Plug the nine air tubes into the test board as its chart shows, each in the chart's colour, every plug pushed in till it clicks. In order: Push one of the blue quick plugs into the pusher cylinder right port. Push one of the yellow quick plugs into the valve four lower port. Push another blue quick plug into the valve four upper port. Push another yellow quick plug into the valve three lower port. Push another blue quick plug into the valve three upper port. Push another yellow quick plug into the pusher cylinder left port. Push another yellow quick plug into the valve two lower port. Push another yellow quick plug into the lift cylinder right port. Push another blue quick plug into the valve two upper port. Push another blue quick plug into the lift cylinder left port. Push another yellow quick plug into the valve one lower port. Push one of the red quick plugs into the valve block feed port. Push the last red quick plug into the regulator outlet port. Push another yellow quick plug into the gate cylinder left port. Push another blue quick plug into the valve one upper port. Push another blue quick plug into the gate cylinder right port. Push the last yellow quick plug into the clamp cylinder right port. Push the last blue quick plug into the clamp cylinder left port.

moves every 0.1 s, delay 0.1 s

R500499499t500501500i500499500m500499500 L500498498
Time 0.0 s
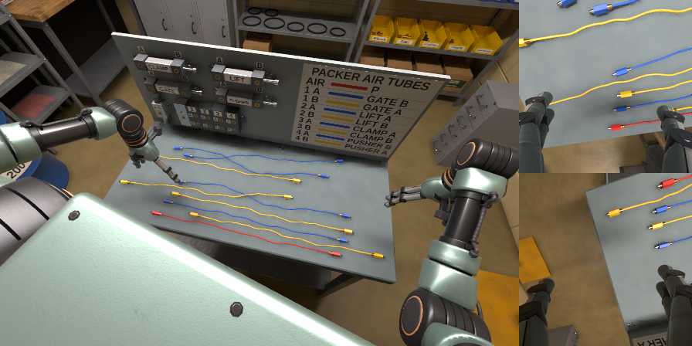C557 R608650315500600500410500544126t500425646i512574647m488574647e575617247 L417661355500600500590500456126t500575645i512426647m488426647e379571293 E526557

R501501500502500499500t500509500i500491500m500491500 L505499498502502500500
R502503502506500499500t500512500i500488500m500488500 L513501497505504499500
R504505504510500498500t500511500i500489500m500489500 L524504495509507497500
R505504506513500496500t500508499i500490499m500490499 L533504493512508496500
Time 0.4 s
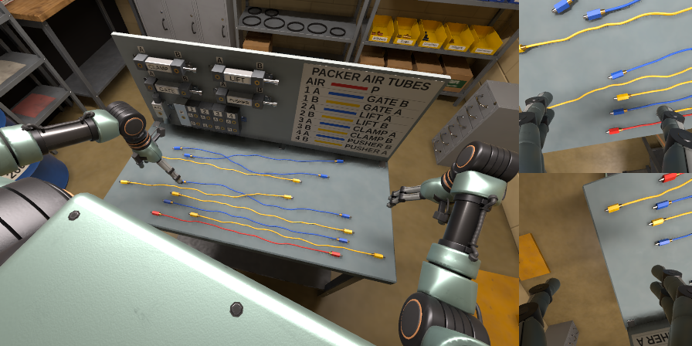C557 R608651316501600505410499544112t500435646i512564647m488564647e575618246 L421662355501600504588501453126t500575645i512426647m488426647e379571292 E526557

R505505507515500495500t500507500i500489500m500489500 L541503490514509493500
R505504508517500495500t500506500i500489500m500489500 L546502488515509490500
R504503507518500495500t500506500i500488500m500488500 L547501486514507489500
R502501507518500496500t500507500i500489500m500489500 L547498484513505487500
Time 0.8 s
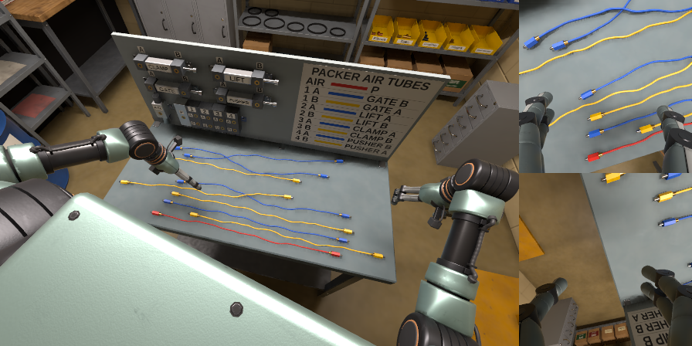C557 R610653320508596526410495543092t500443646i512552647m488552647e573622239 L438664352513596523582502442126t500575645i512426647m488426647e378575288 E526557

R501499506518500496500t500507500i500489500m500489500 L547495483513504485500
R501498504517500496500t500508500i500488500m500488500 L544493482512502484500
R500497502517500497500t500509500i500488500m500488500 L542490482511500484500
R498496501518500497500t500509500i500488500m500488500 L539488482510499484500
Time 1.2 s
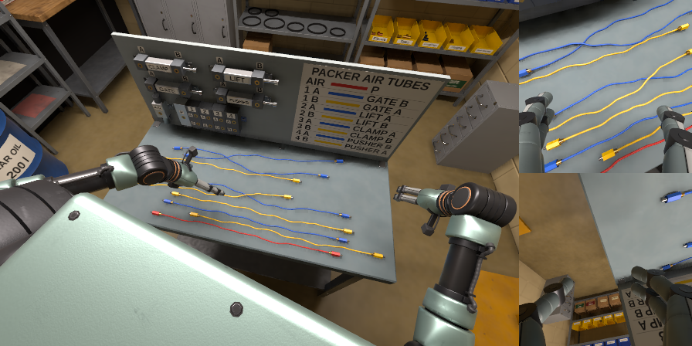C557 R611652324513585552410489541067t500452646i512537647m488537647e571627225 L460661345536584540579495439126t500575645i512426647m488426647e379587275 E526557

R497495500518501497500t500509500i500488500m500488500 L535486483510498484500
R497494498518501498500t500509500i500488500m500488500 L531484485510496484500
R496493496518501499500t500512500i500488500m500488500 L528482486509494483500
R495493493518501499500t500512500i500494500m500494500 L525481487508493483500
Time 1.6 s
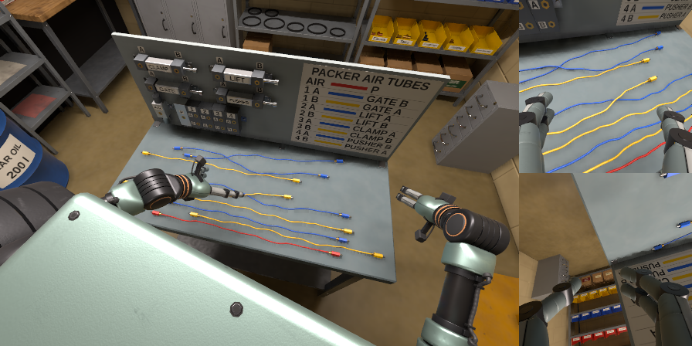C557 R609650325516569571410482539043t500463646i512523647m488523647e568629213 L474655340551568553580485442126t500575645i512426647m488426647e384596260 E526557

R494493490518502499500t500512500i500495500m500495500 L521481488508492484500
R494494488518502500500t500513500 L517481489508490485500
R495494485517503500500t500504499i500495499m500495499 L512482490507489486500
R496494483516503501500t500512495i500489496m500489496 L508484491506489488500
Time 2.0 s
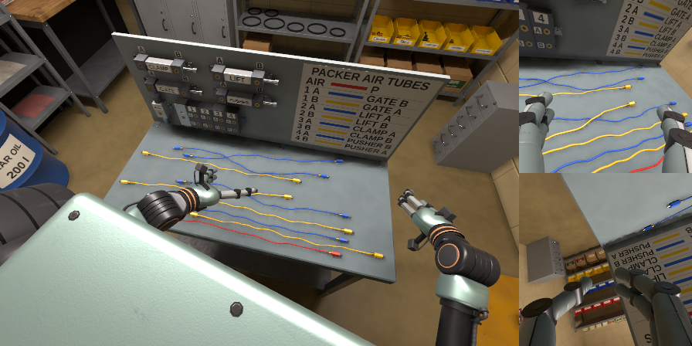C557 R607647321519549585411473536024t500477646i512518647m488518647e565629199 L481647336555550567583473451126t500575645i512426647m488426647e393604242 E526557

R496496484513503501500t500504499i500497499m500497499 L506487493505491490500
R497498487509503501500t500512497i500493498m500493498 L503491495504493493500
R498499492506502501500t500499502i500506502m500506502 L501495497502495496500
Rt500498502 L499498499501498498500
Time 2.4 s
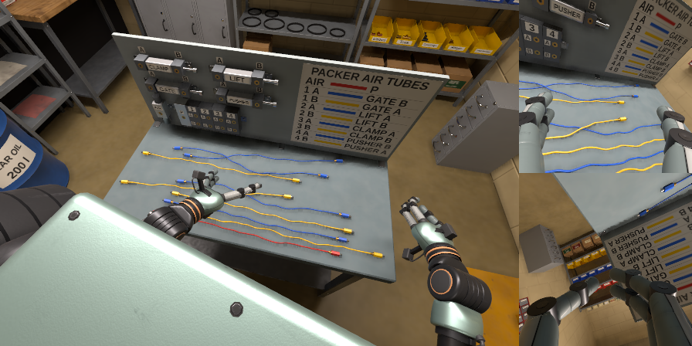C557 R606646316522537590413466535009t500486643i512512645m488512645e562628190 L482642335552540575585467459126t500575645i512426647m488426647e403607229 E526557

R500500499 L499499500
hold
R500499500i500501500m500501500
B500502501
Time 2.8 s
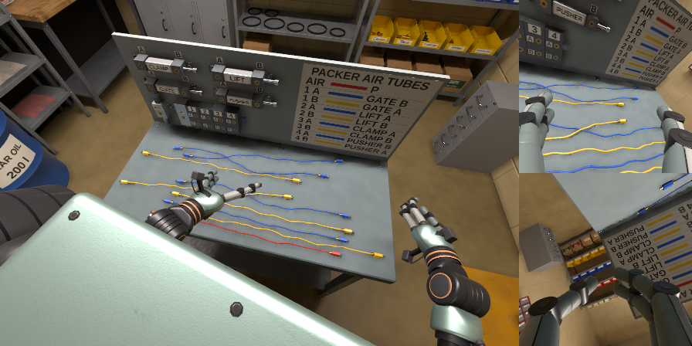C557 R606646315522536591413466535020t500481646i512518647m488518647e563627189 L482642334553539575585466459126t500575645i512426647m488426647e402607229 E526557

B500508504
B499516507
B499525511
B499534515
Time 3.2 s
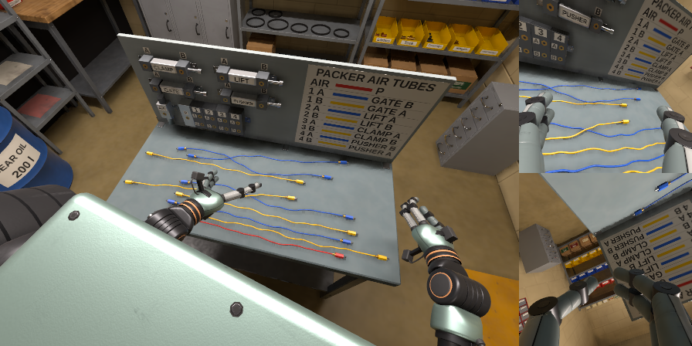C557 R605646316522536591413465535020t500481646i512518646m488518646e562627189 L482642335552539576585467459126t500575645i512426647m488426647e402607230 E526557

B499542519
B498547521
L499500500 B497554524
B497560526
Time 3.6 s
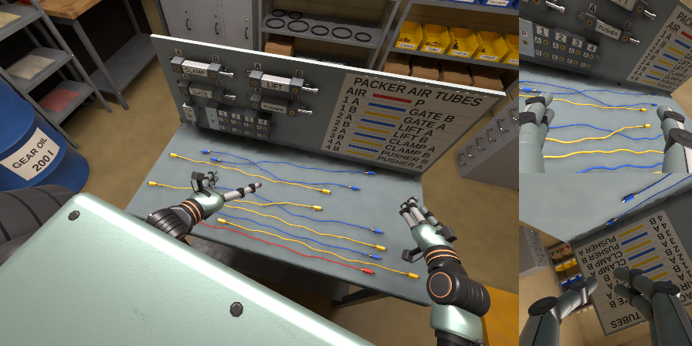C557 R606646316522536591413466535020t500481646i512518646m488518646e562627189 L482642334552539575585466459126t500575645i512426647m488426647e402607229 E526557

B497565529
B497567530
B496572533
B496573533
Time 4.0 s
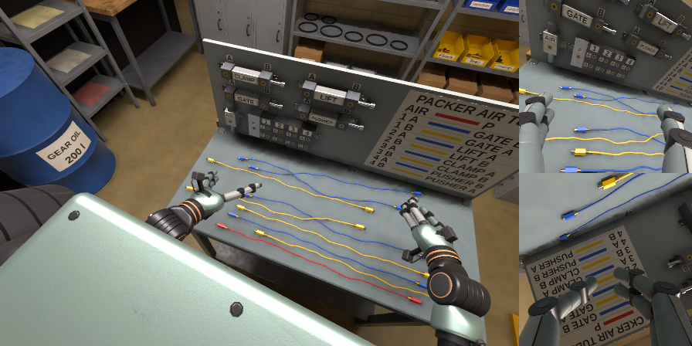C557 R606646316522536591413466535020t500481646i512518646m488518646e562627189 L482642334552539575585466459126t500575645i512426647m488426647e402607229 E526557

B496573533
B496575533
B496574533
B496571532
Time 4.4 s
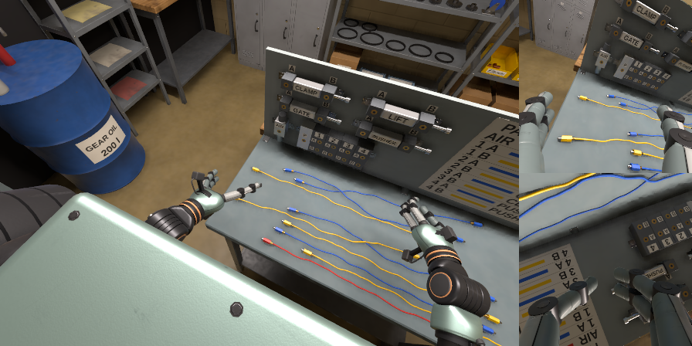C557 R606646316522536591413466535020t500481646i512518646m488518646e562627189 L482642334553539575585466459126t500575645i512426647m488426647e403607229 E526557

B497568531
B497564529
B497560527
B497553524
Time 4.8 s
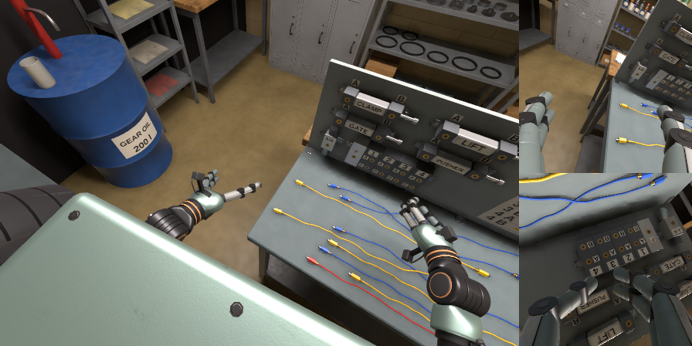C557 R606646315522536591413466535020t500481646i512518646m488518646e565627187 L483643334553539575585466459126t500575645i512426647m488426647e406607228 E526557

B498546521
B499541518
B499533514
B499525511
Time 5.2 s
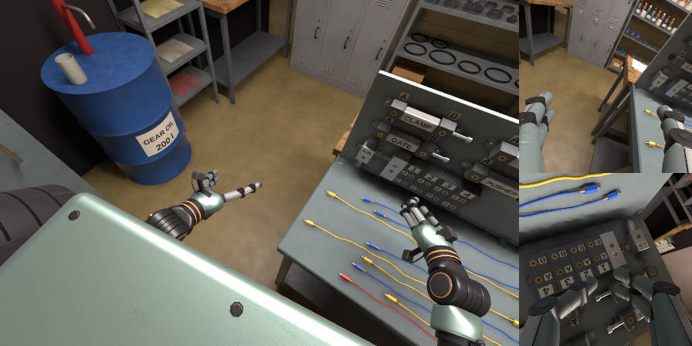C557 R606645315522536591413466535020t500481646i512518646m488518646e564627189 L483642334553539575584466459126t500575645i512426647m488426647e404607229 E526557

B499516508
B500508504
hold
hold
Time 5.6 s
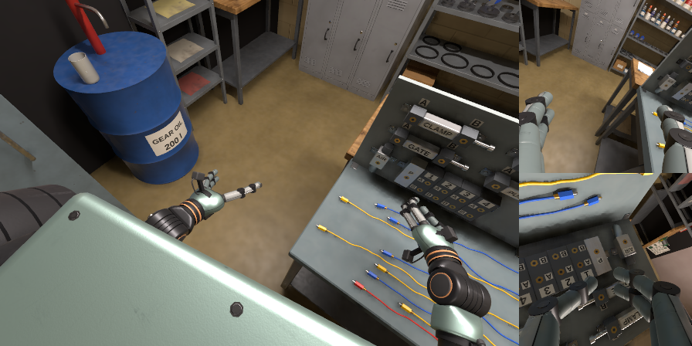C557 R606645315522536591413466535020t500481646i512518646m488518646e564627189 L483642334553539575584466459126t500575645i512426647m488426647e404607229 E526557

hold
hold
hold
hold
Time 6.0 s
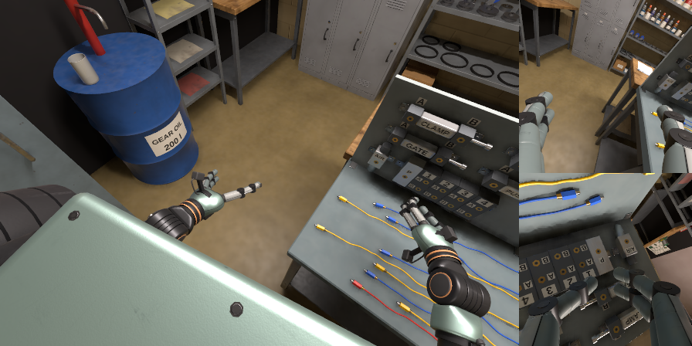C557 R606646316522536591413466535020t500481646i512518646m488518646e562627189 L482642334553539575585466459126t500575645i512426647m488426647e403607229 E526557

hold
hold
hold
R500503499e500503500 L500502499e500503500
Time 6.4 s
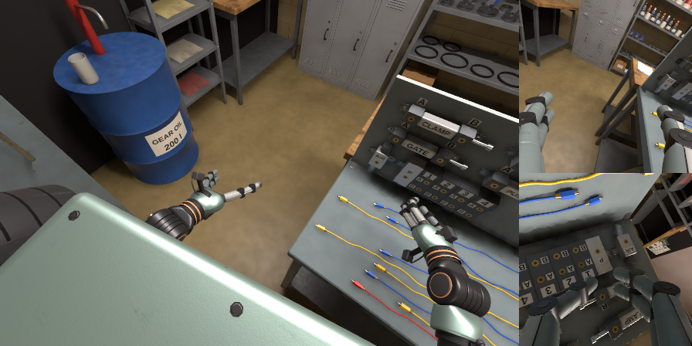C557 R606646316522536591413466535020t500481646i512518646m488518646e562628189 L482642334553539575585466459126t500575645i512426647m488426647e403607229 E526557

R500509500e500510500 L500509500e500510500
R499518500e500518500 L499518500e501518500
R500524500e499522500 L500524500e502523499
R500526499e499522500 L500526499e503524498
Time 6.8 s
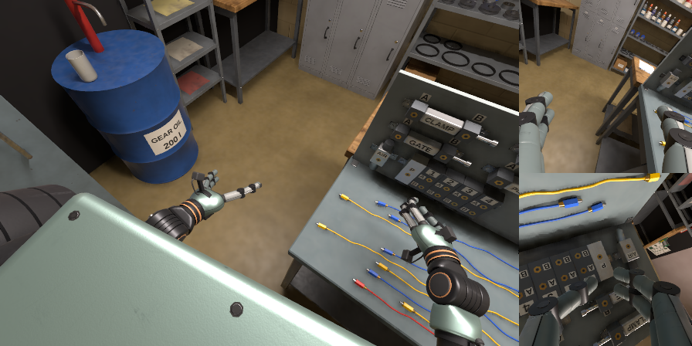C557 R606646316522536591413466535020t500481646i512518646m488518646e563626190 L482643335552539576585466459126t500575645i512426647m488426647e403606229 E526557

R500523499e500522500 L501524499e502523498
R500522499e500522500 L500523499e501523499
R500519499e501522500 L500519499e498521501
R500512500e502519500 L500511500e495517503
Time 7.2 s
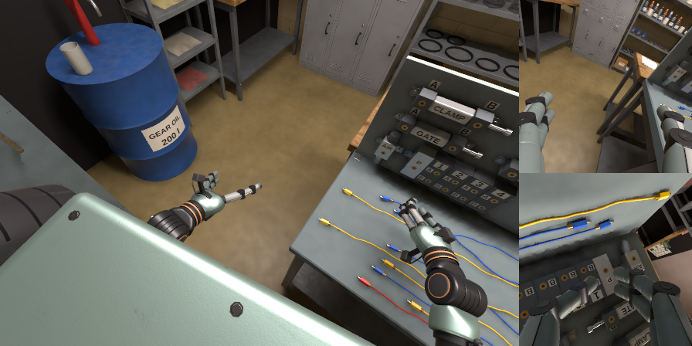C557 R606647316522536591413466535020t500481646i512518646m488518646e562628190 L482644334553539576585466459126t500575645i512426647m488426647e404607228 E526557

L500504500
hold
R500499499
hold
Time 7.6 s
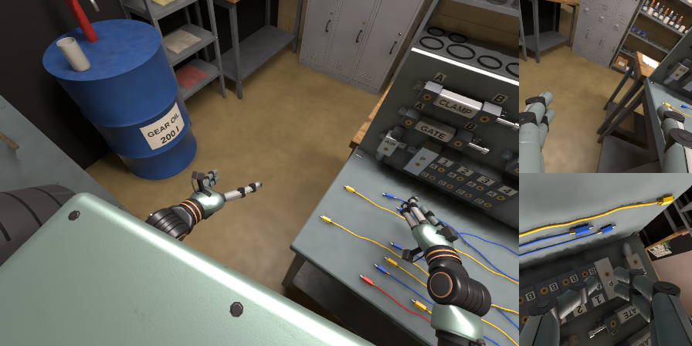C557 R606645316522536591413466535020t500481646i512518646m488518646e563628189 L483642334553539575585466459126t500575645i512426647m488426647e403607229 E526557

hold
E493499
E471494
E439488
E405481
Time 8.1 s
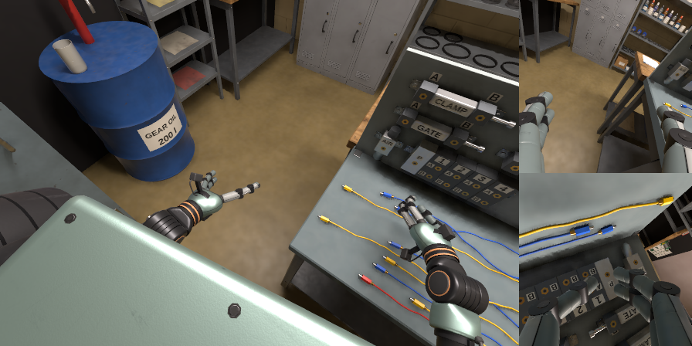C557 R603646319519536591412466532020t500481646i512518646m488518646e564628191 L479643334550539577586466461126t500575645i512426647m488426647e403607226 E524557

E380476
E373474
E384476
E412482
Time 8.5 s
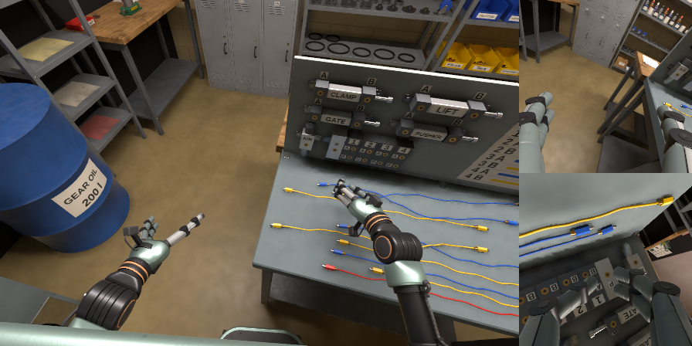C551 R549648356473536589407466486020t500481646i512518646m488518646e575630225 L433645310507539592594466507126t500575645i512426647m488426647e417609179 E496551

hold
hold
hold
hold
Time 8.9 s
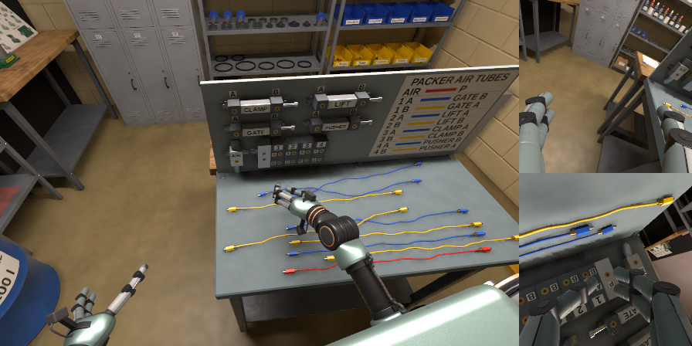C548 R518649363453536581413466465020t500481646i512518646m488518646e574631242 L416646291486539591590466529126t500575645i512426647m488426647e431610160 E482548

hold
hold
hold
R499496501499496499500
R498494503497492499500
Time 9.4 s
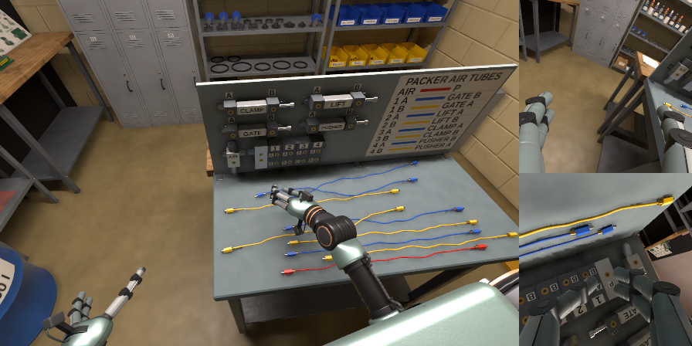C548 R517648363452537579414466463020t500481646i512518646m488518646e575631243 L416646291485539591590466529126t500575645i512426647m488426647e432610160 E482548

R497493506495488498500
R496494507494485497500
R495494506494483497500
R495494505494482497500
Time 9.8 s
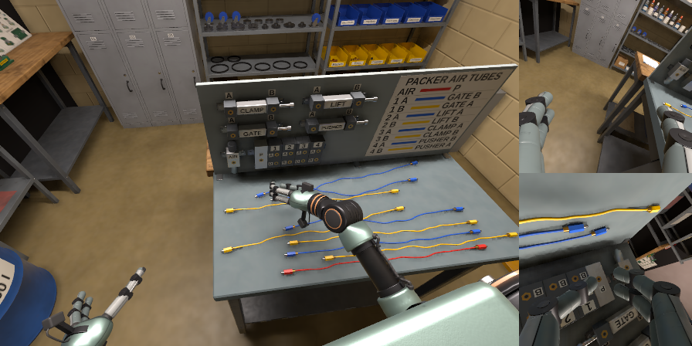C548 R515646365439544565421466449020t500481646i512518646m488518646e582629255 L415646291485539591590466529126t500575645i512426647m488426647e431610159 E482548

R496495505494482496500
R497496505494482496500
R497497505493482497500
R496499505493482497500
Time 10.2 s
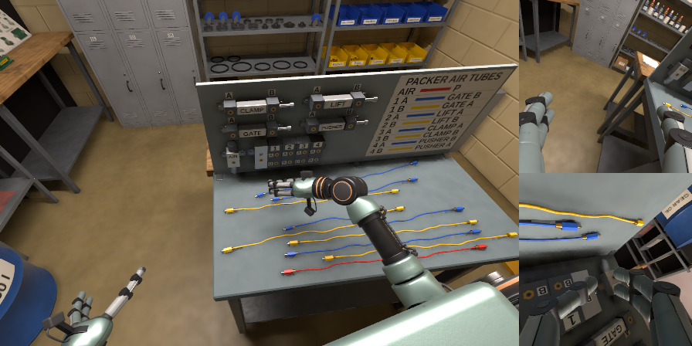C548 R513645367427553543435464434020t500481646i512518646m488518646e585626269 L415646291485539591590466529126t500575645i512426647m488426647e431610159 E482548

R494501503493482497500
R493502502494482497500
R493502503494482497500
R493503506494482497500
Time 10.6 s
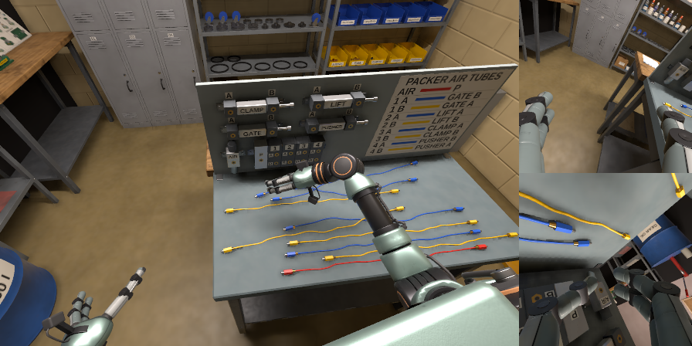C548 R510646368421559518452460422020t500481646i512518646m488518646e579623282 L415646291485539591590466529126t500575645i512426647m488426647e431610159 E482548

R493505512494482497500
R493506518494483496500
R493507521495484496500
R492509521496485496500
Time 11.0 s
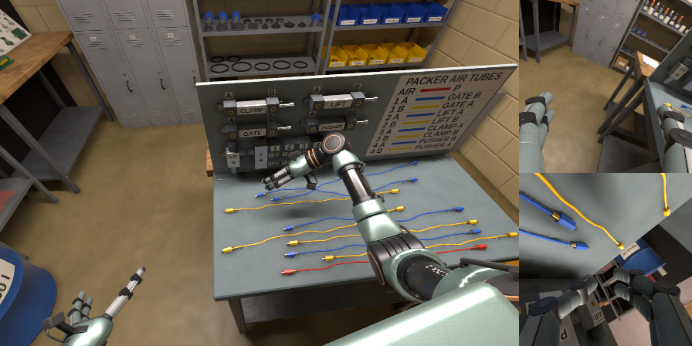C548 R508649373422562496468455416020t500481646i512518646m488518646e570619295 L415646291485539591590466529126t500575645i512426647m488426647e432610159 E482548

R492513514497489497500
R493516506498494497500
R497514500500498498500
hold
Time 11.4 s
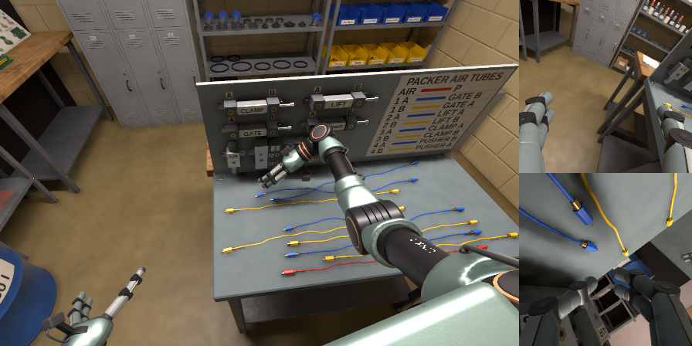C548 R505655378425564483479453415020t500481646i512518646m488518646e559609309 L416646290485539591590466529126t500575645i512426647m488426647e432610159 E482548

hold
R501499499500500500500
hold
hold
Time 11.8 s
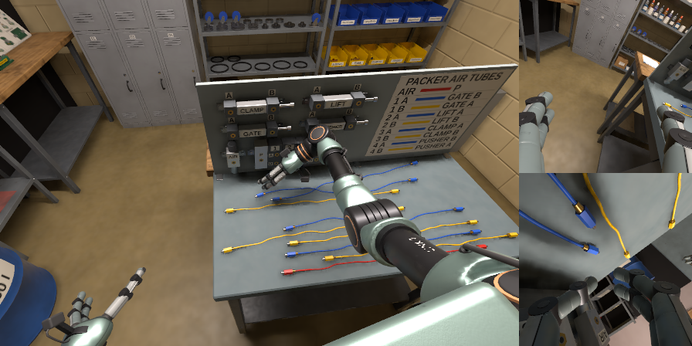C548 R505655378425564483479453414020t500481646i512518646m488518646e558608309 L416646290485539591590466529126t500575645i512426647m488426647e432610159 E482548

hold
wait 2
R501498498
hold
hold
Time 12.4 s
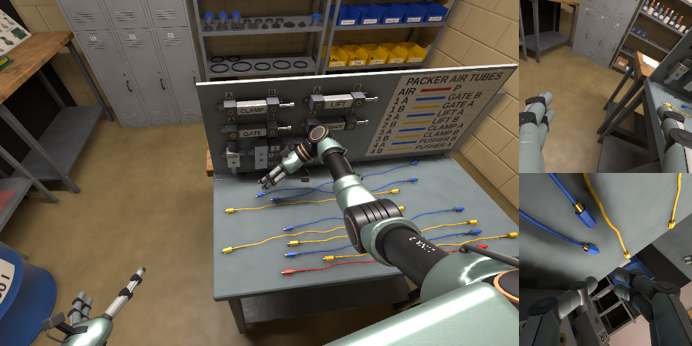C548 R505655378425564483479453414020t500481646i512518646m488518646e559609309 L416646290485539591590466529126t500575645i512426647m488426647e432610159 E482548

R498511498500499500500
R496522497500497499500
R495524497
R497521498500498500500
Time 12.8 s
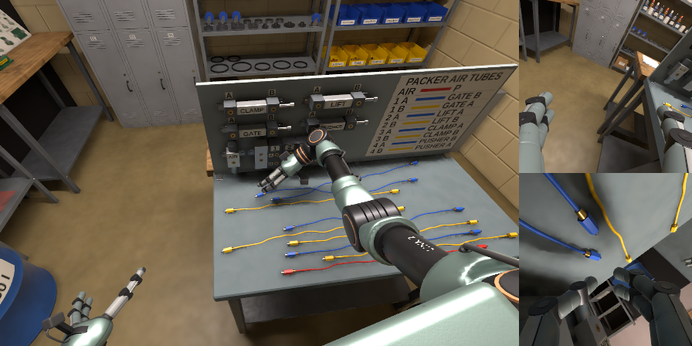C548 R504661377426565481481453414020t500481646i512518646m488518646e556607311 L416646290485539591590466529126t500575645i512426647m488426647e432610159 E482548

R499517499
R500512499t500504500i500496500m500496500
R501507499t500504498i500498499m500498499
R501504499t500512495i500492497m500492497
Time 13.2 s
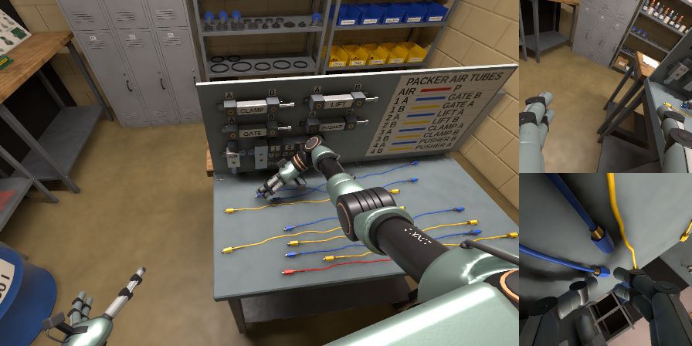C548 R503668377426564480482452414017t500483645i512517646m488517646e554603314 L416646290485539591590466529126t500575645i512426647m488426647e432610159 E482548

R500504499t500519491i500485494m500485494
R500505499t500519491i500484494m500484494
R500505499t500515493i500486495m500487495
R500507498i500484493
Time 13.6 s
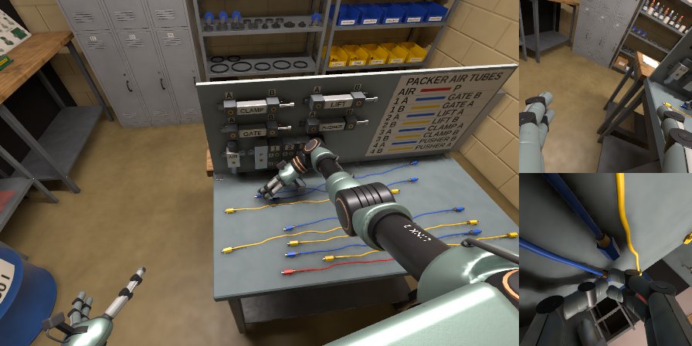C548 R503669377426564480482453414000t500496640i512512644m488504642e553601316 L416646291485539591590466529126t500575645i512426647m488426647e432610159 E482548

R500507498t500513493i500481491m500492496
Ri500480491
Rt500514493i500477490m500490496
hold
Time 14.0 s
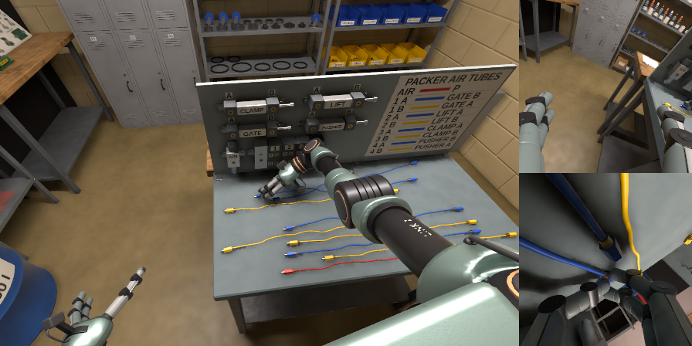C548 R503670378426564480482453414000t500497640i512513645m488503641e552599318 L415646291485539591590466529126t500575645i512426647m488426647e432610160 E482548

hold
Rt500514492i500476489m500489495
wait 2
R501502498499501499500i500475488
R501497498498502499500
R502494498498503500500
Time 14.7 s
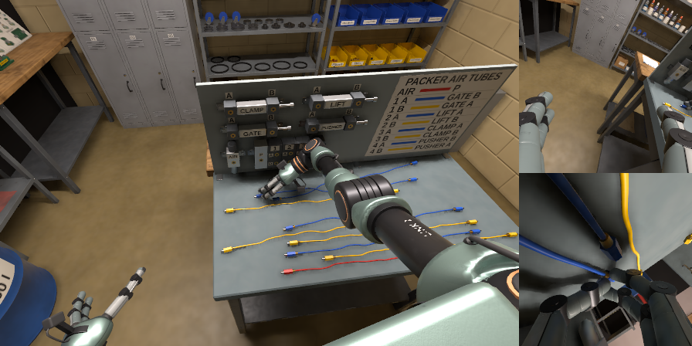C548 R503669378426564480482452414000t500497641i512513645m488502642e553599318 L415646291485539591590466529126t500575645i512426647m488426647e432610160 E482548

R504492497499503500500t500517489i500479491
R506491495499503500500
R507491492499504500500
R510491488499508500500 L500499498
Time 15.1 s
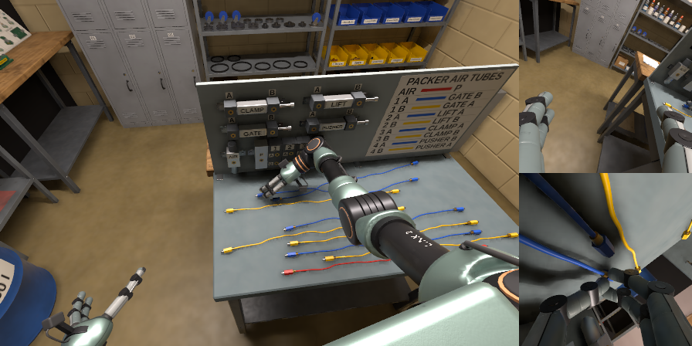C548 R505667376426565481478450416000t500496641i512511645m488502642e556606311 L416646290485539591590466529126t500575645i512426647m488426647e432610159 E482548

R514491484499511499500
R520488483500514499500
R525483485501516498500
R530477489502518497500
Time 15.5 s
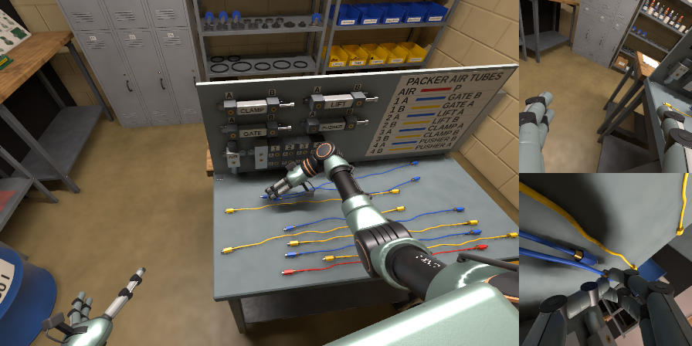C548 R510663372425566492465450421000t500496641i512511645m488502642e566618298 L416646290485539591590466529126t500575645i512426647m488426647e431610159 E482548

R533471495503518495500
R534467501504518494500
R533468504504518494500
R534469505505518494500
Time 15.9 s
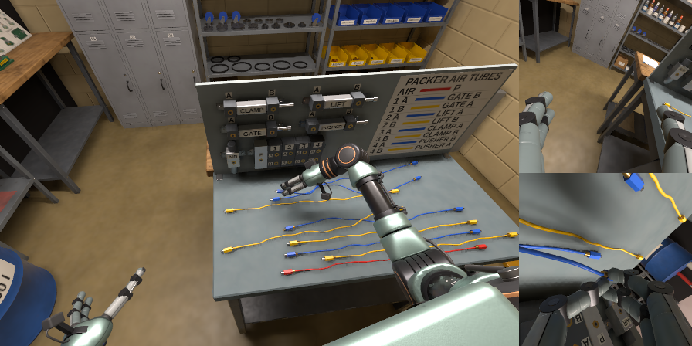C548 R525651371432572517439458433000t500496641i512511645m488502642e588619284 L415646291485539591590466529126t500575645i512426647m488426647e431610159 E482548

R534472504506518495500
R533475502507518495500
R532477499508518495500
R531478498508518495500
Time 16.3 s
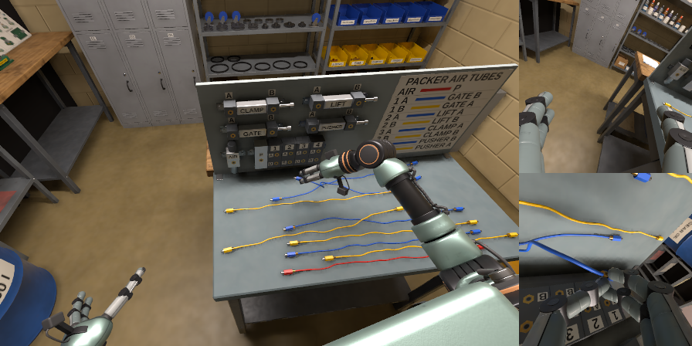C548 R540640373446574539420469448000t500496641i512511645m488502642e606609278 L415646291485539591590466529126t500575645i512426647m488426647e431610159 E482548

R530479498507518495500
R528480500505518495500
R528479504504518494500
R528480509504519494500
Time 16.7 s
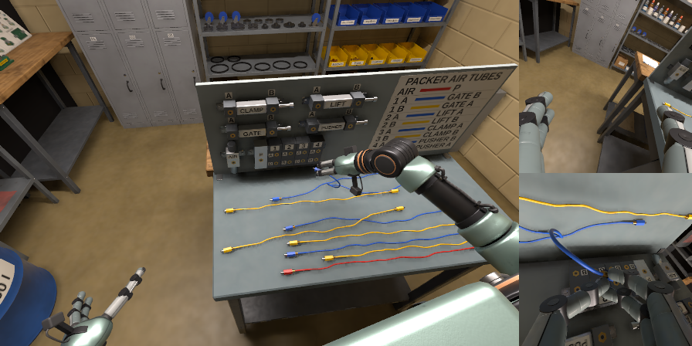C548 R551633373461573556409479465000t500496641i512511645m488502642e618597275 L415645291485539591590466529126t500575645i512426647m488426647e431610159 E482548

R529480512504519494500
R530478515505519495500
R529476517506518495500
R529477520507518496500
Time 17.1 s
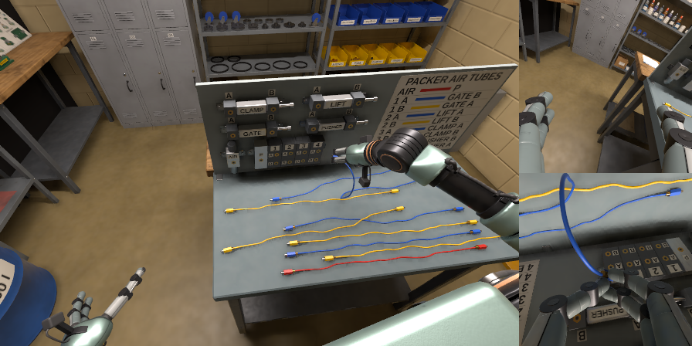C548 R565623379487571569401489493000t500496641i512511645m488502642e623587278 L415646291485539591590466529126t500575645i512426647m488426647e431610159 E482548

R528478523508518497500
R521484524507514498500
R511491523504509499500
R503498517502505499500
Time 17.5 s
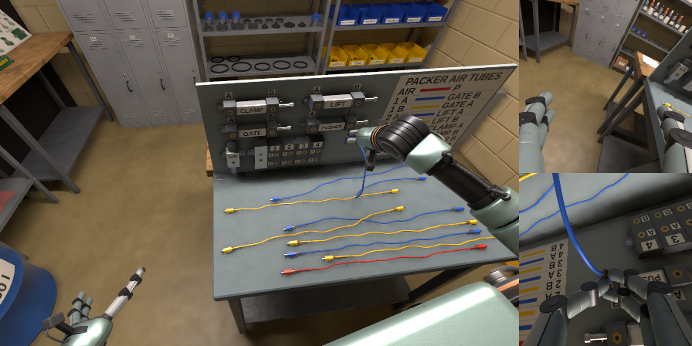C548 R576616389505565576401492514000t500496641i512511645m488502642e616596282 L415645291485539591590466529126t500575645i512426647m488426647e431610159 E482548

hold
hold
hold
hold
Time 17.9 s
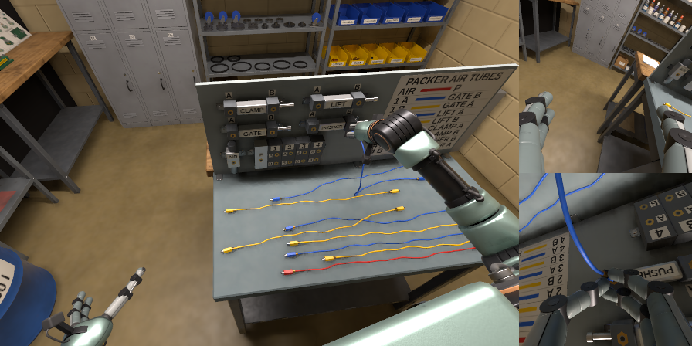C548 R576616393508564577402493516000t500496641i512511645m488502642e612600283 L415646290485539591590466529126t500575645i512426647m488426647e431610159 E482548

R499499499
hold
hold
hold
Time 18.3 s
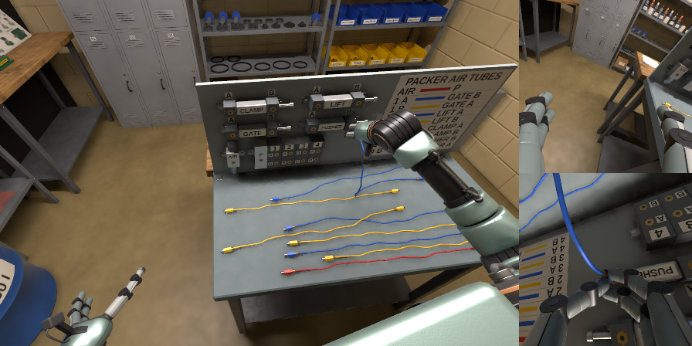C548 R576616393508564577402493516000t500496641i512511645m488502642e612600283 L415646291485539591590466529126t500575645i512426647m488426647e431610159 E482548

hold
hold
hold
hold
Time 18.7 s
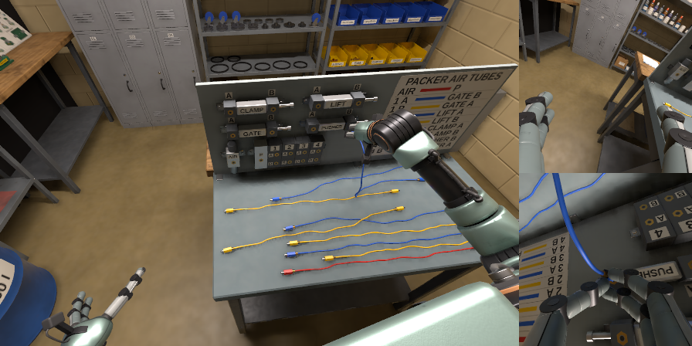C548 R576616393508564577402492516000t500496641i512511645m488502642e612600283 L415646291485539591590466529126t500575645i512426647m488426647e431610159 E482548

R500499500
R500501505503505496500
R499502509506510493500
R496501510505508495500
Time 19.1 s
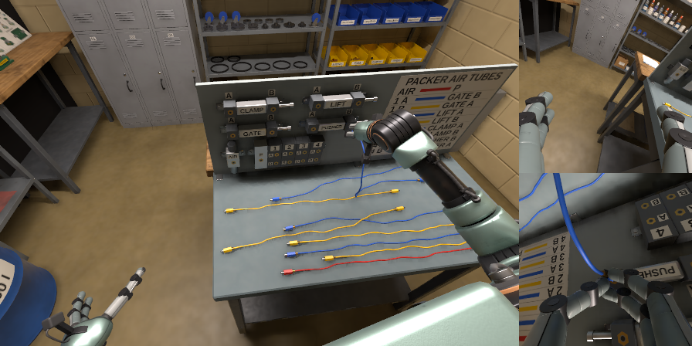C548 R576616395513561578402495521000t500496641i512511645m488502642e604608285 L415645291485539591590466529126t500575645i512426647m488426647e431610159 E482548

R497499508
R499499506501501499500
R500499505
R500499505
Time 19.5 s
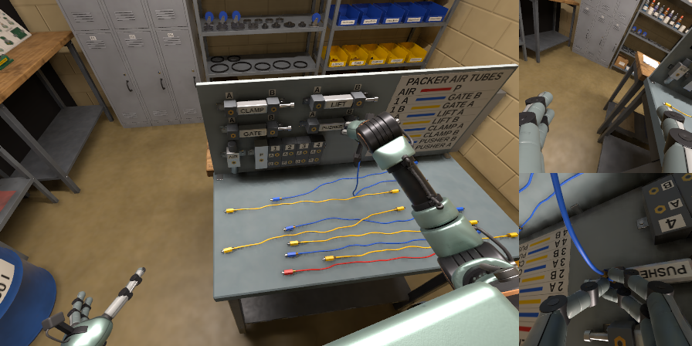C548 R576617398519558579403498525000t500496641i512511645m488502642e599611286 L416646290485539591590466529126t500575645i512426647m488426647e431610159 E482548

R499499505501500501500
R499499505500500504500
R500500506499500508500
R502500507499500512500
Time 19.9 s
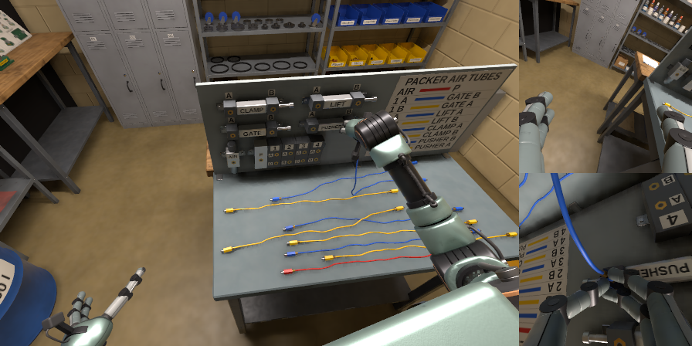C548 R576616400518559579404495526000t500496641i512511645m488501642e598611288 L415645291485539591590466529126t500575645i512426647m488426647e431610160 E482548

R502500507499500513500
R500500507500500504500
R498500508501500494500
R497501508502500486500
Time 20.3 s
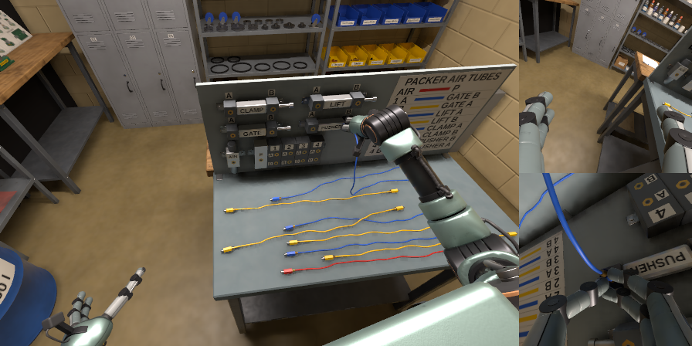C548 R575617402512562578405485526000t500496642i512510645m488501642e599609290 L415645291485539591590466529126t500575645i512426647m488426647e431610160 E482548

R497500508503500485500
R499500508501500495500
R501500508500500506500
R502500507500500508500
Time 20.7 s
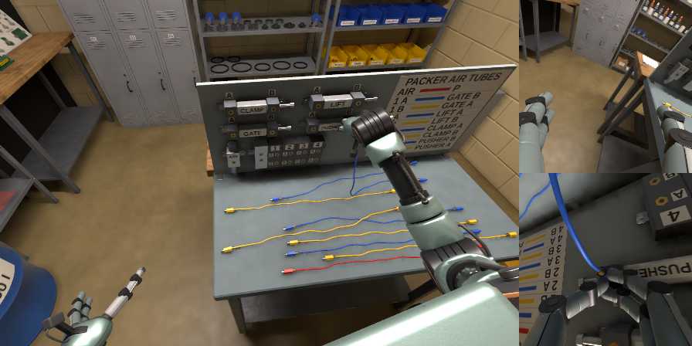C548 R575617403519559578403496526000t500495642i512509644m488501642e595612291 L416646291485539591590466529126t500575645i512426647m488426647e432610160 E482548

hold
hold
hold
R500500501
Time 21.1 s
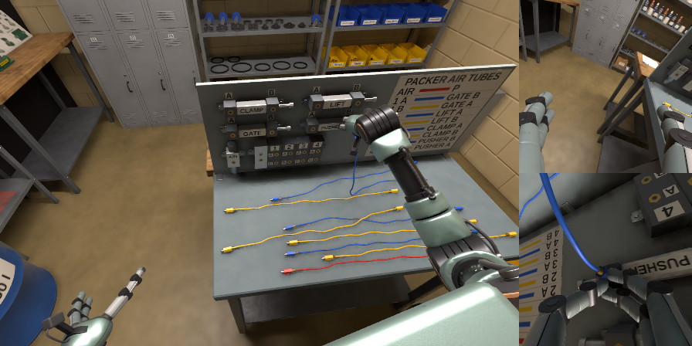C548 R575617403515560578404491526000t500495642i512509644m488501642e596611291 L415645291485539591590466529126t500575645i512426647m488426647e431610160 E482548

R499499499i500482492
R499499498t500512493i500488495m500497498
Rt500498500i500499500m500508502
Rt500488503i500507502m500516504
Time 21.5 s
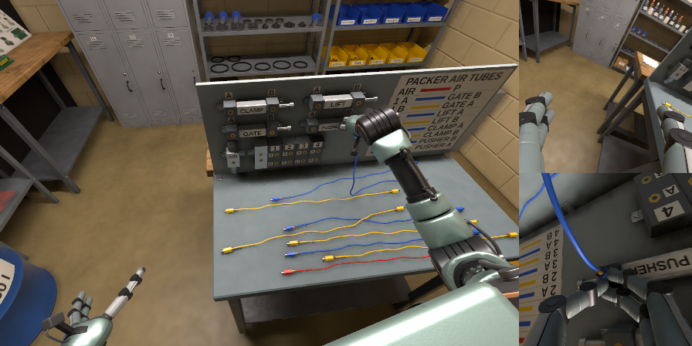C548 R575616402516560579404491526000t500495642i512509644m488501642e596611289 L415646290485539591590466529126t500575645i512426647m488426647e431610159 E482548

Rt500486504i500509503m500515504
Rt500485504i500510503
Rt500493502i500505501m500510503
Rt500499500i500501500m500510503
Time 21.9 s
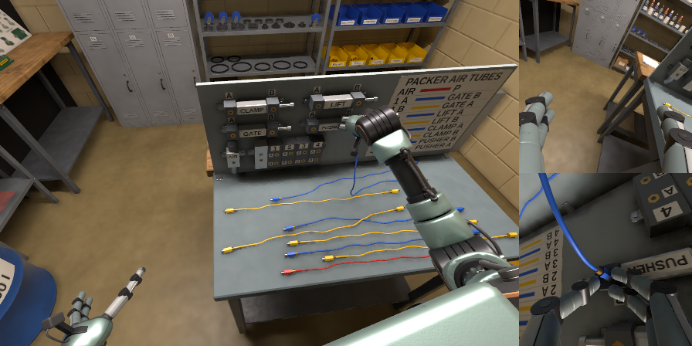C548 R575616402516560579404491526017t500481646i512518647m488511644e596611289 L415645291485539591590466529126t500575645i512426647m488426647e431610160 E482548

Rm500511504
R500502497499497500500m500511504
R500504493497494500500m500512504
R500506491497493499500m500512504
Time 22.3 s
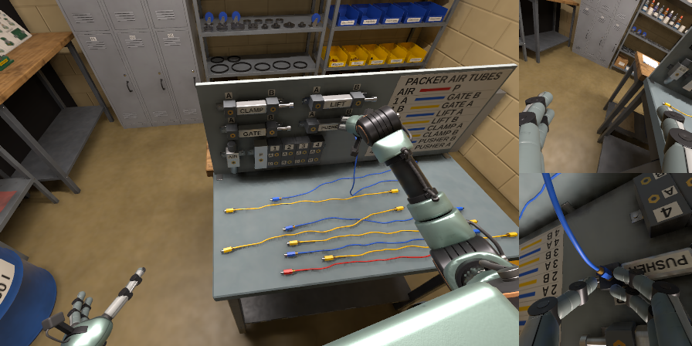C548 R575617401514560579403491523018t500481645i512518647m488515646e600609288 L415646291485539591590466529126t500575645i512426647m488426647e431610160 E482548

R500505492497493499500m500509502
R500502494m500501500
R500499496499498500500m500495498
Rm500493498
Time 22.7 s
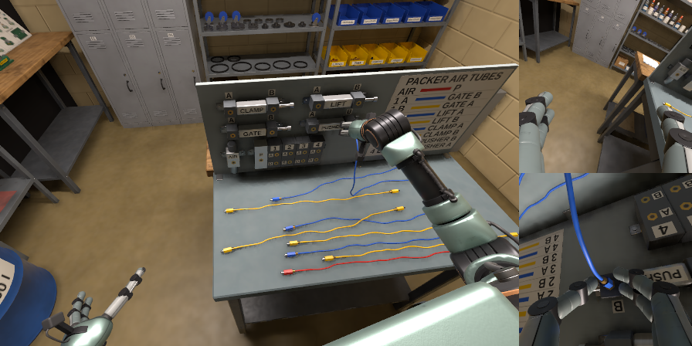C548 R575619399508563577402493517023t500481645i512518647m488525649e604607286 L415646290485539591590466529126t500575645i512426647m488426647e431610159 E482548

hold
Rt500504500i500496500m500494499
Rt500504499i500496499m500497499
R501499499t500511496i500491497m500492497
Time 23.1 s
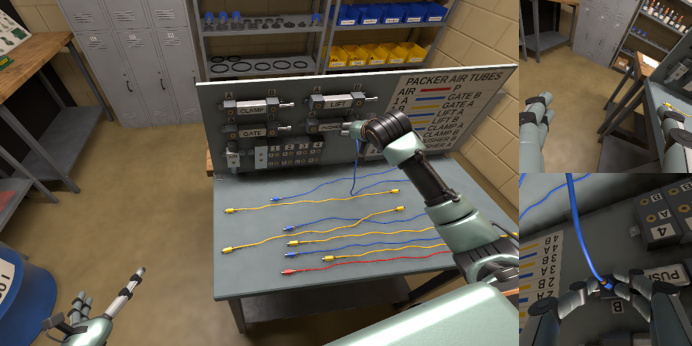C548 R575619398508563577402493516019t500482645i512517647m488518647e604607286 L415646291485539591590466529126t500575645i512426647m488426647e431610159 E482548

Rt500504500i500495500m500495500
Rm500497501
Rt500495502i500498502m500498502
Ri500496501m500496501
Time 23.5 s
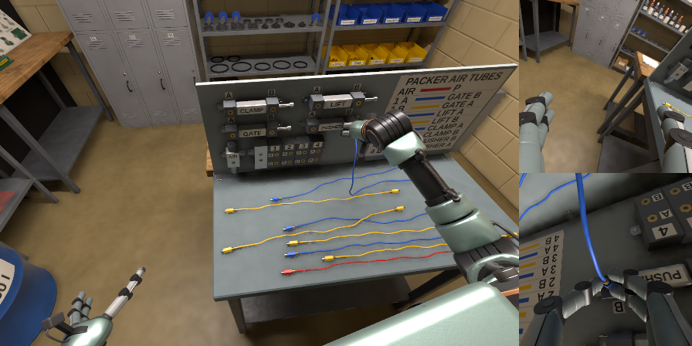C548 R575619398508563577402493516007t500488645i512511647m488513646e604606286 L415645291485539591590466529126t500575645i512426647m488426647e431610159 E482548

Ri500495500m500495500
Ri500494499m500494499
Rt500502499i500497499m500498499
Rt500506498i500496498m500496498
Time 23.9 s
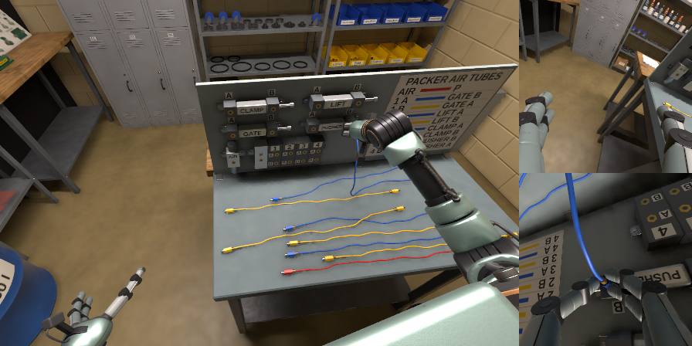C548 R575619398508563577402493516007t500484646i512506647m488509647e605606286 L415646291485539591590466529126t500575645i512426647m488426647e431610159 E482548

Rt500507498i500497498m500495498
Rt500507498i500497498
R500498500t500507497i500496498m500493497
R501498502t500507497i500495498m500492496
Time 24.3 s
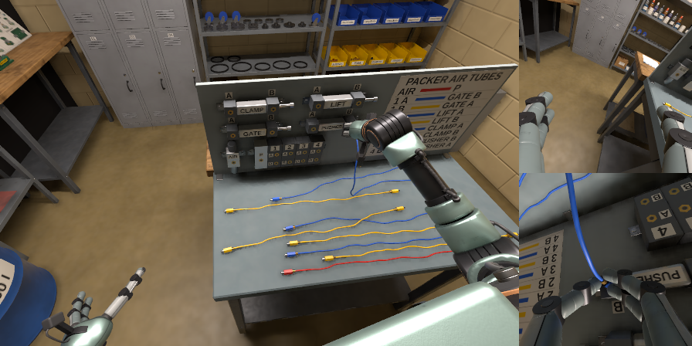C548 R575619398508563577402493516003t500486645i512504646m488509647e605606286 L415646291485539591590466529126t500575645i512426647m488426647e431610159 E482548

R501498504t500508497
R500499506t500509497i500494498m500491497
R500500508t500510496m500490496
R499501511i500494497
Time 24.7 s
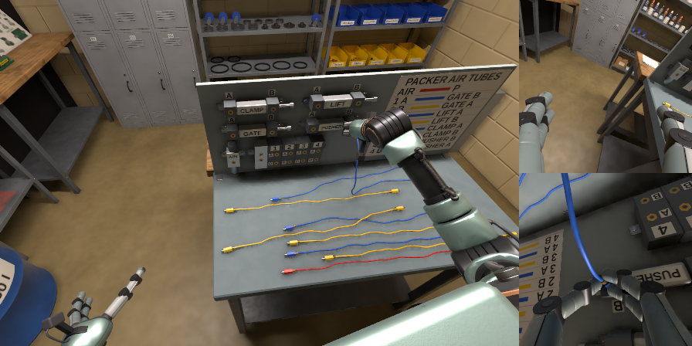C548 R575618400508563577402493516002t500487645i512503645m488509647e603607288 L415645291485539591590466529126t500575645i512426647m488426647e431610160 E482548

R499501513t500511495i500494497m500489495
R499502513t500512495i500494497m500488495
R500501511
Rt500514494i500493497m500487495
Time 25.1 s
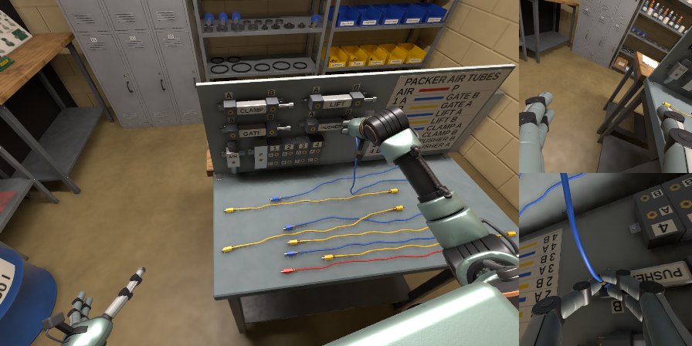C548 R575618402508564577402493516002t500487644i512502644m488509646e601608290 L415645291485539591590466529126t500575645i512426647m488426647e431610161 E482548

hold
Rt500515493i500492496m500486494
R500501509t500516493
R500500503t500511496i500498498m500491496
R500499497t500501499i500508501m500501498
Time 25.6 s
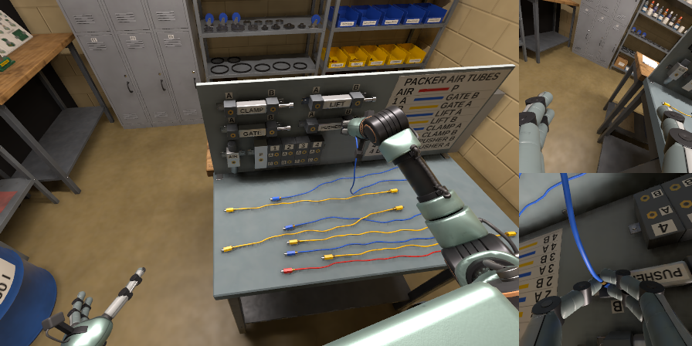C548 R575618402508564577402493516002t500487644i512502644m488509647e601608290 L415645291485539591590466529126t500575645i512426647m488426647e431610161 E482548

R499498495t500495501i500515502m500508500
R499496492t500493501i500515502m500509500
R498490484500499501500t500493502i500512502
R495486474500497501500t500496501i500505501
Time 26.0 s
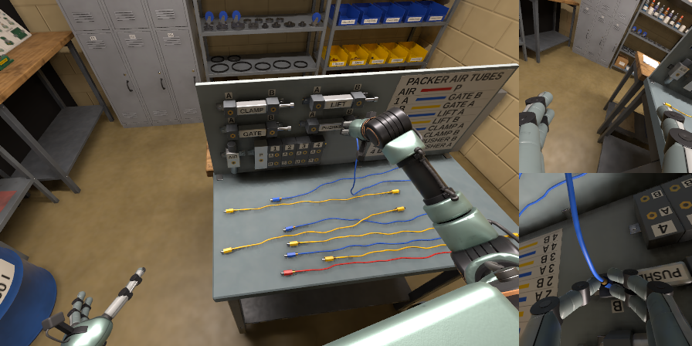C549 R575618398508563577402493516016t500482645i512515646m488516646e606605285 L415646290485539591590466529126t500575645i512426647m488426647e431610159 E482548

R483485467499493501500t500499500m500501500
R470489463497487502500
R462494465495483502500t500501500
R459499469494482502500
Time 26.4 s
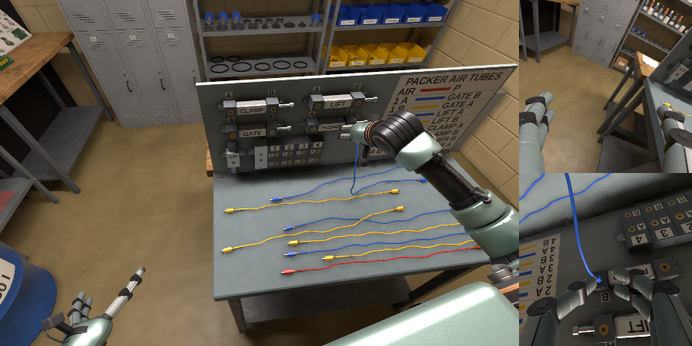C548 R566613385496565576400491503021t500480645i512518647m488518646e617594281 L415645291485539591590466529126t500575645i512426647m488426647e431610159 E482548

R458503472494481502500
R458506474494480502500
R461509476494480502500
R462512477494480503500
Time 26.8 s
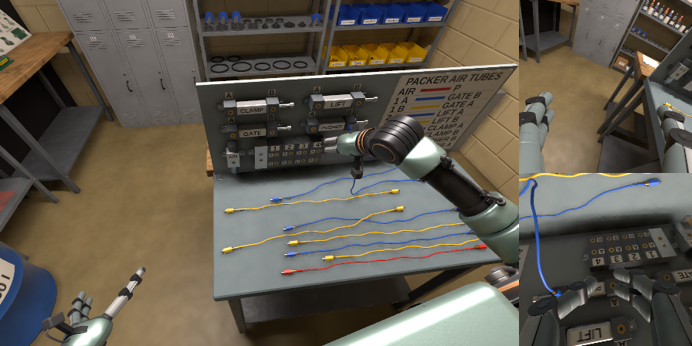C548 R551614374478570568403488481020t500481645i512518647m488518646e617596280 L415646291485539591590466529126t500575645i512426647m488426647e431610159 E482548

R463515478494480503500
R465516478494481503500
R464517477494480504500
R465515477495481504500
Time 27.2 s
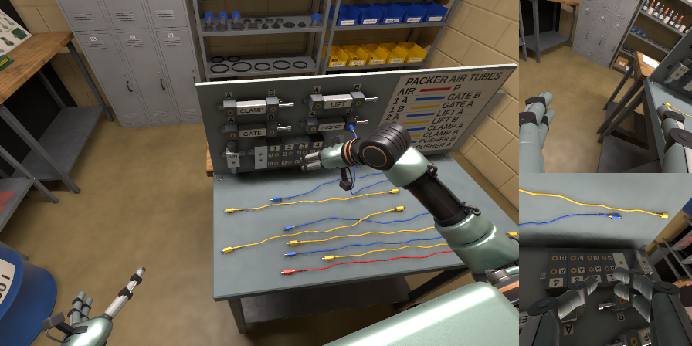C548 R533622364456574550414481453020t500481645i512518647m488518646e605610278 L415646291485539591590466529126t500575645i512426647m488426647e431610159 E482548

R465513476495481504500
R466511475495481504500
R467511475495481504500
R468513475495481504500
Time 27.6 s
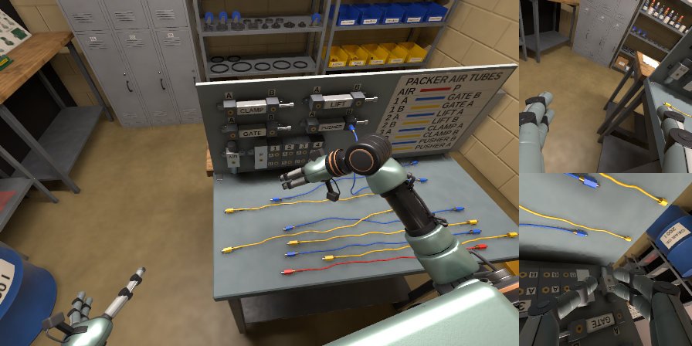C548 R518627353440574530431472433020t500481645i512518647m488518646e591620277 L415646291485539591590466529126t500575645i512426647m488426647e431610159 E482548

R469515477495481504500
R469517478495481504500
R469520478495481504500
R468523478495481503500
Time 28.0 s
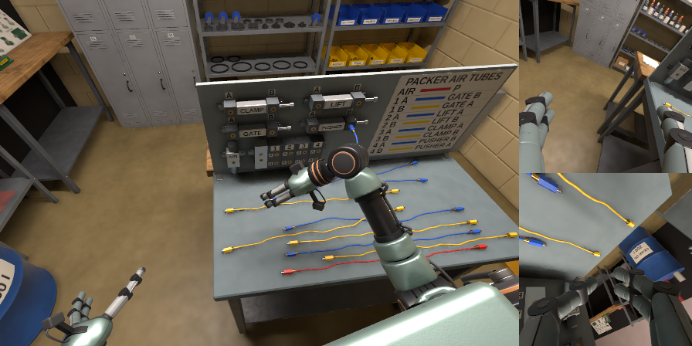C548 R506633345431572510451464420020t500481645i512518647m488518646e579626275 L415646291485539591590466529126t500575645i512426647m488426647e431610159 E482548

R466526477495480503500
R464526476496480504500
R465527475496482504500
R467528475496484504500
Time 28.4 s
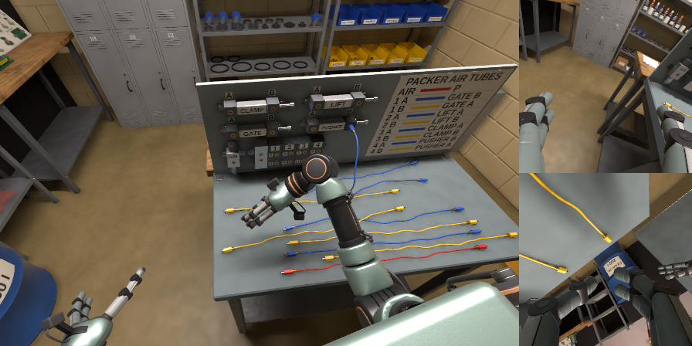C548 R490645333428567482480456412020t500481645i512518647m488518646e555631272 L416646291485539591590466529126t500575645i512426647m488426647e432610159 E482548

R476525481497489502500
R486520488499494501500
R495511495
R500504498500499500500
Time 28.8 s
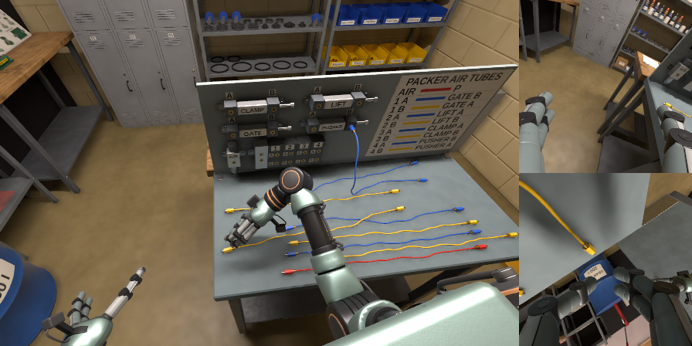C548 R482654327429564470494453412020t500481645i512518647m488518646e548631270 L416646291485539591589466529126t500575645i512426647m488426647e432610159 E482548

hold
hold
hold
hold
R498510499
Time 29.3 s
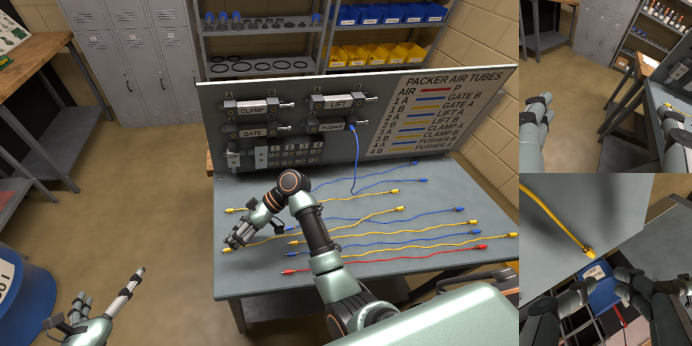C548 R481655326430564470495452412020t500481645i512518647m488518646e547631270 L416646291485539591590466529126t500575645i512426647m488426647e432610159 E482548

R495521498
R495525498500501500500
R497521499
R499516499
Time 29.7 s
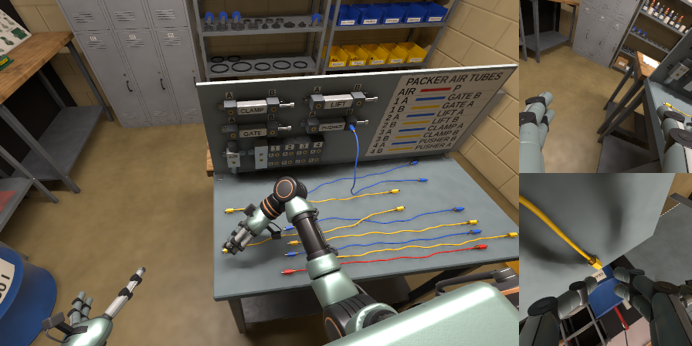C548 R479665326429564470494452412020t500481645i512518647m488518646e546631268 L416646291485539591590466529126t500575645i512426647m488426647e432610159 E482548

R500511499t500504500i500496500m500496500
R501507499t500504499i500496499m500497499
R501504499t500511496i500491497m500492497
R501504499t500504500i500495500m500496500
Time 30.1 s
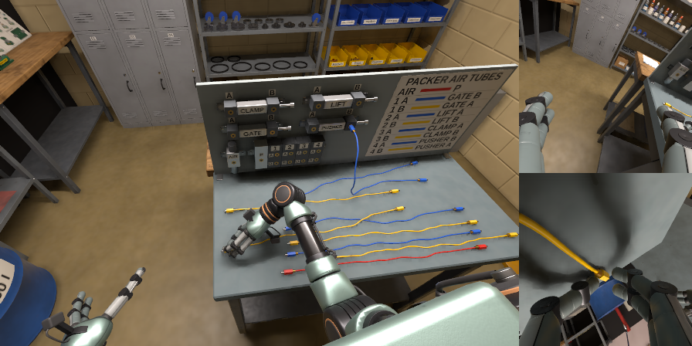C548 R479668326429564470494452412012t500486644i512514646m488515646e546631268 L416646291485539591590466529126t500575645i512426647m488426647e431610159 E482548

R501506499t500503501
R501506500t500500502i500498501m500499502
R501507499t500498502i500499500
R501507498500500499500t500506497i500490496m500493497
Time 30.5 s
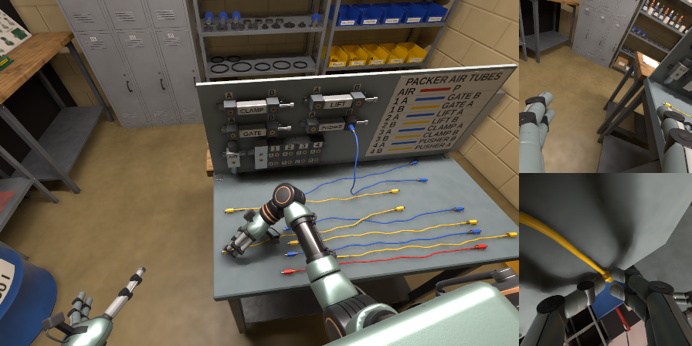C548 R479670327429564471494453412004t500492643i512514647m488512647e546631269 L415646291485539591590466529126t500575645i512426647m488426647e431610160 E482548

Rt500515492i500482492m500485493
Rt500521487i500476488m500481490
Rt500519488
Rt500519489i500474488
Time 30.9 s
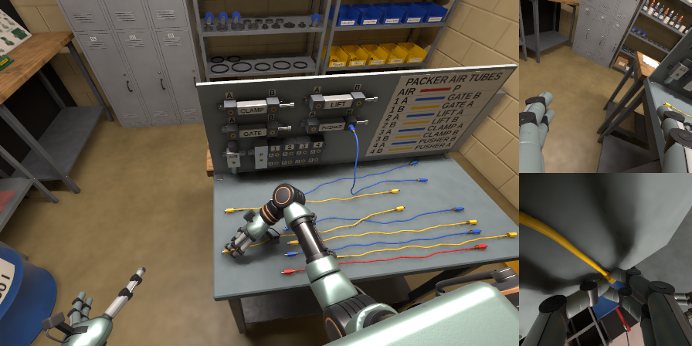C548 R479670327429564471494453412000t500497641i512514647m488502642e546631269 L415646291485539591590466529126t500575645i512426647m488426647e431610160 E482548

hold
hold
R501500498
R501496498
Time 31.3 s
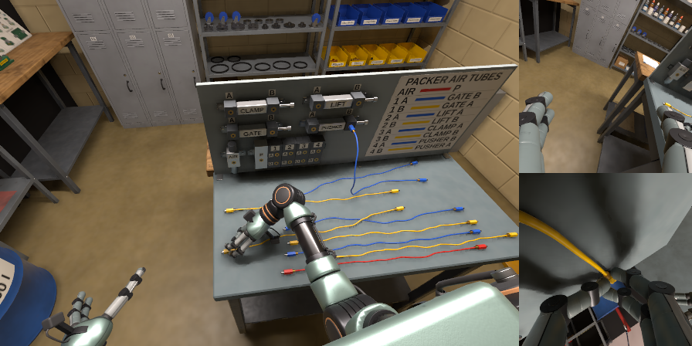C548 R479670327429564470494453412000t500498641i512514647m488502642e546631269 L415646291485539591590466529126t500575645i512426647m488426647e431610160 E482548

R502493499
R502490501500501500500t500516491i500477490m500490496
R504486503500503500500t500511494i500482492m500495498
R508483505501505500500t500505498i500487495m500499500
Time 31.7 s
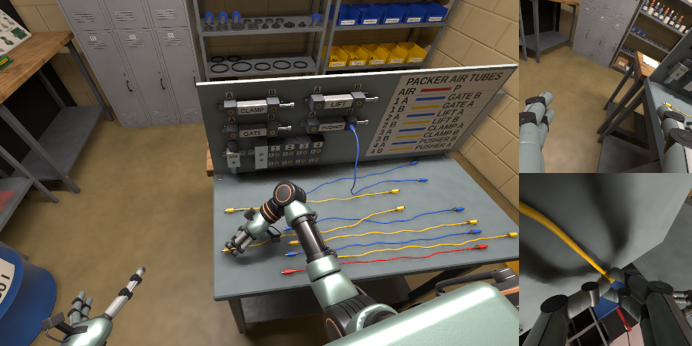C548 R480666327429565472492453412000t500497642i512513647m488502643e546631268 L416646291485539591590466529126t500575645i512426647m488426647e431610159 E482548

R516479510501509500500t500505498
R523476514500513499500t500506497
R528477517500517499500t500508496i500490496
R530481518501519500500i500490497
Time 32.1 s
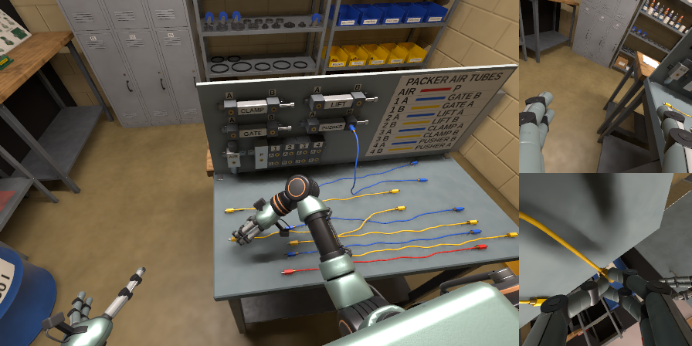C548 R487658332427566482479454414000t500496643i512511646m488503643e553632268 L416646291485539591590466529126t500575645i512426647m488426647e432610159 E482548

R531483518501519501500t500510495i500489496m500496499
R529485517500519501500
R529488518500520500500t500509495i500490496m500497499
R528491518500519500500t500510494i500489496m500496498
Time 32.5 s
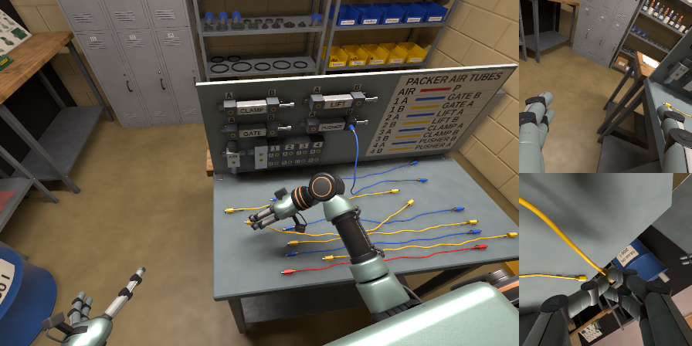C548 R500651341425566506453454425000t500496643i512511647m488503644e572630266 L415646291485539591590466529126t500575645i512426647m488426647e431610159 E482548

R529493519500519500500t500509495i500490497m500497499
R529496518500519499500
R530498518501520499500
R530499518502520499500t500510495
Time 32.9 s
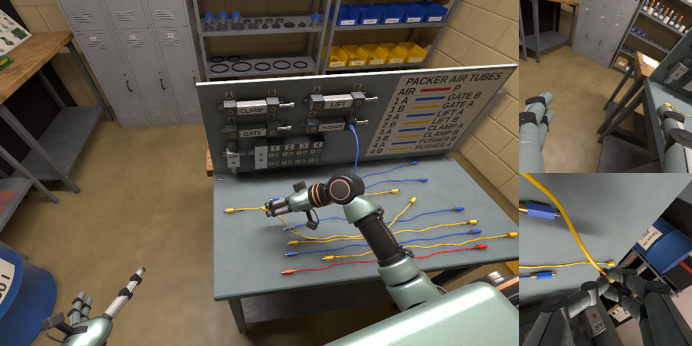C548 R512650350430567527434455440000t500496643i512511647m488503644e586626264 L415646291485539591590466529126t500575645i512426647m488426647e431610159 E482548

R531499517502520499500t500511494i500488495m500496498
R531497516501520499500t500510495i500489496
R530496515501519500500
R530497516502519500500
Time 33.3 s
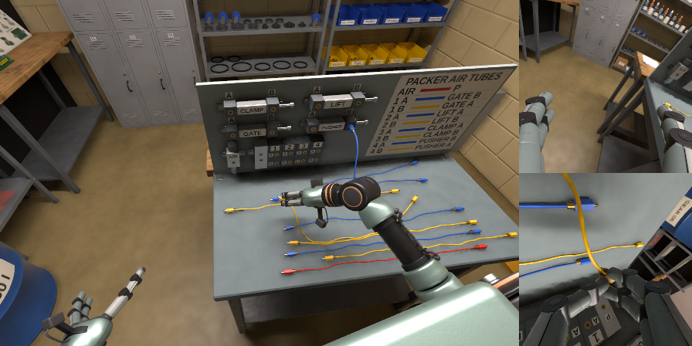C548 R525649358441567546419456460000t500496643i512511647m488503644e597621262 L415646291485539591590466529126t500575645i512426647m488426647e431610159 E482548

R531498518502520500500
R532499520501520500500
R532500522500519500500t500513492i500487495m500494497
R531501524500519500500t500511494i500490496m500496498
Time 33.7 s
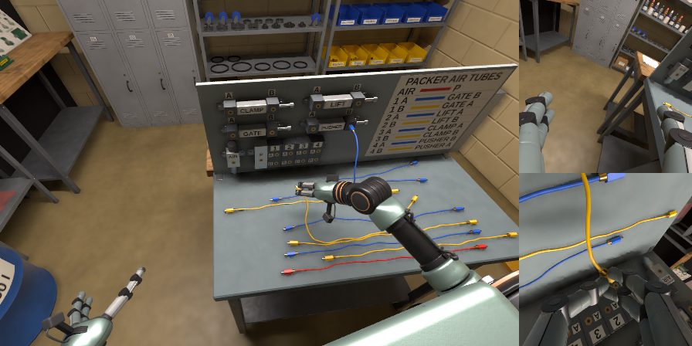C548 R539649367456566561411456484000t500496643i512511647m488503644e604616262 L415645291485539591590466529126t500575645i512426647m488426647e431610159 E482548

R531501527500520500500
R532502530500520500500
R530503534501518500500t500513492i500487495m500495497
R525505536501516500500t500516490i500485494m500492496
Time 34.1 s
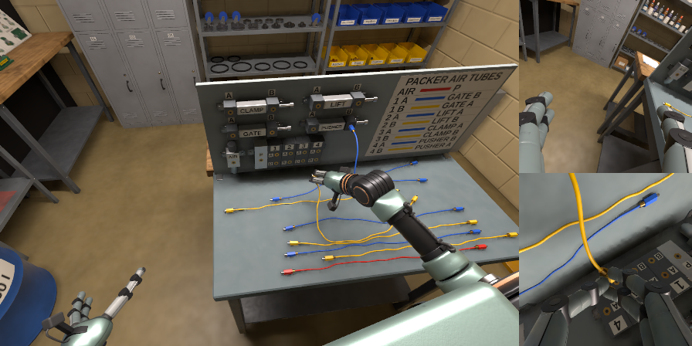C548 R551650378472566570410456506000t500496643i512511647m488503644e603616266 L415646291485539591590466529126t500575645i512426647m488426647e431610159 E482548

R514506531501511500500t500519488i500483493m500490495
R503505522500505500500t500521487i500481492m500489495
R499502511t500523484i500479490m500487493
Rt500518489i500483493m500492496
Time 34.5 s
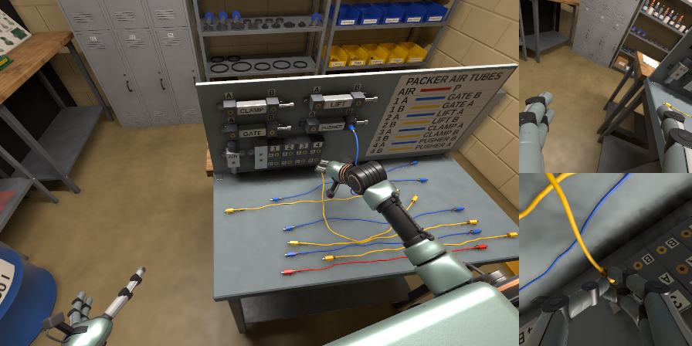C548 R556652390481566573412456517000t500497643i512511647m488501643e595620273 L415646290485539591590466529126t500575645i512426647m488426647e431610159 E482548

R500499499t500510495i500484493m500496498
Rt500507496i500486494m500498499
R500499500500501500500t500508496
R499499504495502497500i500487495
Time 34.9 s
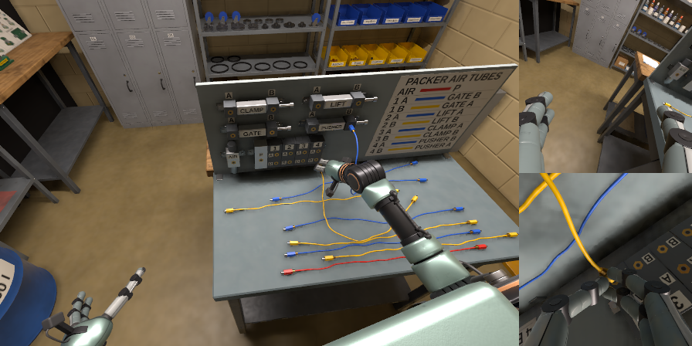C548 R556652390481566573412456517000t500495643i512510647m488502644e594620273 L415646291485539591590466529126t500575645i512426647m488426647e431610159 E482548

R498498507490504494500
R497497509487505493500t500511494m500496498
R498498509487505494500t500510495i500488496m500497499
R498497509491503496500
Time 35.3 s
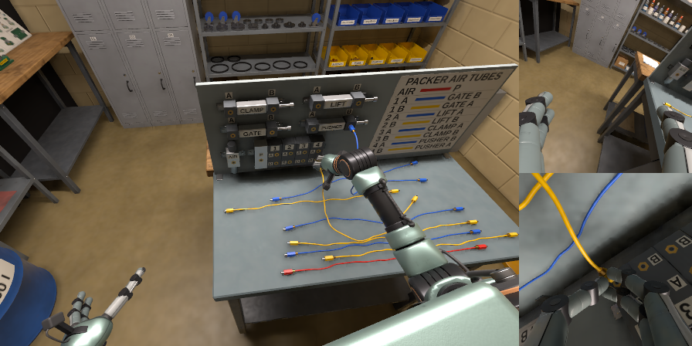C548 R556652393490576564410465528000t500495643i512510647m488502644e588621280 L415646291485539591590466529126t500575645i512426647m488426647e431610159 E482548

R499498507i500488495
R500499506
R500499506t500511495
R499498505
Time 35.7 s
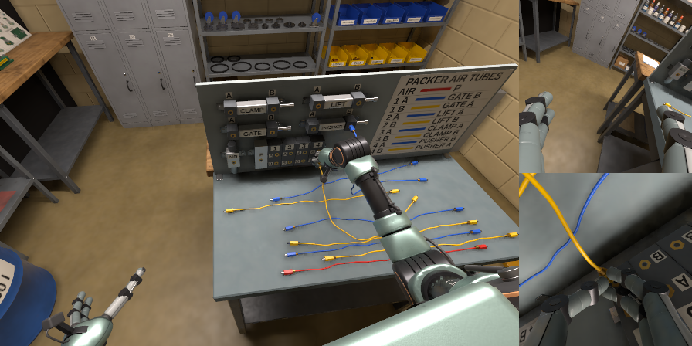C548 R555652396493580560410469531000t500495644i512509647m488502644e581621286 L415646290485539591590466529126t500575645i512426647m488426647e431610159 E482548

R499499505
R500499505500500504500i500485494m500495498
R501499506500500508500t500514492i500483492m500493496
R503500506499500512500t500517490i500482491m500491495
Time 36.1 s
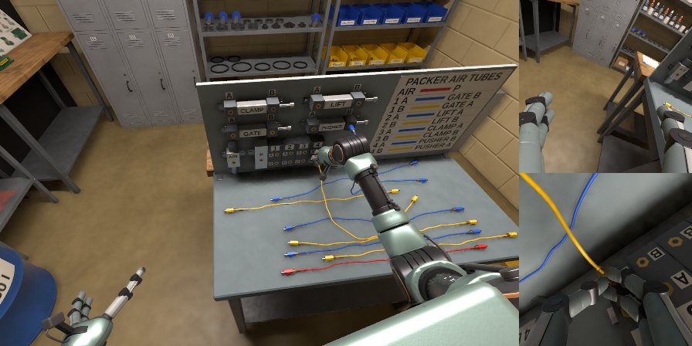C548 R555652399489580559412465531000t500495644i512509647m488501644e582619289 L416646291485539591590466529126t500575645i512426647m488426647e431610160 E482548

R503501507499500513500t500520488i500480490m500490494
R502500507500501505500t500523486i500478489m500488493
R499499507502501493500t500525484i500476488m500487493
R497499507503500486500
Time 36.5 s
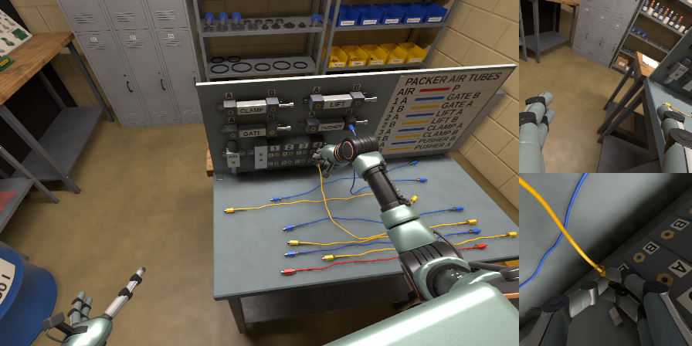C548 R555652400484580558414460532000t500495644i512508647m488499643e583618290 L415645291485539591590466529126t500575645i512426647m488426647e431610160 E482548

R497499508503500486500m500488493
R500499508501501496500
R503500508500501506500
R504500508500501507500
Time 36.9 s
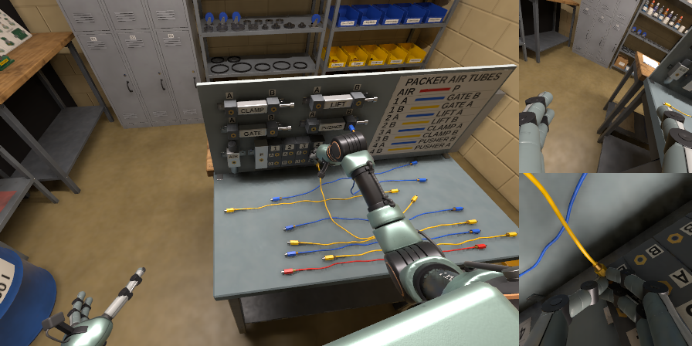C548 R554652401490580559411466531000t500495644i512508647m488498642e580619292 L416646291485539591590466529126t500575645i512426647m488426647e432610160 E482548

R503500508
hold
hold
R503499508500500504500
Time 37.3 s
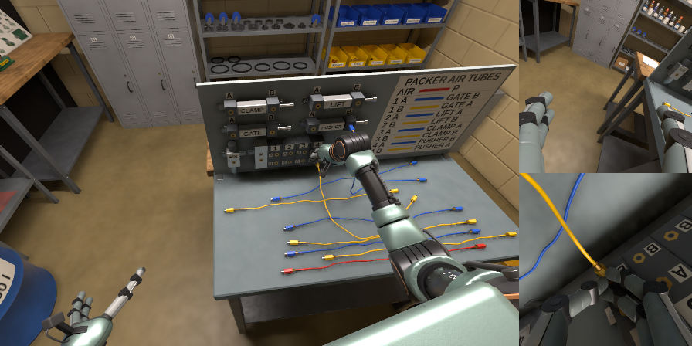C548 R554652401488580559412464531000t500495644i512508647m488497642e580619292 L416645291485539591590466529126t500575645i512426647m488426647e431610161 E482548

R504498509500500508500
R505498510499501513500
R505499511500501513500
R503498511501501503500
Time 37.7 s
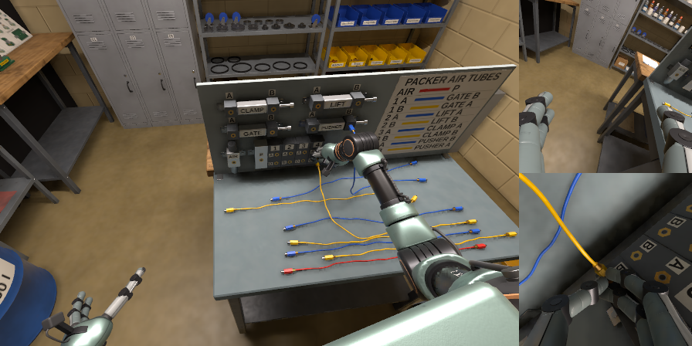C548 R555652402476578557418452532000t500495644i512508647m488497642e586616292 L415645291485539591590466529126t500575645i512426647m488426647e431610161 E482548

R500498512502501491500
R498497512503501484500
R498497512503501483500
R499498513502501492500
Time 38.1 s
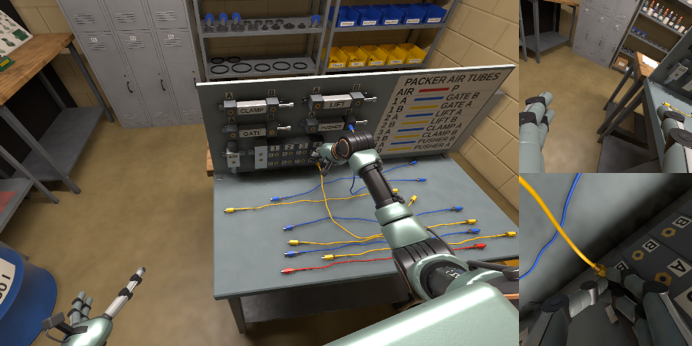C548 R555652402489580559411465531000t500495644i512508647m488494641e580619293 L415645291485539591590466529126t500575645i512426647m488426647e431610161 E482548

R501499513500501501500
R502499513500501504500
R502499513
hold
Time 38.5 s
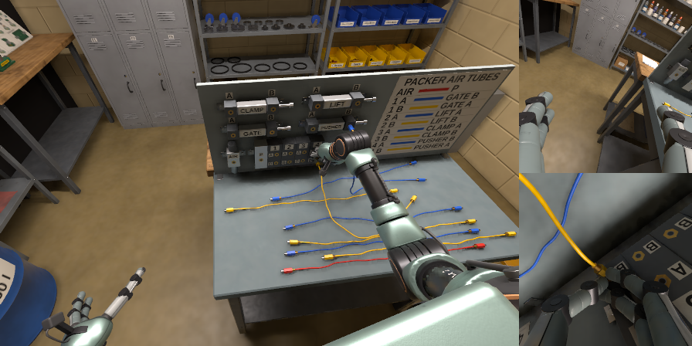C548 R555652403488580559412464531000t500495644i512508647m488495641e580618293 L415645291485539591590466529126t500575645i512426647m488426647e431610161 E482548

hold
R501499505
R501499498i500477488m500493495
R500499497t500516489i500484491m500500498
Rt500500498i500498497m500512503
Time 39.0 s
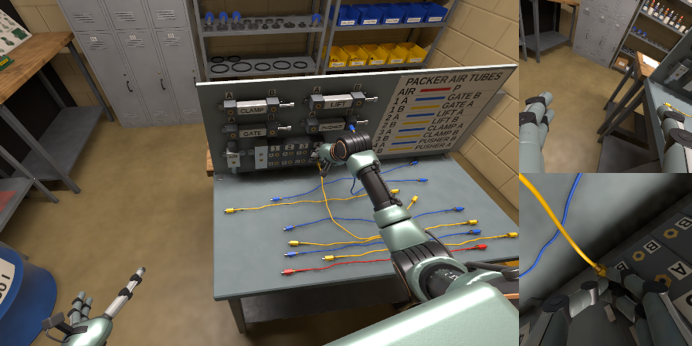C548 R554651400488580559412463531000t500495644i512509647m488496642e581619289 L415646290485539591590466529126t500575645i512426647m488426647e431610159 E482548

R500498498500500500500t500488501i500508499m500519504
Rt500486502i500509500m500522505
R499498500i500510501m500523505
Rt500494501i500505501m500521505
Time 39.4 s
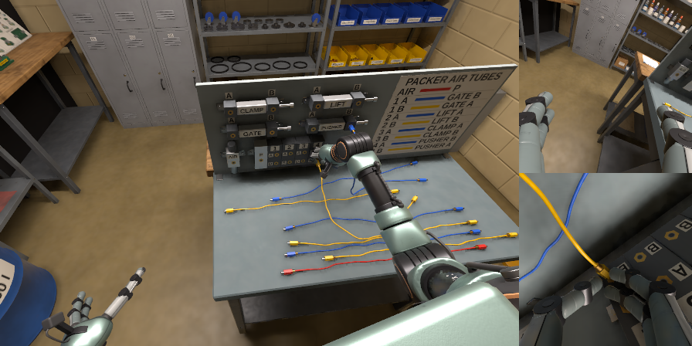C548 R555652400488580559412464531009t500485645i512515646m488507643e582619290 L415645291485539591590466529126t500575645i512426647m488426647e431610160 E482548

Rm500521505
R498499502502500500500m500521505
R498501499507499501500m500522505
R497503495512497502500m500522506
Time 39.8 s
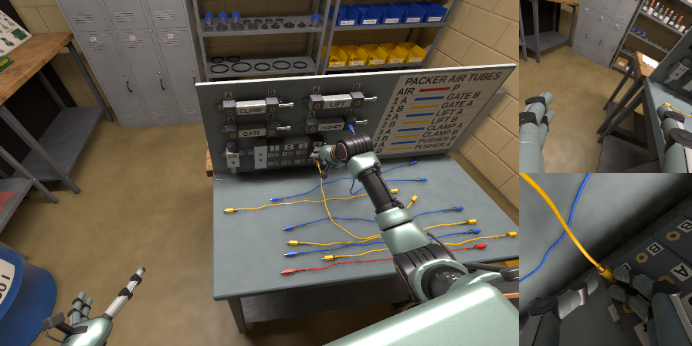C548 R555652399488579560412463531016t500482645i512518647m488512644e582619289 L415645291485539591590466529126t500575645i512426647m488426647e431610160 E482548

R498505492515496502500m500521505
R499505491515496502500m500516504
R499503494510497502500m500510502
Rm500501501
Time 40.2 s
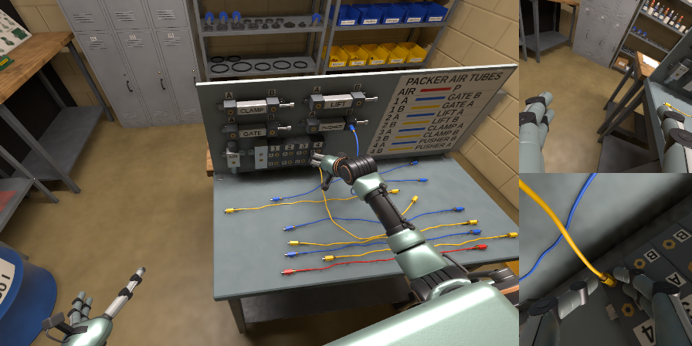C548 R555654396483566573412456519026t500482645i512518647m488532649e588621278 L415646291485539591590466529126t500575645i512426647m488426647e431610159 E482548

Rm500488498
Rm500485497
R500499498t500503500i500496500m500490497
R501500497m500491498
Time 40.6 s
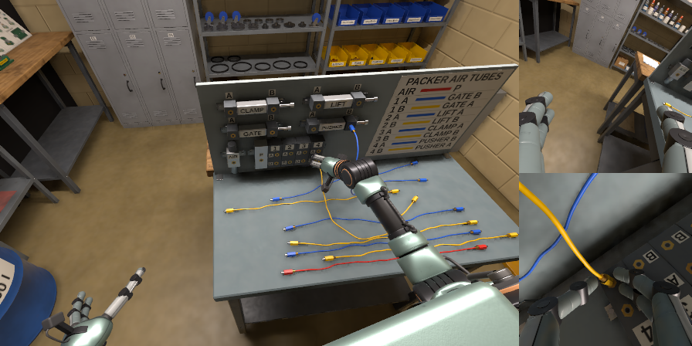C548 R554654396482564574412455517021t500482645i512518647m488522648e589622277 L415646291485539591590466529126t500575645i512426647m488426647e431610159 E482548

R501502497499500499500t500503500m500494500
Rm500495500
Rm500500499
Rm500498500
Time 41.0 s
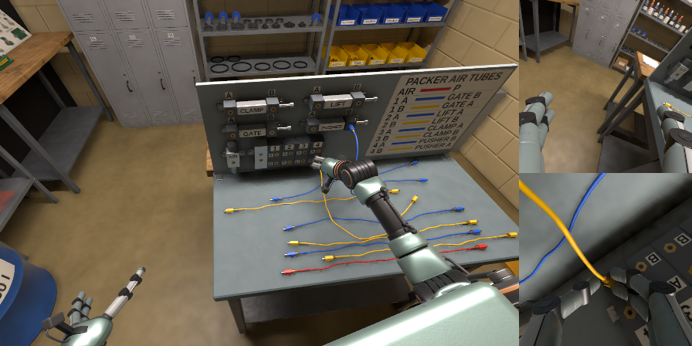C548 R555655395482565574412456518013t500485645i512514647m488516646e589622277 L415646291485539591590466529126t500575645i512426647m488426647e431610159 E482548

Rt500505500i500495500m500495500
Rm500496500
Rt500505500i500495500m500495500
Ri500495500m500499500
Rt500499500i500495500
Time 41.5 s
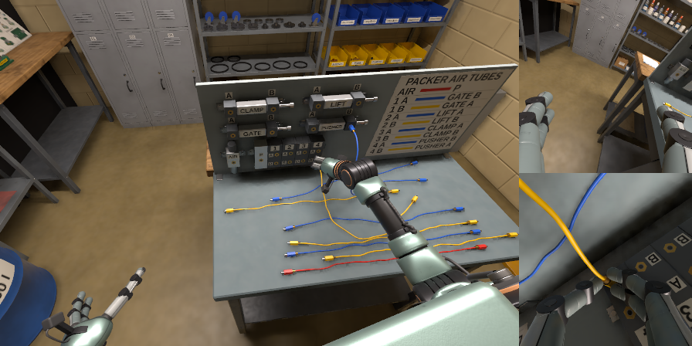C548 R555655395482565574412456518006t500489646i512510647m488513647e589622277 L415646291485539591590466529126t500575645i512426647m488426647e431610159 E482548

Rt500501500i500497500
Rt500512494i500493496m500490496
Rt500521489i500487493m500484493
R500498500t500519491i500489494m500485494
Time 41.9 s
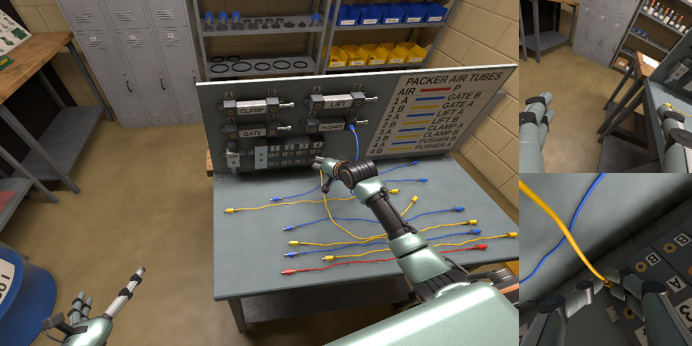C548 R555655395482565574412456518002t500490645i512507646m488513647e589622277 L415646291485539591590466529126t500575645i512426647m488426647e431610159 E482548

R499498501t500520489i500486493m500482492
R499498503t500522488i500484492m500480491
R500499506t500524486i500481490m500478489
R500500508t500525484i500479489m500476488
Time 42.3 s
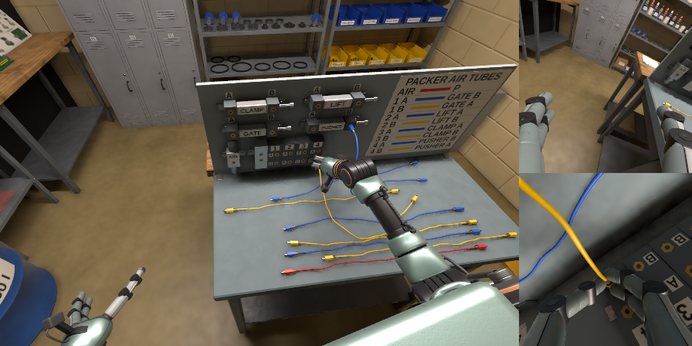C548 R554654396482565574412456518000t500493644i512507646m488513647e588622278 L415645291485539591590466529126t500575645i512426647m488426647e431610160 E482548

R499501510t500525485
R499501513
R500502515
R500502516
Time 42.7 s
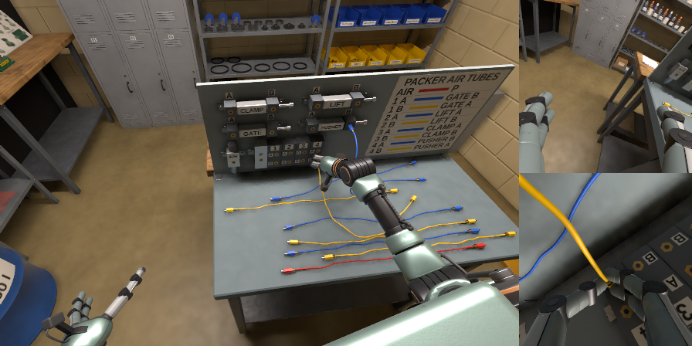C548 R554654398482566573412456517000t500494643i512507646m488513647e587622280 L415645291485539591590466529126t500575645i512426647m488426647e431610161 E482548

hold
hold
hold
R501502515
R501503516
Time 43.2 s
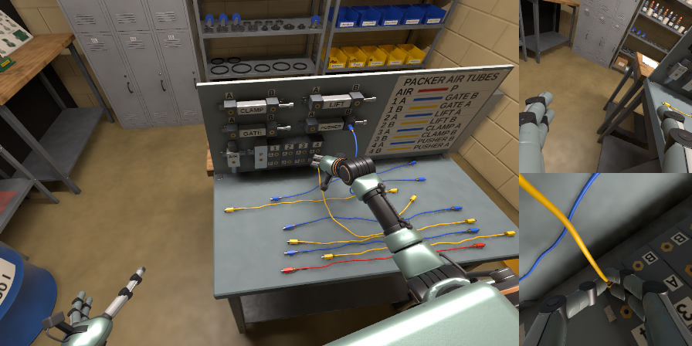C548 R554654399482566573412456517000t500494643i512507646m488513647e587622282 L415645292485539591590466529126t500575645i512426647m488426647e431611162 E482548

R501504516
R501503515
R502501515
R501499515
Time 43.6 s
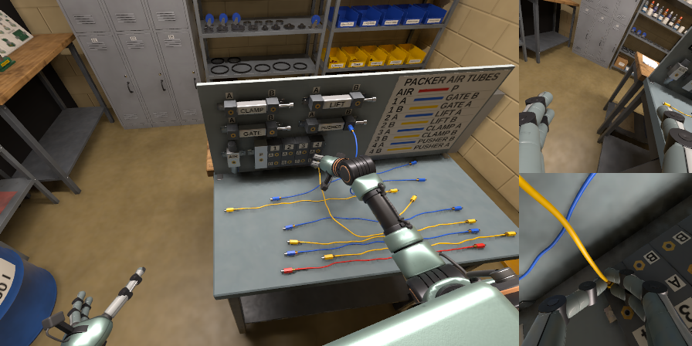C548 R554654399481566573412456517000t500493643i512506646m488514647e587622282 L415645292485539591590466529126t500575645i512426647m488426647e431611162 E482548

R499499515501501500500
R498500515
R497500515
R498501515
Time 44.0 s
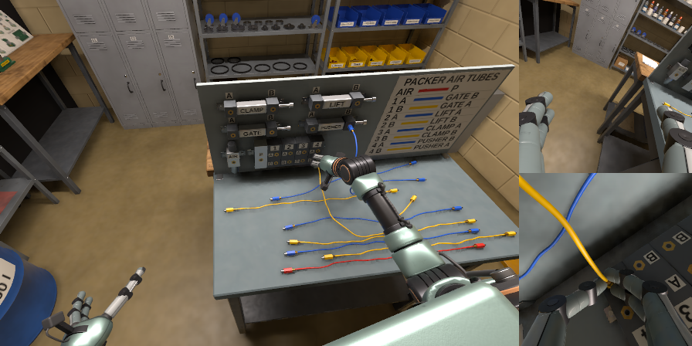C548 R554654399481566573412456517000t500493643i512506646m488513647e586622282 L415645292485539591590466529126t500575645i512426647m488426647e431611162 E482548

R500501515
hold
hold
hold
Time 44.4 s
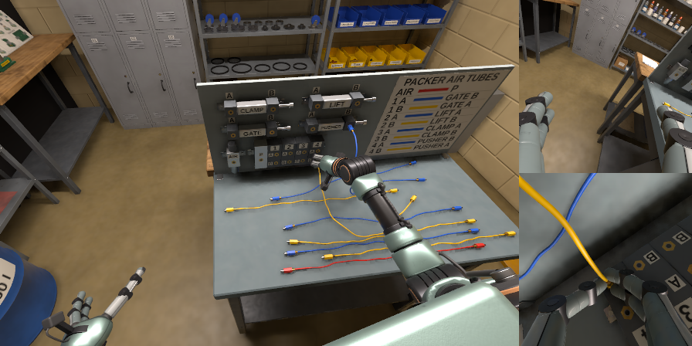C548 R554654399481566573412456517000t500493643i512506646m488513647e587622282 L415645292485539591590466529126t500575645i512426647m488426647e431611162 E482548

R500500506t500524486i500481490
R500499498t500516491i500488493m500482492
R500498494t500500499i500501499m500495497
R501496492t500489502i500510501m500503499
R503491484500501500500t500487503i500511501m500505500
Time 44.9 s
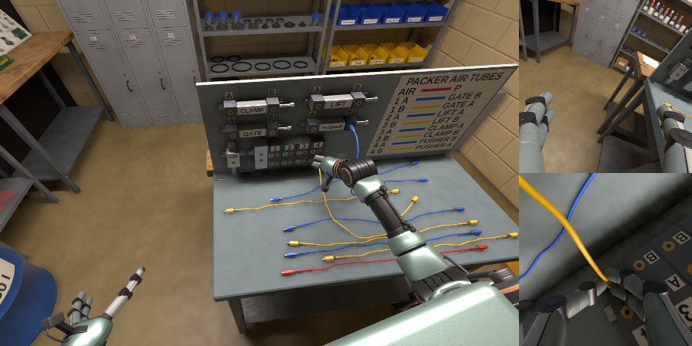C549 R554654395482565574412456517002t500492643i512508646m488513647e589621276 L415646290485540591590466529126t500575645i512426647m488426647e431610158 E482548

R505484476500502500500t500487502i500511500m500507500
R505475467499506500500t500494501i500506500m500504500
R504468464499510500500t500499500i500502500m500501500
R506466466499514500500
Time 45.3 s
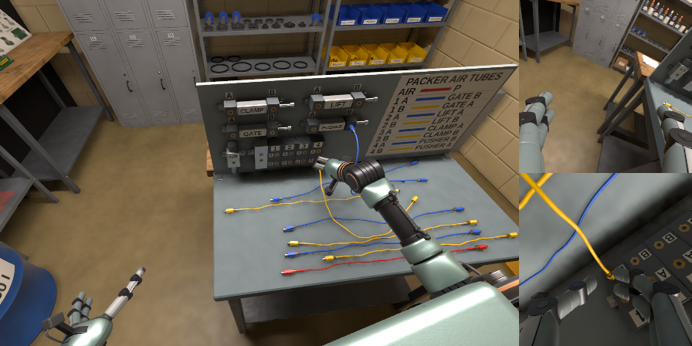C548 R556647386486565574413456523022t500480646i512519646m488518646e598618270 L415645291485539591590466529126t500575645i512426647m488426647e431610159 E482548

R511468470500517500500
R517474475500519500500i500499500
R522479478501520501500
R528485482501519501500
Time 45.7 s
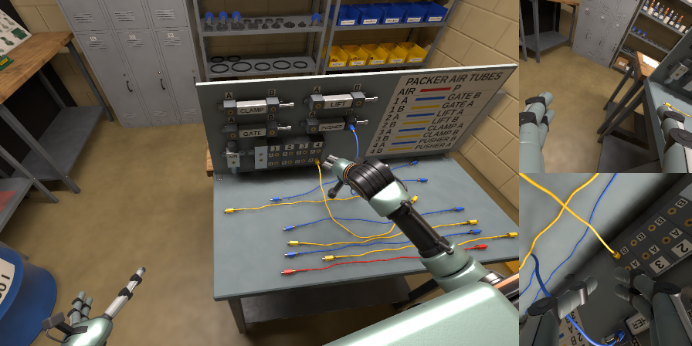C548 R562635374504565575421456543020t500481646i512518646m488518646e605614267 L415646291485539591590466529126t500575645i512426647m488426647e431610159 E482548

R533490483501519500500
R538496485501520500500
R542499487502520500500
R545502489502519499500
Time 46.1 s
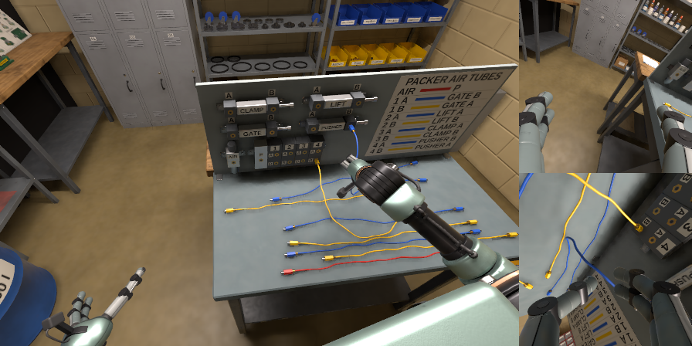C548 R574631368522564573434454560020t500481646i512518646m488518646e613607266 L415646291485539591590466529126t500575645i512426647m488426647e431610159 E482548

R548505490501519499500
R549506492500519499500
R550506493500520499500
R548505494500520500500
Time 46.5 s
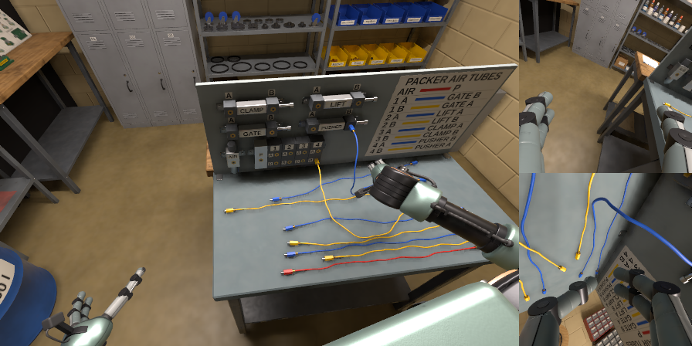C548 R597634364544563564455454576020t500481646i512518646m488518646e626585270 L415645291485539591590466529126t500575645i512426647m488426647e431610159 E482548

R546504495500519500500
R545503497500519500500
R545504499501520500500
R544504501502520500500
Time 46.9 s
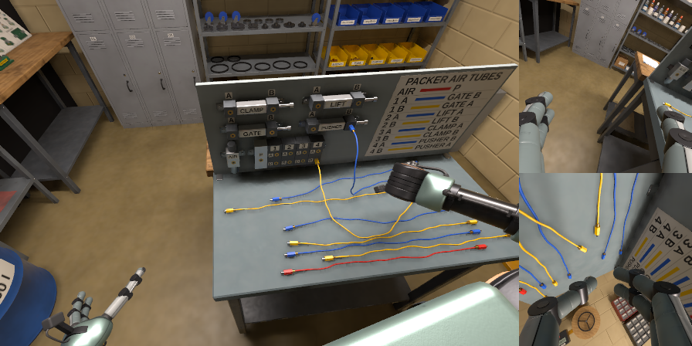C548 R617636362560562550477453586020t500481646i512518646m488518646e629577273 L415646291485539591590466529126t500575645i512426647m488426647e431610159 E482548

R544505501502519500500
R544508503503519500500
R544512504503519500500
R541518504502519500500
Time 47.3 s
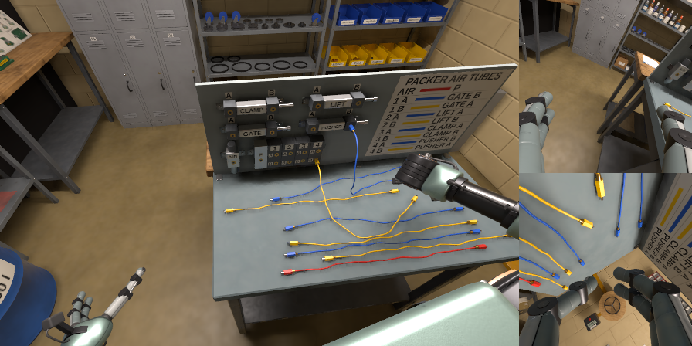C548 R634638363571561536499451587020t500481646i512518646m488518646e627583273 L415645291485539591590466529126t500575645i512426647m488426647e431610159 E482548

R537522503501519501500
R533525502500519501500
R530524500499518501500
R526520497498518501500
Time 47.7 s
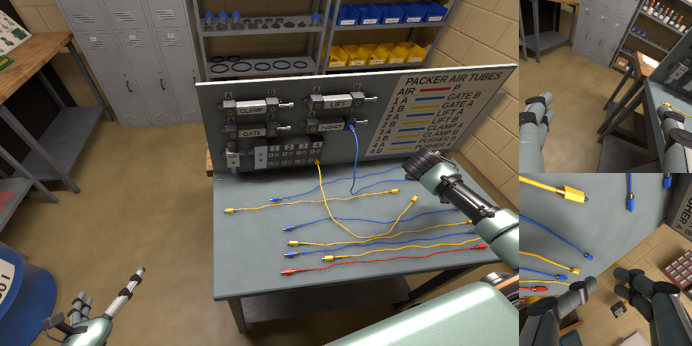C548 R652649364577563512527450583020t500481646i512518646m488518646e613601280 L415645291485539591590466529126t500575645i512426647m488426647e431610159 E482548

R523514494499516501500
R518508494499513501500
R513503494500509500500
R506500496
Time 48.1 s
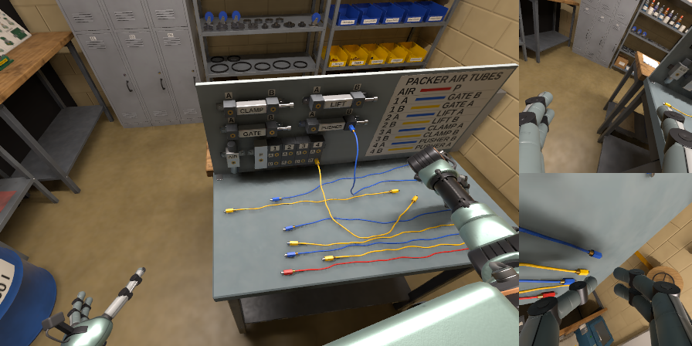C548 R660655362577564496544453577020t500481646i512518646m488518646e608603286 L415646290485539591590466529126t500575645i512426647m488426647e431610159 E482548

R501499497500501500500
hold
hold
hold
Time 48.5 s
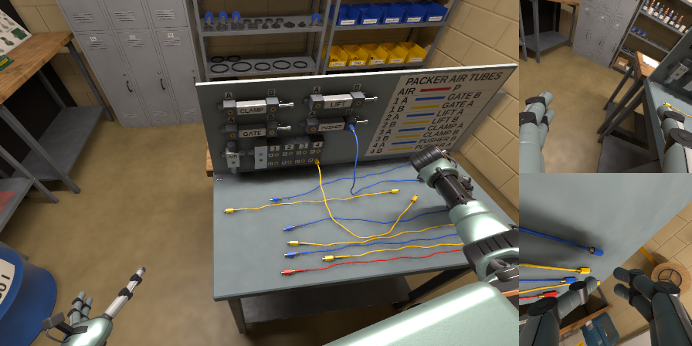C548 R662655361576564493547453575020t500481646i512518646m488518646e607603287 L415646291485539591590466529126t500575645i512426647m488426647e431610159 E482548

hold
hold
R499498500
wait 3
B498497505
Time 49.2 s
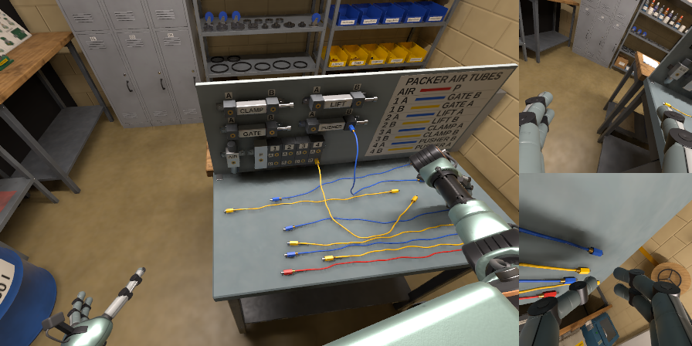C548 R662655361576564493547453575020t500481646i512518646m488518646e607603288 L415646291485539591590466529126t500575645i512426647m488426647e431610159 E482548

B492487518
B484474537
B478463552
B475456562
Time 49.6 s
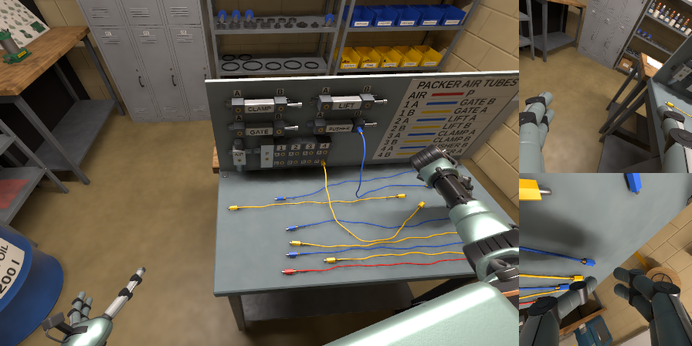C549 R663654361577564493546453575020t500481646i512518646m488518646e610602287 L416646290486540591589466529126t500575645i512426647m488426647e433610158 E482548

B475455562
R501501500 B478462554
B483472540
B491486522
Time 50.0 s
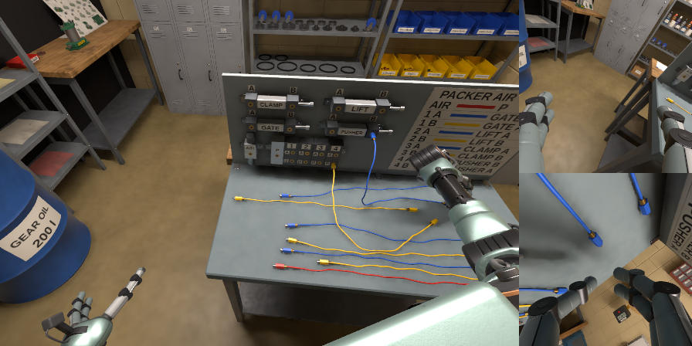C548 R661656361576565493547453575020t500481646i512518646m488518646e605603288 L414645291485539591590467529126t500575645i512426647m488426647e428610160 E482548

hold
hold
hold
hold
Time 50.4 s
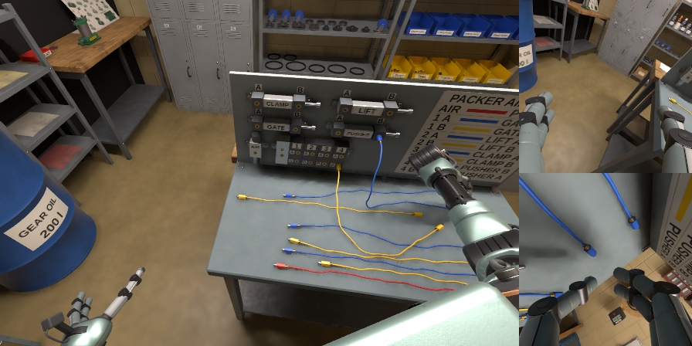C548 R662655361576564493546453575020t500481646i512518646m488518646e608603287 L415646290485539591590466529126t500575645i512426647m488426647e431610159 E482548

hold
hold
hold
hold
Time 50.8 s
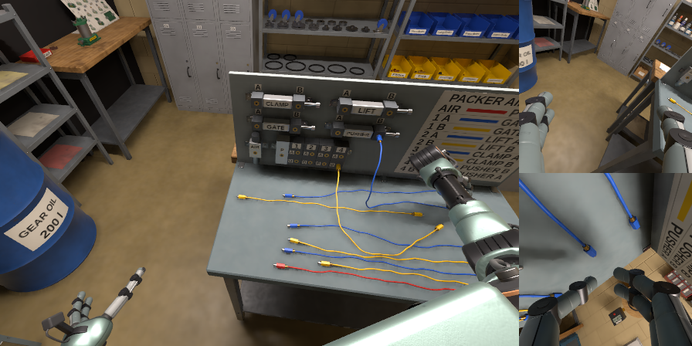C548 R662655361576564493547453575020t500481646i512518646m488518646e607603288 L415645291485539591590467529126t500575645i512426647m488426647e430610159 E482548

hold
E493500
E480500
E472500
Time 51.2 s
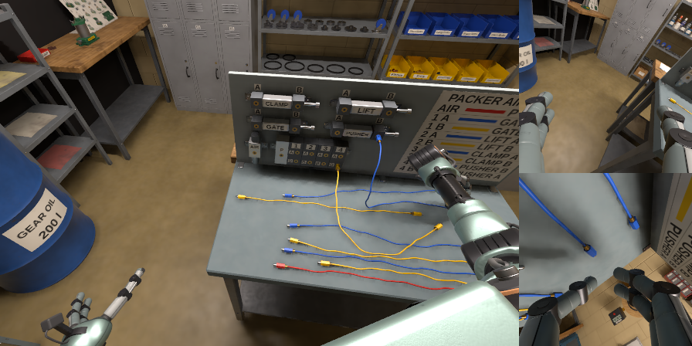C548 R659655365576564495545453576020t500481646i512518646m488518646e606603290 L414646288483539590589466531126t500575645i512426647m488426647e433610158 E481548

E477500
hold
hold
hold
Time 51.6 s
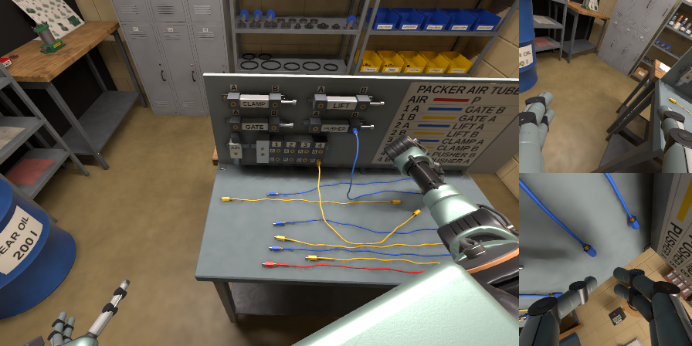C548 R647655377577564501539453579020t500481646i512518646m488518646e600603298 L409646281476539589586466538126t500575645i512426647m488426647e439610152 E476548

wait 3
R499499498
R499500498
R500500498501499501500
R500499499
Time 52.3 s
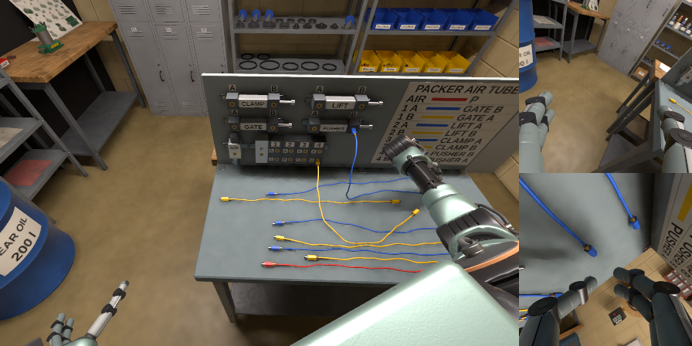C548 R647655377577564501539453579020t500481646i512518646m488518646e600603298 L409646281476539589586466538126t500575645i512426647m488426647e439610152 E476548

R500498499500500500500
hold
hold
R503510499
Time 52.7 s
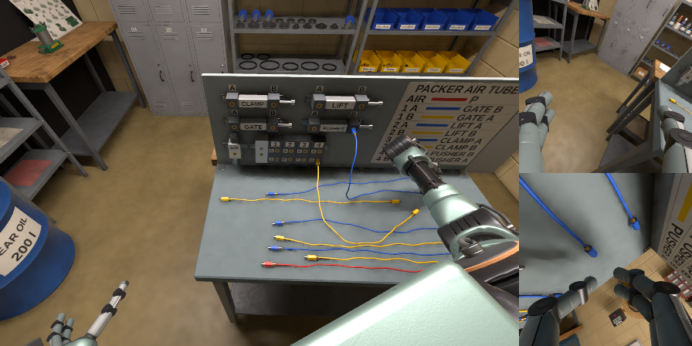C548 R647655377576565501539453579020t500481646i512518646m488518646e601602298 L409646281476539589586466538126t500575645i512426647m488426647e439610152 E476548

R506520499
R505524499
R503521500
R501516500
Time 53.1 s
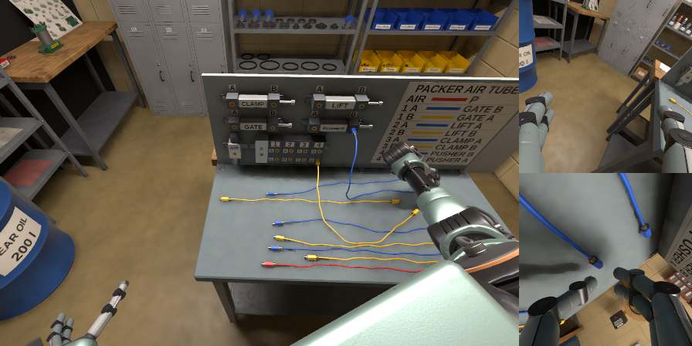C548 R649665377576565501539453579020t500481646i512518646m488518646e596605300 L409645281476539589586466538126t500575645i512426647m488426647e439610152 E476548

R500510499t500504500i500496500m500496500
R499506499t500504498i500498499m500497499
R499504498t500512495i500492497m500492497
R500504499t500504500i500496500m500495500
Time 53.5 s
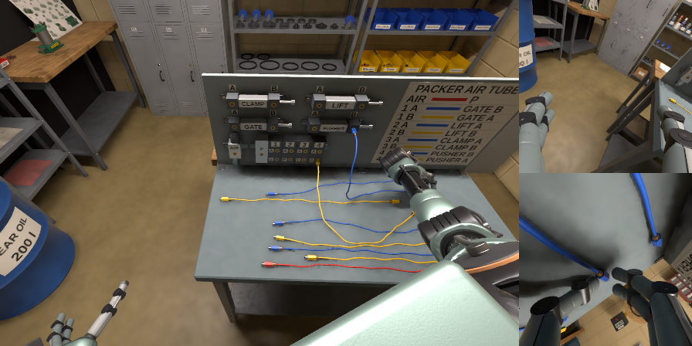C548 R649668377576565501539453579012t500486644i512515645m488515646e594606302 L409646281476539589586466538126t500575645i512426647m488426647e439610152 E476548

R501505499t500501502i500498501m500497501
R500505499t500499503i500499502m500499502
R499507499t500499501i500499500m500499500
Rt500509496i500490496m500491496
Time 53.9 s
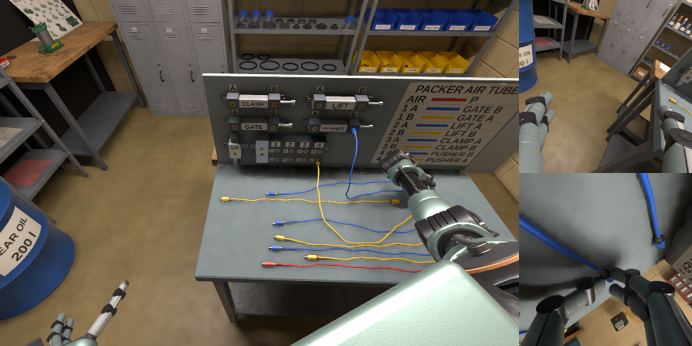C548 R650669377577564501538453579004t500492644i512514647m488512647e593606303 L410646282476539589586466538126t500575645i512426647m488426647e439610153 E476548

R500507500t500517489i500482491m500483491
Rt500520487i500478489m500482490
Rt500519489i500477490m500486493
hold
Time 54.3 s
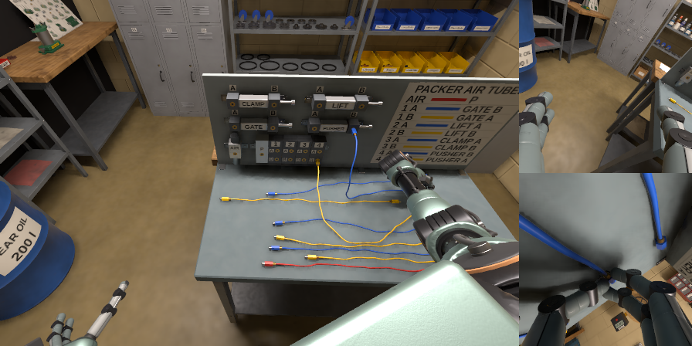C548 R650670378577564502538452579000t500496640i512514646m488502642e593606303 L409646282476539589586466538126t500575645i512426647m488426647e439610153 E476548

hold
hold
R500500500500500500500i500476489
R501495500
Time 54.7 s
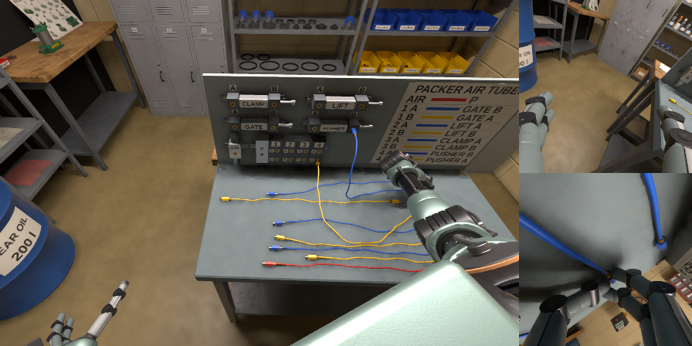C548 R650670378577564502538452579000t500498641i512514646m488502642e593606303 L410646282476539589586466538126t500575645i512426647m488426647e439610153 E476548

R502493499
R502490498t500515491i500479490m500490495
R501486495501499499500t500510495i500484494m500494498
R499483491501497498500t500505498i500489496m500499500
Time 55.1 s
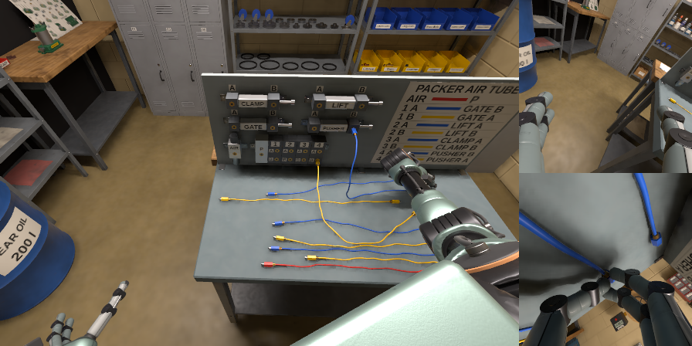C548 R650666376577564502538452579000t500497641i512513646m488502642e596605299 L409645281476539589586466538126t500575645i512426647m488426647e439610152 E476548

R494484484500492497500t500504498m500499500
R487486478500488497500t500506497
R477488475499484498500t500509496i500491497m500496499
R468489476499482499500t500512494i500489496m500494498
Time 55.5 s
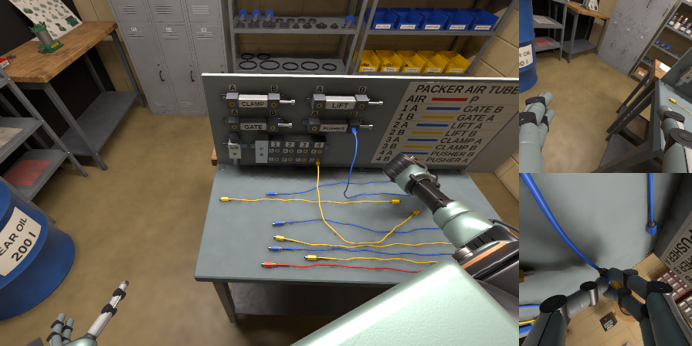C548 R645661369578561515522451584000t500496642i512511646m488503643e610602285 L409645281476539589586466538126t500575645i512426647m488426647e438610152 E476548

R459485482498481500500t500514492i500487495m500492496
R454479489498481500500t500517490i500484493m500490495
R451474496498481501500t500517489i500480491m500489494
R451473499498481501500t500520487i500478489m500487493
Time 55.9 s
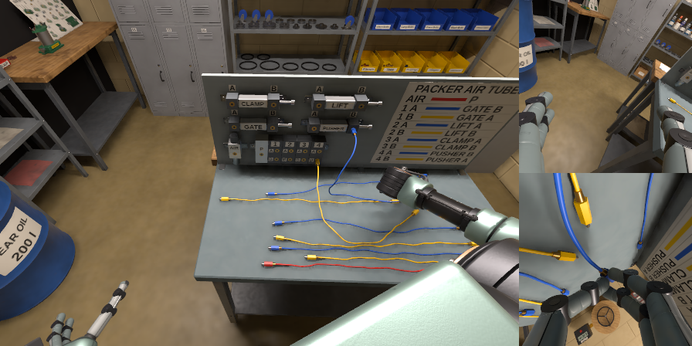C548 R627653365571561535498453588000t500496642i512511646m488501643e621589280 L409645281476539589586466538126t500575645i512426647m488426647e439610153 E476548

R450472499498481501500
R449473498498482500500
R448474497498481500500
R449477495499481500500
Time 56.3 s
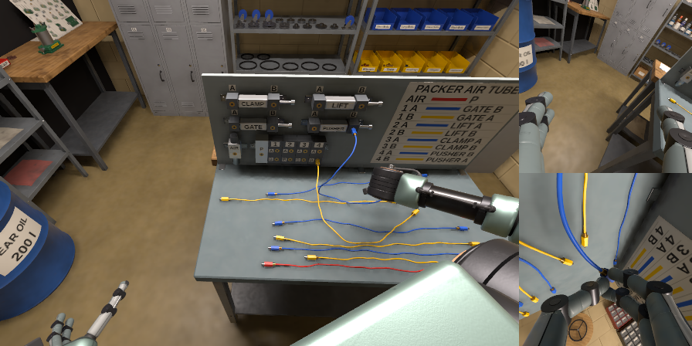C548 R608644364561563549477455586000t500496642i512511646m488500643e624579283 L409645281476539589586466538126t500575645i512426647m488426647e439610152 E476548

R449480493499481500500
R449483491499481501500t500518488i500479490m500490494
R453486492499481501500t500513493i500484493m500494497
R455489494500480500500t500507496i500489495m500499499
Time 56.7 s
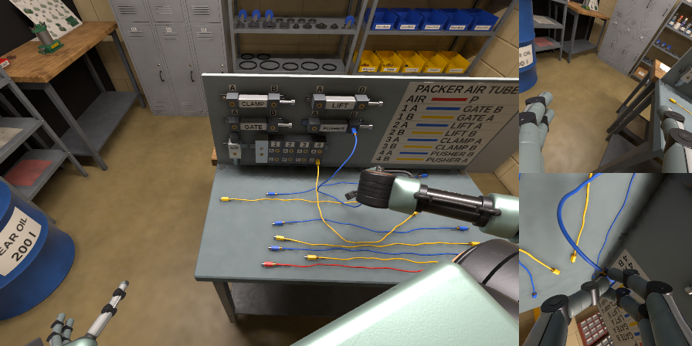C548 R584636362543564564452456576000t500496642i512511646m488501643e624579283 L409645281476539589586466538126t500575645i512426647m488426647e439610153 E476548

R457493500500480500500t500506497i500490496m500500499
R462496506500480500500t500507496i500489496m500498499
R467500512499480500500t500506497i500490496m500498499
R469504518499480500500t500507497m500497499
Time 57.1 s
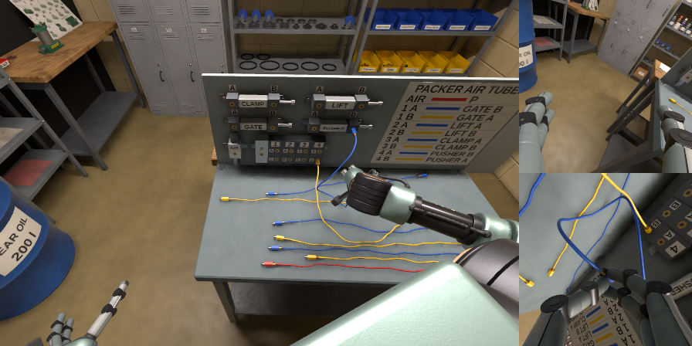C548 R569634363525564572434457562000t500496643i512511646m488502643e621590278 L409645281476539589586466538126t500575645i512426647m488426647e439610153 E476548

R474508525499480500500t500510495i500487495m500495498
R477510531499480500500t500513493i500485494m500493497
R482510538500482501500t500515491i500483492m500491495
R485510542501485502500t500518489i500480491m500489494
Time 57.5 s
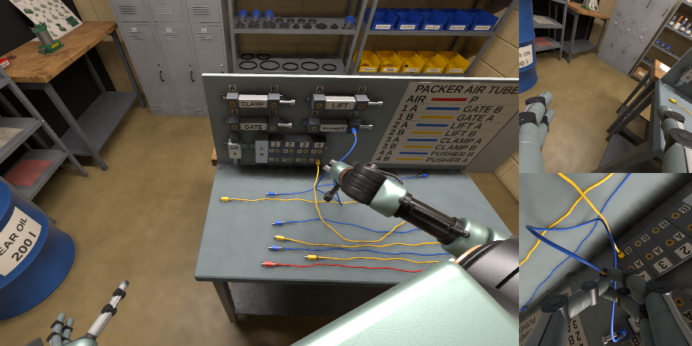C548 R557638377502566575418458539000t500496643i512510646m488501643e613602277 L409645281476539589586466538126t500575645i512426647m488426647e439610153 E476548

R490509537501490501500t500521487i500478489m500487493
R494507527500494501500t500522486i500477489m500487493
R497504514t500520487i500478489m500489494
R499501504t500515492i500483493m500493497
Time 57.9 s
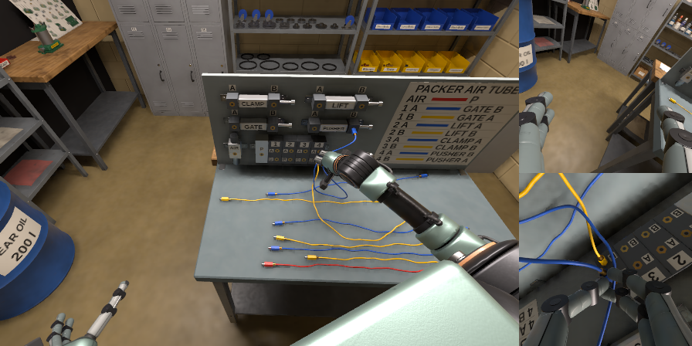C548 R554641389493566575415456531000t500496643i512510646m488499643e605609281 L409646281476539589586466538126t500575645i512426647m488426647e439610152 E476548

Rt500509495i500487495m500498499
Rt500508497i500489496m500499500
Rt500509496i500489496m500498499
hold
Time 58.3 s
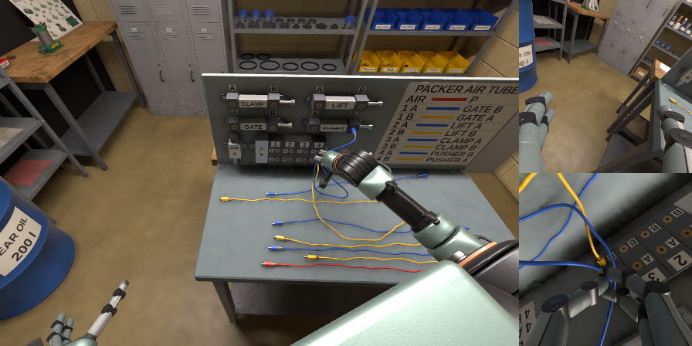C548 R554641389493565575416456531000t500495644i512510647m488501644e605610281 L409645281476539589586466538126t500575645i512426647m488426647e439610153 E476548

Ri500488495m500496498
R501500500
hold
hold
hold
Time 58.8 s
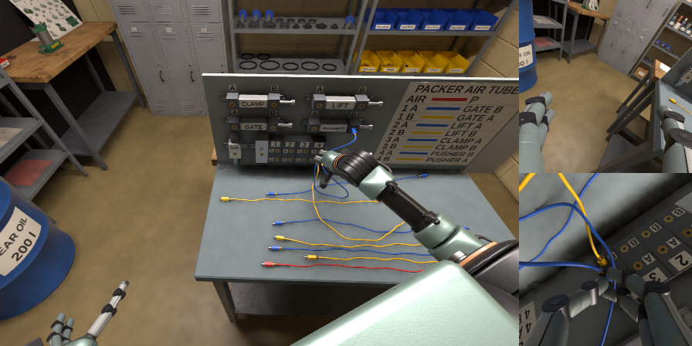C548 R554642389493565575416456531000t500495644i512510647m488501644e605609281 L409646281476539589586466538126t500575645i512426647m488426647e439610152 E476548

R500498503496504498500
R499497507491507496500
R498496509489509496500t500511495i500487495m500495498
R498497509489508496500
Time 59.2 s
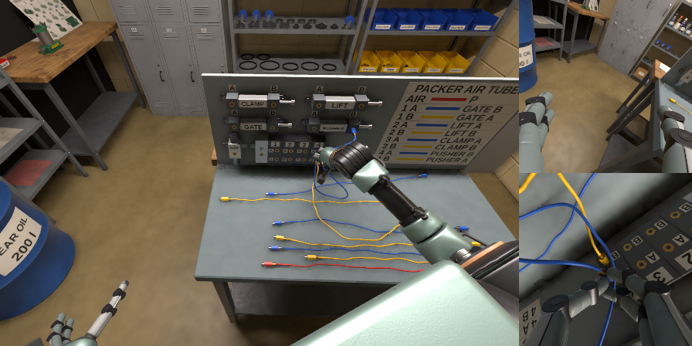C548 R554641391500571570416462539000t500495644i512510647m488501644e599613284 L409645281476539589586466538126t500575645i512426647m488426647e438610153 E476548

R498498509493505497500t500511494
R499498508t500510495i500488495m500496498
R501499506
R501499505
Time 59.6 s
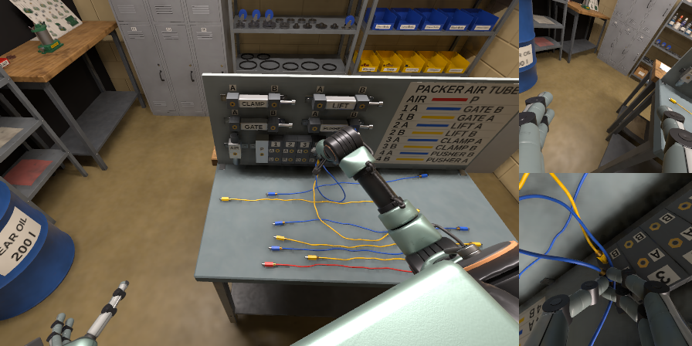C548 R555641395507577564418468548000t500495644i512510647m488501644e588617291 L409646281476539589586466538126t500575645i512426647m488426647e439610152 E476548

R500499505
R500499505500500501500
R501499505500500504500t500512494i500487495m500495498
R502500506501500508500t500515492i500485493m500493496
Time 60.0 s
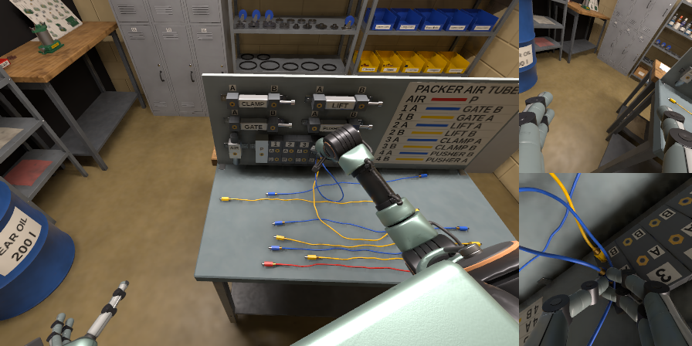C548 R554641397506577563418467548000t500495644i512509647m488501644e587617292 L409646282476539589586466538126t500575645i512426647m488426647e439610153 E476548

R504501506501500512500t500517490i500483492m500491495
R504501507501500513500t500520488i500481491m500489494
R502500507500500504500t500523486i500479490m500487493
R500500507500501493500t500525483i500477488m500486492
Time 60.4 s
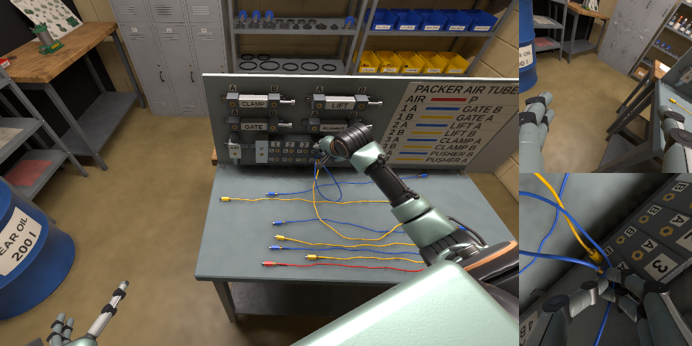C548 R555641399494577564424455547000t500495644i512508646m488499643e594612293 L409645282476539589586466538126t500575645i512426647m488426647e439610153 E476548

R498500508500501486500
R498500509500500485500
R500501508500500495500
R503502508501501506500
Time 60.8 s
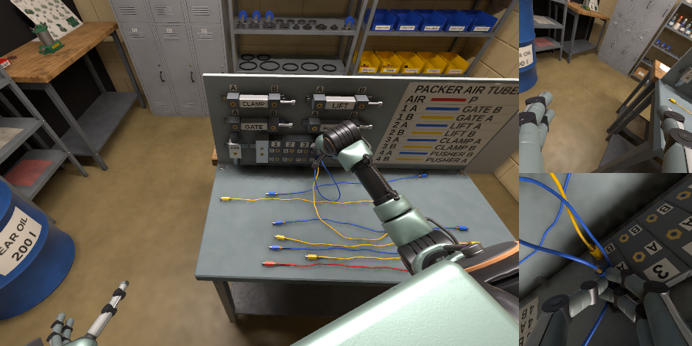C548 R555640400507577563418469547000t500494645i512508646m488497643e586616295 L410646282476539589586466538126t500575645i512426647m488426647e439610153 E476548

R505502507501501508500
hold
R503501506501500500500
hold
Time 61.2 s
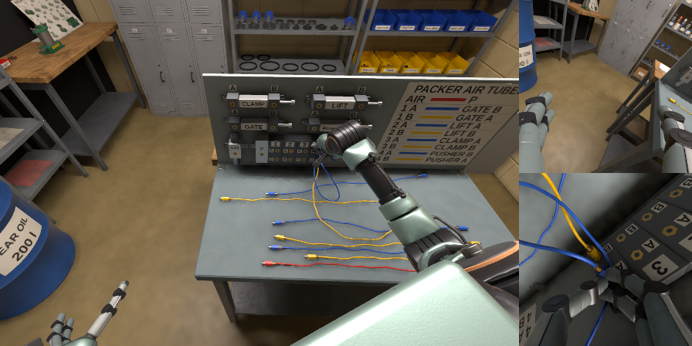C548 R555641401501577563421462548000t500494644i512508646m488497642e589615295 L409645282476539589586466538126t500575645i512426647m488426647e439610154 E476548

hold
R504502506501501504500
R506502507501501508500
R507502507501500512500
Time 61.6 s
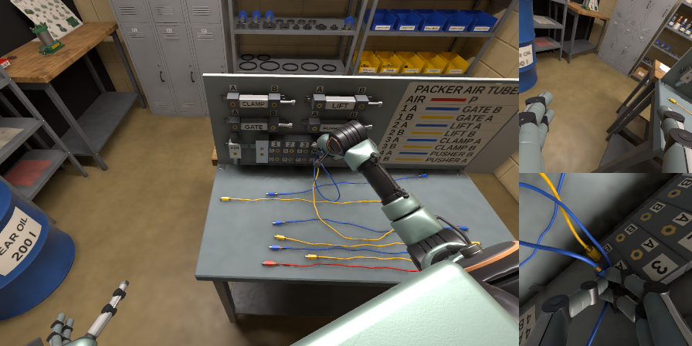C548 R555641401497577564423458548000t500494644i512508646m488497642e592613295 L410646282476539589586466538126t500575645i512426647m488426647e439610154 E476548

R507503508501500513500
R505502509501501503500
R503501510500501491500
R500501511500501483500
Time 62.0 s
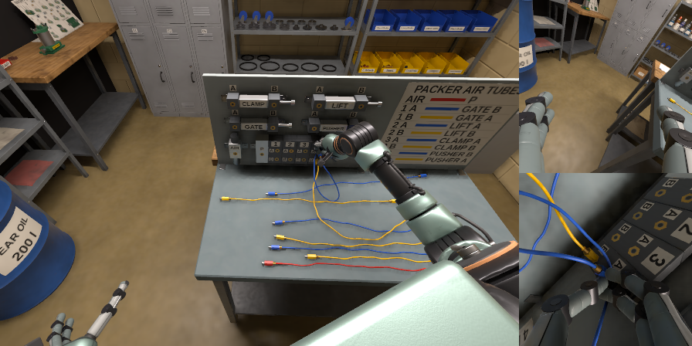C548 R555641401491576564426452547000t500494644i512508646m488496642e596610295 L409645282476539589586466538126t500575645i512426647m488426647e439610154 E476548

R499501511500501482500
R501502511500500491500
R504502511500500501500
R505502511500500504500
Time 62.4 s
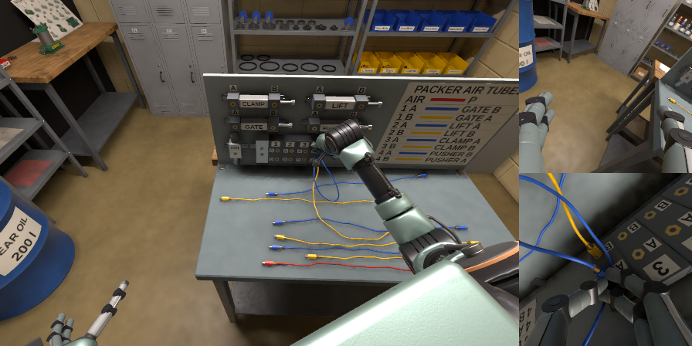C548 R555641402502577564420464547000t500494644i512508646m488494641e588615297 L410646282476539589586466538126t500575645i512426647m488426647e439610154 E476548

R505502511500501502500
R504502511
hold
R503502510
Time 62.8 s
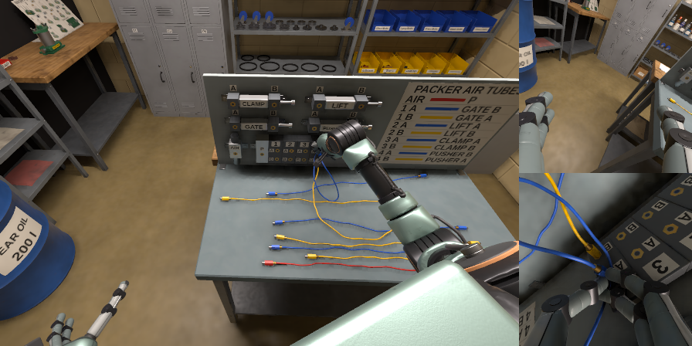C548 R555641402501577564420462547000t500494644i512508646m488494641e589615296 L410645282476539589586466538126t500575645i512426647m488426647e439610154 E476548

R502500504
R500499498t500525484i500478489m500492495
R500499497t500517490i500485493m500499498
Rt500500498i500498498m500512503
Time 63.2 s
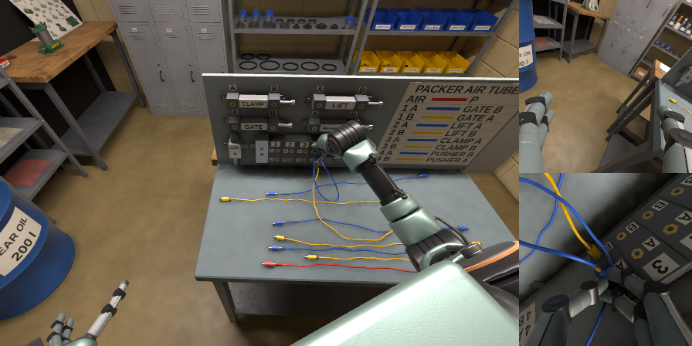C548 R554640399501577564421462547000t500495644i512508646m488495642e589615293 L409646281476539589586466538126t500575645i512426647m488426647e439610152 E476548

R500498498t500488501i500508500m500522505
Rt500485503i500512502m500521505
Ri500511502m500523505
Rm500523505
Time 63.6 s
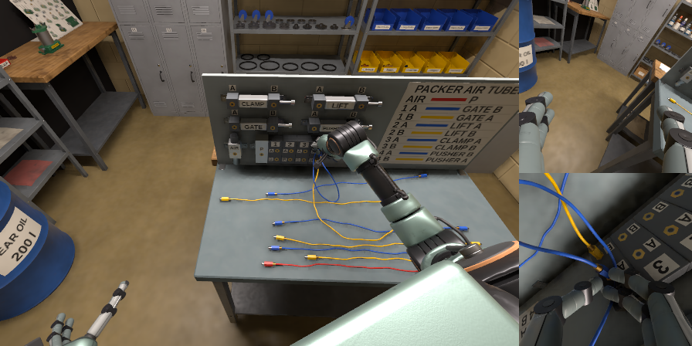C548 R555640399502577563421462548009t500484645i512515646m488505643e589615294 L409645282476539589586466538126t500575645i512426647m488426647e439610153 E476548

Rm500524505
Rt500499500m500524506
Rm500525506
R497499503502499500500m500526506
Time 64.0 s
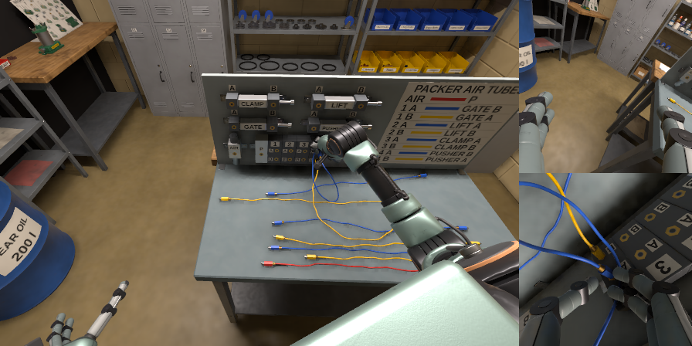C548 R555640399502577563421462548015t500482646i512518647m488510643e589615294 L409645282476539589586466538126t500575645i512426647m488426647e438610153 E476548

R497501500506497500500m500527506
R497504497509494500500m500527506
R497505494511492500500m500525506
R497506493511492499500m500521504
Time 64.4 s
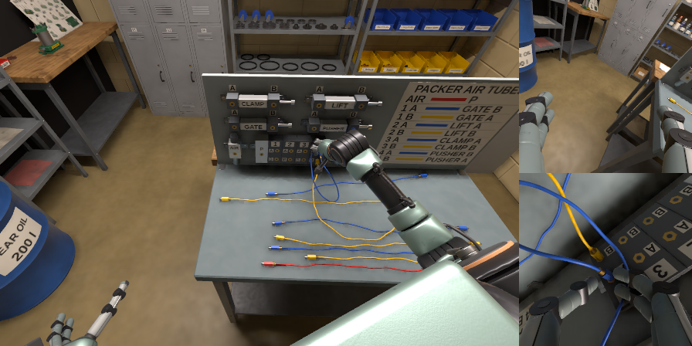C548 R554641397497570571418458538022t500482646i512518647m488524647e595614288 L409645282476539589586466538126t500575645i512426647m488426647e439610153 E476548

R497504495508495499500m500515503
R498501498503498500500m500507501
Rm500500501
Rm500496500
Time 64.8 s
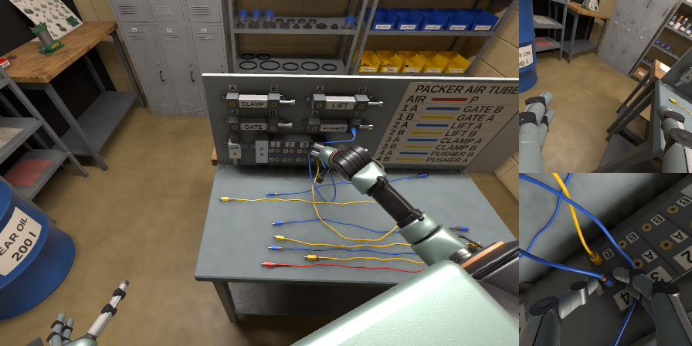C548 R554642395494565576416456532027t500482646i512518647m488534650e598614284 L409645281476539589586466538126t500575645i512426647m488426647e439610153 E476548

Rt500502500i500498500m500498499
R501501500t500503500i500496500m500487498
R501502499500499500500t500505500i500495500m500487497
R501502498t500506500i500495500
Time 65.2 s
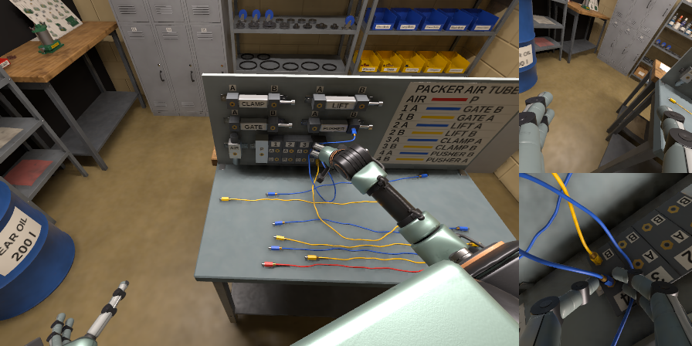C548 R554643395494565576416456531018t500484646i512515647m488524648e598614283 L409646281476539589586466538126t500575645i512426647m488426647e439610152 E476548

Rt500506500i500495500m500491499
Rt500506500i500495500m500493500
Rt500501500i500495500m500494500
Ri500494500m500494500
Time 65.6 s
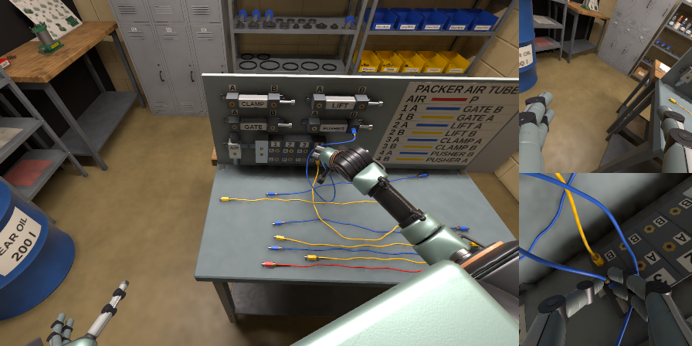C548 R554644395494565576416456531006t500490646i512510647m488516647e599613283 L409645281476539589586466538126t500575645i512426647m488426647e439610152 E476548

Ri500494499m500494499
Ri500499499m500494499
Rt500504499i500497499m500497499
Rt500516493i500489495m500489495
Rt500526486i500481491m500481491
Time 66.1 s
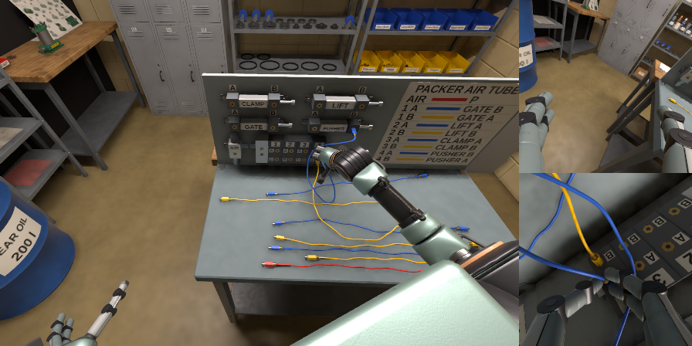C548 R554643395494565576416456531004t500488646i512507647m488512647e599613283 L409646281476539589586466538126t500575645i512426647m488426647e439610152 E476548

Rt500523488i500483492m500482492
hold
R500499500t500520489i500484492m500482492
R500499502
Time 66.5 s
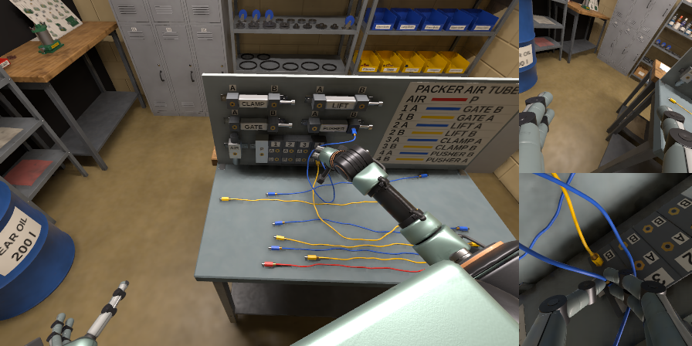C548 R554643395493565576416456530000t500492645i512506647m488512647e599613283 L409646281476539589586466538126t500575645i512426647m488426647e439610153 E476548

R500499504t500520489i500483492
R500499507t500523487i500481490m500479490
R501500509t500525485i500479489m500477489
R501501511t500527484i500478488m500476488
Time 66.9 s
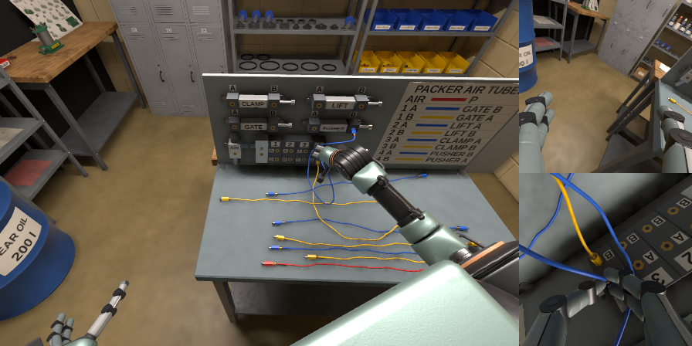C548 R554643396493565576416456531000t500492645i512506646m488512647e598614285 L409645282476539589586466538126t500575645i512426647m488426647e439610153 E476548

R501502513t500526484
R502502516
R502502516
hold
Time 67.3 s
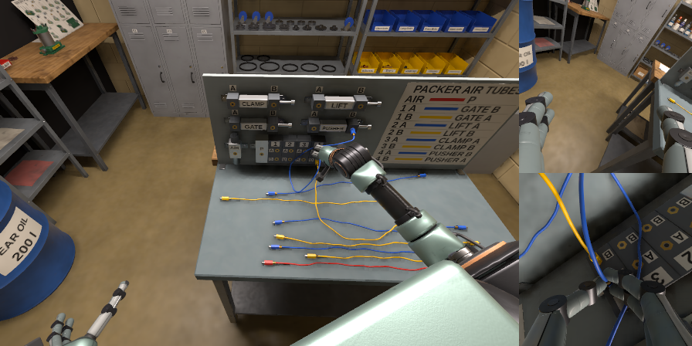C548 R554643398493565575416456531000t500493644i512505646m488512647e597614287 L409645282476539589586466538126t500575645i512426647m488426647e439610155 E476548

hold
R502503516
hold
R502504516
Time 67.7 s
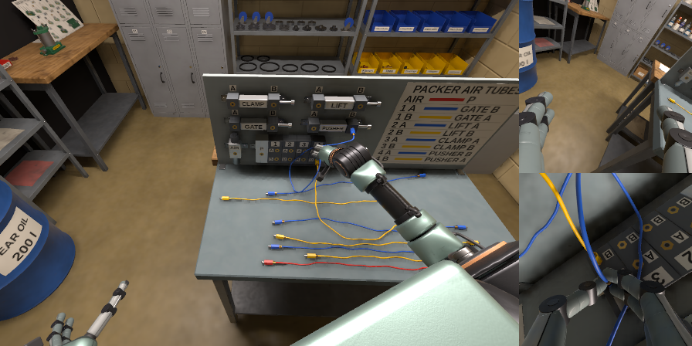C548 R554643399493565575416456530000t500493643i512504646m488513647e597614288 L409645283476539589586466538126t500575645i512426647m488426647e439611155 E476548

R502505517
R503504517
R504503518
R503501518
R501501519
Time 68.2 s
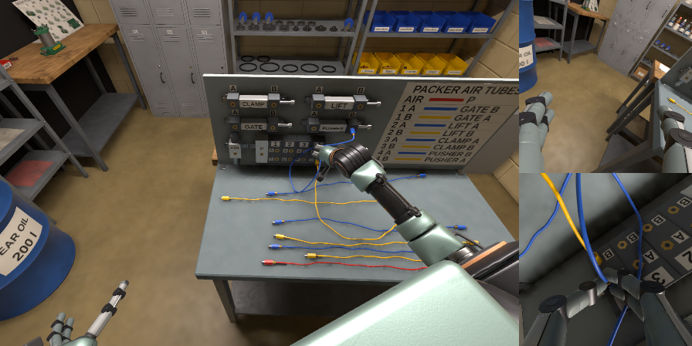C548 R554643399493565575416456530000t500494643i512504646m488513647e597614288 L409645283476539589586466538126t500575645i512426647m488426647e439611156 E476548

R500502519
R499502519
R500503519
R501503518
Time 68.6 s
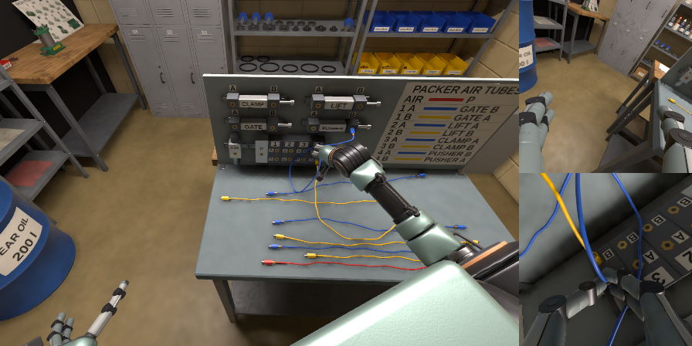C548 R554643399493566575416456531000t500493643i512504646m488513647e596615289 L409645283476539589586466538126t500575645i512426647m488426647e438611156 E476548

R502503518
hold
hold
hold
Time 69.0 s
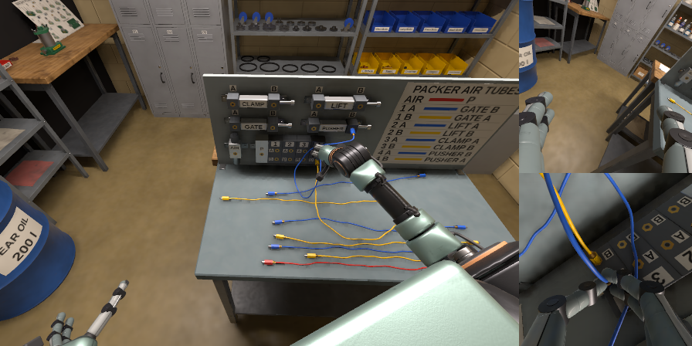C548 R554643399493565575416456531000t500493643i512503645m488513647e596615288 L409645283476539589586466538126t500575645i512426647m488426647e439611156 E476548

hold
hold
R500501507t500524486i500482489m500476488
R500499497t500514493i500491495m500484493
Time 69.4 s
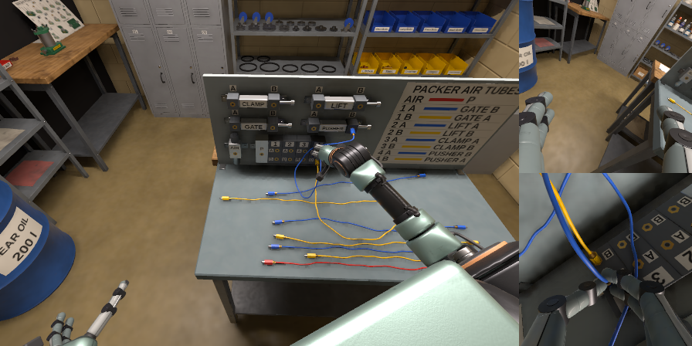C548 R554643399493565575416456531000t500494643i512503645m488513647e596615288 L409645283476539589586466538126t500575645i512426647m488426647e439611156 E476548

R499498494t500497500i500506499m500497497
R499495491t500488502i500514501m500505499
R498490483500499500500t500486503i500514501m500505499
R495485474500497500500t500487502i500514501m500506500
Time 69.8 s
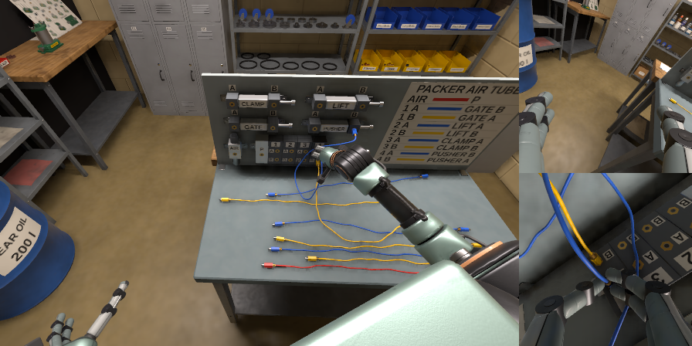C549 R554642393493565576416456531008t500488644i512511646m488514646e599613282 L409646281476540589586466538126t500575645i512426647m488426647e439610151 E476548

R484485468500491500500t500495501i500505500m500503500
R472488468500486500500t500499500i500501500
R464492474500482499500t500502500
R462494481499480499500
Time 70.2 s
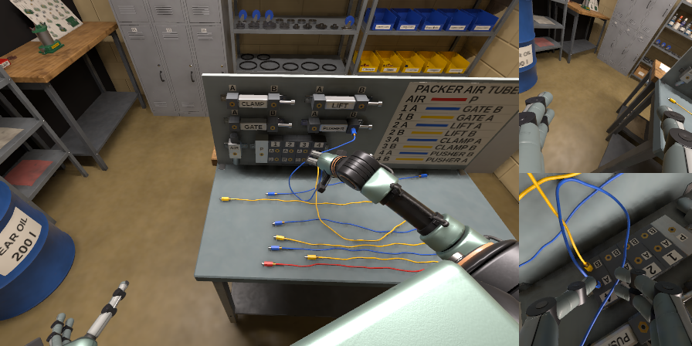C548 R543637381480565574411456515022t500480646i512519646m488518646e607608279 L409645281476539589586466538126t500575645i512426647m488426647e438610153 E476548

R463496486500480500500i500499500
R464496489501480500500
R466498492501480500500
R467501494500480500500
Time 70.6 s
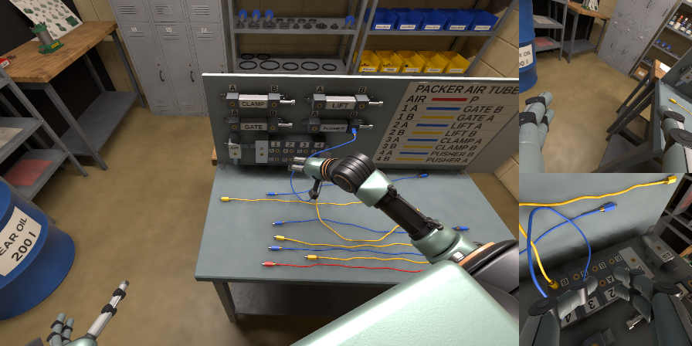C548 R528636376461565566410457489020t500481646i512518646m488518646e602613279 L409646281476539589586466538126t500575645i512426647m488426647e439610153 E476548

R468504496499479500500
R468505497498480500500
R467505495499480501500
R467504493499480501500
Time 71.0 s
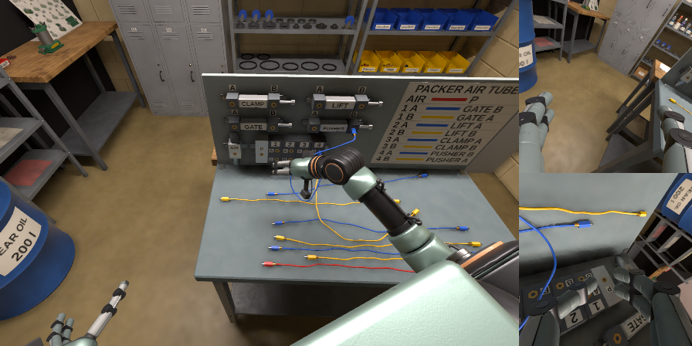C548 R516637374446566553416456468020t500481646i512518646m488518646e594618281 L409645281476539589586466538126t500575645i512426647m488426647e439610152 E476548

R466504491499480501500
R465503491500480501500
R466504493500480501500
R467505496500480500500
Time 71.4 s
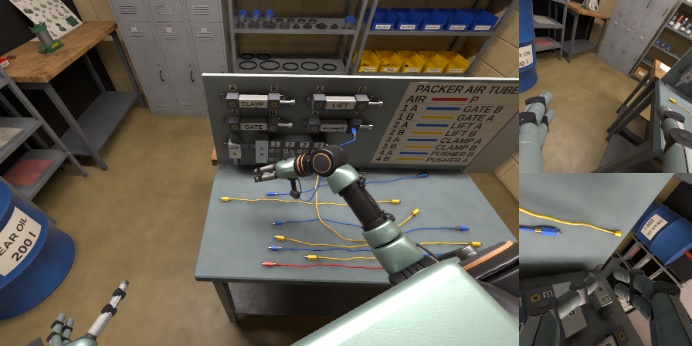C548 R501640371432565534430455445020t500481646i512518646m488518646e580624284 L409646281476539589586466538126t500575645i512426647m488426647e439610152 E476548

R469508499500480500500
R470510502500480500500
R472512505500480500500
R474513507499481499500
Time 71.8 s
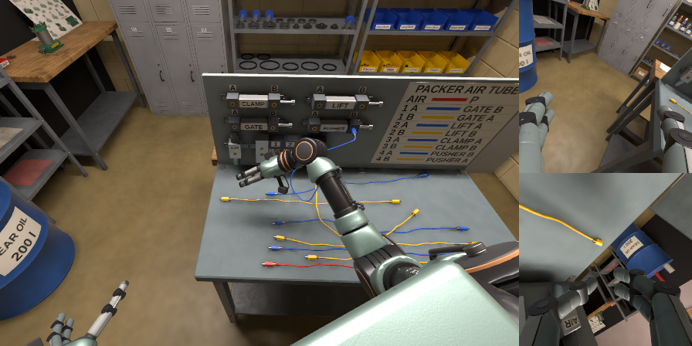C548 R486644371424565510451455426020t500481646i512518646m488518646e561624293 L409646281476539589586466538126t500575645i512426647m488426647e439610152 E476548

R475516506499482500500
R476518504499483501500
R482520501499488501500
R489519499500493500500
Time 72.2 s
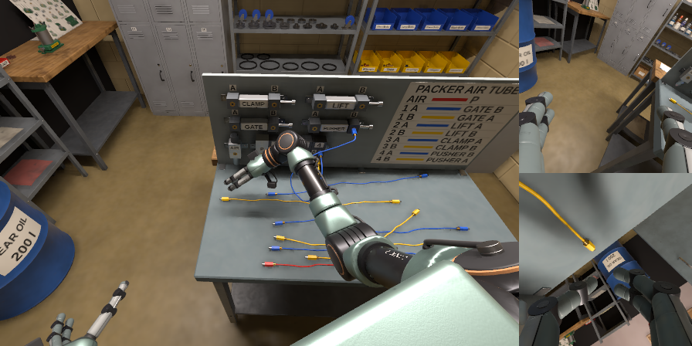C548 R477651372423564492469453417020t500481646i512518646m488518646e550620301 L410646281476539589586466538126t500575645i512426647m488426647e439610152 E476548

R496512498
hold
hold
hold
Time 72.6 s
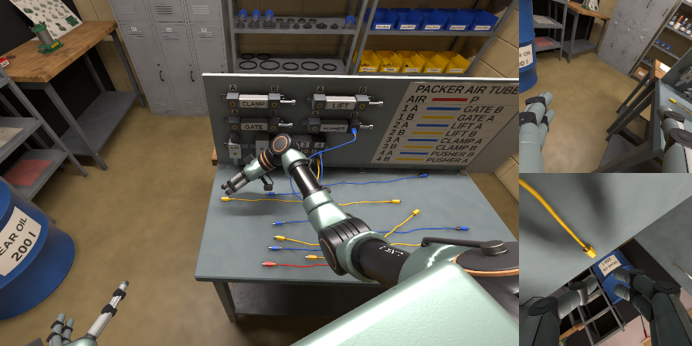C548 R475655372424564489472453416020t500481646i512518646m488518646e547618303 L410646281476539589586466538126t500575645i512426647m488426647e439610152 E476548

R497511500499501499500
R494522500
R494525499500501499500
R497521499
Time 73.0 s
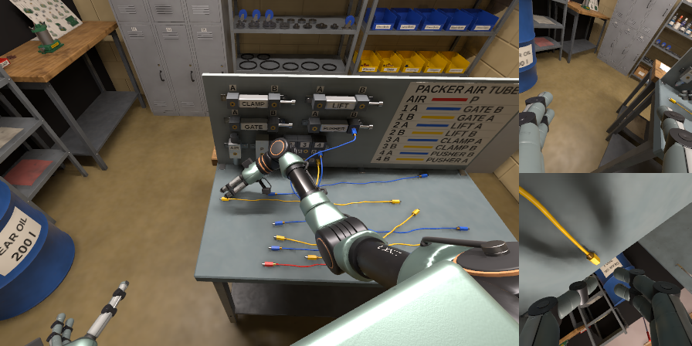C548 R474661372424564489471452417020t500481646i512518646m488518646e545618303 L410646281476539589586466538126t500575645i512426647m488426647e439610152 E476548

R499516499
R500512499t500504500i500496500m500497500
R500507500t500504499i500498500m500498500
R501504499t500512496i500492498m500492498
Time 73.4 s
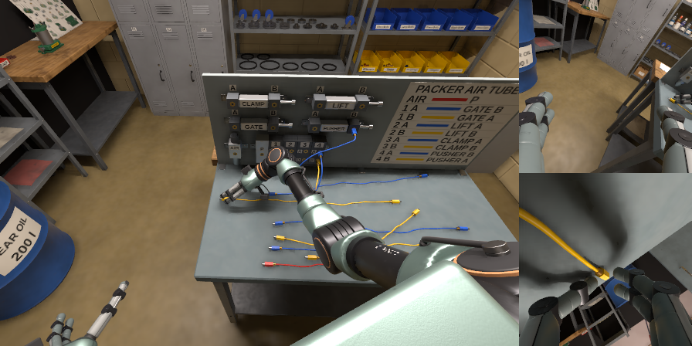C548 R473668372424565490470453417015t500484645i512516646m488517646e543618304 L410646281476539589586466538126t500575645i512426647m488426647e439610152 E476548

R501504499t500519491i500485494m500485494
R500506499t500520490i500483493m500483493
R500506499t500517491i500485493m500485494
R501507499t500509496i500487495m500494498
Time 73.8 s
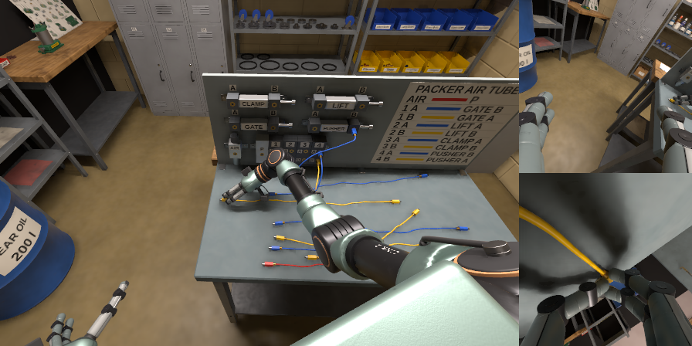C548 R473670372424565490471453417000t500496640i512512645m488504642e543617304 L410646281476539589586466538126t500575645i512426647m488426647e439610152 E476548

R501507498t500511494i500484493m500494497
Rt500513493i500481492m500492496
Rt500514492i500480491m500491496
Rt500515492i500478491m500490496
hold
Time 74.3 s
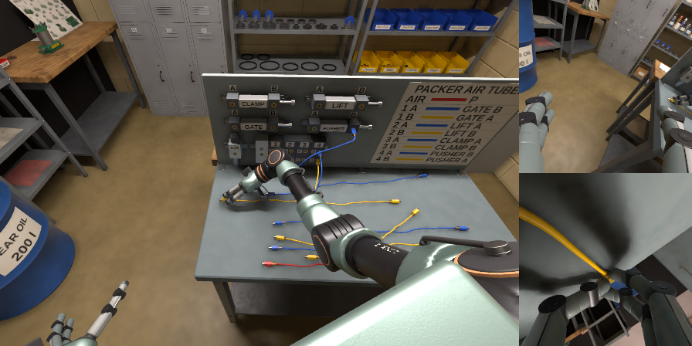C548 R473670373424564490471453417000t500497640i512513645m488503642e543617305 L409646282476539589586466538126t500575645i512426647m488426647e439610153 E476548

Rt500515491m500490495
hold
R500506498
R500502498
R501497498
R501494499
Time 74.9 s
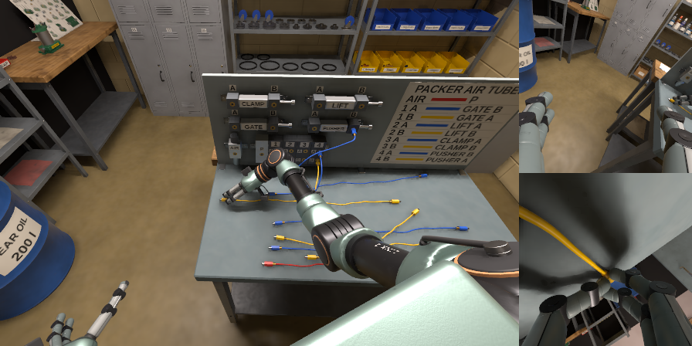C548 R473669373424565490470453417000t500497641i512512645m488502642e543617305 L409646281476539589586466538126t500575645i512426647m488426647e439610153 E476548

R501490500500502500500t500517490i500478490m500490495
R503486499501503499500
R506484497502505499500
R511483496503510498500
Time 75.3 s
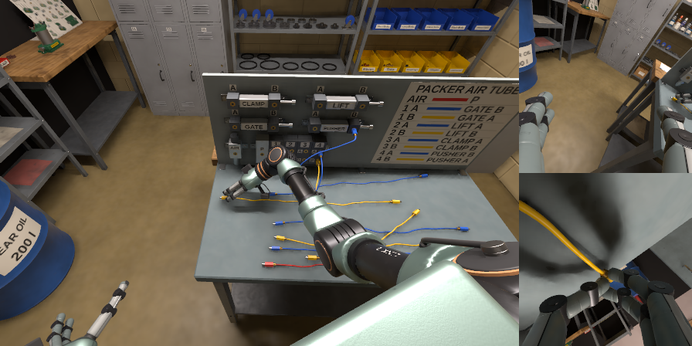C548 R474665372425566494466454418000t500496641i512511645m488502642e545620301 L410646281476539589586466538126t500575645i512426647m488426647e439610152 E476548

R516483495504514497500t500519489m500489495
R520484493505517497500
R521486492505518498500
R522487492505519498500t500519488i500477490m500489494
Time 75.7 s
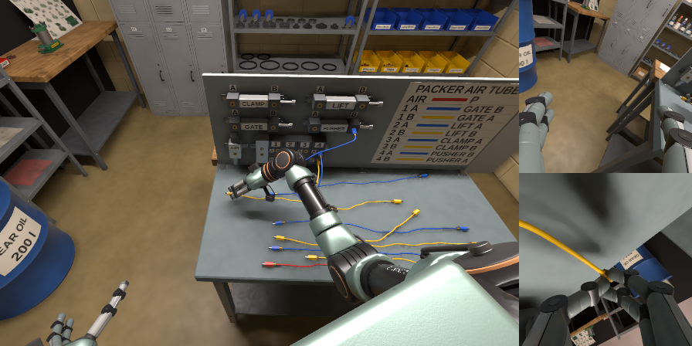C548 R481659371428569513448460424000t500497642i512511645m488501643e551625292 L410646281476539589586466538126t500575645i512426647m488426647e439610152 E476548

R523486494505519498500
R526486496504520497500
R527487499504519497500
R528488502504519496500
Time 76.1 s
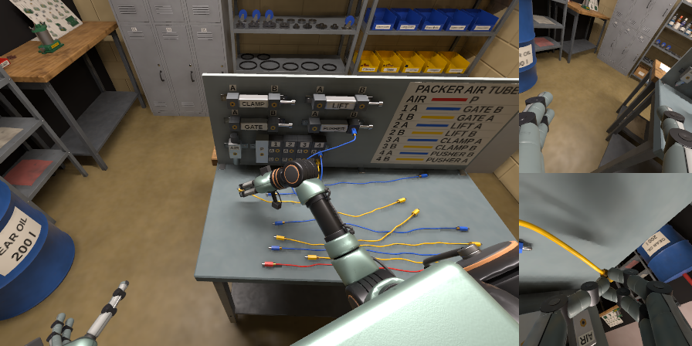C548 R492653370440570538426468441000t500496642i512511646m488501643e561630278 L409646281476539589586466538126t500575645i512426647m488426647e439610153 E476548

R528490504503519495500
R527492504503519495500
R527494504504519495500
R528494502504519495500
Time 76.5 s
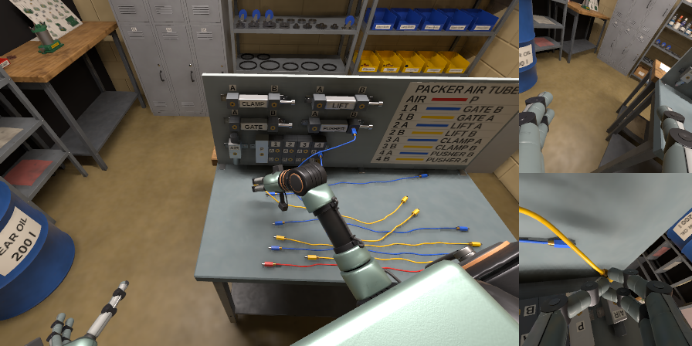C548 R503650372455571554412475460000t500496642i512511646m488501643e564631273 L409646281476539589586466538126t500575645i512426647m488426647e439610152 E476548

R528495501504519495500
R529497500504520495500
R529498501504520496500
R531499504504519496500
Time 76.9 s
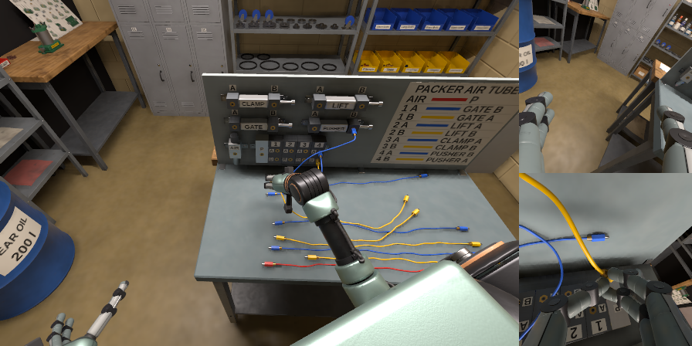C548 R516649373480570569402483488000t500496642i512511646m488501643e563632266 L409646281476539589586466538126t500575645i512426647m488426647e439610153 E476548

R533501507503519496500
R533502510503519495500
R533503514503520495500
R532503521503519496500
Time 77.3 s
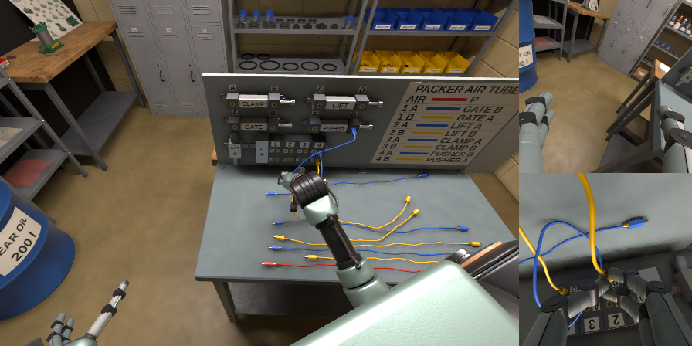C548 R529649377500567574401489511000t500496642i512511646m488501643e564632266 L409646281476539589586466538126t500575645i512426647m488426647e439610153 E476548

R531504527503517497500
R522505526502511498500
R513504522501506498500
R506502512501502499500
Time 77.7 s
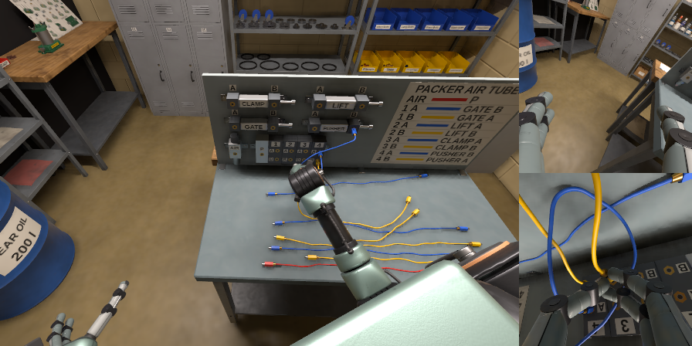C548 R540651387518565574405492530000t500496642i512511646m488501643e564631273 L409646281476539589586466538126t500575645i512426647m488426647e439610152 E476548

hold
R500499498
hold
hold
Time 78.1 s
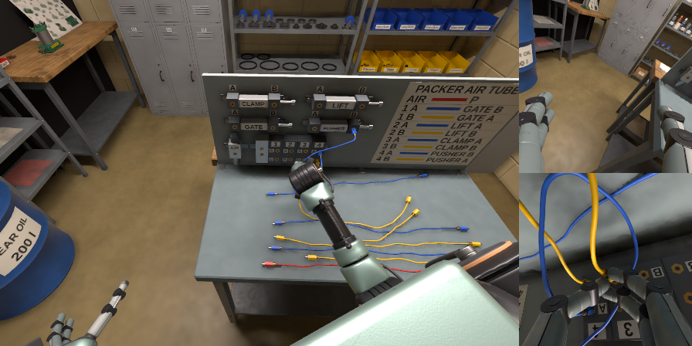C548 R541652389519564574405492531000t500496642i512511646m488501643e564630276 L409646281476539589586466538126t500575645i512426647m488426647e439610153 E476548

hold
R500501507499502496500
R500502514498504492500
R499501515499504494500
R499500511
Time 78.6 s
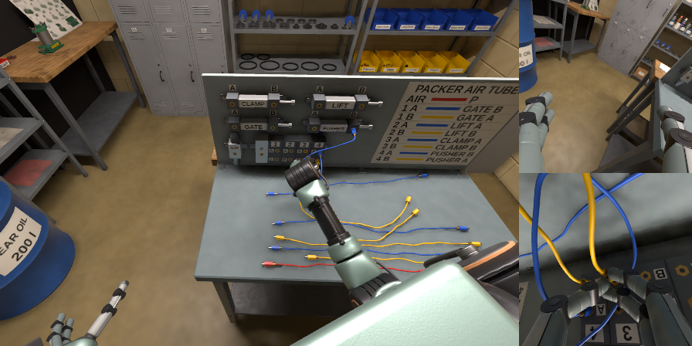C548 R541652392525564573406498534000t500496642i512511646m488501643e559630279 L409645281476539589586466538126t500575645i512426647m488426647e439610153 E476548

R501498507
R502498505
R502499504
R501499505
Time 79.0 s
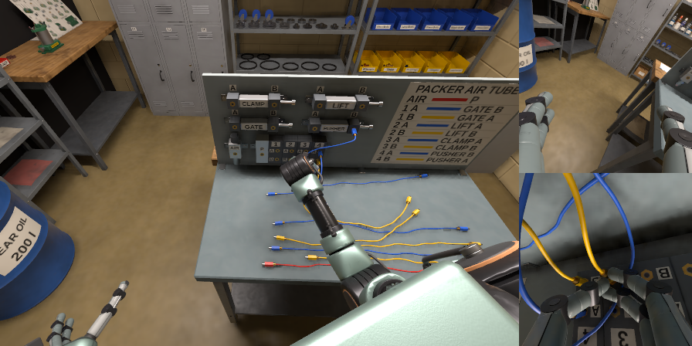C548 R541652396527563572407500536000t500496642i512511646m488501643e557629283 L409646281476539589586466538126t500575645i512426647m488426647e439610152 E476548

R501499506500500503500
R502499507500500508500
R503500508501500513500
R504500508501499514500
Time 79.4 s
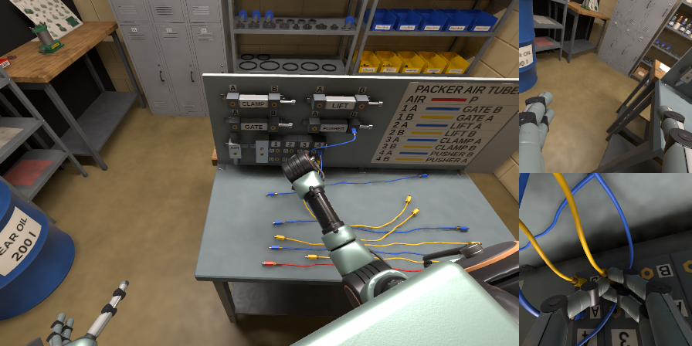C548 R541652398523566572407493536000t500496642i512510646m488501643e561628285 L410646282476539589586466538126t500575645i512426647m488426647e439610153 E476548

R502500508501499504500
R500499509501500493500
R498500510500500486500
R498500510500500486500
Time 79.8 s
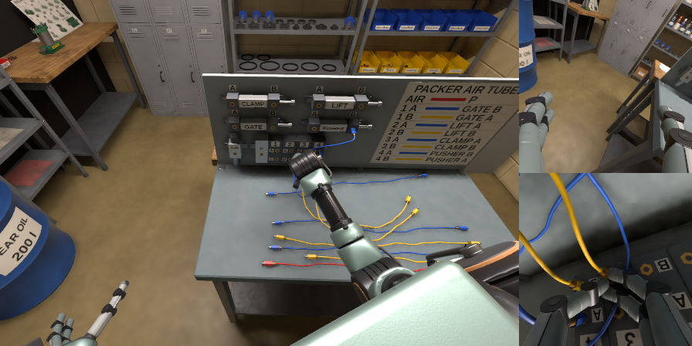C548 R541652399522566572407492535000t500496642i512510646m488501643e559628287 L409645282476539589586466538126t500575645i512426647m488426647e439610153 E476548

R500500510501500495500
R502500509501500505500t500521487m500489494
R503500508501500507500
R503500507
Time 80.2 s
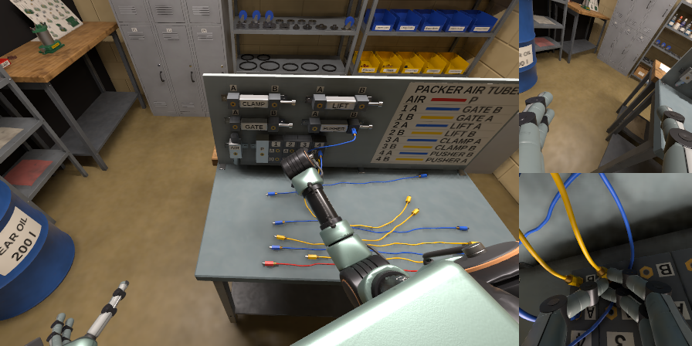C548 R541652401525565572407497535000t500495643i512509645m488500642e558628288 L410646282476539589586466538126t500575645i512426647m488426647e439610153 E476548

hold
hold
R501500503t500519489i500482492m500493496
R500499498t500506496i500492496m500503500
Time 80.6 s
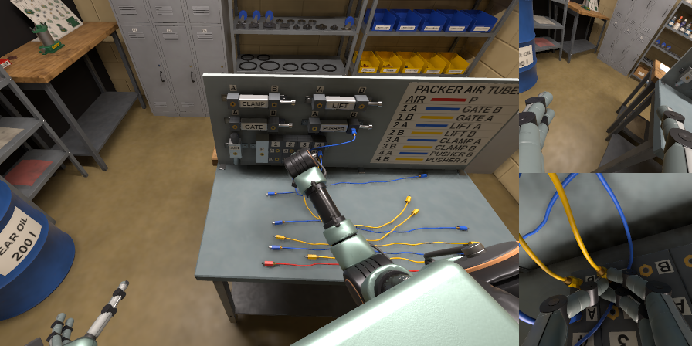C548 R541652401523566572407494536000t500495643i512509645m488499642e559628287 L410646282476539589586466538126t500575645i512426647m488426647e439610154 E476548

R500499496t500491501i500504500m500514503
R499497493t500486503i500509501m500518504
R496492485500499501500t500484504i500510502m500519505
R492487477500497501500t500489503m500517504
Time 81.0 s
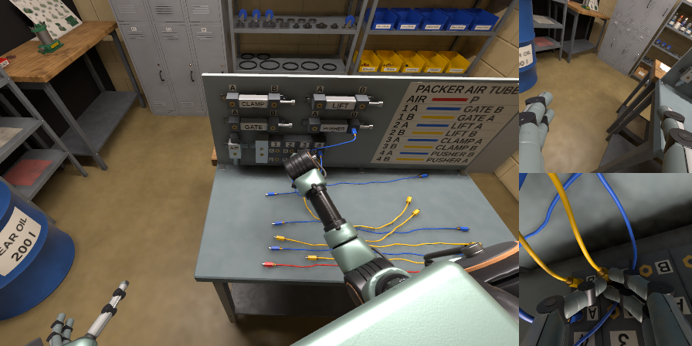C548 R541652398523565572407494535003t500490643i512512645m488507644e559628284 L409646281476539589586466538126t500575645i512426647m488426647e439610152 E476548

R486483473498492502500t500496501i500503501m500507502
R481481475497486504500t500500499m500501500
R480483481497482504500t500501500i500499500m500497500
R482489488497481504500t500501500
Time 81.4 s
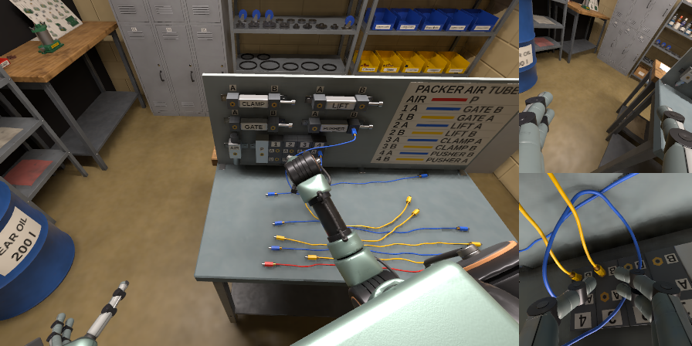C548 R534645388510568573403491522023t500480645i512519647m488521647e563630278 L410646281476539589586466538126t500575645i512426647m488426647e439610153 E476548

R483493492496481504500
R485494495496481504500
R487497495496481504500
R491500494497481503500
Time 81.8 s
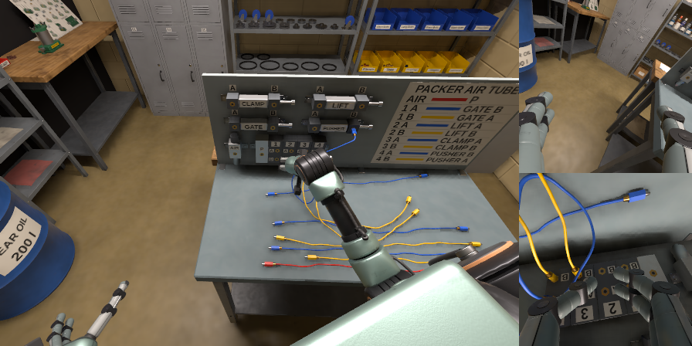C548 R526642385487571569401486495020t500481646i512518647m488519647e572627280 L409646281476539589586466538126t500575645i512426647m488426647e439610152 E476548

R494502493496481503500
R496503493495481504500
R497505492494482505500
R496506490494482505500
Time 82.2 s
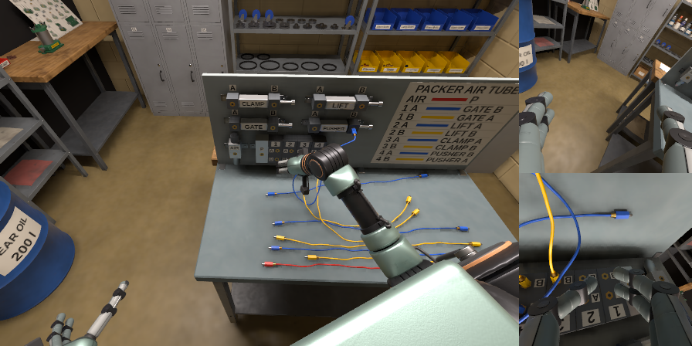C548 R523643382468574559406481473020t500481646i512518647m488518647e581624283 L409646281476539589586466538126t500575645i512426647m488426647e439610153 E476548

R494505488494482505500
R492504486495481505500
R491503486495481505500
R492503488495481505500
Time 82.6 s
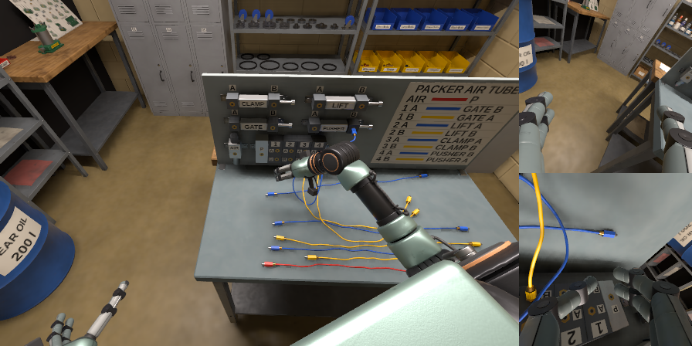C548 R520646377448575540419471449020t500481646i512518647m488518647e589618286 L409646281476539589586466538126t500575645i512426647m488426647e439610152 E476548

R493504492496482505500
R496505496496481505500
R499505501496481504500
R501505506497481504500
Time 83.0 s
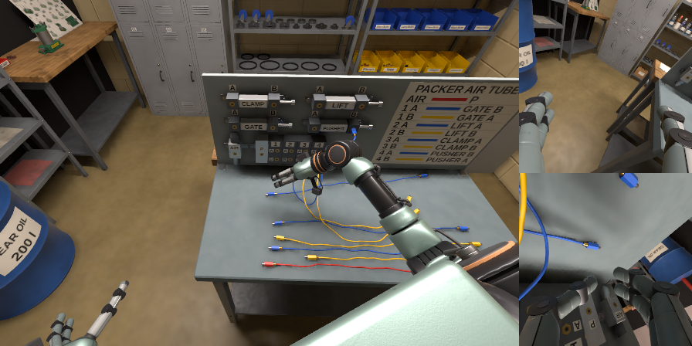C548 R517648374436573522435463434020t500481646i512518647m488518647e588617290 L409646281476539589586466538126t500575645i512426647m488426647e439610152 E476548

R502505509497481504500
R501504510498481505500
R500505509498482505500
R498507506498484506500
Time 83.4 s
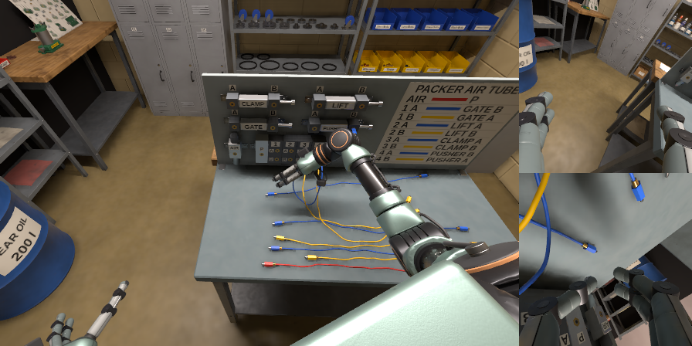C548 R518651377427568498461456419020t500481646i512518647m488518647e578614303 L409646281476539589586466538126t500575645i512426647m488426647e439610152 E476548

R495510502499489505500
R495512499499493503500
R497509498
R499503499500499500500
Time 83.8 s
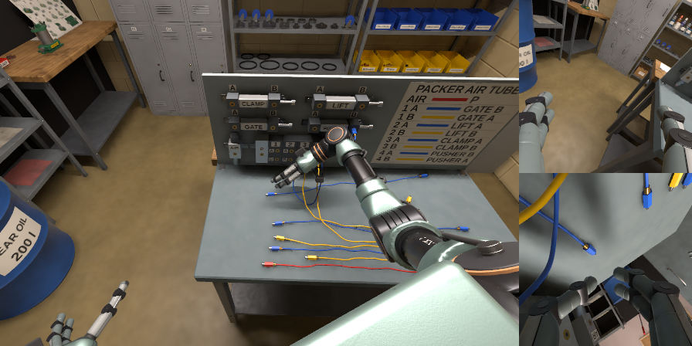C548 R516655378424564486475452416020t500481646i512518647m488518647e572612307 L410646281476539589586466538126t500575645i512426647m488426647e439610152 E476548

hold
hold
R497510499501501499500
R494521498
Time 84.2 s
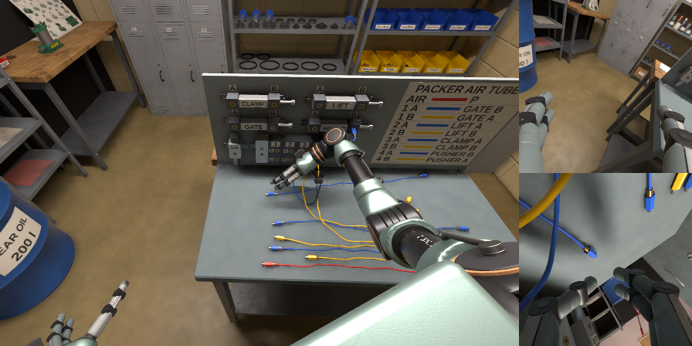C548 R516656378424564485476452416020t500481646i512518647m488518647e571612308 L410646281476539589586466538126t500575645i512426647m488426647e439610152 E476548

R493525498501501499500
R496520499
R498516499
R500511499t500504500i500496500m500496500
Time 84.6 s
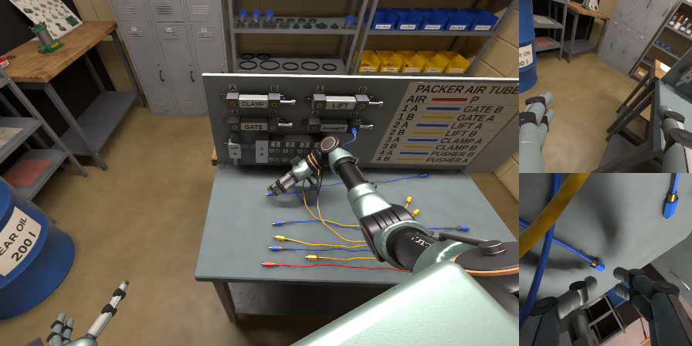C548 R514666378425565486475453415020t500481646i512518647m488518647e567613308 L410646281476539589586466538126t500575645i512426647m488426647e439610152 E476548

R500507499t500507498i500494498m500494498
R500504499t500504500i500496500m500495500
R500504499t500504499i500496499m500496499
R500505499t500510496i500492497m500491497
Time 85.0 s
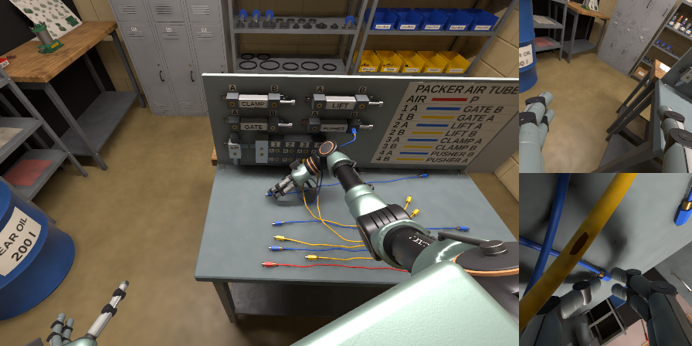C548 R513668378425565487475453415010t500487644i512514646m488514646e566613308 L409646281476539589586466538126t500575645i512426647m488426647e439610152 E476548

R500507498t500518491i500484493m500484493
R500508498t500524486i500479490m500479490
Rt500520488
Ri500478490
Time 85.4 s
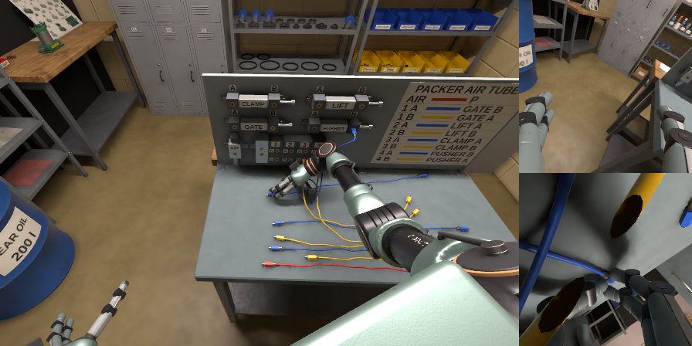C548 R513670379425564487475454415000t500495641i512513646m488501642e565613310 L409646281476539589586466538126t500575645i512426647m488426647e439610153 E476548

Rt500518490i500477490m500490495
hold
hold
R501501497
R501496498
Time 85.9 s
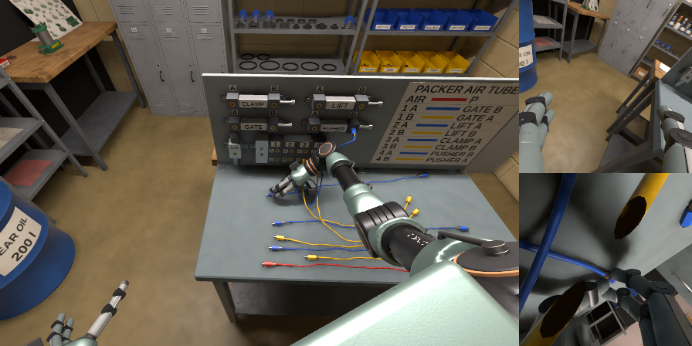C548 R513670379425564487475453415000t500496641i512513646m488501642e565613310 L409646281476539589586466538126t500575645i512426647m488426647e439610153 E476548

R501493498500501499500
R502491499500502499500
R502490497501504499500t500514493i500482493m500493497
R502490496501506499500t500508496i500486495m500497499
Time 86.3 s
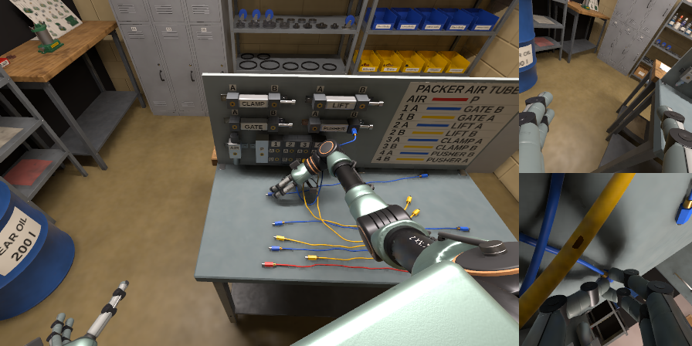C548 R514668378425565488473453416000t500496641i512511646m488501642e567614308 L410646281476539589586466538126t500575645i512426647m488426647e439610152 E476548

R502493491501510498500t500504498i500490496m500500501
R503495487502513498500t500505498i500488496m500498500
R503497482502517499500t500508497i500488495m500497499
R503497480502519500500t500507497i500489496m500497499
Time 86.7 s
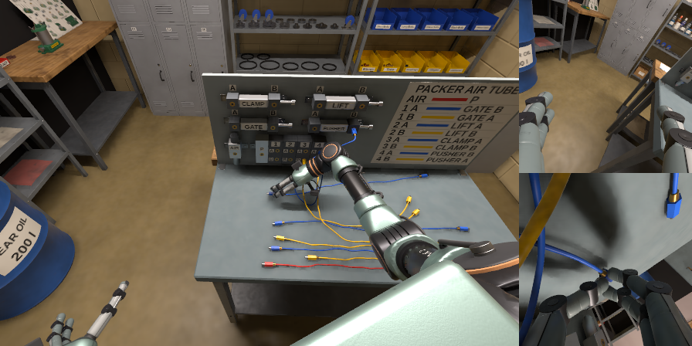C548 R515665375427568499461456419000t500495642i512510646m488503644e575618299 L410646281476539589586466538126t500575645i512426647m488426647e439610152 E476548

R504495480501520500500t500509496i500488495m500496498
R505491483500520500500t500508497i500489496m500497499
R508486489500520500500
R510483495501520499500t500508496
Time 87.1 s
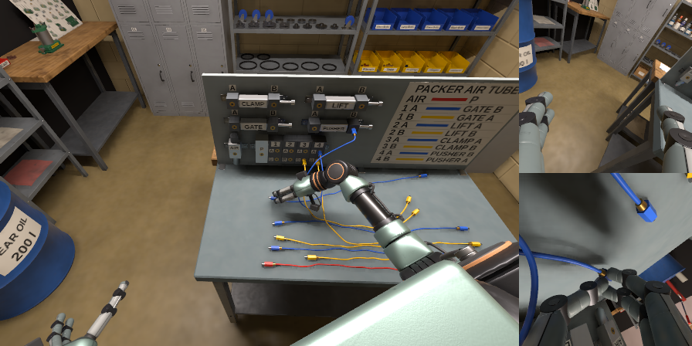C548 R517663368431568523437458435000t500495643i512510647m488502644e589620281 L409645281476539589586466538126t500575645i512426647m488426647e439610153 E476548

R513481501501520498500t500509496i500488496m500496499
R513480505501520498500
R513480507502520498500
R512482506503520498500i500488495m500495498
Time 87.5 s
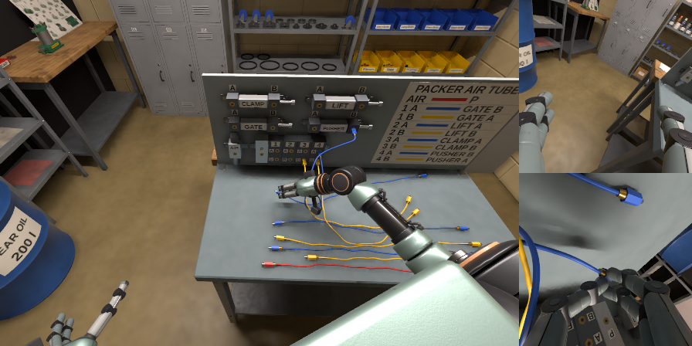C548 R522655370442570542420461455000t500495644i512509647m488502644e597617276 L409646281476539589586466538126t500575645i512426647m488426647e439610152 E476548

R512484503502520498500
R511486501502520498500
R511488500502520498500
R511488501502521498500
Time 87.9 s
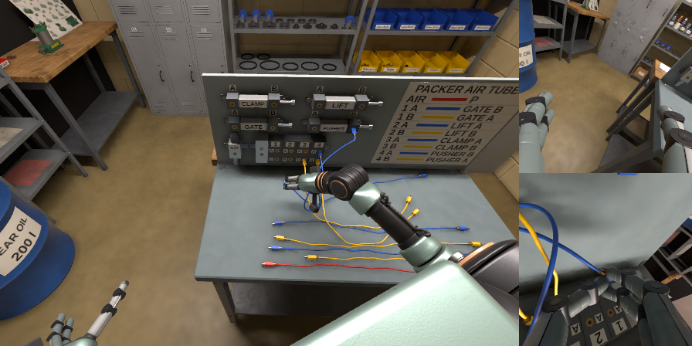C548 R527650372457570557410464475000t500495644i512509647m488502644e598617274 L409646281476539589586466538126t500575645i512426647m488426647e439610152 E476548

R512488504502521498500t500510495i500487495
R514488508502520498500
R516488512502520499500
R517488516502520499500
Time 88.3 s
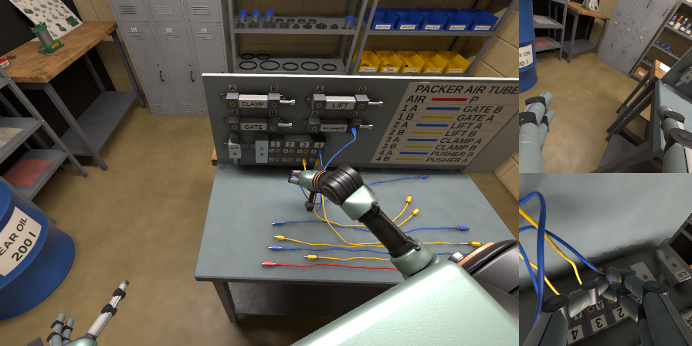C548 R533645374477569569406467501000t500495644i512509647m488502644e593621272 L409646281476539589586466538126t500575645i512426647m488426647e439610153 E476548

R518489522502520499500m500495498
R516492527502518499500t500513493i500485493m500493496
R511497527502512499500t500510495i500488494m500495498
R506500523501506499500
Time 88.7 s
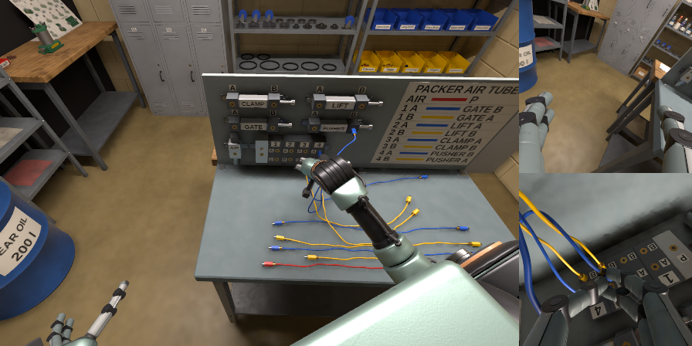C548 R540641383497567574409467526000t500495644i512509647m488501644e584624277 L409646281476539589586466538126t500575645i512426647m488426647e439610153 E476548

R502501513
R501500504500501500500
hold
hold
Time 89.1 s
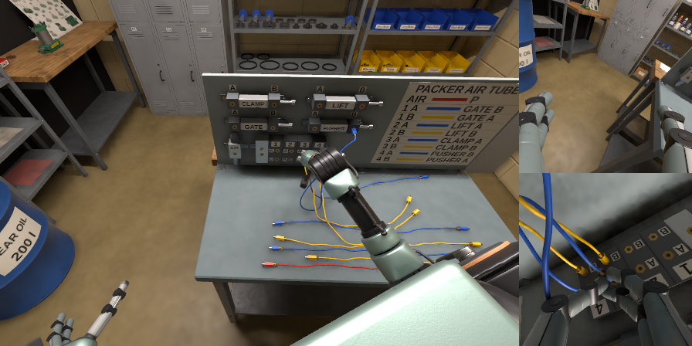C548 R542641389502567575411468531000t500495644i512509647m488501644e580625280 L409646281476539589586466538126t500575645i512426647m488426647e439610152 E476548

hold
hold
R499498503498503498500
R499498507495507496500
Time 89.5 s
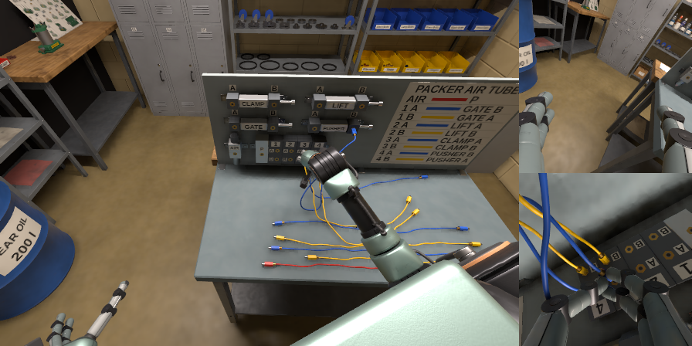C548 R542641389503567574411468532000t500495644i512509647m488501644e580625281 L409646281476539589586466538126t500575645i512426647m488426647e439610152 E476548

R498497510493509495500
R497498510493509495500
R498498509495506497500
R500498507
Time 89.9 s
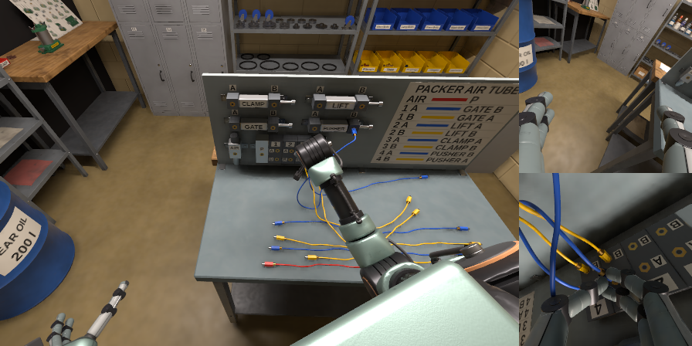C548 R541641394516573566414478545000t500495644i512509647m488501644e566626288 L410646281476539589586466538126t500575645i512426647m488426647e439610152 E476548

R502498506
R502499506
R501499506
R500499505
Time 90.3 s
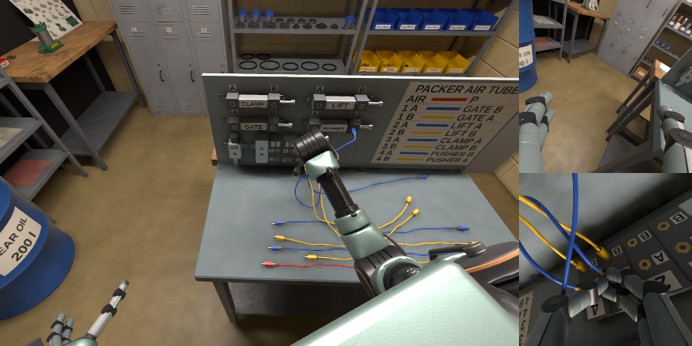C548 R541641396516573566414478546000t500495644i512509647m488501644e565625291 L409645281476539589586466538126t500575645i512426647m488426647e439610152 E476548

R501499505501500503500t500512494i500487494m500494497
R502500506501500508500t500515492i500485493m500492496
R504501506501500513500t500518490i500483492m500490495
R505501506501499514500t500521488i500481492m500489494
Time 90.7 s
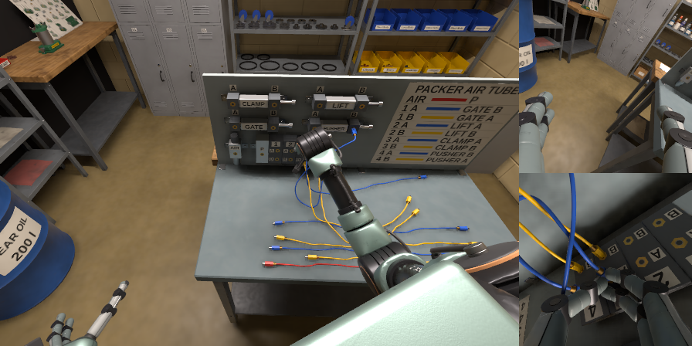C548 R542641398509575566416470546000t500494644i512507646m488500644e569623293 L410646282476539589586466538126t500575645i512426647m488426647e439610153 E476548

R503500506501499504500t500523486i500479490m500487493
R500499507501500493500t500525483i500477488m500486491
R498499507500501486500i500477488
R498499507500501485500
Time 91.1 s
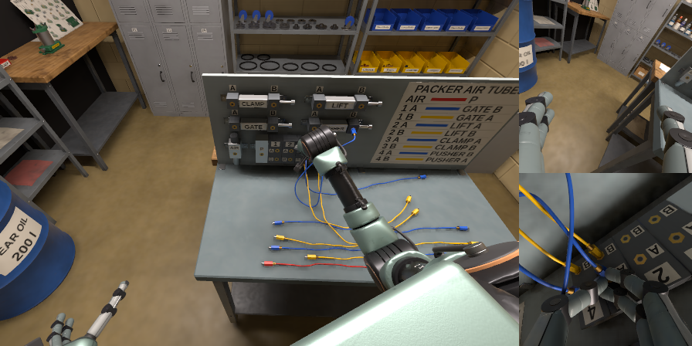C548 R541641400512574566415473545000t500494644i512507646m488498643e567623294 L409646282476539589586466538126t500575645i512426647m488426647e439610153 E476548

R501500507500500495500
R503500507501500506500
R505500507
R504500506501500503500
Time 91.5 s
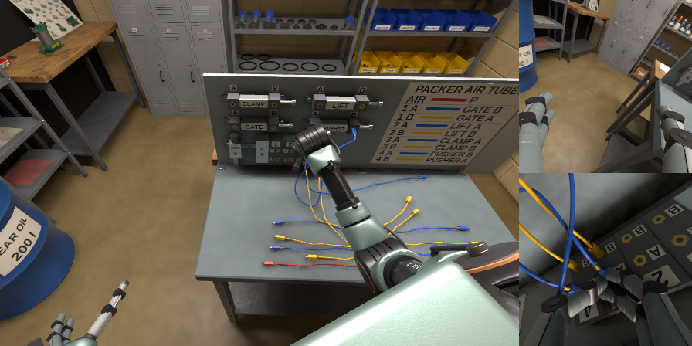C548 R541641401512574566415473546000t500494644i512507646m488497642e566623295 L409645282476539589586466538126t500575645i512426647m488426647e439610153 E476548

R503501506501500501500
hold
hold
R501500502
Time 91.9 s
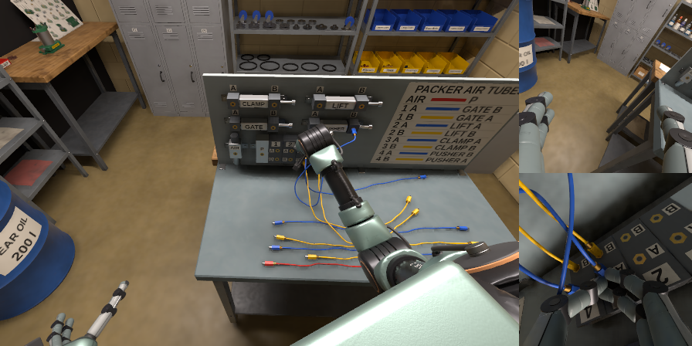C548 R542641401511574566415472545000t500494644i512507646m488497642e567623295 L410646282476539589586466538126t500575645i512426647m488426647e439610153 E476548

R500499499t500525484i500478489m500489494
R500499498t500517490i500485493m500496497
Rt500501498i500499498m500510502
Rt500489501i500509500m500519504
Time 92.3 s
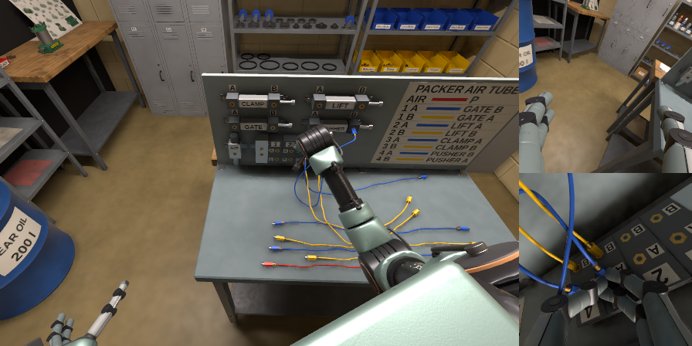C548 R541641399511574566415472545000t500494644i512507646m488498642e567623293 L409646281476539589586466538126t500575645i512426647m488426647e439610152 E476548

Rt500486501i500511500m500521504
Rt500487503i500512502m500522505
Rt500494501i500506501m500521505
Rm500521505
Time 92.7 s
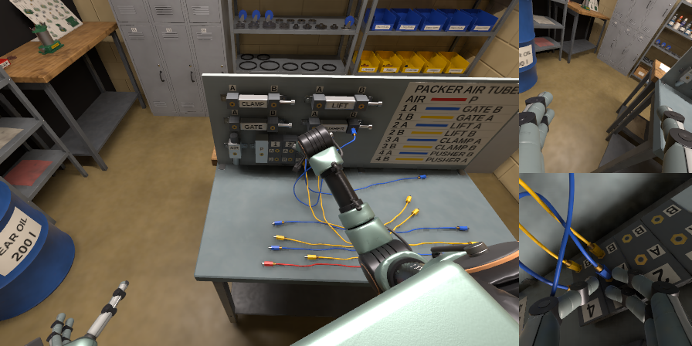C548 R541641399511574566415472546014t500482645i512517646m488508643e567624293 L409645282476539589586466538126t500575645i512426647m488426647e439610153 E476548

R499499502501499500500i500499500m500522506
R498502499504496500500i500499500m500523506
R497505495507493500500m500523506
R498507492508492500500m500522505
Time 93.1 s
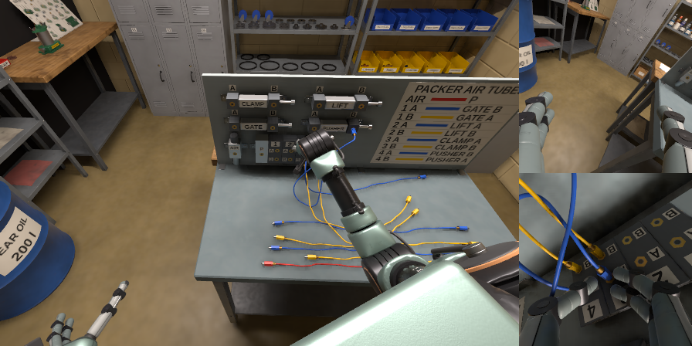C548 R541641398509572569414471542018t500481645i512518647m488516645e568624292 L409646282476539589586466538126t500575645i512426647m488426647e439610153 E476548

R498507492508492500500
R499504494505495500500m500510502
Rm500501501
R500499499501499500500m500488499
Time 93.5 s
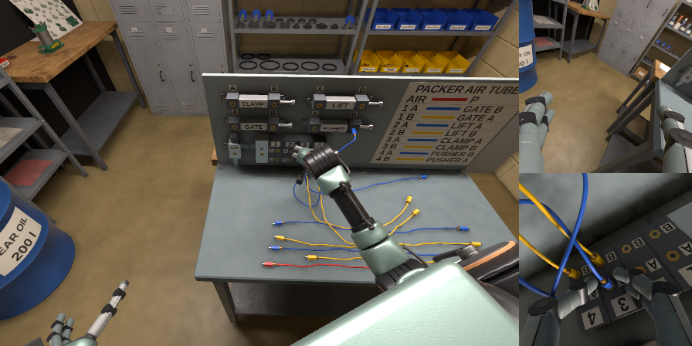C548 R540643395503565576411468531027t500481645i512517647m488534649e574626283 L409646281476539589586466538126t500575645i512426647m488426647e439610152 E476548

Rm500484498
Rm500486497
hold
hold
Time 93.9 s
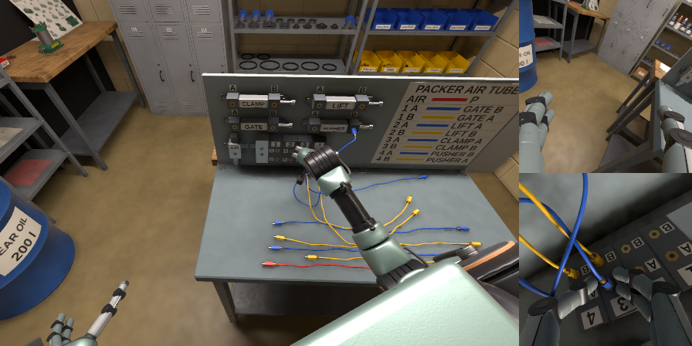C548 R540644395502565576410468531020t500481645i512517647m488519647e575626283 L409646281476539589586466538126t500575645i512426647m488426647e439610152 E476548

R500499498
hold
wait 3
R501499498t500502499i500498499m500498499
R502500498499500499500t500510497i500492498m500493498
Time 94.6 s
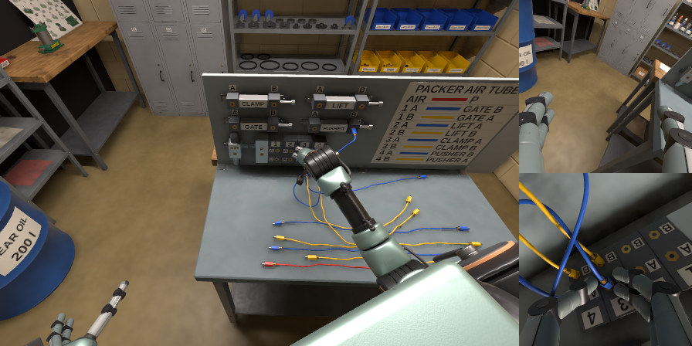C548 R540644395502565576410468531019t500481645i512517647m488518646e575626283 L409646281476539589586466538126t500575645i512426647m488426647e439610152 E476548

Rt500505500i500495500m500496500
R501499499m500497501
Rt500501501i500498501m500498501
Rt500503501i500496501m500496501
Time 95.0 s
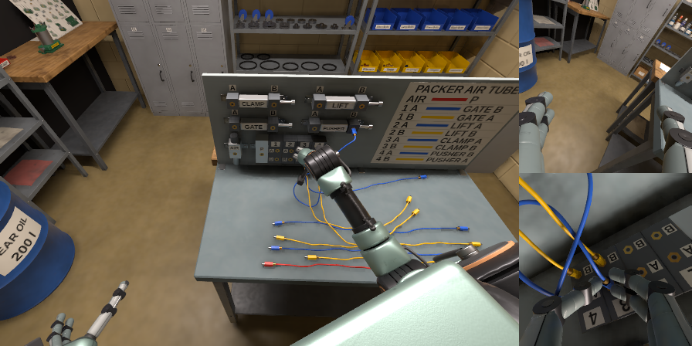C548 R541644395503566575410469531009t500487645i512512646m488514646e575626283 L409646281476539589586466538126t500575645i512426647m488426647e439610152 E476548

Rt500504500m500495500
Rt500499500i500495500m500495500
R500499499i500494500m500499500
Ri500494500
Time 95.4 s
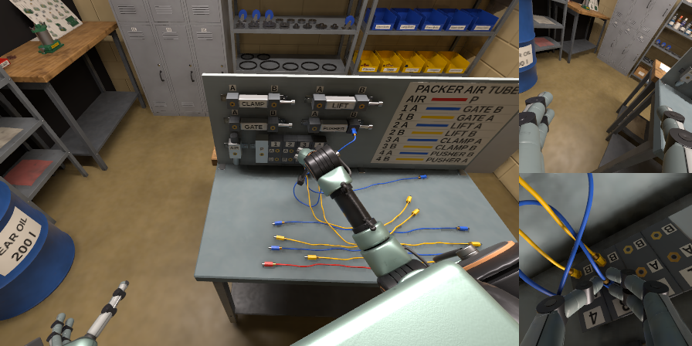C548 R541644395503566575410469531005t500487646i512508647m488511647e575626283 L409646281476539589586466538126t500575645i512426647m488426647e439610153 E476548

Ri500494500m500500499
Rt500507497i500495497m500493497
Rt500516493i500489493m500487494
Rt500519491i500487492m500485493
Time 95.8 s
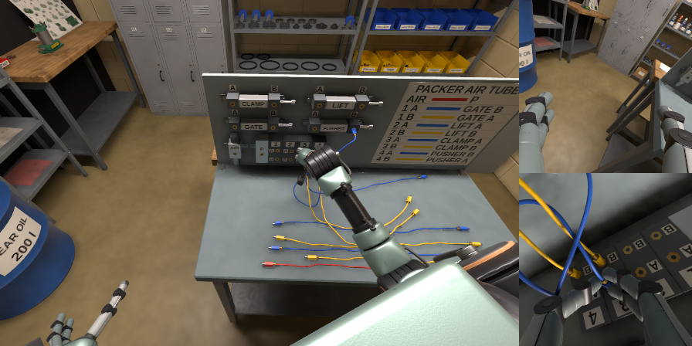C548 R541644395503566575410469531002t500488645i512504647m488510647e575626283 L409646281476539589586466538126t500575645i512426647m488426647e439610152 E476548

R502498500t500520490i500485492m500482492
R503498502t500521489i500483491m500480491
R503498504t500523487i500481490m500478490
R503499507t500525485i500479488m500476488
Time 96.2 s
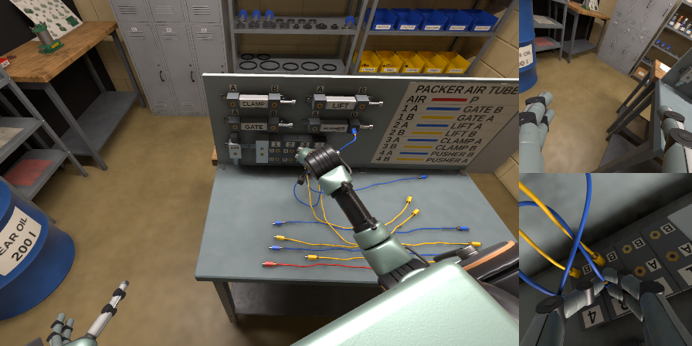C548 R541643395503566575410469531000t500490644i512504646m488510647e576625284 L410646282476539589586466538126t500575645i512426647m488426647e439610153 E476548

R503501510
R504503512
R505503513t500523487
R506503515500501500500
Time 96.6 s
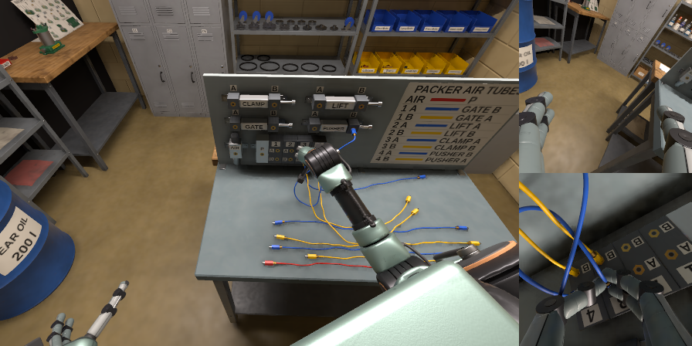C548 R541643397502566575410468530000t500493642i512503646m488511647e575625287 L410646282476539589586466538126t500575645i512426647m488426647e439610154 E476548

R505502516
R503502517
R502503517
R501505517
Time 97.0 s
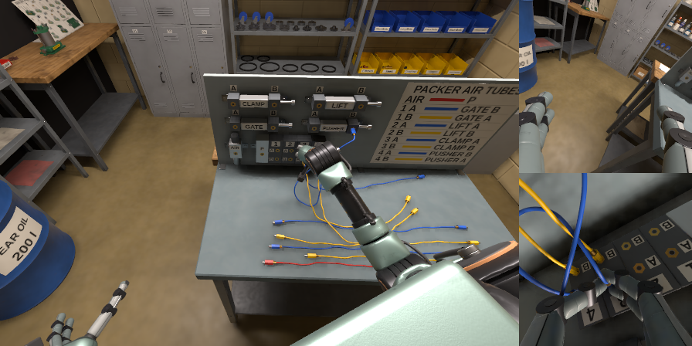C548 R541643399502566575410468531000t500493641i512500644m488511647e575625288 L410645282476539589586466538126t500575645i512426647m488426647e439610155 E476548

R502505517
R503506517
hold
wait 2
R504506517
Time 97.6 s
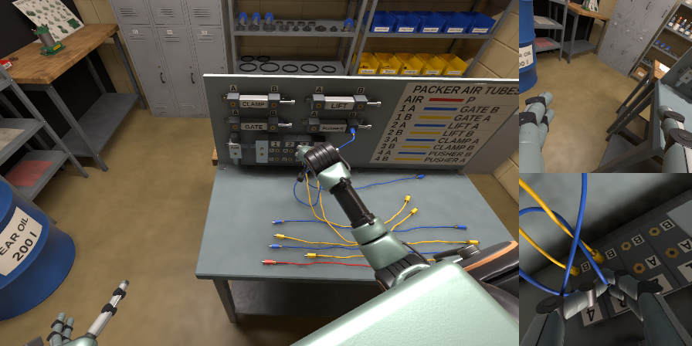C548 R541643399503566575410468531000t500494641i512500644m488512647e575625289 L409645283476539589586466538126t500575645i512426647m488426647e439611156 E476548

R505508517
R505509518
hold
R505508518
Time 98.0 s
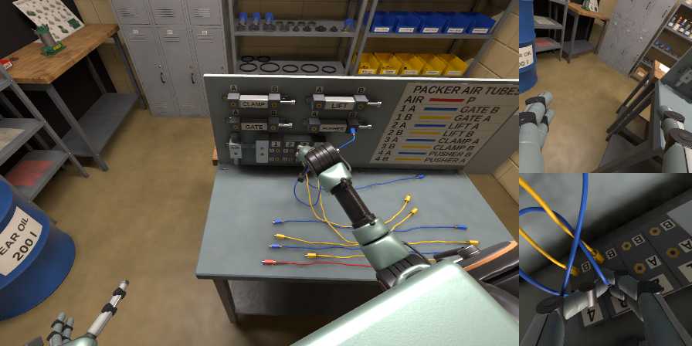C548 R541643400502565576410468530000t500495640i512500644m488513648e575625289 L410645283476539589586466538126t500575645i512426647m488426647e439611156 E476548

R506507519
R505506519t500519490i500484491
R503505519t500516492i500487492m500475488
R502506519t500513495i500490494m500478490
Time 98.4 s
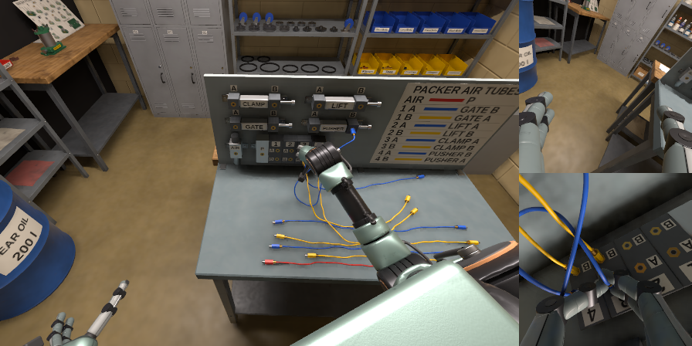C548 R542643400502565576410468530000t500495640i512499644m488513648e576625289 L410645283476539589586466538126t500575645i512426647m488426647e440611156 E476548

R501507519t500509497i500493496m500481492
R502507519t500505500i500496498m500484494
R503507519t500502502i500499500m500488496
R504507519t500498503i500502501m500491497
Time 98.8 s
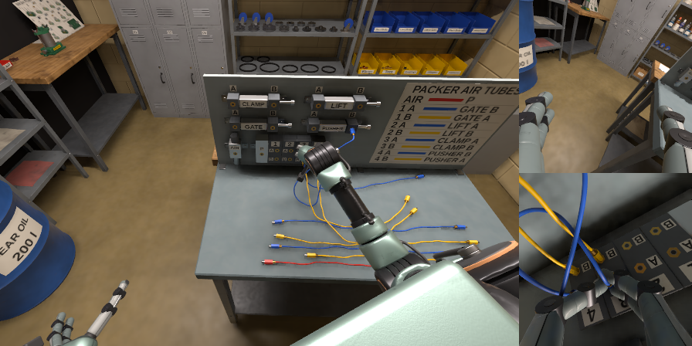C548 R541643400503566576410468531000t500494641i512499643m488513647e575625290 L409645283476539589586466538126t500575645i512426647m488426647e439611157 E476548

hold
Rt500503499
Rt500507498i500507505m500492499
Ri500507505m500492498
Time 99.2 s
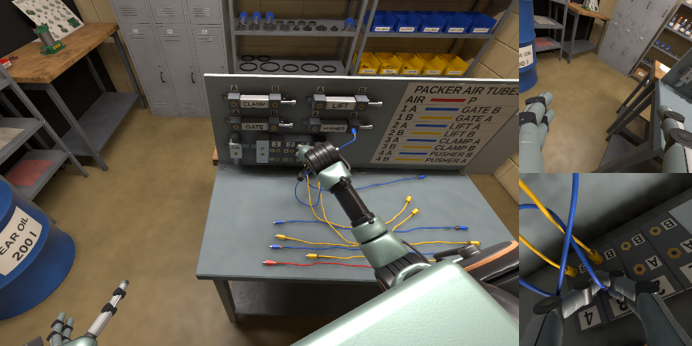C548 R541643400502566575410468531000t500487645i512493639m488511646e575625289 L410645283476539589586466538126t500575645i512426647m488426647e440611155 E476548

R503502508t500509497m500491498
R500500499i500506504m500490497
R499499497t500507497i500508504m500492497
R499499497t500500499i500515505m500498499
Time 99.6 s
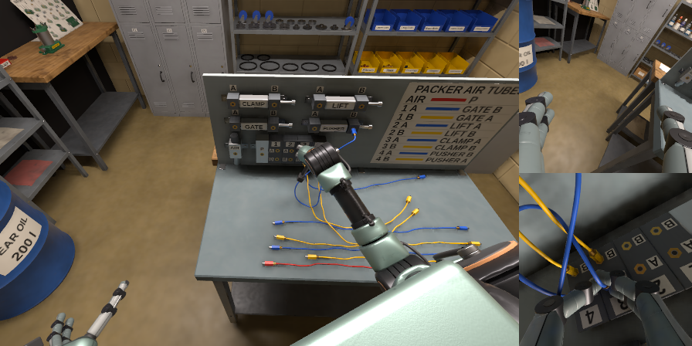C548 R541643397503565576410468531000t500488645i512495641m488512647e574625284 L409645281476539589586466538126t500575645i512426647m488426647e439610152 E476548

Rt500495500i500520505m500504499
Rt500493501i500520506m500505500
Ri500524506m500505500
Ri500520504m500503500
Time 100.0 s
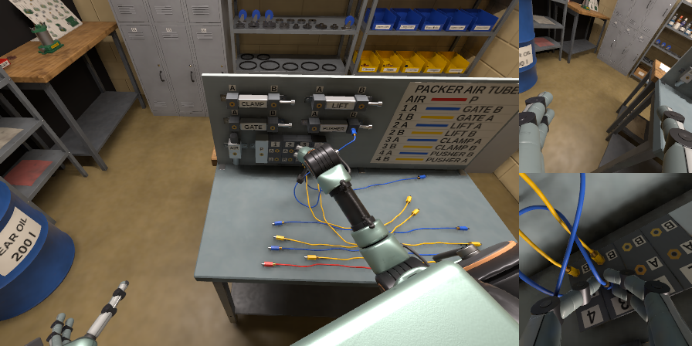C548 R540643396503566575410469531015t500483645i512513646m488516647e574626285 L409645281476539589586466538126t500575645i512426647m488426647e439610153 E476548

Ri500508501m500501500
Ri500500499
R501498498i500496499
R501498496
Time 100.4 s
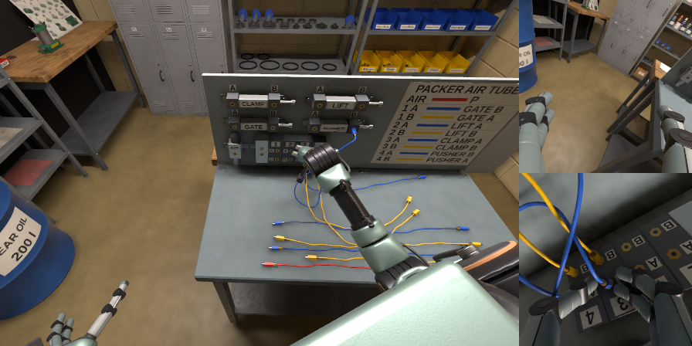C548 R540643396503566575410469531021t500481646i512521647m488518647e574625284 L409646281476539589586466538126t500575645i512426647m488426647e439610152 E476548

R502498495i500498500
R502498495
hold
R501499498
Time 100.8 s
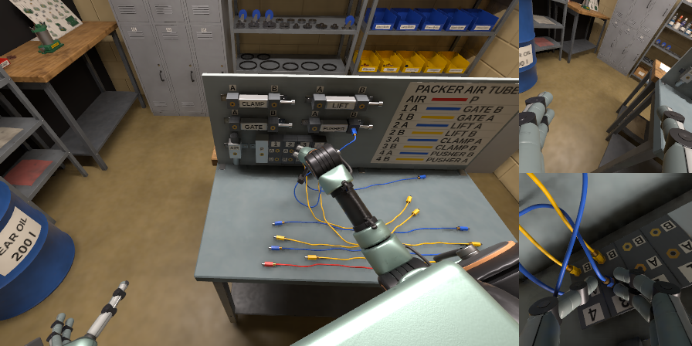C548 R541643395503566575410469531019t500481646i512518646m488518647e576625284 L409646281476539589586466538126t500575645i512426647m488426647e439610152 E476548

hold
hold
R499499498t500502500i500499500m500498500
R499498498501500501500t500504499i500498500
Rt500513495i500491497m500491497
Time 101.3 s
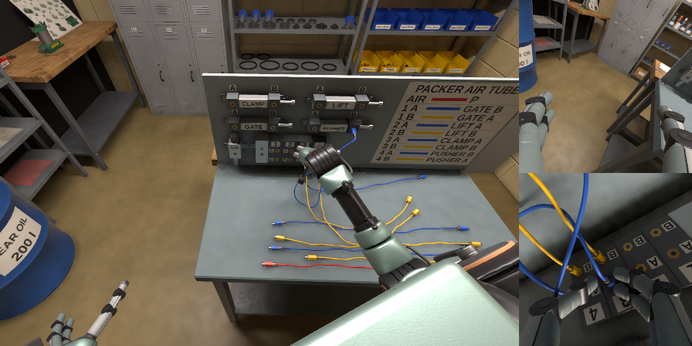C548 R541643395503566575410468531018t500482646i512518646m488517647e576625283 L409646281476539589586466538126t500575645i512426647m488426647e439610152 E476548

R500498499t500505500i500495500m500495500
Rt500503501
Rt500500502i500499501m500498501
Rt500503501i500497501m500496501
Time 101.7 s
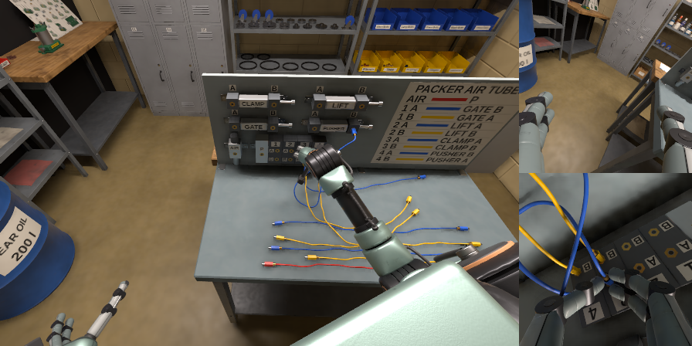C548 R541642395503565576411468531006t500489645i512512646m488512646e576625283 L409646281476539589586466538126t500575645i512426647m488426647e439610152 E476548

Rt500505500i500496500
Rt500499500i500496500m500495500
Ri500495500m500494500
R501501501i500499500m500494500
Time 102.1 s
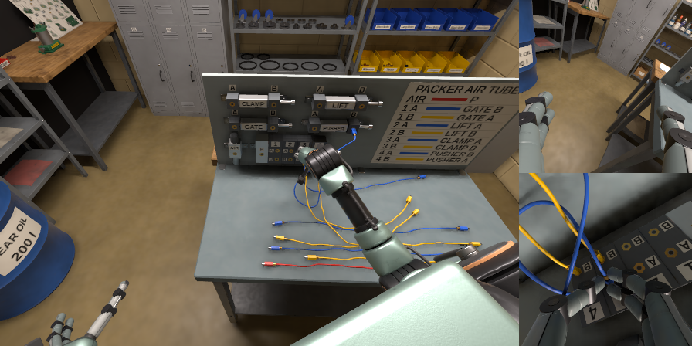C548 R541642395503565576411468531002t500490646i512510647m488507647e576625283 L409646281476539589586466538126t500575645i512426647m488426647e439610153 E476548

R502503502i500501500m500495500
R502502504t500505498i500496498m500496498
R501502506t500507498i500494498
R501503508t500506498m500497498
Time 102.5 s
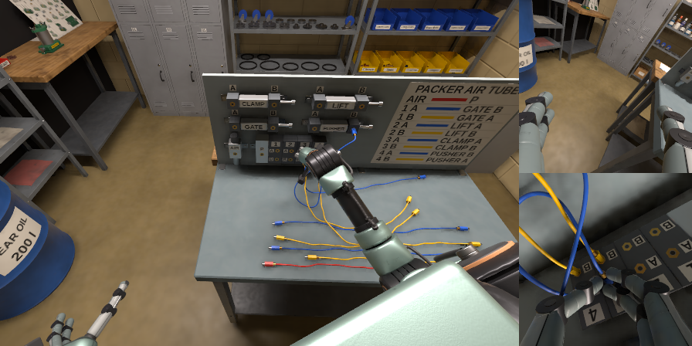C548 R541643396502565576411467531000t500490645i512508646m488502646e576625284 L409646282476539589586466538126t500575645i512426647m488426647e439610153 E476548

R501502508i500495499
R503501509
R503500508
R501498504t500504499i500497499m500498499
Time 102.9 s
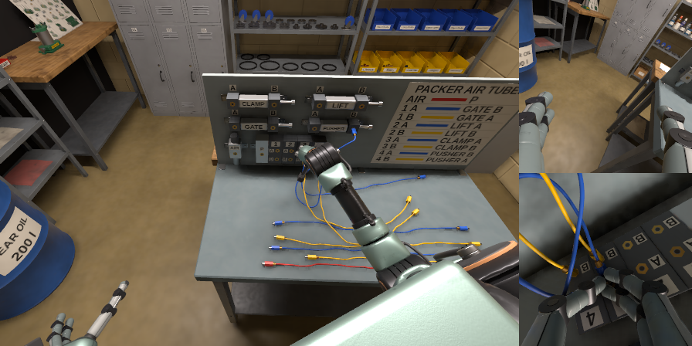C548 R542644399502565576411468531000t500492644i512504646m488501645e575625286 L409646281476539589586466538126t500575645i512426647m488426647e439610152 E476548

R499497503t500504498i500497499m500498500
R498498503t500505498
R498499503t500506497i500497498m500497499
R499500503t500507497i500496498
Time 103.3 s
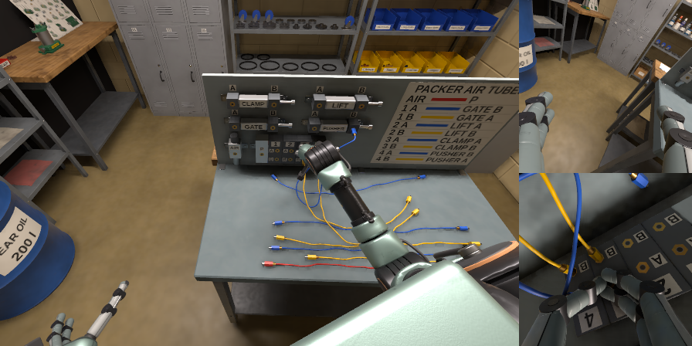C548 R541644400503565576411468531000t500492644i512503645m488499644e574625287 L409645282476539589586466538126t500575645i512426647m488426647e439610153 E476548

R501500503t500508496i500496498m500497499
Rt500509496i500496498m500497499
Ri500495498m500496499
Rt500510496
Rt500511495i500494497m500495498
hold
R501499503t500512494i500493497m500493497
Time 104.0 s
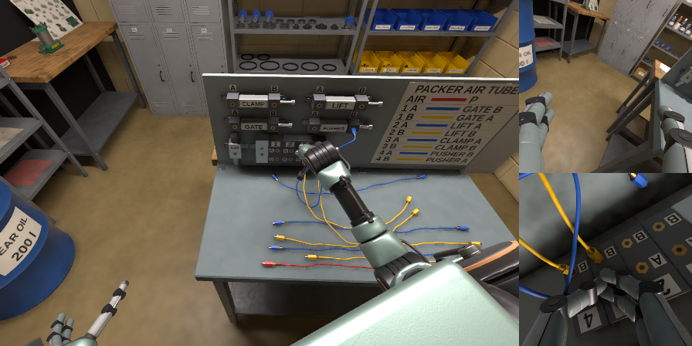C548 R541644400503565576411468531000t500494644i512501644m488498644e574625287 L410646282476539589586466538126t500575645i512426647m488426647e439610153 E476548

R501498503t500513494
R501499503t500513493i500492496m500492496
R502500503t500514493i500492496
R503499504t500515492i500491495m500491496
R504498504i500490495m500490496
R502496505t500516491m500490495
R500496505i500489495m500489495
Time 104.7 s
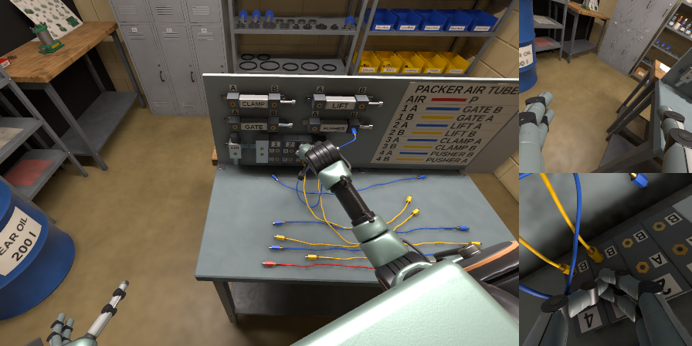C548 R542644400503565576411468531000t500495644i512500644m488498644e575624288 L410646282476539589586466538126t500575645i512426647m488426647e439610153 E476548

R499497505t500517490i500489494
R498498505t500518490m500489495
R499499504t500519489i500488493m500489494
R501499504t500520488m500489494
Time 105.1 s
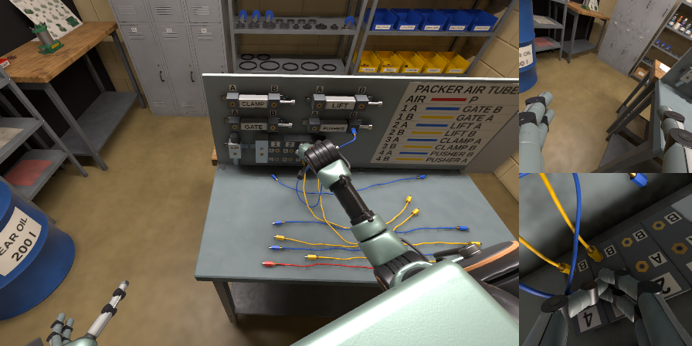C548 R541643401503566575411468531000t500495644i512500644m488496643e573625288 L409645282476539589586466538126t500575645i512426647m488426647e439610153 E476548

R502499504i500487493m500489494
Rt500521487m500488493
Rt500521487i500486492m500487493
Rt500522487i500486492
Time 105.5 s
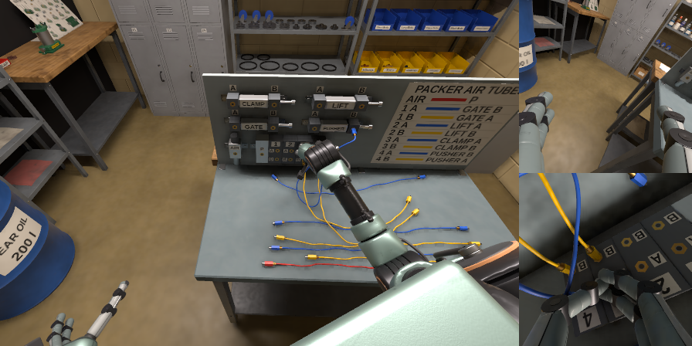C548 R541643401503565576411468531000t500496643i512500644m488496643e574625288 L410646282476539589586466538126t500575645i512426647m488426647e439610153 E476548

Rt500522486i500485491m500486492
R501499501t500523485
R500499498t500522486
R500499497t500514491i500492495m500494496
Rt500498499i500507500m500509501
Rt500486502i500516502m500517502
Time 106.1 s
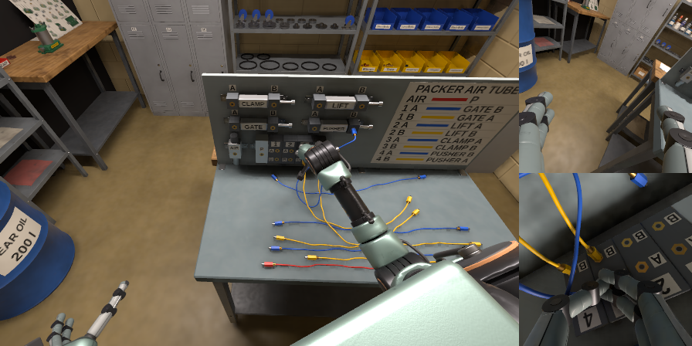C548 R541644399503565576411468531000t500497643i512500644m488497644e574625286 L409646281476539589586466538126t500575645i512426647m488426647e439610152 E476548

Rt500485503i500516503m500518503
Rt500487503m500516504
Rm500515504
Rm500514504
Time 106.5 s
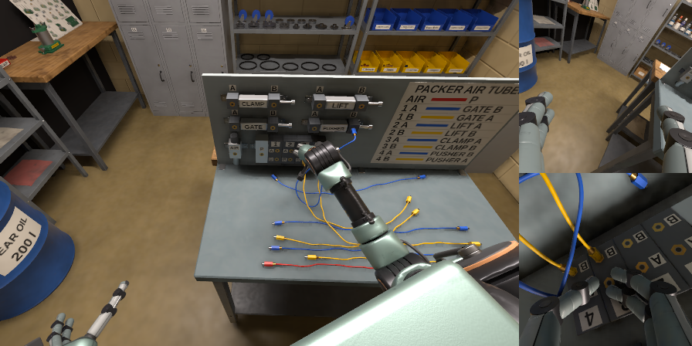C548 R541644399503565576411468531013t500482646i512516647m488509644e574625286 L409645282476539589586466538126t500575645i512426647m488426647e439610153 E476548

Rm500515504
R499498498i500501500m500516504
R499497494500500499500m500517505
R499497491m500515504
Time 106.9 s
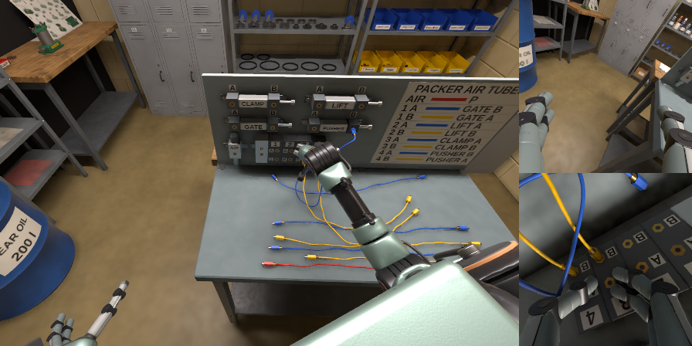C548 R541643398503565576411468531019t500481646i512517647m488518646e575625285 L409646281476539589586466538126t500575645i512426647m488426647e439610153 E476548

R500498490
R500498492m500501501
Rm500493499
Rm500491498
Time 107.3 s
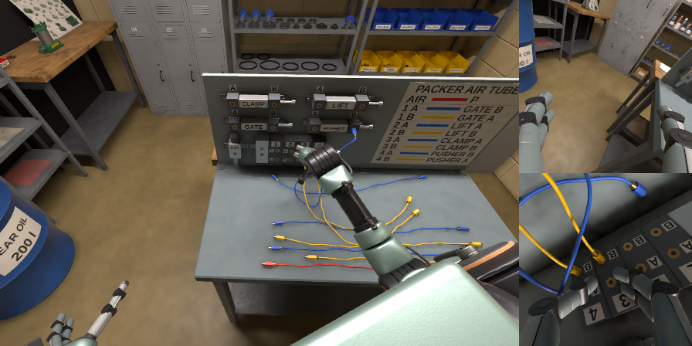C548 R541643395503565576410468531023t500481646i512518647m488525649e576625283 L409646281476539589586466538126t500575645i512426647m488426647e439610152 E476548

Rm500492498
Rm500496499
hold
R500498497
R500497495
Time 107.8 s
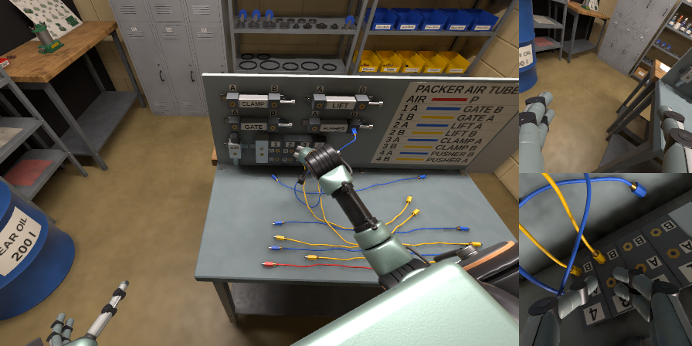C548 R541643395503565576410468531019t500481646i512518647m488518647e576625283 L409646281476539589586466538126t500575645i512426647m488426647e439610152 E476548

R500496492500499500500
R498492485
R494488477500498501500
R481486470499494502500
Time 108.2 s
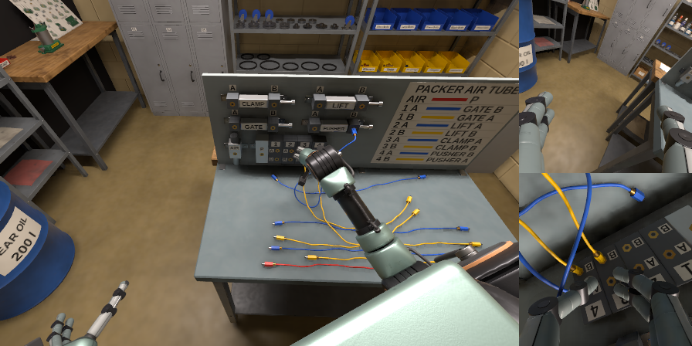C548 R540640390502565576410468530019t500481646i512518647m488518647e578626280 L409646281476539589586466538126t500575645i512426647m488426647e439610152 E476548

R468486469499489503500
R458492479499485505500
R456501491498482506500
R463512505498480506500
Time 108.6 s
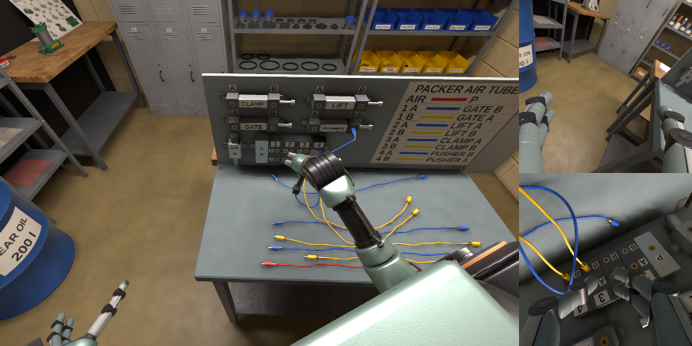C548 R526637381486566574408464515019t500481646i512518647m488518647e572629276 L409646282476539589586466538126t500575645i512426647m488426647e439610153 E476548

R474522515499481507500
R490530524499484507500
R503534528498487507500
R507531523499492505500
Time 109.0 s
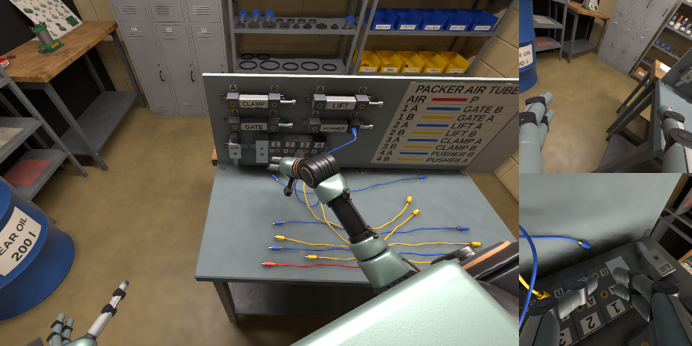C548 R516645385465566567410457495019t500481646i512518647m488518647e574627279 L410646281476539589586466538126t500575645i512426647m488426647e439610152 E476548

R505524513
R502513504
R501504500
hold
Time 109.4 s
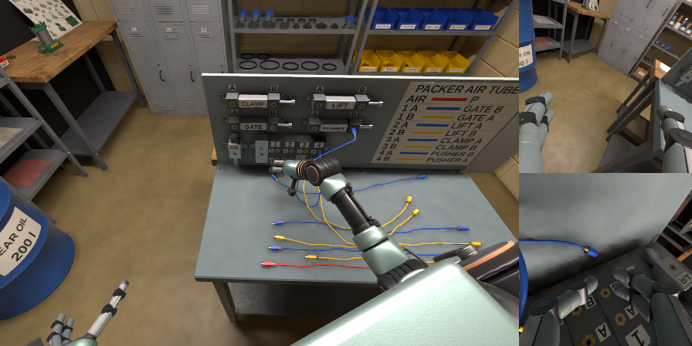C548 R518655392457565563413453489019t500481646i512518647m488518647e575626283 L409646281476539589586466538126t500575645i512426647m488426647e439610152 E476548

hold
R499511501
R497522503500499500500
R497524505
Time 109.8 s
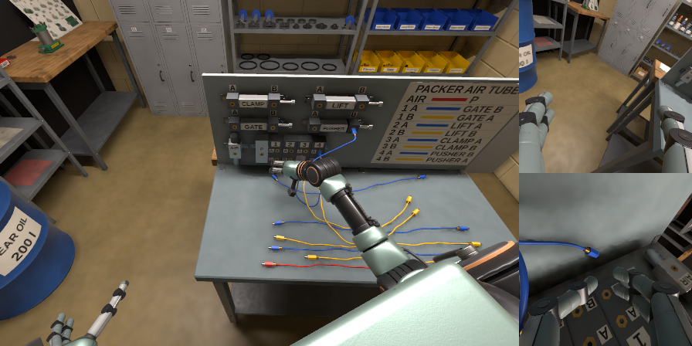C548 R517657392458565563412453490019t500481646i512518647m488518647e574626283 L409646281476539589586466538126t500575645i512426647m488426647e439610152 E476548

R498520505
R499515503
R500511502t500504500i500496500m500496500
R501507501t500507498i500495498m500495498
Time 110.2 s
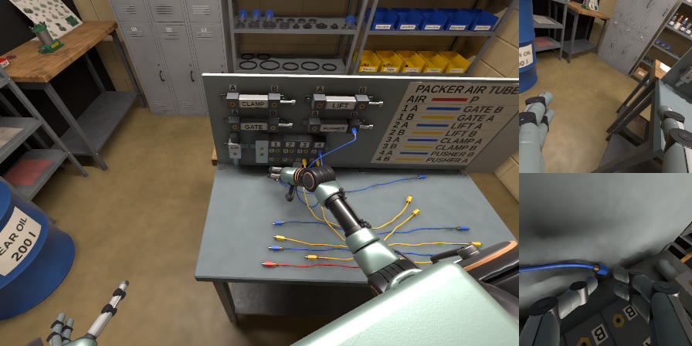C548 R516667394457565563413453489019t500481646i512518647m488518647e570627284 L409646281476539589586466538126t500575645i512426647m488426647e439610152 E476548

R501504500t500503500i500496500m500496500
R500504499t500504499i500496499m500496499
R500505498t500510496i500492497m500492497
R500507498t500518491i500485493m500485493
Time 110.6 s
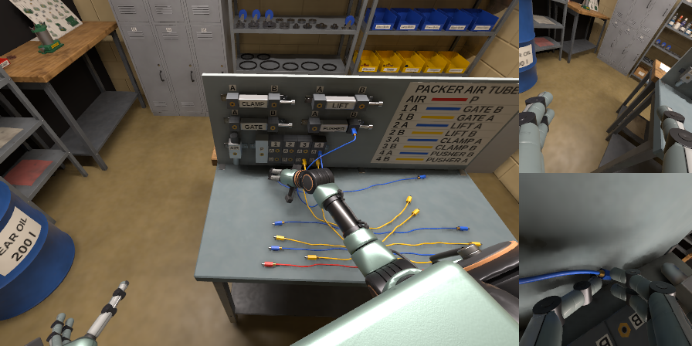C548 R516669395457564563413453489008t500488644i512513646m488513646e569627284 L409646281476539589586466538126t500575645i512426647m488426647e439610153 E476548

R500508499t500524486i500479490m500479490
Rt500521488m500484493
hold
R501506499
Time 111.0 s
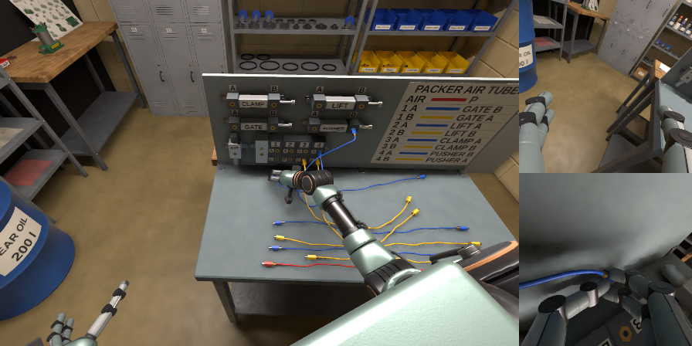C548 R516670396457564564413453488000t500497640i512512645m488502641e569627284 L409646282476539589586466538126t500575645i512426647m488426647e439610153 E476548

Ri500478490
hold
hold
R501501497
R500497496
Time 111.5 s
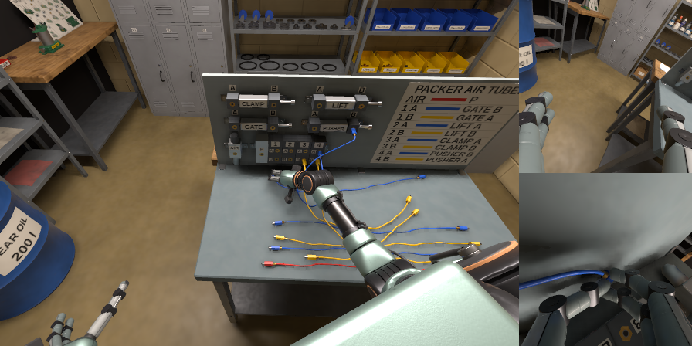C548 R516670396457564563413452488000t500497640i512512645m488502642e569627284 L409646282476539589586466538126t500575645i512426647m488426647e439610153 E476548

R499494495
R498490495t500515491i500480491m500491496
R496485492501500499500t500510495i500484494m500496498
R493482488501501497500t500505498i500489496m500500501
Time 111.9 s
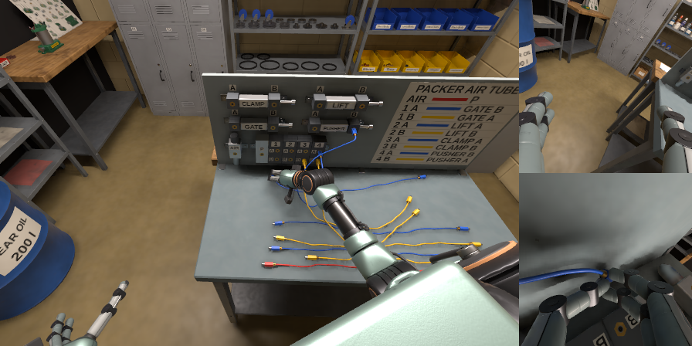C548 R515666393457565563412453489000t500496641i512511646m488501642e570627282 L409645281476539589586466538126t500575645i512426647m488426647e439610152 E476548

R485476479501504494500t500504499i500490497
R480471471502507491500t500505498
R488466468503511489500t500508497i500489496m500497499
R502463470504515488500t500511495i500487495m500495498
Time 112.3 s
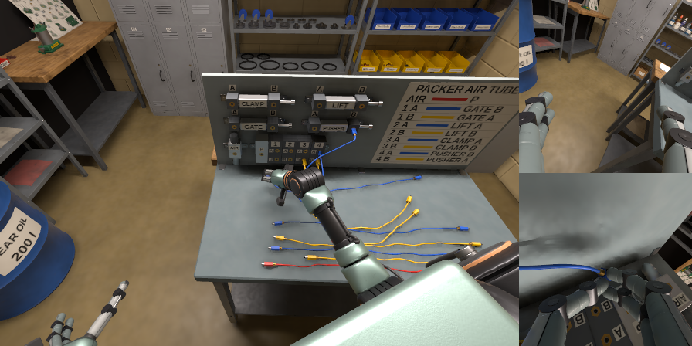C548 R510655383471567568407464496000t500495643i512510646m488503643e561631272 L409646281476539589586466538126t500575645i512426647m488426647e439610152 E476548

R519461479503516487500t500513493i500485494m500493497
R531462489503516487500t500516490i500483492m500491495
R542468500503516487500t500518488i500481490m500490494
R548479508502516487500t500520487i500479489m500488493
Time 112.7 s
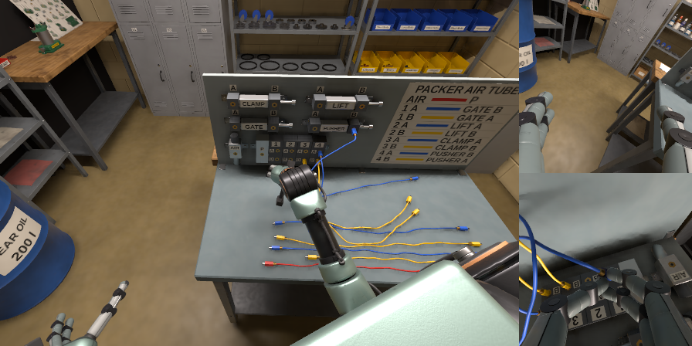C548 R522641378499566575403481516000t500495643i512510646m488501643e554633268 L410646282476539589586466538126t500575645i512426647m488426647e439610153 E476548

R548493517501513489500
R545502523501511491500
R531506524501507495500t500518488i500481490m500492495
R516505521t500514492i500484492m500495497
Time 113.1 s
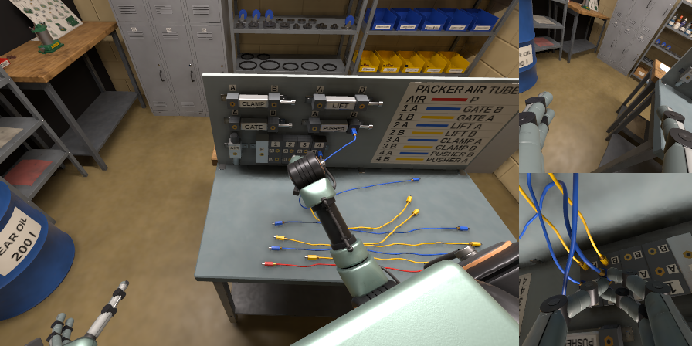C548 R539640386519564574405492531000t500495643i512510646m488500642e563630277 L409646281476539589586466538126t500575645i512426647m488426647e439610152 E476548

R506502513500501499500i500483493
Rt500509496i500488495m500498500
Rt500507497i500489496m500499500
R500499498
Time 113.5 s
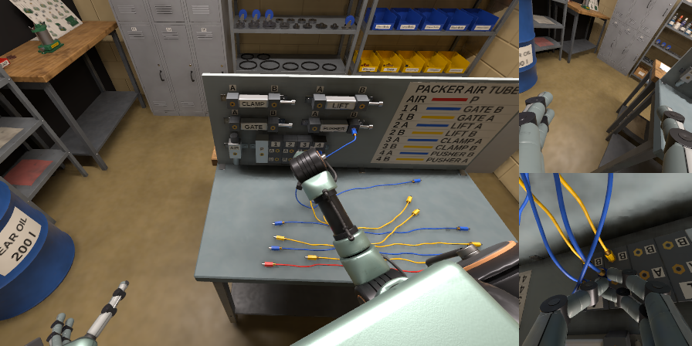C548 R541641389520564574405493532000t500495643i512510646m488501643e564629280 L410646281476539589586466538126t500575645i512426647m488426647e439610152 E476548

Rt500508496
R500500502500503499500
R499500506499506497500
R498499509499509495500
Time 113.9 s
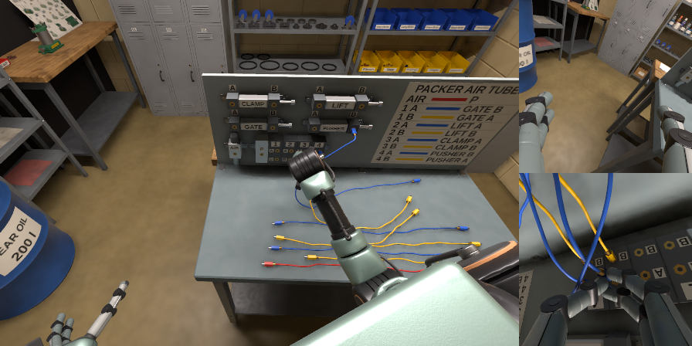C548 R541641391524564573407495536000t500495643i512509646m488502643e560629281 L409645281476539589586466538126t500575645i512426647m488426647e439610153 E476548

R497499509498510495500
R498499509499507496500
R500499508
R502499507500501500500
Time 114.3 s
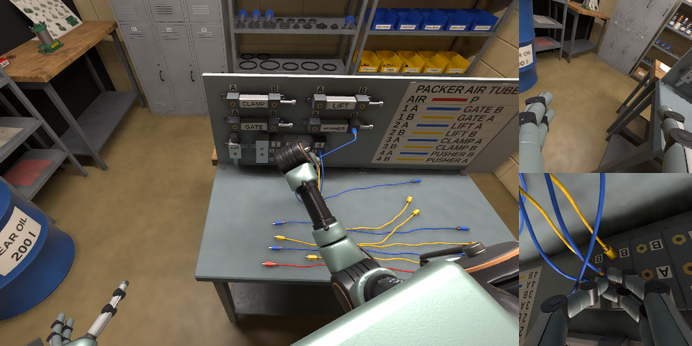C548 R541641394535564569410501544000t500495643i512509646m488502643e552628285 L410646281476539589586466538126t500575645i512426647m488426647e439610152 E476548

R502498506
R501499506
R500500505
R501499505501499503500t500509496i500489496m500497499
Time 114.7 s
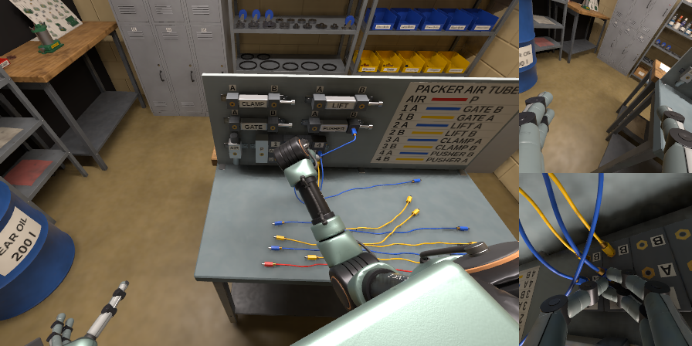C548 R540641397535564568411500545000t500495643i512509646m488502643e551627288 L409646281476539589586466538126t500575645i512426647m488426647e439610152 E476548

R502498505501499507500t500512494i500487495m500495498
R504498505501500511500t500515492i500485493m500492496
R505499506501500514500t500518489i500483492m500491495
R503499506500500508500t500521487i500481490m500489494
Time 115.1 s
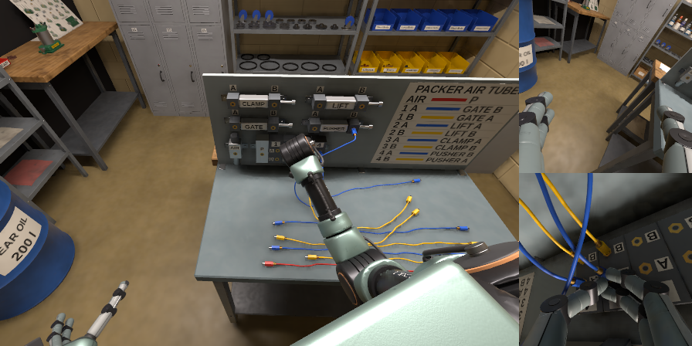C548 R541641399525568569411488545000t500494644i512508646m488500643e558626290 L410646282476539589586466538126t500575645i512426647m488426647e439610153 E476548

R501499507500500496500t500523485i500479489m500488493
R499499507500500487500t500524485i500478489m500488493
R499500508500500484500
R501500508501500492500
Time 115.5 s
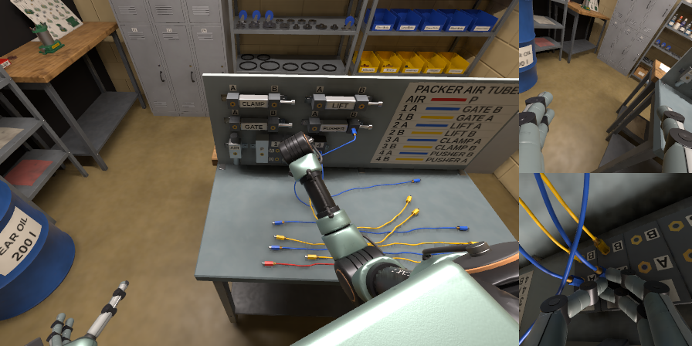C548 R541641400533565568410499544000t500494644i512507645m488498642e552626292 L410646282476539589586466538126t500575645i512426647m488426647e439610153 E476548

R503500508501500504500
R506501505501500507500t500515491i500487494m500494497
Rt500511494i500491496m500497499
R505501506500500501500t500507496i500493497m500499500
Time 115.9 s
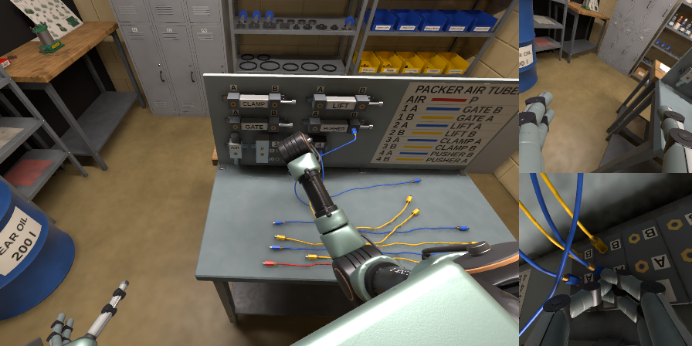C548 R540640401530566569410494544000t500499642i512503644m488497641e554626292 L410646282476539589586466538126t500575645i512426647m488426647e439610153 E476548

Rt500504498i500496499m500502502
Rt500501500i500499500m500505503
R502501502t500498501i500501501m500507504
Rt500497501i500501501m500508504
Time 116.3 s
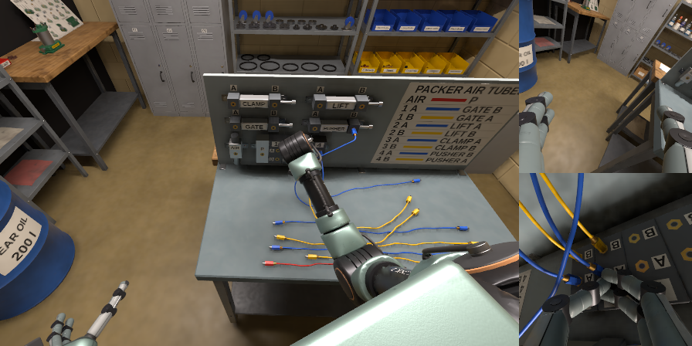C548 R541640401530566569410494544000t500497642i512504645m488498641e555626292 L410646282476539589586466538126t500575645i512426647m488426647e440610154 E476548

Rt500498500
Rt500499500i500499499m500507503
Ri500498499m500506503
Rt500501500i500497499m500505503
Rt500502500i500497499m500504503
R502502502
Rt500499500i500500499m500507503
Rt500491502i500507501m500514504
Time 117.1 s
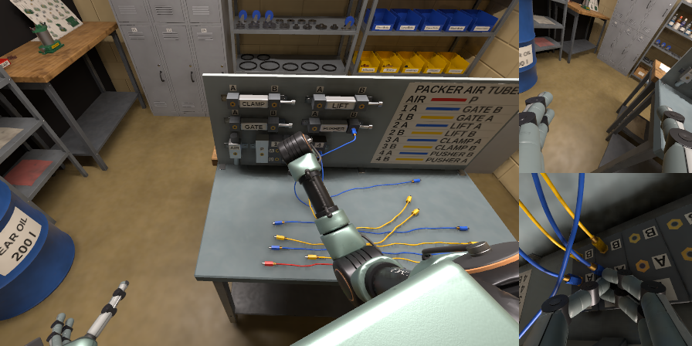C548 R540640401530566569411494544000t500497643i512504645m488498642e554626292 L410646282476539589586466538126t500575645i512426647m488426647e439610153 E476548

Rt500485503i500513502m500519505
Rm500520506
R501501502t500486504m500523507
Ri500504500m500525507
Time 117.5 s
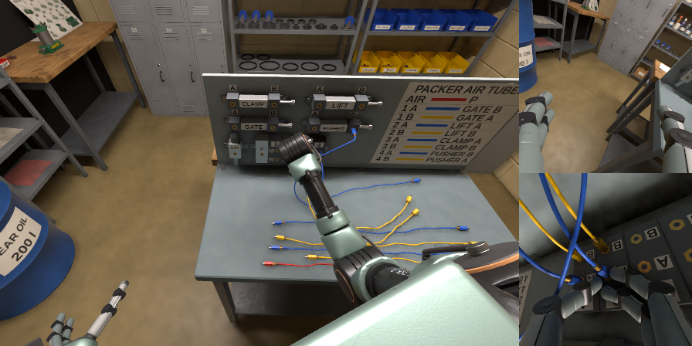C548 R540641400530566569411494544007t500485645i512515647m488502641e554626291 L409646282476539589586466538126t500575645i512426647m488426647e439610153 E476548

Rm500527507
Rm500529507
R500503501505496500500m500530508
R501505498510492500500m500532508
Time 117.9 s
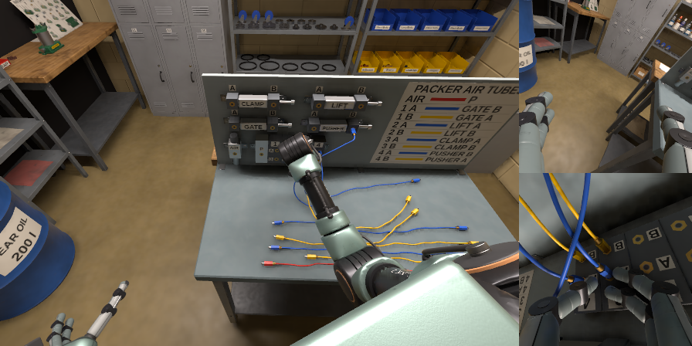C548 R541641400529564571410493543015t500481646i512517647m488508642e555627290 L409645282476539589586466538126t500575645i512426647m488426647e439610153 E476548

R502507495513490499500m500532507
R503507495513490499500m500528506
R503507494513490499500m500523504
R502506494513490499500m500516503
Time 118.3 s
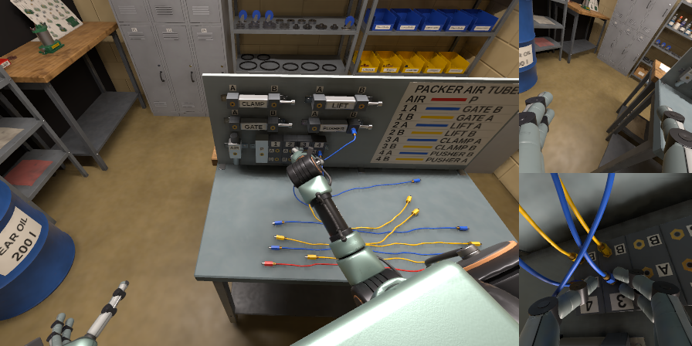C548 R542643397519550585405488529026t500481646i512518647m488530649e564630278 L409645282476539589586466538126t500575645i512426647m488426647e439610153 E476548

R501505496509493499500m500508501
Rm500489499
Rm500480497
R500499498m500481497
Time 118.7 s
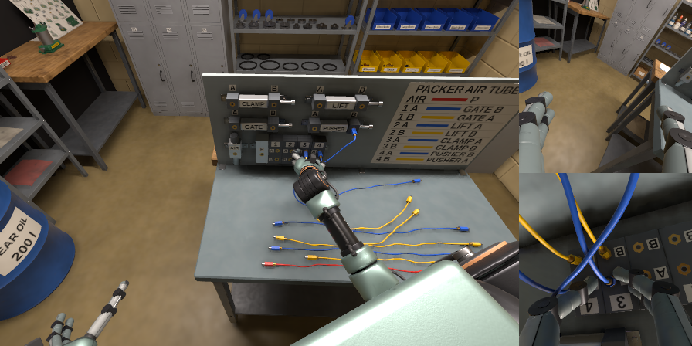C548 R542645396514543589403487522026t500481646i512518647m488530649e568630273 L409646281476539589586466538126t500575645i512426647m488426647e439610152 E476548

R500499498t500504500i500496500m500491498
R498499498m500492499
R496499498501500500500t500506500i500495500m500493499
Rt500506500i500495500
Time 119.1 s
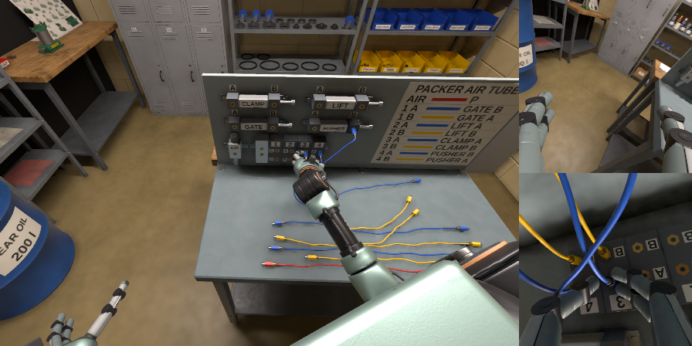C548 R541644395514543589403487522014t500485646i512514647m488518647e567631272 L409646281476539589586466538126t500575645i512426647m488426647e439610152 E476548

R499499499t500506500i500495500m500494500
Rt500501500i500495500m500495500
Ri500494500m500495500
Ri500494500m500494500
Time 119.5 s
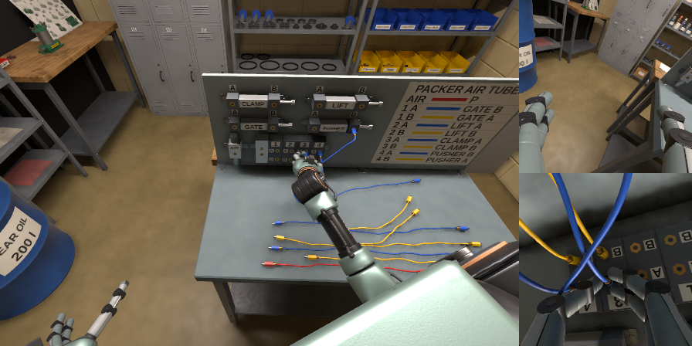C548 R541644395514542590403487522006t500487646i512510647m488511647e567631272 L409646281476539589586466538126t500575645i512426647m488426647e439610153 E476548

Ri500493499m500494499
Ri500493499m500495500
Ri500493499m500500499
Rt500512495i500491496m500492497
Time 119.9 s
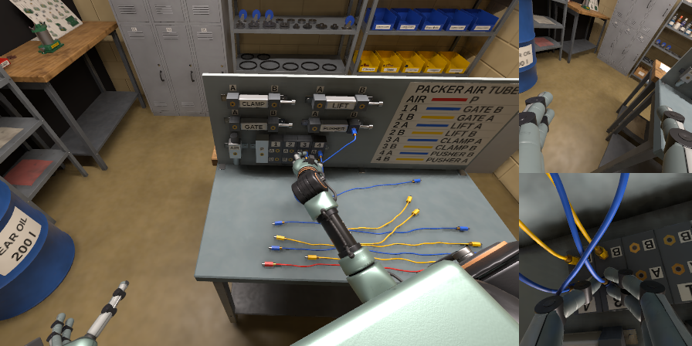C548 R541644395514542590403487522005t500485646i512506648m488508647e567631272 L410646281476539589586466538126t500575645i512426647m488426647e439610153 E476548

Rt500524489i500483491m500484492
Rt500532482i500477486m500476488
Rm500476487
R502499501i500483490m500474486
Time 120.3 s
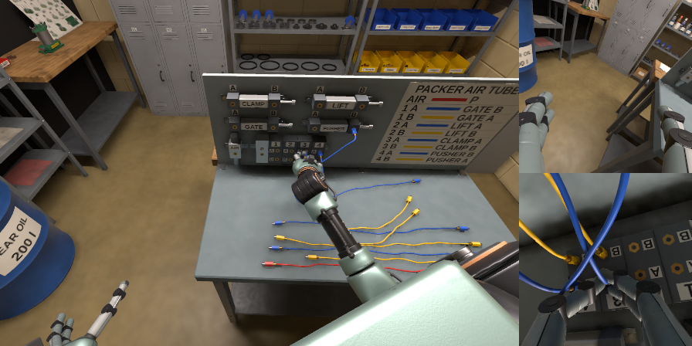C548 R540644395514542590403487521000t500493644i512497644m488511648e567631272 L410646281476539589586466538126t500575645i512426647m488426647e439610153 E476548

R503499503m500473486
R503499505t500524485
R503500507
R503500509
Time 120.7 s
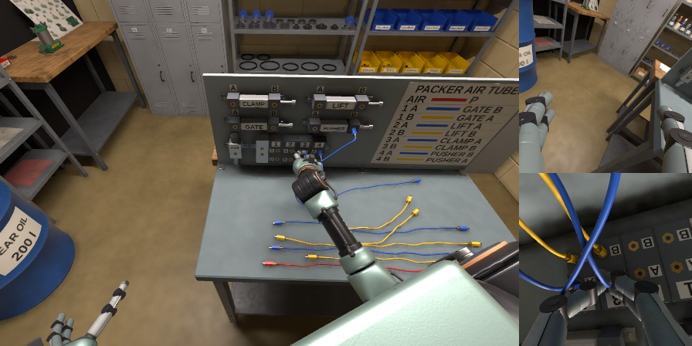C548 R541644396514542590403487521000t500494643i512495642m488511648e567631274 L410646282476539589586466538126t500575645i512426647m488426647e439610153 E476548

R504501511
R504501512
R503501513
R503502514
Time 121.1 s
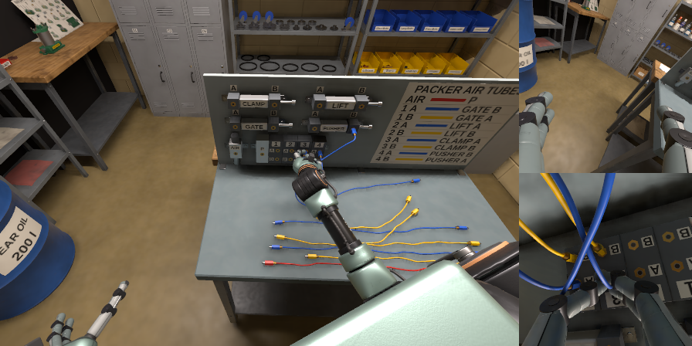C548 R541643398513542590403487521000t500495642i512495642m488511648e567630276 L410646282476539589586466538126t500575645i512426647m488426647e439610154 E476548

R503503514
R503506511
R504507511
R504507510t500519488i500488493
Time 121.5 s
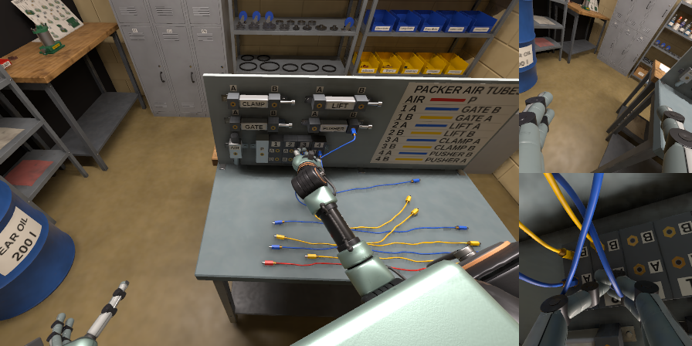C548 R541642400514541590403486521000t500497641i512495642m488508647e567630277 L410646282476539589586466538126t500575645i512426647m488426647e439610154 E476548

hold
Rt500516490m500483490
Rt500513493i500491496m500488494
Rt500511495i500493497m500491495
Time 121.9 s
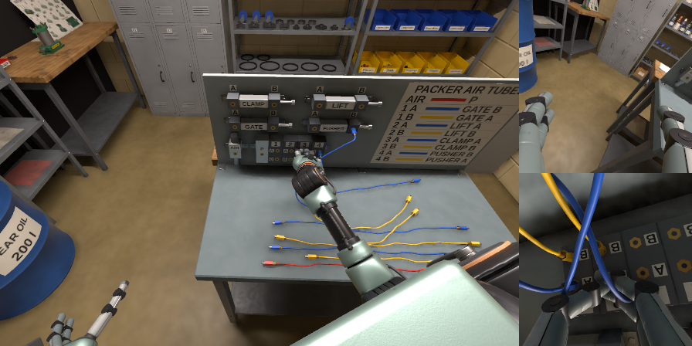C548 R541644400514542590403487521000t500499641i512495642m488500644e566630276 L409646281476539589586466538126t500575645i512426647m488426647e439610153 E476548

Rt500508497i500496499m500494497
Rt500505498i500498499m500496498
Rt500503499i500499500m500497499
Rt500504498i500498499
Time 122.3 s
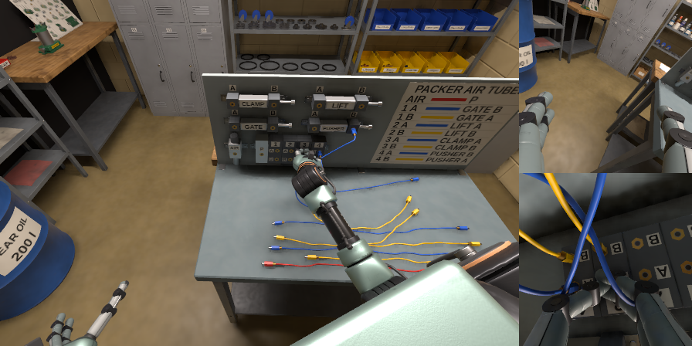C548 R541644400514542590403487522000t500498642i512496643m488500644e566630277 L409645282476539589586466538126t500575645i512426647m488426647e439610153 E476548

Rt500505497i500497499m500496498
Rt500506497i500496499m500495498
Rt500507496i500495498m500494497
Rt500508496
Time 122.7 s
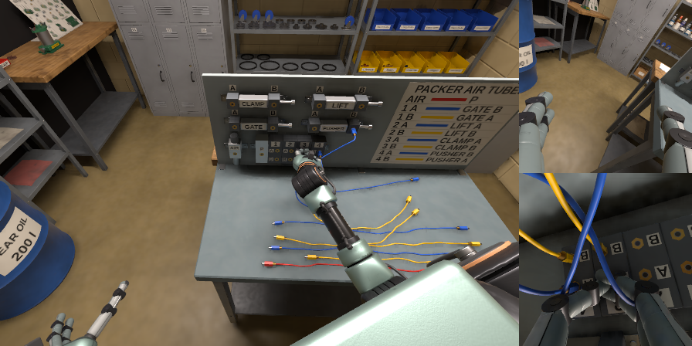C548 R541644400514542590403487522000t500497642i512496643m488500644e566630277 L409646282476539589586466538126t500575645i512426647m488426647e439610153 E476548

Rt500509496i500494498m500493497
Rt500510495i500494497m500493496
Ri500493497m500492496
Rt500511494i500493496m500491495
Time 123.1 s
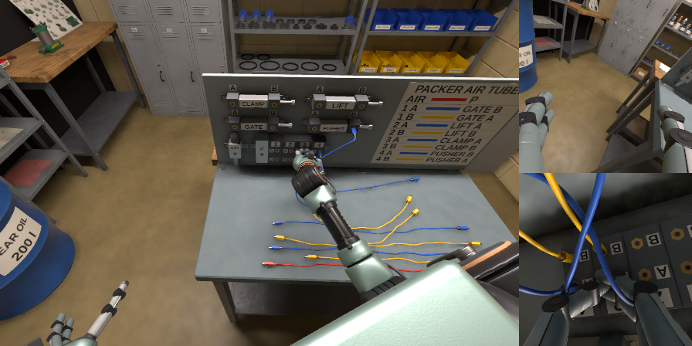C548 R541644400514542590403487522000t500498642i512496643m488500644e566630277 L409646282476539589586466538126t500575645i512426647m488426647e439610153 E476548

Rt500512494i500492496
Rt500513493m500490495
Ri500491496
Rt500514492i500490495m500489494
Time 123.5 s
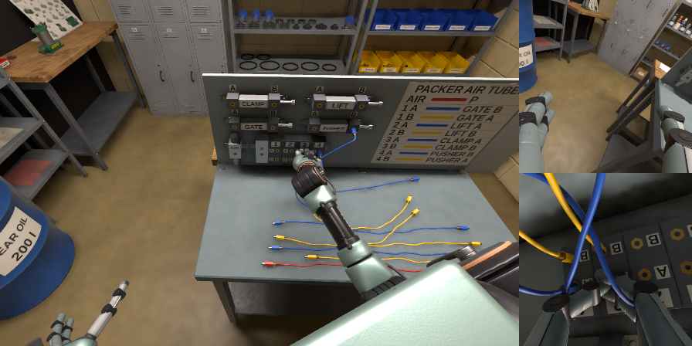C548 R541644400514542590403487522000t500498642i512496643m488499644e566630277 L409646282476539589586466538126t500575645i512426647m488426647e439610153 E476548

Rt500515492m500488494
Rt500515491i500489494m500488493
Rt500516490i500488493m500487493
Rt500517490
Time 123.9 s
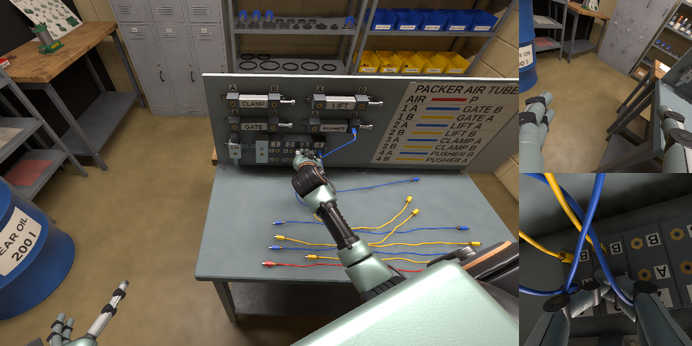C548 R541644400514542590403487522000t500498642i512495643m488499644e566630277 L409646282476539589586466538126t500575645i512426647m488426647e439610153 E476548

Rt500517489i500487492m500486492
Rt500518489m500485492
Rt500519488i500486492m500485491
Ri500486492m500484491
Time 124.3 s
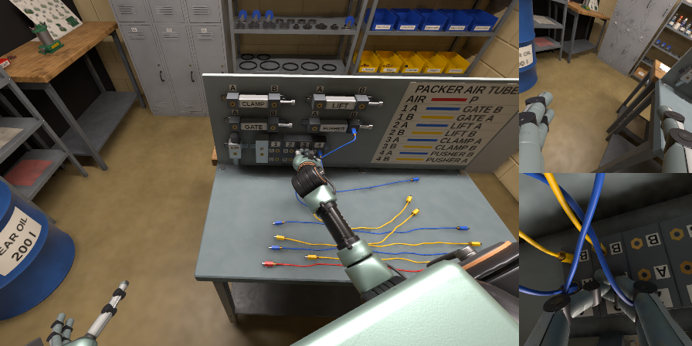C548 R541644400514542590403487522000t500499642i512495643m488499644e566630277 L410646282476539589586466538126t500575645i512426647m488426647e439610153 E476548

Rt500520487i500485491
Rm500484490
hold
hold
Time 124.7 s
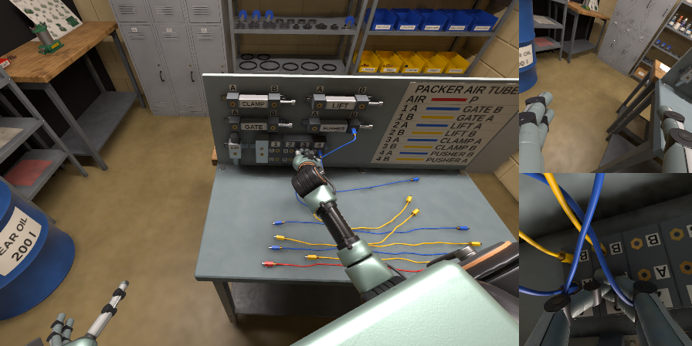C548 R541644400514542590403487522000t500499642i512495643m488499644e566630277 L410646282476539589586466538126t500575645i512426647m488426647e439610153 E476548

hold
hold
hold
hold
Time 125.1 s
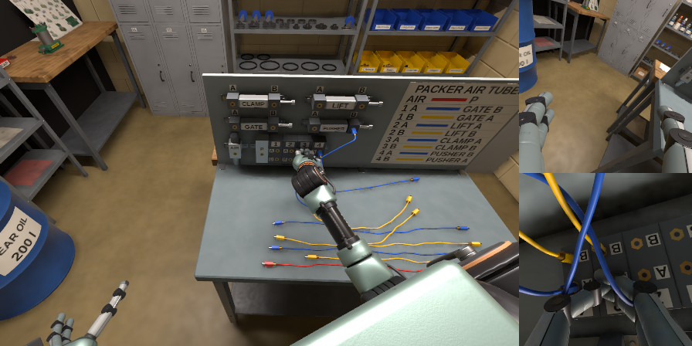C548 R541644400514542590403487522000t500499642i512495643m488499644e566630277 L409646282476539589586466538126t500575645i512426647m488426647e439610153 E476548

hold
hold
hold
hold
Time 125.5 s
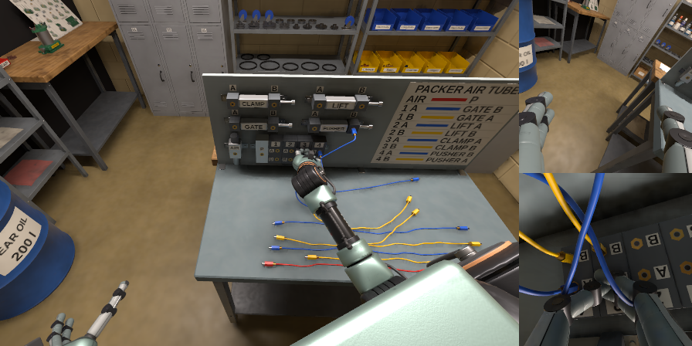C548 R541644400514542590403487522000t500499642i512495643m488499644e566630277 L409646282476539589586466538126t500575645i512426647m488426647e439610153 E476548

hold
hold
hold
hold
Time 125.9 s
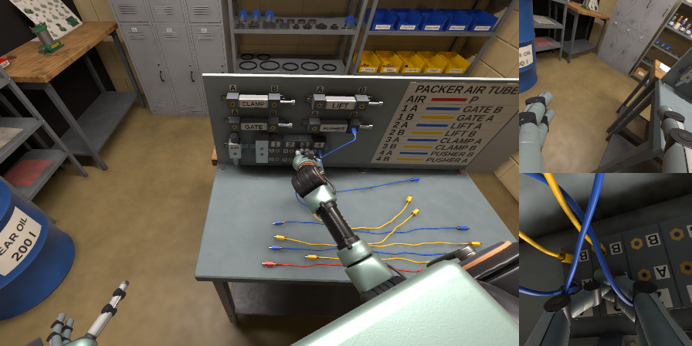C548 R541644400514542590403487522000t500499642i512495643m488499644e566630277 L409646282476539589586466538126t500575645i512426647m488426647e439610153 E476548

hold
hold
hold
hold
hold
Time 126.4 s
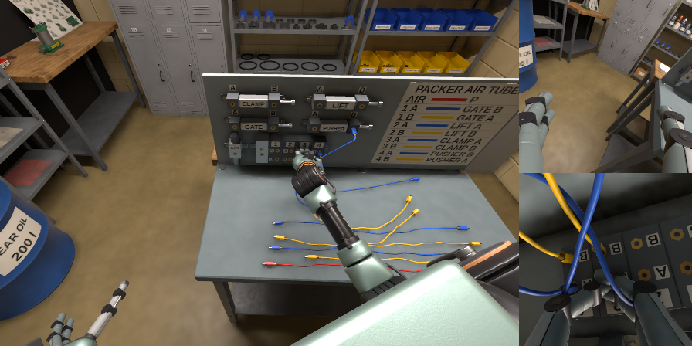C548 R541644400514542590403487522000t500499642i512495643m488499644e566630277 L409646282476539589586466538126t500575645i512426647m488426647e439610153 E476548

hold
hold
hold
hold
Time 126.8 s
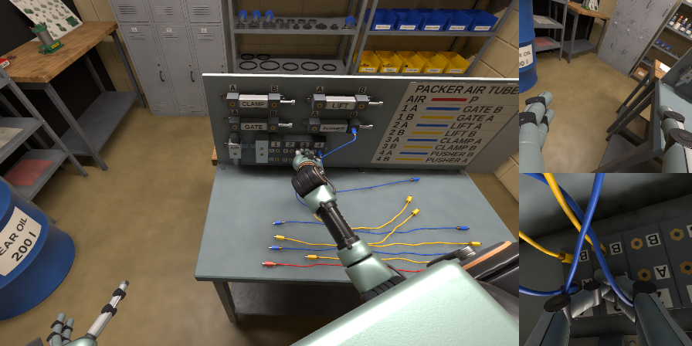C548 R541644400514542590403487522000t500499642i512495643m488499644e566630277 L409646282476539589586466538126t500575645i512426647m488426647e439610153 E476548

hold
hold
hold
hold
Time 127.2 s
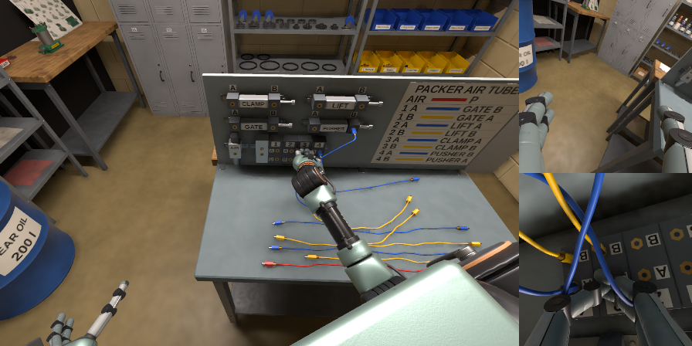C548 R541644400514542590403487522000t500499642i512495643m488499644e566630277 L409646282476539589586466538126t500575645i512426647m488426647e439610153 E476548

hold
hold
hold
hold
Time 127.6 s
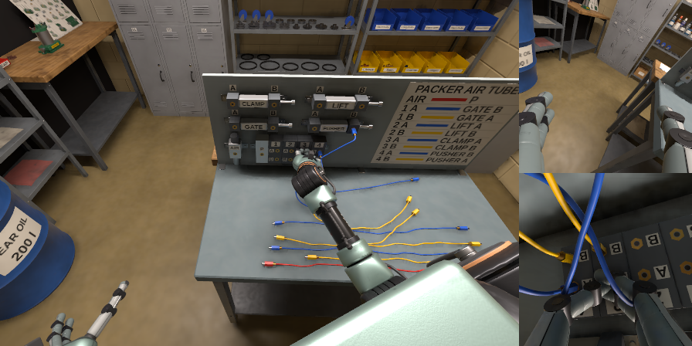C548 R541644400514542590403487522000t500499642i512495643m488499644e566630277 L409646282476539589586466538126t500575645i512426647m488426647e439610153 E476548

hold
hold
hold
hold
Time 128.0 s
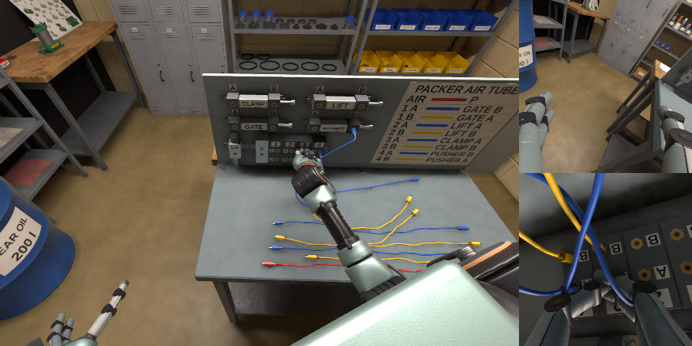C548 R541644400514542590403487522000t500499642i512495643m488499644e566630277 L409646282476539589586466538126t500575645i512426647m488426647e439610153 E476548

hold
hold
hold
hold
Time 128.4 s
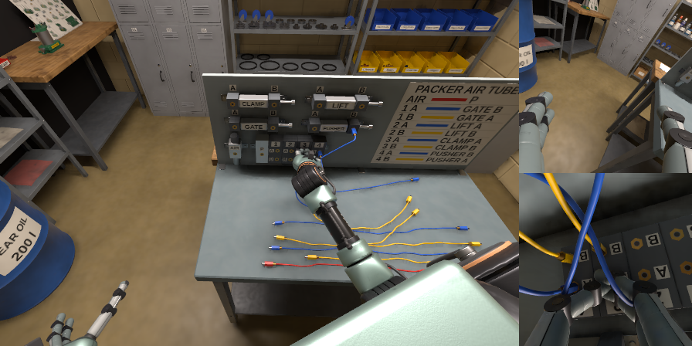C548 R541644400514542590403487522000t500499642i512495643m488499644e566630277 L409646282476539589586466538126t500575645i512426647m488426647e439610153 E476548

hold
hold
hold
hold
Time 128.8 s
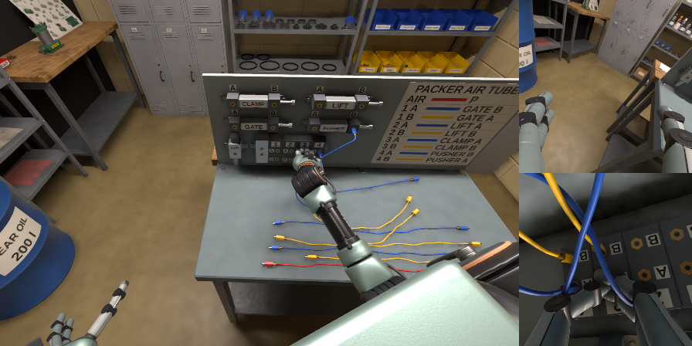C548 R541644400514542590403487522000t500499642i512495643m488499644e566630277 L409646282476539589586466538126t500575645i512426647m488426647e439610153 E476548

hold
hold
hold
hold
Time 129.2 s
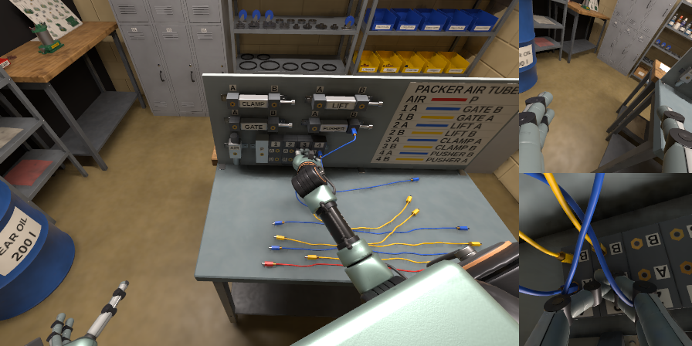C548 R541644400514542590403487522000t500499642i512495643m488499644e566630277 L409646282476539589586466538126t500575645i512426647m488426647e439610153 E476548

hold
hold
hold
hold
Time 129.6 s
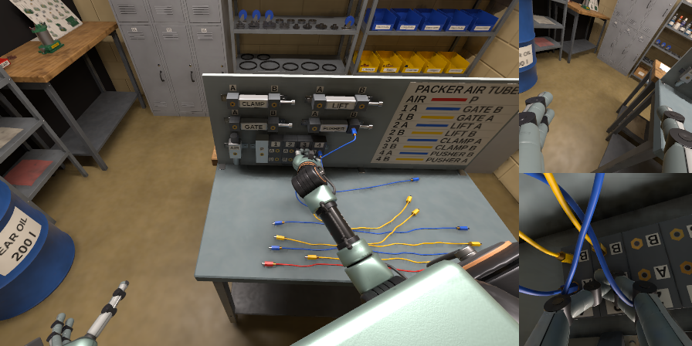C548 R541644400514542590403487522000t500499642i512495643m488499644e566630277 L409646282476539589586466538126t500575645i512426647m488426647e439610153 E476548

hold
hold
hold
hold
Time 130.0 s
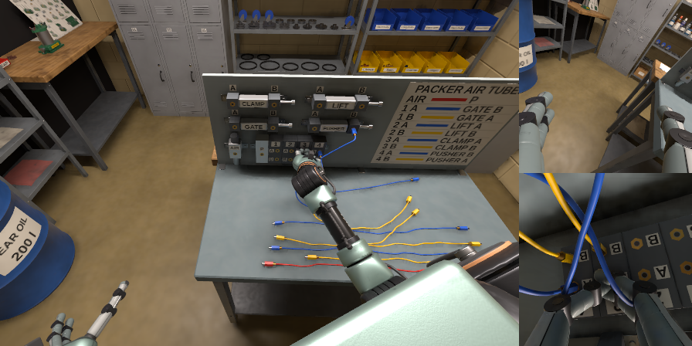C548 R541644400514542590403487522000t500499642i512495643m488499644e566630277 L409646282476539589586466538126t500575645i512426647m488426647e439610153 E476548

hold
hold
hold
hold
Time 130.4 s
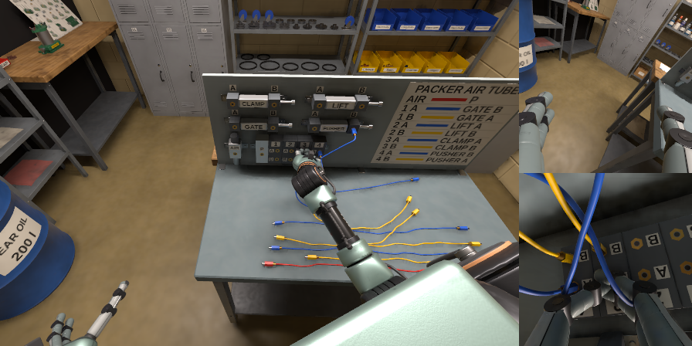C548 R541644400514542590403487522000t500499642i512495643m488499644e566630277 L409646282476539589586466538126t500575645i512426647m488426647e439610153 E476548

hold
hold
hold
hold
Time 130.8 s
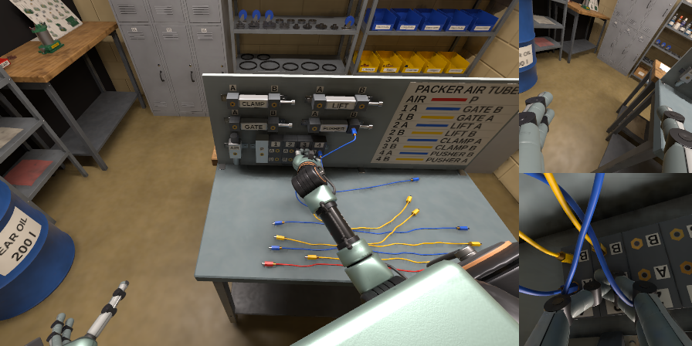C548 R541644400514542590403487522000t500499642i512495643m488499644e566630277 L409646282476539589586466538126t500575645i512426647m488426647e439610153 E476548

hold
hold
hold
hold
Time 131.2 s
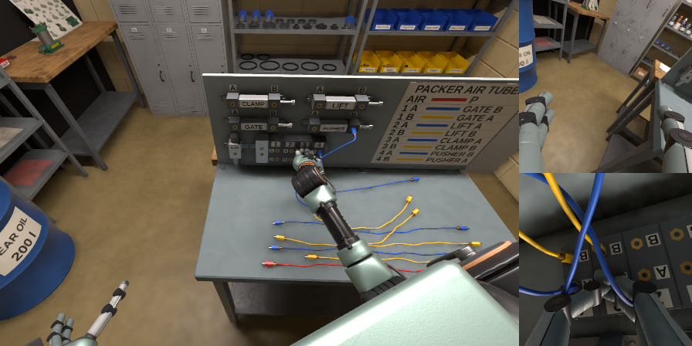C548 R541644400514542590403487522000t500499642i512495643m488499644e566630277 L409646282476539589586466538126t500575645i512426647m488426647e439610153 E476548

R498498490
R494494479499499500500
R485485475497497501500
R477475478495494502500
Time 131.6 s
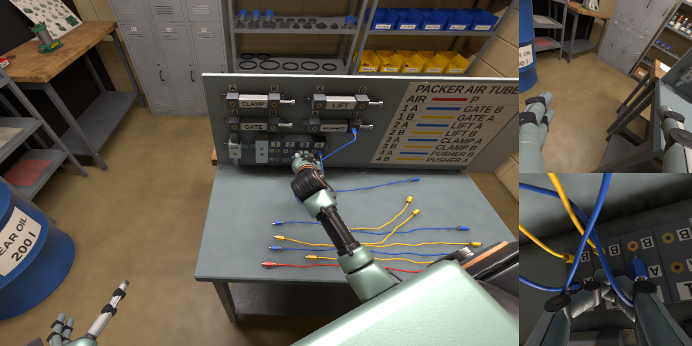C548 R538642393512544589403487520000t500499642i512495643m488499644e565631271 L409646281476539589586466538126t500575645i512426647m488426647e439610152 E476548

R472473486493491503500
R471477493493488503500
R474487494493487504500
R480499490493487505500
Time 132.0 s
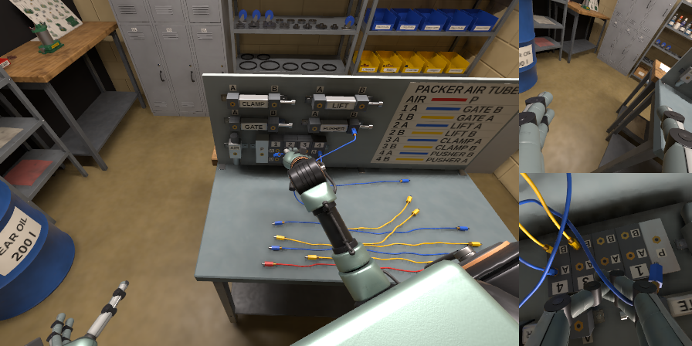C548 R526633389497553585402484506000t500499642i512495643m488499644e563631274 L410646281476539589586466538126t500575645i512426647m488426647e439610152 E476548

R486508486493487506500
R490514484492487507500
R491518483492487508500
R492520485493487508500
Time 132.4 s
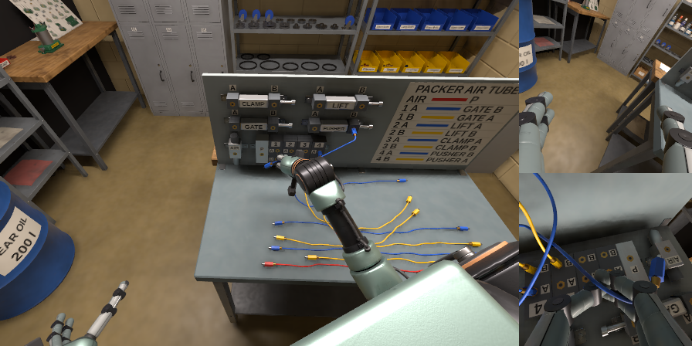C548 R520639383477560576404474491000t500499642i512495643m488499644e571629273 L409646281476539589586466538126t500575645i512426647m488426647e439610153 E476548

R492521489493487508500
R491520492493487508500t500517489i500487493m500486492
R491520493493488507500t500516490i500488493
R491521492493488506500t500514492i500490495m500488494
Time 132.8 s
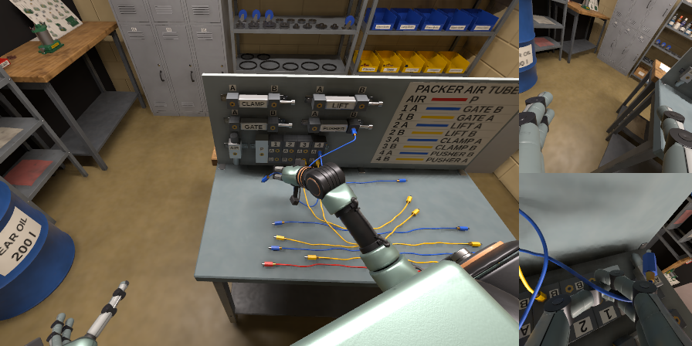C548 R516648379458564564410463477000t500499642i512495643m488499644e580627274 L409646281476539589586466538126t500575645i512426647m488426647e439610152 E476548

R491524492493489506500t500509495i500494497m500492496
R491526493494490505500t500506497i500496498m500494497
R494525494496493504500
R496523496498496502500
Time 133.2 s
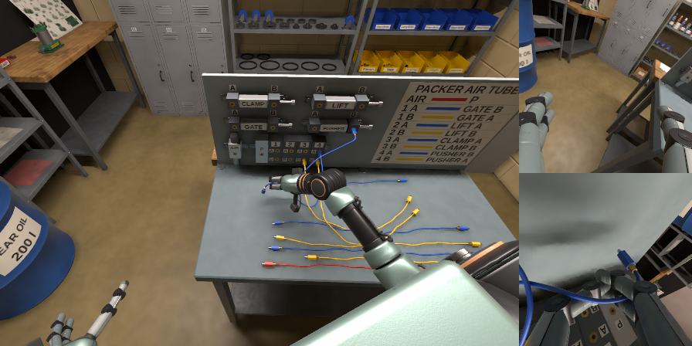C548 R512657376446565553416455469000t500498643i512496644m488500645e580626275 L409646281476539589586466538126t500575645i512426647m488426647e439610152 E476548

R498520497499498501500
R499516497
R500513498
R500510498i500495498
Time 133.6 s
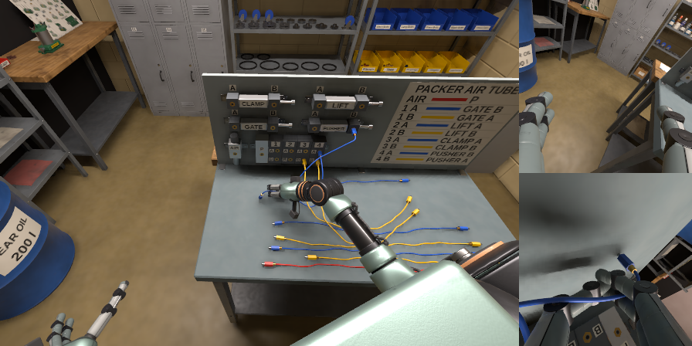C548 R511666375443565551418453468000t500498643i512496644m488500645e578627274 L409646281476539589586466538126t500575645i512426647m488426647e439610152 E476548

R500505499t500502499i500501500m500499498
Rt500491501i500513502m500509500
Rt500484503i500516502m500516501
Rt500483503i500517502m500516501
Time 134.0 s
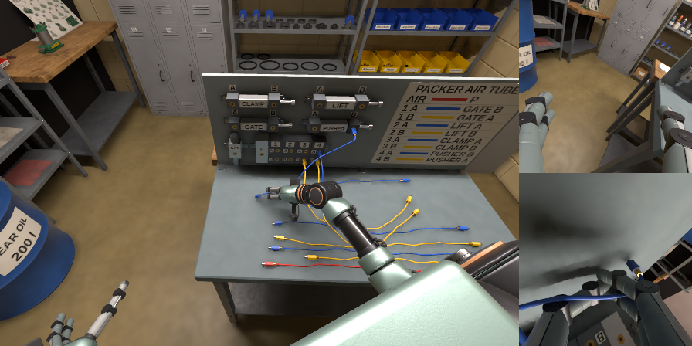C548 R511668375443565551418453468000t500497642i512498643m488504645e577628273 L409646281476539589586466538126t500575645i512426647m488426647e439610152 E476548

Ri500519504
hold
hold
hold
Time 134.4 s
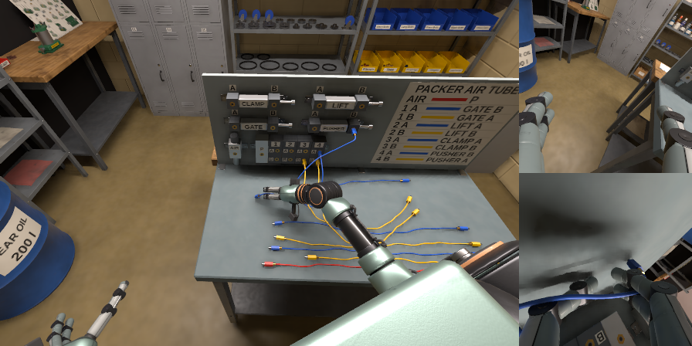C548 R511668375443565551418453468018t500482645i512516646m488518646e577628273 L409646281476539589586466538126t500575645i512426647m488426647e439610152 E476548

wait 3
Rt500499500
R500500500
hold
hold
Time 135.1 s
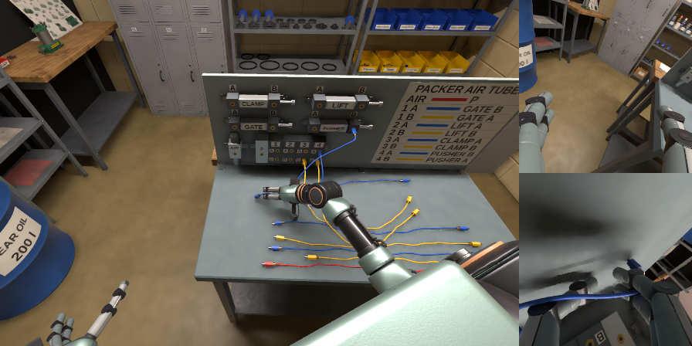C548 R511668375443565551418454468019t500482645i512517646m488518646e577628273 L409646281476539589586466538126t500575645i512426647m488426647e439610153 E476548

hold
R500498499498500498500
R500497498496500497500t500498501
R501496499496500496500
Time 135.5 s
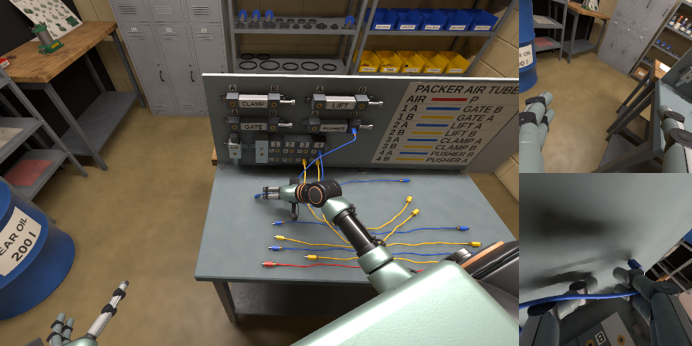C548 R511667375445568549417455469020t500481645i512517646m488518646e576628274 L409646281476539589586466538126t500575645i512426647m488426647e439610152 E476548

R501496499496500495500t500500501
R501495499496500495500t500501500
R501495498496500495500
R501496498495500495500
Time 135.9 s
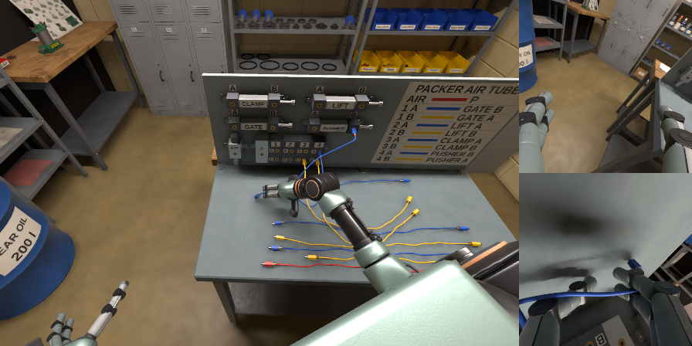C548 R512666374450574545414459471020t500481646i512517646m488518646e575628276 L409646281476539589586466538126t500575645i512426647m488426647e439610152 E476548

R501496499495500495500
R501495499496500496500
R501495498496500496500
R501495498496500495500
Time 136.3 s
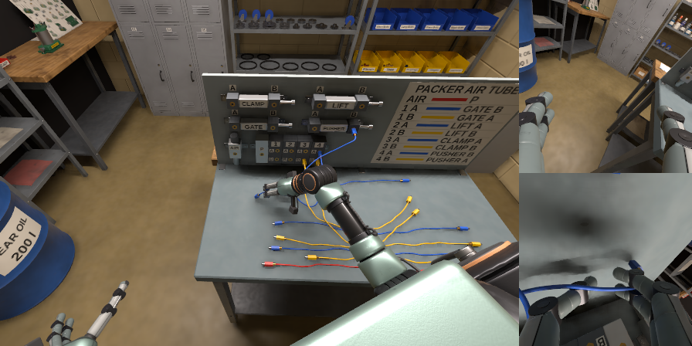C548 R512665374455580540411463474020t500481646i512517646m488518646e572628279 L409646281476539589586466538126t500575645i512426647m488426647e439610152 E476548

R500495499496500495500
R500496499496500495500
R501496499496500495500
R501496498496500496500
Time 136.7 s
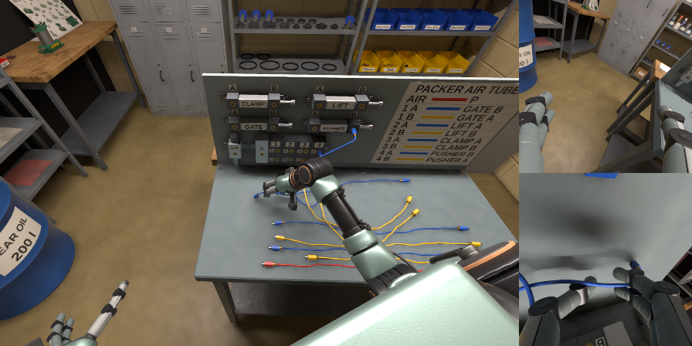C548 R512664374460584536409467476020t500481646i512517646m488518646e570628282 L409646281476539589586466538126t500575645i512426647m488426647e439610152 E476548

R501495499496500496500
R501496499495500495500
R500496499495500495500
R500496499496500495500
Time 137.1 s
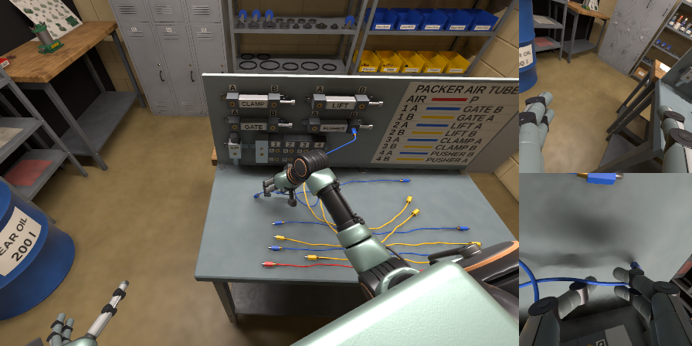C548 R513662373466589530407471478020t500481646i512517646m488518646e566627285 L409646281476539589586466538126t500575645i512426647m488426647e439610152 E476548

R501495499496500495500
R501495498496500495500
R501495498496500496500
R501496499496500495500
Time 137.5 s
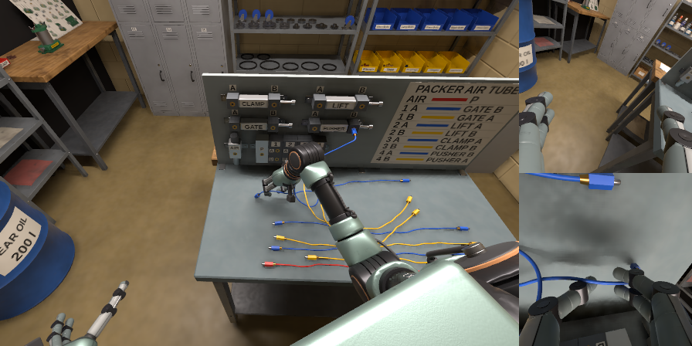C548 R513661373472593524405477479020t500481646i512517646m488518646e561626289 L409646281476539589586466538126t500575645i512426647m488426647e439610152 E476548

R500496499496500495500
R500496499496500495500
R501495499496500496500
R501495499496500496500
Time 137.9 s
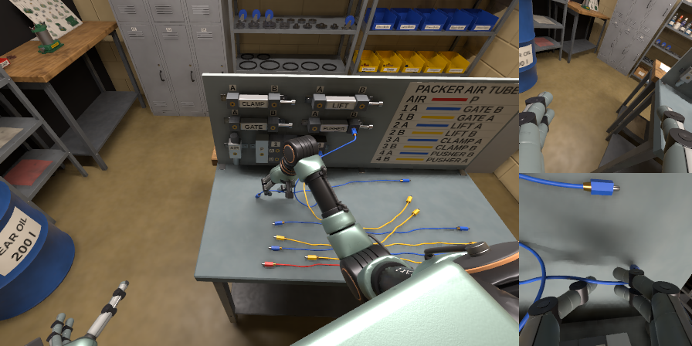C548 R513660373479596519403483481020t500481646i512517646m488518646e557625292 L410646281476539589586466538126t500575645i512426647m488426647e439610152 E476548

R501493498496500496500
R501489498
R502484497
R503482497
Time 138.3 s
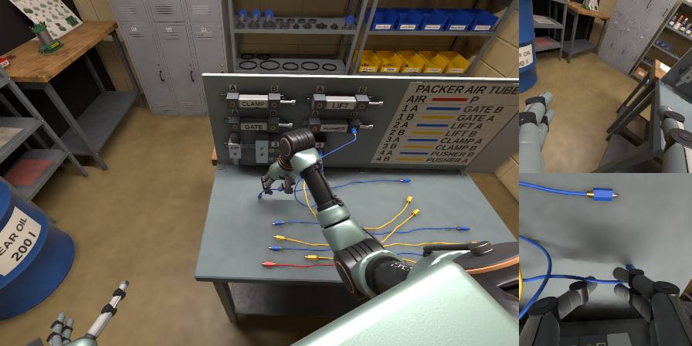C548 R514656372482597515403485481020t500481646i512517646m488518646e555624294 L410646281476539589586466538126t500575645i512426647m488426647e439610152 E476548

R503483497
R502490498
hold
hold
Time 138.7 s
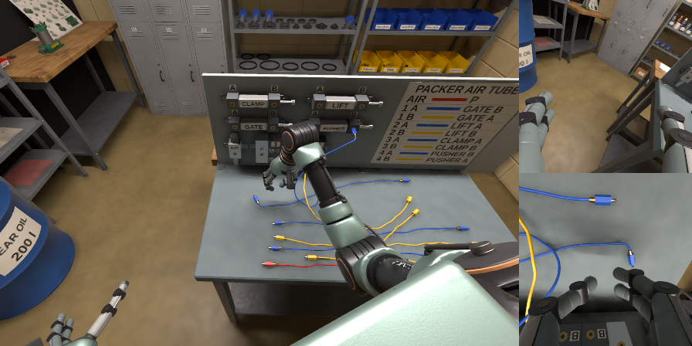C548 R514651372482597515403485481020t500481646i512517646m488518646e555624295 L410646281476539589586466538126t500575645i512426647m488426647e439610152 E476548

R500498499
R498494498503501502500
R496490497506503504500
R493487495508505507500
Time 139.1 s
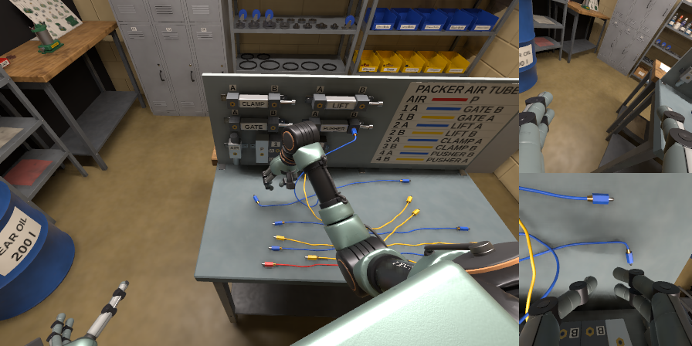C548 R514650371480596519403484482020t500481646i512517646m488518646e556624294 L410646281476539589586466538126t500575645i512426647m488426647e439610152 E476548

R490486493510506509500
R488488492512506510500
R488491492513506510500
R488494492513507511500
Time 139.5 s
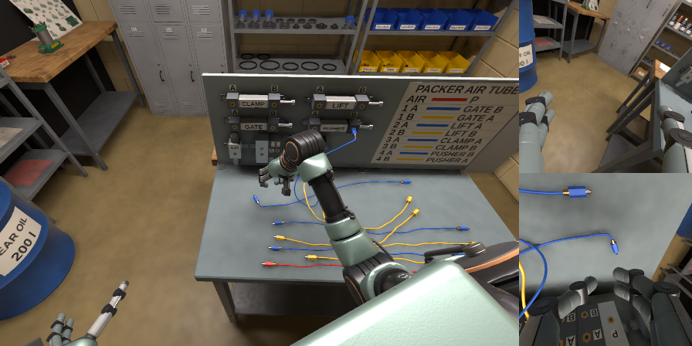C548 R509645369470588537405473487020t500481646i512517646m488518646e559628285 L410646281476539589586466538126t500575645i512426647m488426647e439610152 E476548

R489496492513507511500
R489501492513507511500
R488507493513507511500
R490516495511506510500
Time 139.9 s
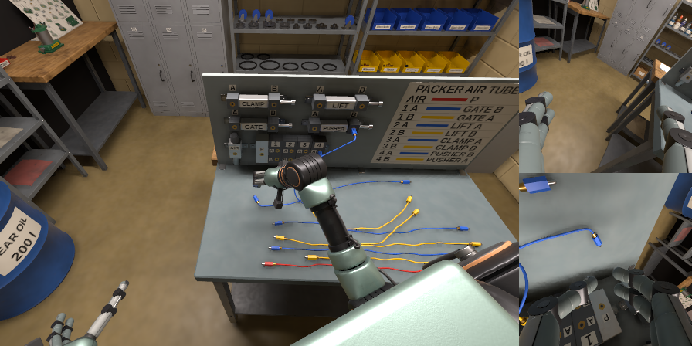C548 R503645367462575555409460491020t500481646i512517646m488518646e559632270 L409646281476539589586466538126t500575645i512426647m488426647e439610153 E476548

R491524497510505509500
R494526500507503506500
R497520501
R500511501501501501500
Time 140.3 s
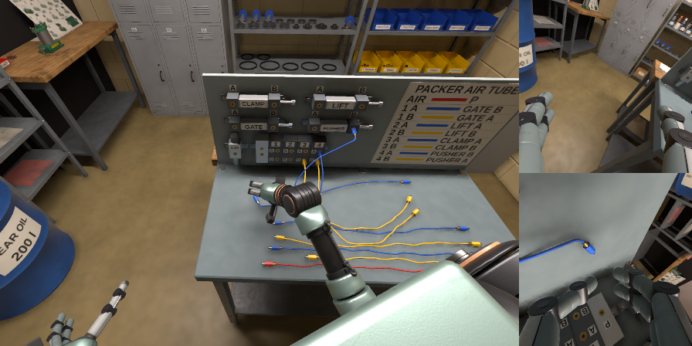C548 R500654367459565564412453491020t500481646i512517646m488518646e558633260 L409646281476539589586466538126t500575645i512426647m488426647e439610153 E476548

hold
hold
hold
R498511503
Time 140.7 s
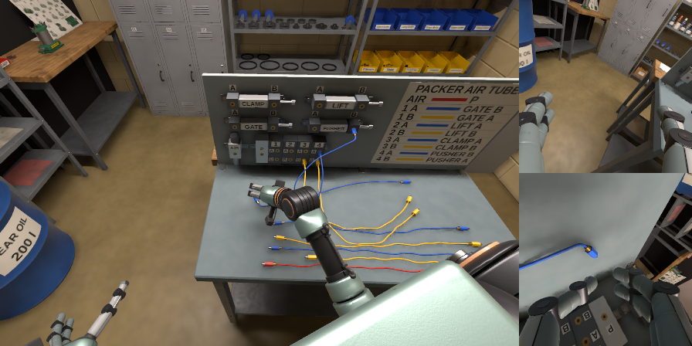C548 R500655367459565564412453492020t500481646i512517646m488518646e558633259 L409646281476539589586466538126t500575645i512426647m488426647e439610153 E476548

R496522506501499500500
R496524506
R498521504
R499516501
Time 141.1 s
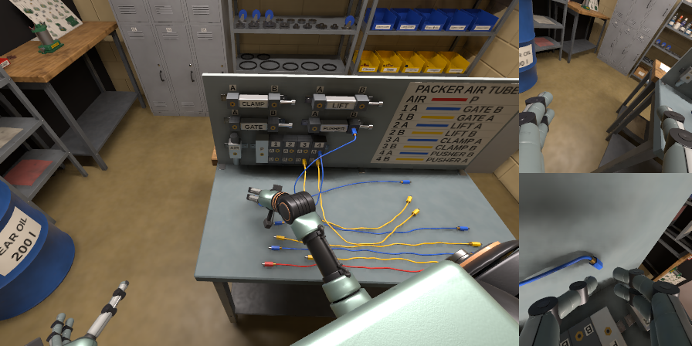C548 R499664369458565564412453490020t500481646i512517646m488518646e556633260 L410646281476539589586466538126t500575645i512426647m488426647e439610152 E476548

R500512500t500504499i500497500m500496500
R501507499t500505498i500498499m500498499
R501504500t500512495i500492497m500492497
R502505500t500519492i500486495m500486495
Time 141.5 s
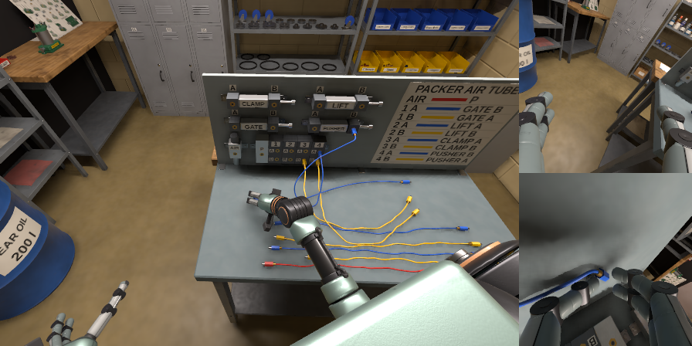C548 R499669370458564564412453490012t500486644i512515646m488515645e556633260 L409646281476539589586466538126t500575645i512426647m488426647e439610153 E476548

R502505500t500519491i500485494m500485494
R503506500t500516492i500486494m500487495
R504507501t500513492i500484493m500491496
R504507500t500514492i500482492m500492496
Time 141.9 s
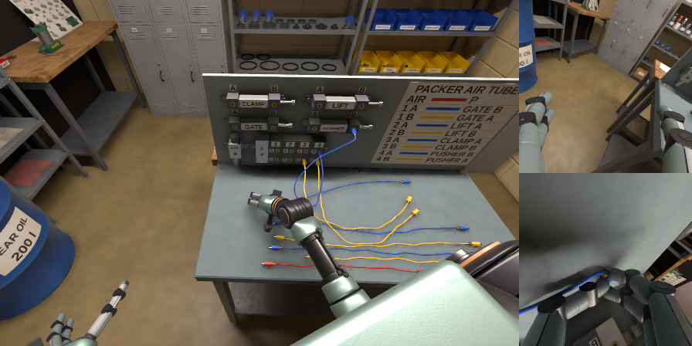C548 R499670371458564565413452490000t500497640i512513645m488504641e557633261 L409646282476539589586466538126t500575645i512426647m488426647e439610153 E476548

R503507500t500515491i500479492m500490496
hold
hold
Rt500515491i500478491m500490495
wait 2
R502502501t500515491
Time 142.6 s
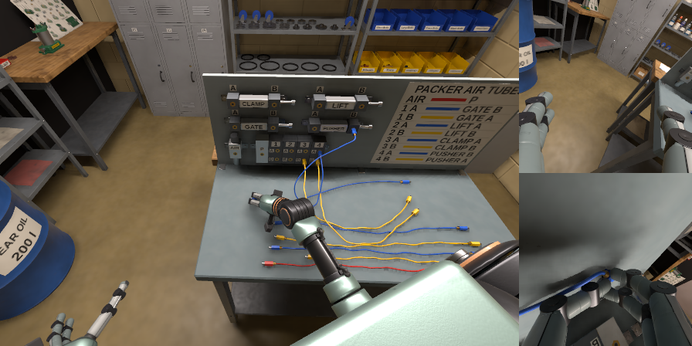C548 R500670371458563565413452490000t500498640i512513645m488503642e557633261 L410646282476539589586466538126t500575645i512426647m488426647e439610153 E476548

R502497501
R502494501
R501490501t500517490i500478491m500490495
R502484501500501499500m500490495
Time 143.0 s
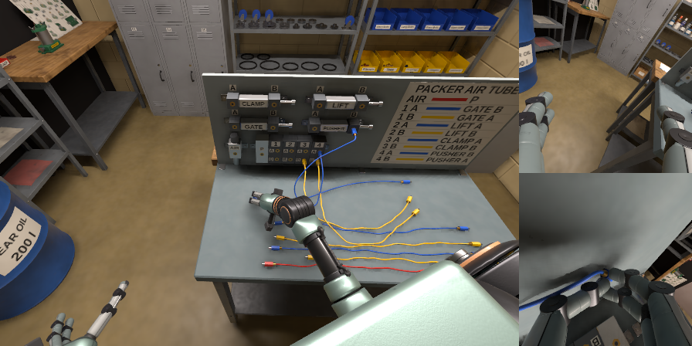C548 R500668370458565564412453490000t500497641i512512645m488502642e557633260 L409646281476539589586466538126t500575645i512426647m488426647e439610152 E476548

R504478501501502498500t500518489
R510468503502504496500
R518461505502507493500
R527458507502510490500
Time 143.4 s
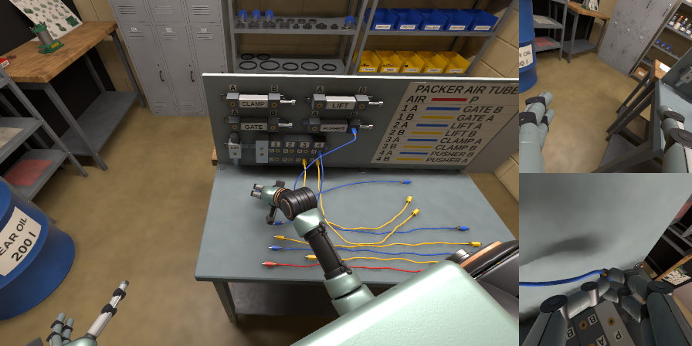C548 R504656372466565567409458495000t500496642i512511646m488502642e557633262 L410646281476539589586466538126t500575645i512426647m488426647e439610153 E476548

R533460508503513487500
R533465510503514487500t500519488i500478490m500489495
R534468513503515486500
R539478513502515486500
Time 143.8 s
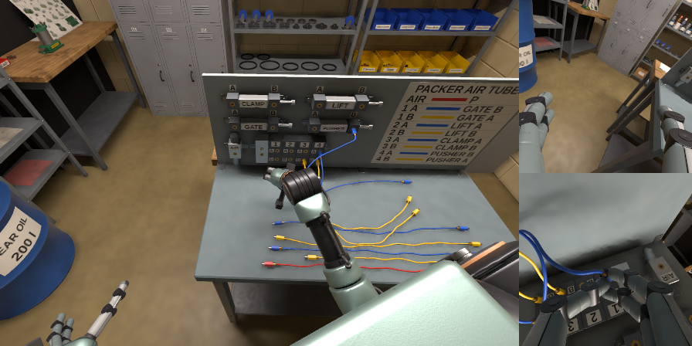C548 R518641376491567574404475511000t500496642i512511646m488501642e555633267 L409646281476539589586466538126t500575645i512426647m488426647e439610153 E476548

R545488513501516486500
R545499517501514488500
R541506521501511490500
R530507523501507494500
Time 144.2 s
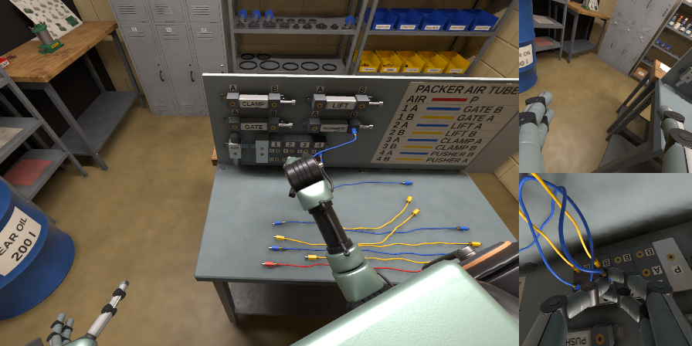C548 R537639384517565574405491529000t500496642i512511646m488501643e561631275 L409646281476539589586466538126t500575645i512426647m488426647e439610153 E476548

R516506520
R505502512
hold
R500499499
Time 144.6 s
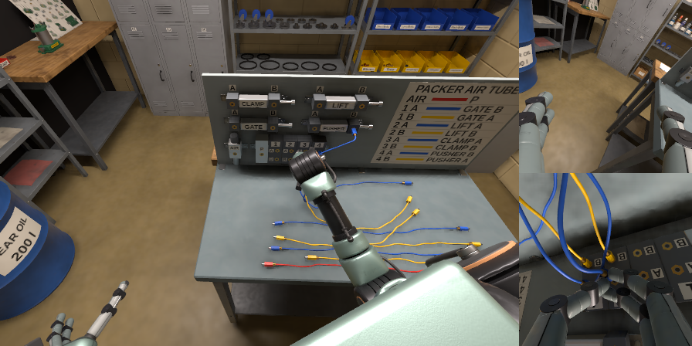C548 R541641389520564574405493532000t500496642i512511646m488501643e563629279 L409646281476539589586466538126t500575645i512426647m488426647e439610152 E476548

hold
hold
R501500504501503497500
R501501512501506493500
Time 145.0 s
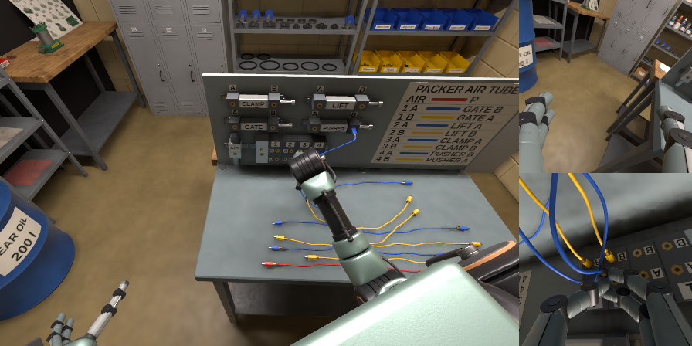C548 R541641389521564574405493532000t500496642i512511646m488501643e563630279 L409646281476539589586466538126t500575645i512426647m488426647e439610153 E476548

R499500514501506494500
R499499511501503497500
R501499508
R502499506
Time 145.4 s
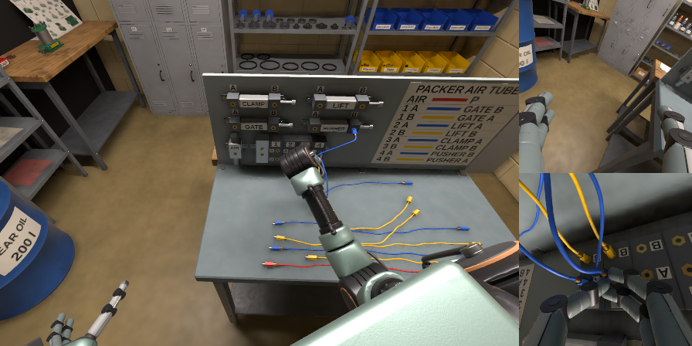C548 R541641395530561573408499538000t500496642i512511646m488501643e556629283 L410646281476539589586466538126t500575645i512426647m488426647e439610152 E476548

R502499505
R501499505
R501499505500500502500
R502499506501500506500
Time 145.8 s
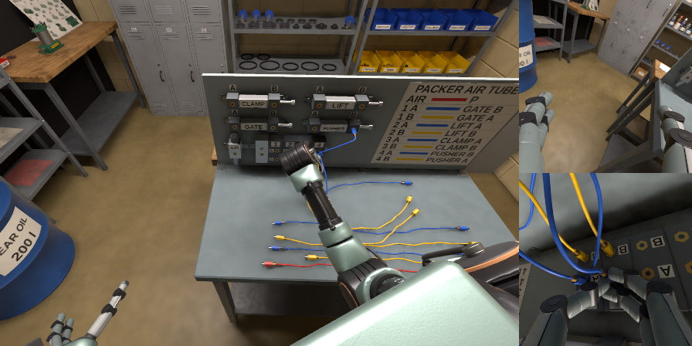C548 R541641397530561573408499538000t500496642i512511646m488501643e556628285 L410646281476539589586466538126t500575645i512426647m488426647e439610153 E476548

R503500506501500511500
R504500507501500514500
R503500507
R501500508500500498500
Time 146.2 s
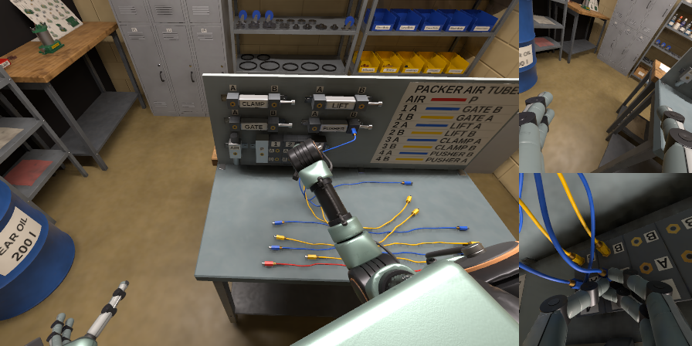C548 R542641399520565573409485538000t500496642i512510646m488501642e561627288 L409646282476539589586466538126t500575645i512426647m488426647e439610153 E476548

R499500509500500488500
R498500509500500484500
R499500509
R502500508501500502500
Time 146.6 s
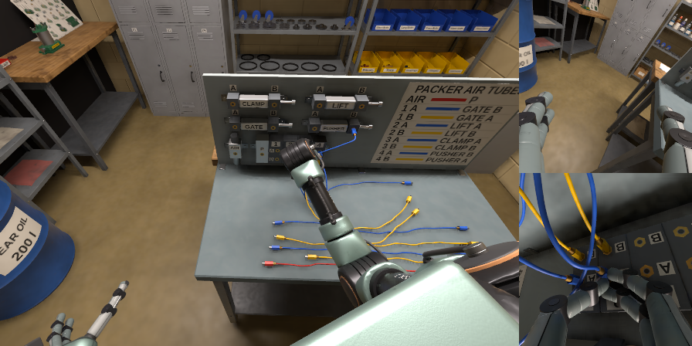C548 R541641400530562573408500538000t500495642i512509645m488501642e555627289 L410646282476539589586466538126t500575645i512426647m488426647e439610153 E476548

R504500507501500508500
R504500507
hold
hold
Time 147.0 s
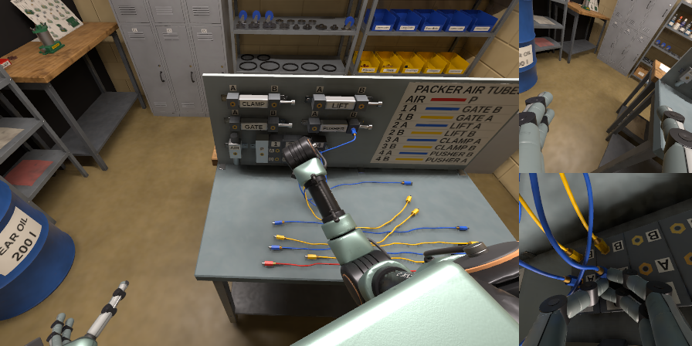C548 R541641401526564573408493538000t500495642i512509645m488500642e558627290 L410645282476539589586466538126t500575645i512426647m488426647e439610154 E476548

R501500502
R501499498t500521487
Rt500513492i500486494m500497498
R501500498t500498499i500498499m500508502
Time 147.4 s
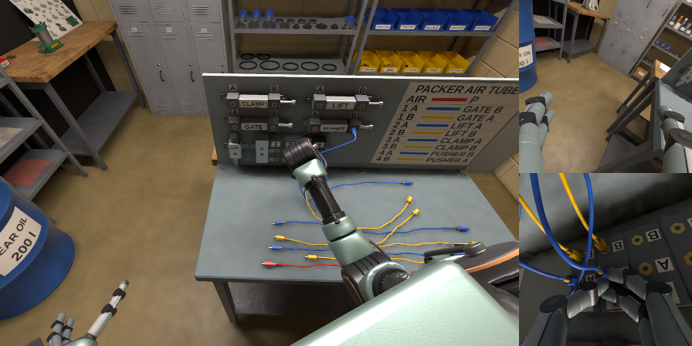C548 R541641399526563573408493538000t500495642i512509645m488500642e558627287 L409646281476539589586466538126t500575645i512426647m488426647e439610152 E476548

Rt500488502i500507501m500517504
Rt500486503i500509501m500516504
Ri500509502m500516505
R500499501t500494502i500505501m500515504
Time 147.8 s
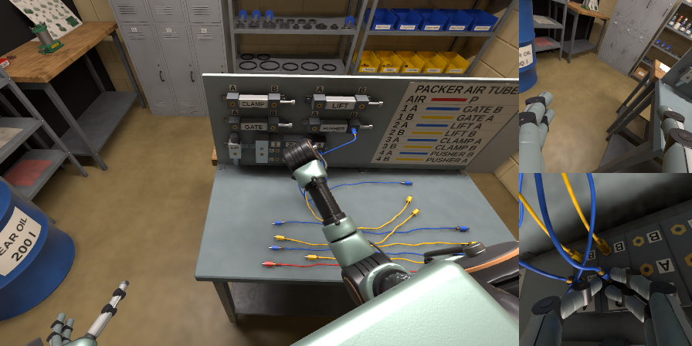C548 R541641399526563573408493538010t500485644i512515646m488507643e558627288 L409646282476539589586466538126t500575645i512426647m488426647e439610153 E476548

Ri500501501m500516505
R499499501m500517505
R498501498501498501500m500518505
R497503494501495501500m500519505
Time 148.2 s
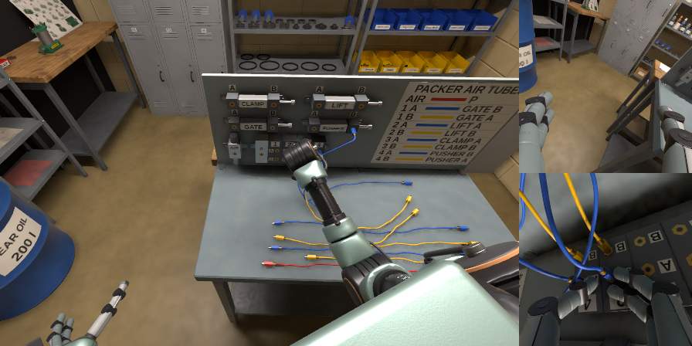C548 R541642399525563574408493538017t500481646i512518647m488513645e558628287 L409645282476539589586466538126t500575645i512426647m488426647e439610153 E476548

R498504491500494500500m500518505
R499503491500495500500m500513503
R500502494m500505501
Rm500492499
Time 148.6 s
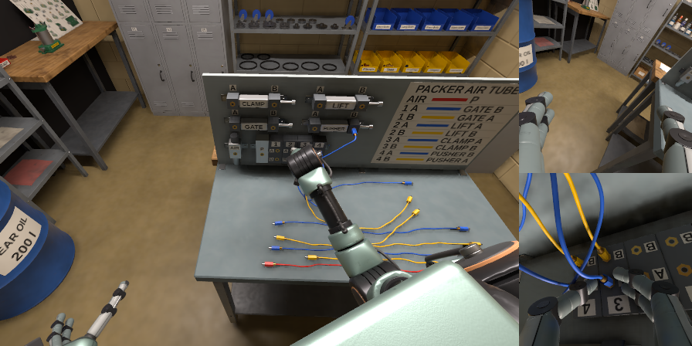C548 R540643395520563575405492532025t500481646i512518647m488530649e562629283 L409646281476539589586466538126t500575645i512426647m488426647e439610152 E476548

R500499498m500489498
Rm500489498
Rm500494498
hold
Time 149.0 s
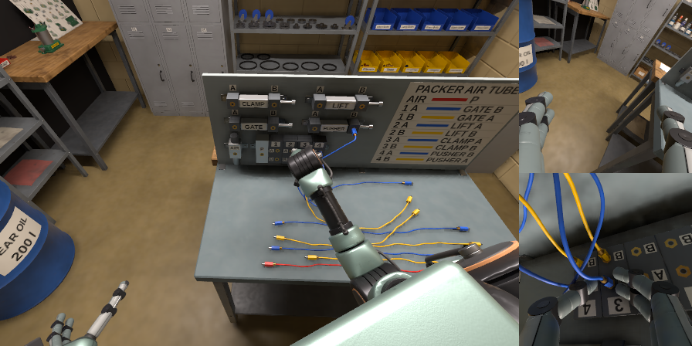C548 R540643395520563575405492532020t500481646i512518647m488519647e562629282 L409646281476539589586466538126t500575645i512426647m488426647e439610152 E476548

R501499499500499500500t500503499i500497499m500496499
R502500500t500511496i500491497m500491497
R503500500t500505500i500494500m500495500
Rt500503501m500496501
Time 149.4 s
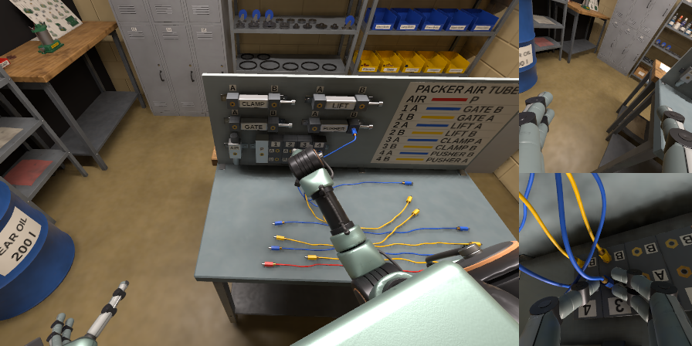C548 R541643395520563575405493531007t500488644i512512645m488512645e563629283 L409646281476539589586466538126t500575645i512426647m488426647e439610152 E476548

Rt500501502i500498501m500498501
Rt500503500i500496500m500502500
Rt500505500i500495500m500502500
Rt500501500i500495500
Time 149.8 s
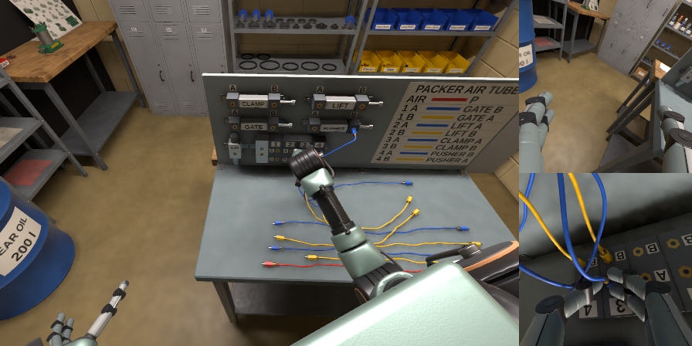C548 R541643395520563575405493531005t500489645i512509647m488513646e563629283 L409646281476539589586466538126t500575645i512426647m488426647e439610152 E476548

Rt500499500i500495500
R500499499t500507497i500494497m500494498
Rt500519491i500486493m500485494
Rt500528484i500480488m500478490
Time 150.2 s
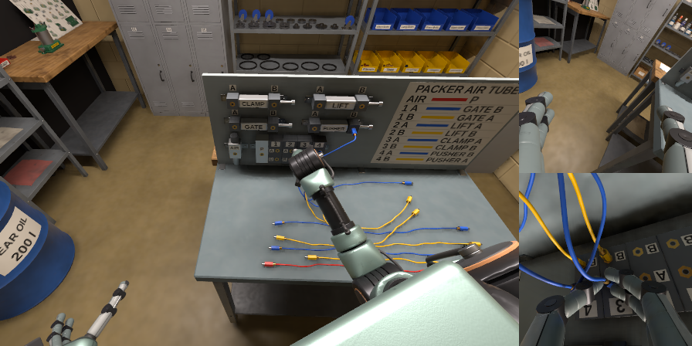C548 R541643395519563575405493531002t500490645i512506646m488512646e563629283 L409646281476539589586466538126t500575645i512426647m488426647e439610152 E476548

R500499500t500526485i500481490m500480491
R501499501499500500500t500519490i500486493m500484493
R501499503t500519489i500485492m500482492
R501500506t500521488i500483491m500480491
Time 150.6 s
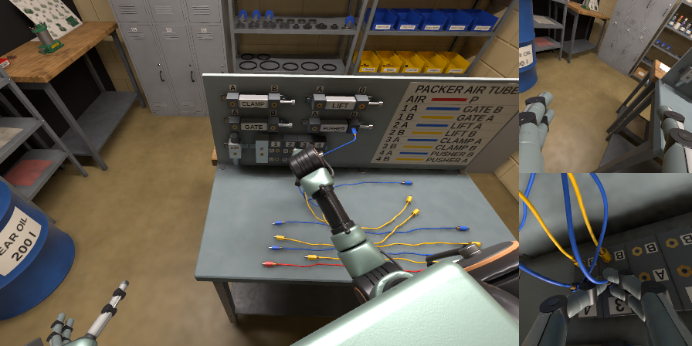C548 R541643396519563575405493531000t500493644i512505646m488513647e563628284 L409646282476539589586466538126t500575645i512426647m488426647e439610153 E476548

R501500508t500523486i500481490m500478490
R501501511t500524485i500480489m500477489
R502501513
R504501515
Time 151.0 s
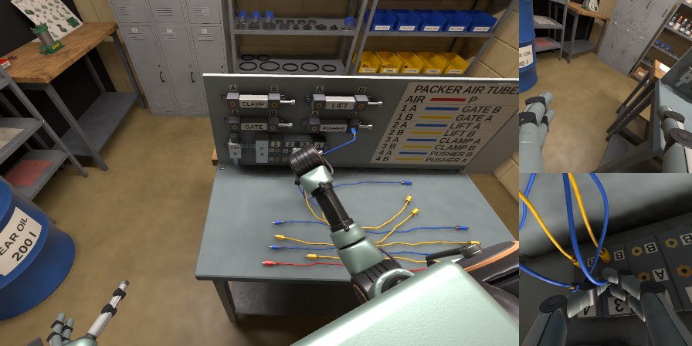C548 R541643398519564575405493531000t500494643i512504645m488513647e562628286 L410645282476539589586466538126t500575645i512426647m488426647e439610154 E476548

R504501516
R502501517
R501501518
R500502519
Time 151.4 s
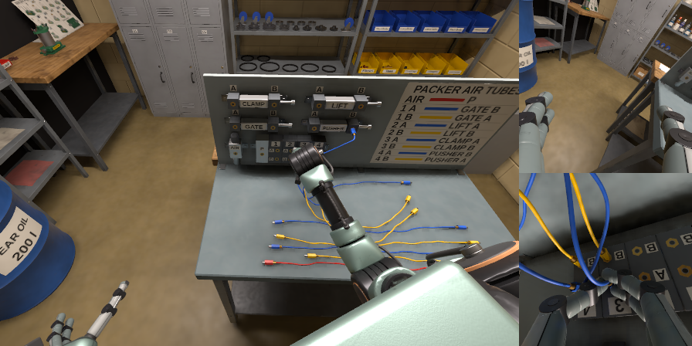C548 R541643399519564574405493531000t500495642i512503645m488514647e562628288 L410645283476539589586466538126t500575645i512426647m488426647e439610155 E476548

Rt500519490i500485492m500480491
Rt500515493i500489494m500483493
R502502518t500512495i500492496m500486495
Rt500508498i500495498m500490497
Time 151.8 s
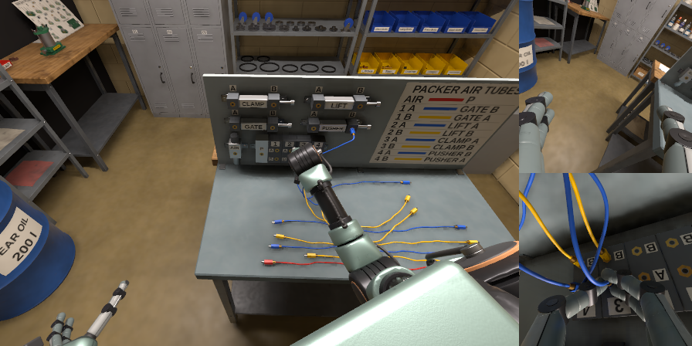C548 R540643399519564574405493531000t500494643i512503645m488513646e562628289 L409645283476539589586466538126t500575645i512426647m488426647e439611156 E476548

Rt500505499i500498499m500493498
Rt500503501i500501501m500495499
hold
hold
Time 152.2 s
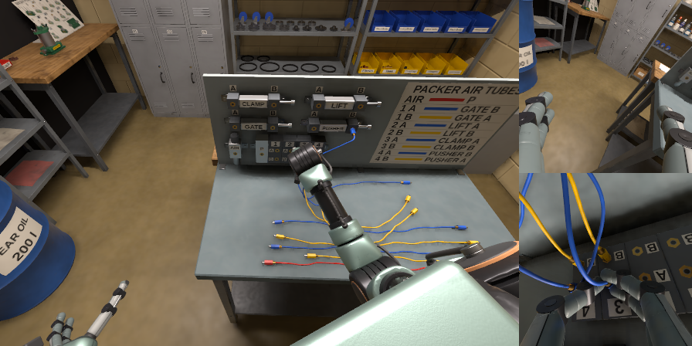C548 R540644399519564574405493531001t500488646i512500643m488512646e562628288 L409645282476539589586466538126t500575645i512426647m488426647e439611155 E476548

Rt500510496i500503502m500495499
Rt500512495i500504502
Rt500513495i500503502m500495499
R502497512t500514494i500502502m500494498
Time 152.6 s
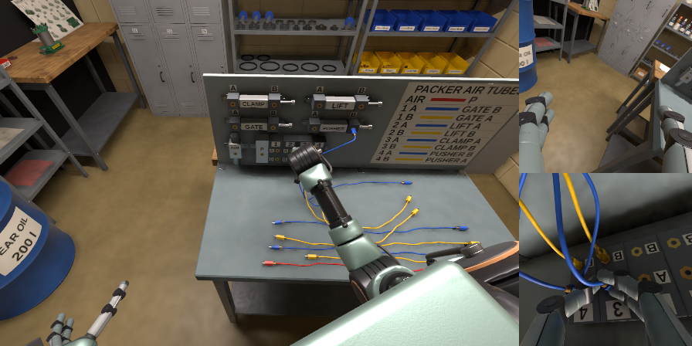C548 R540644399519564574405493531001t500487647i512498642m488511646e562628288 L410645282476539589586466538126t500575645i512426647m488426647e439610154 E476548

R502496513
R502495513t500515493i500501501m500493498
R503495513
R504496514t500517492i500500501m500491497
R504497514
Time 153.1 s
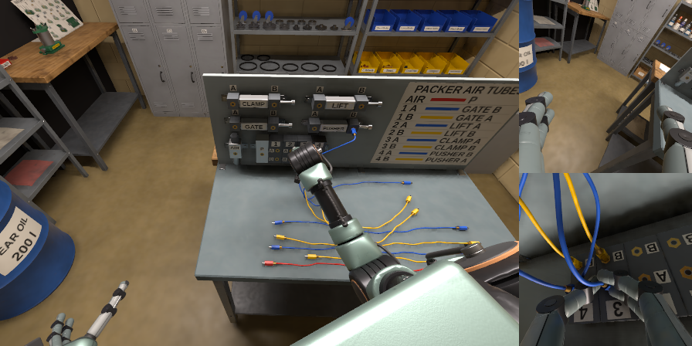C548 R541644399519565574405493531001t500487647i512498642m488511646e562627288 L410645282476539589586466538126t500575645i512426647m488426647e439610154 E476548

R503498514t500518492i500499501m500490497
R501498515502500500500t500519491i500498500m500489496
R500497515
Rt500521490i500498500m500488496
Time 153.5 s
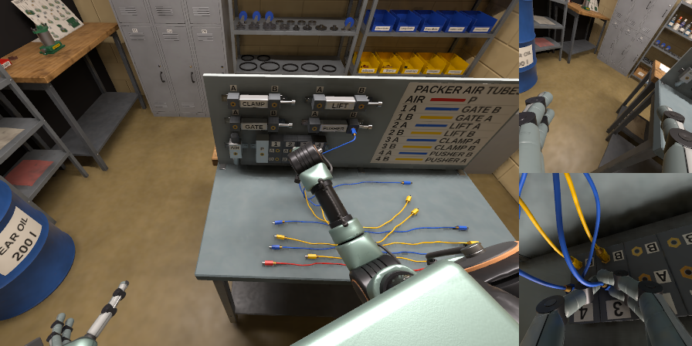C548 R541644400519564574405493531001t500487647i512498641m488511645e562627288 L410645282476539589586466538126t500575645i512426647m488426647e439610154 E476548

R502497514
R503497514t500523489i500497499m500487495
hold
Rt500524488i500495499m500486495
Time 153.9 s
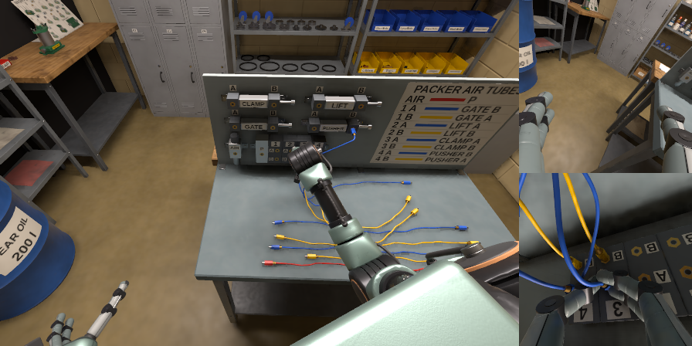C548 R541644400519564574405493531000t500487647i512497641m488511645e562627288 L410645282476539589586466538126t500575645i512426647m488426647e439610154 E476548

hold
Rt500525487i500494498m500485494
R503497514502500504500t500526486m500484493
R504497514502500511500
R505497514502500517500t500528485i500493497m500483493
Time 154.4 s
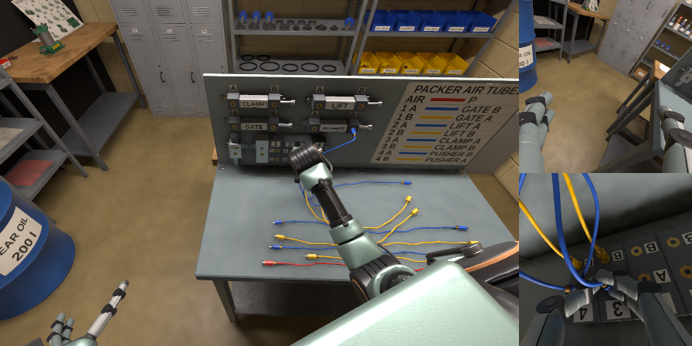C548 R541644400518565574405491531000t500487646i512497641m488511645e563627288 L410645282476539589586466538126t500575645i512426647m488426647e439610154 E476548

R506497514503500519500
R506498514503500519500t500529484i500492496m500482492
R505498514502501517500
R504498514501501508500t500530483i500491496m500480491
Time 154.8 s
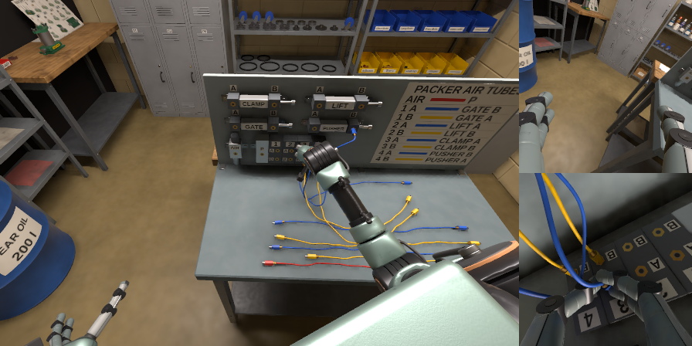C548 R541644400501566575410467530000t500487646i512497641m488511646e575625288 L410645282476539589586466538126t500575645i512426647m488426647e439610154 E476548

R503498514501500495500
R501498515501500485500t500531481i500490495m500479490
R501499515501501480500
R501499514501501481500
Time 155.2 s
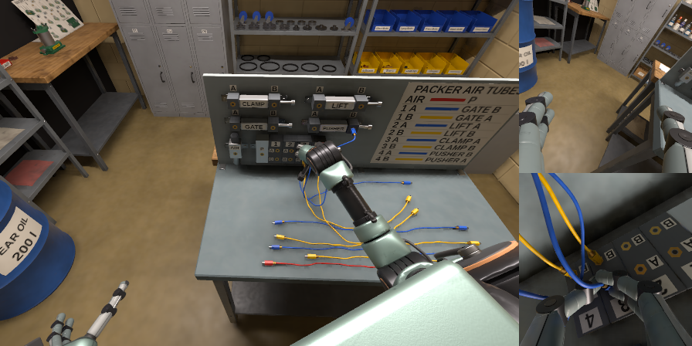C548 R541644400505566575409472530000t500488646i512496640m488511645e571626289 L410645282476539589586466538126t500575645i512426647m488426647e439610155 E476548

R501499514500500483500
R501498514500500487500
hold
hold
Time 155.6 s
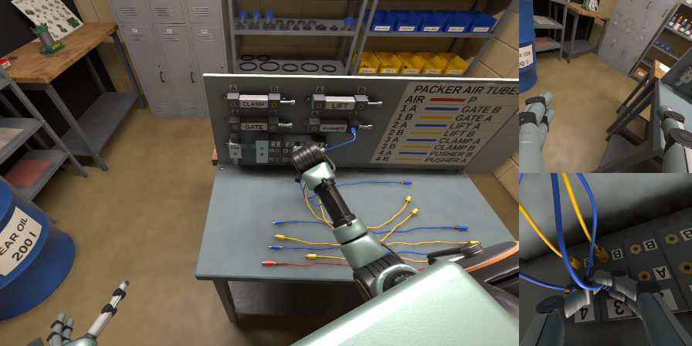C548 R541644400519564575405492531000t500488646i512494639m488511645e562627288 L410645282476539589586466538126t500575645i512426647m488426647e439610154 E476548

hold
R502499505
R501500497t500530482i500493497
R501500496t500522488i500499500m500486494
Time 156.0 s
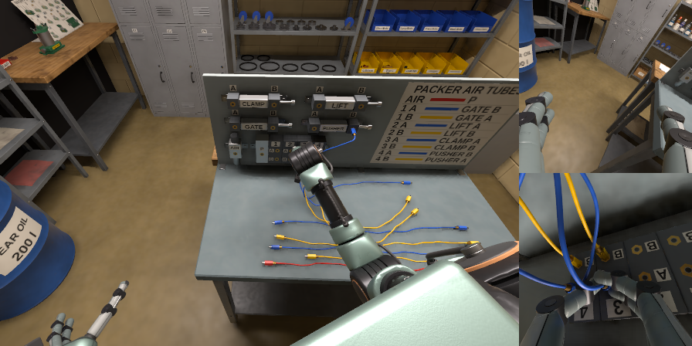C548 R541644399519564575405492531000t500488645i512495640m488511645e562628287 L410645282476539589586466538126t500575645i512426647m488426647e439610154 E476548

Rt500505496i500512504m500497499
R500500498t500493500i500520505m500504501
Rt500491500i500522505m500505501
Rt500491501i500524506m500505501
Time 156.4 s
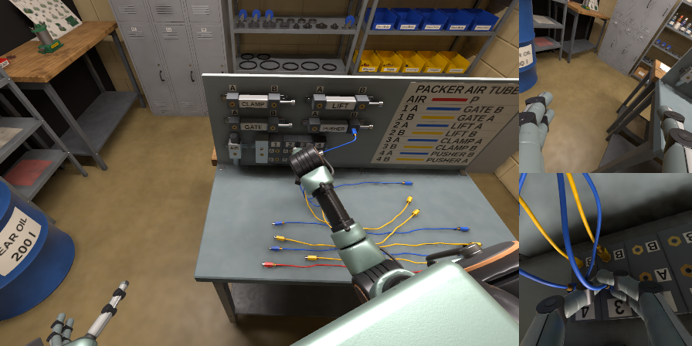C548 R541644397519563575405492531005t500487644i512503643m488515646e563628284 L409646281476539589586466538126t500575645i512426647m488426647e439610153 E476548

Ri500514503m500503501
Rt500499500i500503501m500501500
Ri500498500
R501497497t500501500
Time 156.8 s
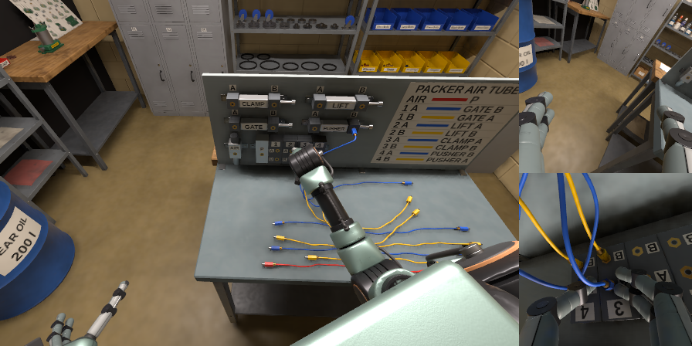C548 R541644397519563575405492531022t500481645i512520647m488518647e562628284 L409646281476539589586466538126t500575645i512426647m488426647e439610152 E476548

R501496495i500498500
R501496495501500499500
R500497495
hold
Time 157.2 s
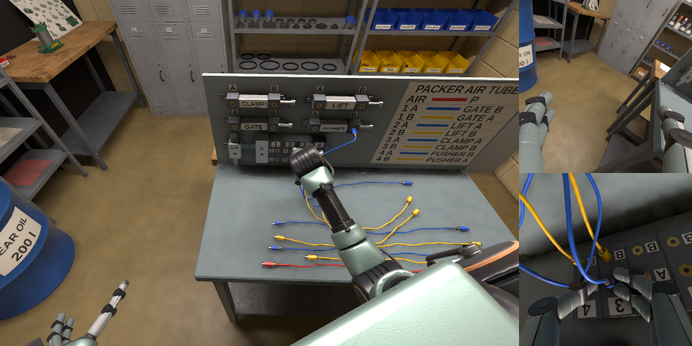C548 R541643396520563575405493531019t500481645i512518647m488518646e563628283 L409646281476539589586466538126t500575645i512426647m488426647e439610152 E476548

hold
hold
R500498500t500503500i500496500m500496500
R499497501499500501500t500505499i500495499m500496499
R499497500t500503500i500496500m500497500
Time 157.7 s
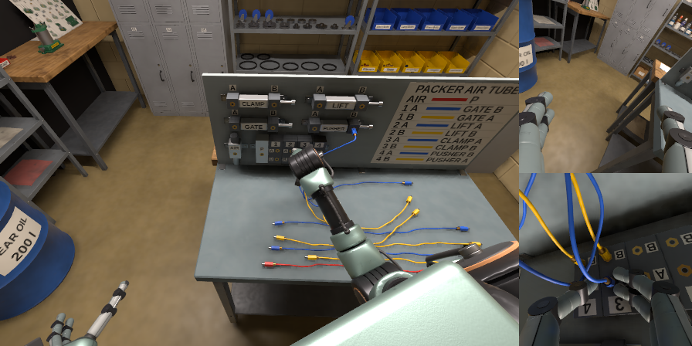C548 R541643396520563575405493531018t500482645i512517647m488517646e562628283 L409646281476539589586466538126t500575645i512426647m488426647e439610152 E476548

Rt500504500i500495500m500496500
Rt500503500i500496500
Rt500504500i500495500m500496500
Rt500504500i500495500m500496500
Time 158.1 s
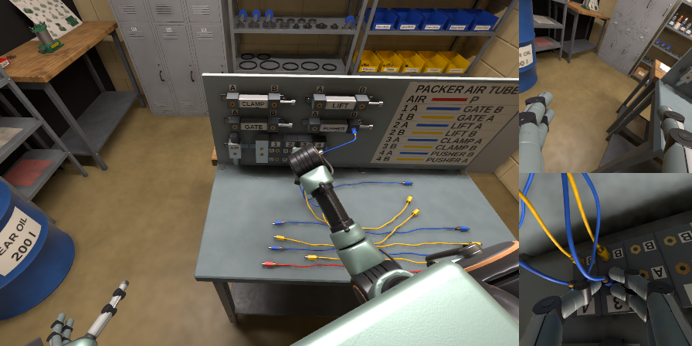C548 R540642396519564575405493531008t500487645i512511647m488512646e562628284 L409646281476539589586466538126t500575645i512426647m488426647e439610152 E476548

Rt500502500i500495500m500496500
Rt500499500i500495500m500496500
Rt500498500i500499500m500495500
Rm500495500
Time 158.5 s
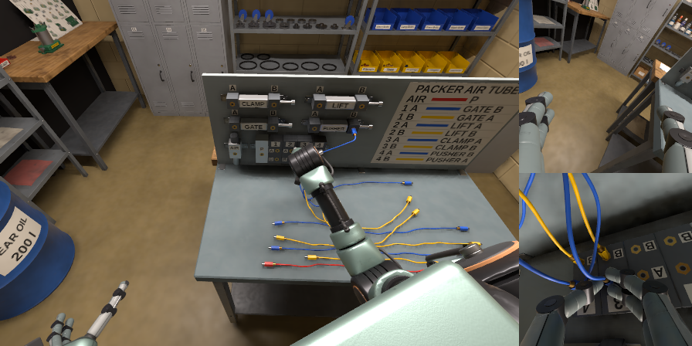C548 R540642396519564575405493531003t500488646i512507647m488509647e562628284 L409646281476539589586466538126t500575645i512426647m488426647e439610152 E476548

Rt500506498i500495498m500496499
Rt500509497i500493497m500496497
hold
R502500501t500507497i500493497m500497498
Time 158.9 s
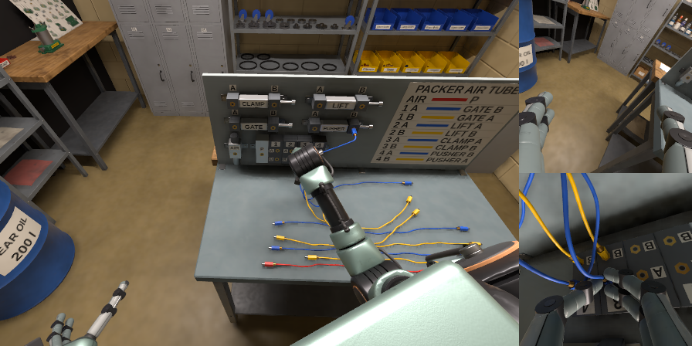C548 R540642396519563575405493531000t500489645i512506647m488505646e562628284 L409646281476539589586466538126t500575645i512426647m488426647e439610152 E476548

R502500502t500508497i500492497
R502500504m500498500
R501500506t500509496i500491496m500497499
R501500508t500510496i500491496m500497499
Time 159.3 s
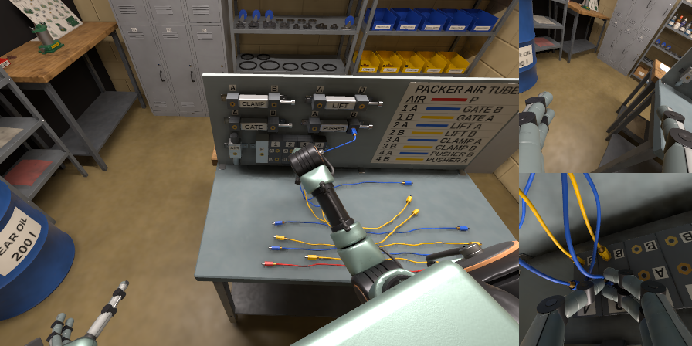C548 R541643397519564575405493531000t500490645i512506647m488503644e563628285 L410646282476539589586466538126t500575645i512426647m488426647e439610153 E476548

R501500510t500511495i500490496m500497499
R502500509i500490496m500496499
Rt500512495i500489496m500497499
Rt500513494i500489495m500496498
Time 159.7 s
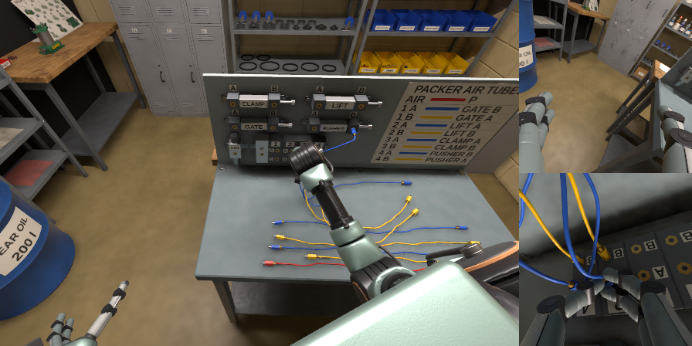C548 R541643398519564574405493531000t500490645i512505646m488500644e563628287 L410646282476539589586466538126t500575645i512426647m488426647e439610154 E476548

hold
Rt500514493i500487495m500496498
R502501510t500515493m500496498
R502501512t500516492i500486494m500495497
R502501513
R503501514t500517491i500485493m500495497
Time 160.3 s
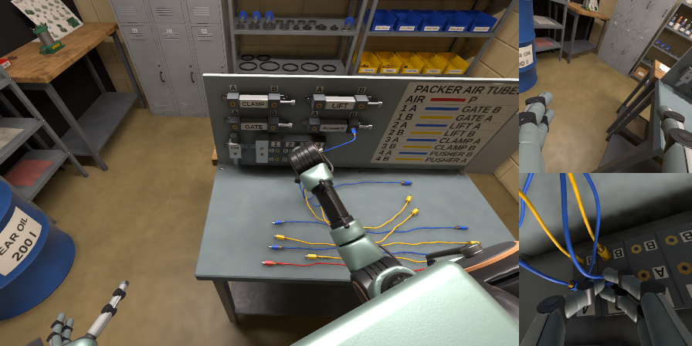C548 R541643399519564574405493531000t500490644i512505646m488499643e562628288 L410645282476539589586466538126t500575645i512426647m488426647e439610154 E476548

R503502515
R502502515t500519491i500484493m500494497
hold
R501501515t500520489i500483492m500493496
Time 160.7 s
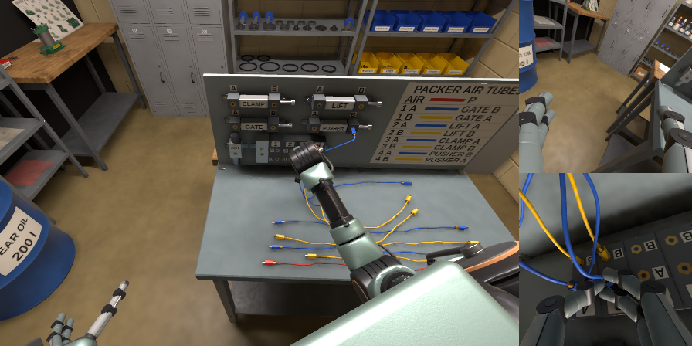C548 R541643399519565574405493531000t500490644i512505645m488498642e562628289 L410645282476539589586466538126t500575645i512426647m488426647e439610155 E476548

R502501515
Rt500522488i500482491m500493496
hold
Rt500523488i500481491m500492496
Rt500524487i500480490m500491495
hold
R502501514t500525486m500491495
R502500506t500526485i500479489m500491494
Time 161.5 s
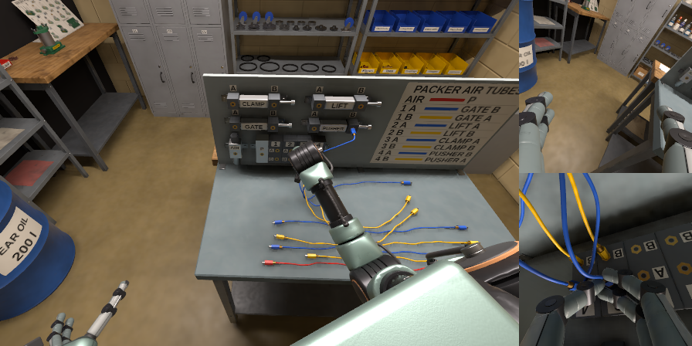C548 R541643399519565574405493531000t500491644i512504645m488496642e562628289 L409645282476539589586466538126t500575645i512426647m488426647e439610155 E476548

R501499498t500525485
R500499496t500517491i500486493m500498498
R500500497t500501499i500501498m500511503
Rt500489503i500511500m500519505
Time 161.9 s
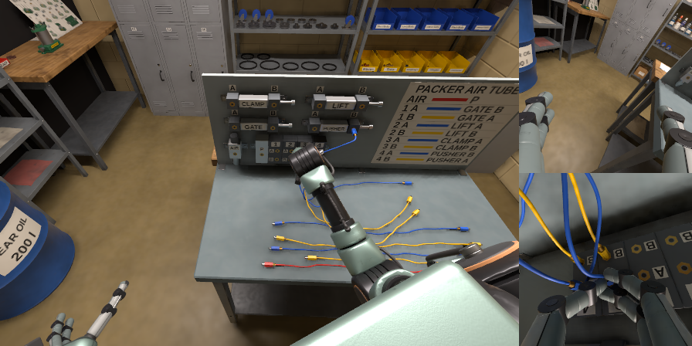C548 R540642395519564575405493531000t500493643i512506647m488498642e563628283 L409646281476539589586466538126t500575645i512426647m488426647e439610152 E476548

Rt500487503i500513500m500519505
Rt500486503i500513501m500514503
Rt500493501i500506501
Rt500498500i500501500
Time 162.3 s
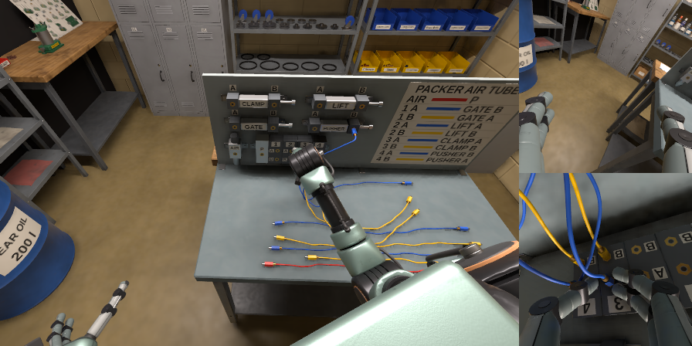C548 R541643396519564575405493531020t500481646i512518647m488517647e563628284 L410646281476539589586466538126t500575645i512426647m488426647e439610153 E476548

R501499499501500500500t500501500
R501499499505499500500
R501499500510498499500
R502500502513498499500
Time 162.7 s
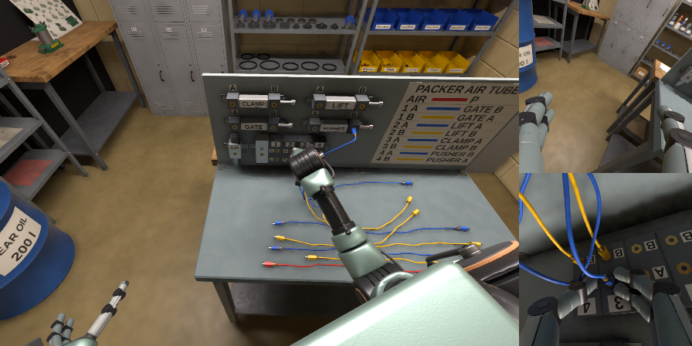C548 R541643396519558579405491529021t500480646i512518647m488518647e564629281 L409646281476539589586466538126t500575645i512426647m488426647e439610152 E476548

R503500503513497499500
R502500502508498500500
hold
R500499500501500500500
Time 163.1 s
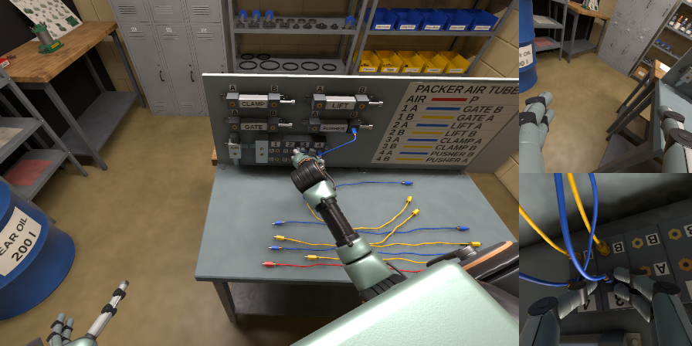C548 R541643397517548586404488525021t500481646i512518647m488518647e565630277 L409646281476539589586466538126t500575645i512426647m488426647e439610153 E476548

hold
hold
Rt500504500i500496500m500496500
Rt500505498i500497499m500497499
Rt500514495i500490497m500490497
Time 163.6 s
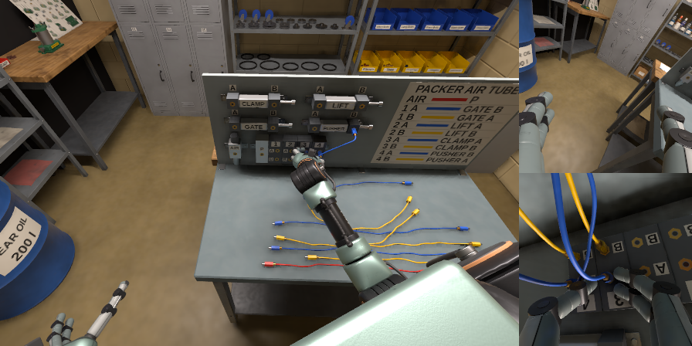C548 R541643398517548586404488525018t500482646i512517647m488517647e565630277 L409646281476539589586466538126t500575645i512426647m488426647e439610152 E476548

Rt500503499i500498500m500498500
Rt500509497i500493498m500493498
Rt500510496i500490497m500492497
Rt500513494i500488496m500490496
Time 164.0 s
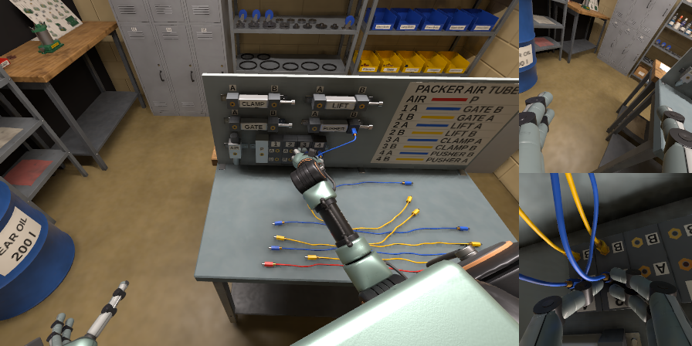C548 R541643398517548586404488525007t500489644i512514646m488512646e565630277 L409646281476539589586466538126t500575645i512426647m488426647e439610152 E476548

Rt500520489i500482492m500485493
Rt500521488i500479491m500487494
Rt500520488i500478490m500489495
Rt500519489
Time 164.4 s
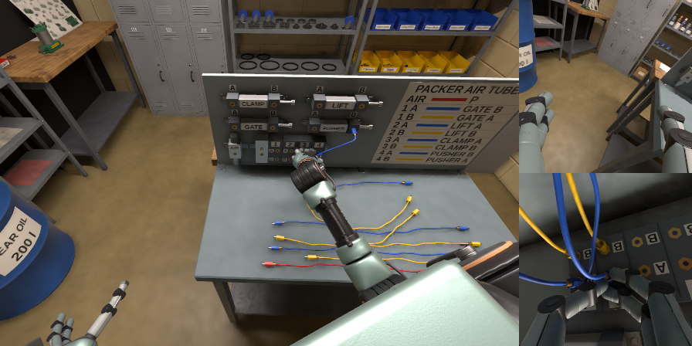C548 R541642398517548586404488525000t500495641i512513646m488501641e565630277 L409646281476539589586466538126t500575645i512426647m488426647e439610153 E476548

R500500498
Ri500478490
R500500497m500490495
Rt500518489i500478490
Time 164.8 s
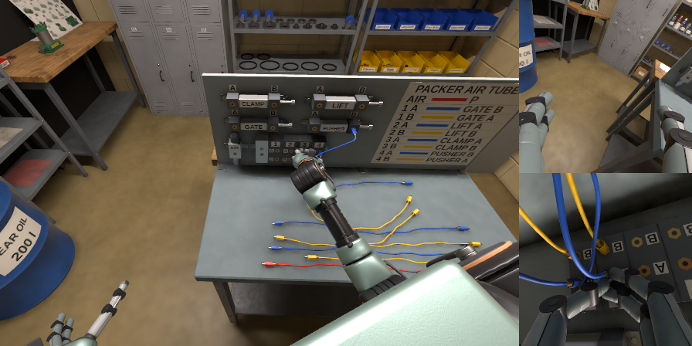C548 R541642397517548586404488525000t500496641i512512646m488501642e565630277 L409646281476539589586466538126t500575645i512426647m488426647e439610152 E476548

R500500497
Ri500477489
Rt500519489
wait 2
R501499497t500519488m500489495
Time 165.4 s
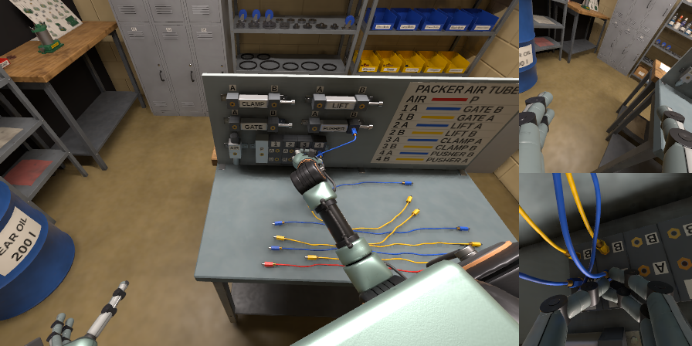C548 R541642397517548586404488525000t500496642i512512646m488501642e565630276 L409646281476539589586466538126t500575645i512426647m488426647e439610152 E476548

R502498498
R502498497i500477489
hold
R500499496t500517489i500479490m500491495
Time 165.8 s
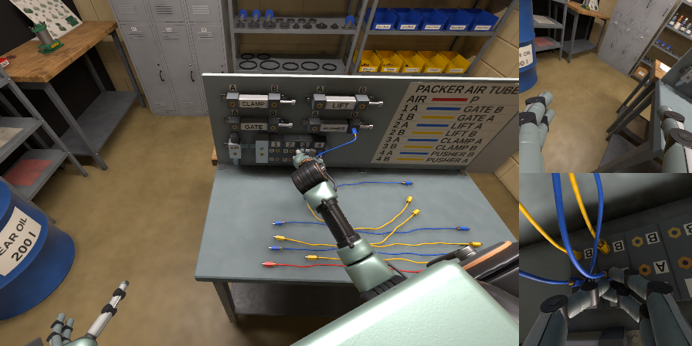C548 R542642397517548586404488525000t500496642i512512646m488501642e566630276 L409646281476539589586466538126t500575645i512426647m488426647e439610152 E476548

Rt500520488i500477489m500489494
hold
hold
Rt500518489i500480491m500490495
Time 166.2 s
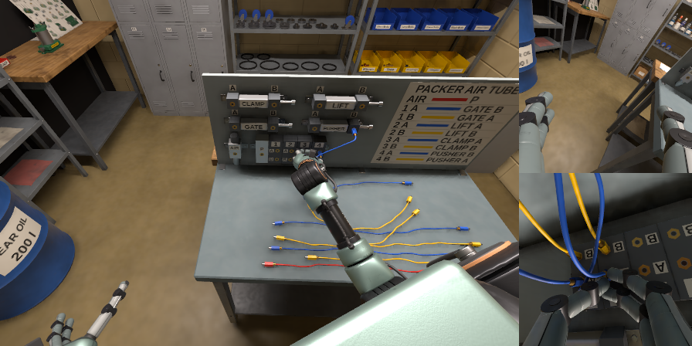C548 R541642396517548586404488525000t500496643i512510646m488501642e566630276 L410646281476539589586466538126t500575645i512426647m488426647e439610152 E476548

R501499499t500513493i500484494m500494498
Rt500508496i500489496m500498500
Rt500506497i500491496m500499500
Rt500497500i500499499m500506502
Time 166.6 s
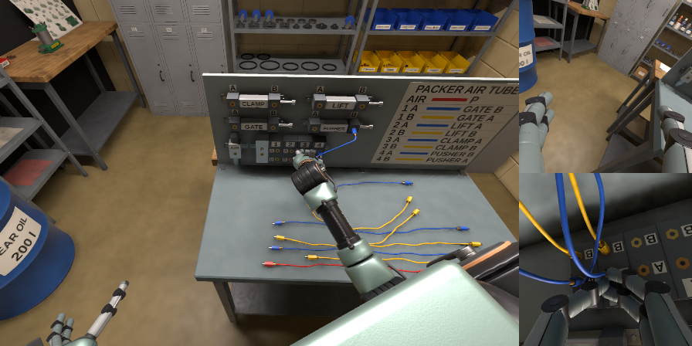C548 R541642396517548586404488525000t500496643i512509646m488502644e566630276 L410646281476539589586466538126t500575645i512426647m488426647e439610152 E476548

Rt500488502i500506500m500514503
Rt500485503i500509501m500515503
Ri500510501
hold
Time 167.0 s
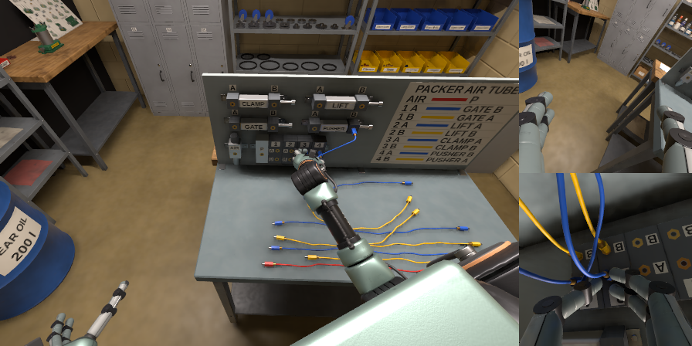C548 R542642396517548586404488525016t500483645i512516647m488516647e566630276 L409646281476539589586466538126t500575645i512426647m488426647e439610152 E476548

Rt500498500i500502500
hold
R500500500501499500500
R500501502504499500500
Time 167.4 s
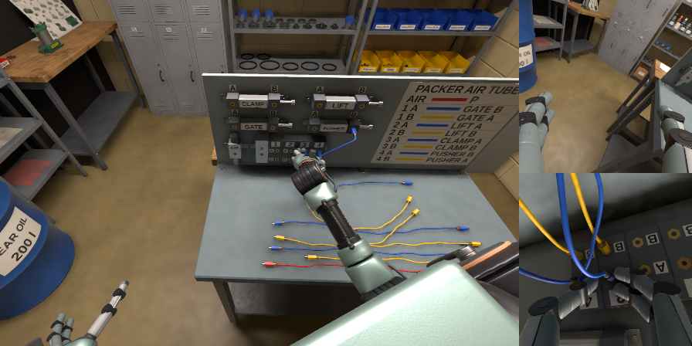C548 R541642396517548586404488525020t500481645i512519647m488518647e566630276 L409646281476539589586466538126t500575645i512426647m488426647e439610152 E476548

R501502503505498500500
R500503504506498500500
R500502502504498500500
R500501500502499500500
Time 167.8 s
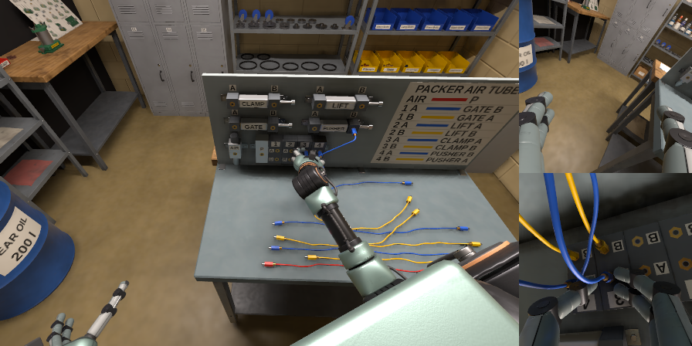C548 R541643398515542590403487522020t500481645i512519647m488518647e567630275 L409646281476539589586466538126t500575645i512426647m488426647e439610152 E476548

hold
Rt500501500i500499500m500499500
hold
Rt500509497i500493498m500493498
Rt500519492i500486495m500485495
Rt500503499i500497499m500497499
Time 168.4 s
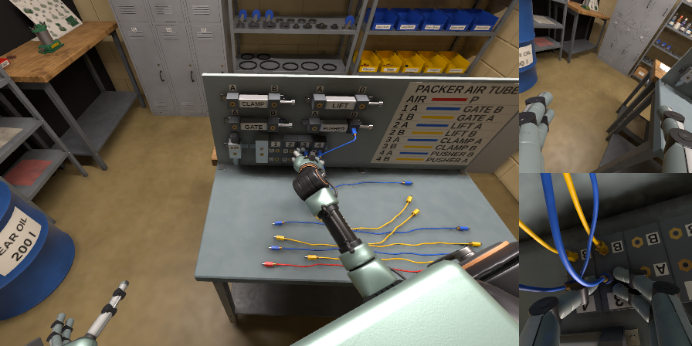C548 R541643398514541590403487521017t500483645i512517646m488516647e567630274 L409646281476539589586466538126t500575645i512426647m488426647e439610152 E476548

Rt500509497i500492498m500493498
Rt500506498i500492498
Rt500515493i500486495m500490496
Rt500522488i500479491m500485493
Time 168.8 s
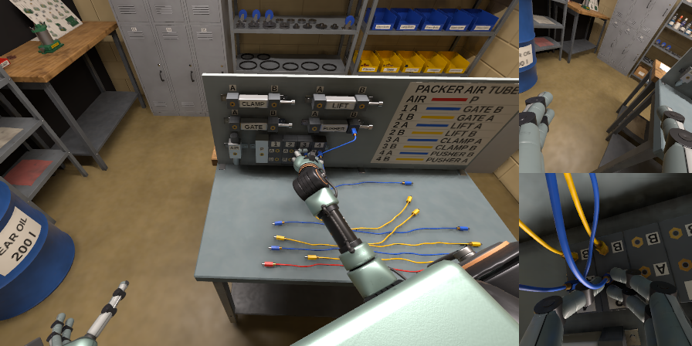C548 R541643398514541590403487521003t500490643i512514646m488507644e567630274 L409646281476539589586466538126t500575645i512426647m488426647e439610152 E476548

Rt500522487i500478490
Rm500490495
Rt500520488i500477490m500491496
hold
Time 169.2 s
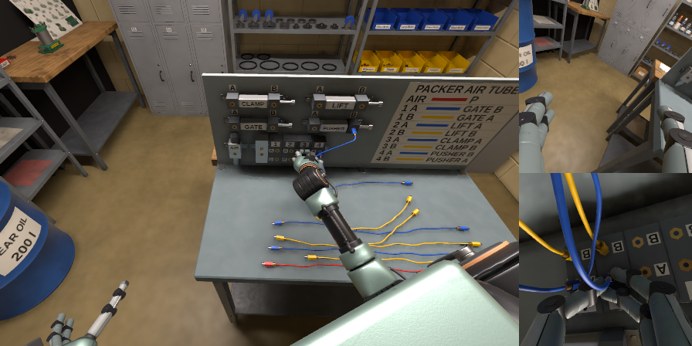C548 R541643398514541590403487521000t500494642i512514646m488500641e567630274 L409646281476539589586466538126t500575645i512426647m488426647e439610152 E476548

hold
hold
hold
R501498499500500501500
R502498498500500505500
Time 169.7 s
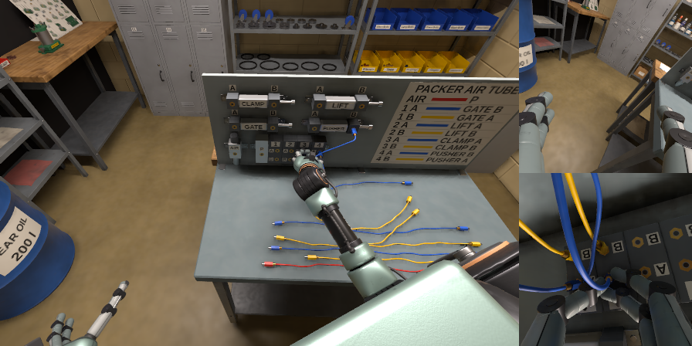C548 R541643398514541590403487521000t500494642i512514646m488500641e568630274 L409646281476539589586466538126t500575645i512426647m488426647e439610152 E476548

R502499497501500507500
R501498496500500499500
R500498495500500490500
R500498495500500492500
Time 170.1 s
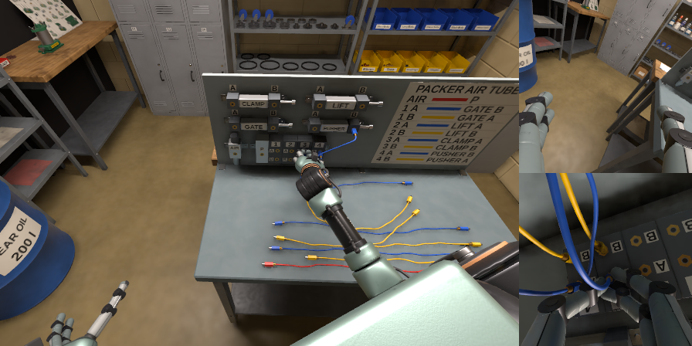C548 R542643397512542590404482521000t500495642i512515647m488500642e569630274 L409646281476539589586466538126t500575645i512426647m488426647e439610152 E476548

R500498495500500500500i500475489m500491495
hold
hold
hold
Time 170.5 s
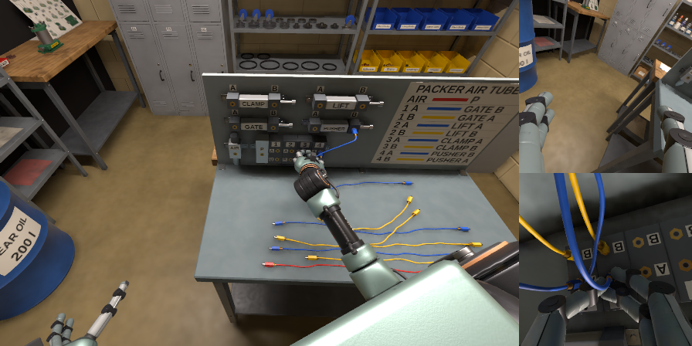C549 R542643397514541590403487521000t500495642i512515647m488500642e568630273 L410646281476539589586466538126t500575645i512426647m488426647e439610152 E476548

hold
R501499496500501508500
R502499496501501516500
R503499495501500519500
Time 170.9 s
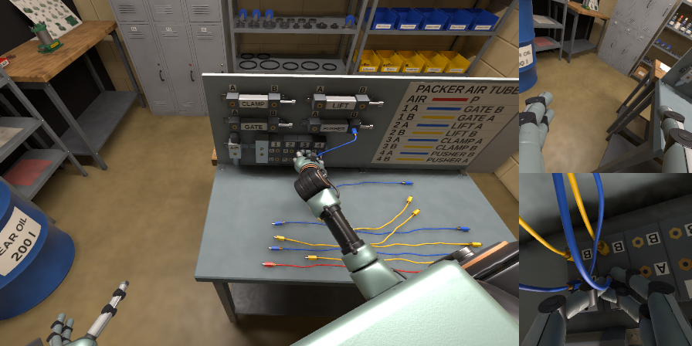C548 R542643397513542590404483521000t500495642i512514647m488500642e569630273 L410646281476539589586466538126t500575645i512426647m488426647e439610152 E476548

R503499495501500517500
R501499496500500504500
R500498496499500490500
R499498496499500482500
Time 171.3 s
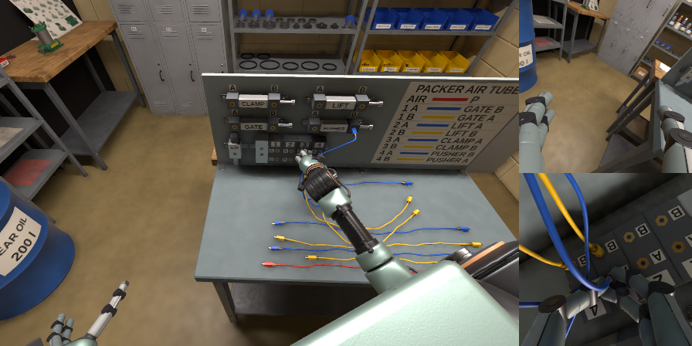C548 R542644397505542590408467521000t500495642i512515647m488500642e574629273 L409645281476539589586466538126t500575645i512426647m488426647e439610152 E476548

R498498496499500480500
R499498496500500480500
R499498496500500480500
R499498496499501482500
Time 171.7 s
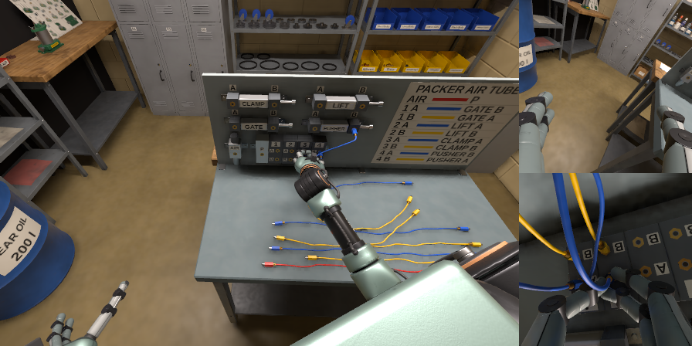C548 R542643397516540590402492521000t500495642i512515647m488500642e566631272 L410646281476539589586466538126t500575645i512426647m488426647e439610152 E476548

R499498496499501485500
R500498496500500497500
R502498496501500509500
R503498496501500516500
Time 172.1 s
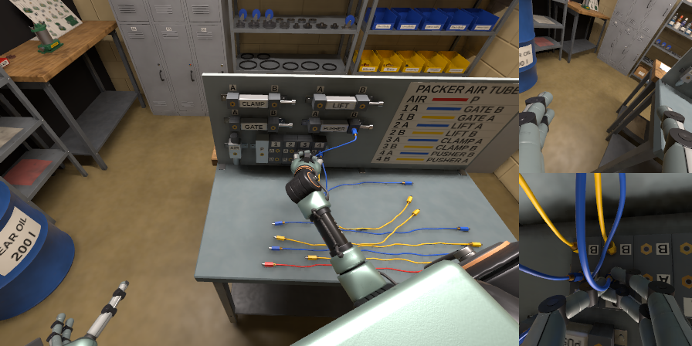C548 R542643396521538590402504521000t500495642i512515647m488500642e564631272 L410646281476539589586466538126t500575645i512426647m488426647e439610152 E476548

R502499497501500516500
R501499497500500510500
hold
hold
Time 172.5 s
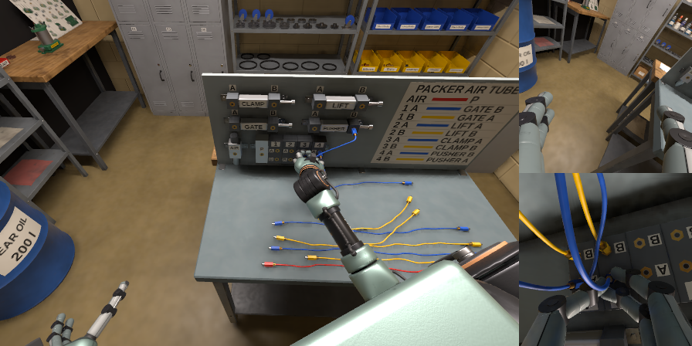C548 R542643397514541590403487521000t500495642i512515647m488500642e568630273 L410646281476539589586466538126t500575645i512426647m488426647e439610152 E476548

R501498498
R502498500
R502497503500501495500
R501497505500500489500
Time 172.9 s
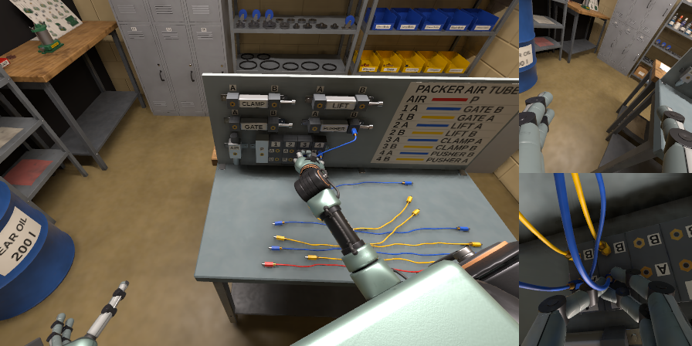C548 R542643397515541590403489521000t500495642i512515647m488500642e568630274 L410646281476539589586466538126t500575645i512426647m488426647e439610153 E476548

R500497507500500484500
R501498508500500485500
R502498508501501497500
R503498507501501510500
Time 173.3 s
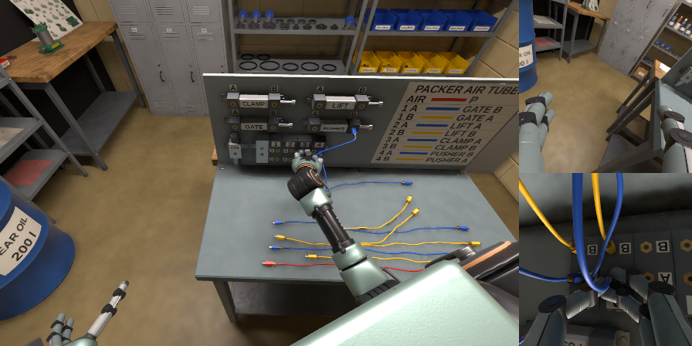C548 R542643399521539590402504521000t500495641i512514647m488500642e564631276 L410646282476539589586466538126t500575645i512426647m488426647e439610153 E476548

R504498507502500518500
R504499508502500520500
R504499508502500519500
R503500507502501519500
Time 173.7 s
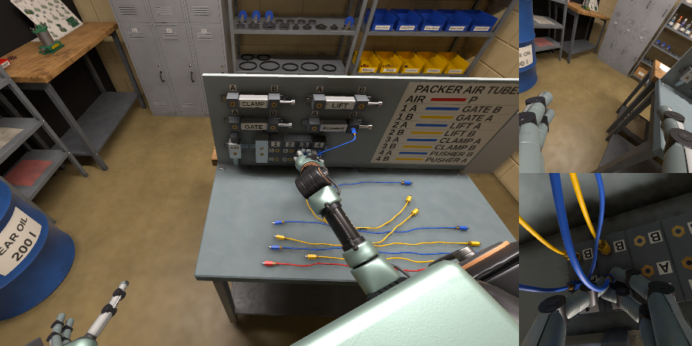C548 R543643399510542590405479521000t500495641i512514647m488500642e571629277 L409645282476539589586466538126t500575645i512426647m488426647e439610154 E476548

R503500507502501519500
R503500507501500516500
R502499508501500503500
R500498508500501489500
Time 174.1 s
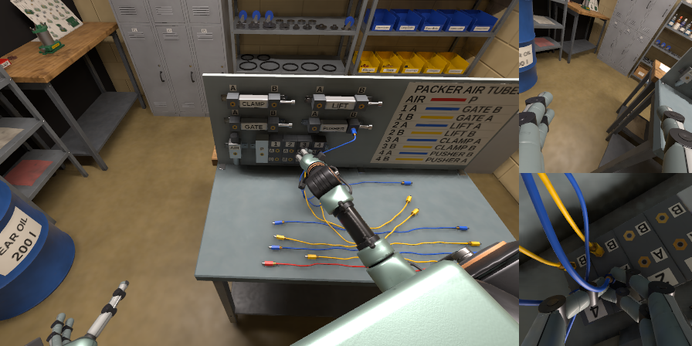C548 R543644399502543590410461521000t500495641i512514647m488500642e577627277 L409645282476539589586466538126t500575645i512426647m488426647e439610154 E476548

R499498508500501482500
R499498508500500482500
R500498507501500488500
hold
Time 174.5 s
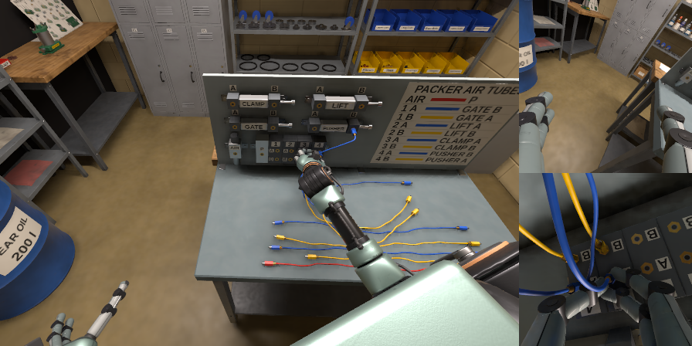C548 R543643399511542590404482521000t500495641i512514647m488500641e571629277 L410646282476539589586466538126t500575645i512426647m488426647e439610154 E476548

hold
hold
R501498504500501495500
R500498501500501491500
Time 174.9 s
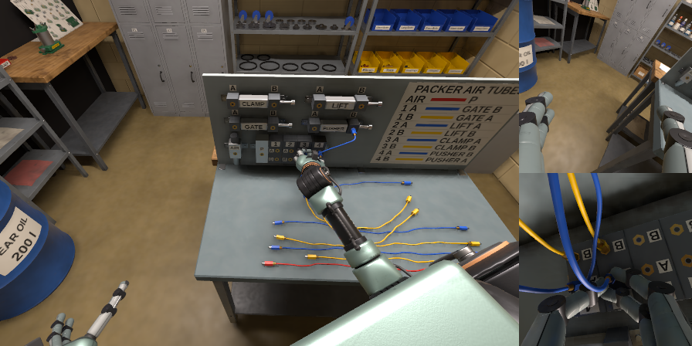C548 R543643399513542590403485521000t500495641i512514647m488500641e569630276 L409645282476539589586466538126t500575645i512426647m488426647e439610153 E476548

R500498498500501487500
R499498496501500487500
R500498494501500496500
R502499493501500509500
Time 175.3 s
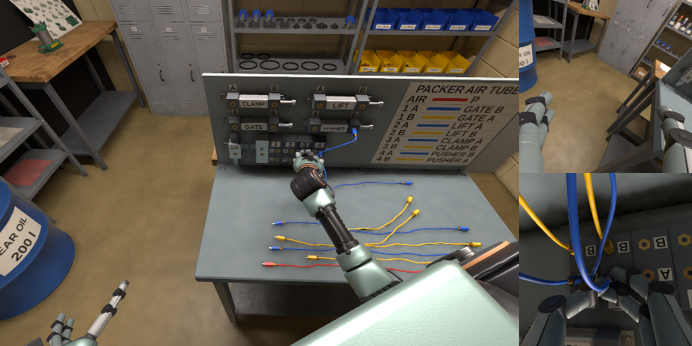C548 R542643397518539590402498521000t500495642i512515647m488500641e566631273 L410646281476539589586466538126t500575645i512426647m488426647e439610152 E476548

R503499492501501517500
R503499491500501519500
R502499492500500518500
R502500492500500516500
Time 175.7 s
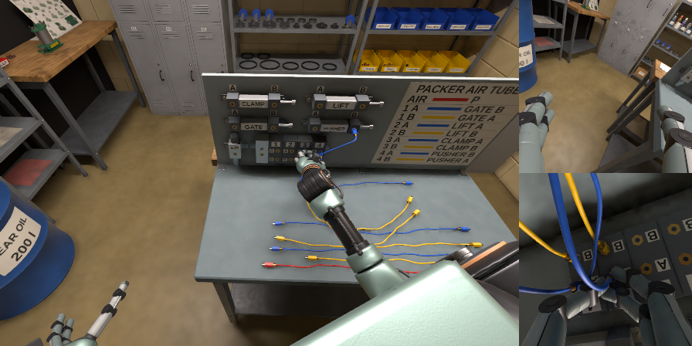C549 R543643396509542590406474521000t500495641i512515648m488500641e573629272 L410646281476539589586466538126t500575645i512426647m488426647e439610151 E476548

R501499493500500504500
R500498494500500492500
R499497498500500485500
R498499500499500486500
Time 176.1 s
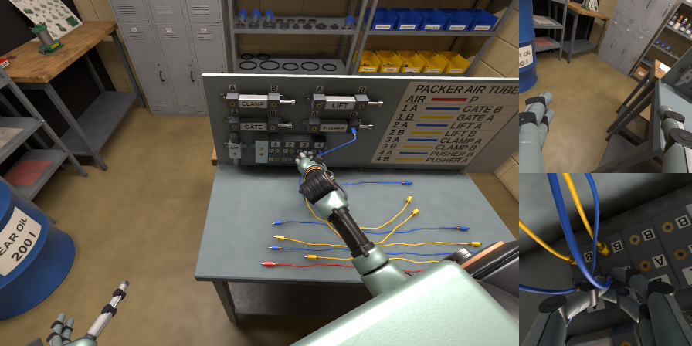C548 R543643395510542590405476521000t500496641i512515648m488500641e574629273 L409645281476539589586466538126t500575645i512426647m488426647e439610153 E476548

R499499500499500491500
hold
hold
hold
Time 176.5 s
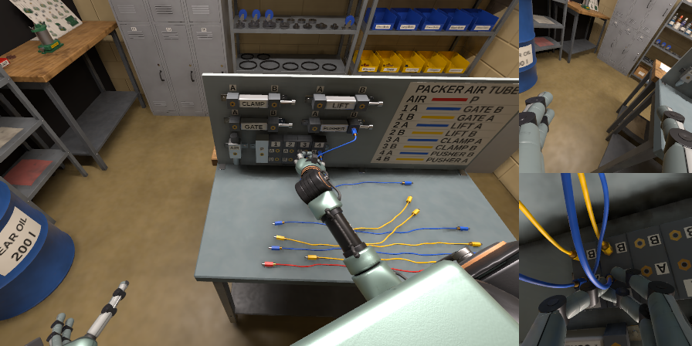C548 R543643395514541590403487521000t500496641i512515648m488500641e569630272 L409646281476539589586466538126t500575645i512426647m488426647e439610152 E476548

R500499499
R500499499500499500500
R501499499497494500500
R502499499495489499500
R501499499496491499500
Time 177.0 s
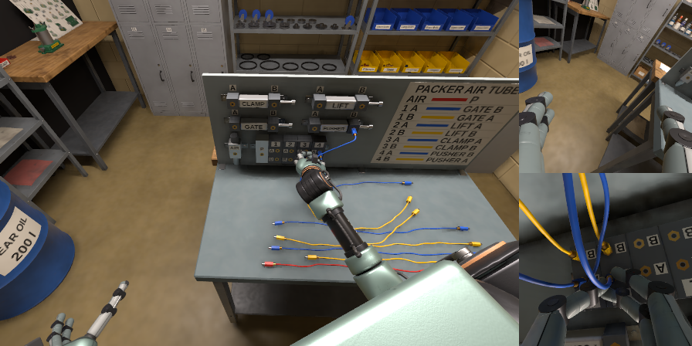C548 R543643395509544589402488516000t500496641i512515648m488500641e575629273 L410646281476539589586466538126t500575645i512426647m488426647e439610152 E476548

R501499499498496499500
R500499501499499497500
R499498504500500494500
R498498505500500490500
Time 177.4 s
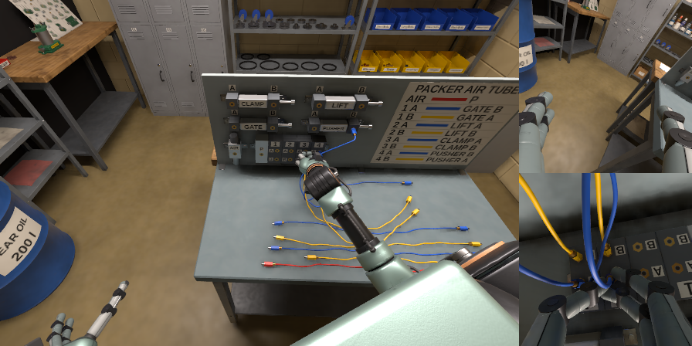C548 R542643396506546589401492511000t500496641i512515648m488500641e575628275 L409646281476539589586466538126t500575645i512426647m488426647e439610152 E476548

R499498506500500488500
R499498506500500488500
R500498507500500491500
R501499508500500501500
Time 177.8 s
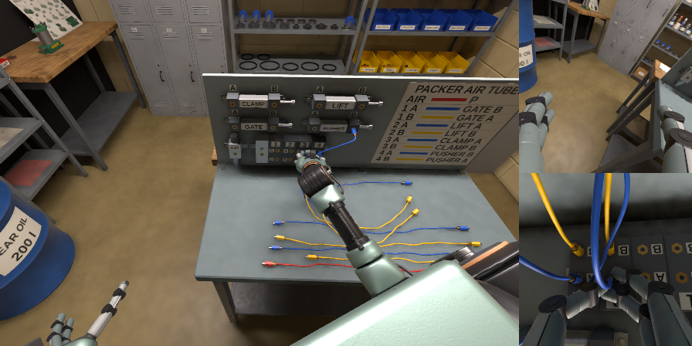C548 R542643397512545588401506510000t500496641i512515648m488500641e570629276 L409646282476539589586466538126t500575645i512426647m488426647e439610153 E476548

R502500509501500512500
R504500510501500519500
R504501510501500520500
R504501510502500520500
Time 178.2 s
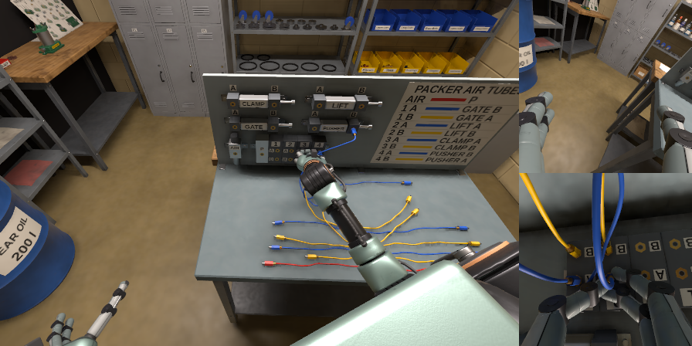C548 R543643399506547588401494510000t500497640i512515648m488500642e574628278 L410646282476539589586466538126t500575645i512426647m488426647e439610154 E476548

R503501508502501518500
R501499508501500505500
R499498508500500492500
R498498508500500486500
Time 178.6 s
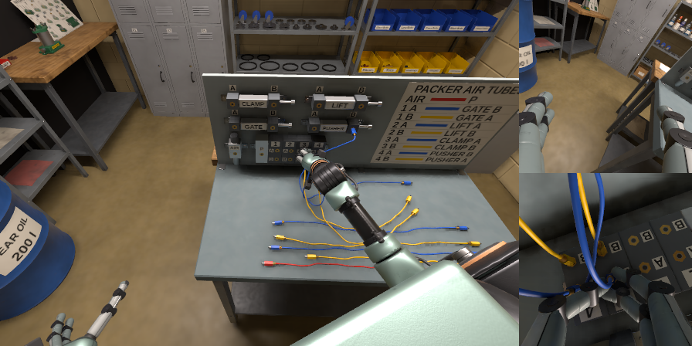C548 R543644400497546589404475510000t500497640i512515647m488500642e581626279 L409645282476539589586466538126t500575645i512426647m488426647e439610154 E476548

R498498508501501486500
R499498508501501491500
hold
hold
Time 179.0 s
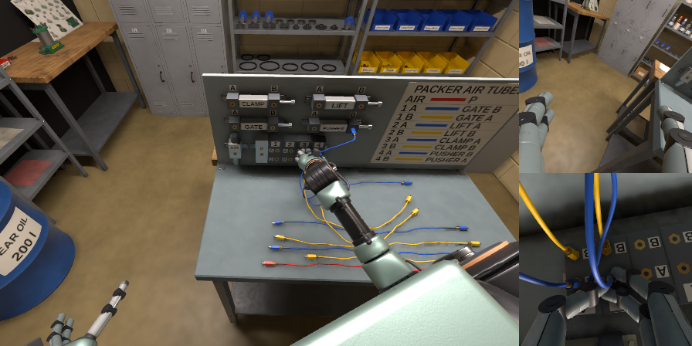C548 R543643400505547588401491510000t500496640i512515647m488500641e575628279 L409645282476539589586466538126t500575645i512426647m488426647e439610154 E476548

R500499503t500518490
R500499498t500511495i500481492m500497499
R500498496t500497502i500493497m500509503
R500497493t500487504i500502499m500517505
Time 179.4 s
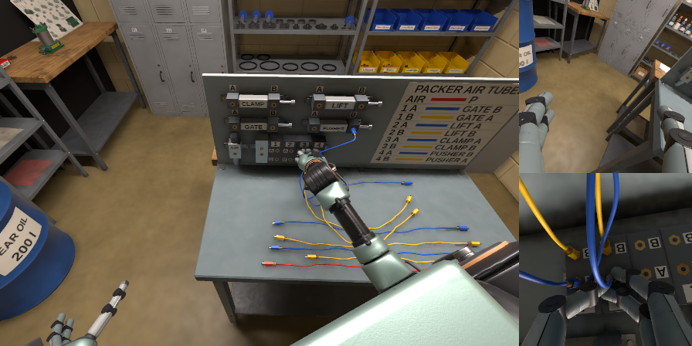C548 R543643399505546588401492510000t500496641i512515647m488500642e575628277 L409645282476539589586466538126t500575645i512426647m488426647e439610153 E476548

R499492484t500485504i500503499m500517504
R499485474500501500500t500485503i500503499m500512503
R502472468500503501500t500493501
R506461467500506502500t500498501
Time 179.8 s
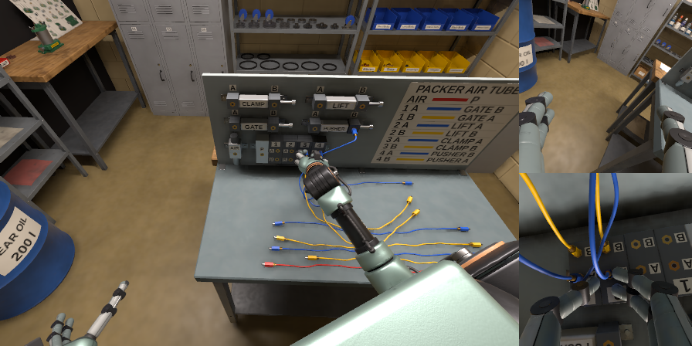C548 R542639391506546588401492512020t500480645i512518647m488517646e578628271 L410646281476539589586466538126t500575645i512426647m488426647e439610152 E476548

R515457469500509504500t500501500
R525460471500512505500
R537474472500513505500
R545490473501513505500
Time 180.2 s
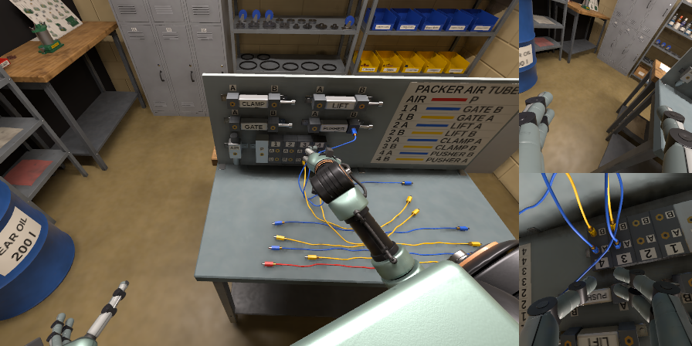C548 R548624380514547587403487522021t500480646i512518647m488518647e586625271 L410646281476539589586466538126t500575645i512426647m488426647e439610153 E476548

R549507476501513505500
R548520480501512506500
R547529487501511506500
R545533494501510506500
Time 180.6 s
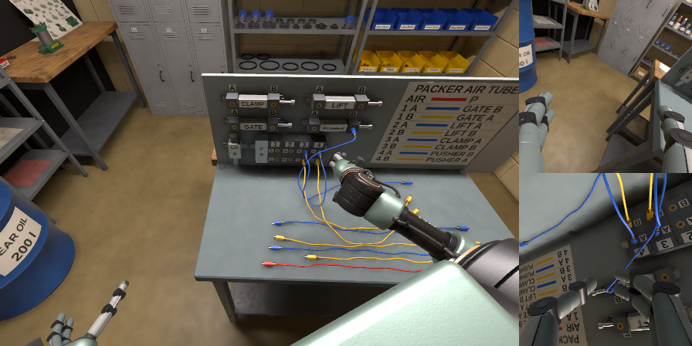C548 R569627369527547584411478540021t500480646i512518647m488518647e619595273 L409645281476539589586466538126t500575645i512426647m488426647e438610153 E476548

R545534501500509507500
R546533506500509508500
R545529515499509508500
R544527522498509508500
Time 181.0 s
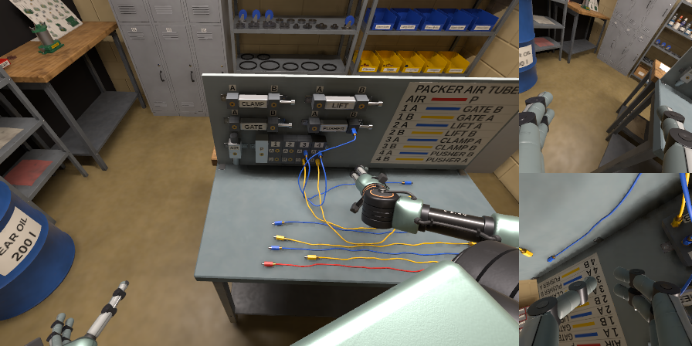C548 R589642370532549581419470551021t500480646i512518647m488518647e626577279 L409646281476539589586466538126t500575645i512426647m488426647e439610152 E476548

R537522529497509510500
R532520532497509512500
R525513524498508511500
R521507512499506508500
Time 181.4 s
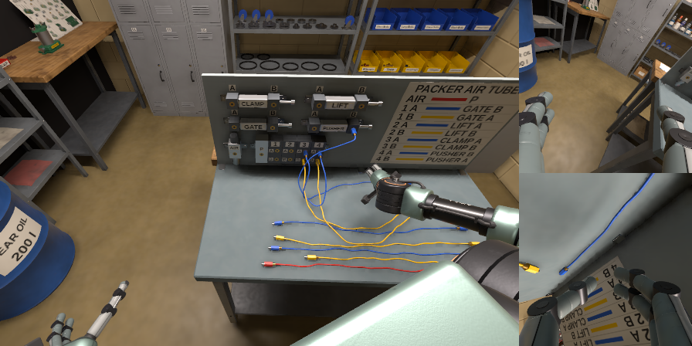C548 R604651382535557574432461562021t500480646i512518647m488518647e623584280 L409645281476539589586466538126t500575645i512426647m488426647e438610153 E476548

R512501503
R505499500500501501500
hold
R499498499
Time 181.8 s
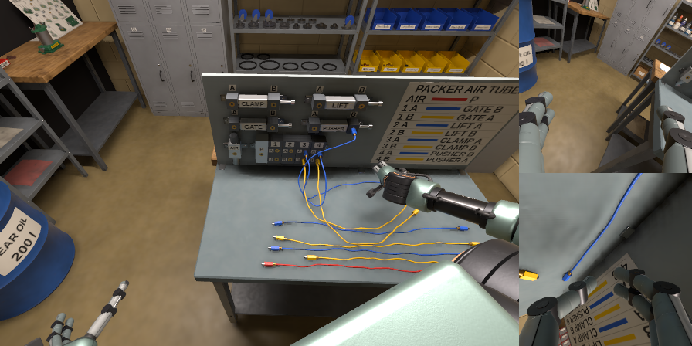C548 R609653384535559573437458565021t500480646i512518647m488518647e624581281 L409645281476539589586466538126t500575645i512426647m488426647e439610152 E476548

hold
hold
R499499499
R498499499
hold
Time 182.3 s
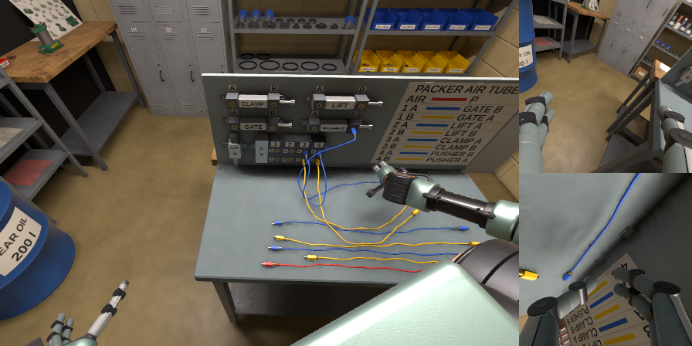C548 R609653384535559573437458565021t500480646i512518647m488518647e624581281 L409645281476539589586466538126t500575645i512426647m488426647e439610152 E476548

hold
hold
B500503497
B502513488
B506528474
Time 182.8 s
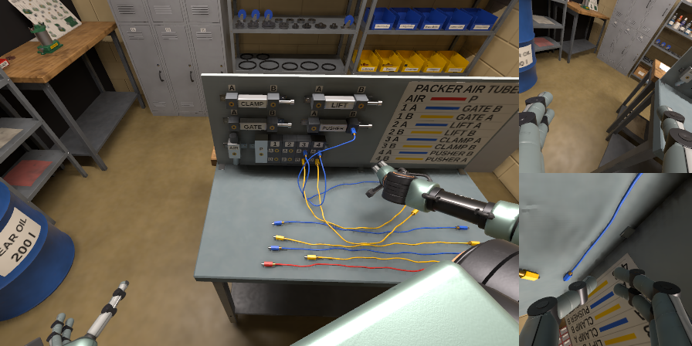C548 R608653384535559573437458565021t500480646i512518647m488518647e622582280 L409645281476539589586467538126t500575645i512426647m488426647e437610152 E476548

B509543460
R493495497500500499500 B511553451
B512558447
B513557448
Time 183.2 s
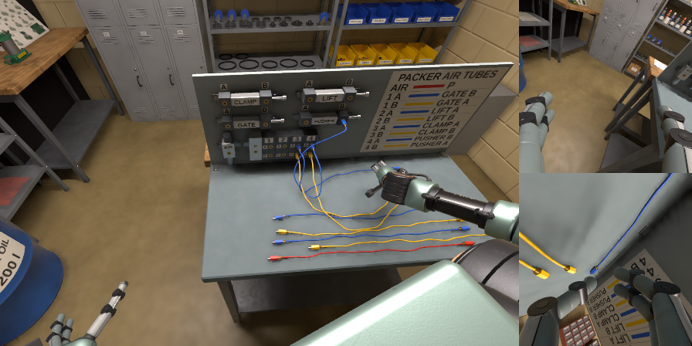C548 R608652384535559573436458565021t500480646i512518647m488518647e624581281 L409646282476539589586466538126t500575645i512426647m488426647e438610153 E476548

B512552451
B509541460
R503502502 B505526474
B502510490
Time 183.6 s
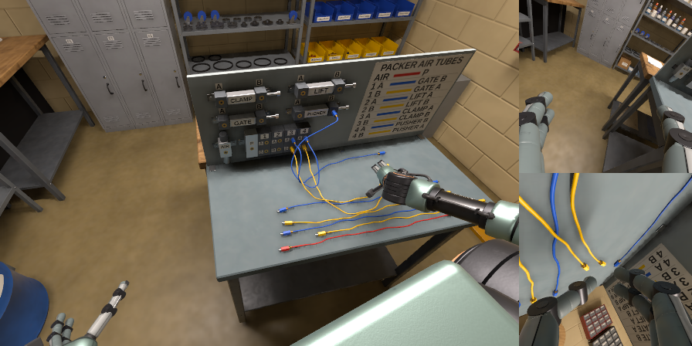C548 R609652384535559573436458565021t500480646i512518647m488518647e626581283 L410646282476539589586466538126t500575645i512426647m488426647e442610153 E476548

hold
hold
hold
hold
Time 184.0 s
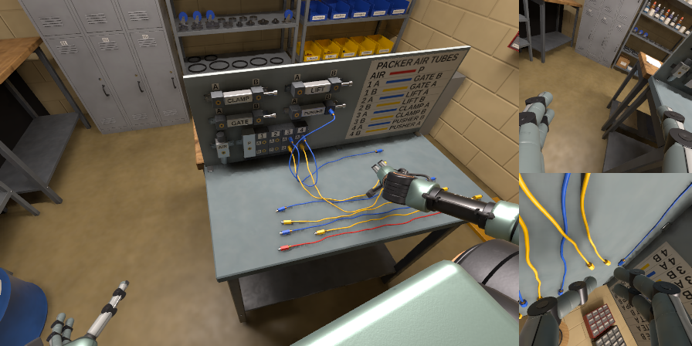C548 R608653384535559573437458565021t500480646i512518647m488518647e623582280 L409645281476539589586467538126t500575645i512426647m488426647e437610152 E476548

hold
R507499506500503501500
R521502514500505504500
R532504522499508506500
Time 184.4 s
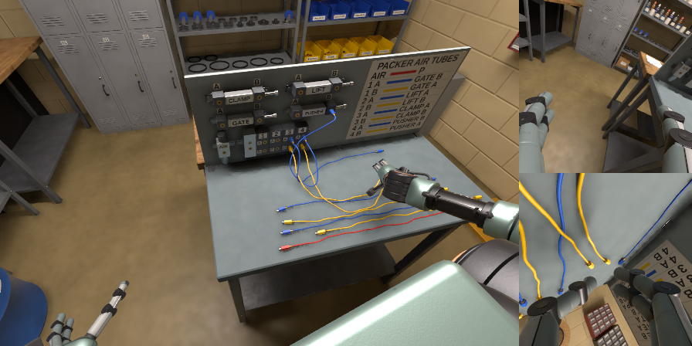C548 R613653387536560571440457567021t500480646i512518647m488518647e624583281 L410646281476539589586466538126t500575645i512426647m488426647e439610153 E476548

R536504525499509506500
R531503522499508506500
R522501515500506504500
R511499507500503502500
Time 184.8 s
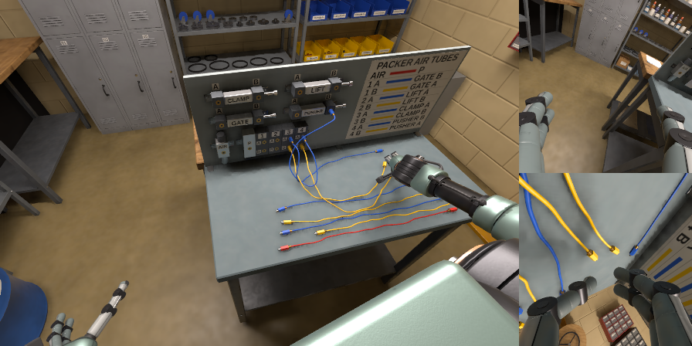C548 R625655396539564566451453574021t500480646i512518647m488518647e619589284 L409645281476539589586466538126t500575645i512426647m488426647e438610152 E476548

hold
hold
hold
hold
hold
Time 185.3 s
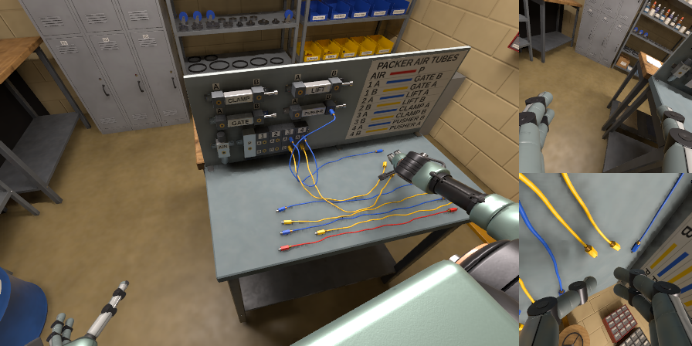C548 R626655396539565566452453574021t500480646i512518647m488518647e618590285 L409645281476539589586466538126t500575645i512426647m488426647e438610152 E476548

R501498499
hold
hold
hold
R502510503
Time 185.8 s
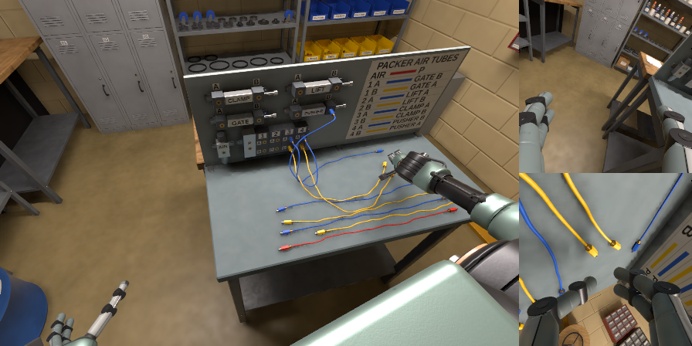C548 R627655396539565566452453574021t500480646i512518647m488518647e619589285 L409645281476539589586466538126t500575645i512426647m488426647e439610152 E476548

R503521507501501500500
R502527507
R501522505
R500516502
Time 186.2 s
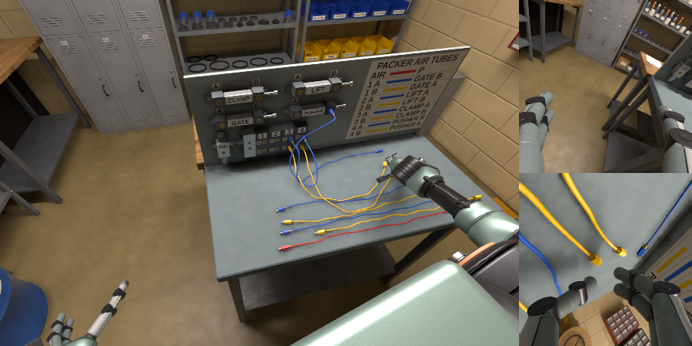C548 R628664399539564566453453574021t500480646i512518647m488518647e611601286 L409645281476539589586466538126t500575645i512426647m488426647e439610152 E476548

R500511499t500505500i500496500m500496500
R500507498t500504499i500497499m500497499
R499504499t500512496i500491497m500491497
R500504499t500504500i500495500m500495500
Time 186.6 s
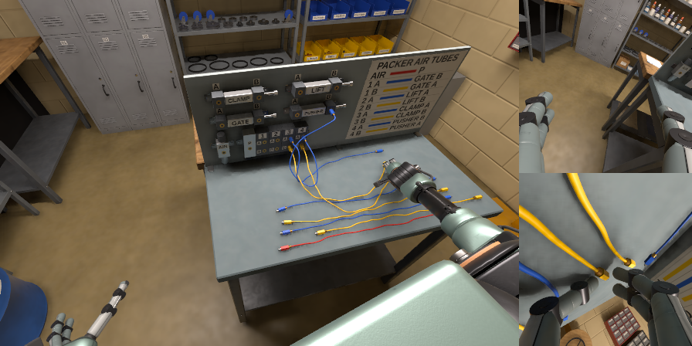C548 R628668399539564566453453574014t500485645i512516646m488515646e608604286 L409645281476539589586466538126t500575645i512426647m488426647e439610153 E476548

R501505498i500497501m500497501
R502505497t500500503i500504502m500499502
R503507497t500502499i500496498m500497498
R502507497t500511494i500487494m500489494
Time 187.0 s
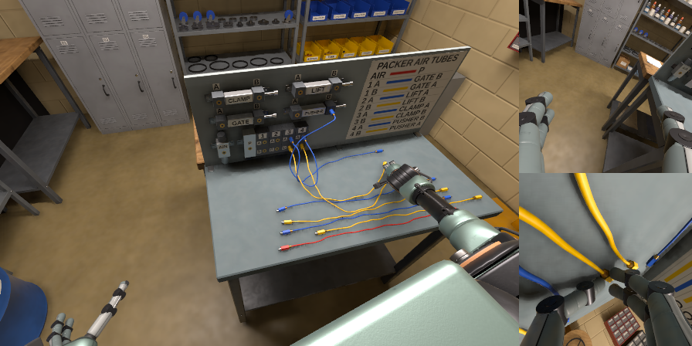C548 R629670399539564566453452574003t500493644i512515647m488511647e608604286 L409646282476539589586466538126t500575645i512426647m488426647e439610153 E476548

Rt500518488i500478490m500482490
R501505499t500518488i500477490
Rt500518489i500476489m500487494
Ri500476490m500489495
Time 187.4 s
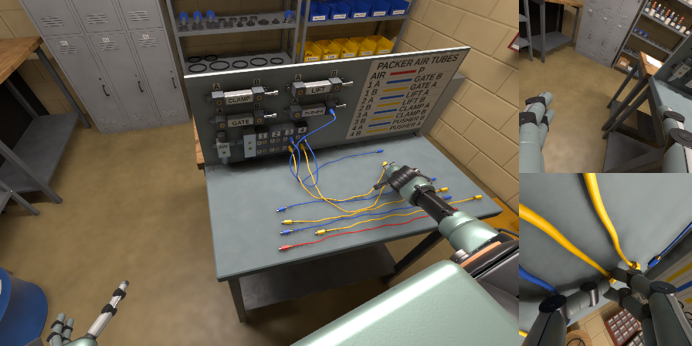C548 R629670399539564567453452574000t500497640i512515646m488502642e608604286 L409646281476539589586466538126t500575645i512426647m488426647e439610153 E476548

Rt500515491
Rt500515491
hold
R501502498
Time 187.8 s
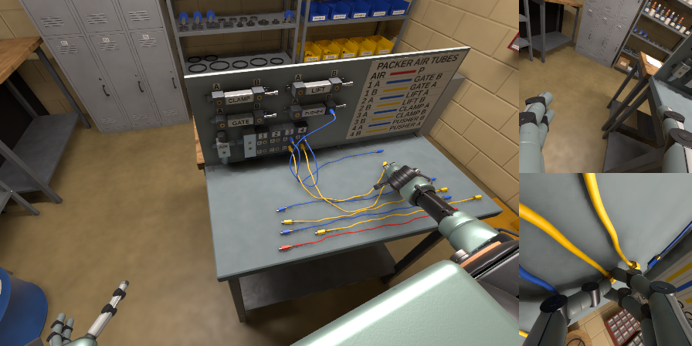C548 R629670399539564567453452574000t500498640i512515646m488502642e608604286 L409646282476539589586466538126t500575645i512426647m488426647e439610153 E476548

R502498499
R502494499
R502491499
R500487500t500513493i500481492m500492497
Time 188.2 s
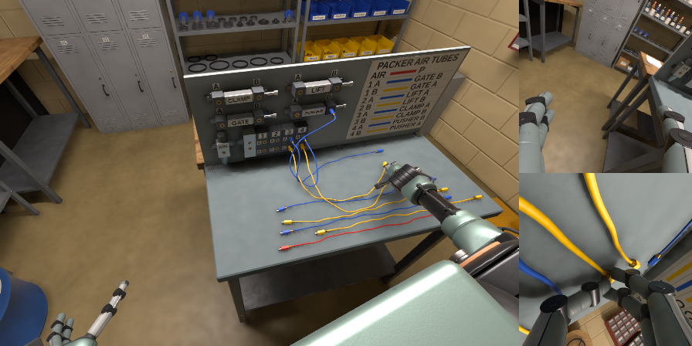C548 R629668398539564566453452574000t500498641i512513646m488502642e609602285 L409645281476539589586466538126t500575645i512426647m488426647e438610152 E476548

R497484500t500508497i500486495m500496499
R490476501500498499500t500504498i500489496m500499500
R482469503500495499500t500506497
R471464504500492499500t500508496i500491497m500497499
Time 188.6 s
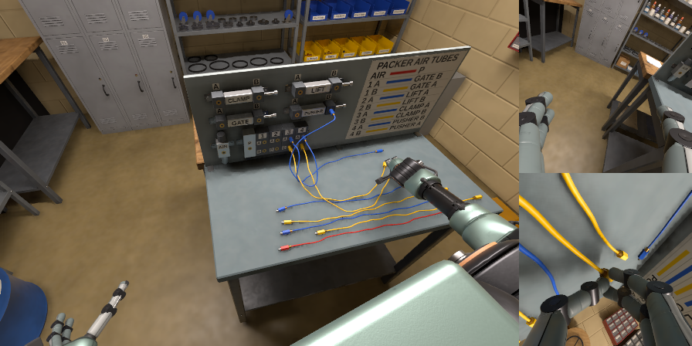C548 R626660399538564567450453573000t500496642i512512646m488503643e613597285 L409645281476539589586466538126t500575645i512426647m488426647e439610152 E476548

R461464504500489499500
R454466502500487499500
R452468501499486498500t500510495i500488496m500495498
R451469499499486498500i500489496
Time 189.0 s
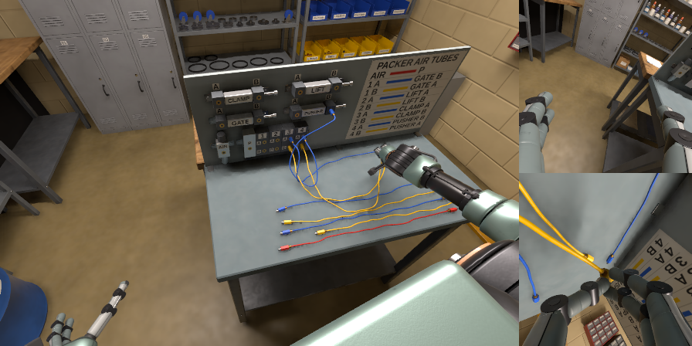C548 R608646401527563572438454563000t500496642i512512647m488503644e618589286 L409645281476539589586466538126t500575645i512426647m488426647e439610152 E476548

R451470498499485499500t500508496i500490497m500496499
R451470496499485500500t500509496
R453470495499485500500t500510495i500489496m500495498
R451469494500485500500t500507497m500496498
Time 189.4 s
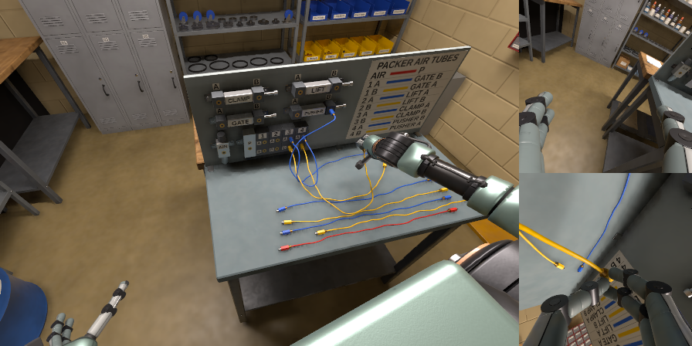C548 R590635400514564575426456551000t500496643i512512647m488503644e620584288 L409645281476539589586466538126t500575645i512426647m488426647e439610152 E476548

R451470494500485500500t500508496i500488495
R450471495500484500500
R451473497500484499500t500508496
R450475500500484499500
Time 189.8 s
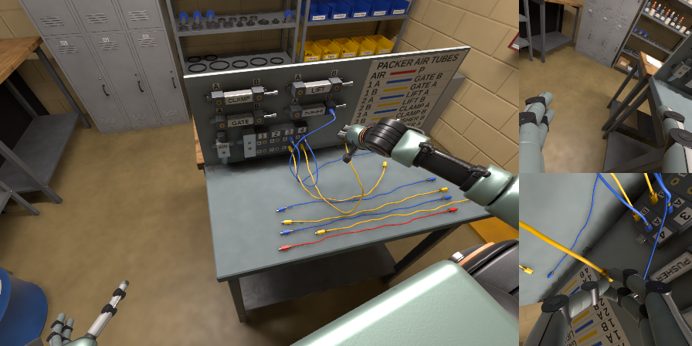C548 R567622398496564576416457532000t500496643i512511647m488503644e618585291 L409645281476539589586466538126t500575645i512426647m488426647e439610152 E476548

R449480506499485500500
R449485513499485500500
R452490519499487500500
R460495521500490500500
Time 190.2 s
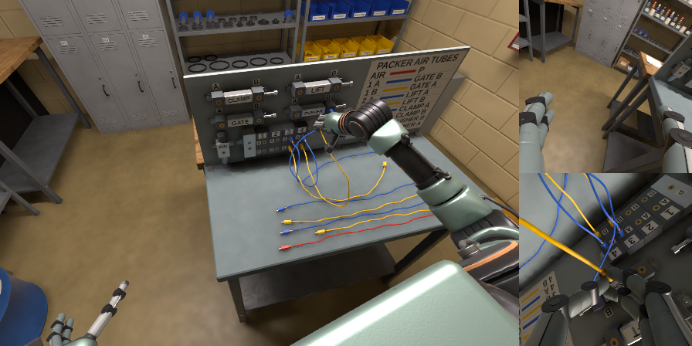C548 R546616403480566573411457515000t500496643i512511647m488503644e598605298 L409645281476539589586466538126t500575645i512426647m488426647e439610152 E476548

R473499519500494500500
R487502512500497500500
R496500504
R500499499
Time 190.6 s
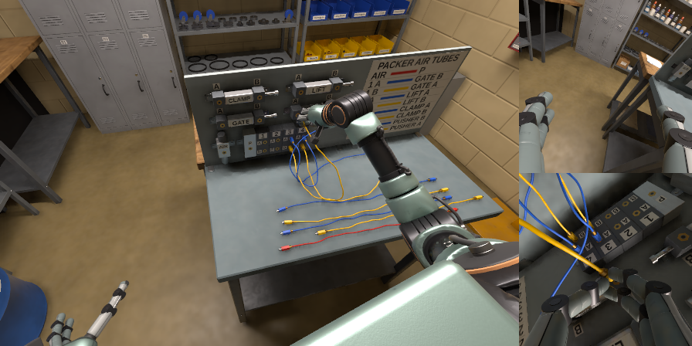C548 R538617409476566571410457509000t500496643i512511647m488503644e587610303 L410646281476539589586466538126t500575645i512426647m488426647e439610152 E476548

hold
R500499499
R499499504497501502500
R497499511492503506500
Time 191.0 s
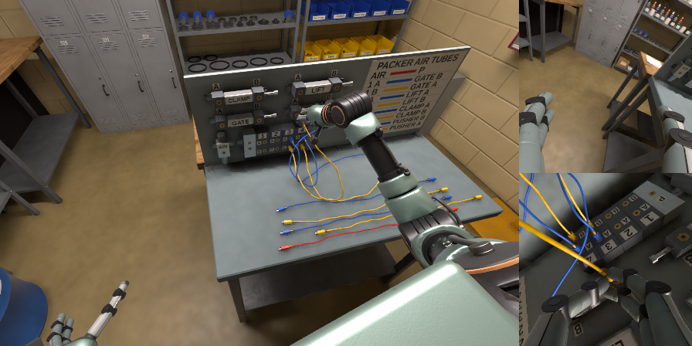C548 R538617410475567570411456510000t500496643i512511647m488503644e585610304 L409646281476539589586466538126t500575645i512426647m488426647e439610152 E476548

R497499514490504510500
R498499512492502512500
R500500508495501513500
R501500506497500512500
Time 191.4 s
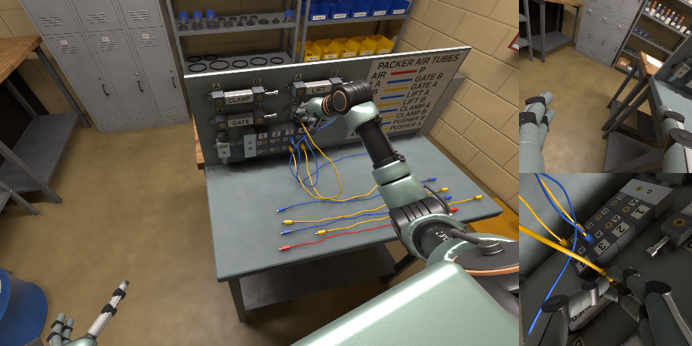C548 R537617414467570563419444519000t500496643i512511647m488503644e583606309 L410646281476539589586466538126t500575645i512426647m488426647e439610152 E476548

R501499505499500509500
R500499505500500504500
R498499505501500497500
R495499505502500490500t500510495i500488495m500494497
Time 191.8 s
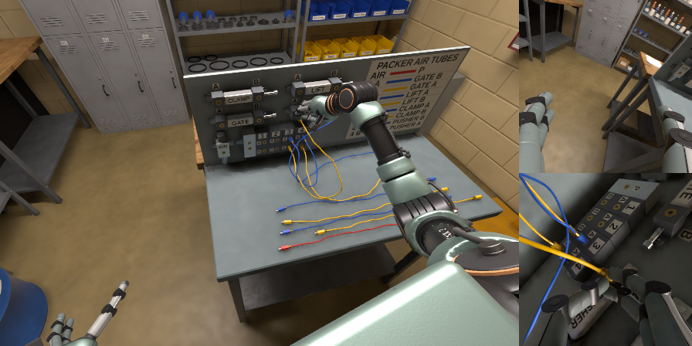C548 R537617417462568562423440519000t500496643i512510647m488503644e582605311 L409645281476539589586466538126t500575645i512426647m488426647e438610153 E476548

R494498506504500484500t500513493i500486494m500492496
R495498506505500482500t500516491i500483493m500490495
R495498506505500481500t500518489i500482492m500489494
R495499506505501481500t500521487i500480491m500488493
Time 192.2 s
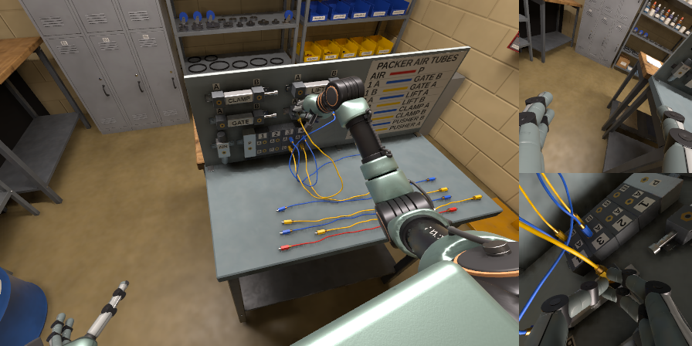C548 R536617419476572565412455516000t500495644i512509646m488501643e575607313 L409646282476539589586466538126t500575645i512426647m488426647e439610153 E476548

R496499505505501481500t500523485i500478489m500486492
R496499505505501481500
R498499506503501489500m500488493
R500500506500500502500
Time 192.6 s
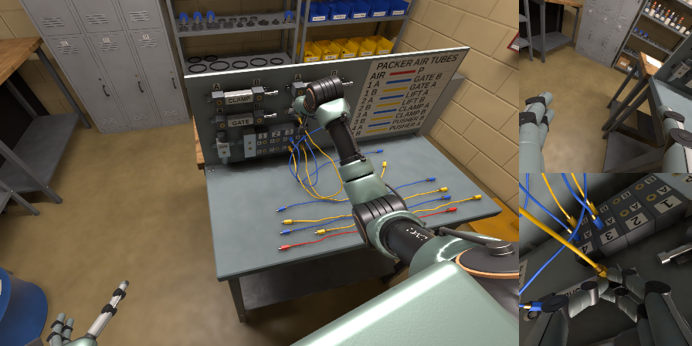C548 R534616420495572570404478515000t500495644i512509646m488499643e564610314 L409645282476539589586466538126t500575645i512426647m488426647e439610153 E476548

R503501507498500513500
R504501507497500518500
R503501506497500515500
R502502506499500508500
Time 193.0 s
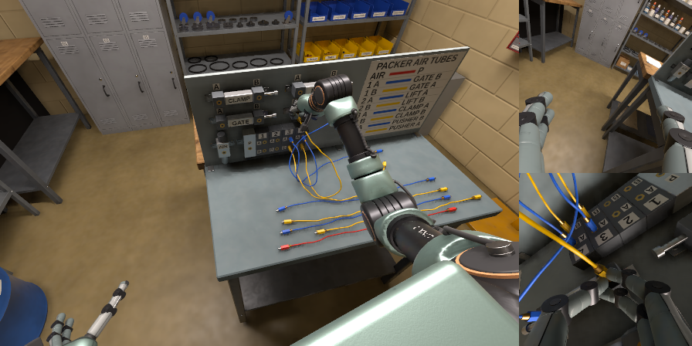C548 R535616420480572566409461516000t500495644i512509645m488498642e570608314 L409645282476539589586466538126t500575645i512426647m488426647e438610154 E476548

hold
hold
hold
R500500502
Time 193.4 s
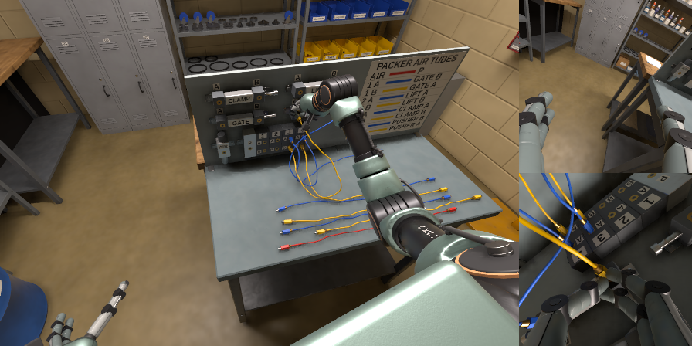C548 R535616420479572566410459516000t500495644i512509645m488498642e571608314 L409645282476539589586466538126t500575645i512426647m488426647e439610154 E476548

R500499499i500479490
R500499498t500515491i500486494m500497498
Rt500499498i500499498m500510502
Rt500487502i500508501m500519505
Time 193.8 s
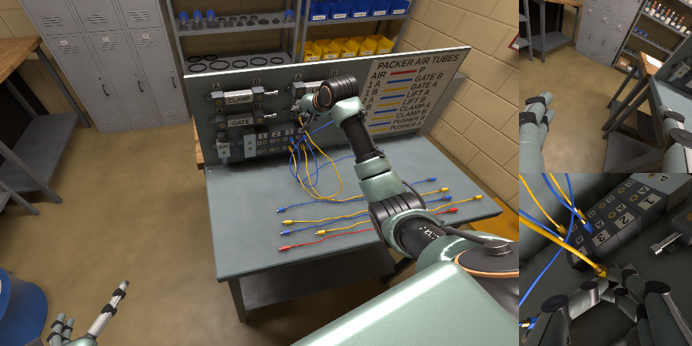C548 R535616419479572566410459516000t500495643i512509645m488499642e572608312 L409646281476539589586466538126t500575645i512426647m488426647e439610152 E476548

Rt500485502i500510501m500519504
Rt500487503i500511502m500518505
R499499500500500500500t500494501i500505501m500518505
R498499501m500518505
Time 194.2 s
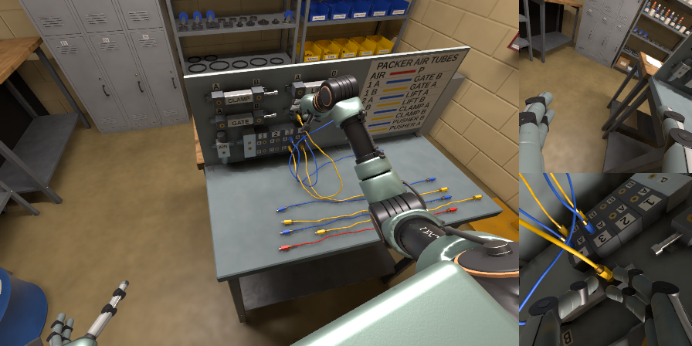C548 R535616419479572566410459517016t500481646i512519647m488509643e572608313 L409645282476539589586466538126t500575645i512426647m488426647e439610153 E476548

R498500501501499500500m500519505
R499501499508497501500m500520506
R500504496515495503500m500521506
R501508493517494504500m500515504
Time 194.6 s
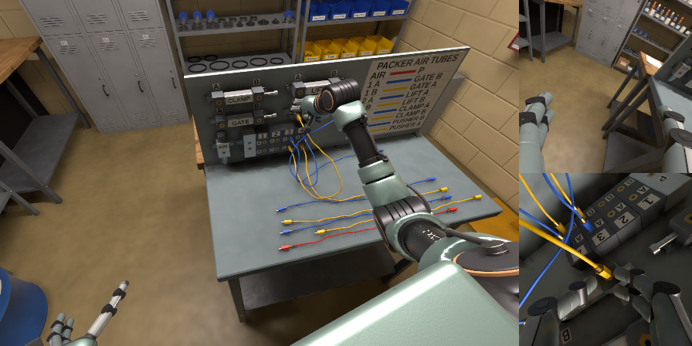C548 R535616418477566571411457511021t500481646i512519647m488519646e575609311 L409646281476539589586466538126t500575645i512426647m488426647e439610153 E476548

R502508494518493504500
R501506496518493504500m500504501
R501504496518494503500m500491499
R500502496512496502500m500488498
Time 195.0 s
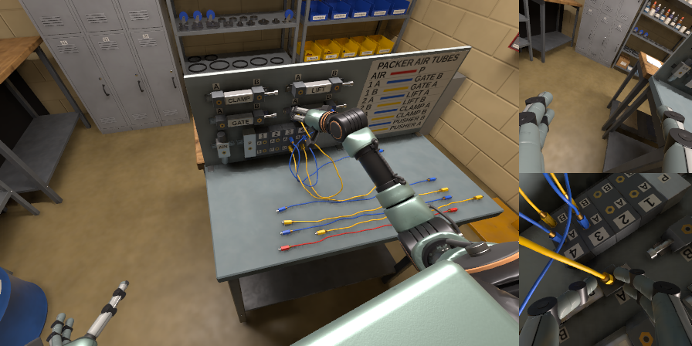C548 R536619416466545582413451491027t500481646i512519647m488531649e586613299 L409646281476539589586466538126t500575645i512426647m488426647e439610152 E476548

hold
Rm500494498
R500499499m500497499
Rt500504500i500496500m500494499
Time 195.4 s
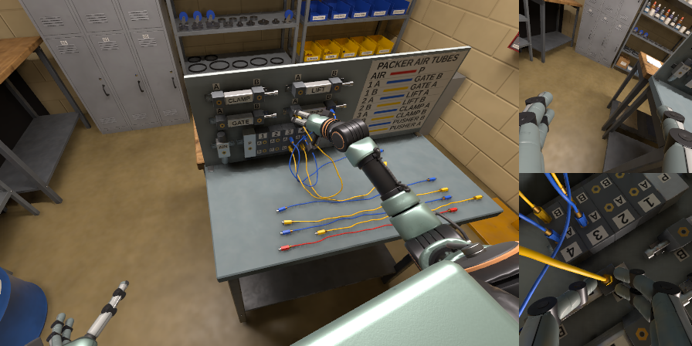C548 R536619416464539585414451486021t500481646i512519647m488519647e589613296 L409646281476539589586466538126t500575645i512426647m488426647e439610152 E476548

R501498499t500507497i500495498m500494498
Rt500503500i500497500m500497500
Rt500508497i500494498m500494498
Rt500515494i500488496m500489496
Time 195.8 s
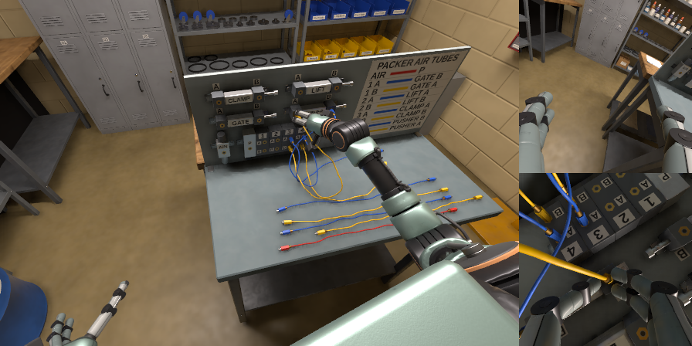C548 R536619416464539585414451486012t500486644i512515646m488514646e589613296 L409646281476539589586466538126t500575645i512426647m488426647e439610152 E476548

R500499499t500521490i500483493m500484493
Rt500519490i500482492m500485493
R501499499t500517490i500479490m500489495
Rt500517491i500476489m500491497
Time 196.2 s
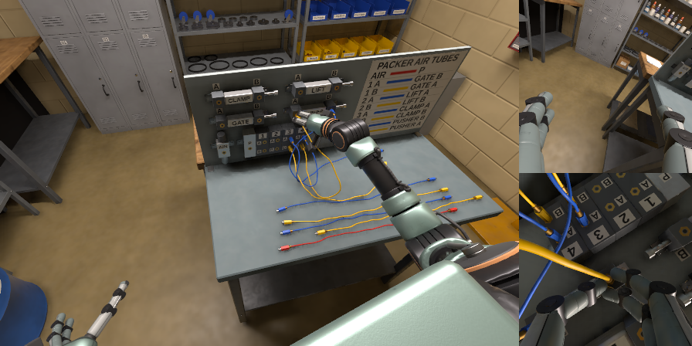C548 R536619416464539585414451486000t500494641i512514646m488501641e589613296 L409646281476539589586466538126t500575645i512426647m488426647e439610152 E476548

R502499499m500492497
R503499500i500475489
Rt500518491i500474488m500492496
hold
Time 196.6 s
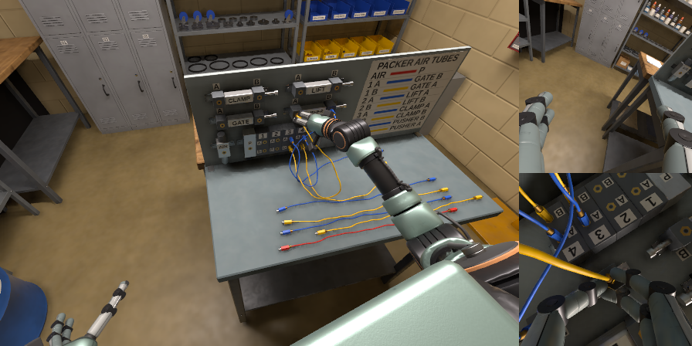C548 R537619416464539584414451486000t500494642i512514646m488500641e590613296 L409646281476539589586466538126t500575645i512426647m488426647e439610152 E476548

hold
Rt500519489i500473487m500491495
R501498500
hold
hold
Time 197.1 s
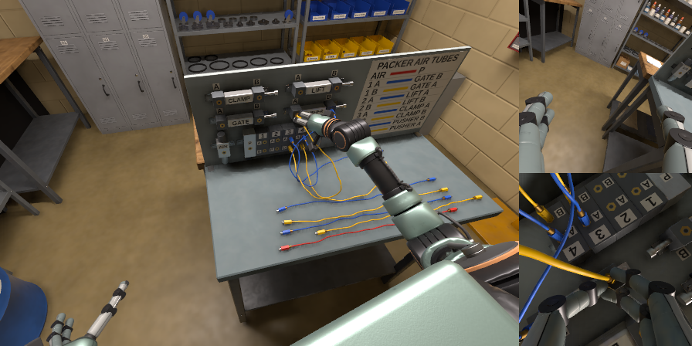C548 R537619416464539584414451486000t500494642i512514646m488500641e590613296 L409646281476539589586466538126t500575645i512426647m488426647e439610152 E476548

R500498500495502506500
R500498499491504512500
R500499501491503516500
R501501502494501516500
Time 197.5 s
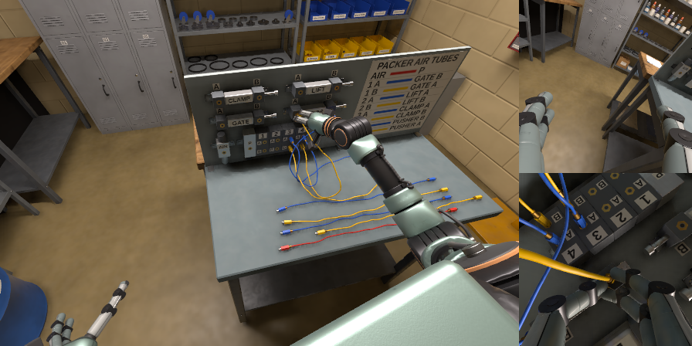C548 R537619416462542582420441493000t500494642i512514646m488500641e590612297 L409646281476539589586466538126t500575645i512426647m488426647e439610152 E476548

R500500504499500505500
R499499506502500492500
R498498507504501484500t500518490i500472486
R497498508505501481500
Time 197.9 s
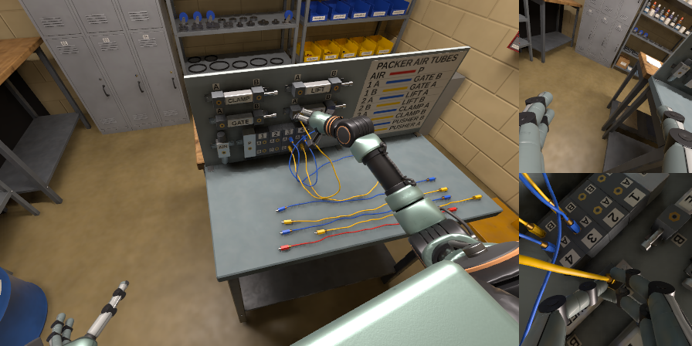C548 R536619418461542582421439494000t500494642i512514646m488500641e588612299 L409645282476539589586466538126t500575645i512426647m488426647e439610153 E476548

R497499509505501481500
R497499510505501481500
R497499509504501482500
R497498507504500484500t500520487i500476489
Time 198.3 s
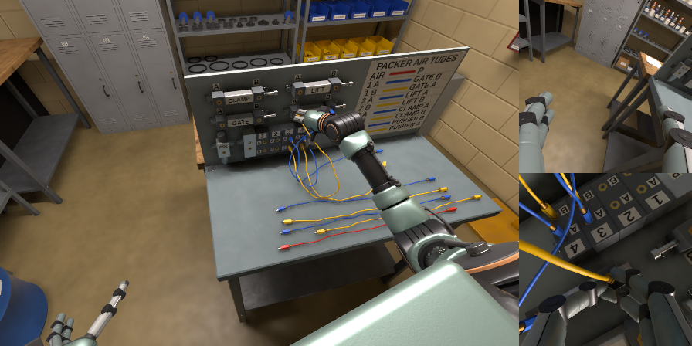C548 R536619419473546585408463491000t500494642i512514646m488500641e581615301 L409645282476539589586466538126t500575645i512426647m488426647e439610153 E476548

R498499508501500496500
R499500509499501509500
R500501509497501516500
R500501508497500517500
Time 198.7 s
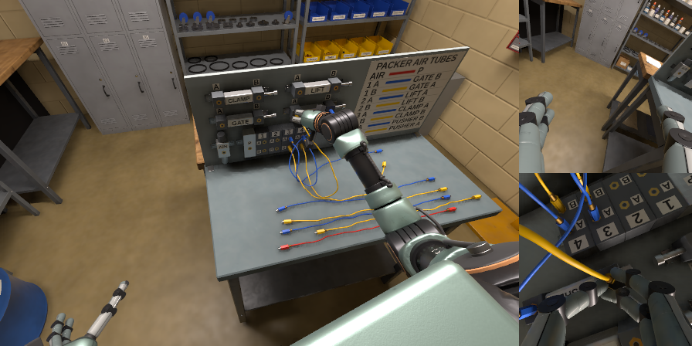C548 R535619420473546584408463491000t500495641i512514646m488500641e582614301 L409645282476539589586466538126t500575645i512426647m488426647e439610154 E476548

R500500508498500511500
hold
R498499508501501501500
hold
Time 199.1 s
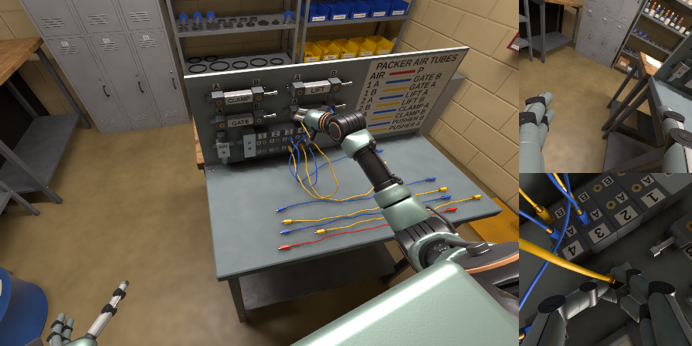C548 R536619420467545583413451492000t500496641i512514646m488500641e584613301 L409645282476539589586466538126t500575645i512426647m488426647e438610154 E476548

hold
R500499503t500514493i500481493m500493497
R500499498t500505498i500493498m500498499
R501498496t500499500i500500499m500501500
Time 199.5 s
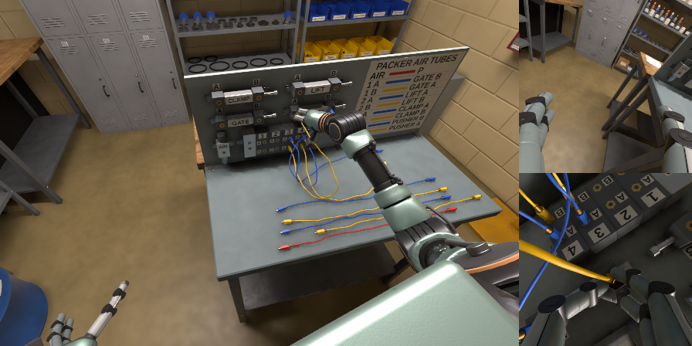C548 R536619419467545583413451492000t500495641i512515647m488500641e586613300 L409645282476539589586466538126t500575645i512426647m488426647e439610153 E476548

R502497493t500498500i500502500m500502500
R508493486t500497499i500503499m500503500
R513488477501498499500t500497499i500503499m500504500
R514482469500493498500
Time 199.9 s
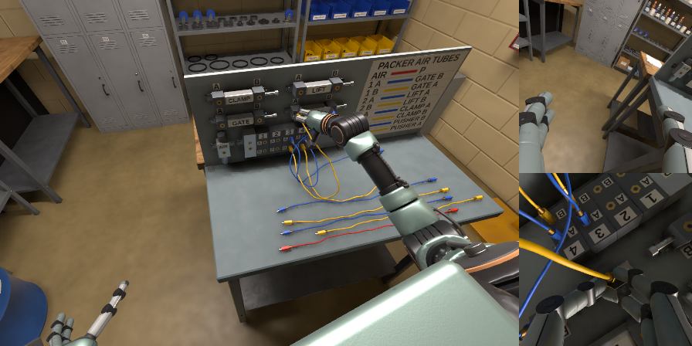C549 R538617414467544584413451492001t500492641i512518647m488502641e594610295 L410646281476539589586466538126t500575645i512426647m488426647e439610152 E476548

R511479466498488497500t500495502i500500499m500508502
R505482468497484496500t500493503i500499500m500510503
R501487473496481496500t500493503m500510504
R499495477495480496500t500494502m500508503
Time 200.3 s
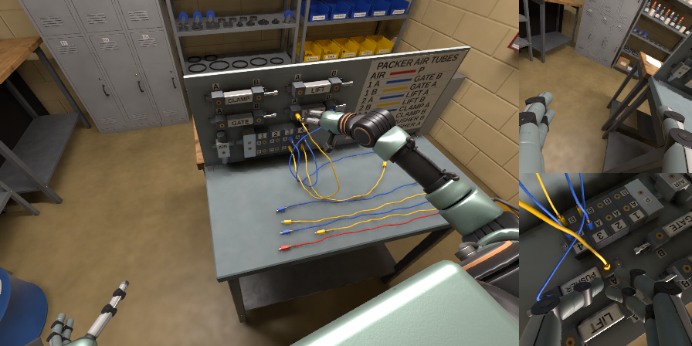C548 R541611402455548575414455478011t500487643i512519646m488511644e614590293 L409645281476539589586466538126t500575645i512426647m488426647e438610153 E476548

R499501478495480495500t500496502m500505502
R499509478495481495500m500503501
R500515477495481496500m500502501
R501519475496480498500
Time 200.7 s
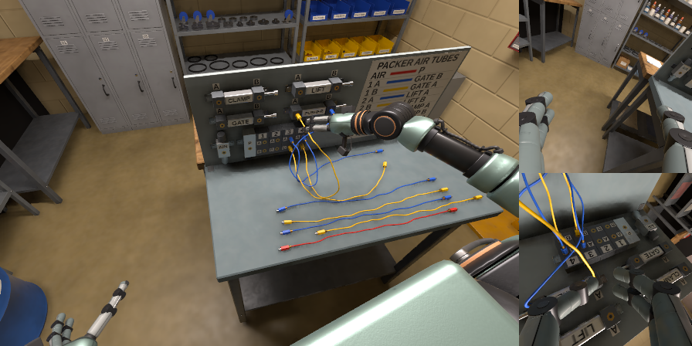C548 R541612394442556560418458460018t500482645i512518646m488516646e620578293 L409646281476539589586466538126t500575645i512426647m488426647e439610152 E476548

R502520475497480498500
R503520473497480499500
R504519472497480499500
R506516472497480499500
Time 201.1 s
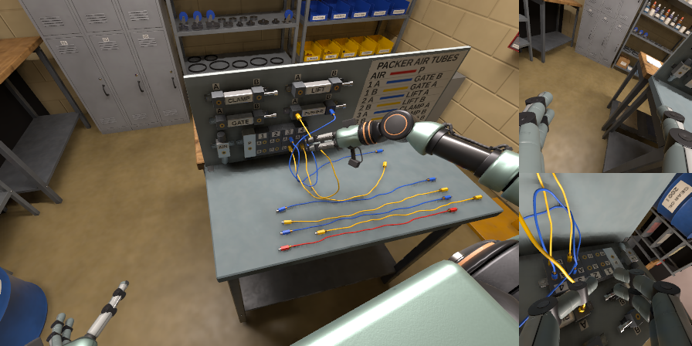C548 R542622381429560536433457439019t500481645i512518646m488518647e622574292 L409645281476539589586466538126t500575645i512426647m488426647e439610152 E476548

R508514471497480499500
R510515469497479499500
R512516468498480498500
R512519466498480498500
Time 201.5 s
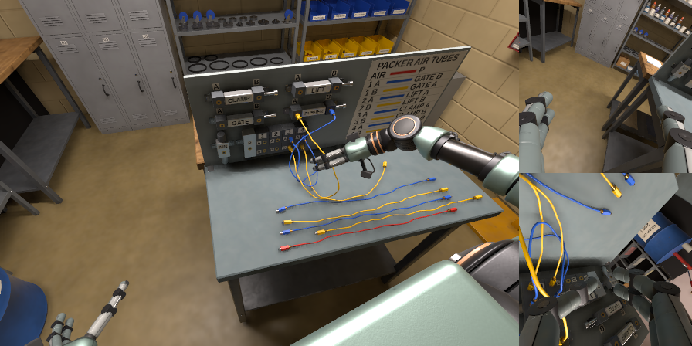C548 R545629369422562512453455424019t500481645i512518646m488518647e622575291 L409645281476539589586466538126t500575645i512426647m488426647e439610152 E476548

R513522464498480498500
R513526463498480498500
R513530462498480498500
R511534463499481499500
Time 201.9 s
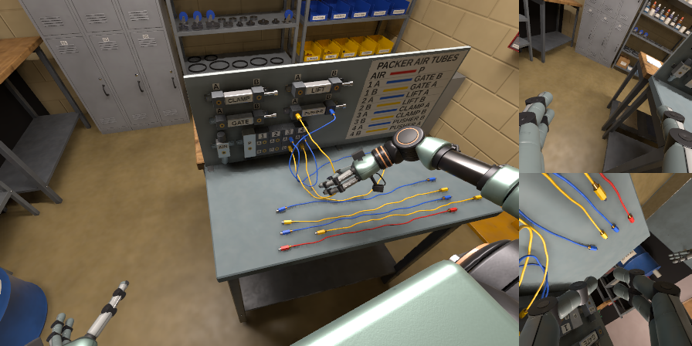C548 R551639354424564488475454415019t500481645i512518646m488518647e621582288 L409645281476539589586466538126t500575645i512426647m488426647e439610152 E476548

R508536467499484499500
R504532475499489499500
R499524485499494500500
R498513493
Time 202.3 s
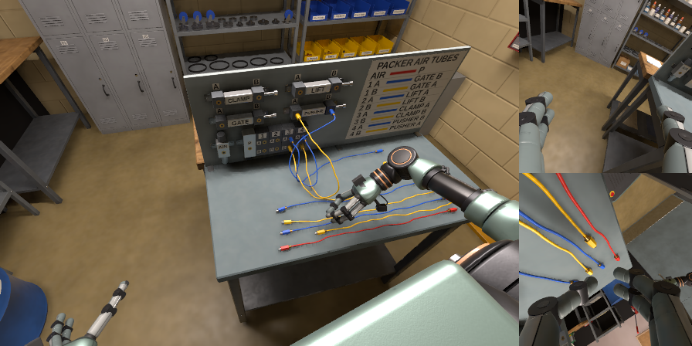C548 R554652343428564474491453412019t500481645i512518646m488518647e617591285 L409645281476539589586466538126t500575645i512426647m488426647e438610152 E476548

hold
R500500499500500499500
hold
hold
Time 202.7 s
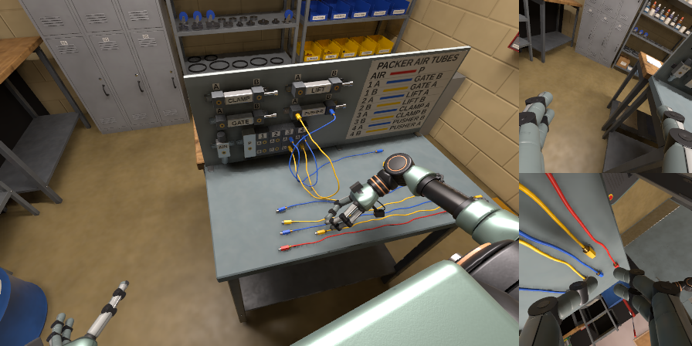C548 R554656341428564472492453412019t500481645i512518646m488518647e615595284 L409645281476539589586466538126t500575645i512426647m488426647e439610152 E476548

R500504502504500500500
R501510503508500501500
R502514504511500502500
R502515504512500502500
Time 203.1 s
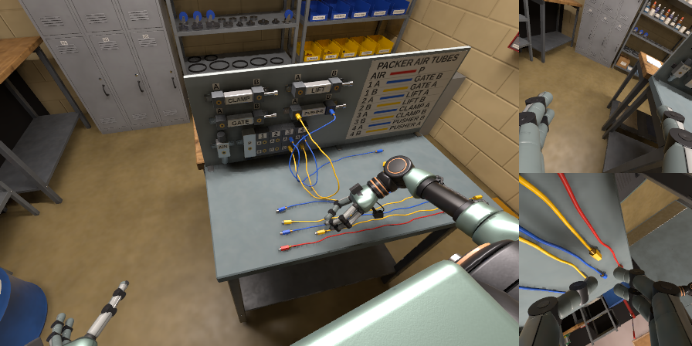C548 R554659342428565478493461408019t500481645i512518646m488518647e616596283 L409646281476539589586466538126t500575645i512426647m488426647e439610152 E476548

R501514503511500502500
R501513501510500502500
R501512501507501501500
R500512501
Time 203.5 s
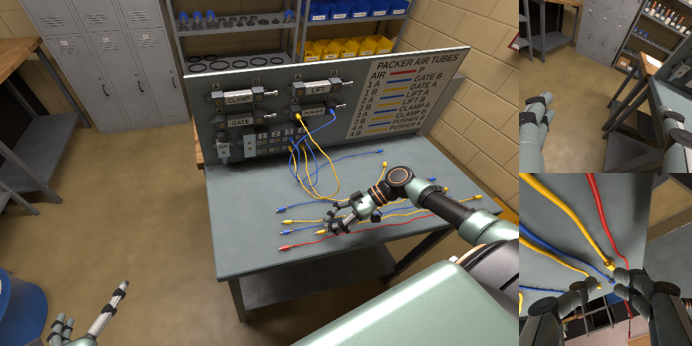C548 R555665344426566486494473404019t500481645i512518646m488518647e616597281 L409645281476539589586466538126t500575645i512426647m488426647e439610152 E476548

R499511500501500500500
R499510499
R500506495
R502502491t500499500
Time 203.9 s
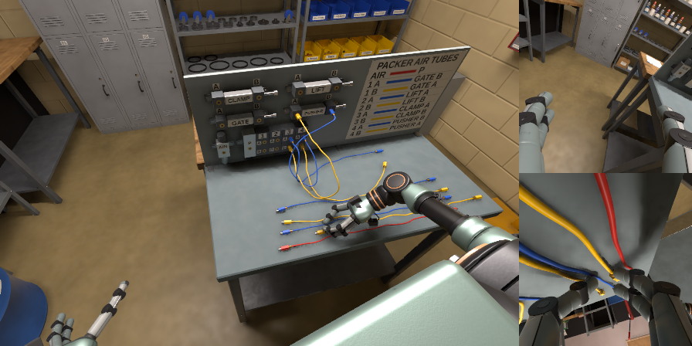C548 R555669344425565488494475403018t500482645i512518646m488518647e614600279 L409646281476539589586466538126t500575645i512426647m488426647e439610153 E476548

R503502487t500498501
R503502488498500499500
R499501493493500498500
R494500498487500496500
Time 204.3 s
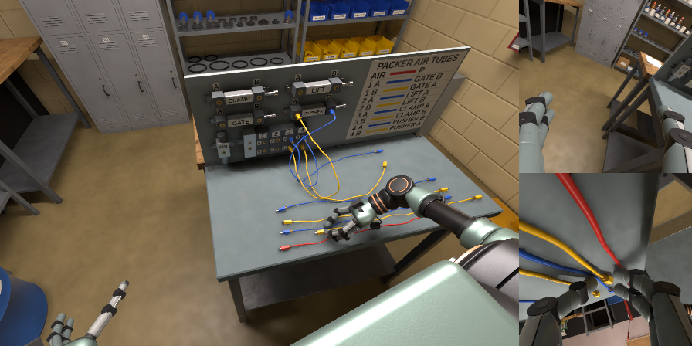C548 R555669341426566486494472404019t500481645i512518646m488518647e616598279 L409646282476539589586466538126t500575645i512426647m488426647e439610153 E476548

R490499500483500496500
R488498501483500496500t500502501i500497500m500497500
R491499501488500497500t500502500i500498500
R495501500t500509496i500492497m500491497
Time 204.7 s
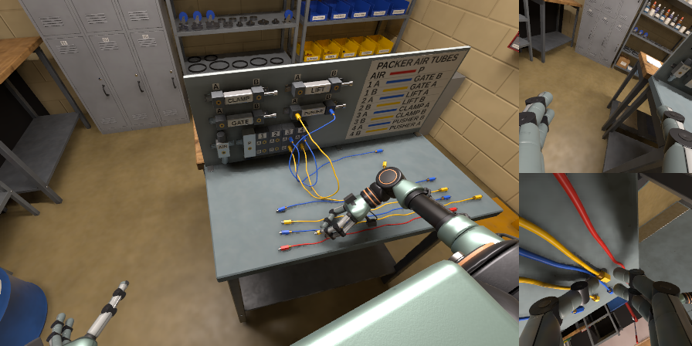C548 R552668341429565473492455411016t500484645i512517646m488517647e609604282 L409645281476539589586466538126t500575645i512426647m488426647e439610152 E476548

R499504500t500517492i500486495m500485494
R499505501t500520490i500483493m500483493
R499505503t500517492i500485494m500486494
R499507505t500515492i500483493m500489495
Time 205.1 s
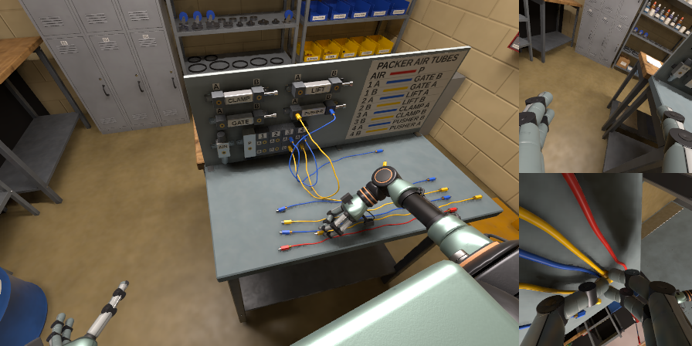C548 R551670342429565471492453412000t500496640i512512644m488503642e605608284 L409645282476539589586466538126t500575645i512426647m488426647e439610153 E476548

Rt500515491i500481492m500490495
R499505503t500514492i500478492m500489495
Rt500514492
Ri500477491
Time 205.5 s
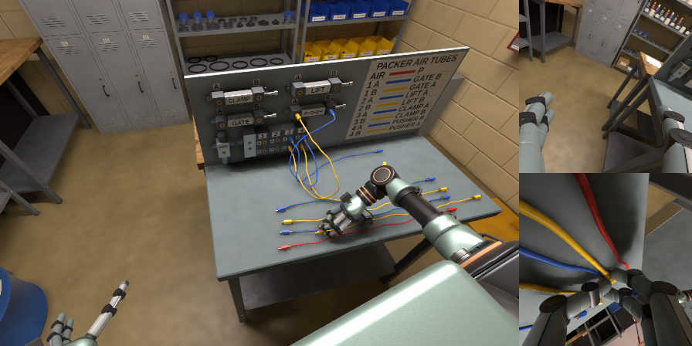C548 R551670343430565471492452413000t500499640i512515645m488503642e604609286 L409646282476539589586466538126t500575645i512426647m488426647e439610153 E476548

R499505502m500488495
Rm500488494
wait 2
R499501503
R499496503
R499493504502501500500t500515491m500488494
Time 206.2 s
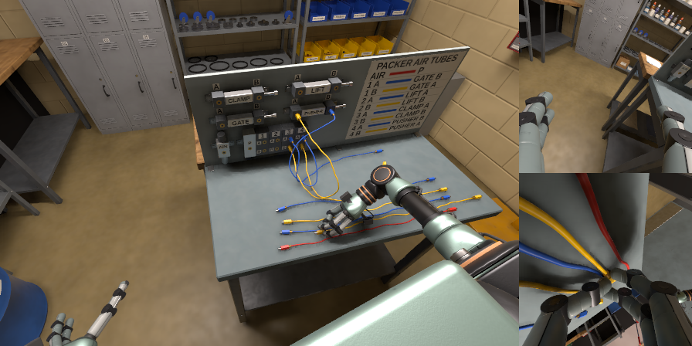C548 R551669343430565471492452412000t500498641i512513645m488502642e604608285 L409645282476539589586466538126t500575645i512426647m488426647e439610153 E476548

R499490503502502500500t500517489i500478491m500488494
R498485502502503499500t500515491i500482493m500491496
R496481503502504499500
R489478507503509498500
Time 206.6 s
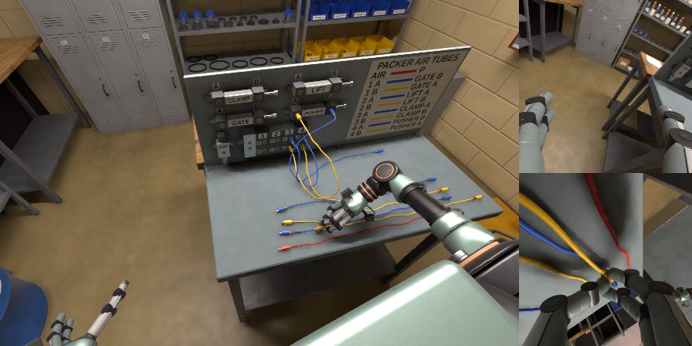C548 R550664345429567476488455412000t500497641i512512646m488502643e608604284 L409645281476539589586466538126t500575645i512426647m488426647e439610152 E476548

R481476511505514497500i500481492
R476478512505517496500
R474482513505518497500t500517490m500489495
R475486514505519498500t500519488i500480491m500488494
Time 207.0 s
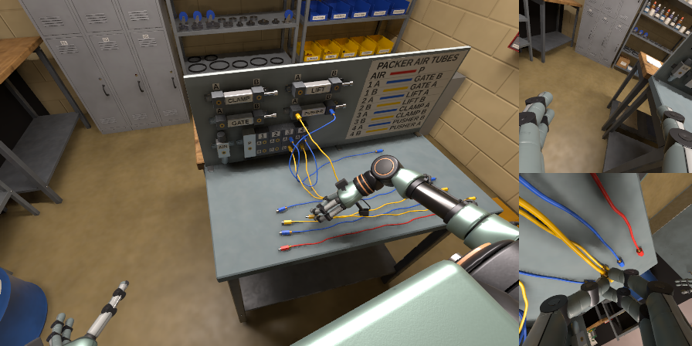C548 R541656350430571496466462414000t500496642i512511646m488501643e615597282 L409645281476539589586466538126t500575645i512426647m488426647e439610152 E476548

R477488516505520498500
R480489519505520497500t500520487i500479490m500488493
R483490521505519497500i500478490m500488493
R485491523505519497500
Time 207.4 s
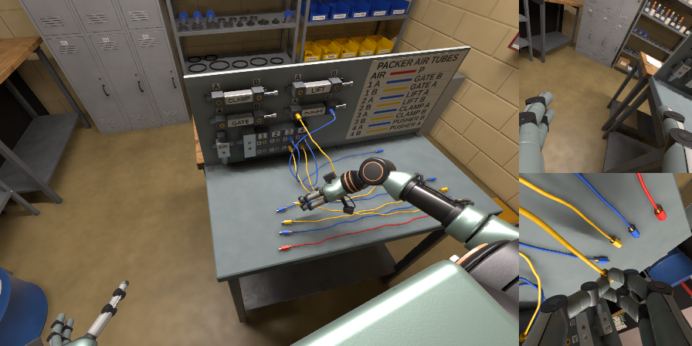C548 R533652359435574520442469425000t500497642i512511646m488501643e614599281 L409645281476539589586466538126t500575645i512426647m488426647e439610153 E476548

R486492524506519497500
R486493524507520497500
R485494523507519497500
R484495521507519497500
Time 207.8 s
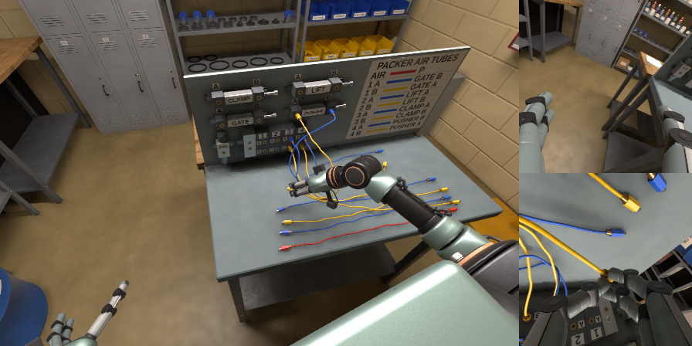C548 R527649370447573543422478441000t500496642i512511646m488501643e604611279 L409645281476539589586466538126t500575645i512426647m488426647e439610152 E476548

R484496521507519497500
R486497519507519497500
R488499519506520497500
R492500520505520497500
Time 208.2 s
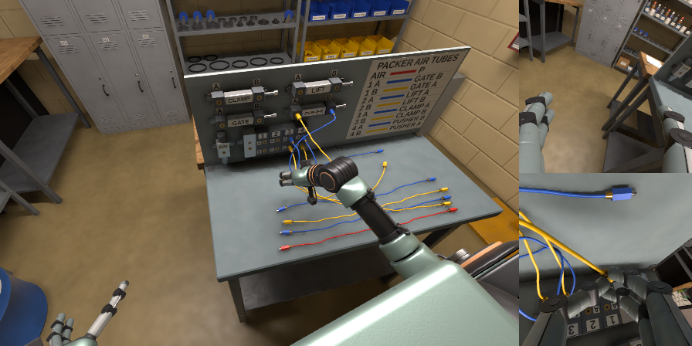C548 R522648379464570562408486463000t500496642i512511646m488501643e583625277 L409646281476539589586466538126t500575645i512426647m488426647e439610152 E476548

R495500522504520497500
R498501524504520497500
R500503527504520497500
R500505533505518497500
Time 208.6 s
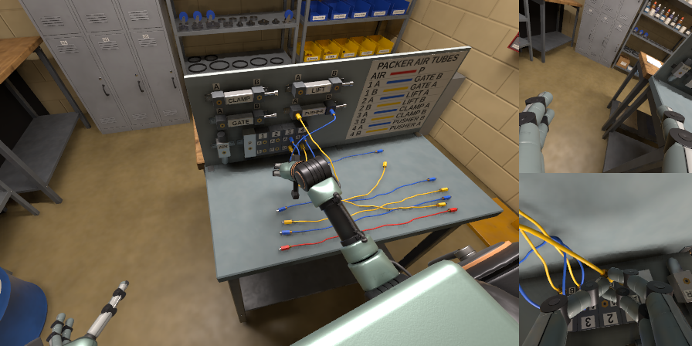C548 R521649389486567573401490489000t500496642i512511646m488501643e564630278 L409646281476539589586466538126t500575645i512426647m488426647e439610152 E476548

R499506539505517497500
R498506534504511498500
R498505527
R500503514501502499500
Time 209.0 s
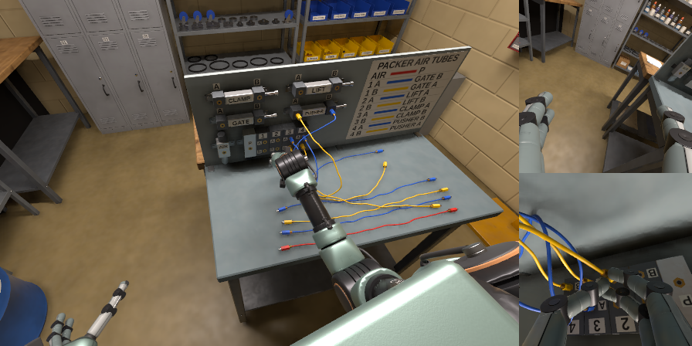C548 R521651403500564577400493505000t500496642i512511646m488501643e552628286 L410646281476539589586466538126t500575645i512426647m488426647e439610152 E476548

Rt500517490i500482492m500491495
Rt500513493i500485494m500494497
Rt500508497i500490497m500499500
Rt500507496i500491497m500499499
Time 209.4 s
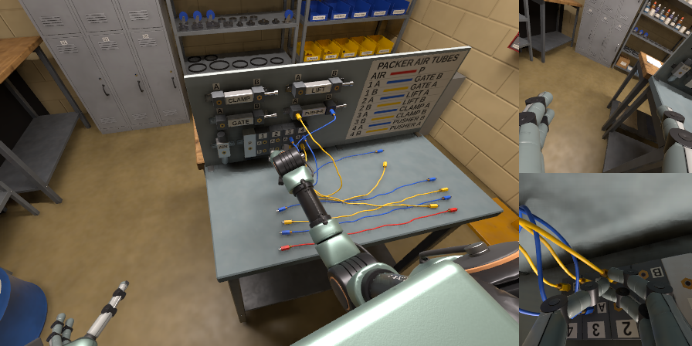C548 R520651405501563578400494506000t500496642i512511646m488501644e551627287 L410646281476539589586466538126t500575645i512426647m488426647e439610152 E476548

Rt500507497i500489496m500497499
R501500500t500508496i500487495m500496498
R501500500m500495498
Rt500509496i500487495
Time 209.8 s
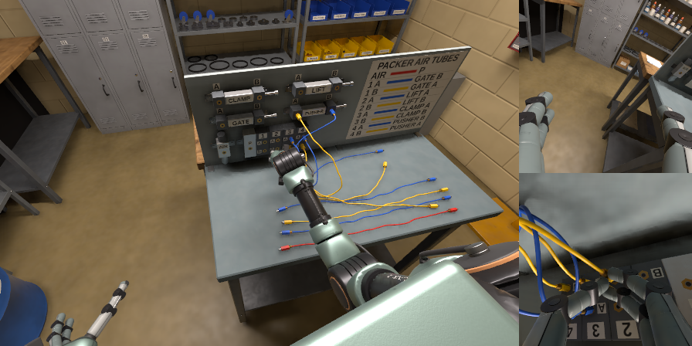C548 R521652405501563577400494506000t500496643i512511646m488502644e551627287 L410646281476539589586466538126t500575645i512426647m488426647e439610152 E476548

Rt500510495i500487495m500494497
Rt500511494i500486494
Rt500512494i500485494m500493497
R501499503498501502500
R500499509495504506500t500513493i500484493m500493496
R500499512494506510500t500514493m500492496
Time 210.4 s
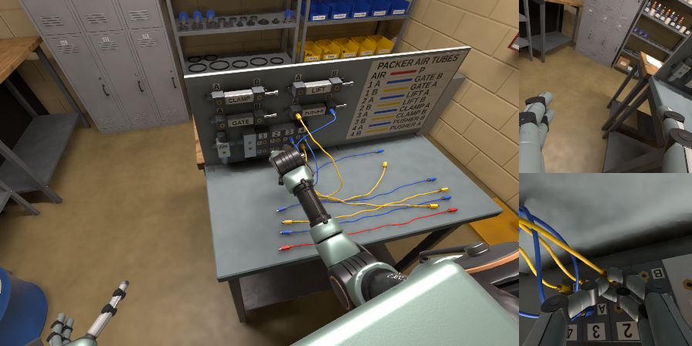C548 R521652405501564577401493507000t500496643i512510647m488501644e551627288 L410646281476539589586466538126t500575645i512426647m488426647e439610152 E476548

R500499512494504513500t500514492i500483492
R501499508496501513500t500515492m500491496
R501498506497500512500i500482492m500491495
R501499505498500509500t500516491
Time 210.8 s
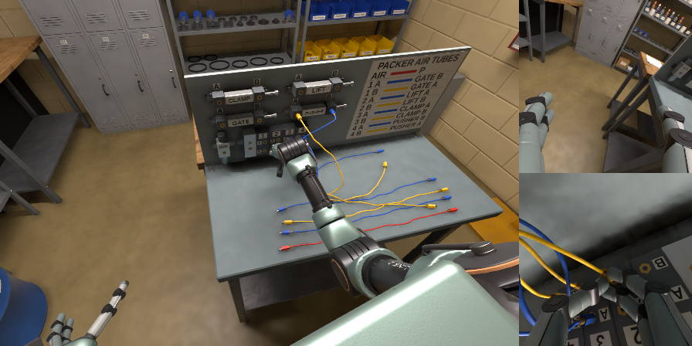C548 R520652410494569572403478513000t500496643i512510647m488501644e553624295 L410646281476539589586466538126t500575645i512426647m488426647e439610152 E476548

R500499506i500481491m500490494
R498499506501500499500t500517490
R496499506502500491500t500520488i500479490m500488493
R495499507504500485500t500522486i500477489m500486492
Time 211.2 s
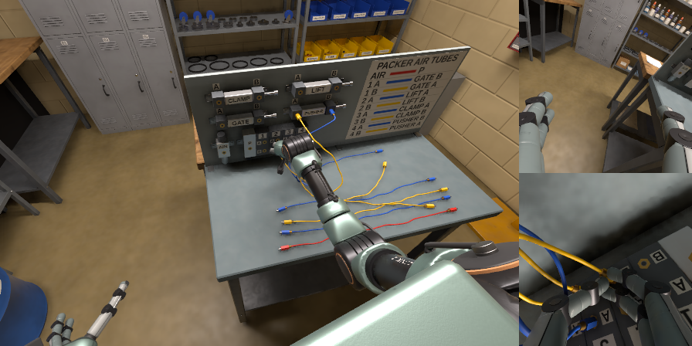C548 R520652413490570571405472514000t500496643i512510647m488500644e553622298 L409645282476539589586466538126t500575645i512426647m488426647e439610153 E476548

R495499508505500482500t500523485i500476488
R495499508505500481500
R495499508505500480500
R495499508506500481500
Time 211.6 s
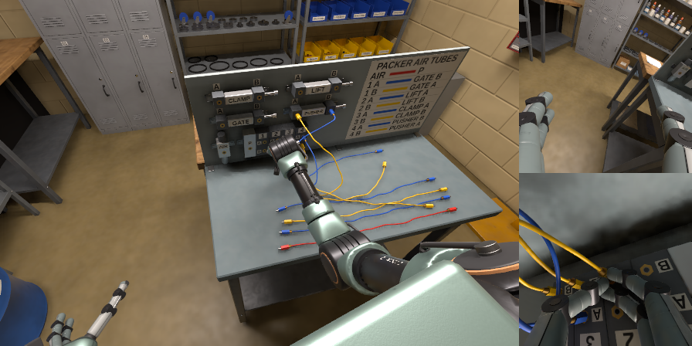C548 R519652414505568574401493513000t500496643i512510646m488499643e545622299 L409646282476539589586466538126t500575645i512426647m488426647e439610153 E476548

R496499508506500482500
R497499508504500489500
R500498508501499501500
R502498508498499512500
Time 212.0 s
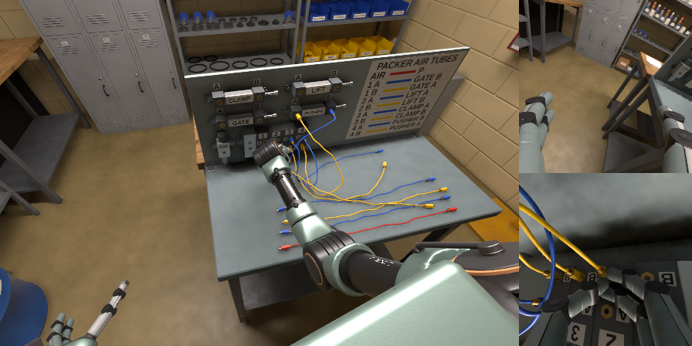C548 R518652415519561577402515513000t500495644i512509646m488499643e539621298 L410646282476539589586466538126t500575645i512426647m488426647e439610153 E476548

R504499506497500517500
R504499506497500515500
R502499506499500509500
hold
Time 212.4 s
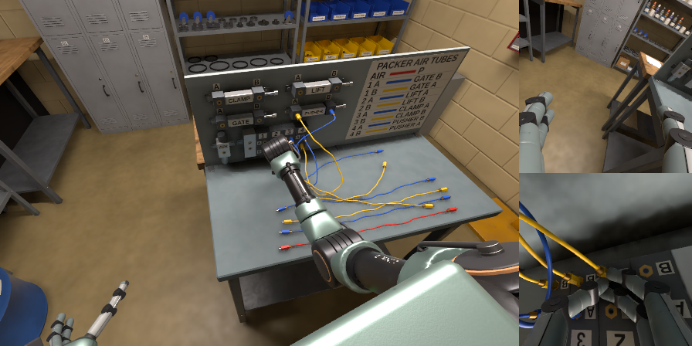C548 R518652416506567574401495513000t500495644i512509646m488498642e544621300 L409645282476539589586466538126t500575645i512426647m488426647e439610153 E476548

hold
R501499502
R501499499t500523485i500478489
Rt500515491i500485493m500496497
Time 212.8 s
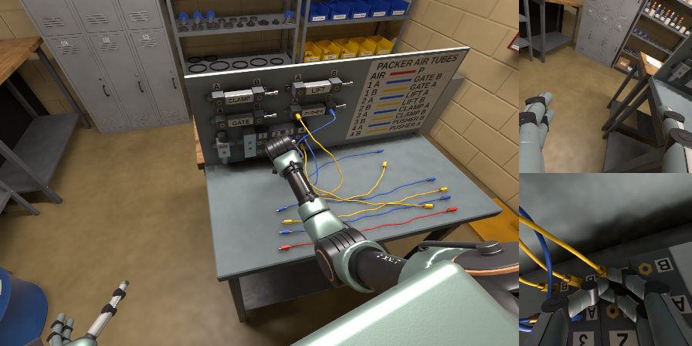C548 R518652416505567574401494513000t500495644i512509646m488498643e544621299 L409646282476539589586466538126t500575645i512426647m488426647e439610153 E476548

Rt500499498i500498498m500509501
Rt500487502i500508501m500519504
Rt500485502i500510501m500519504
Rt500487503i500511502m500518505
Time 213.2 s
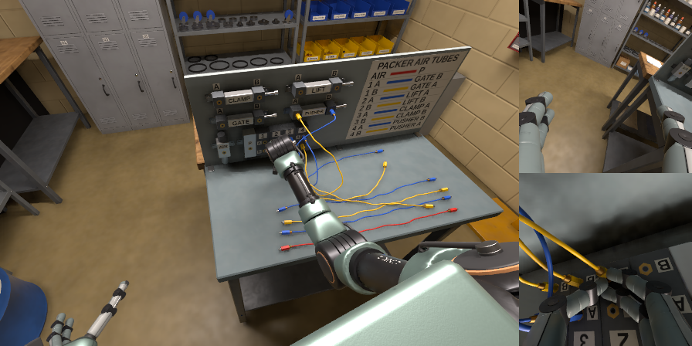C548 R518652415505567574401494513000t500493643i512510645m488502642e545622298 L409646281476539589586466538126t500575645i512426647m488426647e439610153 E476548

Rt500494501i500506501m500518505
Ri500501500m500519505
R499499501501499500500m500520505
R500501499506495501500m500521506
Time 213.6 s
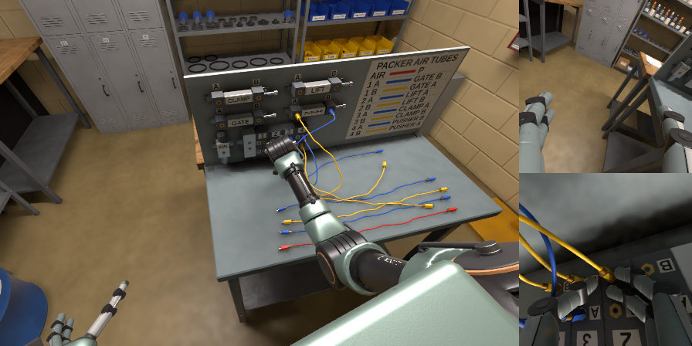C548 R518652415505567574401494513016t500481645i512519647m488508643e545622298 L409645282476539589586466538126t500575645i512426647m488426647e439610153 E476548

R501503497511490502500m500521506
R502504497513488502500m500521505
R502504498514488502500m500518504
R501504499515487503500m500514503
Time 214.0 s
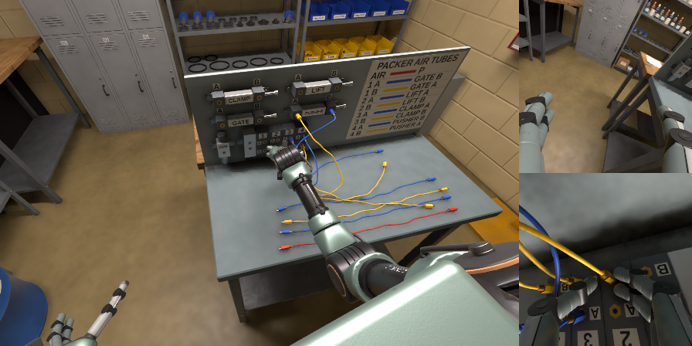C548 R519653413494555583400491499022t500481645i512518647m488521647e553626290 L409646282476539589586466538126t500575645i512426647m488426647e439610153 E476548

R502503500514488503500m500509502
R501502500509493502500m500505502
Rm500500501
Rm500497500
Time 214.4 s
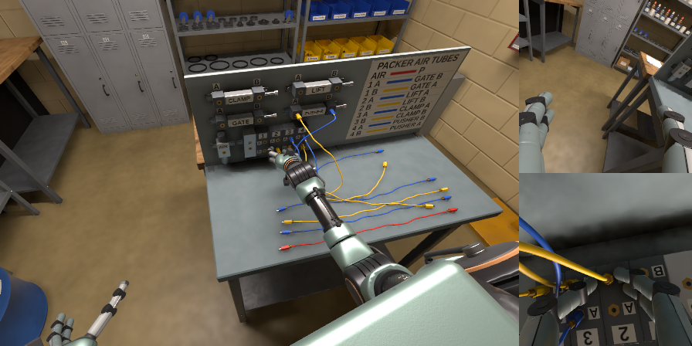C548 R519654413481542589402488485026t500481645i512518647m488530649e559627287 L409646281476539589586466538126t500575645i512426647m488426647e439610152 E476548

R500499499m500495499
Rt500504500i500496500m500491498
Rm500489498
Rm500491498
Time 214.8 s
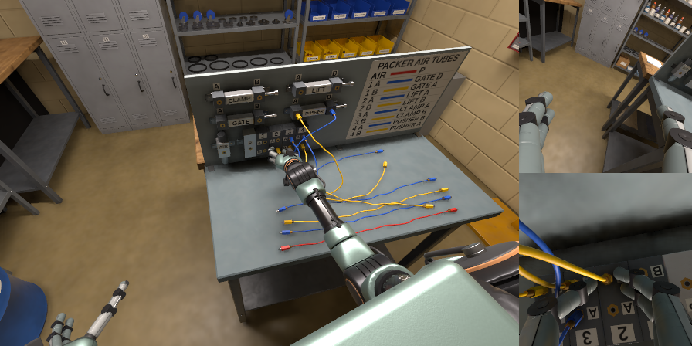C548 R519654413481541589402488484021t500482645i512517647m488524648e559627287 L410646281476539589586466538126t500575645i512426647m488426647e439610152 E476548

Rm500492499
Rt500504499i500497499m500496499
R501499499t500513495i500490496m500490496
R502499499t500504500i500495500m500495500
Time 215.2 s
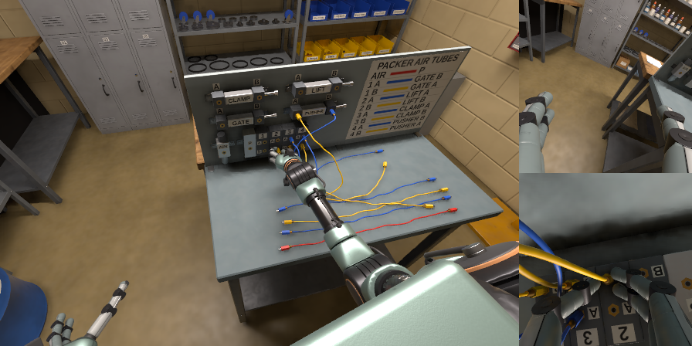C548 R519654413481541589402488484012t500486645i512514646m488515647e559627287 L410646281476539589586466538126t500575645i512426647m488426647e439610152 E476548

R503498500t500498501i500501500
R503498500m500499502
Rt500508497i500492497m500496498
Rt500519491i500484494m500488494
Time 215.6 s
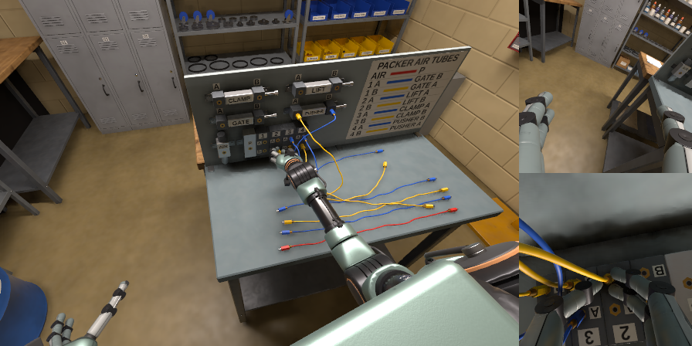C548 R520654413481542589402488484009t500487645i512515647m488511647e560627287 L410646281476539589586466538126t500575645i512426647m488426647e439610152 E476548

Rt500526486i500477490m500483491
Rt500520489i500480492m500487494
hold
R501498499t500511495i500484494m500499500
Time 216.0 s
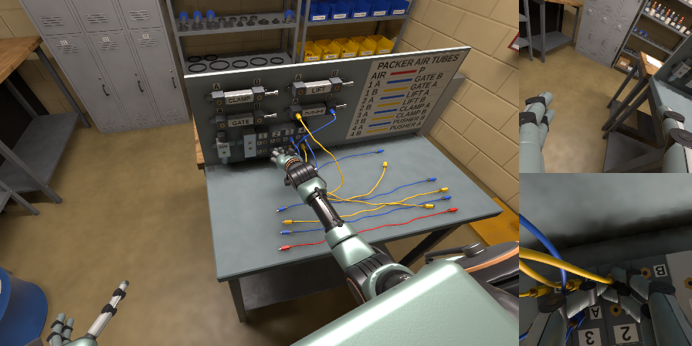C548 R520654413481542589402488484000t500494643i512515647m488501642e560627287 L409646281476539589586466538126t500575645i512426647m488426647e439610152 E476548

Rt500508497i500486495m500501501
hold
hold
R501499499499500506500
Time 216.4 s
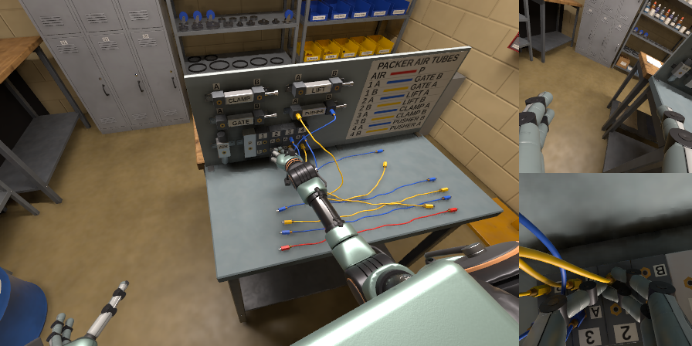C548 R520654413481542589402488484000t500494644i512515647m488503643e560627287 L410646281476539589586466538126t500575645i512426647m488426647e439610152 E476548

R501500498497501513500
R502501499496501518500
R501501500496501517500
R500500502499500505500
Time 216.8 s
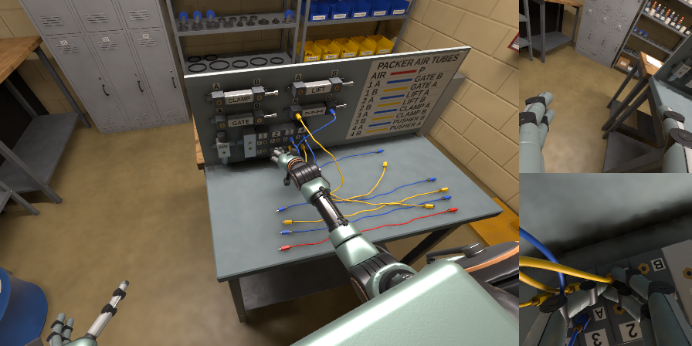C548 R520655413475541588405473486000t500494644i512515647m488503643e562627287 L410646281476539589586466538126t500575645i512426647m488426647e439610152 E476548

R499498503502500491500
R497497505504500484500t500510495i500484494m500497499
R496497506504500482500t500513493i500482493m500495498
R496498507505500481500t500516491i500480492m500493497
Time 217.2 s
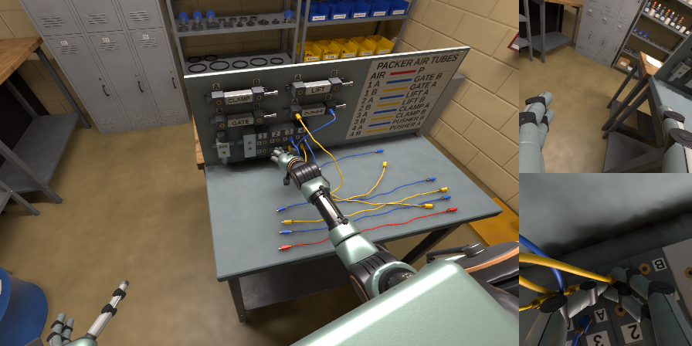C548 R520654415479542588403481486000t500494644i512515647m488503643e559627289 L409646282476539589586466538126t500575645i512426647m488426647e439610153 E476548

R497498506505500480500t500518490i500478491m500492496
R497497506505500482500t500520488i500475489m500490495
R497498507504500484500t500522486i500473488m500489494
R498499507501500496500
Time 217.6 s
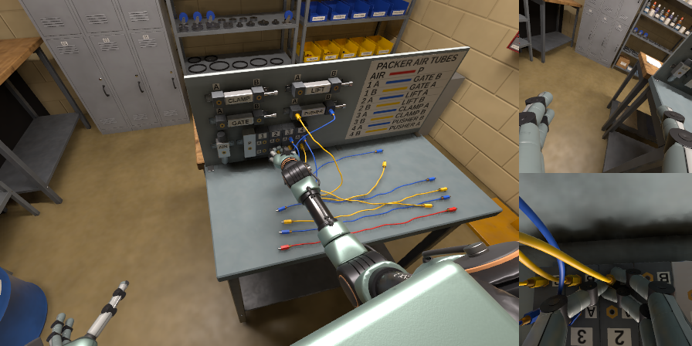C548 R519654416489541591401507485000t500495643i512515647m488501642e554627289 L409645282476539589586466538126t500575645i512426647m488426647e439610153 E476548

R499499508499500508500
R500500508497501516500
R500500507497501517500
R499499507498500512500
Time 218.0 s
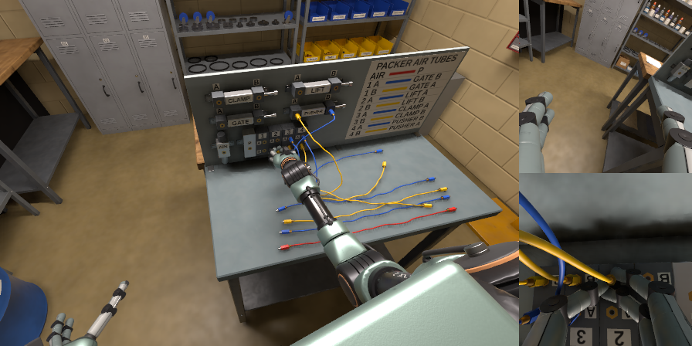C548 R520654416485542589401495485000t500496642i512514647m488500642e557627290 L409645282476539589586466538126t500575645i512426647m488426647e439610154 E476548

hold
hold
hold
R499499502t500518490i500476490m500492496
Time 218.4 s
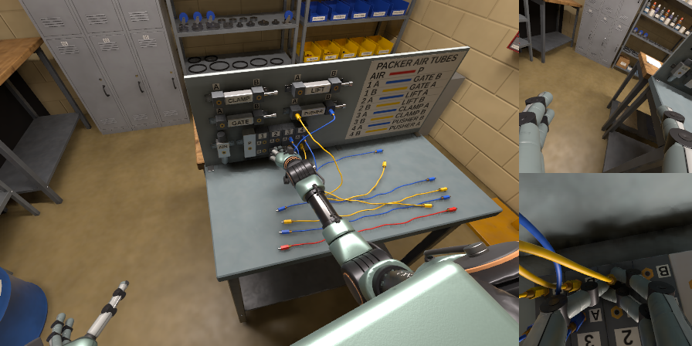C548 R520655416482543589402488485000t500496642i512515647m488500642e558627290 L409645282476539589586466538126t500575645i512426647m488426647e439610153 E476548

R501499498t500505497i500487495m500502500
R502499496t500491502i500499498m500514503
R502498493t500485503i500503499m500517504
R503493484500501500500t500484503i500504499m500515504
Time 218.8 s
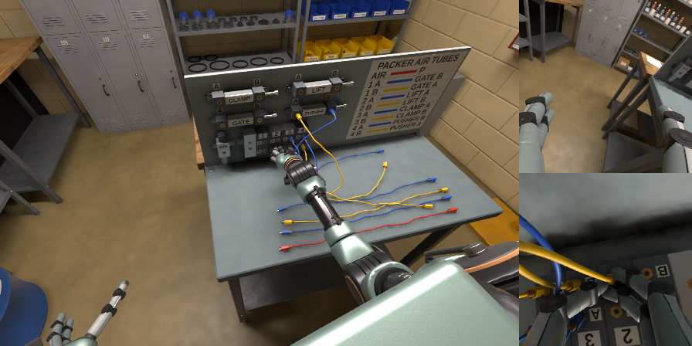C548 R520654414482542589402488485002t500492643i512515647m488506643e560627287 L410646281476539589586466538126t500575645i512426647m488426647e439610152 E476548

R504487475500502501500
R505477467500505502500t500496501
R506468462500509503500t500501500
R511462462500513504500i500499500
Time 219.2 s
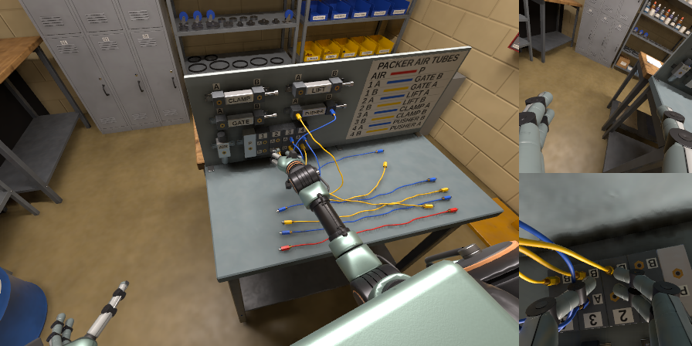C548 R522648403485542590401486490022t500479646i512519646m488517646e563630277 L409645281476539589586466538126t500575645i512426647m488426647e439610152 E476548

R516462466500516505500i500499500
R523464469500518506500
R529469472500519507500
R533475475501519507500
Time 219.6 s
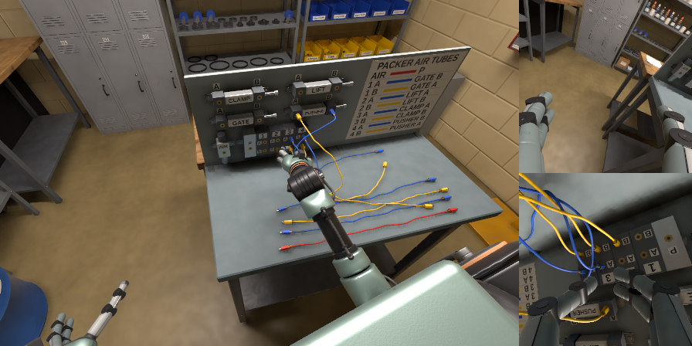C548 R529634391500542591402480509020t500481645i512518646m488518647e563632270 L410646281476539589586466538126t500575645i512426647m488426647e439610153 E476548

R536480476501519507500
R540485476501519506500
R543490478500519506500
R547495480500519506500
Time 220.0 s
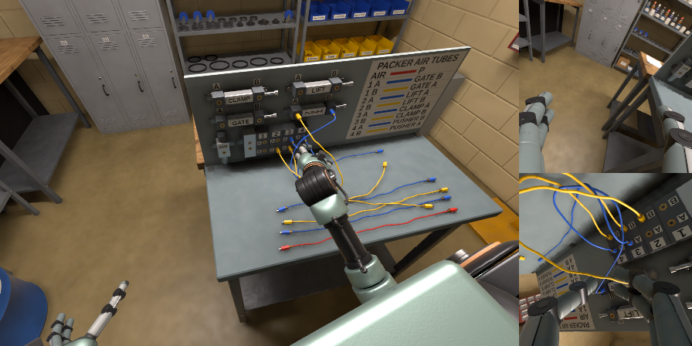C548 R546625379522542588412470537020t500481645i512518646m488518647e573630265 L409646281476539589586466538126t500575645i512426647m488426647e439610153 E476548

R551499483501520506500
R553503486501520505500
R553505489500519505500
R552505491500519506500
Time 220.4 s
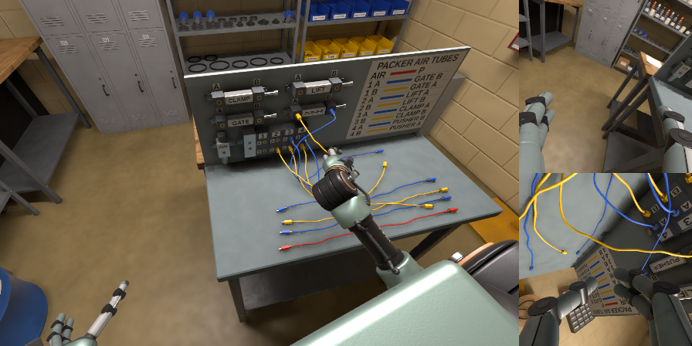C548 R567626373542544580428462558020t500481645i512518646m488518647e594621269 L409646281476539589586466538126t500575645i512426647m488426647e439610153 E476548

R550505493500520506500
R547506495500519506500
R546506496500519506500
R544508497500519506500
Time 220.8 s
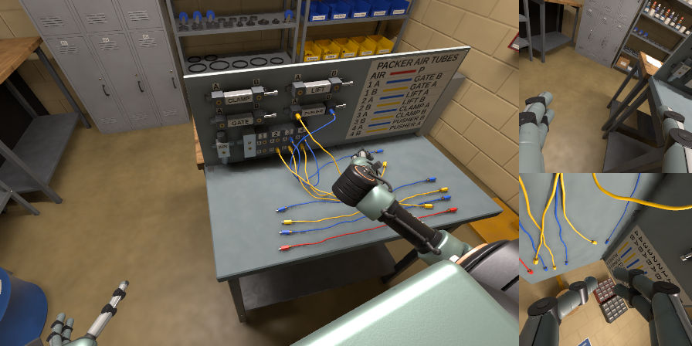C548 R588628370557548567449457575020t500481645i512518646m488518647e612604276 L409645281476539589586466538126t500575645i512426647m488426647e439610152 E476548

R544510497500520506500
R545513498500520505500
R544514498499519505500
R546517497499519506500
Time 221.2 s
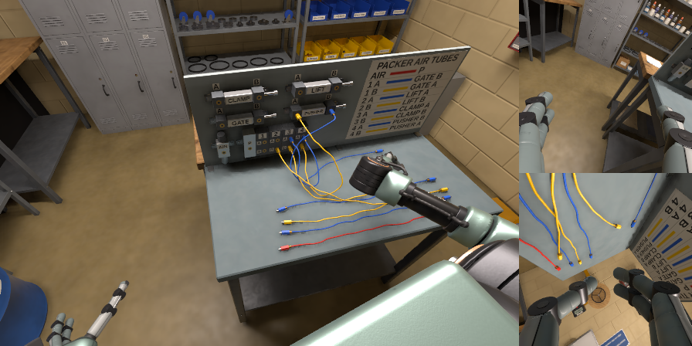C548 R604633369568552551472454584020t500481645i512518646m488518647e617594281 L409645281476539589586466538126t500575645i512426647m488426647e439610152 E476548

R546519496499519506500
R546521494500519506500
R545523494501518506500
R543525493501517505500
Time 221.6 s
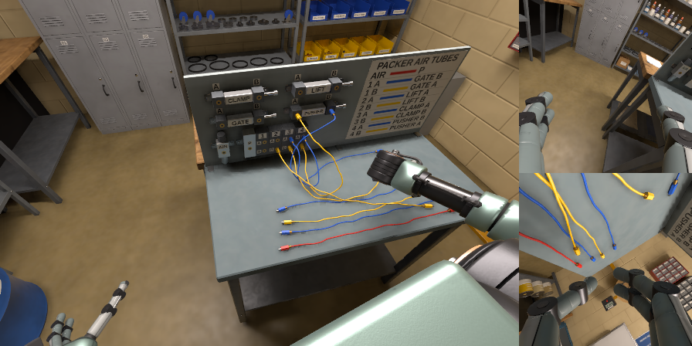C548 R626642367575559528503453588020t500481645i512518646m488518647e621586284 L409645281476539589586466538126t500575645i512426647m488426647e439610152 E476548

R538528492501515505500
R526525493501510504500
R514520495501505502500
R505510497
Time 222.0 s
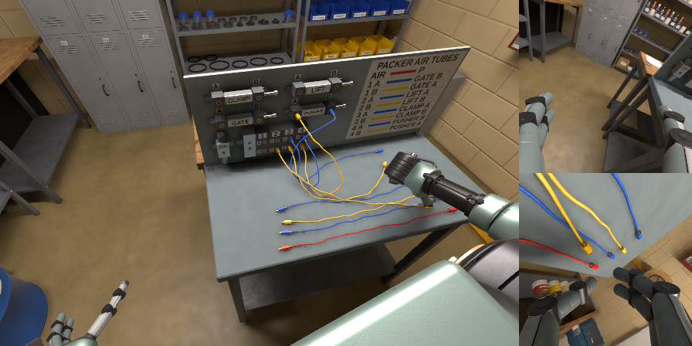C548 R640654364575564515523453585020t500481645i512518646m488518647e618591283 L409645281476539589586466538126t500575645i512426647m488426647e438610152 E476548

R501503498500500500500
hold
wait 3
R499498499
R498497499
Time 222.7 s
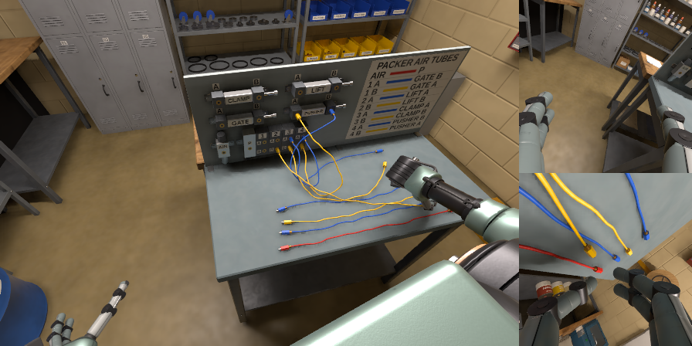C548 R641656363575564515523453585020t500481645i512518646m488518647e618591283 L409645281476539589586466538126t500575645i512426647m488426647e438610152 E476548

hold
hold
hold
R499505500496500500500
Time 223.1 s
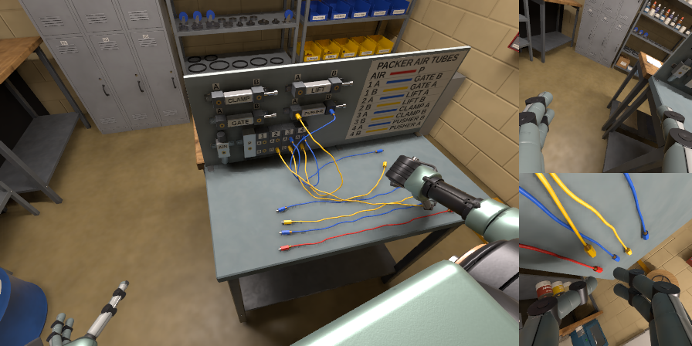C548 R641655363575564515523453585020t500481645i512518646m488518647e618591283 L409645281476539589586466538126t500575645i512426647m488426647e439610152 E476548

R498511501491500500500
R496515501489500500500
R495516502488500499500
R496515502489500499500
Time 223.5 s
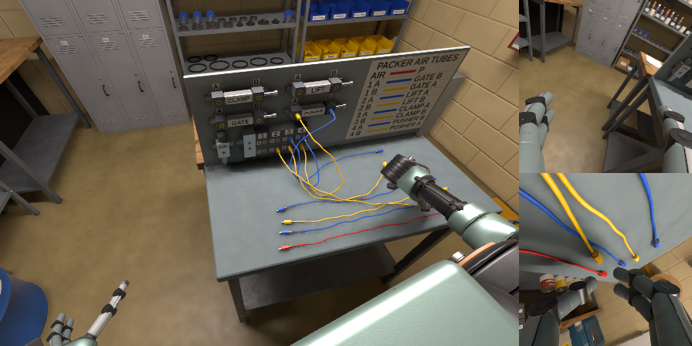C548 R640661364576565505523466591020t500481645i512518646m488518647e610602286 L409645281476539589586466538126t500575645i512426647m488426647e439610152 E476548

R496512501491500500500
R498511500495500500500
R499512499497500500500
R499512499
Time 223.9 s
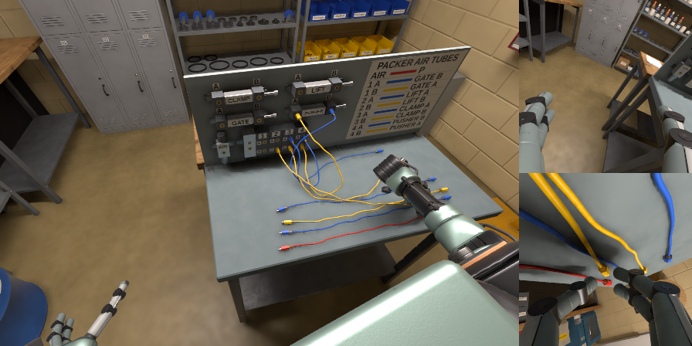C548 R639667364575566499524475594020t500481645i512518646m488518647e603607289 L409646281476539589586466538126t500575645i512426647m488426647e439610152 E476548

R499509499
R499505500
R500503501
R500502503
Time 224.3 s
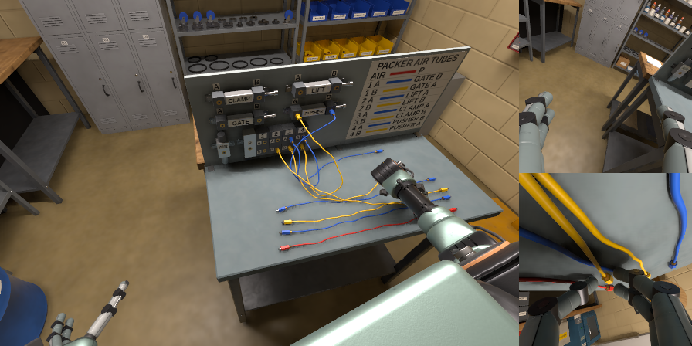C548 R639669365576565498523475594019t500482645i512518646m488518647e601609290 L410646282476539589586466538126t500575645i512426647m488426647e439610153 E476548

R500502504502500500500t500499501
R504501501508500501500t500499501
R507499497514500501500t500498501
R511498494517500501500
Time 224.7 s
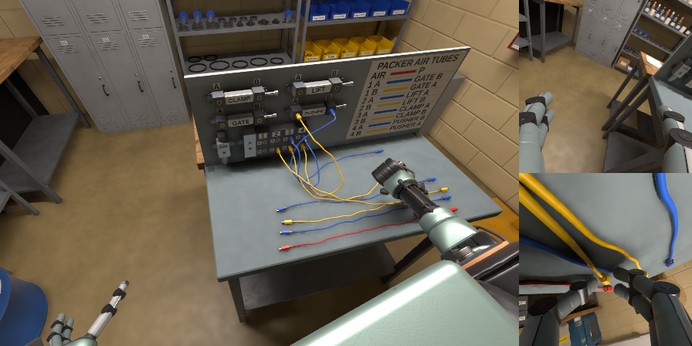C548 R640668365576565503524469592018t500482645i512518646m488518647e602608289 L410646281476539589586466538126t500575645i512426647m488426647e439610153 E476548

R511498494516500501500t500502501i500496500m500496500
R507500496510500501500t500506498i500495498m500495498
R502502498t500514494i500489496m500489496
R499504499t500522489i500483493m500483493
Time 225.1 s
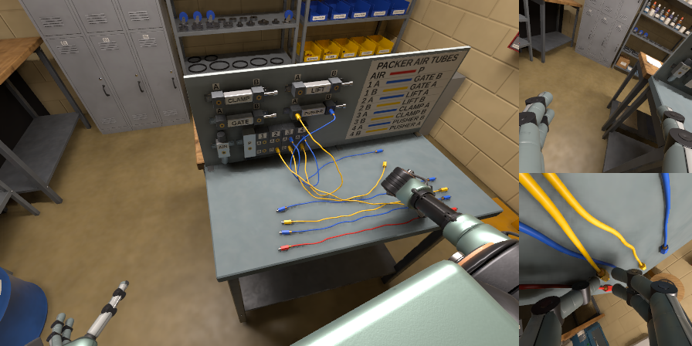C548 R643669364575565514524453585008t500488643i512513645m488513645e610603282 L409645282476539589586466538126t500575645i512426647m488426647e438610153 E476548

R499505497t500520489i500484493m500483493
R500506495t500513493m500489495
R500507493t500514492i500483493m500492496
R500507493500500501500i500481492m500492496
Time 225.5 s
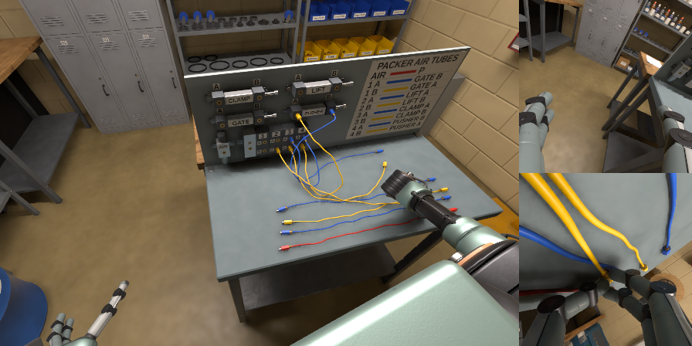C548 R643670363575564515524453585000t500496640i512512644m488503641e611603282 L410646281476539589586466538126t500575645i512426647m488426647e439610153 E476548

Rt500515492m500490496
Ri500479492
hold
R501506496t500515491i500478491m500489495
Ri500477491
Rm500488494
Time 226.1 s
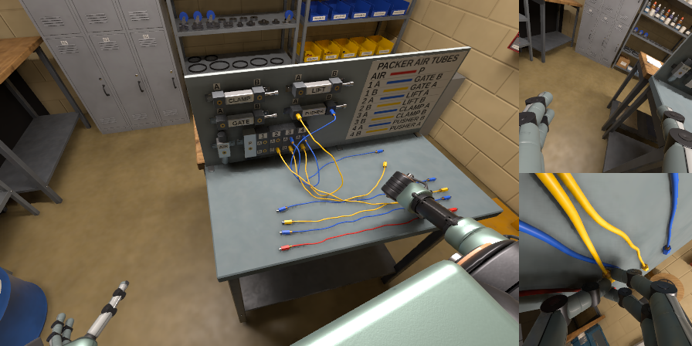C548 R643670363575564516524452584000t500498640i512514645m488503642e612603281 L410646282476539589586466538126t500575645i512426647m488426647e439610153 E476548

R501505496
R502501497
R502497497
R502494498499500500500t500516490i500477491
R501491499
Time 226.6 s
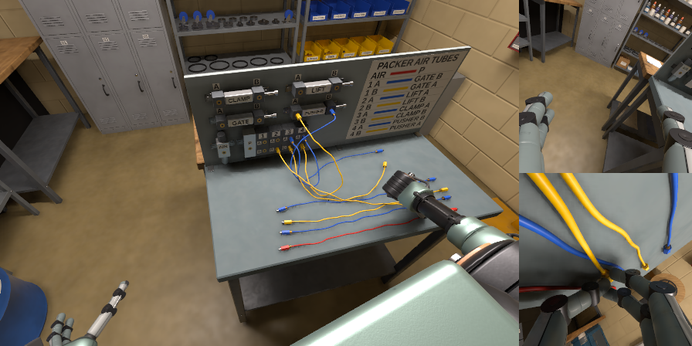C548 R643669362575565515524453585000t500497641i512512645m488502642e612602281 L409645281476539589586466538126t500575645i512426647m488426647e439610152 E476548

R499487501500499499500t500514492i500482493m500492497
R496482503500497499500t500509496i500487496m500497499
R491474508499494498500t500505498i500490497m500500501
R484466513498490497500i500491497m500499500
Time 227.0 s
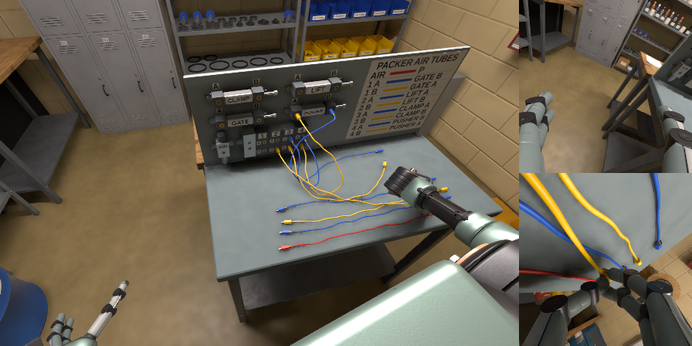C548 R642662364575564518519453586000t500495643i512510646m488502643e616597281 L409645281476539589586466538126t500575645i512426647m488426647e439610152 E476548

R478463517497486496500t500508496i500490496m500497499
R473465519496484495500
R471468519496483494500
R470469519497482494500
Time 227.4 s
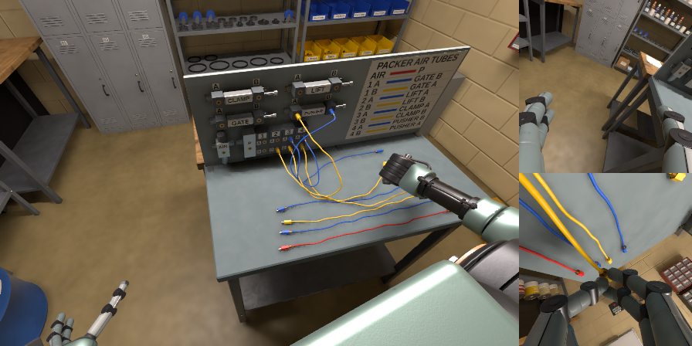C548 R633649371574561530500456590000t500495643i512510646m488503644e618591283 L409645281476539589586466538126t500575645i512426647m488426647e438610152 E476548

R471471519497482495500
R470473518496482495500
R469473518496482495500
R470474516496482495500
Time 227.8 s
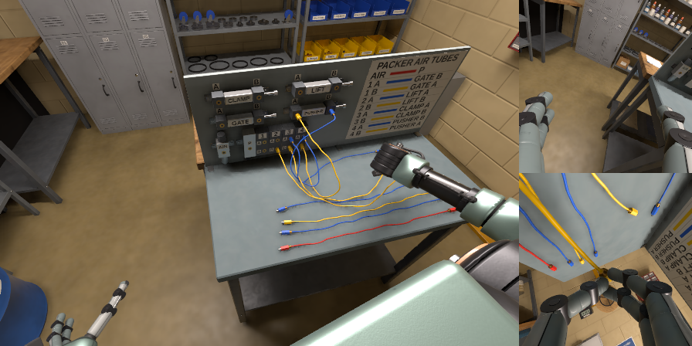C548 R619636381568557547470463588000t500495643i512510646m488503644e618589286 L409645281476539589586466538126t500575645i512426647m488426647e439610152 E476548

R471474516496481495500
R472476516496482496500
R472475516496481496500
R472475516497481496500
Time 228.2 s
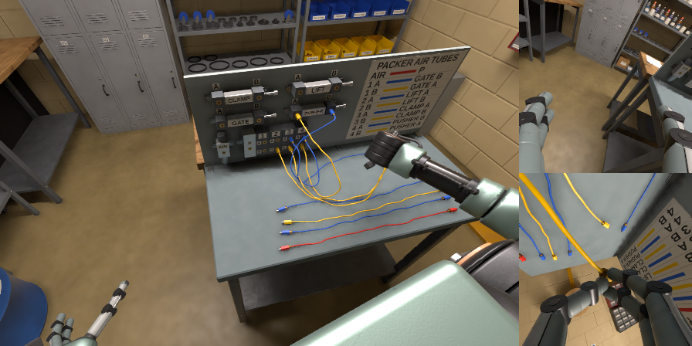C548 R607626388557556560446471579000t500495643i512510646m488503644e619585288 L409645281476539589586466538126t500575645i512426647m488426647e439610152 E476548

R473475516497482496500
R473474516498482496500
R473473516498481495500
R473474515497481495500
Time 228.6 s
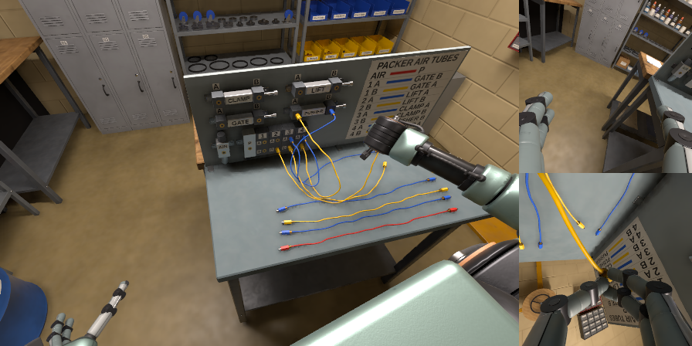C548 R595616395543555571425478562000t500495643i512510646m488503644e620581291 L409645281476539589586466538126t500575645i512426647m488426647e439610152 E476548

R474475513496482496500
R474475512495482496500
R474475512495482496500
R474475512495482496500
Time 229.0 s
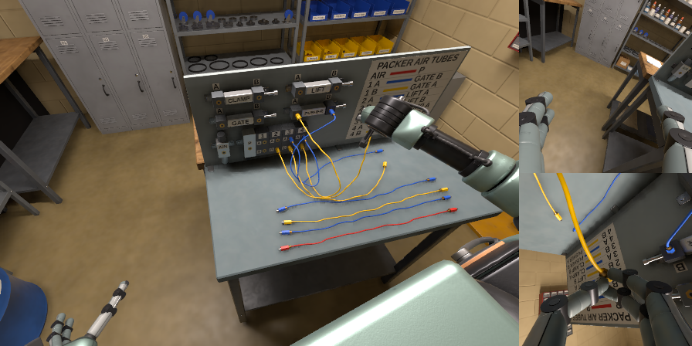C548 R584606401527559576410487542000t500495643i512510646m488503644e618581295 L409645281476539589586466538126t500575645i512426647m488426647e439610152 E476548

R475476512496481497500
R475477514496481497500
R475478518497482497500
R475482522499484498500
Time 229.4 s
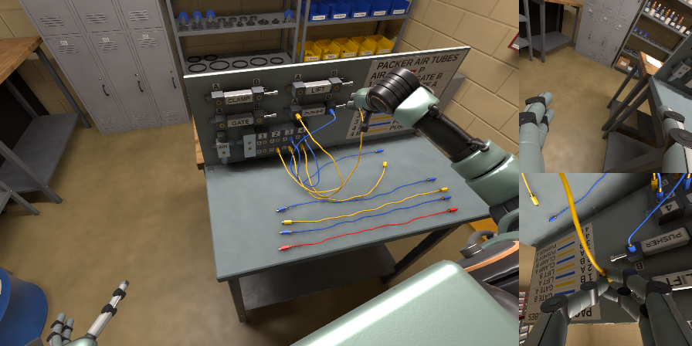C548 R574598407511562577402492520000t500495643i512510646m488503644e614584299 L409645281476539589586466538126t500575645i512426647m488426647e439610152 E476548

R479490522500488498500
R484498518500493499500
R492500509
R497499502
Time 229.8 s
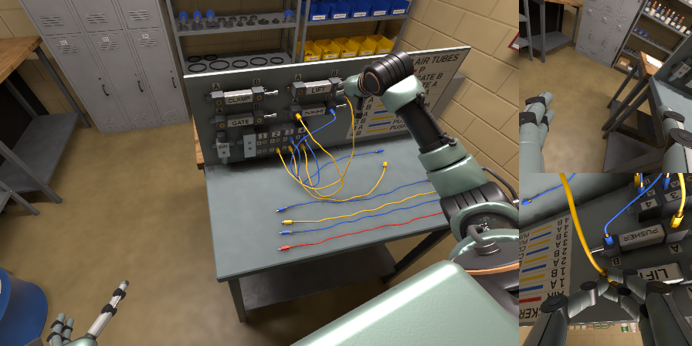C548 R566595415500563577400494506000t500495643i512510646m488503644e600594307 L409646281476539589586466538126t500575645i512426647m488426647e439610152 E476548

hold
hold
hold
R500499499
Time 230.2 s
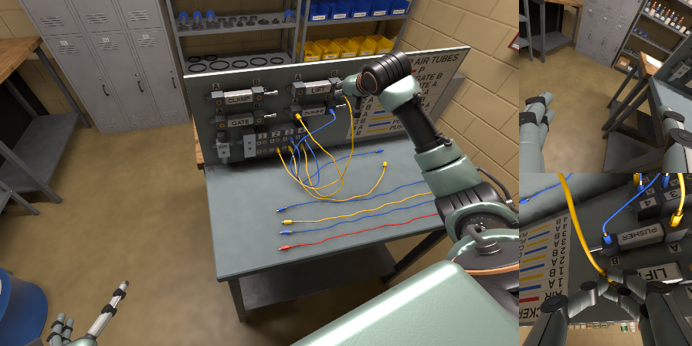C548 R566595415501563578400494506000t500495643i512510646m488503644e599595308 L409645281476539589586466538126t500575645i512426647m488426647e439610152 E476548

hold
hold
R500498507494503504500
R500498514490505508500
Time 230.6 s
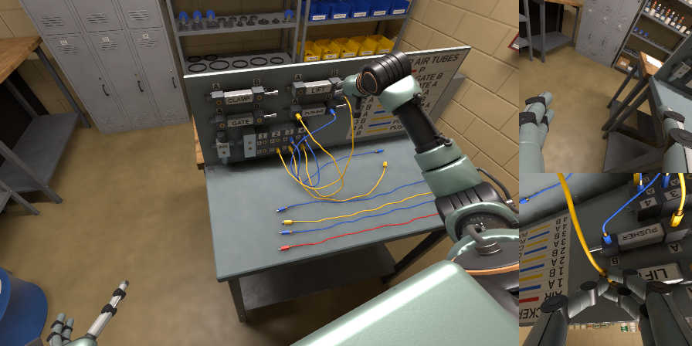C548 R567595417501565576401492508000t500495643i512510646m488503644e597595310 L409645281476539589586466538126t500575645i512426647m488426647e438610153 E476548

R497498516491504512500t500510495i500489496m500496498
R498499511494502513500
R500498506497500512500
R502498504498500510500t500509496i500490497m500497499
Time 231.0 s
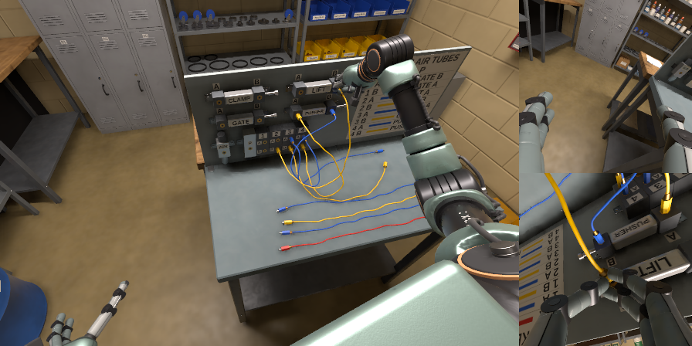C549 R566595422491572569404476512000t500496643i512511646m488503644e592592315 L410646281476539589586466538126t500575645i512426647m488426647e439610152 E476548

R501499504499500506500
R499499505500500501500
R496500506502500494500i500490496m500496498
R494500506503500487500t500513493i500488495m500494497
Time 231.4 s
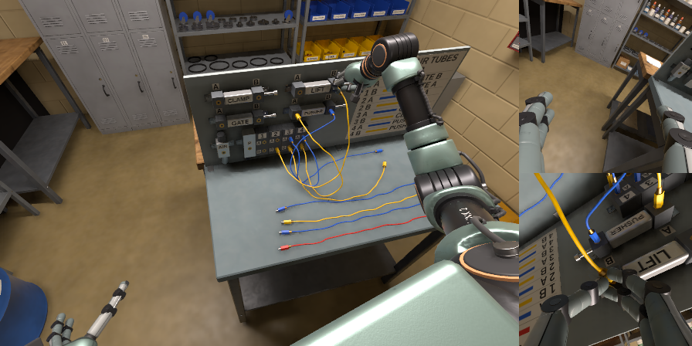C548 R566595424488572568405472513000t500495643i512510646m488503644e590592317 L409645281476539589586466538126t500575645i512426647m488426647e438610153 E476548

R493500505504500483500t500514492i500485493m500492496
R494499505505500482500t500517490i500483492m500490495
R496499504504500488500t500519488i500481491m500488494
Rt500522486i500479490m500487493
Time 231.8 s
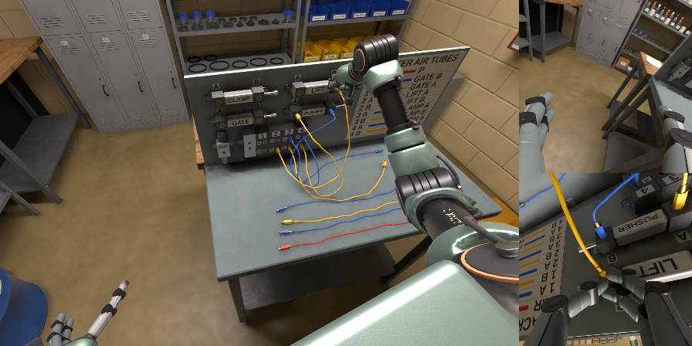C548 R564595426504569572401494512000t500495644i512508645m488500643e582596319 L409646282476539589586466538126t500575645i512426647m488426647e439610153 E476548

Rt500523485i500479490m500487492
hold
R500500502m500488493
R501499496
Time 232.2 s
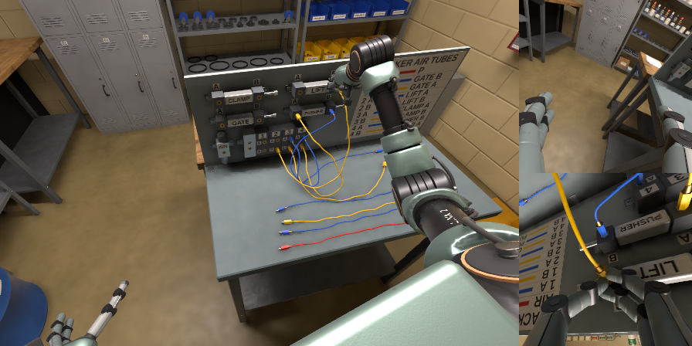C548 R564595426505569572401495512000t500495644i512508645m488499643e581596319 L409645282476539589586466538126t500575645i512426647m488426647e439610153 E476548

R502499489
R504499483t500521487i500480491m500490494
R504498481t500516491i500485494m500494497
R503498486500500499500t500510495i500489496m500499499
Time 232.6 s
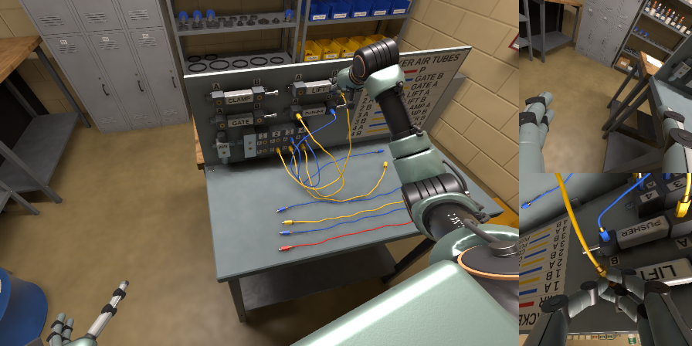C548 R566595420505569572401495512000t500495644i512508646m488499643e588597314 L409646281476539589586466538126t500575645i512426647m488426647e439610152 E476548

Rt500509495i500490496
Rm500499499
hold
hold
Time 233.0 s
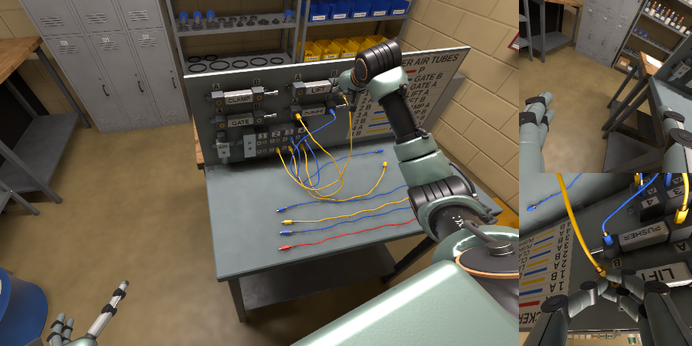C548 R566596419505569572401496512000t500494644i512508646m488501644e589597314 L409646281476539589586466538126t500575645i512426647m488426647e439610152 E476548

R500498498
hold
R500498498499500501500
R500497502495501502500
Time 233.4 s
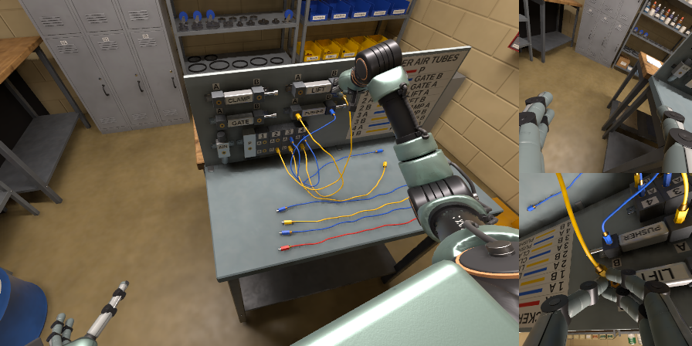C548 R566595419505569572401495512000t500494644i512508646m488501644e589597314 L409645281476539589586466538126t500575645i512426647m488426647e439610152 E476548

R500496506490502503500
R498495507487502503500
R498495507488501504500
R499496507491501507500
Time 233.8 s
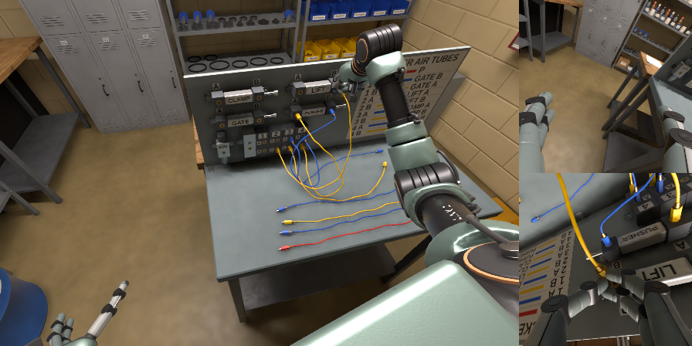C548 R565595421504579561401493515000t500494644i512508646m488501644e582593320 L409646281476539589586466538126t500575645i512426647m488426647e439610152 E476548

R501497506495501511500
R501498506497500512500
R502499506498500511500
R500499505
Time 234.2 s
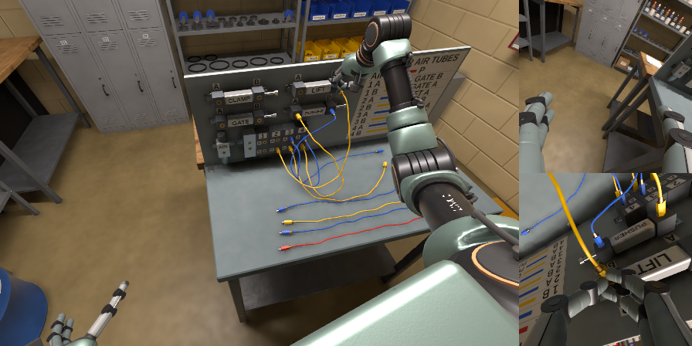C548 R565594425490583555404478516000t500494644i512508646m488501644e579586325 L409645281476539589586466538126t500575645i512426647m488426647e439610152 E476548

R498499505
R496499504502500494500
R495500505504500487500t500512493i500488495m500496498
R494500506505500482500t500515492i500486494m500494497
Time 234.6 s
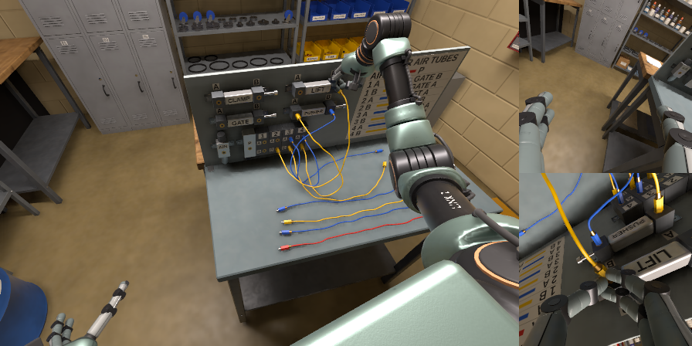C548 R565594426493583555403482516000t500494644i512508646m488500643e578586327 L409645282476539589586466538126t500575645i512426647m488426647e439610153 E476548

R493501507505500482500t500518490i500484493m500493497
R495501506503500489500t500521488i500482492m500492496
R498502505501500495500t500522486i500481491m500491495
R500503502t500520487m500490495
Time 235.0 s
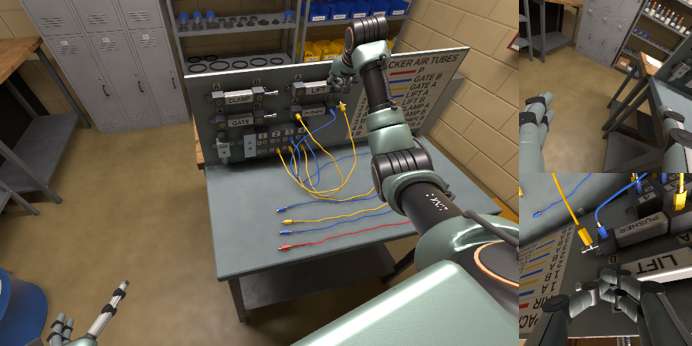C548 R564594428510580560401500516000t500497643i512502644m488498641e570589327 L410646282476539589586466538126t500575645i512426647m488426647e439610153 E476548

Rt500521487i500486492m500490495
Rt500521487i500485492m500489495
hold
R500500500
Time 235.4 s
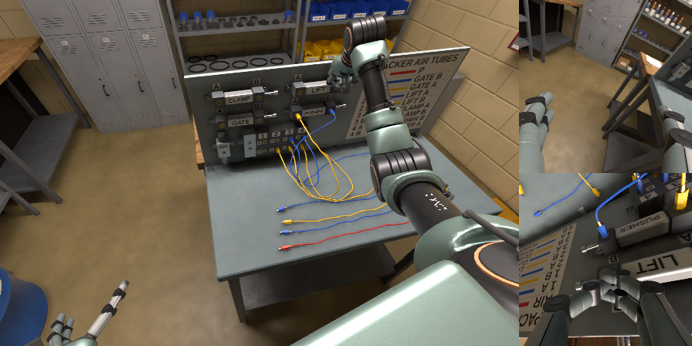C548 R563594428510580560401500516000t500498642i512501644m488498641e570589327 L409646282476539589586466538126t500575645i512426647m488426647e439610153 E476548

hold
Rt500519487
Ri500486492m500490495
hold
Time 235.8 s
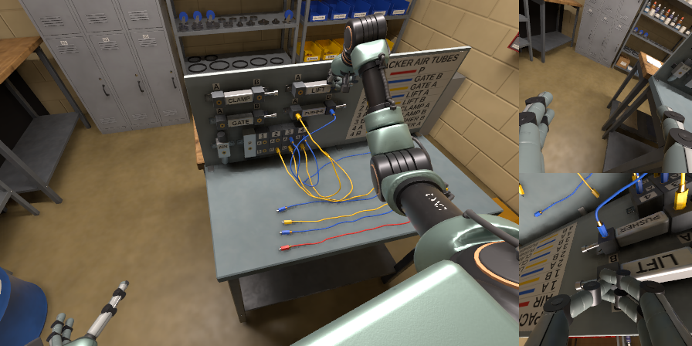C548 R563593427510580559401501516000t500499642i512502644m488498642e570589327 L409646281476539589586466538126t500575645i512426647m488426647e439610153 E476548

Rt500517487i500487492m500491495
Rt500512492i500492496m500496498
Rt500506495i500497498m500501500
Rt500500499i500502501m500506503
Rt500494502i500506503m500510505
Rm500510505
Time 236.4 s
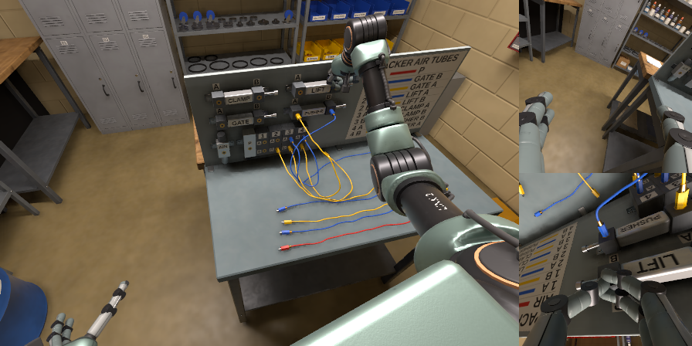C548 R564593428510580559401501516000t500495642i512504644m488499641e570589327 L409645281476539589586466538126t500575645i512426647m488426647e439610153 E476548

Rt500495501i500505502m500510505
R499501499t500493501i500505501m500514505
R500501498t500487502i500509501m500520506
R500500496t500485501i500511500m500522505
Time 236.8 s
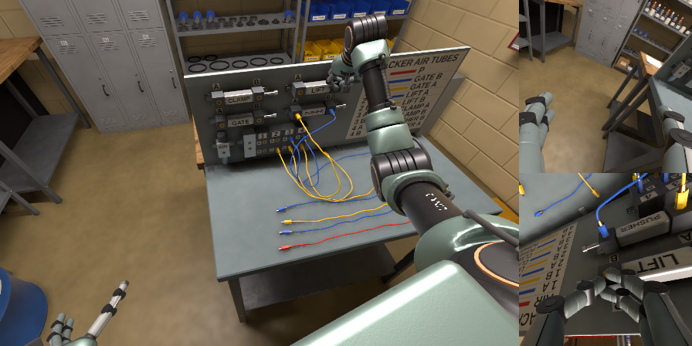C548 R564593427510580560401501516002t500488644i512510647m488503642e570589327 L409646281476539589586466538126t500575645i512426647m488426647e439610153 E476548

R499498494t500489501i500509500m500521505
R499494489t500495501m500519505
R501489481500500500500t500500501i500502500m500515504
R503483470m500507502
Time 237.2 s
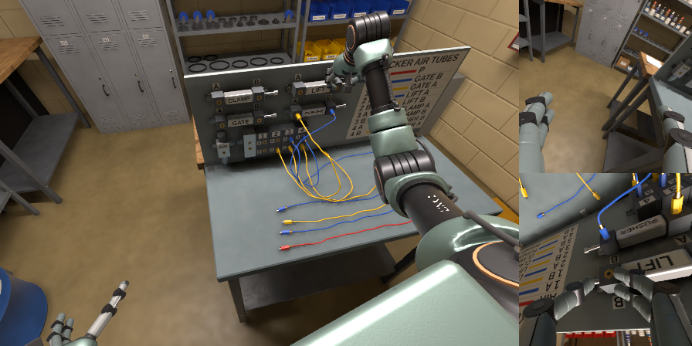C548 R564592424510580560401500516026t500477645i512519647m488521647e572590326 L409646281476539589586466538126t500575645i512426647m488426647e439610152 E476548

R506480461500499501500t500502500m500498499
R511485457501498503500m500494499
R514494460500497504500t500501500
R512499469499497503500t500501500
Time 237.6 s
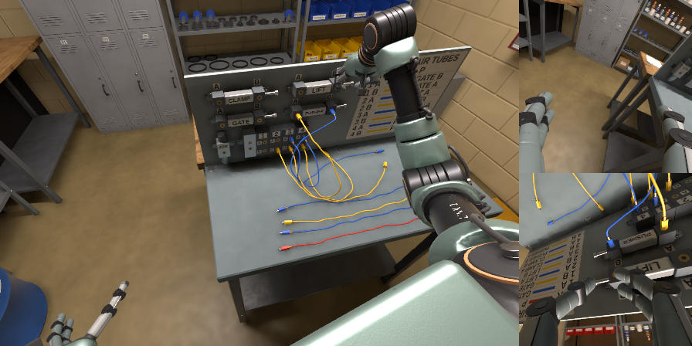C548 R567585409507579561401498514024t500479645i512519647m488522647e585591320 L410646281476539589586466538126t500575645i512426647m488426647e439610152 E476548

R507499479499498502500i500499500
R502499489t500501500m500499500
R499499496500499501500t500501500m500499500
hold
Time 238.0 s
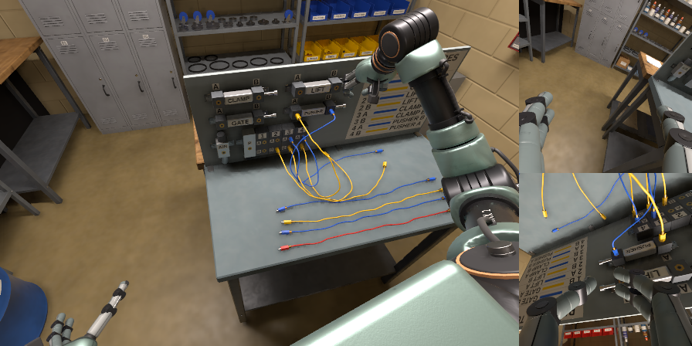C548 R569586402503580561401496512021t500480645i512518647m488519647e600587312 L409646281476539589586466538126t500575645i512426647m488426647e439610152 E476548

hold
hold
hold
R500499497
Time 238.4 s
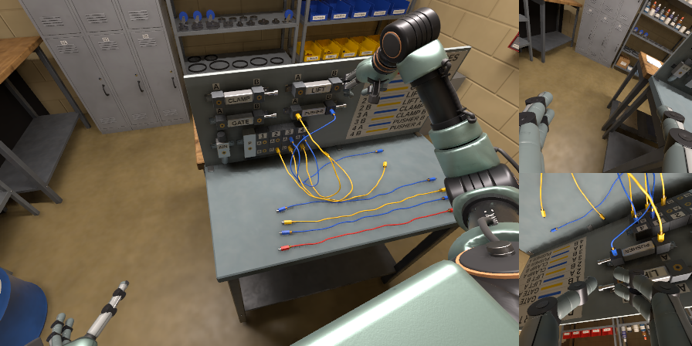C548 R569586402503580561401495511021t500481645i512518647m488519647e601586312 L409645281476539589586466538126t500575645i512426647m488426647e439610152 E476548

hold
hold
hold
B503496500
B509485500
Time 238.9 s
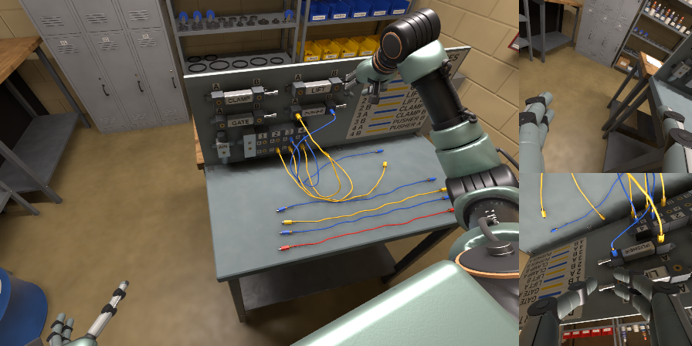C548 R569586401503580561401495511021t500481645i512518647m488519647e601586312 L409646281476539589586466538126t500575645i512426647m488426647e439610153 E476548

B516474500
B519470500
B516476500
hold
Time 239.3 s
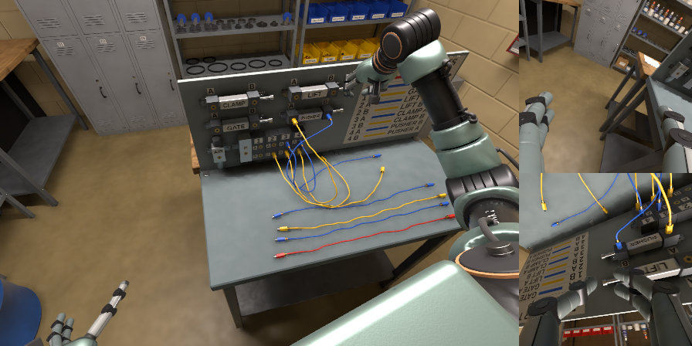C548 R569586402503579561401495511021t500481645i512518647m488519647e602586313 L409645281476539589586466538126t500575645i512426647m488426647e439610154 E476548

hold
hold
hold
hold
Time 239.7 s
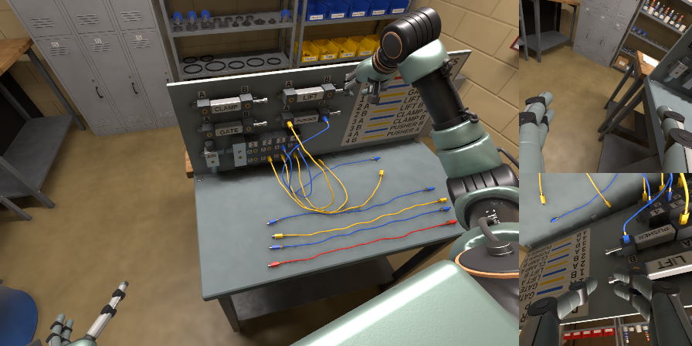C548 R569584401503579561401496511020t500481645i512518647m488519647e602586312 L410646281476539589586466538126t500575645i512426647m488426647e439610153 E476548

hold
hold
hold
hold
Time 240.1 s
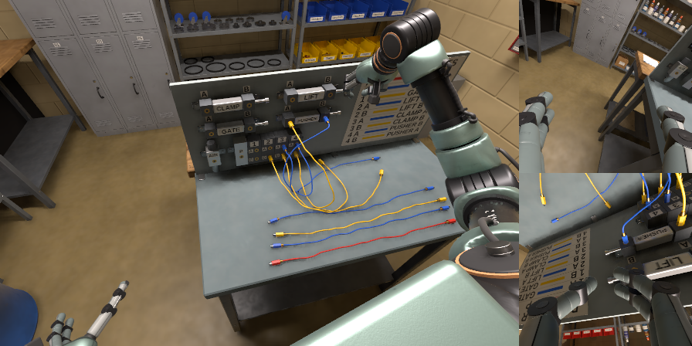C549 R569586401503580560401495511020t500481645i512518647m488519647e601586311 L409645281476539589586467538126t500575645i512426647m488426647e438610152 E476548

hold
R503510498501499502500
R509526503501499505500
R514542505502498509500
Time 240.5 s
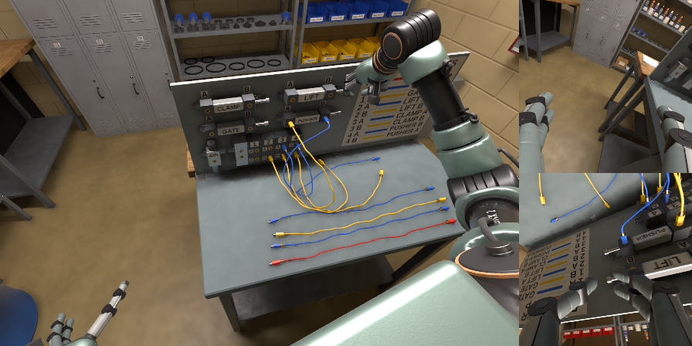C548 R570587402502579561401494511020t500481645i512518647m488519647e604586311 L410646281476539589586466538126t500575645i512426647m488426647e439610153 E476548

R515550505503497511500
R513554504503496512500
R509555505503496512500
R502556507503497512500
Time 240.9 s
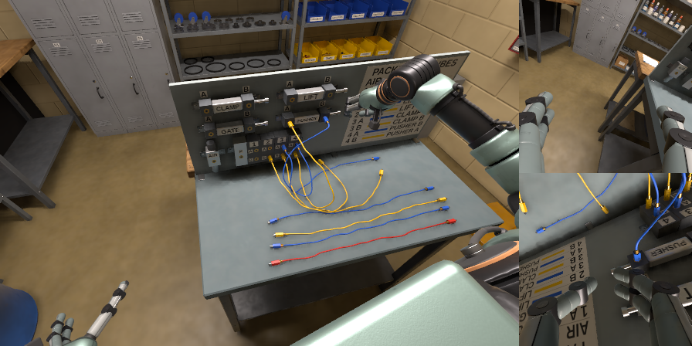C548 R575610404487576563403479506020t500481645i512518647m488519647e619574297 L409645281476539589586466538126t500575645i512426647m488426647e438610152 E476548

R496557509504497512500
R490558510504497512500
R486556510503497511500
R481553509503497510500
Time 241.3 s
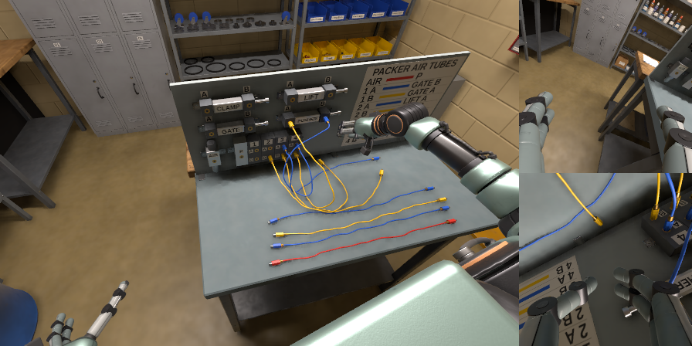C548 R573634408472570566408462501020t500481645i512518647m488519647e611594294 L409645281476539589586466538126t500575645i512426647m488426647e438610152 E476548

R480547508503497508500
R482538506502498505500
R487525504
R493511502
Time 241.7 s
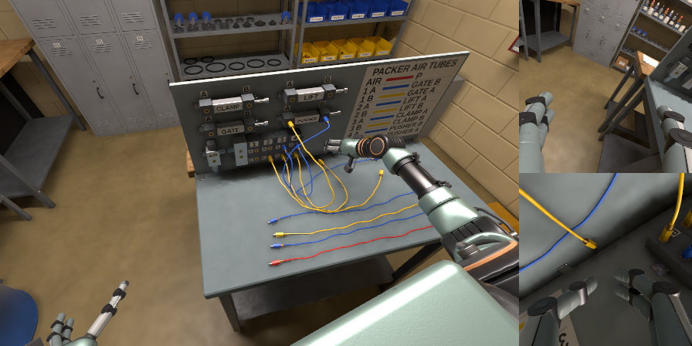C548 R565652412463565567412453496020t500481645i512518647m488519647e599607295 L409646281476539589586466538126t500575645i512426647m488426647e439610152 E476548

hold
hold
R501499498
hold
R501504500500497500500
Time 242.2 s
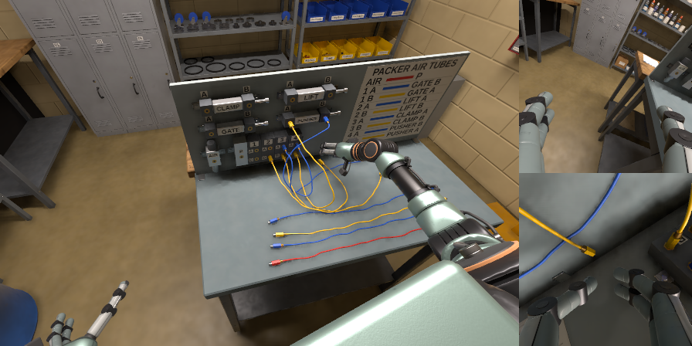C548 R564654413463565567412453496020t500481645i512518647m488519647e598607295 L409646281476539589586466538126t500575645i512426647m488426647e439610152 E476548

R500508502500493500500
R500511504500490500500
R500512505500488500500
R500513504500489500500
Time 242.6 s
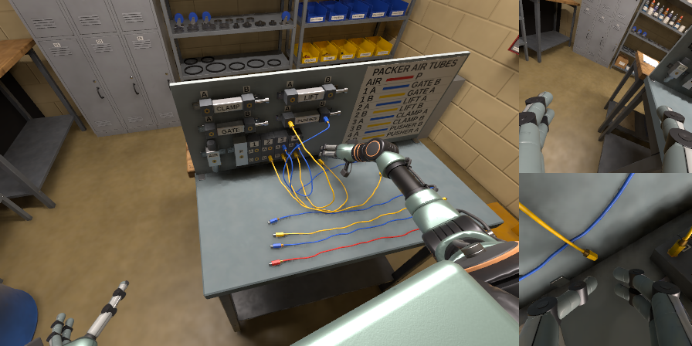C548 R564658414457565563412453489020t500481645i512518647m488519647e595608298 L409646281476539589586466538126t500575645i512426647m488426647e439610152 E476548

R500513503500492500500
R500513502500495500500
R500513501
R499512499
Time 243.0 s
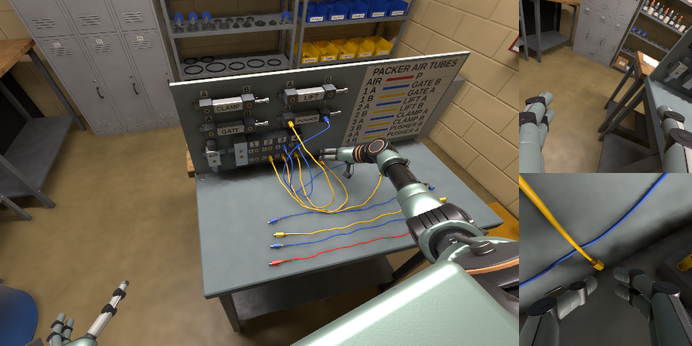C548 R564664415449565557415453478020t500481645i512518647m488519647e589607304 L409646281476539589586466538126t500575645i512426647m488426647e439610152 E476548

R500509499t500504500i500496500m500495500
R500506499t500507498i500495498m500494498
R500503499t500503500i500497500m500496500
R501504500t500504501i500495500m500495500
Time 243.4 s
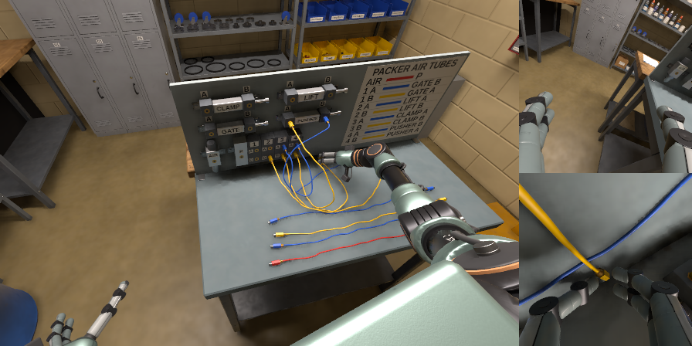C548 R564668415449565557415453478012t500485644i512515646m488514646e586607306 L409645281476539589586466538126t500575645i512426647m488426647e439610152 E476548

R502505501t500504499i500496499m500495499
R504507501t500513495i500488496m500487495
R504508502t500520489i500481491m500481491
R503507501
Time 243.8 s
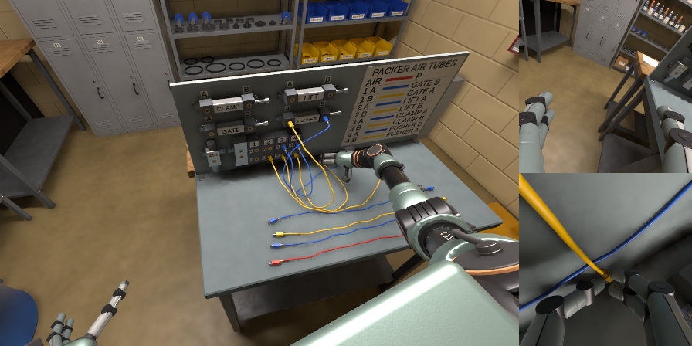C548 R565670417449564557415453478000t500493642i512513646m488506644e584606310 L409646282476539589586466538126t500575645i512426647m488426647e439610153 E476548

Rt500516490i500478490m500488494
Rt500515491i500477490m500488494
Rt500516491i500476490 L501499501
Rm500488494
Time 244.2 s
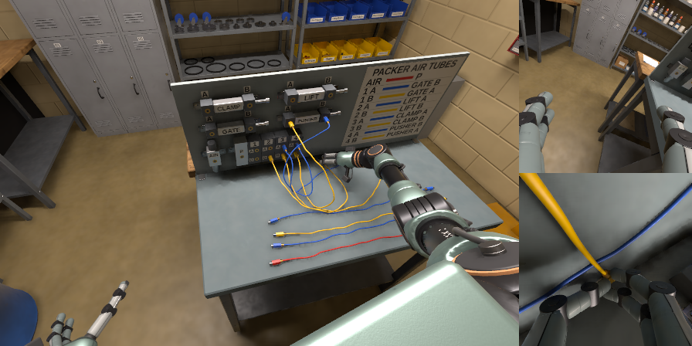C548 R566670417449564557415452477000t500498640i512514646m488502642e583605311 L409646282476539589586466538126t500575645i512426647m488426647e439610153 E476548

hold
Ri500475489m500487494
hold
R502505499
R503501500
R504497500
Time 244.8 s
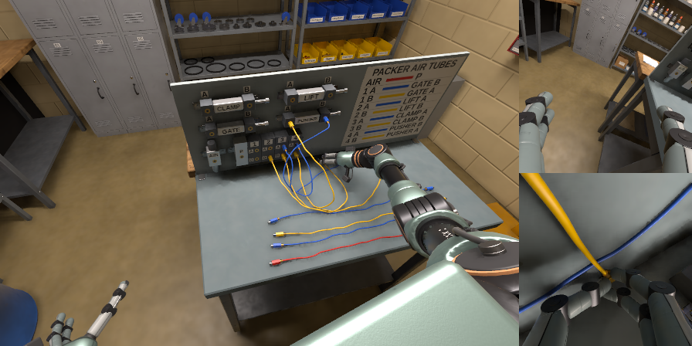C548 R566670417449564557415452478000t500498641i512514646m488502643e584605310 L410646282476539589586466538126t500575645i512426647m488426647e439610153 E476548

R504494500500501499500t500517490i500474489m500487493
R504492498500501499500
R505488496500501498500t500514491i500480491m500491495
R507486492499502497500t500510495i500485494m500495498
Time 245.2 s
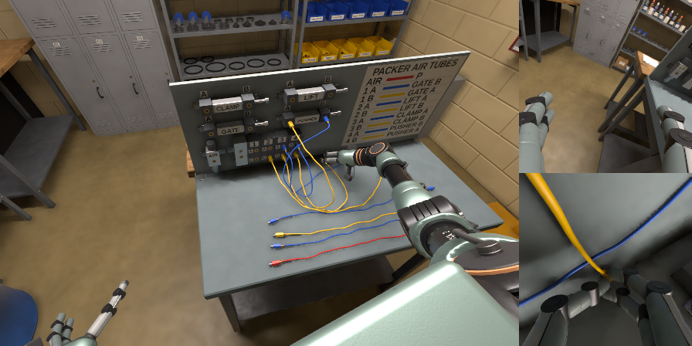C548 R568667416451566557414454479000t500497642i512512647m488501643e587606307 L409645281476539589586466538126t500575645i512426647m488426647e439610152 E476548

R510486484499504495500t500506497i500488496m500498500
R513487475499506492500m500498499
R510484469499507491500t500507496m500496498
R504479465500507491500
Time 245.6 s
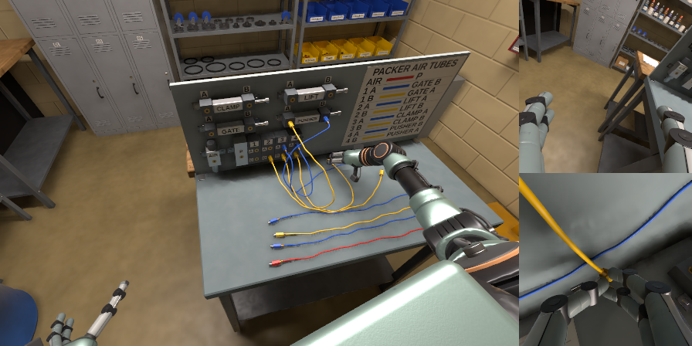C548 R573662408463571560408463487000t500495643i512511647m488502644e600606295 L409645281476539589586466538126t500575645i512426647m488426647e439610152 E476548

R498473465501506492500
R492463470501506493500t500511495i500486494m500494497
R488454477501506493500t500513493i500484493m500492496
R485449484502507493500t500516491i500482491m500490494
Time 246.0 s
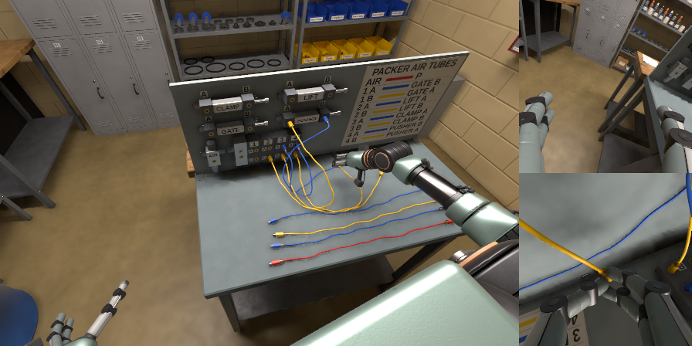C548 R572650397476574563404473494000t500496643i512510647m488502644e613596287 L409645281476539589586466538126t500575645i512426647m488426647e438610153 E476548

R485447488503507493500t500518489i500480490m500488493
R485447490504508493500t500520487i500478488m500486492
R485446490505509492500t500519489i500479490m500488494
R487445494506508493500t500516491i500482492m500492496
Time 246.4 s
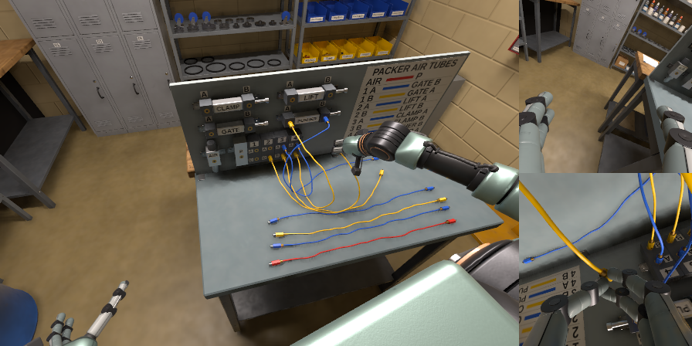C548 R566629392491572569401484503000t500496643i512510647m488500643e621578290 L409645281476539589586466538126t500575645i512426647m488426647e439610152 E476548

R490444499506506494500t500518489i500480490m500490494
R492446506505502496500t500520487i500478489m500488493
R493448512505500497500t500522486i500477488m500487492
R495455519505499498500t500519489i500479490m500489494
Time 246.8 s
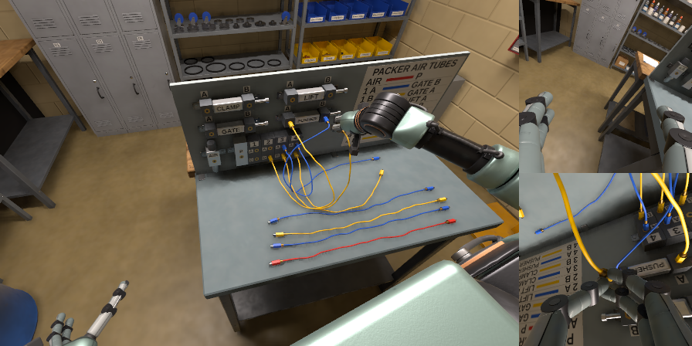C548 R563606393501567574401491509000t500496643i512510647m488500643e620576295 L409645281476539589586466538126t500575645i512426647m488426647e439610153 E476548

R494466524504498499500t500516491i500482492m500492496
R493482524502498499500t500518489i500479490m500490494
R492495519t500521487i500477489m500487493
R494500510t500522486i500476488m500486492
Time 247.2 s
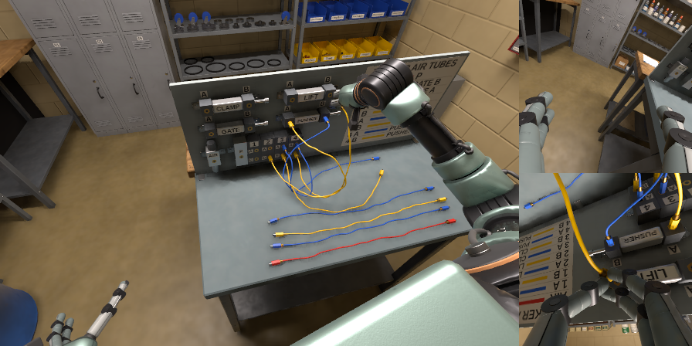C548 R560595402500564577400492506000t500496643i512510647m488500643e608590302 L409645281476539589586466538126t500575645i512426647m488426647e439610152 E476548

Rt500517490i500481491m500491495
Rt500511495i500485494m500496498
Rt500508496i500488495m500498499
Ri500487495
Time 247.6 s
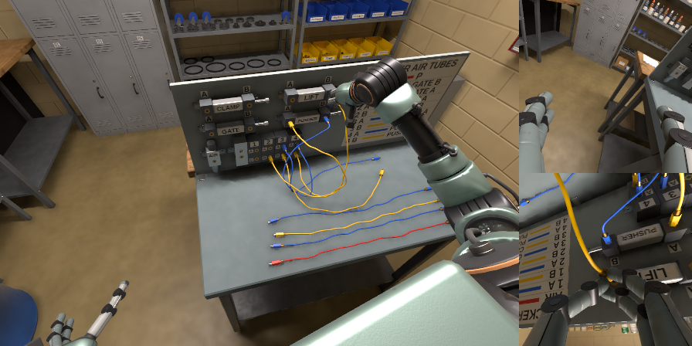C548 R559595404500564577400493506000t500495643i512510647m488500644e602595304 L409645281476539589586466538126t500575645i512426647m488426647e439610152 E476548

hold
hold
hold
hold
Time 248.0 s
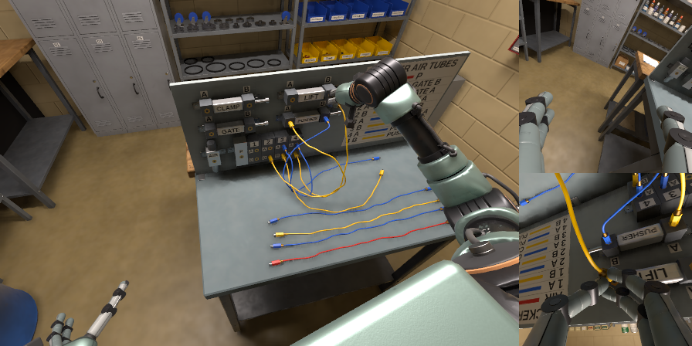C548 R559595404500564577400493506000t500495643i512510647m488501644e603595304 L409646281476539589586466538126t500575645i512426647m488426647e439610152 E476548

hold
hold
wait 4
R500498507495504503500
R499497514491508507500
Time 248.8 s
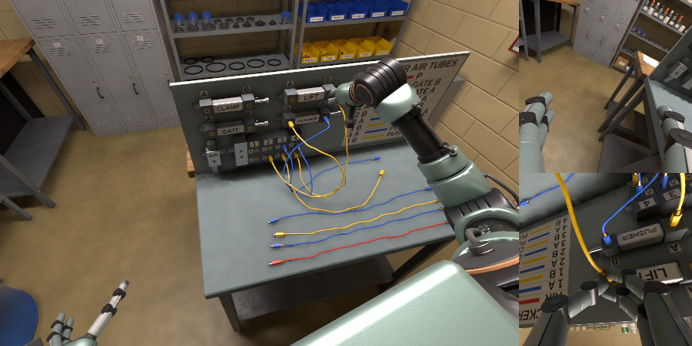C548 R559595404500564577400493506000t500495643i512510647m488501644e602595304 L409645281476539589586466538126t500575645i512426647m488426647e439610152 E476548

R497498515492507511500t500510495i500486494m500495498
R498499510495503512500t500509496m500496498
R501499506497501512500i500487494
R502498504498500511500
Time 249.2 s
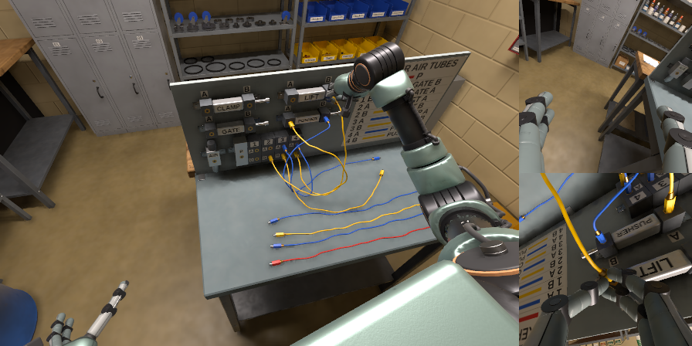C549 R559595410495572569404479516000t500495644i512510647m488501644e595595311 L410646281476539589586466538126t500575645i512426647m488426647e439610152 E476548

R500498504
R498498505
R496499505502500494500
R495499505504500487500t500511494i500487495m500495497
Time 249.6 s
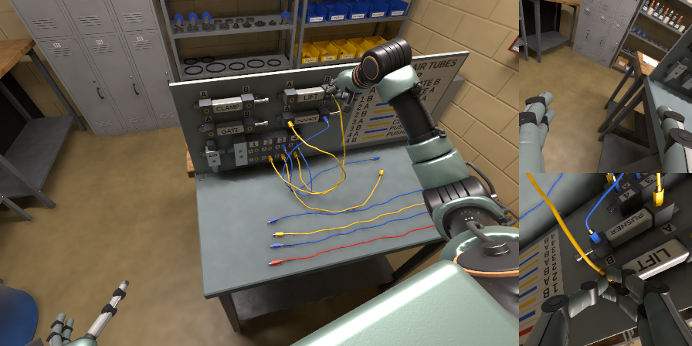C548 R558595413490572569405472516000t500495644i512509646m488501644e592595313 L409645281476539589586466538126t500575645i512426647m488426647e438610153 E476548

R494499505504500483500t500514492i500485494m500493496
R494499505504500481500t500517490i500483493m500491495
R495500505505500481500t500520488i500482491m500489494
R496500504505500481500t500522486i500480490m500488493
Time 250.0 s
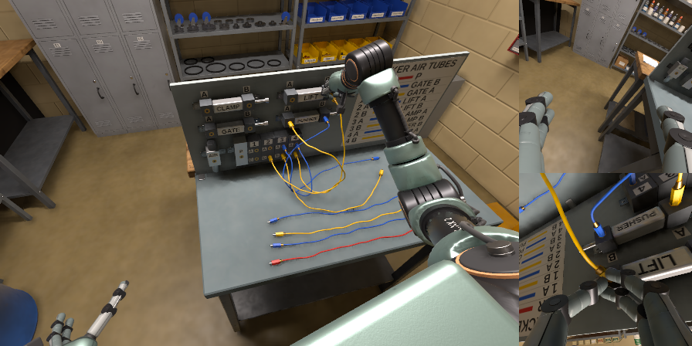C548 R557594414507569572401495514000t500497643i512505645m488500644e580602315 L409645282476539589586466538126t500575645i512426647m488426647e439610153 E476548

R497501502504501481500t500514492i500488494m500490495
R499501501504501483500t500510495i500491497m500493497
R500501500503501489500t500506497i500494498m500496498
Rt500502499i500497499m500499500
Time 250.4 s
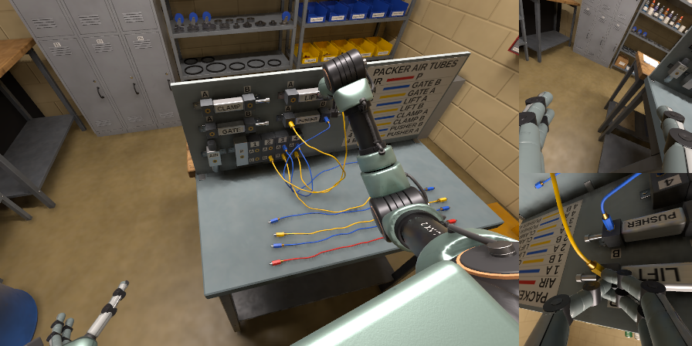C548 R556594415523561576403517515000t500498643i512503644m488500644e571607314 L410646282476539589586466538126t500575645i512426647m488426647e439610153 E476548

Rt500499500i500501500m500502501
R501500500500500500500t500499500
hold
Ri500499500m500502501
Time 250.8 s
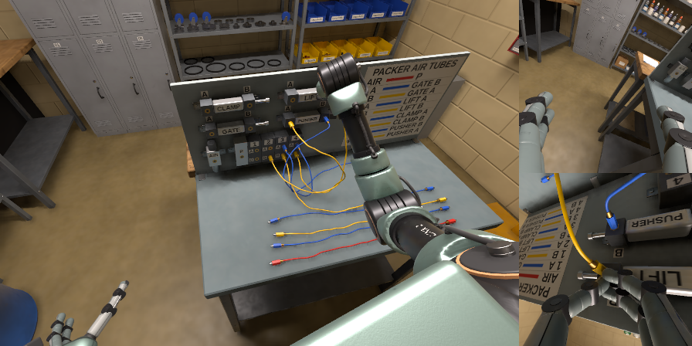C548 R555594415524560576403519516000t500496643i512504645m488501644e570607314 L410646282476539589586466538126t500575645i512426647m488426647e439610153 E476548

hold
Rt500499500
R501500500t500498500i500500501m500504501
Rt500497501m500505502
Rt500495501i500503501m500507502
R500499499t500490502i500508501m500513503
R499499498t500486502i500512501m500517503
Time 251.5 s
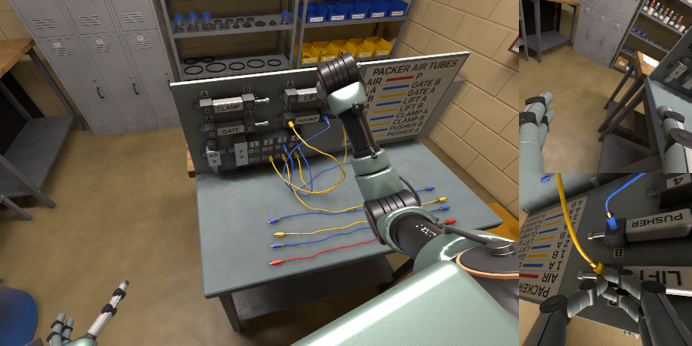C548 R555594415524560576403519516000t500493644i512506646m488502644e570607314 L409646281476539589586466538126t500575645i512426647m488426647e439610153 E476548

R499499497i500511500m500517503
R499500496m500516503
R500500495m500515503
R503502495503496504500m500514503
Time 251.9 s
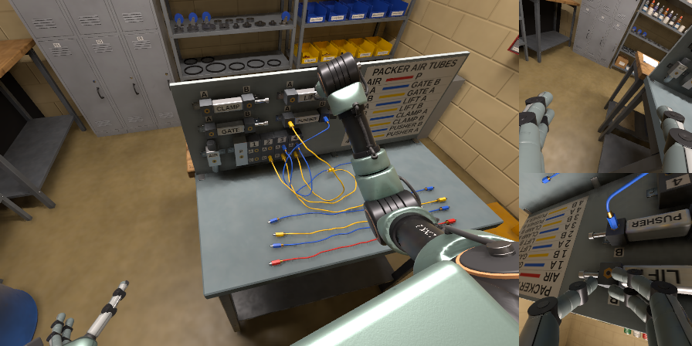C548 R555594414524560577403519516017t500481645i512516646m488512645e570607314 L409645282476539589586466538126t500575645i512426647m488426647e439610153 E476548

R505505496506491508500m500512503
R507506496508488510500t500501500
R507506496508487510500
R507506498508487511500m500506502
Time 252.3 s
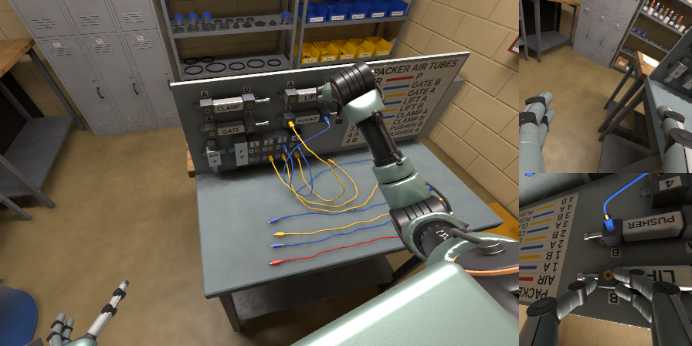C548 R557595412508554584400507505023t500480645i512518646m488522647e592604305 L409645282476539589586466538126t500575645i512426647m488426647e439610153 E476548

R505505498508487511500m500497500
R504504498508487511500m500493499
R503503498508487511500
R502501498506491508500m500495499
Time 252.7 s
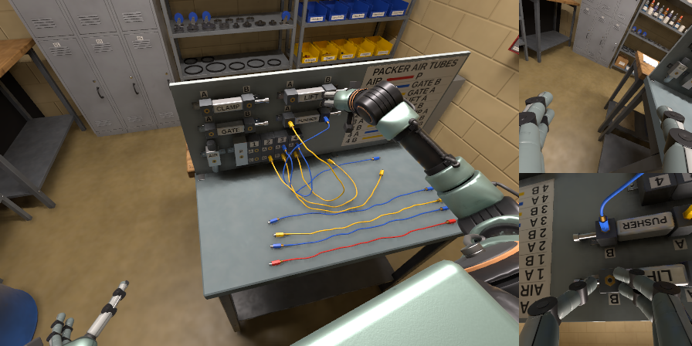C548 R558597412488545588401495490022t500481645i512518646m488523648e609593298 L409645281476539589586466538126t500575645i512426647m488426647e439610152 E476548

hold
hold
R499499499500499500500
hold
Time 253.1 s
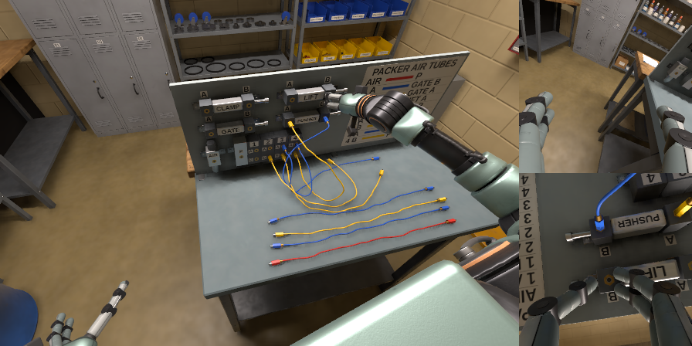C548 R558598412478539589402488481020t500481645i512518646m488518647e616584295 L409645281476539589586466538126t500575645i512426647m488426647e439610152 E476548

hold
R501502495496500498500
R501507492492501497500
R502512487487501496500
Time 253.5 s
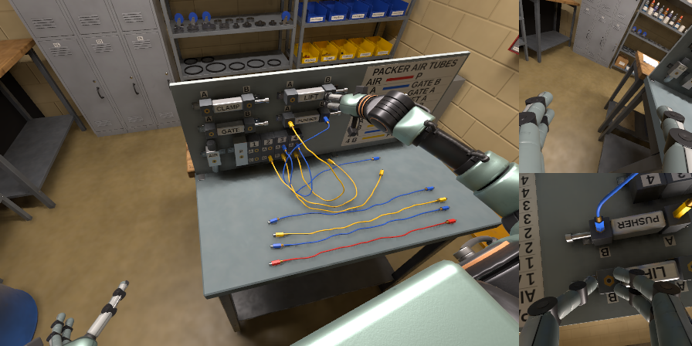C548 R559599411478543588402489481020t500481645i512518646m488518647e617583295 L409645281476539589586466538126t500575645i512426647m488426647e439610152 E476548

R504516483484500495500
R508518481483499494500
R512523481482498495500
R519529482481498496500
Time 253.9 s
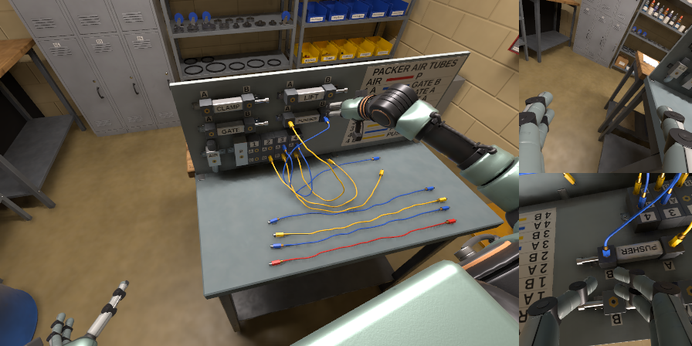C548 R561606405482560578402492483020t500481645i512518646m488518647e618580296 L409645281476539589586466538126t500575645i512426647m488426647e439610152 E476548

R523534484481498497500
R524540489484496500500
R524547494487495504500
R523549500492495507500
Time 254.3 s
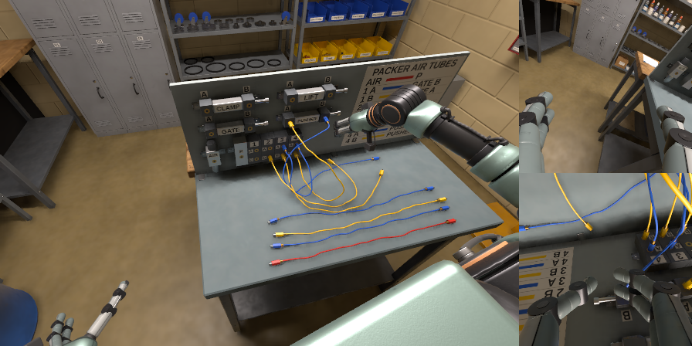C548 R571623399480580557402490481020t500481645i512518646m488518647e619579295 L409645281476539589586466538126t500575645i512426647m488426647e439610152 E476548

R522548507496494510500
R519542518501494512500
R515534527505494514500
R505529531507495514500
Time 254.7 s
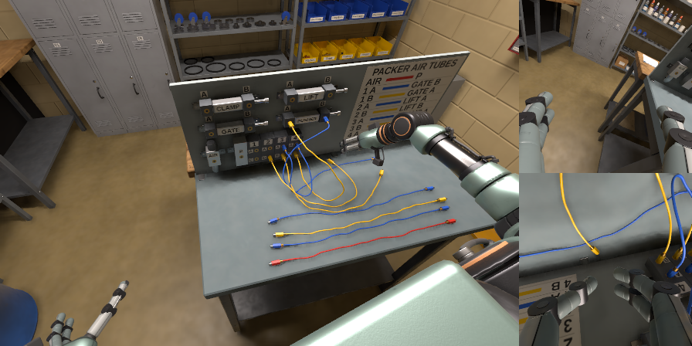C548 R578640402466579551406476475020t500481645i512518646m488518647e614589295 L409645281476539589586466538126t500575645i512426647m488426647e438610153 E476548

R495528530508495512500
R489525520506497508500
R490521510503498504500
R495511502
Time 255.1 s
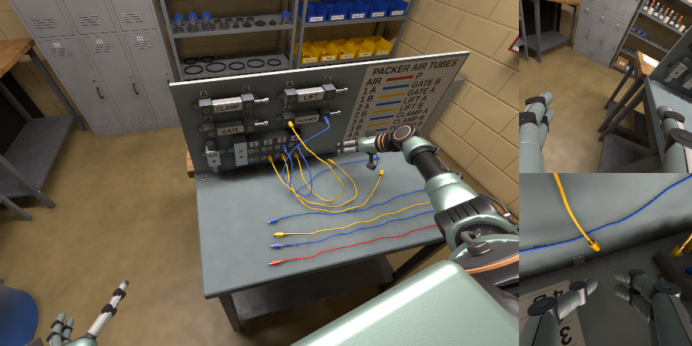C548 R577652414449566555414462465020t500481645i512518646m488518647e598600303 L409645281476539589586466538126t500575645i512426647m488426647e439610152 E476548

R499503499
hold
hold
hold
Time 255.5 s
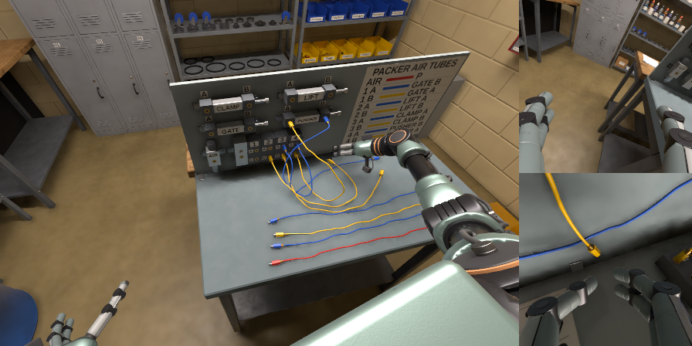C548 R576656415448565555415462465020t500481645i512518646m488518647e595601306 L409645281476539589586466538126t500575645i512426647m488426647e439610152 E476548

hold
R499498499
R499498499
R499498499
hold
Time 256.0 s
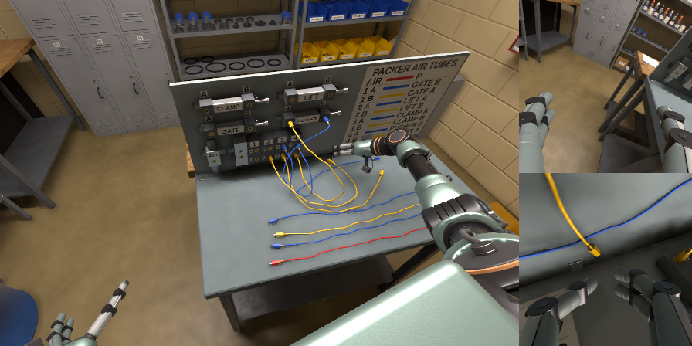C548 R576656415448566555415462465020t500481645i512518646m488518647e595601306 L409645281476539589586466538126t500575645i512426647m488426647e439610152 E476548

hold
R498510502500498500500
R496521504500497500500
R494525503
R496521501500499499500
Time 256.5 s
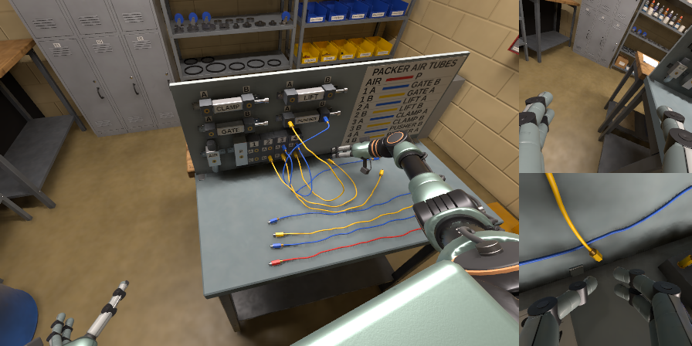C548 R575662416446565553416461462020t500481645i512518646m488518647e588601311 L409645281476539589586466538126t500575645i512426647m488426647e439610152 E476548

R498516500
R500510499
R500505498
R500501499
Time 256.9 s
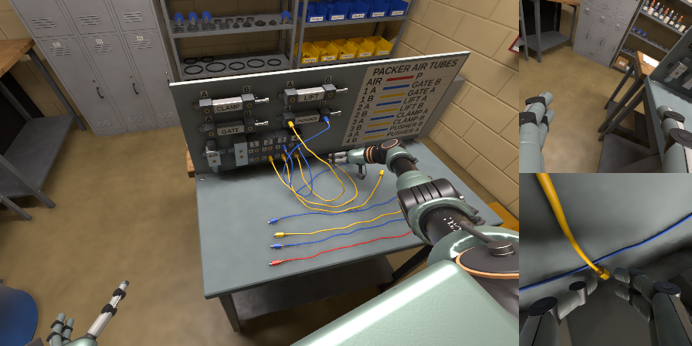C548 R574668416446566553416462462020t500481645i512518646m488518647e584599315 L409645281476539589586466538126t500575645i512426647m488426647e439610152 E476548

R500500499500500500500
hold
hold
R499500498503500497500t500501501i500498501m500498500
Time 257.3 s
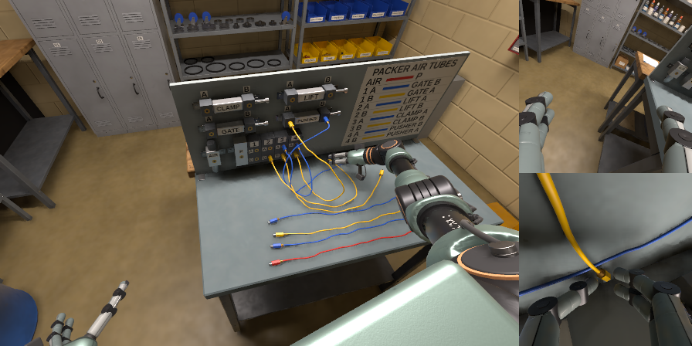C548 R574668417446566553416462462019t500482645i512518646m488518647e583598316 L409645281476539589586466538126t500575645i512426647m488426647e439610152 E476548

R498501498506500494500t500504499i500497499m500496499
R498501497505500494500t500513495i500490497m500489496
R498501498503500497500t500522489i500482492m500481492
Rt500521489i500483493m500482492
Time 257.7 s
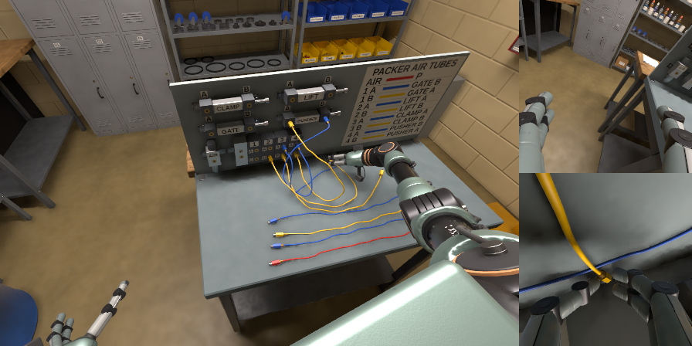C548 R574669416451566557413470460006t500489643i512513645m488512645e586603310 L409645281476539589586466538126t500575645i512426647m488426647e439610152 E476548

Rt500511495i500488495m500490496
R500499498t500503499i500493498m500500501
Rt500504499
Rt500507497i500490496m500497499
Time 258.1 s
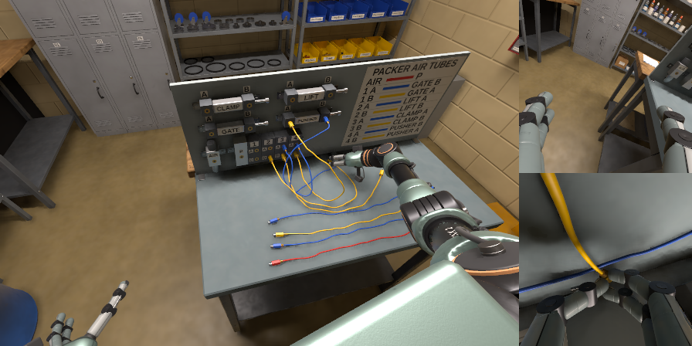C548 R574669416451565557413471459000t500495641i512511645m488504642e587604309 L409645281476539589586466538126t500575645i512426647m488426647e439610152 E476548

Rt500509496i500489496m500495498
R500500499
Rt500507497m500497499
Rt500506498i500490497m500498500
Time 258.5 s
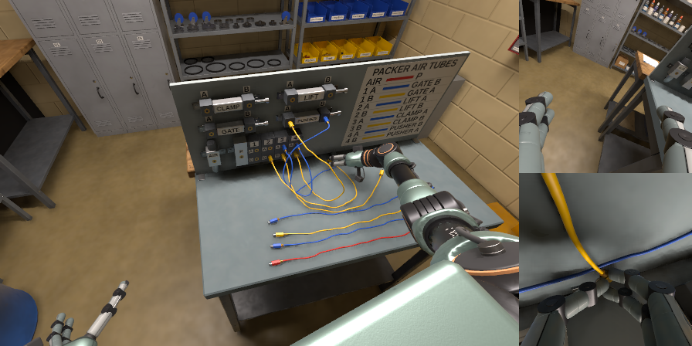C548 R574669416451565558413471459000t500495641i512511645m488503642e587603310 L409645281476539589586466538126t500575645i512426647m488426647e439610152 E476548

Rt500505499i500491497m500499500
Rt500502499i500495499
R499499499t500500499i500500499m500499499
Rt500499499i500501499m500501499
R499499499t500498500i500503500m500503500
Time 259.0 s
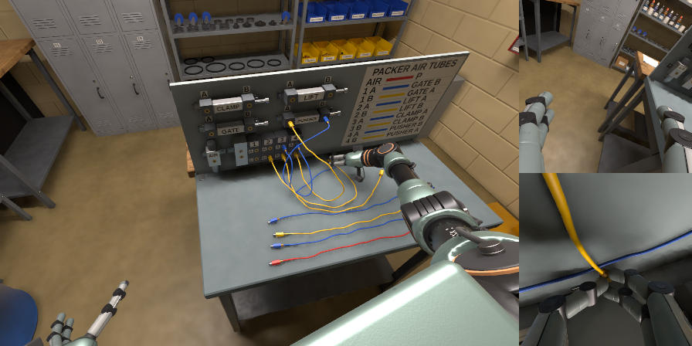C548 R574669416451565557413471459000t500494641i512512645m488504643e587604309 L409645281476539589586466538126t500575645i512426647m488426647e439610152 E476548

Rt500498500m500503500
Ri500502500
Rt500498500i500500499
Ri500499500
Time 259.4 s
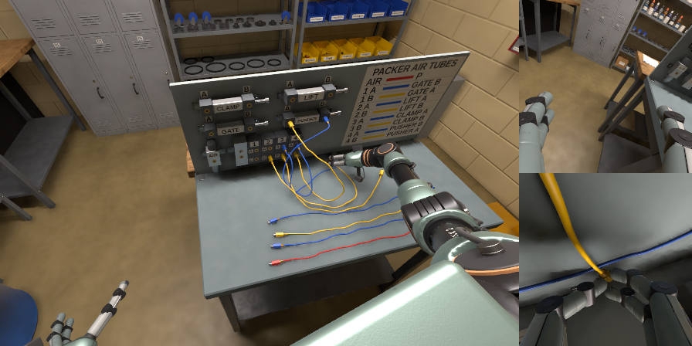C548 R574669416451566557413471459001t500493641i512514645m488506643e587604309 L409645281476539589586466538126t500575645i512426647m488426647e439610152 E476548

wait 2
Ri500499500
Rt500496501i500503500m500505501
R500498499501499499500t500493503i500504501m500509503
R499498498t500491503i500505501m500510503
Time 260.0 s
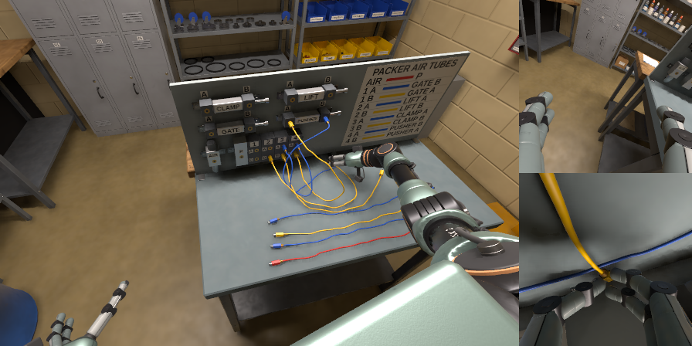C548 R574669416451566557413471459004t500490642i512514645m488508643e587604309 L409645281476539589586466538126t500575645i512426647m488426647e439610152 E476548

Rt500492503m500508503
R500499499499500501500m500505502
R501500500497501504500t500497501m500503501
R502501500494501507500t500497501
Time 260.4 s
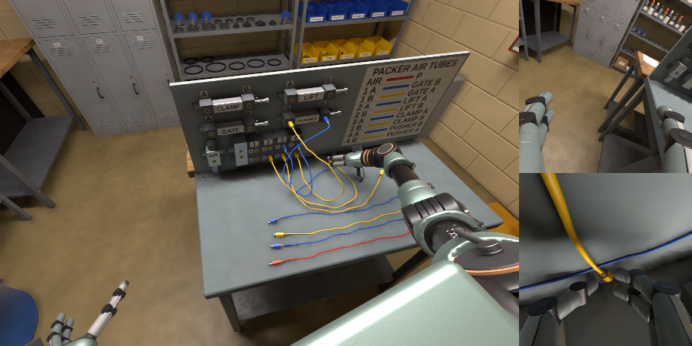C548 R574669416450566557414470459018t500482644i512518646m488517646e586603311 L409645281476539589586466538126t500575645i512426647m488426647e439610152 E476548

R502502500493500507500
R500502499495499505500t500496501m500501500
R498502498t500494502
R498502497498500501500
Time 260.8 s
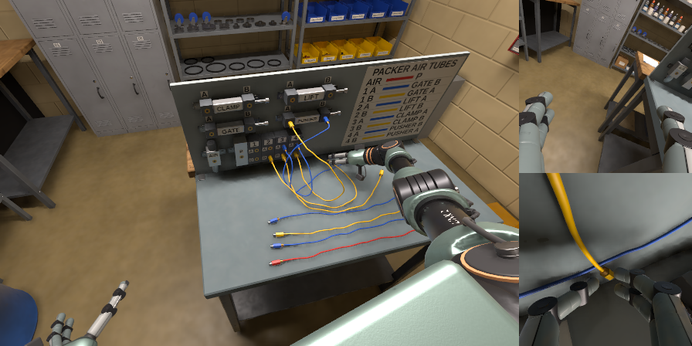C548 R574669417445565553417461461018t500483644i512518646m488519647e581595320 L409646281476539589586466538126t500575645i512426647m488426647e439610153 E476548

Rt500493503
hold
Rt500493502
R500503498500500498500t500493502
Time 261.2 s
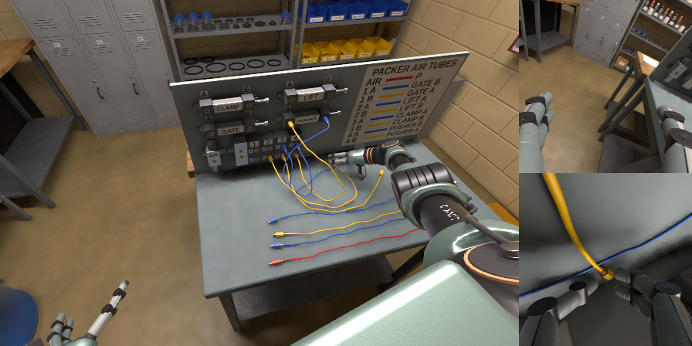C548 R574668417444565552417459462020t500482645i512518646m488519647e581594321 L409645282476539589586466538126t500575645i512426647m488426647e439610153 E476548

R500502498502500497500t500493502
R499500496503500496500t500492503
R498498495503500496500t500495502i500499500m500498500
R498499496503500496500t500501500m500498499
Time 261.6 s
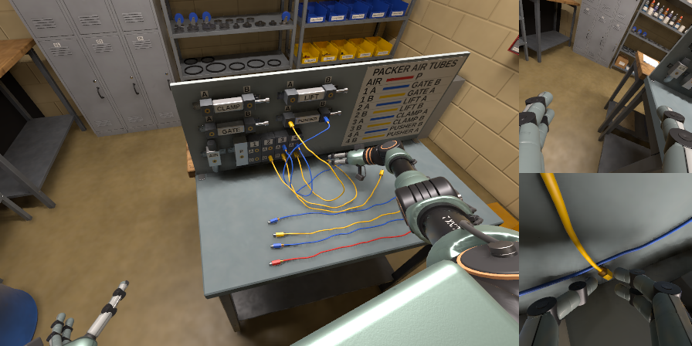C548 R574668416447566554415464461022t500480646i512518646m488519647e586602312 L409645281476539589586466538126t500575645i512426647m488426647e439610153 E476548

R498500496503500496500t500508497i500495499m500494498
R498501497502500497500t500502499i500500501m500499500
hold
Rt500498501i500502501m500502501
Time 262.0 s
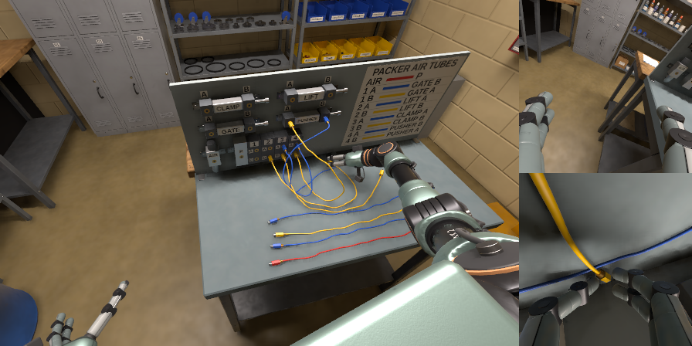C548 R573668415451566556414470460015t500484644i512516646m488515645e588604308 L409645281476539589586466538126t500575645i512426647m488426647e439610152 E476548

Rt500500501i500498500m500500501
Rt500502500i500497499m500498500
Rt500509497i500491497m500492498
Rt500517493i500486495m500486495
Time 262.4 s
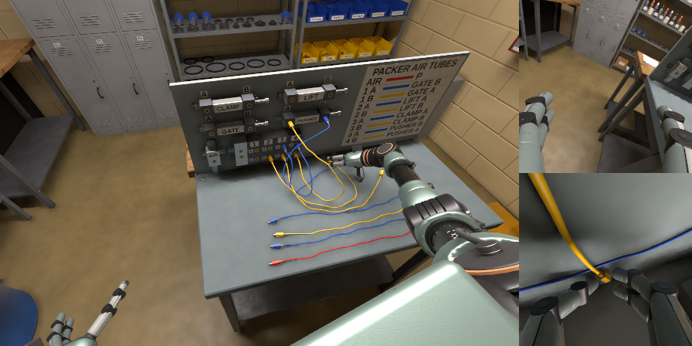C548 R573669415451566556414470460013t500484645i512514646m488515646e588604308 L409645281476539589586466538126t500575645i512426647m488426647e439610152 E476548

Rt500514494
Rt500512495i500490496m500490496
Rt500500501i500495498m500500501
Ri500494499
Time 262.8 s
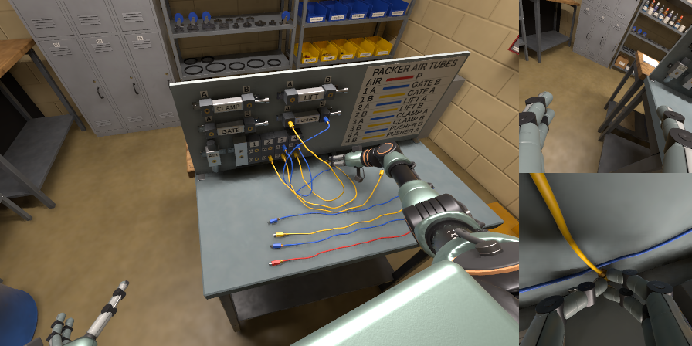C548 R573669415451566556414470460000t500494641i512509644m488504643e588604308 L409645281476539589586466538126t500575645i512426647m488426647e439610152 E476548

Rt500495503i500498500m500505503
Ri500500501m500505502
Rt500497501i500501501
Rt500500501m500502501
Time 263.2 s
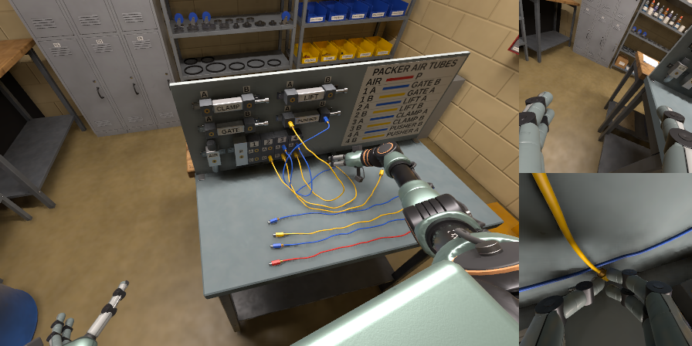C548 R573668415451566556414470460003t500489644i512510646m488509645e588604308 L409645281476539589586466538126t500575645i512426647m488426647e439610152 E476548

Rt500501500
R500499499
R500499499500500501500t500499500
R501500500496500506500m500501500
R502502500494500509500
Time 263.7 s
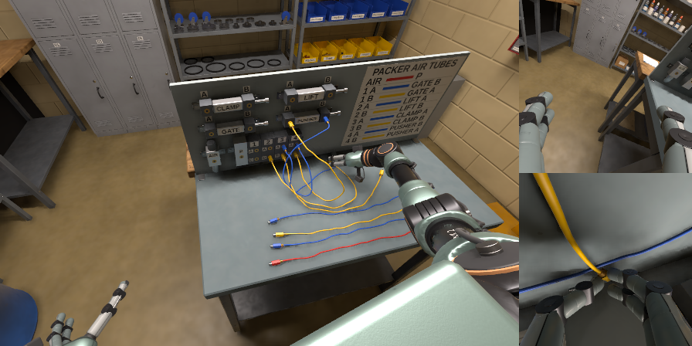C548 R573669415450566556414469460004t500489644i512510646m488510646e588604308 L409645281476539589586466538126t500575645i512426647m488426647e439610152 E476548

R501502501494500508500
R499501499495500505500
Rt500498501i500499500
R498501498
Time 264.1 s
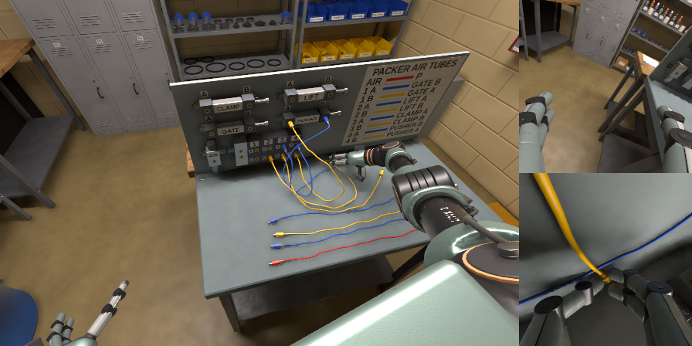C548 R573669415443565551418457463005t500489644i512511646m488510646e581594320 L409646281476539589586466538126t500575645i512426647m488426647e439610152 E476548

hold
R499502498
R499502498
hold
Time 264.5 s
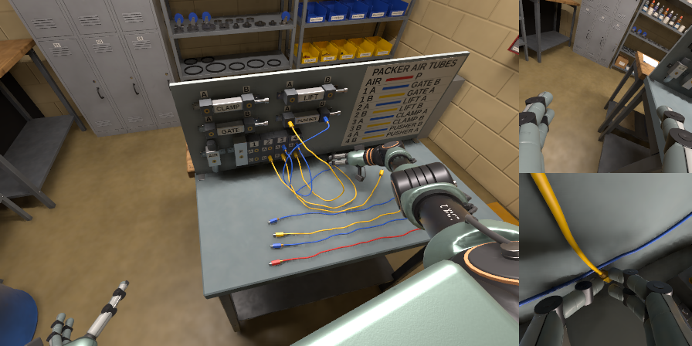C548 R573669415443565551418457463005t500489644i512511647m488510646e580593321 L409645281476539589586466538126t500575645i512426647m488426647e439610153 E476548

hold
Rt500500501
Rt500504499i500496499m500497499
Rt500508497i500492497m500494498
R498501497t500509496i500491496m500493497
Rt500507497i500492497m500495498
Rt500504499m500498500
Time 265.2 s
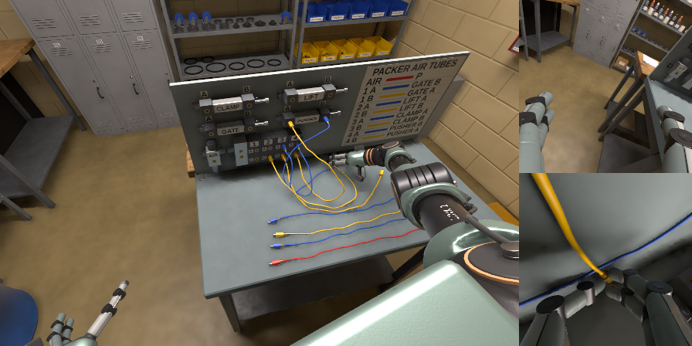C548 R573669415443565550418456463000t500492643i512511647m488505644e581595319 L409645281476539589586466538126t500575645i512426647m488426647e439610152 E476548

R500500498500500500500t500502499i500493498m500501501
Rm500502501
Rt500501500i500495498m500503501
Rt500500501m500503501
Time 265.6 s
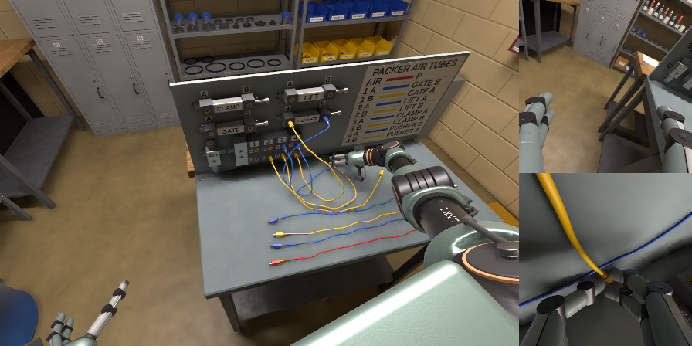C548 R573669415443565550418456463000t500491644i512511647m488505644e581595319 L409645281476539589586466538126t500575645i512426647m488426647e439610152 E476548

Ri500496499
Rt500499500i500497499m500502501
R500501499t500499500m500502501
Rt500498500i500497499
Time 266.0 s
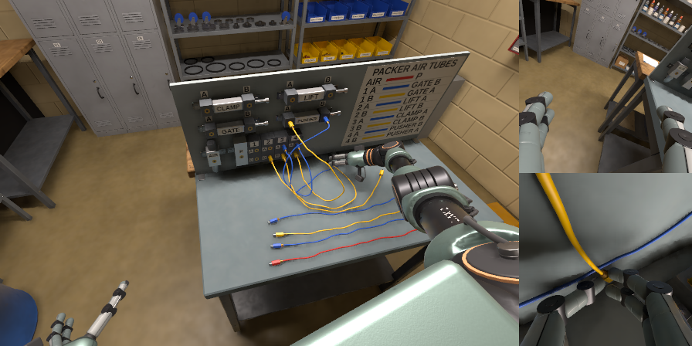C548 R573669415443565550418456463002t500491644i512512647m488508645e581595320 L409645281476539589586466538126t500575645i512426647m488426647e439610153 E476548

hold
Rt500499500
R501499499t500501500i500496499m500499500
R501497499t500502500i500495499
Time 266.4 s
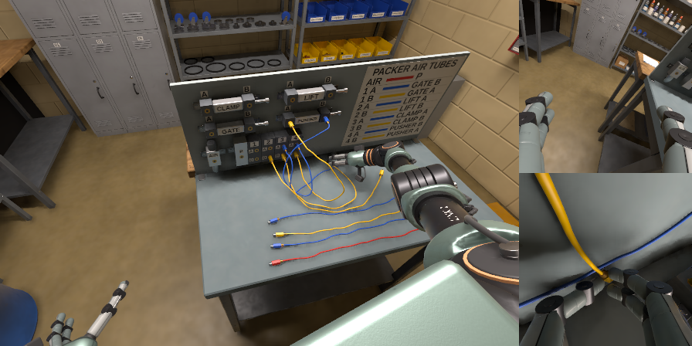C548 R573669415443565550418456463003t500490644i512512647m488509646e581594320 L409645281476539589586466538126t500575645i512426647m488426647e439610153 E476548

R501494499t500503499i500495498m500498499
R500492499
R501489498t500502500i500497499
R501487496t500499501i500499500m500501501
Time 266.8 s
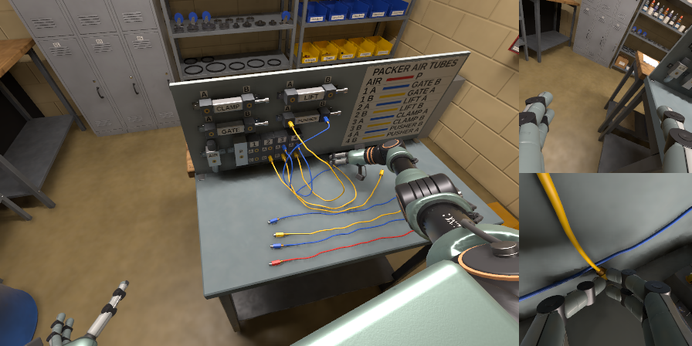C548 R573667415443565550418456463000t500492643i512507645m488507645e585599315 L409645281476539589586466538126t500575645i512426647m488426647e439610152 E476548

R501487495t500496502i500503501m500504501
R500488494
R500491495t500497501i500503501m500503501
hold
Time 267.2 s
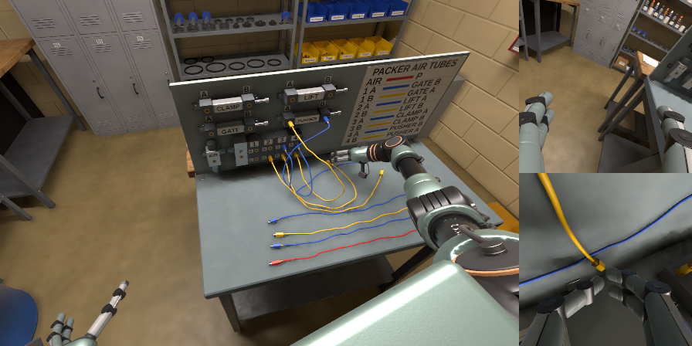C548 R573663413443565550418457463004t500489645i512510646m488510646e590601310 L409645281476539589586466538126t500575645i512426647m488426647e439610152 E476548

hold
R498498500501505499500t500497500i500503500m500503500
R497498501502509498500t500492500i500508500m500507500
R497502500502511497500t500493500i500507500
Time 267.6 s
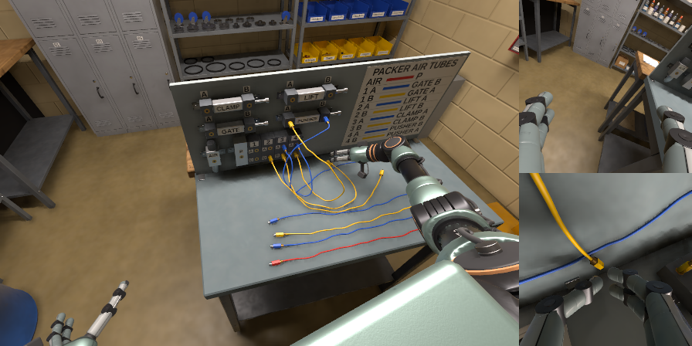C548 R573662413446565553416458467008t500487645i512511647m488512647e591602308 L409646281476539589586466538126t500575645i512426647m488426647e439610152 E476548

R497506501502511497500
R497510500502509498500
R498510500502506499500
R499509499501503499500
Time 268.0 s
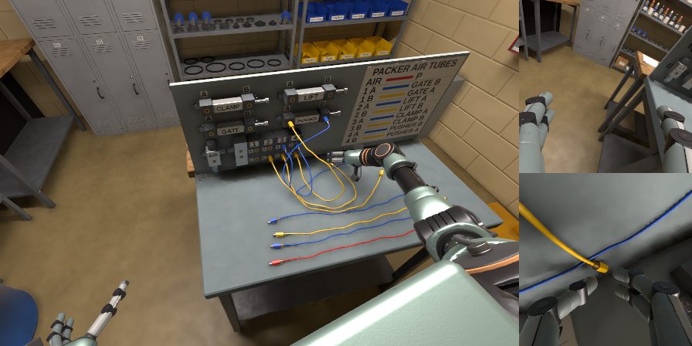C548 R572666414457565562410462478020t500481645i512518647m488518647e592607301 L409645281476539589586466538126t500575645i512426647m488426647e439610152 E476548

R500506499t500503500i500497500m500497500
R501504499499500501500t500506498i500495498m500495498
R500504499498500504500t500503500i500497500m500497500
R500505499497500506500t500504499i500497499m500497499
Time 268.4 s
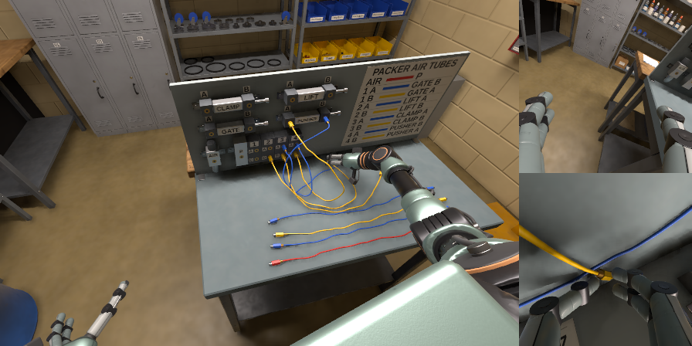C548 R572669415456565562411459479012t500486644i512514646m488515646e590607303 L409645281476539589586466538126t500575645i512426647m488426647e439610152 E476548

R500505499496500507500t500511496i500491497m500491497
R499505499t500520490i500482493m500482493
R499504499498500503500t500522488i500480491m500480491
R502505499496500505500
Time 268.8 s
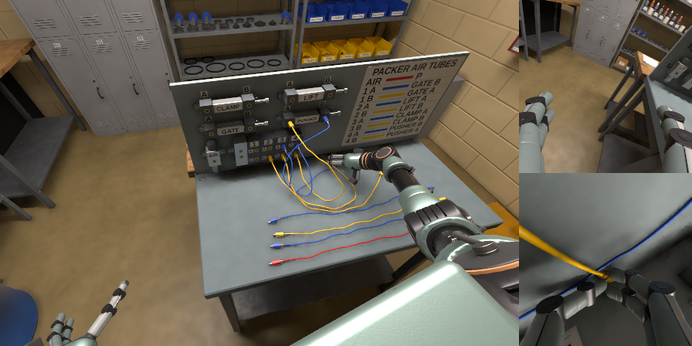C548 R573670415451564560414453481000t500496640i512512645m488503642e588606306 L409646281476539589586466538126t500575645i512426647m488426647e439610153 E476548

R503506499494500508500t500516491i500478490m500489495
R502506499495500507500
hold
Rt500514492i500477490
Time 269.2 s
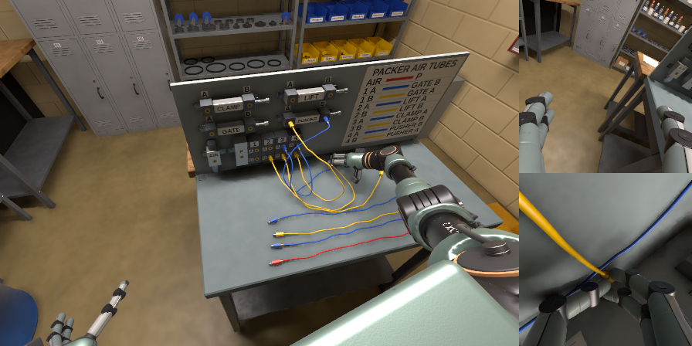C548 R573670416446562556419444484000t500497640i512513646m488502642e585601313 L410646282476539589586466538126t500575645i512426647m488426647e439610153 E476548

R500505498
Rt500513493i500478491m500491496
hold
Ri500477490m500490495
R500503498t500515491i500476489m500489494
R500501498t500516491i500475489m500488494
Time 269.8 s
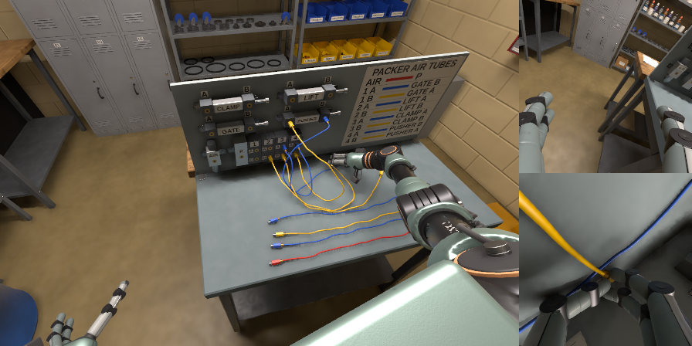C548 R573670416446562556419444484000t500497641i512513646m488502642e585602313 L409645282476539589586466538126t500575645i512426647m488426647e439610153 E476548

R500498499t500516490
R500495498
R501492497t500518489
R501488496t500514492i500480491m500492496
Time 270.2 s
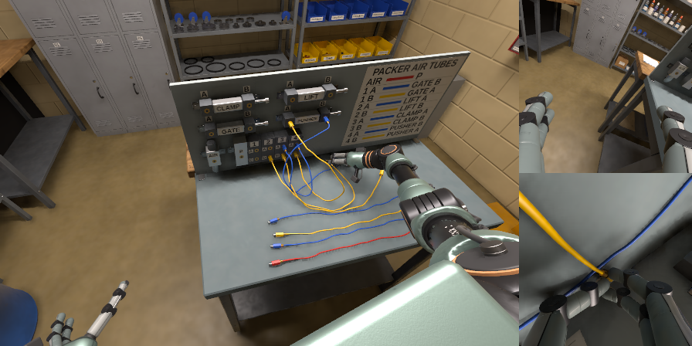C548 R573668414446563556418444484000t500496641i512511646m488501642e587603309 L409645281476539589586466538126t500575645i512426647m488426647e439610152 E476548

R501486494t500508496i500485494m500497499
R501487493t500505498i500488495m500499500
R501491494m500499500
Rt500507497m500498499
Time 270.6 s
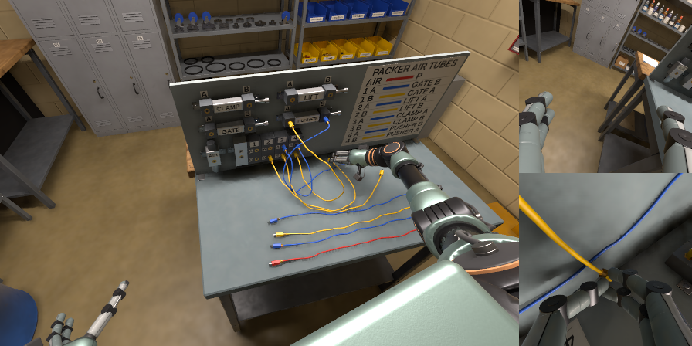C548 R574664413446563556418444484000t500495642i512510646m488502644e592604305 L409645281476539589586466538126t500575645i512426647m488426647e439610152 E476548

hold
hold
R501489495500501498500
R502479489500502496500
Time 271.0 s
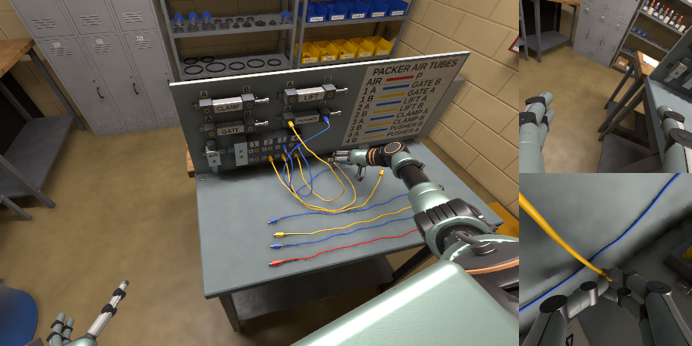C548 R574663412447564556418445485000t500495643i512510646m488503644e594604303 L409646281476539589586466538126t500575645i512426647m488426647e439610152 E476548

R501472481499504493500
R498472475499504492500
R495471472499505491500
R492469473499506490500t500510495i500488495m500495498
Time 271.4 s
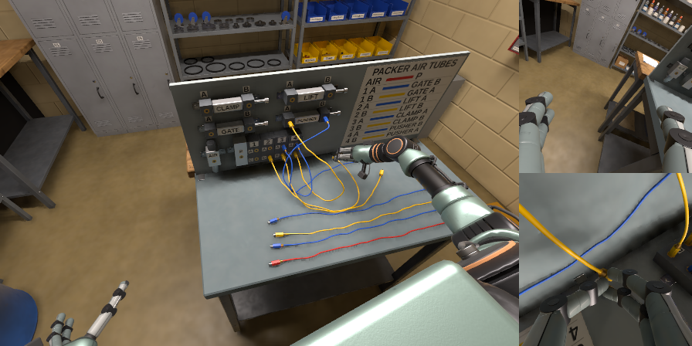C548 R574654405457569558412454490000t500495643i512510646m488503644e605601295 L409645281476539589586466538126t500575645i512426647m488426647e438610152 E476548

R488465475499507488500t500508496i500489496m500497498
R482461477501508487500t500509495i500488495m500496498
R478458479502509487500t500508496i500489496m500497499
R479453484504509488500
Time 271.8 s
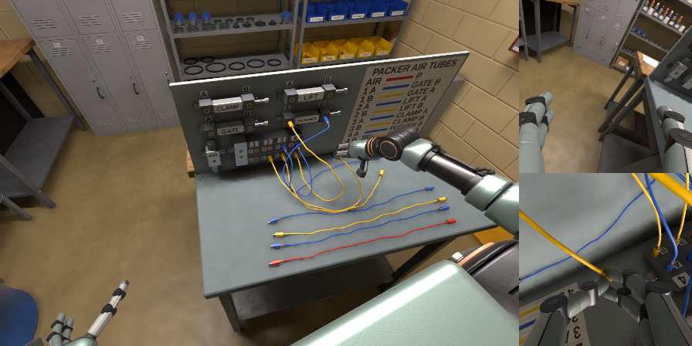C548 R568637394479575562404473501000t500495642i512510646m488502644e620581290 L409645281476539589586466538126t500575645i512426647m488426647e439610152 E476548

R483448489505509489500t500509496i500488496
R488447495506508491500t500512494i500486494m500494497
R492447500507506492500t500515492i500484493m500491496
R494448505507503493500t500517489i500481491m500490494
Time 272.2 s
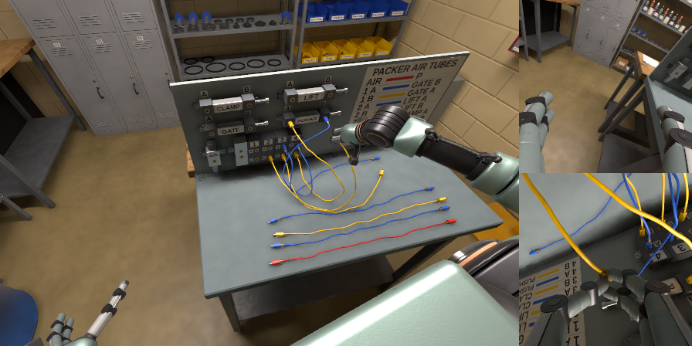C548 R564616392497571570401486510000t500496643i512510647m488502644e620577294 L409645281476539589586466538126t500575645i512426647m488426647e439610152 E476548

R494448509507500495500t500519487i500479490m500488493
R493453516507498496500t500522485i500477488m500487492
R493462522507497496500t500520486i500478489m500488493
R492477524
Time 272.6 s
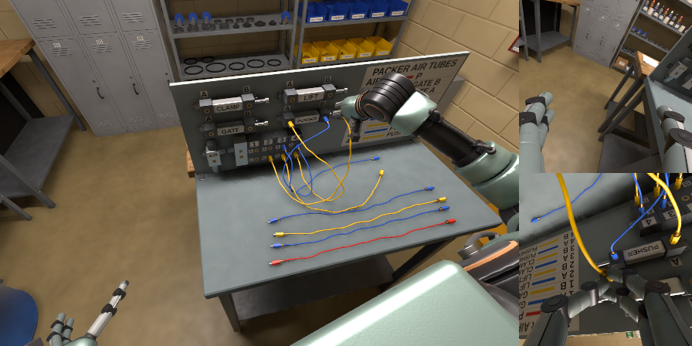C548 R561598397500565576401491508000t500496642i512510647m488500643e616581298 L409645281476539589586466538126t500575645i512426647m488426647e439610153 E476548

R492492521502498499500t500522486i500476489m500487493
R494500512
Rt500521487i500477489m500488494
Rt500516491i500482492m500493496
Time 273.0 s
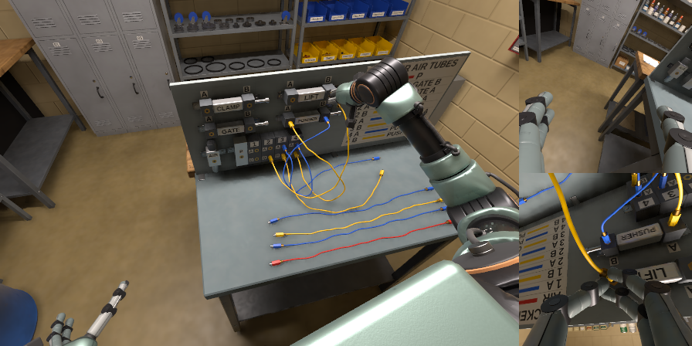C548 R559595405499563577400492505000t500496643i512510647m488500643e603594304 L409646281476539589586466538126t500575645i512426647m488426647e439610152 E476548

Rt500511495i500487495m500497499
Rt500509496i500489496m500499500
Rt500509495m500498499
R499499501499502499500t500508496i500487495m500496498
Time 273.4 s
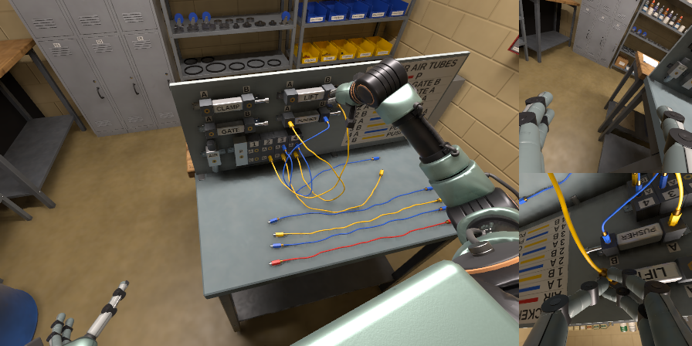C548 R559595405499563578400492505000t500496643i512510647m488502644e603594304 L409645281476539589586466538126t500575645i512426647m488426647e439610152 E476548

R498498504497506499500t500509496
R497498507495509499500
R496498508495510498500t500510495i500487495
R496498508496508498500
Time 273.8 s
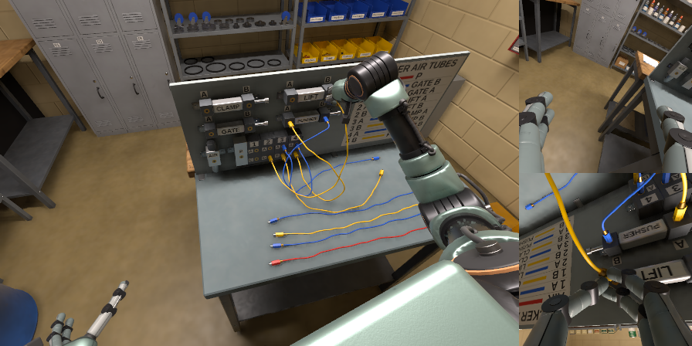C548 R558595407507567574401494514000t500495644i512510647m488501644e594599308 L409645281476539589586466538126t500575645i512426647m488426647e439610152 E476548

R497498507t500513493i500484493m500493496
R498499506t500509496i500487495m500496498
R499499505500500500500
R499499505
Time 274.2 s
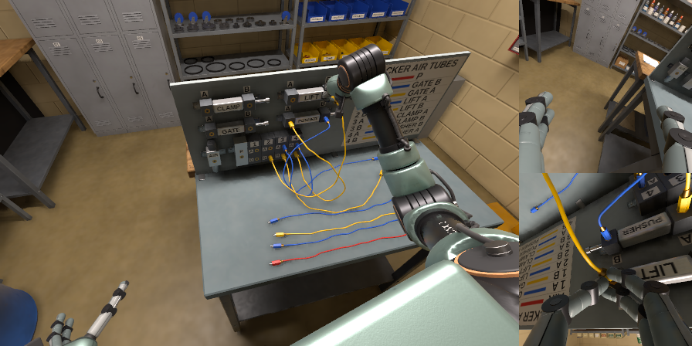C548 R557595411511569571402496519000t500495644i512509647m488501644e582602313 L409645281476539589586466538126t500575645i512426647m488426647e439610152 E476548

R499498505t500510495m500496498
R498499504
R498499503t500513493i500485493m500493497
R499499504t500516492i500483492m500491496
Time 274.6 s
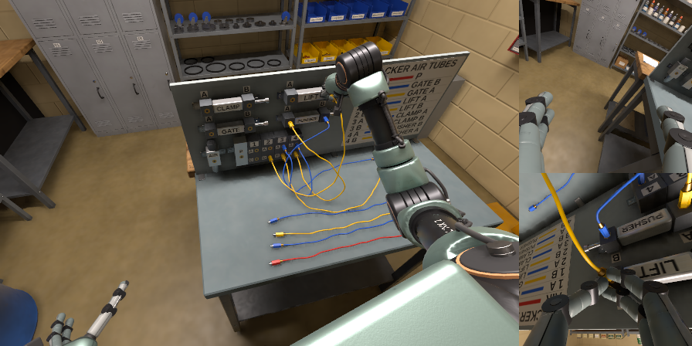C548 R557595412511569571402496519000t500495644i512509647m488501644e580602315 L409645282476539589586466538126t500575645i512426647m488426647e439610153 E476548

Rt500518490i500481491m500489495
R499500504t500521487i500479489m500488493
Rt500523485i500477488m500486492
Rt500525484i500476487m500486491
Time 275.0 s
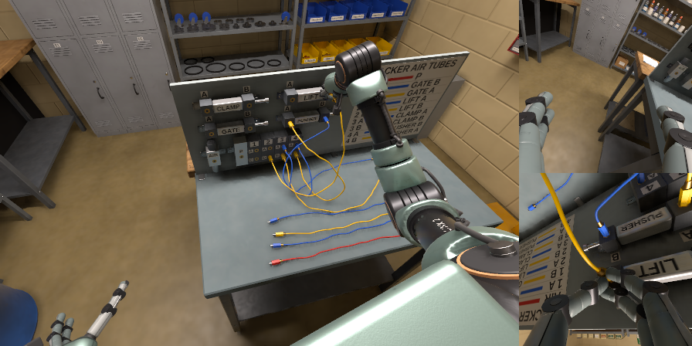C548 R557594413511569571402496519000t500495644i512508647m488499643e579602316 L409645282476539589586466538126t500575645i512426647m488426647e439610153 E476548

hold
Rm500487492
R500500502
R499500501
R499500500t500523485i500477488m500489493
Rt500511493i500488494m500499498
Rt500495499i500502498m500513502
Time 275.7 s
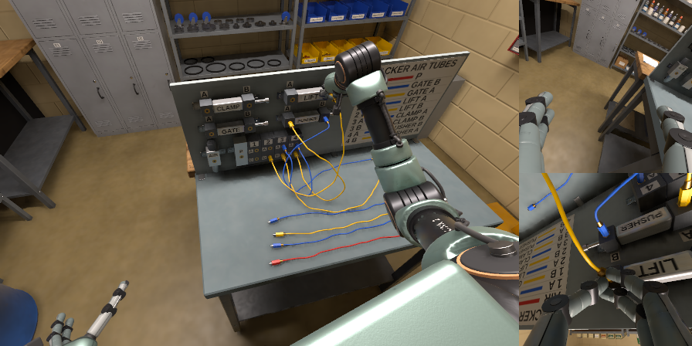C548 R557594413511569571402496520000t500495644i512508647m488498643e579602315 L409645282476539589586466538126t500575645i512426647m488426647e439610153 E476548

Rt500486501i500509499m500519503
Rt500485502i500511500
hold
Rt500496501i500504501m500508502
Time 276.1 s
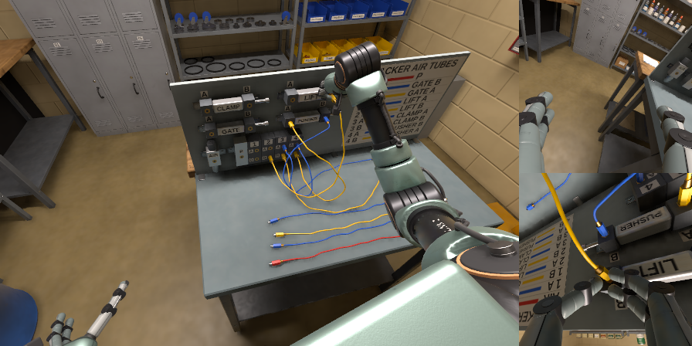C548 R557595413511569571402496519014t500483645i512516646m488512645e579602315 L409646281476539589586466538126t500575645i512426647m488426647e439610152 E476548

R500499499m500508502
R500500499502499500500m500507502
R502502498506495501500m500508503
R503504496510490502500
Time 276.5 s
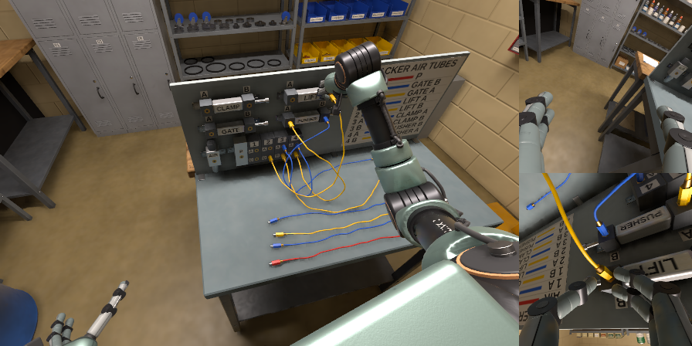C548 R557594413510567573402495518019t500481646i512518647m488515645e583602313 L409646281476539589586466538126t500575645i512426647m488426647e439610153 E476548

R504505495511488503500m500507503
R504504496511488503500m500507502
R503503498512488503500m500502500
R501503498512488503500m500497499
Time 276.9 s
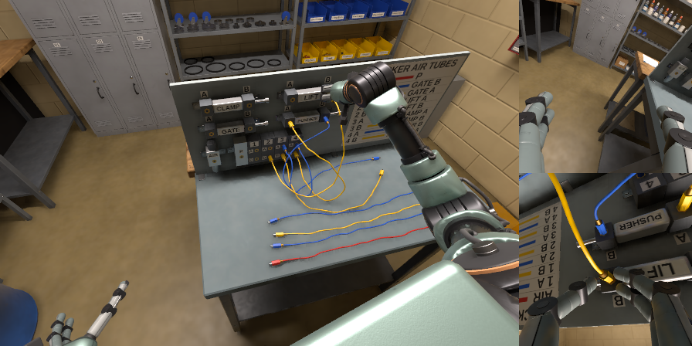C548 R558596412496555583400491501022t500481646i512518647m488522648e602597302 L409645281476539589586466538126t500575645i512426647m488426647e438610152 E476548

R501503498512488502500
R501502498510490502500m500496499
R500501499506494502500
hold
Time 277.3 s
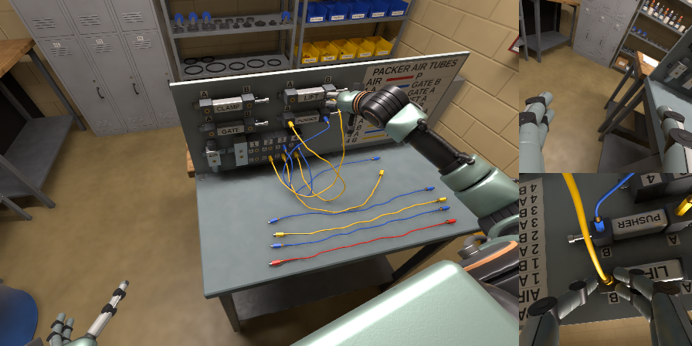C548 R558598412483543589402489486021t500481646i512518647m488519647e613588297 L409645281476539589586466538126t500575645i512426647m488426647e439610152 E476548

hold
hold
R500497498t500501500
Rt500507498i500495499m500495499
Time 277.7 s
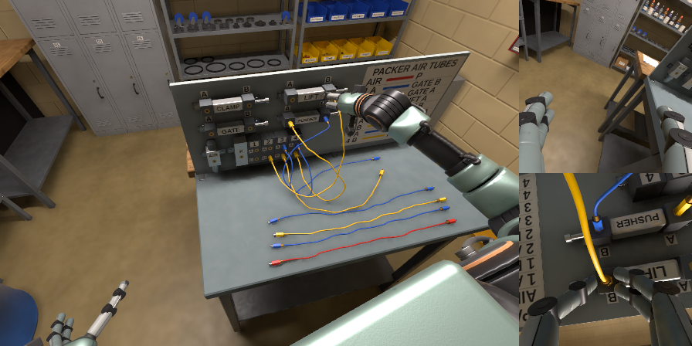C548 R558598412480541589402488484020t500481646i512518647m488518647e615587296 L409645281476539589586466538126t500575645i512426647m488426647e439610152 E476548

R501497498t500503500i500497500m500496500
R501498499t500505500i500495500m500495500
R502498500t500503501i500496501m500496501
R502498500t500504500i500495500m500495500
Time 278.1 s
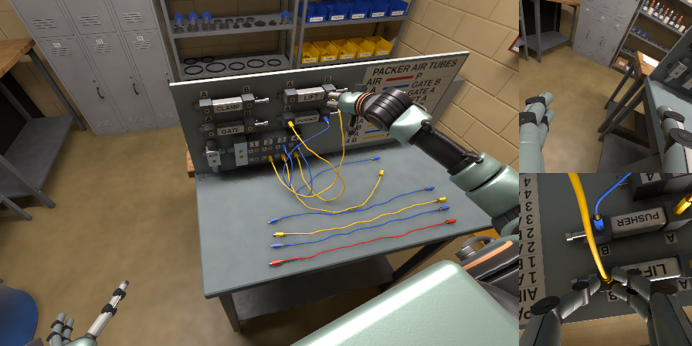C548 R558597412480541589402488484013t500485645i512515646m488515646e615586296 L409645281476539589586466538126t500575645i512426647m488426647e439610152 E476548

Rt500503499i500497499m500497499
Rt500510495i500491496m500492496
R501499499t500518490i500484492m500487493
Rt500524486i500478489m500482491
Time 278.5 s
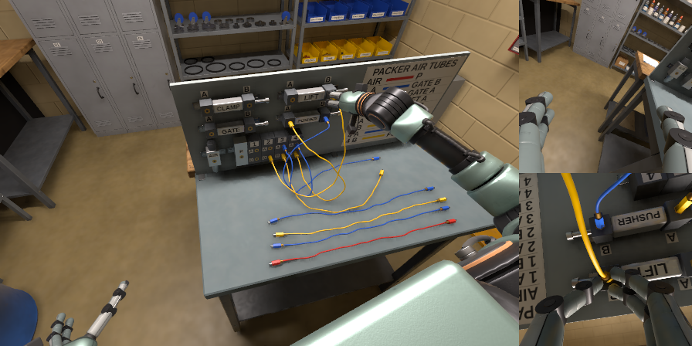C548 R559597412480541589402488484004t500490644i512513647m488508645e615585296 L409645281476539589586466538126t500575645i512426647m488426647e439610152 E476548

Rt500516491i500482491m500490495
Rt500509496i500483493m500498500
Rt500504499i500486495m500502502
hold
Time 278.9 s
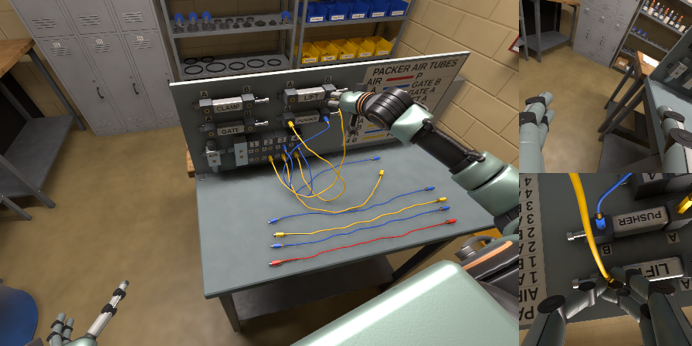C548 R559597412480541589402488484000t500494642i512514647m488501641e615585296 L409645281476539589586466538126t500575645i512426647m488426647e439610152 E476548

hold
Rt500508497i500485495m500499500
hold
R500498499498501501500
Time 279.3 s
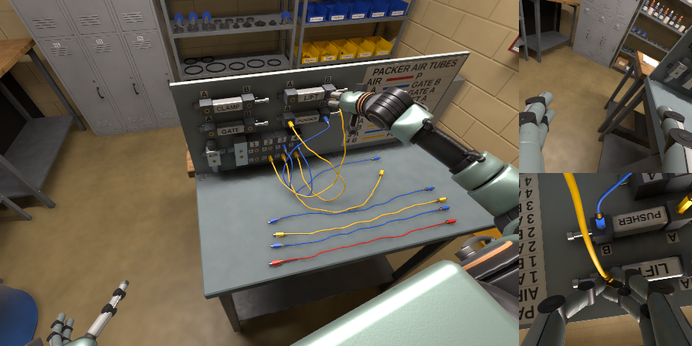C548 R559597412481541589402488484000t500492644i512514647m488502643e615585296 L409645281476539589586466538126t500575645i512426647m488426647e439610152 E476548

R500497499494503503500
R499496499492504505500
R498496499491505506500
R499497500492504509500
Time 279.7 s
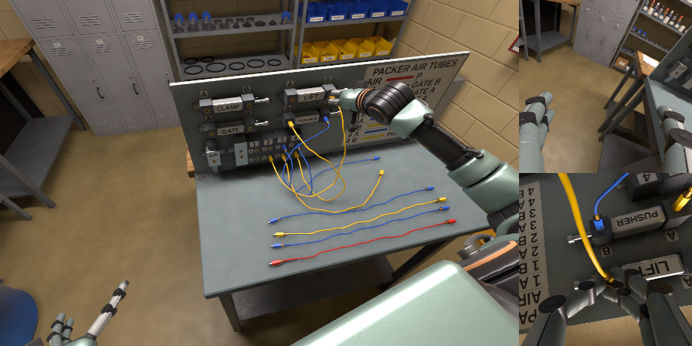C548 R559597412482547586402482489000t500492644i512514648m488502643e612587298 L409645281476539589586466538126t500575645i512426647m488426647e439610152 E476548

R500498501494502514500
R500498503t500509496i500484493m500497499
R499499505500500498500t500512494i500481491m500495497
R496498506503500488500t500515492i500479490m500493496
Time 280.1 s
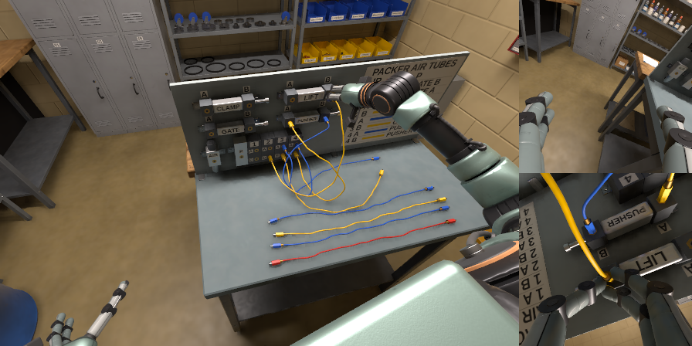C548 R558596413478551583405469494000t500492644i512513647m488501643e611588300 L409645282476539589586466538126t500575645i512426647m488426647e438610153 E476548

R495499506505500483500t500517491i500478489m500492496
R495499507505500481500t500520489i500476488m500491495
R495499507505500480500t500522487i500474486m500490494
R495499507505500481500i500474487
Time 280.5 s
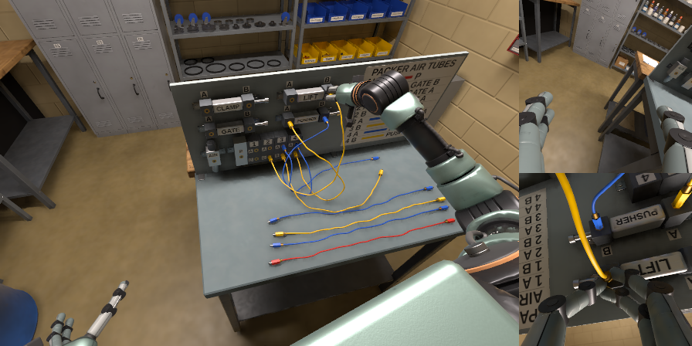C548 R558596414488551585401489493000t500493643i512513647m488499642e605595303 L409645282476539589586466538126t500575645i512426647m488426647e439610153 E476548

R496500507505500482500
R497500508503500490500m500491495
R499501508500501504500t500521487i500478490
R502501506498501515500
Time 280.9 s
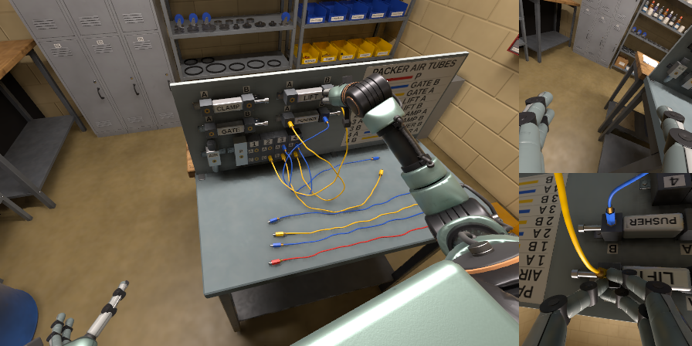C548 R557595415498549587401511492000t500495643i512508644m488499641e597601305 L409645282476539589586466538126t500575645i512426647m488426647e439610153 E476548

R503502507497500519500
R503503507496500519500
R502503507496500519500
R500503507
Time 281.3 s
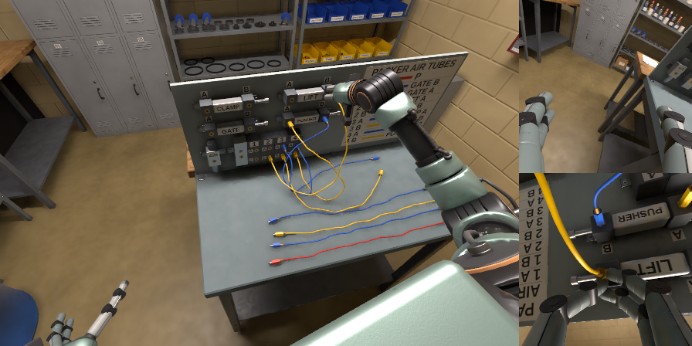C548 R557595416486551585401485493000t500495643i512509645m488499641e604594304 L409645282476539589586466538126t500575645i512426647m488426647e438610154 E476548

R498503507501500497500
R497502507503500490500
R498502507502500493500
hold
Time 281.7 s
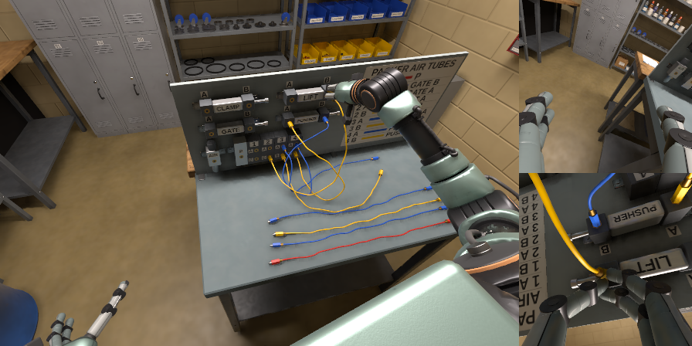C548 R557595416487551585401485493000t500495643i512509645m488499641e603595304 L409645282476539589586466538126t500575645i512426647m488426647e438610154 E476548

hold
R499500504
R498499502
R498499500
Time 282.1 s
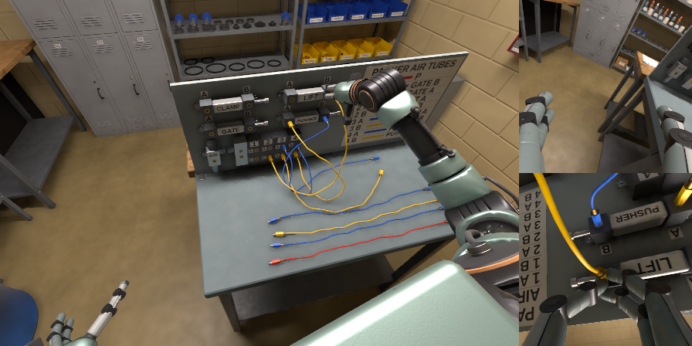C548 R557595415488552585401487493000t500494643i512508645m488499641e603595304 L409645282476539589586466538126t500575645i512426647m488426647e439610153 E476548

hold
R499498500t500514491i500487494m500497498
Rt500500499i500499499m500509503
Rt500489502i500507502m500517505
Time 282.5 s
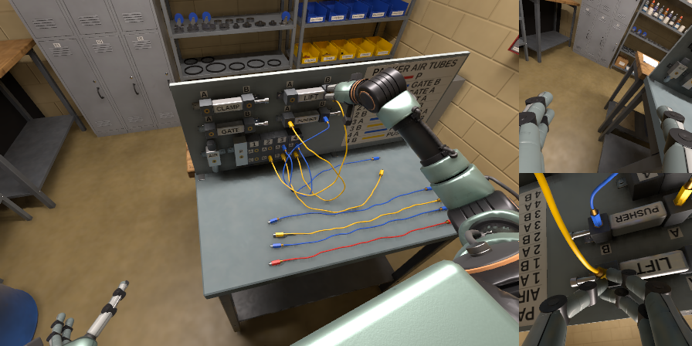C548 R557595414488551585401487493000t500494643i512508645m488500642e604595303 L409645281476539589586466538126t500575645i512426647m488426647e439610153 E476548

R499499500t500488503i500509502m500516505
Rt500487503i500510502
Rt500494501i500505501m500508502
Rt500499500i500501500m500508502
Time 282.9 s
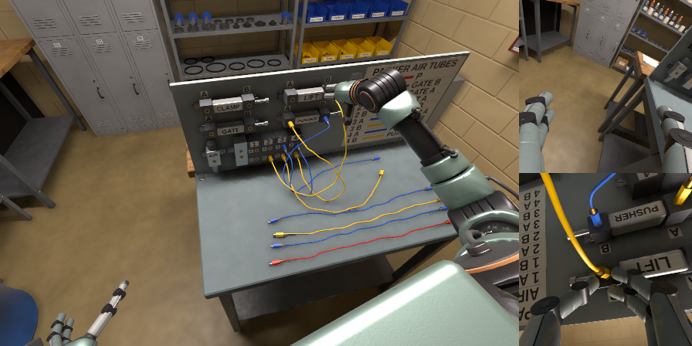C548 R557595415488551585401487493015t500482646i512517647m488511645e604595303 L409645281476539589586466538126t500575645i512426647m488426647e439610153 E476548

Rt500499500i500501500m500510503
R499499497m500511503
R500500494501499499500t500499500m500512503
R502502494503496499500
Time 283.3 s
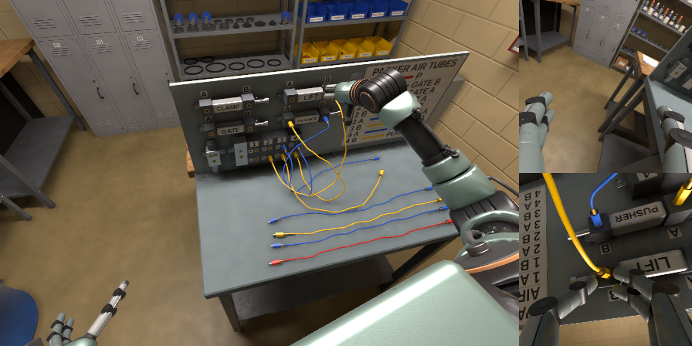C548 R557595414487551585401487493020t500481646i512518647m488518647e604595302 L409645281476539589586466538126t500575645i512426647m488426647e439610153 E476548

R503504494506493500500
R504505494508491500500m500501500
R504504494507490500500m500496499
R502502496504493500500m500495499
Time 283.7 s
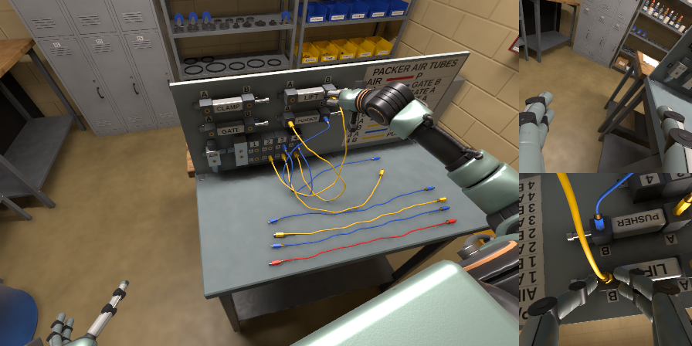C548 R558597412479543588402489482023t500481646i512518647m488524648e614586297 L409645281476539589586466538126t500575645i512426647m488426647e439610152 E476548

Rm500495499
hold
hold
R499498499502500493500
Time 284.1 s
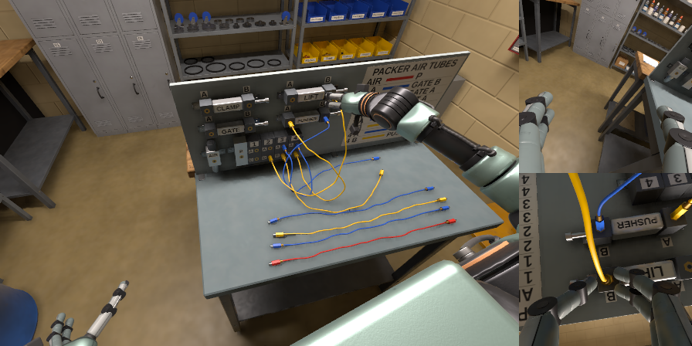C548 R559597412476542588403490478021t500481646i512518647m488519647e618580295 L409645281476539589586466538126t500575645i512426647m488426647e439610152 E476548

R498498498504500487500
R498498498505500484500
R498498499505500483500
R498499499505500482500
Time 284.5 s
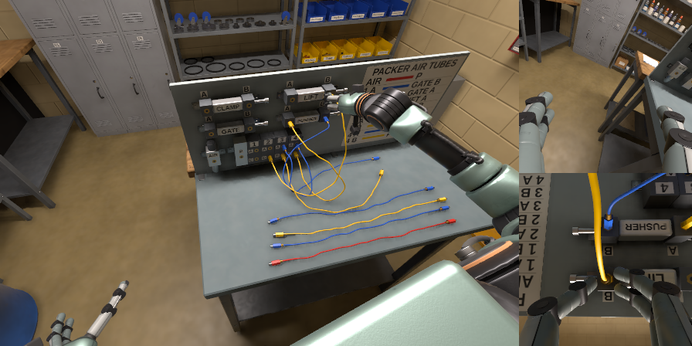C548 R558597412483541590403508478021t500481646i512518647m488518647e615586296 L409645281476539589586466538126t500575645i512426647m488426647e439610152 E476548

R497499499505500482500
R498499499505501483500
R498498499505501485500
R499499498503500490500
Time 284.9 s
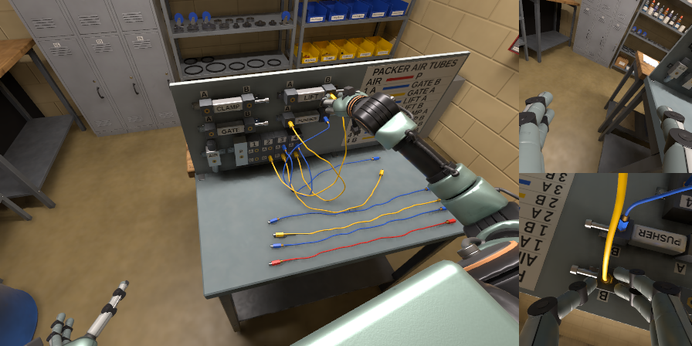C548 R558597412493537592408533479021t500481646i512518647m488518647e609595296 L409645281476539589586466538126t500575645i512426647m488426647e439610152 E476548

hold
hold
Rt500504500i500496500m500496500
Rt500504499i500497499m500497499
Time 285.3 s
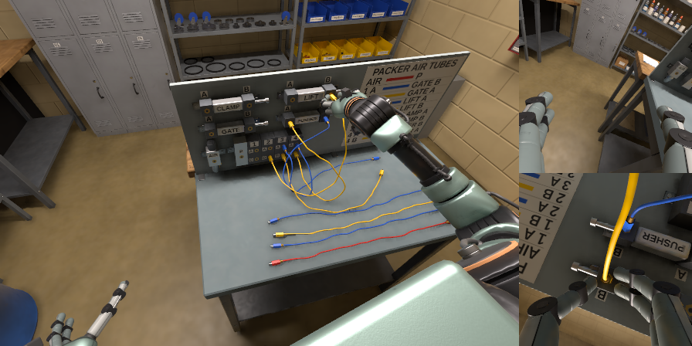C548 R558597412495536593410539480021t500481646i512518647m488518647e606598296 L409645281476539589586466538126t500575645i512426647m488426647e439610152 E476548

Rt500513495i500490497m500490497
Rt500503499i500498499m500498499
Rt500510496i500492497m500492497
Rt500509496i500491497m500493498
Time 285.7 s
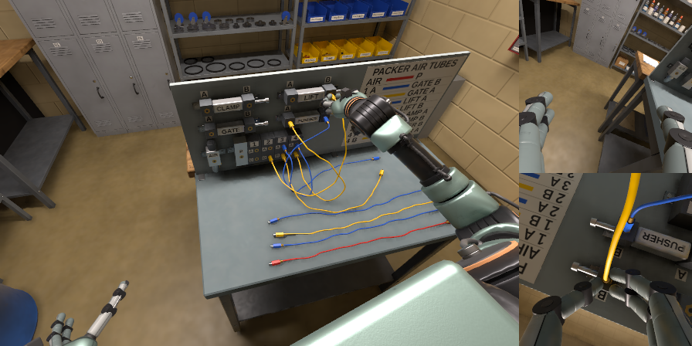C548 R558597412495536593410539480007t500488643i512513645m488512645e606598296 L409645281476539589586466538126t500575645i512426647m488426647e439610152 E476548

Rt500513495i500488496m500491497
R500498499t500519490i500482492m500487494
R501497499t500519489i500480490m500489494
R501496499t500519489i500476489m500489495
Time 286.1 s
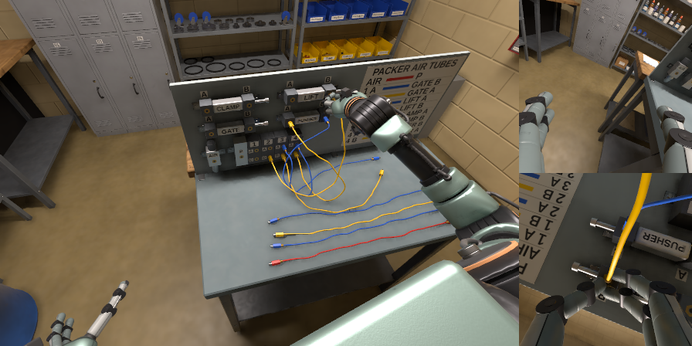C548 R558597412495536593410539480000t500493642i512514646m488501641e607598296 L409645281476539589586466538126t500575645i512426647m488426647e439610152 E476548

R501496499m500492497
Rt500518490
hold
Rt500519490i500475489
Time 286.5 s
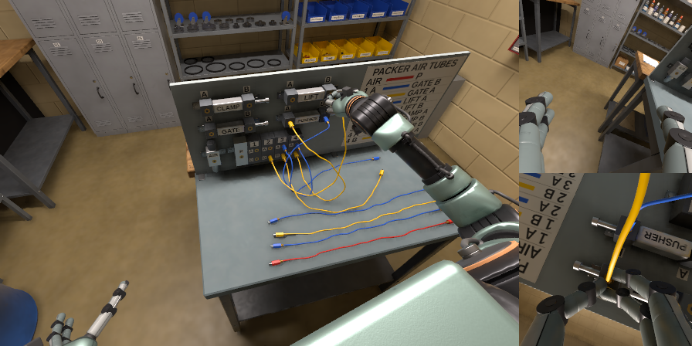C548 R558596412495536593410539480000t500493642i512513646m488500641e607597296 L409645281476539589586466538126t500575645i512426647m488426647e439610152 E476548

hold
hold
Rt500519489i500474488m500492496
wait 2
R498499500500505501500
R496499500499510504500
R496498501497508509500
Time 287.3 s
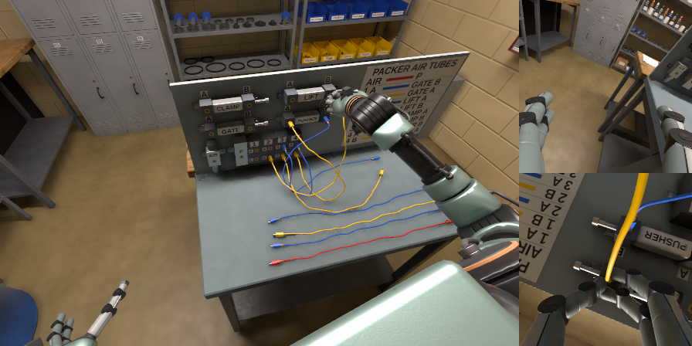C548 R558597412498537593409538483000t500493643i512513646m488499641e602602298 L409645281476539589586466538126t500575645i512426647m488426647e438610153 E476548

R498498503497503514500
R501499505497501515500
R501500506497500513500
R500500506500500503500
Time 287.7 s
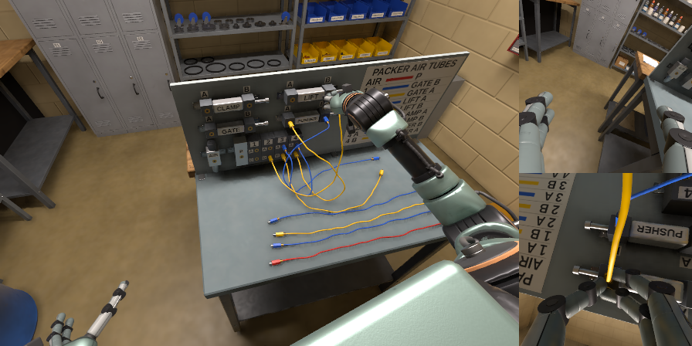C548 R558596413496541591403520487000t500493643i512513646m488499641e603599300 L409645282476539589586466538126t500575645i512426647m488426647e439610153 E476548

R498500506503500491500
R496500507504500484500
R496500507504500482500
R496500507505500481500
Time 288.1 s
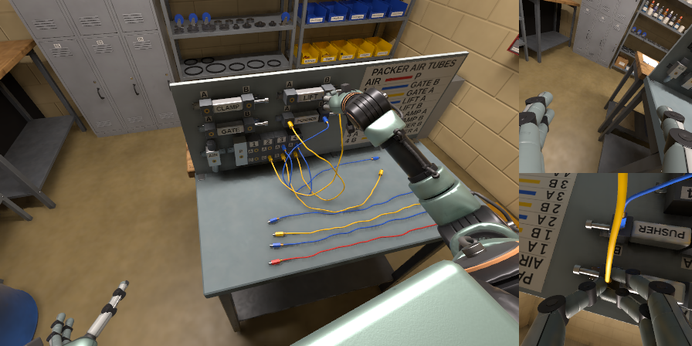C548 R557596414500539592405529487000t500493643i512513646m488499641e600603300 L409645282476539589586466538126t500575645i512426647m488426647e438610153 E476548

R496500507505500481500
R496500507505500482500
R496500507504500486500i500473487m500492496
R498500506502500498500
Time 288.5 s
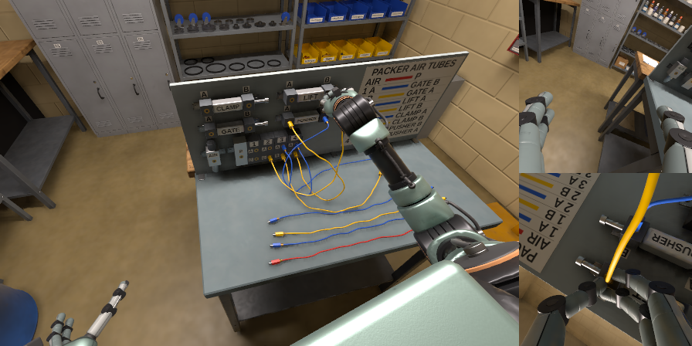C548 R557596414510532594418556490000t500494643i512513646m488499641e590611299 L409645282476539589586466538126t500575645i512426647m488426647e438610153 E476548

R499499506499500509500
R500499507497500515500
R500499507497500516500
R499499507499499511500
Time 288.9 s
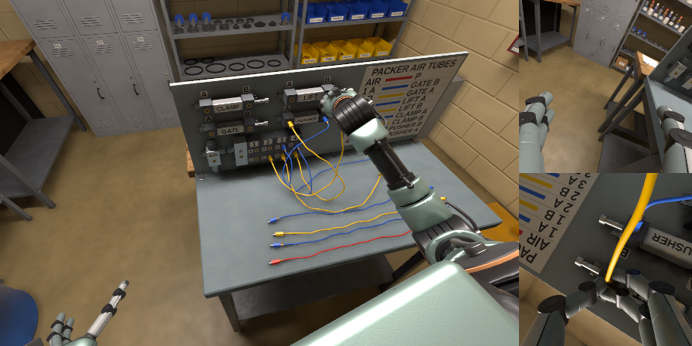C548 R557596414507536593412545489000t500494642i512513646m488499641e594607301 L409645282476539589586466538126t500575645i512426647m488426647e438610154 E476548

R498499506
hold
hold
R499499502t500510496i500486495m500496498
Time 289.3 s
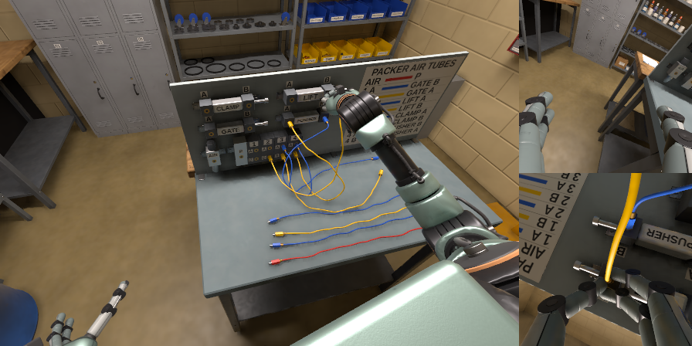C548 R557596414504537593409540488000t500494642i512513646m488499641e595606300 L409645282476539589586466538126t500575645i512426647m488426647e438610153 E476548

R500499498t500501500i500499500m500499500
R500498496t500499500i500501500m500501500
R500497493t500498500i500502500m500503500
R500493484t500497499i500503499m500504500
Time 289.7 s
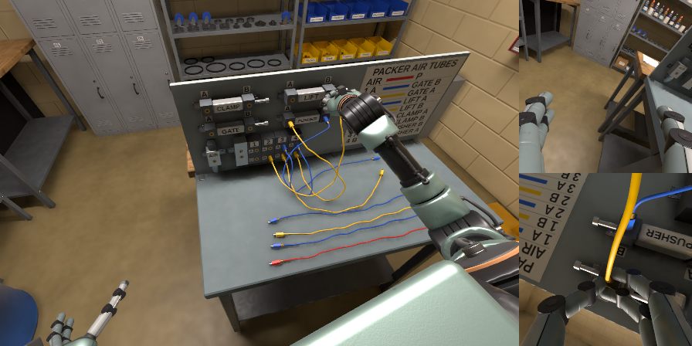C548 R557596412503536593409540488000t500491644i512515647m488500642e599604298 L409645281476539589586466538126t500575645i512426647m488426647e439610152 E476548

R499490473499498501500t500494500i500504499m500510502
R490489464495494502500t500493501m500512503
R480492461490489503500t500493502i500501501m500512504
R473497464487486502500t500495502m500509503
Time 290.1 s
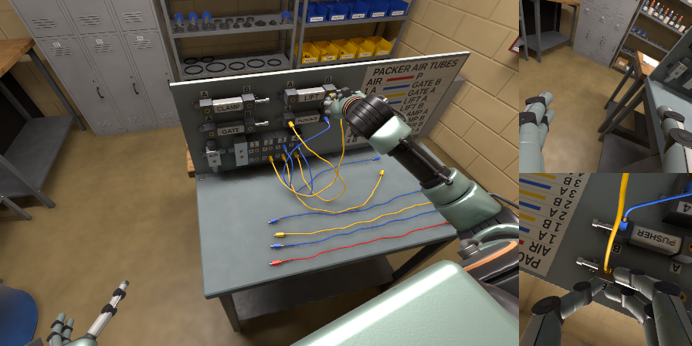C548 R555593402498540592409537482012t500486644i512519646m488510644e612591296 L409645281476539589586466538126t500575645i512426647m488426647e439610152 E476548

R471503470486485502500m500506502
R473507476486485501500t500498501i500499500
R476510479486484501500
R479514481486484502500
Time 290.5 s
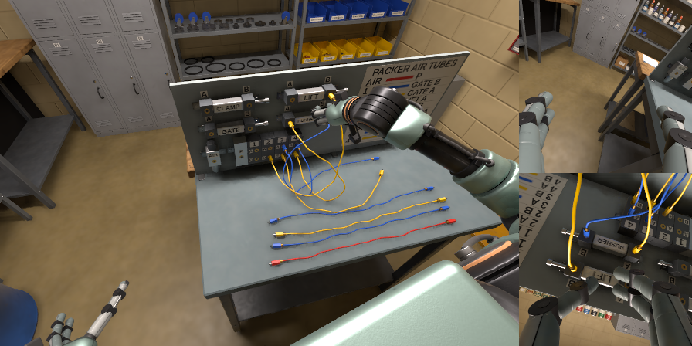C548 R543595390479556580415530457019t500482645i512518647m488517646e617580296 L409646281476539589586466538126t500575645i512426647m488426647e439610152 E476548

R482518483486485502500
R483522484486485502500
R485524486487484503500
R486526487488484503500
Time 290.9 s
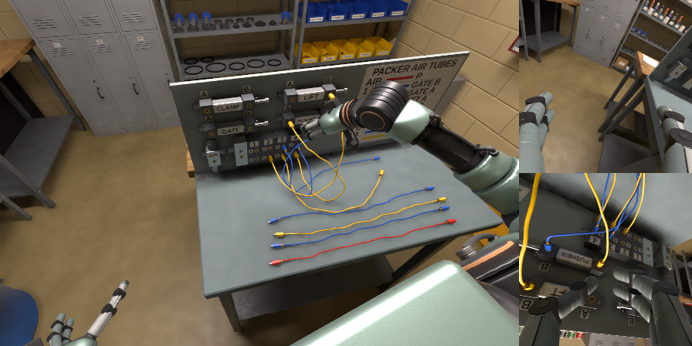C548 R536603383464568563425518437019t500481646i512518647m488517646e616583297 L409645281476539589586466538126t500575645i512426647m488426647e439610153 E476548

R487526486488485504500
R486525483487485504500
R487524482487485504500
R488522481488484504500
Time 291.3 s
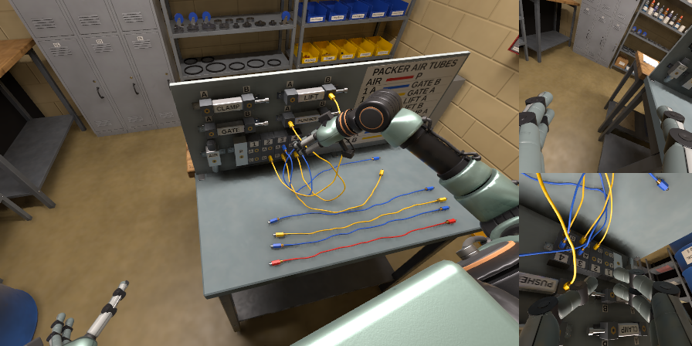C548 R530614377448575540440502420019t500481646i512518647m488517646e612591296 L409645281476539589586466538126t500575645i512426647m488426647e439610152 E476548

R489522480489484504500
R490522481489484504500
R491523482488484504500
R492526483488484504500
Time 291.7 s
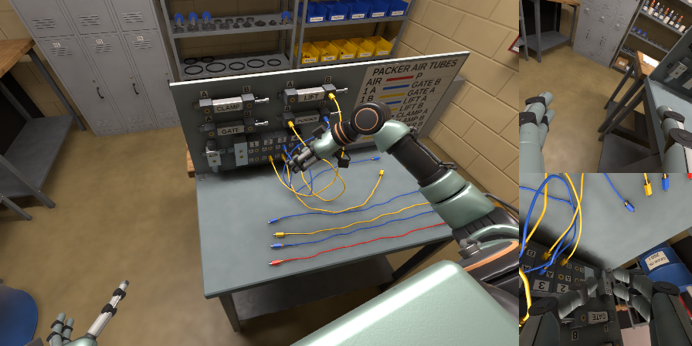C548 R525625368436576511463482409019t500481646i512518647m488517646e601603297 L409645281476539589586466538126t500575645i512426647m488426647e439610152 E476548

R492530483489485504500
R491534482489484504500
R490536482489485504500
R488539481489485504500
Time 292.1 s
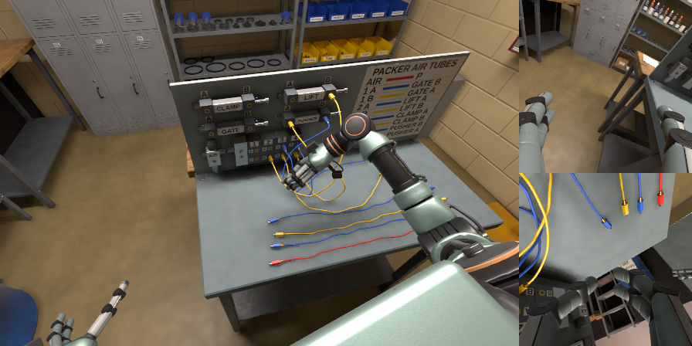C548 R522636361432572487483467407019t500481646i512518647m488517646e592610297 L409645281476539589586466538126t500575645i512426647m488426647e439610152 E476548

R487539481490487504500
R489533484493491502500
R493524489496495501500
R497512495
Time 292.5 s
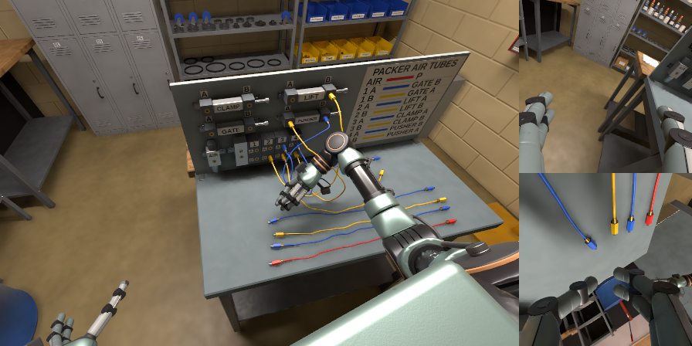C548 R516653353433564463503453412019t500481646i512518647m488517646e577618298 L410646281476539589586466538126t500575645i512426647m488426647e439610152 E476548

hold
hold
hold
hold
hold
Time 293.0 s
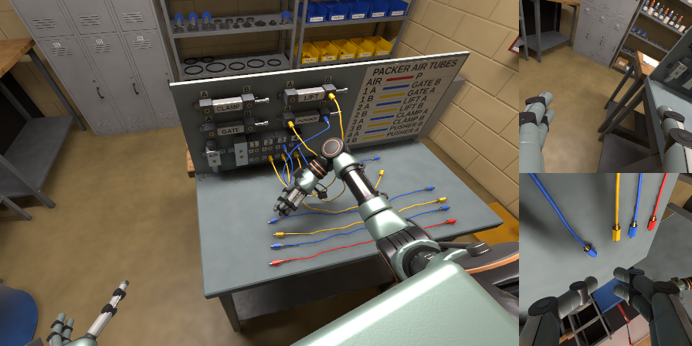C548 R516655352433564462504452412019t500481646i512518647m488517646e576618298 L409646281476539589586466538126t500575645i512426647m488426647e439610152 E476548

R501499499
hold
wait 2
R498510497
R496521495501500500500
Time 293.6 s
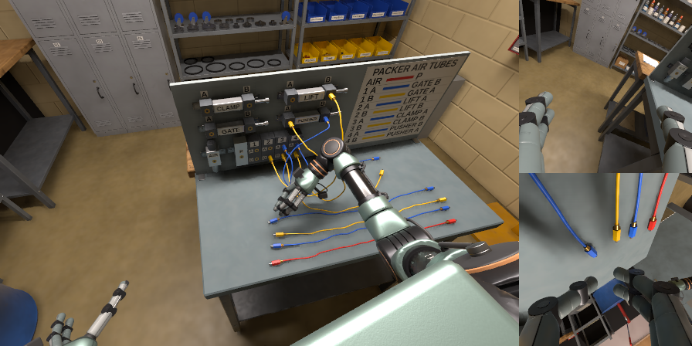C548 R516655352433564463504452412019t500481646i512518647m488517646e576618298 L409645281476539589586466538126t500575645i512426647m488426647e439610152 E476548

R495525495
R497521497
R498516498
R500511498t500503500i500496500m500497501
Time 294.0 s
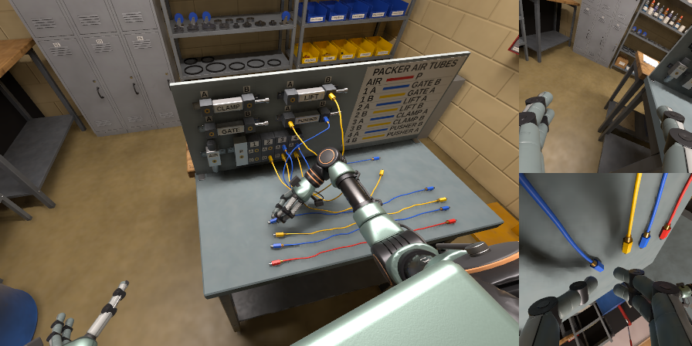C548 R515666351433564463504453412019t500481646i512518647m488517646e573620296 L409646281476539589586466538126t500575645i512426647m488426647e439610152 E476548

R500507499t500504499i500497499m500498500
R500505499t500512496i500491497m500492498
R500505500t500504500i500495500m500495500
R499505502t500505498i500495498m500495498
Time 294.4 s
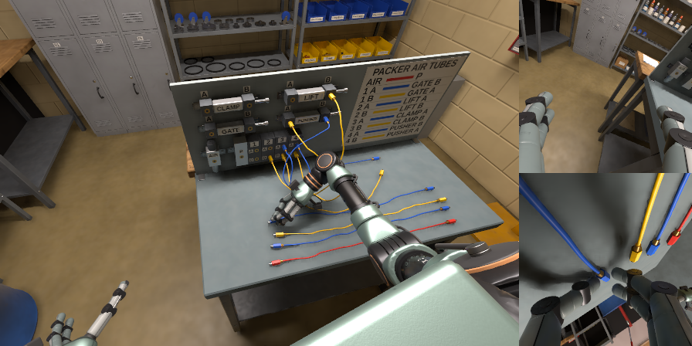C548 R514668351433564463504453412011t500486644i512514646m488515646e572621296 L409645281476539589586466538126t500575645i512426647m488426647e439610152 E476548

R499505504t500510495i500490496m500490496
R498507504t500516491i500481491m500484492
Rt500517490i500477489m500484492
Rt500515492i500474488m500488494
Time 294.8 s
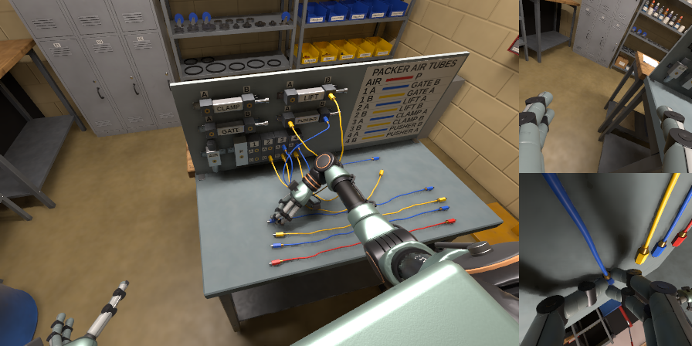C548 R514670353433564463504453412000t500497640i512515646m488503642e570620299 L409645282476539589586466538126t500575645i512426647m488426647e439610153 E476548

R500504501t500515491i500476490m500489495
hold
hold
R500499502i500475490
R500495502501501499500
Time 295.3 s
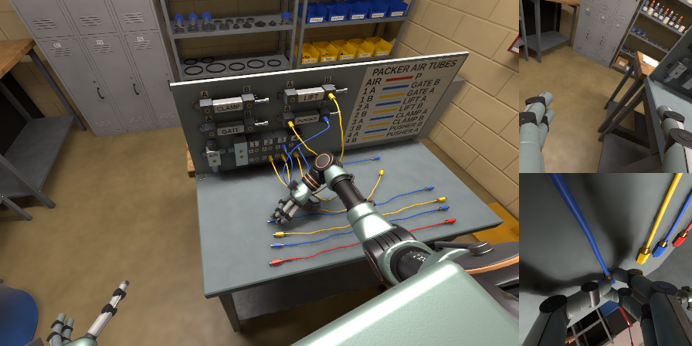C548 R514670353433564463504453412000t500498640i512515646m488502642e570620299 L409646282476539589586466538126t500575645i512426647m488426647e439610153 E476548

R499492503
R500490502501502500500t500515491i500479491
R501485501501503500500t500510495i500484494m500495498
R502482501501505500500t500505498i500489496m500499500
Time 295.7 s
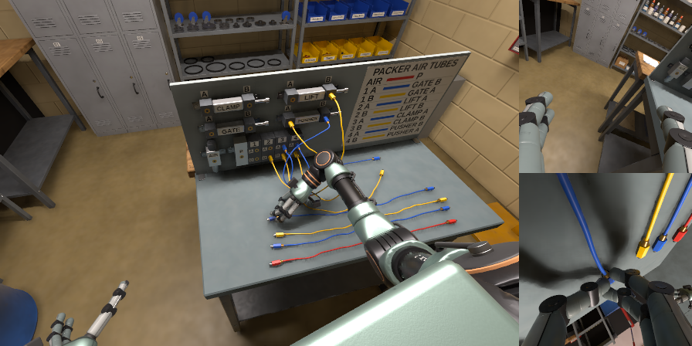C548 R514668354433565464502453412000t500497641i512513646m488502642e571620297 L409645281476539589586466538126t500575645i512426647m488426647e439610152 E476548

R501477505502509499500t500504499i500490497m500500501
R501476507502514498500t500505498m500499500
R500476507502517499500i500490496
R499479507502519499500t500507497i500490496m500497499
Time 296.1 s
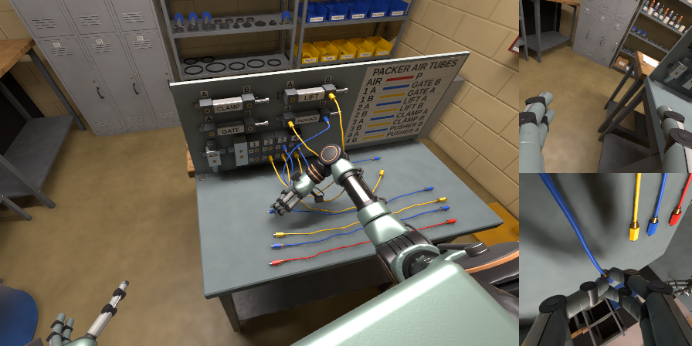C548 R514658357430568477486456411000t500496642i512512647m488503644e580619293 L409645281476539589586466538126t500575645i512426647m488426647e439610152 E476548

R498482506502519499500
R497485506502519499500
R497487506502519499500i500489496
R497488506502519499500m500497499
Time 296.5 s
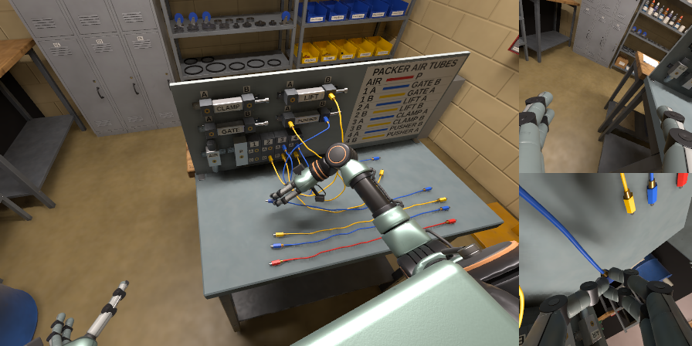C548 R513652361428569499462459417000t500496642i512512647m488503644e587619288 L409645281476539589586466538126t500575645i512426647m488426647e439610152 E476548

R498489507502519499500
R498490508502519499500
R498491508502519498500
R498491508503519498500t500508496m500496498
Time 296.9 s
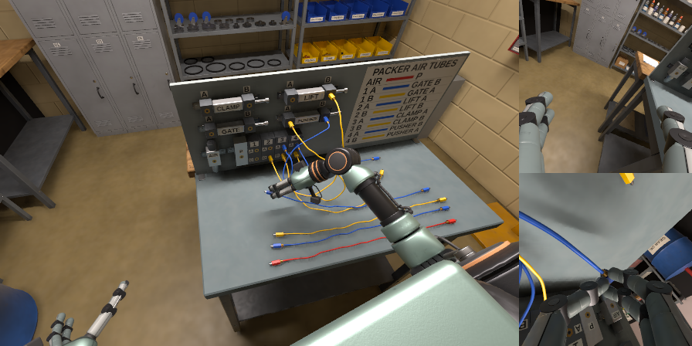C548 R512648364431570518442462428000t500496642i512511647m488503644e590619285 L409645281476539589586466538126t500575645i512426647m488426647e439610152 E476548

R499491507503519499500
R499491507503520499500
R500491507503520499500
R500491508503519499500
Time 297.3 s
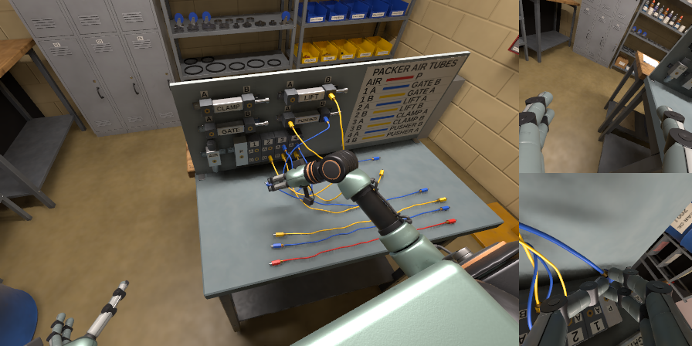C548 R512644369442571541422466448000t500496642i512511647m488503644e587622279 L409645281476539589586466538126t500575645i512426647m488426647e439610152 E476548

R501492509502519499500
R502492511502519500500
R504493514503520500500
R505495516503520500500
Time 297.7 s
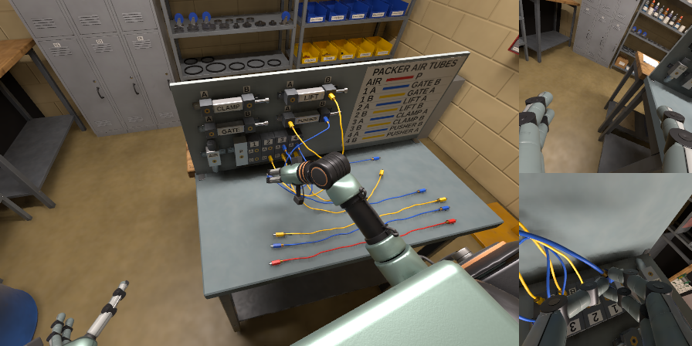C548 R513641374456569557410468470000t500496642i512511647m488503644e578627277 L409645281476539589586466538126t500575645i512426647m488426647e439610153 E476548

R505496518502519500500t500510495i500487495m500495498
R504496521502519500500t500513493i500485494m500492496
R502498527502519500500t500510495i500487495m500495498
R500501531502517500500t500513493i500485494m500493497
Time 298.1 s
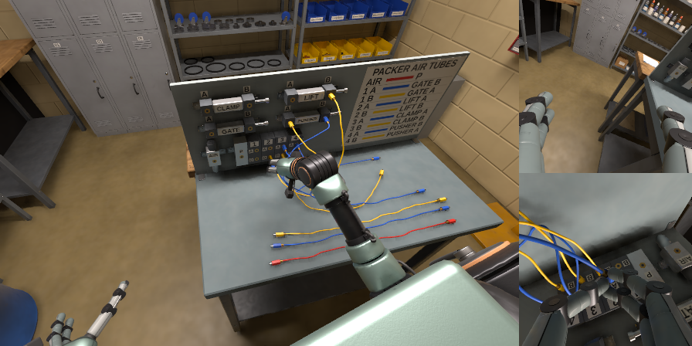C548 R515640381471568568406468492000t500496642i512511647m488502644e569629277 L409645281476539589586466538126t500575645i512426647m488426647e439610153 E476548

R497502528502511500500t500516491i500483492m500491495
R496503522t500518489i500481491m500489494
R498502512501502500500t500517490i500482492
Rt500512493i500486494m500494497
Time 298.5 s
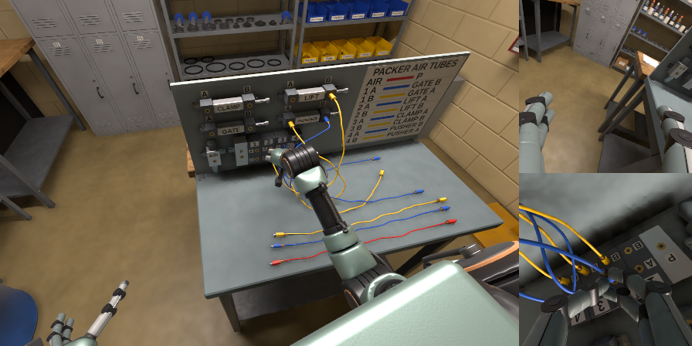C548 R514641393483566573405468507000t500496642i512511647m488501643e557629283 L410646281476539589586466538126t500575645i512426647m488426647e439610152 E476548

Rt500508496i500489496m500498499
hold
hold
R500499501499500499500
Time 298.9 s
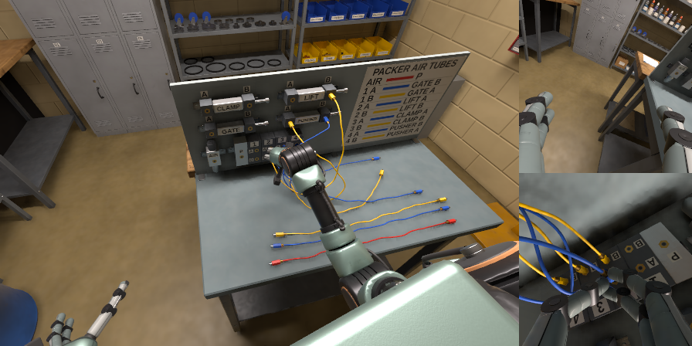C548 R514641394484566573406468508000t500496643i512511647m488502644e556629283 L410645281476539589586466538126t500575645i512426647m488426647e439610153 E476548

R499499508493502498500
R498499514488504497500
R497498514490504497500t500510495i500488496m500495498
R497499510t500509495i500489496m500496498
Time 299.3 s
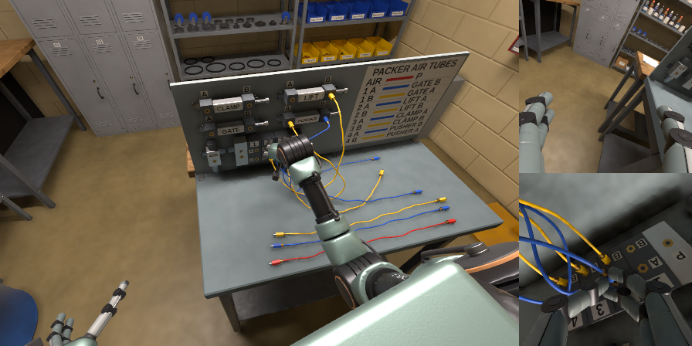C548 R514641398488574566405472514000t500496643i512511647m488502644e551625292 L409645281476539589586466538126t500575645i512426647m488426647e439610153 E476548

R498498506499500500500
R500498504t500508496i500488495
R500498504
R499499505
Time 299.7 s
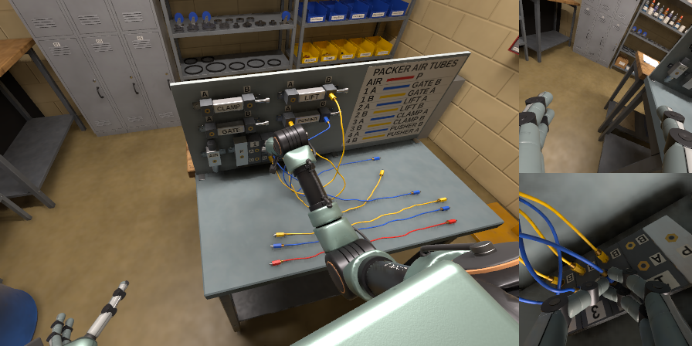C548 R513641400489575565405473515000t500496643i512511647m488502644e550624295 L410645281476539589586466538126t500575645i512426647m488426647e439610152 E476548

R499499505t500510495i500487495m500495498
R499499505t500513494i500486494m500493497
R499499504t500516491i500484493m500491495
R499499504t500518489i500481491m500489494
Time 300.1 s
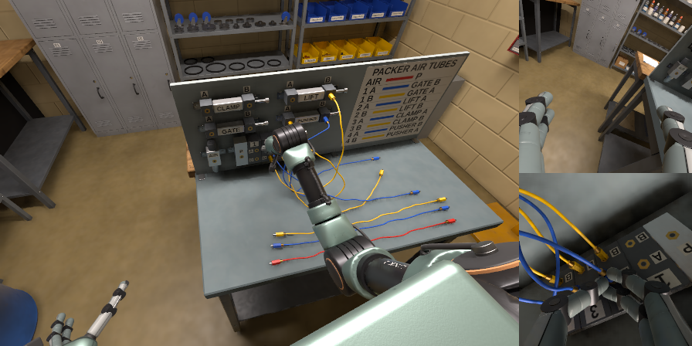C548 R513641402489576565405473515000t500495644i512509646m488501644e549623296 L409645282476539589586466538126t500575645i512426647m488426647e439610153 E476548

Rt500520487i500479490m500488493
R500500503t500523485i500477488m500487492
hold
hold
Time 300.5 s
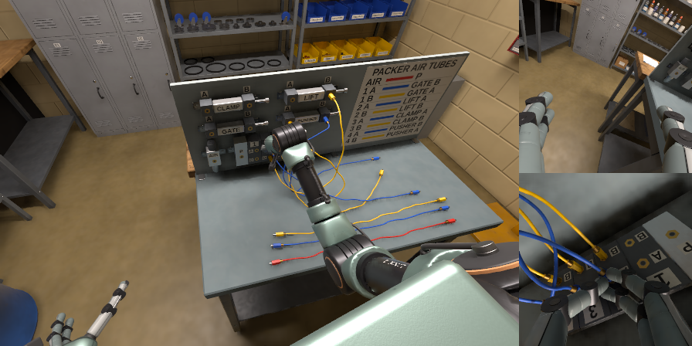C548 R512641402489576565405473515000t500495643i512509646m488499643e549623296 L409645282476539589586466538126t500575645i512426647m488426647e439610153 E476548

R499499503
hold
R499499504
hold
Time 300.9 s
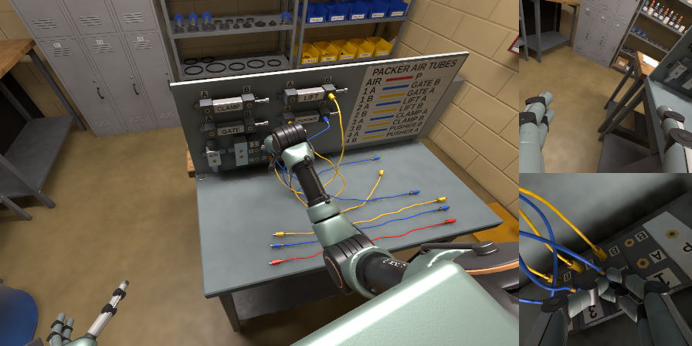C548 R512641403489576564405473515000t500495643i512509646m488499643e549623297 L409645282476539589586466538126t500575645i512426647m488426647e439610153 E476548

R499499504
hold
hold
hold
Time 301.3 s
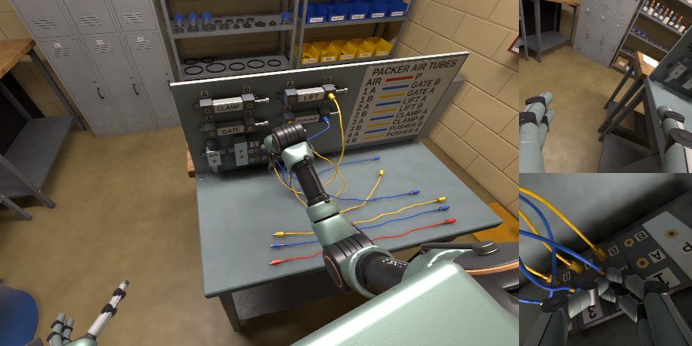C548 R512641403489576564405473515000t500495643i512509646m488499643e548623297 L409645282476539589586466538126t500575645i512426647m488426647e439610153 E476548

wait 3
R499499504
R499499505
R499499506
R498499507
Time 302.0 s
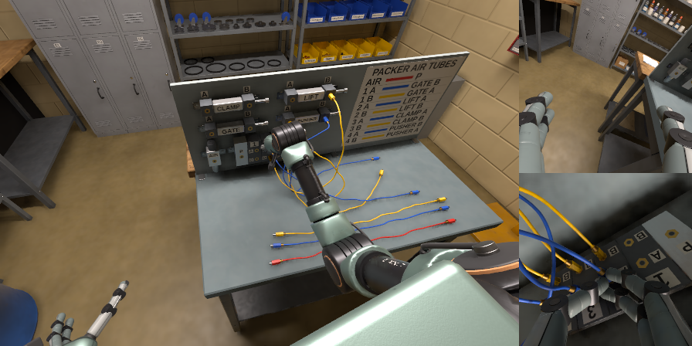C548 R512641403489576564405473515000t500495643i512508646m488499643e548623298 L409645282476539589586466538126t500575645i512426647m488426647e439610153 E476548

hold
R499500507
hold
R499500506
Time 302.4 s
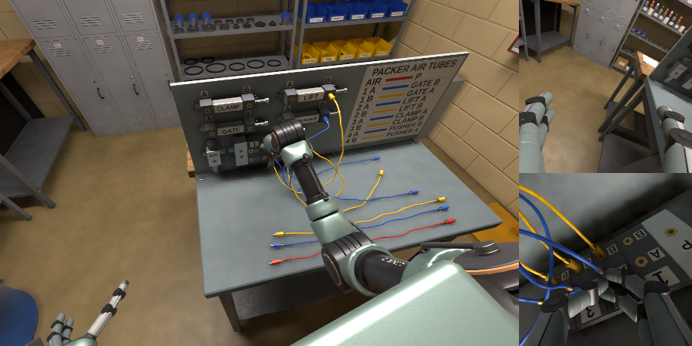C548 R512641404489576564405473515000t500495643i512508645m488499643e548623298 L409645282476539589586466538126t500575645i512426647m488426647e439610153 E476548

R499501506
hold
hold
hold
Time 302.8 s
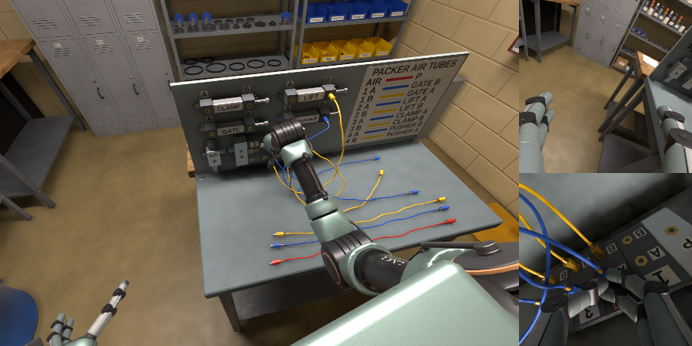C548 R512641405489576564405473515000t500495643i512508645m488498642e548622298 L409645282476539589586466538126t500575645i512426647m488426647e439610153 E476548

R500499501t500520487i500481491m500491495
R501499498t500507495i500492496m500502500
R502498496t500492500i500505500m500515503
R502496493t500486502i500510501m500519504
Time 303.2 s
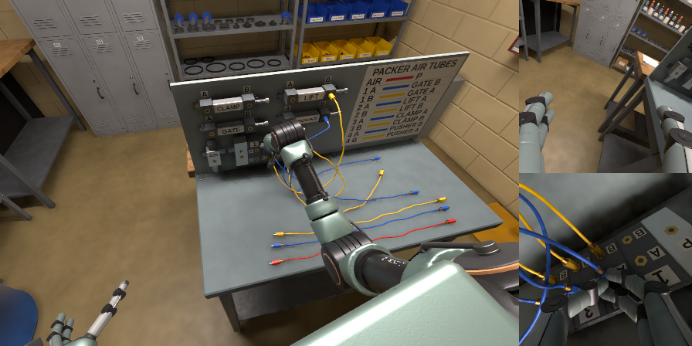C548 R512641404489575565405473515000t500495643i512508645m488499642e548623297 L409646281476539589586466538126t500575645i512426647m488426647e439610153 E476548

R503489485t500485503i500511502
R504482476501502500500t500490502i500508501m500514503
R509476466502506500500t500497501i500503501m500506502
R515472459503510501500m500502501
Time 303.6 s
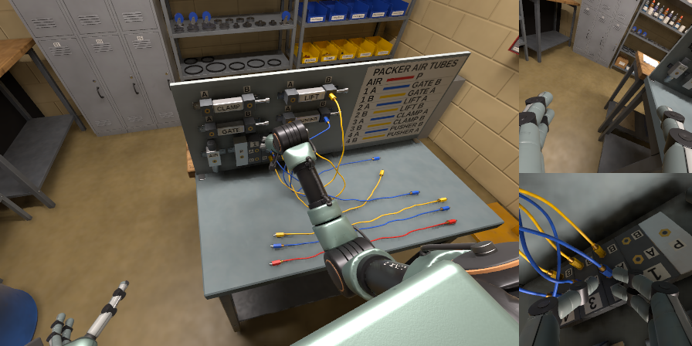C548 R513637398490575565405473516019t500481645i512518647m488516646e549624294 L410645281476539589586466538126t500575645i512426647m488426647e439610152 E476548

R525473460503514501500
R534477464503518501500
R542484469503520502500
R548489473503520502500
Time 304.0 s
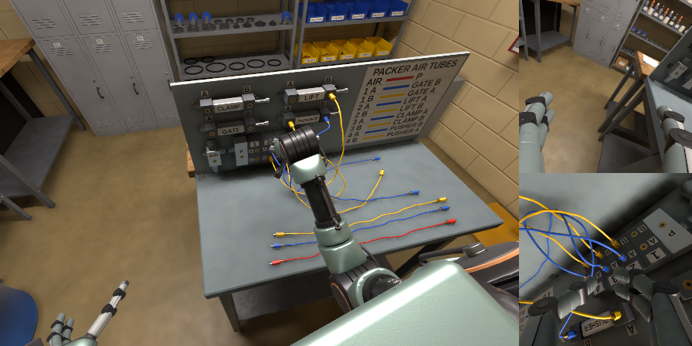C548 R525625381503571570411470535020t500481646i512518647m488519647e555629282 L410646281476539589586466538126t500575645i512426647m488426647e439610153 E476548

R552493476503520501500
R554496478503520500500
R555498479503519500500
R555498481503518499500
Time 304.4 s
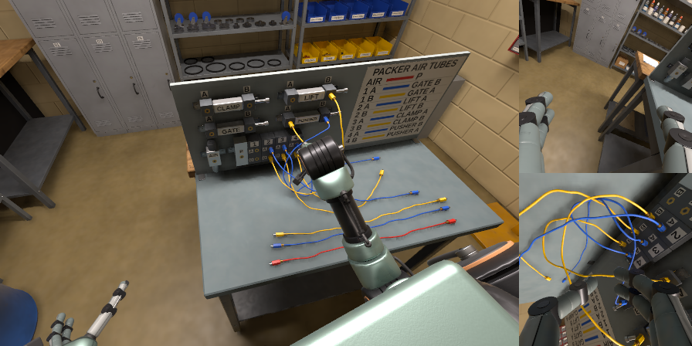C548 R546623371522568570425466557020t500481646i512518647m488519647e577627278 L409645281476539589586466538126t500575645i512426647m488426647e439610152 E476548

R556500484503519499500
R556503487503520499500
R557508492502520498500
R554511498502520499500
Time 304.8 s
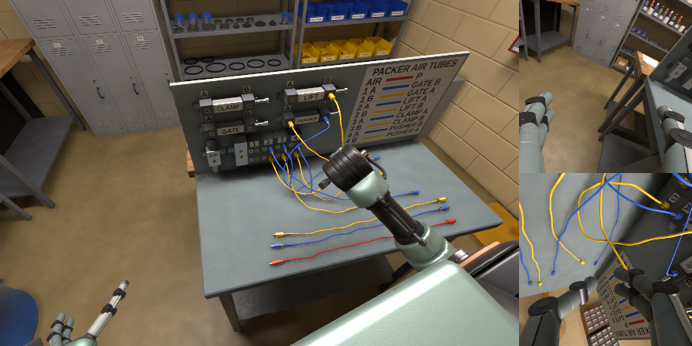C548 R567623366539565565440464571020t500481646i512518647m488519647e600614279 L409645281476539589586466538126t500575645i512426647m488426647e439610153 E476548

R554513504502521500500
R553514509503520500500
R554515513503520501500
R553516515504519502500
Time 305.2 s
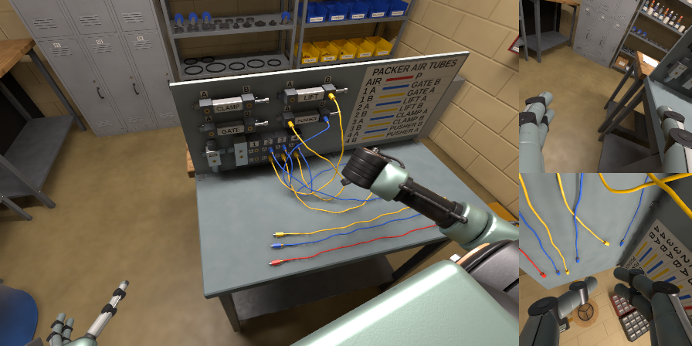C548 R593630368559562552465461585020t500481646i512518647m488519647e617593284 L409645281476539589586466538126t500575645i512426647m488426647e439610153 E476548

R552517516504519502500
R551519515504518502500
R551522513504517503500
R550524512504516503500
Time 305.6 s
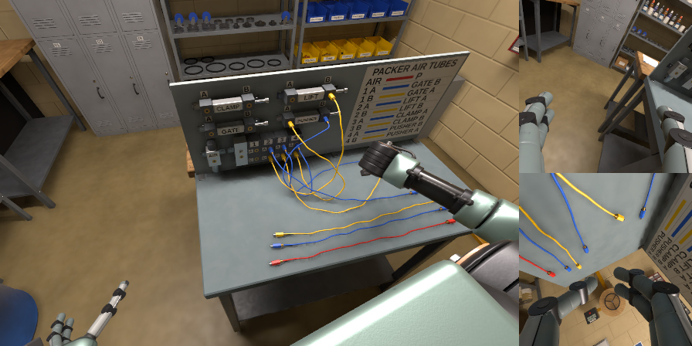C548 R613637373568562540487457589020t500481646i512518647m488519647e617591285 L409645281476539589586466538126t500575645i512426647m488426647e439610152 E476548

R546530508503514503500
R538533505502511503500
R525530502501507502500
R512523500501503501500
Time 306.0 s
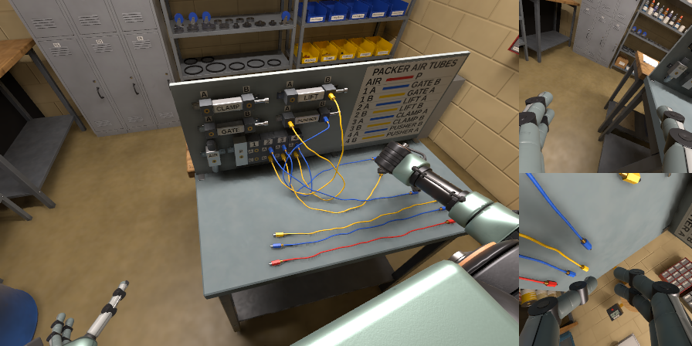C548 R634651377572564526510453588020t500481646i512518647m488519647e612598287 L409645281476539589586466538126t500575645i512426647m488426647e438610152 E476548

R503512499
hold
hold
hold
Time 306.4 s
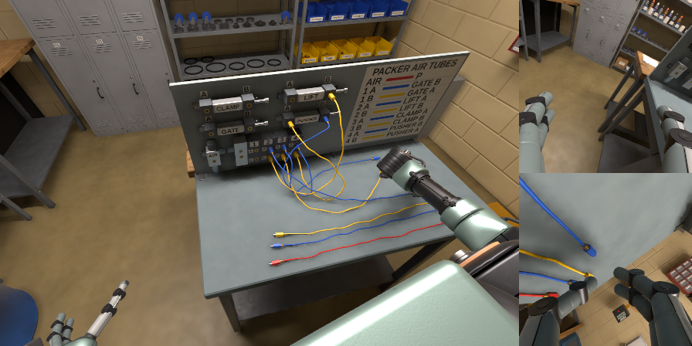C548 R636655377573564526511452587020t500481646i512518647m488519647e611600287 L409645281476539589586466538126t500575645i512426647m488426647e439610152 E476548

hold
R502511500
R505521502499499501500
R504525502
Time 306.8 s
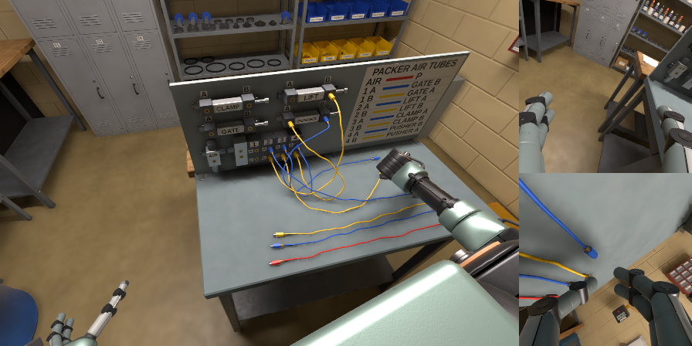C548 R636659377572564525511453587020t500481646i512518647m488519647e610601287 L409645281476539589586466538126t500575645i512426647m488426647e439610153 E476548

R502520502
R500517500
R500512499t500504500i500496500m500495500
R500507498t500507498i500494498m500494498
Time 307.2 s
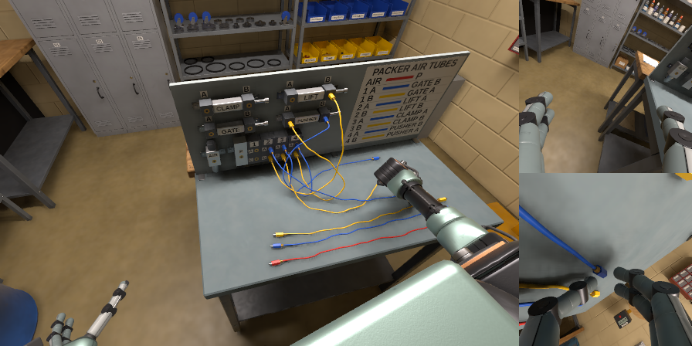C548 R637667378572565526511454588020t500481646i512518647m488518647e604606287 L409645281476539589586466538126t500575645i512426647m488426647e439610152 E476548

R500503499t500503500i500496500m500496500
R500504498t500503499i500496499m500496499
R500505497t500509496i500491497m500491497
R500508494t500517491i500484493m500484493
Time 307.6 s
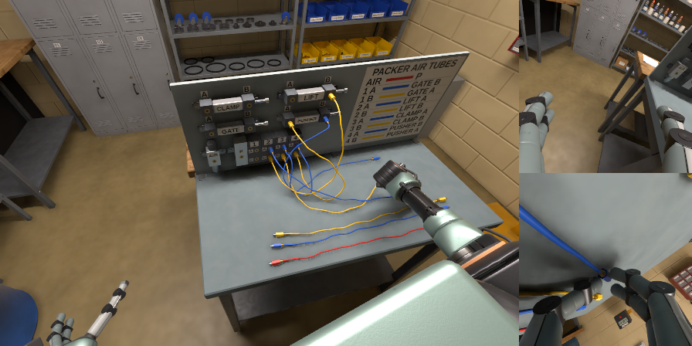C548 R638669378572565526510453588005t500490643i512512646m488512646e603608287 L409645282476539589586466538126t500575645i512426647m488426647e439610153 E476548

R501508494t500523487i500479490m500480490
Rm500485493
R501506496t500516491i500477490
hold
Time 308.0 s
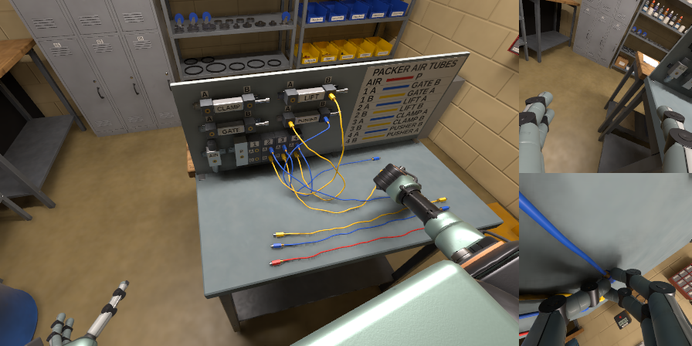C548 R638670377572564527510452587000t500498640i512514646m488502642e604608287 L410646282476539589586466538126t500575645i512426647m488426647e439610153 E476548

Ri500476489
Rt500515491m500489494
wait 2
R501501497
R502496497
R502493497
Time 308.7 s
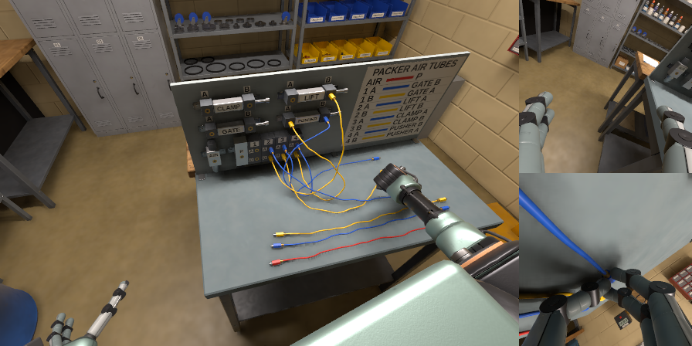C548 R638669376572565526510453588000t500497640i512513646m488502642e605607286 L409645281476539589586466538126t500575645i512426647m488426647e439610153 E476548

R500490498500500500500
R498485498t500512493i500481492m500493497
R494480498500498499500t500507497i500486495m500497499
R485472496499494499500t500503499i500489497m500500501
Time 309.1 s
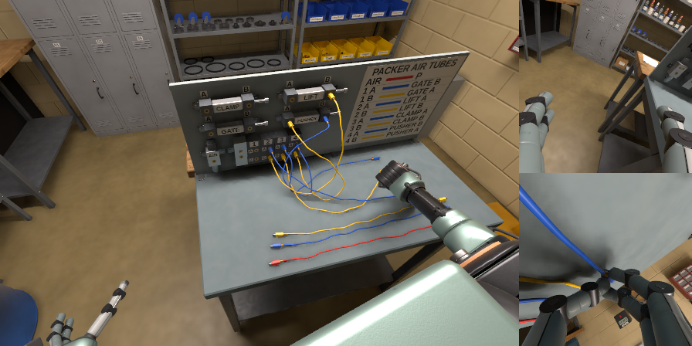C548 R637664376572564527509453588000t500497641i512513646m488502643e608604285 L409645281476539589586466538126t500575645i512426647m488426647e439610152 E476548

R473468492498491499500i500489496
R461469487497487499500t500507497i500488496m500497499
R453475482495485499500t500511494i500488495m500494497
R448480480494483500500t500514492i500486494m500492496
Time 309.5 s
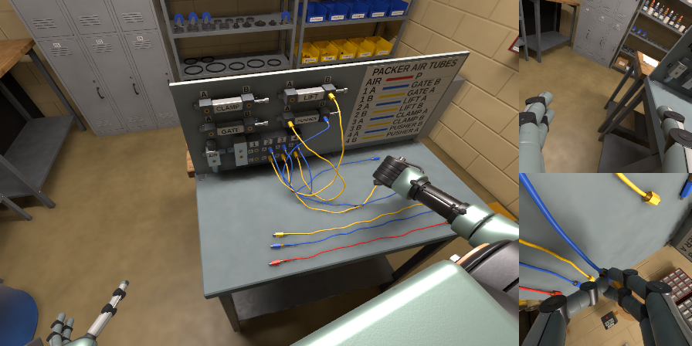C548 R622653372567565536493457590000t500495642i512511646m488503643e617594281 L409645281476539589586466538126t500575645i512426647m488426647e438610152 E476548

R446483480494483501500t500516490i500484492m500491495
R447485481494483502500t500518488i500481491m500489494
R447485483495482503500t500520486i500479490m500488493
R445485483495482504500
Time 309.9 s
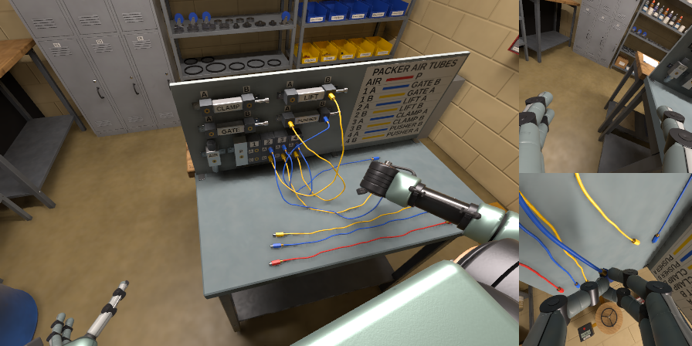C548 R600646364555569547471463588000t500496642i512511646m488501642e621588280 L409645281476539589586466538126t500575645i512426647m488426647e439610152 E476548

R446485484495482504500t500520488i500477489m500488494
R447486483496482504500
R446486482497481504500
R448486482497481504500t500517490i500479490m500491495
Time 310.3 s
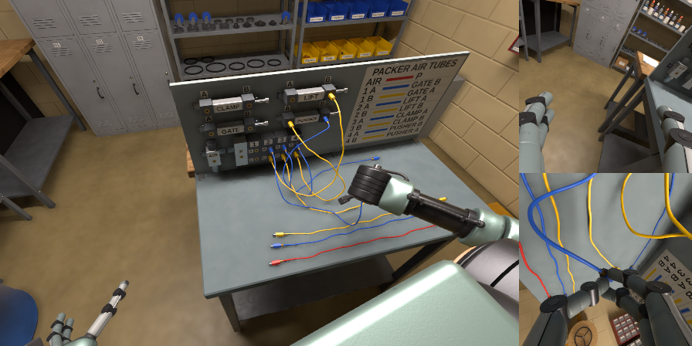C548 R577641357537575555450466580000t500496642i512511646m488500643e619593278 L409645281476539589586466538126t500575645i512426647m488426647e439610153 E476548

R449484484498481503500t500512493i500483493m500495497
R450480491499481503500t500509496i500486495m500498499
R452477501500481503500t500506497i500489496m500500499
R458474514501480502500
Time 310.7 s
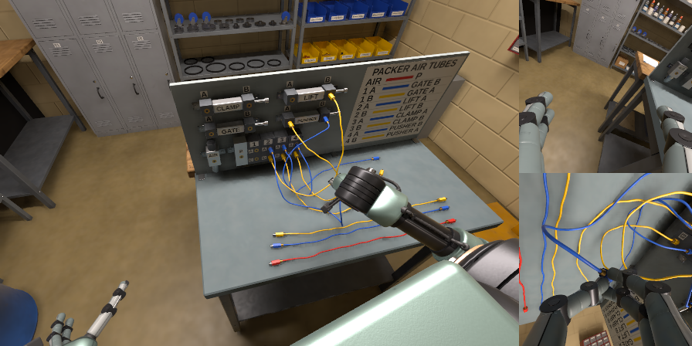C548 R557633354518577561432465565000t500495643i512510647m488502643e608609274 L409645282476539589586466538126t500575645i512426647m488426647e439610153 E476548

R462472524502480501500t500508496m500497499
R469469532503481501500
R473467537504481501500
R478464539505482500500t500510495i500488495m500496498
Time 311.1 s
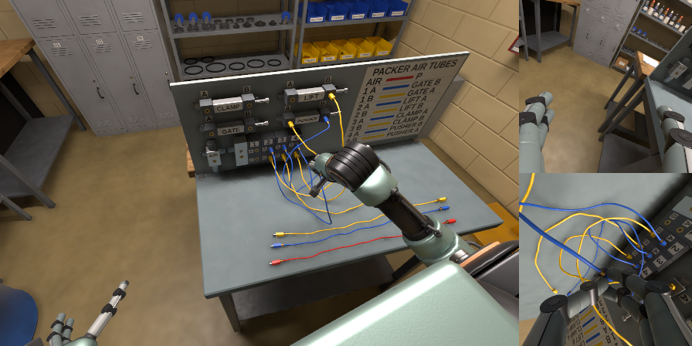C548 R544622364501576565419462545000t500495643i512510647m488502644e600614281 L409645281476539589586466538126t500575645i512426647m488426647e439610153 E476548

R481463539505484501500
R483460539506486501500t500508496i500489495m500497498
R486461538506487501500m500497499
R488462538506488502500
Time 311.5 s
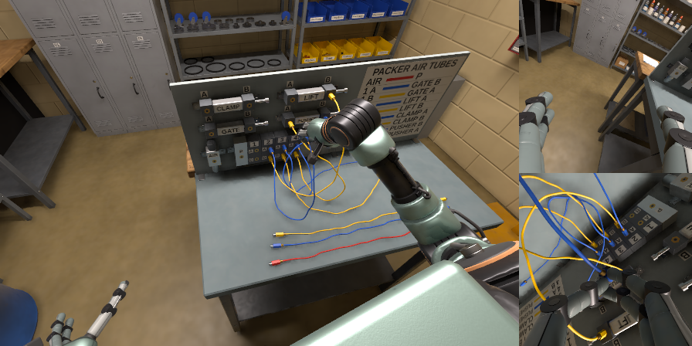C548 R535607381486571569412460523000t500495643i512510647m488502643e594610295 L409645281476539589586466538126t500575645i512426647m488426647e439610152 E476548

R490466537506491502500
R491478531504494501500t500510495i500488495m500496498
R492489522502496501500
R495496511
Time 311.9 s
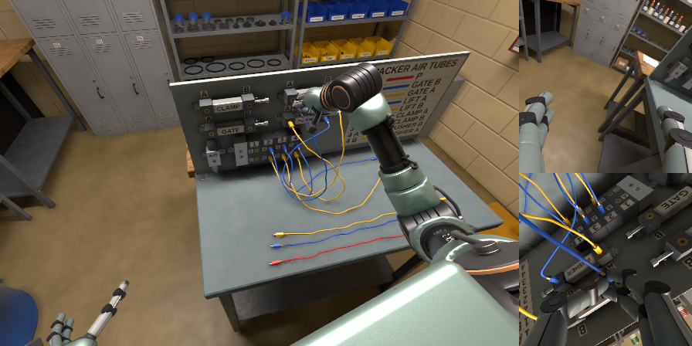C548 R531596396476567571410457510000t500495643i512510647m488502644e586607307 L409645281476539589586466538126t500575645i512426647m488426647e439610152 E476548

Rt500508496i500489496m500497499
R501499498501500500500
hold
Rt500509496
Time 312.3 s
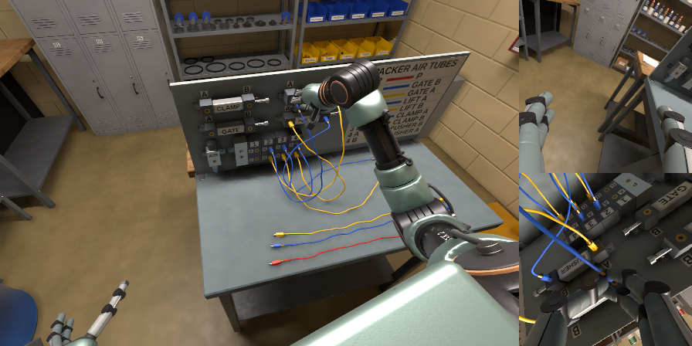C548 R530595398475566571410456508000t500495643i512510647m488502644e583607308 L410645281476539589586466538126t500575645i512426647m488426647e439610152 E476548

hold
hold
hold
hold
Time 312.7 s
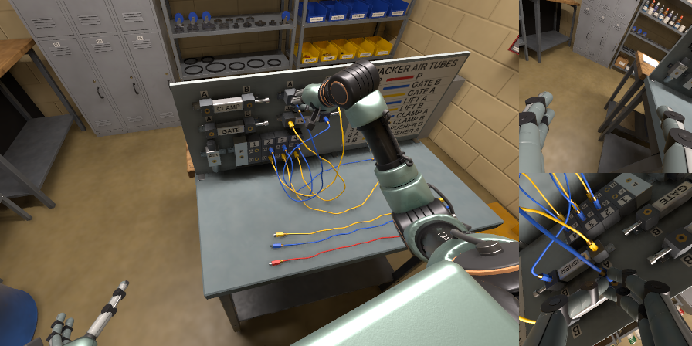C548 R530595398475566571410456508000t500495643i512510647m488502644e583607308 L409646281476539589586466538126t500575645i512426647m488426647e439610152 E476548

hold
hold
R500499499
hold
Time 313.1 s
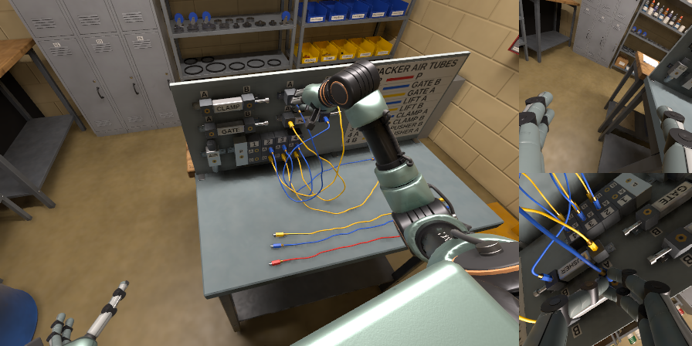C548 R530595398475566571410456508000t500495643i512510647m488502644e583607308 L409645281476539589586466538126t500575645i512426647m488426647e439610152 E476548

hold
R500498503496503499500
R499497508491505498500
R497496510488506497500t500511495i500487495m500495498
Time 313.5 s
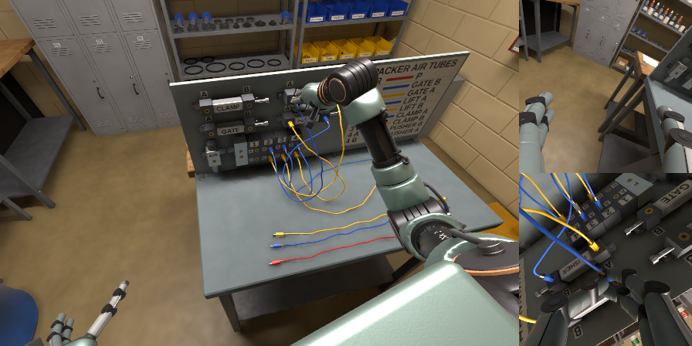C548 R530595400478570568410458514000t500495643i512510647m488502644e577607312 L409645281476539589586466538126t500575645i512426647m488426647e439610153 E476548

R496496509488506497500t500510495m500496498
R496497508493504498500i500488495
R498497507i500487495
R500498505
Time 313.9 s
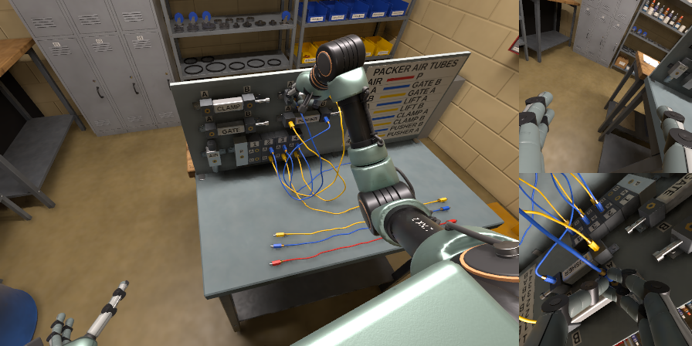C548 R529595403484578560410463523000t500495643i512510647m488502644e566604317 L410646281476539589586466538126t500575645i512426647m488426647e439610152 E476548

R500498505
R499499505
R498499504
R499499504t500513493i500486494m500493497
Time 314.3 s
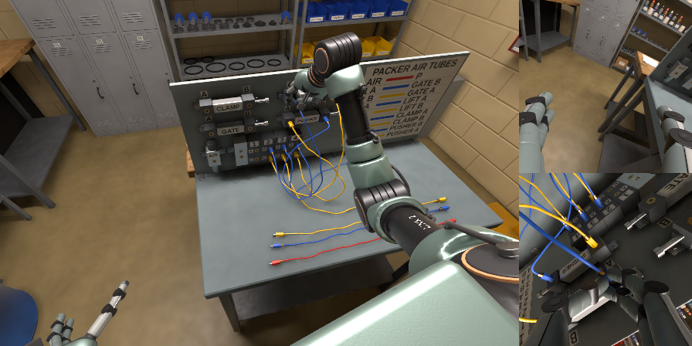C548 R529594405484578561410463523000t500495644i512509647m488502644e564604319 L409645281476539589586466538126t500575645i512426647m488426647e439610152 E476548

R499500504t500516491i500484493m500491496
R499500504t500519489i500482492m500489495
R500500504t500520488i500479489m500488493
Rt500522486i500477488m500487492
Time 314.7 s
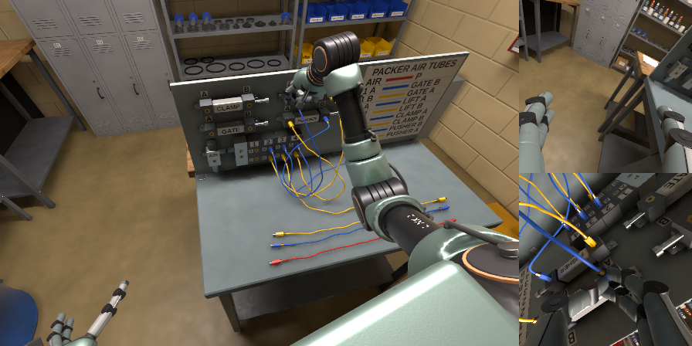C548 R528594407484578560410463523000t500495644i512509647m488500644e563603320 L409645282476539589586466538126t500575645i512426647m488426647e439610153 E476548

R500500503t500524485i500476488m500486492
Rm500487492
hold
hold
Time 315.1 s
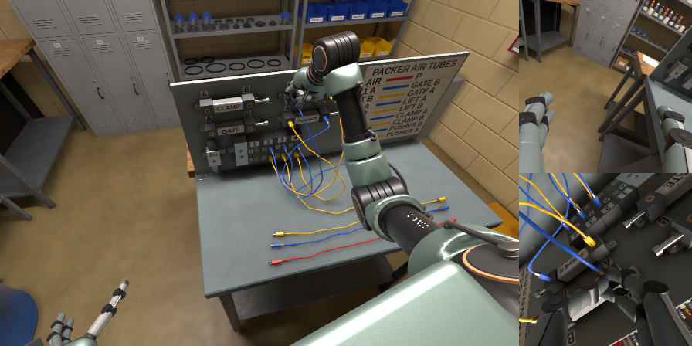C548 R528594407484578560410463523000t500495644i512509647m488499643e563603320 L409645282476539589586466538126t500575645i512426647m488426647e439610153 E476548

hold
hold
hold
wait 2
R500502503
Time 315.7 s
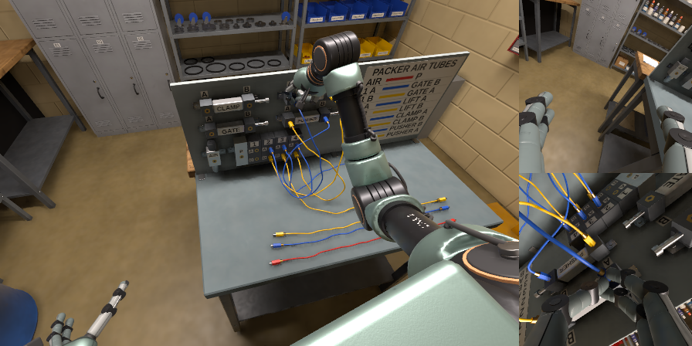C548 R528594407484578560410463523000t500495644i512508647m488499643e563603320 L409645282476539589586466538126t500575645i512426647m488426647e439610153 E476548

hold
R500503504
R500503505
R500503506
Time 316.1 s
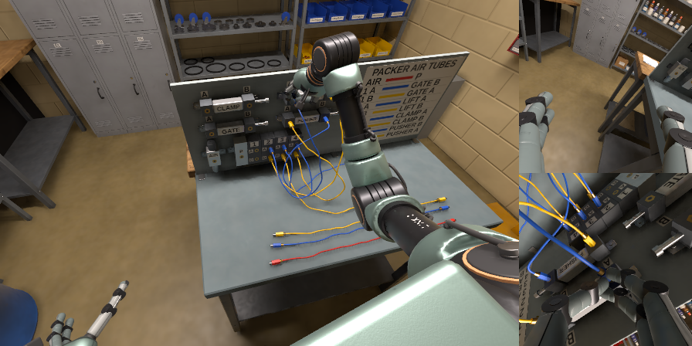C548 R528595407483578561410463523000t500495644i512508647m488499643e563603320 L409645282476539589586466538126t500575645i512426647m488426647e439610153 E476548

R500502507
R500501507
R500501507
R500501507
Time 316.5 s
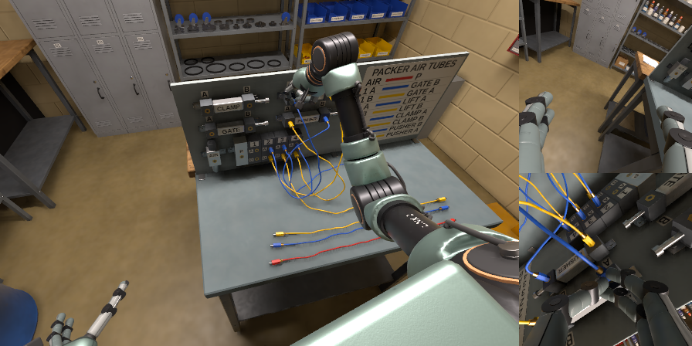C548 R528595408483578560410463523000t500495644i512508647m488498643e563603320 L409645282476539589586466538126t500575645i512426647m488426647e439610153 E476548

R500502507
hold
hold
hold
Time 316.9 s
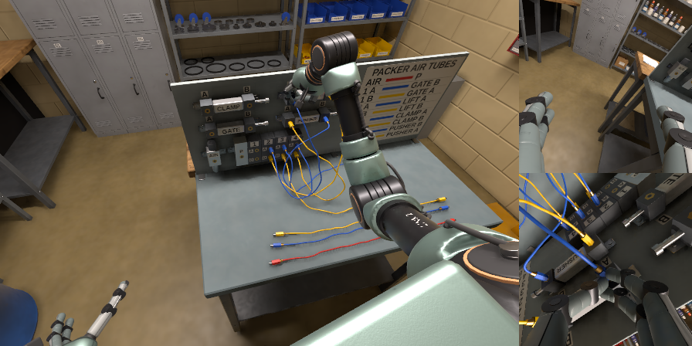C548 R528595409483578560410463523000t500495644i512508646m488498643e562603321 L409645282476539589586466538126t500575645i512426647m488426647e439610153 E476548

hold
hold
hold
R501502505500501501500
R502502505499501507500
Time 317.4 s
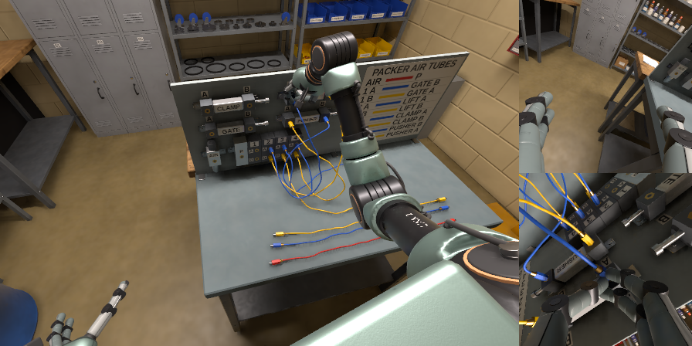C548 R528595409483578561410463523000t500495644i512508646m488498643e562603321 L409645282476539589586466538126t500575645i512426647m488426647e439610153 E476548

R503503506497500513500
R504503506496500516500
R504503506497500515500
R501503505500501503500
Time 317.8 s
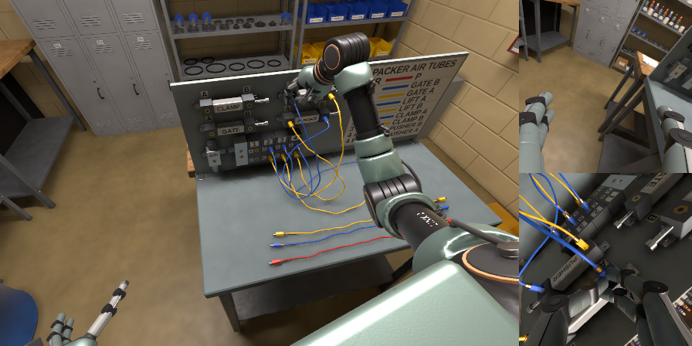C548 R528595409470576557418449525000t500495644i512508647m488497642e569601321 L409645282476539589586466538126t500575645i512426647m488426647e439610153 E476548

R499502505503501489500
R497501505504501482500
R496500505504500481500
R497500505504500481500
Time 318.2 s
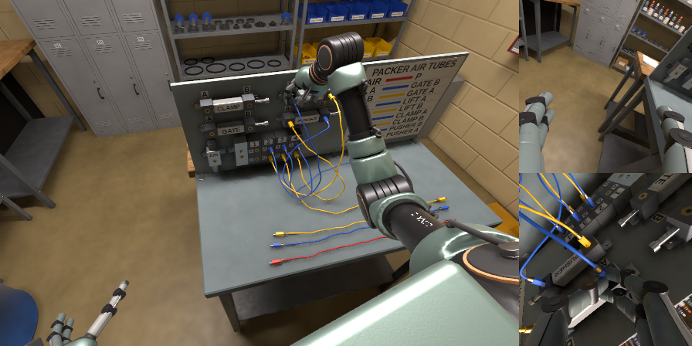C548 R528595409481578560412460524000t500495644i512508647m488496642e566602321 L410645282476539589586466538126t500575645i512426647m488426647e439610154 E476548

R498501505504500483500
R499501505503501490500
hold
R501502505501500499500
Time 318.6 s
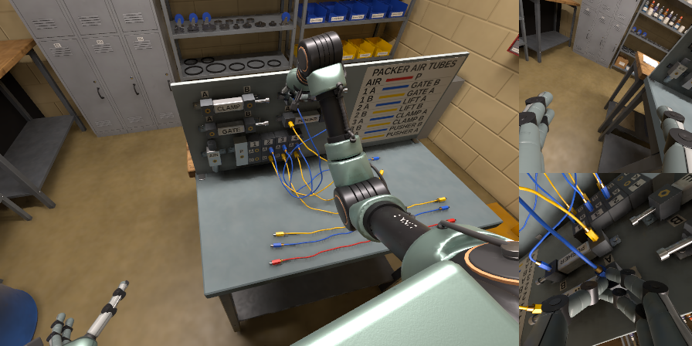C548 R527594409495578563406476523000t500495644i512508647m488496642e554604321 L410645282476539589586466538126t500575645i512426647m488426647e439610153 E476548

hold
hold
R501500501t500524484m500490494
R501499498t500516490i500485492m500497498
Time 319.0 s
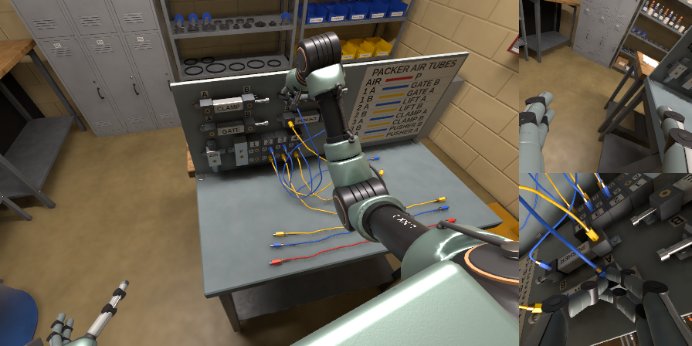C548 R527594409495577563405476522000t500495644i512508647m488497642e554604320 L409645282476539589586466538126t500575645i512426647m488426647e439610153 E476548

R501498496t500500497i500499497m500511502
R501496492t500488501i500509500m500519504
R502491484500499501500t500486502i500511501m500520505
R502487476500497501500t500487503i500511502
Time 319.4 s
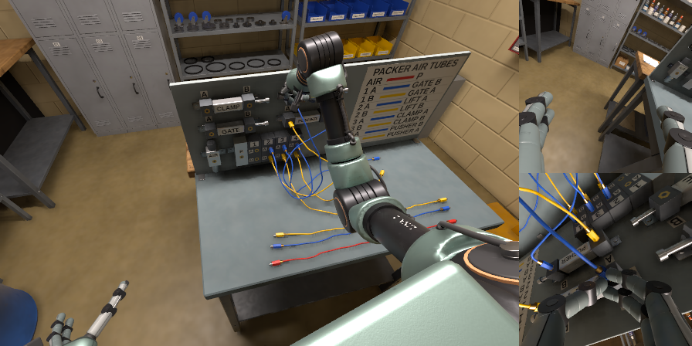C548 R527593405495577563406476522008t500487644i512513646m488511645e555605318 L410646281476539589586466538126t500575645i512426647m488426647e439610152 E476548

R500489467499492502500i500505501
R498494461499486503500m500503500
R497503464498483503500
R495510468498481503500
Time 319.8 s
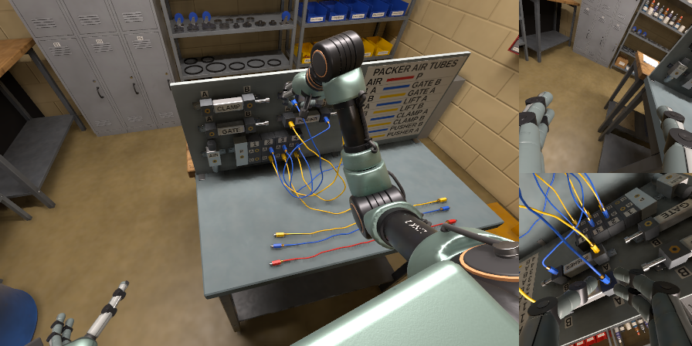C548 R526591391482577561404473506020t500481645i512518647m488518647e567607315 L410645281476539589586466538126t500575645i512426647m488426647e439610152 E476548

R494516472498481502500
R495520474498480502500
R496523475498480503500
R498526475498480504500
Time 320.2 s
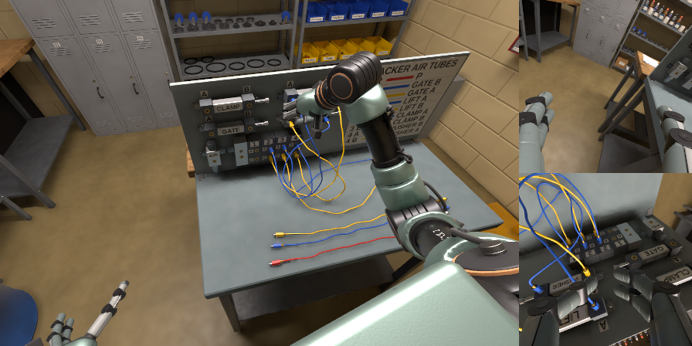C548 R524599380464578552407470481020t500481645i512518647m488518646e586606308 L410646281476539589586466538126t500575645i512426647m488426647e439610152 E476548

R499529475499480504500
R499529477499481504500
R498529477498481504500
R498528476498480504500
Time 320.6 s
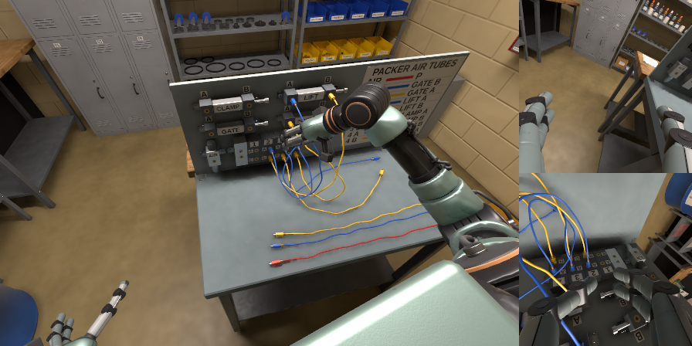C548 R522611370448577538417465457020t500481645i512518647m488518646e604599298 L409645281476539589586466538126t500575645i512426647m488426647e438610152 E476548

R498526476499480505500
R499525475499481505500
R501526476499481504500
R502528475499481504500
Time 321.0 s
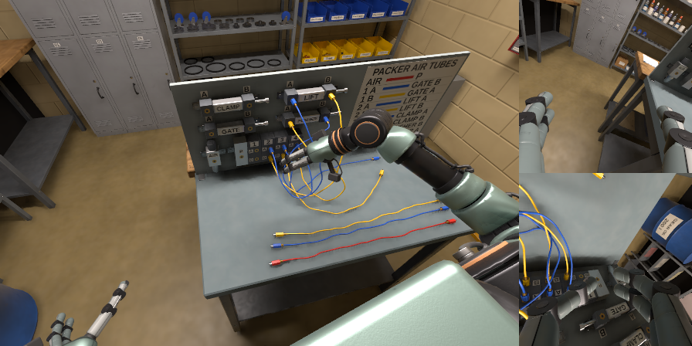C548 R522621361436574523432460439020t500481645i512518647m488518646e612593293 L409645281476539589586466538126t500575645i512426647m488426647e439610152 E476548

R502531476499481504500
R503533475499480504500
R503535475500481504500
R502538473500481504500
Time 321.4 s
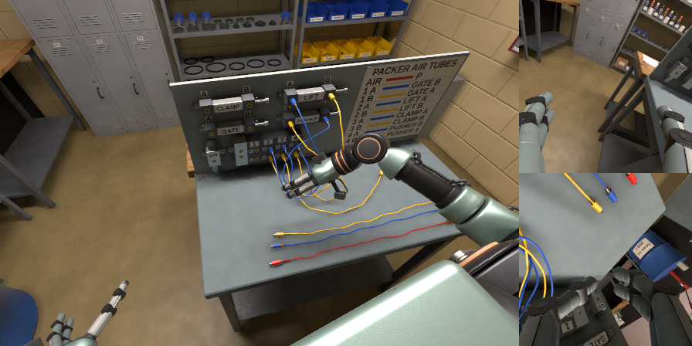C548 R523636350428569501456456422020t500481645i512518647m488518646e613597286 L409645281476539589586466538126t500575645i512426647m488426647e439610152 E476548

R499541473500482504500
R497540475500484504500
R496532482499490503500
R496524489499494502500
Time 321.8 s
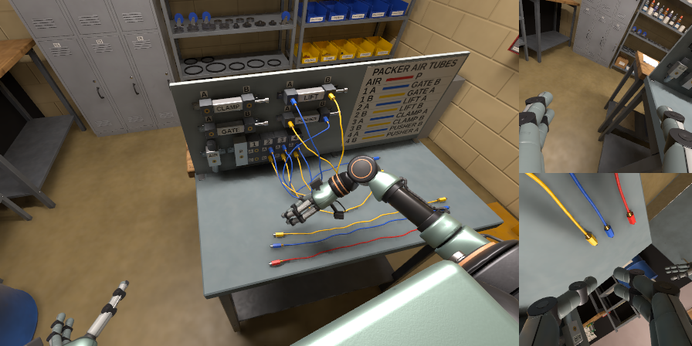C548 R522652340425565485477453415020t500481645i512518647m488518646e604610280 L409645281476539589586466538126t500575645i512426647m488426647e439610153 E476548

R497513495
hold
hold
hold
R497509500501500499500
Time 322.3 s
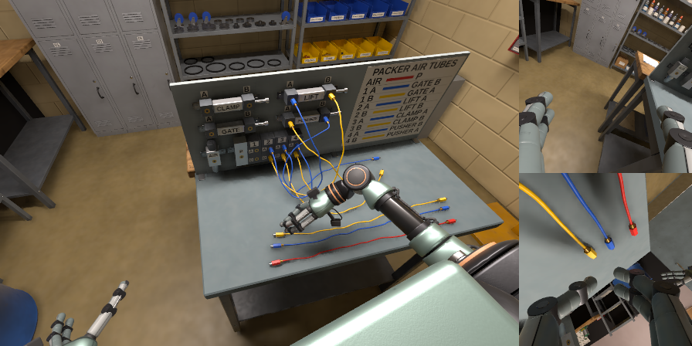C548 R521656338425564483479452415020t500481645i512518647m488518646e602613278 L409645281476539589586466538126t500575645i512426647m488426647e439610153 E476548

R493520499
R493524499
R495521499500500499500
R498516499
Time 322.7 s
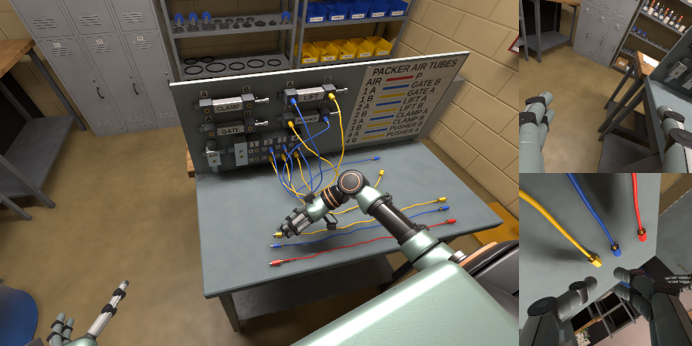C548 R519663339426565483479453414020t500481645i512518647m488518646e595618276 L409645281476539589586466538126t500575645i512426647m488426647e439610153 E476548

R499512499t500504500i500496500m500496500
R500507499t500507498i500494498m500495499
R500504499t500503500i500496500m500497500
R500504501t500504500i500495500m500496500
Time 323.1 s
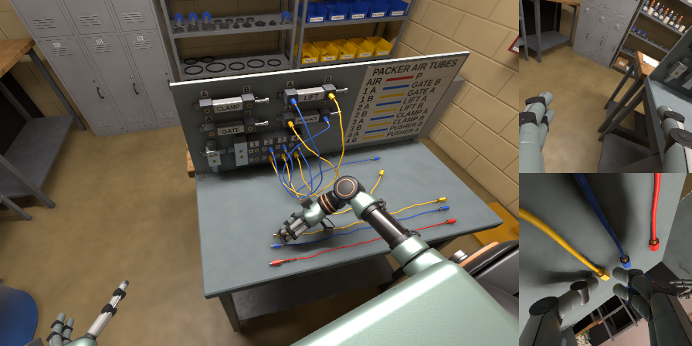C548 R519668338426565483478453414015t500484645i512516647m488516646e593620276 L409645281476539589586466538126t500575645i512426647m488426647e439610153 E476548

R500505503t500503499i500498499m500498499
R500507504t500511495i500490496m500490496
R500508504t500519490i500483492m500482492
R500506503t500522488i500478490m500480491
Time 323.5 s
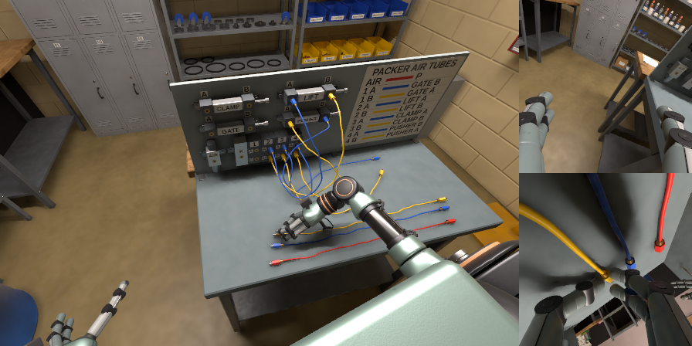C548 R518670340426565483479453414001t500493642i512513646m488509644e591621277 L409645282476539589586466538126t500575645i512426647m488426647e439610153 E476548

Rt500518490m500486494
R500504500i500476490
Rt500515491m500489495
Rt500516491
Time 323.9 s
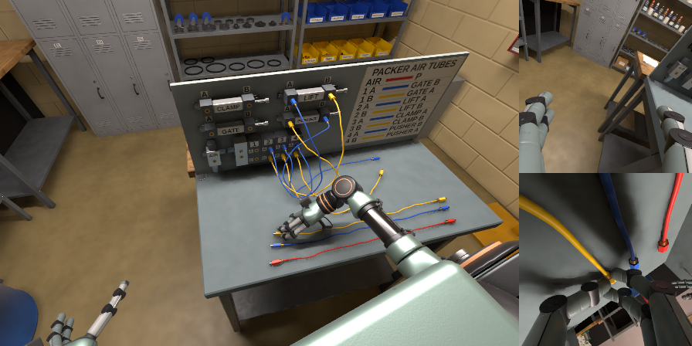C548 R518670341426565483479453414000t500498640i512515646m488502642e590621278 L409645282476539589586466538126t500575645i512426647m488426647e439610153 E476548

Ri500475489
hold
hold
R500500501
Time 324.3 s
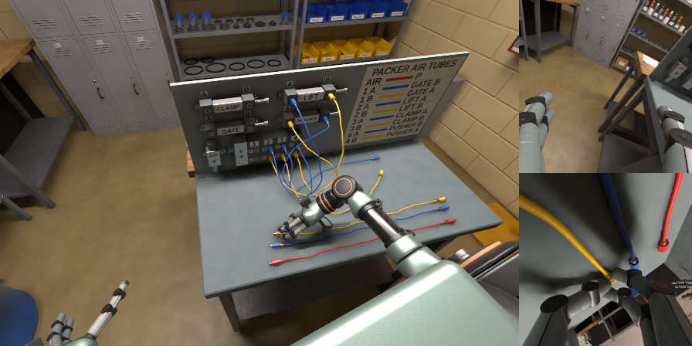C548 R518670341426565483479453414000t500498640i512515646m488502642e590621278 L409645282476539589586466538126t500575645i512426647m488426647e439610153 E476548

R500495501
R500492502501501500500
R500490501501502500500i500478491
R500486501500503499500t500511494i500482493m500494497
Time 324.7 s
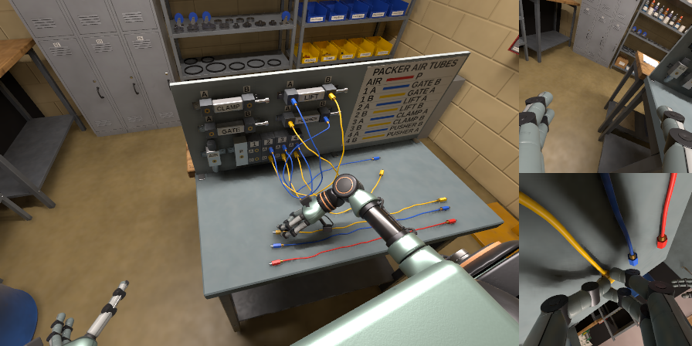C548 R519668341426565484478454414000t500497641i512513646m488502642e592620277 L409645281476539589586466538126t500575645i512426647m488426647e439610152 E476548

R498481503501504499500t500505498i500487496m500498500
R494477506502509499500t500504498i500488496m500499500
R491475509502514499500t500506498
R489478511502517499500t500507496m500497499
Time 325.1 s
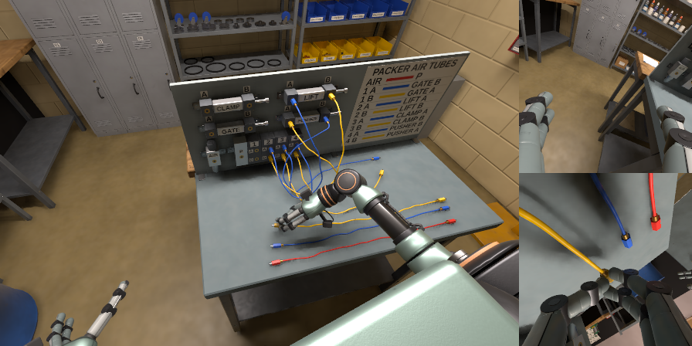C548 R517660343426567492468455416000t500496642i512512647m488503644e595618277 L409645281476539589586466538126t500575645i512426647m488426647e439610152 E476548

R488482513502519500500t500508496
R488486513502519500500
R487488513503520499500
R489491513503520499500t500508496
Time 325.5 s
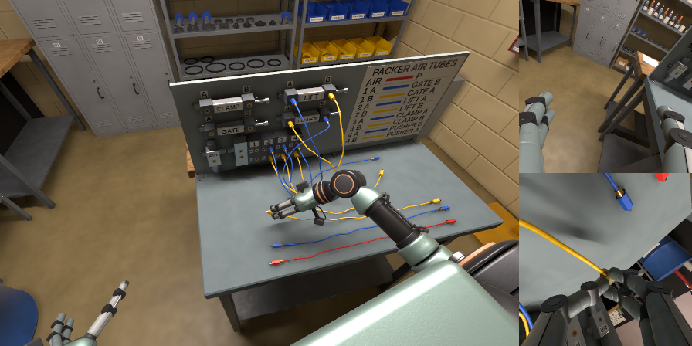C548 R512653350428568517444459428000t500496642i512511647m488503644e596618274 L409645281476539589586466538126t500575645i512426647m488426647e439610153 E476548

R490493514502520499500
R491495515502520498500
R492495516503519497500
R492496516503519498500
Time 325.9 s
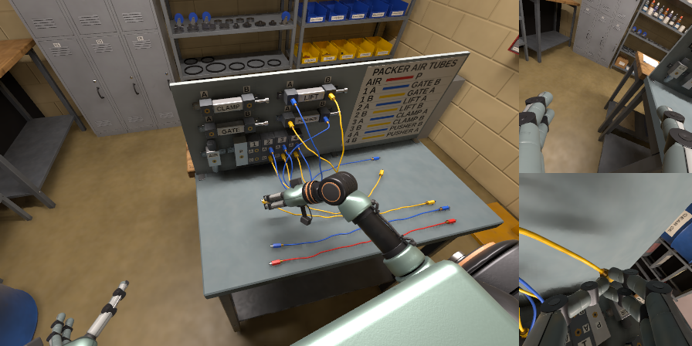C548 R508651357438569538425463446000t500496642i512511647m488503644e587624270 L409645281476539589586466538126t500575645i512426647m488426647e439610153 E476548

R491496517503519499500
R491497518503520499500
R492497519503520498500t500511494i500487495m500494497
R494497520502520498500t500514492i500485494m500492496
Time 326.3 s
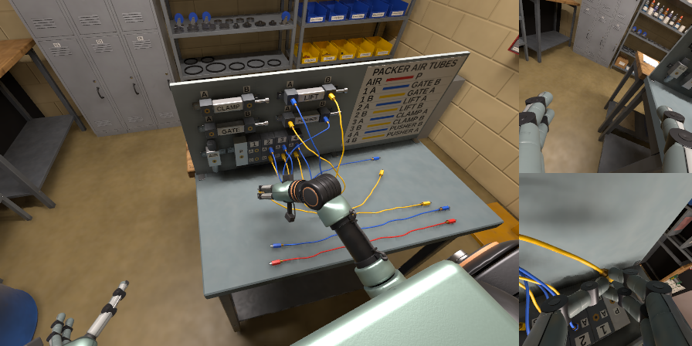C548 R505650365450568554413465464000t500496642i512511647m488503644e575630267 L409645281476539589586466538126t500575645i512426647m488426647e439610153 E476548

R496498522502520499500t500516490i500483493m500490495
R497499524502519499500t500519488i500481491m500489494
R498500527501519499500t500521486i500479490m500487493
R498502534501519499500t500522485i500478490m500487493
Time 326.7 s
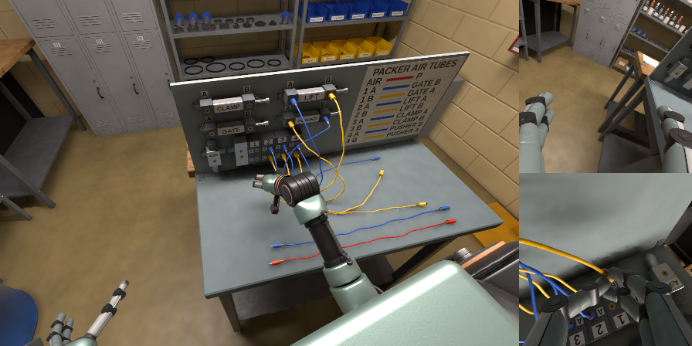C548 R504649375469567567406467489000t500497642i512511647m488501643e557633266 L409645281476539589586466538126t500575645i512426647m488426647e439610153 E476548

R496504538502516499500m500487493
R495504534502510499500
R497503524501505499500
R499501512
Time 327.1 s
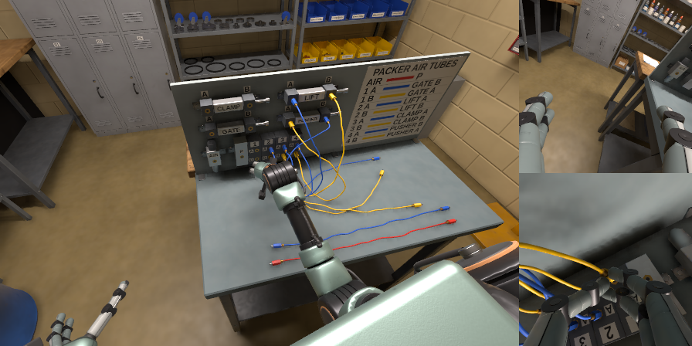C548 R502651390483566573405469507000t500497642i512511647m488500643e544630276 L410646281476539589586466538126t500575645i512426647m488426647e439610152 E476548

Rt500518489i500482492m500491495
Rt500512493i500486495m500496498
Rt500509496i500490497m500499500
Rt500509495
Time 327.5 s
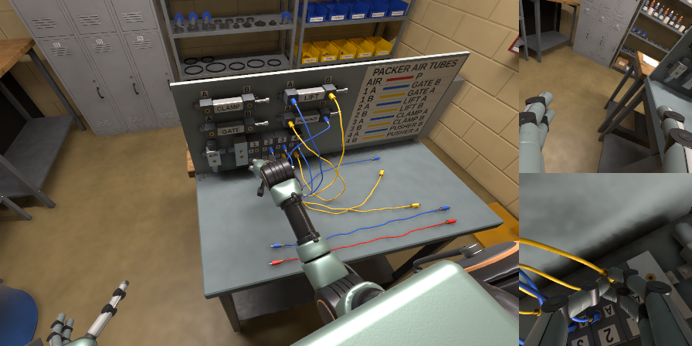C548 R502651391484566573405469507000t500497642i512511647m488501643e543630278 L410645281476539589586466538126t500575645i512426647m488426647e439610152 E476548

Rm500497499
Rt500507496i500487495
hold
hold
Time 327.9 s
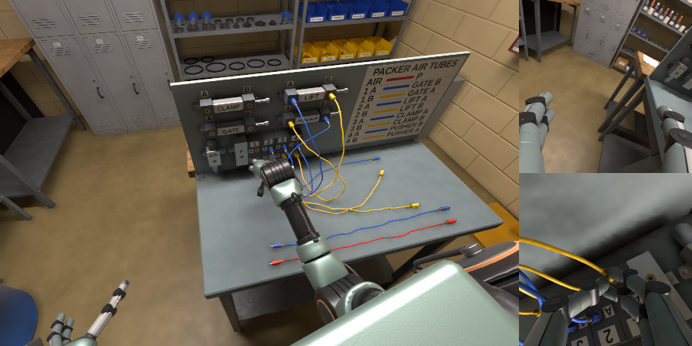C548 R502652391484566573405469507000t500496643i512511647m488502644e543630277 L410646281476539589586466538126t500575645i512426647m488426647e439610152 E476548

Rt500508496
Ri500489496
hold
R501499500
R499500506495502500500
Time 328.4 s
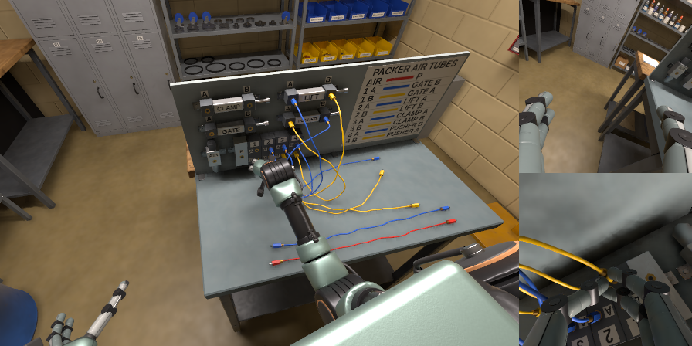C548 R502652391484566573405469507000t500495643i512511647m488502644e543630277 L410646281476539589586466538126t500575645i512426647m488426647e439610152 E476548

R498500513490505499500
R498499514491505498500t500510496i500488495m500496498
R498499511
R498499507t500509496
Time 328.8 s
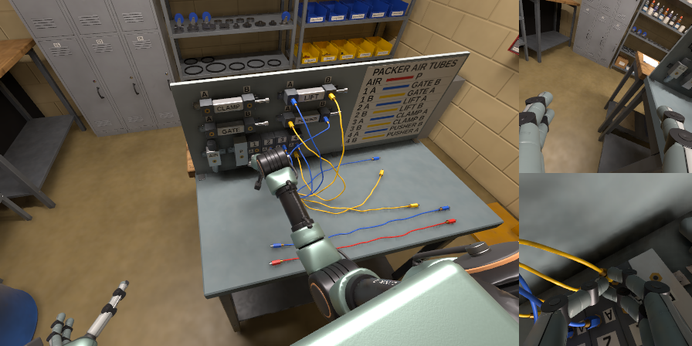C548 R502652395488573567405471515000t500496643i512510647m488502644e540627285 L410646281476539589586466538126t500575645i512426647m488426647e439610152 E476548

R499498505
R500498504
R500498504
R499499505t500510495i500487495m500495498
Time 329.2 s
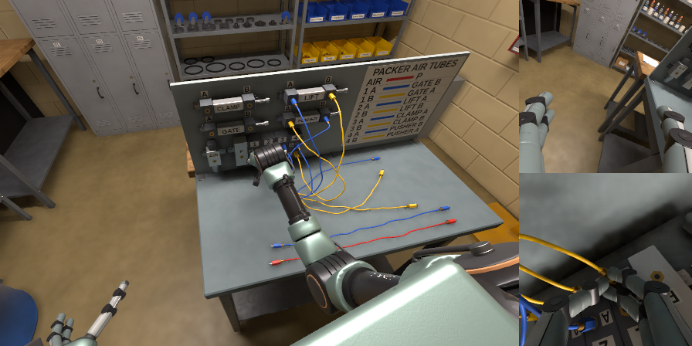C548 R501652398489574567405472516000t500496644i512510647m488502644e539626289 L410645281476539589586466538126t500575645i512426647m488426647e439610153 E476548

R499500505t500513493i500484493m500493497
R499499504t500516491i500481492m500490495
R500499504t500519489i500480491m500489494
R500499504t500521487i500478489m500487493
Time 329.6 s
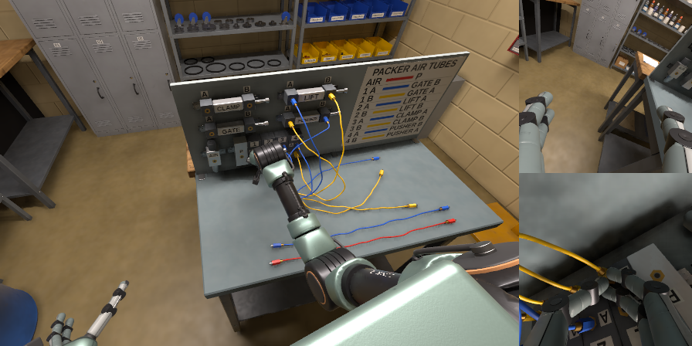C548 R500652400489574567405472516000t500495644i512509647m488500644e539625290 L410646282476539589586466538126t500575645i512426647m488426647e439610153 E476548

Rt500524484i500476487m500486491
Rm500487492
hold
hold
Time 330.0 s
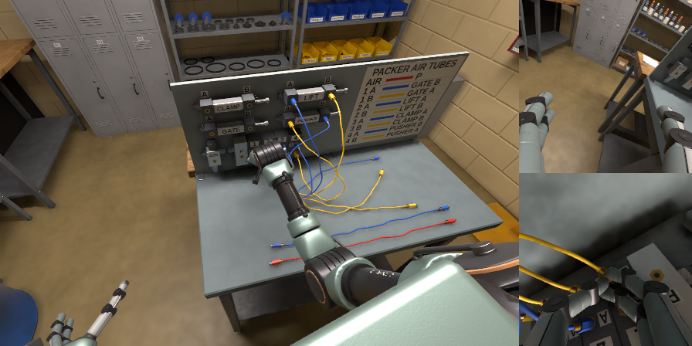C548 R500652400489574566405472516000t500495644i512509647m488499643e539625290 L409645282476539589586466538126t500575645i512426647m488426647e439610153 E476548

R499498504
R499497504500500501500
R499497505499500505500
R501498506499500510500
R502499507498500515500
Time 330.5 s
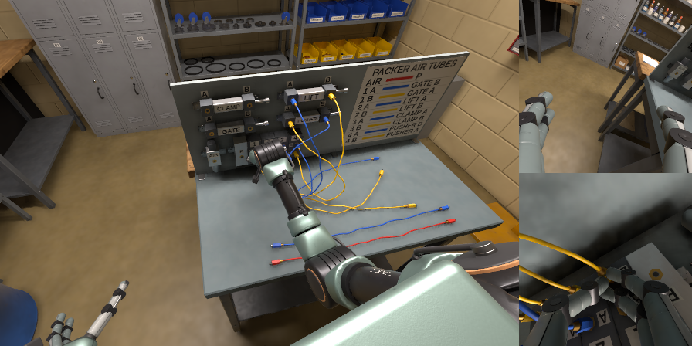C548 R500652400487575565406470516000t500495644i512509647m488499643e539625291 L409645282476539589586466538126t500575645i512426647m488426647e439610153 E476548

R502500507498500516500
R501499506500500506500
R498498506502500494500
R495498506504500486500
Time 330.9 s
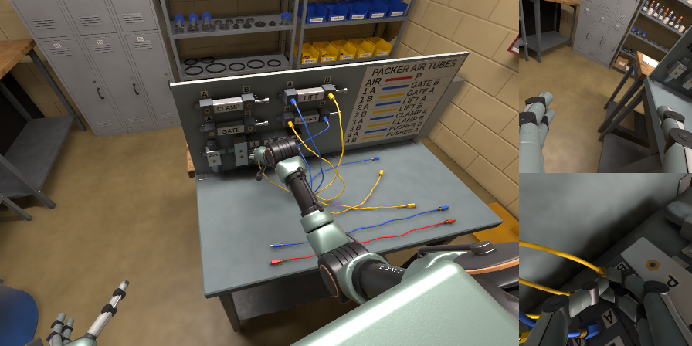C548 R500652401475574563412456517000t500495644i512508646m488499643e545625293 L409645282476539589586466538126t500575645i512426647m488426647e438610153 E476548

R495498506505500484500
R495499505505500483500
R496499504505500483500
R497499504504500489500
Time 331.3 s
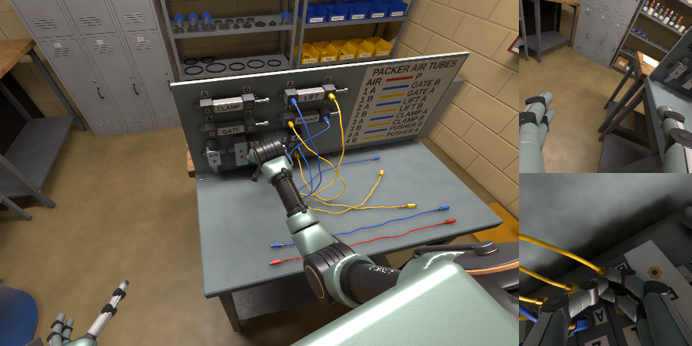C548 R499651401493574567404478515000t500495644i512508646m488498643e534624291 L409645282476539589586466538126t500575645i512426647m488426647e439610153 E476548

hold
R500499503501500499500
hold
hold
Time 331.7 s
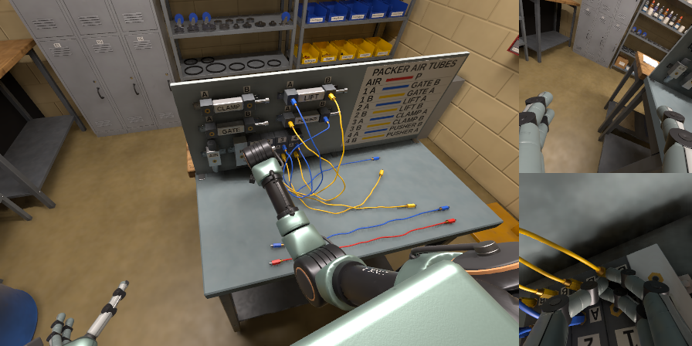C548 R499651402498573568402484515000t500495644i512508646m488498642e533623291 L409645282476539589586466538126t500575645i512426647m488426647e439610153 E476548

hold
hold
hold
hold
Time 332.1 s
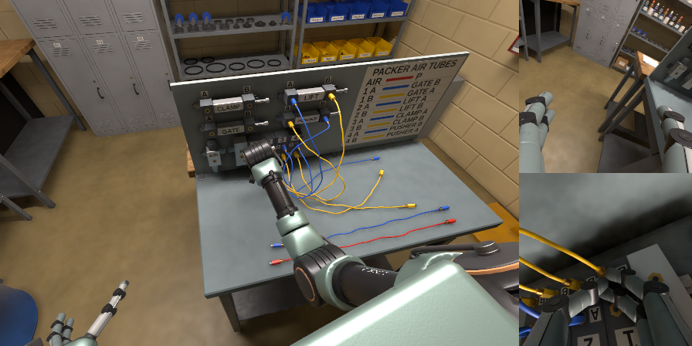C548 R499651401498573568402484515000t500495644i512508646m488498642e533623291 L409645282476539589586466538126t500575645i512426647m488426647e439610153 E476548

hold
R500499501t500523485i500478489m500490494
R501499498t500512492i500488494m500500498
R501498496t500495499i500503499m500513503
R501496493t500486502i500509501m500519504
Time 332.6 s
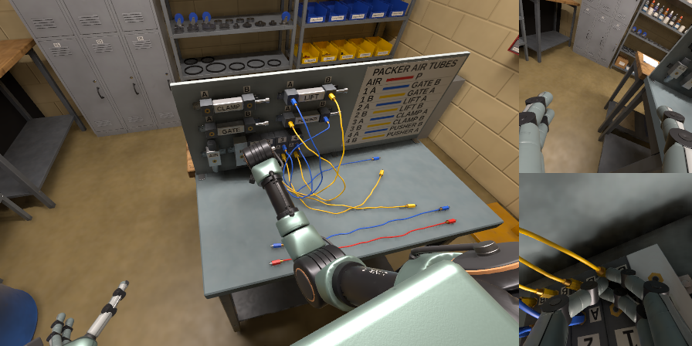C548 R499651401498573569402484514000t500495644i512509646m488500643e533624289 L410646281476539589586466538126t500575645i512426647m488426647e439610152 E476548

R501492484500499500500t500485502i500510501
R501488475500498500500t500489502i500509501m500515503
R502487465499493501500i500504500m500506501
R503487458498488502500
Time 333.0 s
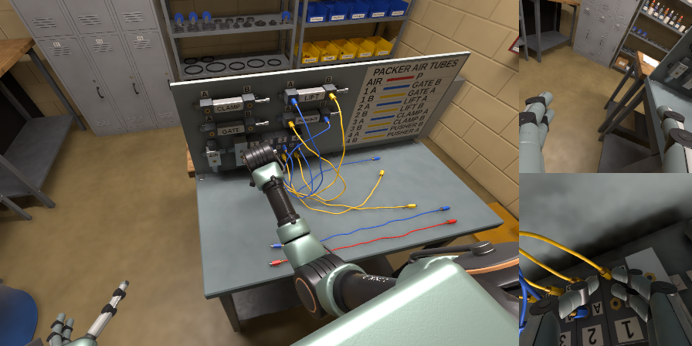C548 R499649395497573569402484513018t500481645i512517647m488516646e533626285 L410646281476539589586466538126t500575645i512426647m488426647e439610152 E476548

R503490458498484502500
R503493463498482502500
R504495468499481503500
R506496471499481504500
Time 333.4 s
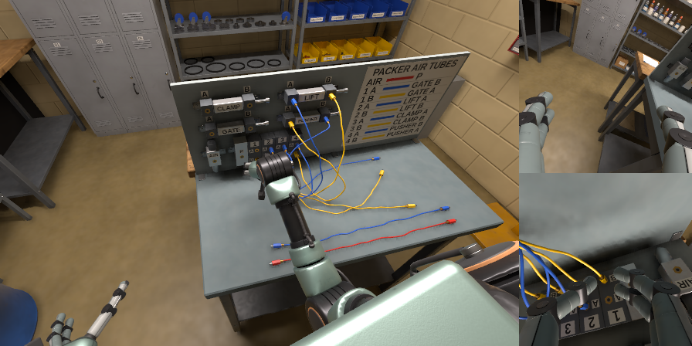C548 R500644377479574564402481490021t500480645i512518646m488518647e543631272 L410646281476539589586466538126t500575645i512426647m488426647e439610153 E476548

R509497471498481504500
R511497471497481503500
R512498471497481503500
R513498471496480503500
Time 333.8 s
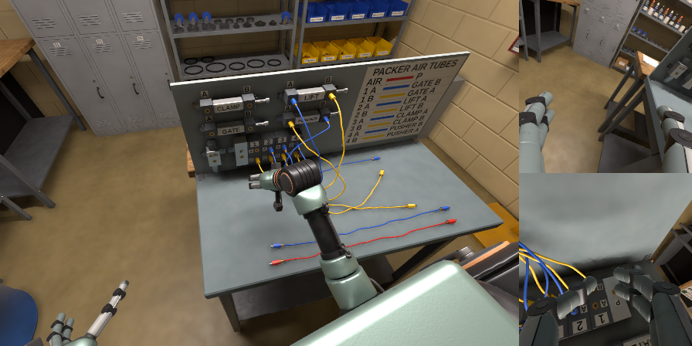C548 R503643365460574554409476465021t500480645i512518646m488518647e563632269 L409646281476539589586466538126t500575645i512426647m488426647e439610153 E476548

R513499473496481503500
R512498474496481503500
R512497474497481504500
R511496476497481504500
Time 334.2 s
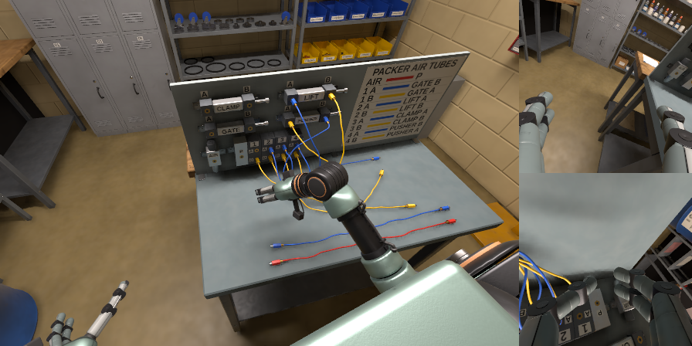C548 R507642353444574537423471443021t500480645i512518646m488518647e587624272 L409645281476539589586466538126t500575645i512426647m488426647e439610153 E476548

R511497476497481504500
R511497477497482504500
R511499476496482504500
R511501475496481504500
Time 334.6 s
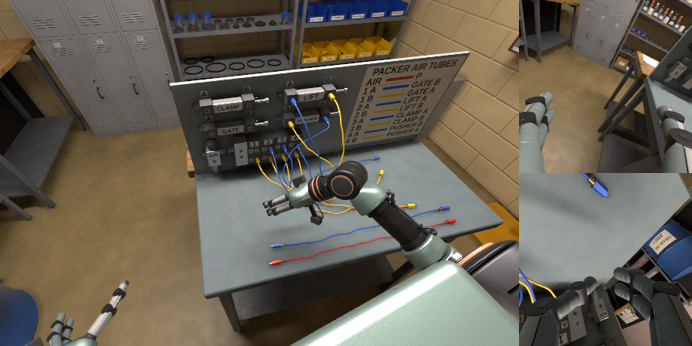C548 R511642344434573520440465428021t500480645i512518646m488518647e602614275 L409645281476539589586466538126t500575645i512426647m488426647e439610153 E476548

R510504474496481504500
R509507472496482503500
R508511470497481503500
R507513470497481503500
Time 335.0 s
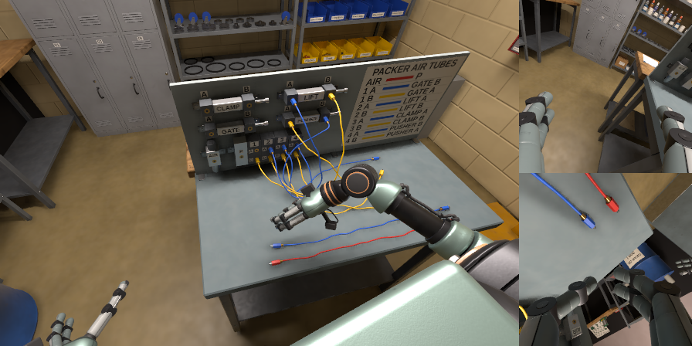C548 R515644331428569495465458417021t500480645i512518646m488518647e612604276 L409645281476539589586466538126t500575645i512426647m488426647e439610152 E476548

R506518469497482503500
R503520472498484504500
R500520480499489503500
R498518487499493501500
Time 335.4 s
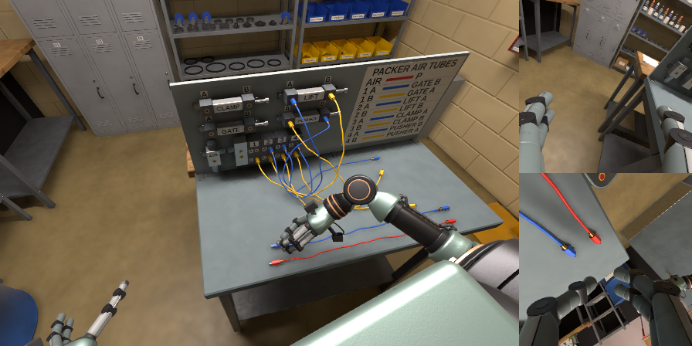C548 R517651319428565475489454412021t500480645i512518646m488518647e607610270 L409645281476539589586466538126t500575645i512426647m488426647e439610153 E476548

R498511494499497500500
hold
hold
hold
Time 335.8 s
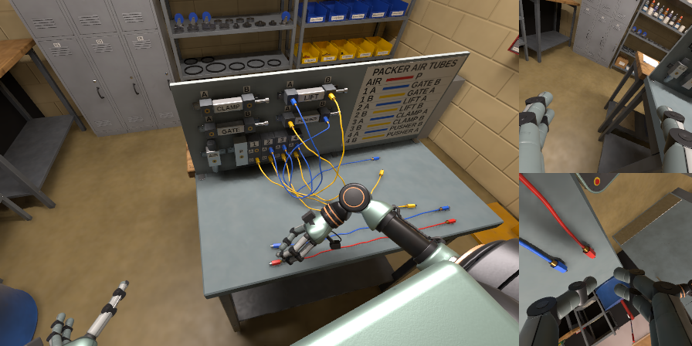C548 R517655317429564472492453412021t500480645i512518646m488518647e605613269 L409645281476539589586466538126t500575645i512426647m488426647e439610153 E476548

hold
R497511499
R494522499
R493525498
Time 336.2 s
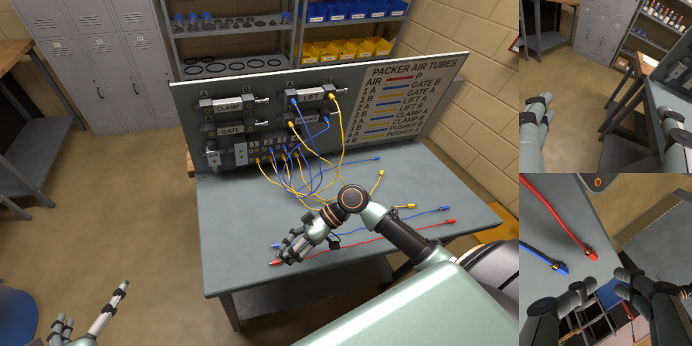C548 R516660317429564472492453412021t500480645i512518646m488518647e600617267 L409645281476539589586466538126t500575645i512426647m488426647e439610153 E476548

R496521498501500499500
R498516499
R500512499t500504500i500496500m500496500
R500508499t500504499i500497499m500497499
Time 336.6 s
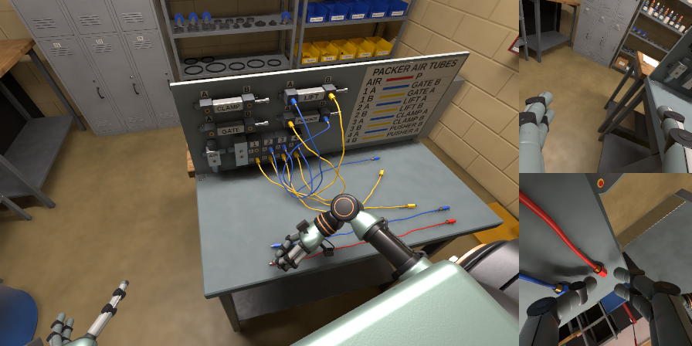C548 R515667317429565472492453412020t500481645i512518646m488518647e595621264 L409645281476539589586466538126t500575645i512426647m488426647e439610153 E476548

R500505500t500511496i500492497m500491497
R500505501t500518492i500485494m500485494
R499506503t500519491i500484494m500484494
R499505504t500516492i500485494m500486494
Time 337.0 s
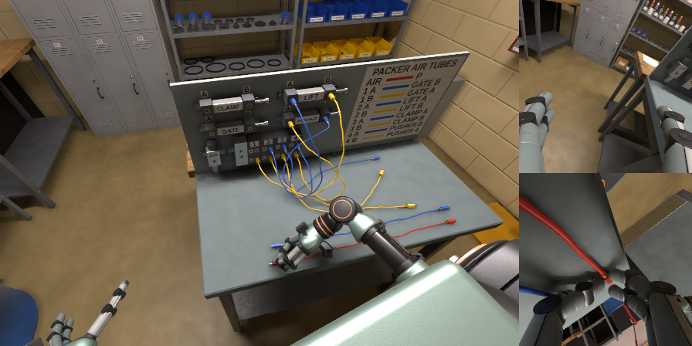C548 R515669317429565472492453412000t500493641i512511644m488507643e594622264 L409645281476539589586466538126t500575645i512426647m488426647e439610153 E476548

R499506505i500482493m500490496
R499506505t500511494i500479491m500491496
R499506504t500512494i500476490m500489496
Ri500475489m500489495
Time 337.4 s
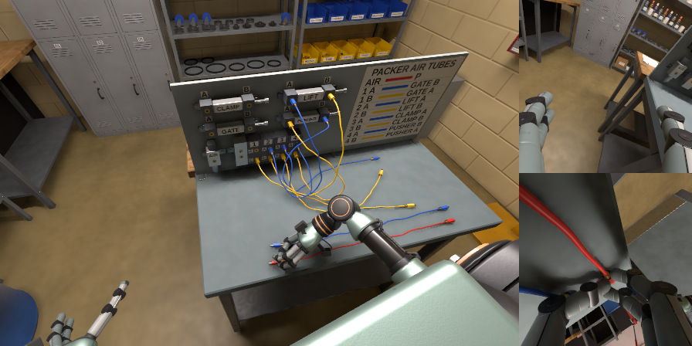C548 R514670319429564472492453412000t500497639i512514645m488503642e592623266 L409645282476539589586466538126t500575645i512426647m488426647e439610154 E476548

Rt500514492i500478492
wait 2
R499501503i500477491
R499496504501502499500
R499493504t500515491i500477490m500489494
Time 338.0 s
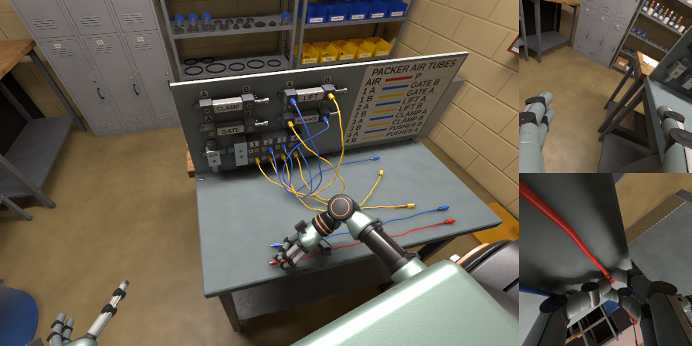C548 R514670319429565472492453412000t500498640i512513645m488502642e593622266 L409645282476539589586466538126t500575645i512426647m488426647e439610153 E476548

R499491503t500517490i500478491
R499486504500502501500t500518489i500479491
R498481506500505501500m500489495
R496478511500510500500
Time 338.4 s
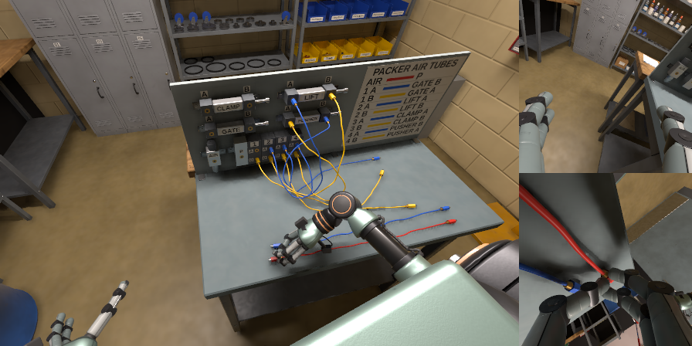C548 R514665320428565474489453412000t500496641i512511646m488501642e596620267 L409645281476539589586466538126t500575645i512426647m488426647e439610152 E476548

R493476517499515500500
R491479522499518501500
R490483524498519502500
R490488524498519502500t500519488i500479491m500489494
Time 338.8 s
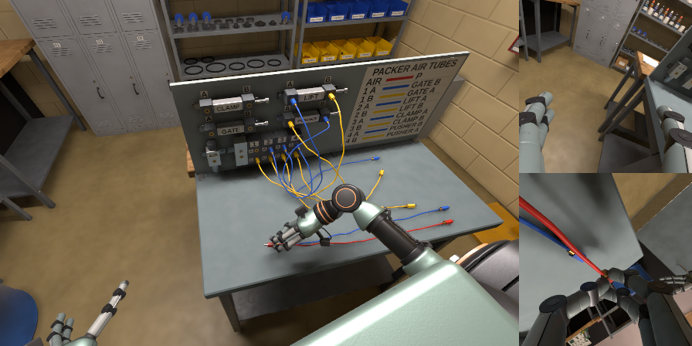C548 R511657328424564489471452417000t500496641i512511646m488501643e599618269 L409645281476539589586466538126t500575645i512426647m488426647e439610153 E476548

R490489524499520502500
R490491523499520502500
R490492522498520501500
R488492522498520501500
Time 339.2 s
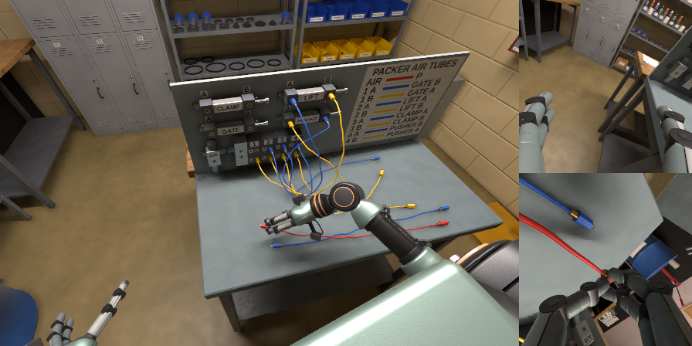C548 R507653339422562509450449430000t500496641i512511646m488501643e596620268 L409645281476539589586466538126t500575645i512426647m488426647e439610153 E476548

R488493521499520501500
R488494521499520501500
R489495522498520501500
R489495522498520501500
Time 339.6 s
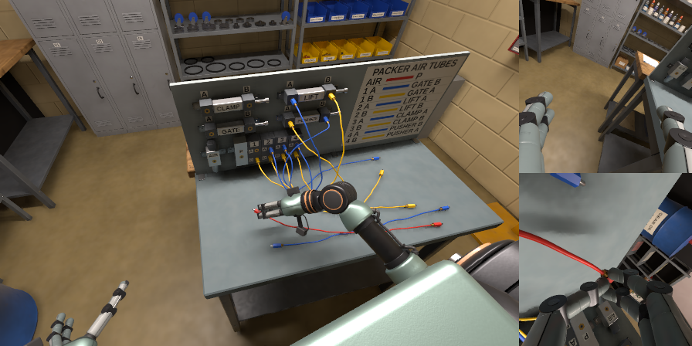C548 R503650347426562527435447445000t500496641i512511646m488501643e589624266 L409645281476539589586466538126t500575645i512426647m488426647e439610153 E476548

R490495523499520502500
R490495524499519502500
R491496525498520502500
R491496527498520502500
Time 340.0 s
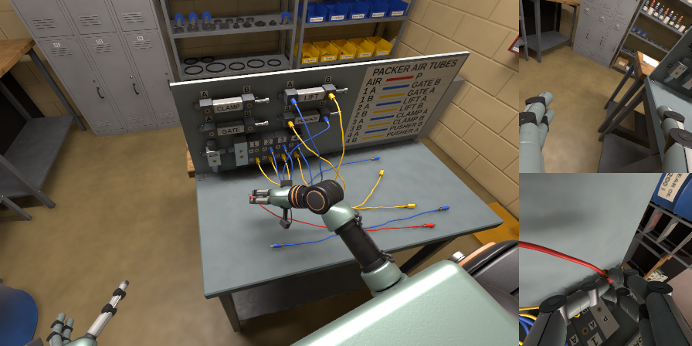C548 R498648359436561547423443470000t500496641i512511646m488501643e571631265 L409645281476539589586466538126t500575645i512426647m488426647e439610153 E476548

R492495527498519501500t500520487m500489494
R492495529498519501500
R492495532498520502500
R490496536498519502500
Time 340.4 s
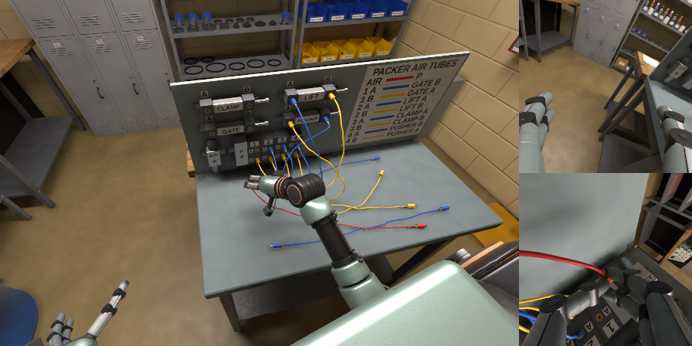C548 R495647370448562559420441490000t500496641i512511646m488501643e560633267 L409645281476539589586466538126t500575645i512426647m488426647e439610153 E476548

R488497538498516501500
R489499533499510501500
R492501523500505500500
R497500512
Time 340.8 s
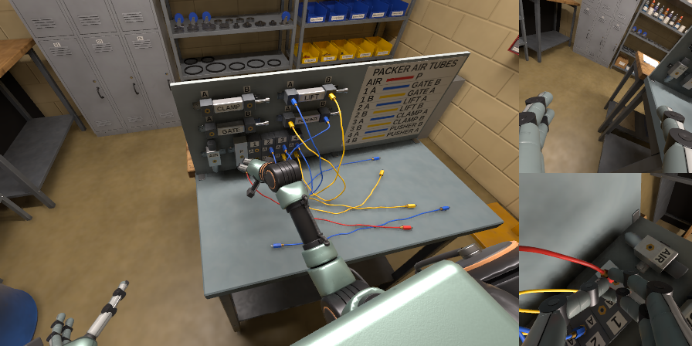C548 R491646385461562568421439510000t500496641i512511646m488501643e546631276 L410646281476539589586466538126t500575645i512426647m488426647e439610152 E476548

hold
R501499499
hold
hold
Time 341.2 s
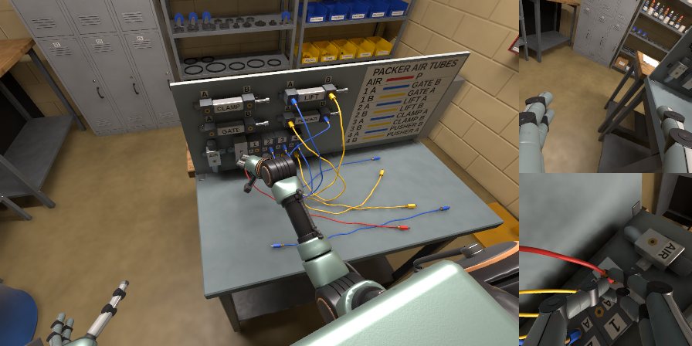C548 R490647388462562568421440511000t500496641i512511646m488501643e543630278 L410645281476539589586466538126t500575645i512426647m488426647e439610152 E476548

R500500501499500500500
R499500506494499499500
R499499512490497498500
R498498513492498499500
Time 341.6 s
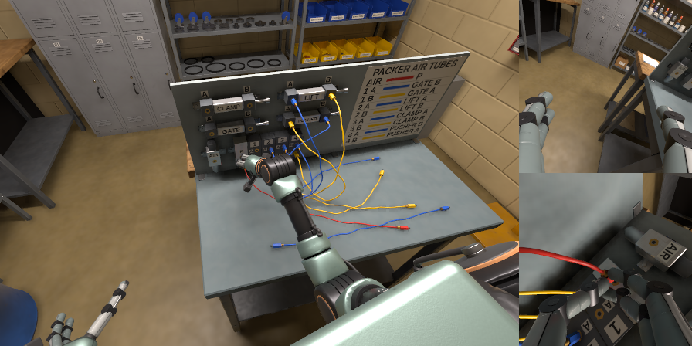C548 R489647390462566565420441513000t500496641i512511646m488501643e543628284 L410646282476539589586466538126t500575645i512426647m488426647e439610153 E476548

R499499510
R499499506499500500500
R499498505
R499498505
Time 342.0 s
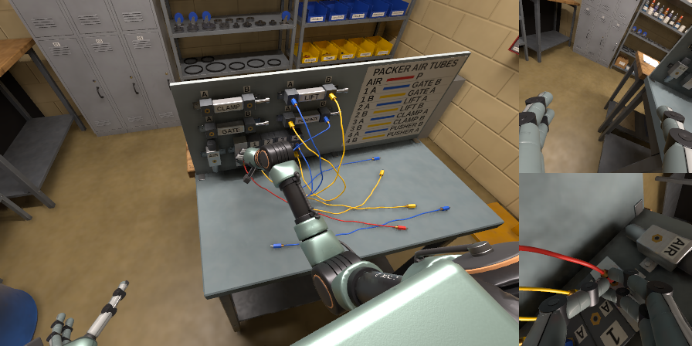C548 R489647394462570560420442516000t500496641i512511646m488501643e542626288 L410646281476539589586466538126t500575645i512426647m488426647e439610152 E476548

R500499504
R500499505
R499499505
R499499505
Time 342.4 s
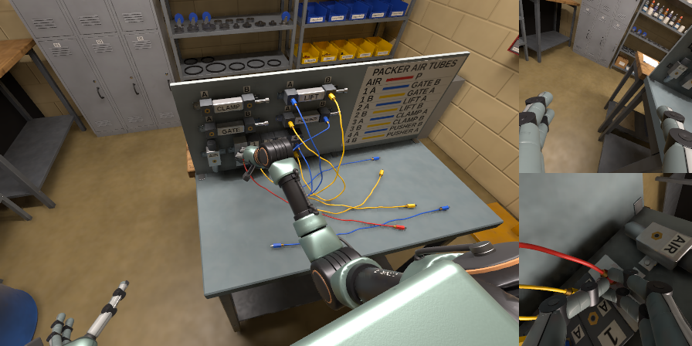C548 R488647396462570560420443516000t500496641i512511646m488500643e542625291 L409645282476539589586466538126t500575645i512426647m488426647e439610153 E476548

hold
R499499504
hold
hold
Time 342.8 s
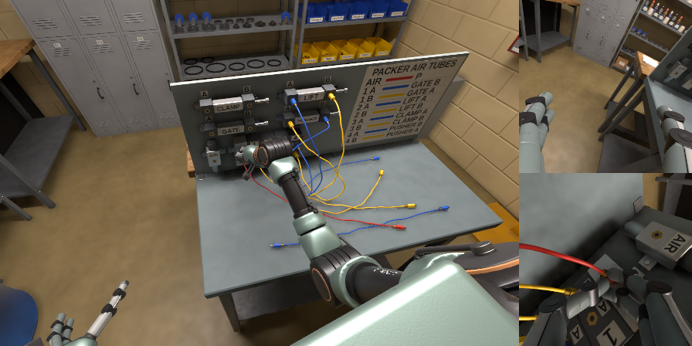C548 R488647397462570560420443516000t500496641i512510646m488500643e541625291 L409645282476539589586466538126t500575645i512426647m488426647e439610153 E476548

R499499504
R499499505500500501500t500521487i500481492
R499500506499500506500
R500500507499500511500
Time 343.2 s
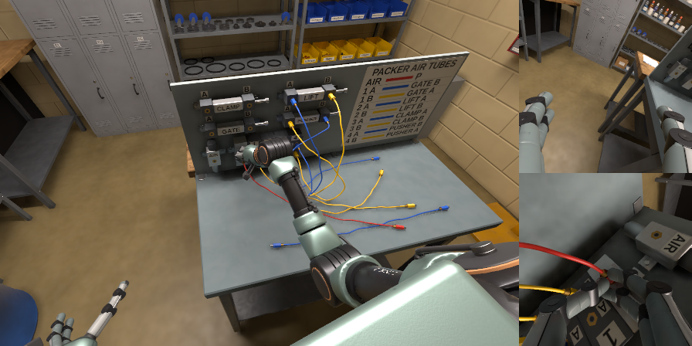C548 R488647397459570559421441516000t500496642i512510646m488500643e542625292 L409645282476539589586466538126t500575645i512426647m488426647e439610153 E476548

R501501507498501515500
R501501507498501515500
R499500506500500504500
R497499506503500492500
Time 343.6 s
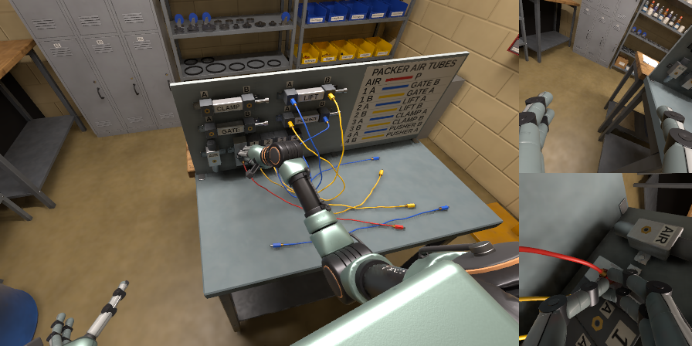C548 R488648398450565557431430518000t500496642i512510646m488500643e548625293 L409645282476539589586466538126t500575645i512426647m488426647e438610153 E476548

R495497505504500485500t500519488i500478489m500488493
R496497504504501484500
R496497504505501484500
R496497503505500485500
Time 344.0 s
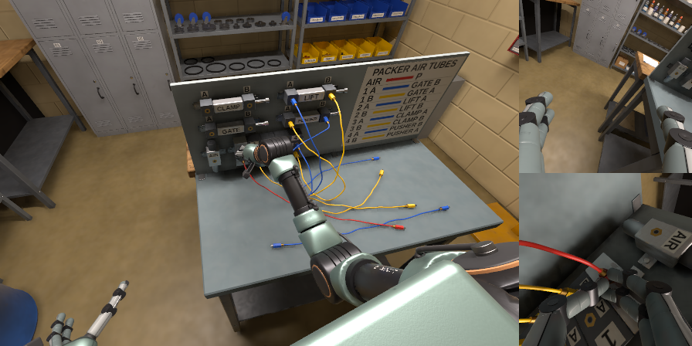C548 R487647398465571561417446515000t500496642i512510646m488500642e539624292 L410645282476539589586466538126t500575645i512426647m488426647e439610153 E476548

R498498503503500490500
hold
hold
R500499503t500520488i500479490m500489494
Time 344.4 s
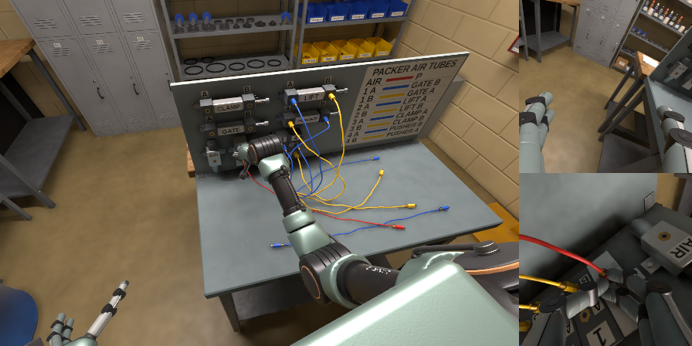C548 R487647398471573562413453514000t500495642i512510645m488500642e536624292 L410645282476539589586466538126t500575645i512426647m488426647e439610153 E476548

R500499501t500517491i500482492m500492496
R501500498t500504497i500493496m500503500
R501499496t500490502i500505500m500514503
R503497493t500486503i500508501m500517503
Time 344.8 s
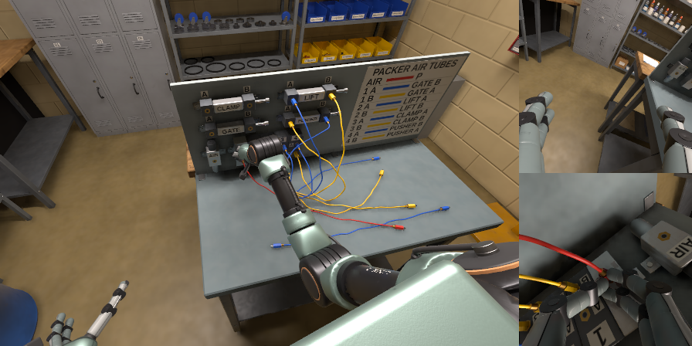C548 R487647397471572563413453514000t500494642i512510645m488503643e536624290 L410646281476539589586466538126t500575645i512426647m488426647e439610152 E476548

R507492485500501499500t500484504i500509501m500515503
R513487478500502499500
R522485470499505500500t500496501i500503501
R531485464498509500500t500501500
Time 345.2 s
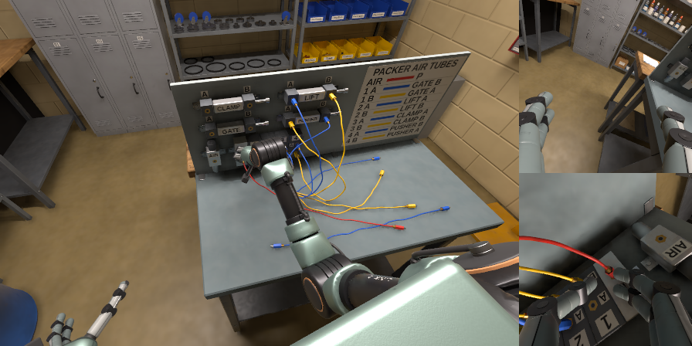C548 R493642389474573563413454517022t500479646i512519646m488518646e538627284 L410646281476539589586466538126t500575645i512426647m488426647e439610152 E476548

R538486462497512500500
R541487462497514500500t500501500i500499500
R543490464496516500500
R543491464495517500500
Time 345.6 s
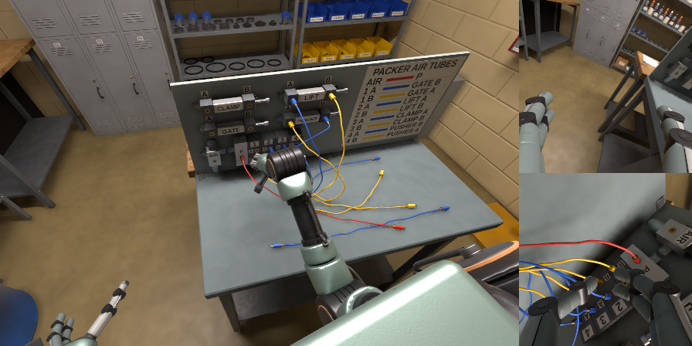C548 R509638374486576564418455535020t500481646i512518647m488518646e546631273 L410646281476539589586466538126t500575645i512426647m488426647e439610153 E476548

R543493463495517500500
R542495463494518499500
R542497462493519499500
R539498465493519499500
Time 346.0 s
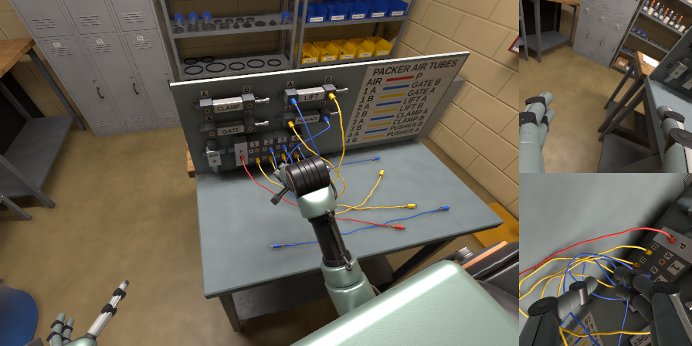C548 R524635360499580560428458555020t500481646i512518647m488518646e553633267 L409646281476539589586466538126t500575645i512426647m488426647e439610153 E476548

R540501467493519499500
R541504470494520498500
R543507475496520497500
R547510480499520497500
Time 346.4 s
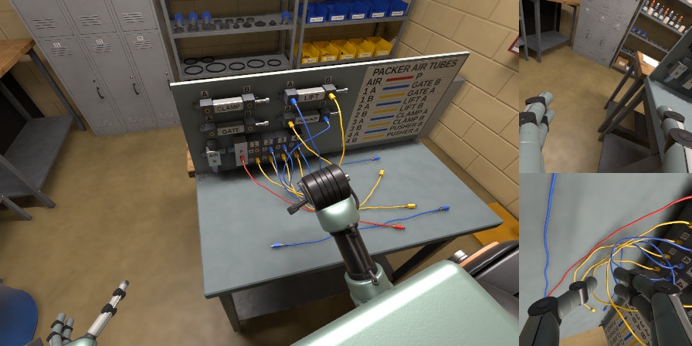C548 R544637346519584550448465578020t500481646i512518647m488518646e570631261 L409646281476539589586466538126t500575645i512426647m488426647e439610153 E476548

R550513489503518497500
R553517496505517498500
R553519503506517499500
R552520507506517499500
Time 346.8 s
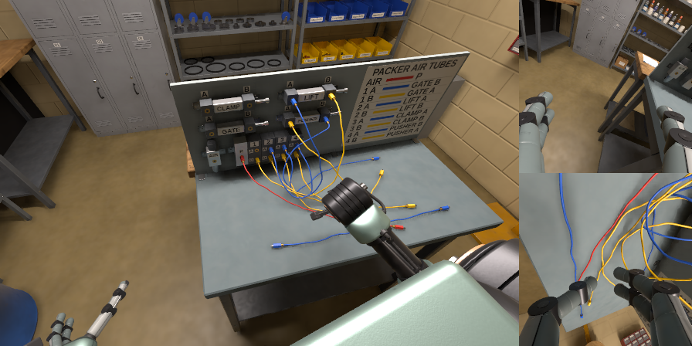C548 R562643343532581549465462586020t500481646i512518647m488518646e594622262 L409645282476539589586466538126t500575645i512426647m488426647e439610153 E476548

R548517509506518499500
R544511509505518498500
R541506509504519496500
R538502507503519495500
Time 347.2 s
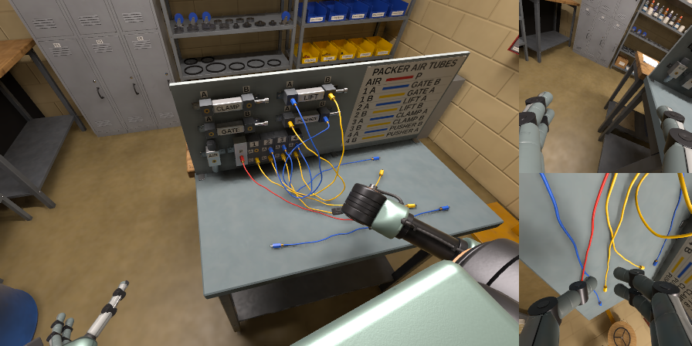C548 R585649347549576544489455589020t500481646i512518647m488518646e617600270 L409645281476539589586466538126t500575645i512426647m488426647e439610153 E476548

R534500504503519495500
R532499501502519494500
R529500498501519493500
R526502495500519493500
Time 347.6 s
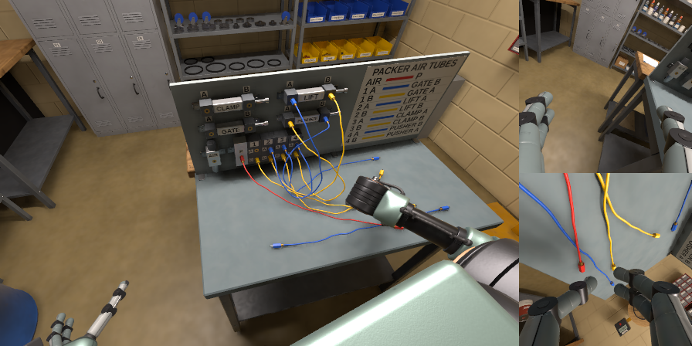C548 R599649348565570530510453588020t500481646i512518647m488518646e615600273 L409645281476539589586466538126t500575645i512426647m488426647e439610153 E476548

R522505493500518494500
R517508491499516495500
R512512491498512496500
R508514493498508497500
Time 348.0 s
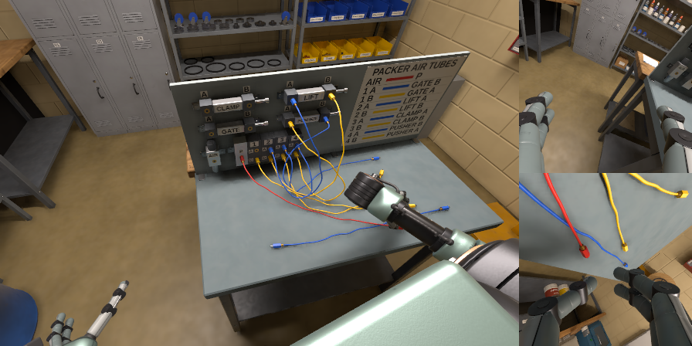C548 R606652345574566515525453584020t500481646i512518647m488518646e611606273 L409645281476539589586466538126t500575645i512426647m488426647e439610153 E476548

R504509495
R501503498
hold
hold
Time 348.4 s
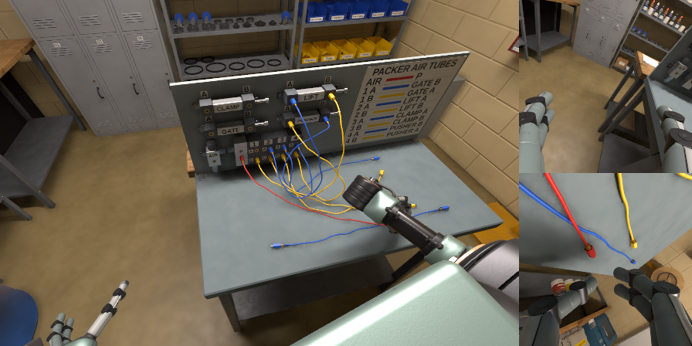C548 R608656343576564510528453584020t500481646i512518647m488518646e608610272 L409645281476539589586466538126t500575645i512426647m488426647e439610153 E476548

R502510500
R504521501501500500500
R504525501
R503521501
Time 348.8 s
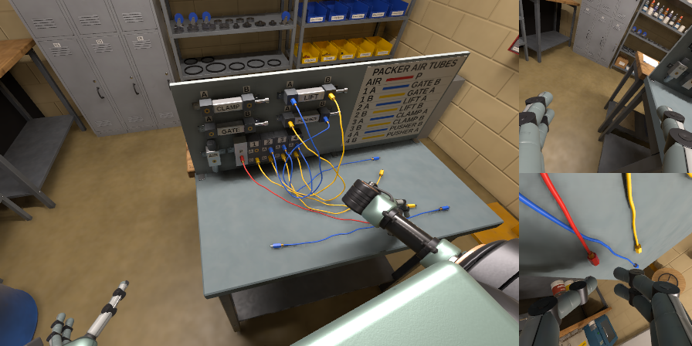C548 R609661344576564510528453584020t500481646i512518647m488518646e606612271 L409645281476539589586466538126t500575645i512426647m488426647e439610153 E476548

R501516500
R500511499t500504500i500496500m500497501
R500507499t500504499i500497499m500498500
R500504499t500512496i500491497m500492498
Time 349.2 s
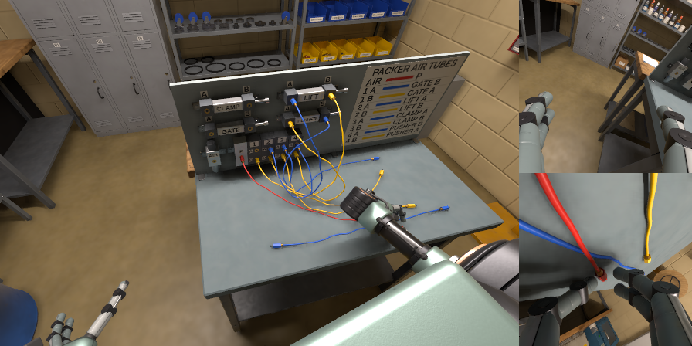C548 R609668344576564511528453584017t500483645i512517647m488517647e602616269 L409645281476539589586466538126t500575645i512426647m488426647e439610153 E476548

R500505498t500519491i500484494m500485494
R500506497t500520490i500483493m500483493
R500506495t500516492i500484494m500486494
R500507494500500501500t500515492i500482492m500490496
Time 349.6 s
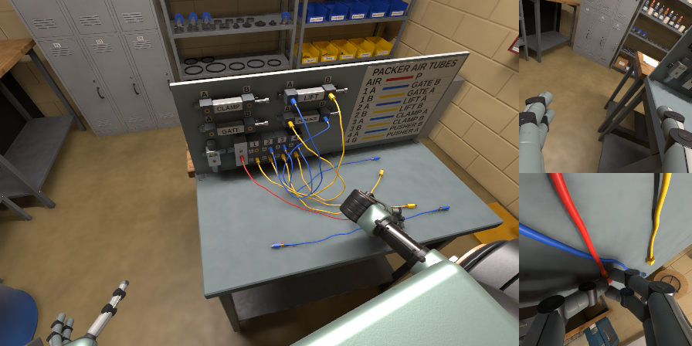C548 R610670343576564511528452583000t500496640i512513645m488504642e601617268 L409646282476539589586466538126t500575645i512426647m488426647e439610153 E476548

R500507494t500514492i500479491m500491496
Rt500515491i500475489m500490495
Rt500515491m500489495
Ri500476490
hold
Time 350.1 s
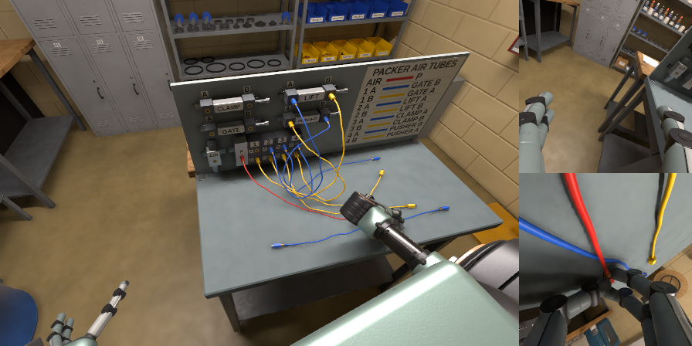C548 R610670343576564512528451583000t500499640i512515646m488503642e601616267 L410646282476539589586466538126t500575645i512426647m488426647e439610153 E476548

hold
R501501497t500515491i500475490
R501496497
R501493498
R499491499500500500500t500518489m500489495
R495486500501498500500t500515491i500482493m500493497
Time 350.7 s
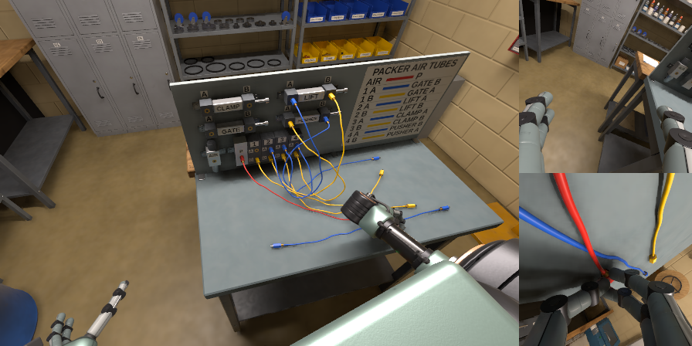C548 R609668342575565511528452583000t500497642i512512646m488502642e603615267 L409645281476539589586466538126t500575645i512426647m488426647e439610152 E476548

R491482500501496501500t500510495i500487495m500497499
R480476499502492502500t500506497i500490497m500500501
R468472497503488503500
R458472494503485504500t500507496m500498499
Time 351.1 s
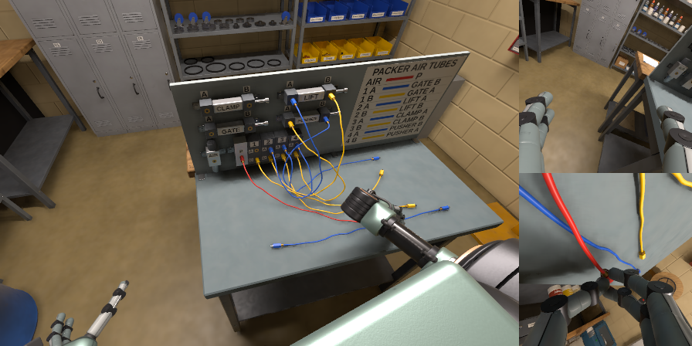C548 R605662342574566517524451584000t500496642i512512646m488503643e605613267 L409645281476539589586466538126t500575645i512426647m488426647e439610153 E476548

R453476492504483505500t500510494i500487495m500495497
R452481491504482506500t500513493i500485494m500493496
R451485491504482507500t500515491i500483493m500492496
R451489491504482508500t500518489i500481492m500490495
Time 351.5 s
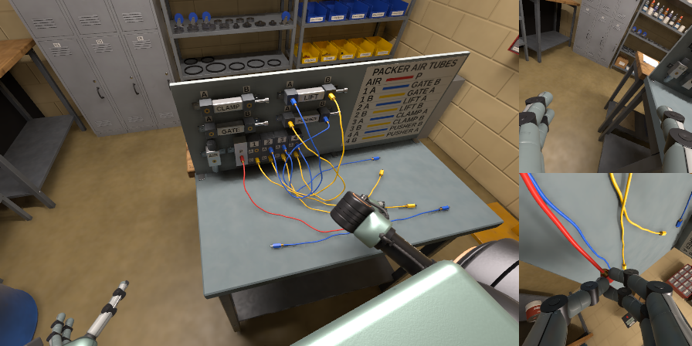C548 R584651340560570539505447585000t500496642i512511646m488503643e599618256 L409645281476539589586466538126t500575645i512426647m488426647e439610153 E476548

R451492491503482508500t500515491i500483493m500492496
R451494493503482508500t500513493i500485494m500495498
R451497496503483508500t500508496i500489496m500499500
R450498500503482508500t500511494i500487495m500497498
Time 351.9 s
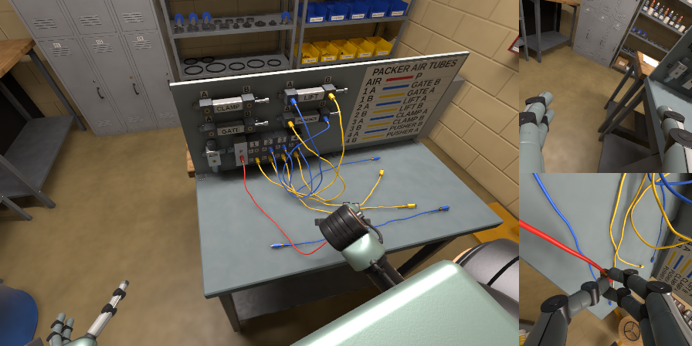C548 R563648337539573555490444582000t500496642i512511646m488502643e580626240 L409645282476539589586466538126t500575645i512426647m488426647e439610153 E476548

R450498504504482508500t500514492i500485494m500494497
R450497510505482508500t500516490i500483492m500492495
R453496514506482507500t500519488i500481491m500490494
R455495518506482507500t500521486i500479490m500488493
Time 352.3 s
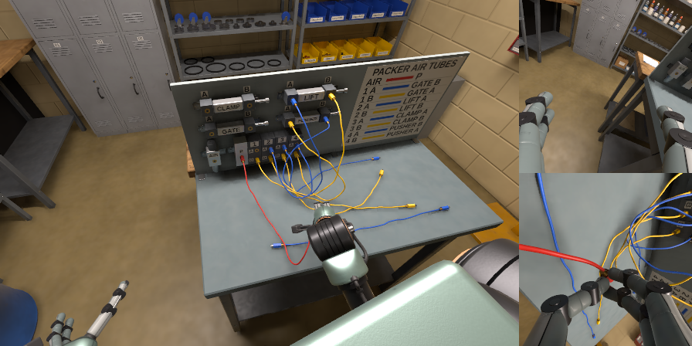C548 R544648339519573565478438576000t500496642i512511647m488502643e564629232 L409645282476539589586466538126t500575645i512426647m488426647e439610153 E476548

R457495520506482508500t500522485i500478489m500488493
R459494522506482508500m500488494
R459495523506482508500
R458496524506482508500
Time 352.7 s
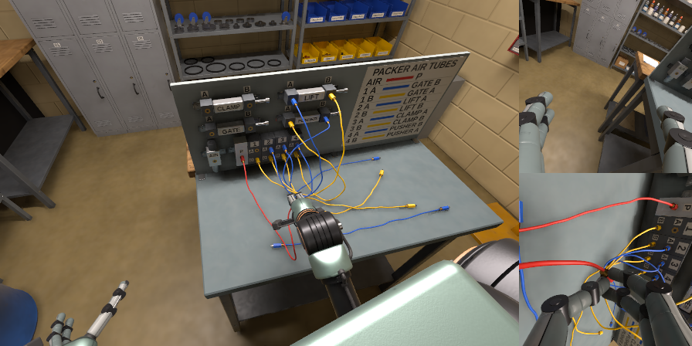C548 R523645349491567574466428561000t500497642i512511646m488501642e555631236 L409645282476539589586466538126t500575645i512426647m488426647e439610153 E476548

R458498524505482507500i500477490
R457500524505481507500
R455502525505481507500
R454504526505482506500
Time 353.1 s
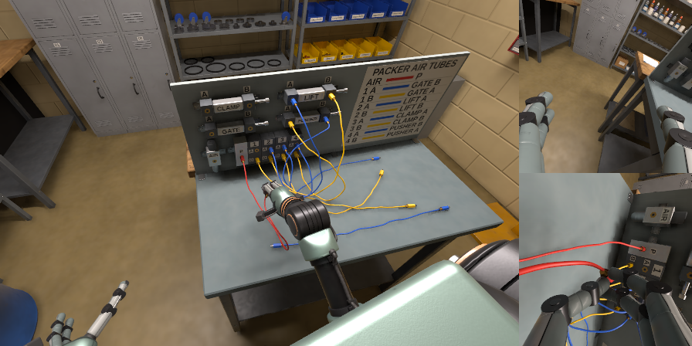C548 R504644359466559573460421546000t500497642i512511647m488500643e553633248 L410646282476539589586466538126t500575645i512426647m488426647e439610153 E476548

R452505527505482506500
R452506527505484506500
R453506528505486506500
R456505529505488505500
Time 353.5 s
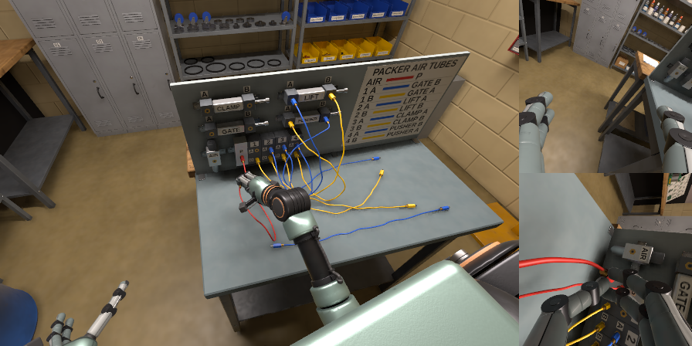C548 R483646370445550567458414529000t500497642i512511647m488500643e545633261 L410646281476539589586466538126t500575645i512426647m488426647e439610153 E476548

R461505529504491504500
R472504526502495502500
R483503521501497501500
R494502511
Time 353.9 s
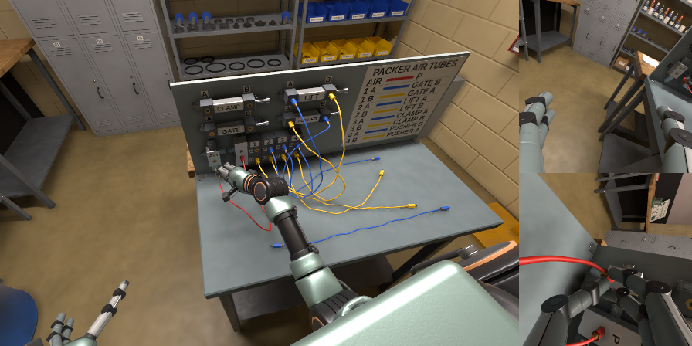C548 R468648381436544562459411521000t500497642i512511647m488500643e538630274 L410646281476539589586466538126t500575645i512426647m488426647e439610152 E476548

R500500503t500518489i500481492m500492496
Rt500513493i500486494m500497498
Rt500509496i500489496m500499500
hold
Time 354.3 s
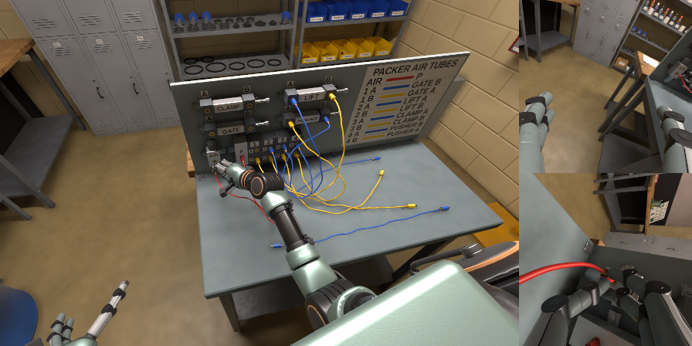C548 R467648383435544562459411520000t500496643i512511647m488501643e538630275 L410646281476539589586466538126t500575645i512426647m488426647e439610152 E476548

hold
R501500500
hold
hold
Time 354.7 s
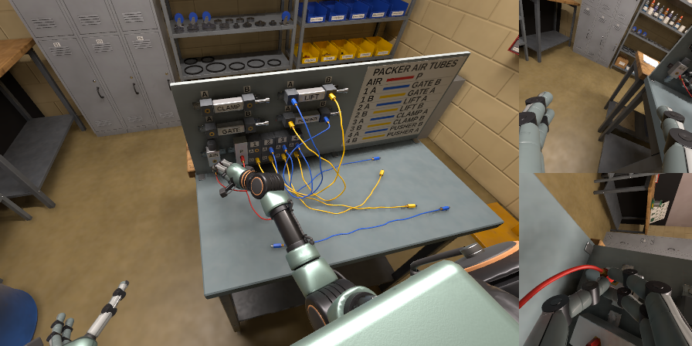C548 R467648383435544562459411520000t500496643i512511647m488503644e538630275 L410646281476539589586466538126t500575645i512426647m488426647e439610152 E476548

Rt500510494
hold
hold
R501499503497498500500
R501498506493496500500
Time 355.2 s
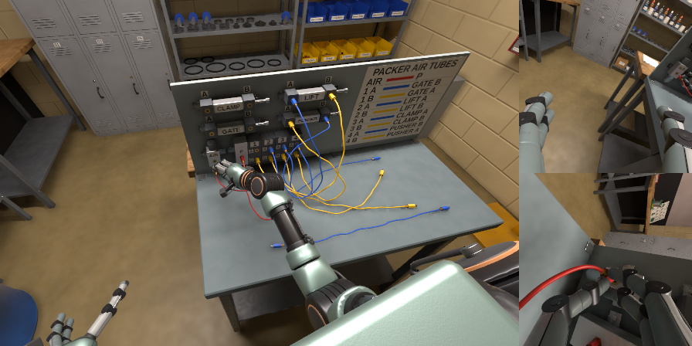C548 R467649383435544562459411520000t500496643i512511647m488503644e538630275 L410646281476539589586466538126t500575645i512426647m488426647e439610152 E476548

R501498508491495500500
R500498509492495499500
R499498509495496499500
R499498508
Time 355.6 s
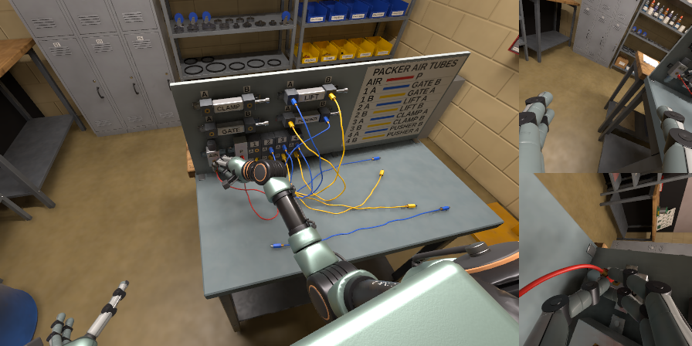C548 R467648387431552551456414527000t500496643i512511647m488503644e539627285 L410646281476539589586466538126t500575645i512426647m488426647e439610152 E476548

R499499506
R499499505
R499498505
R500499505
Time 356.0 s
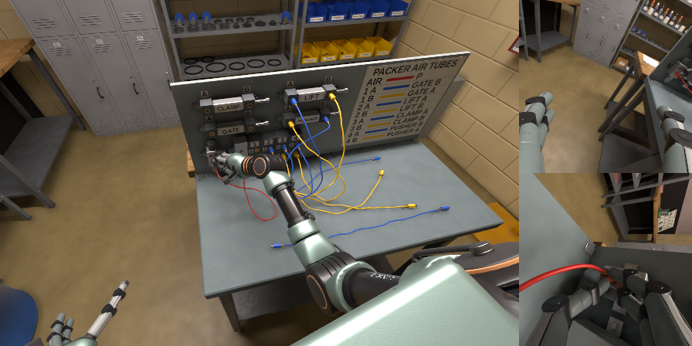C548 R466648390431552550456415528000t500496643i512511647m488503644e539626288 L410645281476539589586466538126t500575645i512426647m488426647e439610152 E476548

R500499504t500512494i500488496m500496498
R499499504t500515492i500486495m500493497
R499499505t500517490i500484494m500491496
Rt500520487i500482492m500490494
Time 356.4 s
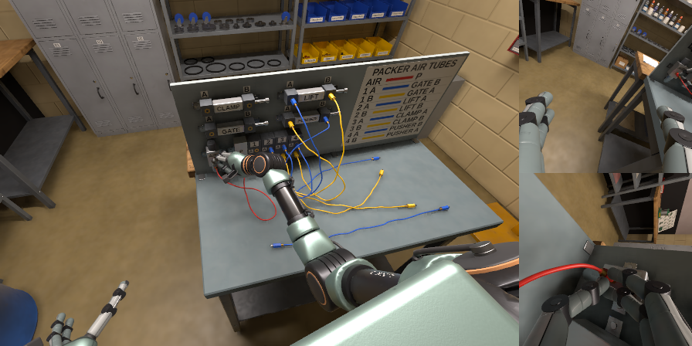C548 R466648391431552550456415528000t500496643i512510647m488502644e539625290 L409645282476539589586466538126t500575645i512426647m488426647e439610153 E476548

R499499504i500477489m500488494
Rt500522485i500475487m500487492
hold
Rm500488493
hold
R498498504
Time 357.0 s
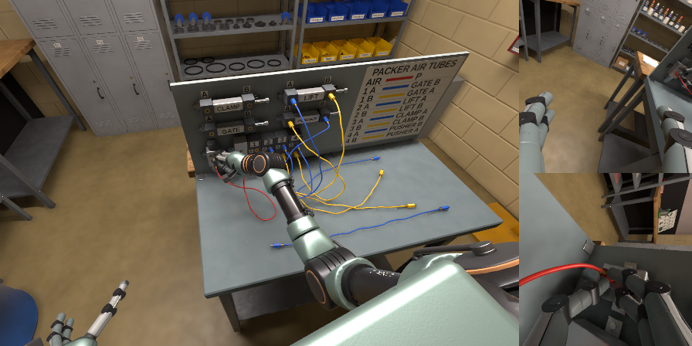C548 R466649391431552550456415528000t500496643i512510647m488500643e539625290 L409645282476539589586466538126t500575645i512426647m488426647e439610153 E476548

R498498505500501501500
R498499505499501506500
R499500506498500511500
R500501506497500515500
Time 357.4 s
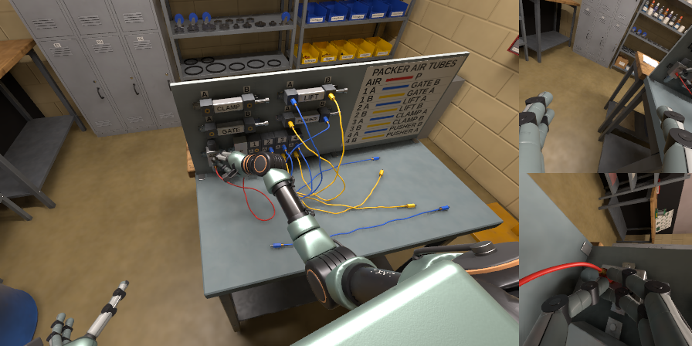C548 R465649392427548549462412529000t500496643i512509646m488499642e540625291 L409645282476539589586466538126t500575645i512426647m488426647e439610153 E476548

R500501506497501515500
R499500506500501504500
R498497506503501491500
R496496506505501485500
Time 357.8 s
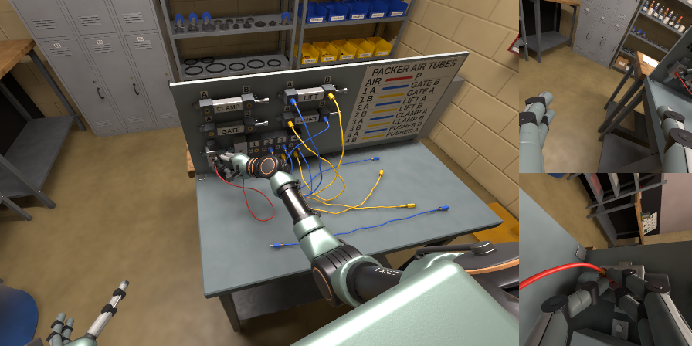C548 R465649392423542548470410531000t500495643i512509646m488499642e542625292 L409645282476539589586466538126t500575645i512426647m488426647e438610153 E476548

R496496506505501484500
R496496506504501483500
R497496505504501485500
R498497504503501490500
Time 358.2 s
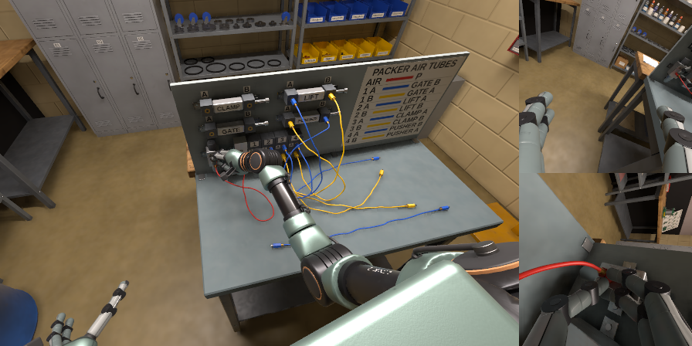C548 R465648393435556551450418526000t500495643i512509646m488499642e537624292 L409645282476539589586466538126t500575645i512426647m488426647e439610153 E476548

hold
hold
hold
R500499501t500520487i500479490m500492495
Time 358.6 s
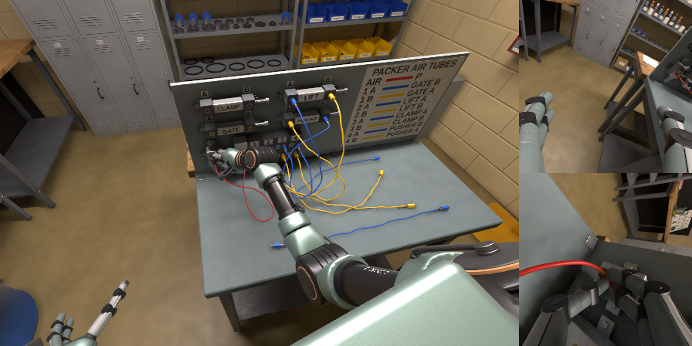C548 R465648393438559552445420525000t500495643i512509646m488499642e534623292 L409645282476539589586466538126t500575645i512426647m488426647e439610153 E476548

R501499498t500507495i500491496m500502500
R502499496t500491501i500504500m500514504
R505497493t500486502i500509500m500518504
R511492487t500484503i500510500
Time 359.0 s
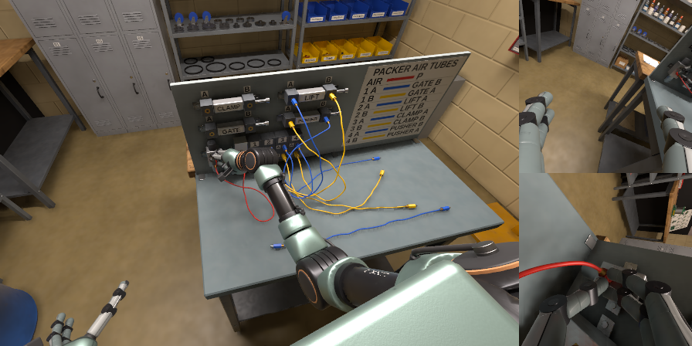C548 R466647391438559553445420525003t500490644i512512646m488508645e535624289 L410646281476539589586466538126t500575645i512426647m488426647e439610152 E476548

R519486482499501499500t500489502
R530478479498503498500t500496501i500503501
R539472478496505497500
R545470478495508496500t500501500
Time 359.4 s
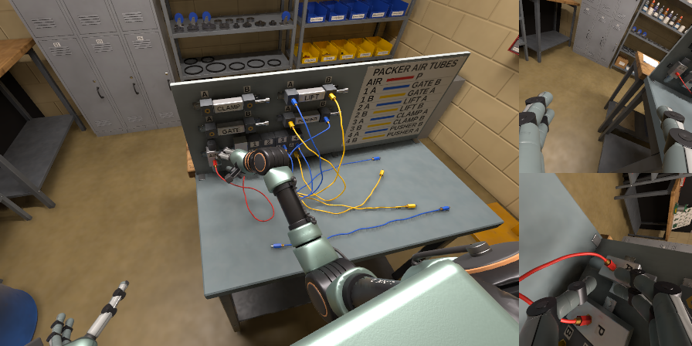C548 R475641385441561553444422528021t500480646i512519647m488517647e539627285 L410646281476539589586466538126t500575645i512426647m488426647e439610152 E476548

R547470479495510496500i500499500
R547471480495511496500
R548472480494512495500
R549472480494513495500
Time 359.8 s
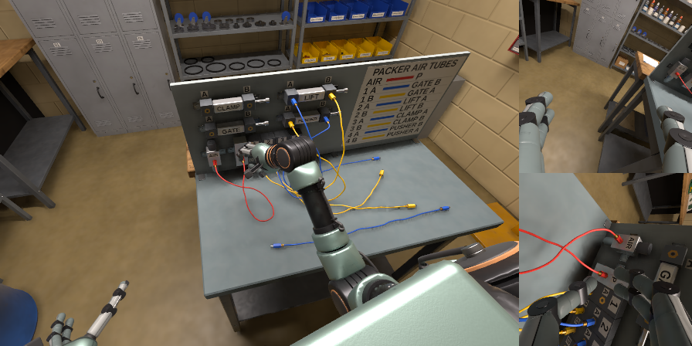C548 R496628375455569557445428544020t500481646i512518647m488518647e554629282 L409646281476539589586466538126t500575645i512426647m488426647e439610153 E476548

R550474479495514495500
R551475479495515495500
R550478479494515495500
R551481479494516494500
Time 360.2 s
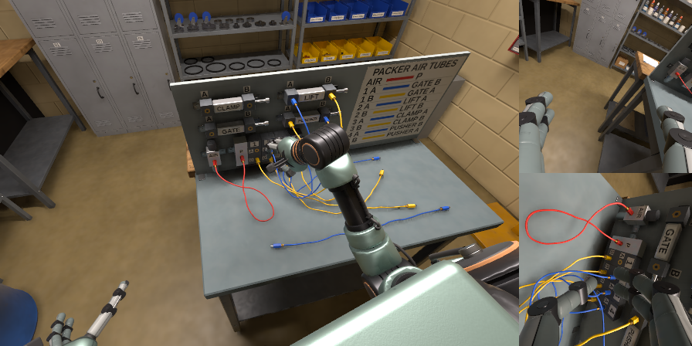C548 R515619368469575559450435557020t500481646i512518647m488518647e568627285 L409646281476539589586466538126t500575645i512426647m488426647e439610153 E476548

R553484479494517492500
R553488482494517491500
R553492484495517490500
R550497488496517490500
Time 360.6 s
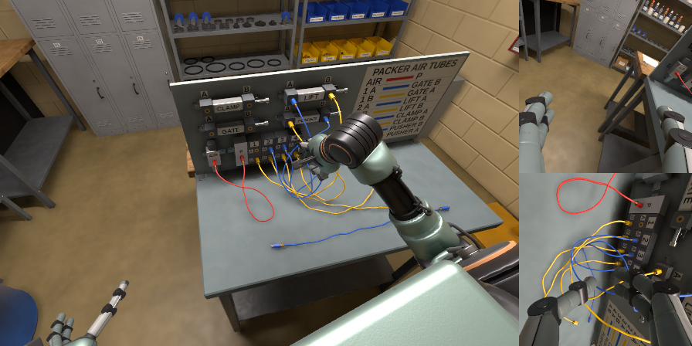C548 R539613359495582557460446574020t500481646i512518647m488518647e598609292 L409645281476539589586466538126t500575645i512426647m488426647e439610152 E476548

R549501490496518489500
R548505494497518489500
R546510498498518490500
R547516502499518490500
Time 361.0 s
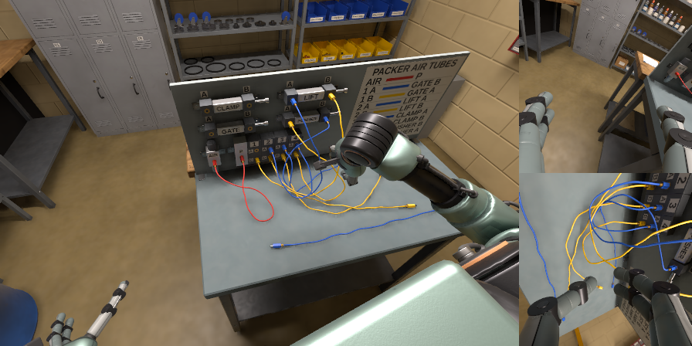C548 R559616357521583552473454585020t500481646i512518647m488518647e614592292 L409645281476539589586466538126t500575645i512426647m488426647e439610153 E476548

R549521505500518490500
R549524509501517490500
R549525511502517491500
R549527511502517492500
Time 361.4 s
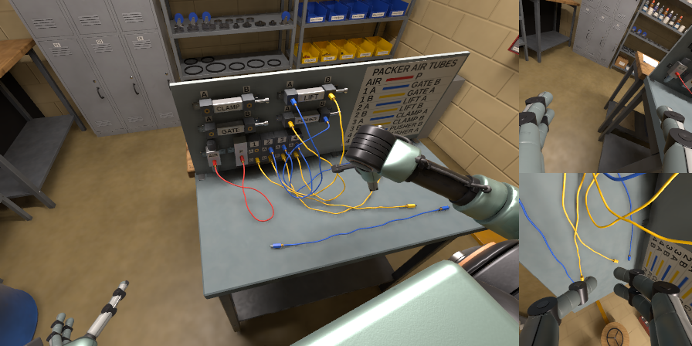C548 R581625360545578544489456589020t500481646i512518647m488518647e619586289 L409645281476539589586466538126t500575645i512426647m488426647e439610153 E476548

R549527511502516493500
R550527509501516493500
R550526507501515493500
R550527503501514493500
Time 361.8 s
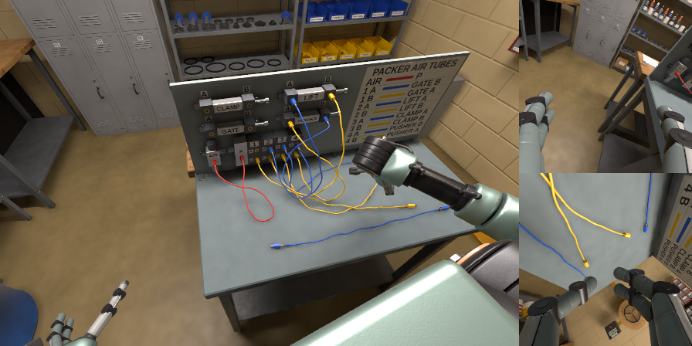C548 R599635364560572534504455589020t500481646i512518647m488518647e619588286 L409645281476539589586466538126t500575645i512426647m488426647e439610152 E476548

R549528501501514493500
R546531498501513494500
R539531496500510495500
R528527495500507496500
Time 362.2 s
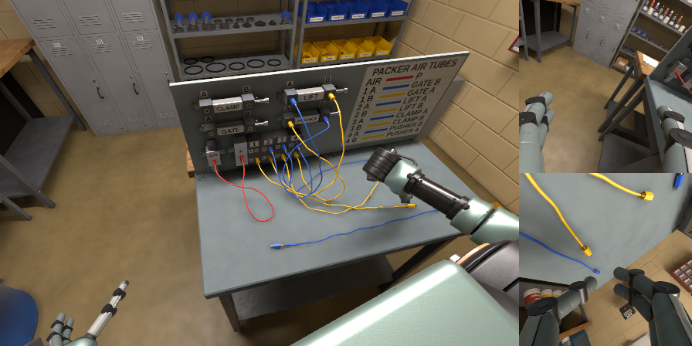C548 R620648364571566522517453587020t500481646i512518647m488518647e616594283 L409645281476539589586466538126t500575645i512426647m488426647e438610152 E476548

R516521496500504498500
R505511498500501499500
R501503498
hold
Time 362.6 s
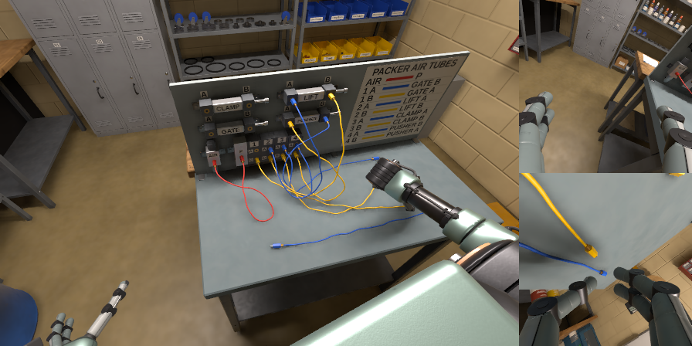C548 R626656363574564518520453586020t500481646i512518647m488518647e613600281 L409645281476539589586466538126t500575645i512426647m488426647e439610152 E476548

hold
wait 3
R498498499
hold
hold
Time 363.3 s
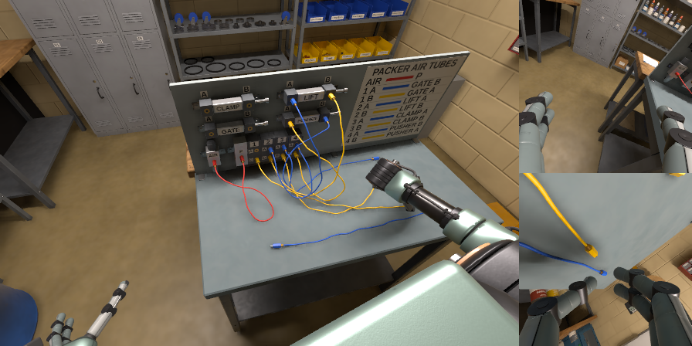C548 R626655363574564518519453586020t500481646i512518647m488518647e613600281 L409645281476539589586466538126t500575645i512426647m488426647e439610152 E476548

hold
R503510501
R507521502
R506525502
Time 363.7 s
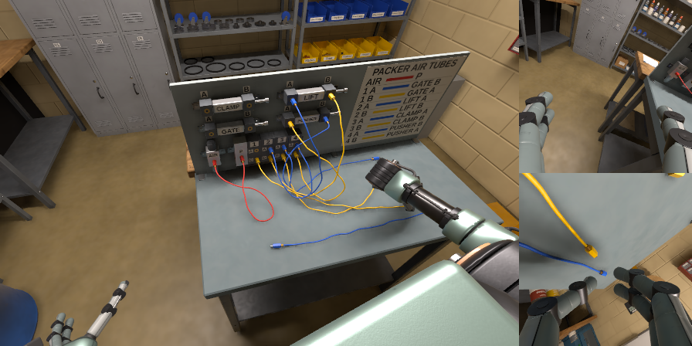C548 R627658363574564518520453586020t500481646i512518647m488518647e611603281 L409645281476539589586466538126t500575645i512426647m488426647e439610153 E476548

R503521502501500500500
R501517500
R500512499t500504500i500496500m500496500
R500506499t500507498i500494498m500494498
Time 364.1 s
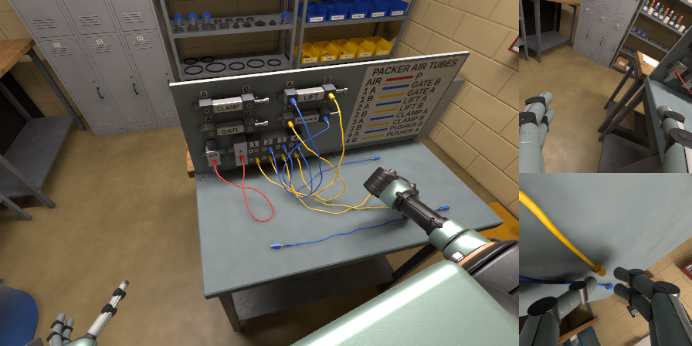C548 R628667364574564518520453586020t500481646i512518647m488518647e606608280 L409645281476539589586466538126t500575645i512426647m488426647e439610152 E476548

R500504499t500503500i500496500m500497500
R500504498i500499500m500499500
R500505497t500506498i500495498m500495498
R501508495t500514494i500487495m500487495
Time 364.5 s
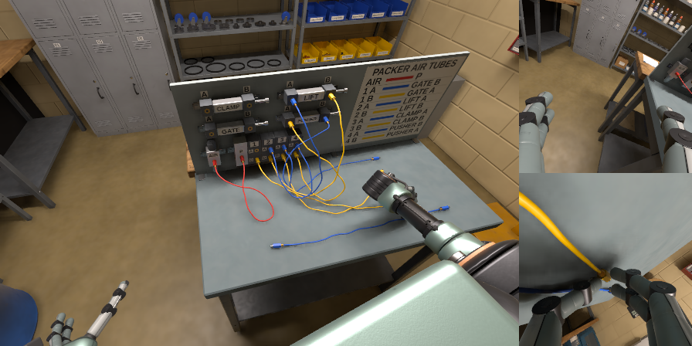C548 R628669364575564518520453586009t500488644i512514646m488514646e606609280 L409645282476539589586466538126t500575645i512426647m488426647e439610153 E476548

R501509494t500521488i500480491m500480491
Rt500520489i500479491m500482492
Ri500477490
hold
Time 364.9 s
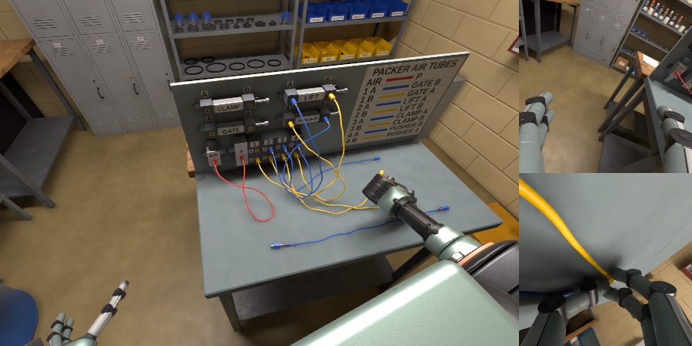C548 R629670363575564519519452585000t500498640i512514646m488502642e606609279 L410646282476539589586466538126t500575645i512426647m488426647e439610153 E476548

R501505497m500489495
Ri500476490
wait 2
R501500497
R501496497
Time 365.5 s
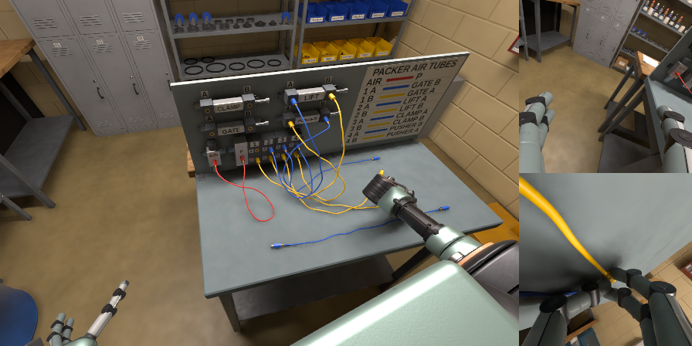C548 R629670363575564519519451585000t500498640i512514646m488502642e606609279 L410646282476539589586466538126t500575645i512426647m488426647e439610153 E476548

R501493498499500501500
R499489499t500517490m500489495
R495484499501499500500t500513493i500482493m500492497
R490480499501498500500t500508496i500487495m500497499
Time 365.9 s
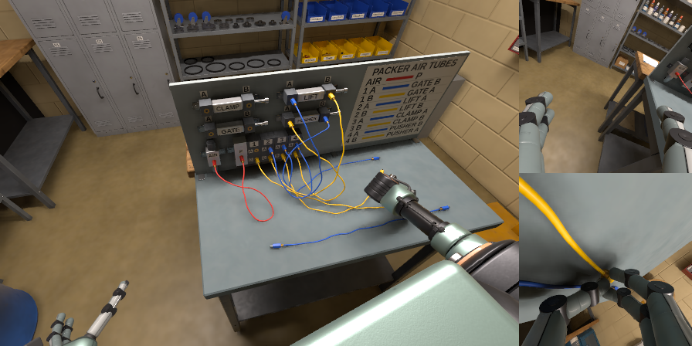C548 R628667362574565519520452586000t500497641i512512646m488501642e609606278 L409645281476539589586466538126t500575645i512426647m488426647e438610152 E476548

R479475496501495502500t500505498i500490497m500499500
R468470493501492503500i500489496
R458471488500489504500t500508497i500488496m500497499
R451476483498488504500t500511494i500487494m500494497
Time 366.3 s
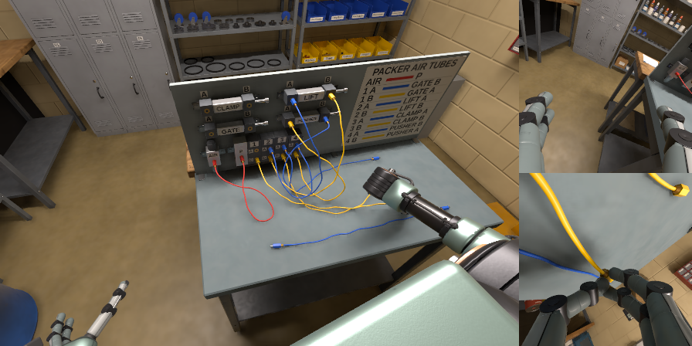C548 R618657360570566527513451586000t500496642i512512647m488503644e616598278 L409645281476539589586466538126t500575645i512426647m488426647e439610152 E476548

R449482478497487505500t500514492i500485494m500492496
R449486476497487506500t500516490i500482492m500490495
R450488474497487507500t500518488i500480491m500489494
R450491474496487508500t500521487i500478490m500487493
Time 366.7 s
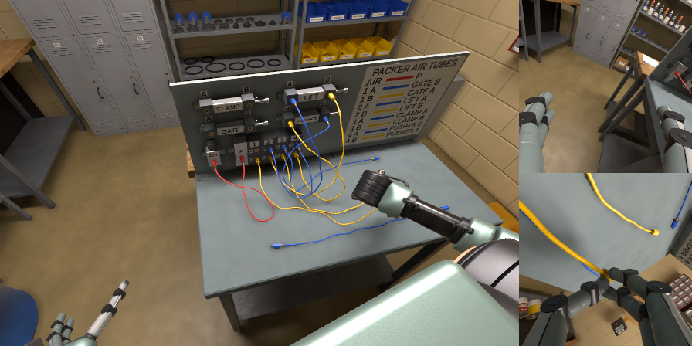C548 R597650352559572537500455589000t500496642i512511647m488501643e618596275 L409645281476539589586466538126t500575645i512426647m488426647e439610153 E476548

R450492475496487509500t500520486
R448494477497487510500t500521486m500487493
R447496481497486511500
R445498486497486512500t500519488i500479491m500489494
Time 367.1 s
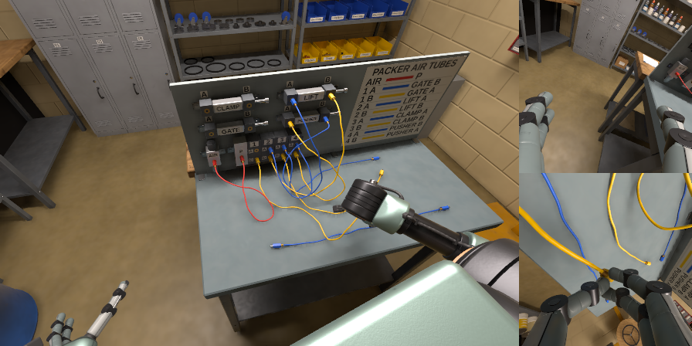C548 R578647343544580542490458590000t500497642i512511647m488500643e615602270 L409645281476539589586466538126t500575645i512426647m488426647e439610153 E476548

R444499491498486513500t500514492i500484494m500494497
R445501494498486513500t500509495i500489496m500498499
R444501496499485512500t500508496i500490496m500499499
R444501497499484512500m500498499
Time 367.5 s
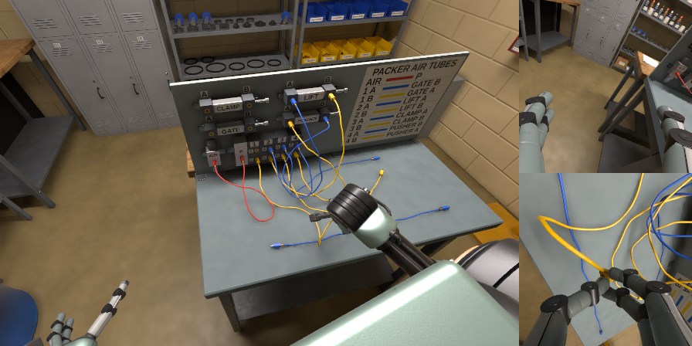C548 R555647339520587545479459589000t500496642i512512647m488501643e598619260 L409645282476539589586466538126t500575645i512426647m488426647e439610153 E476548

R446501495500484512500t500506498i500488496
R449500494500484512500t500506497
R451499491500484513500t500507497
R454498489501484513500t500508496m500496498
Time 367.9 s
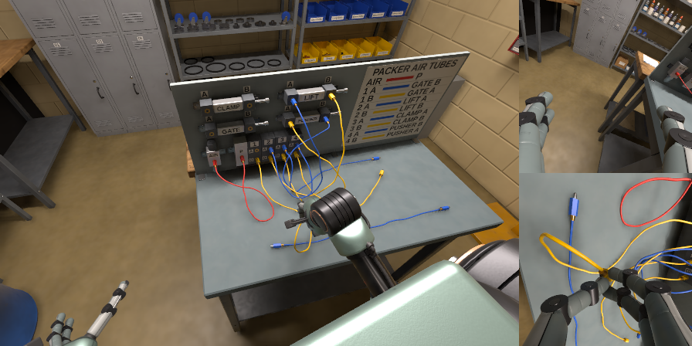C548 R529648337491588546465454582000t500496643i512511647m488502644e571631249 L409645282476539589586466538126t500575645i512426647m488426647e439610153 E476548

R458497488502484512500t500509496i500487495m500495498
R459496488502484513500i500488495m500496498
R461494489503485513500t500508496
R462492491504486514500t500510495i500487494m500495498
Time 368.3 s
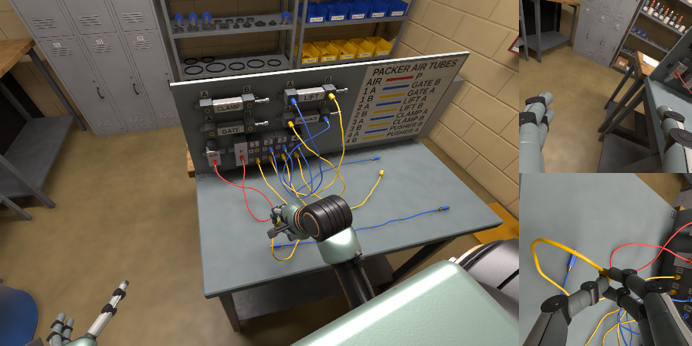C548 R513647333469584543457447573000t500496643i512511648m488502644e562631243 L409645282476539589586466538126t500575645i512426647m488426647e439610153 E476548

R463489497507487514500t500509496i500487495m500496498
R464487505509488513500t500510495m500495498
R465484519511490512500t500512493i500484493m500493496
R467481531512492510500t500511494i500485494m500494497
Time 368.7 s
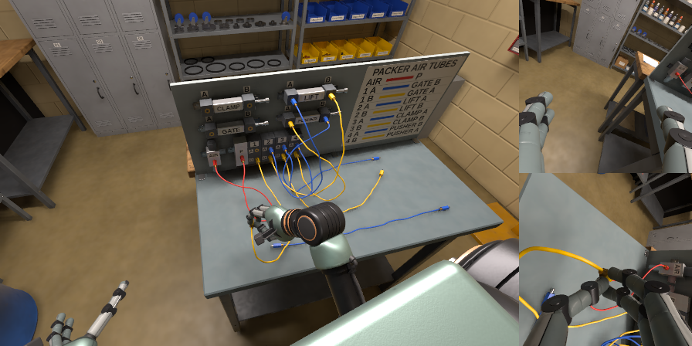C548 R496642332446572543456432559000t500496643i512511648m488502644e554631239 L409645282476539589586466538126t500575645i512426647m488426647e439610153 E476548

R471480540513494507500t500512493i500484493m500493496
R474478546514496505500t500515492i500482492m500491496
R478478547513498503500t500517489i500480490m500489494
R481477546512500501500t500520488i500478489m500487493
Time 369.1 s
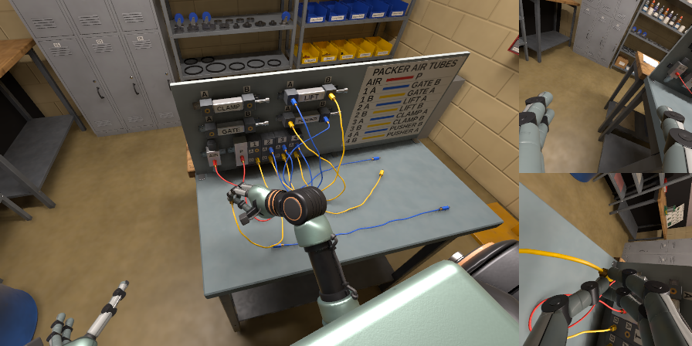C548 R483634347434557549459418541000t500496643i512511648m488501644e548633251 L410645281476539589586466538126t500575645i512426647m488426647e439610153 E476548

R482476548512501500500t500522486i500476488m500486492
R482475548511501500500
R484477546509500500500
R485480543508501499500i500475488
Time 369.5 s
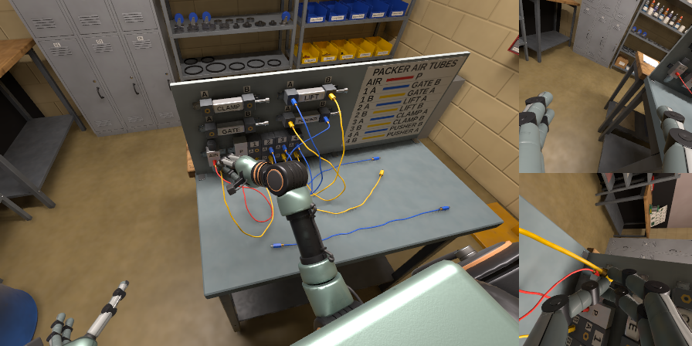C548 R474623370434547558460412526000t500496643i512510647m488499643e539631273 L410646281476539589586466538126t500575645i512426647m488426647e439610153 E476548

R489487535505501499500
R491492525503501500500
R496496512
Rt500518490i500479490m500491495
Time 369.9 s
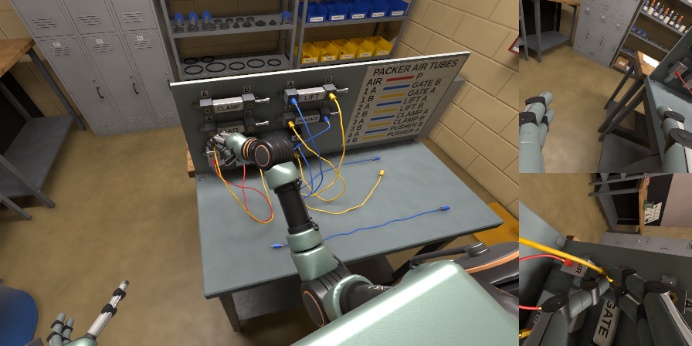C548 R470619383434544561459411521000t500496643i512510647m488499643e536628281 L410646281476539589586466538126t500575645i512426647m488426647e439610152 E476548

Rt500512494i500484493m500495498
Rt500508496i500487495m500498499
Rt500509496
hold
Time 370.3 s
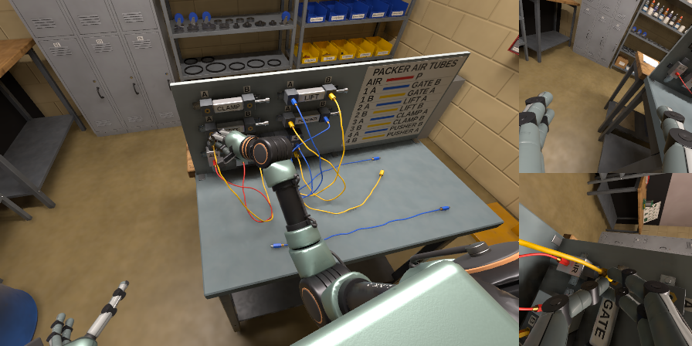C548 R469618384435544562460411520000t500496644i512510648m488501644e536627282 L410645281476539589586466538126t500575645i512426647m488426647e439610152 E476548

R501500499m500496498
R502500499i500486494
hold
hold
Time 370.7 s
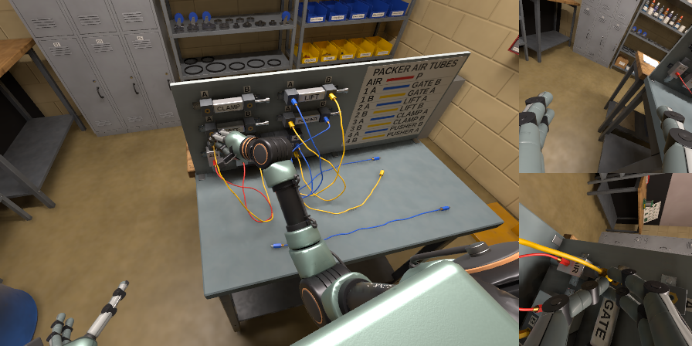C548 R469619384435544562459411520000t500495644i512510648m488501644e536628282 L410646281476539589586466538126t500575645i512426647m488426647e439610152 E476548

hold
R499497507495498499500
R498496514490497499500
R498496515491498499500t500511494i500485493m500494497
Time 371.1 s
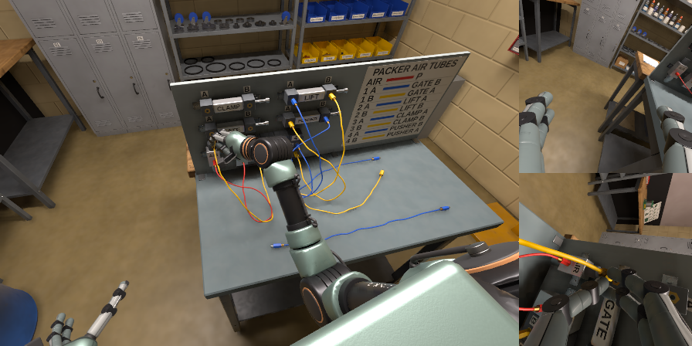C548 R469619385434546560459412522000t500495644i512510648m488501644e536627284 L410646281476539589586466538126t500575645i512426647m488426647e439610153 E476548

R499499511t500510495i500486494m500495498
R500499506
R500497505
R500498504
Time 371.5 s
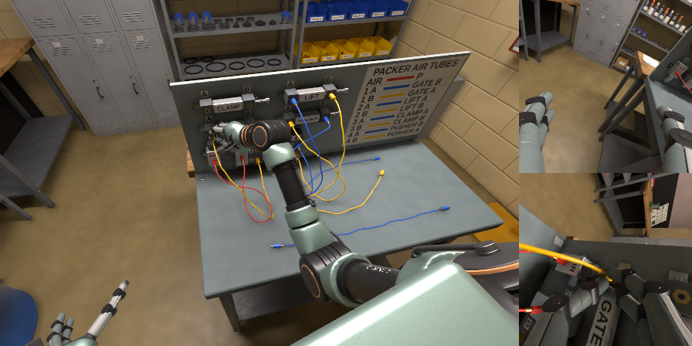C548 R468618389434551555458414528000t500495644i512510648m488501644e536623292 L410646281476539589586466538126t500575645i512426647m488426647e439610152 E476548

R499499504
R499499505
R499499505t500512494i500484493m500493497
R500499505t500515492i500482492m500491496
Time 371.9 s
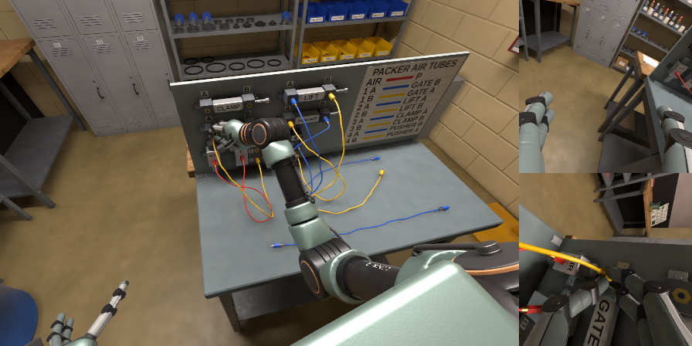C548 R468618391434551555458414528000t500495644i512509647m488501644e536622294 L409645282476539589586466538126t500575645i512426647m488426647e439610153 E476548

R499499504t500518490i500481491m500490494
Rt500521487i500479489m500488492
R499500503t500524485i500477488m500487491
Rt500525484i500476487m500486492
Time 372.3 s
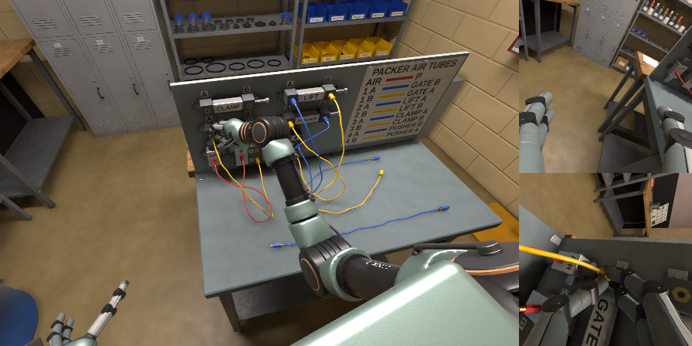C548 R467618392434551555457414528000t500495644i512508647m488498643e536622295 L409645282476539589586466538126t500575645i512426647m488426647e439610153 E476548

Rm500487492
hold
R498500503
R497500504500501501500
R497500505499501506500
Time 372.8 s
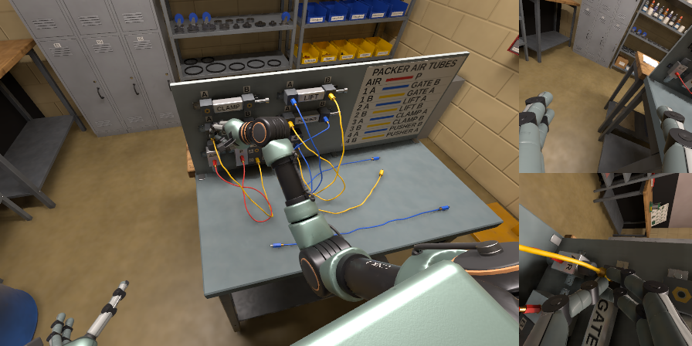C548 R467618392433551555458414528000t500495644i512508647m488498643e535622295 L409645282476539589586466538126t500575645i512426647m488426647e439610153 E476548

R498502506498501511500
R499503506497500515500
R499502506497500514500
R499500506500500504500
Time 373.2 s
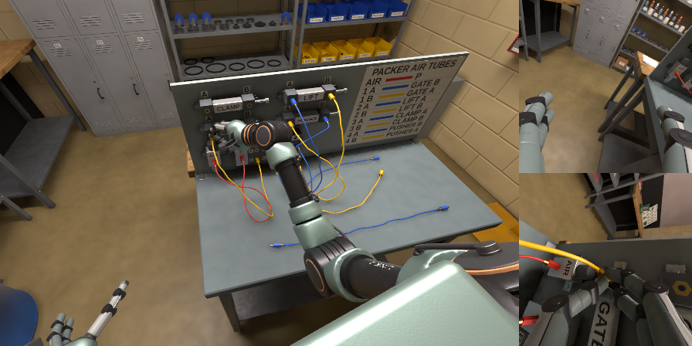C548 R467618393426542553471410532000t500495644i512508647m488498643e540623295 L409645282476539589586466538126t500575645i512426647m488426647e439610153 E476548

R497499506503501492500
R496497506504501485500
R496497506504501483500
R497497505504501483500
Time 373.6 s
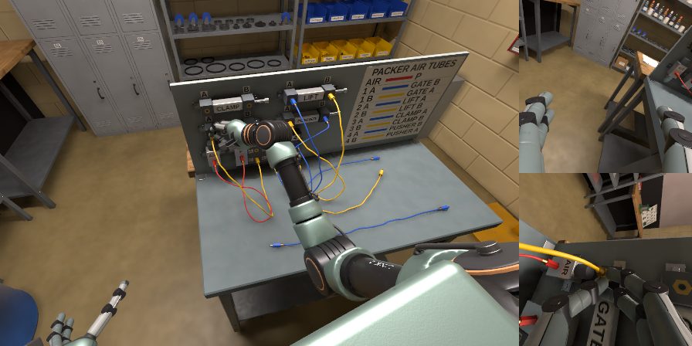C548 R467618394431549554461413529000t500495644i512508646m488498643e535621296 L409645282476539589586466538126t500575645i512426647m488426647e439610153 E476548

R497497504504500484500
R498498504503500490500
hold
R499500504
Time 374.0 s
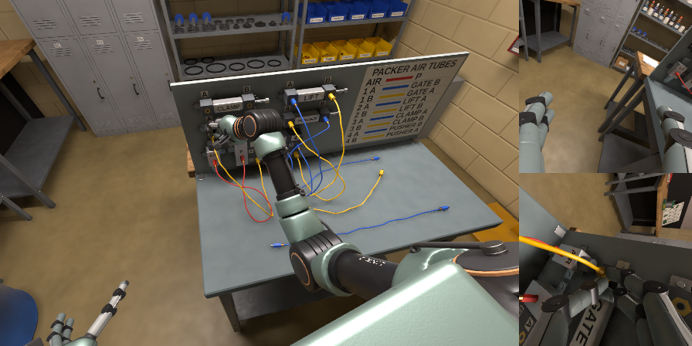C548 R467617394441558556446420526000t500495644i512508646m488498643e530620297 L409645282476539589586466538126t500575645i512426647m488426647e439610153 E476548

hold
R499500503t500524484i500477488m500488493
R500499501t500516489i500484492m500495496
R501499498t500500498i500499498m500509502
R502498496t500488501i500509500m500518503
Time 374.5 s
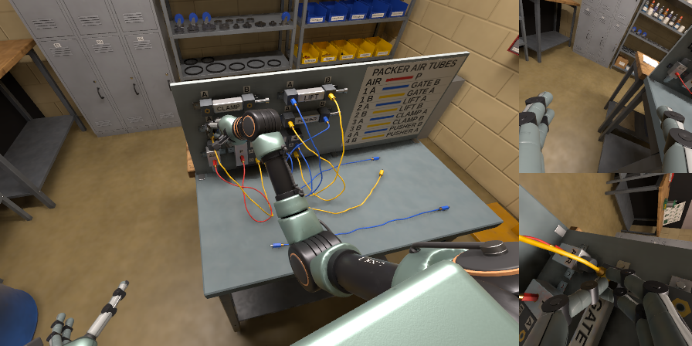C548 R467617394441558556446420526000t500494644i512508646m488498643e530620296 L410646282476539589586466538126t500575645i512426647m488426647e439610153 E476548

R505496493t500486502i500511501m500519504
R510493486501499500500i500511501
R516490480501498500500t500494501i500505501m500513503
R525491473503493499500i500501500m500505500
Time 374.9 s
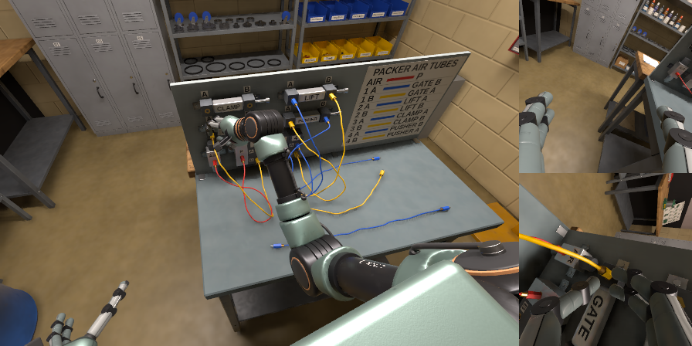C548 R469616389441557557446419525018t500482645i512518647m488516647e533622293 L410646281476539589586466538126t500575645i512426647m488426647e439610152 E476548

R532493469505489498500m500501500
R532498470506485497500
R528501473507482496500
R523505476507481496500
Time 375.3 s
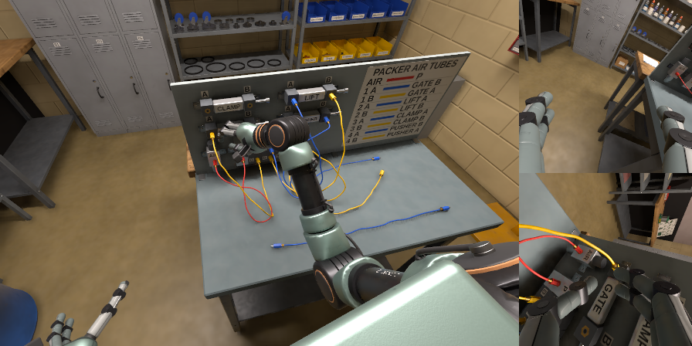C548 R481614378434555550441420510020t500481645i512518647m488519647e551626290 L410645281476539589586466538126t500575645i512426647m488426647e439610152 E476548

R521508477507482496500
R520511476507483497500
R520513475507482497500
R521515475507482496500
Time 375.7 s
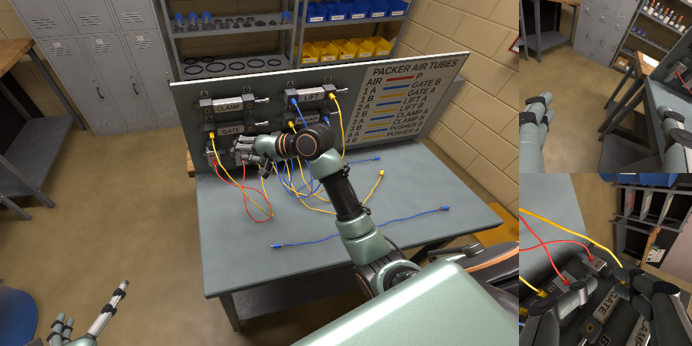C548 R488617369426555540437423489020t500481645i512518647m488518647e567626288 L409646281476539589586466538126t500575645i512426647m488426647e439610152 E476548

R522516475507482496500
R521515476507482497500
R521514477507482497500
R521514478507482497500
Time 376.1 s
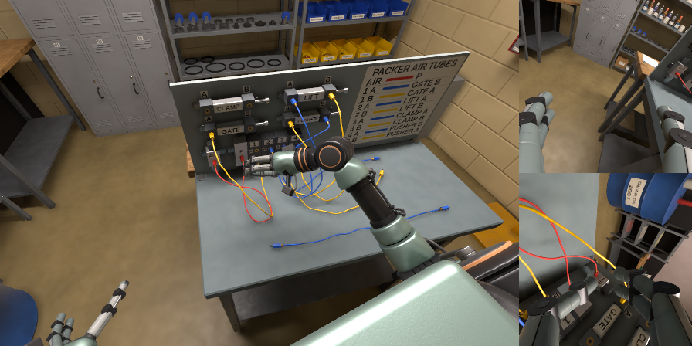C548 R498624357420556523440430462020t500481645i512518647m488518647e591618284 L409645281476539589586466538126t500575645i512426647m488426647e439610152 E476548

R521514478507482497500
R521514478506482498500
R521515478506482497500
R520517478507482497500
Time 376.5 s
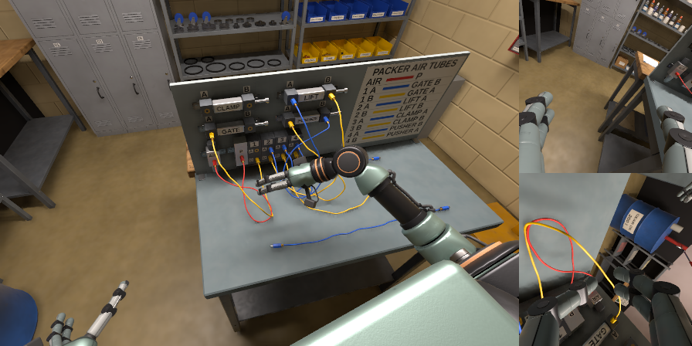C548 R506631348418557508450437441020t500481645i512518647m488518647e604609282 L409645281476539589586466538126t500575645i512426647m488426647e439610153 E476548

R519520477507482496500
R518524475507483496500
R517527475507483497500
R516533475507483497500
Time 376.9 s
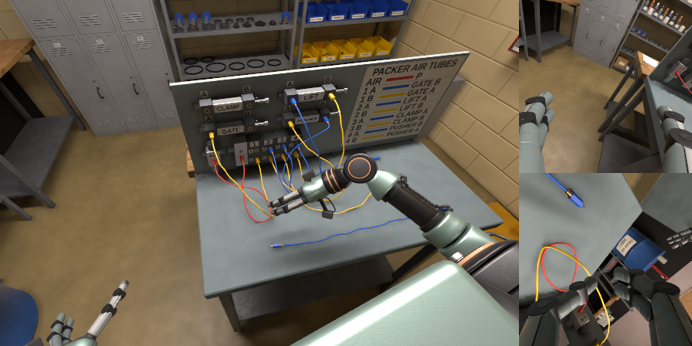C548 R514640338421561494464446424020t500481645i512518647m488518647e610605279 L409645281476539589586466538126t500575645i512426647m488426647e439610152 E476548

R513535477506484498500
R507530483504489499500
R501522490502494499500
R499512495
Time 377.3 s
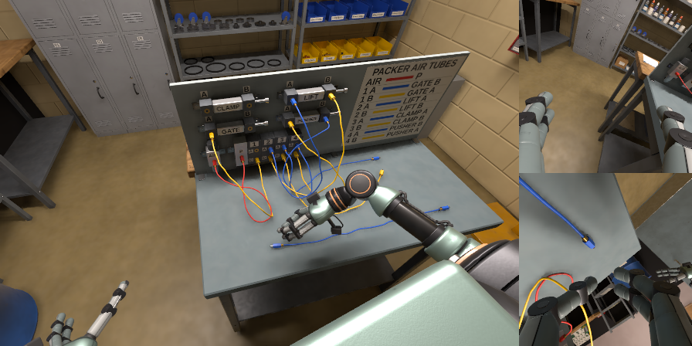C548 R519652331424563484478452415020t500481645i512518647m488518647e608609274 L409645281476539589586466538126t500575645i512426647m488426647e439610153 E476548

hold
hold
hold
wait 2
R499499500
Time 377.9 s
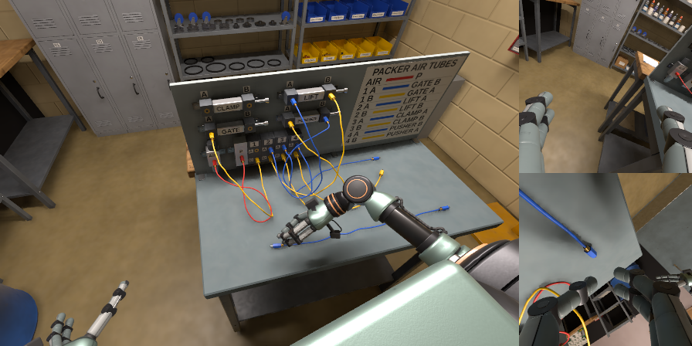C548 R519655329425564483479453414020t500481645i512518647m488518647e606611273 L409645281476539589586466538126t500575645i512426647m488426647e439610153 E476548

hold
hold
hold
R497510499
R493521498500500499500
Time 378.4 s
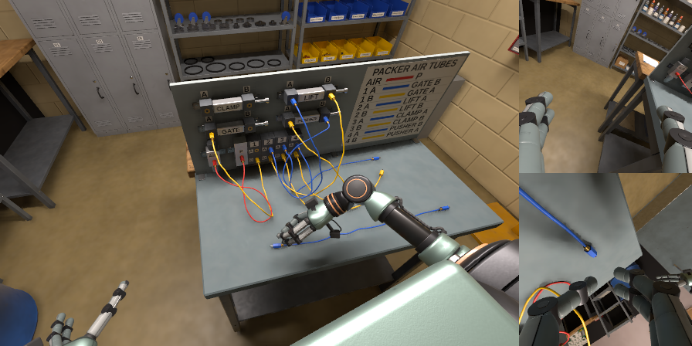C548 R519655330425564483479453414020t500481645i512518647m488518647e605611273 L409645281476539589586466538126t500575645i512426647m488426647e439610153 E476548

R493525498
R495522498
R498517499
R499512499t500504500i500496500m500496500
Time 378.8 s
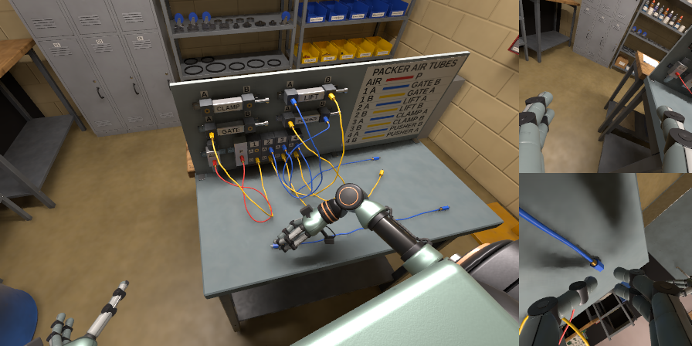C548 R516664329425564483479453414020t500481645i512518647m488518647e598618270 L409645281476539589586466538126t500575645i512426647m488426647e439610153 E476548

R500507500t500507498i500494498m500494498
R501505500t500503500i500497500m500496500
R500504501i500499500m500499500
R500505502t500506498i500495499m500495499
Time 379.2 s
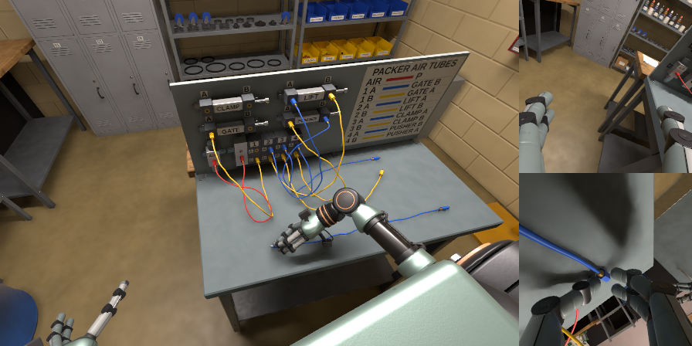C548 R516669329425564483479453414010t500487644i512514646m488514646e595620269 L409645281476539589586466538126t500575645i512426647m488426647e439610153 E476548

R500507504t500514494i500487495m500487495
R499508504t500521489i500480491m500480491
R499506503t500520488i500478490m500482491
Rt500517490i500476490m500487494
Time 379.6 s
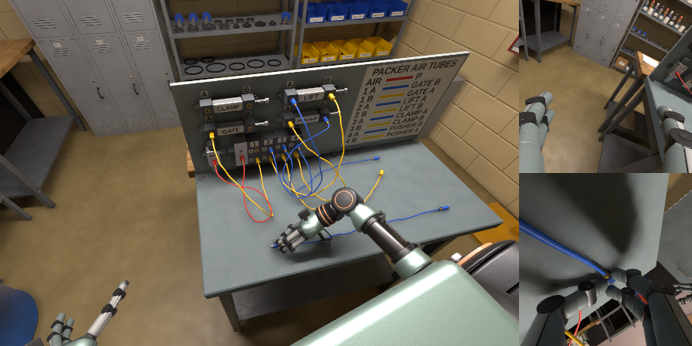C548 R516670331425564483479453414000t500497640i512515646m488503642e593621271 L409645282476539589586466538126t500575645i512426647m488426647e439610153 E476548

hold
hold
hold
R500500502
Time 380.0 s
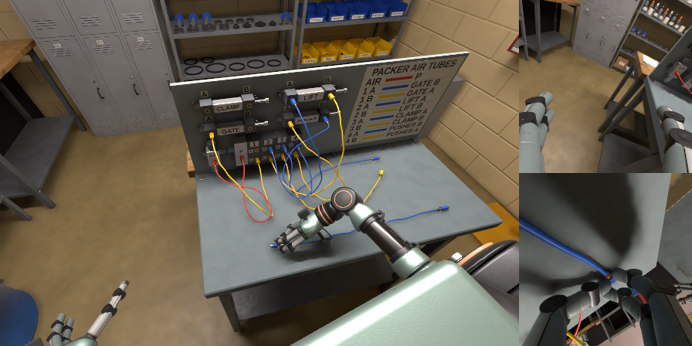C548 R516670331425564482479452415000t500498640i512515646m488502642e593621271 L409645282476539589586466538126t500575645i512426647m488426647e439610153 E476548

R500495503
R500492504501502499500
R500490503t500515492i500479491
R500486502501502500500t500510495i500484494m500495498
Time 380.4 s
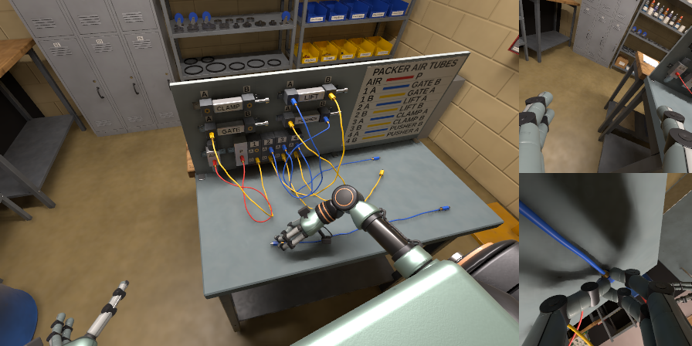C548 R516668332426565484477453415000t500497641i512513646m488502642e595620270 L409645281476539589586466538126t500575645i512426647m488426647e439610152 E476548

R500481505501504500500t500505498i500488496m500499500
R498475511501510499500t500504498i500490496
R496473516502515498500t500506498i500489496
R493475520502517499500t500507497i500491497
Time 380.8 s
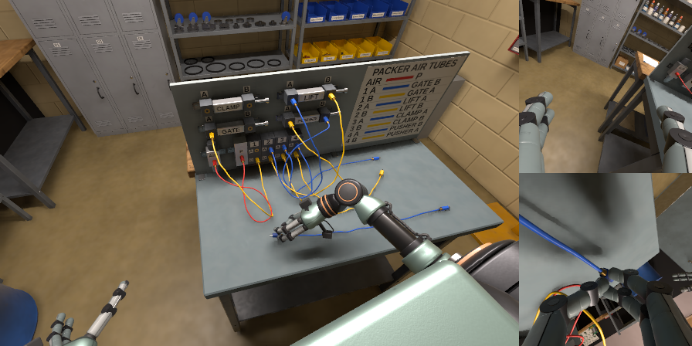C548 R515660336425566492468455417000t500496642i512511646m488503643e598617272 L409645281476539589586466538126t500575645i512426647m488426647e439610153 E476548

R492479521502519499500t500508496
R491483521503520499500m500497499
R491484520503519499500t500508496
R491486519502519499500
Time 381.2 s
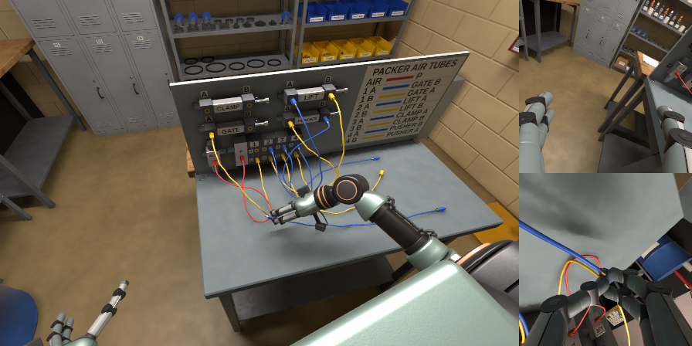C548 R512651346428568517444459428000t500496642i512511647m488503644e600616272 L409645281476539589586466538126t500575645i512426647m488426647e439610153 E476548

R491487518502520498500t500509496
R490488519503520498500
R491489519503520498500t500509495
R491489519503520498500i500490497m500496498
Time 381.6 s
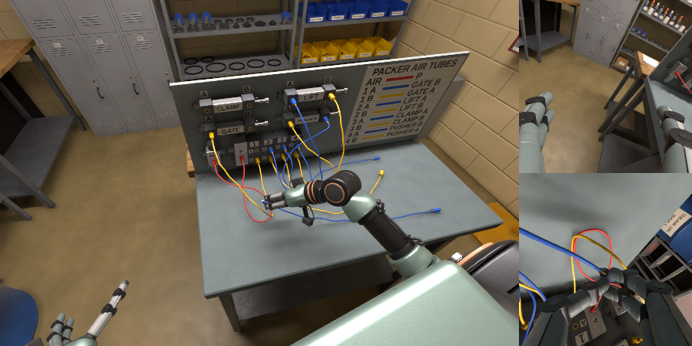C548 R508646355438568539425462446000t500496643i512511647m488503644e590623270 L409645281476539589586466538126t500575645i512426647m488426647e439610153 E476548

R491488520503519498500
R491488521503519499500t500510494i500489496m500495498
R492489522502520499500
R493491522502520499500t500513492i500487495m500493497
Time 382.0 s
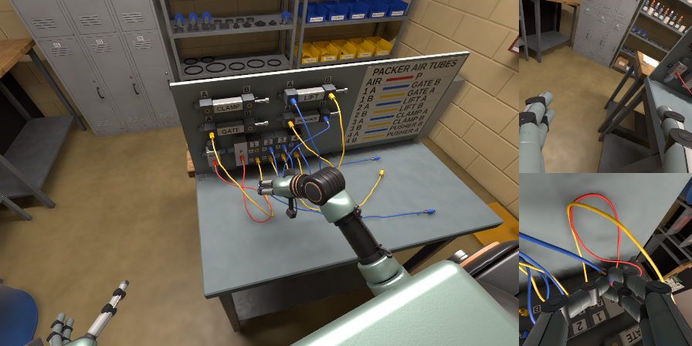C548 R505642365453568556412465468000t500496643i512511647m488503644e571630268 L409645281476539589586466538126t500575645i512426647m488426647e439610153 E476548

R495492524502520499500t500516491i500485494m500491496
R497493527502520499500t500518488i500482492m500489494
R498496529501519498500t500520486i500480491m500487493
R497499535501518498500t500520487i500475488m500486492
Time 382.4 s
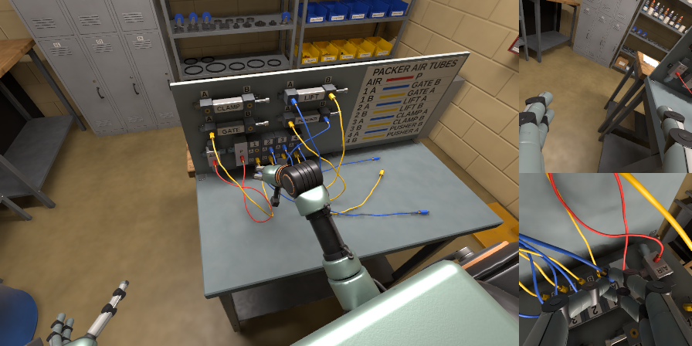C548 R504639376472567568406467493000t500497642i512511647m488501643e552632271 L410645281476539589586466538126t500575645i512426647m488426647e439610153 E476548

R496502539502515499500
R496503533502510499500
R497503525501505500500
R499501513
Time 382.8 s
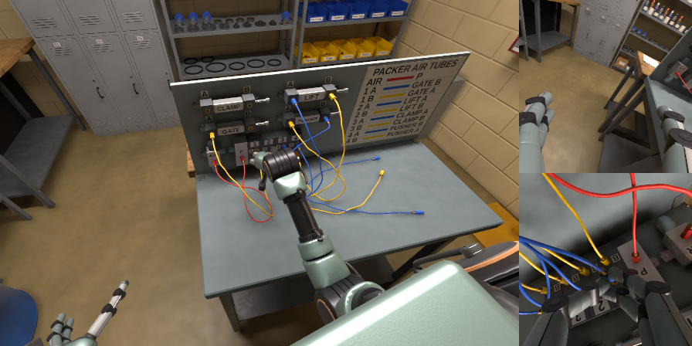C548 R502641390483566573405468507000t500497643i512511647m488500643e543629279 L410646281476539589586466538126t500575645i512426647m488426647e439610152 E476548

Rt500516490i500480490m500491495
Rt500510495i500484494m500496498
Rt500506497i500488495m500499499
hold
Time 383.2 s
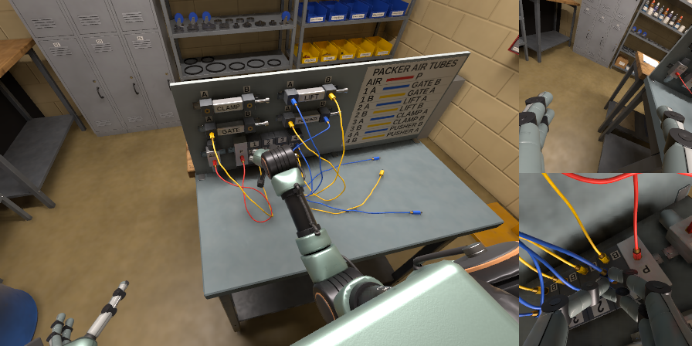C548 R502641391483566573406468507000t500496643i512511647m488501644e542629280 L410645281476539589586466538126t500575645i512426647m488426647e439610152 E476548

Rt500508496i500488495m500497499
R501500499
hold
hold
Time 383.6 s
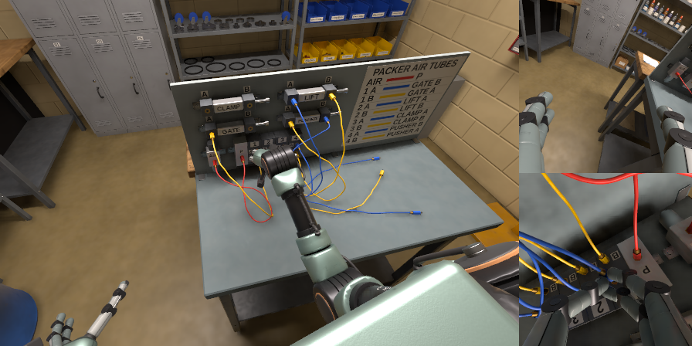C548 R502641391483566573406468507000t500495643i512510647m488502644e543629280 L410646281476539589586466538126t500575645i512426647m488426647e439610152 E476548

hold
R499499503496504499500
R498499507493508498500
R496498510491510497500t500510495i500487495m500495498
R497499509491509497500t500509496i500488496m500496498
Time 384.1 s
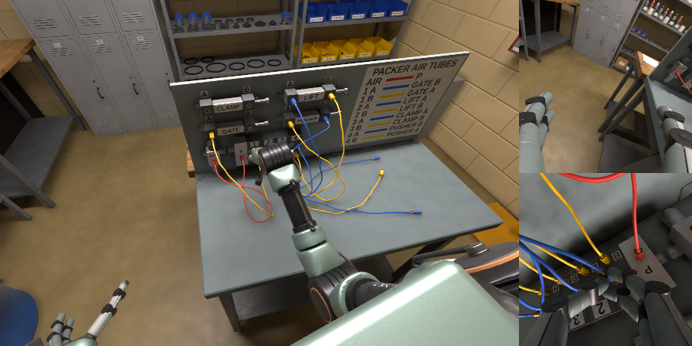C548 R502641393489571570406470516000t500495643i512510647m488502644e537627286 L409645281476539589586466538126t500575645i512426647m488426647e439610153 E476548

R498498508494506499500t500510495i500487495m500495498
R500498507t500509495i500488495m500496498
R500498507t500510495
R500498506500500500500
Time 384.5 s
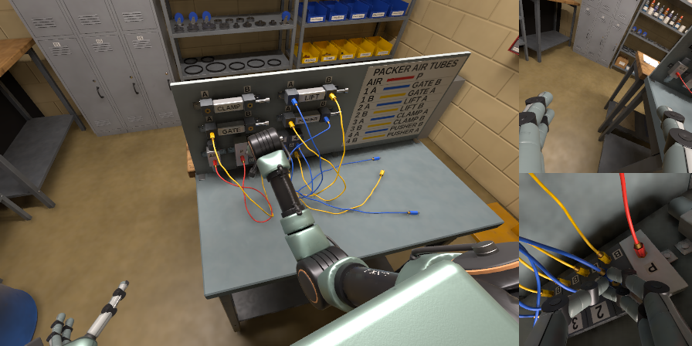C548 R501641396495576565407473525000t500495644i512510647m488501644e535624290 L410646281476539589586466538126t500575645i512426647m488426647e439610152 E476548

R499499505
R499500504
R499499504
R500499504t500512494i500485494m500494497
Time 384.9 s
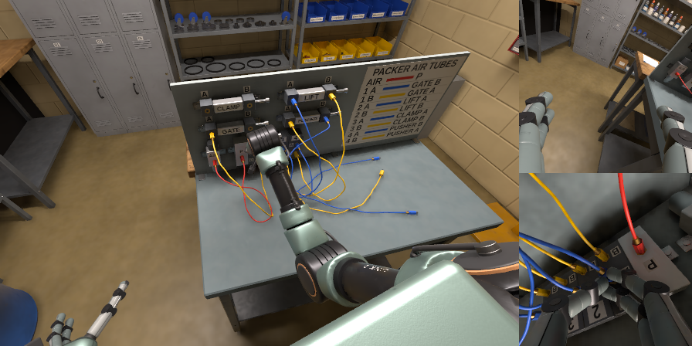C548 R500641399496576565407474525000t500495644i512509647m488501644e534622293 L410646281476539589586466538126t500575645i512426647m488426647e439610153 E476548

R500499505t500515492i500483493m500492496
Rt500518489i500481491m500490494
Rt500521487i500480490m500488493
R501499503t500523485i500478488m500487492
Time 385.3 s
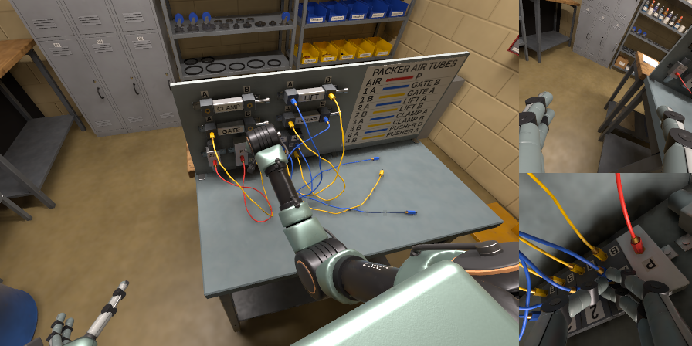C548 R500641400495576564407474525000t500495644i512509647m488500644e534622294 L410646282476539589586466538126t500575645i512426647m488426647e439610153 E476548

Rt500524484i500477488m500486492
Rm500487492
hold
hold
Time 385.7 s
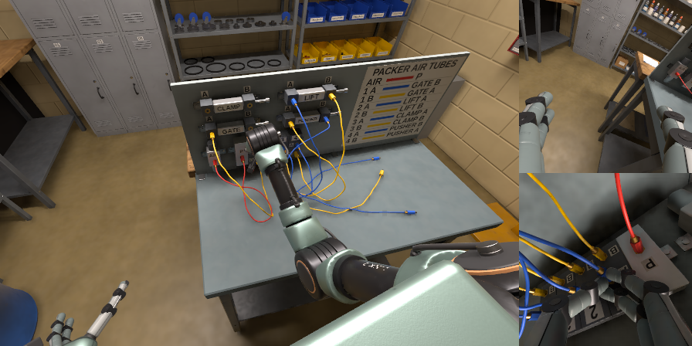C548 R500641400495576564407474525000t500495644i512509646m488498643e534622294 L410646282476539589586466538126t500575645i512426647m488426647e439610153 E476548

hold
hold
hold
R502499503
R502498504
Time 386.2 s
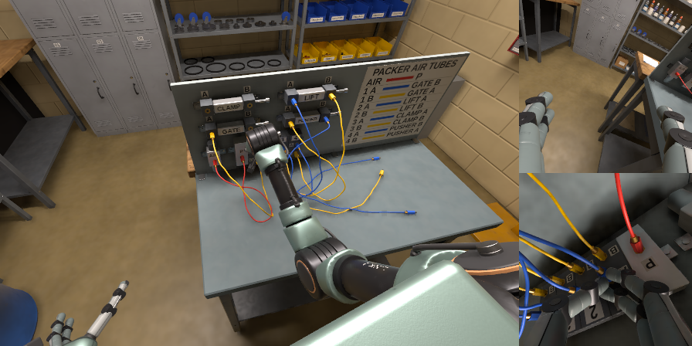C548 R500641400495576564407474525000t500495644i512509646m488498643e534622294 L410646282476539589586466538126t500575645i512426647m488426647e439610153 E476548

R503498505500500505500
R504498506498500511500
R505500506497500515500
R505500506498501514500
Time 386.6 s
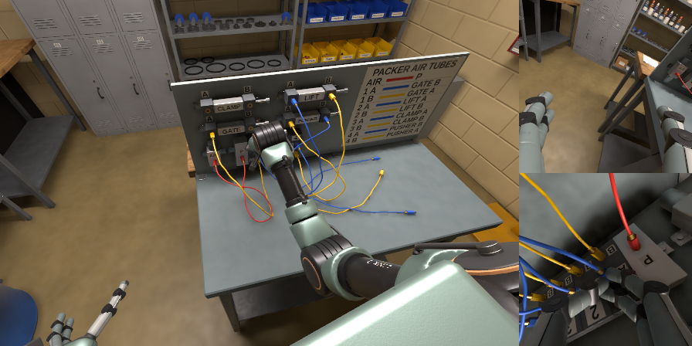C548 R500641401486577562411463525000t500495644i512508646m488498643e539622297 L410646282476539589586466538126t500575645i512426647m488426647e439610153 E476548

R502500506500501504500
R499500505503500492500
R497499505505500485500
R497500505505501483500
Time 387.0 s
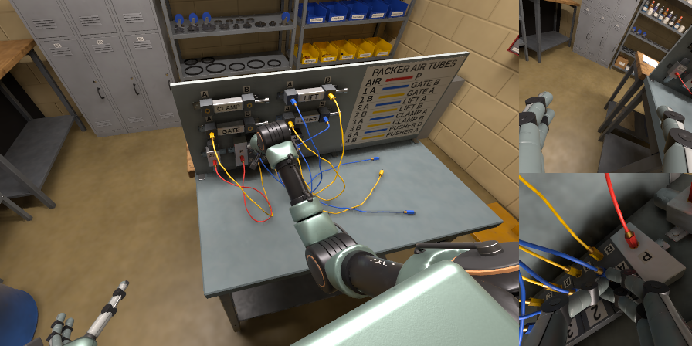C548 R500641401487577563410465525000t500495644i512508646m488498643e539622297 L409645282476539589586466538126t500575645i512426647m488426647e439610153 E476548

R497499505505501483500
R498499505504500484500
R499499505503500489500
hold
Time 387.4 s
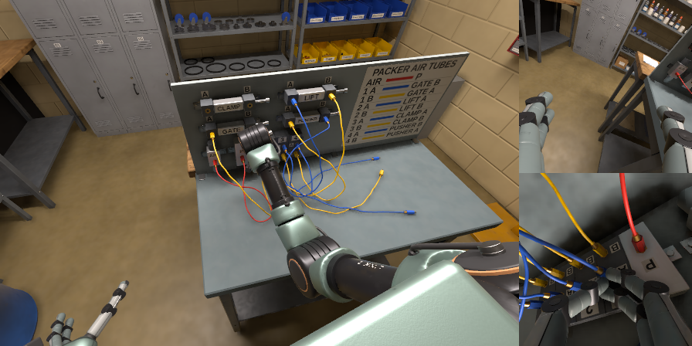C548 R499640401505575566404486524000t500495644i512508646m488498643e529620294 L410646282476539589586466538126t500575645i512426647m488426647e439610153 E476548

hold
hold
R504500505500500507500
R505501505498500513500
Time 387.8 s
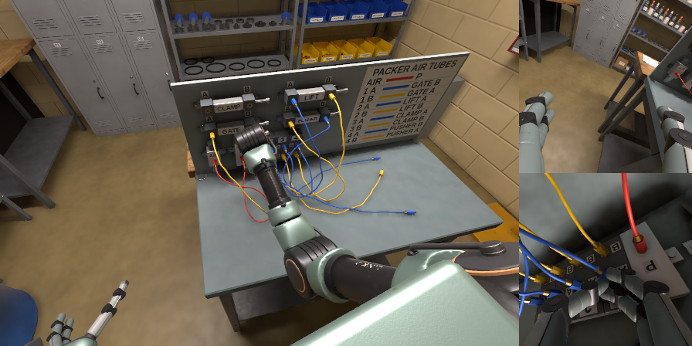C548 R499640401505575566404486524000t500495644i512508646m488498643e528620294 L410646282476539589586466538126t500575645i512426647m488426647e439610153 E476548

R506501505497500517500
R506501505497500517500
R506501506497501517500
R505501506497501514500
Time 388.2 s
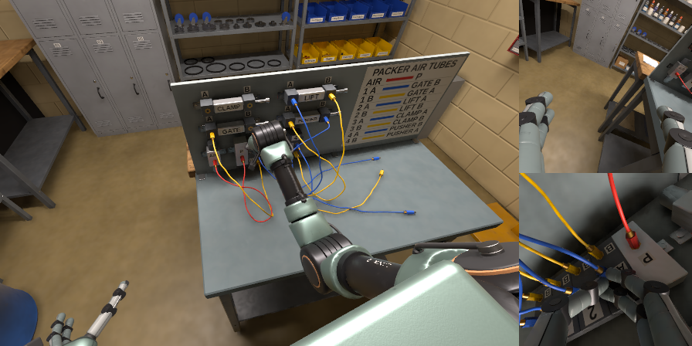C548 R500641402485577562411462525000t500495644i512508646m488498643e539622297 L410645282476539589586466538126t500575645i512426647m488426647e439610153 E476548

R503501505500500503500
R500500505502500492500
R498500505504501485500
R498500504504501484500
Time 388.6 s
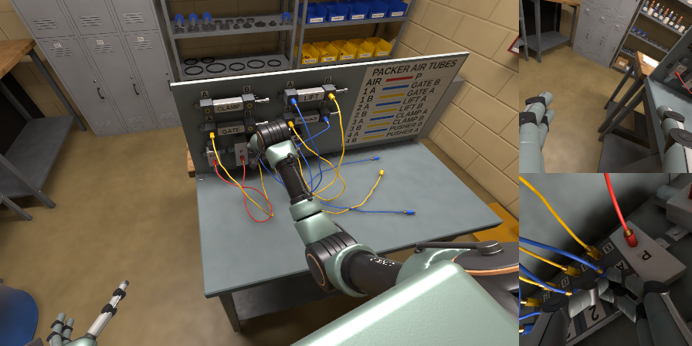C548 R500641402489577563409467525000t500495644i512509646m488497642e537621297 L409645282476539589586466538126t500575645i512426647m488426647e439610153 E476548

R499500505503501489500
R501500505
hold
R502500505500500500500
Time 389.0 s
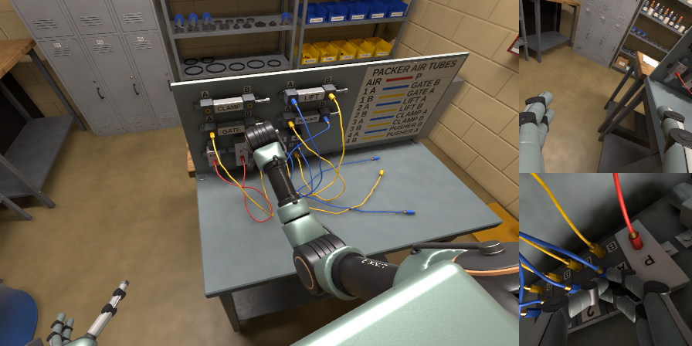C548 R499641402497576565406475524000t500495644i512509646m488497642e533621296 L410645282476539589586466538126t500575645i512426647m488426647e439610153 E476548

hold
hold
R501500501t500523485m500490494
R501499498t500515490i500484492m500497497
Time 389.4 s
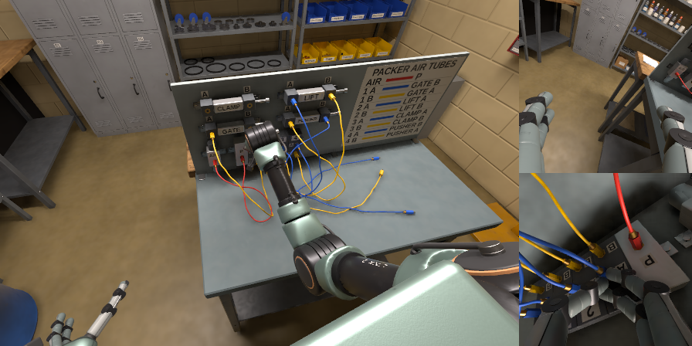C548 R499641402496576565406475524000t500495644i512509646m488497642e533621296 L410645282476539589586466538126t500575645i512426647m488426647e439610153 E476548

R501498495t500499498i500498498m500511502
R502496492t500487502i500508500m500519504
R503490485t500485502i500510500m500521504
R506483478501502499500t500487503i500511501
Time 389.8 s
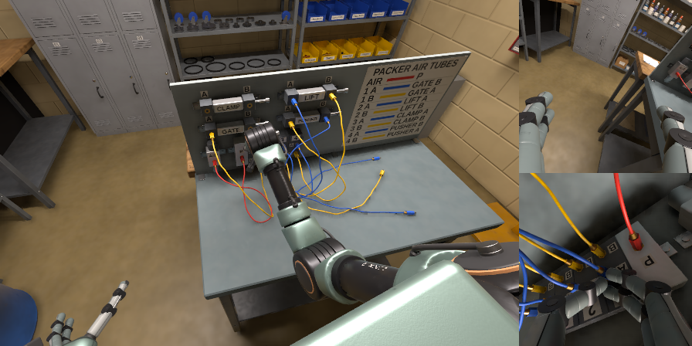C548 R500639398497576565406475524008t500487644i512513646m488511645e533622292 L410646281476539589586466538126t500575645i512426647m488426647e439610152 E476548

R513476470501504500500i500505501m500507501
R521471464502507501500
R529471463502510501500
R534472463502513502500
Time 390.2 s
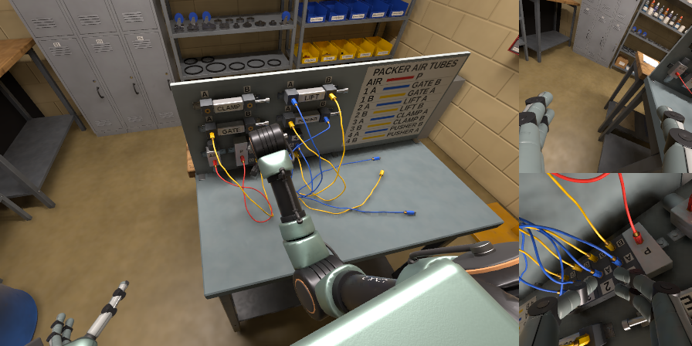C548 R508628385502574567409473532020t500481646i512518647m488518646e533626283 L410646281476539589586466538126t500575645i512426647m488426647e439610152 E476548

R536475464502514502500
R539478464502515502500
R540482465502516502500
R542485465502518502500
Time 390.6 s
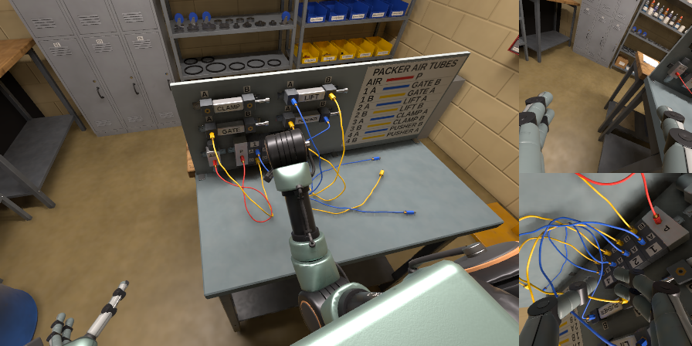C548 R521620372512572568417469547020t500481646i512518647m488518646e535629277 L410646281476539589586466538126t500575645i512426647m488426647e439610153 E476548

R544489466502519501500
R546494468503519500500
R546499472503520500500
R546504478503520499500
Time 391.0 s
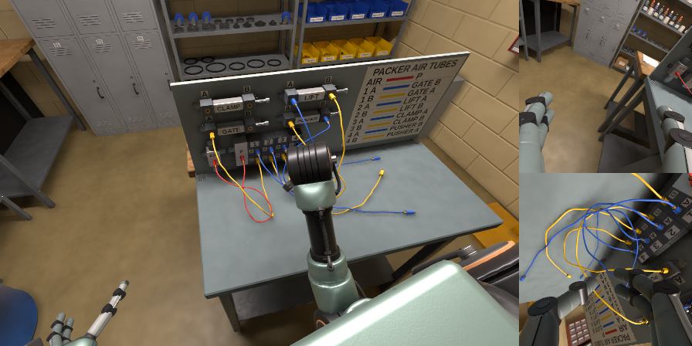C548 R540616359528570566432466565020t500481646i512518647m488518646e542632269 L410646281476539589586466538126t500575645i512426647m488426647e439610153 E476548

R547510485504520499500
R547515492505519499500
R550519497506519499500
R551521502506518500500
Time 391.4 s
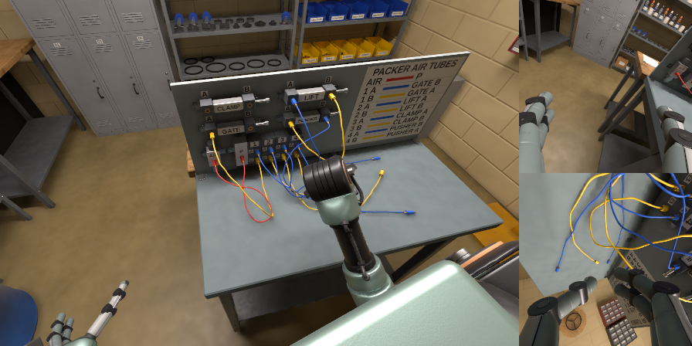C548 R562622353548565559455461580020t500481646i512518647m488518646e572630267 L410646281476539589586466538126t500575645i512426647m488426647e439610153 E476548

R552523505505518500500
R551522506504518501500
R550522507503518501500
R550521507502518501500
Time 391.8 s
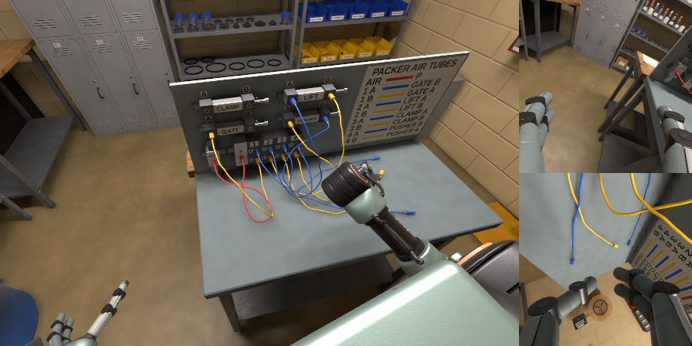C548 R581630355561561550473456586020t500481646i512518647m488518646e596619271 L409645281476539589586466538126t500575645i512426647m488426647e438610153 E476548

R550521506501519502500
R550521505501520502500
R549522504501520502500
R547524502501519503500
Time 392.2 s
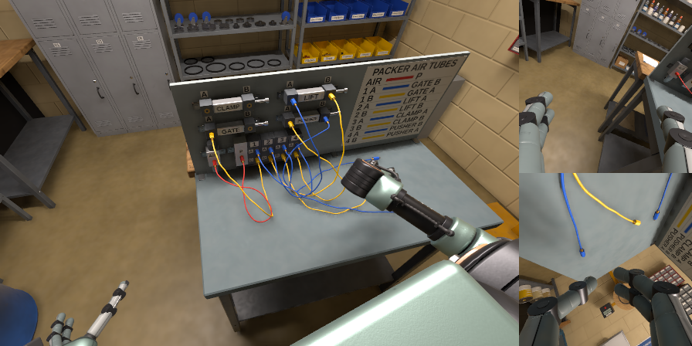C548 R602640357571562533499454589020t500481646i512518647m488518646e611604278 L409645281476539589586466538126t500575645i512426647m488426647e439610153 E476548

R544526500501518503500
R539528499501516503500
R527526498501511502500
R514519498
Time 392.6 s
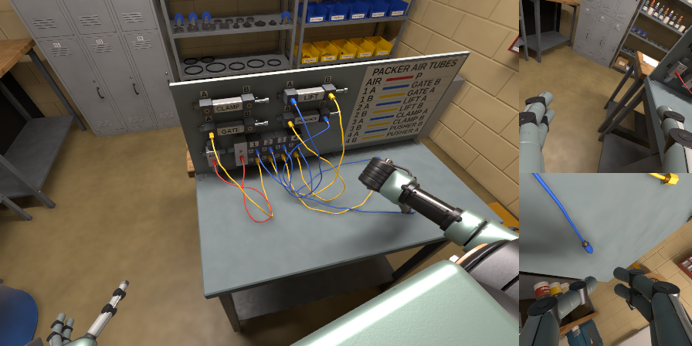C548 R621653357575565515523453585020t500481646i512518647m488518646e614600280 L409645281476539589586466538126t500575645i512426647m488426647e438610152 E476548

R505510498500501500500
R501503498
hold
hold
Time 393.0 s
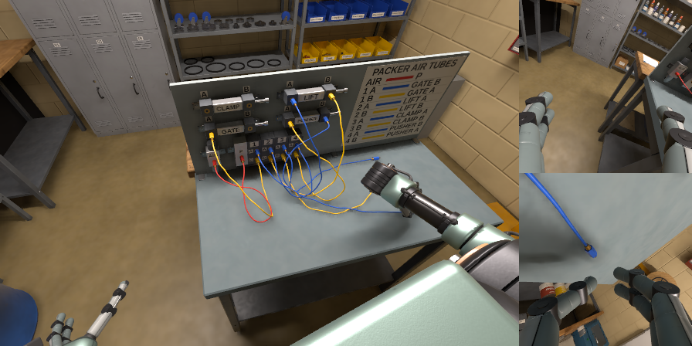C548 R622656357575565514524453585020t500481646i512518647m488518646e613601279 L409645281476539589586466538126t500575645i512426647m488426647e439610153 E476548

hold
hold
R499498499
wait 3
R502510501
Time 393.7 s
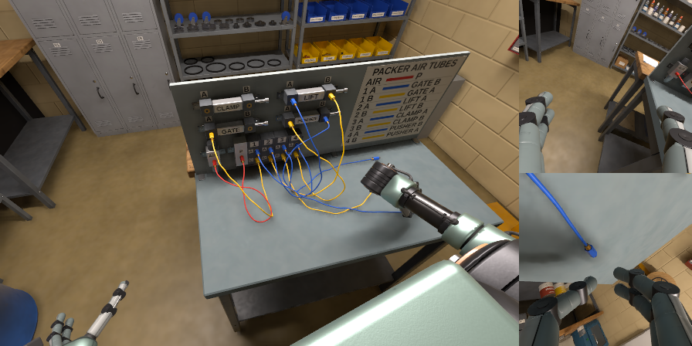C548 R622655357575565514524453585020t500481646i512518647m488518646e613601279 L409645281476539589586466538126t500575645i512426647m488426647e439610153 E476548

R505521502501500500500
R505525501
R503521501501499500500
R501516500
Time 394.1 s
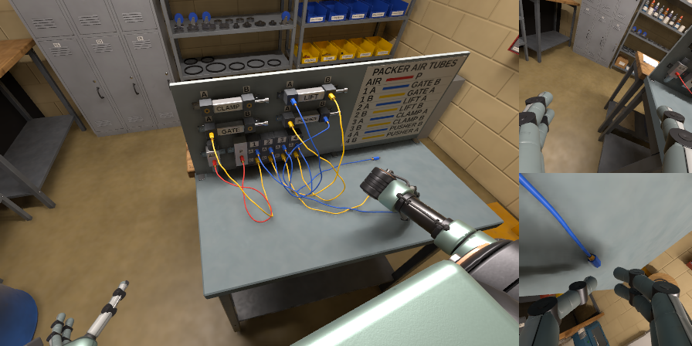C548 R624662357575565514524453585020t500481646i512518647m488518646e610606278 L409645281476539589586466538126t500575645i512426647m488426647e439610152 E476548

R500512499t500504500i500496500m500496500
R500507499t500504499i500497499m500497499
R500504499t500512496i500491497m500492498
R500504498t500519492i500484494m500485495
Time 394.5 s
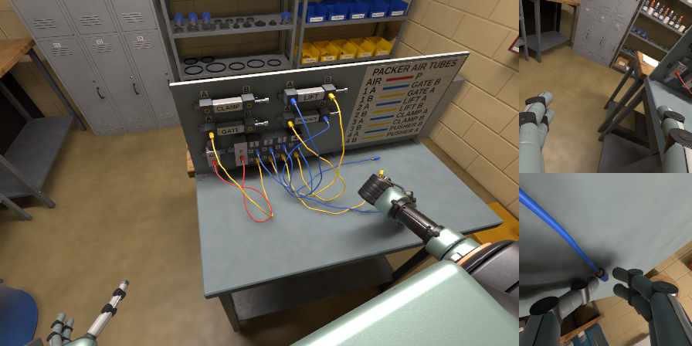C548 R624668358575564515524453585014t500485645i512515646m488516646e606610277 L409645282476539589586466538126t500575645i512426647m488426647e439610153 E476548

R500506497t500519491i500484494m500484494
R500506495t500516492i500485494m500486494
R500507493t500514492i500482492m500490495
R501507494i500479490m500491495
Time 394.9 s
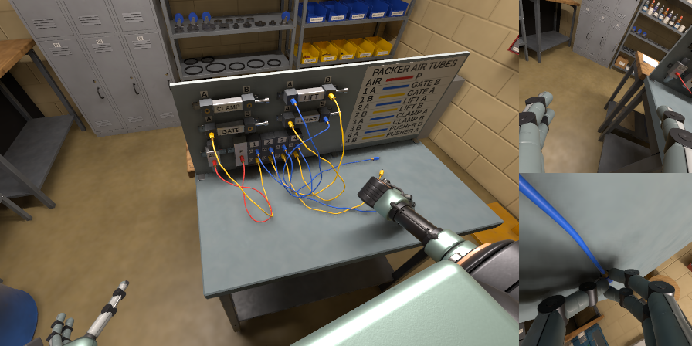C548 R624670357575564516523452584000t500496641i512512645m488503642e606610276 L409646282476539589586466538126t500575645i512426647m488426647e439610153 E476548

R501507495t500514492i500475489m500489495
hold
hold
R501502496t500516490i500476490
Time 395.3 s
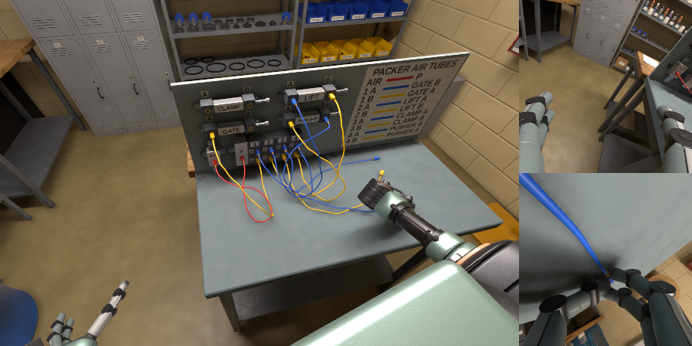C548 R624670357575564517523451584000t500497640i512513645m488502642e607610276 L410646282476539589586466538126t500575645i512426647m488426647e439610153 E476548

R501497496
R500494497
R499491498t500518489m500490495
R497487499500499500500t500514492i500483493m500494497
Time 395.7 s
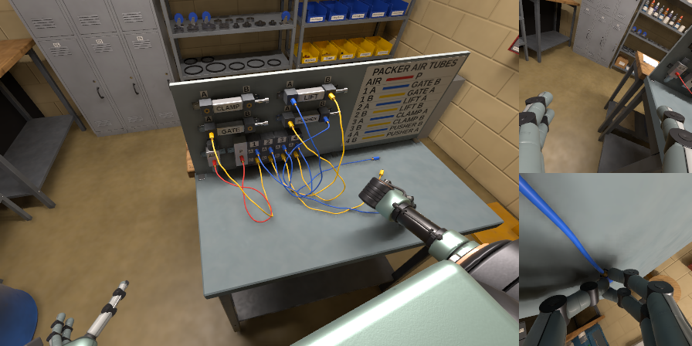C548 R624668356575565515524453585000t500496642i512511645m488501642e608608276 L409645281476539589586466538126t500575645i512426647m488426647e438610152 E476548

R492484499499498500500t500509496i500487496m500498500
R483477497498495499500t500506498i500491498m500501501
R472471495497491499500t500506497i500491497
R461469492497487500500t500508496i500490496m500498499
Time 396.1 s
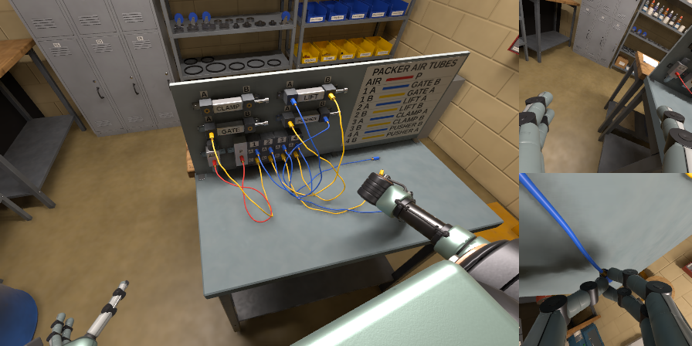C548 R617659355574565519517454587000t500495643i512510646m488503643e611605275 L409645281476539589586466538126t500575645i512426647m488426647e439610152 E476548

R454471489496485500500t500511494i500487495m500495498
R451475486496484500500t500514493i500485494m500493497
R449477484496484500500t500516491i500483493m500491496
R450479484496484501500t500518489i500481491m500490495
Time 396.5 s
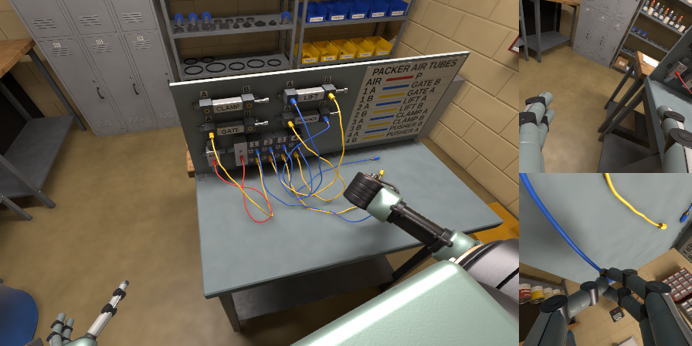C548 R597649350568566532496459591000t500496643i512510646m488502643e609608271 L409645281476539589586466538126t500575645i512426647m488426647e439610153 E476548

R449481485496483501500t500521487i500479490m500488494
R449483486496483502500t500522485i500478489m500488493
R447485488496482502500t500523485i500477489m500488493
R447485491496482502500
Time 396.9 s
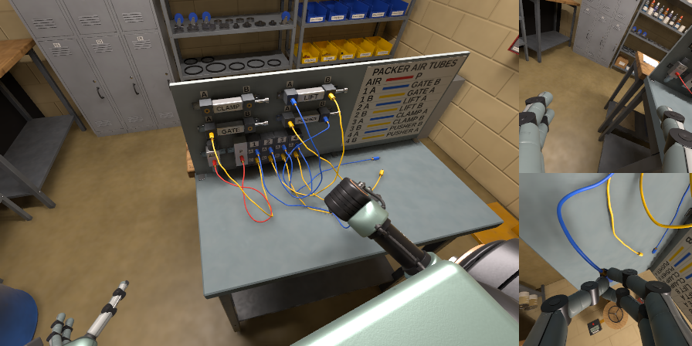C548 R575641345556570544474464590000t500496643i512510646m488500643e593623262 L409645281476539589586466538126t500575645i512426647m488426647e439610153 E476548

R448487494496482502500
R450488498496482503500t500518489i500481492m500492496
R453489500496481503500t500513493i500485494m500496498
R457489503497481504500t500509496i500489496m500499500
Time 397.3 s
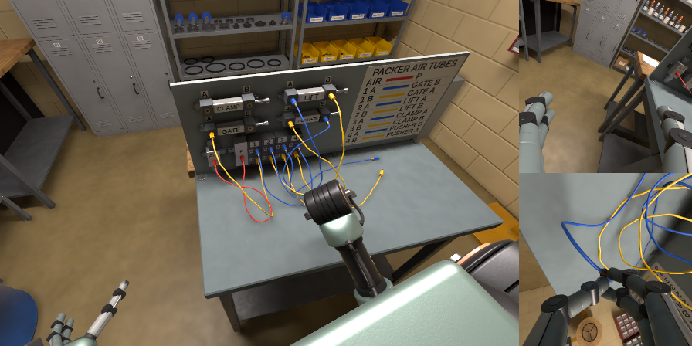C548 R554637344540575552453468582000t500496643i512510646m488501643e563633253 L410645282476539589586466538126t500575645i512426647m488426647e439610153 E476548

R459489506498481504500
R461490511499481504500t500510495
R462490514500480505500i500488496
R463489518502480505500
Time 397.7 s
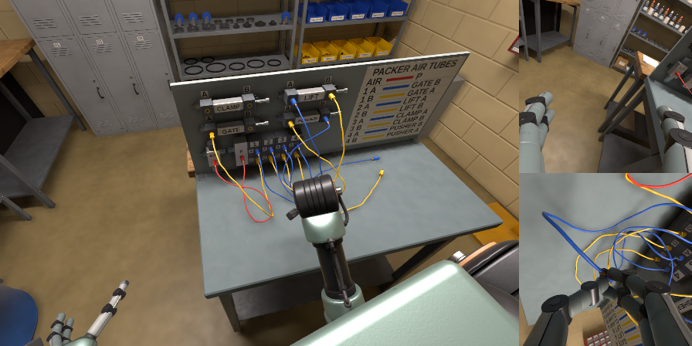C548 R539633347523578558437467570000t500496643i512510647m488502644e549633252 L410646282476539589586466538126t500575645i512426647m488426647e439610153 E476548

R463488522503480504500t500512494i500487495m500496498
R463487526504481503500t500513492i500486494m500495497
R463485529505481502500t500514492i500485494m500493497
R464484532506482501500t500512494i500487495m500496498
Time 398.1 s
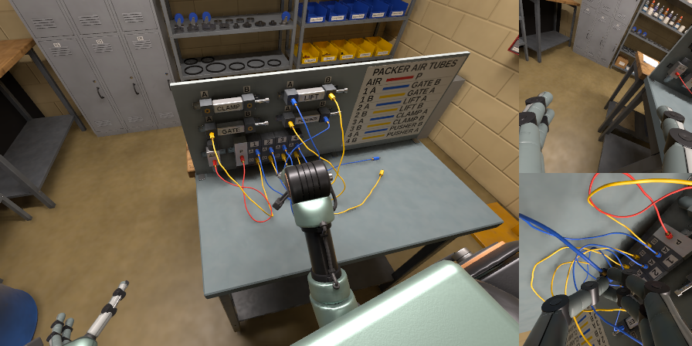C548 R522628357502576565422461548000t500496643i512510647m488502644e542633259 L409645281476539589586466538126t500575645i512426647m488426647e439610153 E476548

R464482536506482500500t500511494i500488495
R467481538506483500500t500513492i500486494m500495497
R469481540507484500500t500516490i500484493m500493496
R473484541506487500500t500518488i500482491m500491495
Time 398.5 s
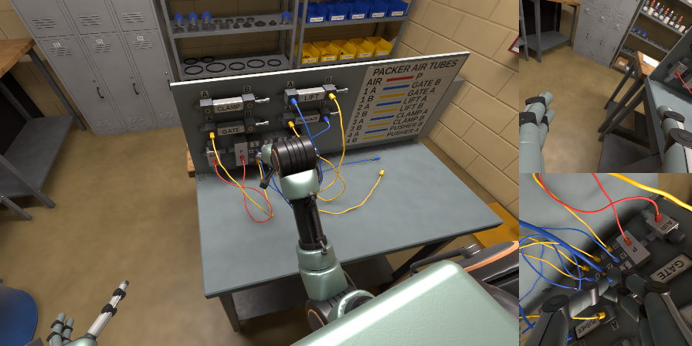C548 R505620375483570570412458521000t500496643i512510647m488502643e538629277 L410646281476539589586466538126t500575645i512426647m488426647e439610152 E476548

R478486540505489500500t500520487i500480490m500489494
R485492533504493500500t500523485i500478489m500487493
R492498524t500524484i500477489m500487493
R497500512
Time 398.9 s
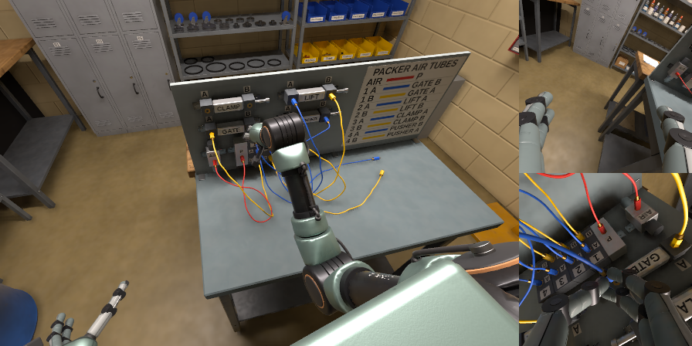C548 R498616389476566571410458509000t500496643i512510647m488500643e538625289 L410646281476539589586466538126t500575645i512426647m488426647e439610152 E476548

Rt500522485i500478489m500489494
Rt500517490i500483493m500494497
Rt500511494i500487495m500498499
Ri500488496m500499500
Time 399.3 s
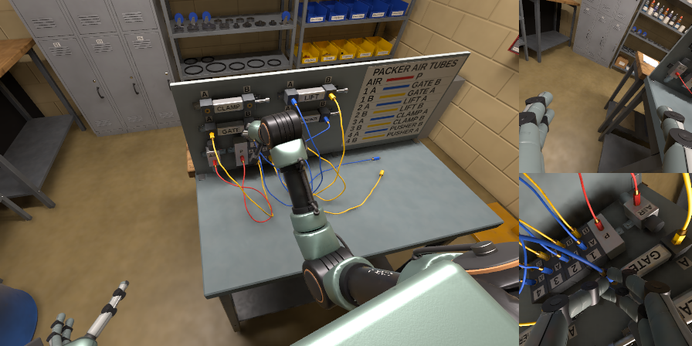C548 R497616390476566571410457509000t500496643i512510647m488500643e538625290 L410645281476539589586466538126t500575645i512426647m488426647e439610152 E476548

Rt500511494m500498499
R501500499500499500500
hold
R502499499
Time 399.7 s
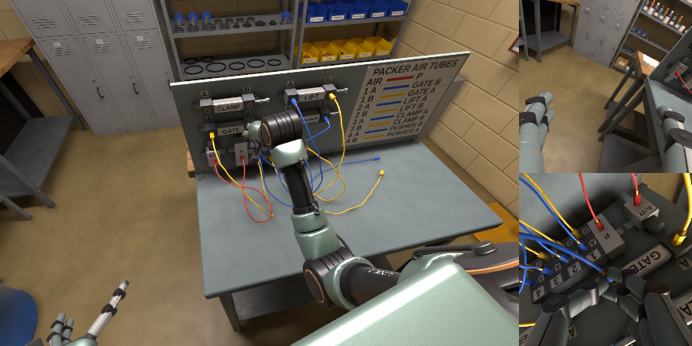C548 R498617390476566571410458508000t500496643i512510647m488502644e538625290 L410646281476539589586466538126t500575645i512426647m488426647e439610152 E476548

hold
hold
hold
R498499506494502500500
R497498512489503499500
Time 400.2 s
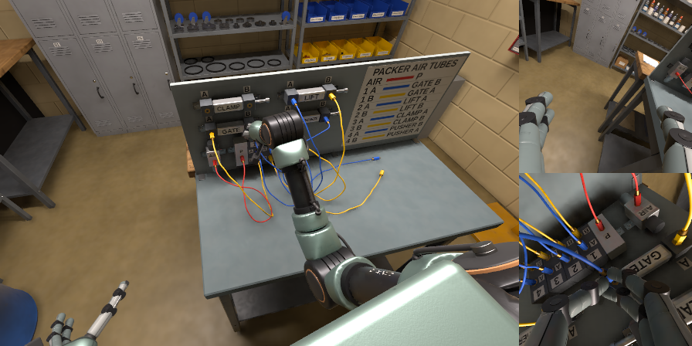C548 R498617390476566571410458509000t500496643i512510647m488502644e538624292 L410646281476539589586466538126t500575645i512426647m488426647e439610152 E476548

R497497514491502499500t500513493i500487495m500496498
R498499510496501500500t500511494i500488495m500497498
R500499507
R500497505
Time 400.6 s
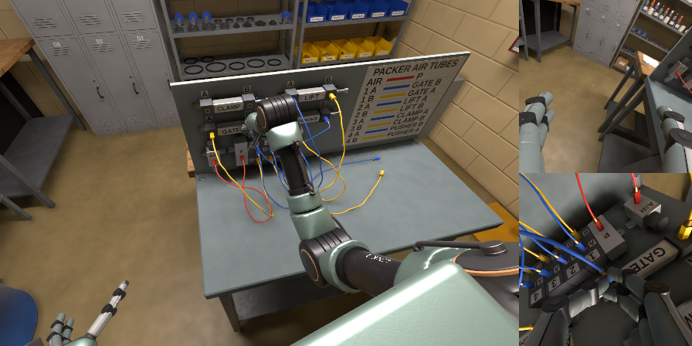C548 R496617395478574564410459516000t500496643i512510647m488502644e536619299 L410646281476539589586466538126t500575645i512426647m488426647e439610152 E476548

R500498504
R499499504
R499499505t500513493i500487495m500496498
R499499505t500516491i500485494m500493497
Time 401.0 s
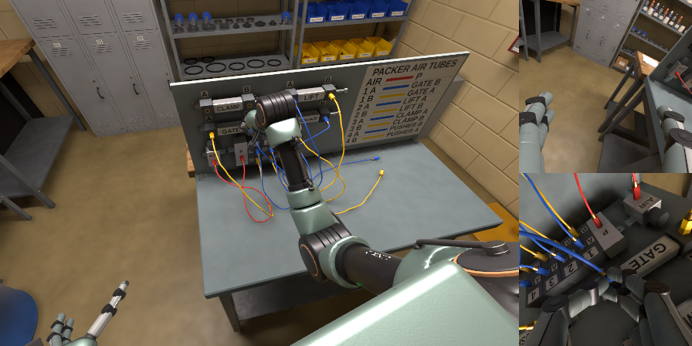C548 R496616398478574564410459516000t500496644i512510647m488502643e536618301 L410645282476539589586466538126t500575645i512426647m488426647e439610153 E476548

R499499504t500518489i500483493m500491496
R499500504t500521487i500481492m500490495
R499500504t500523485i500479491m500488494
Rt500525482i500477489m500487492
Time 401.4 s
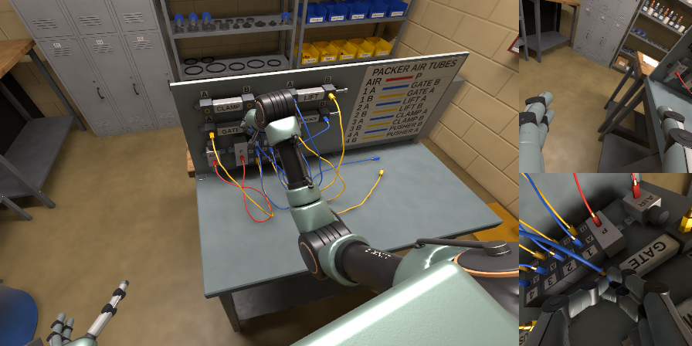C548 R496616398478574564410460516000t500496644i512509647m488500643e535618302 L409645282476539589586466538126t500575645i512426647m488426647e439610153 E476548

Rt500523485i500475488
Rm500488493
hold
hold
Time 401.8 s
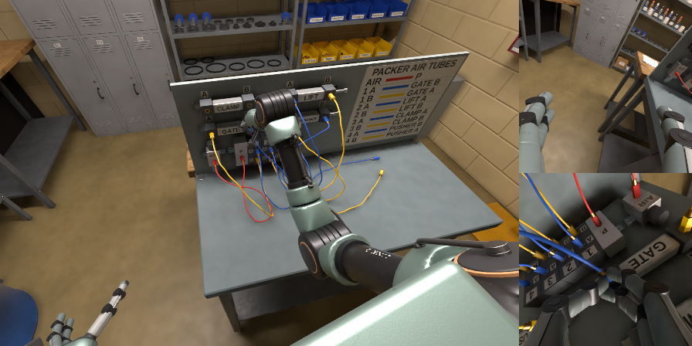C548 R496616399478574564410460516000t500495644i512509647m488499642e535618302 L409645282476539589586466538126t500575645i512426647m488426647e439610153 E476548

R499500504
R498501505501500501500
R499501506500500506500
R500501506498500511500
R501501507497500515500
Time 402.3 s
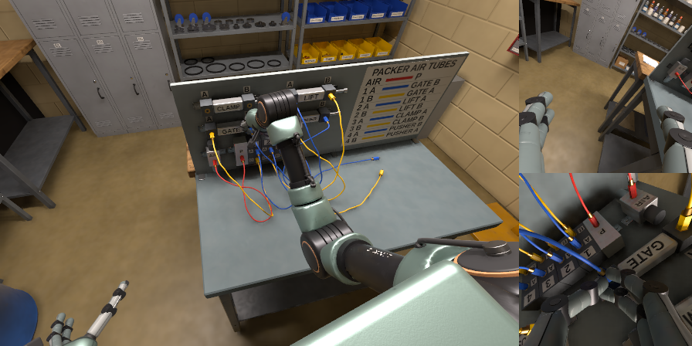C548 R496616399474573563412455516000t500495644i512508647m488498642e537618303 L409645282476539589586466538126t500575645i512426647m488426647e439610153 E476548

R501502507497500514500
R500501507500500504500
R497500507503500492500
R495499505504500485500
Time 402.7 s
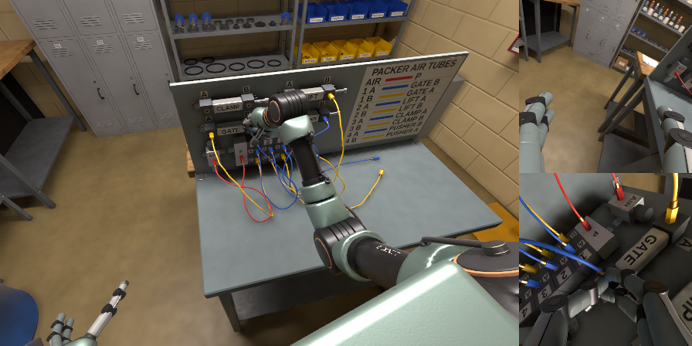C548 R495616400466572561417446517000t500495644i512508647m488498642e543618304 L409645282476539589586466538126t500575645i512426647m488426647e438610153 E476548

R495499504505501484500
R496500504505501483500
R496500505504500484500
R497500505503500489500
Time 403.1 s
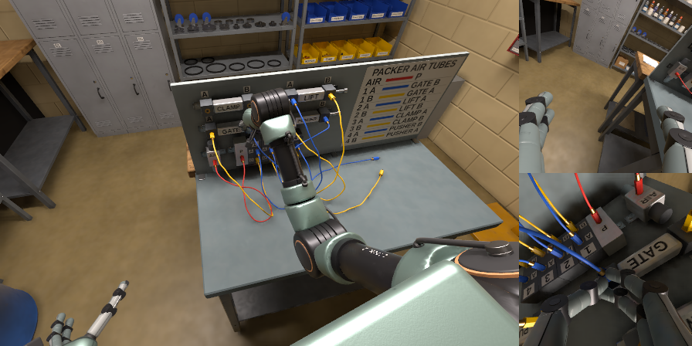C548 R495616400485574565406468515000t500494644i512508647m488498642e530616302 L409645282476539589586466538126t500575645i512426647m488426647e439610154 E476548

hold
hold
hold
R500500501t500522486i500480489m500492495
R501499497t500508494i500492495m500503500
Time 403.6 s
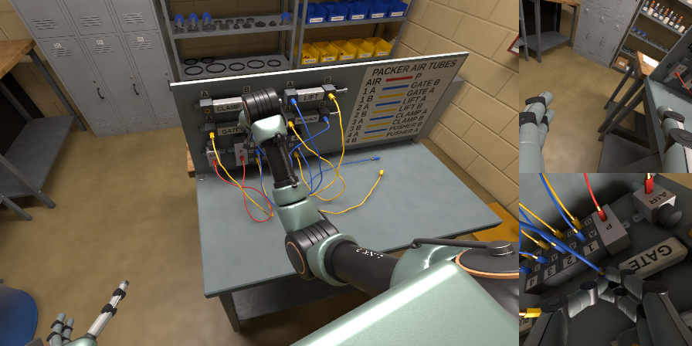C548 R494616400488574566405472515000t500494644i512508647m488498642e528616301 L409645282476539589586466538126t500575645i512426647m488426647e439610153 E476548

R501498495t500492500i500505499m500515503
R502496492t500486502i500510500m500519504
R506489485t500485503i500511501
R512482479501501500500t500489502i500508501
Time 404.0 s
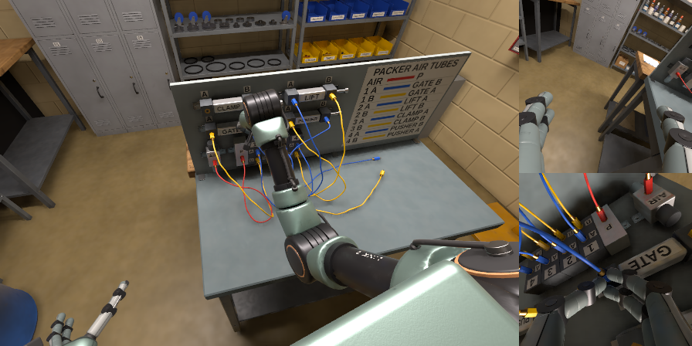C549 R495616398488574566405472515003t500489644i512511646m488508644e528617298 L410646281476539589586466538126t500575645i512426647m488426647e439610152 E476548

R523476476501503501500t500496501i500503501
R535472476501505501500t500500499
R545471479502507501500t500501500
R549473482502508500500
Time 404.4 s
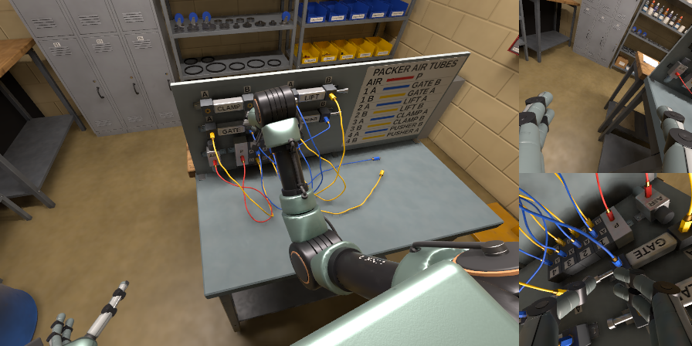C548 R506605388491572569406470518021t500480645i512519647m488517646e535620298 L410646281476539589586466538126t500575645i512426647m488426647e439610152 E476548

R553475485503509500500
R554477488503510499500
R556482492504510499500
R557486497503511498500
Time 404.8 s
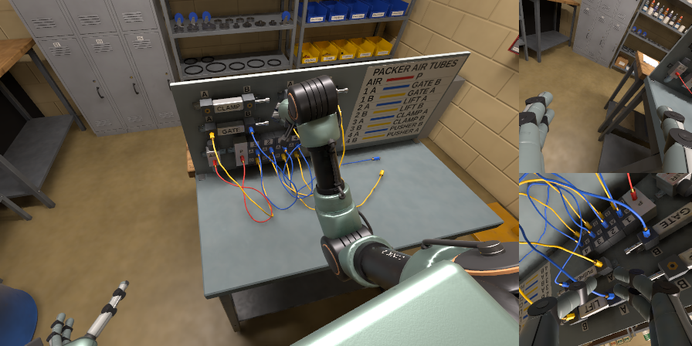C548 R527595383500569572409470529021t500480646i512518647m488518646e559618303 L410646281476539589586466538126t500575645i512426647m488426647e439610152 E476548

R557492502502511498500
R558496506502512498500
R555502509500511499500
R555506512499512499500
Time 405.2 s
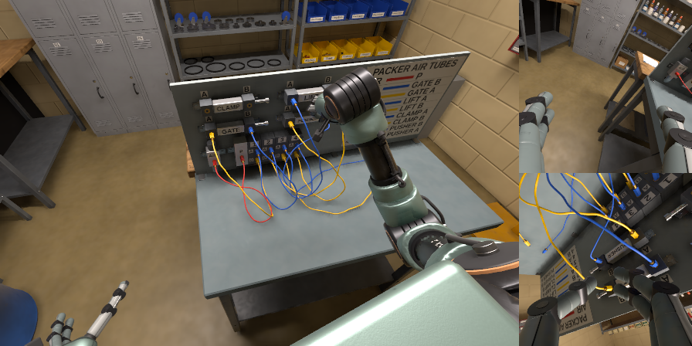C548 R548593384512566574413471541020t500480646i512518647m488518646e584610305 L409645281476539589586466538126t500575645i512426647m488426647e439610152 E476548

R553512514499511500500
R551516515498510500500
R550521516498510500500
R547524516498509501500
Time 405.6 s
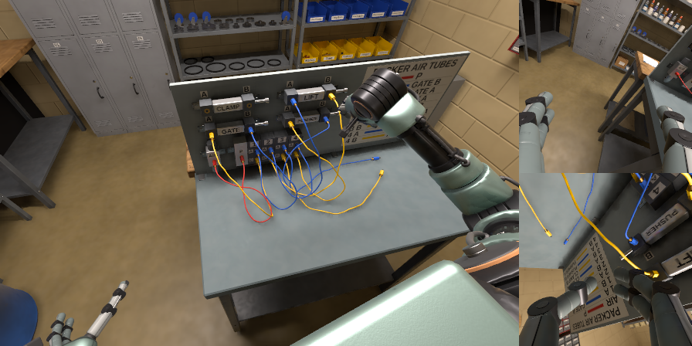C548 R573599391526568569422472556020t500480646i512518647m488518646e613585299 L409645281476539589586466538126t500575645i512426647m488426647e438610152 E476548

R546529516499508501500
R545531515500507501500
R542534512501506502500
R540537509502506502500
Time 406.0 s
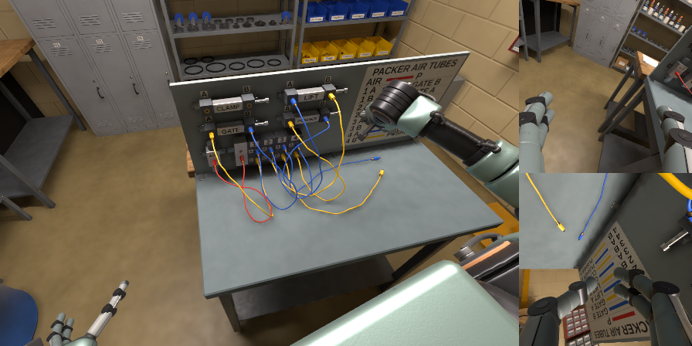C548 R592612398532569565429472565020t500480646i512518647m488518646e620574295 L409645281476539589586466538126t500575645i512426647m488426647e439610152 E476548

R538541506504506503500
R535544503506505504500
R531546500507504505500
R526549496507503506500
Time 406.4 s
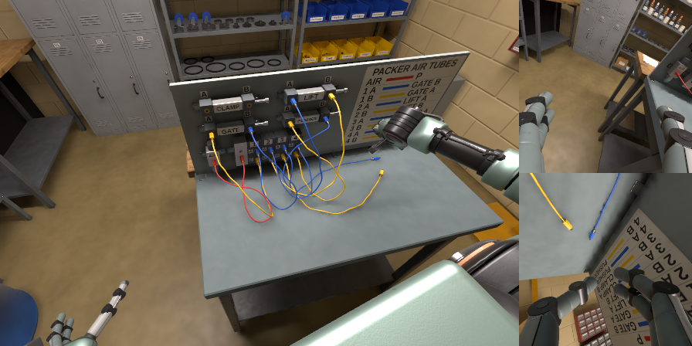C548 R608630400534566566436464568020t500480646i512518647m488518646e622575291 L409645281476539589586466538126t500575645i512426647m488426647e439610152 E476548

R521551493506502507500
R516548492505501506500
R509537494503501504500
R503527496
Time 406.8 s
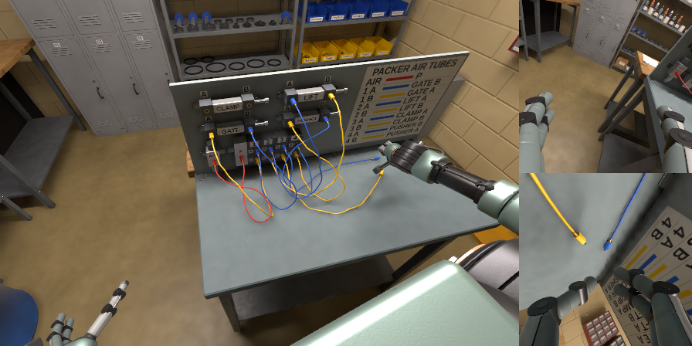C548 R617650398530564571442454567020t500480646i512518647m488518646e619588285 L409645281476539589586466538126t500575645i512426647m488426647e438610152 E476548

R500513499
hold
hold
hold
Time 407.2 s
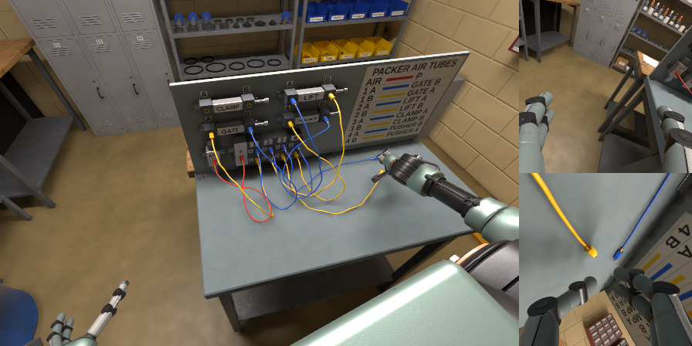C548 R617656398530564571442453567020t500480646i512518647m488518646e618592284 L409645281476539589586466538126t500575645i512426647m488426647e439610152 E476548

hold
R499498499
R498498498
R498498498
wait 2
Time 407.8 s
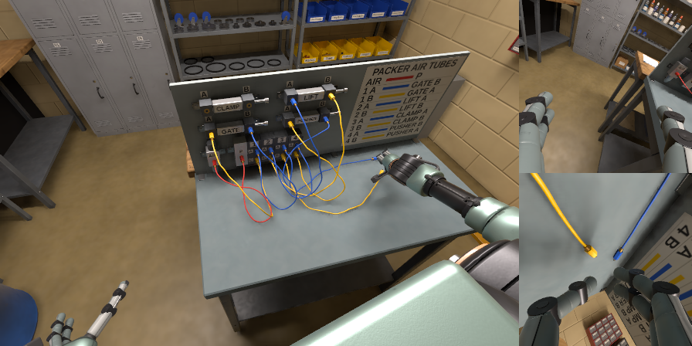C548 R617655398530564571443453567020t500480646i512518647m488518646e618592284 L409645281476539589586466538126t500575645i512426647m488426647e439610152 E476548

R501509503500500501500
R502520506
R502524506
R501521504
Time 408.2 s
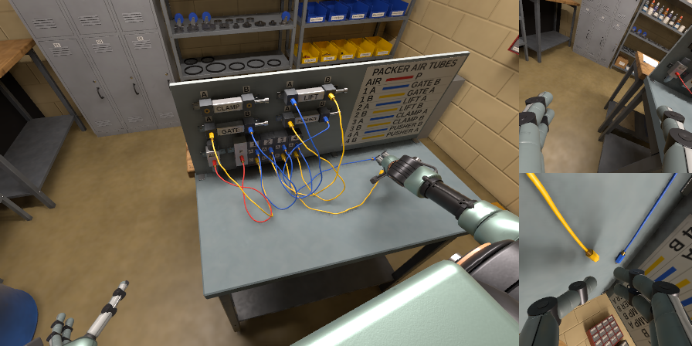C548 R617661400529565571443452567020t500480646i512518647m488518646e612599284 L409645281476539589586466538126t500575645i512426647m488426647e439610153 E476548

R500516501
R499511499t500504500i500496500m500496500
R499507498t500507498i500494498m500495499
R500504499t500503500i500496500m500497500
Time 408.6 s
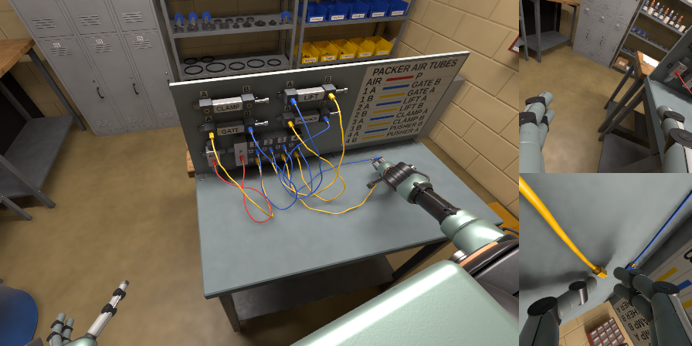C548 R618668400529565571443453567017t500482646i512517647m488516647e608604284 L409645281476539589586466538126t500575645i512426647m488426647e439610152 E476548

R502504499t500502500i500498500m500498500
R503505498t500506498i500495498m500495498
R504507496t500514494i500487495m500488495
R504508496t500521489i500480491m500481492
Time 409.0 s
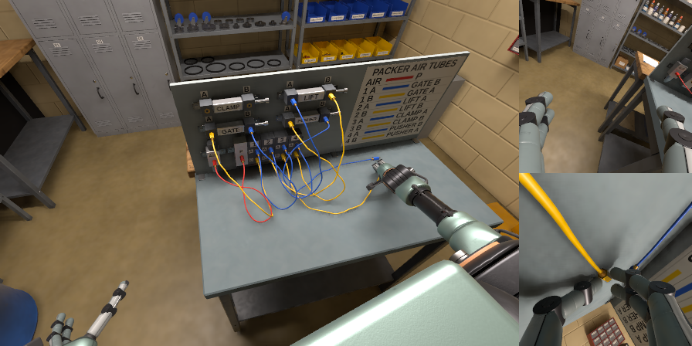C548 R619669400529564571443453567005t500490643i512512646m488512645e608605285 L409645282476539589586466538126t500575645i512426647m488426647e439610153 E476548

R503506497t500521488i500479490m500482492
Ri500478490
R502505498499500500500i500477490
hold
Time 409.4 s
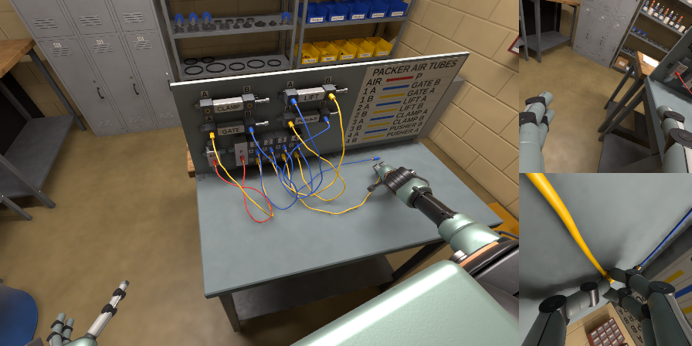C548 R619670400529564571443452566000t500497640i512513646m488502642e608605285 L410646282476539589586466538126t500575645i512426647m488426647e439610153 E476548

hold
R503500498
R504496498
R504493498
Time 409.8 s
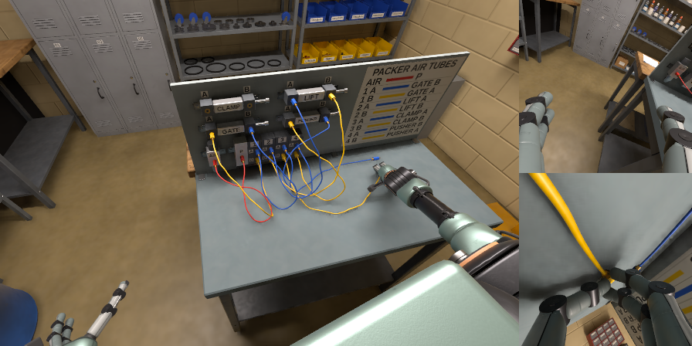C548 R620670400529564571443452566000t500497640i512513646m488502642e609603284 L409646282476539589586466538126t500575645i512426647m488426647e439610153 E476548

R502489497500501499500t500515492i500479491m500491496
R501484494499501499500t500510495i500484494m500495499
R499479491499501498500t500505498i500489496m500500501
R494474481497502495500t500505498i500490496
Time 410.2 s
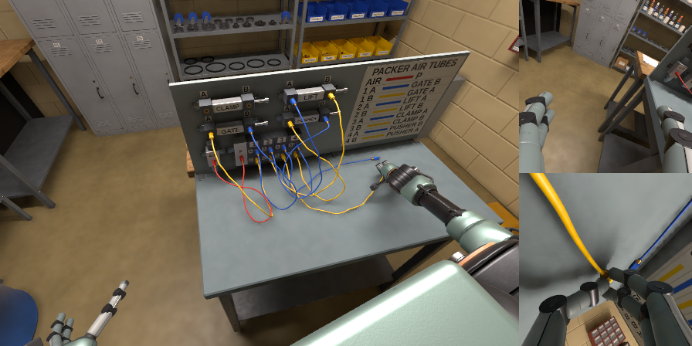C548 R620665398530565570443454568000t500496642i512511646m488502643e614598283 L409645281476539589586466538126t500575645i512426647m488426647e439610152 E476548

R487472470495504492500t500506497i500489496
R478473460494504491500t500508496i500489496m500497499
R472479455494503491500t500511494i500487495m500494497
R469484453495502492500t500514492i500485493m500492496
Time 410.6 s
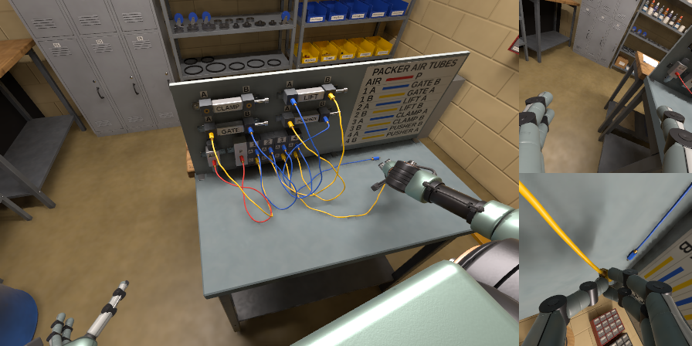C548 R614655385540565564441464573000t500495642i512511646m488503643e623583282 L409645281476539589586466538126t500575645i512426647m488426647e438610152 E476548

R467488453496501494500t500516490i500483492m500491495
R465490454495500495500t500519489i500481491m500490495
R464490455494499497500t500521487i500479490m500488494
R462491456493497499500
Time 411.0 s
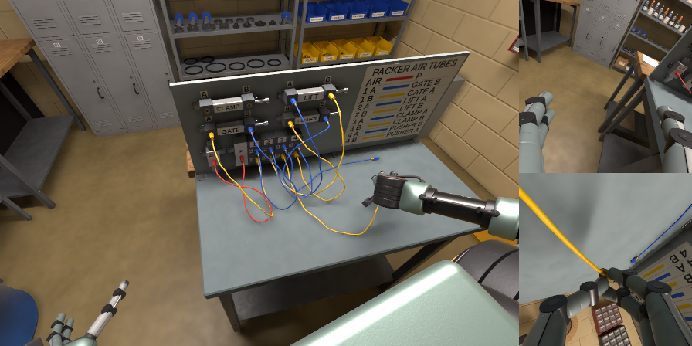C548 R601650366546565560439474575000t500496642i512510646m488501643e625577281 L409645281476539589586466538126t500575645i512426647m488426647e439610152 E476548

R460493458492496500500t500521486i500478489
R457495463490495502500m500488493
R453496467489493504500
R450497472489491506500
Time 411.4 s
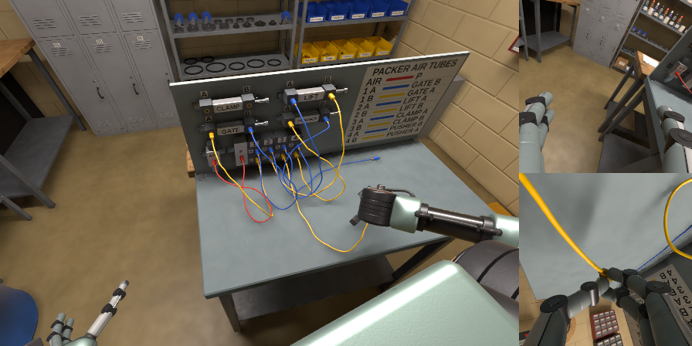C548 R586648352543572555435481574000t500496642i512511646m488500643e624584276 L409645281476539589586466538126t500575645i512426647m488426647e439610153 E476548

R449499477489491507500
R446499479490490508500t500517490i500482492m500492496
R447499482491490509500t500512494i500487495m500497498
R445498484491490509500t500508496i500490497m500499500
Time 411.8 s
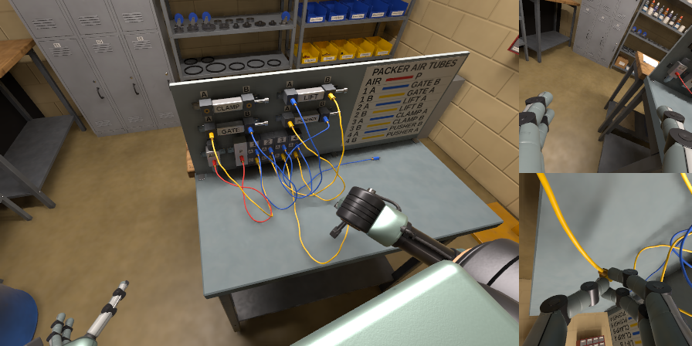C548 R565648341528583548428486567000t500496642i512510646m488500643e609610264 L409645281476539589586466538126t500575645i512426647m488426647e439610153 E476548

R446495488492490509500m500499500
R444491493493489510500
R446487499495489509500t500507497i500488496
R448483506498489509500
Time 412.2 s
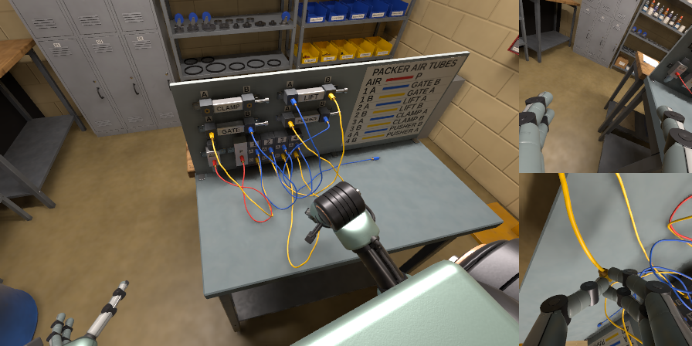C548 R539645336507591540420482556000t500496643i512511647m488502644e570632256 L409645282476539589586466538126t500575645i512426647m488426647e439610153 E476548

R450478511500489509500i500488495
R456474519503489507500t500509496m500496498
R461471524505489506500
R466468530508490505500
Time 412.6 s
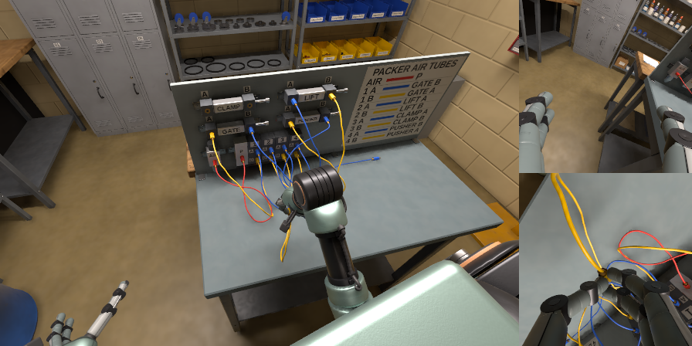C548 R518636342491591541414472543000t500495643i512510647m488502644e544633263 L410646282476539589586466538126t500575645i512426647m488426647e439610153 E476548

R472467533509491504500
R477465535511493503500
R480463536512494502500
R483462537512494501500
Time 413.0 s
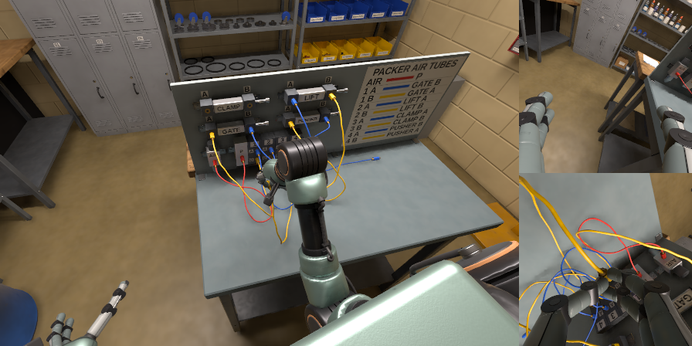C548 R507624354481585549412464529000t500495643i512510647m488502644e536630273 L410646281476539589586466538126t500575645i512426647m488426647e439610153 E476548

R486461539512495501500
R489461539512497501500
R491461540512497501500
R493466539511498501500t500510495i500487495m500495498
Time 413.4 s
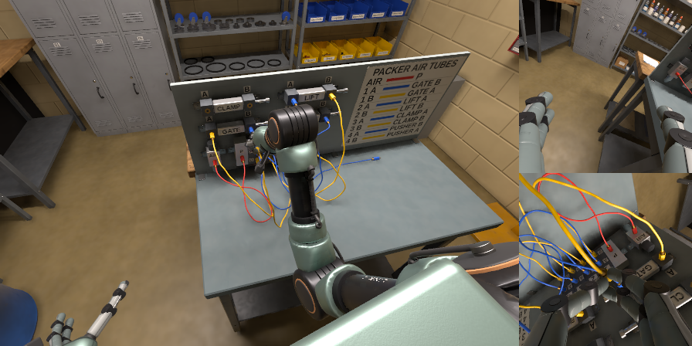C548 R500606373477574563410459516000t500495643i512510647m488502644e532623291 L410646281476539589586466538126t500575645i512426647m488426647e439610152 E476548

R495469539510499501500i500488495m500496498
R497480531507499501500t500512494i500486494m500494497
R498489524504500500500t500514492i500483492m500492496
R499496512502500500500t500517490i500481491m500490495
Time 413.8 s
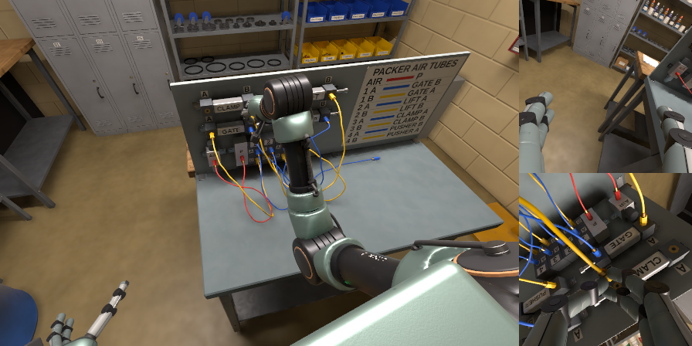C548 R498595388475567570410457509000t500495643i512510647m488501644e533617301 L410646281476539589586466538126t500575645i512426647m488426647e439610152 E476548

R500498503t500512494i500485494m500495498
Rt500509496i500488495m500497499
hold
hold
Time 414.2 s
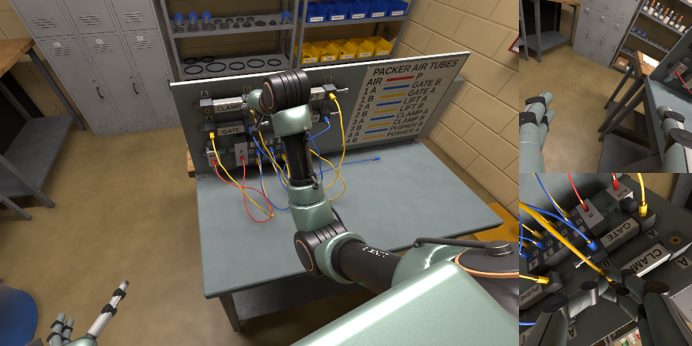C548 R497595390475566571410456508000t500495644i512510647m488501644e533617302 L410646281476539589586466538126t500575645i512426647m488426647e439610152 E476548

hold
R501500499
hold
R502499499
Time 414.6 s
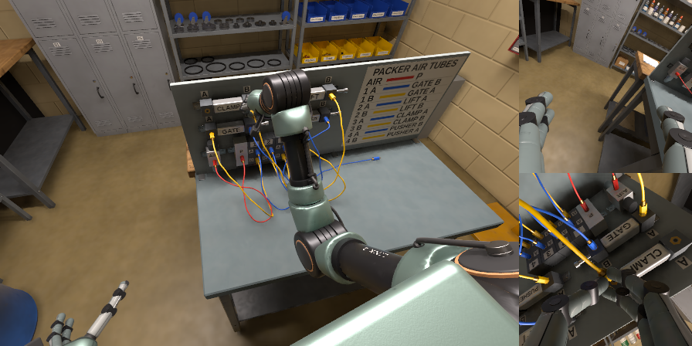C548 R498595390475566571410456509000t500495644i512510647m488501644e534617302 L410646281476539589586466538126t500575645i512426647m488426647e439610152 E476548

hold
hold
hold
R498499507496504499500
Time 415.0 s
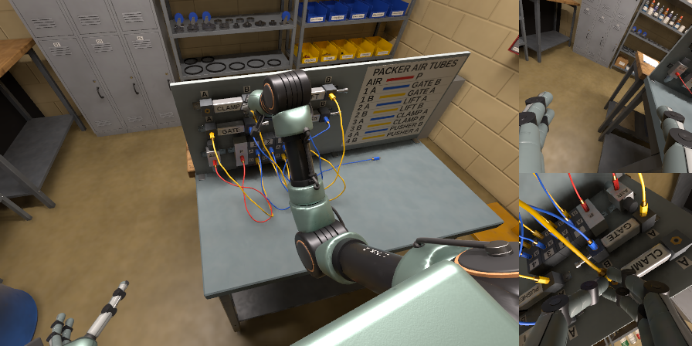C548 R498595390475566571410456508000t500495644i512510647m488501644e534617302 L410646281476539589586466538126t500575645i512426647m488426647e439610152 E476548

R496498513492508499500
R495498513494507499500t500511494i500486494m500495497
R497499509t500510495i500487495m500496498
R499499507
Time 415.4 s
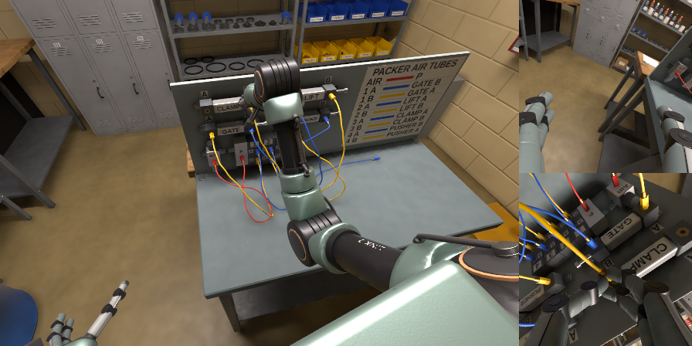C548 R497595394481571568411459518000t500495644i512510647m488501644e529612306 L410646281476539589586466538126t500575645i512426647m488426647e439610152 E476548

R501498505
R501499504
R500499504
R499499504
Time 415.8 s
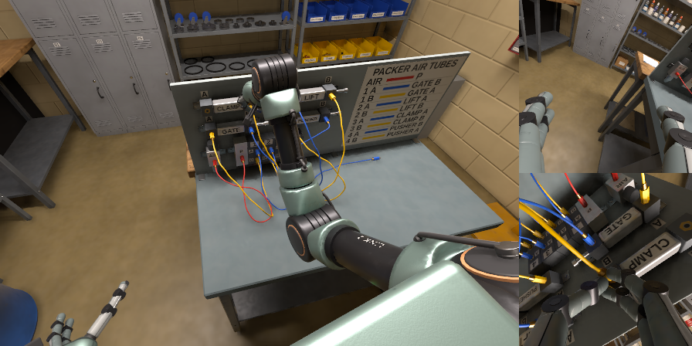C548 R496595397481571568411459519000t500495644i512509647m488501644e529611308 L410645281476539589586466538126t500575645i512426647m488426647e439610152 E476548

R499499505t500513493i500486494m500494497
R499500505t500516491i500484492m500492496
Rt500519489i500482491m500490494
R500500504t500521487i500480490m500488493
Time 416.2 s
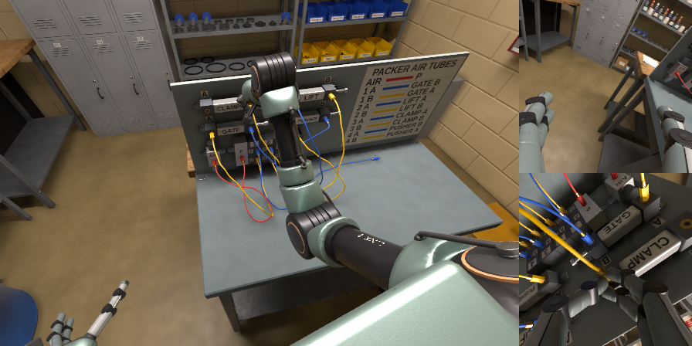C548 R495595399481571568411459519000t500495644i512508647m488500644e529610309 L409645282476539589586466538126t500575645i512426647m488426647e439610153 E476548

Rt500523485i500477488m500487492
Rt500525484i500476487m500487492
hold
hold
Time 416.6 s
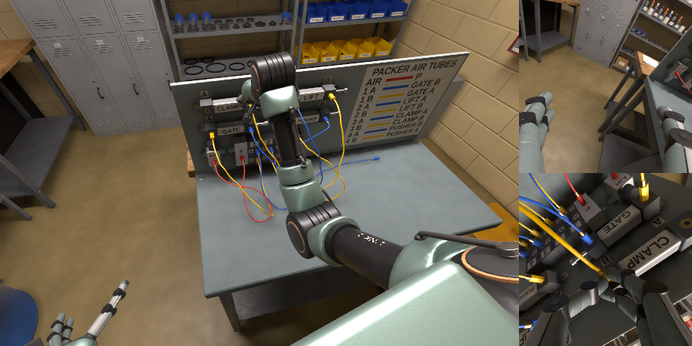C548 R495595399481571568411459519000t500495644i512508647m488499643e529610309 L409645282476539589586466538126t500575645i512426647m488426647e439610153 E476548

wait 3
R500500503
R500500504500500501500
R500500505499500506500
R501501506498500511500
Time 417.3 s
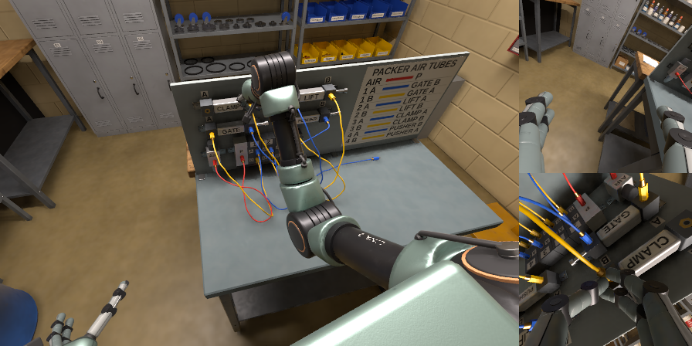C548 R495595399479571567412457519000t500495644i512508647m488499643e530610310 L410645282476539589586466538126t500575645i512426647m488426647e439610153 E476548

R502502506497500515500
R502502506497500515500
R500501506500500504500
R498500506503500492500
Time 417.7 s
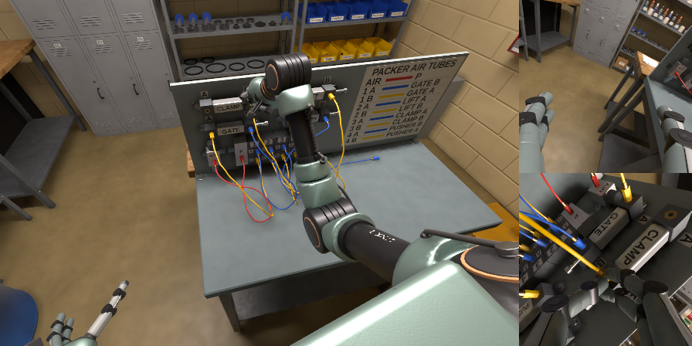C548 R496595400467569564420443521000t500495644i512508646m488498643e538611312 L409645282476539589586466538126t500575645i512426647m488426647e439610153 E476548

R496500506504500485500
R495500506504501483500
R496500505504501483500
R497500503504500484500
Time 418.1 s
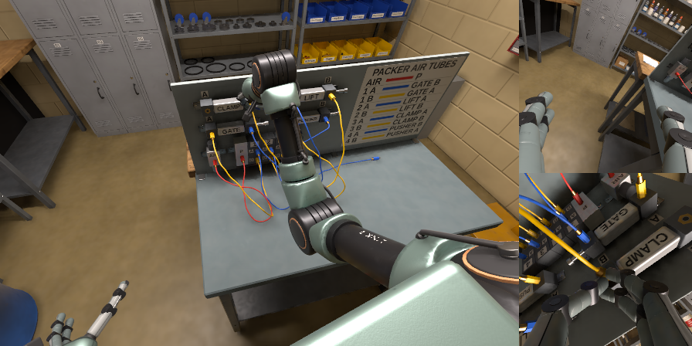C548 R495595401482572568410460519000t500495644i512508646m488498643e530609311 L410645282476539589586466538126t500575645i512426647m488426647e439610153 E476548

R498500503503500490500
hold
hold
hold
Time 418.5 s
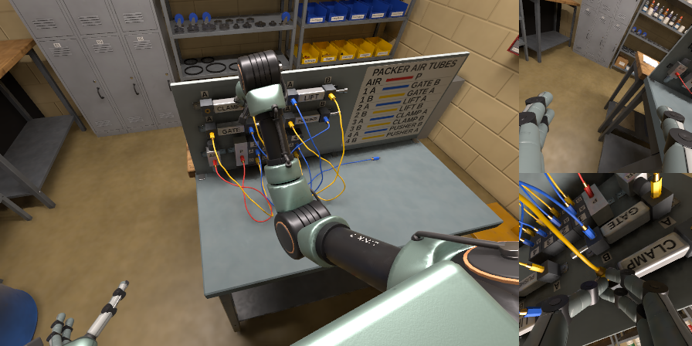C548 R494595400491571569406470518000t500495644i512508646m488498643e523608308 L409645282476539589586466538126t500575645i512426647m488426647e439610153 E476548

R501500501t500523485i500478489m500489494
R501499498t500513492i500487494m500498498
R502498496t500496499i500502499m500512503
R502496493t500487501i500510500m500519504
R504491485501500499500t500485502i500511500
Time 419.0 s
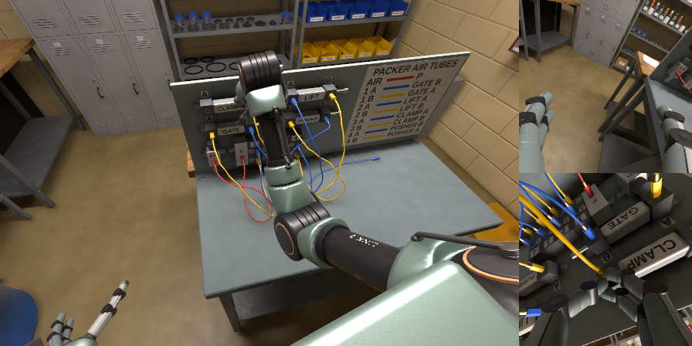C548 R495594399491571570406470518000t500494643i512509646m488503644e523609306 L410646281476539589586466538126t500575645i512426647m488426647e439610152 E476548

R508486478i500510501m500512502
R518481473503502498500t500495501i500504501
R530480472506505496500
R541482476509507494500
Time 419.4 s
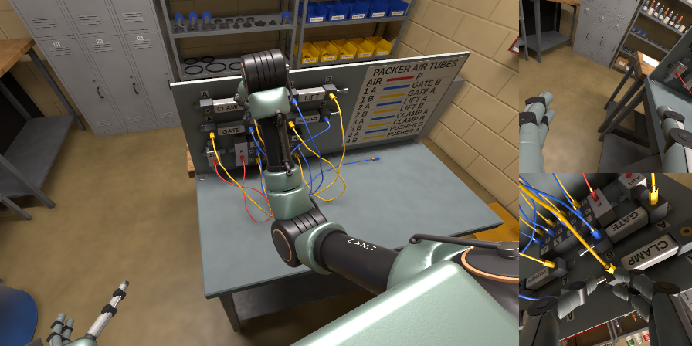C548 R500588390493569572406472518021t500480646i512519647m488518647e521611302 L410646281476539589586466538126t500575645i512426647m488426647e439610152 E476548

R549485482510509493500
R553488489511510492500
R553491493512511492500
R555491497512511491500
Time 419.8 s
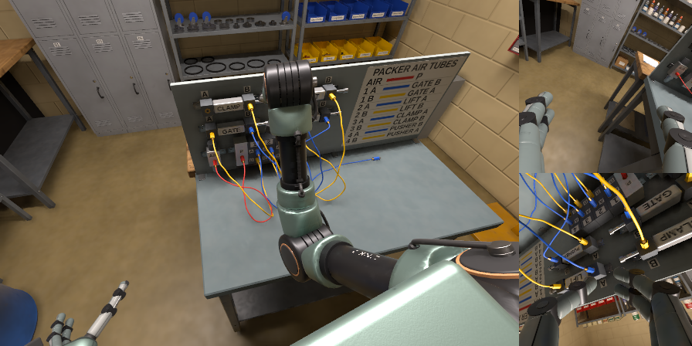C548 R517583385507559580406477525021t500480646i512518647m488518647e527616299 L410646281476539589586466538126t500575645i512426647m488426647e439610152 E476548

R554491499512511491500
R551491502512510491500
R546491503512509492500
R536492502509507494500
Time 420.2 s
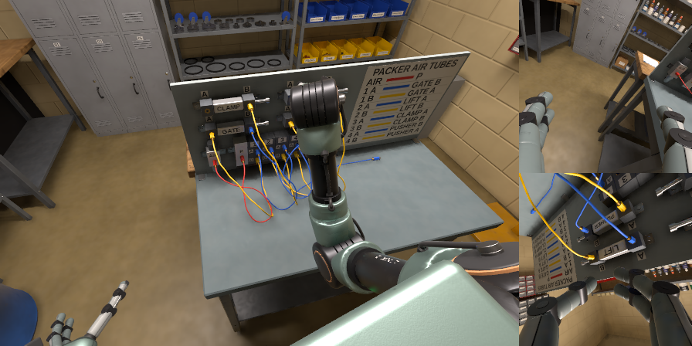C548 R539579384526542587408483535021t500480646i512518647m488518647e546622298 L410646281476539589586466538126t500575645i512426647m488426647e439610152 E476548

R525494499506505496500
R513496498504503498500
hold
hold
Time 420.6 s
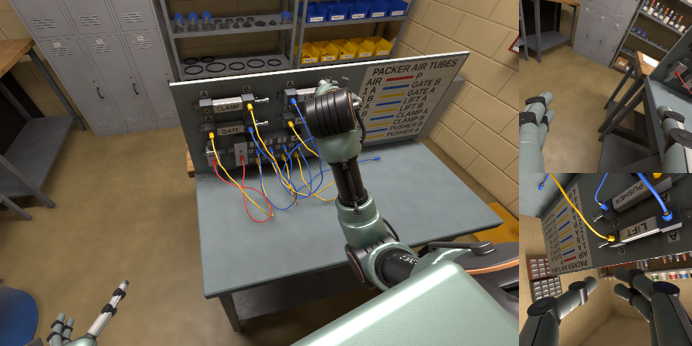C548 R550577385535532588410485541021t500480646i512518647m488518647e561622298 L409645281476539589586466538126t500575645i512426647m488426647e439610152 E476548

hold
B500500501
B499498509
B499495525
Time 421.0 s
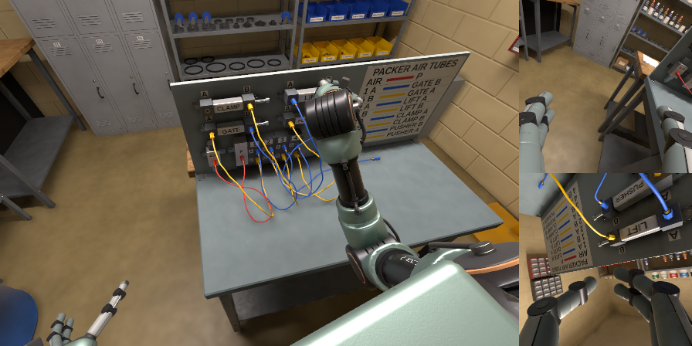C548 R550577385535531588410485541021t500480646i512518647m488518647e561622298 L409646281476539589586466538126t500575645i512426647m488426647e439610152 E476548

B498491542
B497488556
B497486565
B497485570
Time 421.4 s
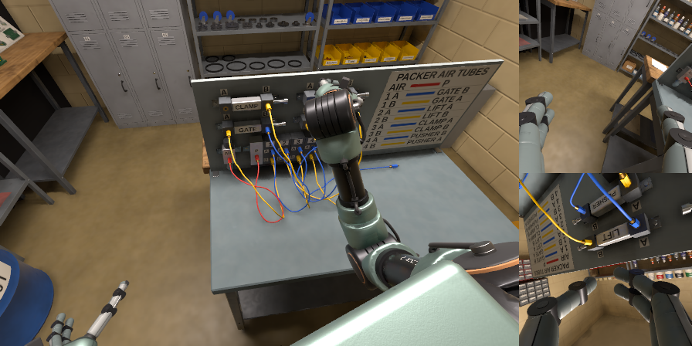C548 R550576385535531588410485541021t500480646i512518647m488518647e560622299 L410646281476539589586466538126t500575645i512426647m488426647e442610151 E476548

B497485567
B497487559
B498491545
B499495529
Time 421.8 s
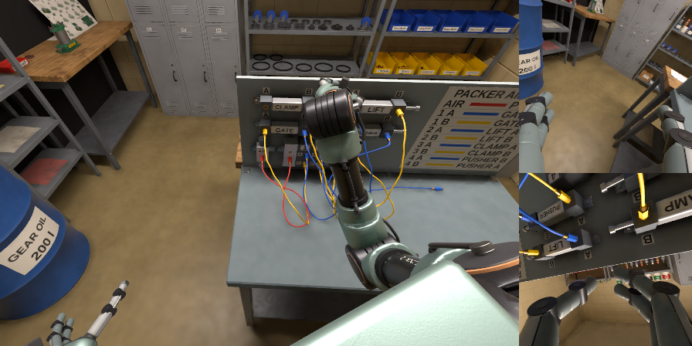C548 R550577385535531588410485541021t500480646i512518647m488518647e560622298 L409645281476539589586466538126t500575645i512426647m488426647e440610152 E476548

hold
hold
hold
hold
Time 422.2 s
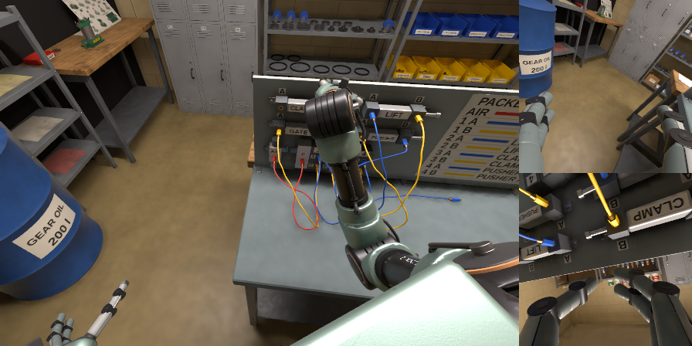C548 R550577385535531588410485541021t500480646i512518647m488518647e561622298 L409646281476539589586466538126t500575645i512426647m488426647e439610152 E476548

hold
R501499487501503501500
R504501476502506501500
R513510467504511500500
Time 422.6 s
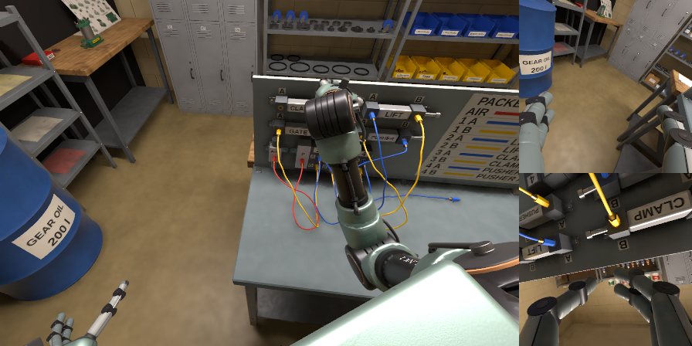C548 R550577382537531588411484543021t500480646i512518647m488518647e557624294 L409645281476539589586466538126t500575645i512426647m488426647e439610152 E476548

R525519465506515498500
R534526467507516496500
R538529470508515494500
R540530471508513493500
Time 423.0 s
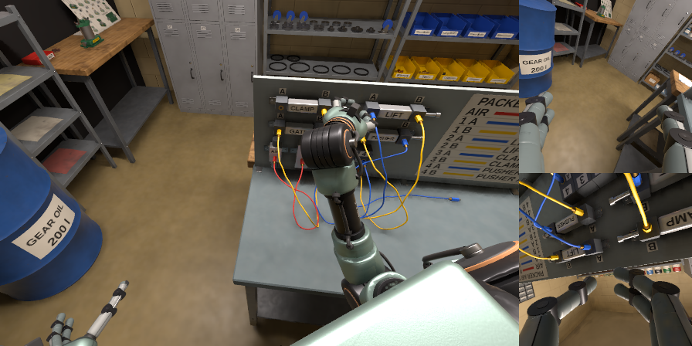C548 R562585369555522581421483558021t500480646i512518647m488518647e564631275 L410646281476539589586466538126t500575645i512426647m488426647e439610153 E476548

R539528469508511492500
R538527468507510493500
R537527466506509494500
R537526466505508496500
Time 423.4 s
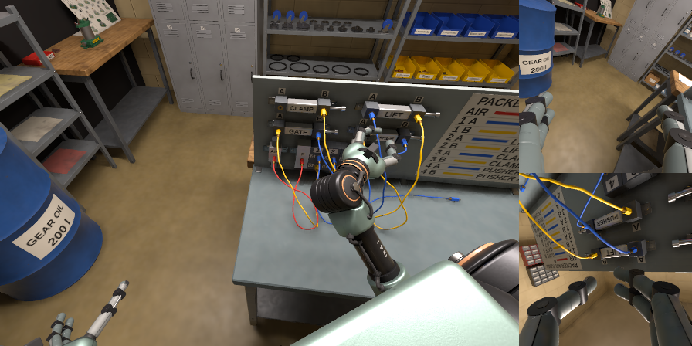C548 R576595357567508574428484567021t500480646i512518647m488518647e581628260 L409645281476539589586466538126t500575645i512426647m488426647e439610153 E476548

R537526466505508496500
R537526466505507496500
R537526466505507497500
R539526467506505498500
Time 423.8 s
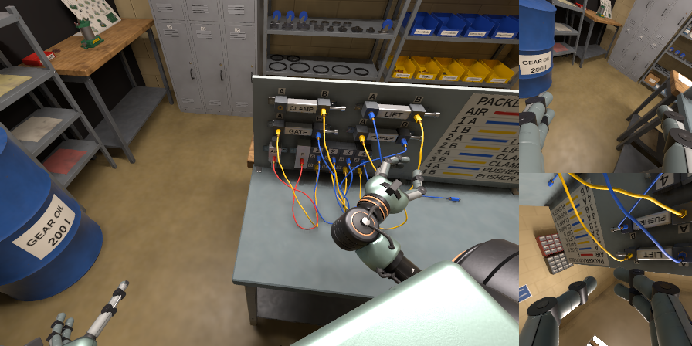C548 R593607342575497566434483573021t500480646i512518647m488518647e609610247 L409645282476539589586466538126t500575645i512426647m488426647e439610153 E476548

R541526470507504498500
R544525474508504499500
R546525480508503500500
R548524488508503501500
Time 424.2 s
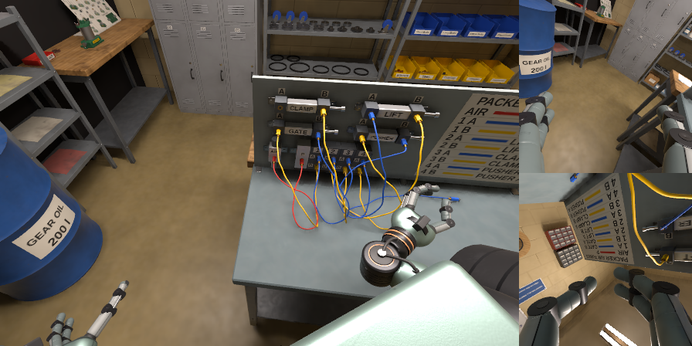C548 R608617331577489562437478575021t500480646i512518647m488518647e620595247 L409645282476539589586466538126t500575645i512426647m488426647e438610153 E476548

R551522494509504502500
R553518501509505503500
R554516505509505503500
R553513508509506504500
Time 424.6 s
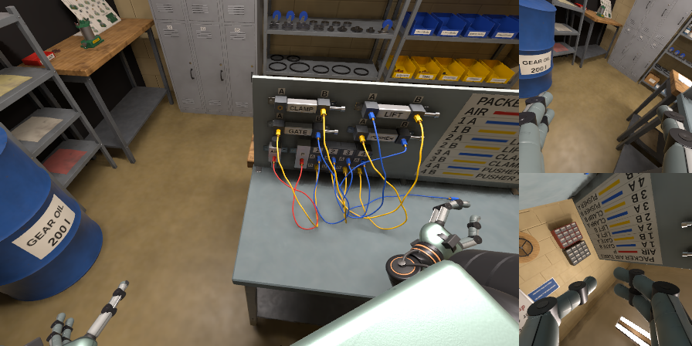C548 R633626328581482557441467573021t500480646i512518647m488518647e628581258 L409645282476539589586466538126t500575645i512426647m488426647e438610153 E476548

R554510509508507504500
R553507511507508505500
R554507512506508506500
R553508513504509507500
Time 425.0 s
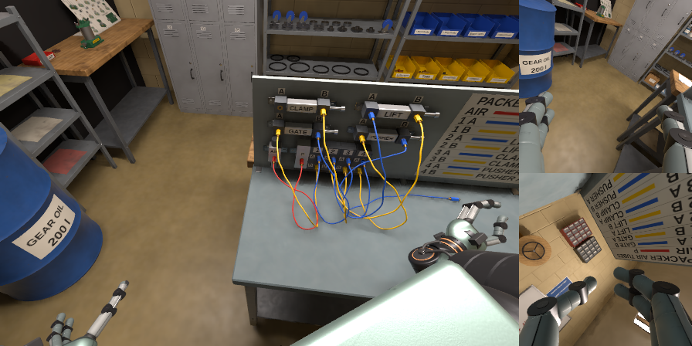C548 R653630331585480548448457574021t500480646i512518647m488518647e629577265 L409645282476539589586466538126t500575645i512426647m488426647e438610153 E476548

R553509512503510509500
R553511512502511512500
R550513511500510514500
R546515511500510516500
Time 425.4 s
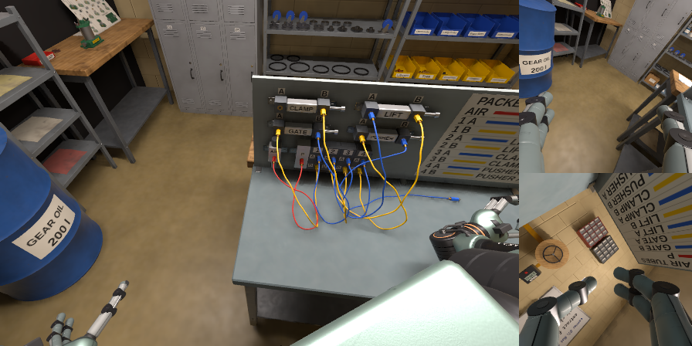C548 R678634336594490534466447578021t500480646i512518647m488518647e628574273 L409645281476539589586466538126t500575645i512426647m488426647e438610153 E476548

R539517511500510518500
R529519512500509519500
R518518515500507520500
R507518519501506520500
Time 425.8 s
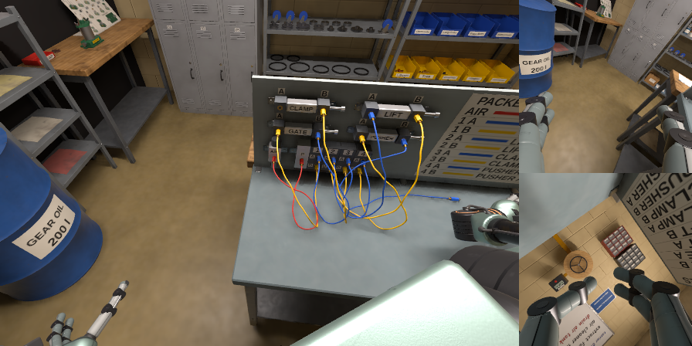C548 R693641340597509522487442580021t500480646i512518647m488518647e627575277 L409645281476539589586466538126t500575645i512426647m488426647e438610153 E476548

R496516523501505520500
R483514529500505520500
R471509535499503519500
R462506536499502517500
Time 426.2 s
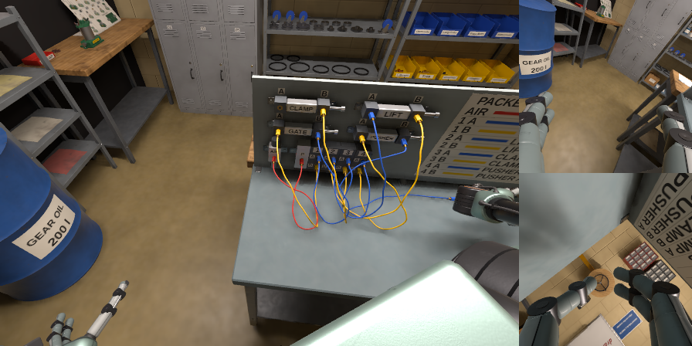C548 R691649351591539513514442580021t500480646i512518647m488518647e624579282 L409645281476539589586466538126t500575645i512426647m488426647e438610153 E476548

R458503537498500516500
R458503534497499515500
R461503531497498513500
R472508521497498509500
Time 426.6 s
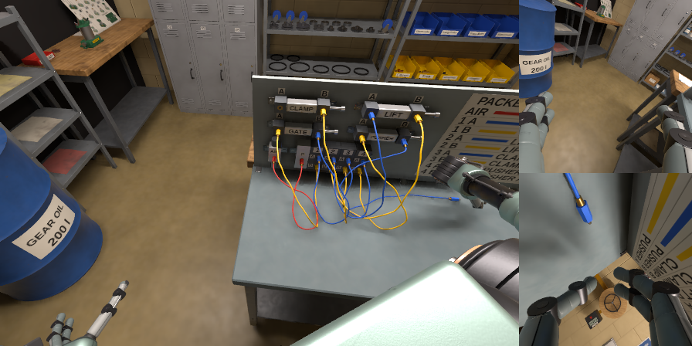C548 R676652365581557511525448582021t500480646i512518647m488518647e620584286 L409645281476539589586466538126t500575645i512426647m488426647e438610152 E476548

R482510513498498505500
R492508504
R497502501
hold
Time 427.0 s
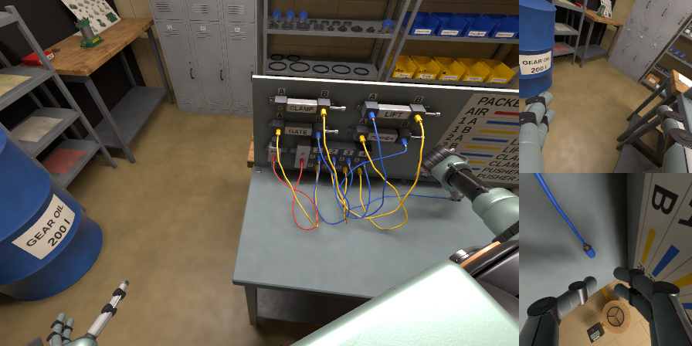C548 R667656371575565511528453584021t500480646i512518647m488518647e615592290 L409645281476539589586466538126t500575645i512426647m488426647e439610152 E476548

hold
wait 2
R499498499
R498497499
hold
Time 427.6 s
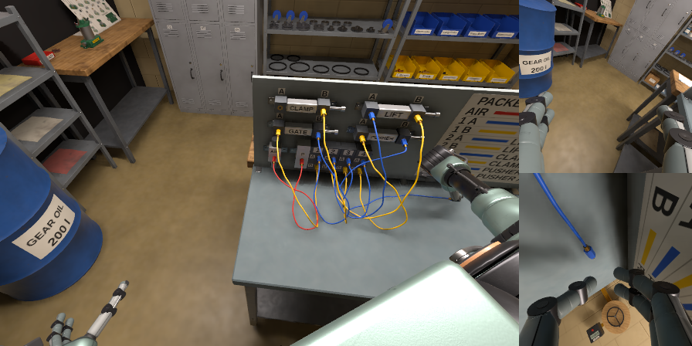C548 R667656371576565511528453584021t500480646i512518647m488518647e615592290 L409645281476539589586466538126t500575645i512426647m488426647e438610152 E476548

hold
hold
R503510500
R506521500
R505526499500501500500
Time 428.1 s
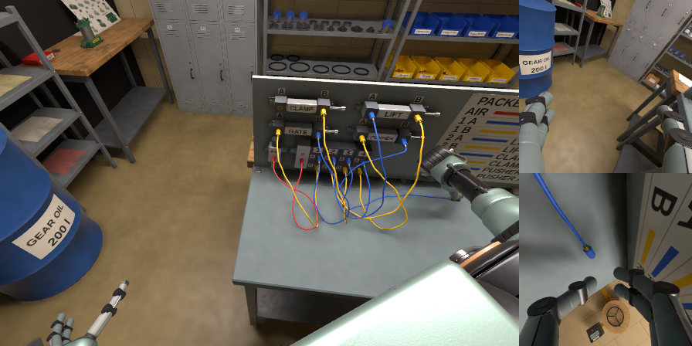C548 R668657371576564511528453584021t500480646i512518647m488518647e614593290 L409645281476539589586466538126t500575645i512426647m488426647e439610153 E476548

R503520500
R500516499
R499511499t500504500i500496500m500496500
R499507499t500507498i500494498m500495499
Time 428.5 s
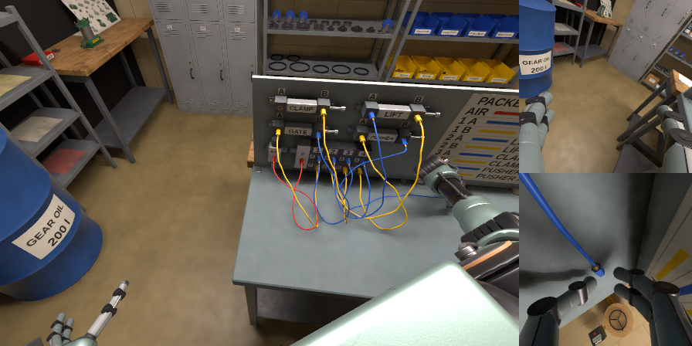C548 R669666371576565510529453583021t500480646i512518647m488518647e607599293 L409645281476539589586466538126t500575645i512426647m488426647e438610152 E476548

R500504499t500503500i500496500m500497500
R500504497t500504500i500495500m500495500
R500505495t500505499i500495499m500495499
R499507494t500513494i500488495m500488495
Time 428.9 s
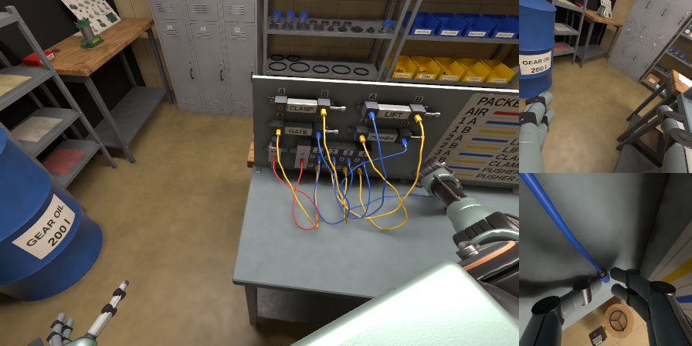C548 R670669371576564511528453583008t500488644i512513647m488513646e606601294 L409645281476539589586466538126t500575645i512426647m488426647e439610153 E476548

R500508494t500521488i500481490m500481491
Rt500520488i500478489m500482491
R500505497t500518490m500488494
R500505497
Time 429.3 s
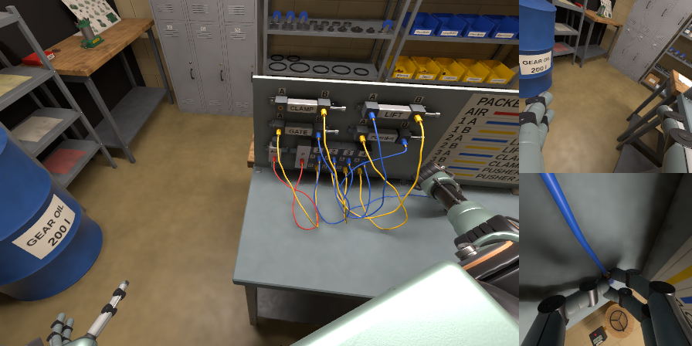C548 R670670370576564511528452583000t500497640i512513646m488502642e606601293 L409646282476539589586466538126t500575645i512426647m488426647e439610153 E476548

Rm500490495
Ri500476489
Rm500489495
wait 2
R502501496
R504497496500501500500
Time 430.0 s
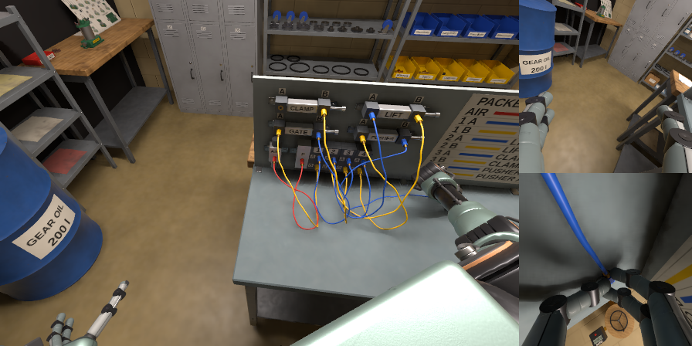C548 R670670370576564511528452583000t500498640i512514646m488502642e607601293 L410646282476539589586466538126t500575645i512426647m488426647e439610153 E476548

R505494495
R505491494500502499500t500517489
R506487491501503497500t500513493i500481493m500493497
R508482487502504496500t500508496i500486495m500497499
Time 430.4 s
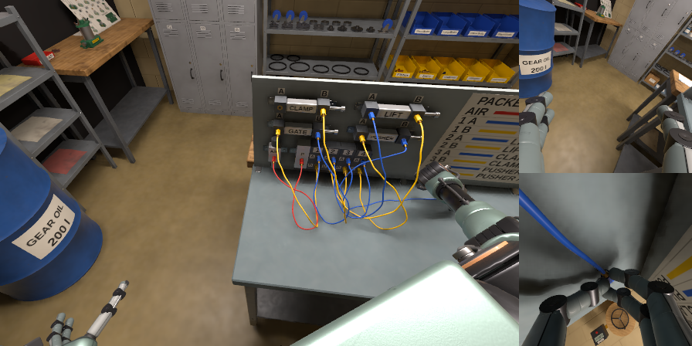C548 R672667367577563510530451582000t500497641i512512646m488501642e609599290 L409645281476539589586466538126t500575645i512426647m488426647e438610152 E476548

R512476479503505492500t500504498i500489496m500501500
R514471470504507488500t500505498i500489496
R512470463505507485500t500506497m500498499
R507471461507506483500t500510495i500487495m500495498
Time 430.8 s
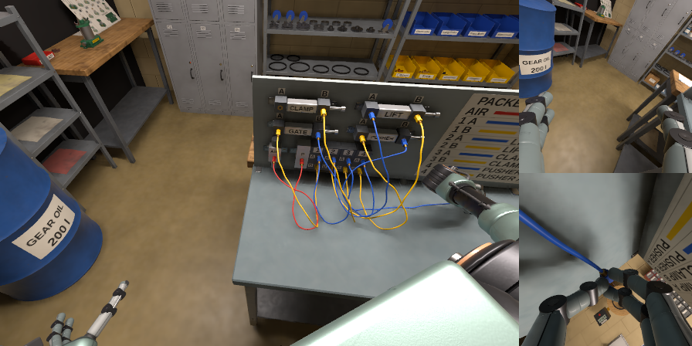C548 R677658358585552506529444577000t500495642i512511646m488503643e616593285 L409645281476539589586466538126t500575645i512426647m488426647e438610152 E476548

R499475460508503482500t500513493i500486494m500493497
R491478460508500482500t500515491i500483493m500492496
R483484461507496484500t500517490i500481492m500490495
R477489460507493486500t500521487i500478490m500488494
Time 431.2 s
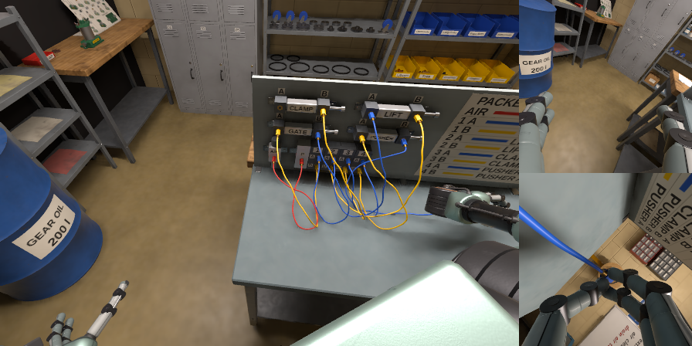C548 R675647340596526511511429569000t500496642i512511647m488502643e627575279 L409645281476539589586466538126t500575645i512426647m488426647e438610153 E476548

R471494458507491489500
R464496455507489492500t500521486i500477489m500488493
R459498458505488495500
R454498462503488497500t500521486
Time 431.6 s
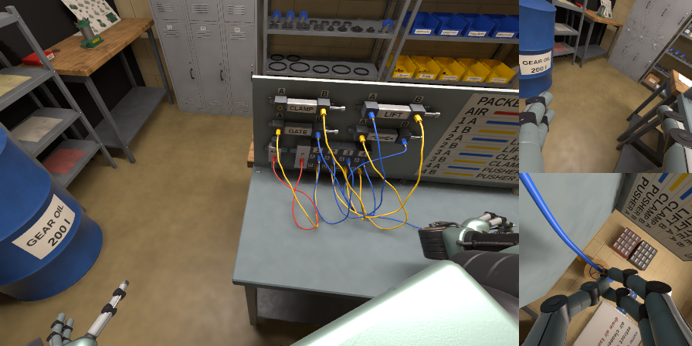C548 R660646324595513528492423563000t500496642i512511647m488500642e629569275 L409645281476539589586466538126t500575645i512426647m488426647e439610152 E476548

R451497470501490499500m500488494
R447496477499492500500
R444493486497495500500
R444490495496497499500
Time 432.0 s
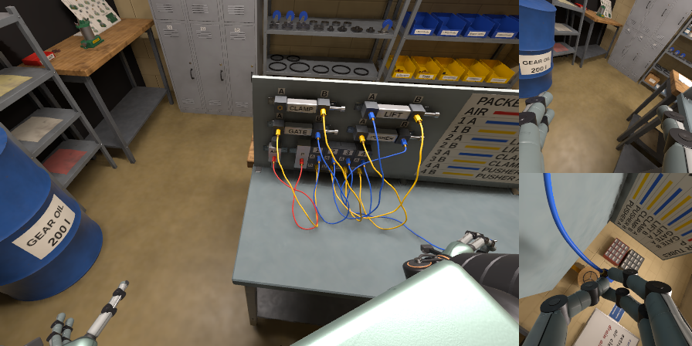C548 R642645314591513539485423562000t500496642i512511647m488500643e629575262 L409645282476539589586466538126t500575645i512426647m488426647e438610153 E476548

R443488501494500499500
R444487505493502499500
R444486509490503500500
R444486511487503502500
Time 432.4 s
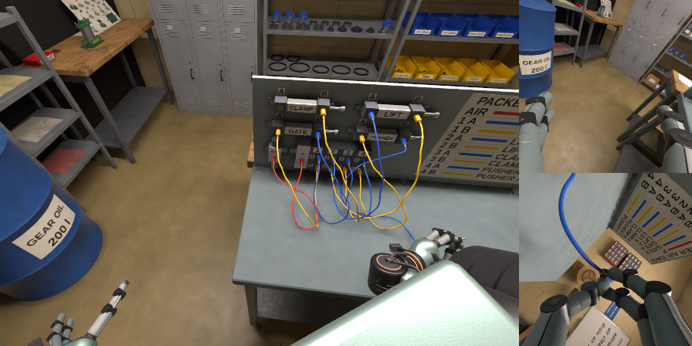C548 R619640315592517536486429569000t500496642i512511647m488500643e619596243 L409645282476539589586466538126t500575645i512426647m488426647e438610153 E476548

R446487512485502505500
R449489512484501508500
R454493511484498510500
R458497509485496511500t500519488i500481492m500491495
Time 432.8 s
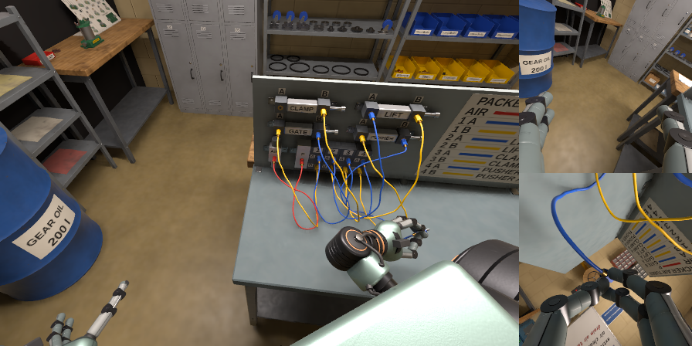C548 R597635319590532528494444583000t500496642i512511647m488500643e592620238 L409645282476539589586466538126t500575645i512426647m488426647e439610153 E476548

R462501507486494512500t500515491i500484494m500494497
R465504506487493513500t500510495i500489496m500499499
R467507505488492514500t500509496i500490497m500499500
R468508505489491515500
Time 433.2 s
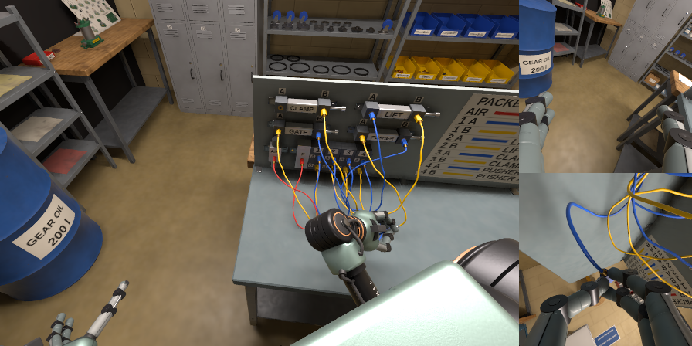C548 R579637323578556527495463593000t500496642i512511647m488502644e567630240 L409645282476539589586466538126t500575645i512426647m488426647e439610153 E476548

R469509504491491515500t500507497i500489496
R469510503492490514500i500487495m500496498
R468511501493489515500t500508496
R468511501493489516500
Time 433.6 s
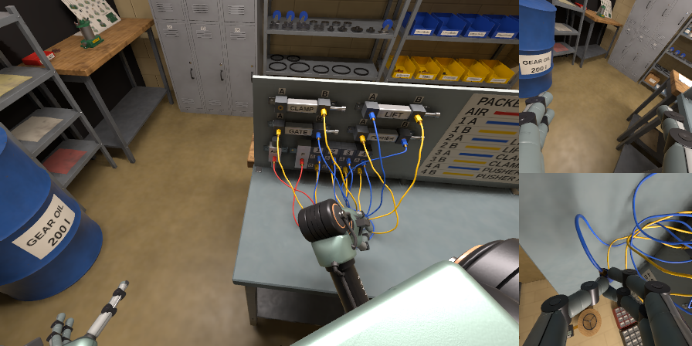C548 R565642324561574529488473595000t500496643i512511647m488502644e557631240 L409645281476539589586466538126t500575645i512426647m488426647e439610153 E476548

R468511500493489516500
R468510500494489515500t500511494i500486494m500494497
R467508500495488515500t500508496i500488495m500496498
R466507500495488515500
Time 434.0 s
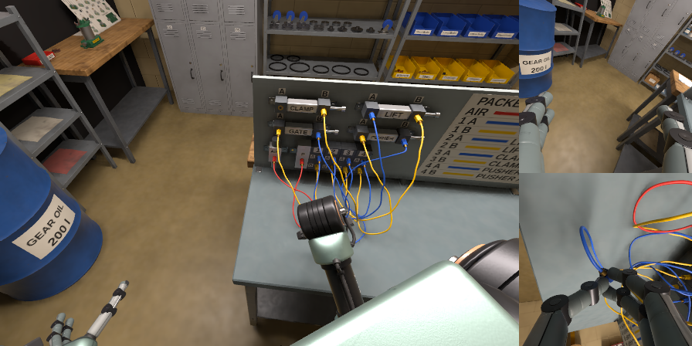C548 R551647324538587530478478595000t500496643i512511647m488502644e553632241 L409645281476539589586466538126t500575645i512426647m488426647e439610153 E476548

R465505500496487516500
R466504500496487515500t500511494i500486494m500495497
R465500503497486514500t500514493i500483493m500492496
R465497507498486514500t500516491i500481492m500490495
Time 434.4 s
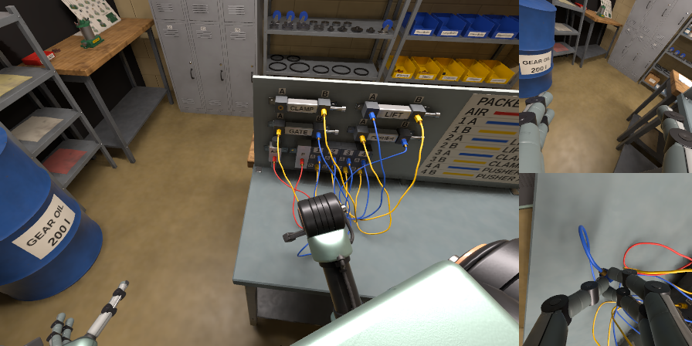C548 R538649324517594529466477591000t500496643i512511647m488501644e552632242 L409645282476539589586466538126t500575645i512426647m488426647e439610153 E476548

R466490515501484512500i500481491
R468484522504483509500
R471477531508484506500
R475472538510485503500t500511494i500486494m500496498
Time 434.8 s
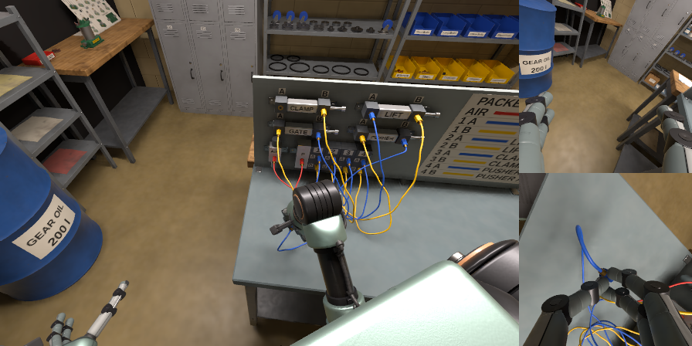C548 R523644332495594533450469581000t500496643i512510647m488500643e549633249 L409645282476539589586466538126t500575645i512426647m488426647e439610153 E476548

R481468541512487499500t500508496i500488495m500498499
R487466541513489497500
R490463541514491495500t500509496i500487495
R493461540514492494500
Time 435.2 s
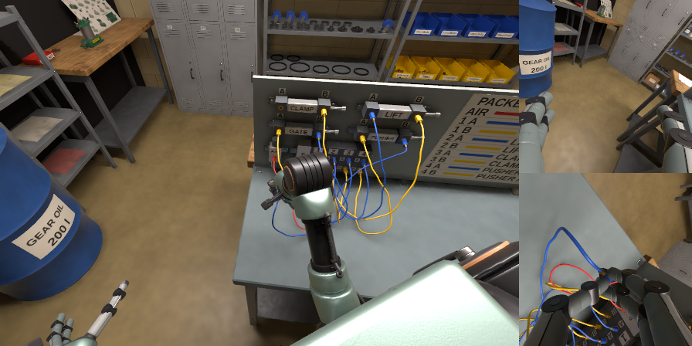C548 R515629351490586549435457562000t500495644i512510647m488501644e541632267 L410646281476539589586466538126t500575645i512426647m488426647e439610153 E476548

R495459539514493493500m500496498
R497459538513494493500
R499457538513495492500
R501457537513496492500
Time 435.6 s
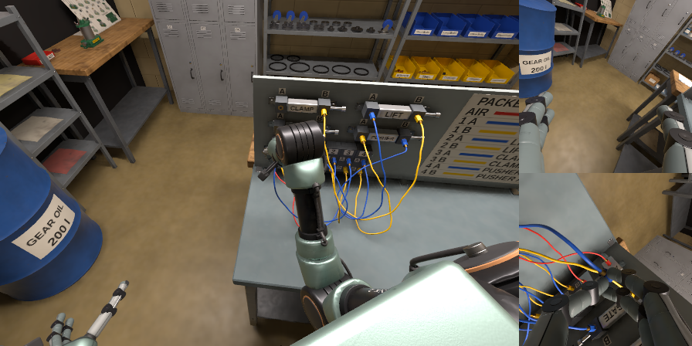C548 R513612368493577564425454548000t500495644i512510648m488501644e535627283 L410646281476539589586466538126t500575645i512426647m488426647e439610153 E476548

R503459536512498492500
R505461535511499492500
R505471530508499494500
R505483523505500496500
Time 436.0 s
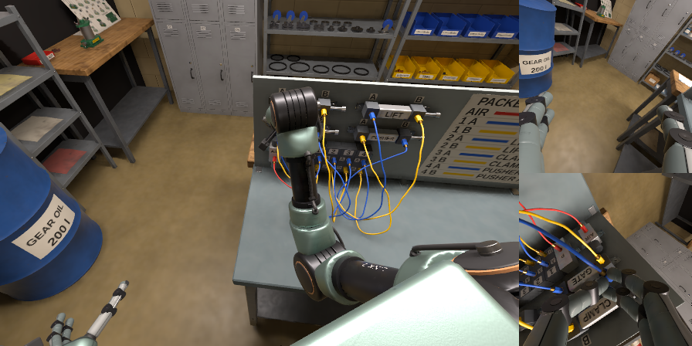C548 R514596383499567574419456539000t500495644i512510648m488501644e533621296 L410646281476539589586466538126t500575645i512426647m488426647e439610152 E476548

R504494513i500486494
hold
R501499499
hold
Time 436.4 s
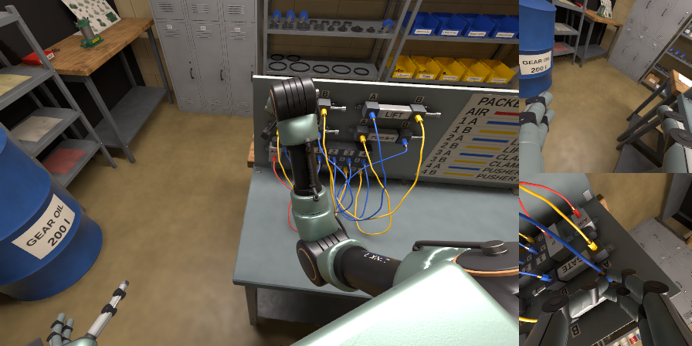C548 R515595386501566575418457539000t500495644i512510647m488501644e535619298 L410645281476539589586466538126t500575645i512426647m488426647e439610152 E476548

R500499499
hold
hold
R502500499
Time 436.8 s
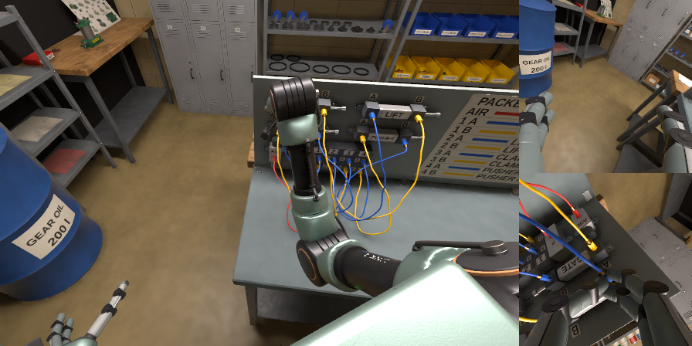C548 R515595387501566575418457538000t500495644i512510647m488501644e535619298 L410646281476539589586466538126t500575645i512426647m488426647e439610152 E476548

hold
hold
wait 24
Rt500508496i500485493
hold
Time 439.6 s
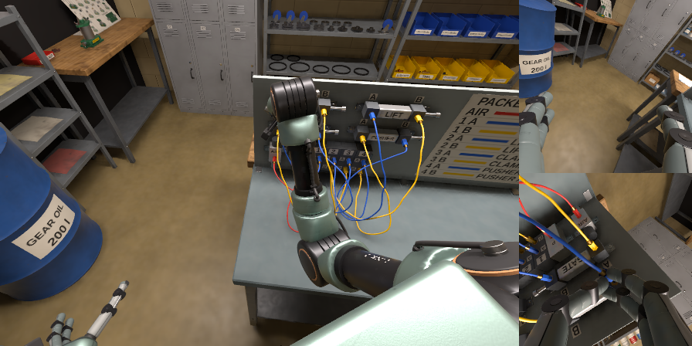C548 R515595387501566575418457538000t500495644i512510647m488501644e535620298 L410646281476539589586466538126t500575645i512426647m488426647e439610152 E476548

hold
hold
hold
hold
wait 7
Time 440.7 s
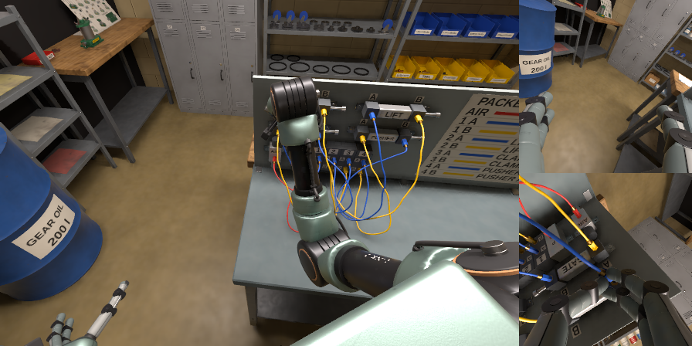C548 R515595387501566575418457538000t500495644i512509647m488501644e535620298 L410646281476539589586466538126t500575645i512426647m488426647e439610152 E476548

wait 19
R501499503497502500500
R501498506494505501500
R501498508492506502500
R501498508492506502500
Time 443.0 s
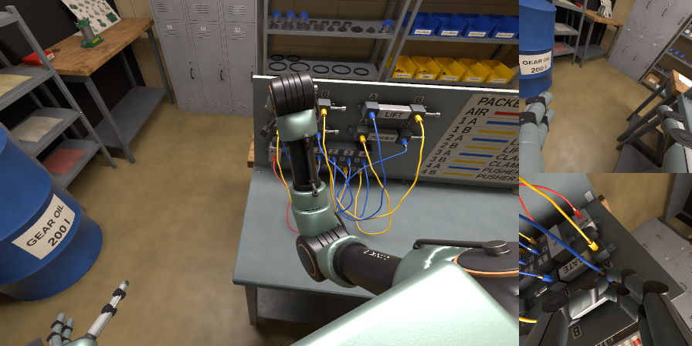C548 R515595388503570571421458544000t500495644i512509647m488501644e534616303 L410645281476539589586466538126t500575645i512426647m488426647e439610152 E476548

R502498508
R502498508
R502499507
R502499505
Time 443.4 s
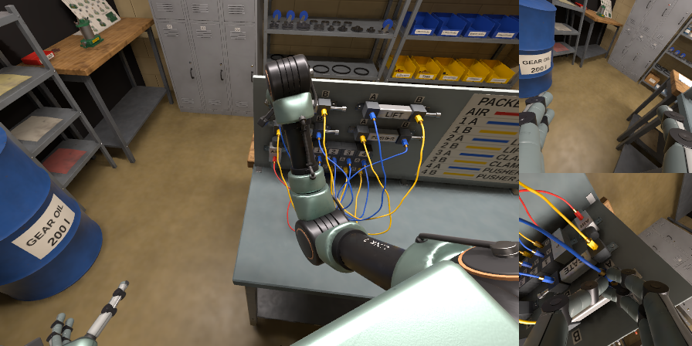C548 R516595392505574567423460550000t500495644i512509647m488501644e534613307 L410646281476539589586466538126t500575645i512426647m488426647e439610152 E476548

R502499504
R501499504
R501499504t500508497i500485493
R501499505t500511495i500483492m500494497
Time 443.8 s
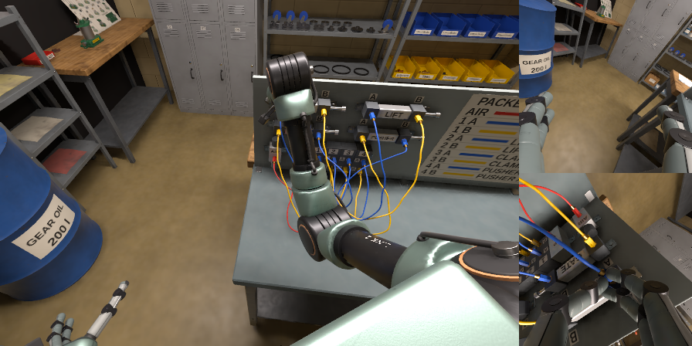C548 R516595394505574567423460550000t500494644i512508647m488501644e535612309 L410645281476539589586466538126t500575645i512426647m488426647e439610153 E476548

R501499505t500514493i500482491m500492496
Rt500520489m500490495
R502500503t500522486i500481491m500489494
Rt500525484i500479489m500488493
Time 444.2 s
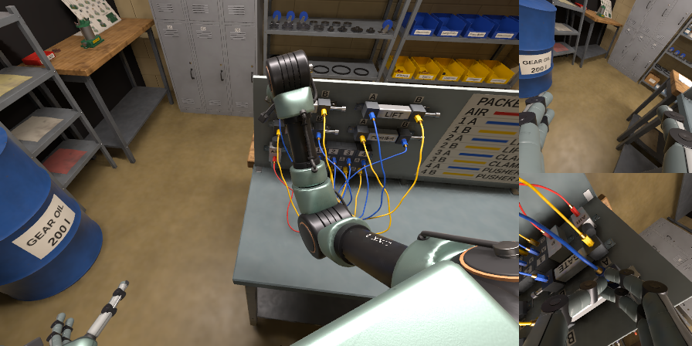C548 R516595395505574567423460550000t500494645i512507646m488499643e536612310 L410646282476539589586466538126t500575645i512426647m488426647e439610153 E476548

Rt500526483i500478489m500488493
hold
hold
R502499503
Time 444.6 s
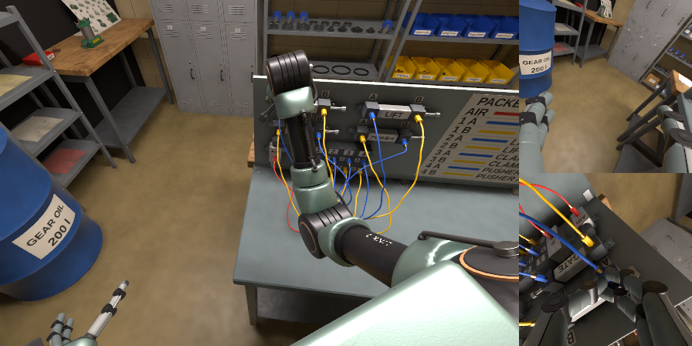C548 R516595395505574567423460550000t500494645i512507646m488497643e536612310 L410646282476539589586466538126t500575645i512426647m488426647e439610153 E476548

R503498504
R504498504501500505500
R505499505502500511500
R506501505503501515500
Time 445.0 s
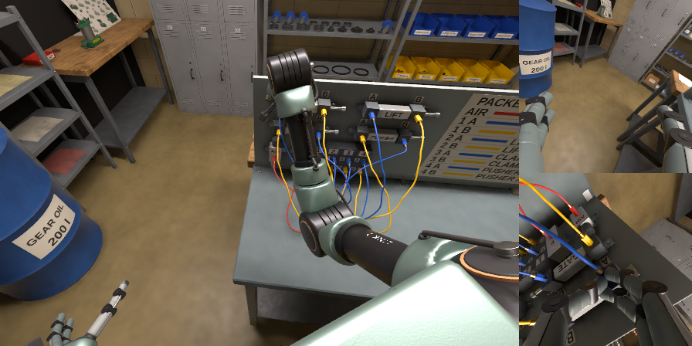C548 R516594396503574567424458550000t500494645i512507646m488497643e537611311 L410646282476539589586466538126t500575645i512426647m488426647e439610153 E476548

R506501505503501515500
R504501505501500504500
R501500506499500492500
R498500506498500485500
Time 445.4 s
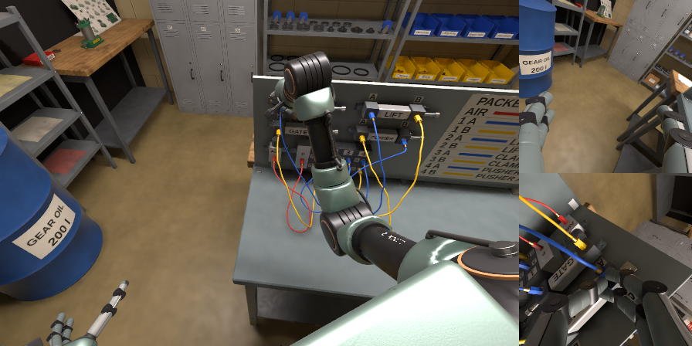C548 R517594396492572569432446549000t500494645i512507646m488497643e546613312 L409645282476539589586466538126t500575645i512426647m488426647e439610153 E476548

R498500506498500483500
R498501505498501482500t500519488i500484492m500489494
R499501502498501483500t500515491i500488494m500492496
R501501501499500489500t500511494i500491496m500495498
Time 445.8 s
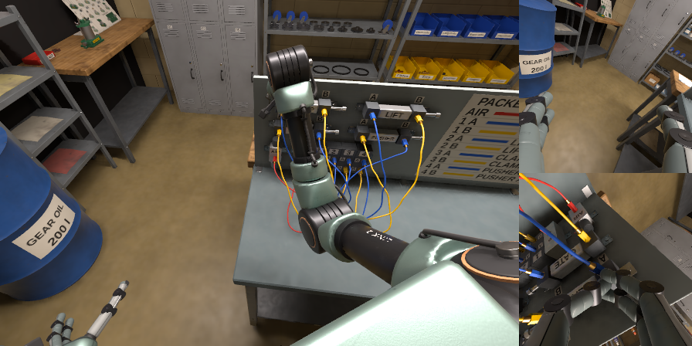C548 R516594398511574566420466550000t500499642i512502644m488498642e531609311 L410646282476539589586466538126t500575645i512426647m488426647e440610153 E476548

Rt500507496i500493497m500498499
Rt500504499i500496499m500500501
R502500500t500500501i500499500m500503502
R502500500i500499500m500503502
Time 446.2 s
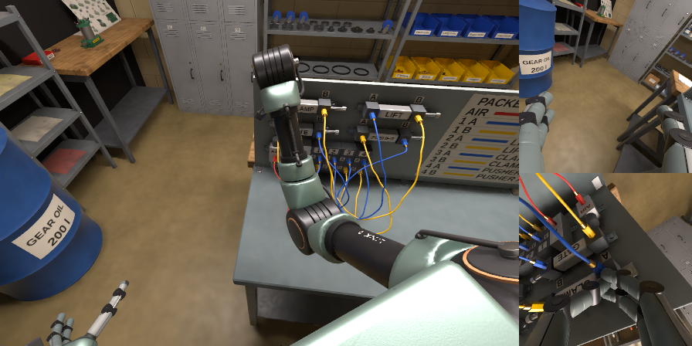C548 R516593398515573566418472550000t500497643i512503645m488500643e529609310 L410646282476539589586466538126t500575645i512426647m488426647e439610153 E476548

Rt500500499m500503501
Ri500499499m500503501
Rm500504501
Rt500499500i500501500m500505502
Rt500498500m500506502
Rt500495501i500503501m500508503
Rt500489501i500509501m500514503
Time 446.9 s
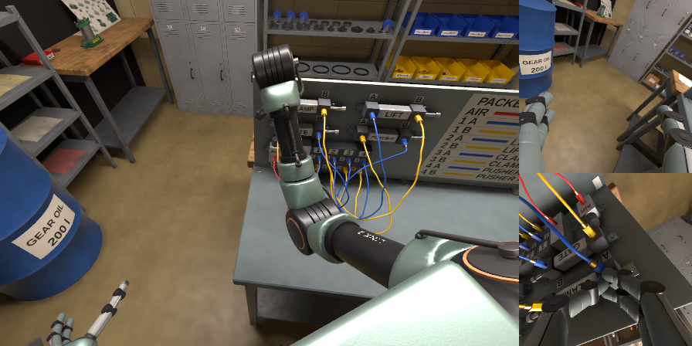C548 R516593398516573566418472550000t500495643i512504645m488501643e529609310 L410646281476539589586466538126t500575645i512426647m488426647e439610153 E476548

Rt500485502i500513501m500518504
Rt500487501i500512501m500518504
Rm500517504
Rt500497500m500515503
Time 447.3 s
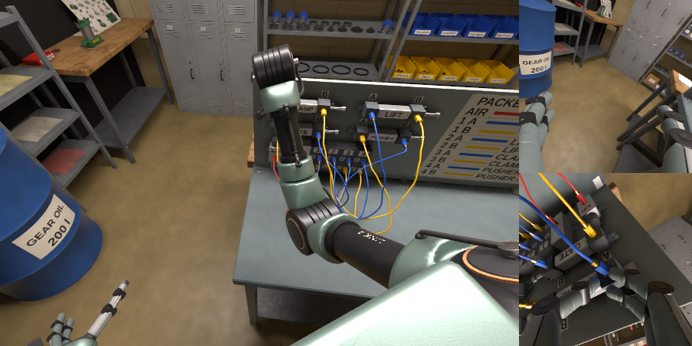C548 R516593398516573566418472550017t500481645i512516647m488514646e529609310 L410645282476539589586466538126t500575645i512426647m488426647e439610153 E476548

Rm500509502
R501500499500500501500t500501500
R501501495504499505500m500502501
R502503491510497510500m500499500
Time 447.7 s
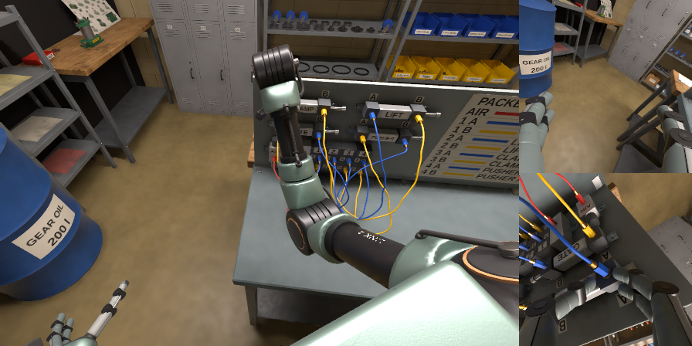C548 R516594398515573566418472550024t500479645i512517647m488524647e529609310 L410646281476539589586466538126t500575645i512426647m488426647e439610152 E476548

R503504490513496513500t500501500m500495499
R503504491513495513500m500494499
R503505493514495514500m500494499
R502505495514496514500
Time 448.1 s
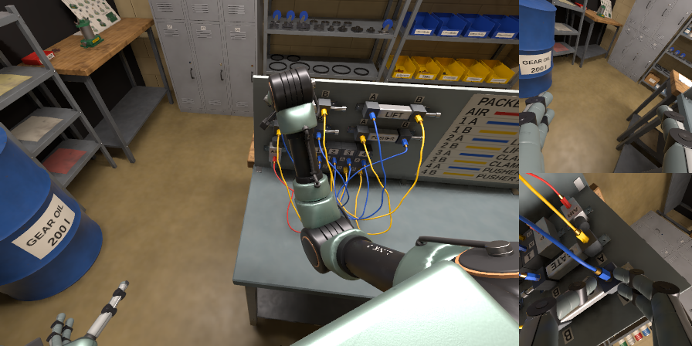C548 R516595394498561579423449538022t500481645i512518647m488521647e543620300 L410645281476539589586466538126t500575645i512426647m488426647e439610152 E476548

R502505497513496513500
R502505498513495513500
R502505498514495514500
R503505498514495514500
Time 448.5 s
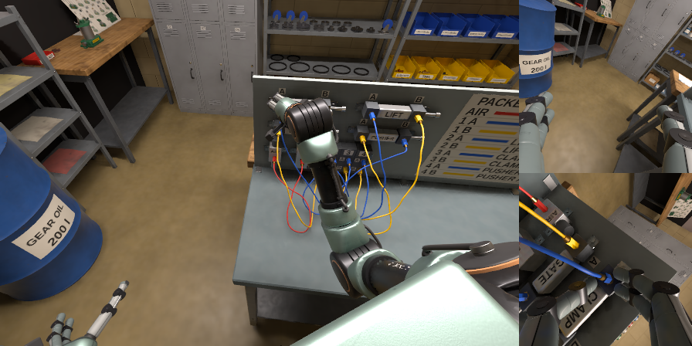C548 R516597394485546587432431525020t500481645i512518647m488518647e555625293 L410646281476539589586466538126t500575645i512426647m488426647e439610152 E476548

R503505499513496514500
R502505499513496513500
R501503499510497509500
R500501499505498504500
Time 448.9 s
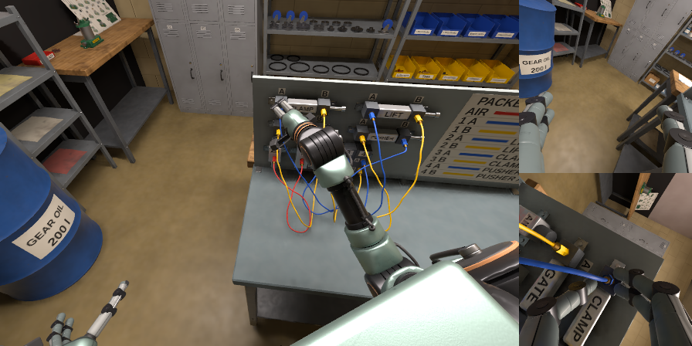C548 R517599394472523593447415505020t500481645i512518647m488518647e572627282 L409645281476539589586466538126t500575645i512426647m488426647e439610152 E476548

hold
R500499499
hold
hold
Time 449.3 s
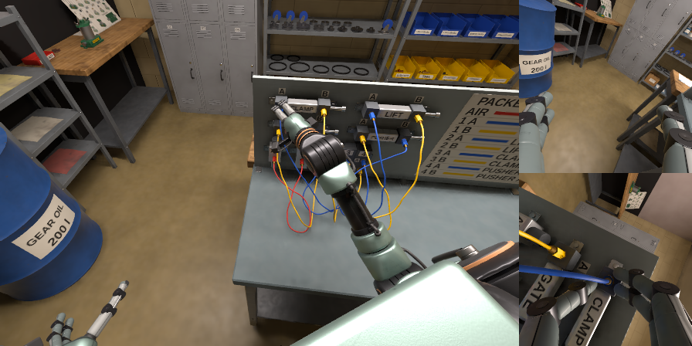C548 R517599394470520593449414502020t500481645i512518647m488518647e573627282 L409645281476539589586466538126t500575645i512426647m488426647e439610152 E476548

hold
R501499498
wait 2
R501498499
hold
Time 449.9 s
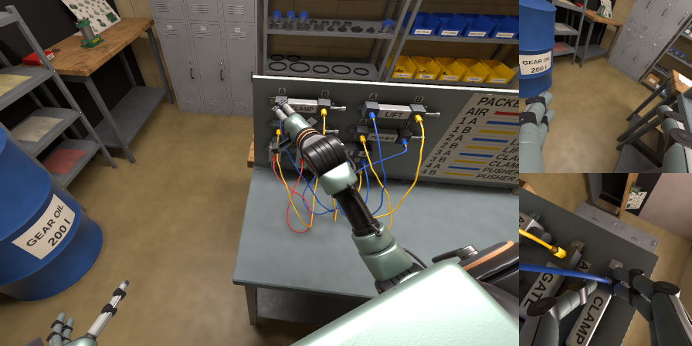C548 R517599394470520593449414502020t500481645i512518647m488518647e574626282 L409645281476539589586466538126t500575645i512426647m488426647e439610152 E476548

Rt500502500i500499500m500499500
Rt500505498i500495498m500495498
R501498499t500501500i500498500m500498500
Rt500504501i500495500m500495500
R502500499
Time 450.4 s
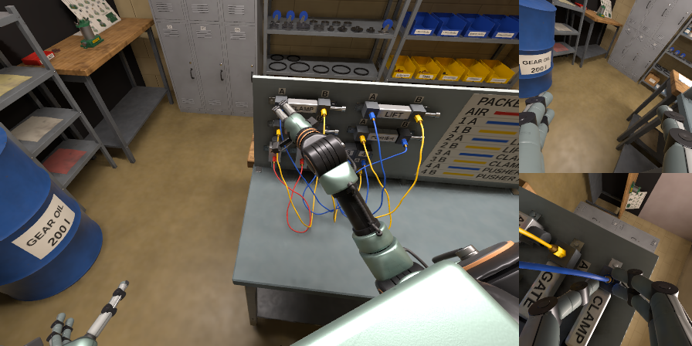C548 R517599394470520593449414502015t500483644i512515646m488515646e574626282 L409646281476539589586466538126t500575645i512426647m488426647e439610152 E476548

R503501499i500495500m500496500
R503501499t500505500i500500499m500495500
Rt500506500i500500499m500495500
Rm500495500
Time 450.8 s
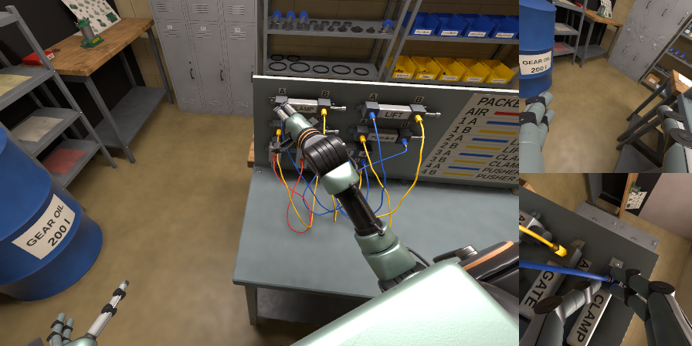C548 R518599394470520593449414502008t500488646i512515647m488511647e576626282 L410646281476539589586466538126t500575645i512426647m488426647e439610153 E476548

Rt500506500i500499500m500495500
Rt500503499m500499500
Rt500511494i500490496m500493496
Rt500515491i500485494m500489494
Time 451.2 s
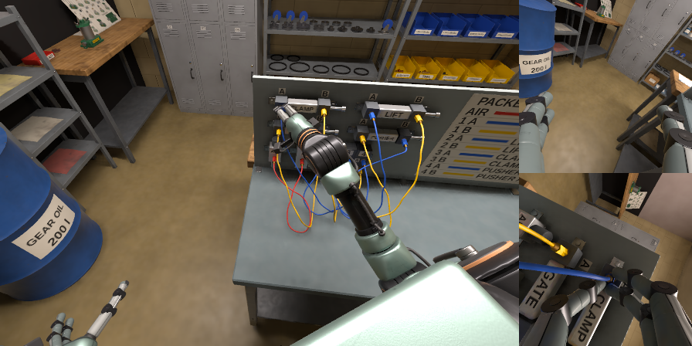C548 R518600394470520593449414502002t500492646i512517647m488507647e576626282 L409645281476539589586466538126t500575645i512426647m488426647e439610153 E476548

Rt500511494i500487495m500492496
Ri500487495
hold
hold
hold
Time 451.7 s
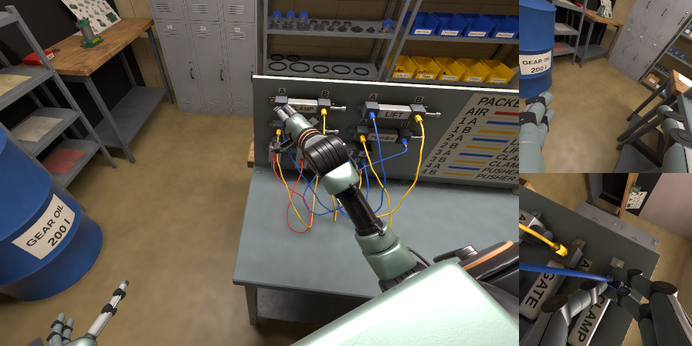C548 R518600394470520593449414502000t500494644i512516647m488502644e576626282 L409646281476539589586466538126t500575645i512426647m488426647e439610152 E476548

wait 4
R500498499498503500500
R499497499495506501500
R498496500493507501500
R497496501494507501500
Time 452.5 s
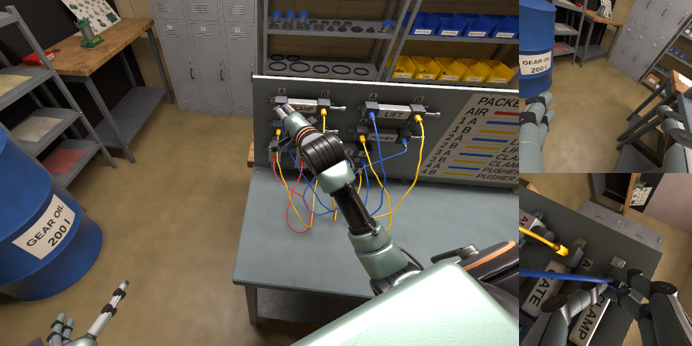C548 R518599394475524594450414508000t500494644i512516646m488502644e571627283 L409645281476539589586466538126t500575645i512426647m488426647e439610153 E476548

R499497502496504500500t500511495i500485495m500495498
R500499503t500514494i500483494m500493497
Rt500516491i500481492m500491495
Rt500519489i500480491m500489494
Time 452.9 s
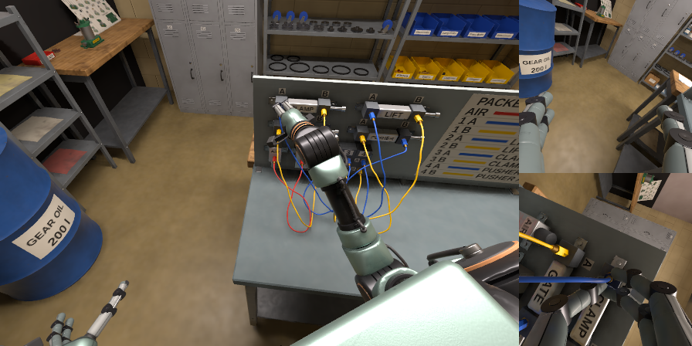C548 R517599394479529594450414515000t500494644i512515646m488501644e564628285 L409645282476539589586466538126t500575645i512426647m488426647e439610153 E476548

Rt500522487i500478490m500488493
Rt500523485i500475488m500486492
Rt500523486
hold
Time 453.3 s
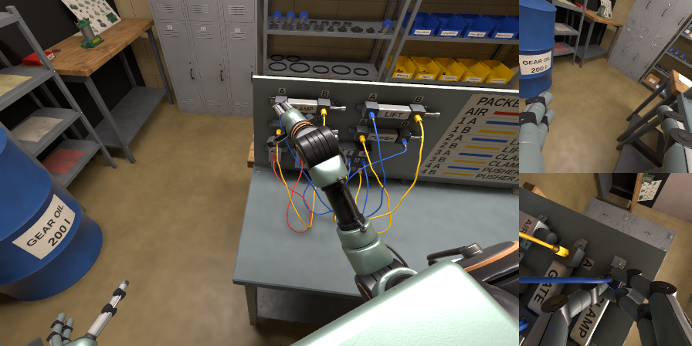C548 R517599394479529594450414515000t500495644i512515646m488499643e564628285 L409645282476539589586466538126t500575645i512426647m488426647e439610153 E476548

R501500502501501500500
R501500503503501500500
R500501503505501501500
R500502504505501506500
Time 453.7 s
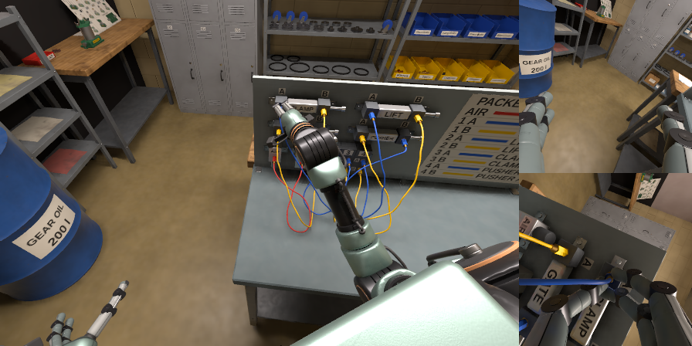C548 R517599394480525595451414513000t500495644i512515646m488499643e564628284 L409645282476539589586466538126t500575645i512426647m488426647e439610153 E476548

R501502506503500511500
R501501506502500514500
R501501507502500511500
R501500507501500501500
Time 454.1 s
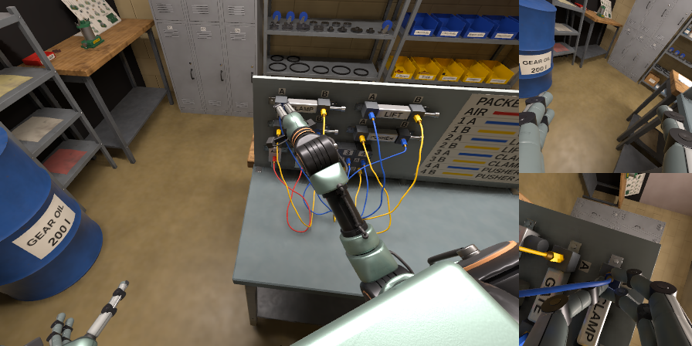C548 R517599395477519595465407510000t500495644i512515646m488499643e567628282 L409645282476539589586466538126t500575645i512426647m488426647e439610153 E476548

R501499508499500491500
R501498508498500486500
R501499508498501484500
R501499508498501482500
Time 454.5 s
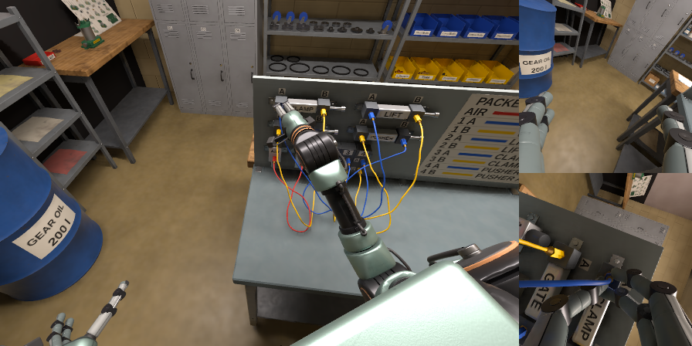C548 R517599396480524595451414512000t500495644i512515646m488499643e564628285 L409645282476539589586466538126t500575645i512426647m488426647e439610153 E476548

R501499507499500486500
R501499506500500498500
R502500506501500507500
hold
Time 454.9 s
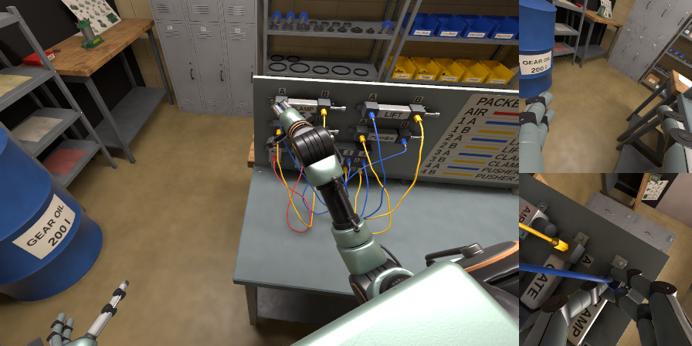C548 R518599396482526595445417512000t500495644i512515646m488499643e563628286 L410645282476539589586466538126t500575645i512426647m488426647e439610154 E476548

R501500506t500522487i500475488m500488493
R501500506501501501500
hold
hold
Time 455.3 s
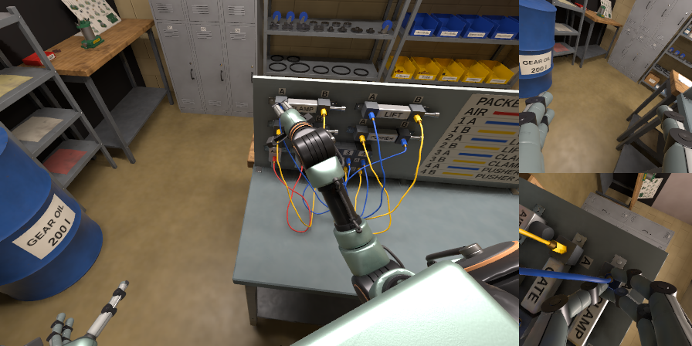C548 R518599396481525595447416512000t500495644i512515646m488499643e563628285 L410645282476539589586466538126t500575645i512426647m488426647e439610153 E476548

R501499502t500515493i500483493m500492496
R501498498t500504499i500496499m500498499
R500497498t500499500i500501500m500501500
R499496497t500500499i500500499
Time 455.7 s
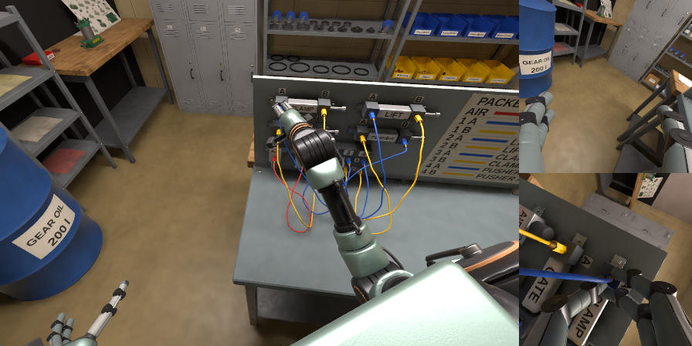C548 R517599395482525595447416512000t500493645i512516647m488500643e562628283 L410646281476539589586466538126t500575645i512426647m488426647e439610152 E476548

R500494495t500499499i500501499m500501499
R502493491t500499499i500502500m500502500
R505490484t500490500i500510501m500514502
R505488476500498501500t500484500i500511501m500519503
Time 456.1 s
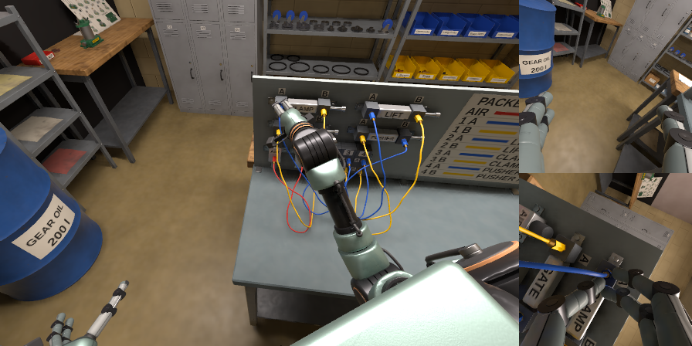C548 R518597393482525595447416512001t500491644i512517646m488501643e562628283 L409646281476539589586466538126t500575645i512426647m488426647e439610152 E476548

R498489466499495504500t500486501i500507500m500518503
R489492458498491506500i500501500m500512502
R478500460498488509500i500498500
R469509467498486510500m500504501
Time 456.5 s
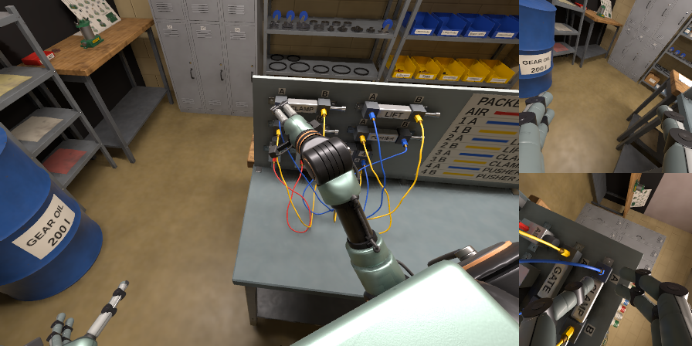C548 R513593377469525592453412508029t500476645i512525647m488521646e567630274 L409645281476539589586466538126t500575645i512426647m488426647e439610153 E476548

R465517474498485510500
R463521479497484510500t500495500i500504500m500506500
R464524482497484511500t500487500i500512500m500514500
R464526483497484511500t500485500i500514500m500515500
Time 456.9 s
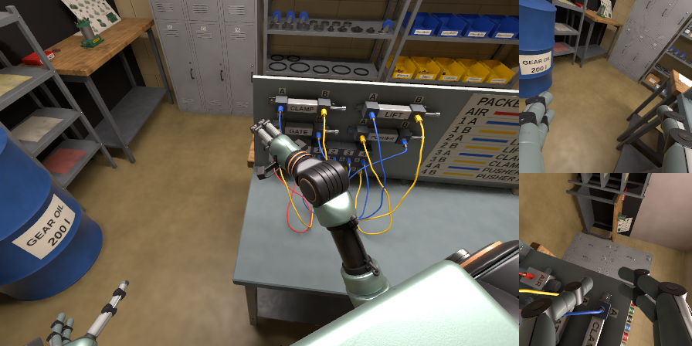C548 R498602367447522582466406503038t500472645i512527647m488527647e562633262 L410646281476539589586466538126t500575645i512426647m488426647e439610153 E476548

R465525484498484511500t500489500
R465524484498484511500
R467524484498485510500
R470521485498486510500
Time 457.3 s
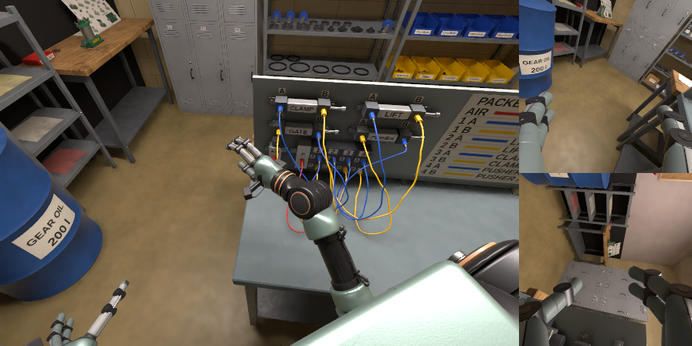C548 R483612360428515568480402500059t500461645i512537647m488538647e555633254 L409645282476539589586466538126t500575645i512426647m488426647e439610153 E476548

R476515487498489508500
R484509490499493506500
R492504494500496503500
hold
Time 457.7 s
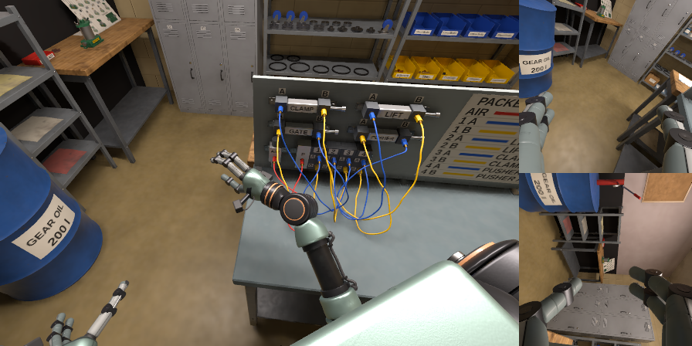C548 R475616356420509559489401500060t500461645i512538647m488538647e552633251 L410646281476539589586466538126t500575645i512426647m488426647e439610153 E476548

hold
hold
hold
hold
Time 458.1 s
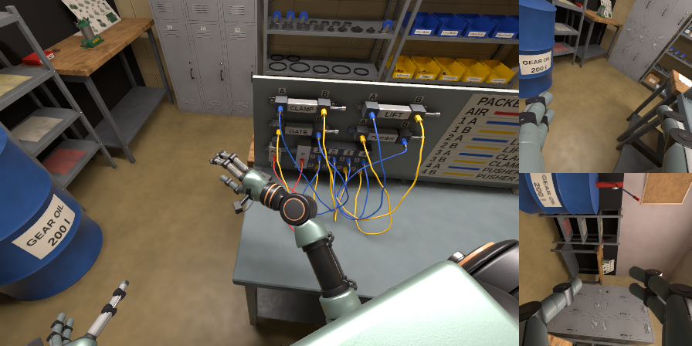C548 R475616356419509559489401500060t500461645i512538647m488538647e552633251 L409646281476539589586466538126t500575645i512426647m488426647e439610153 E476548

R500500500
hold
hold
hold
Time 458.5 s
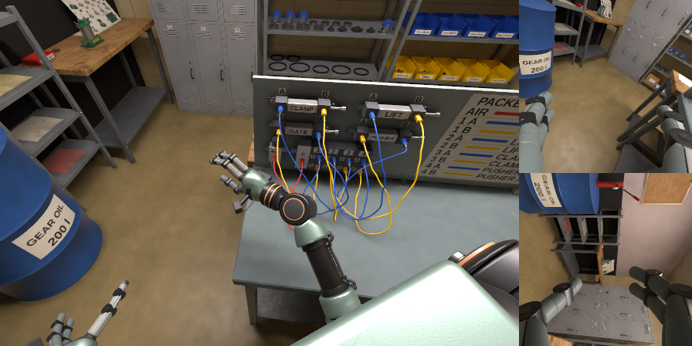C548 R475617356419509559489401500060t500461645i512538647m488538647e552633251 L410646281476539589586466538126t500575645i512426647m488426647e439610153 E476548

hold
hold
hold
hold
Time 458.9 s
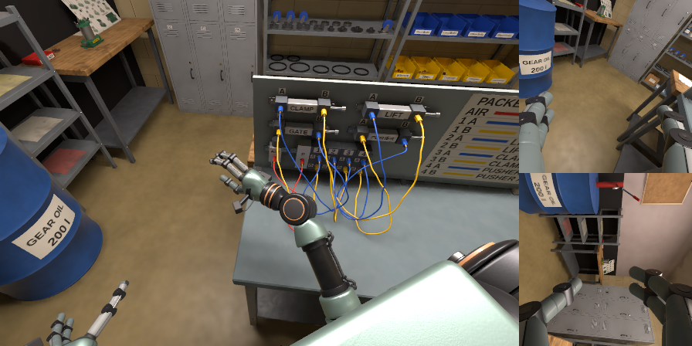C548 R475617356419509559489401500060t500461645i512538647m488538647e552633251 L410646281476539589586466538126t500575645i512426647m488426647e439610153 E476548

done
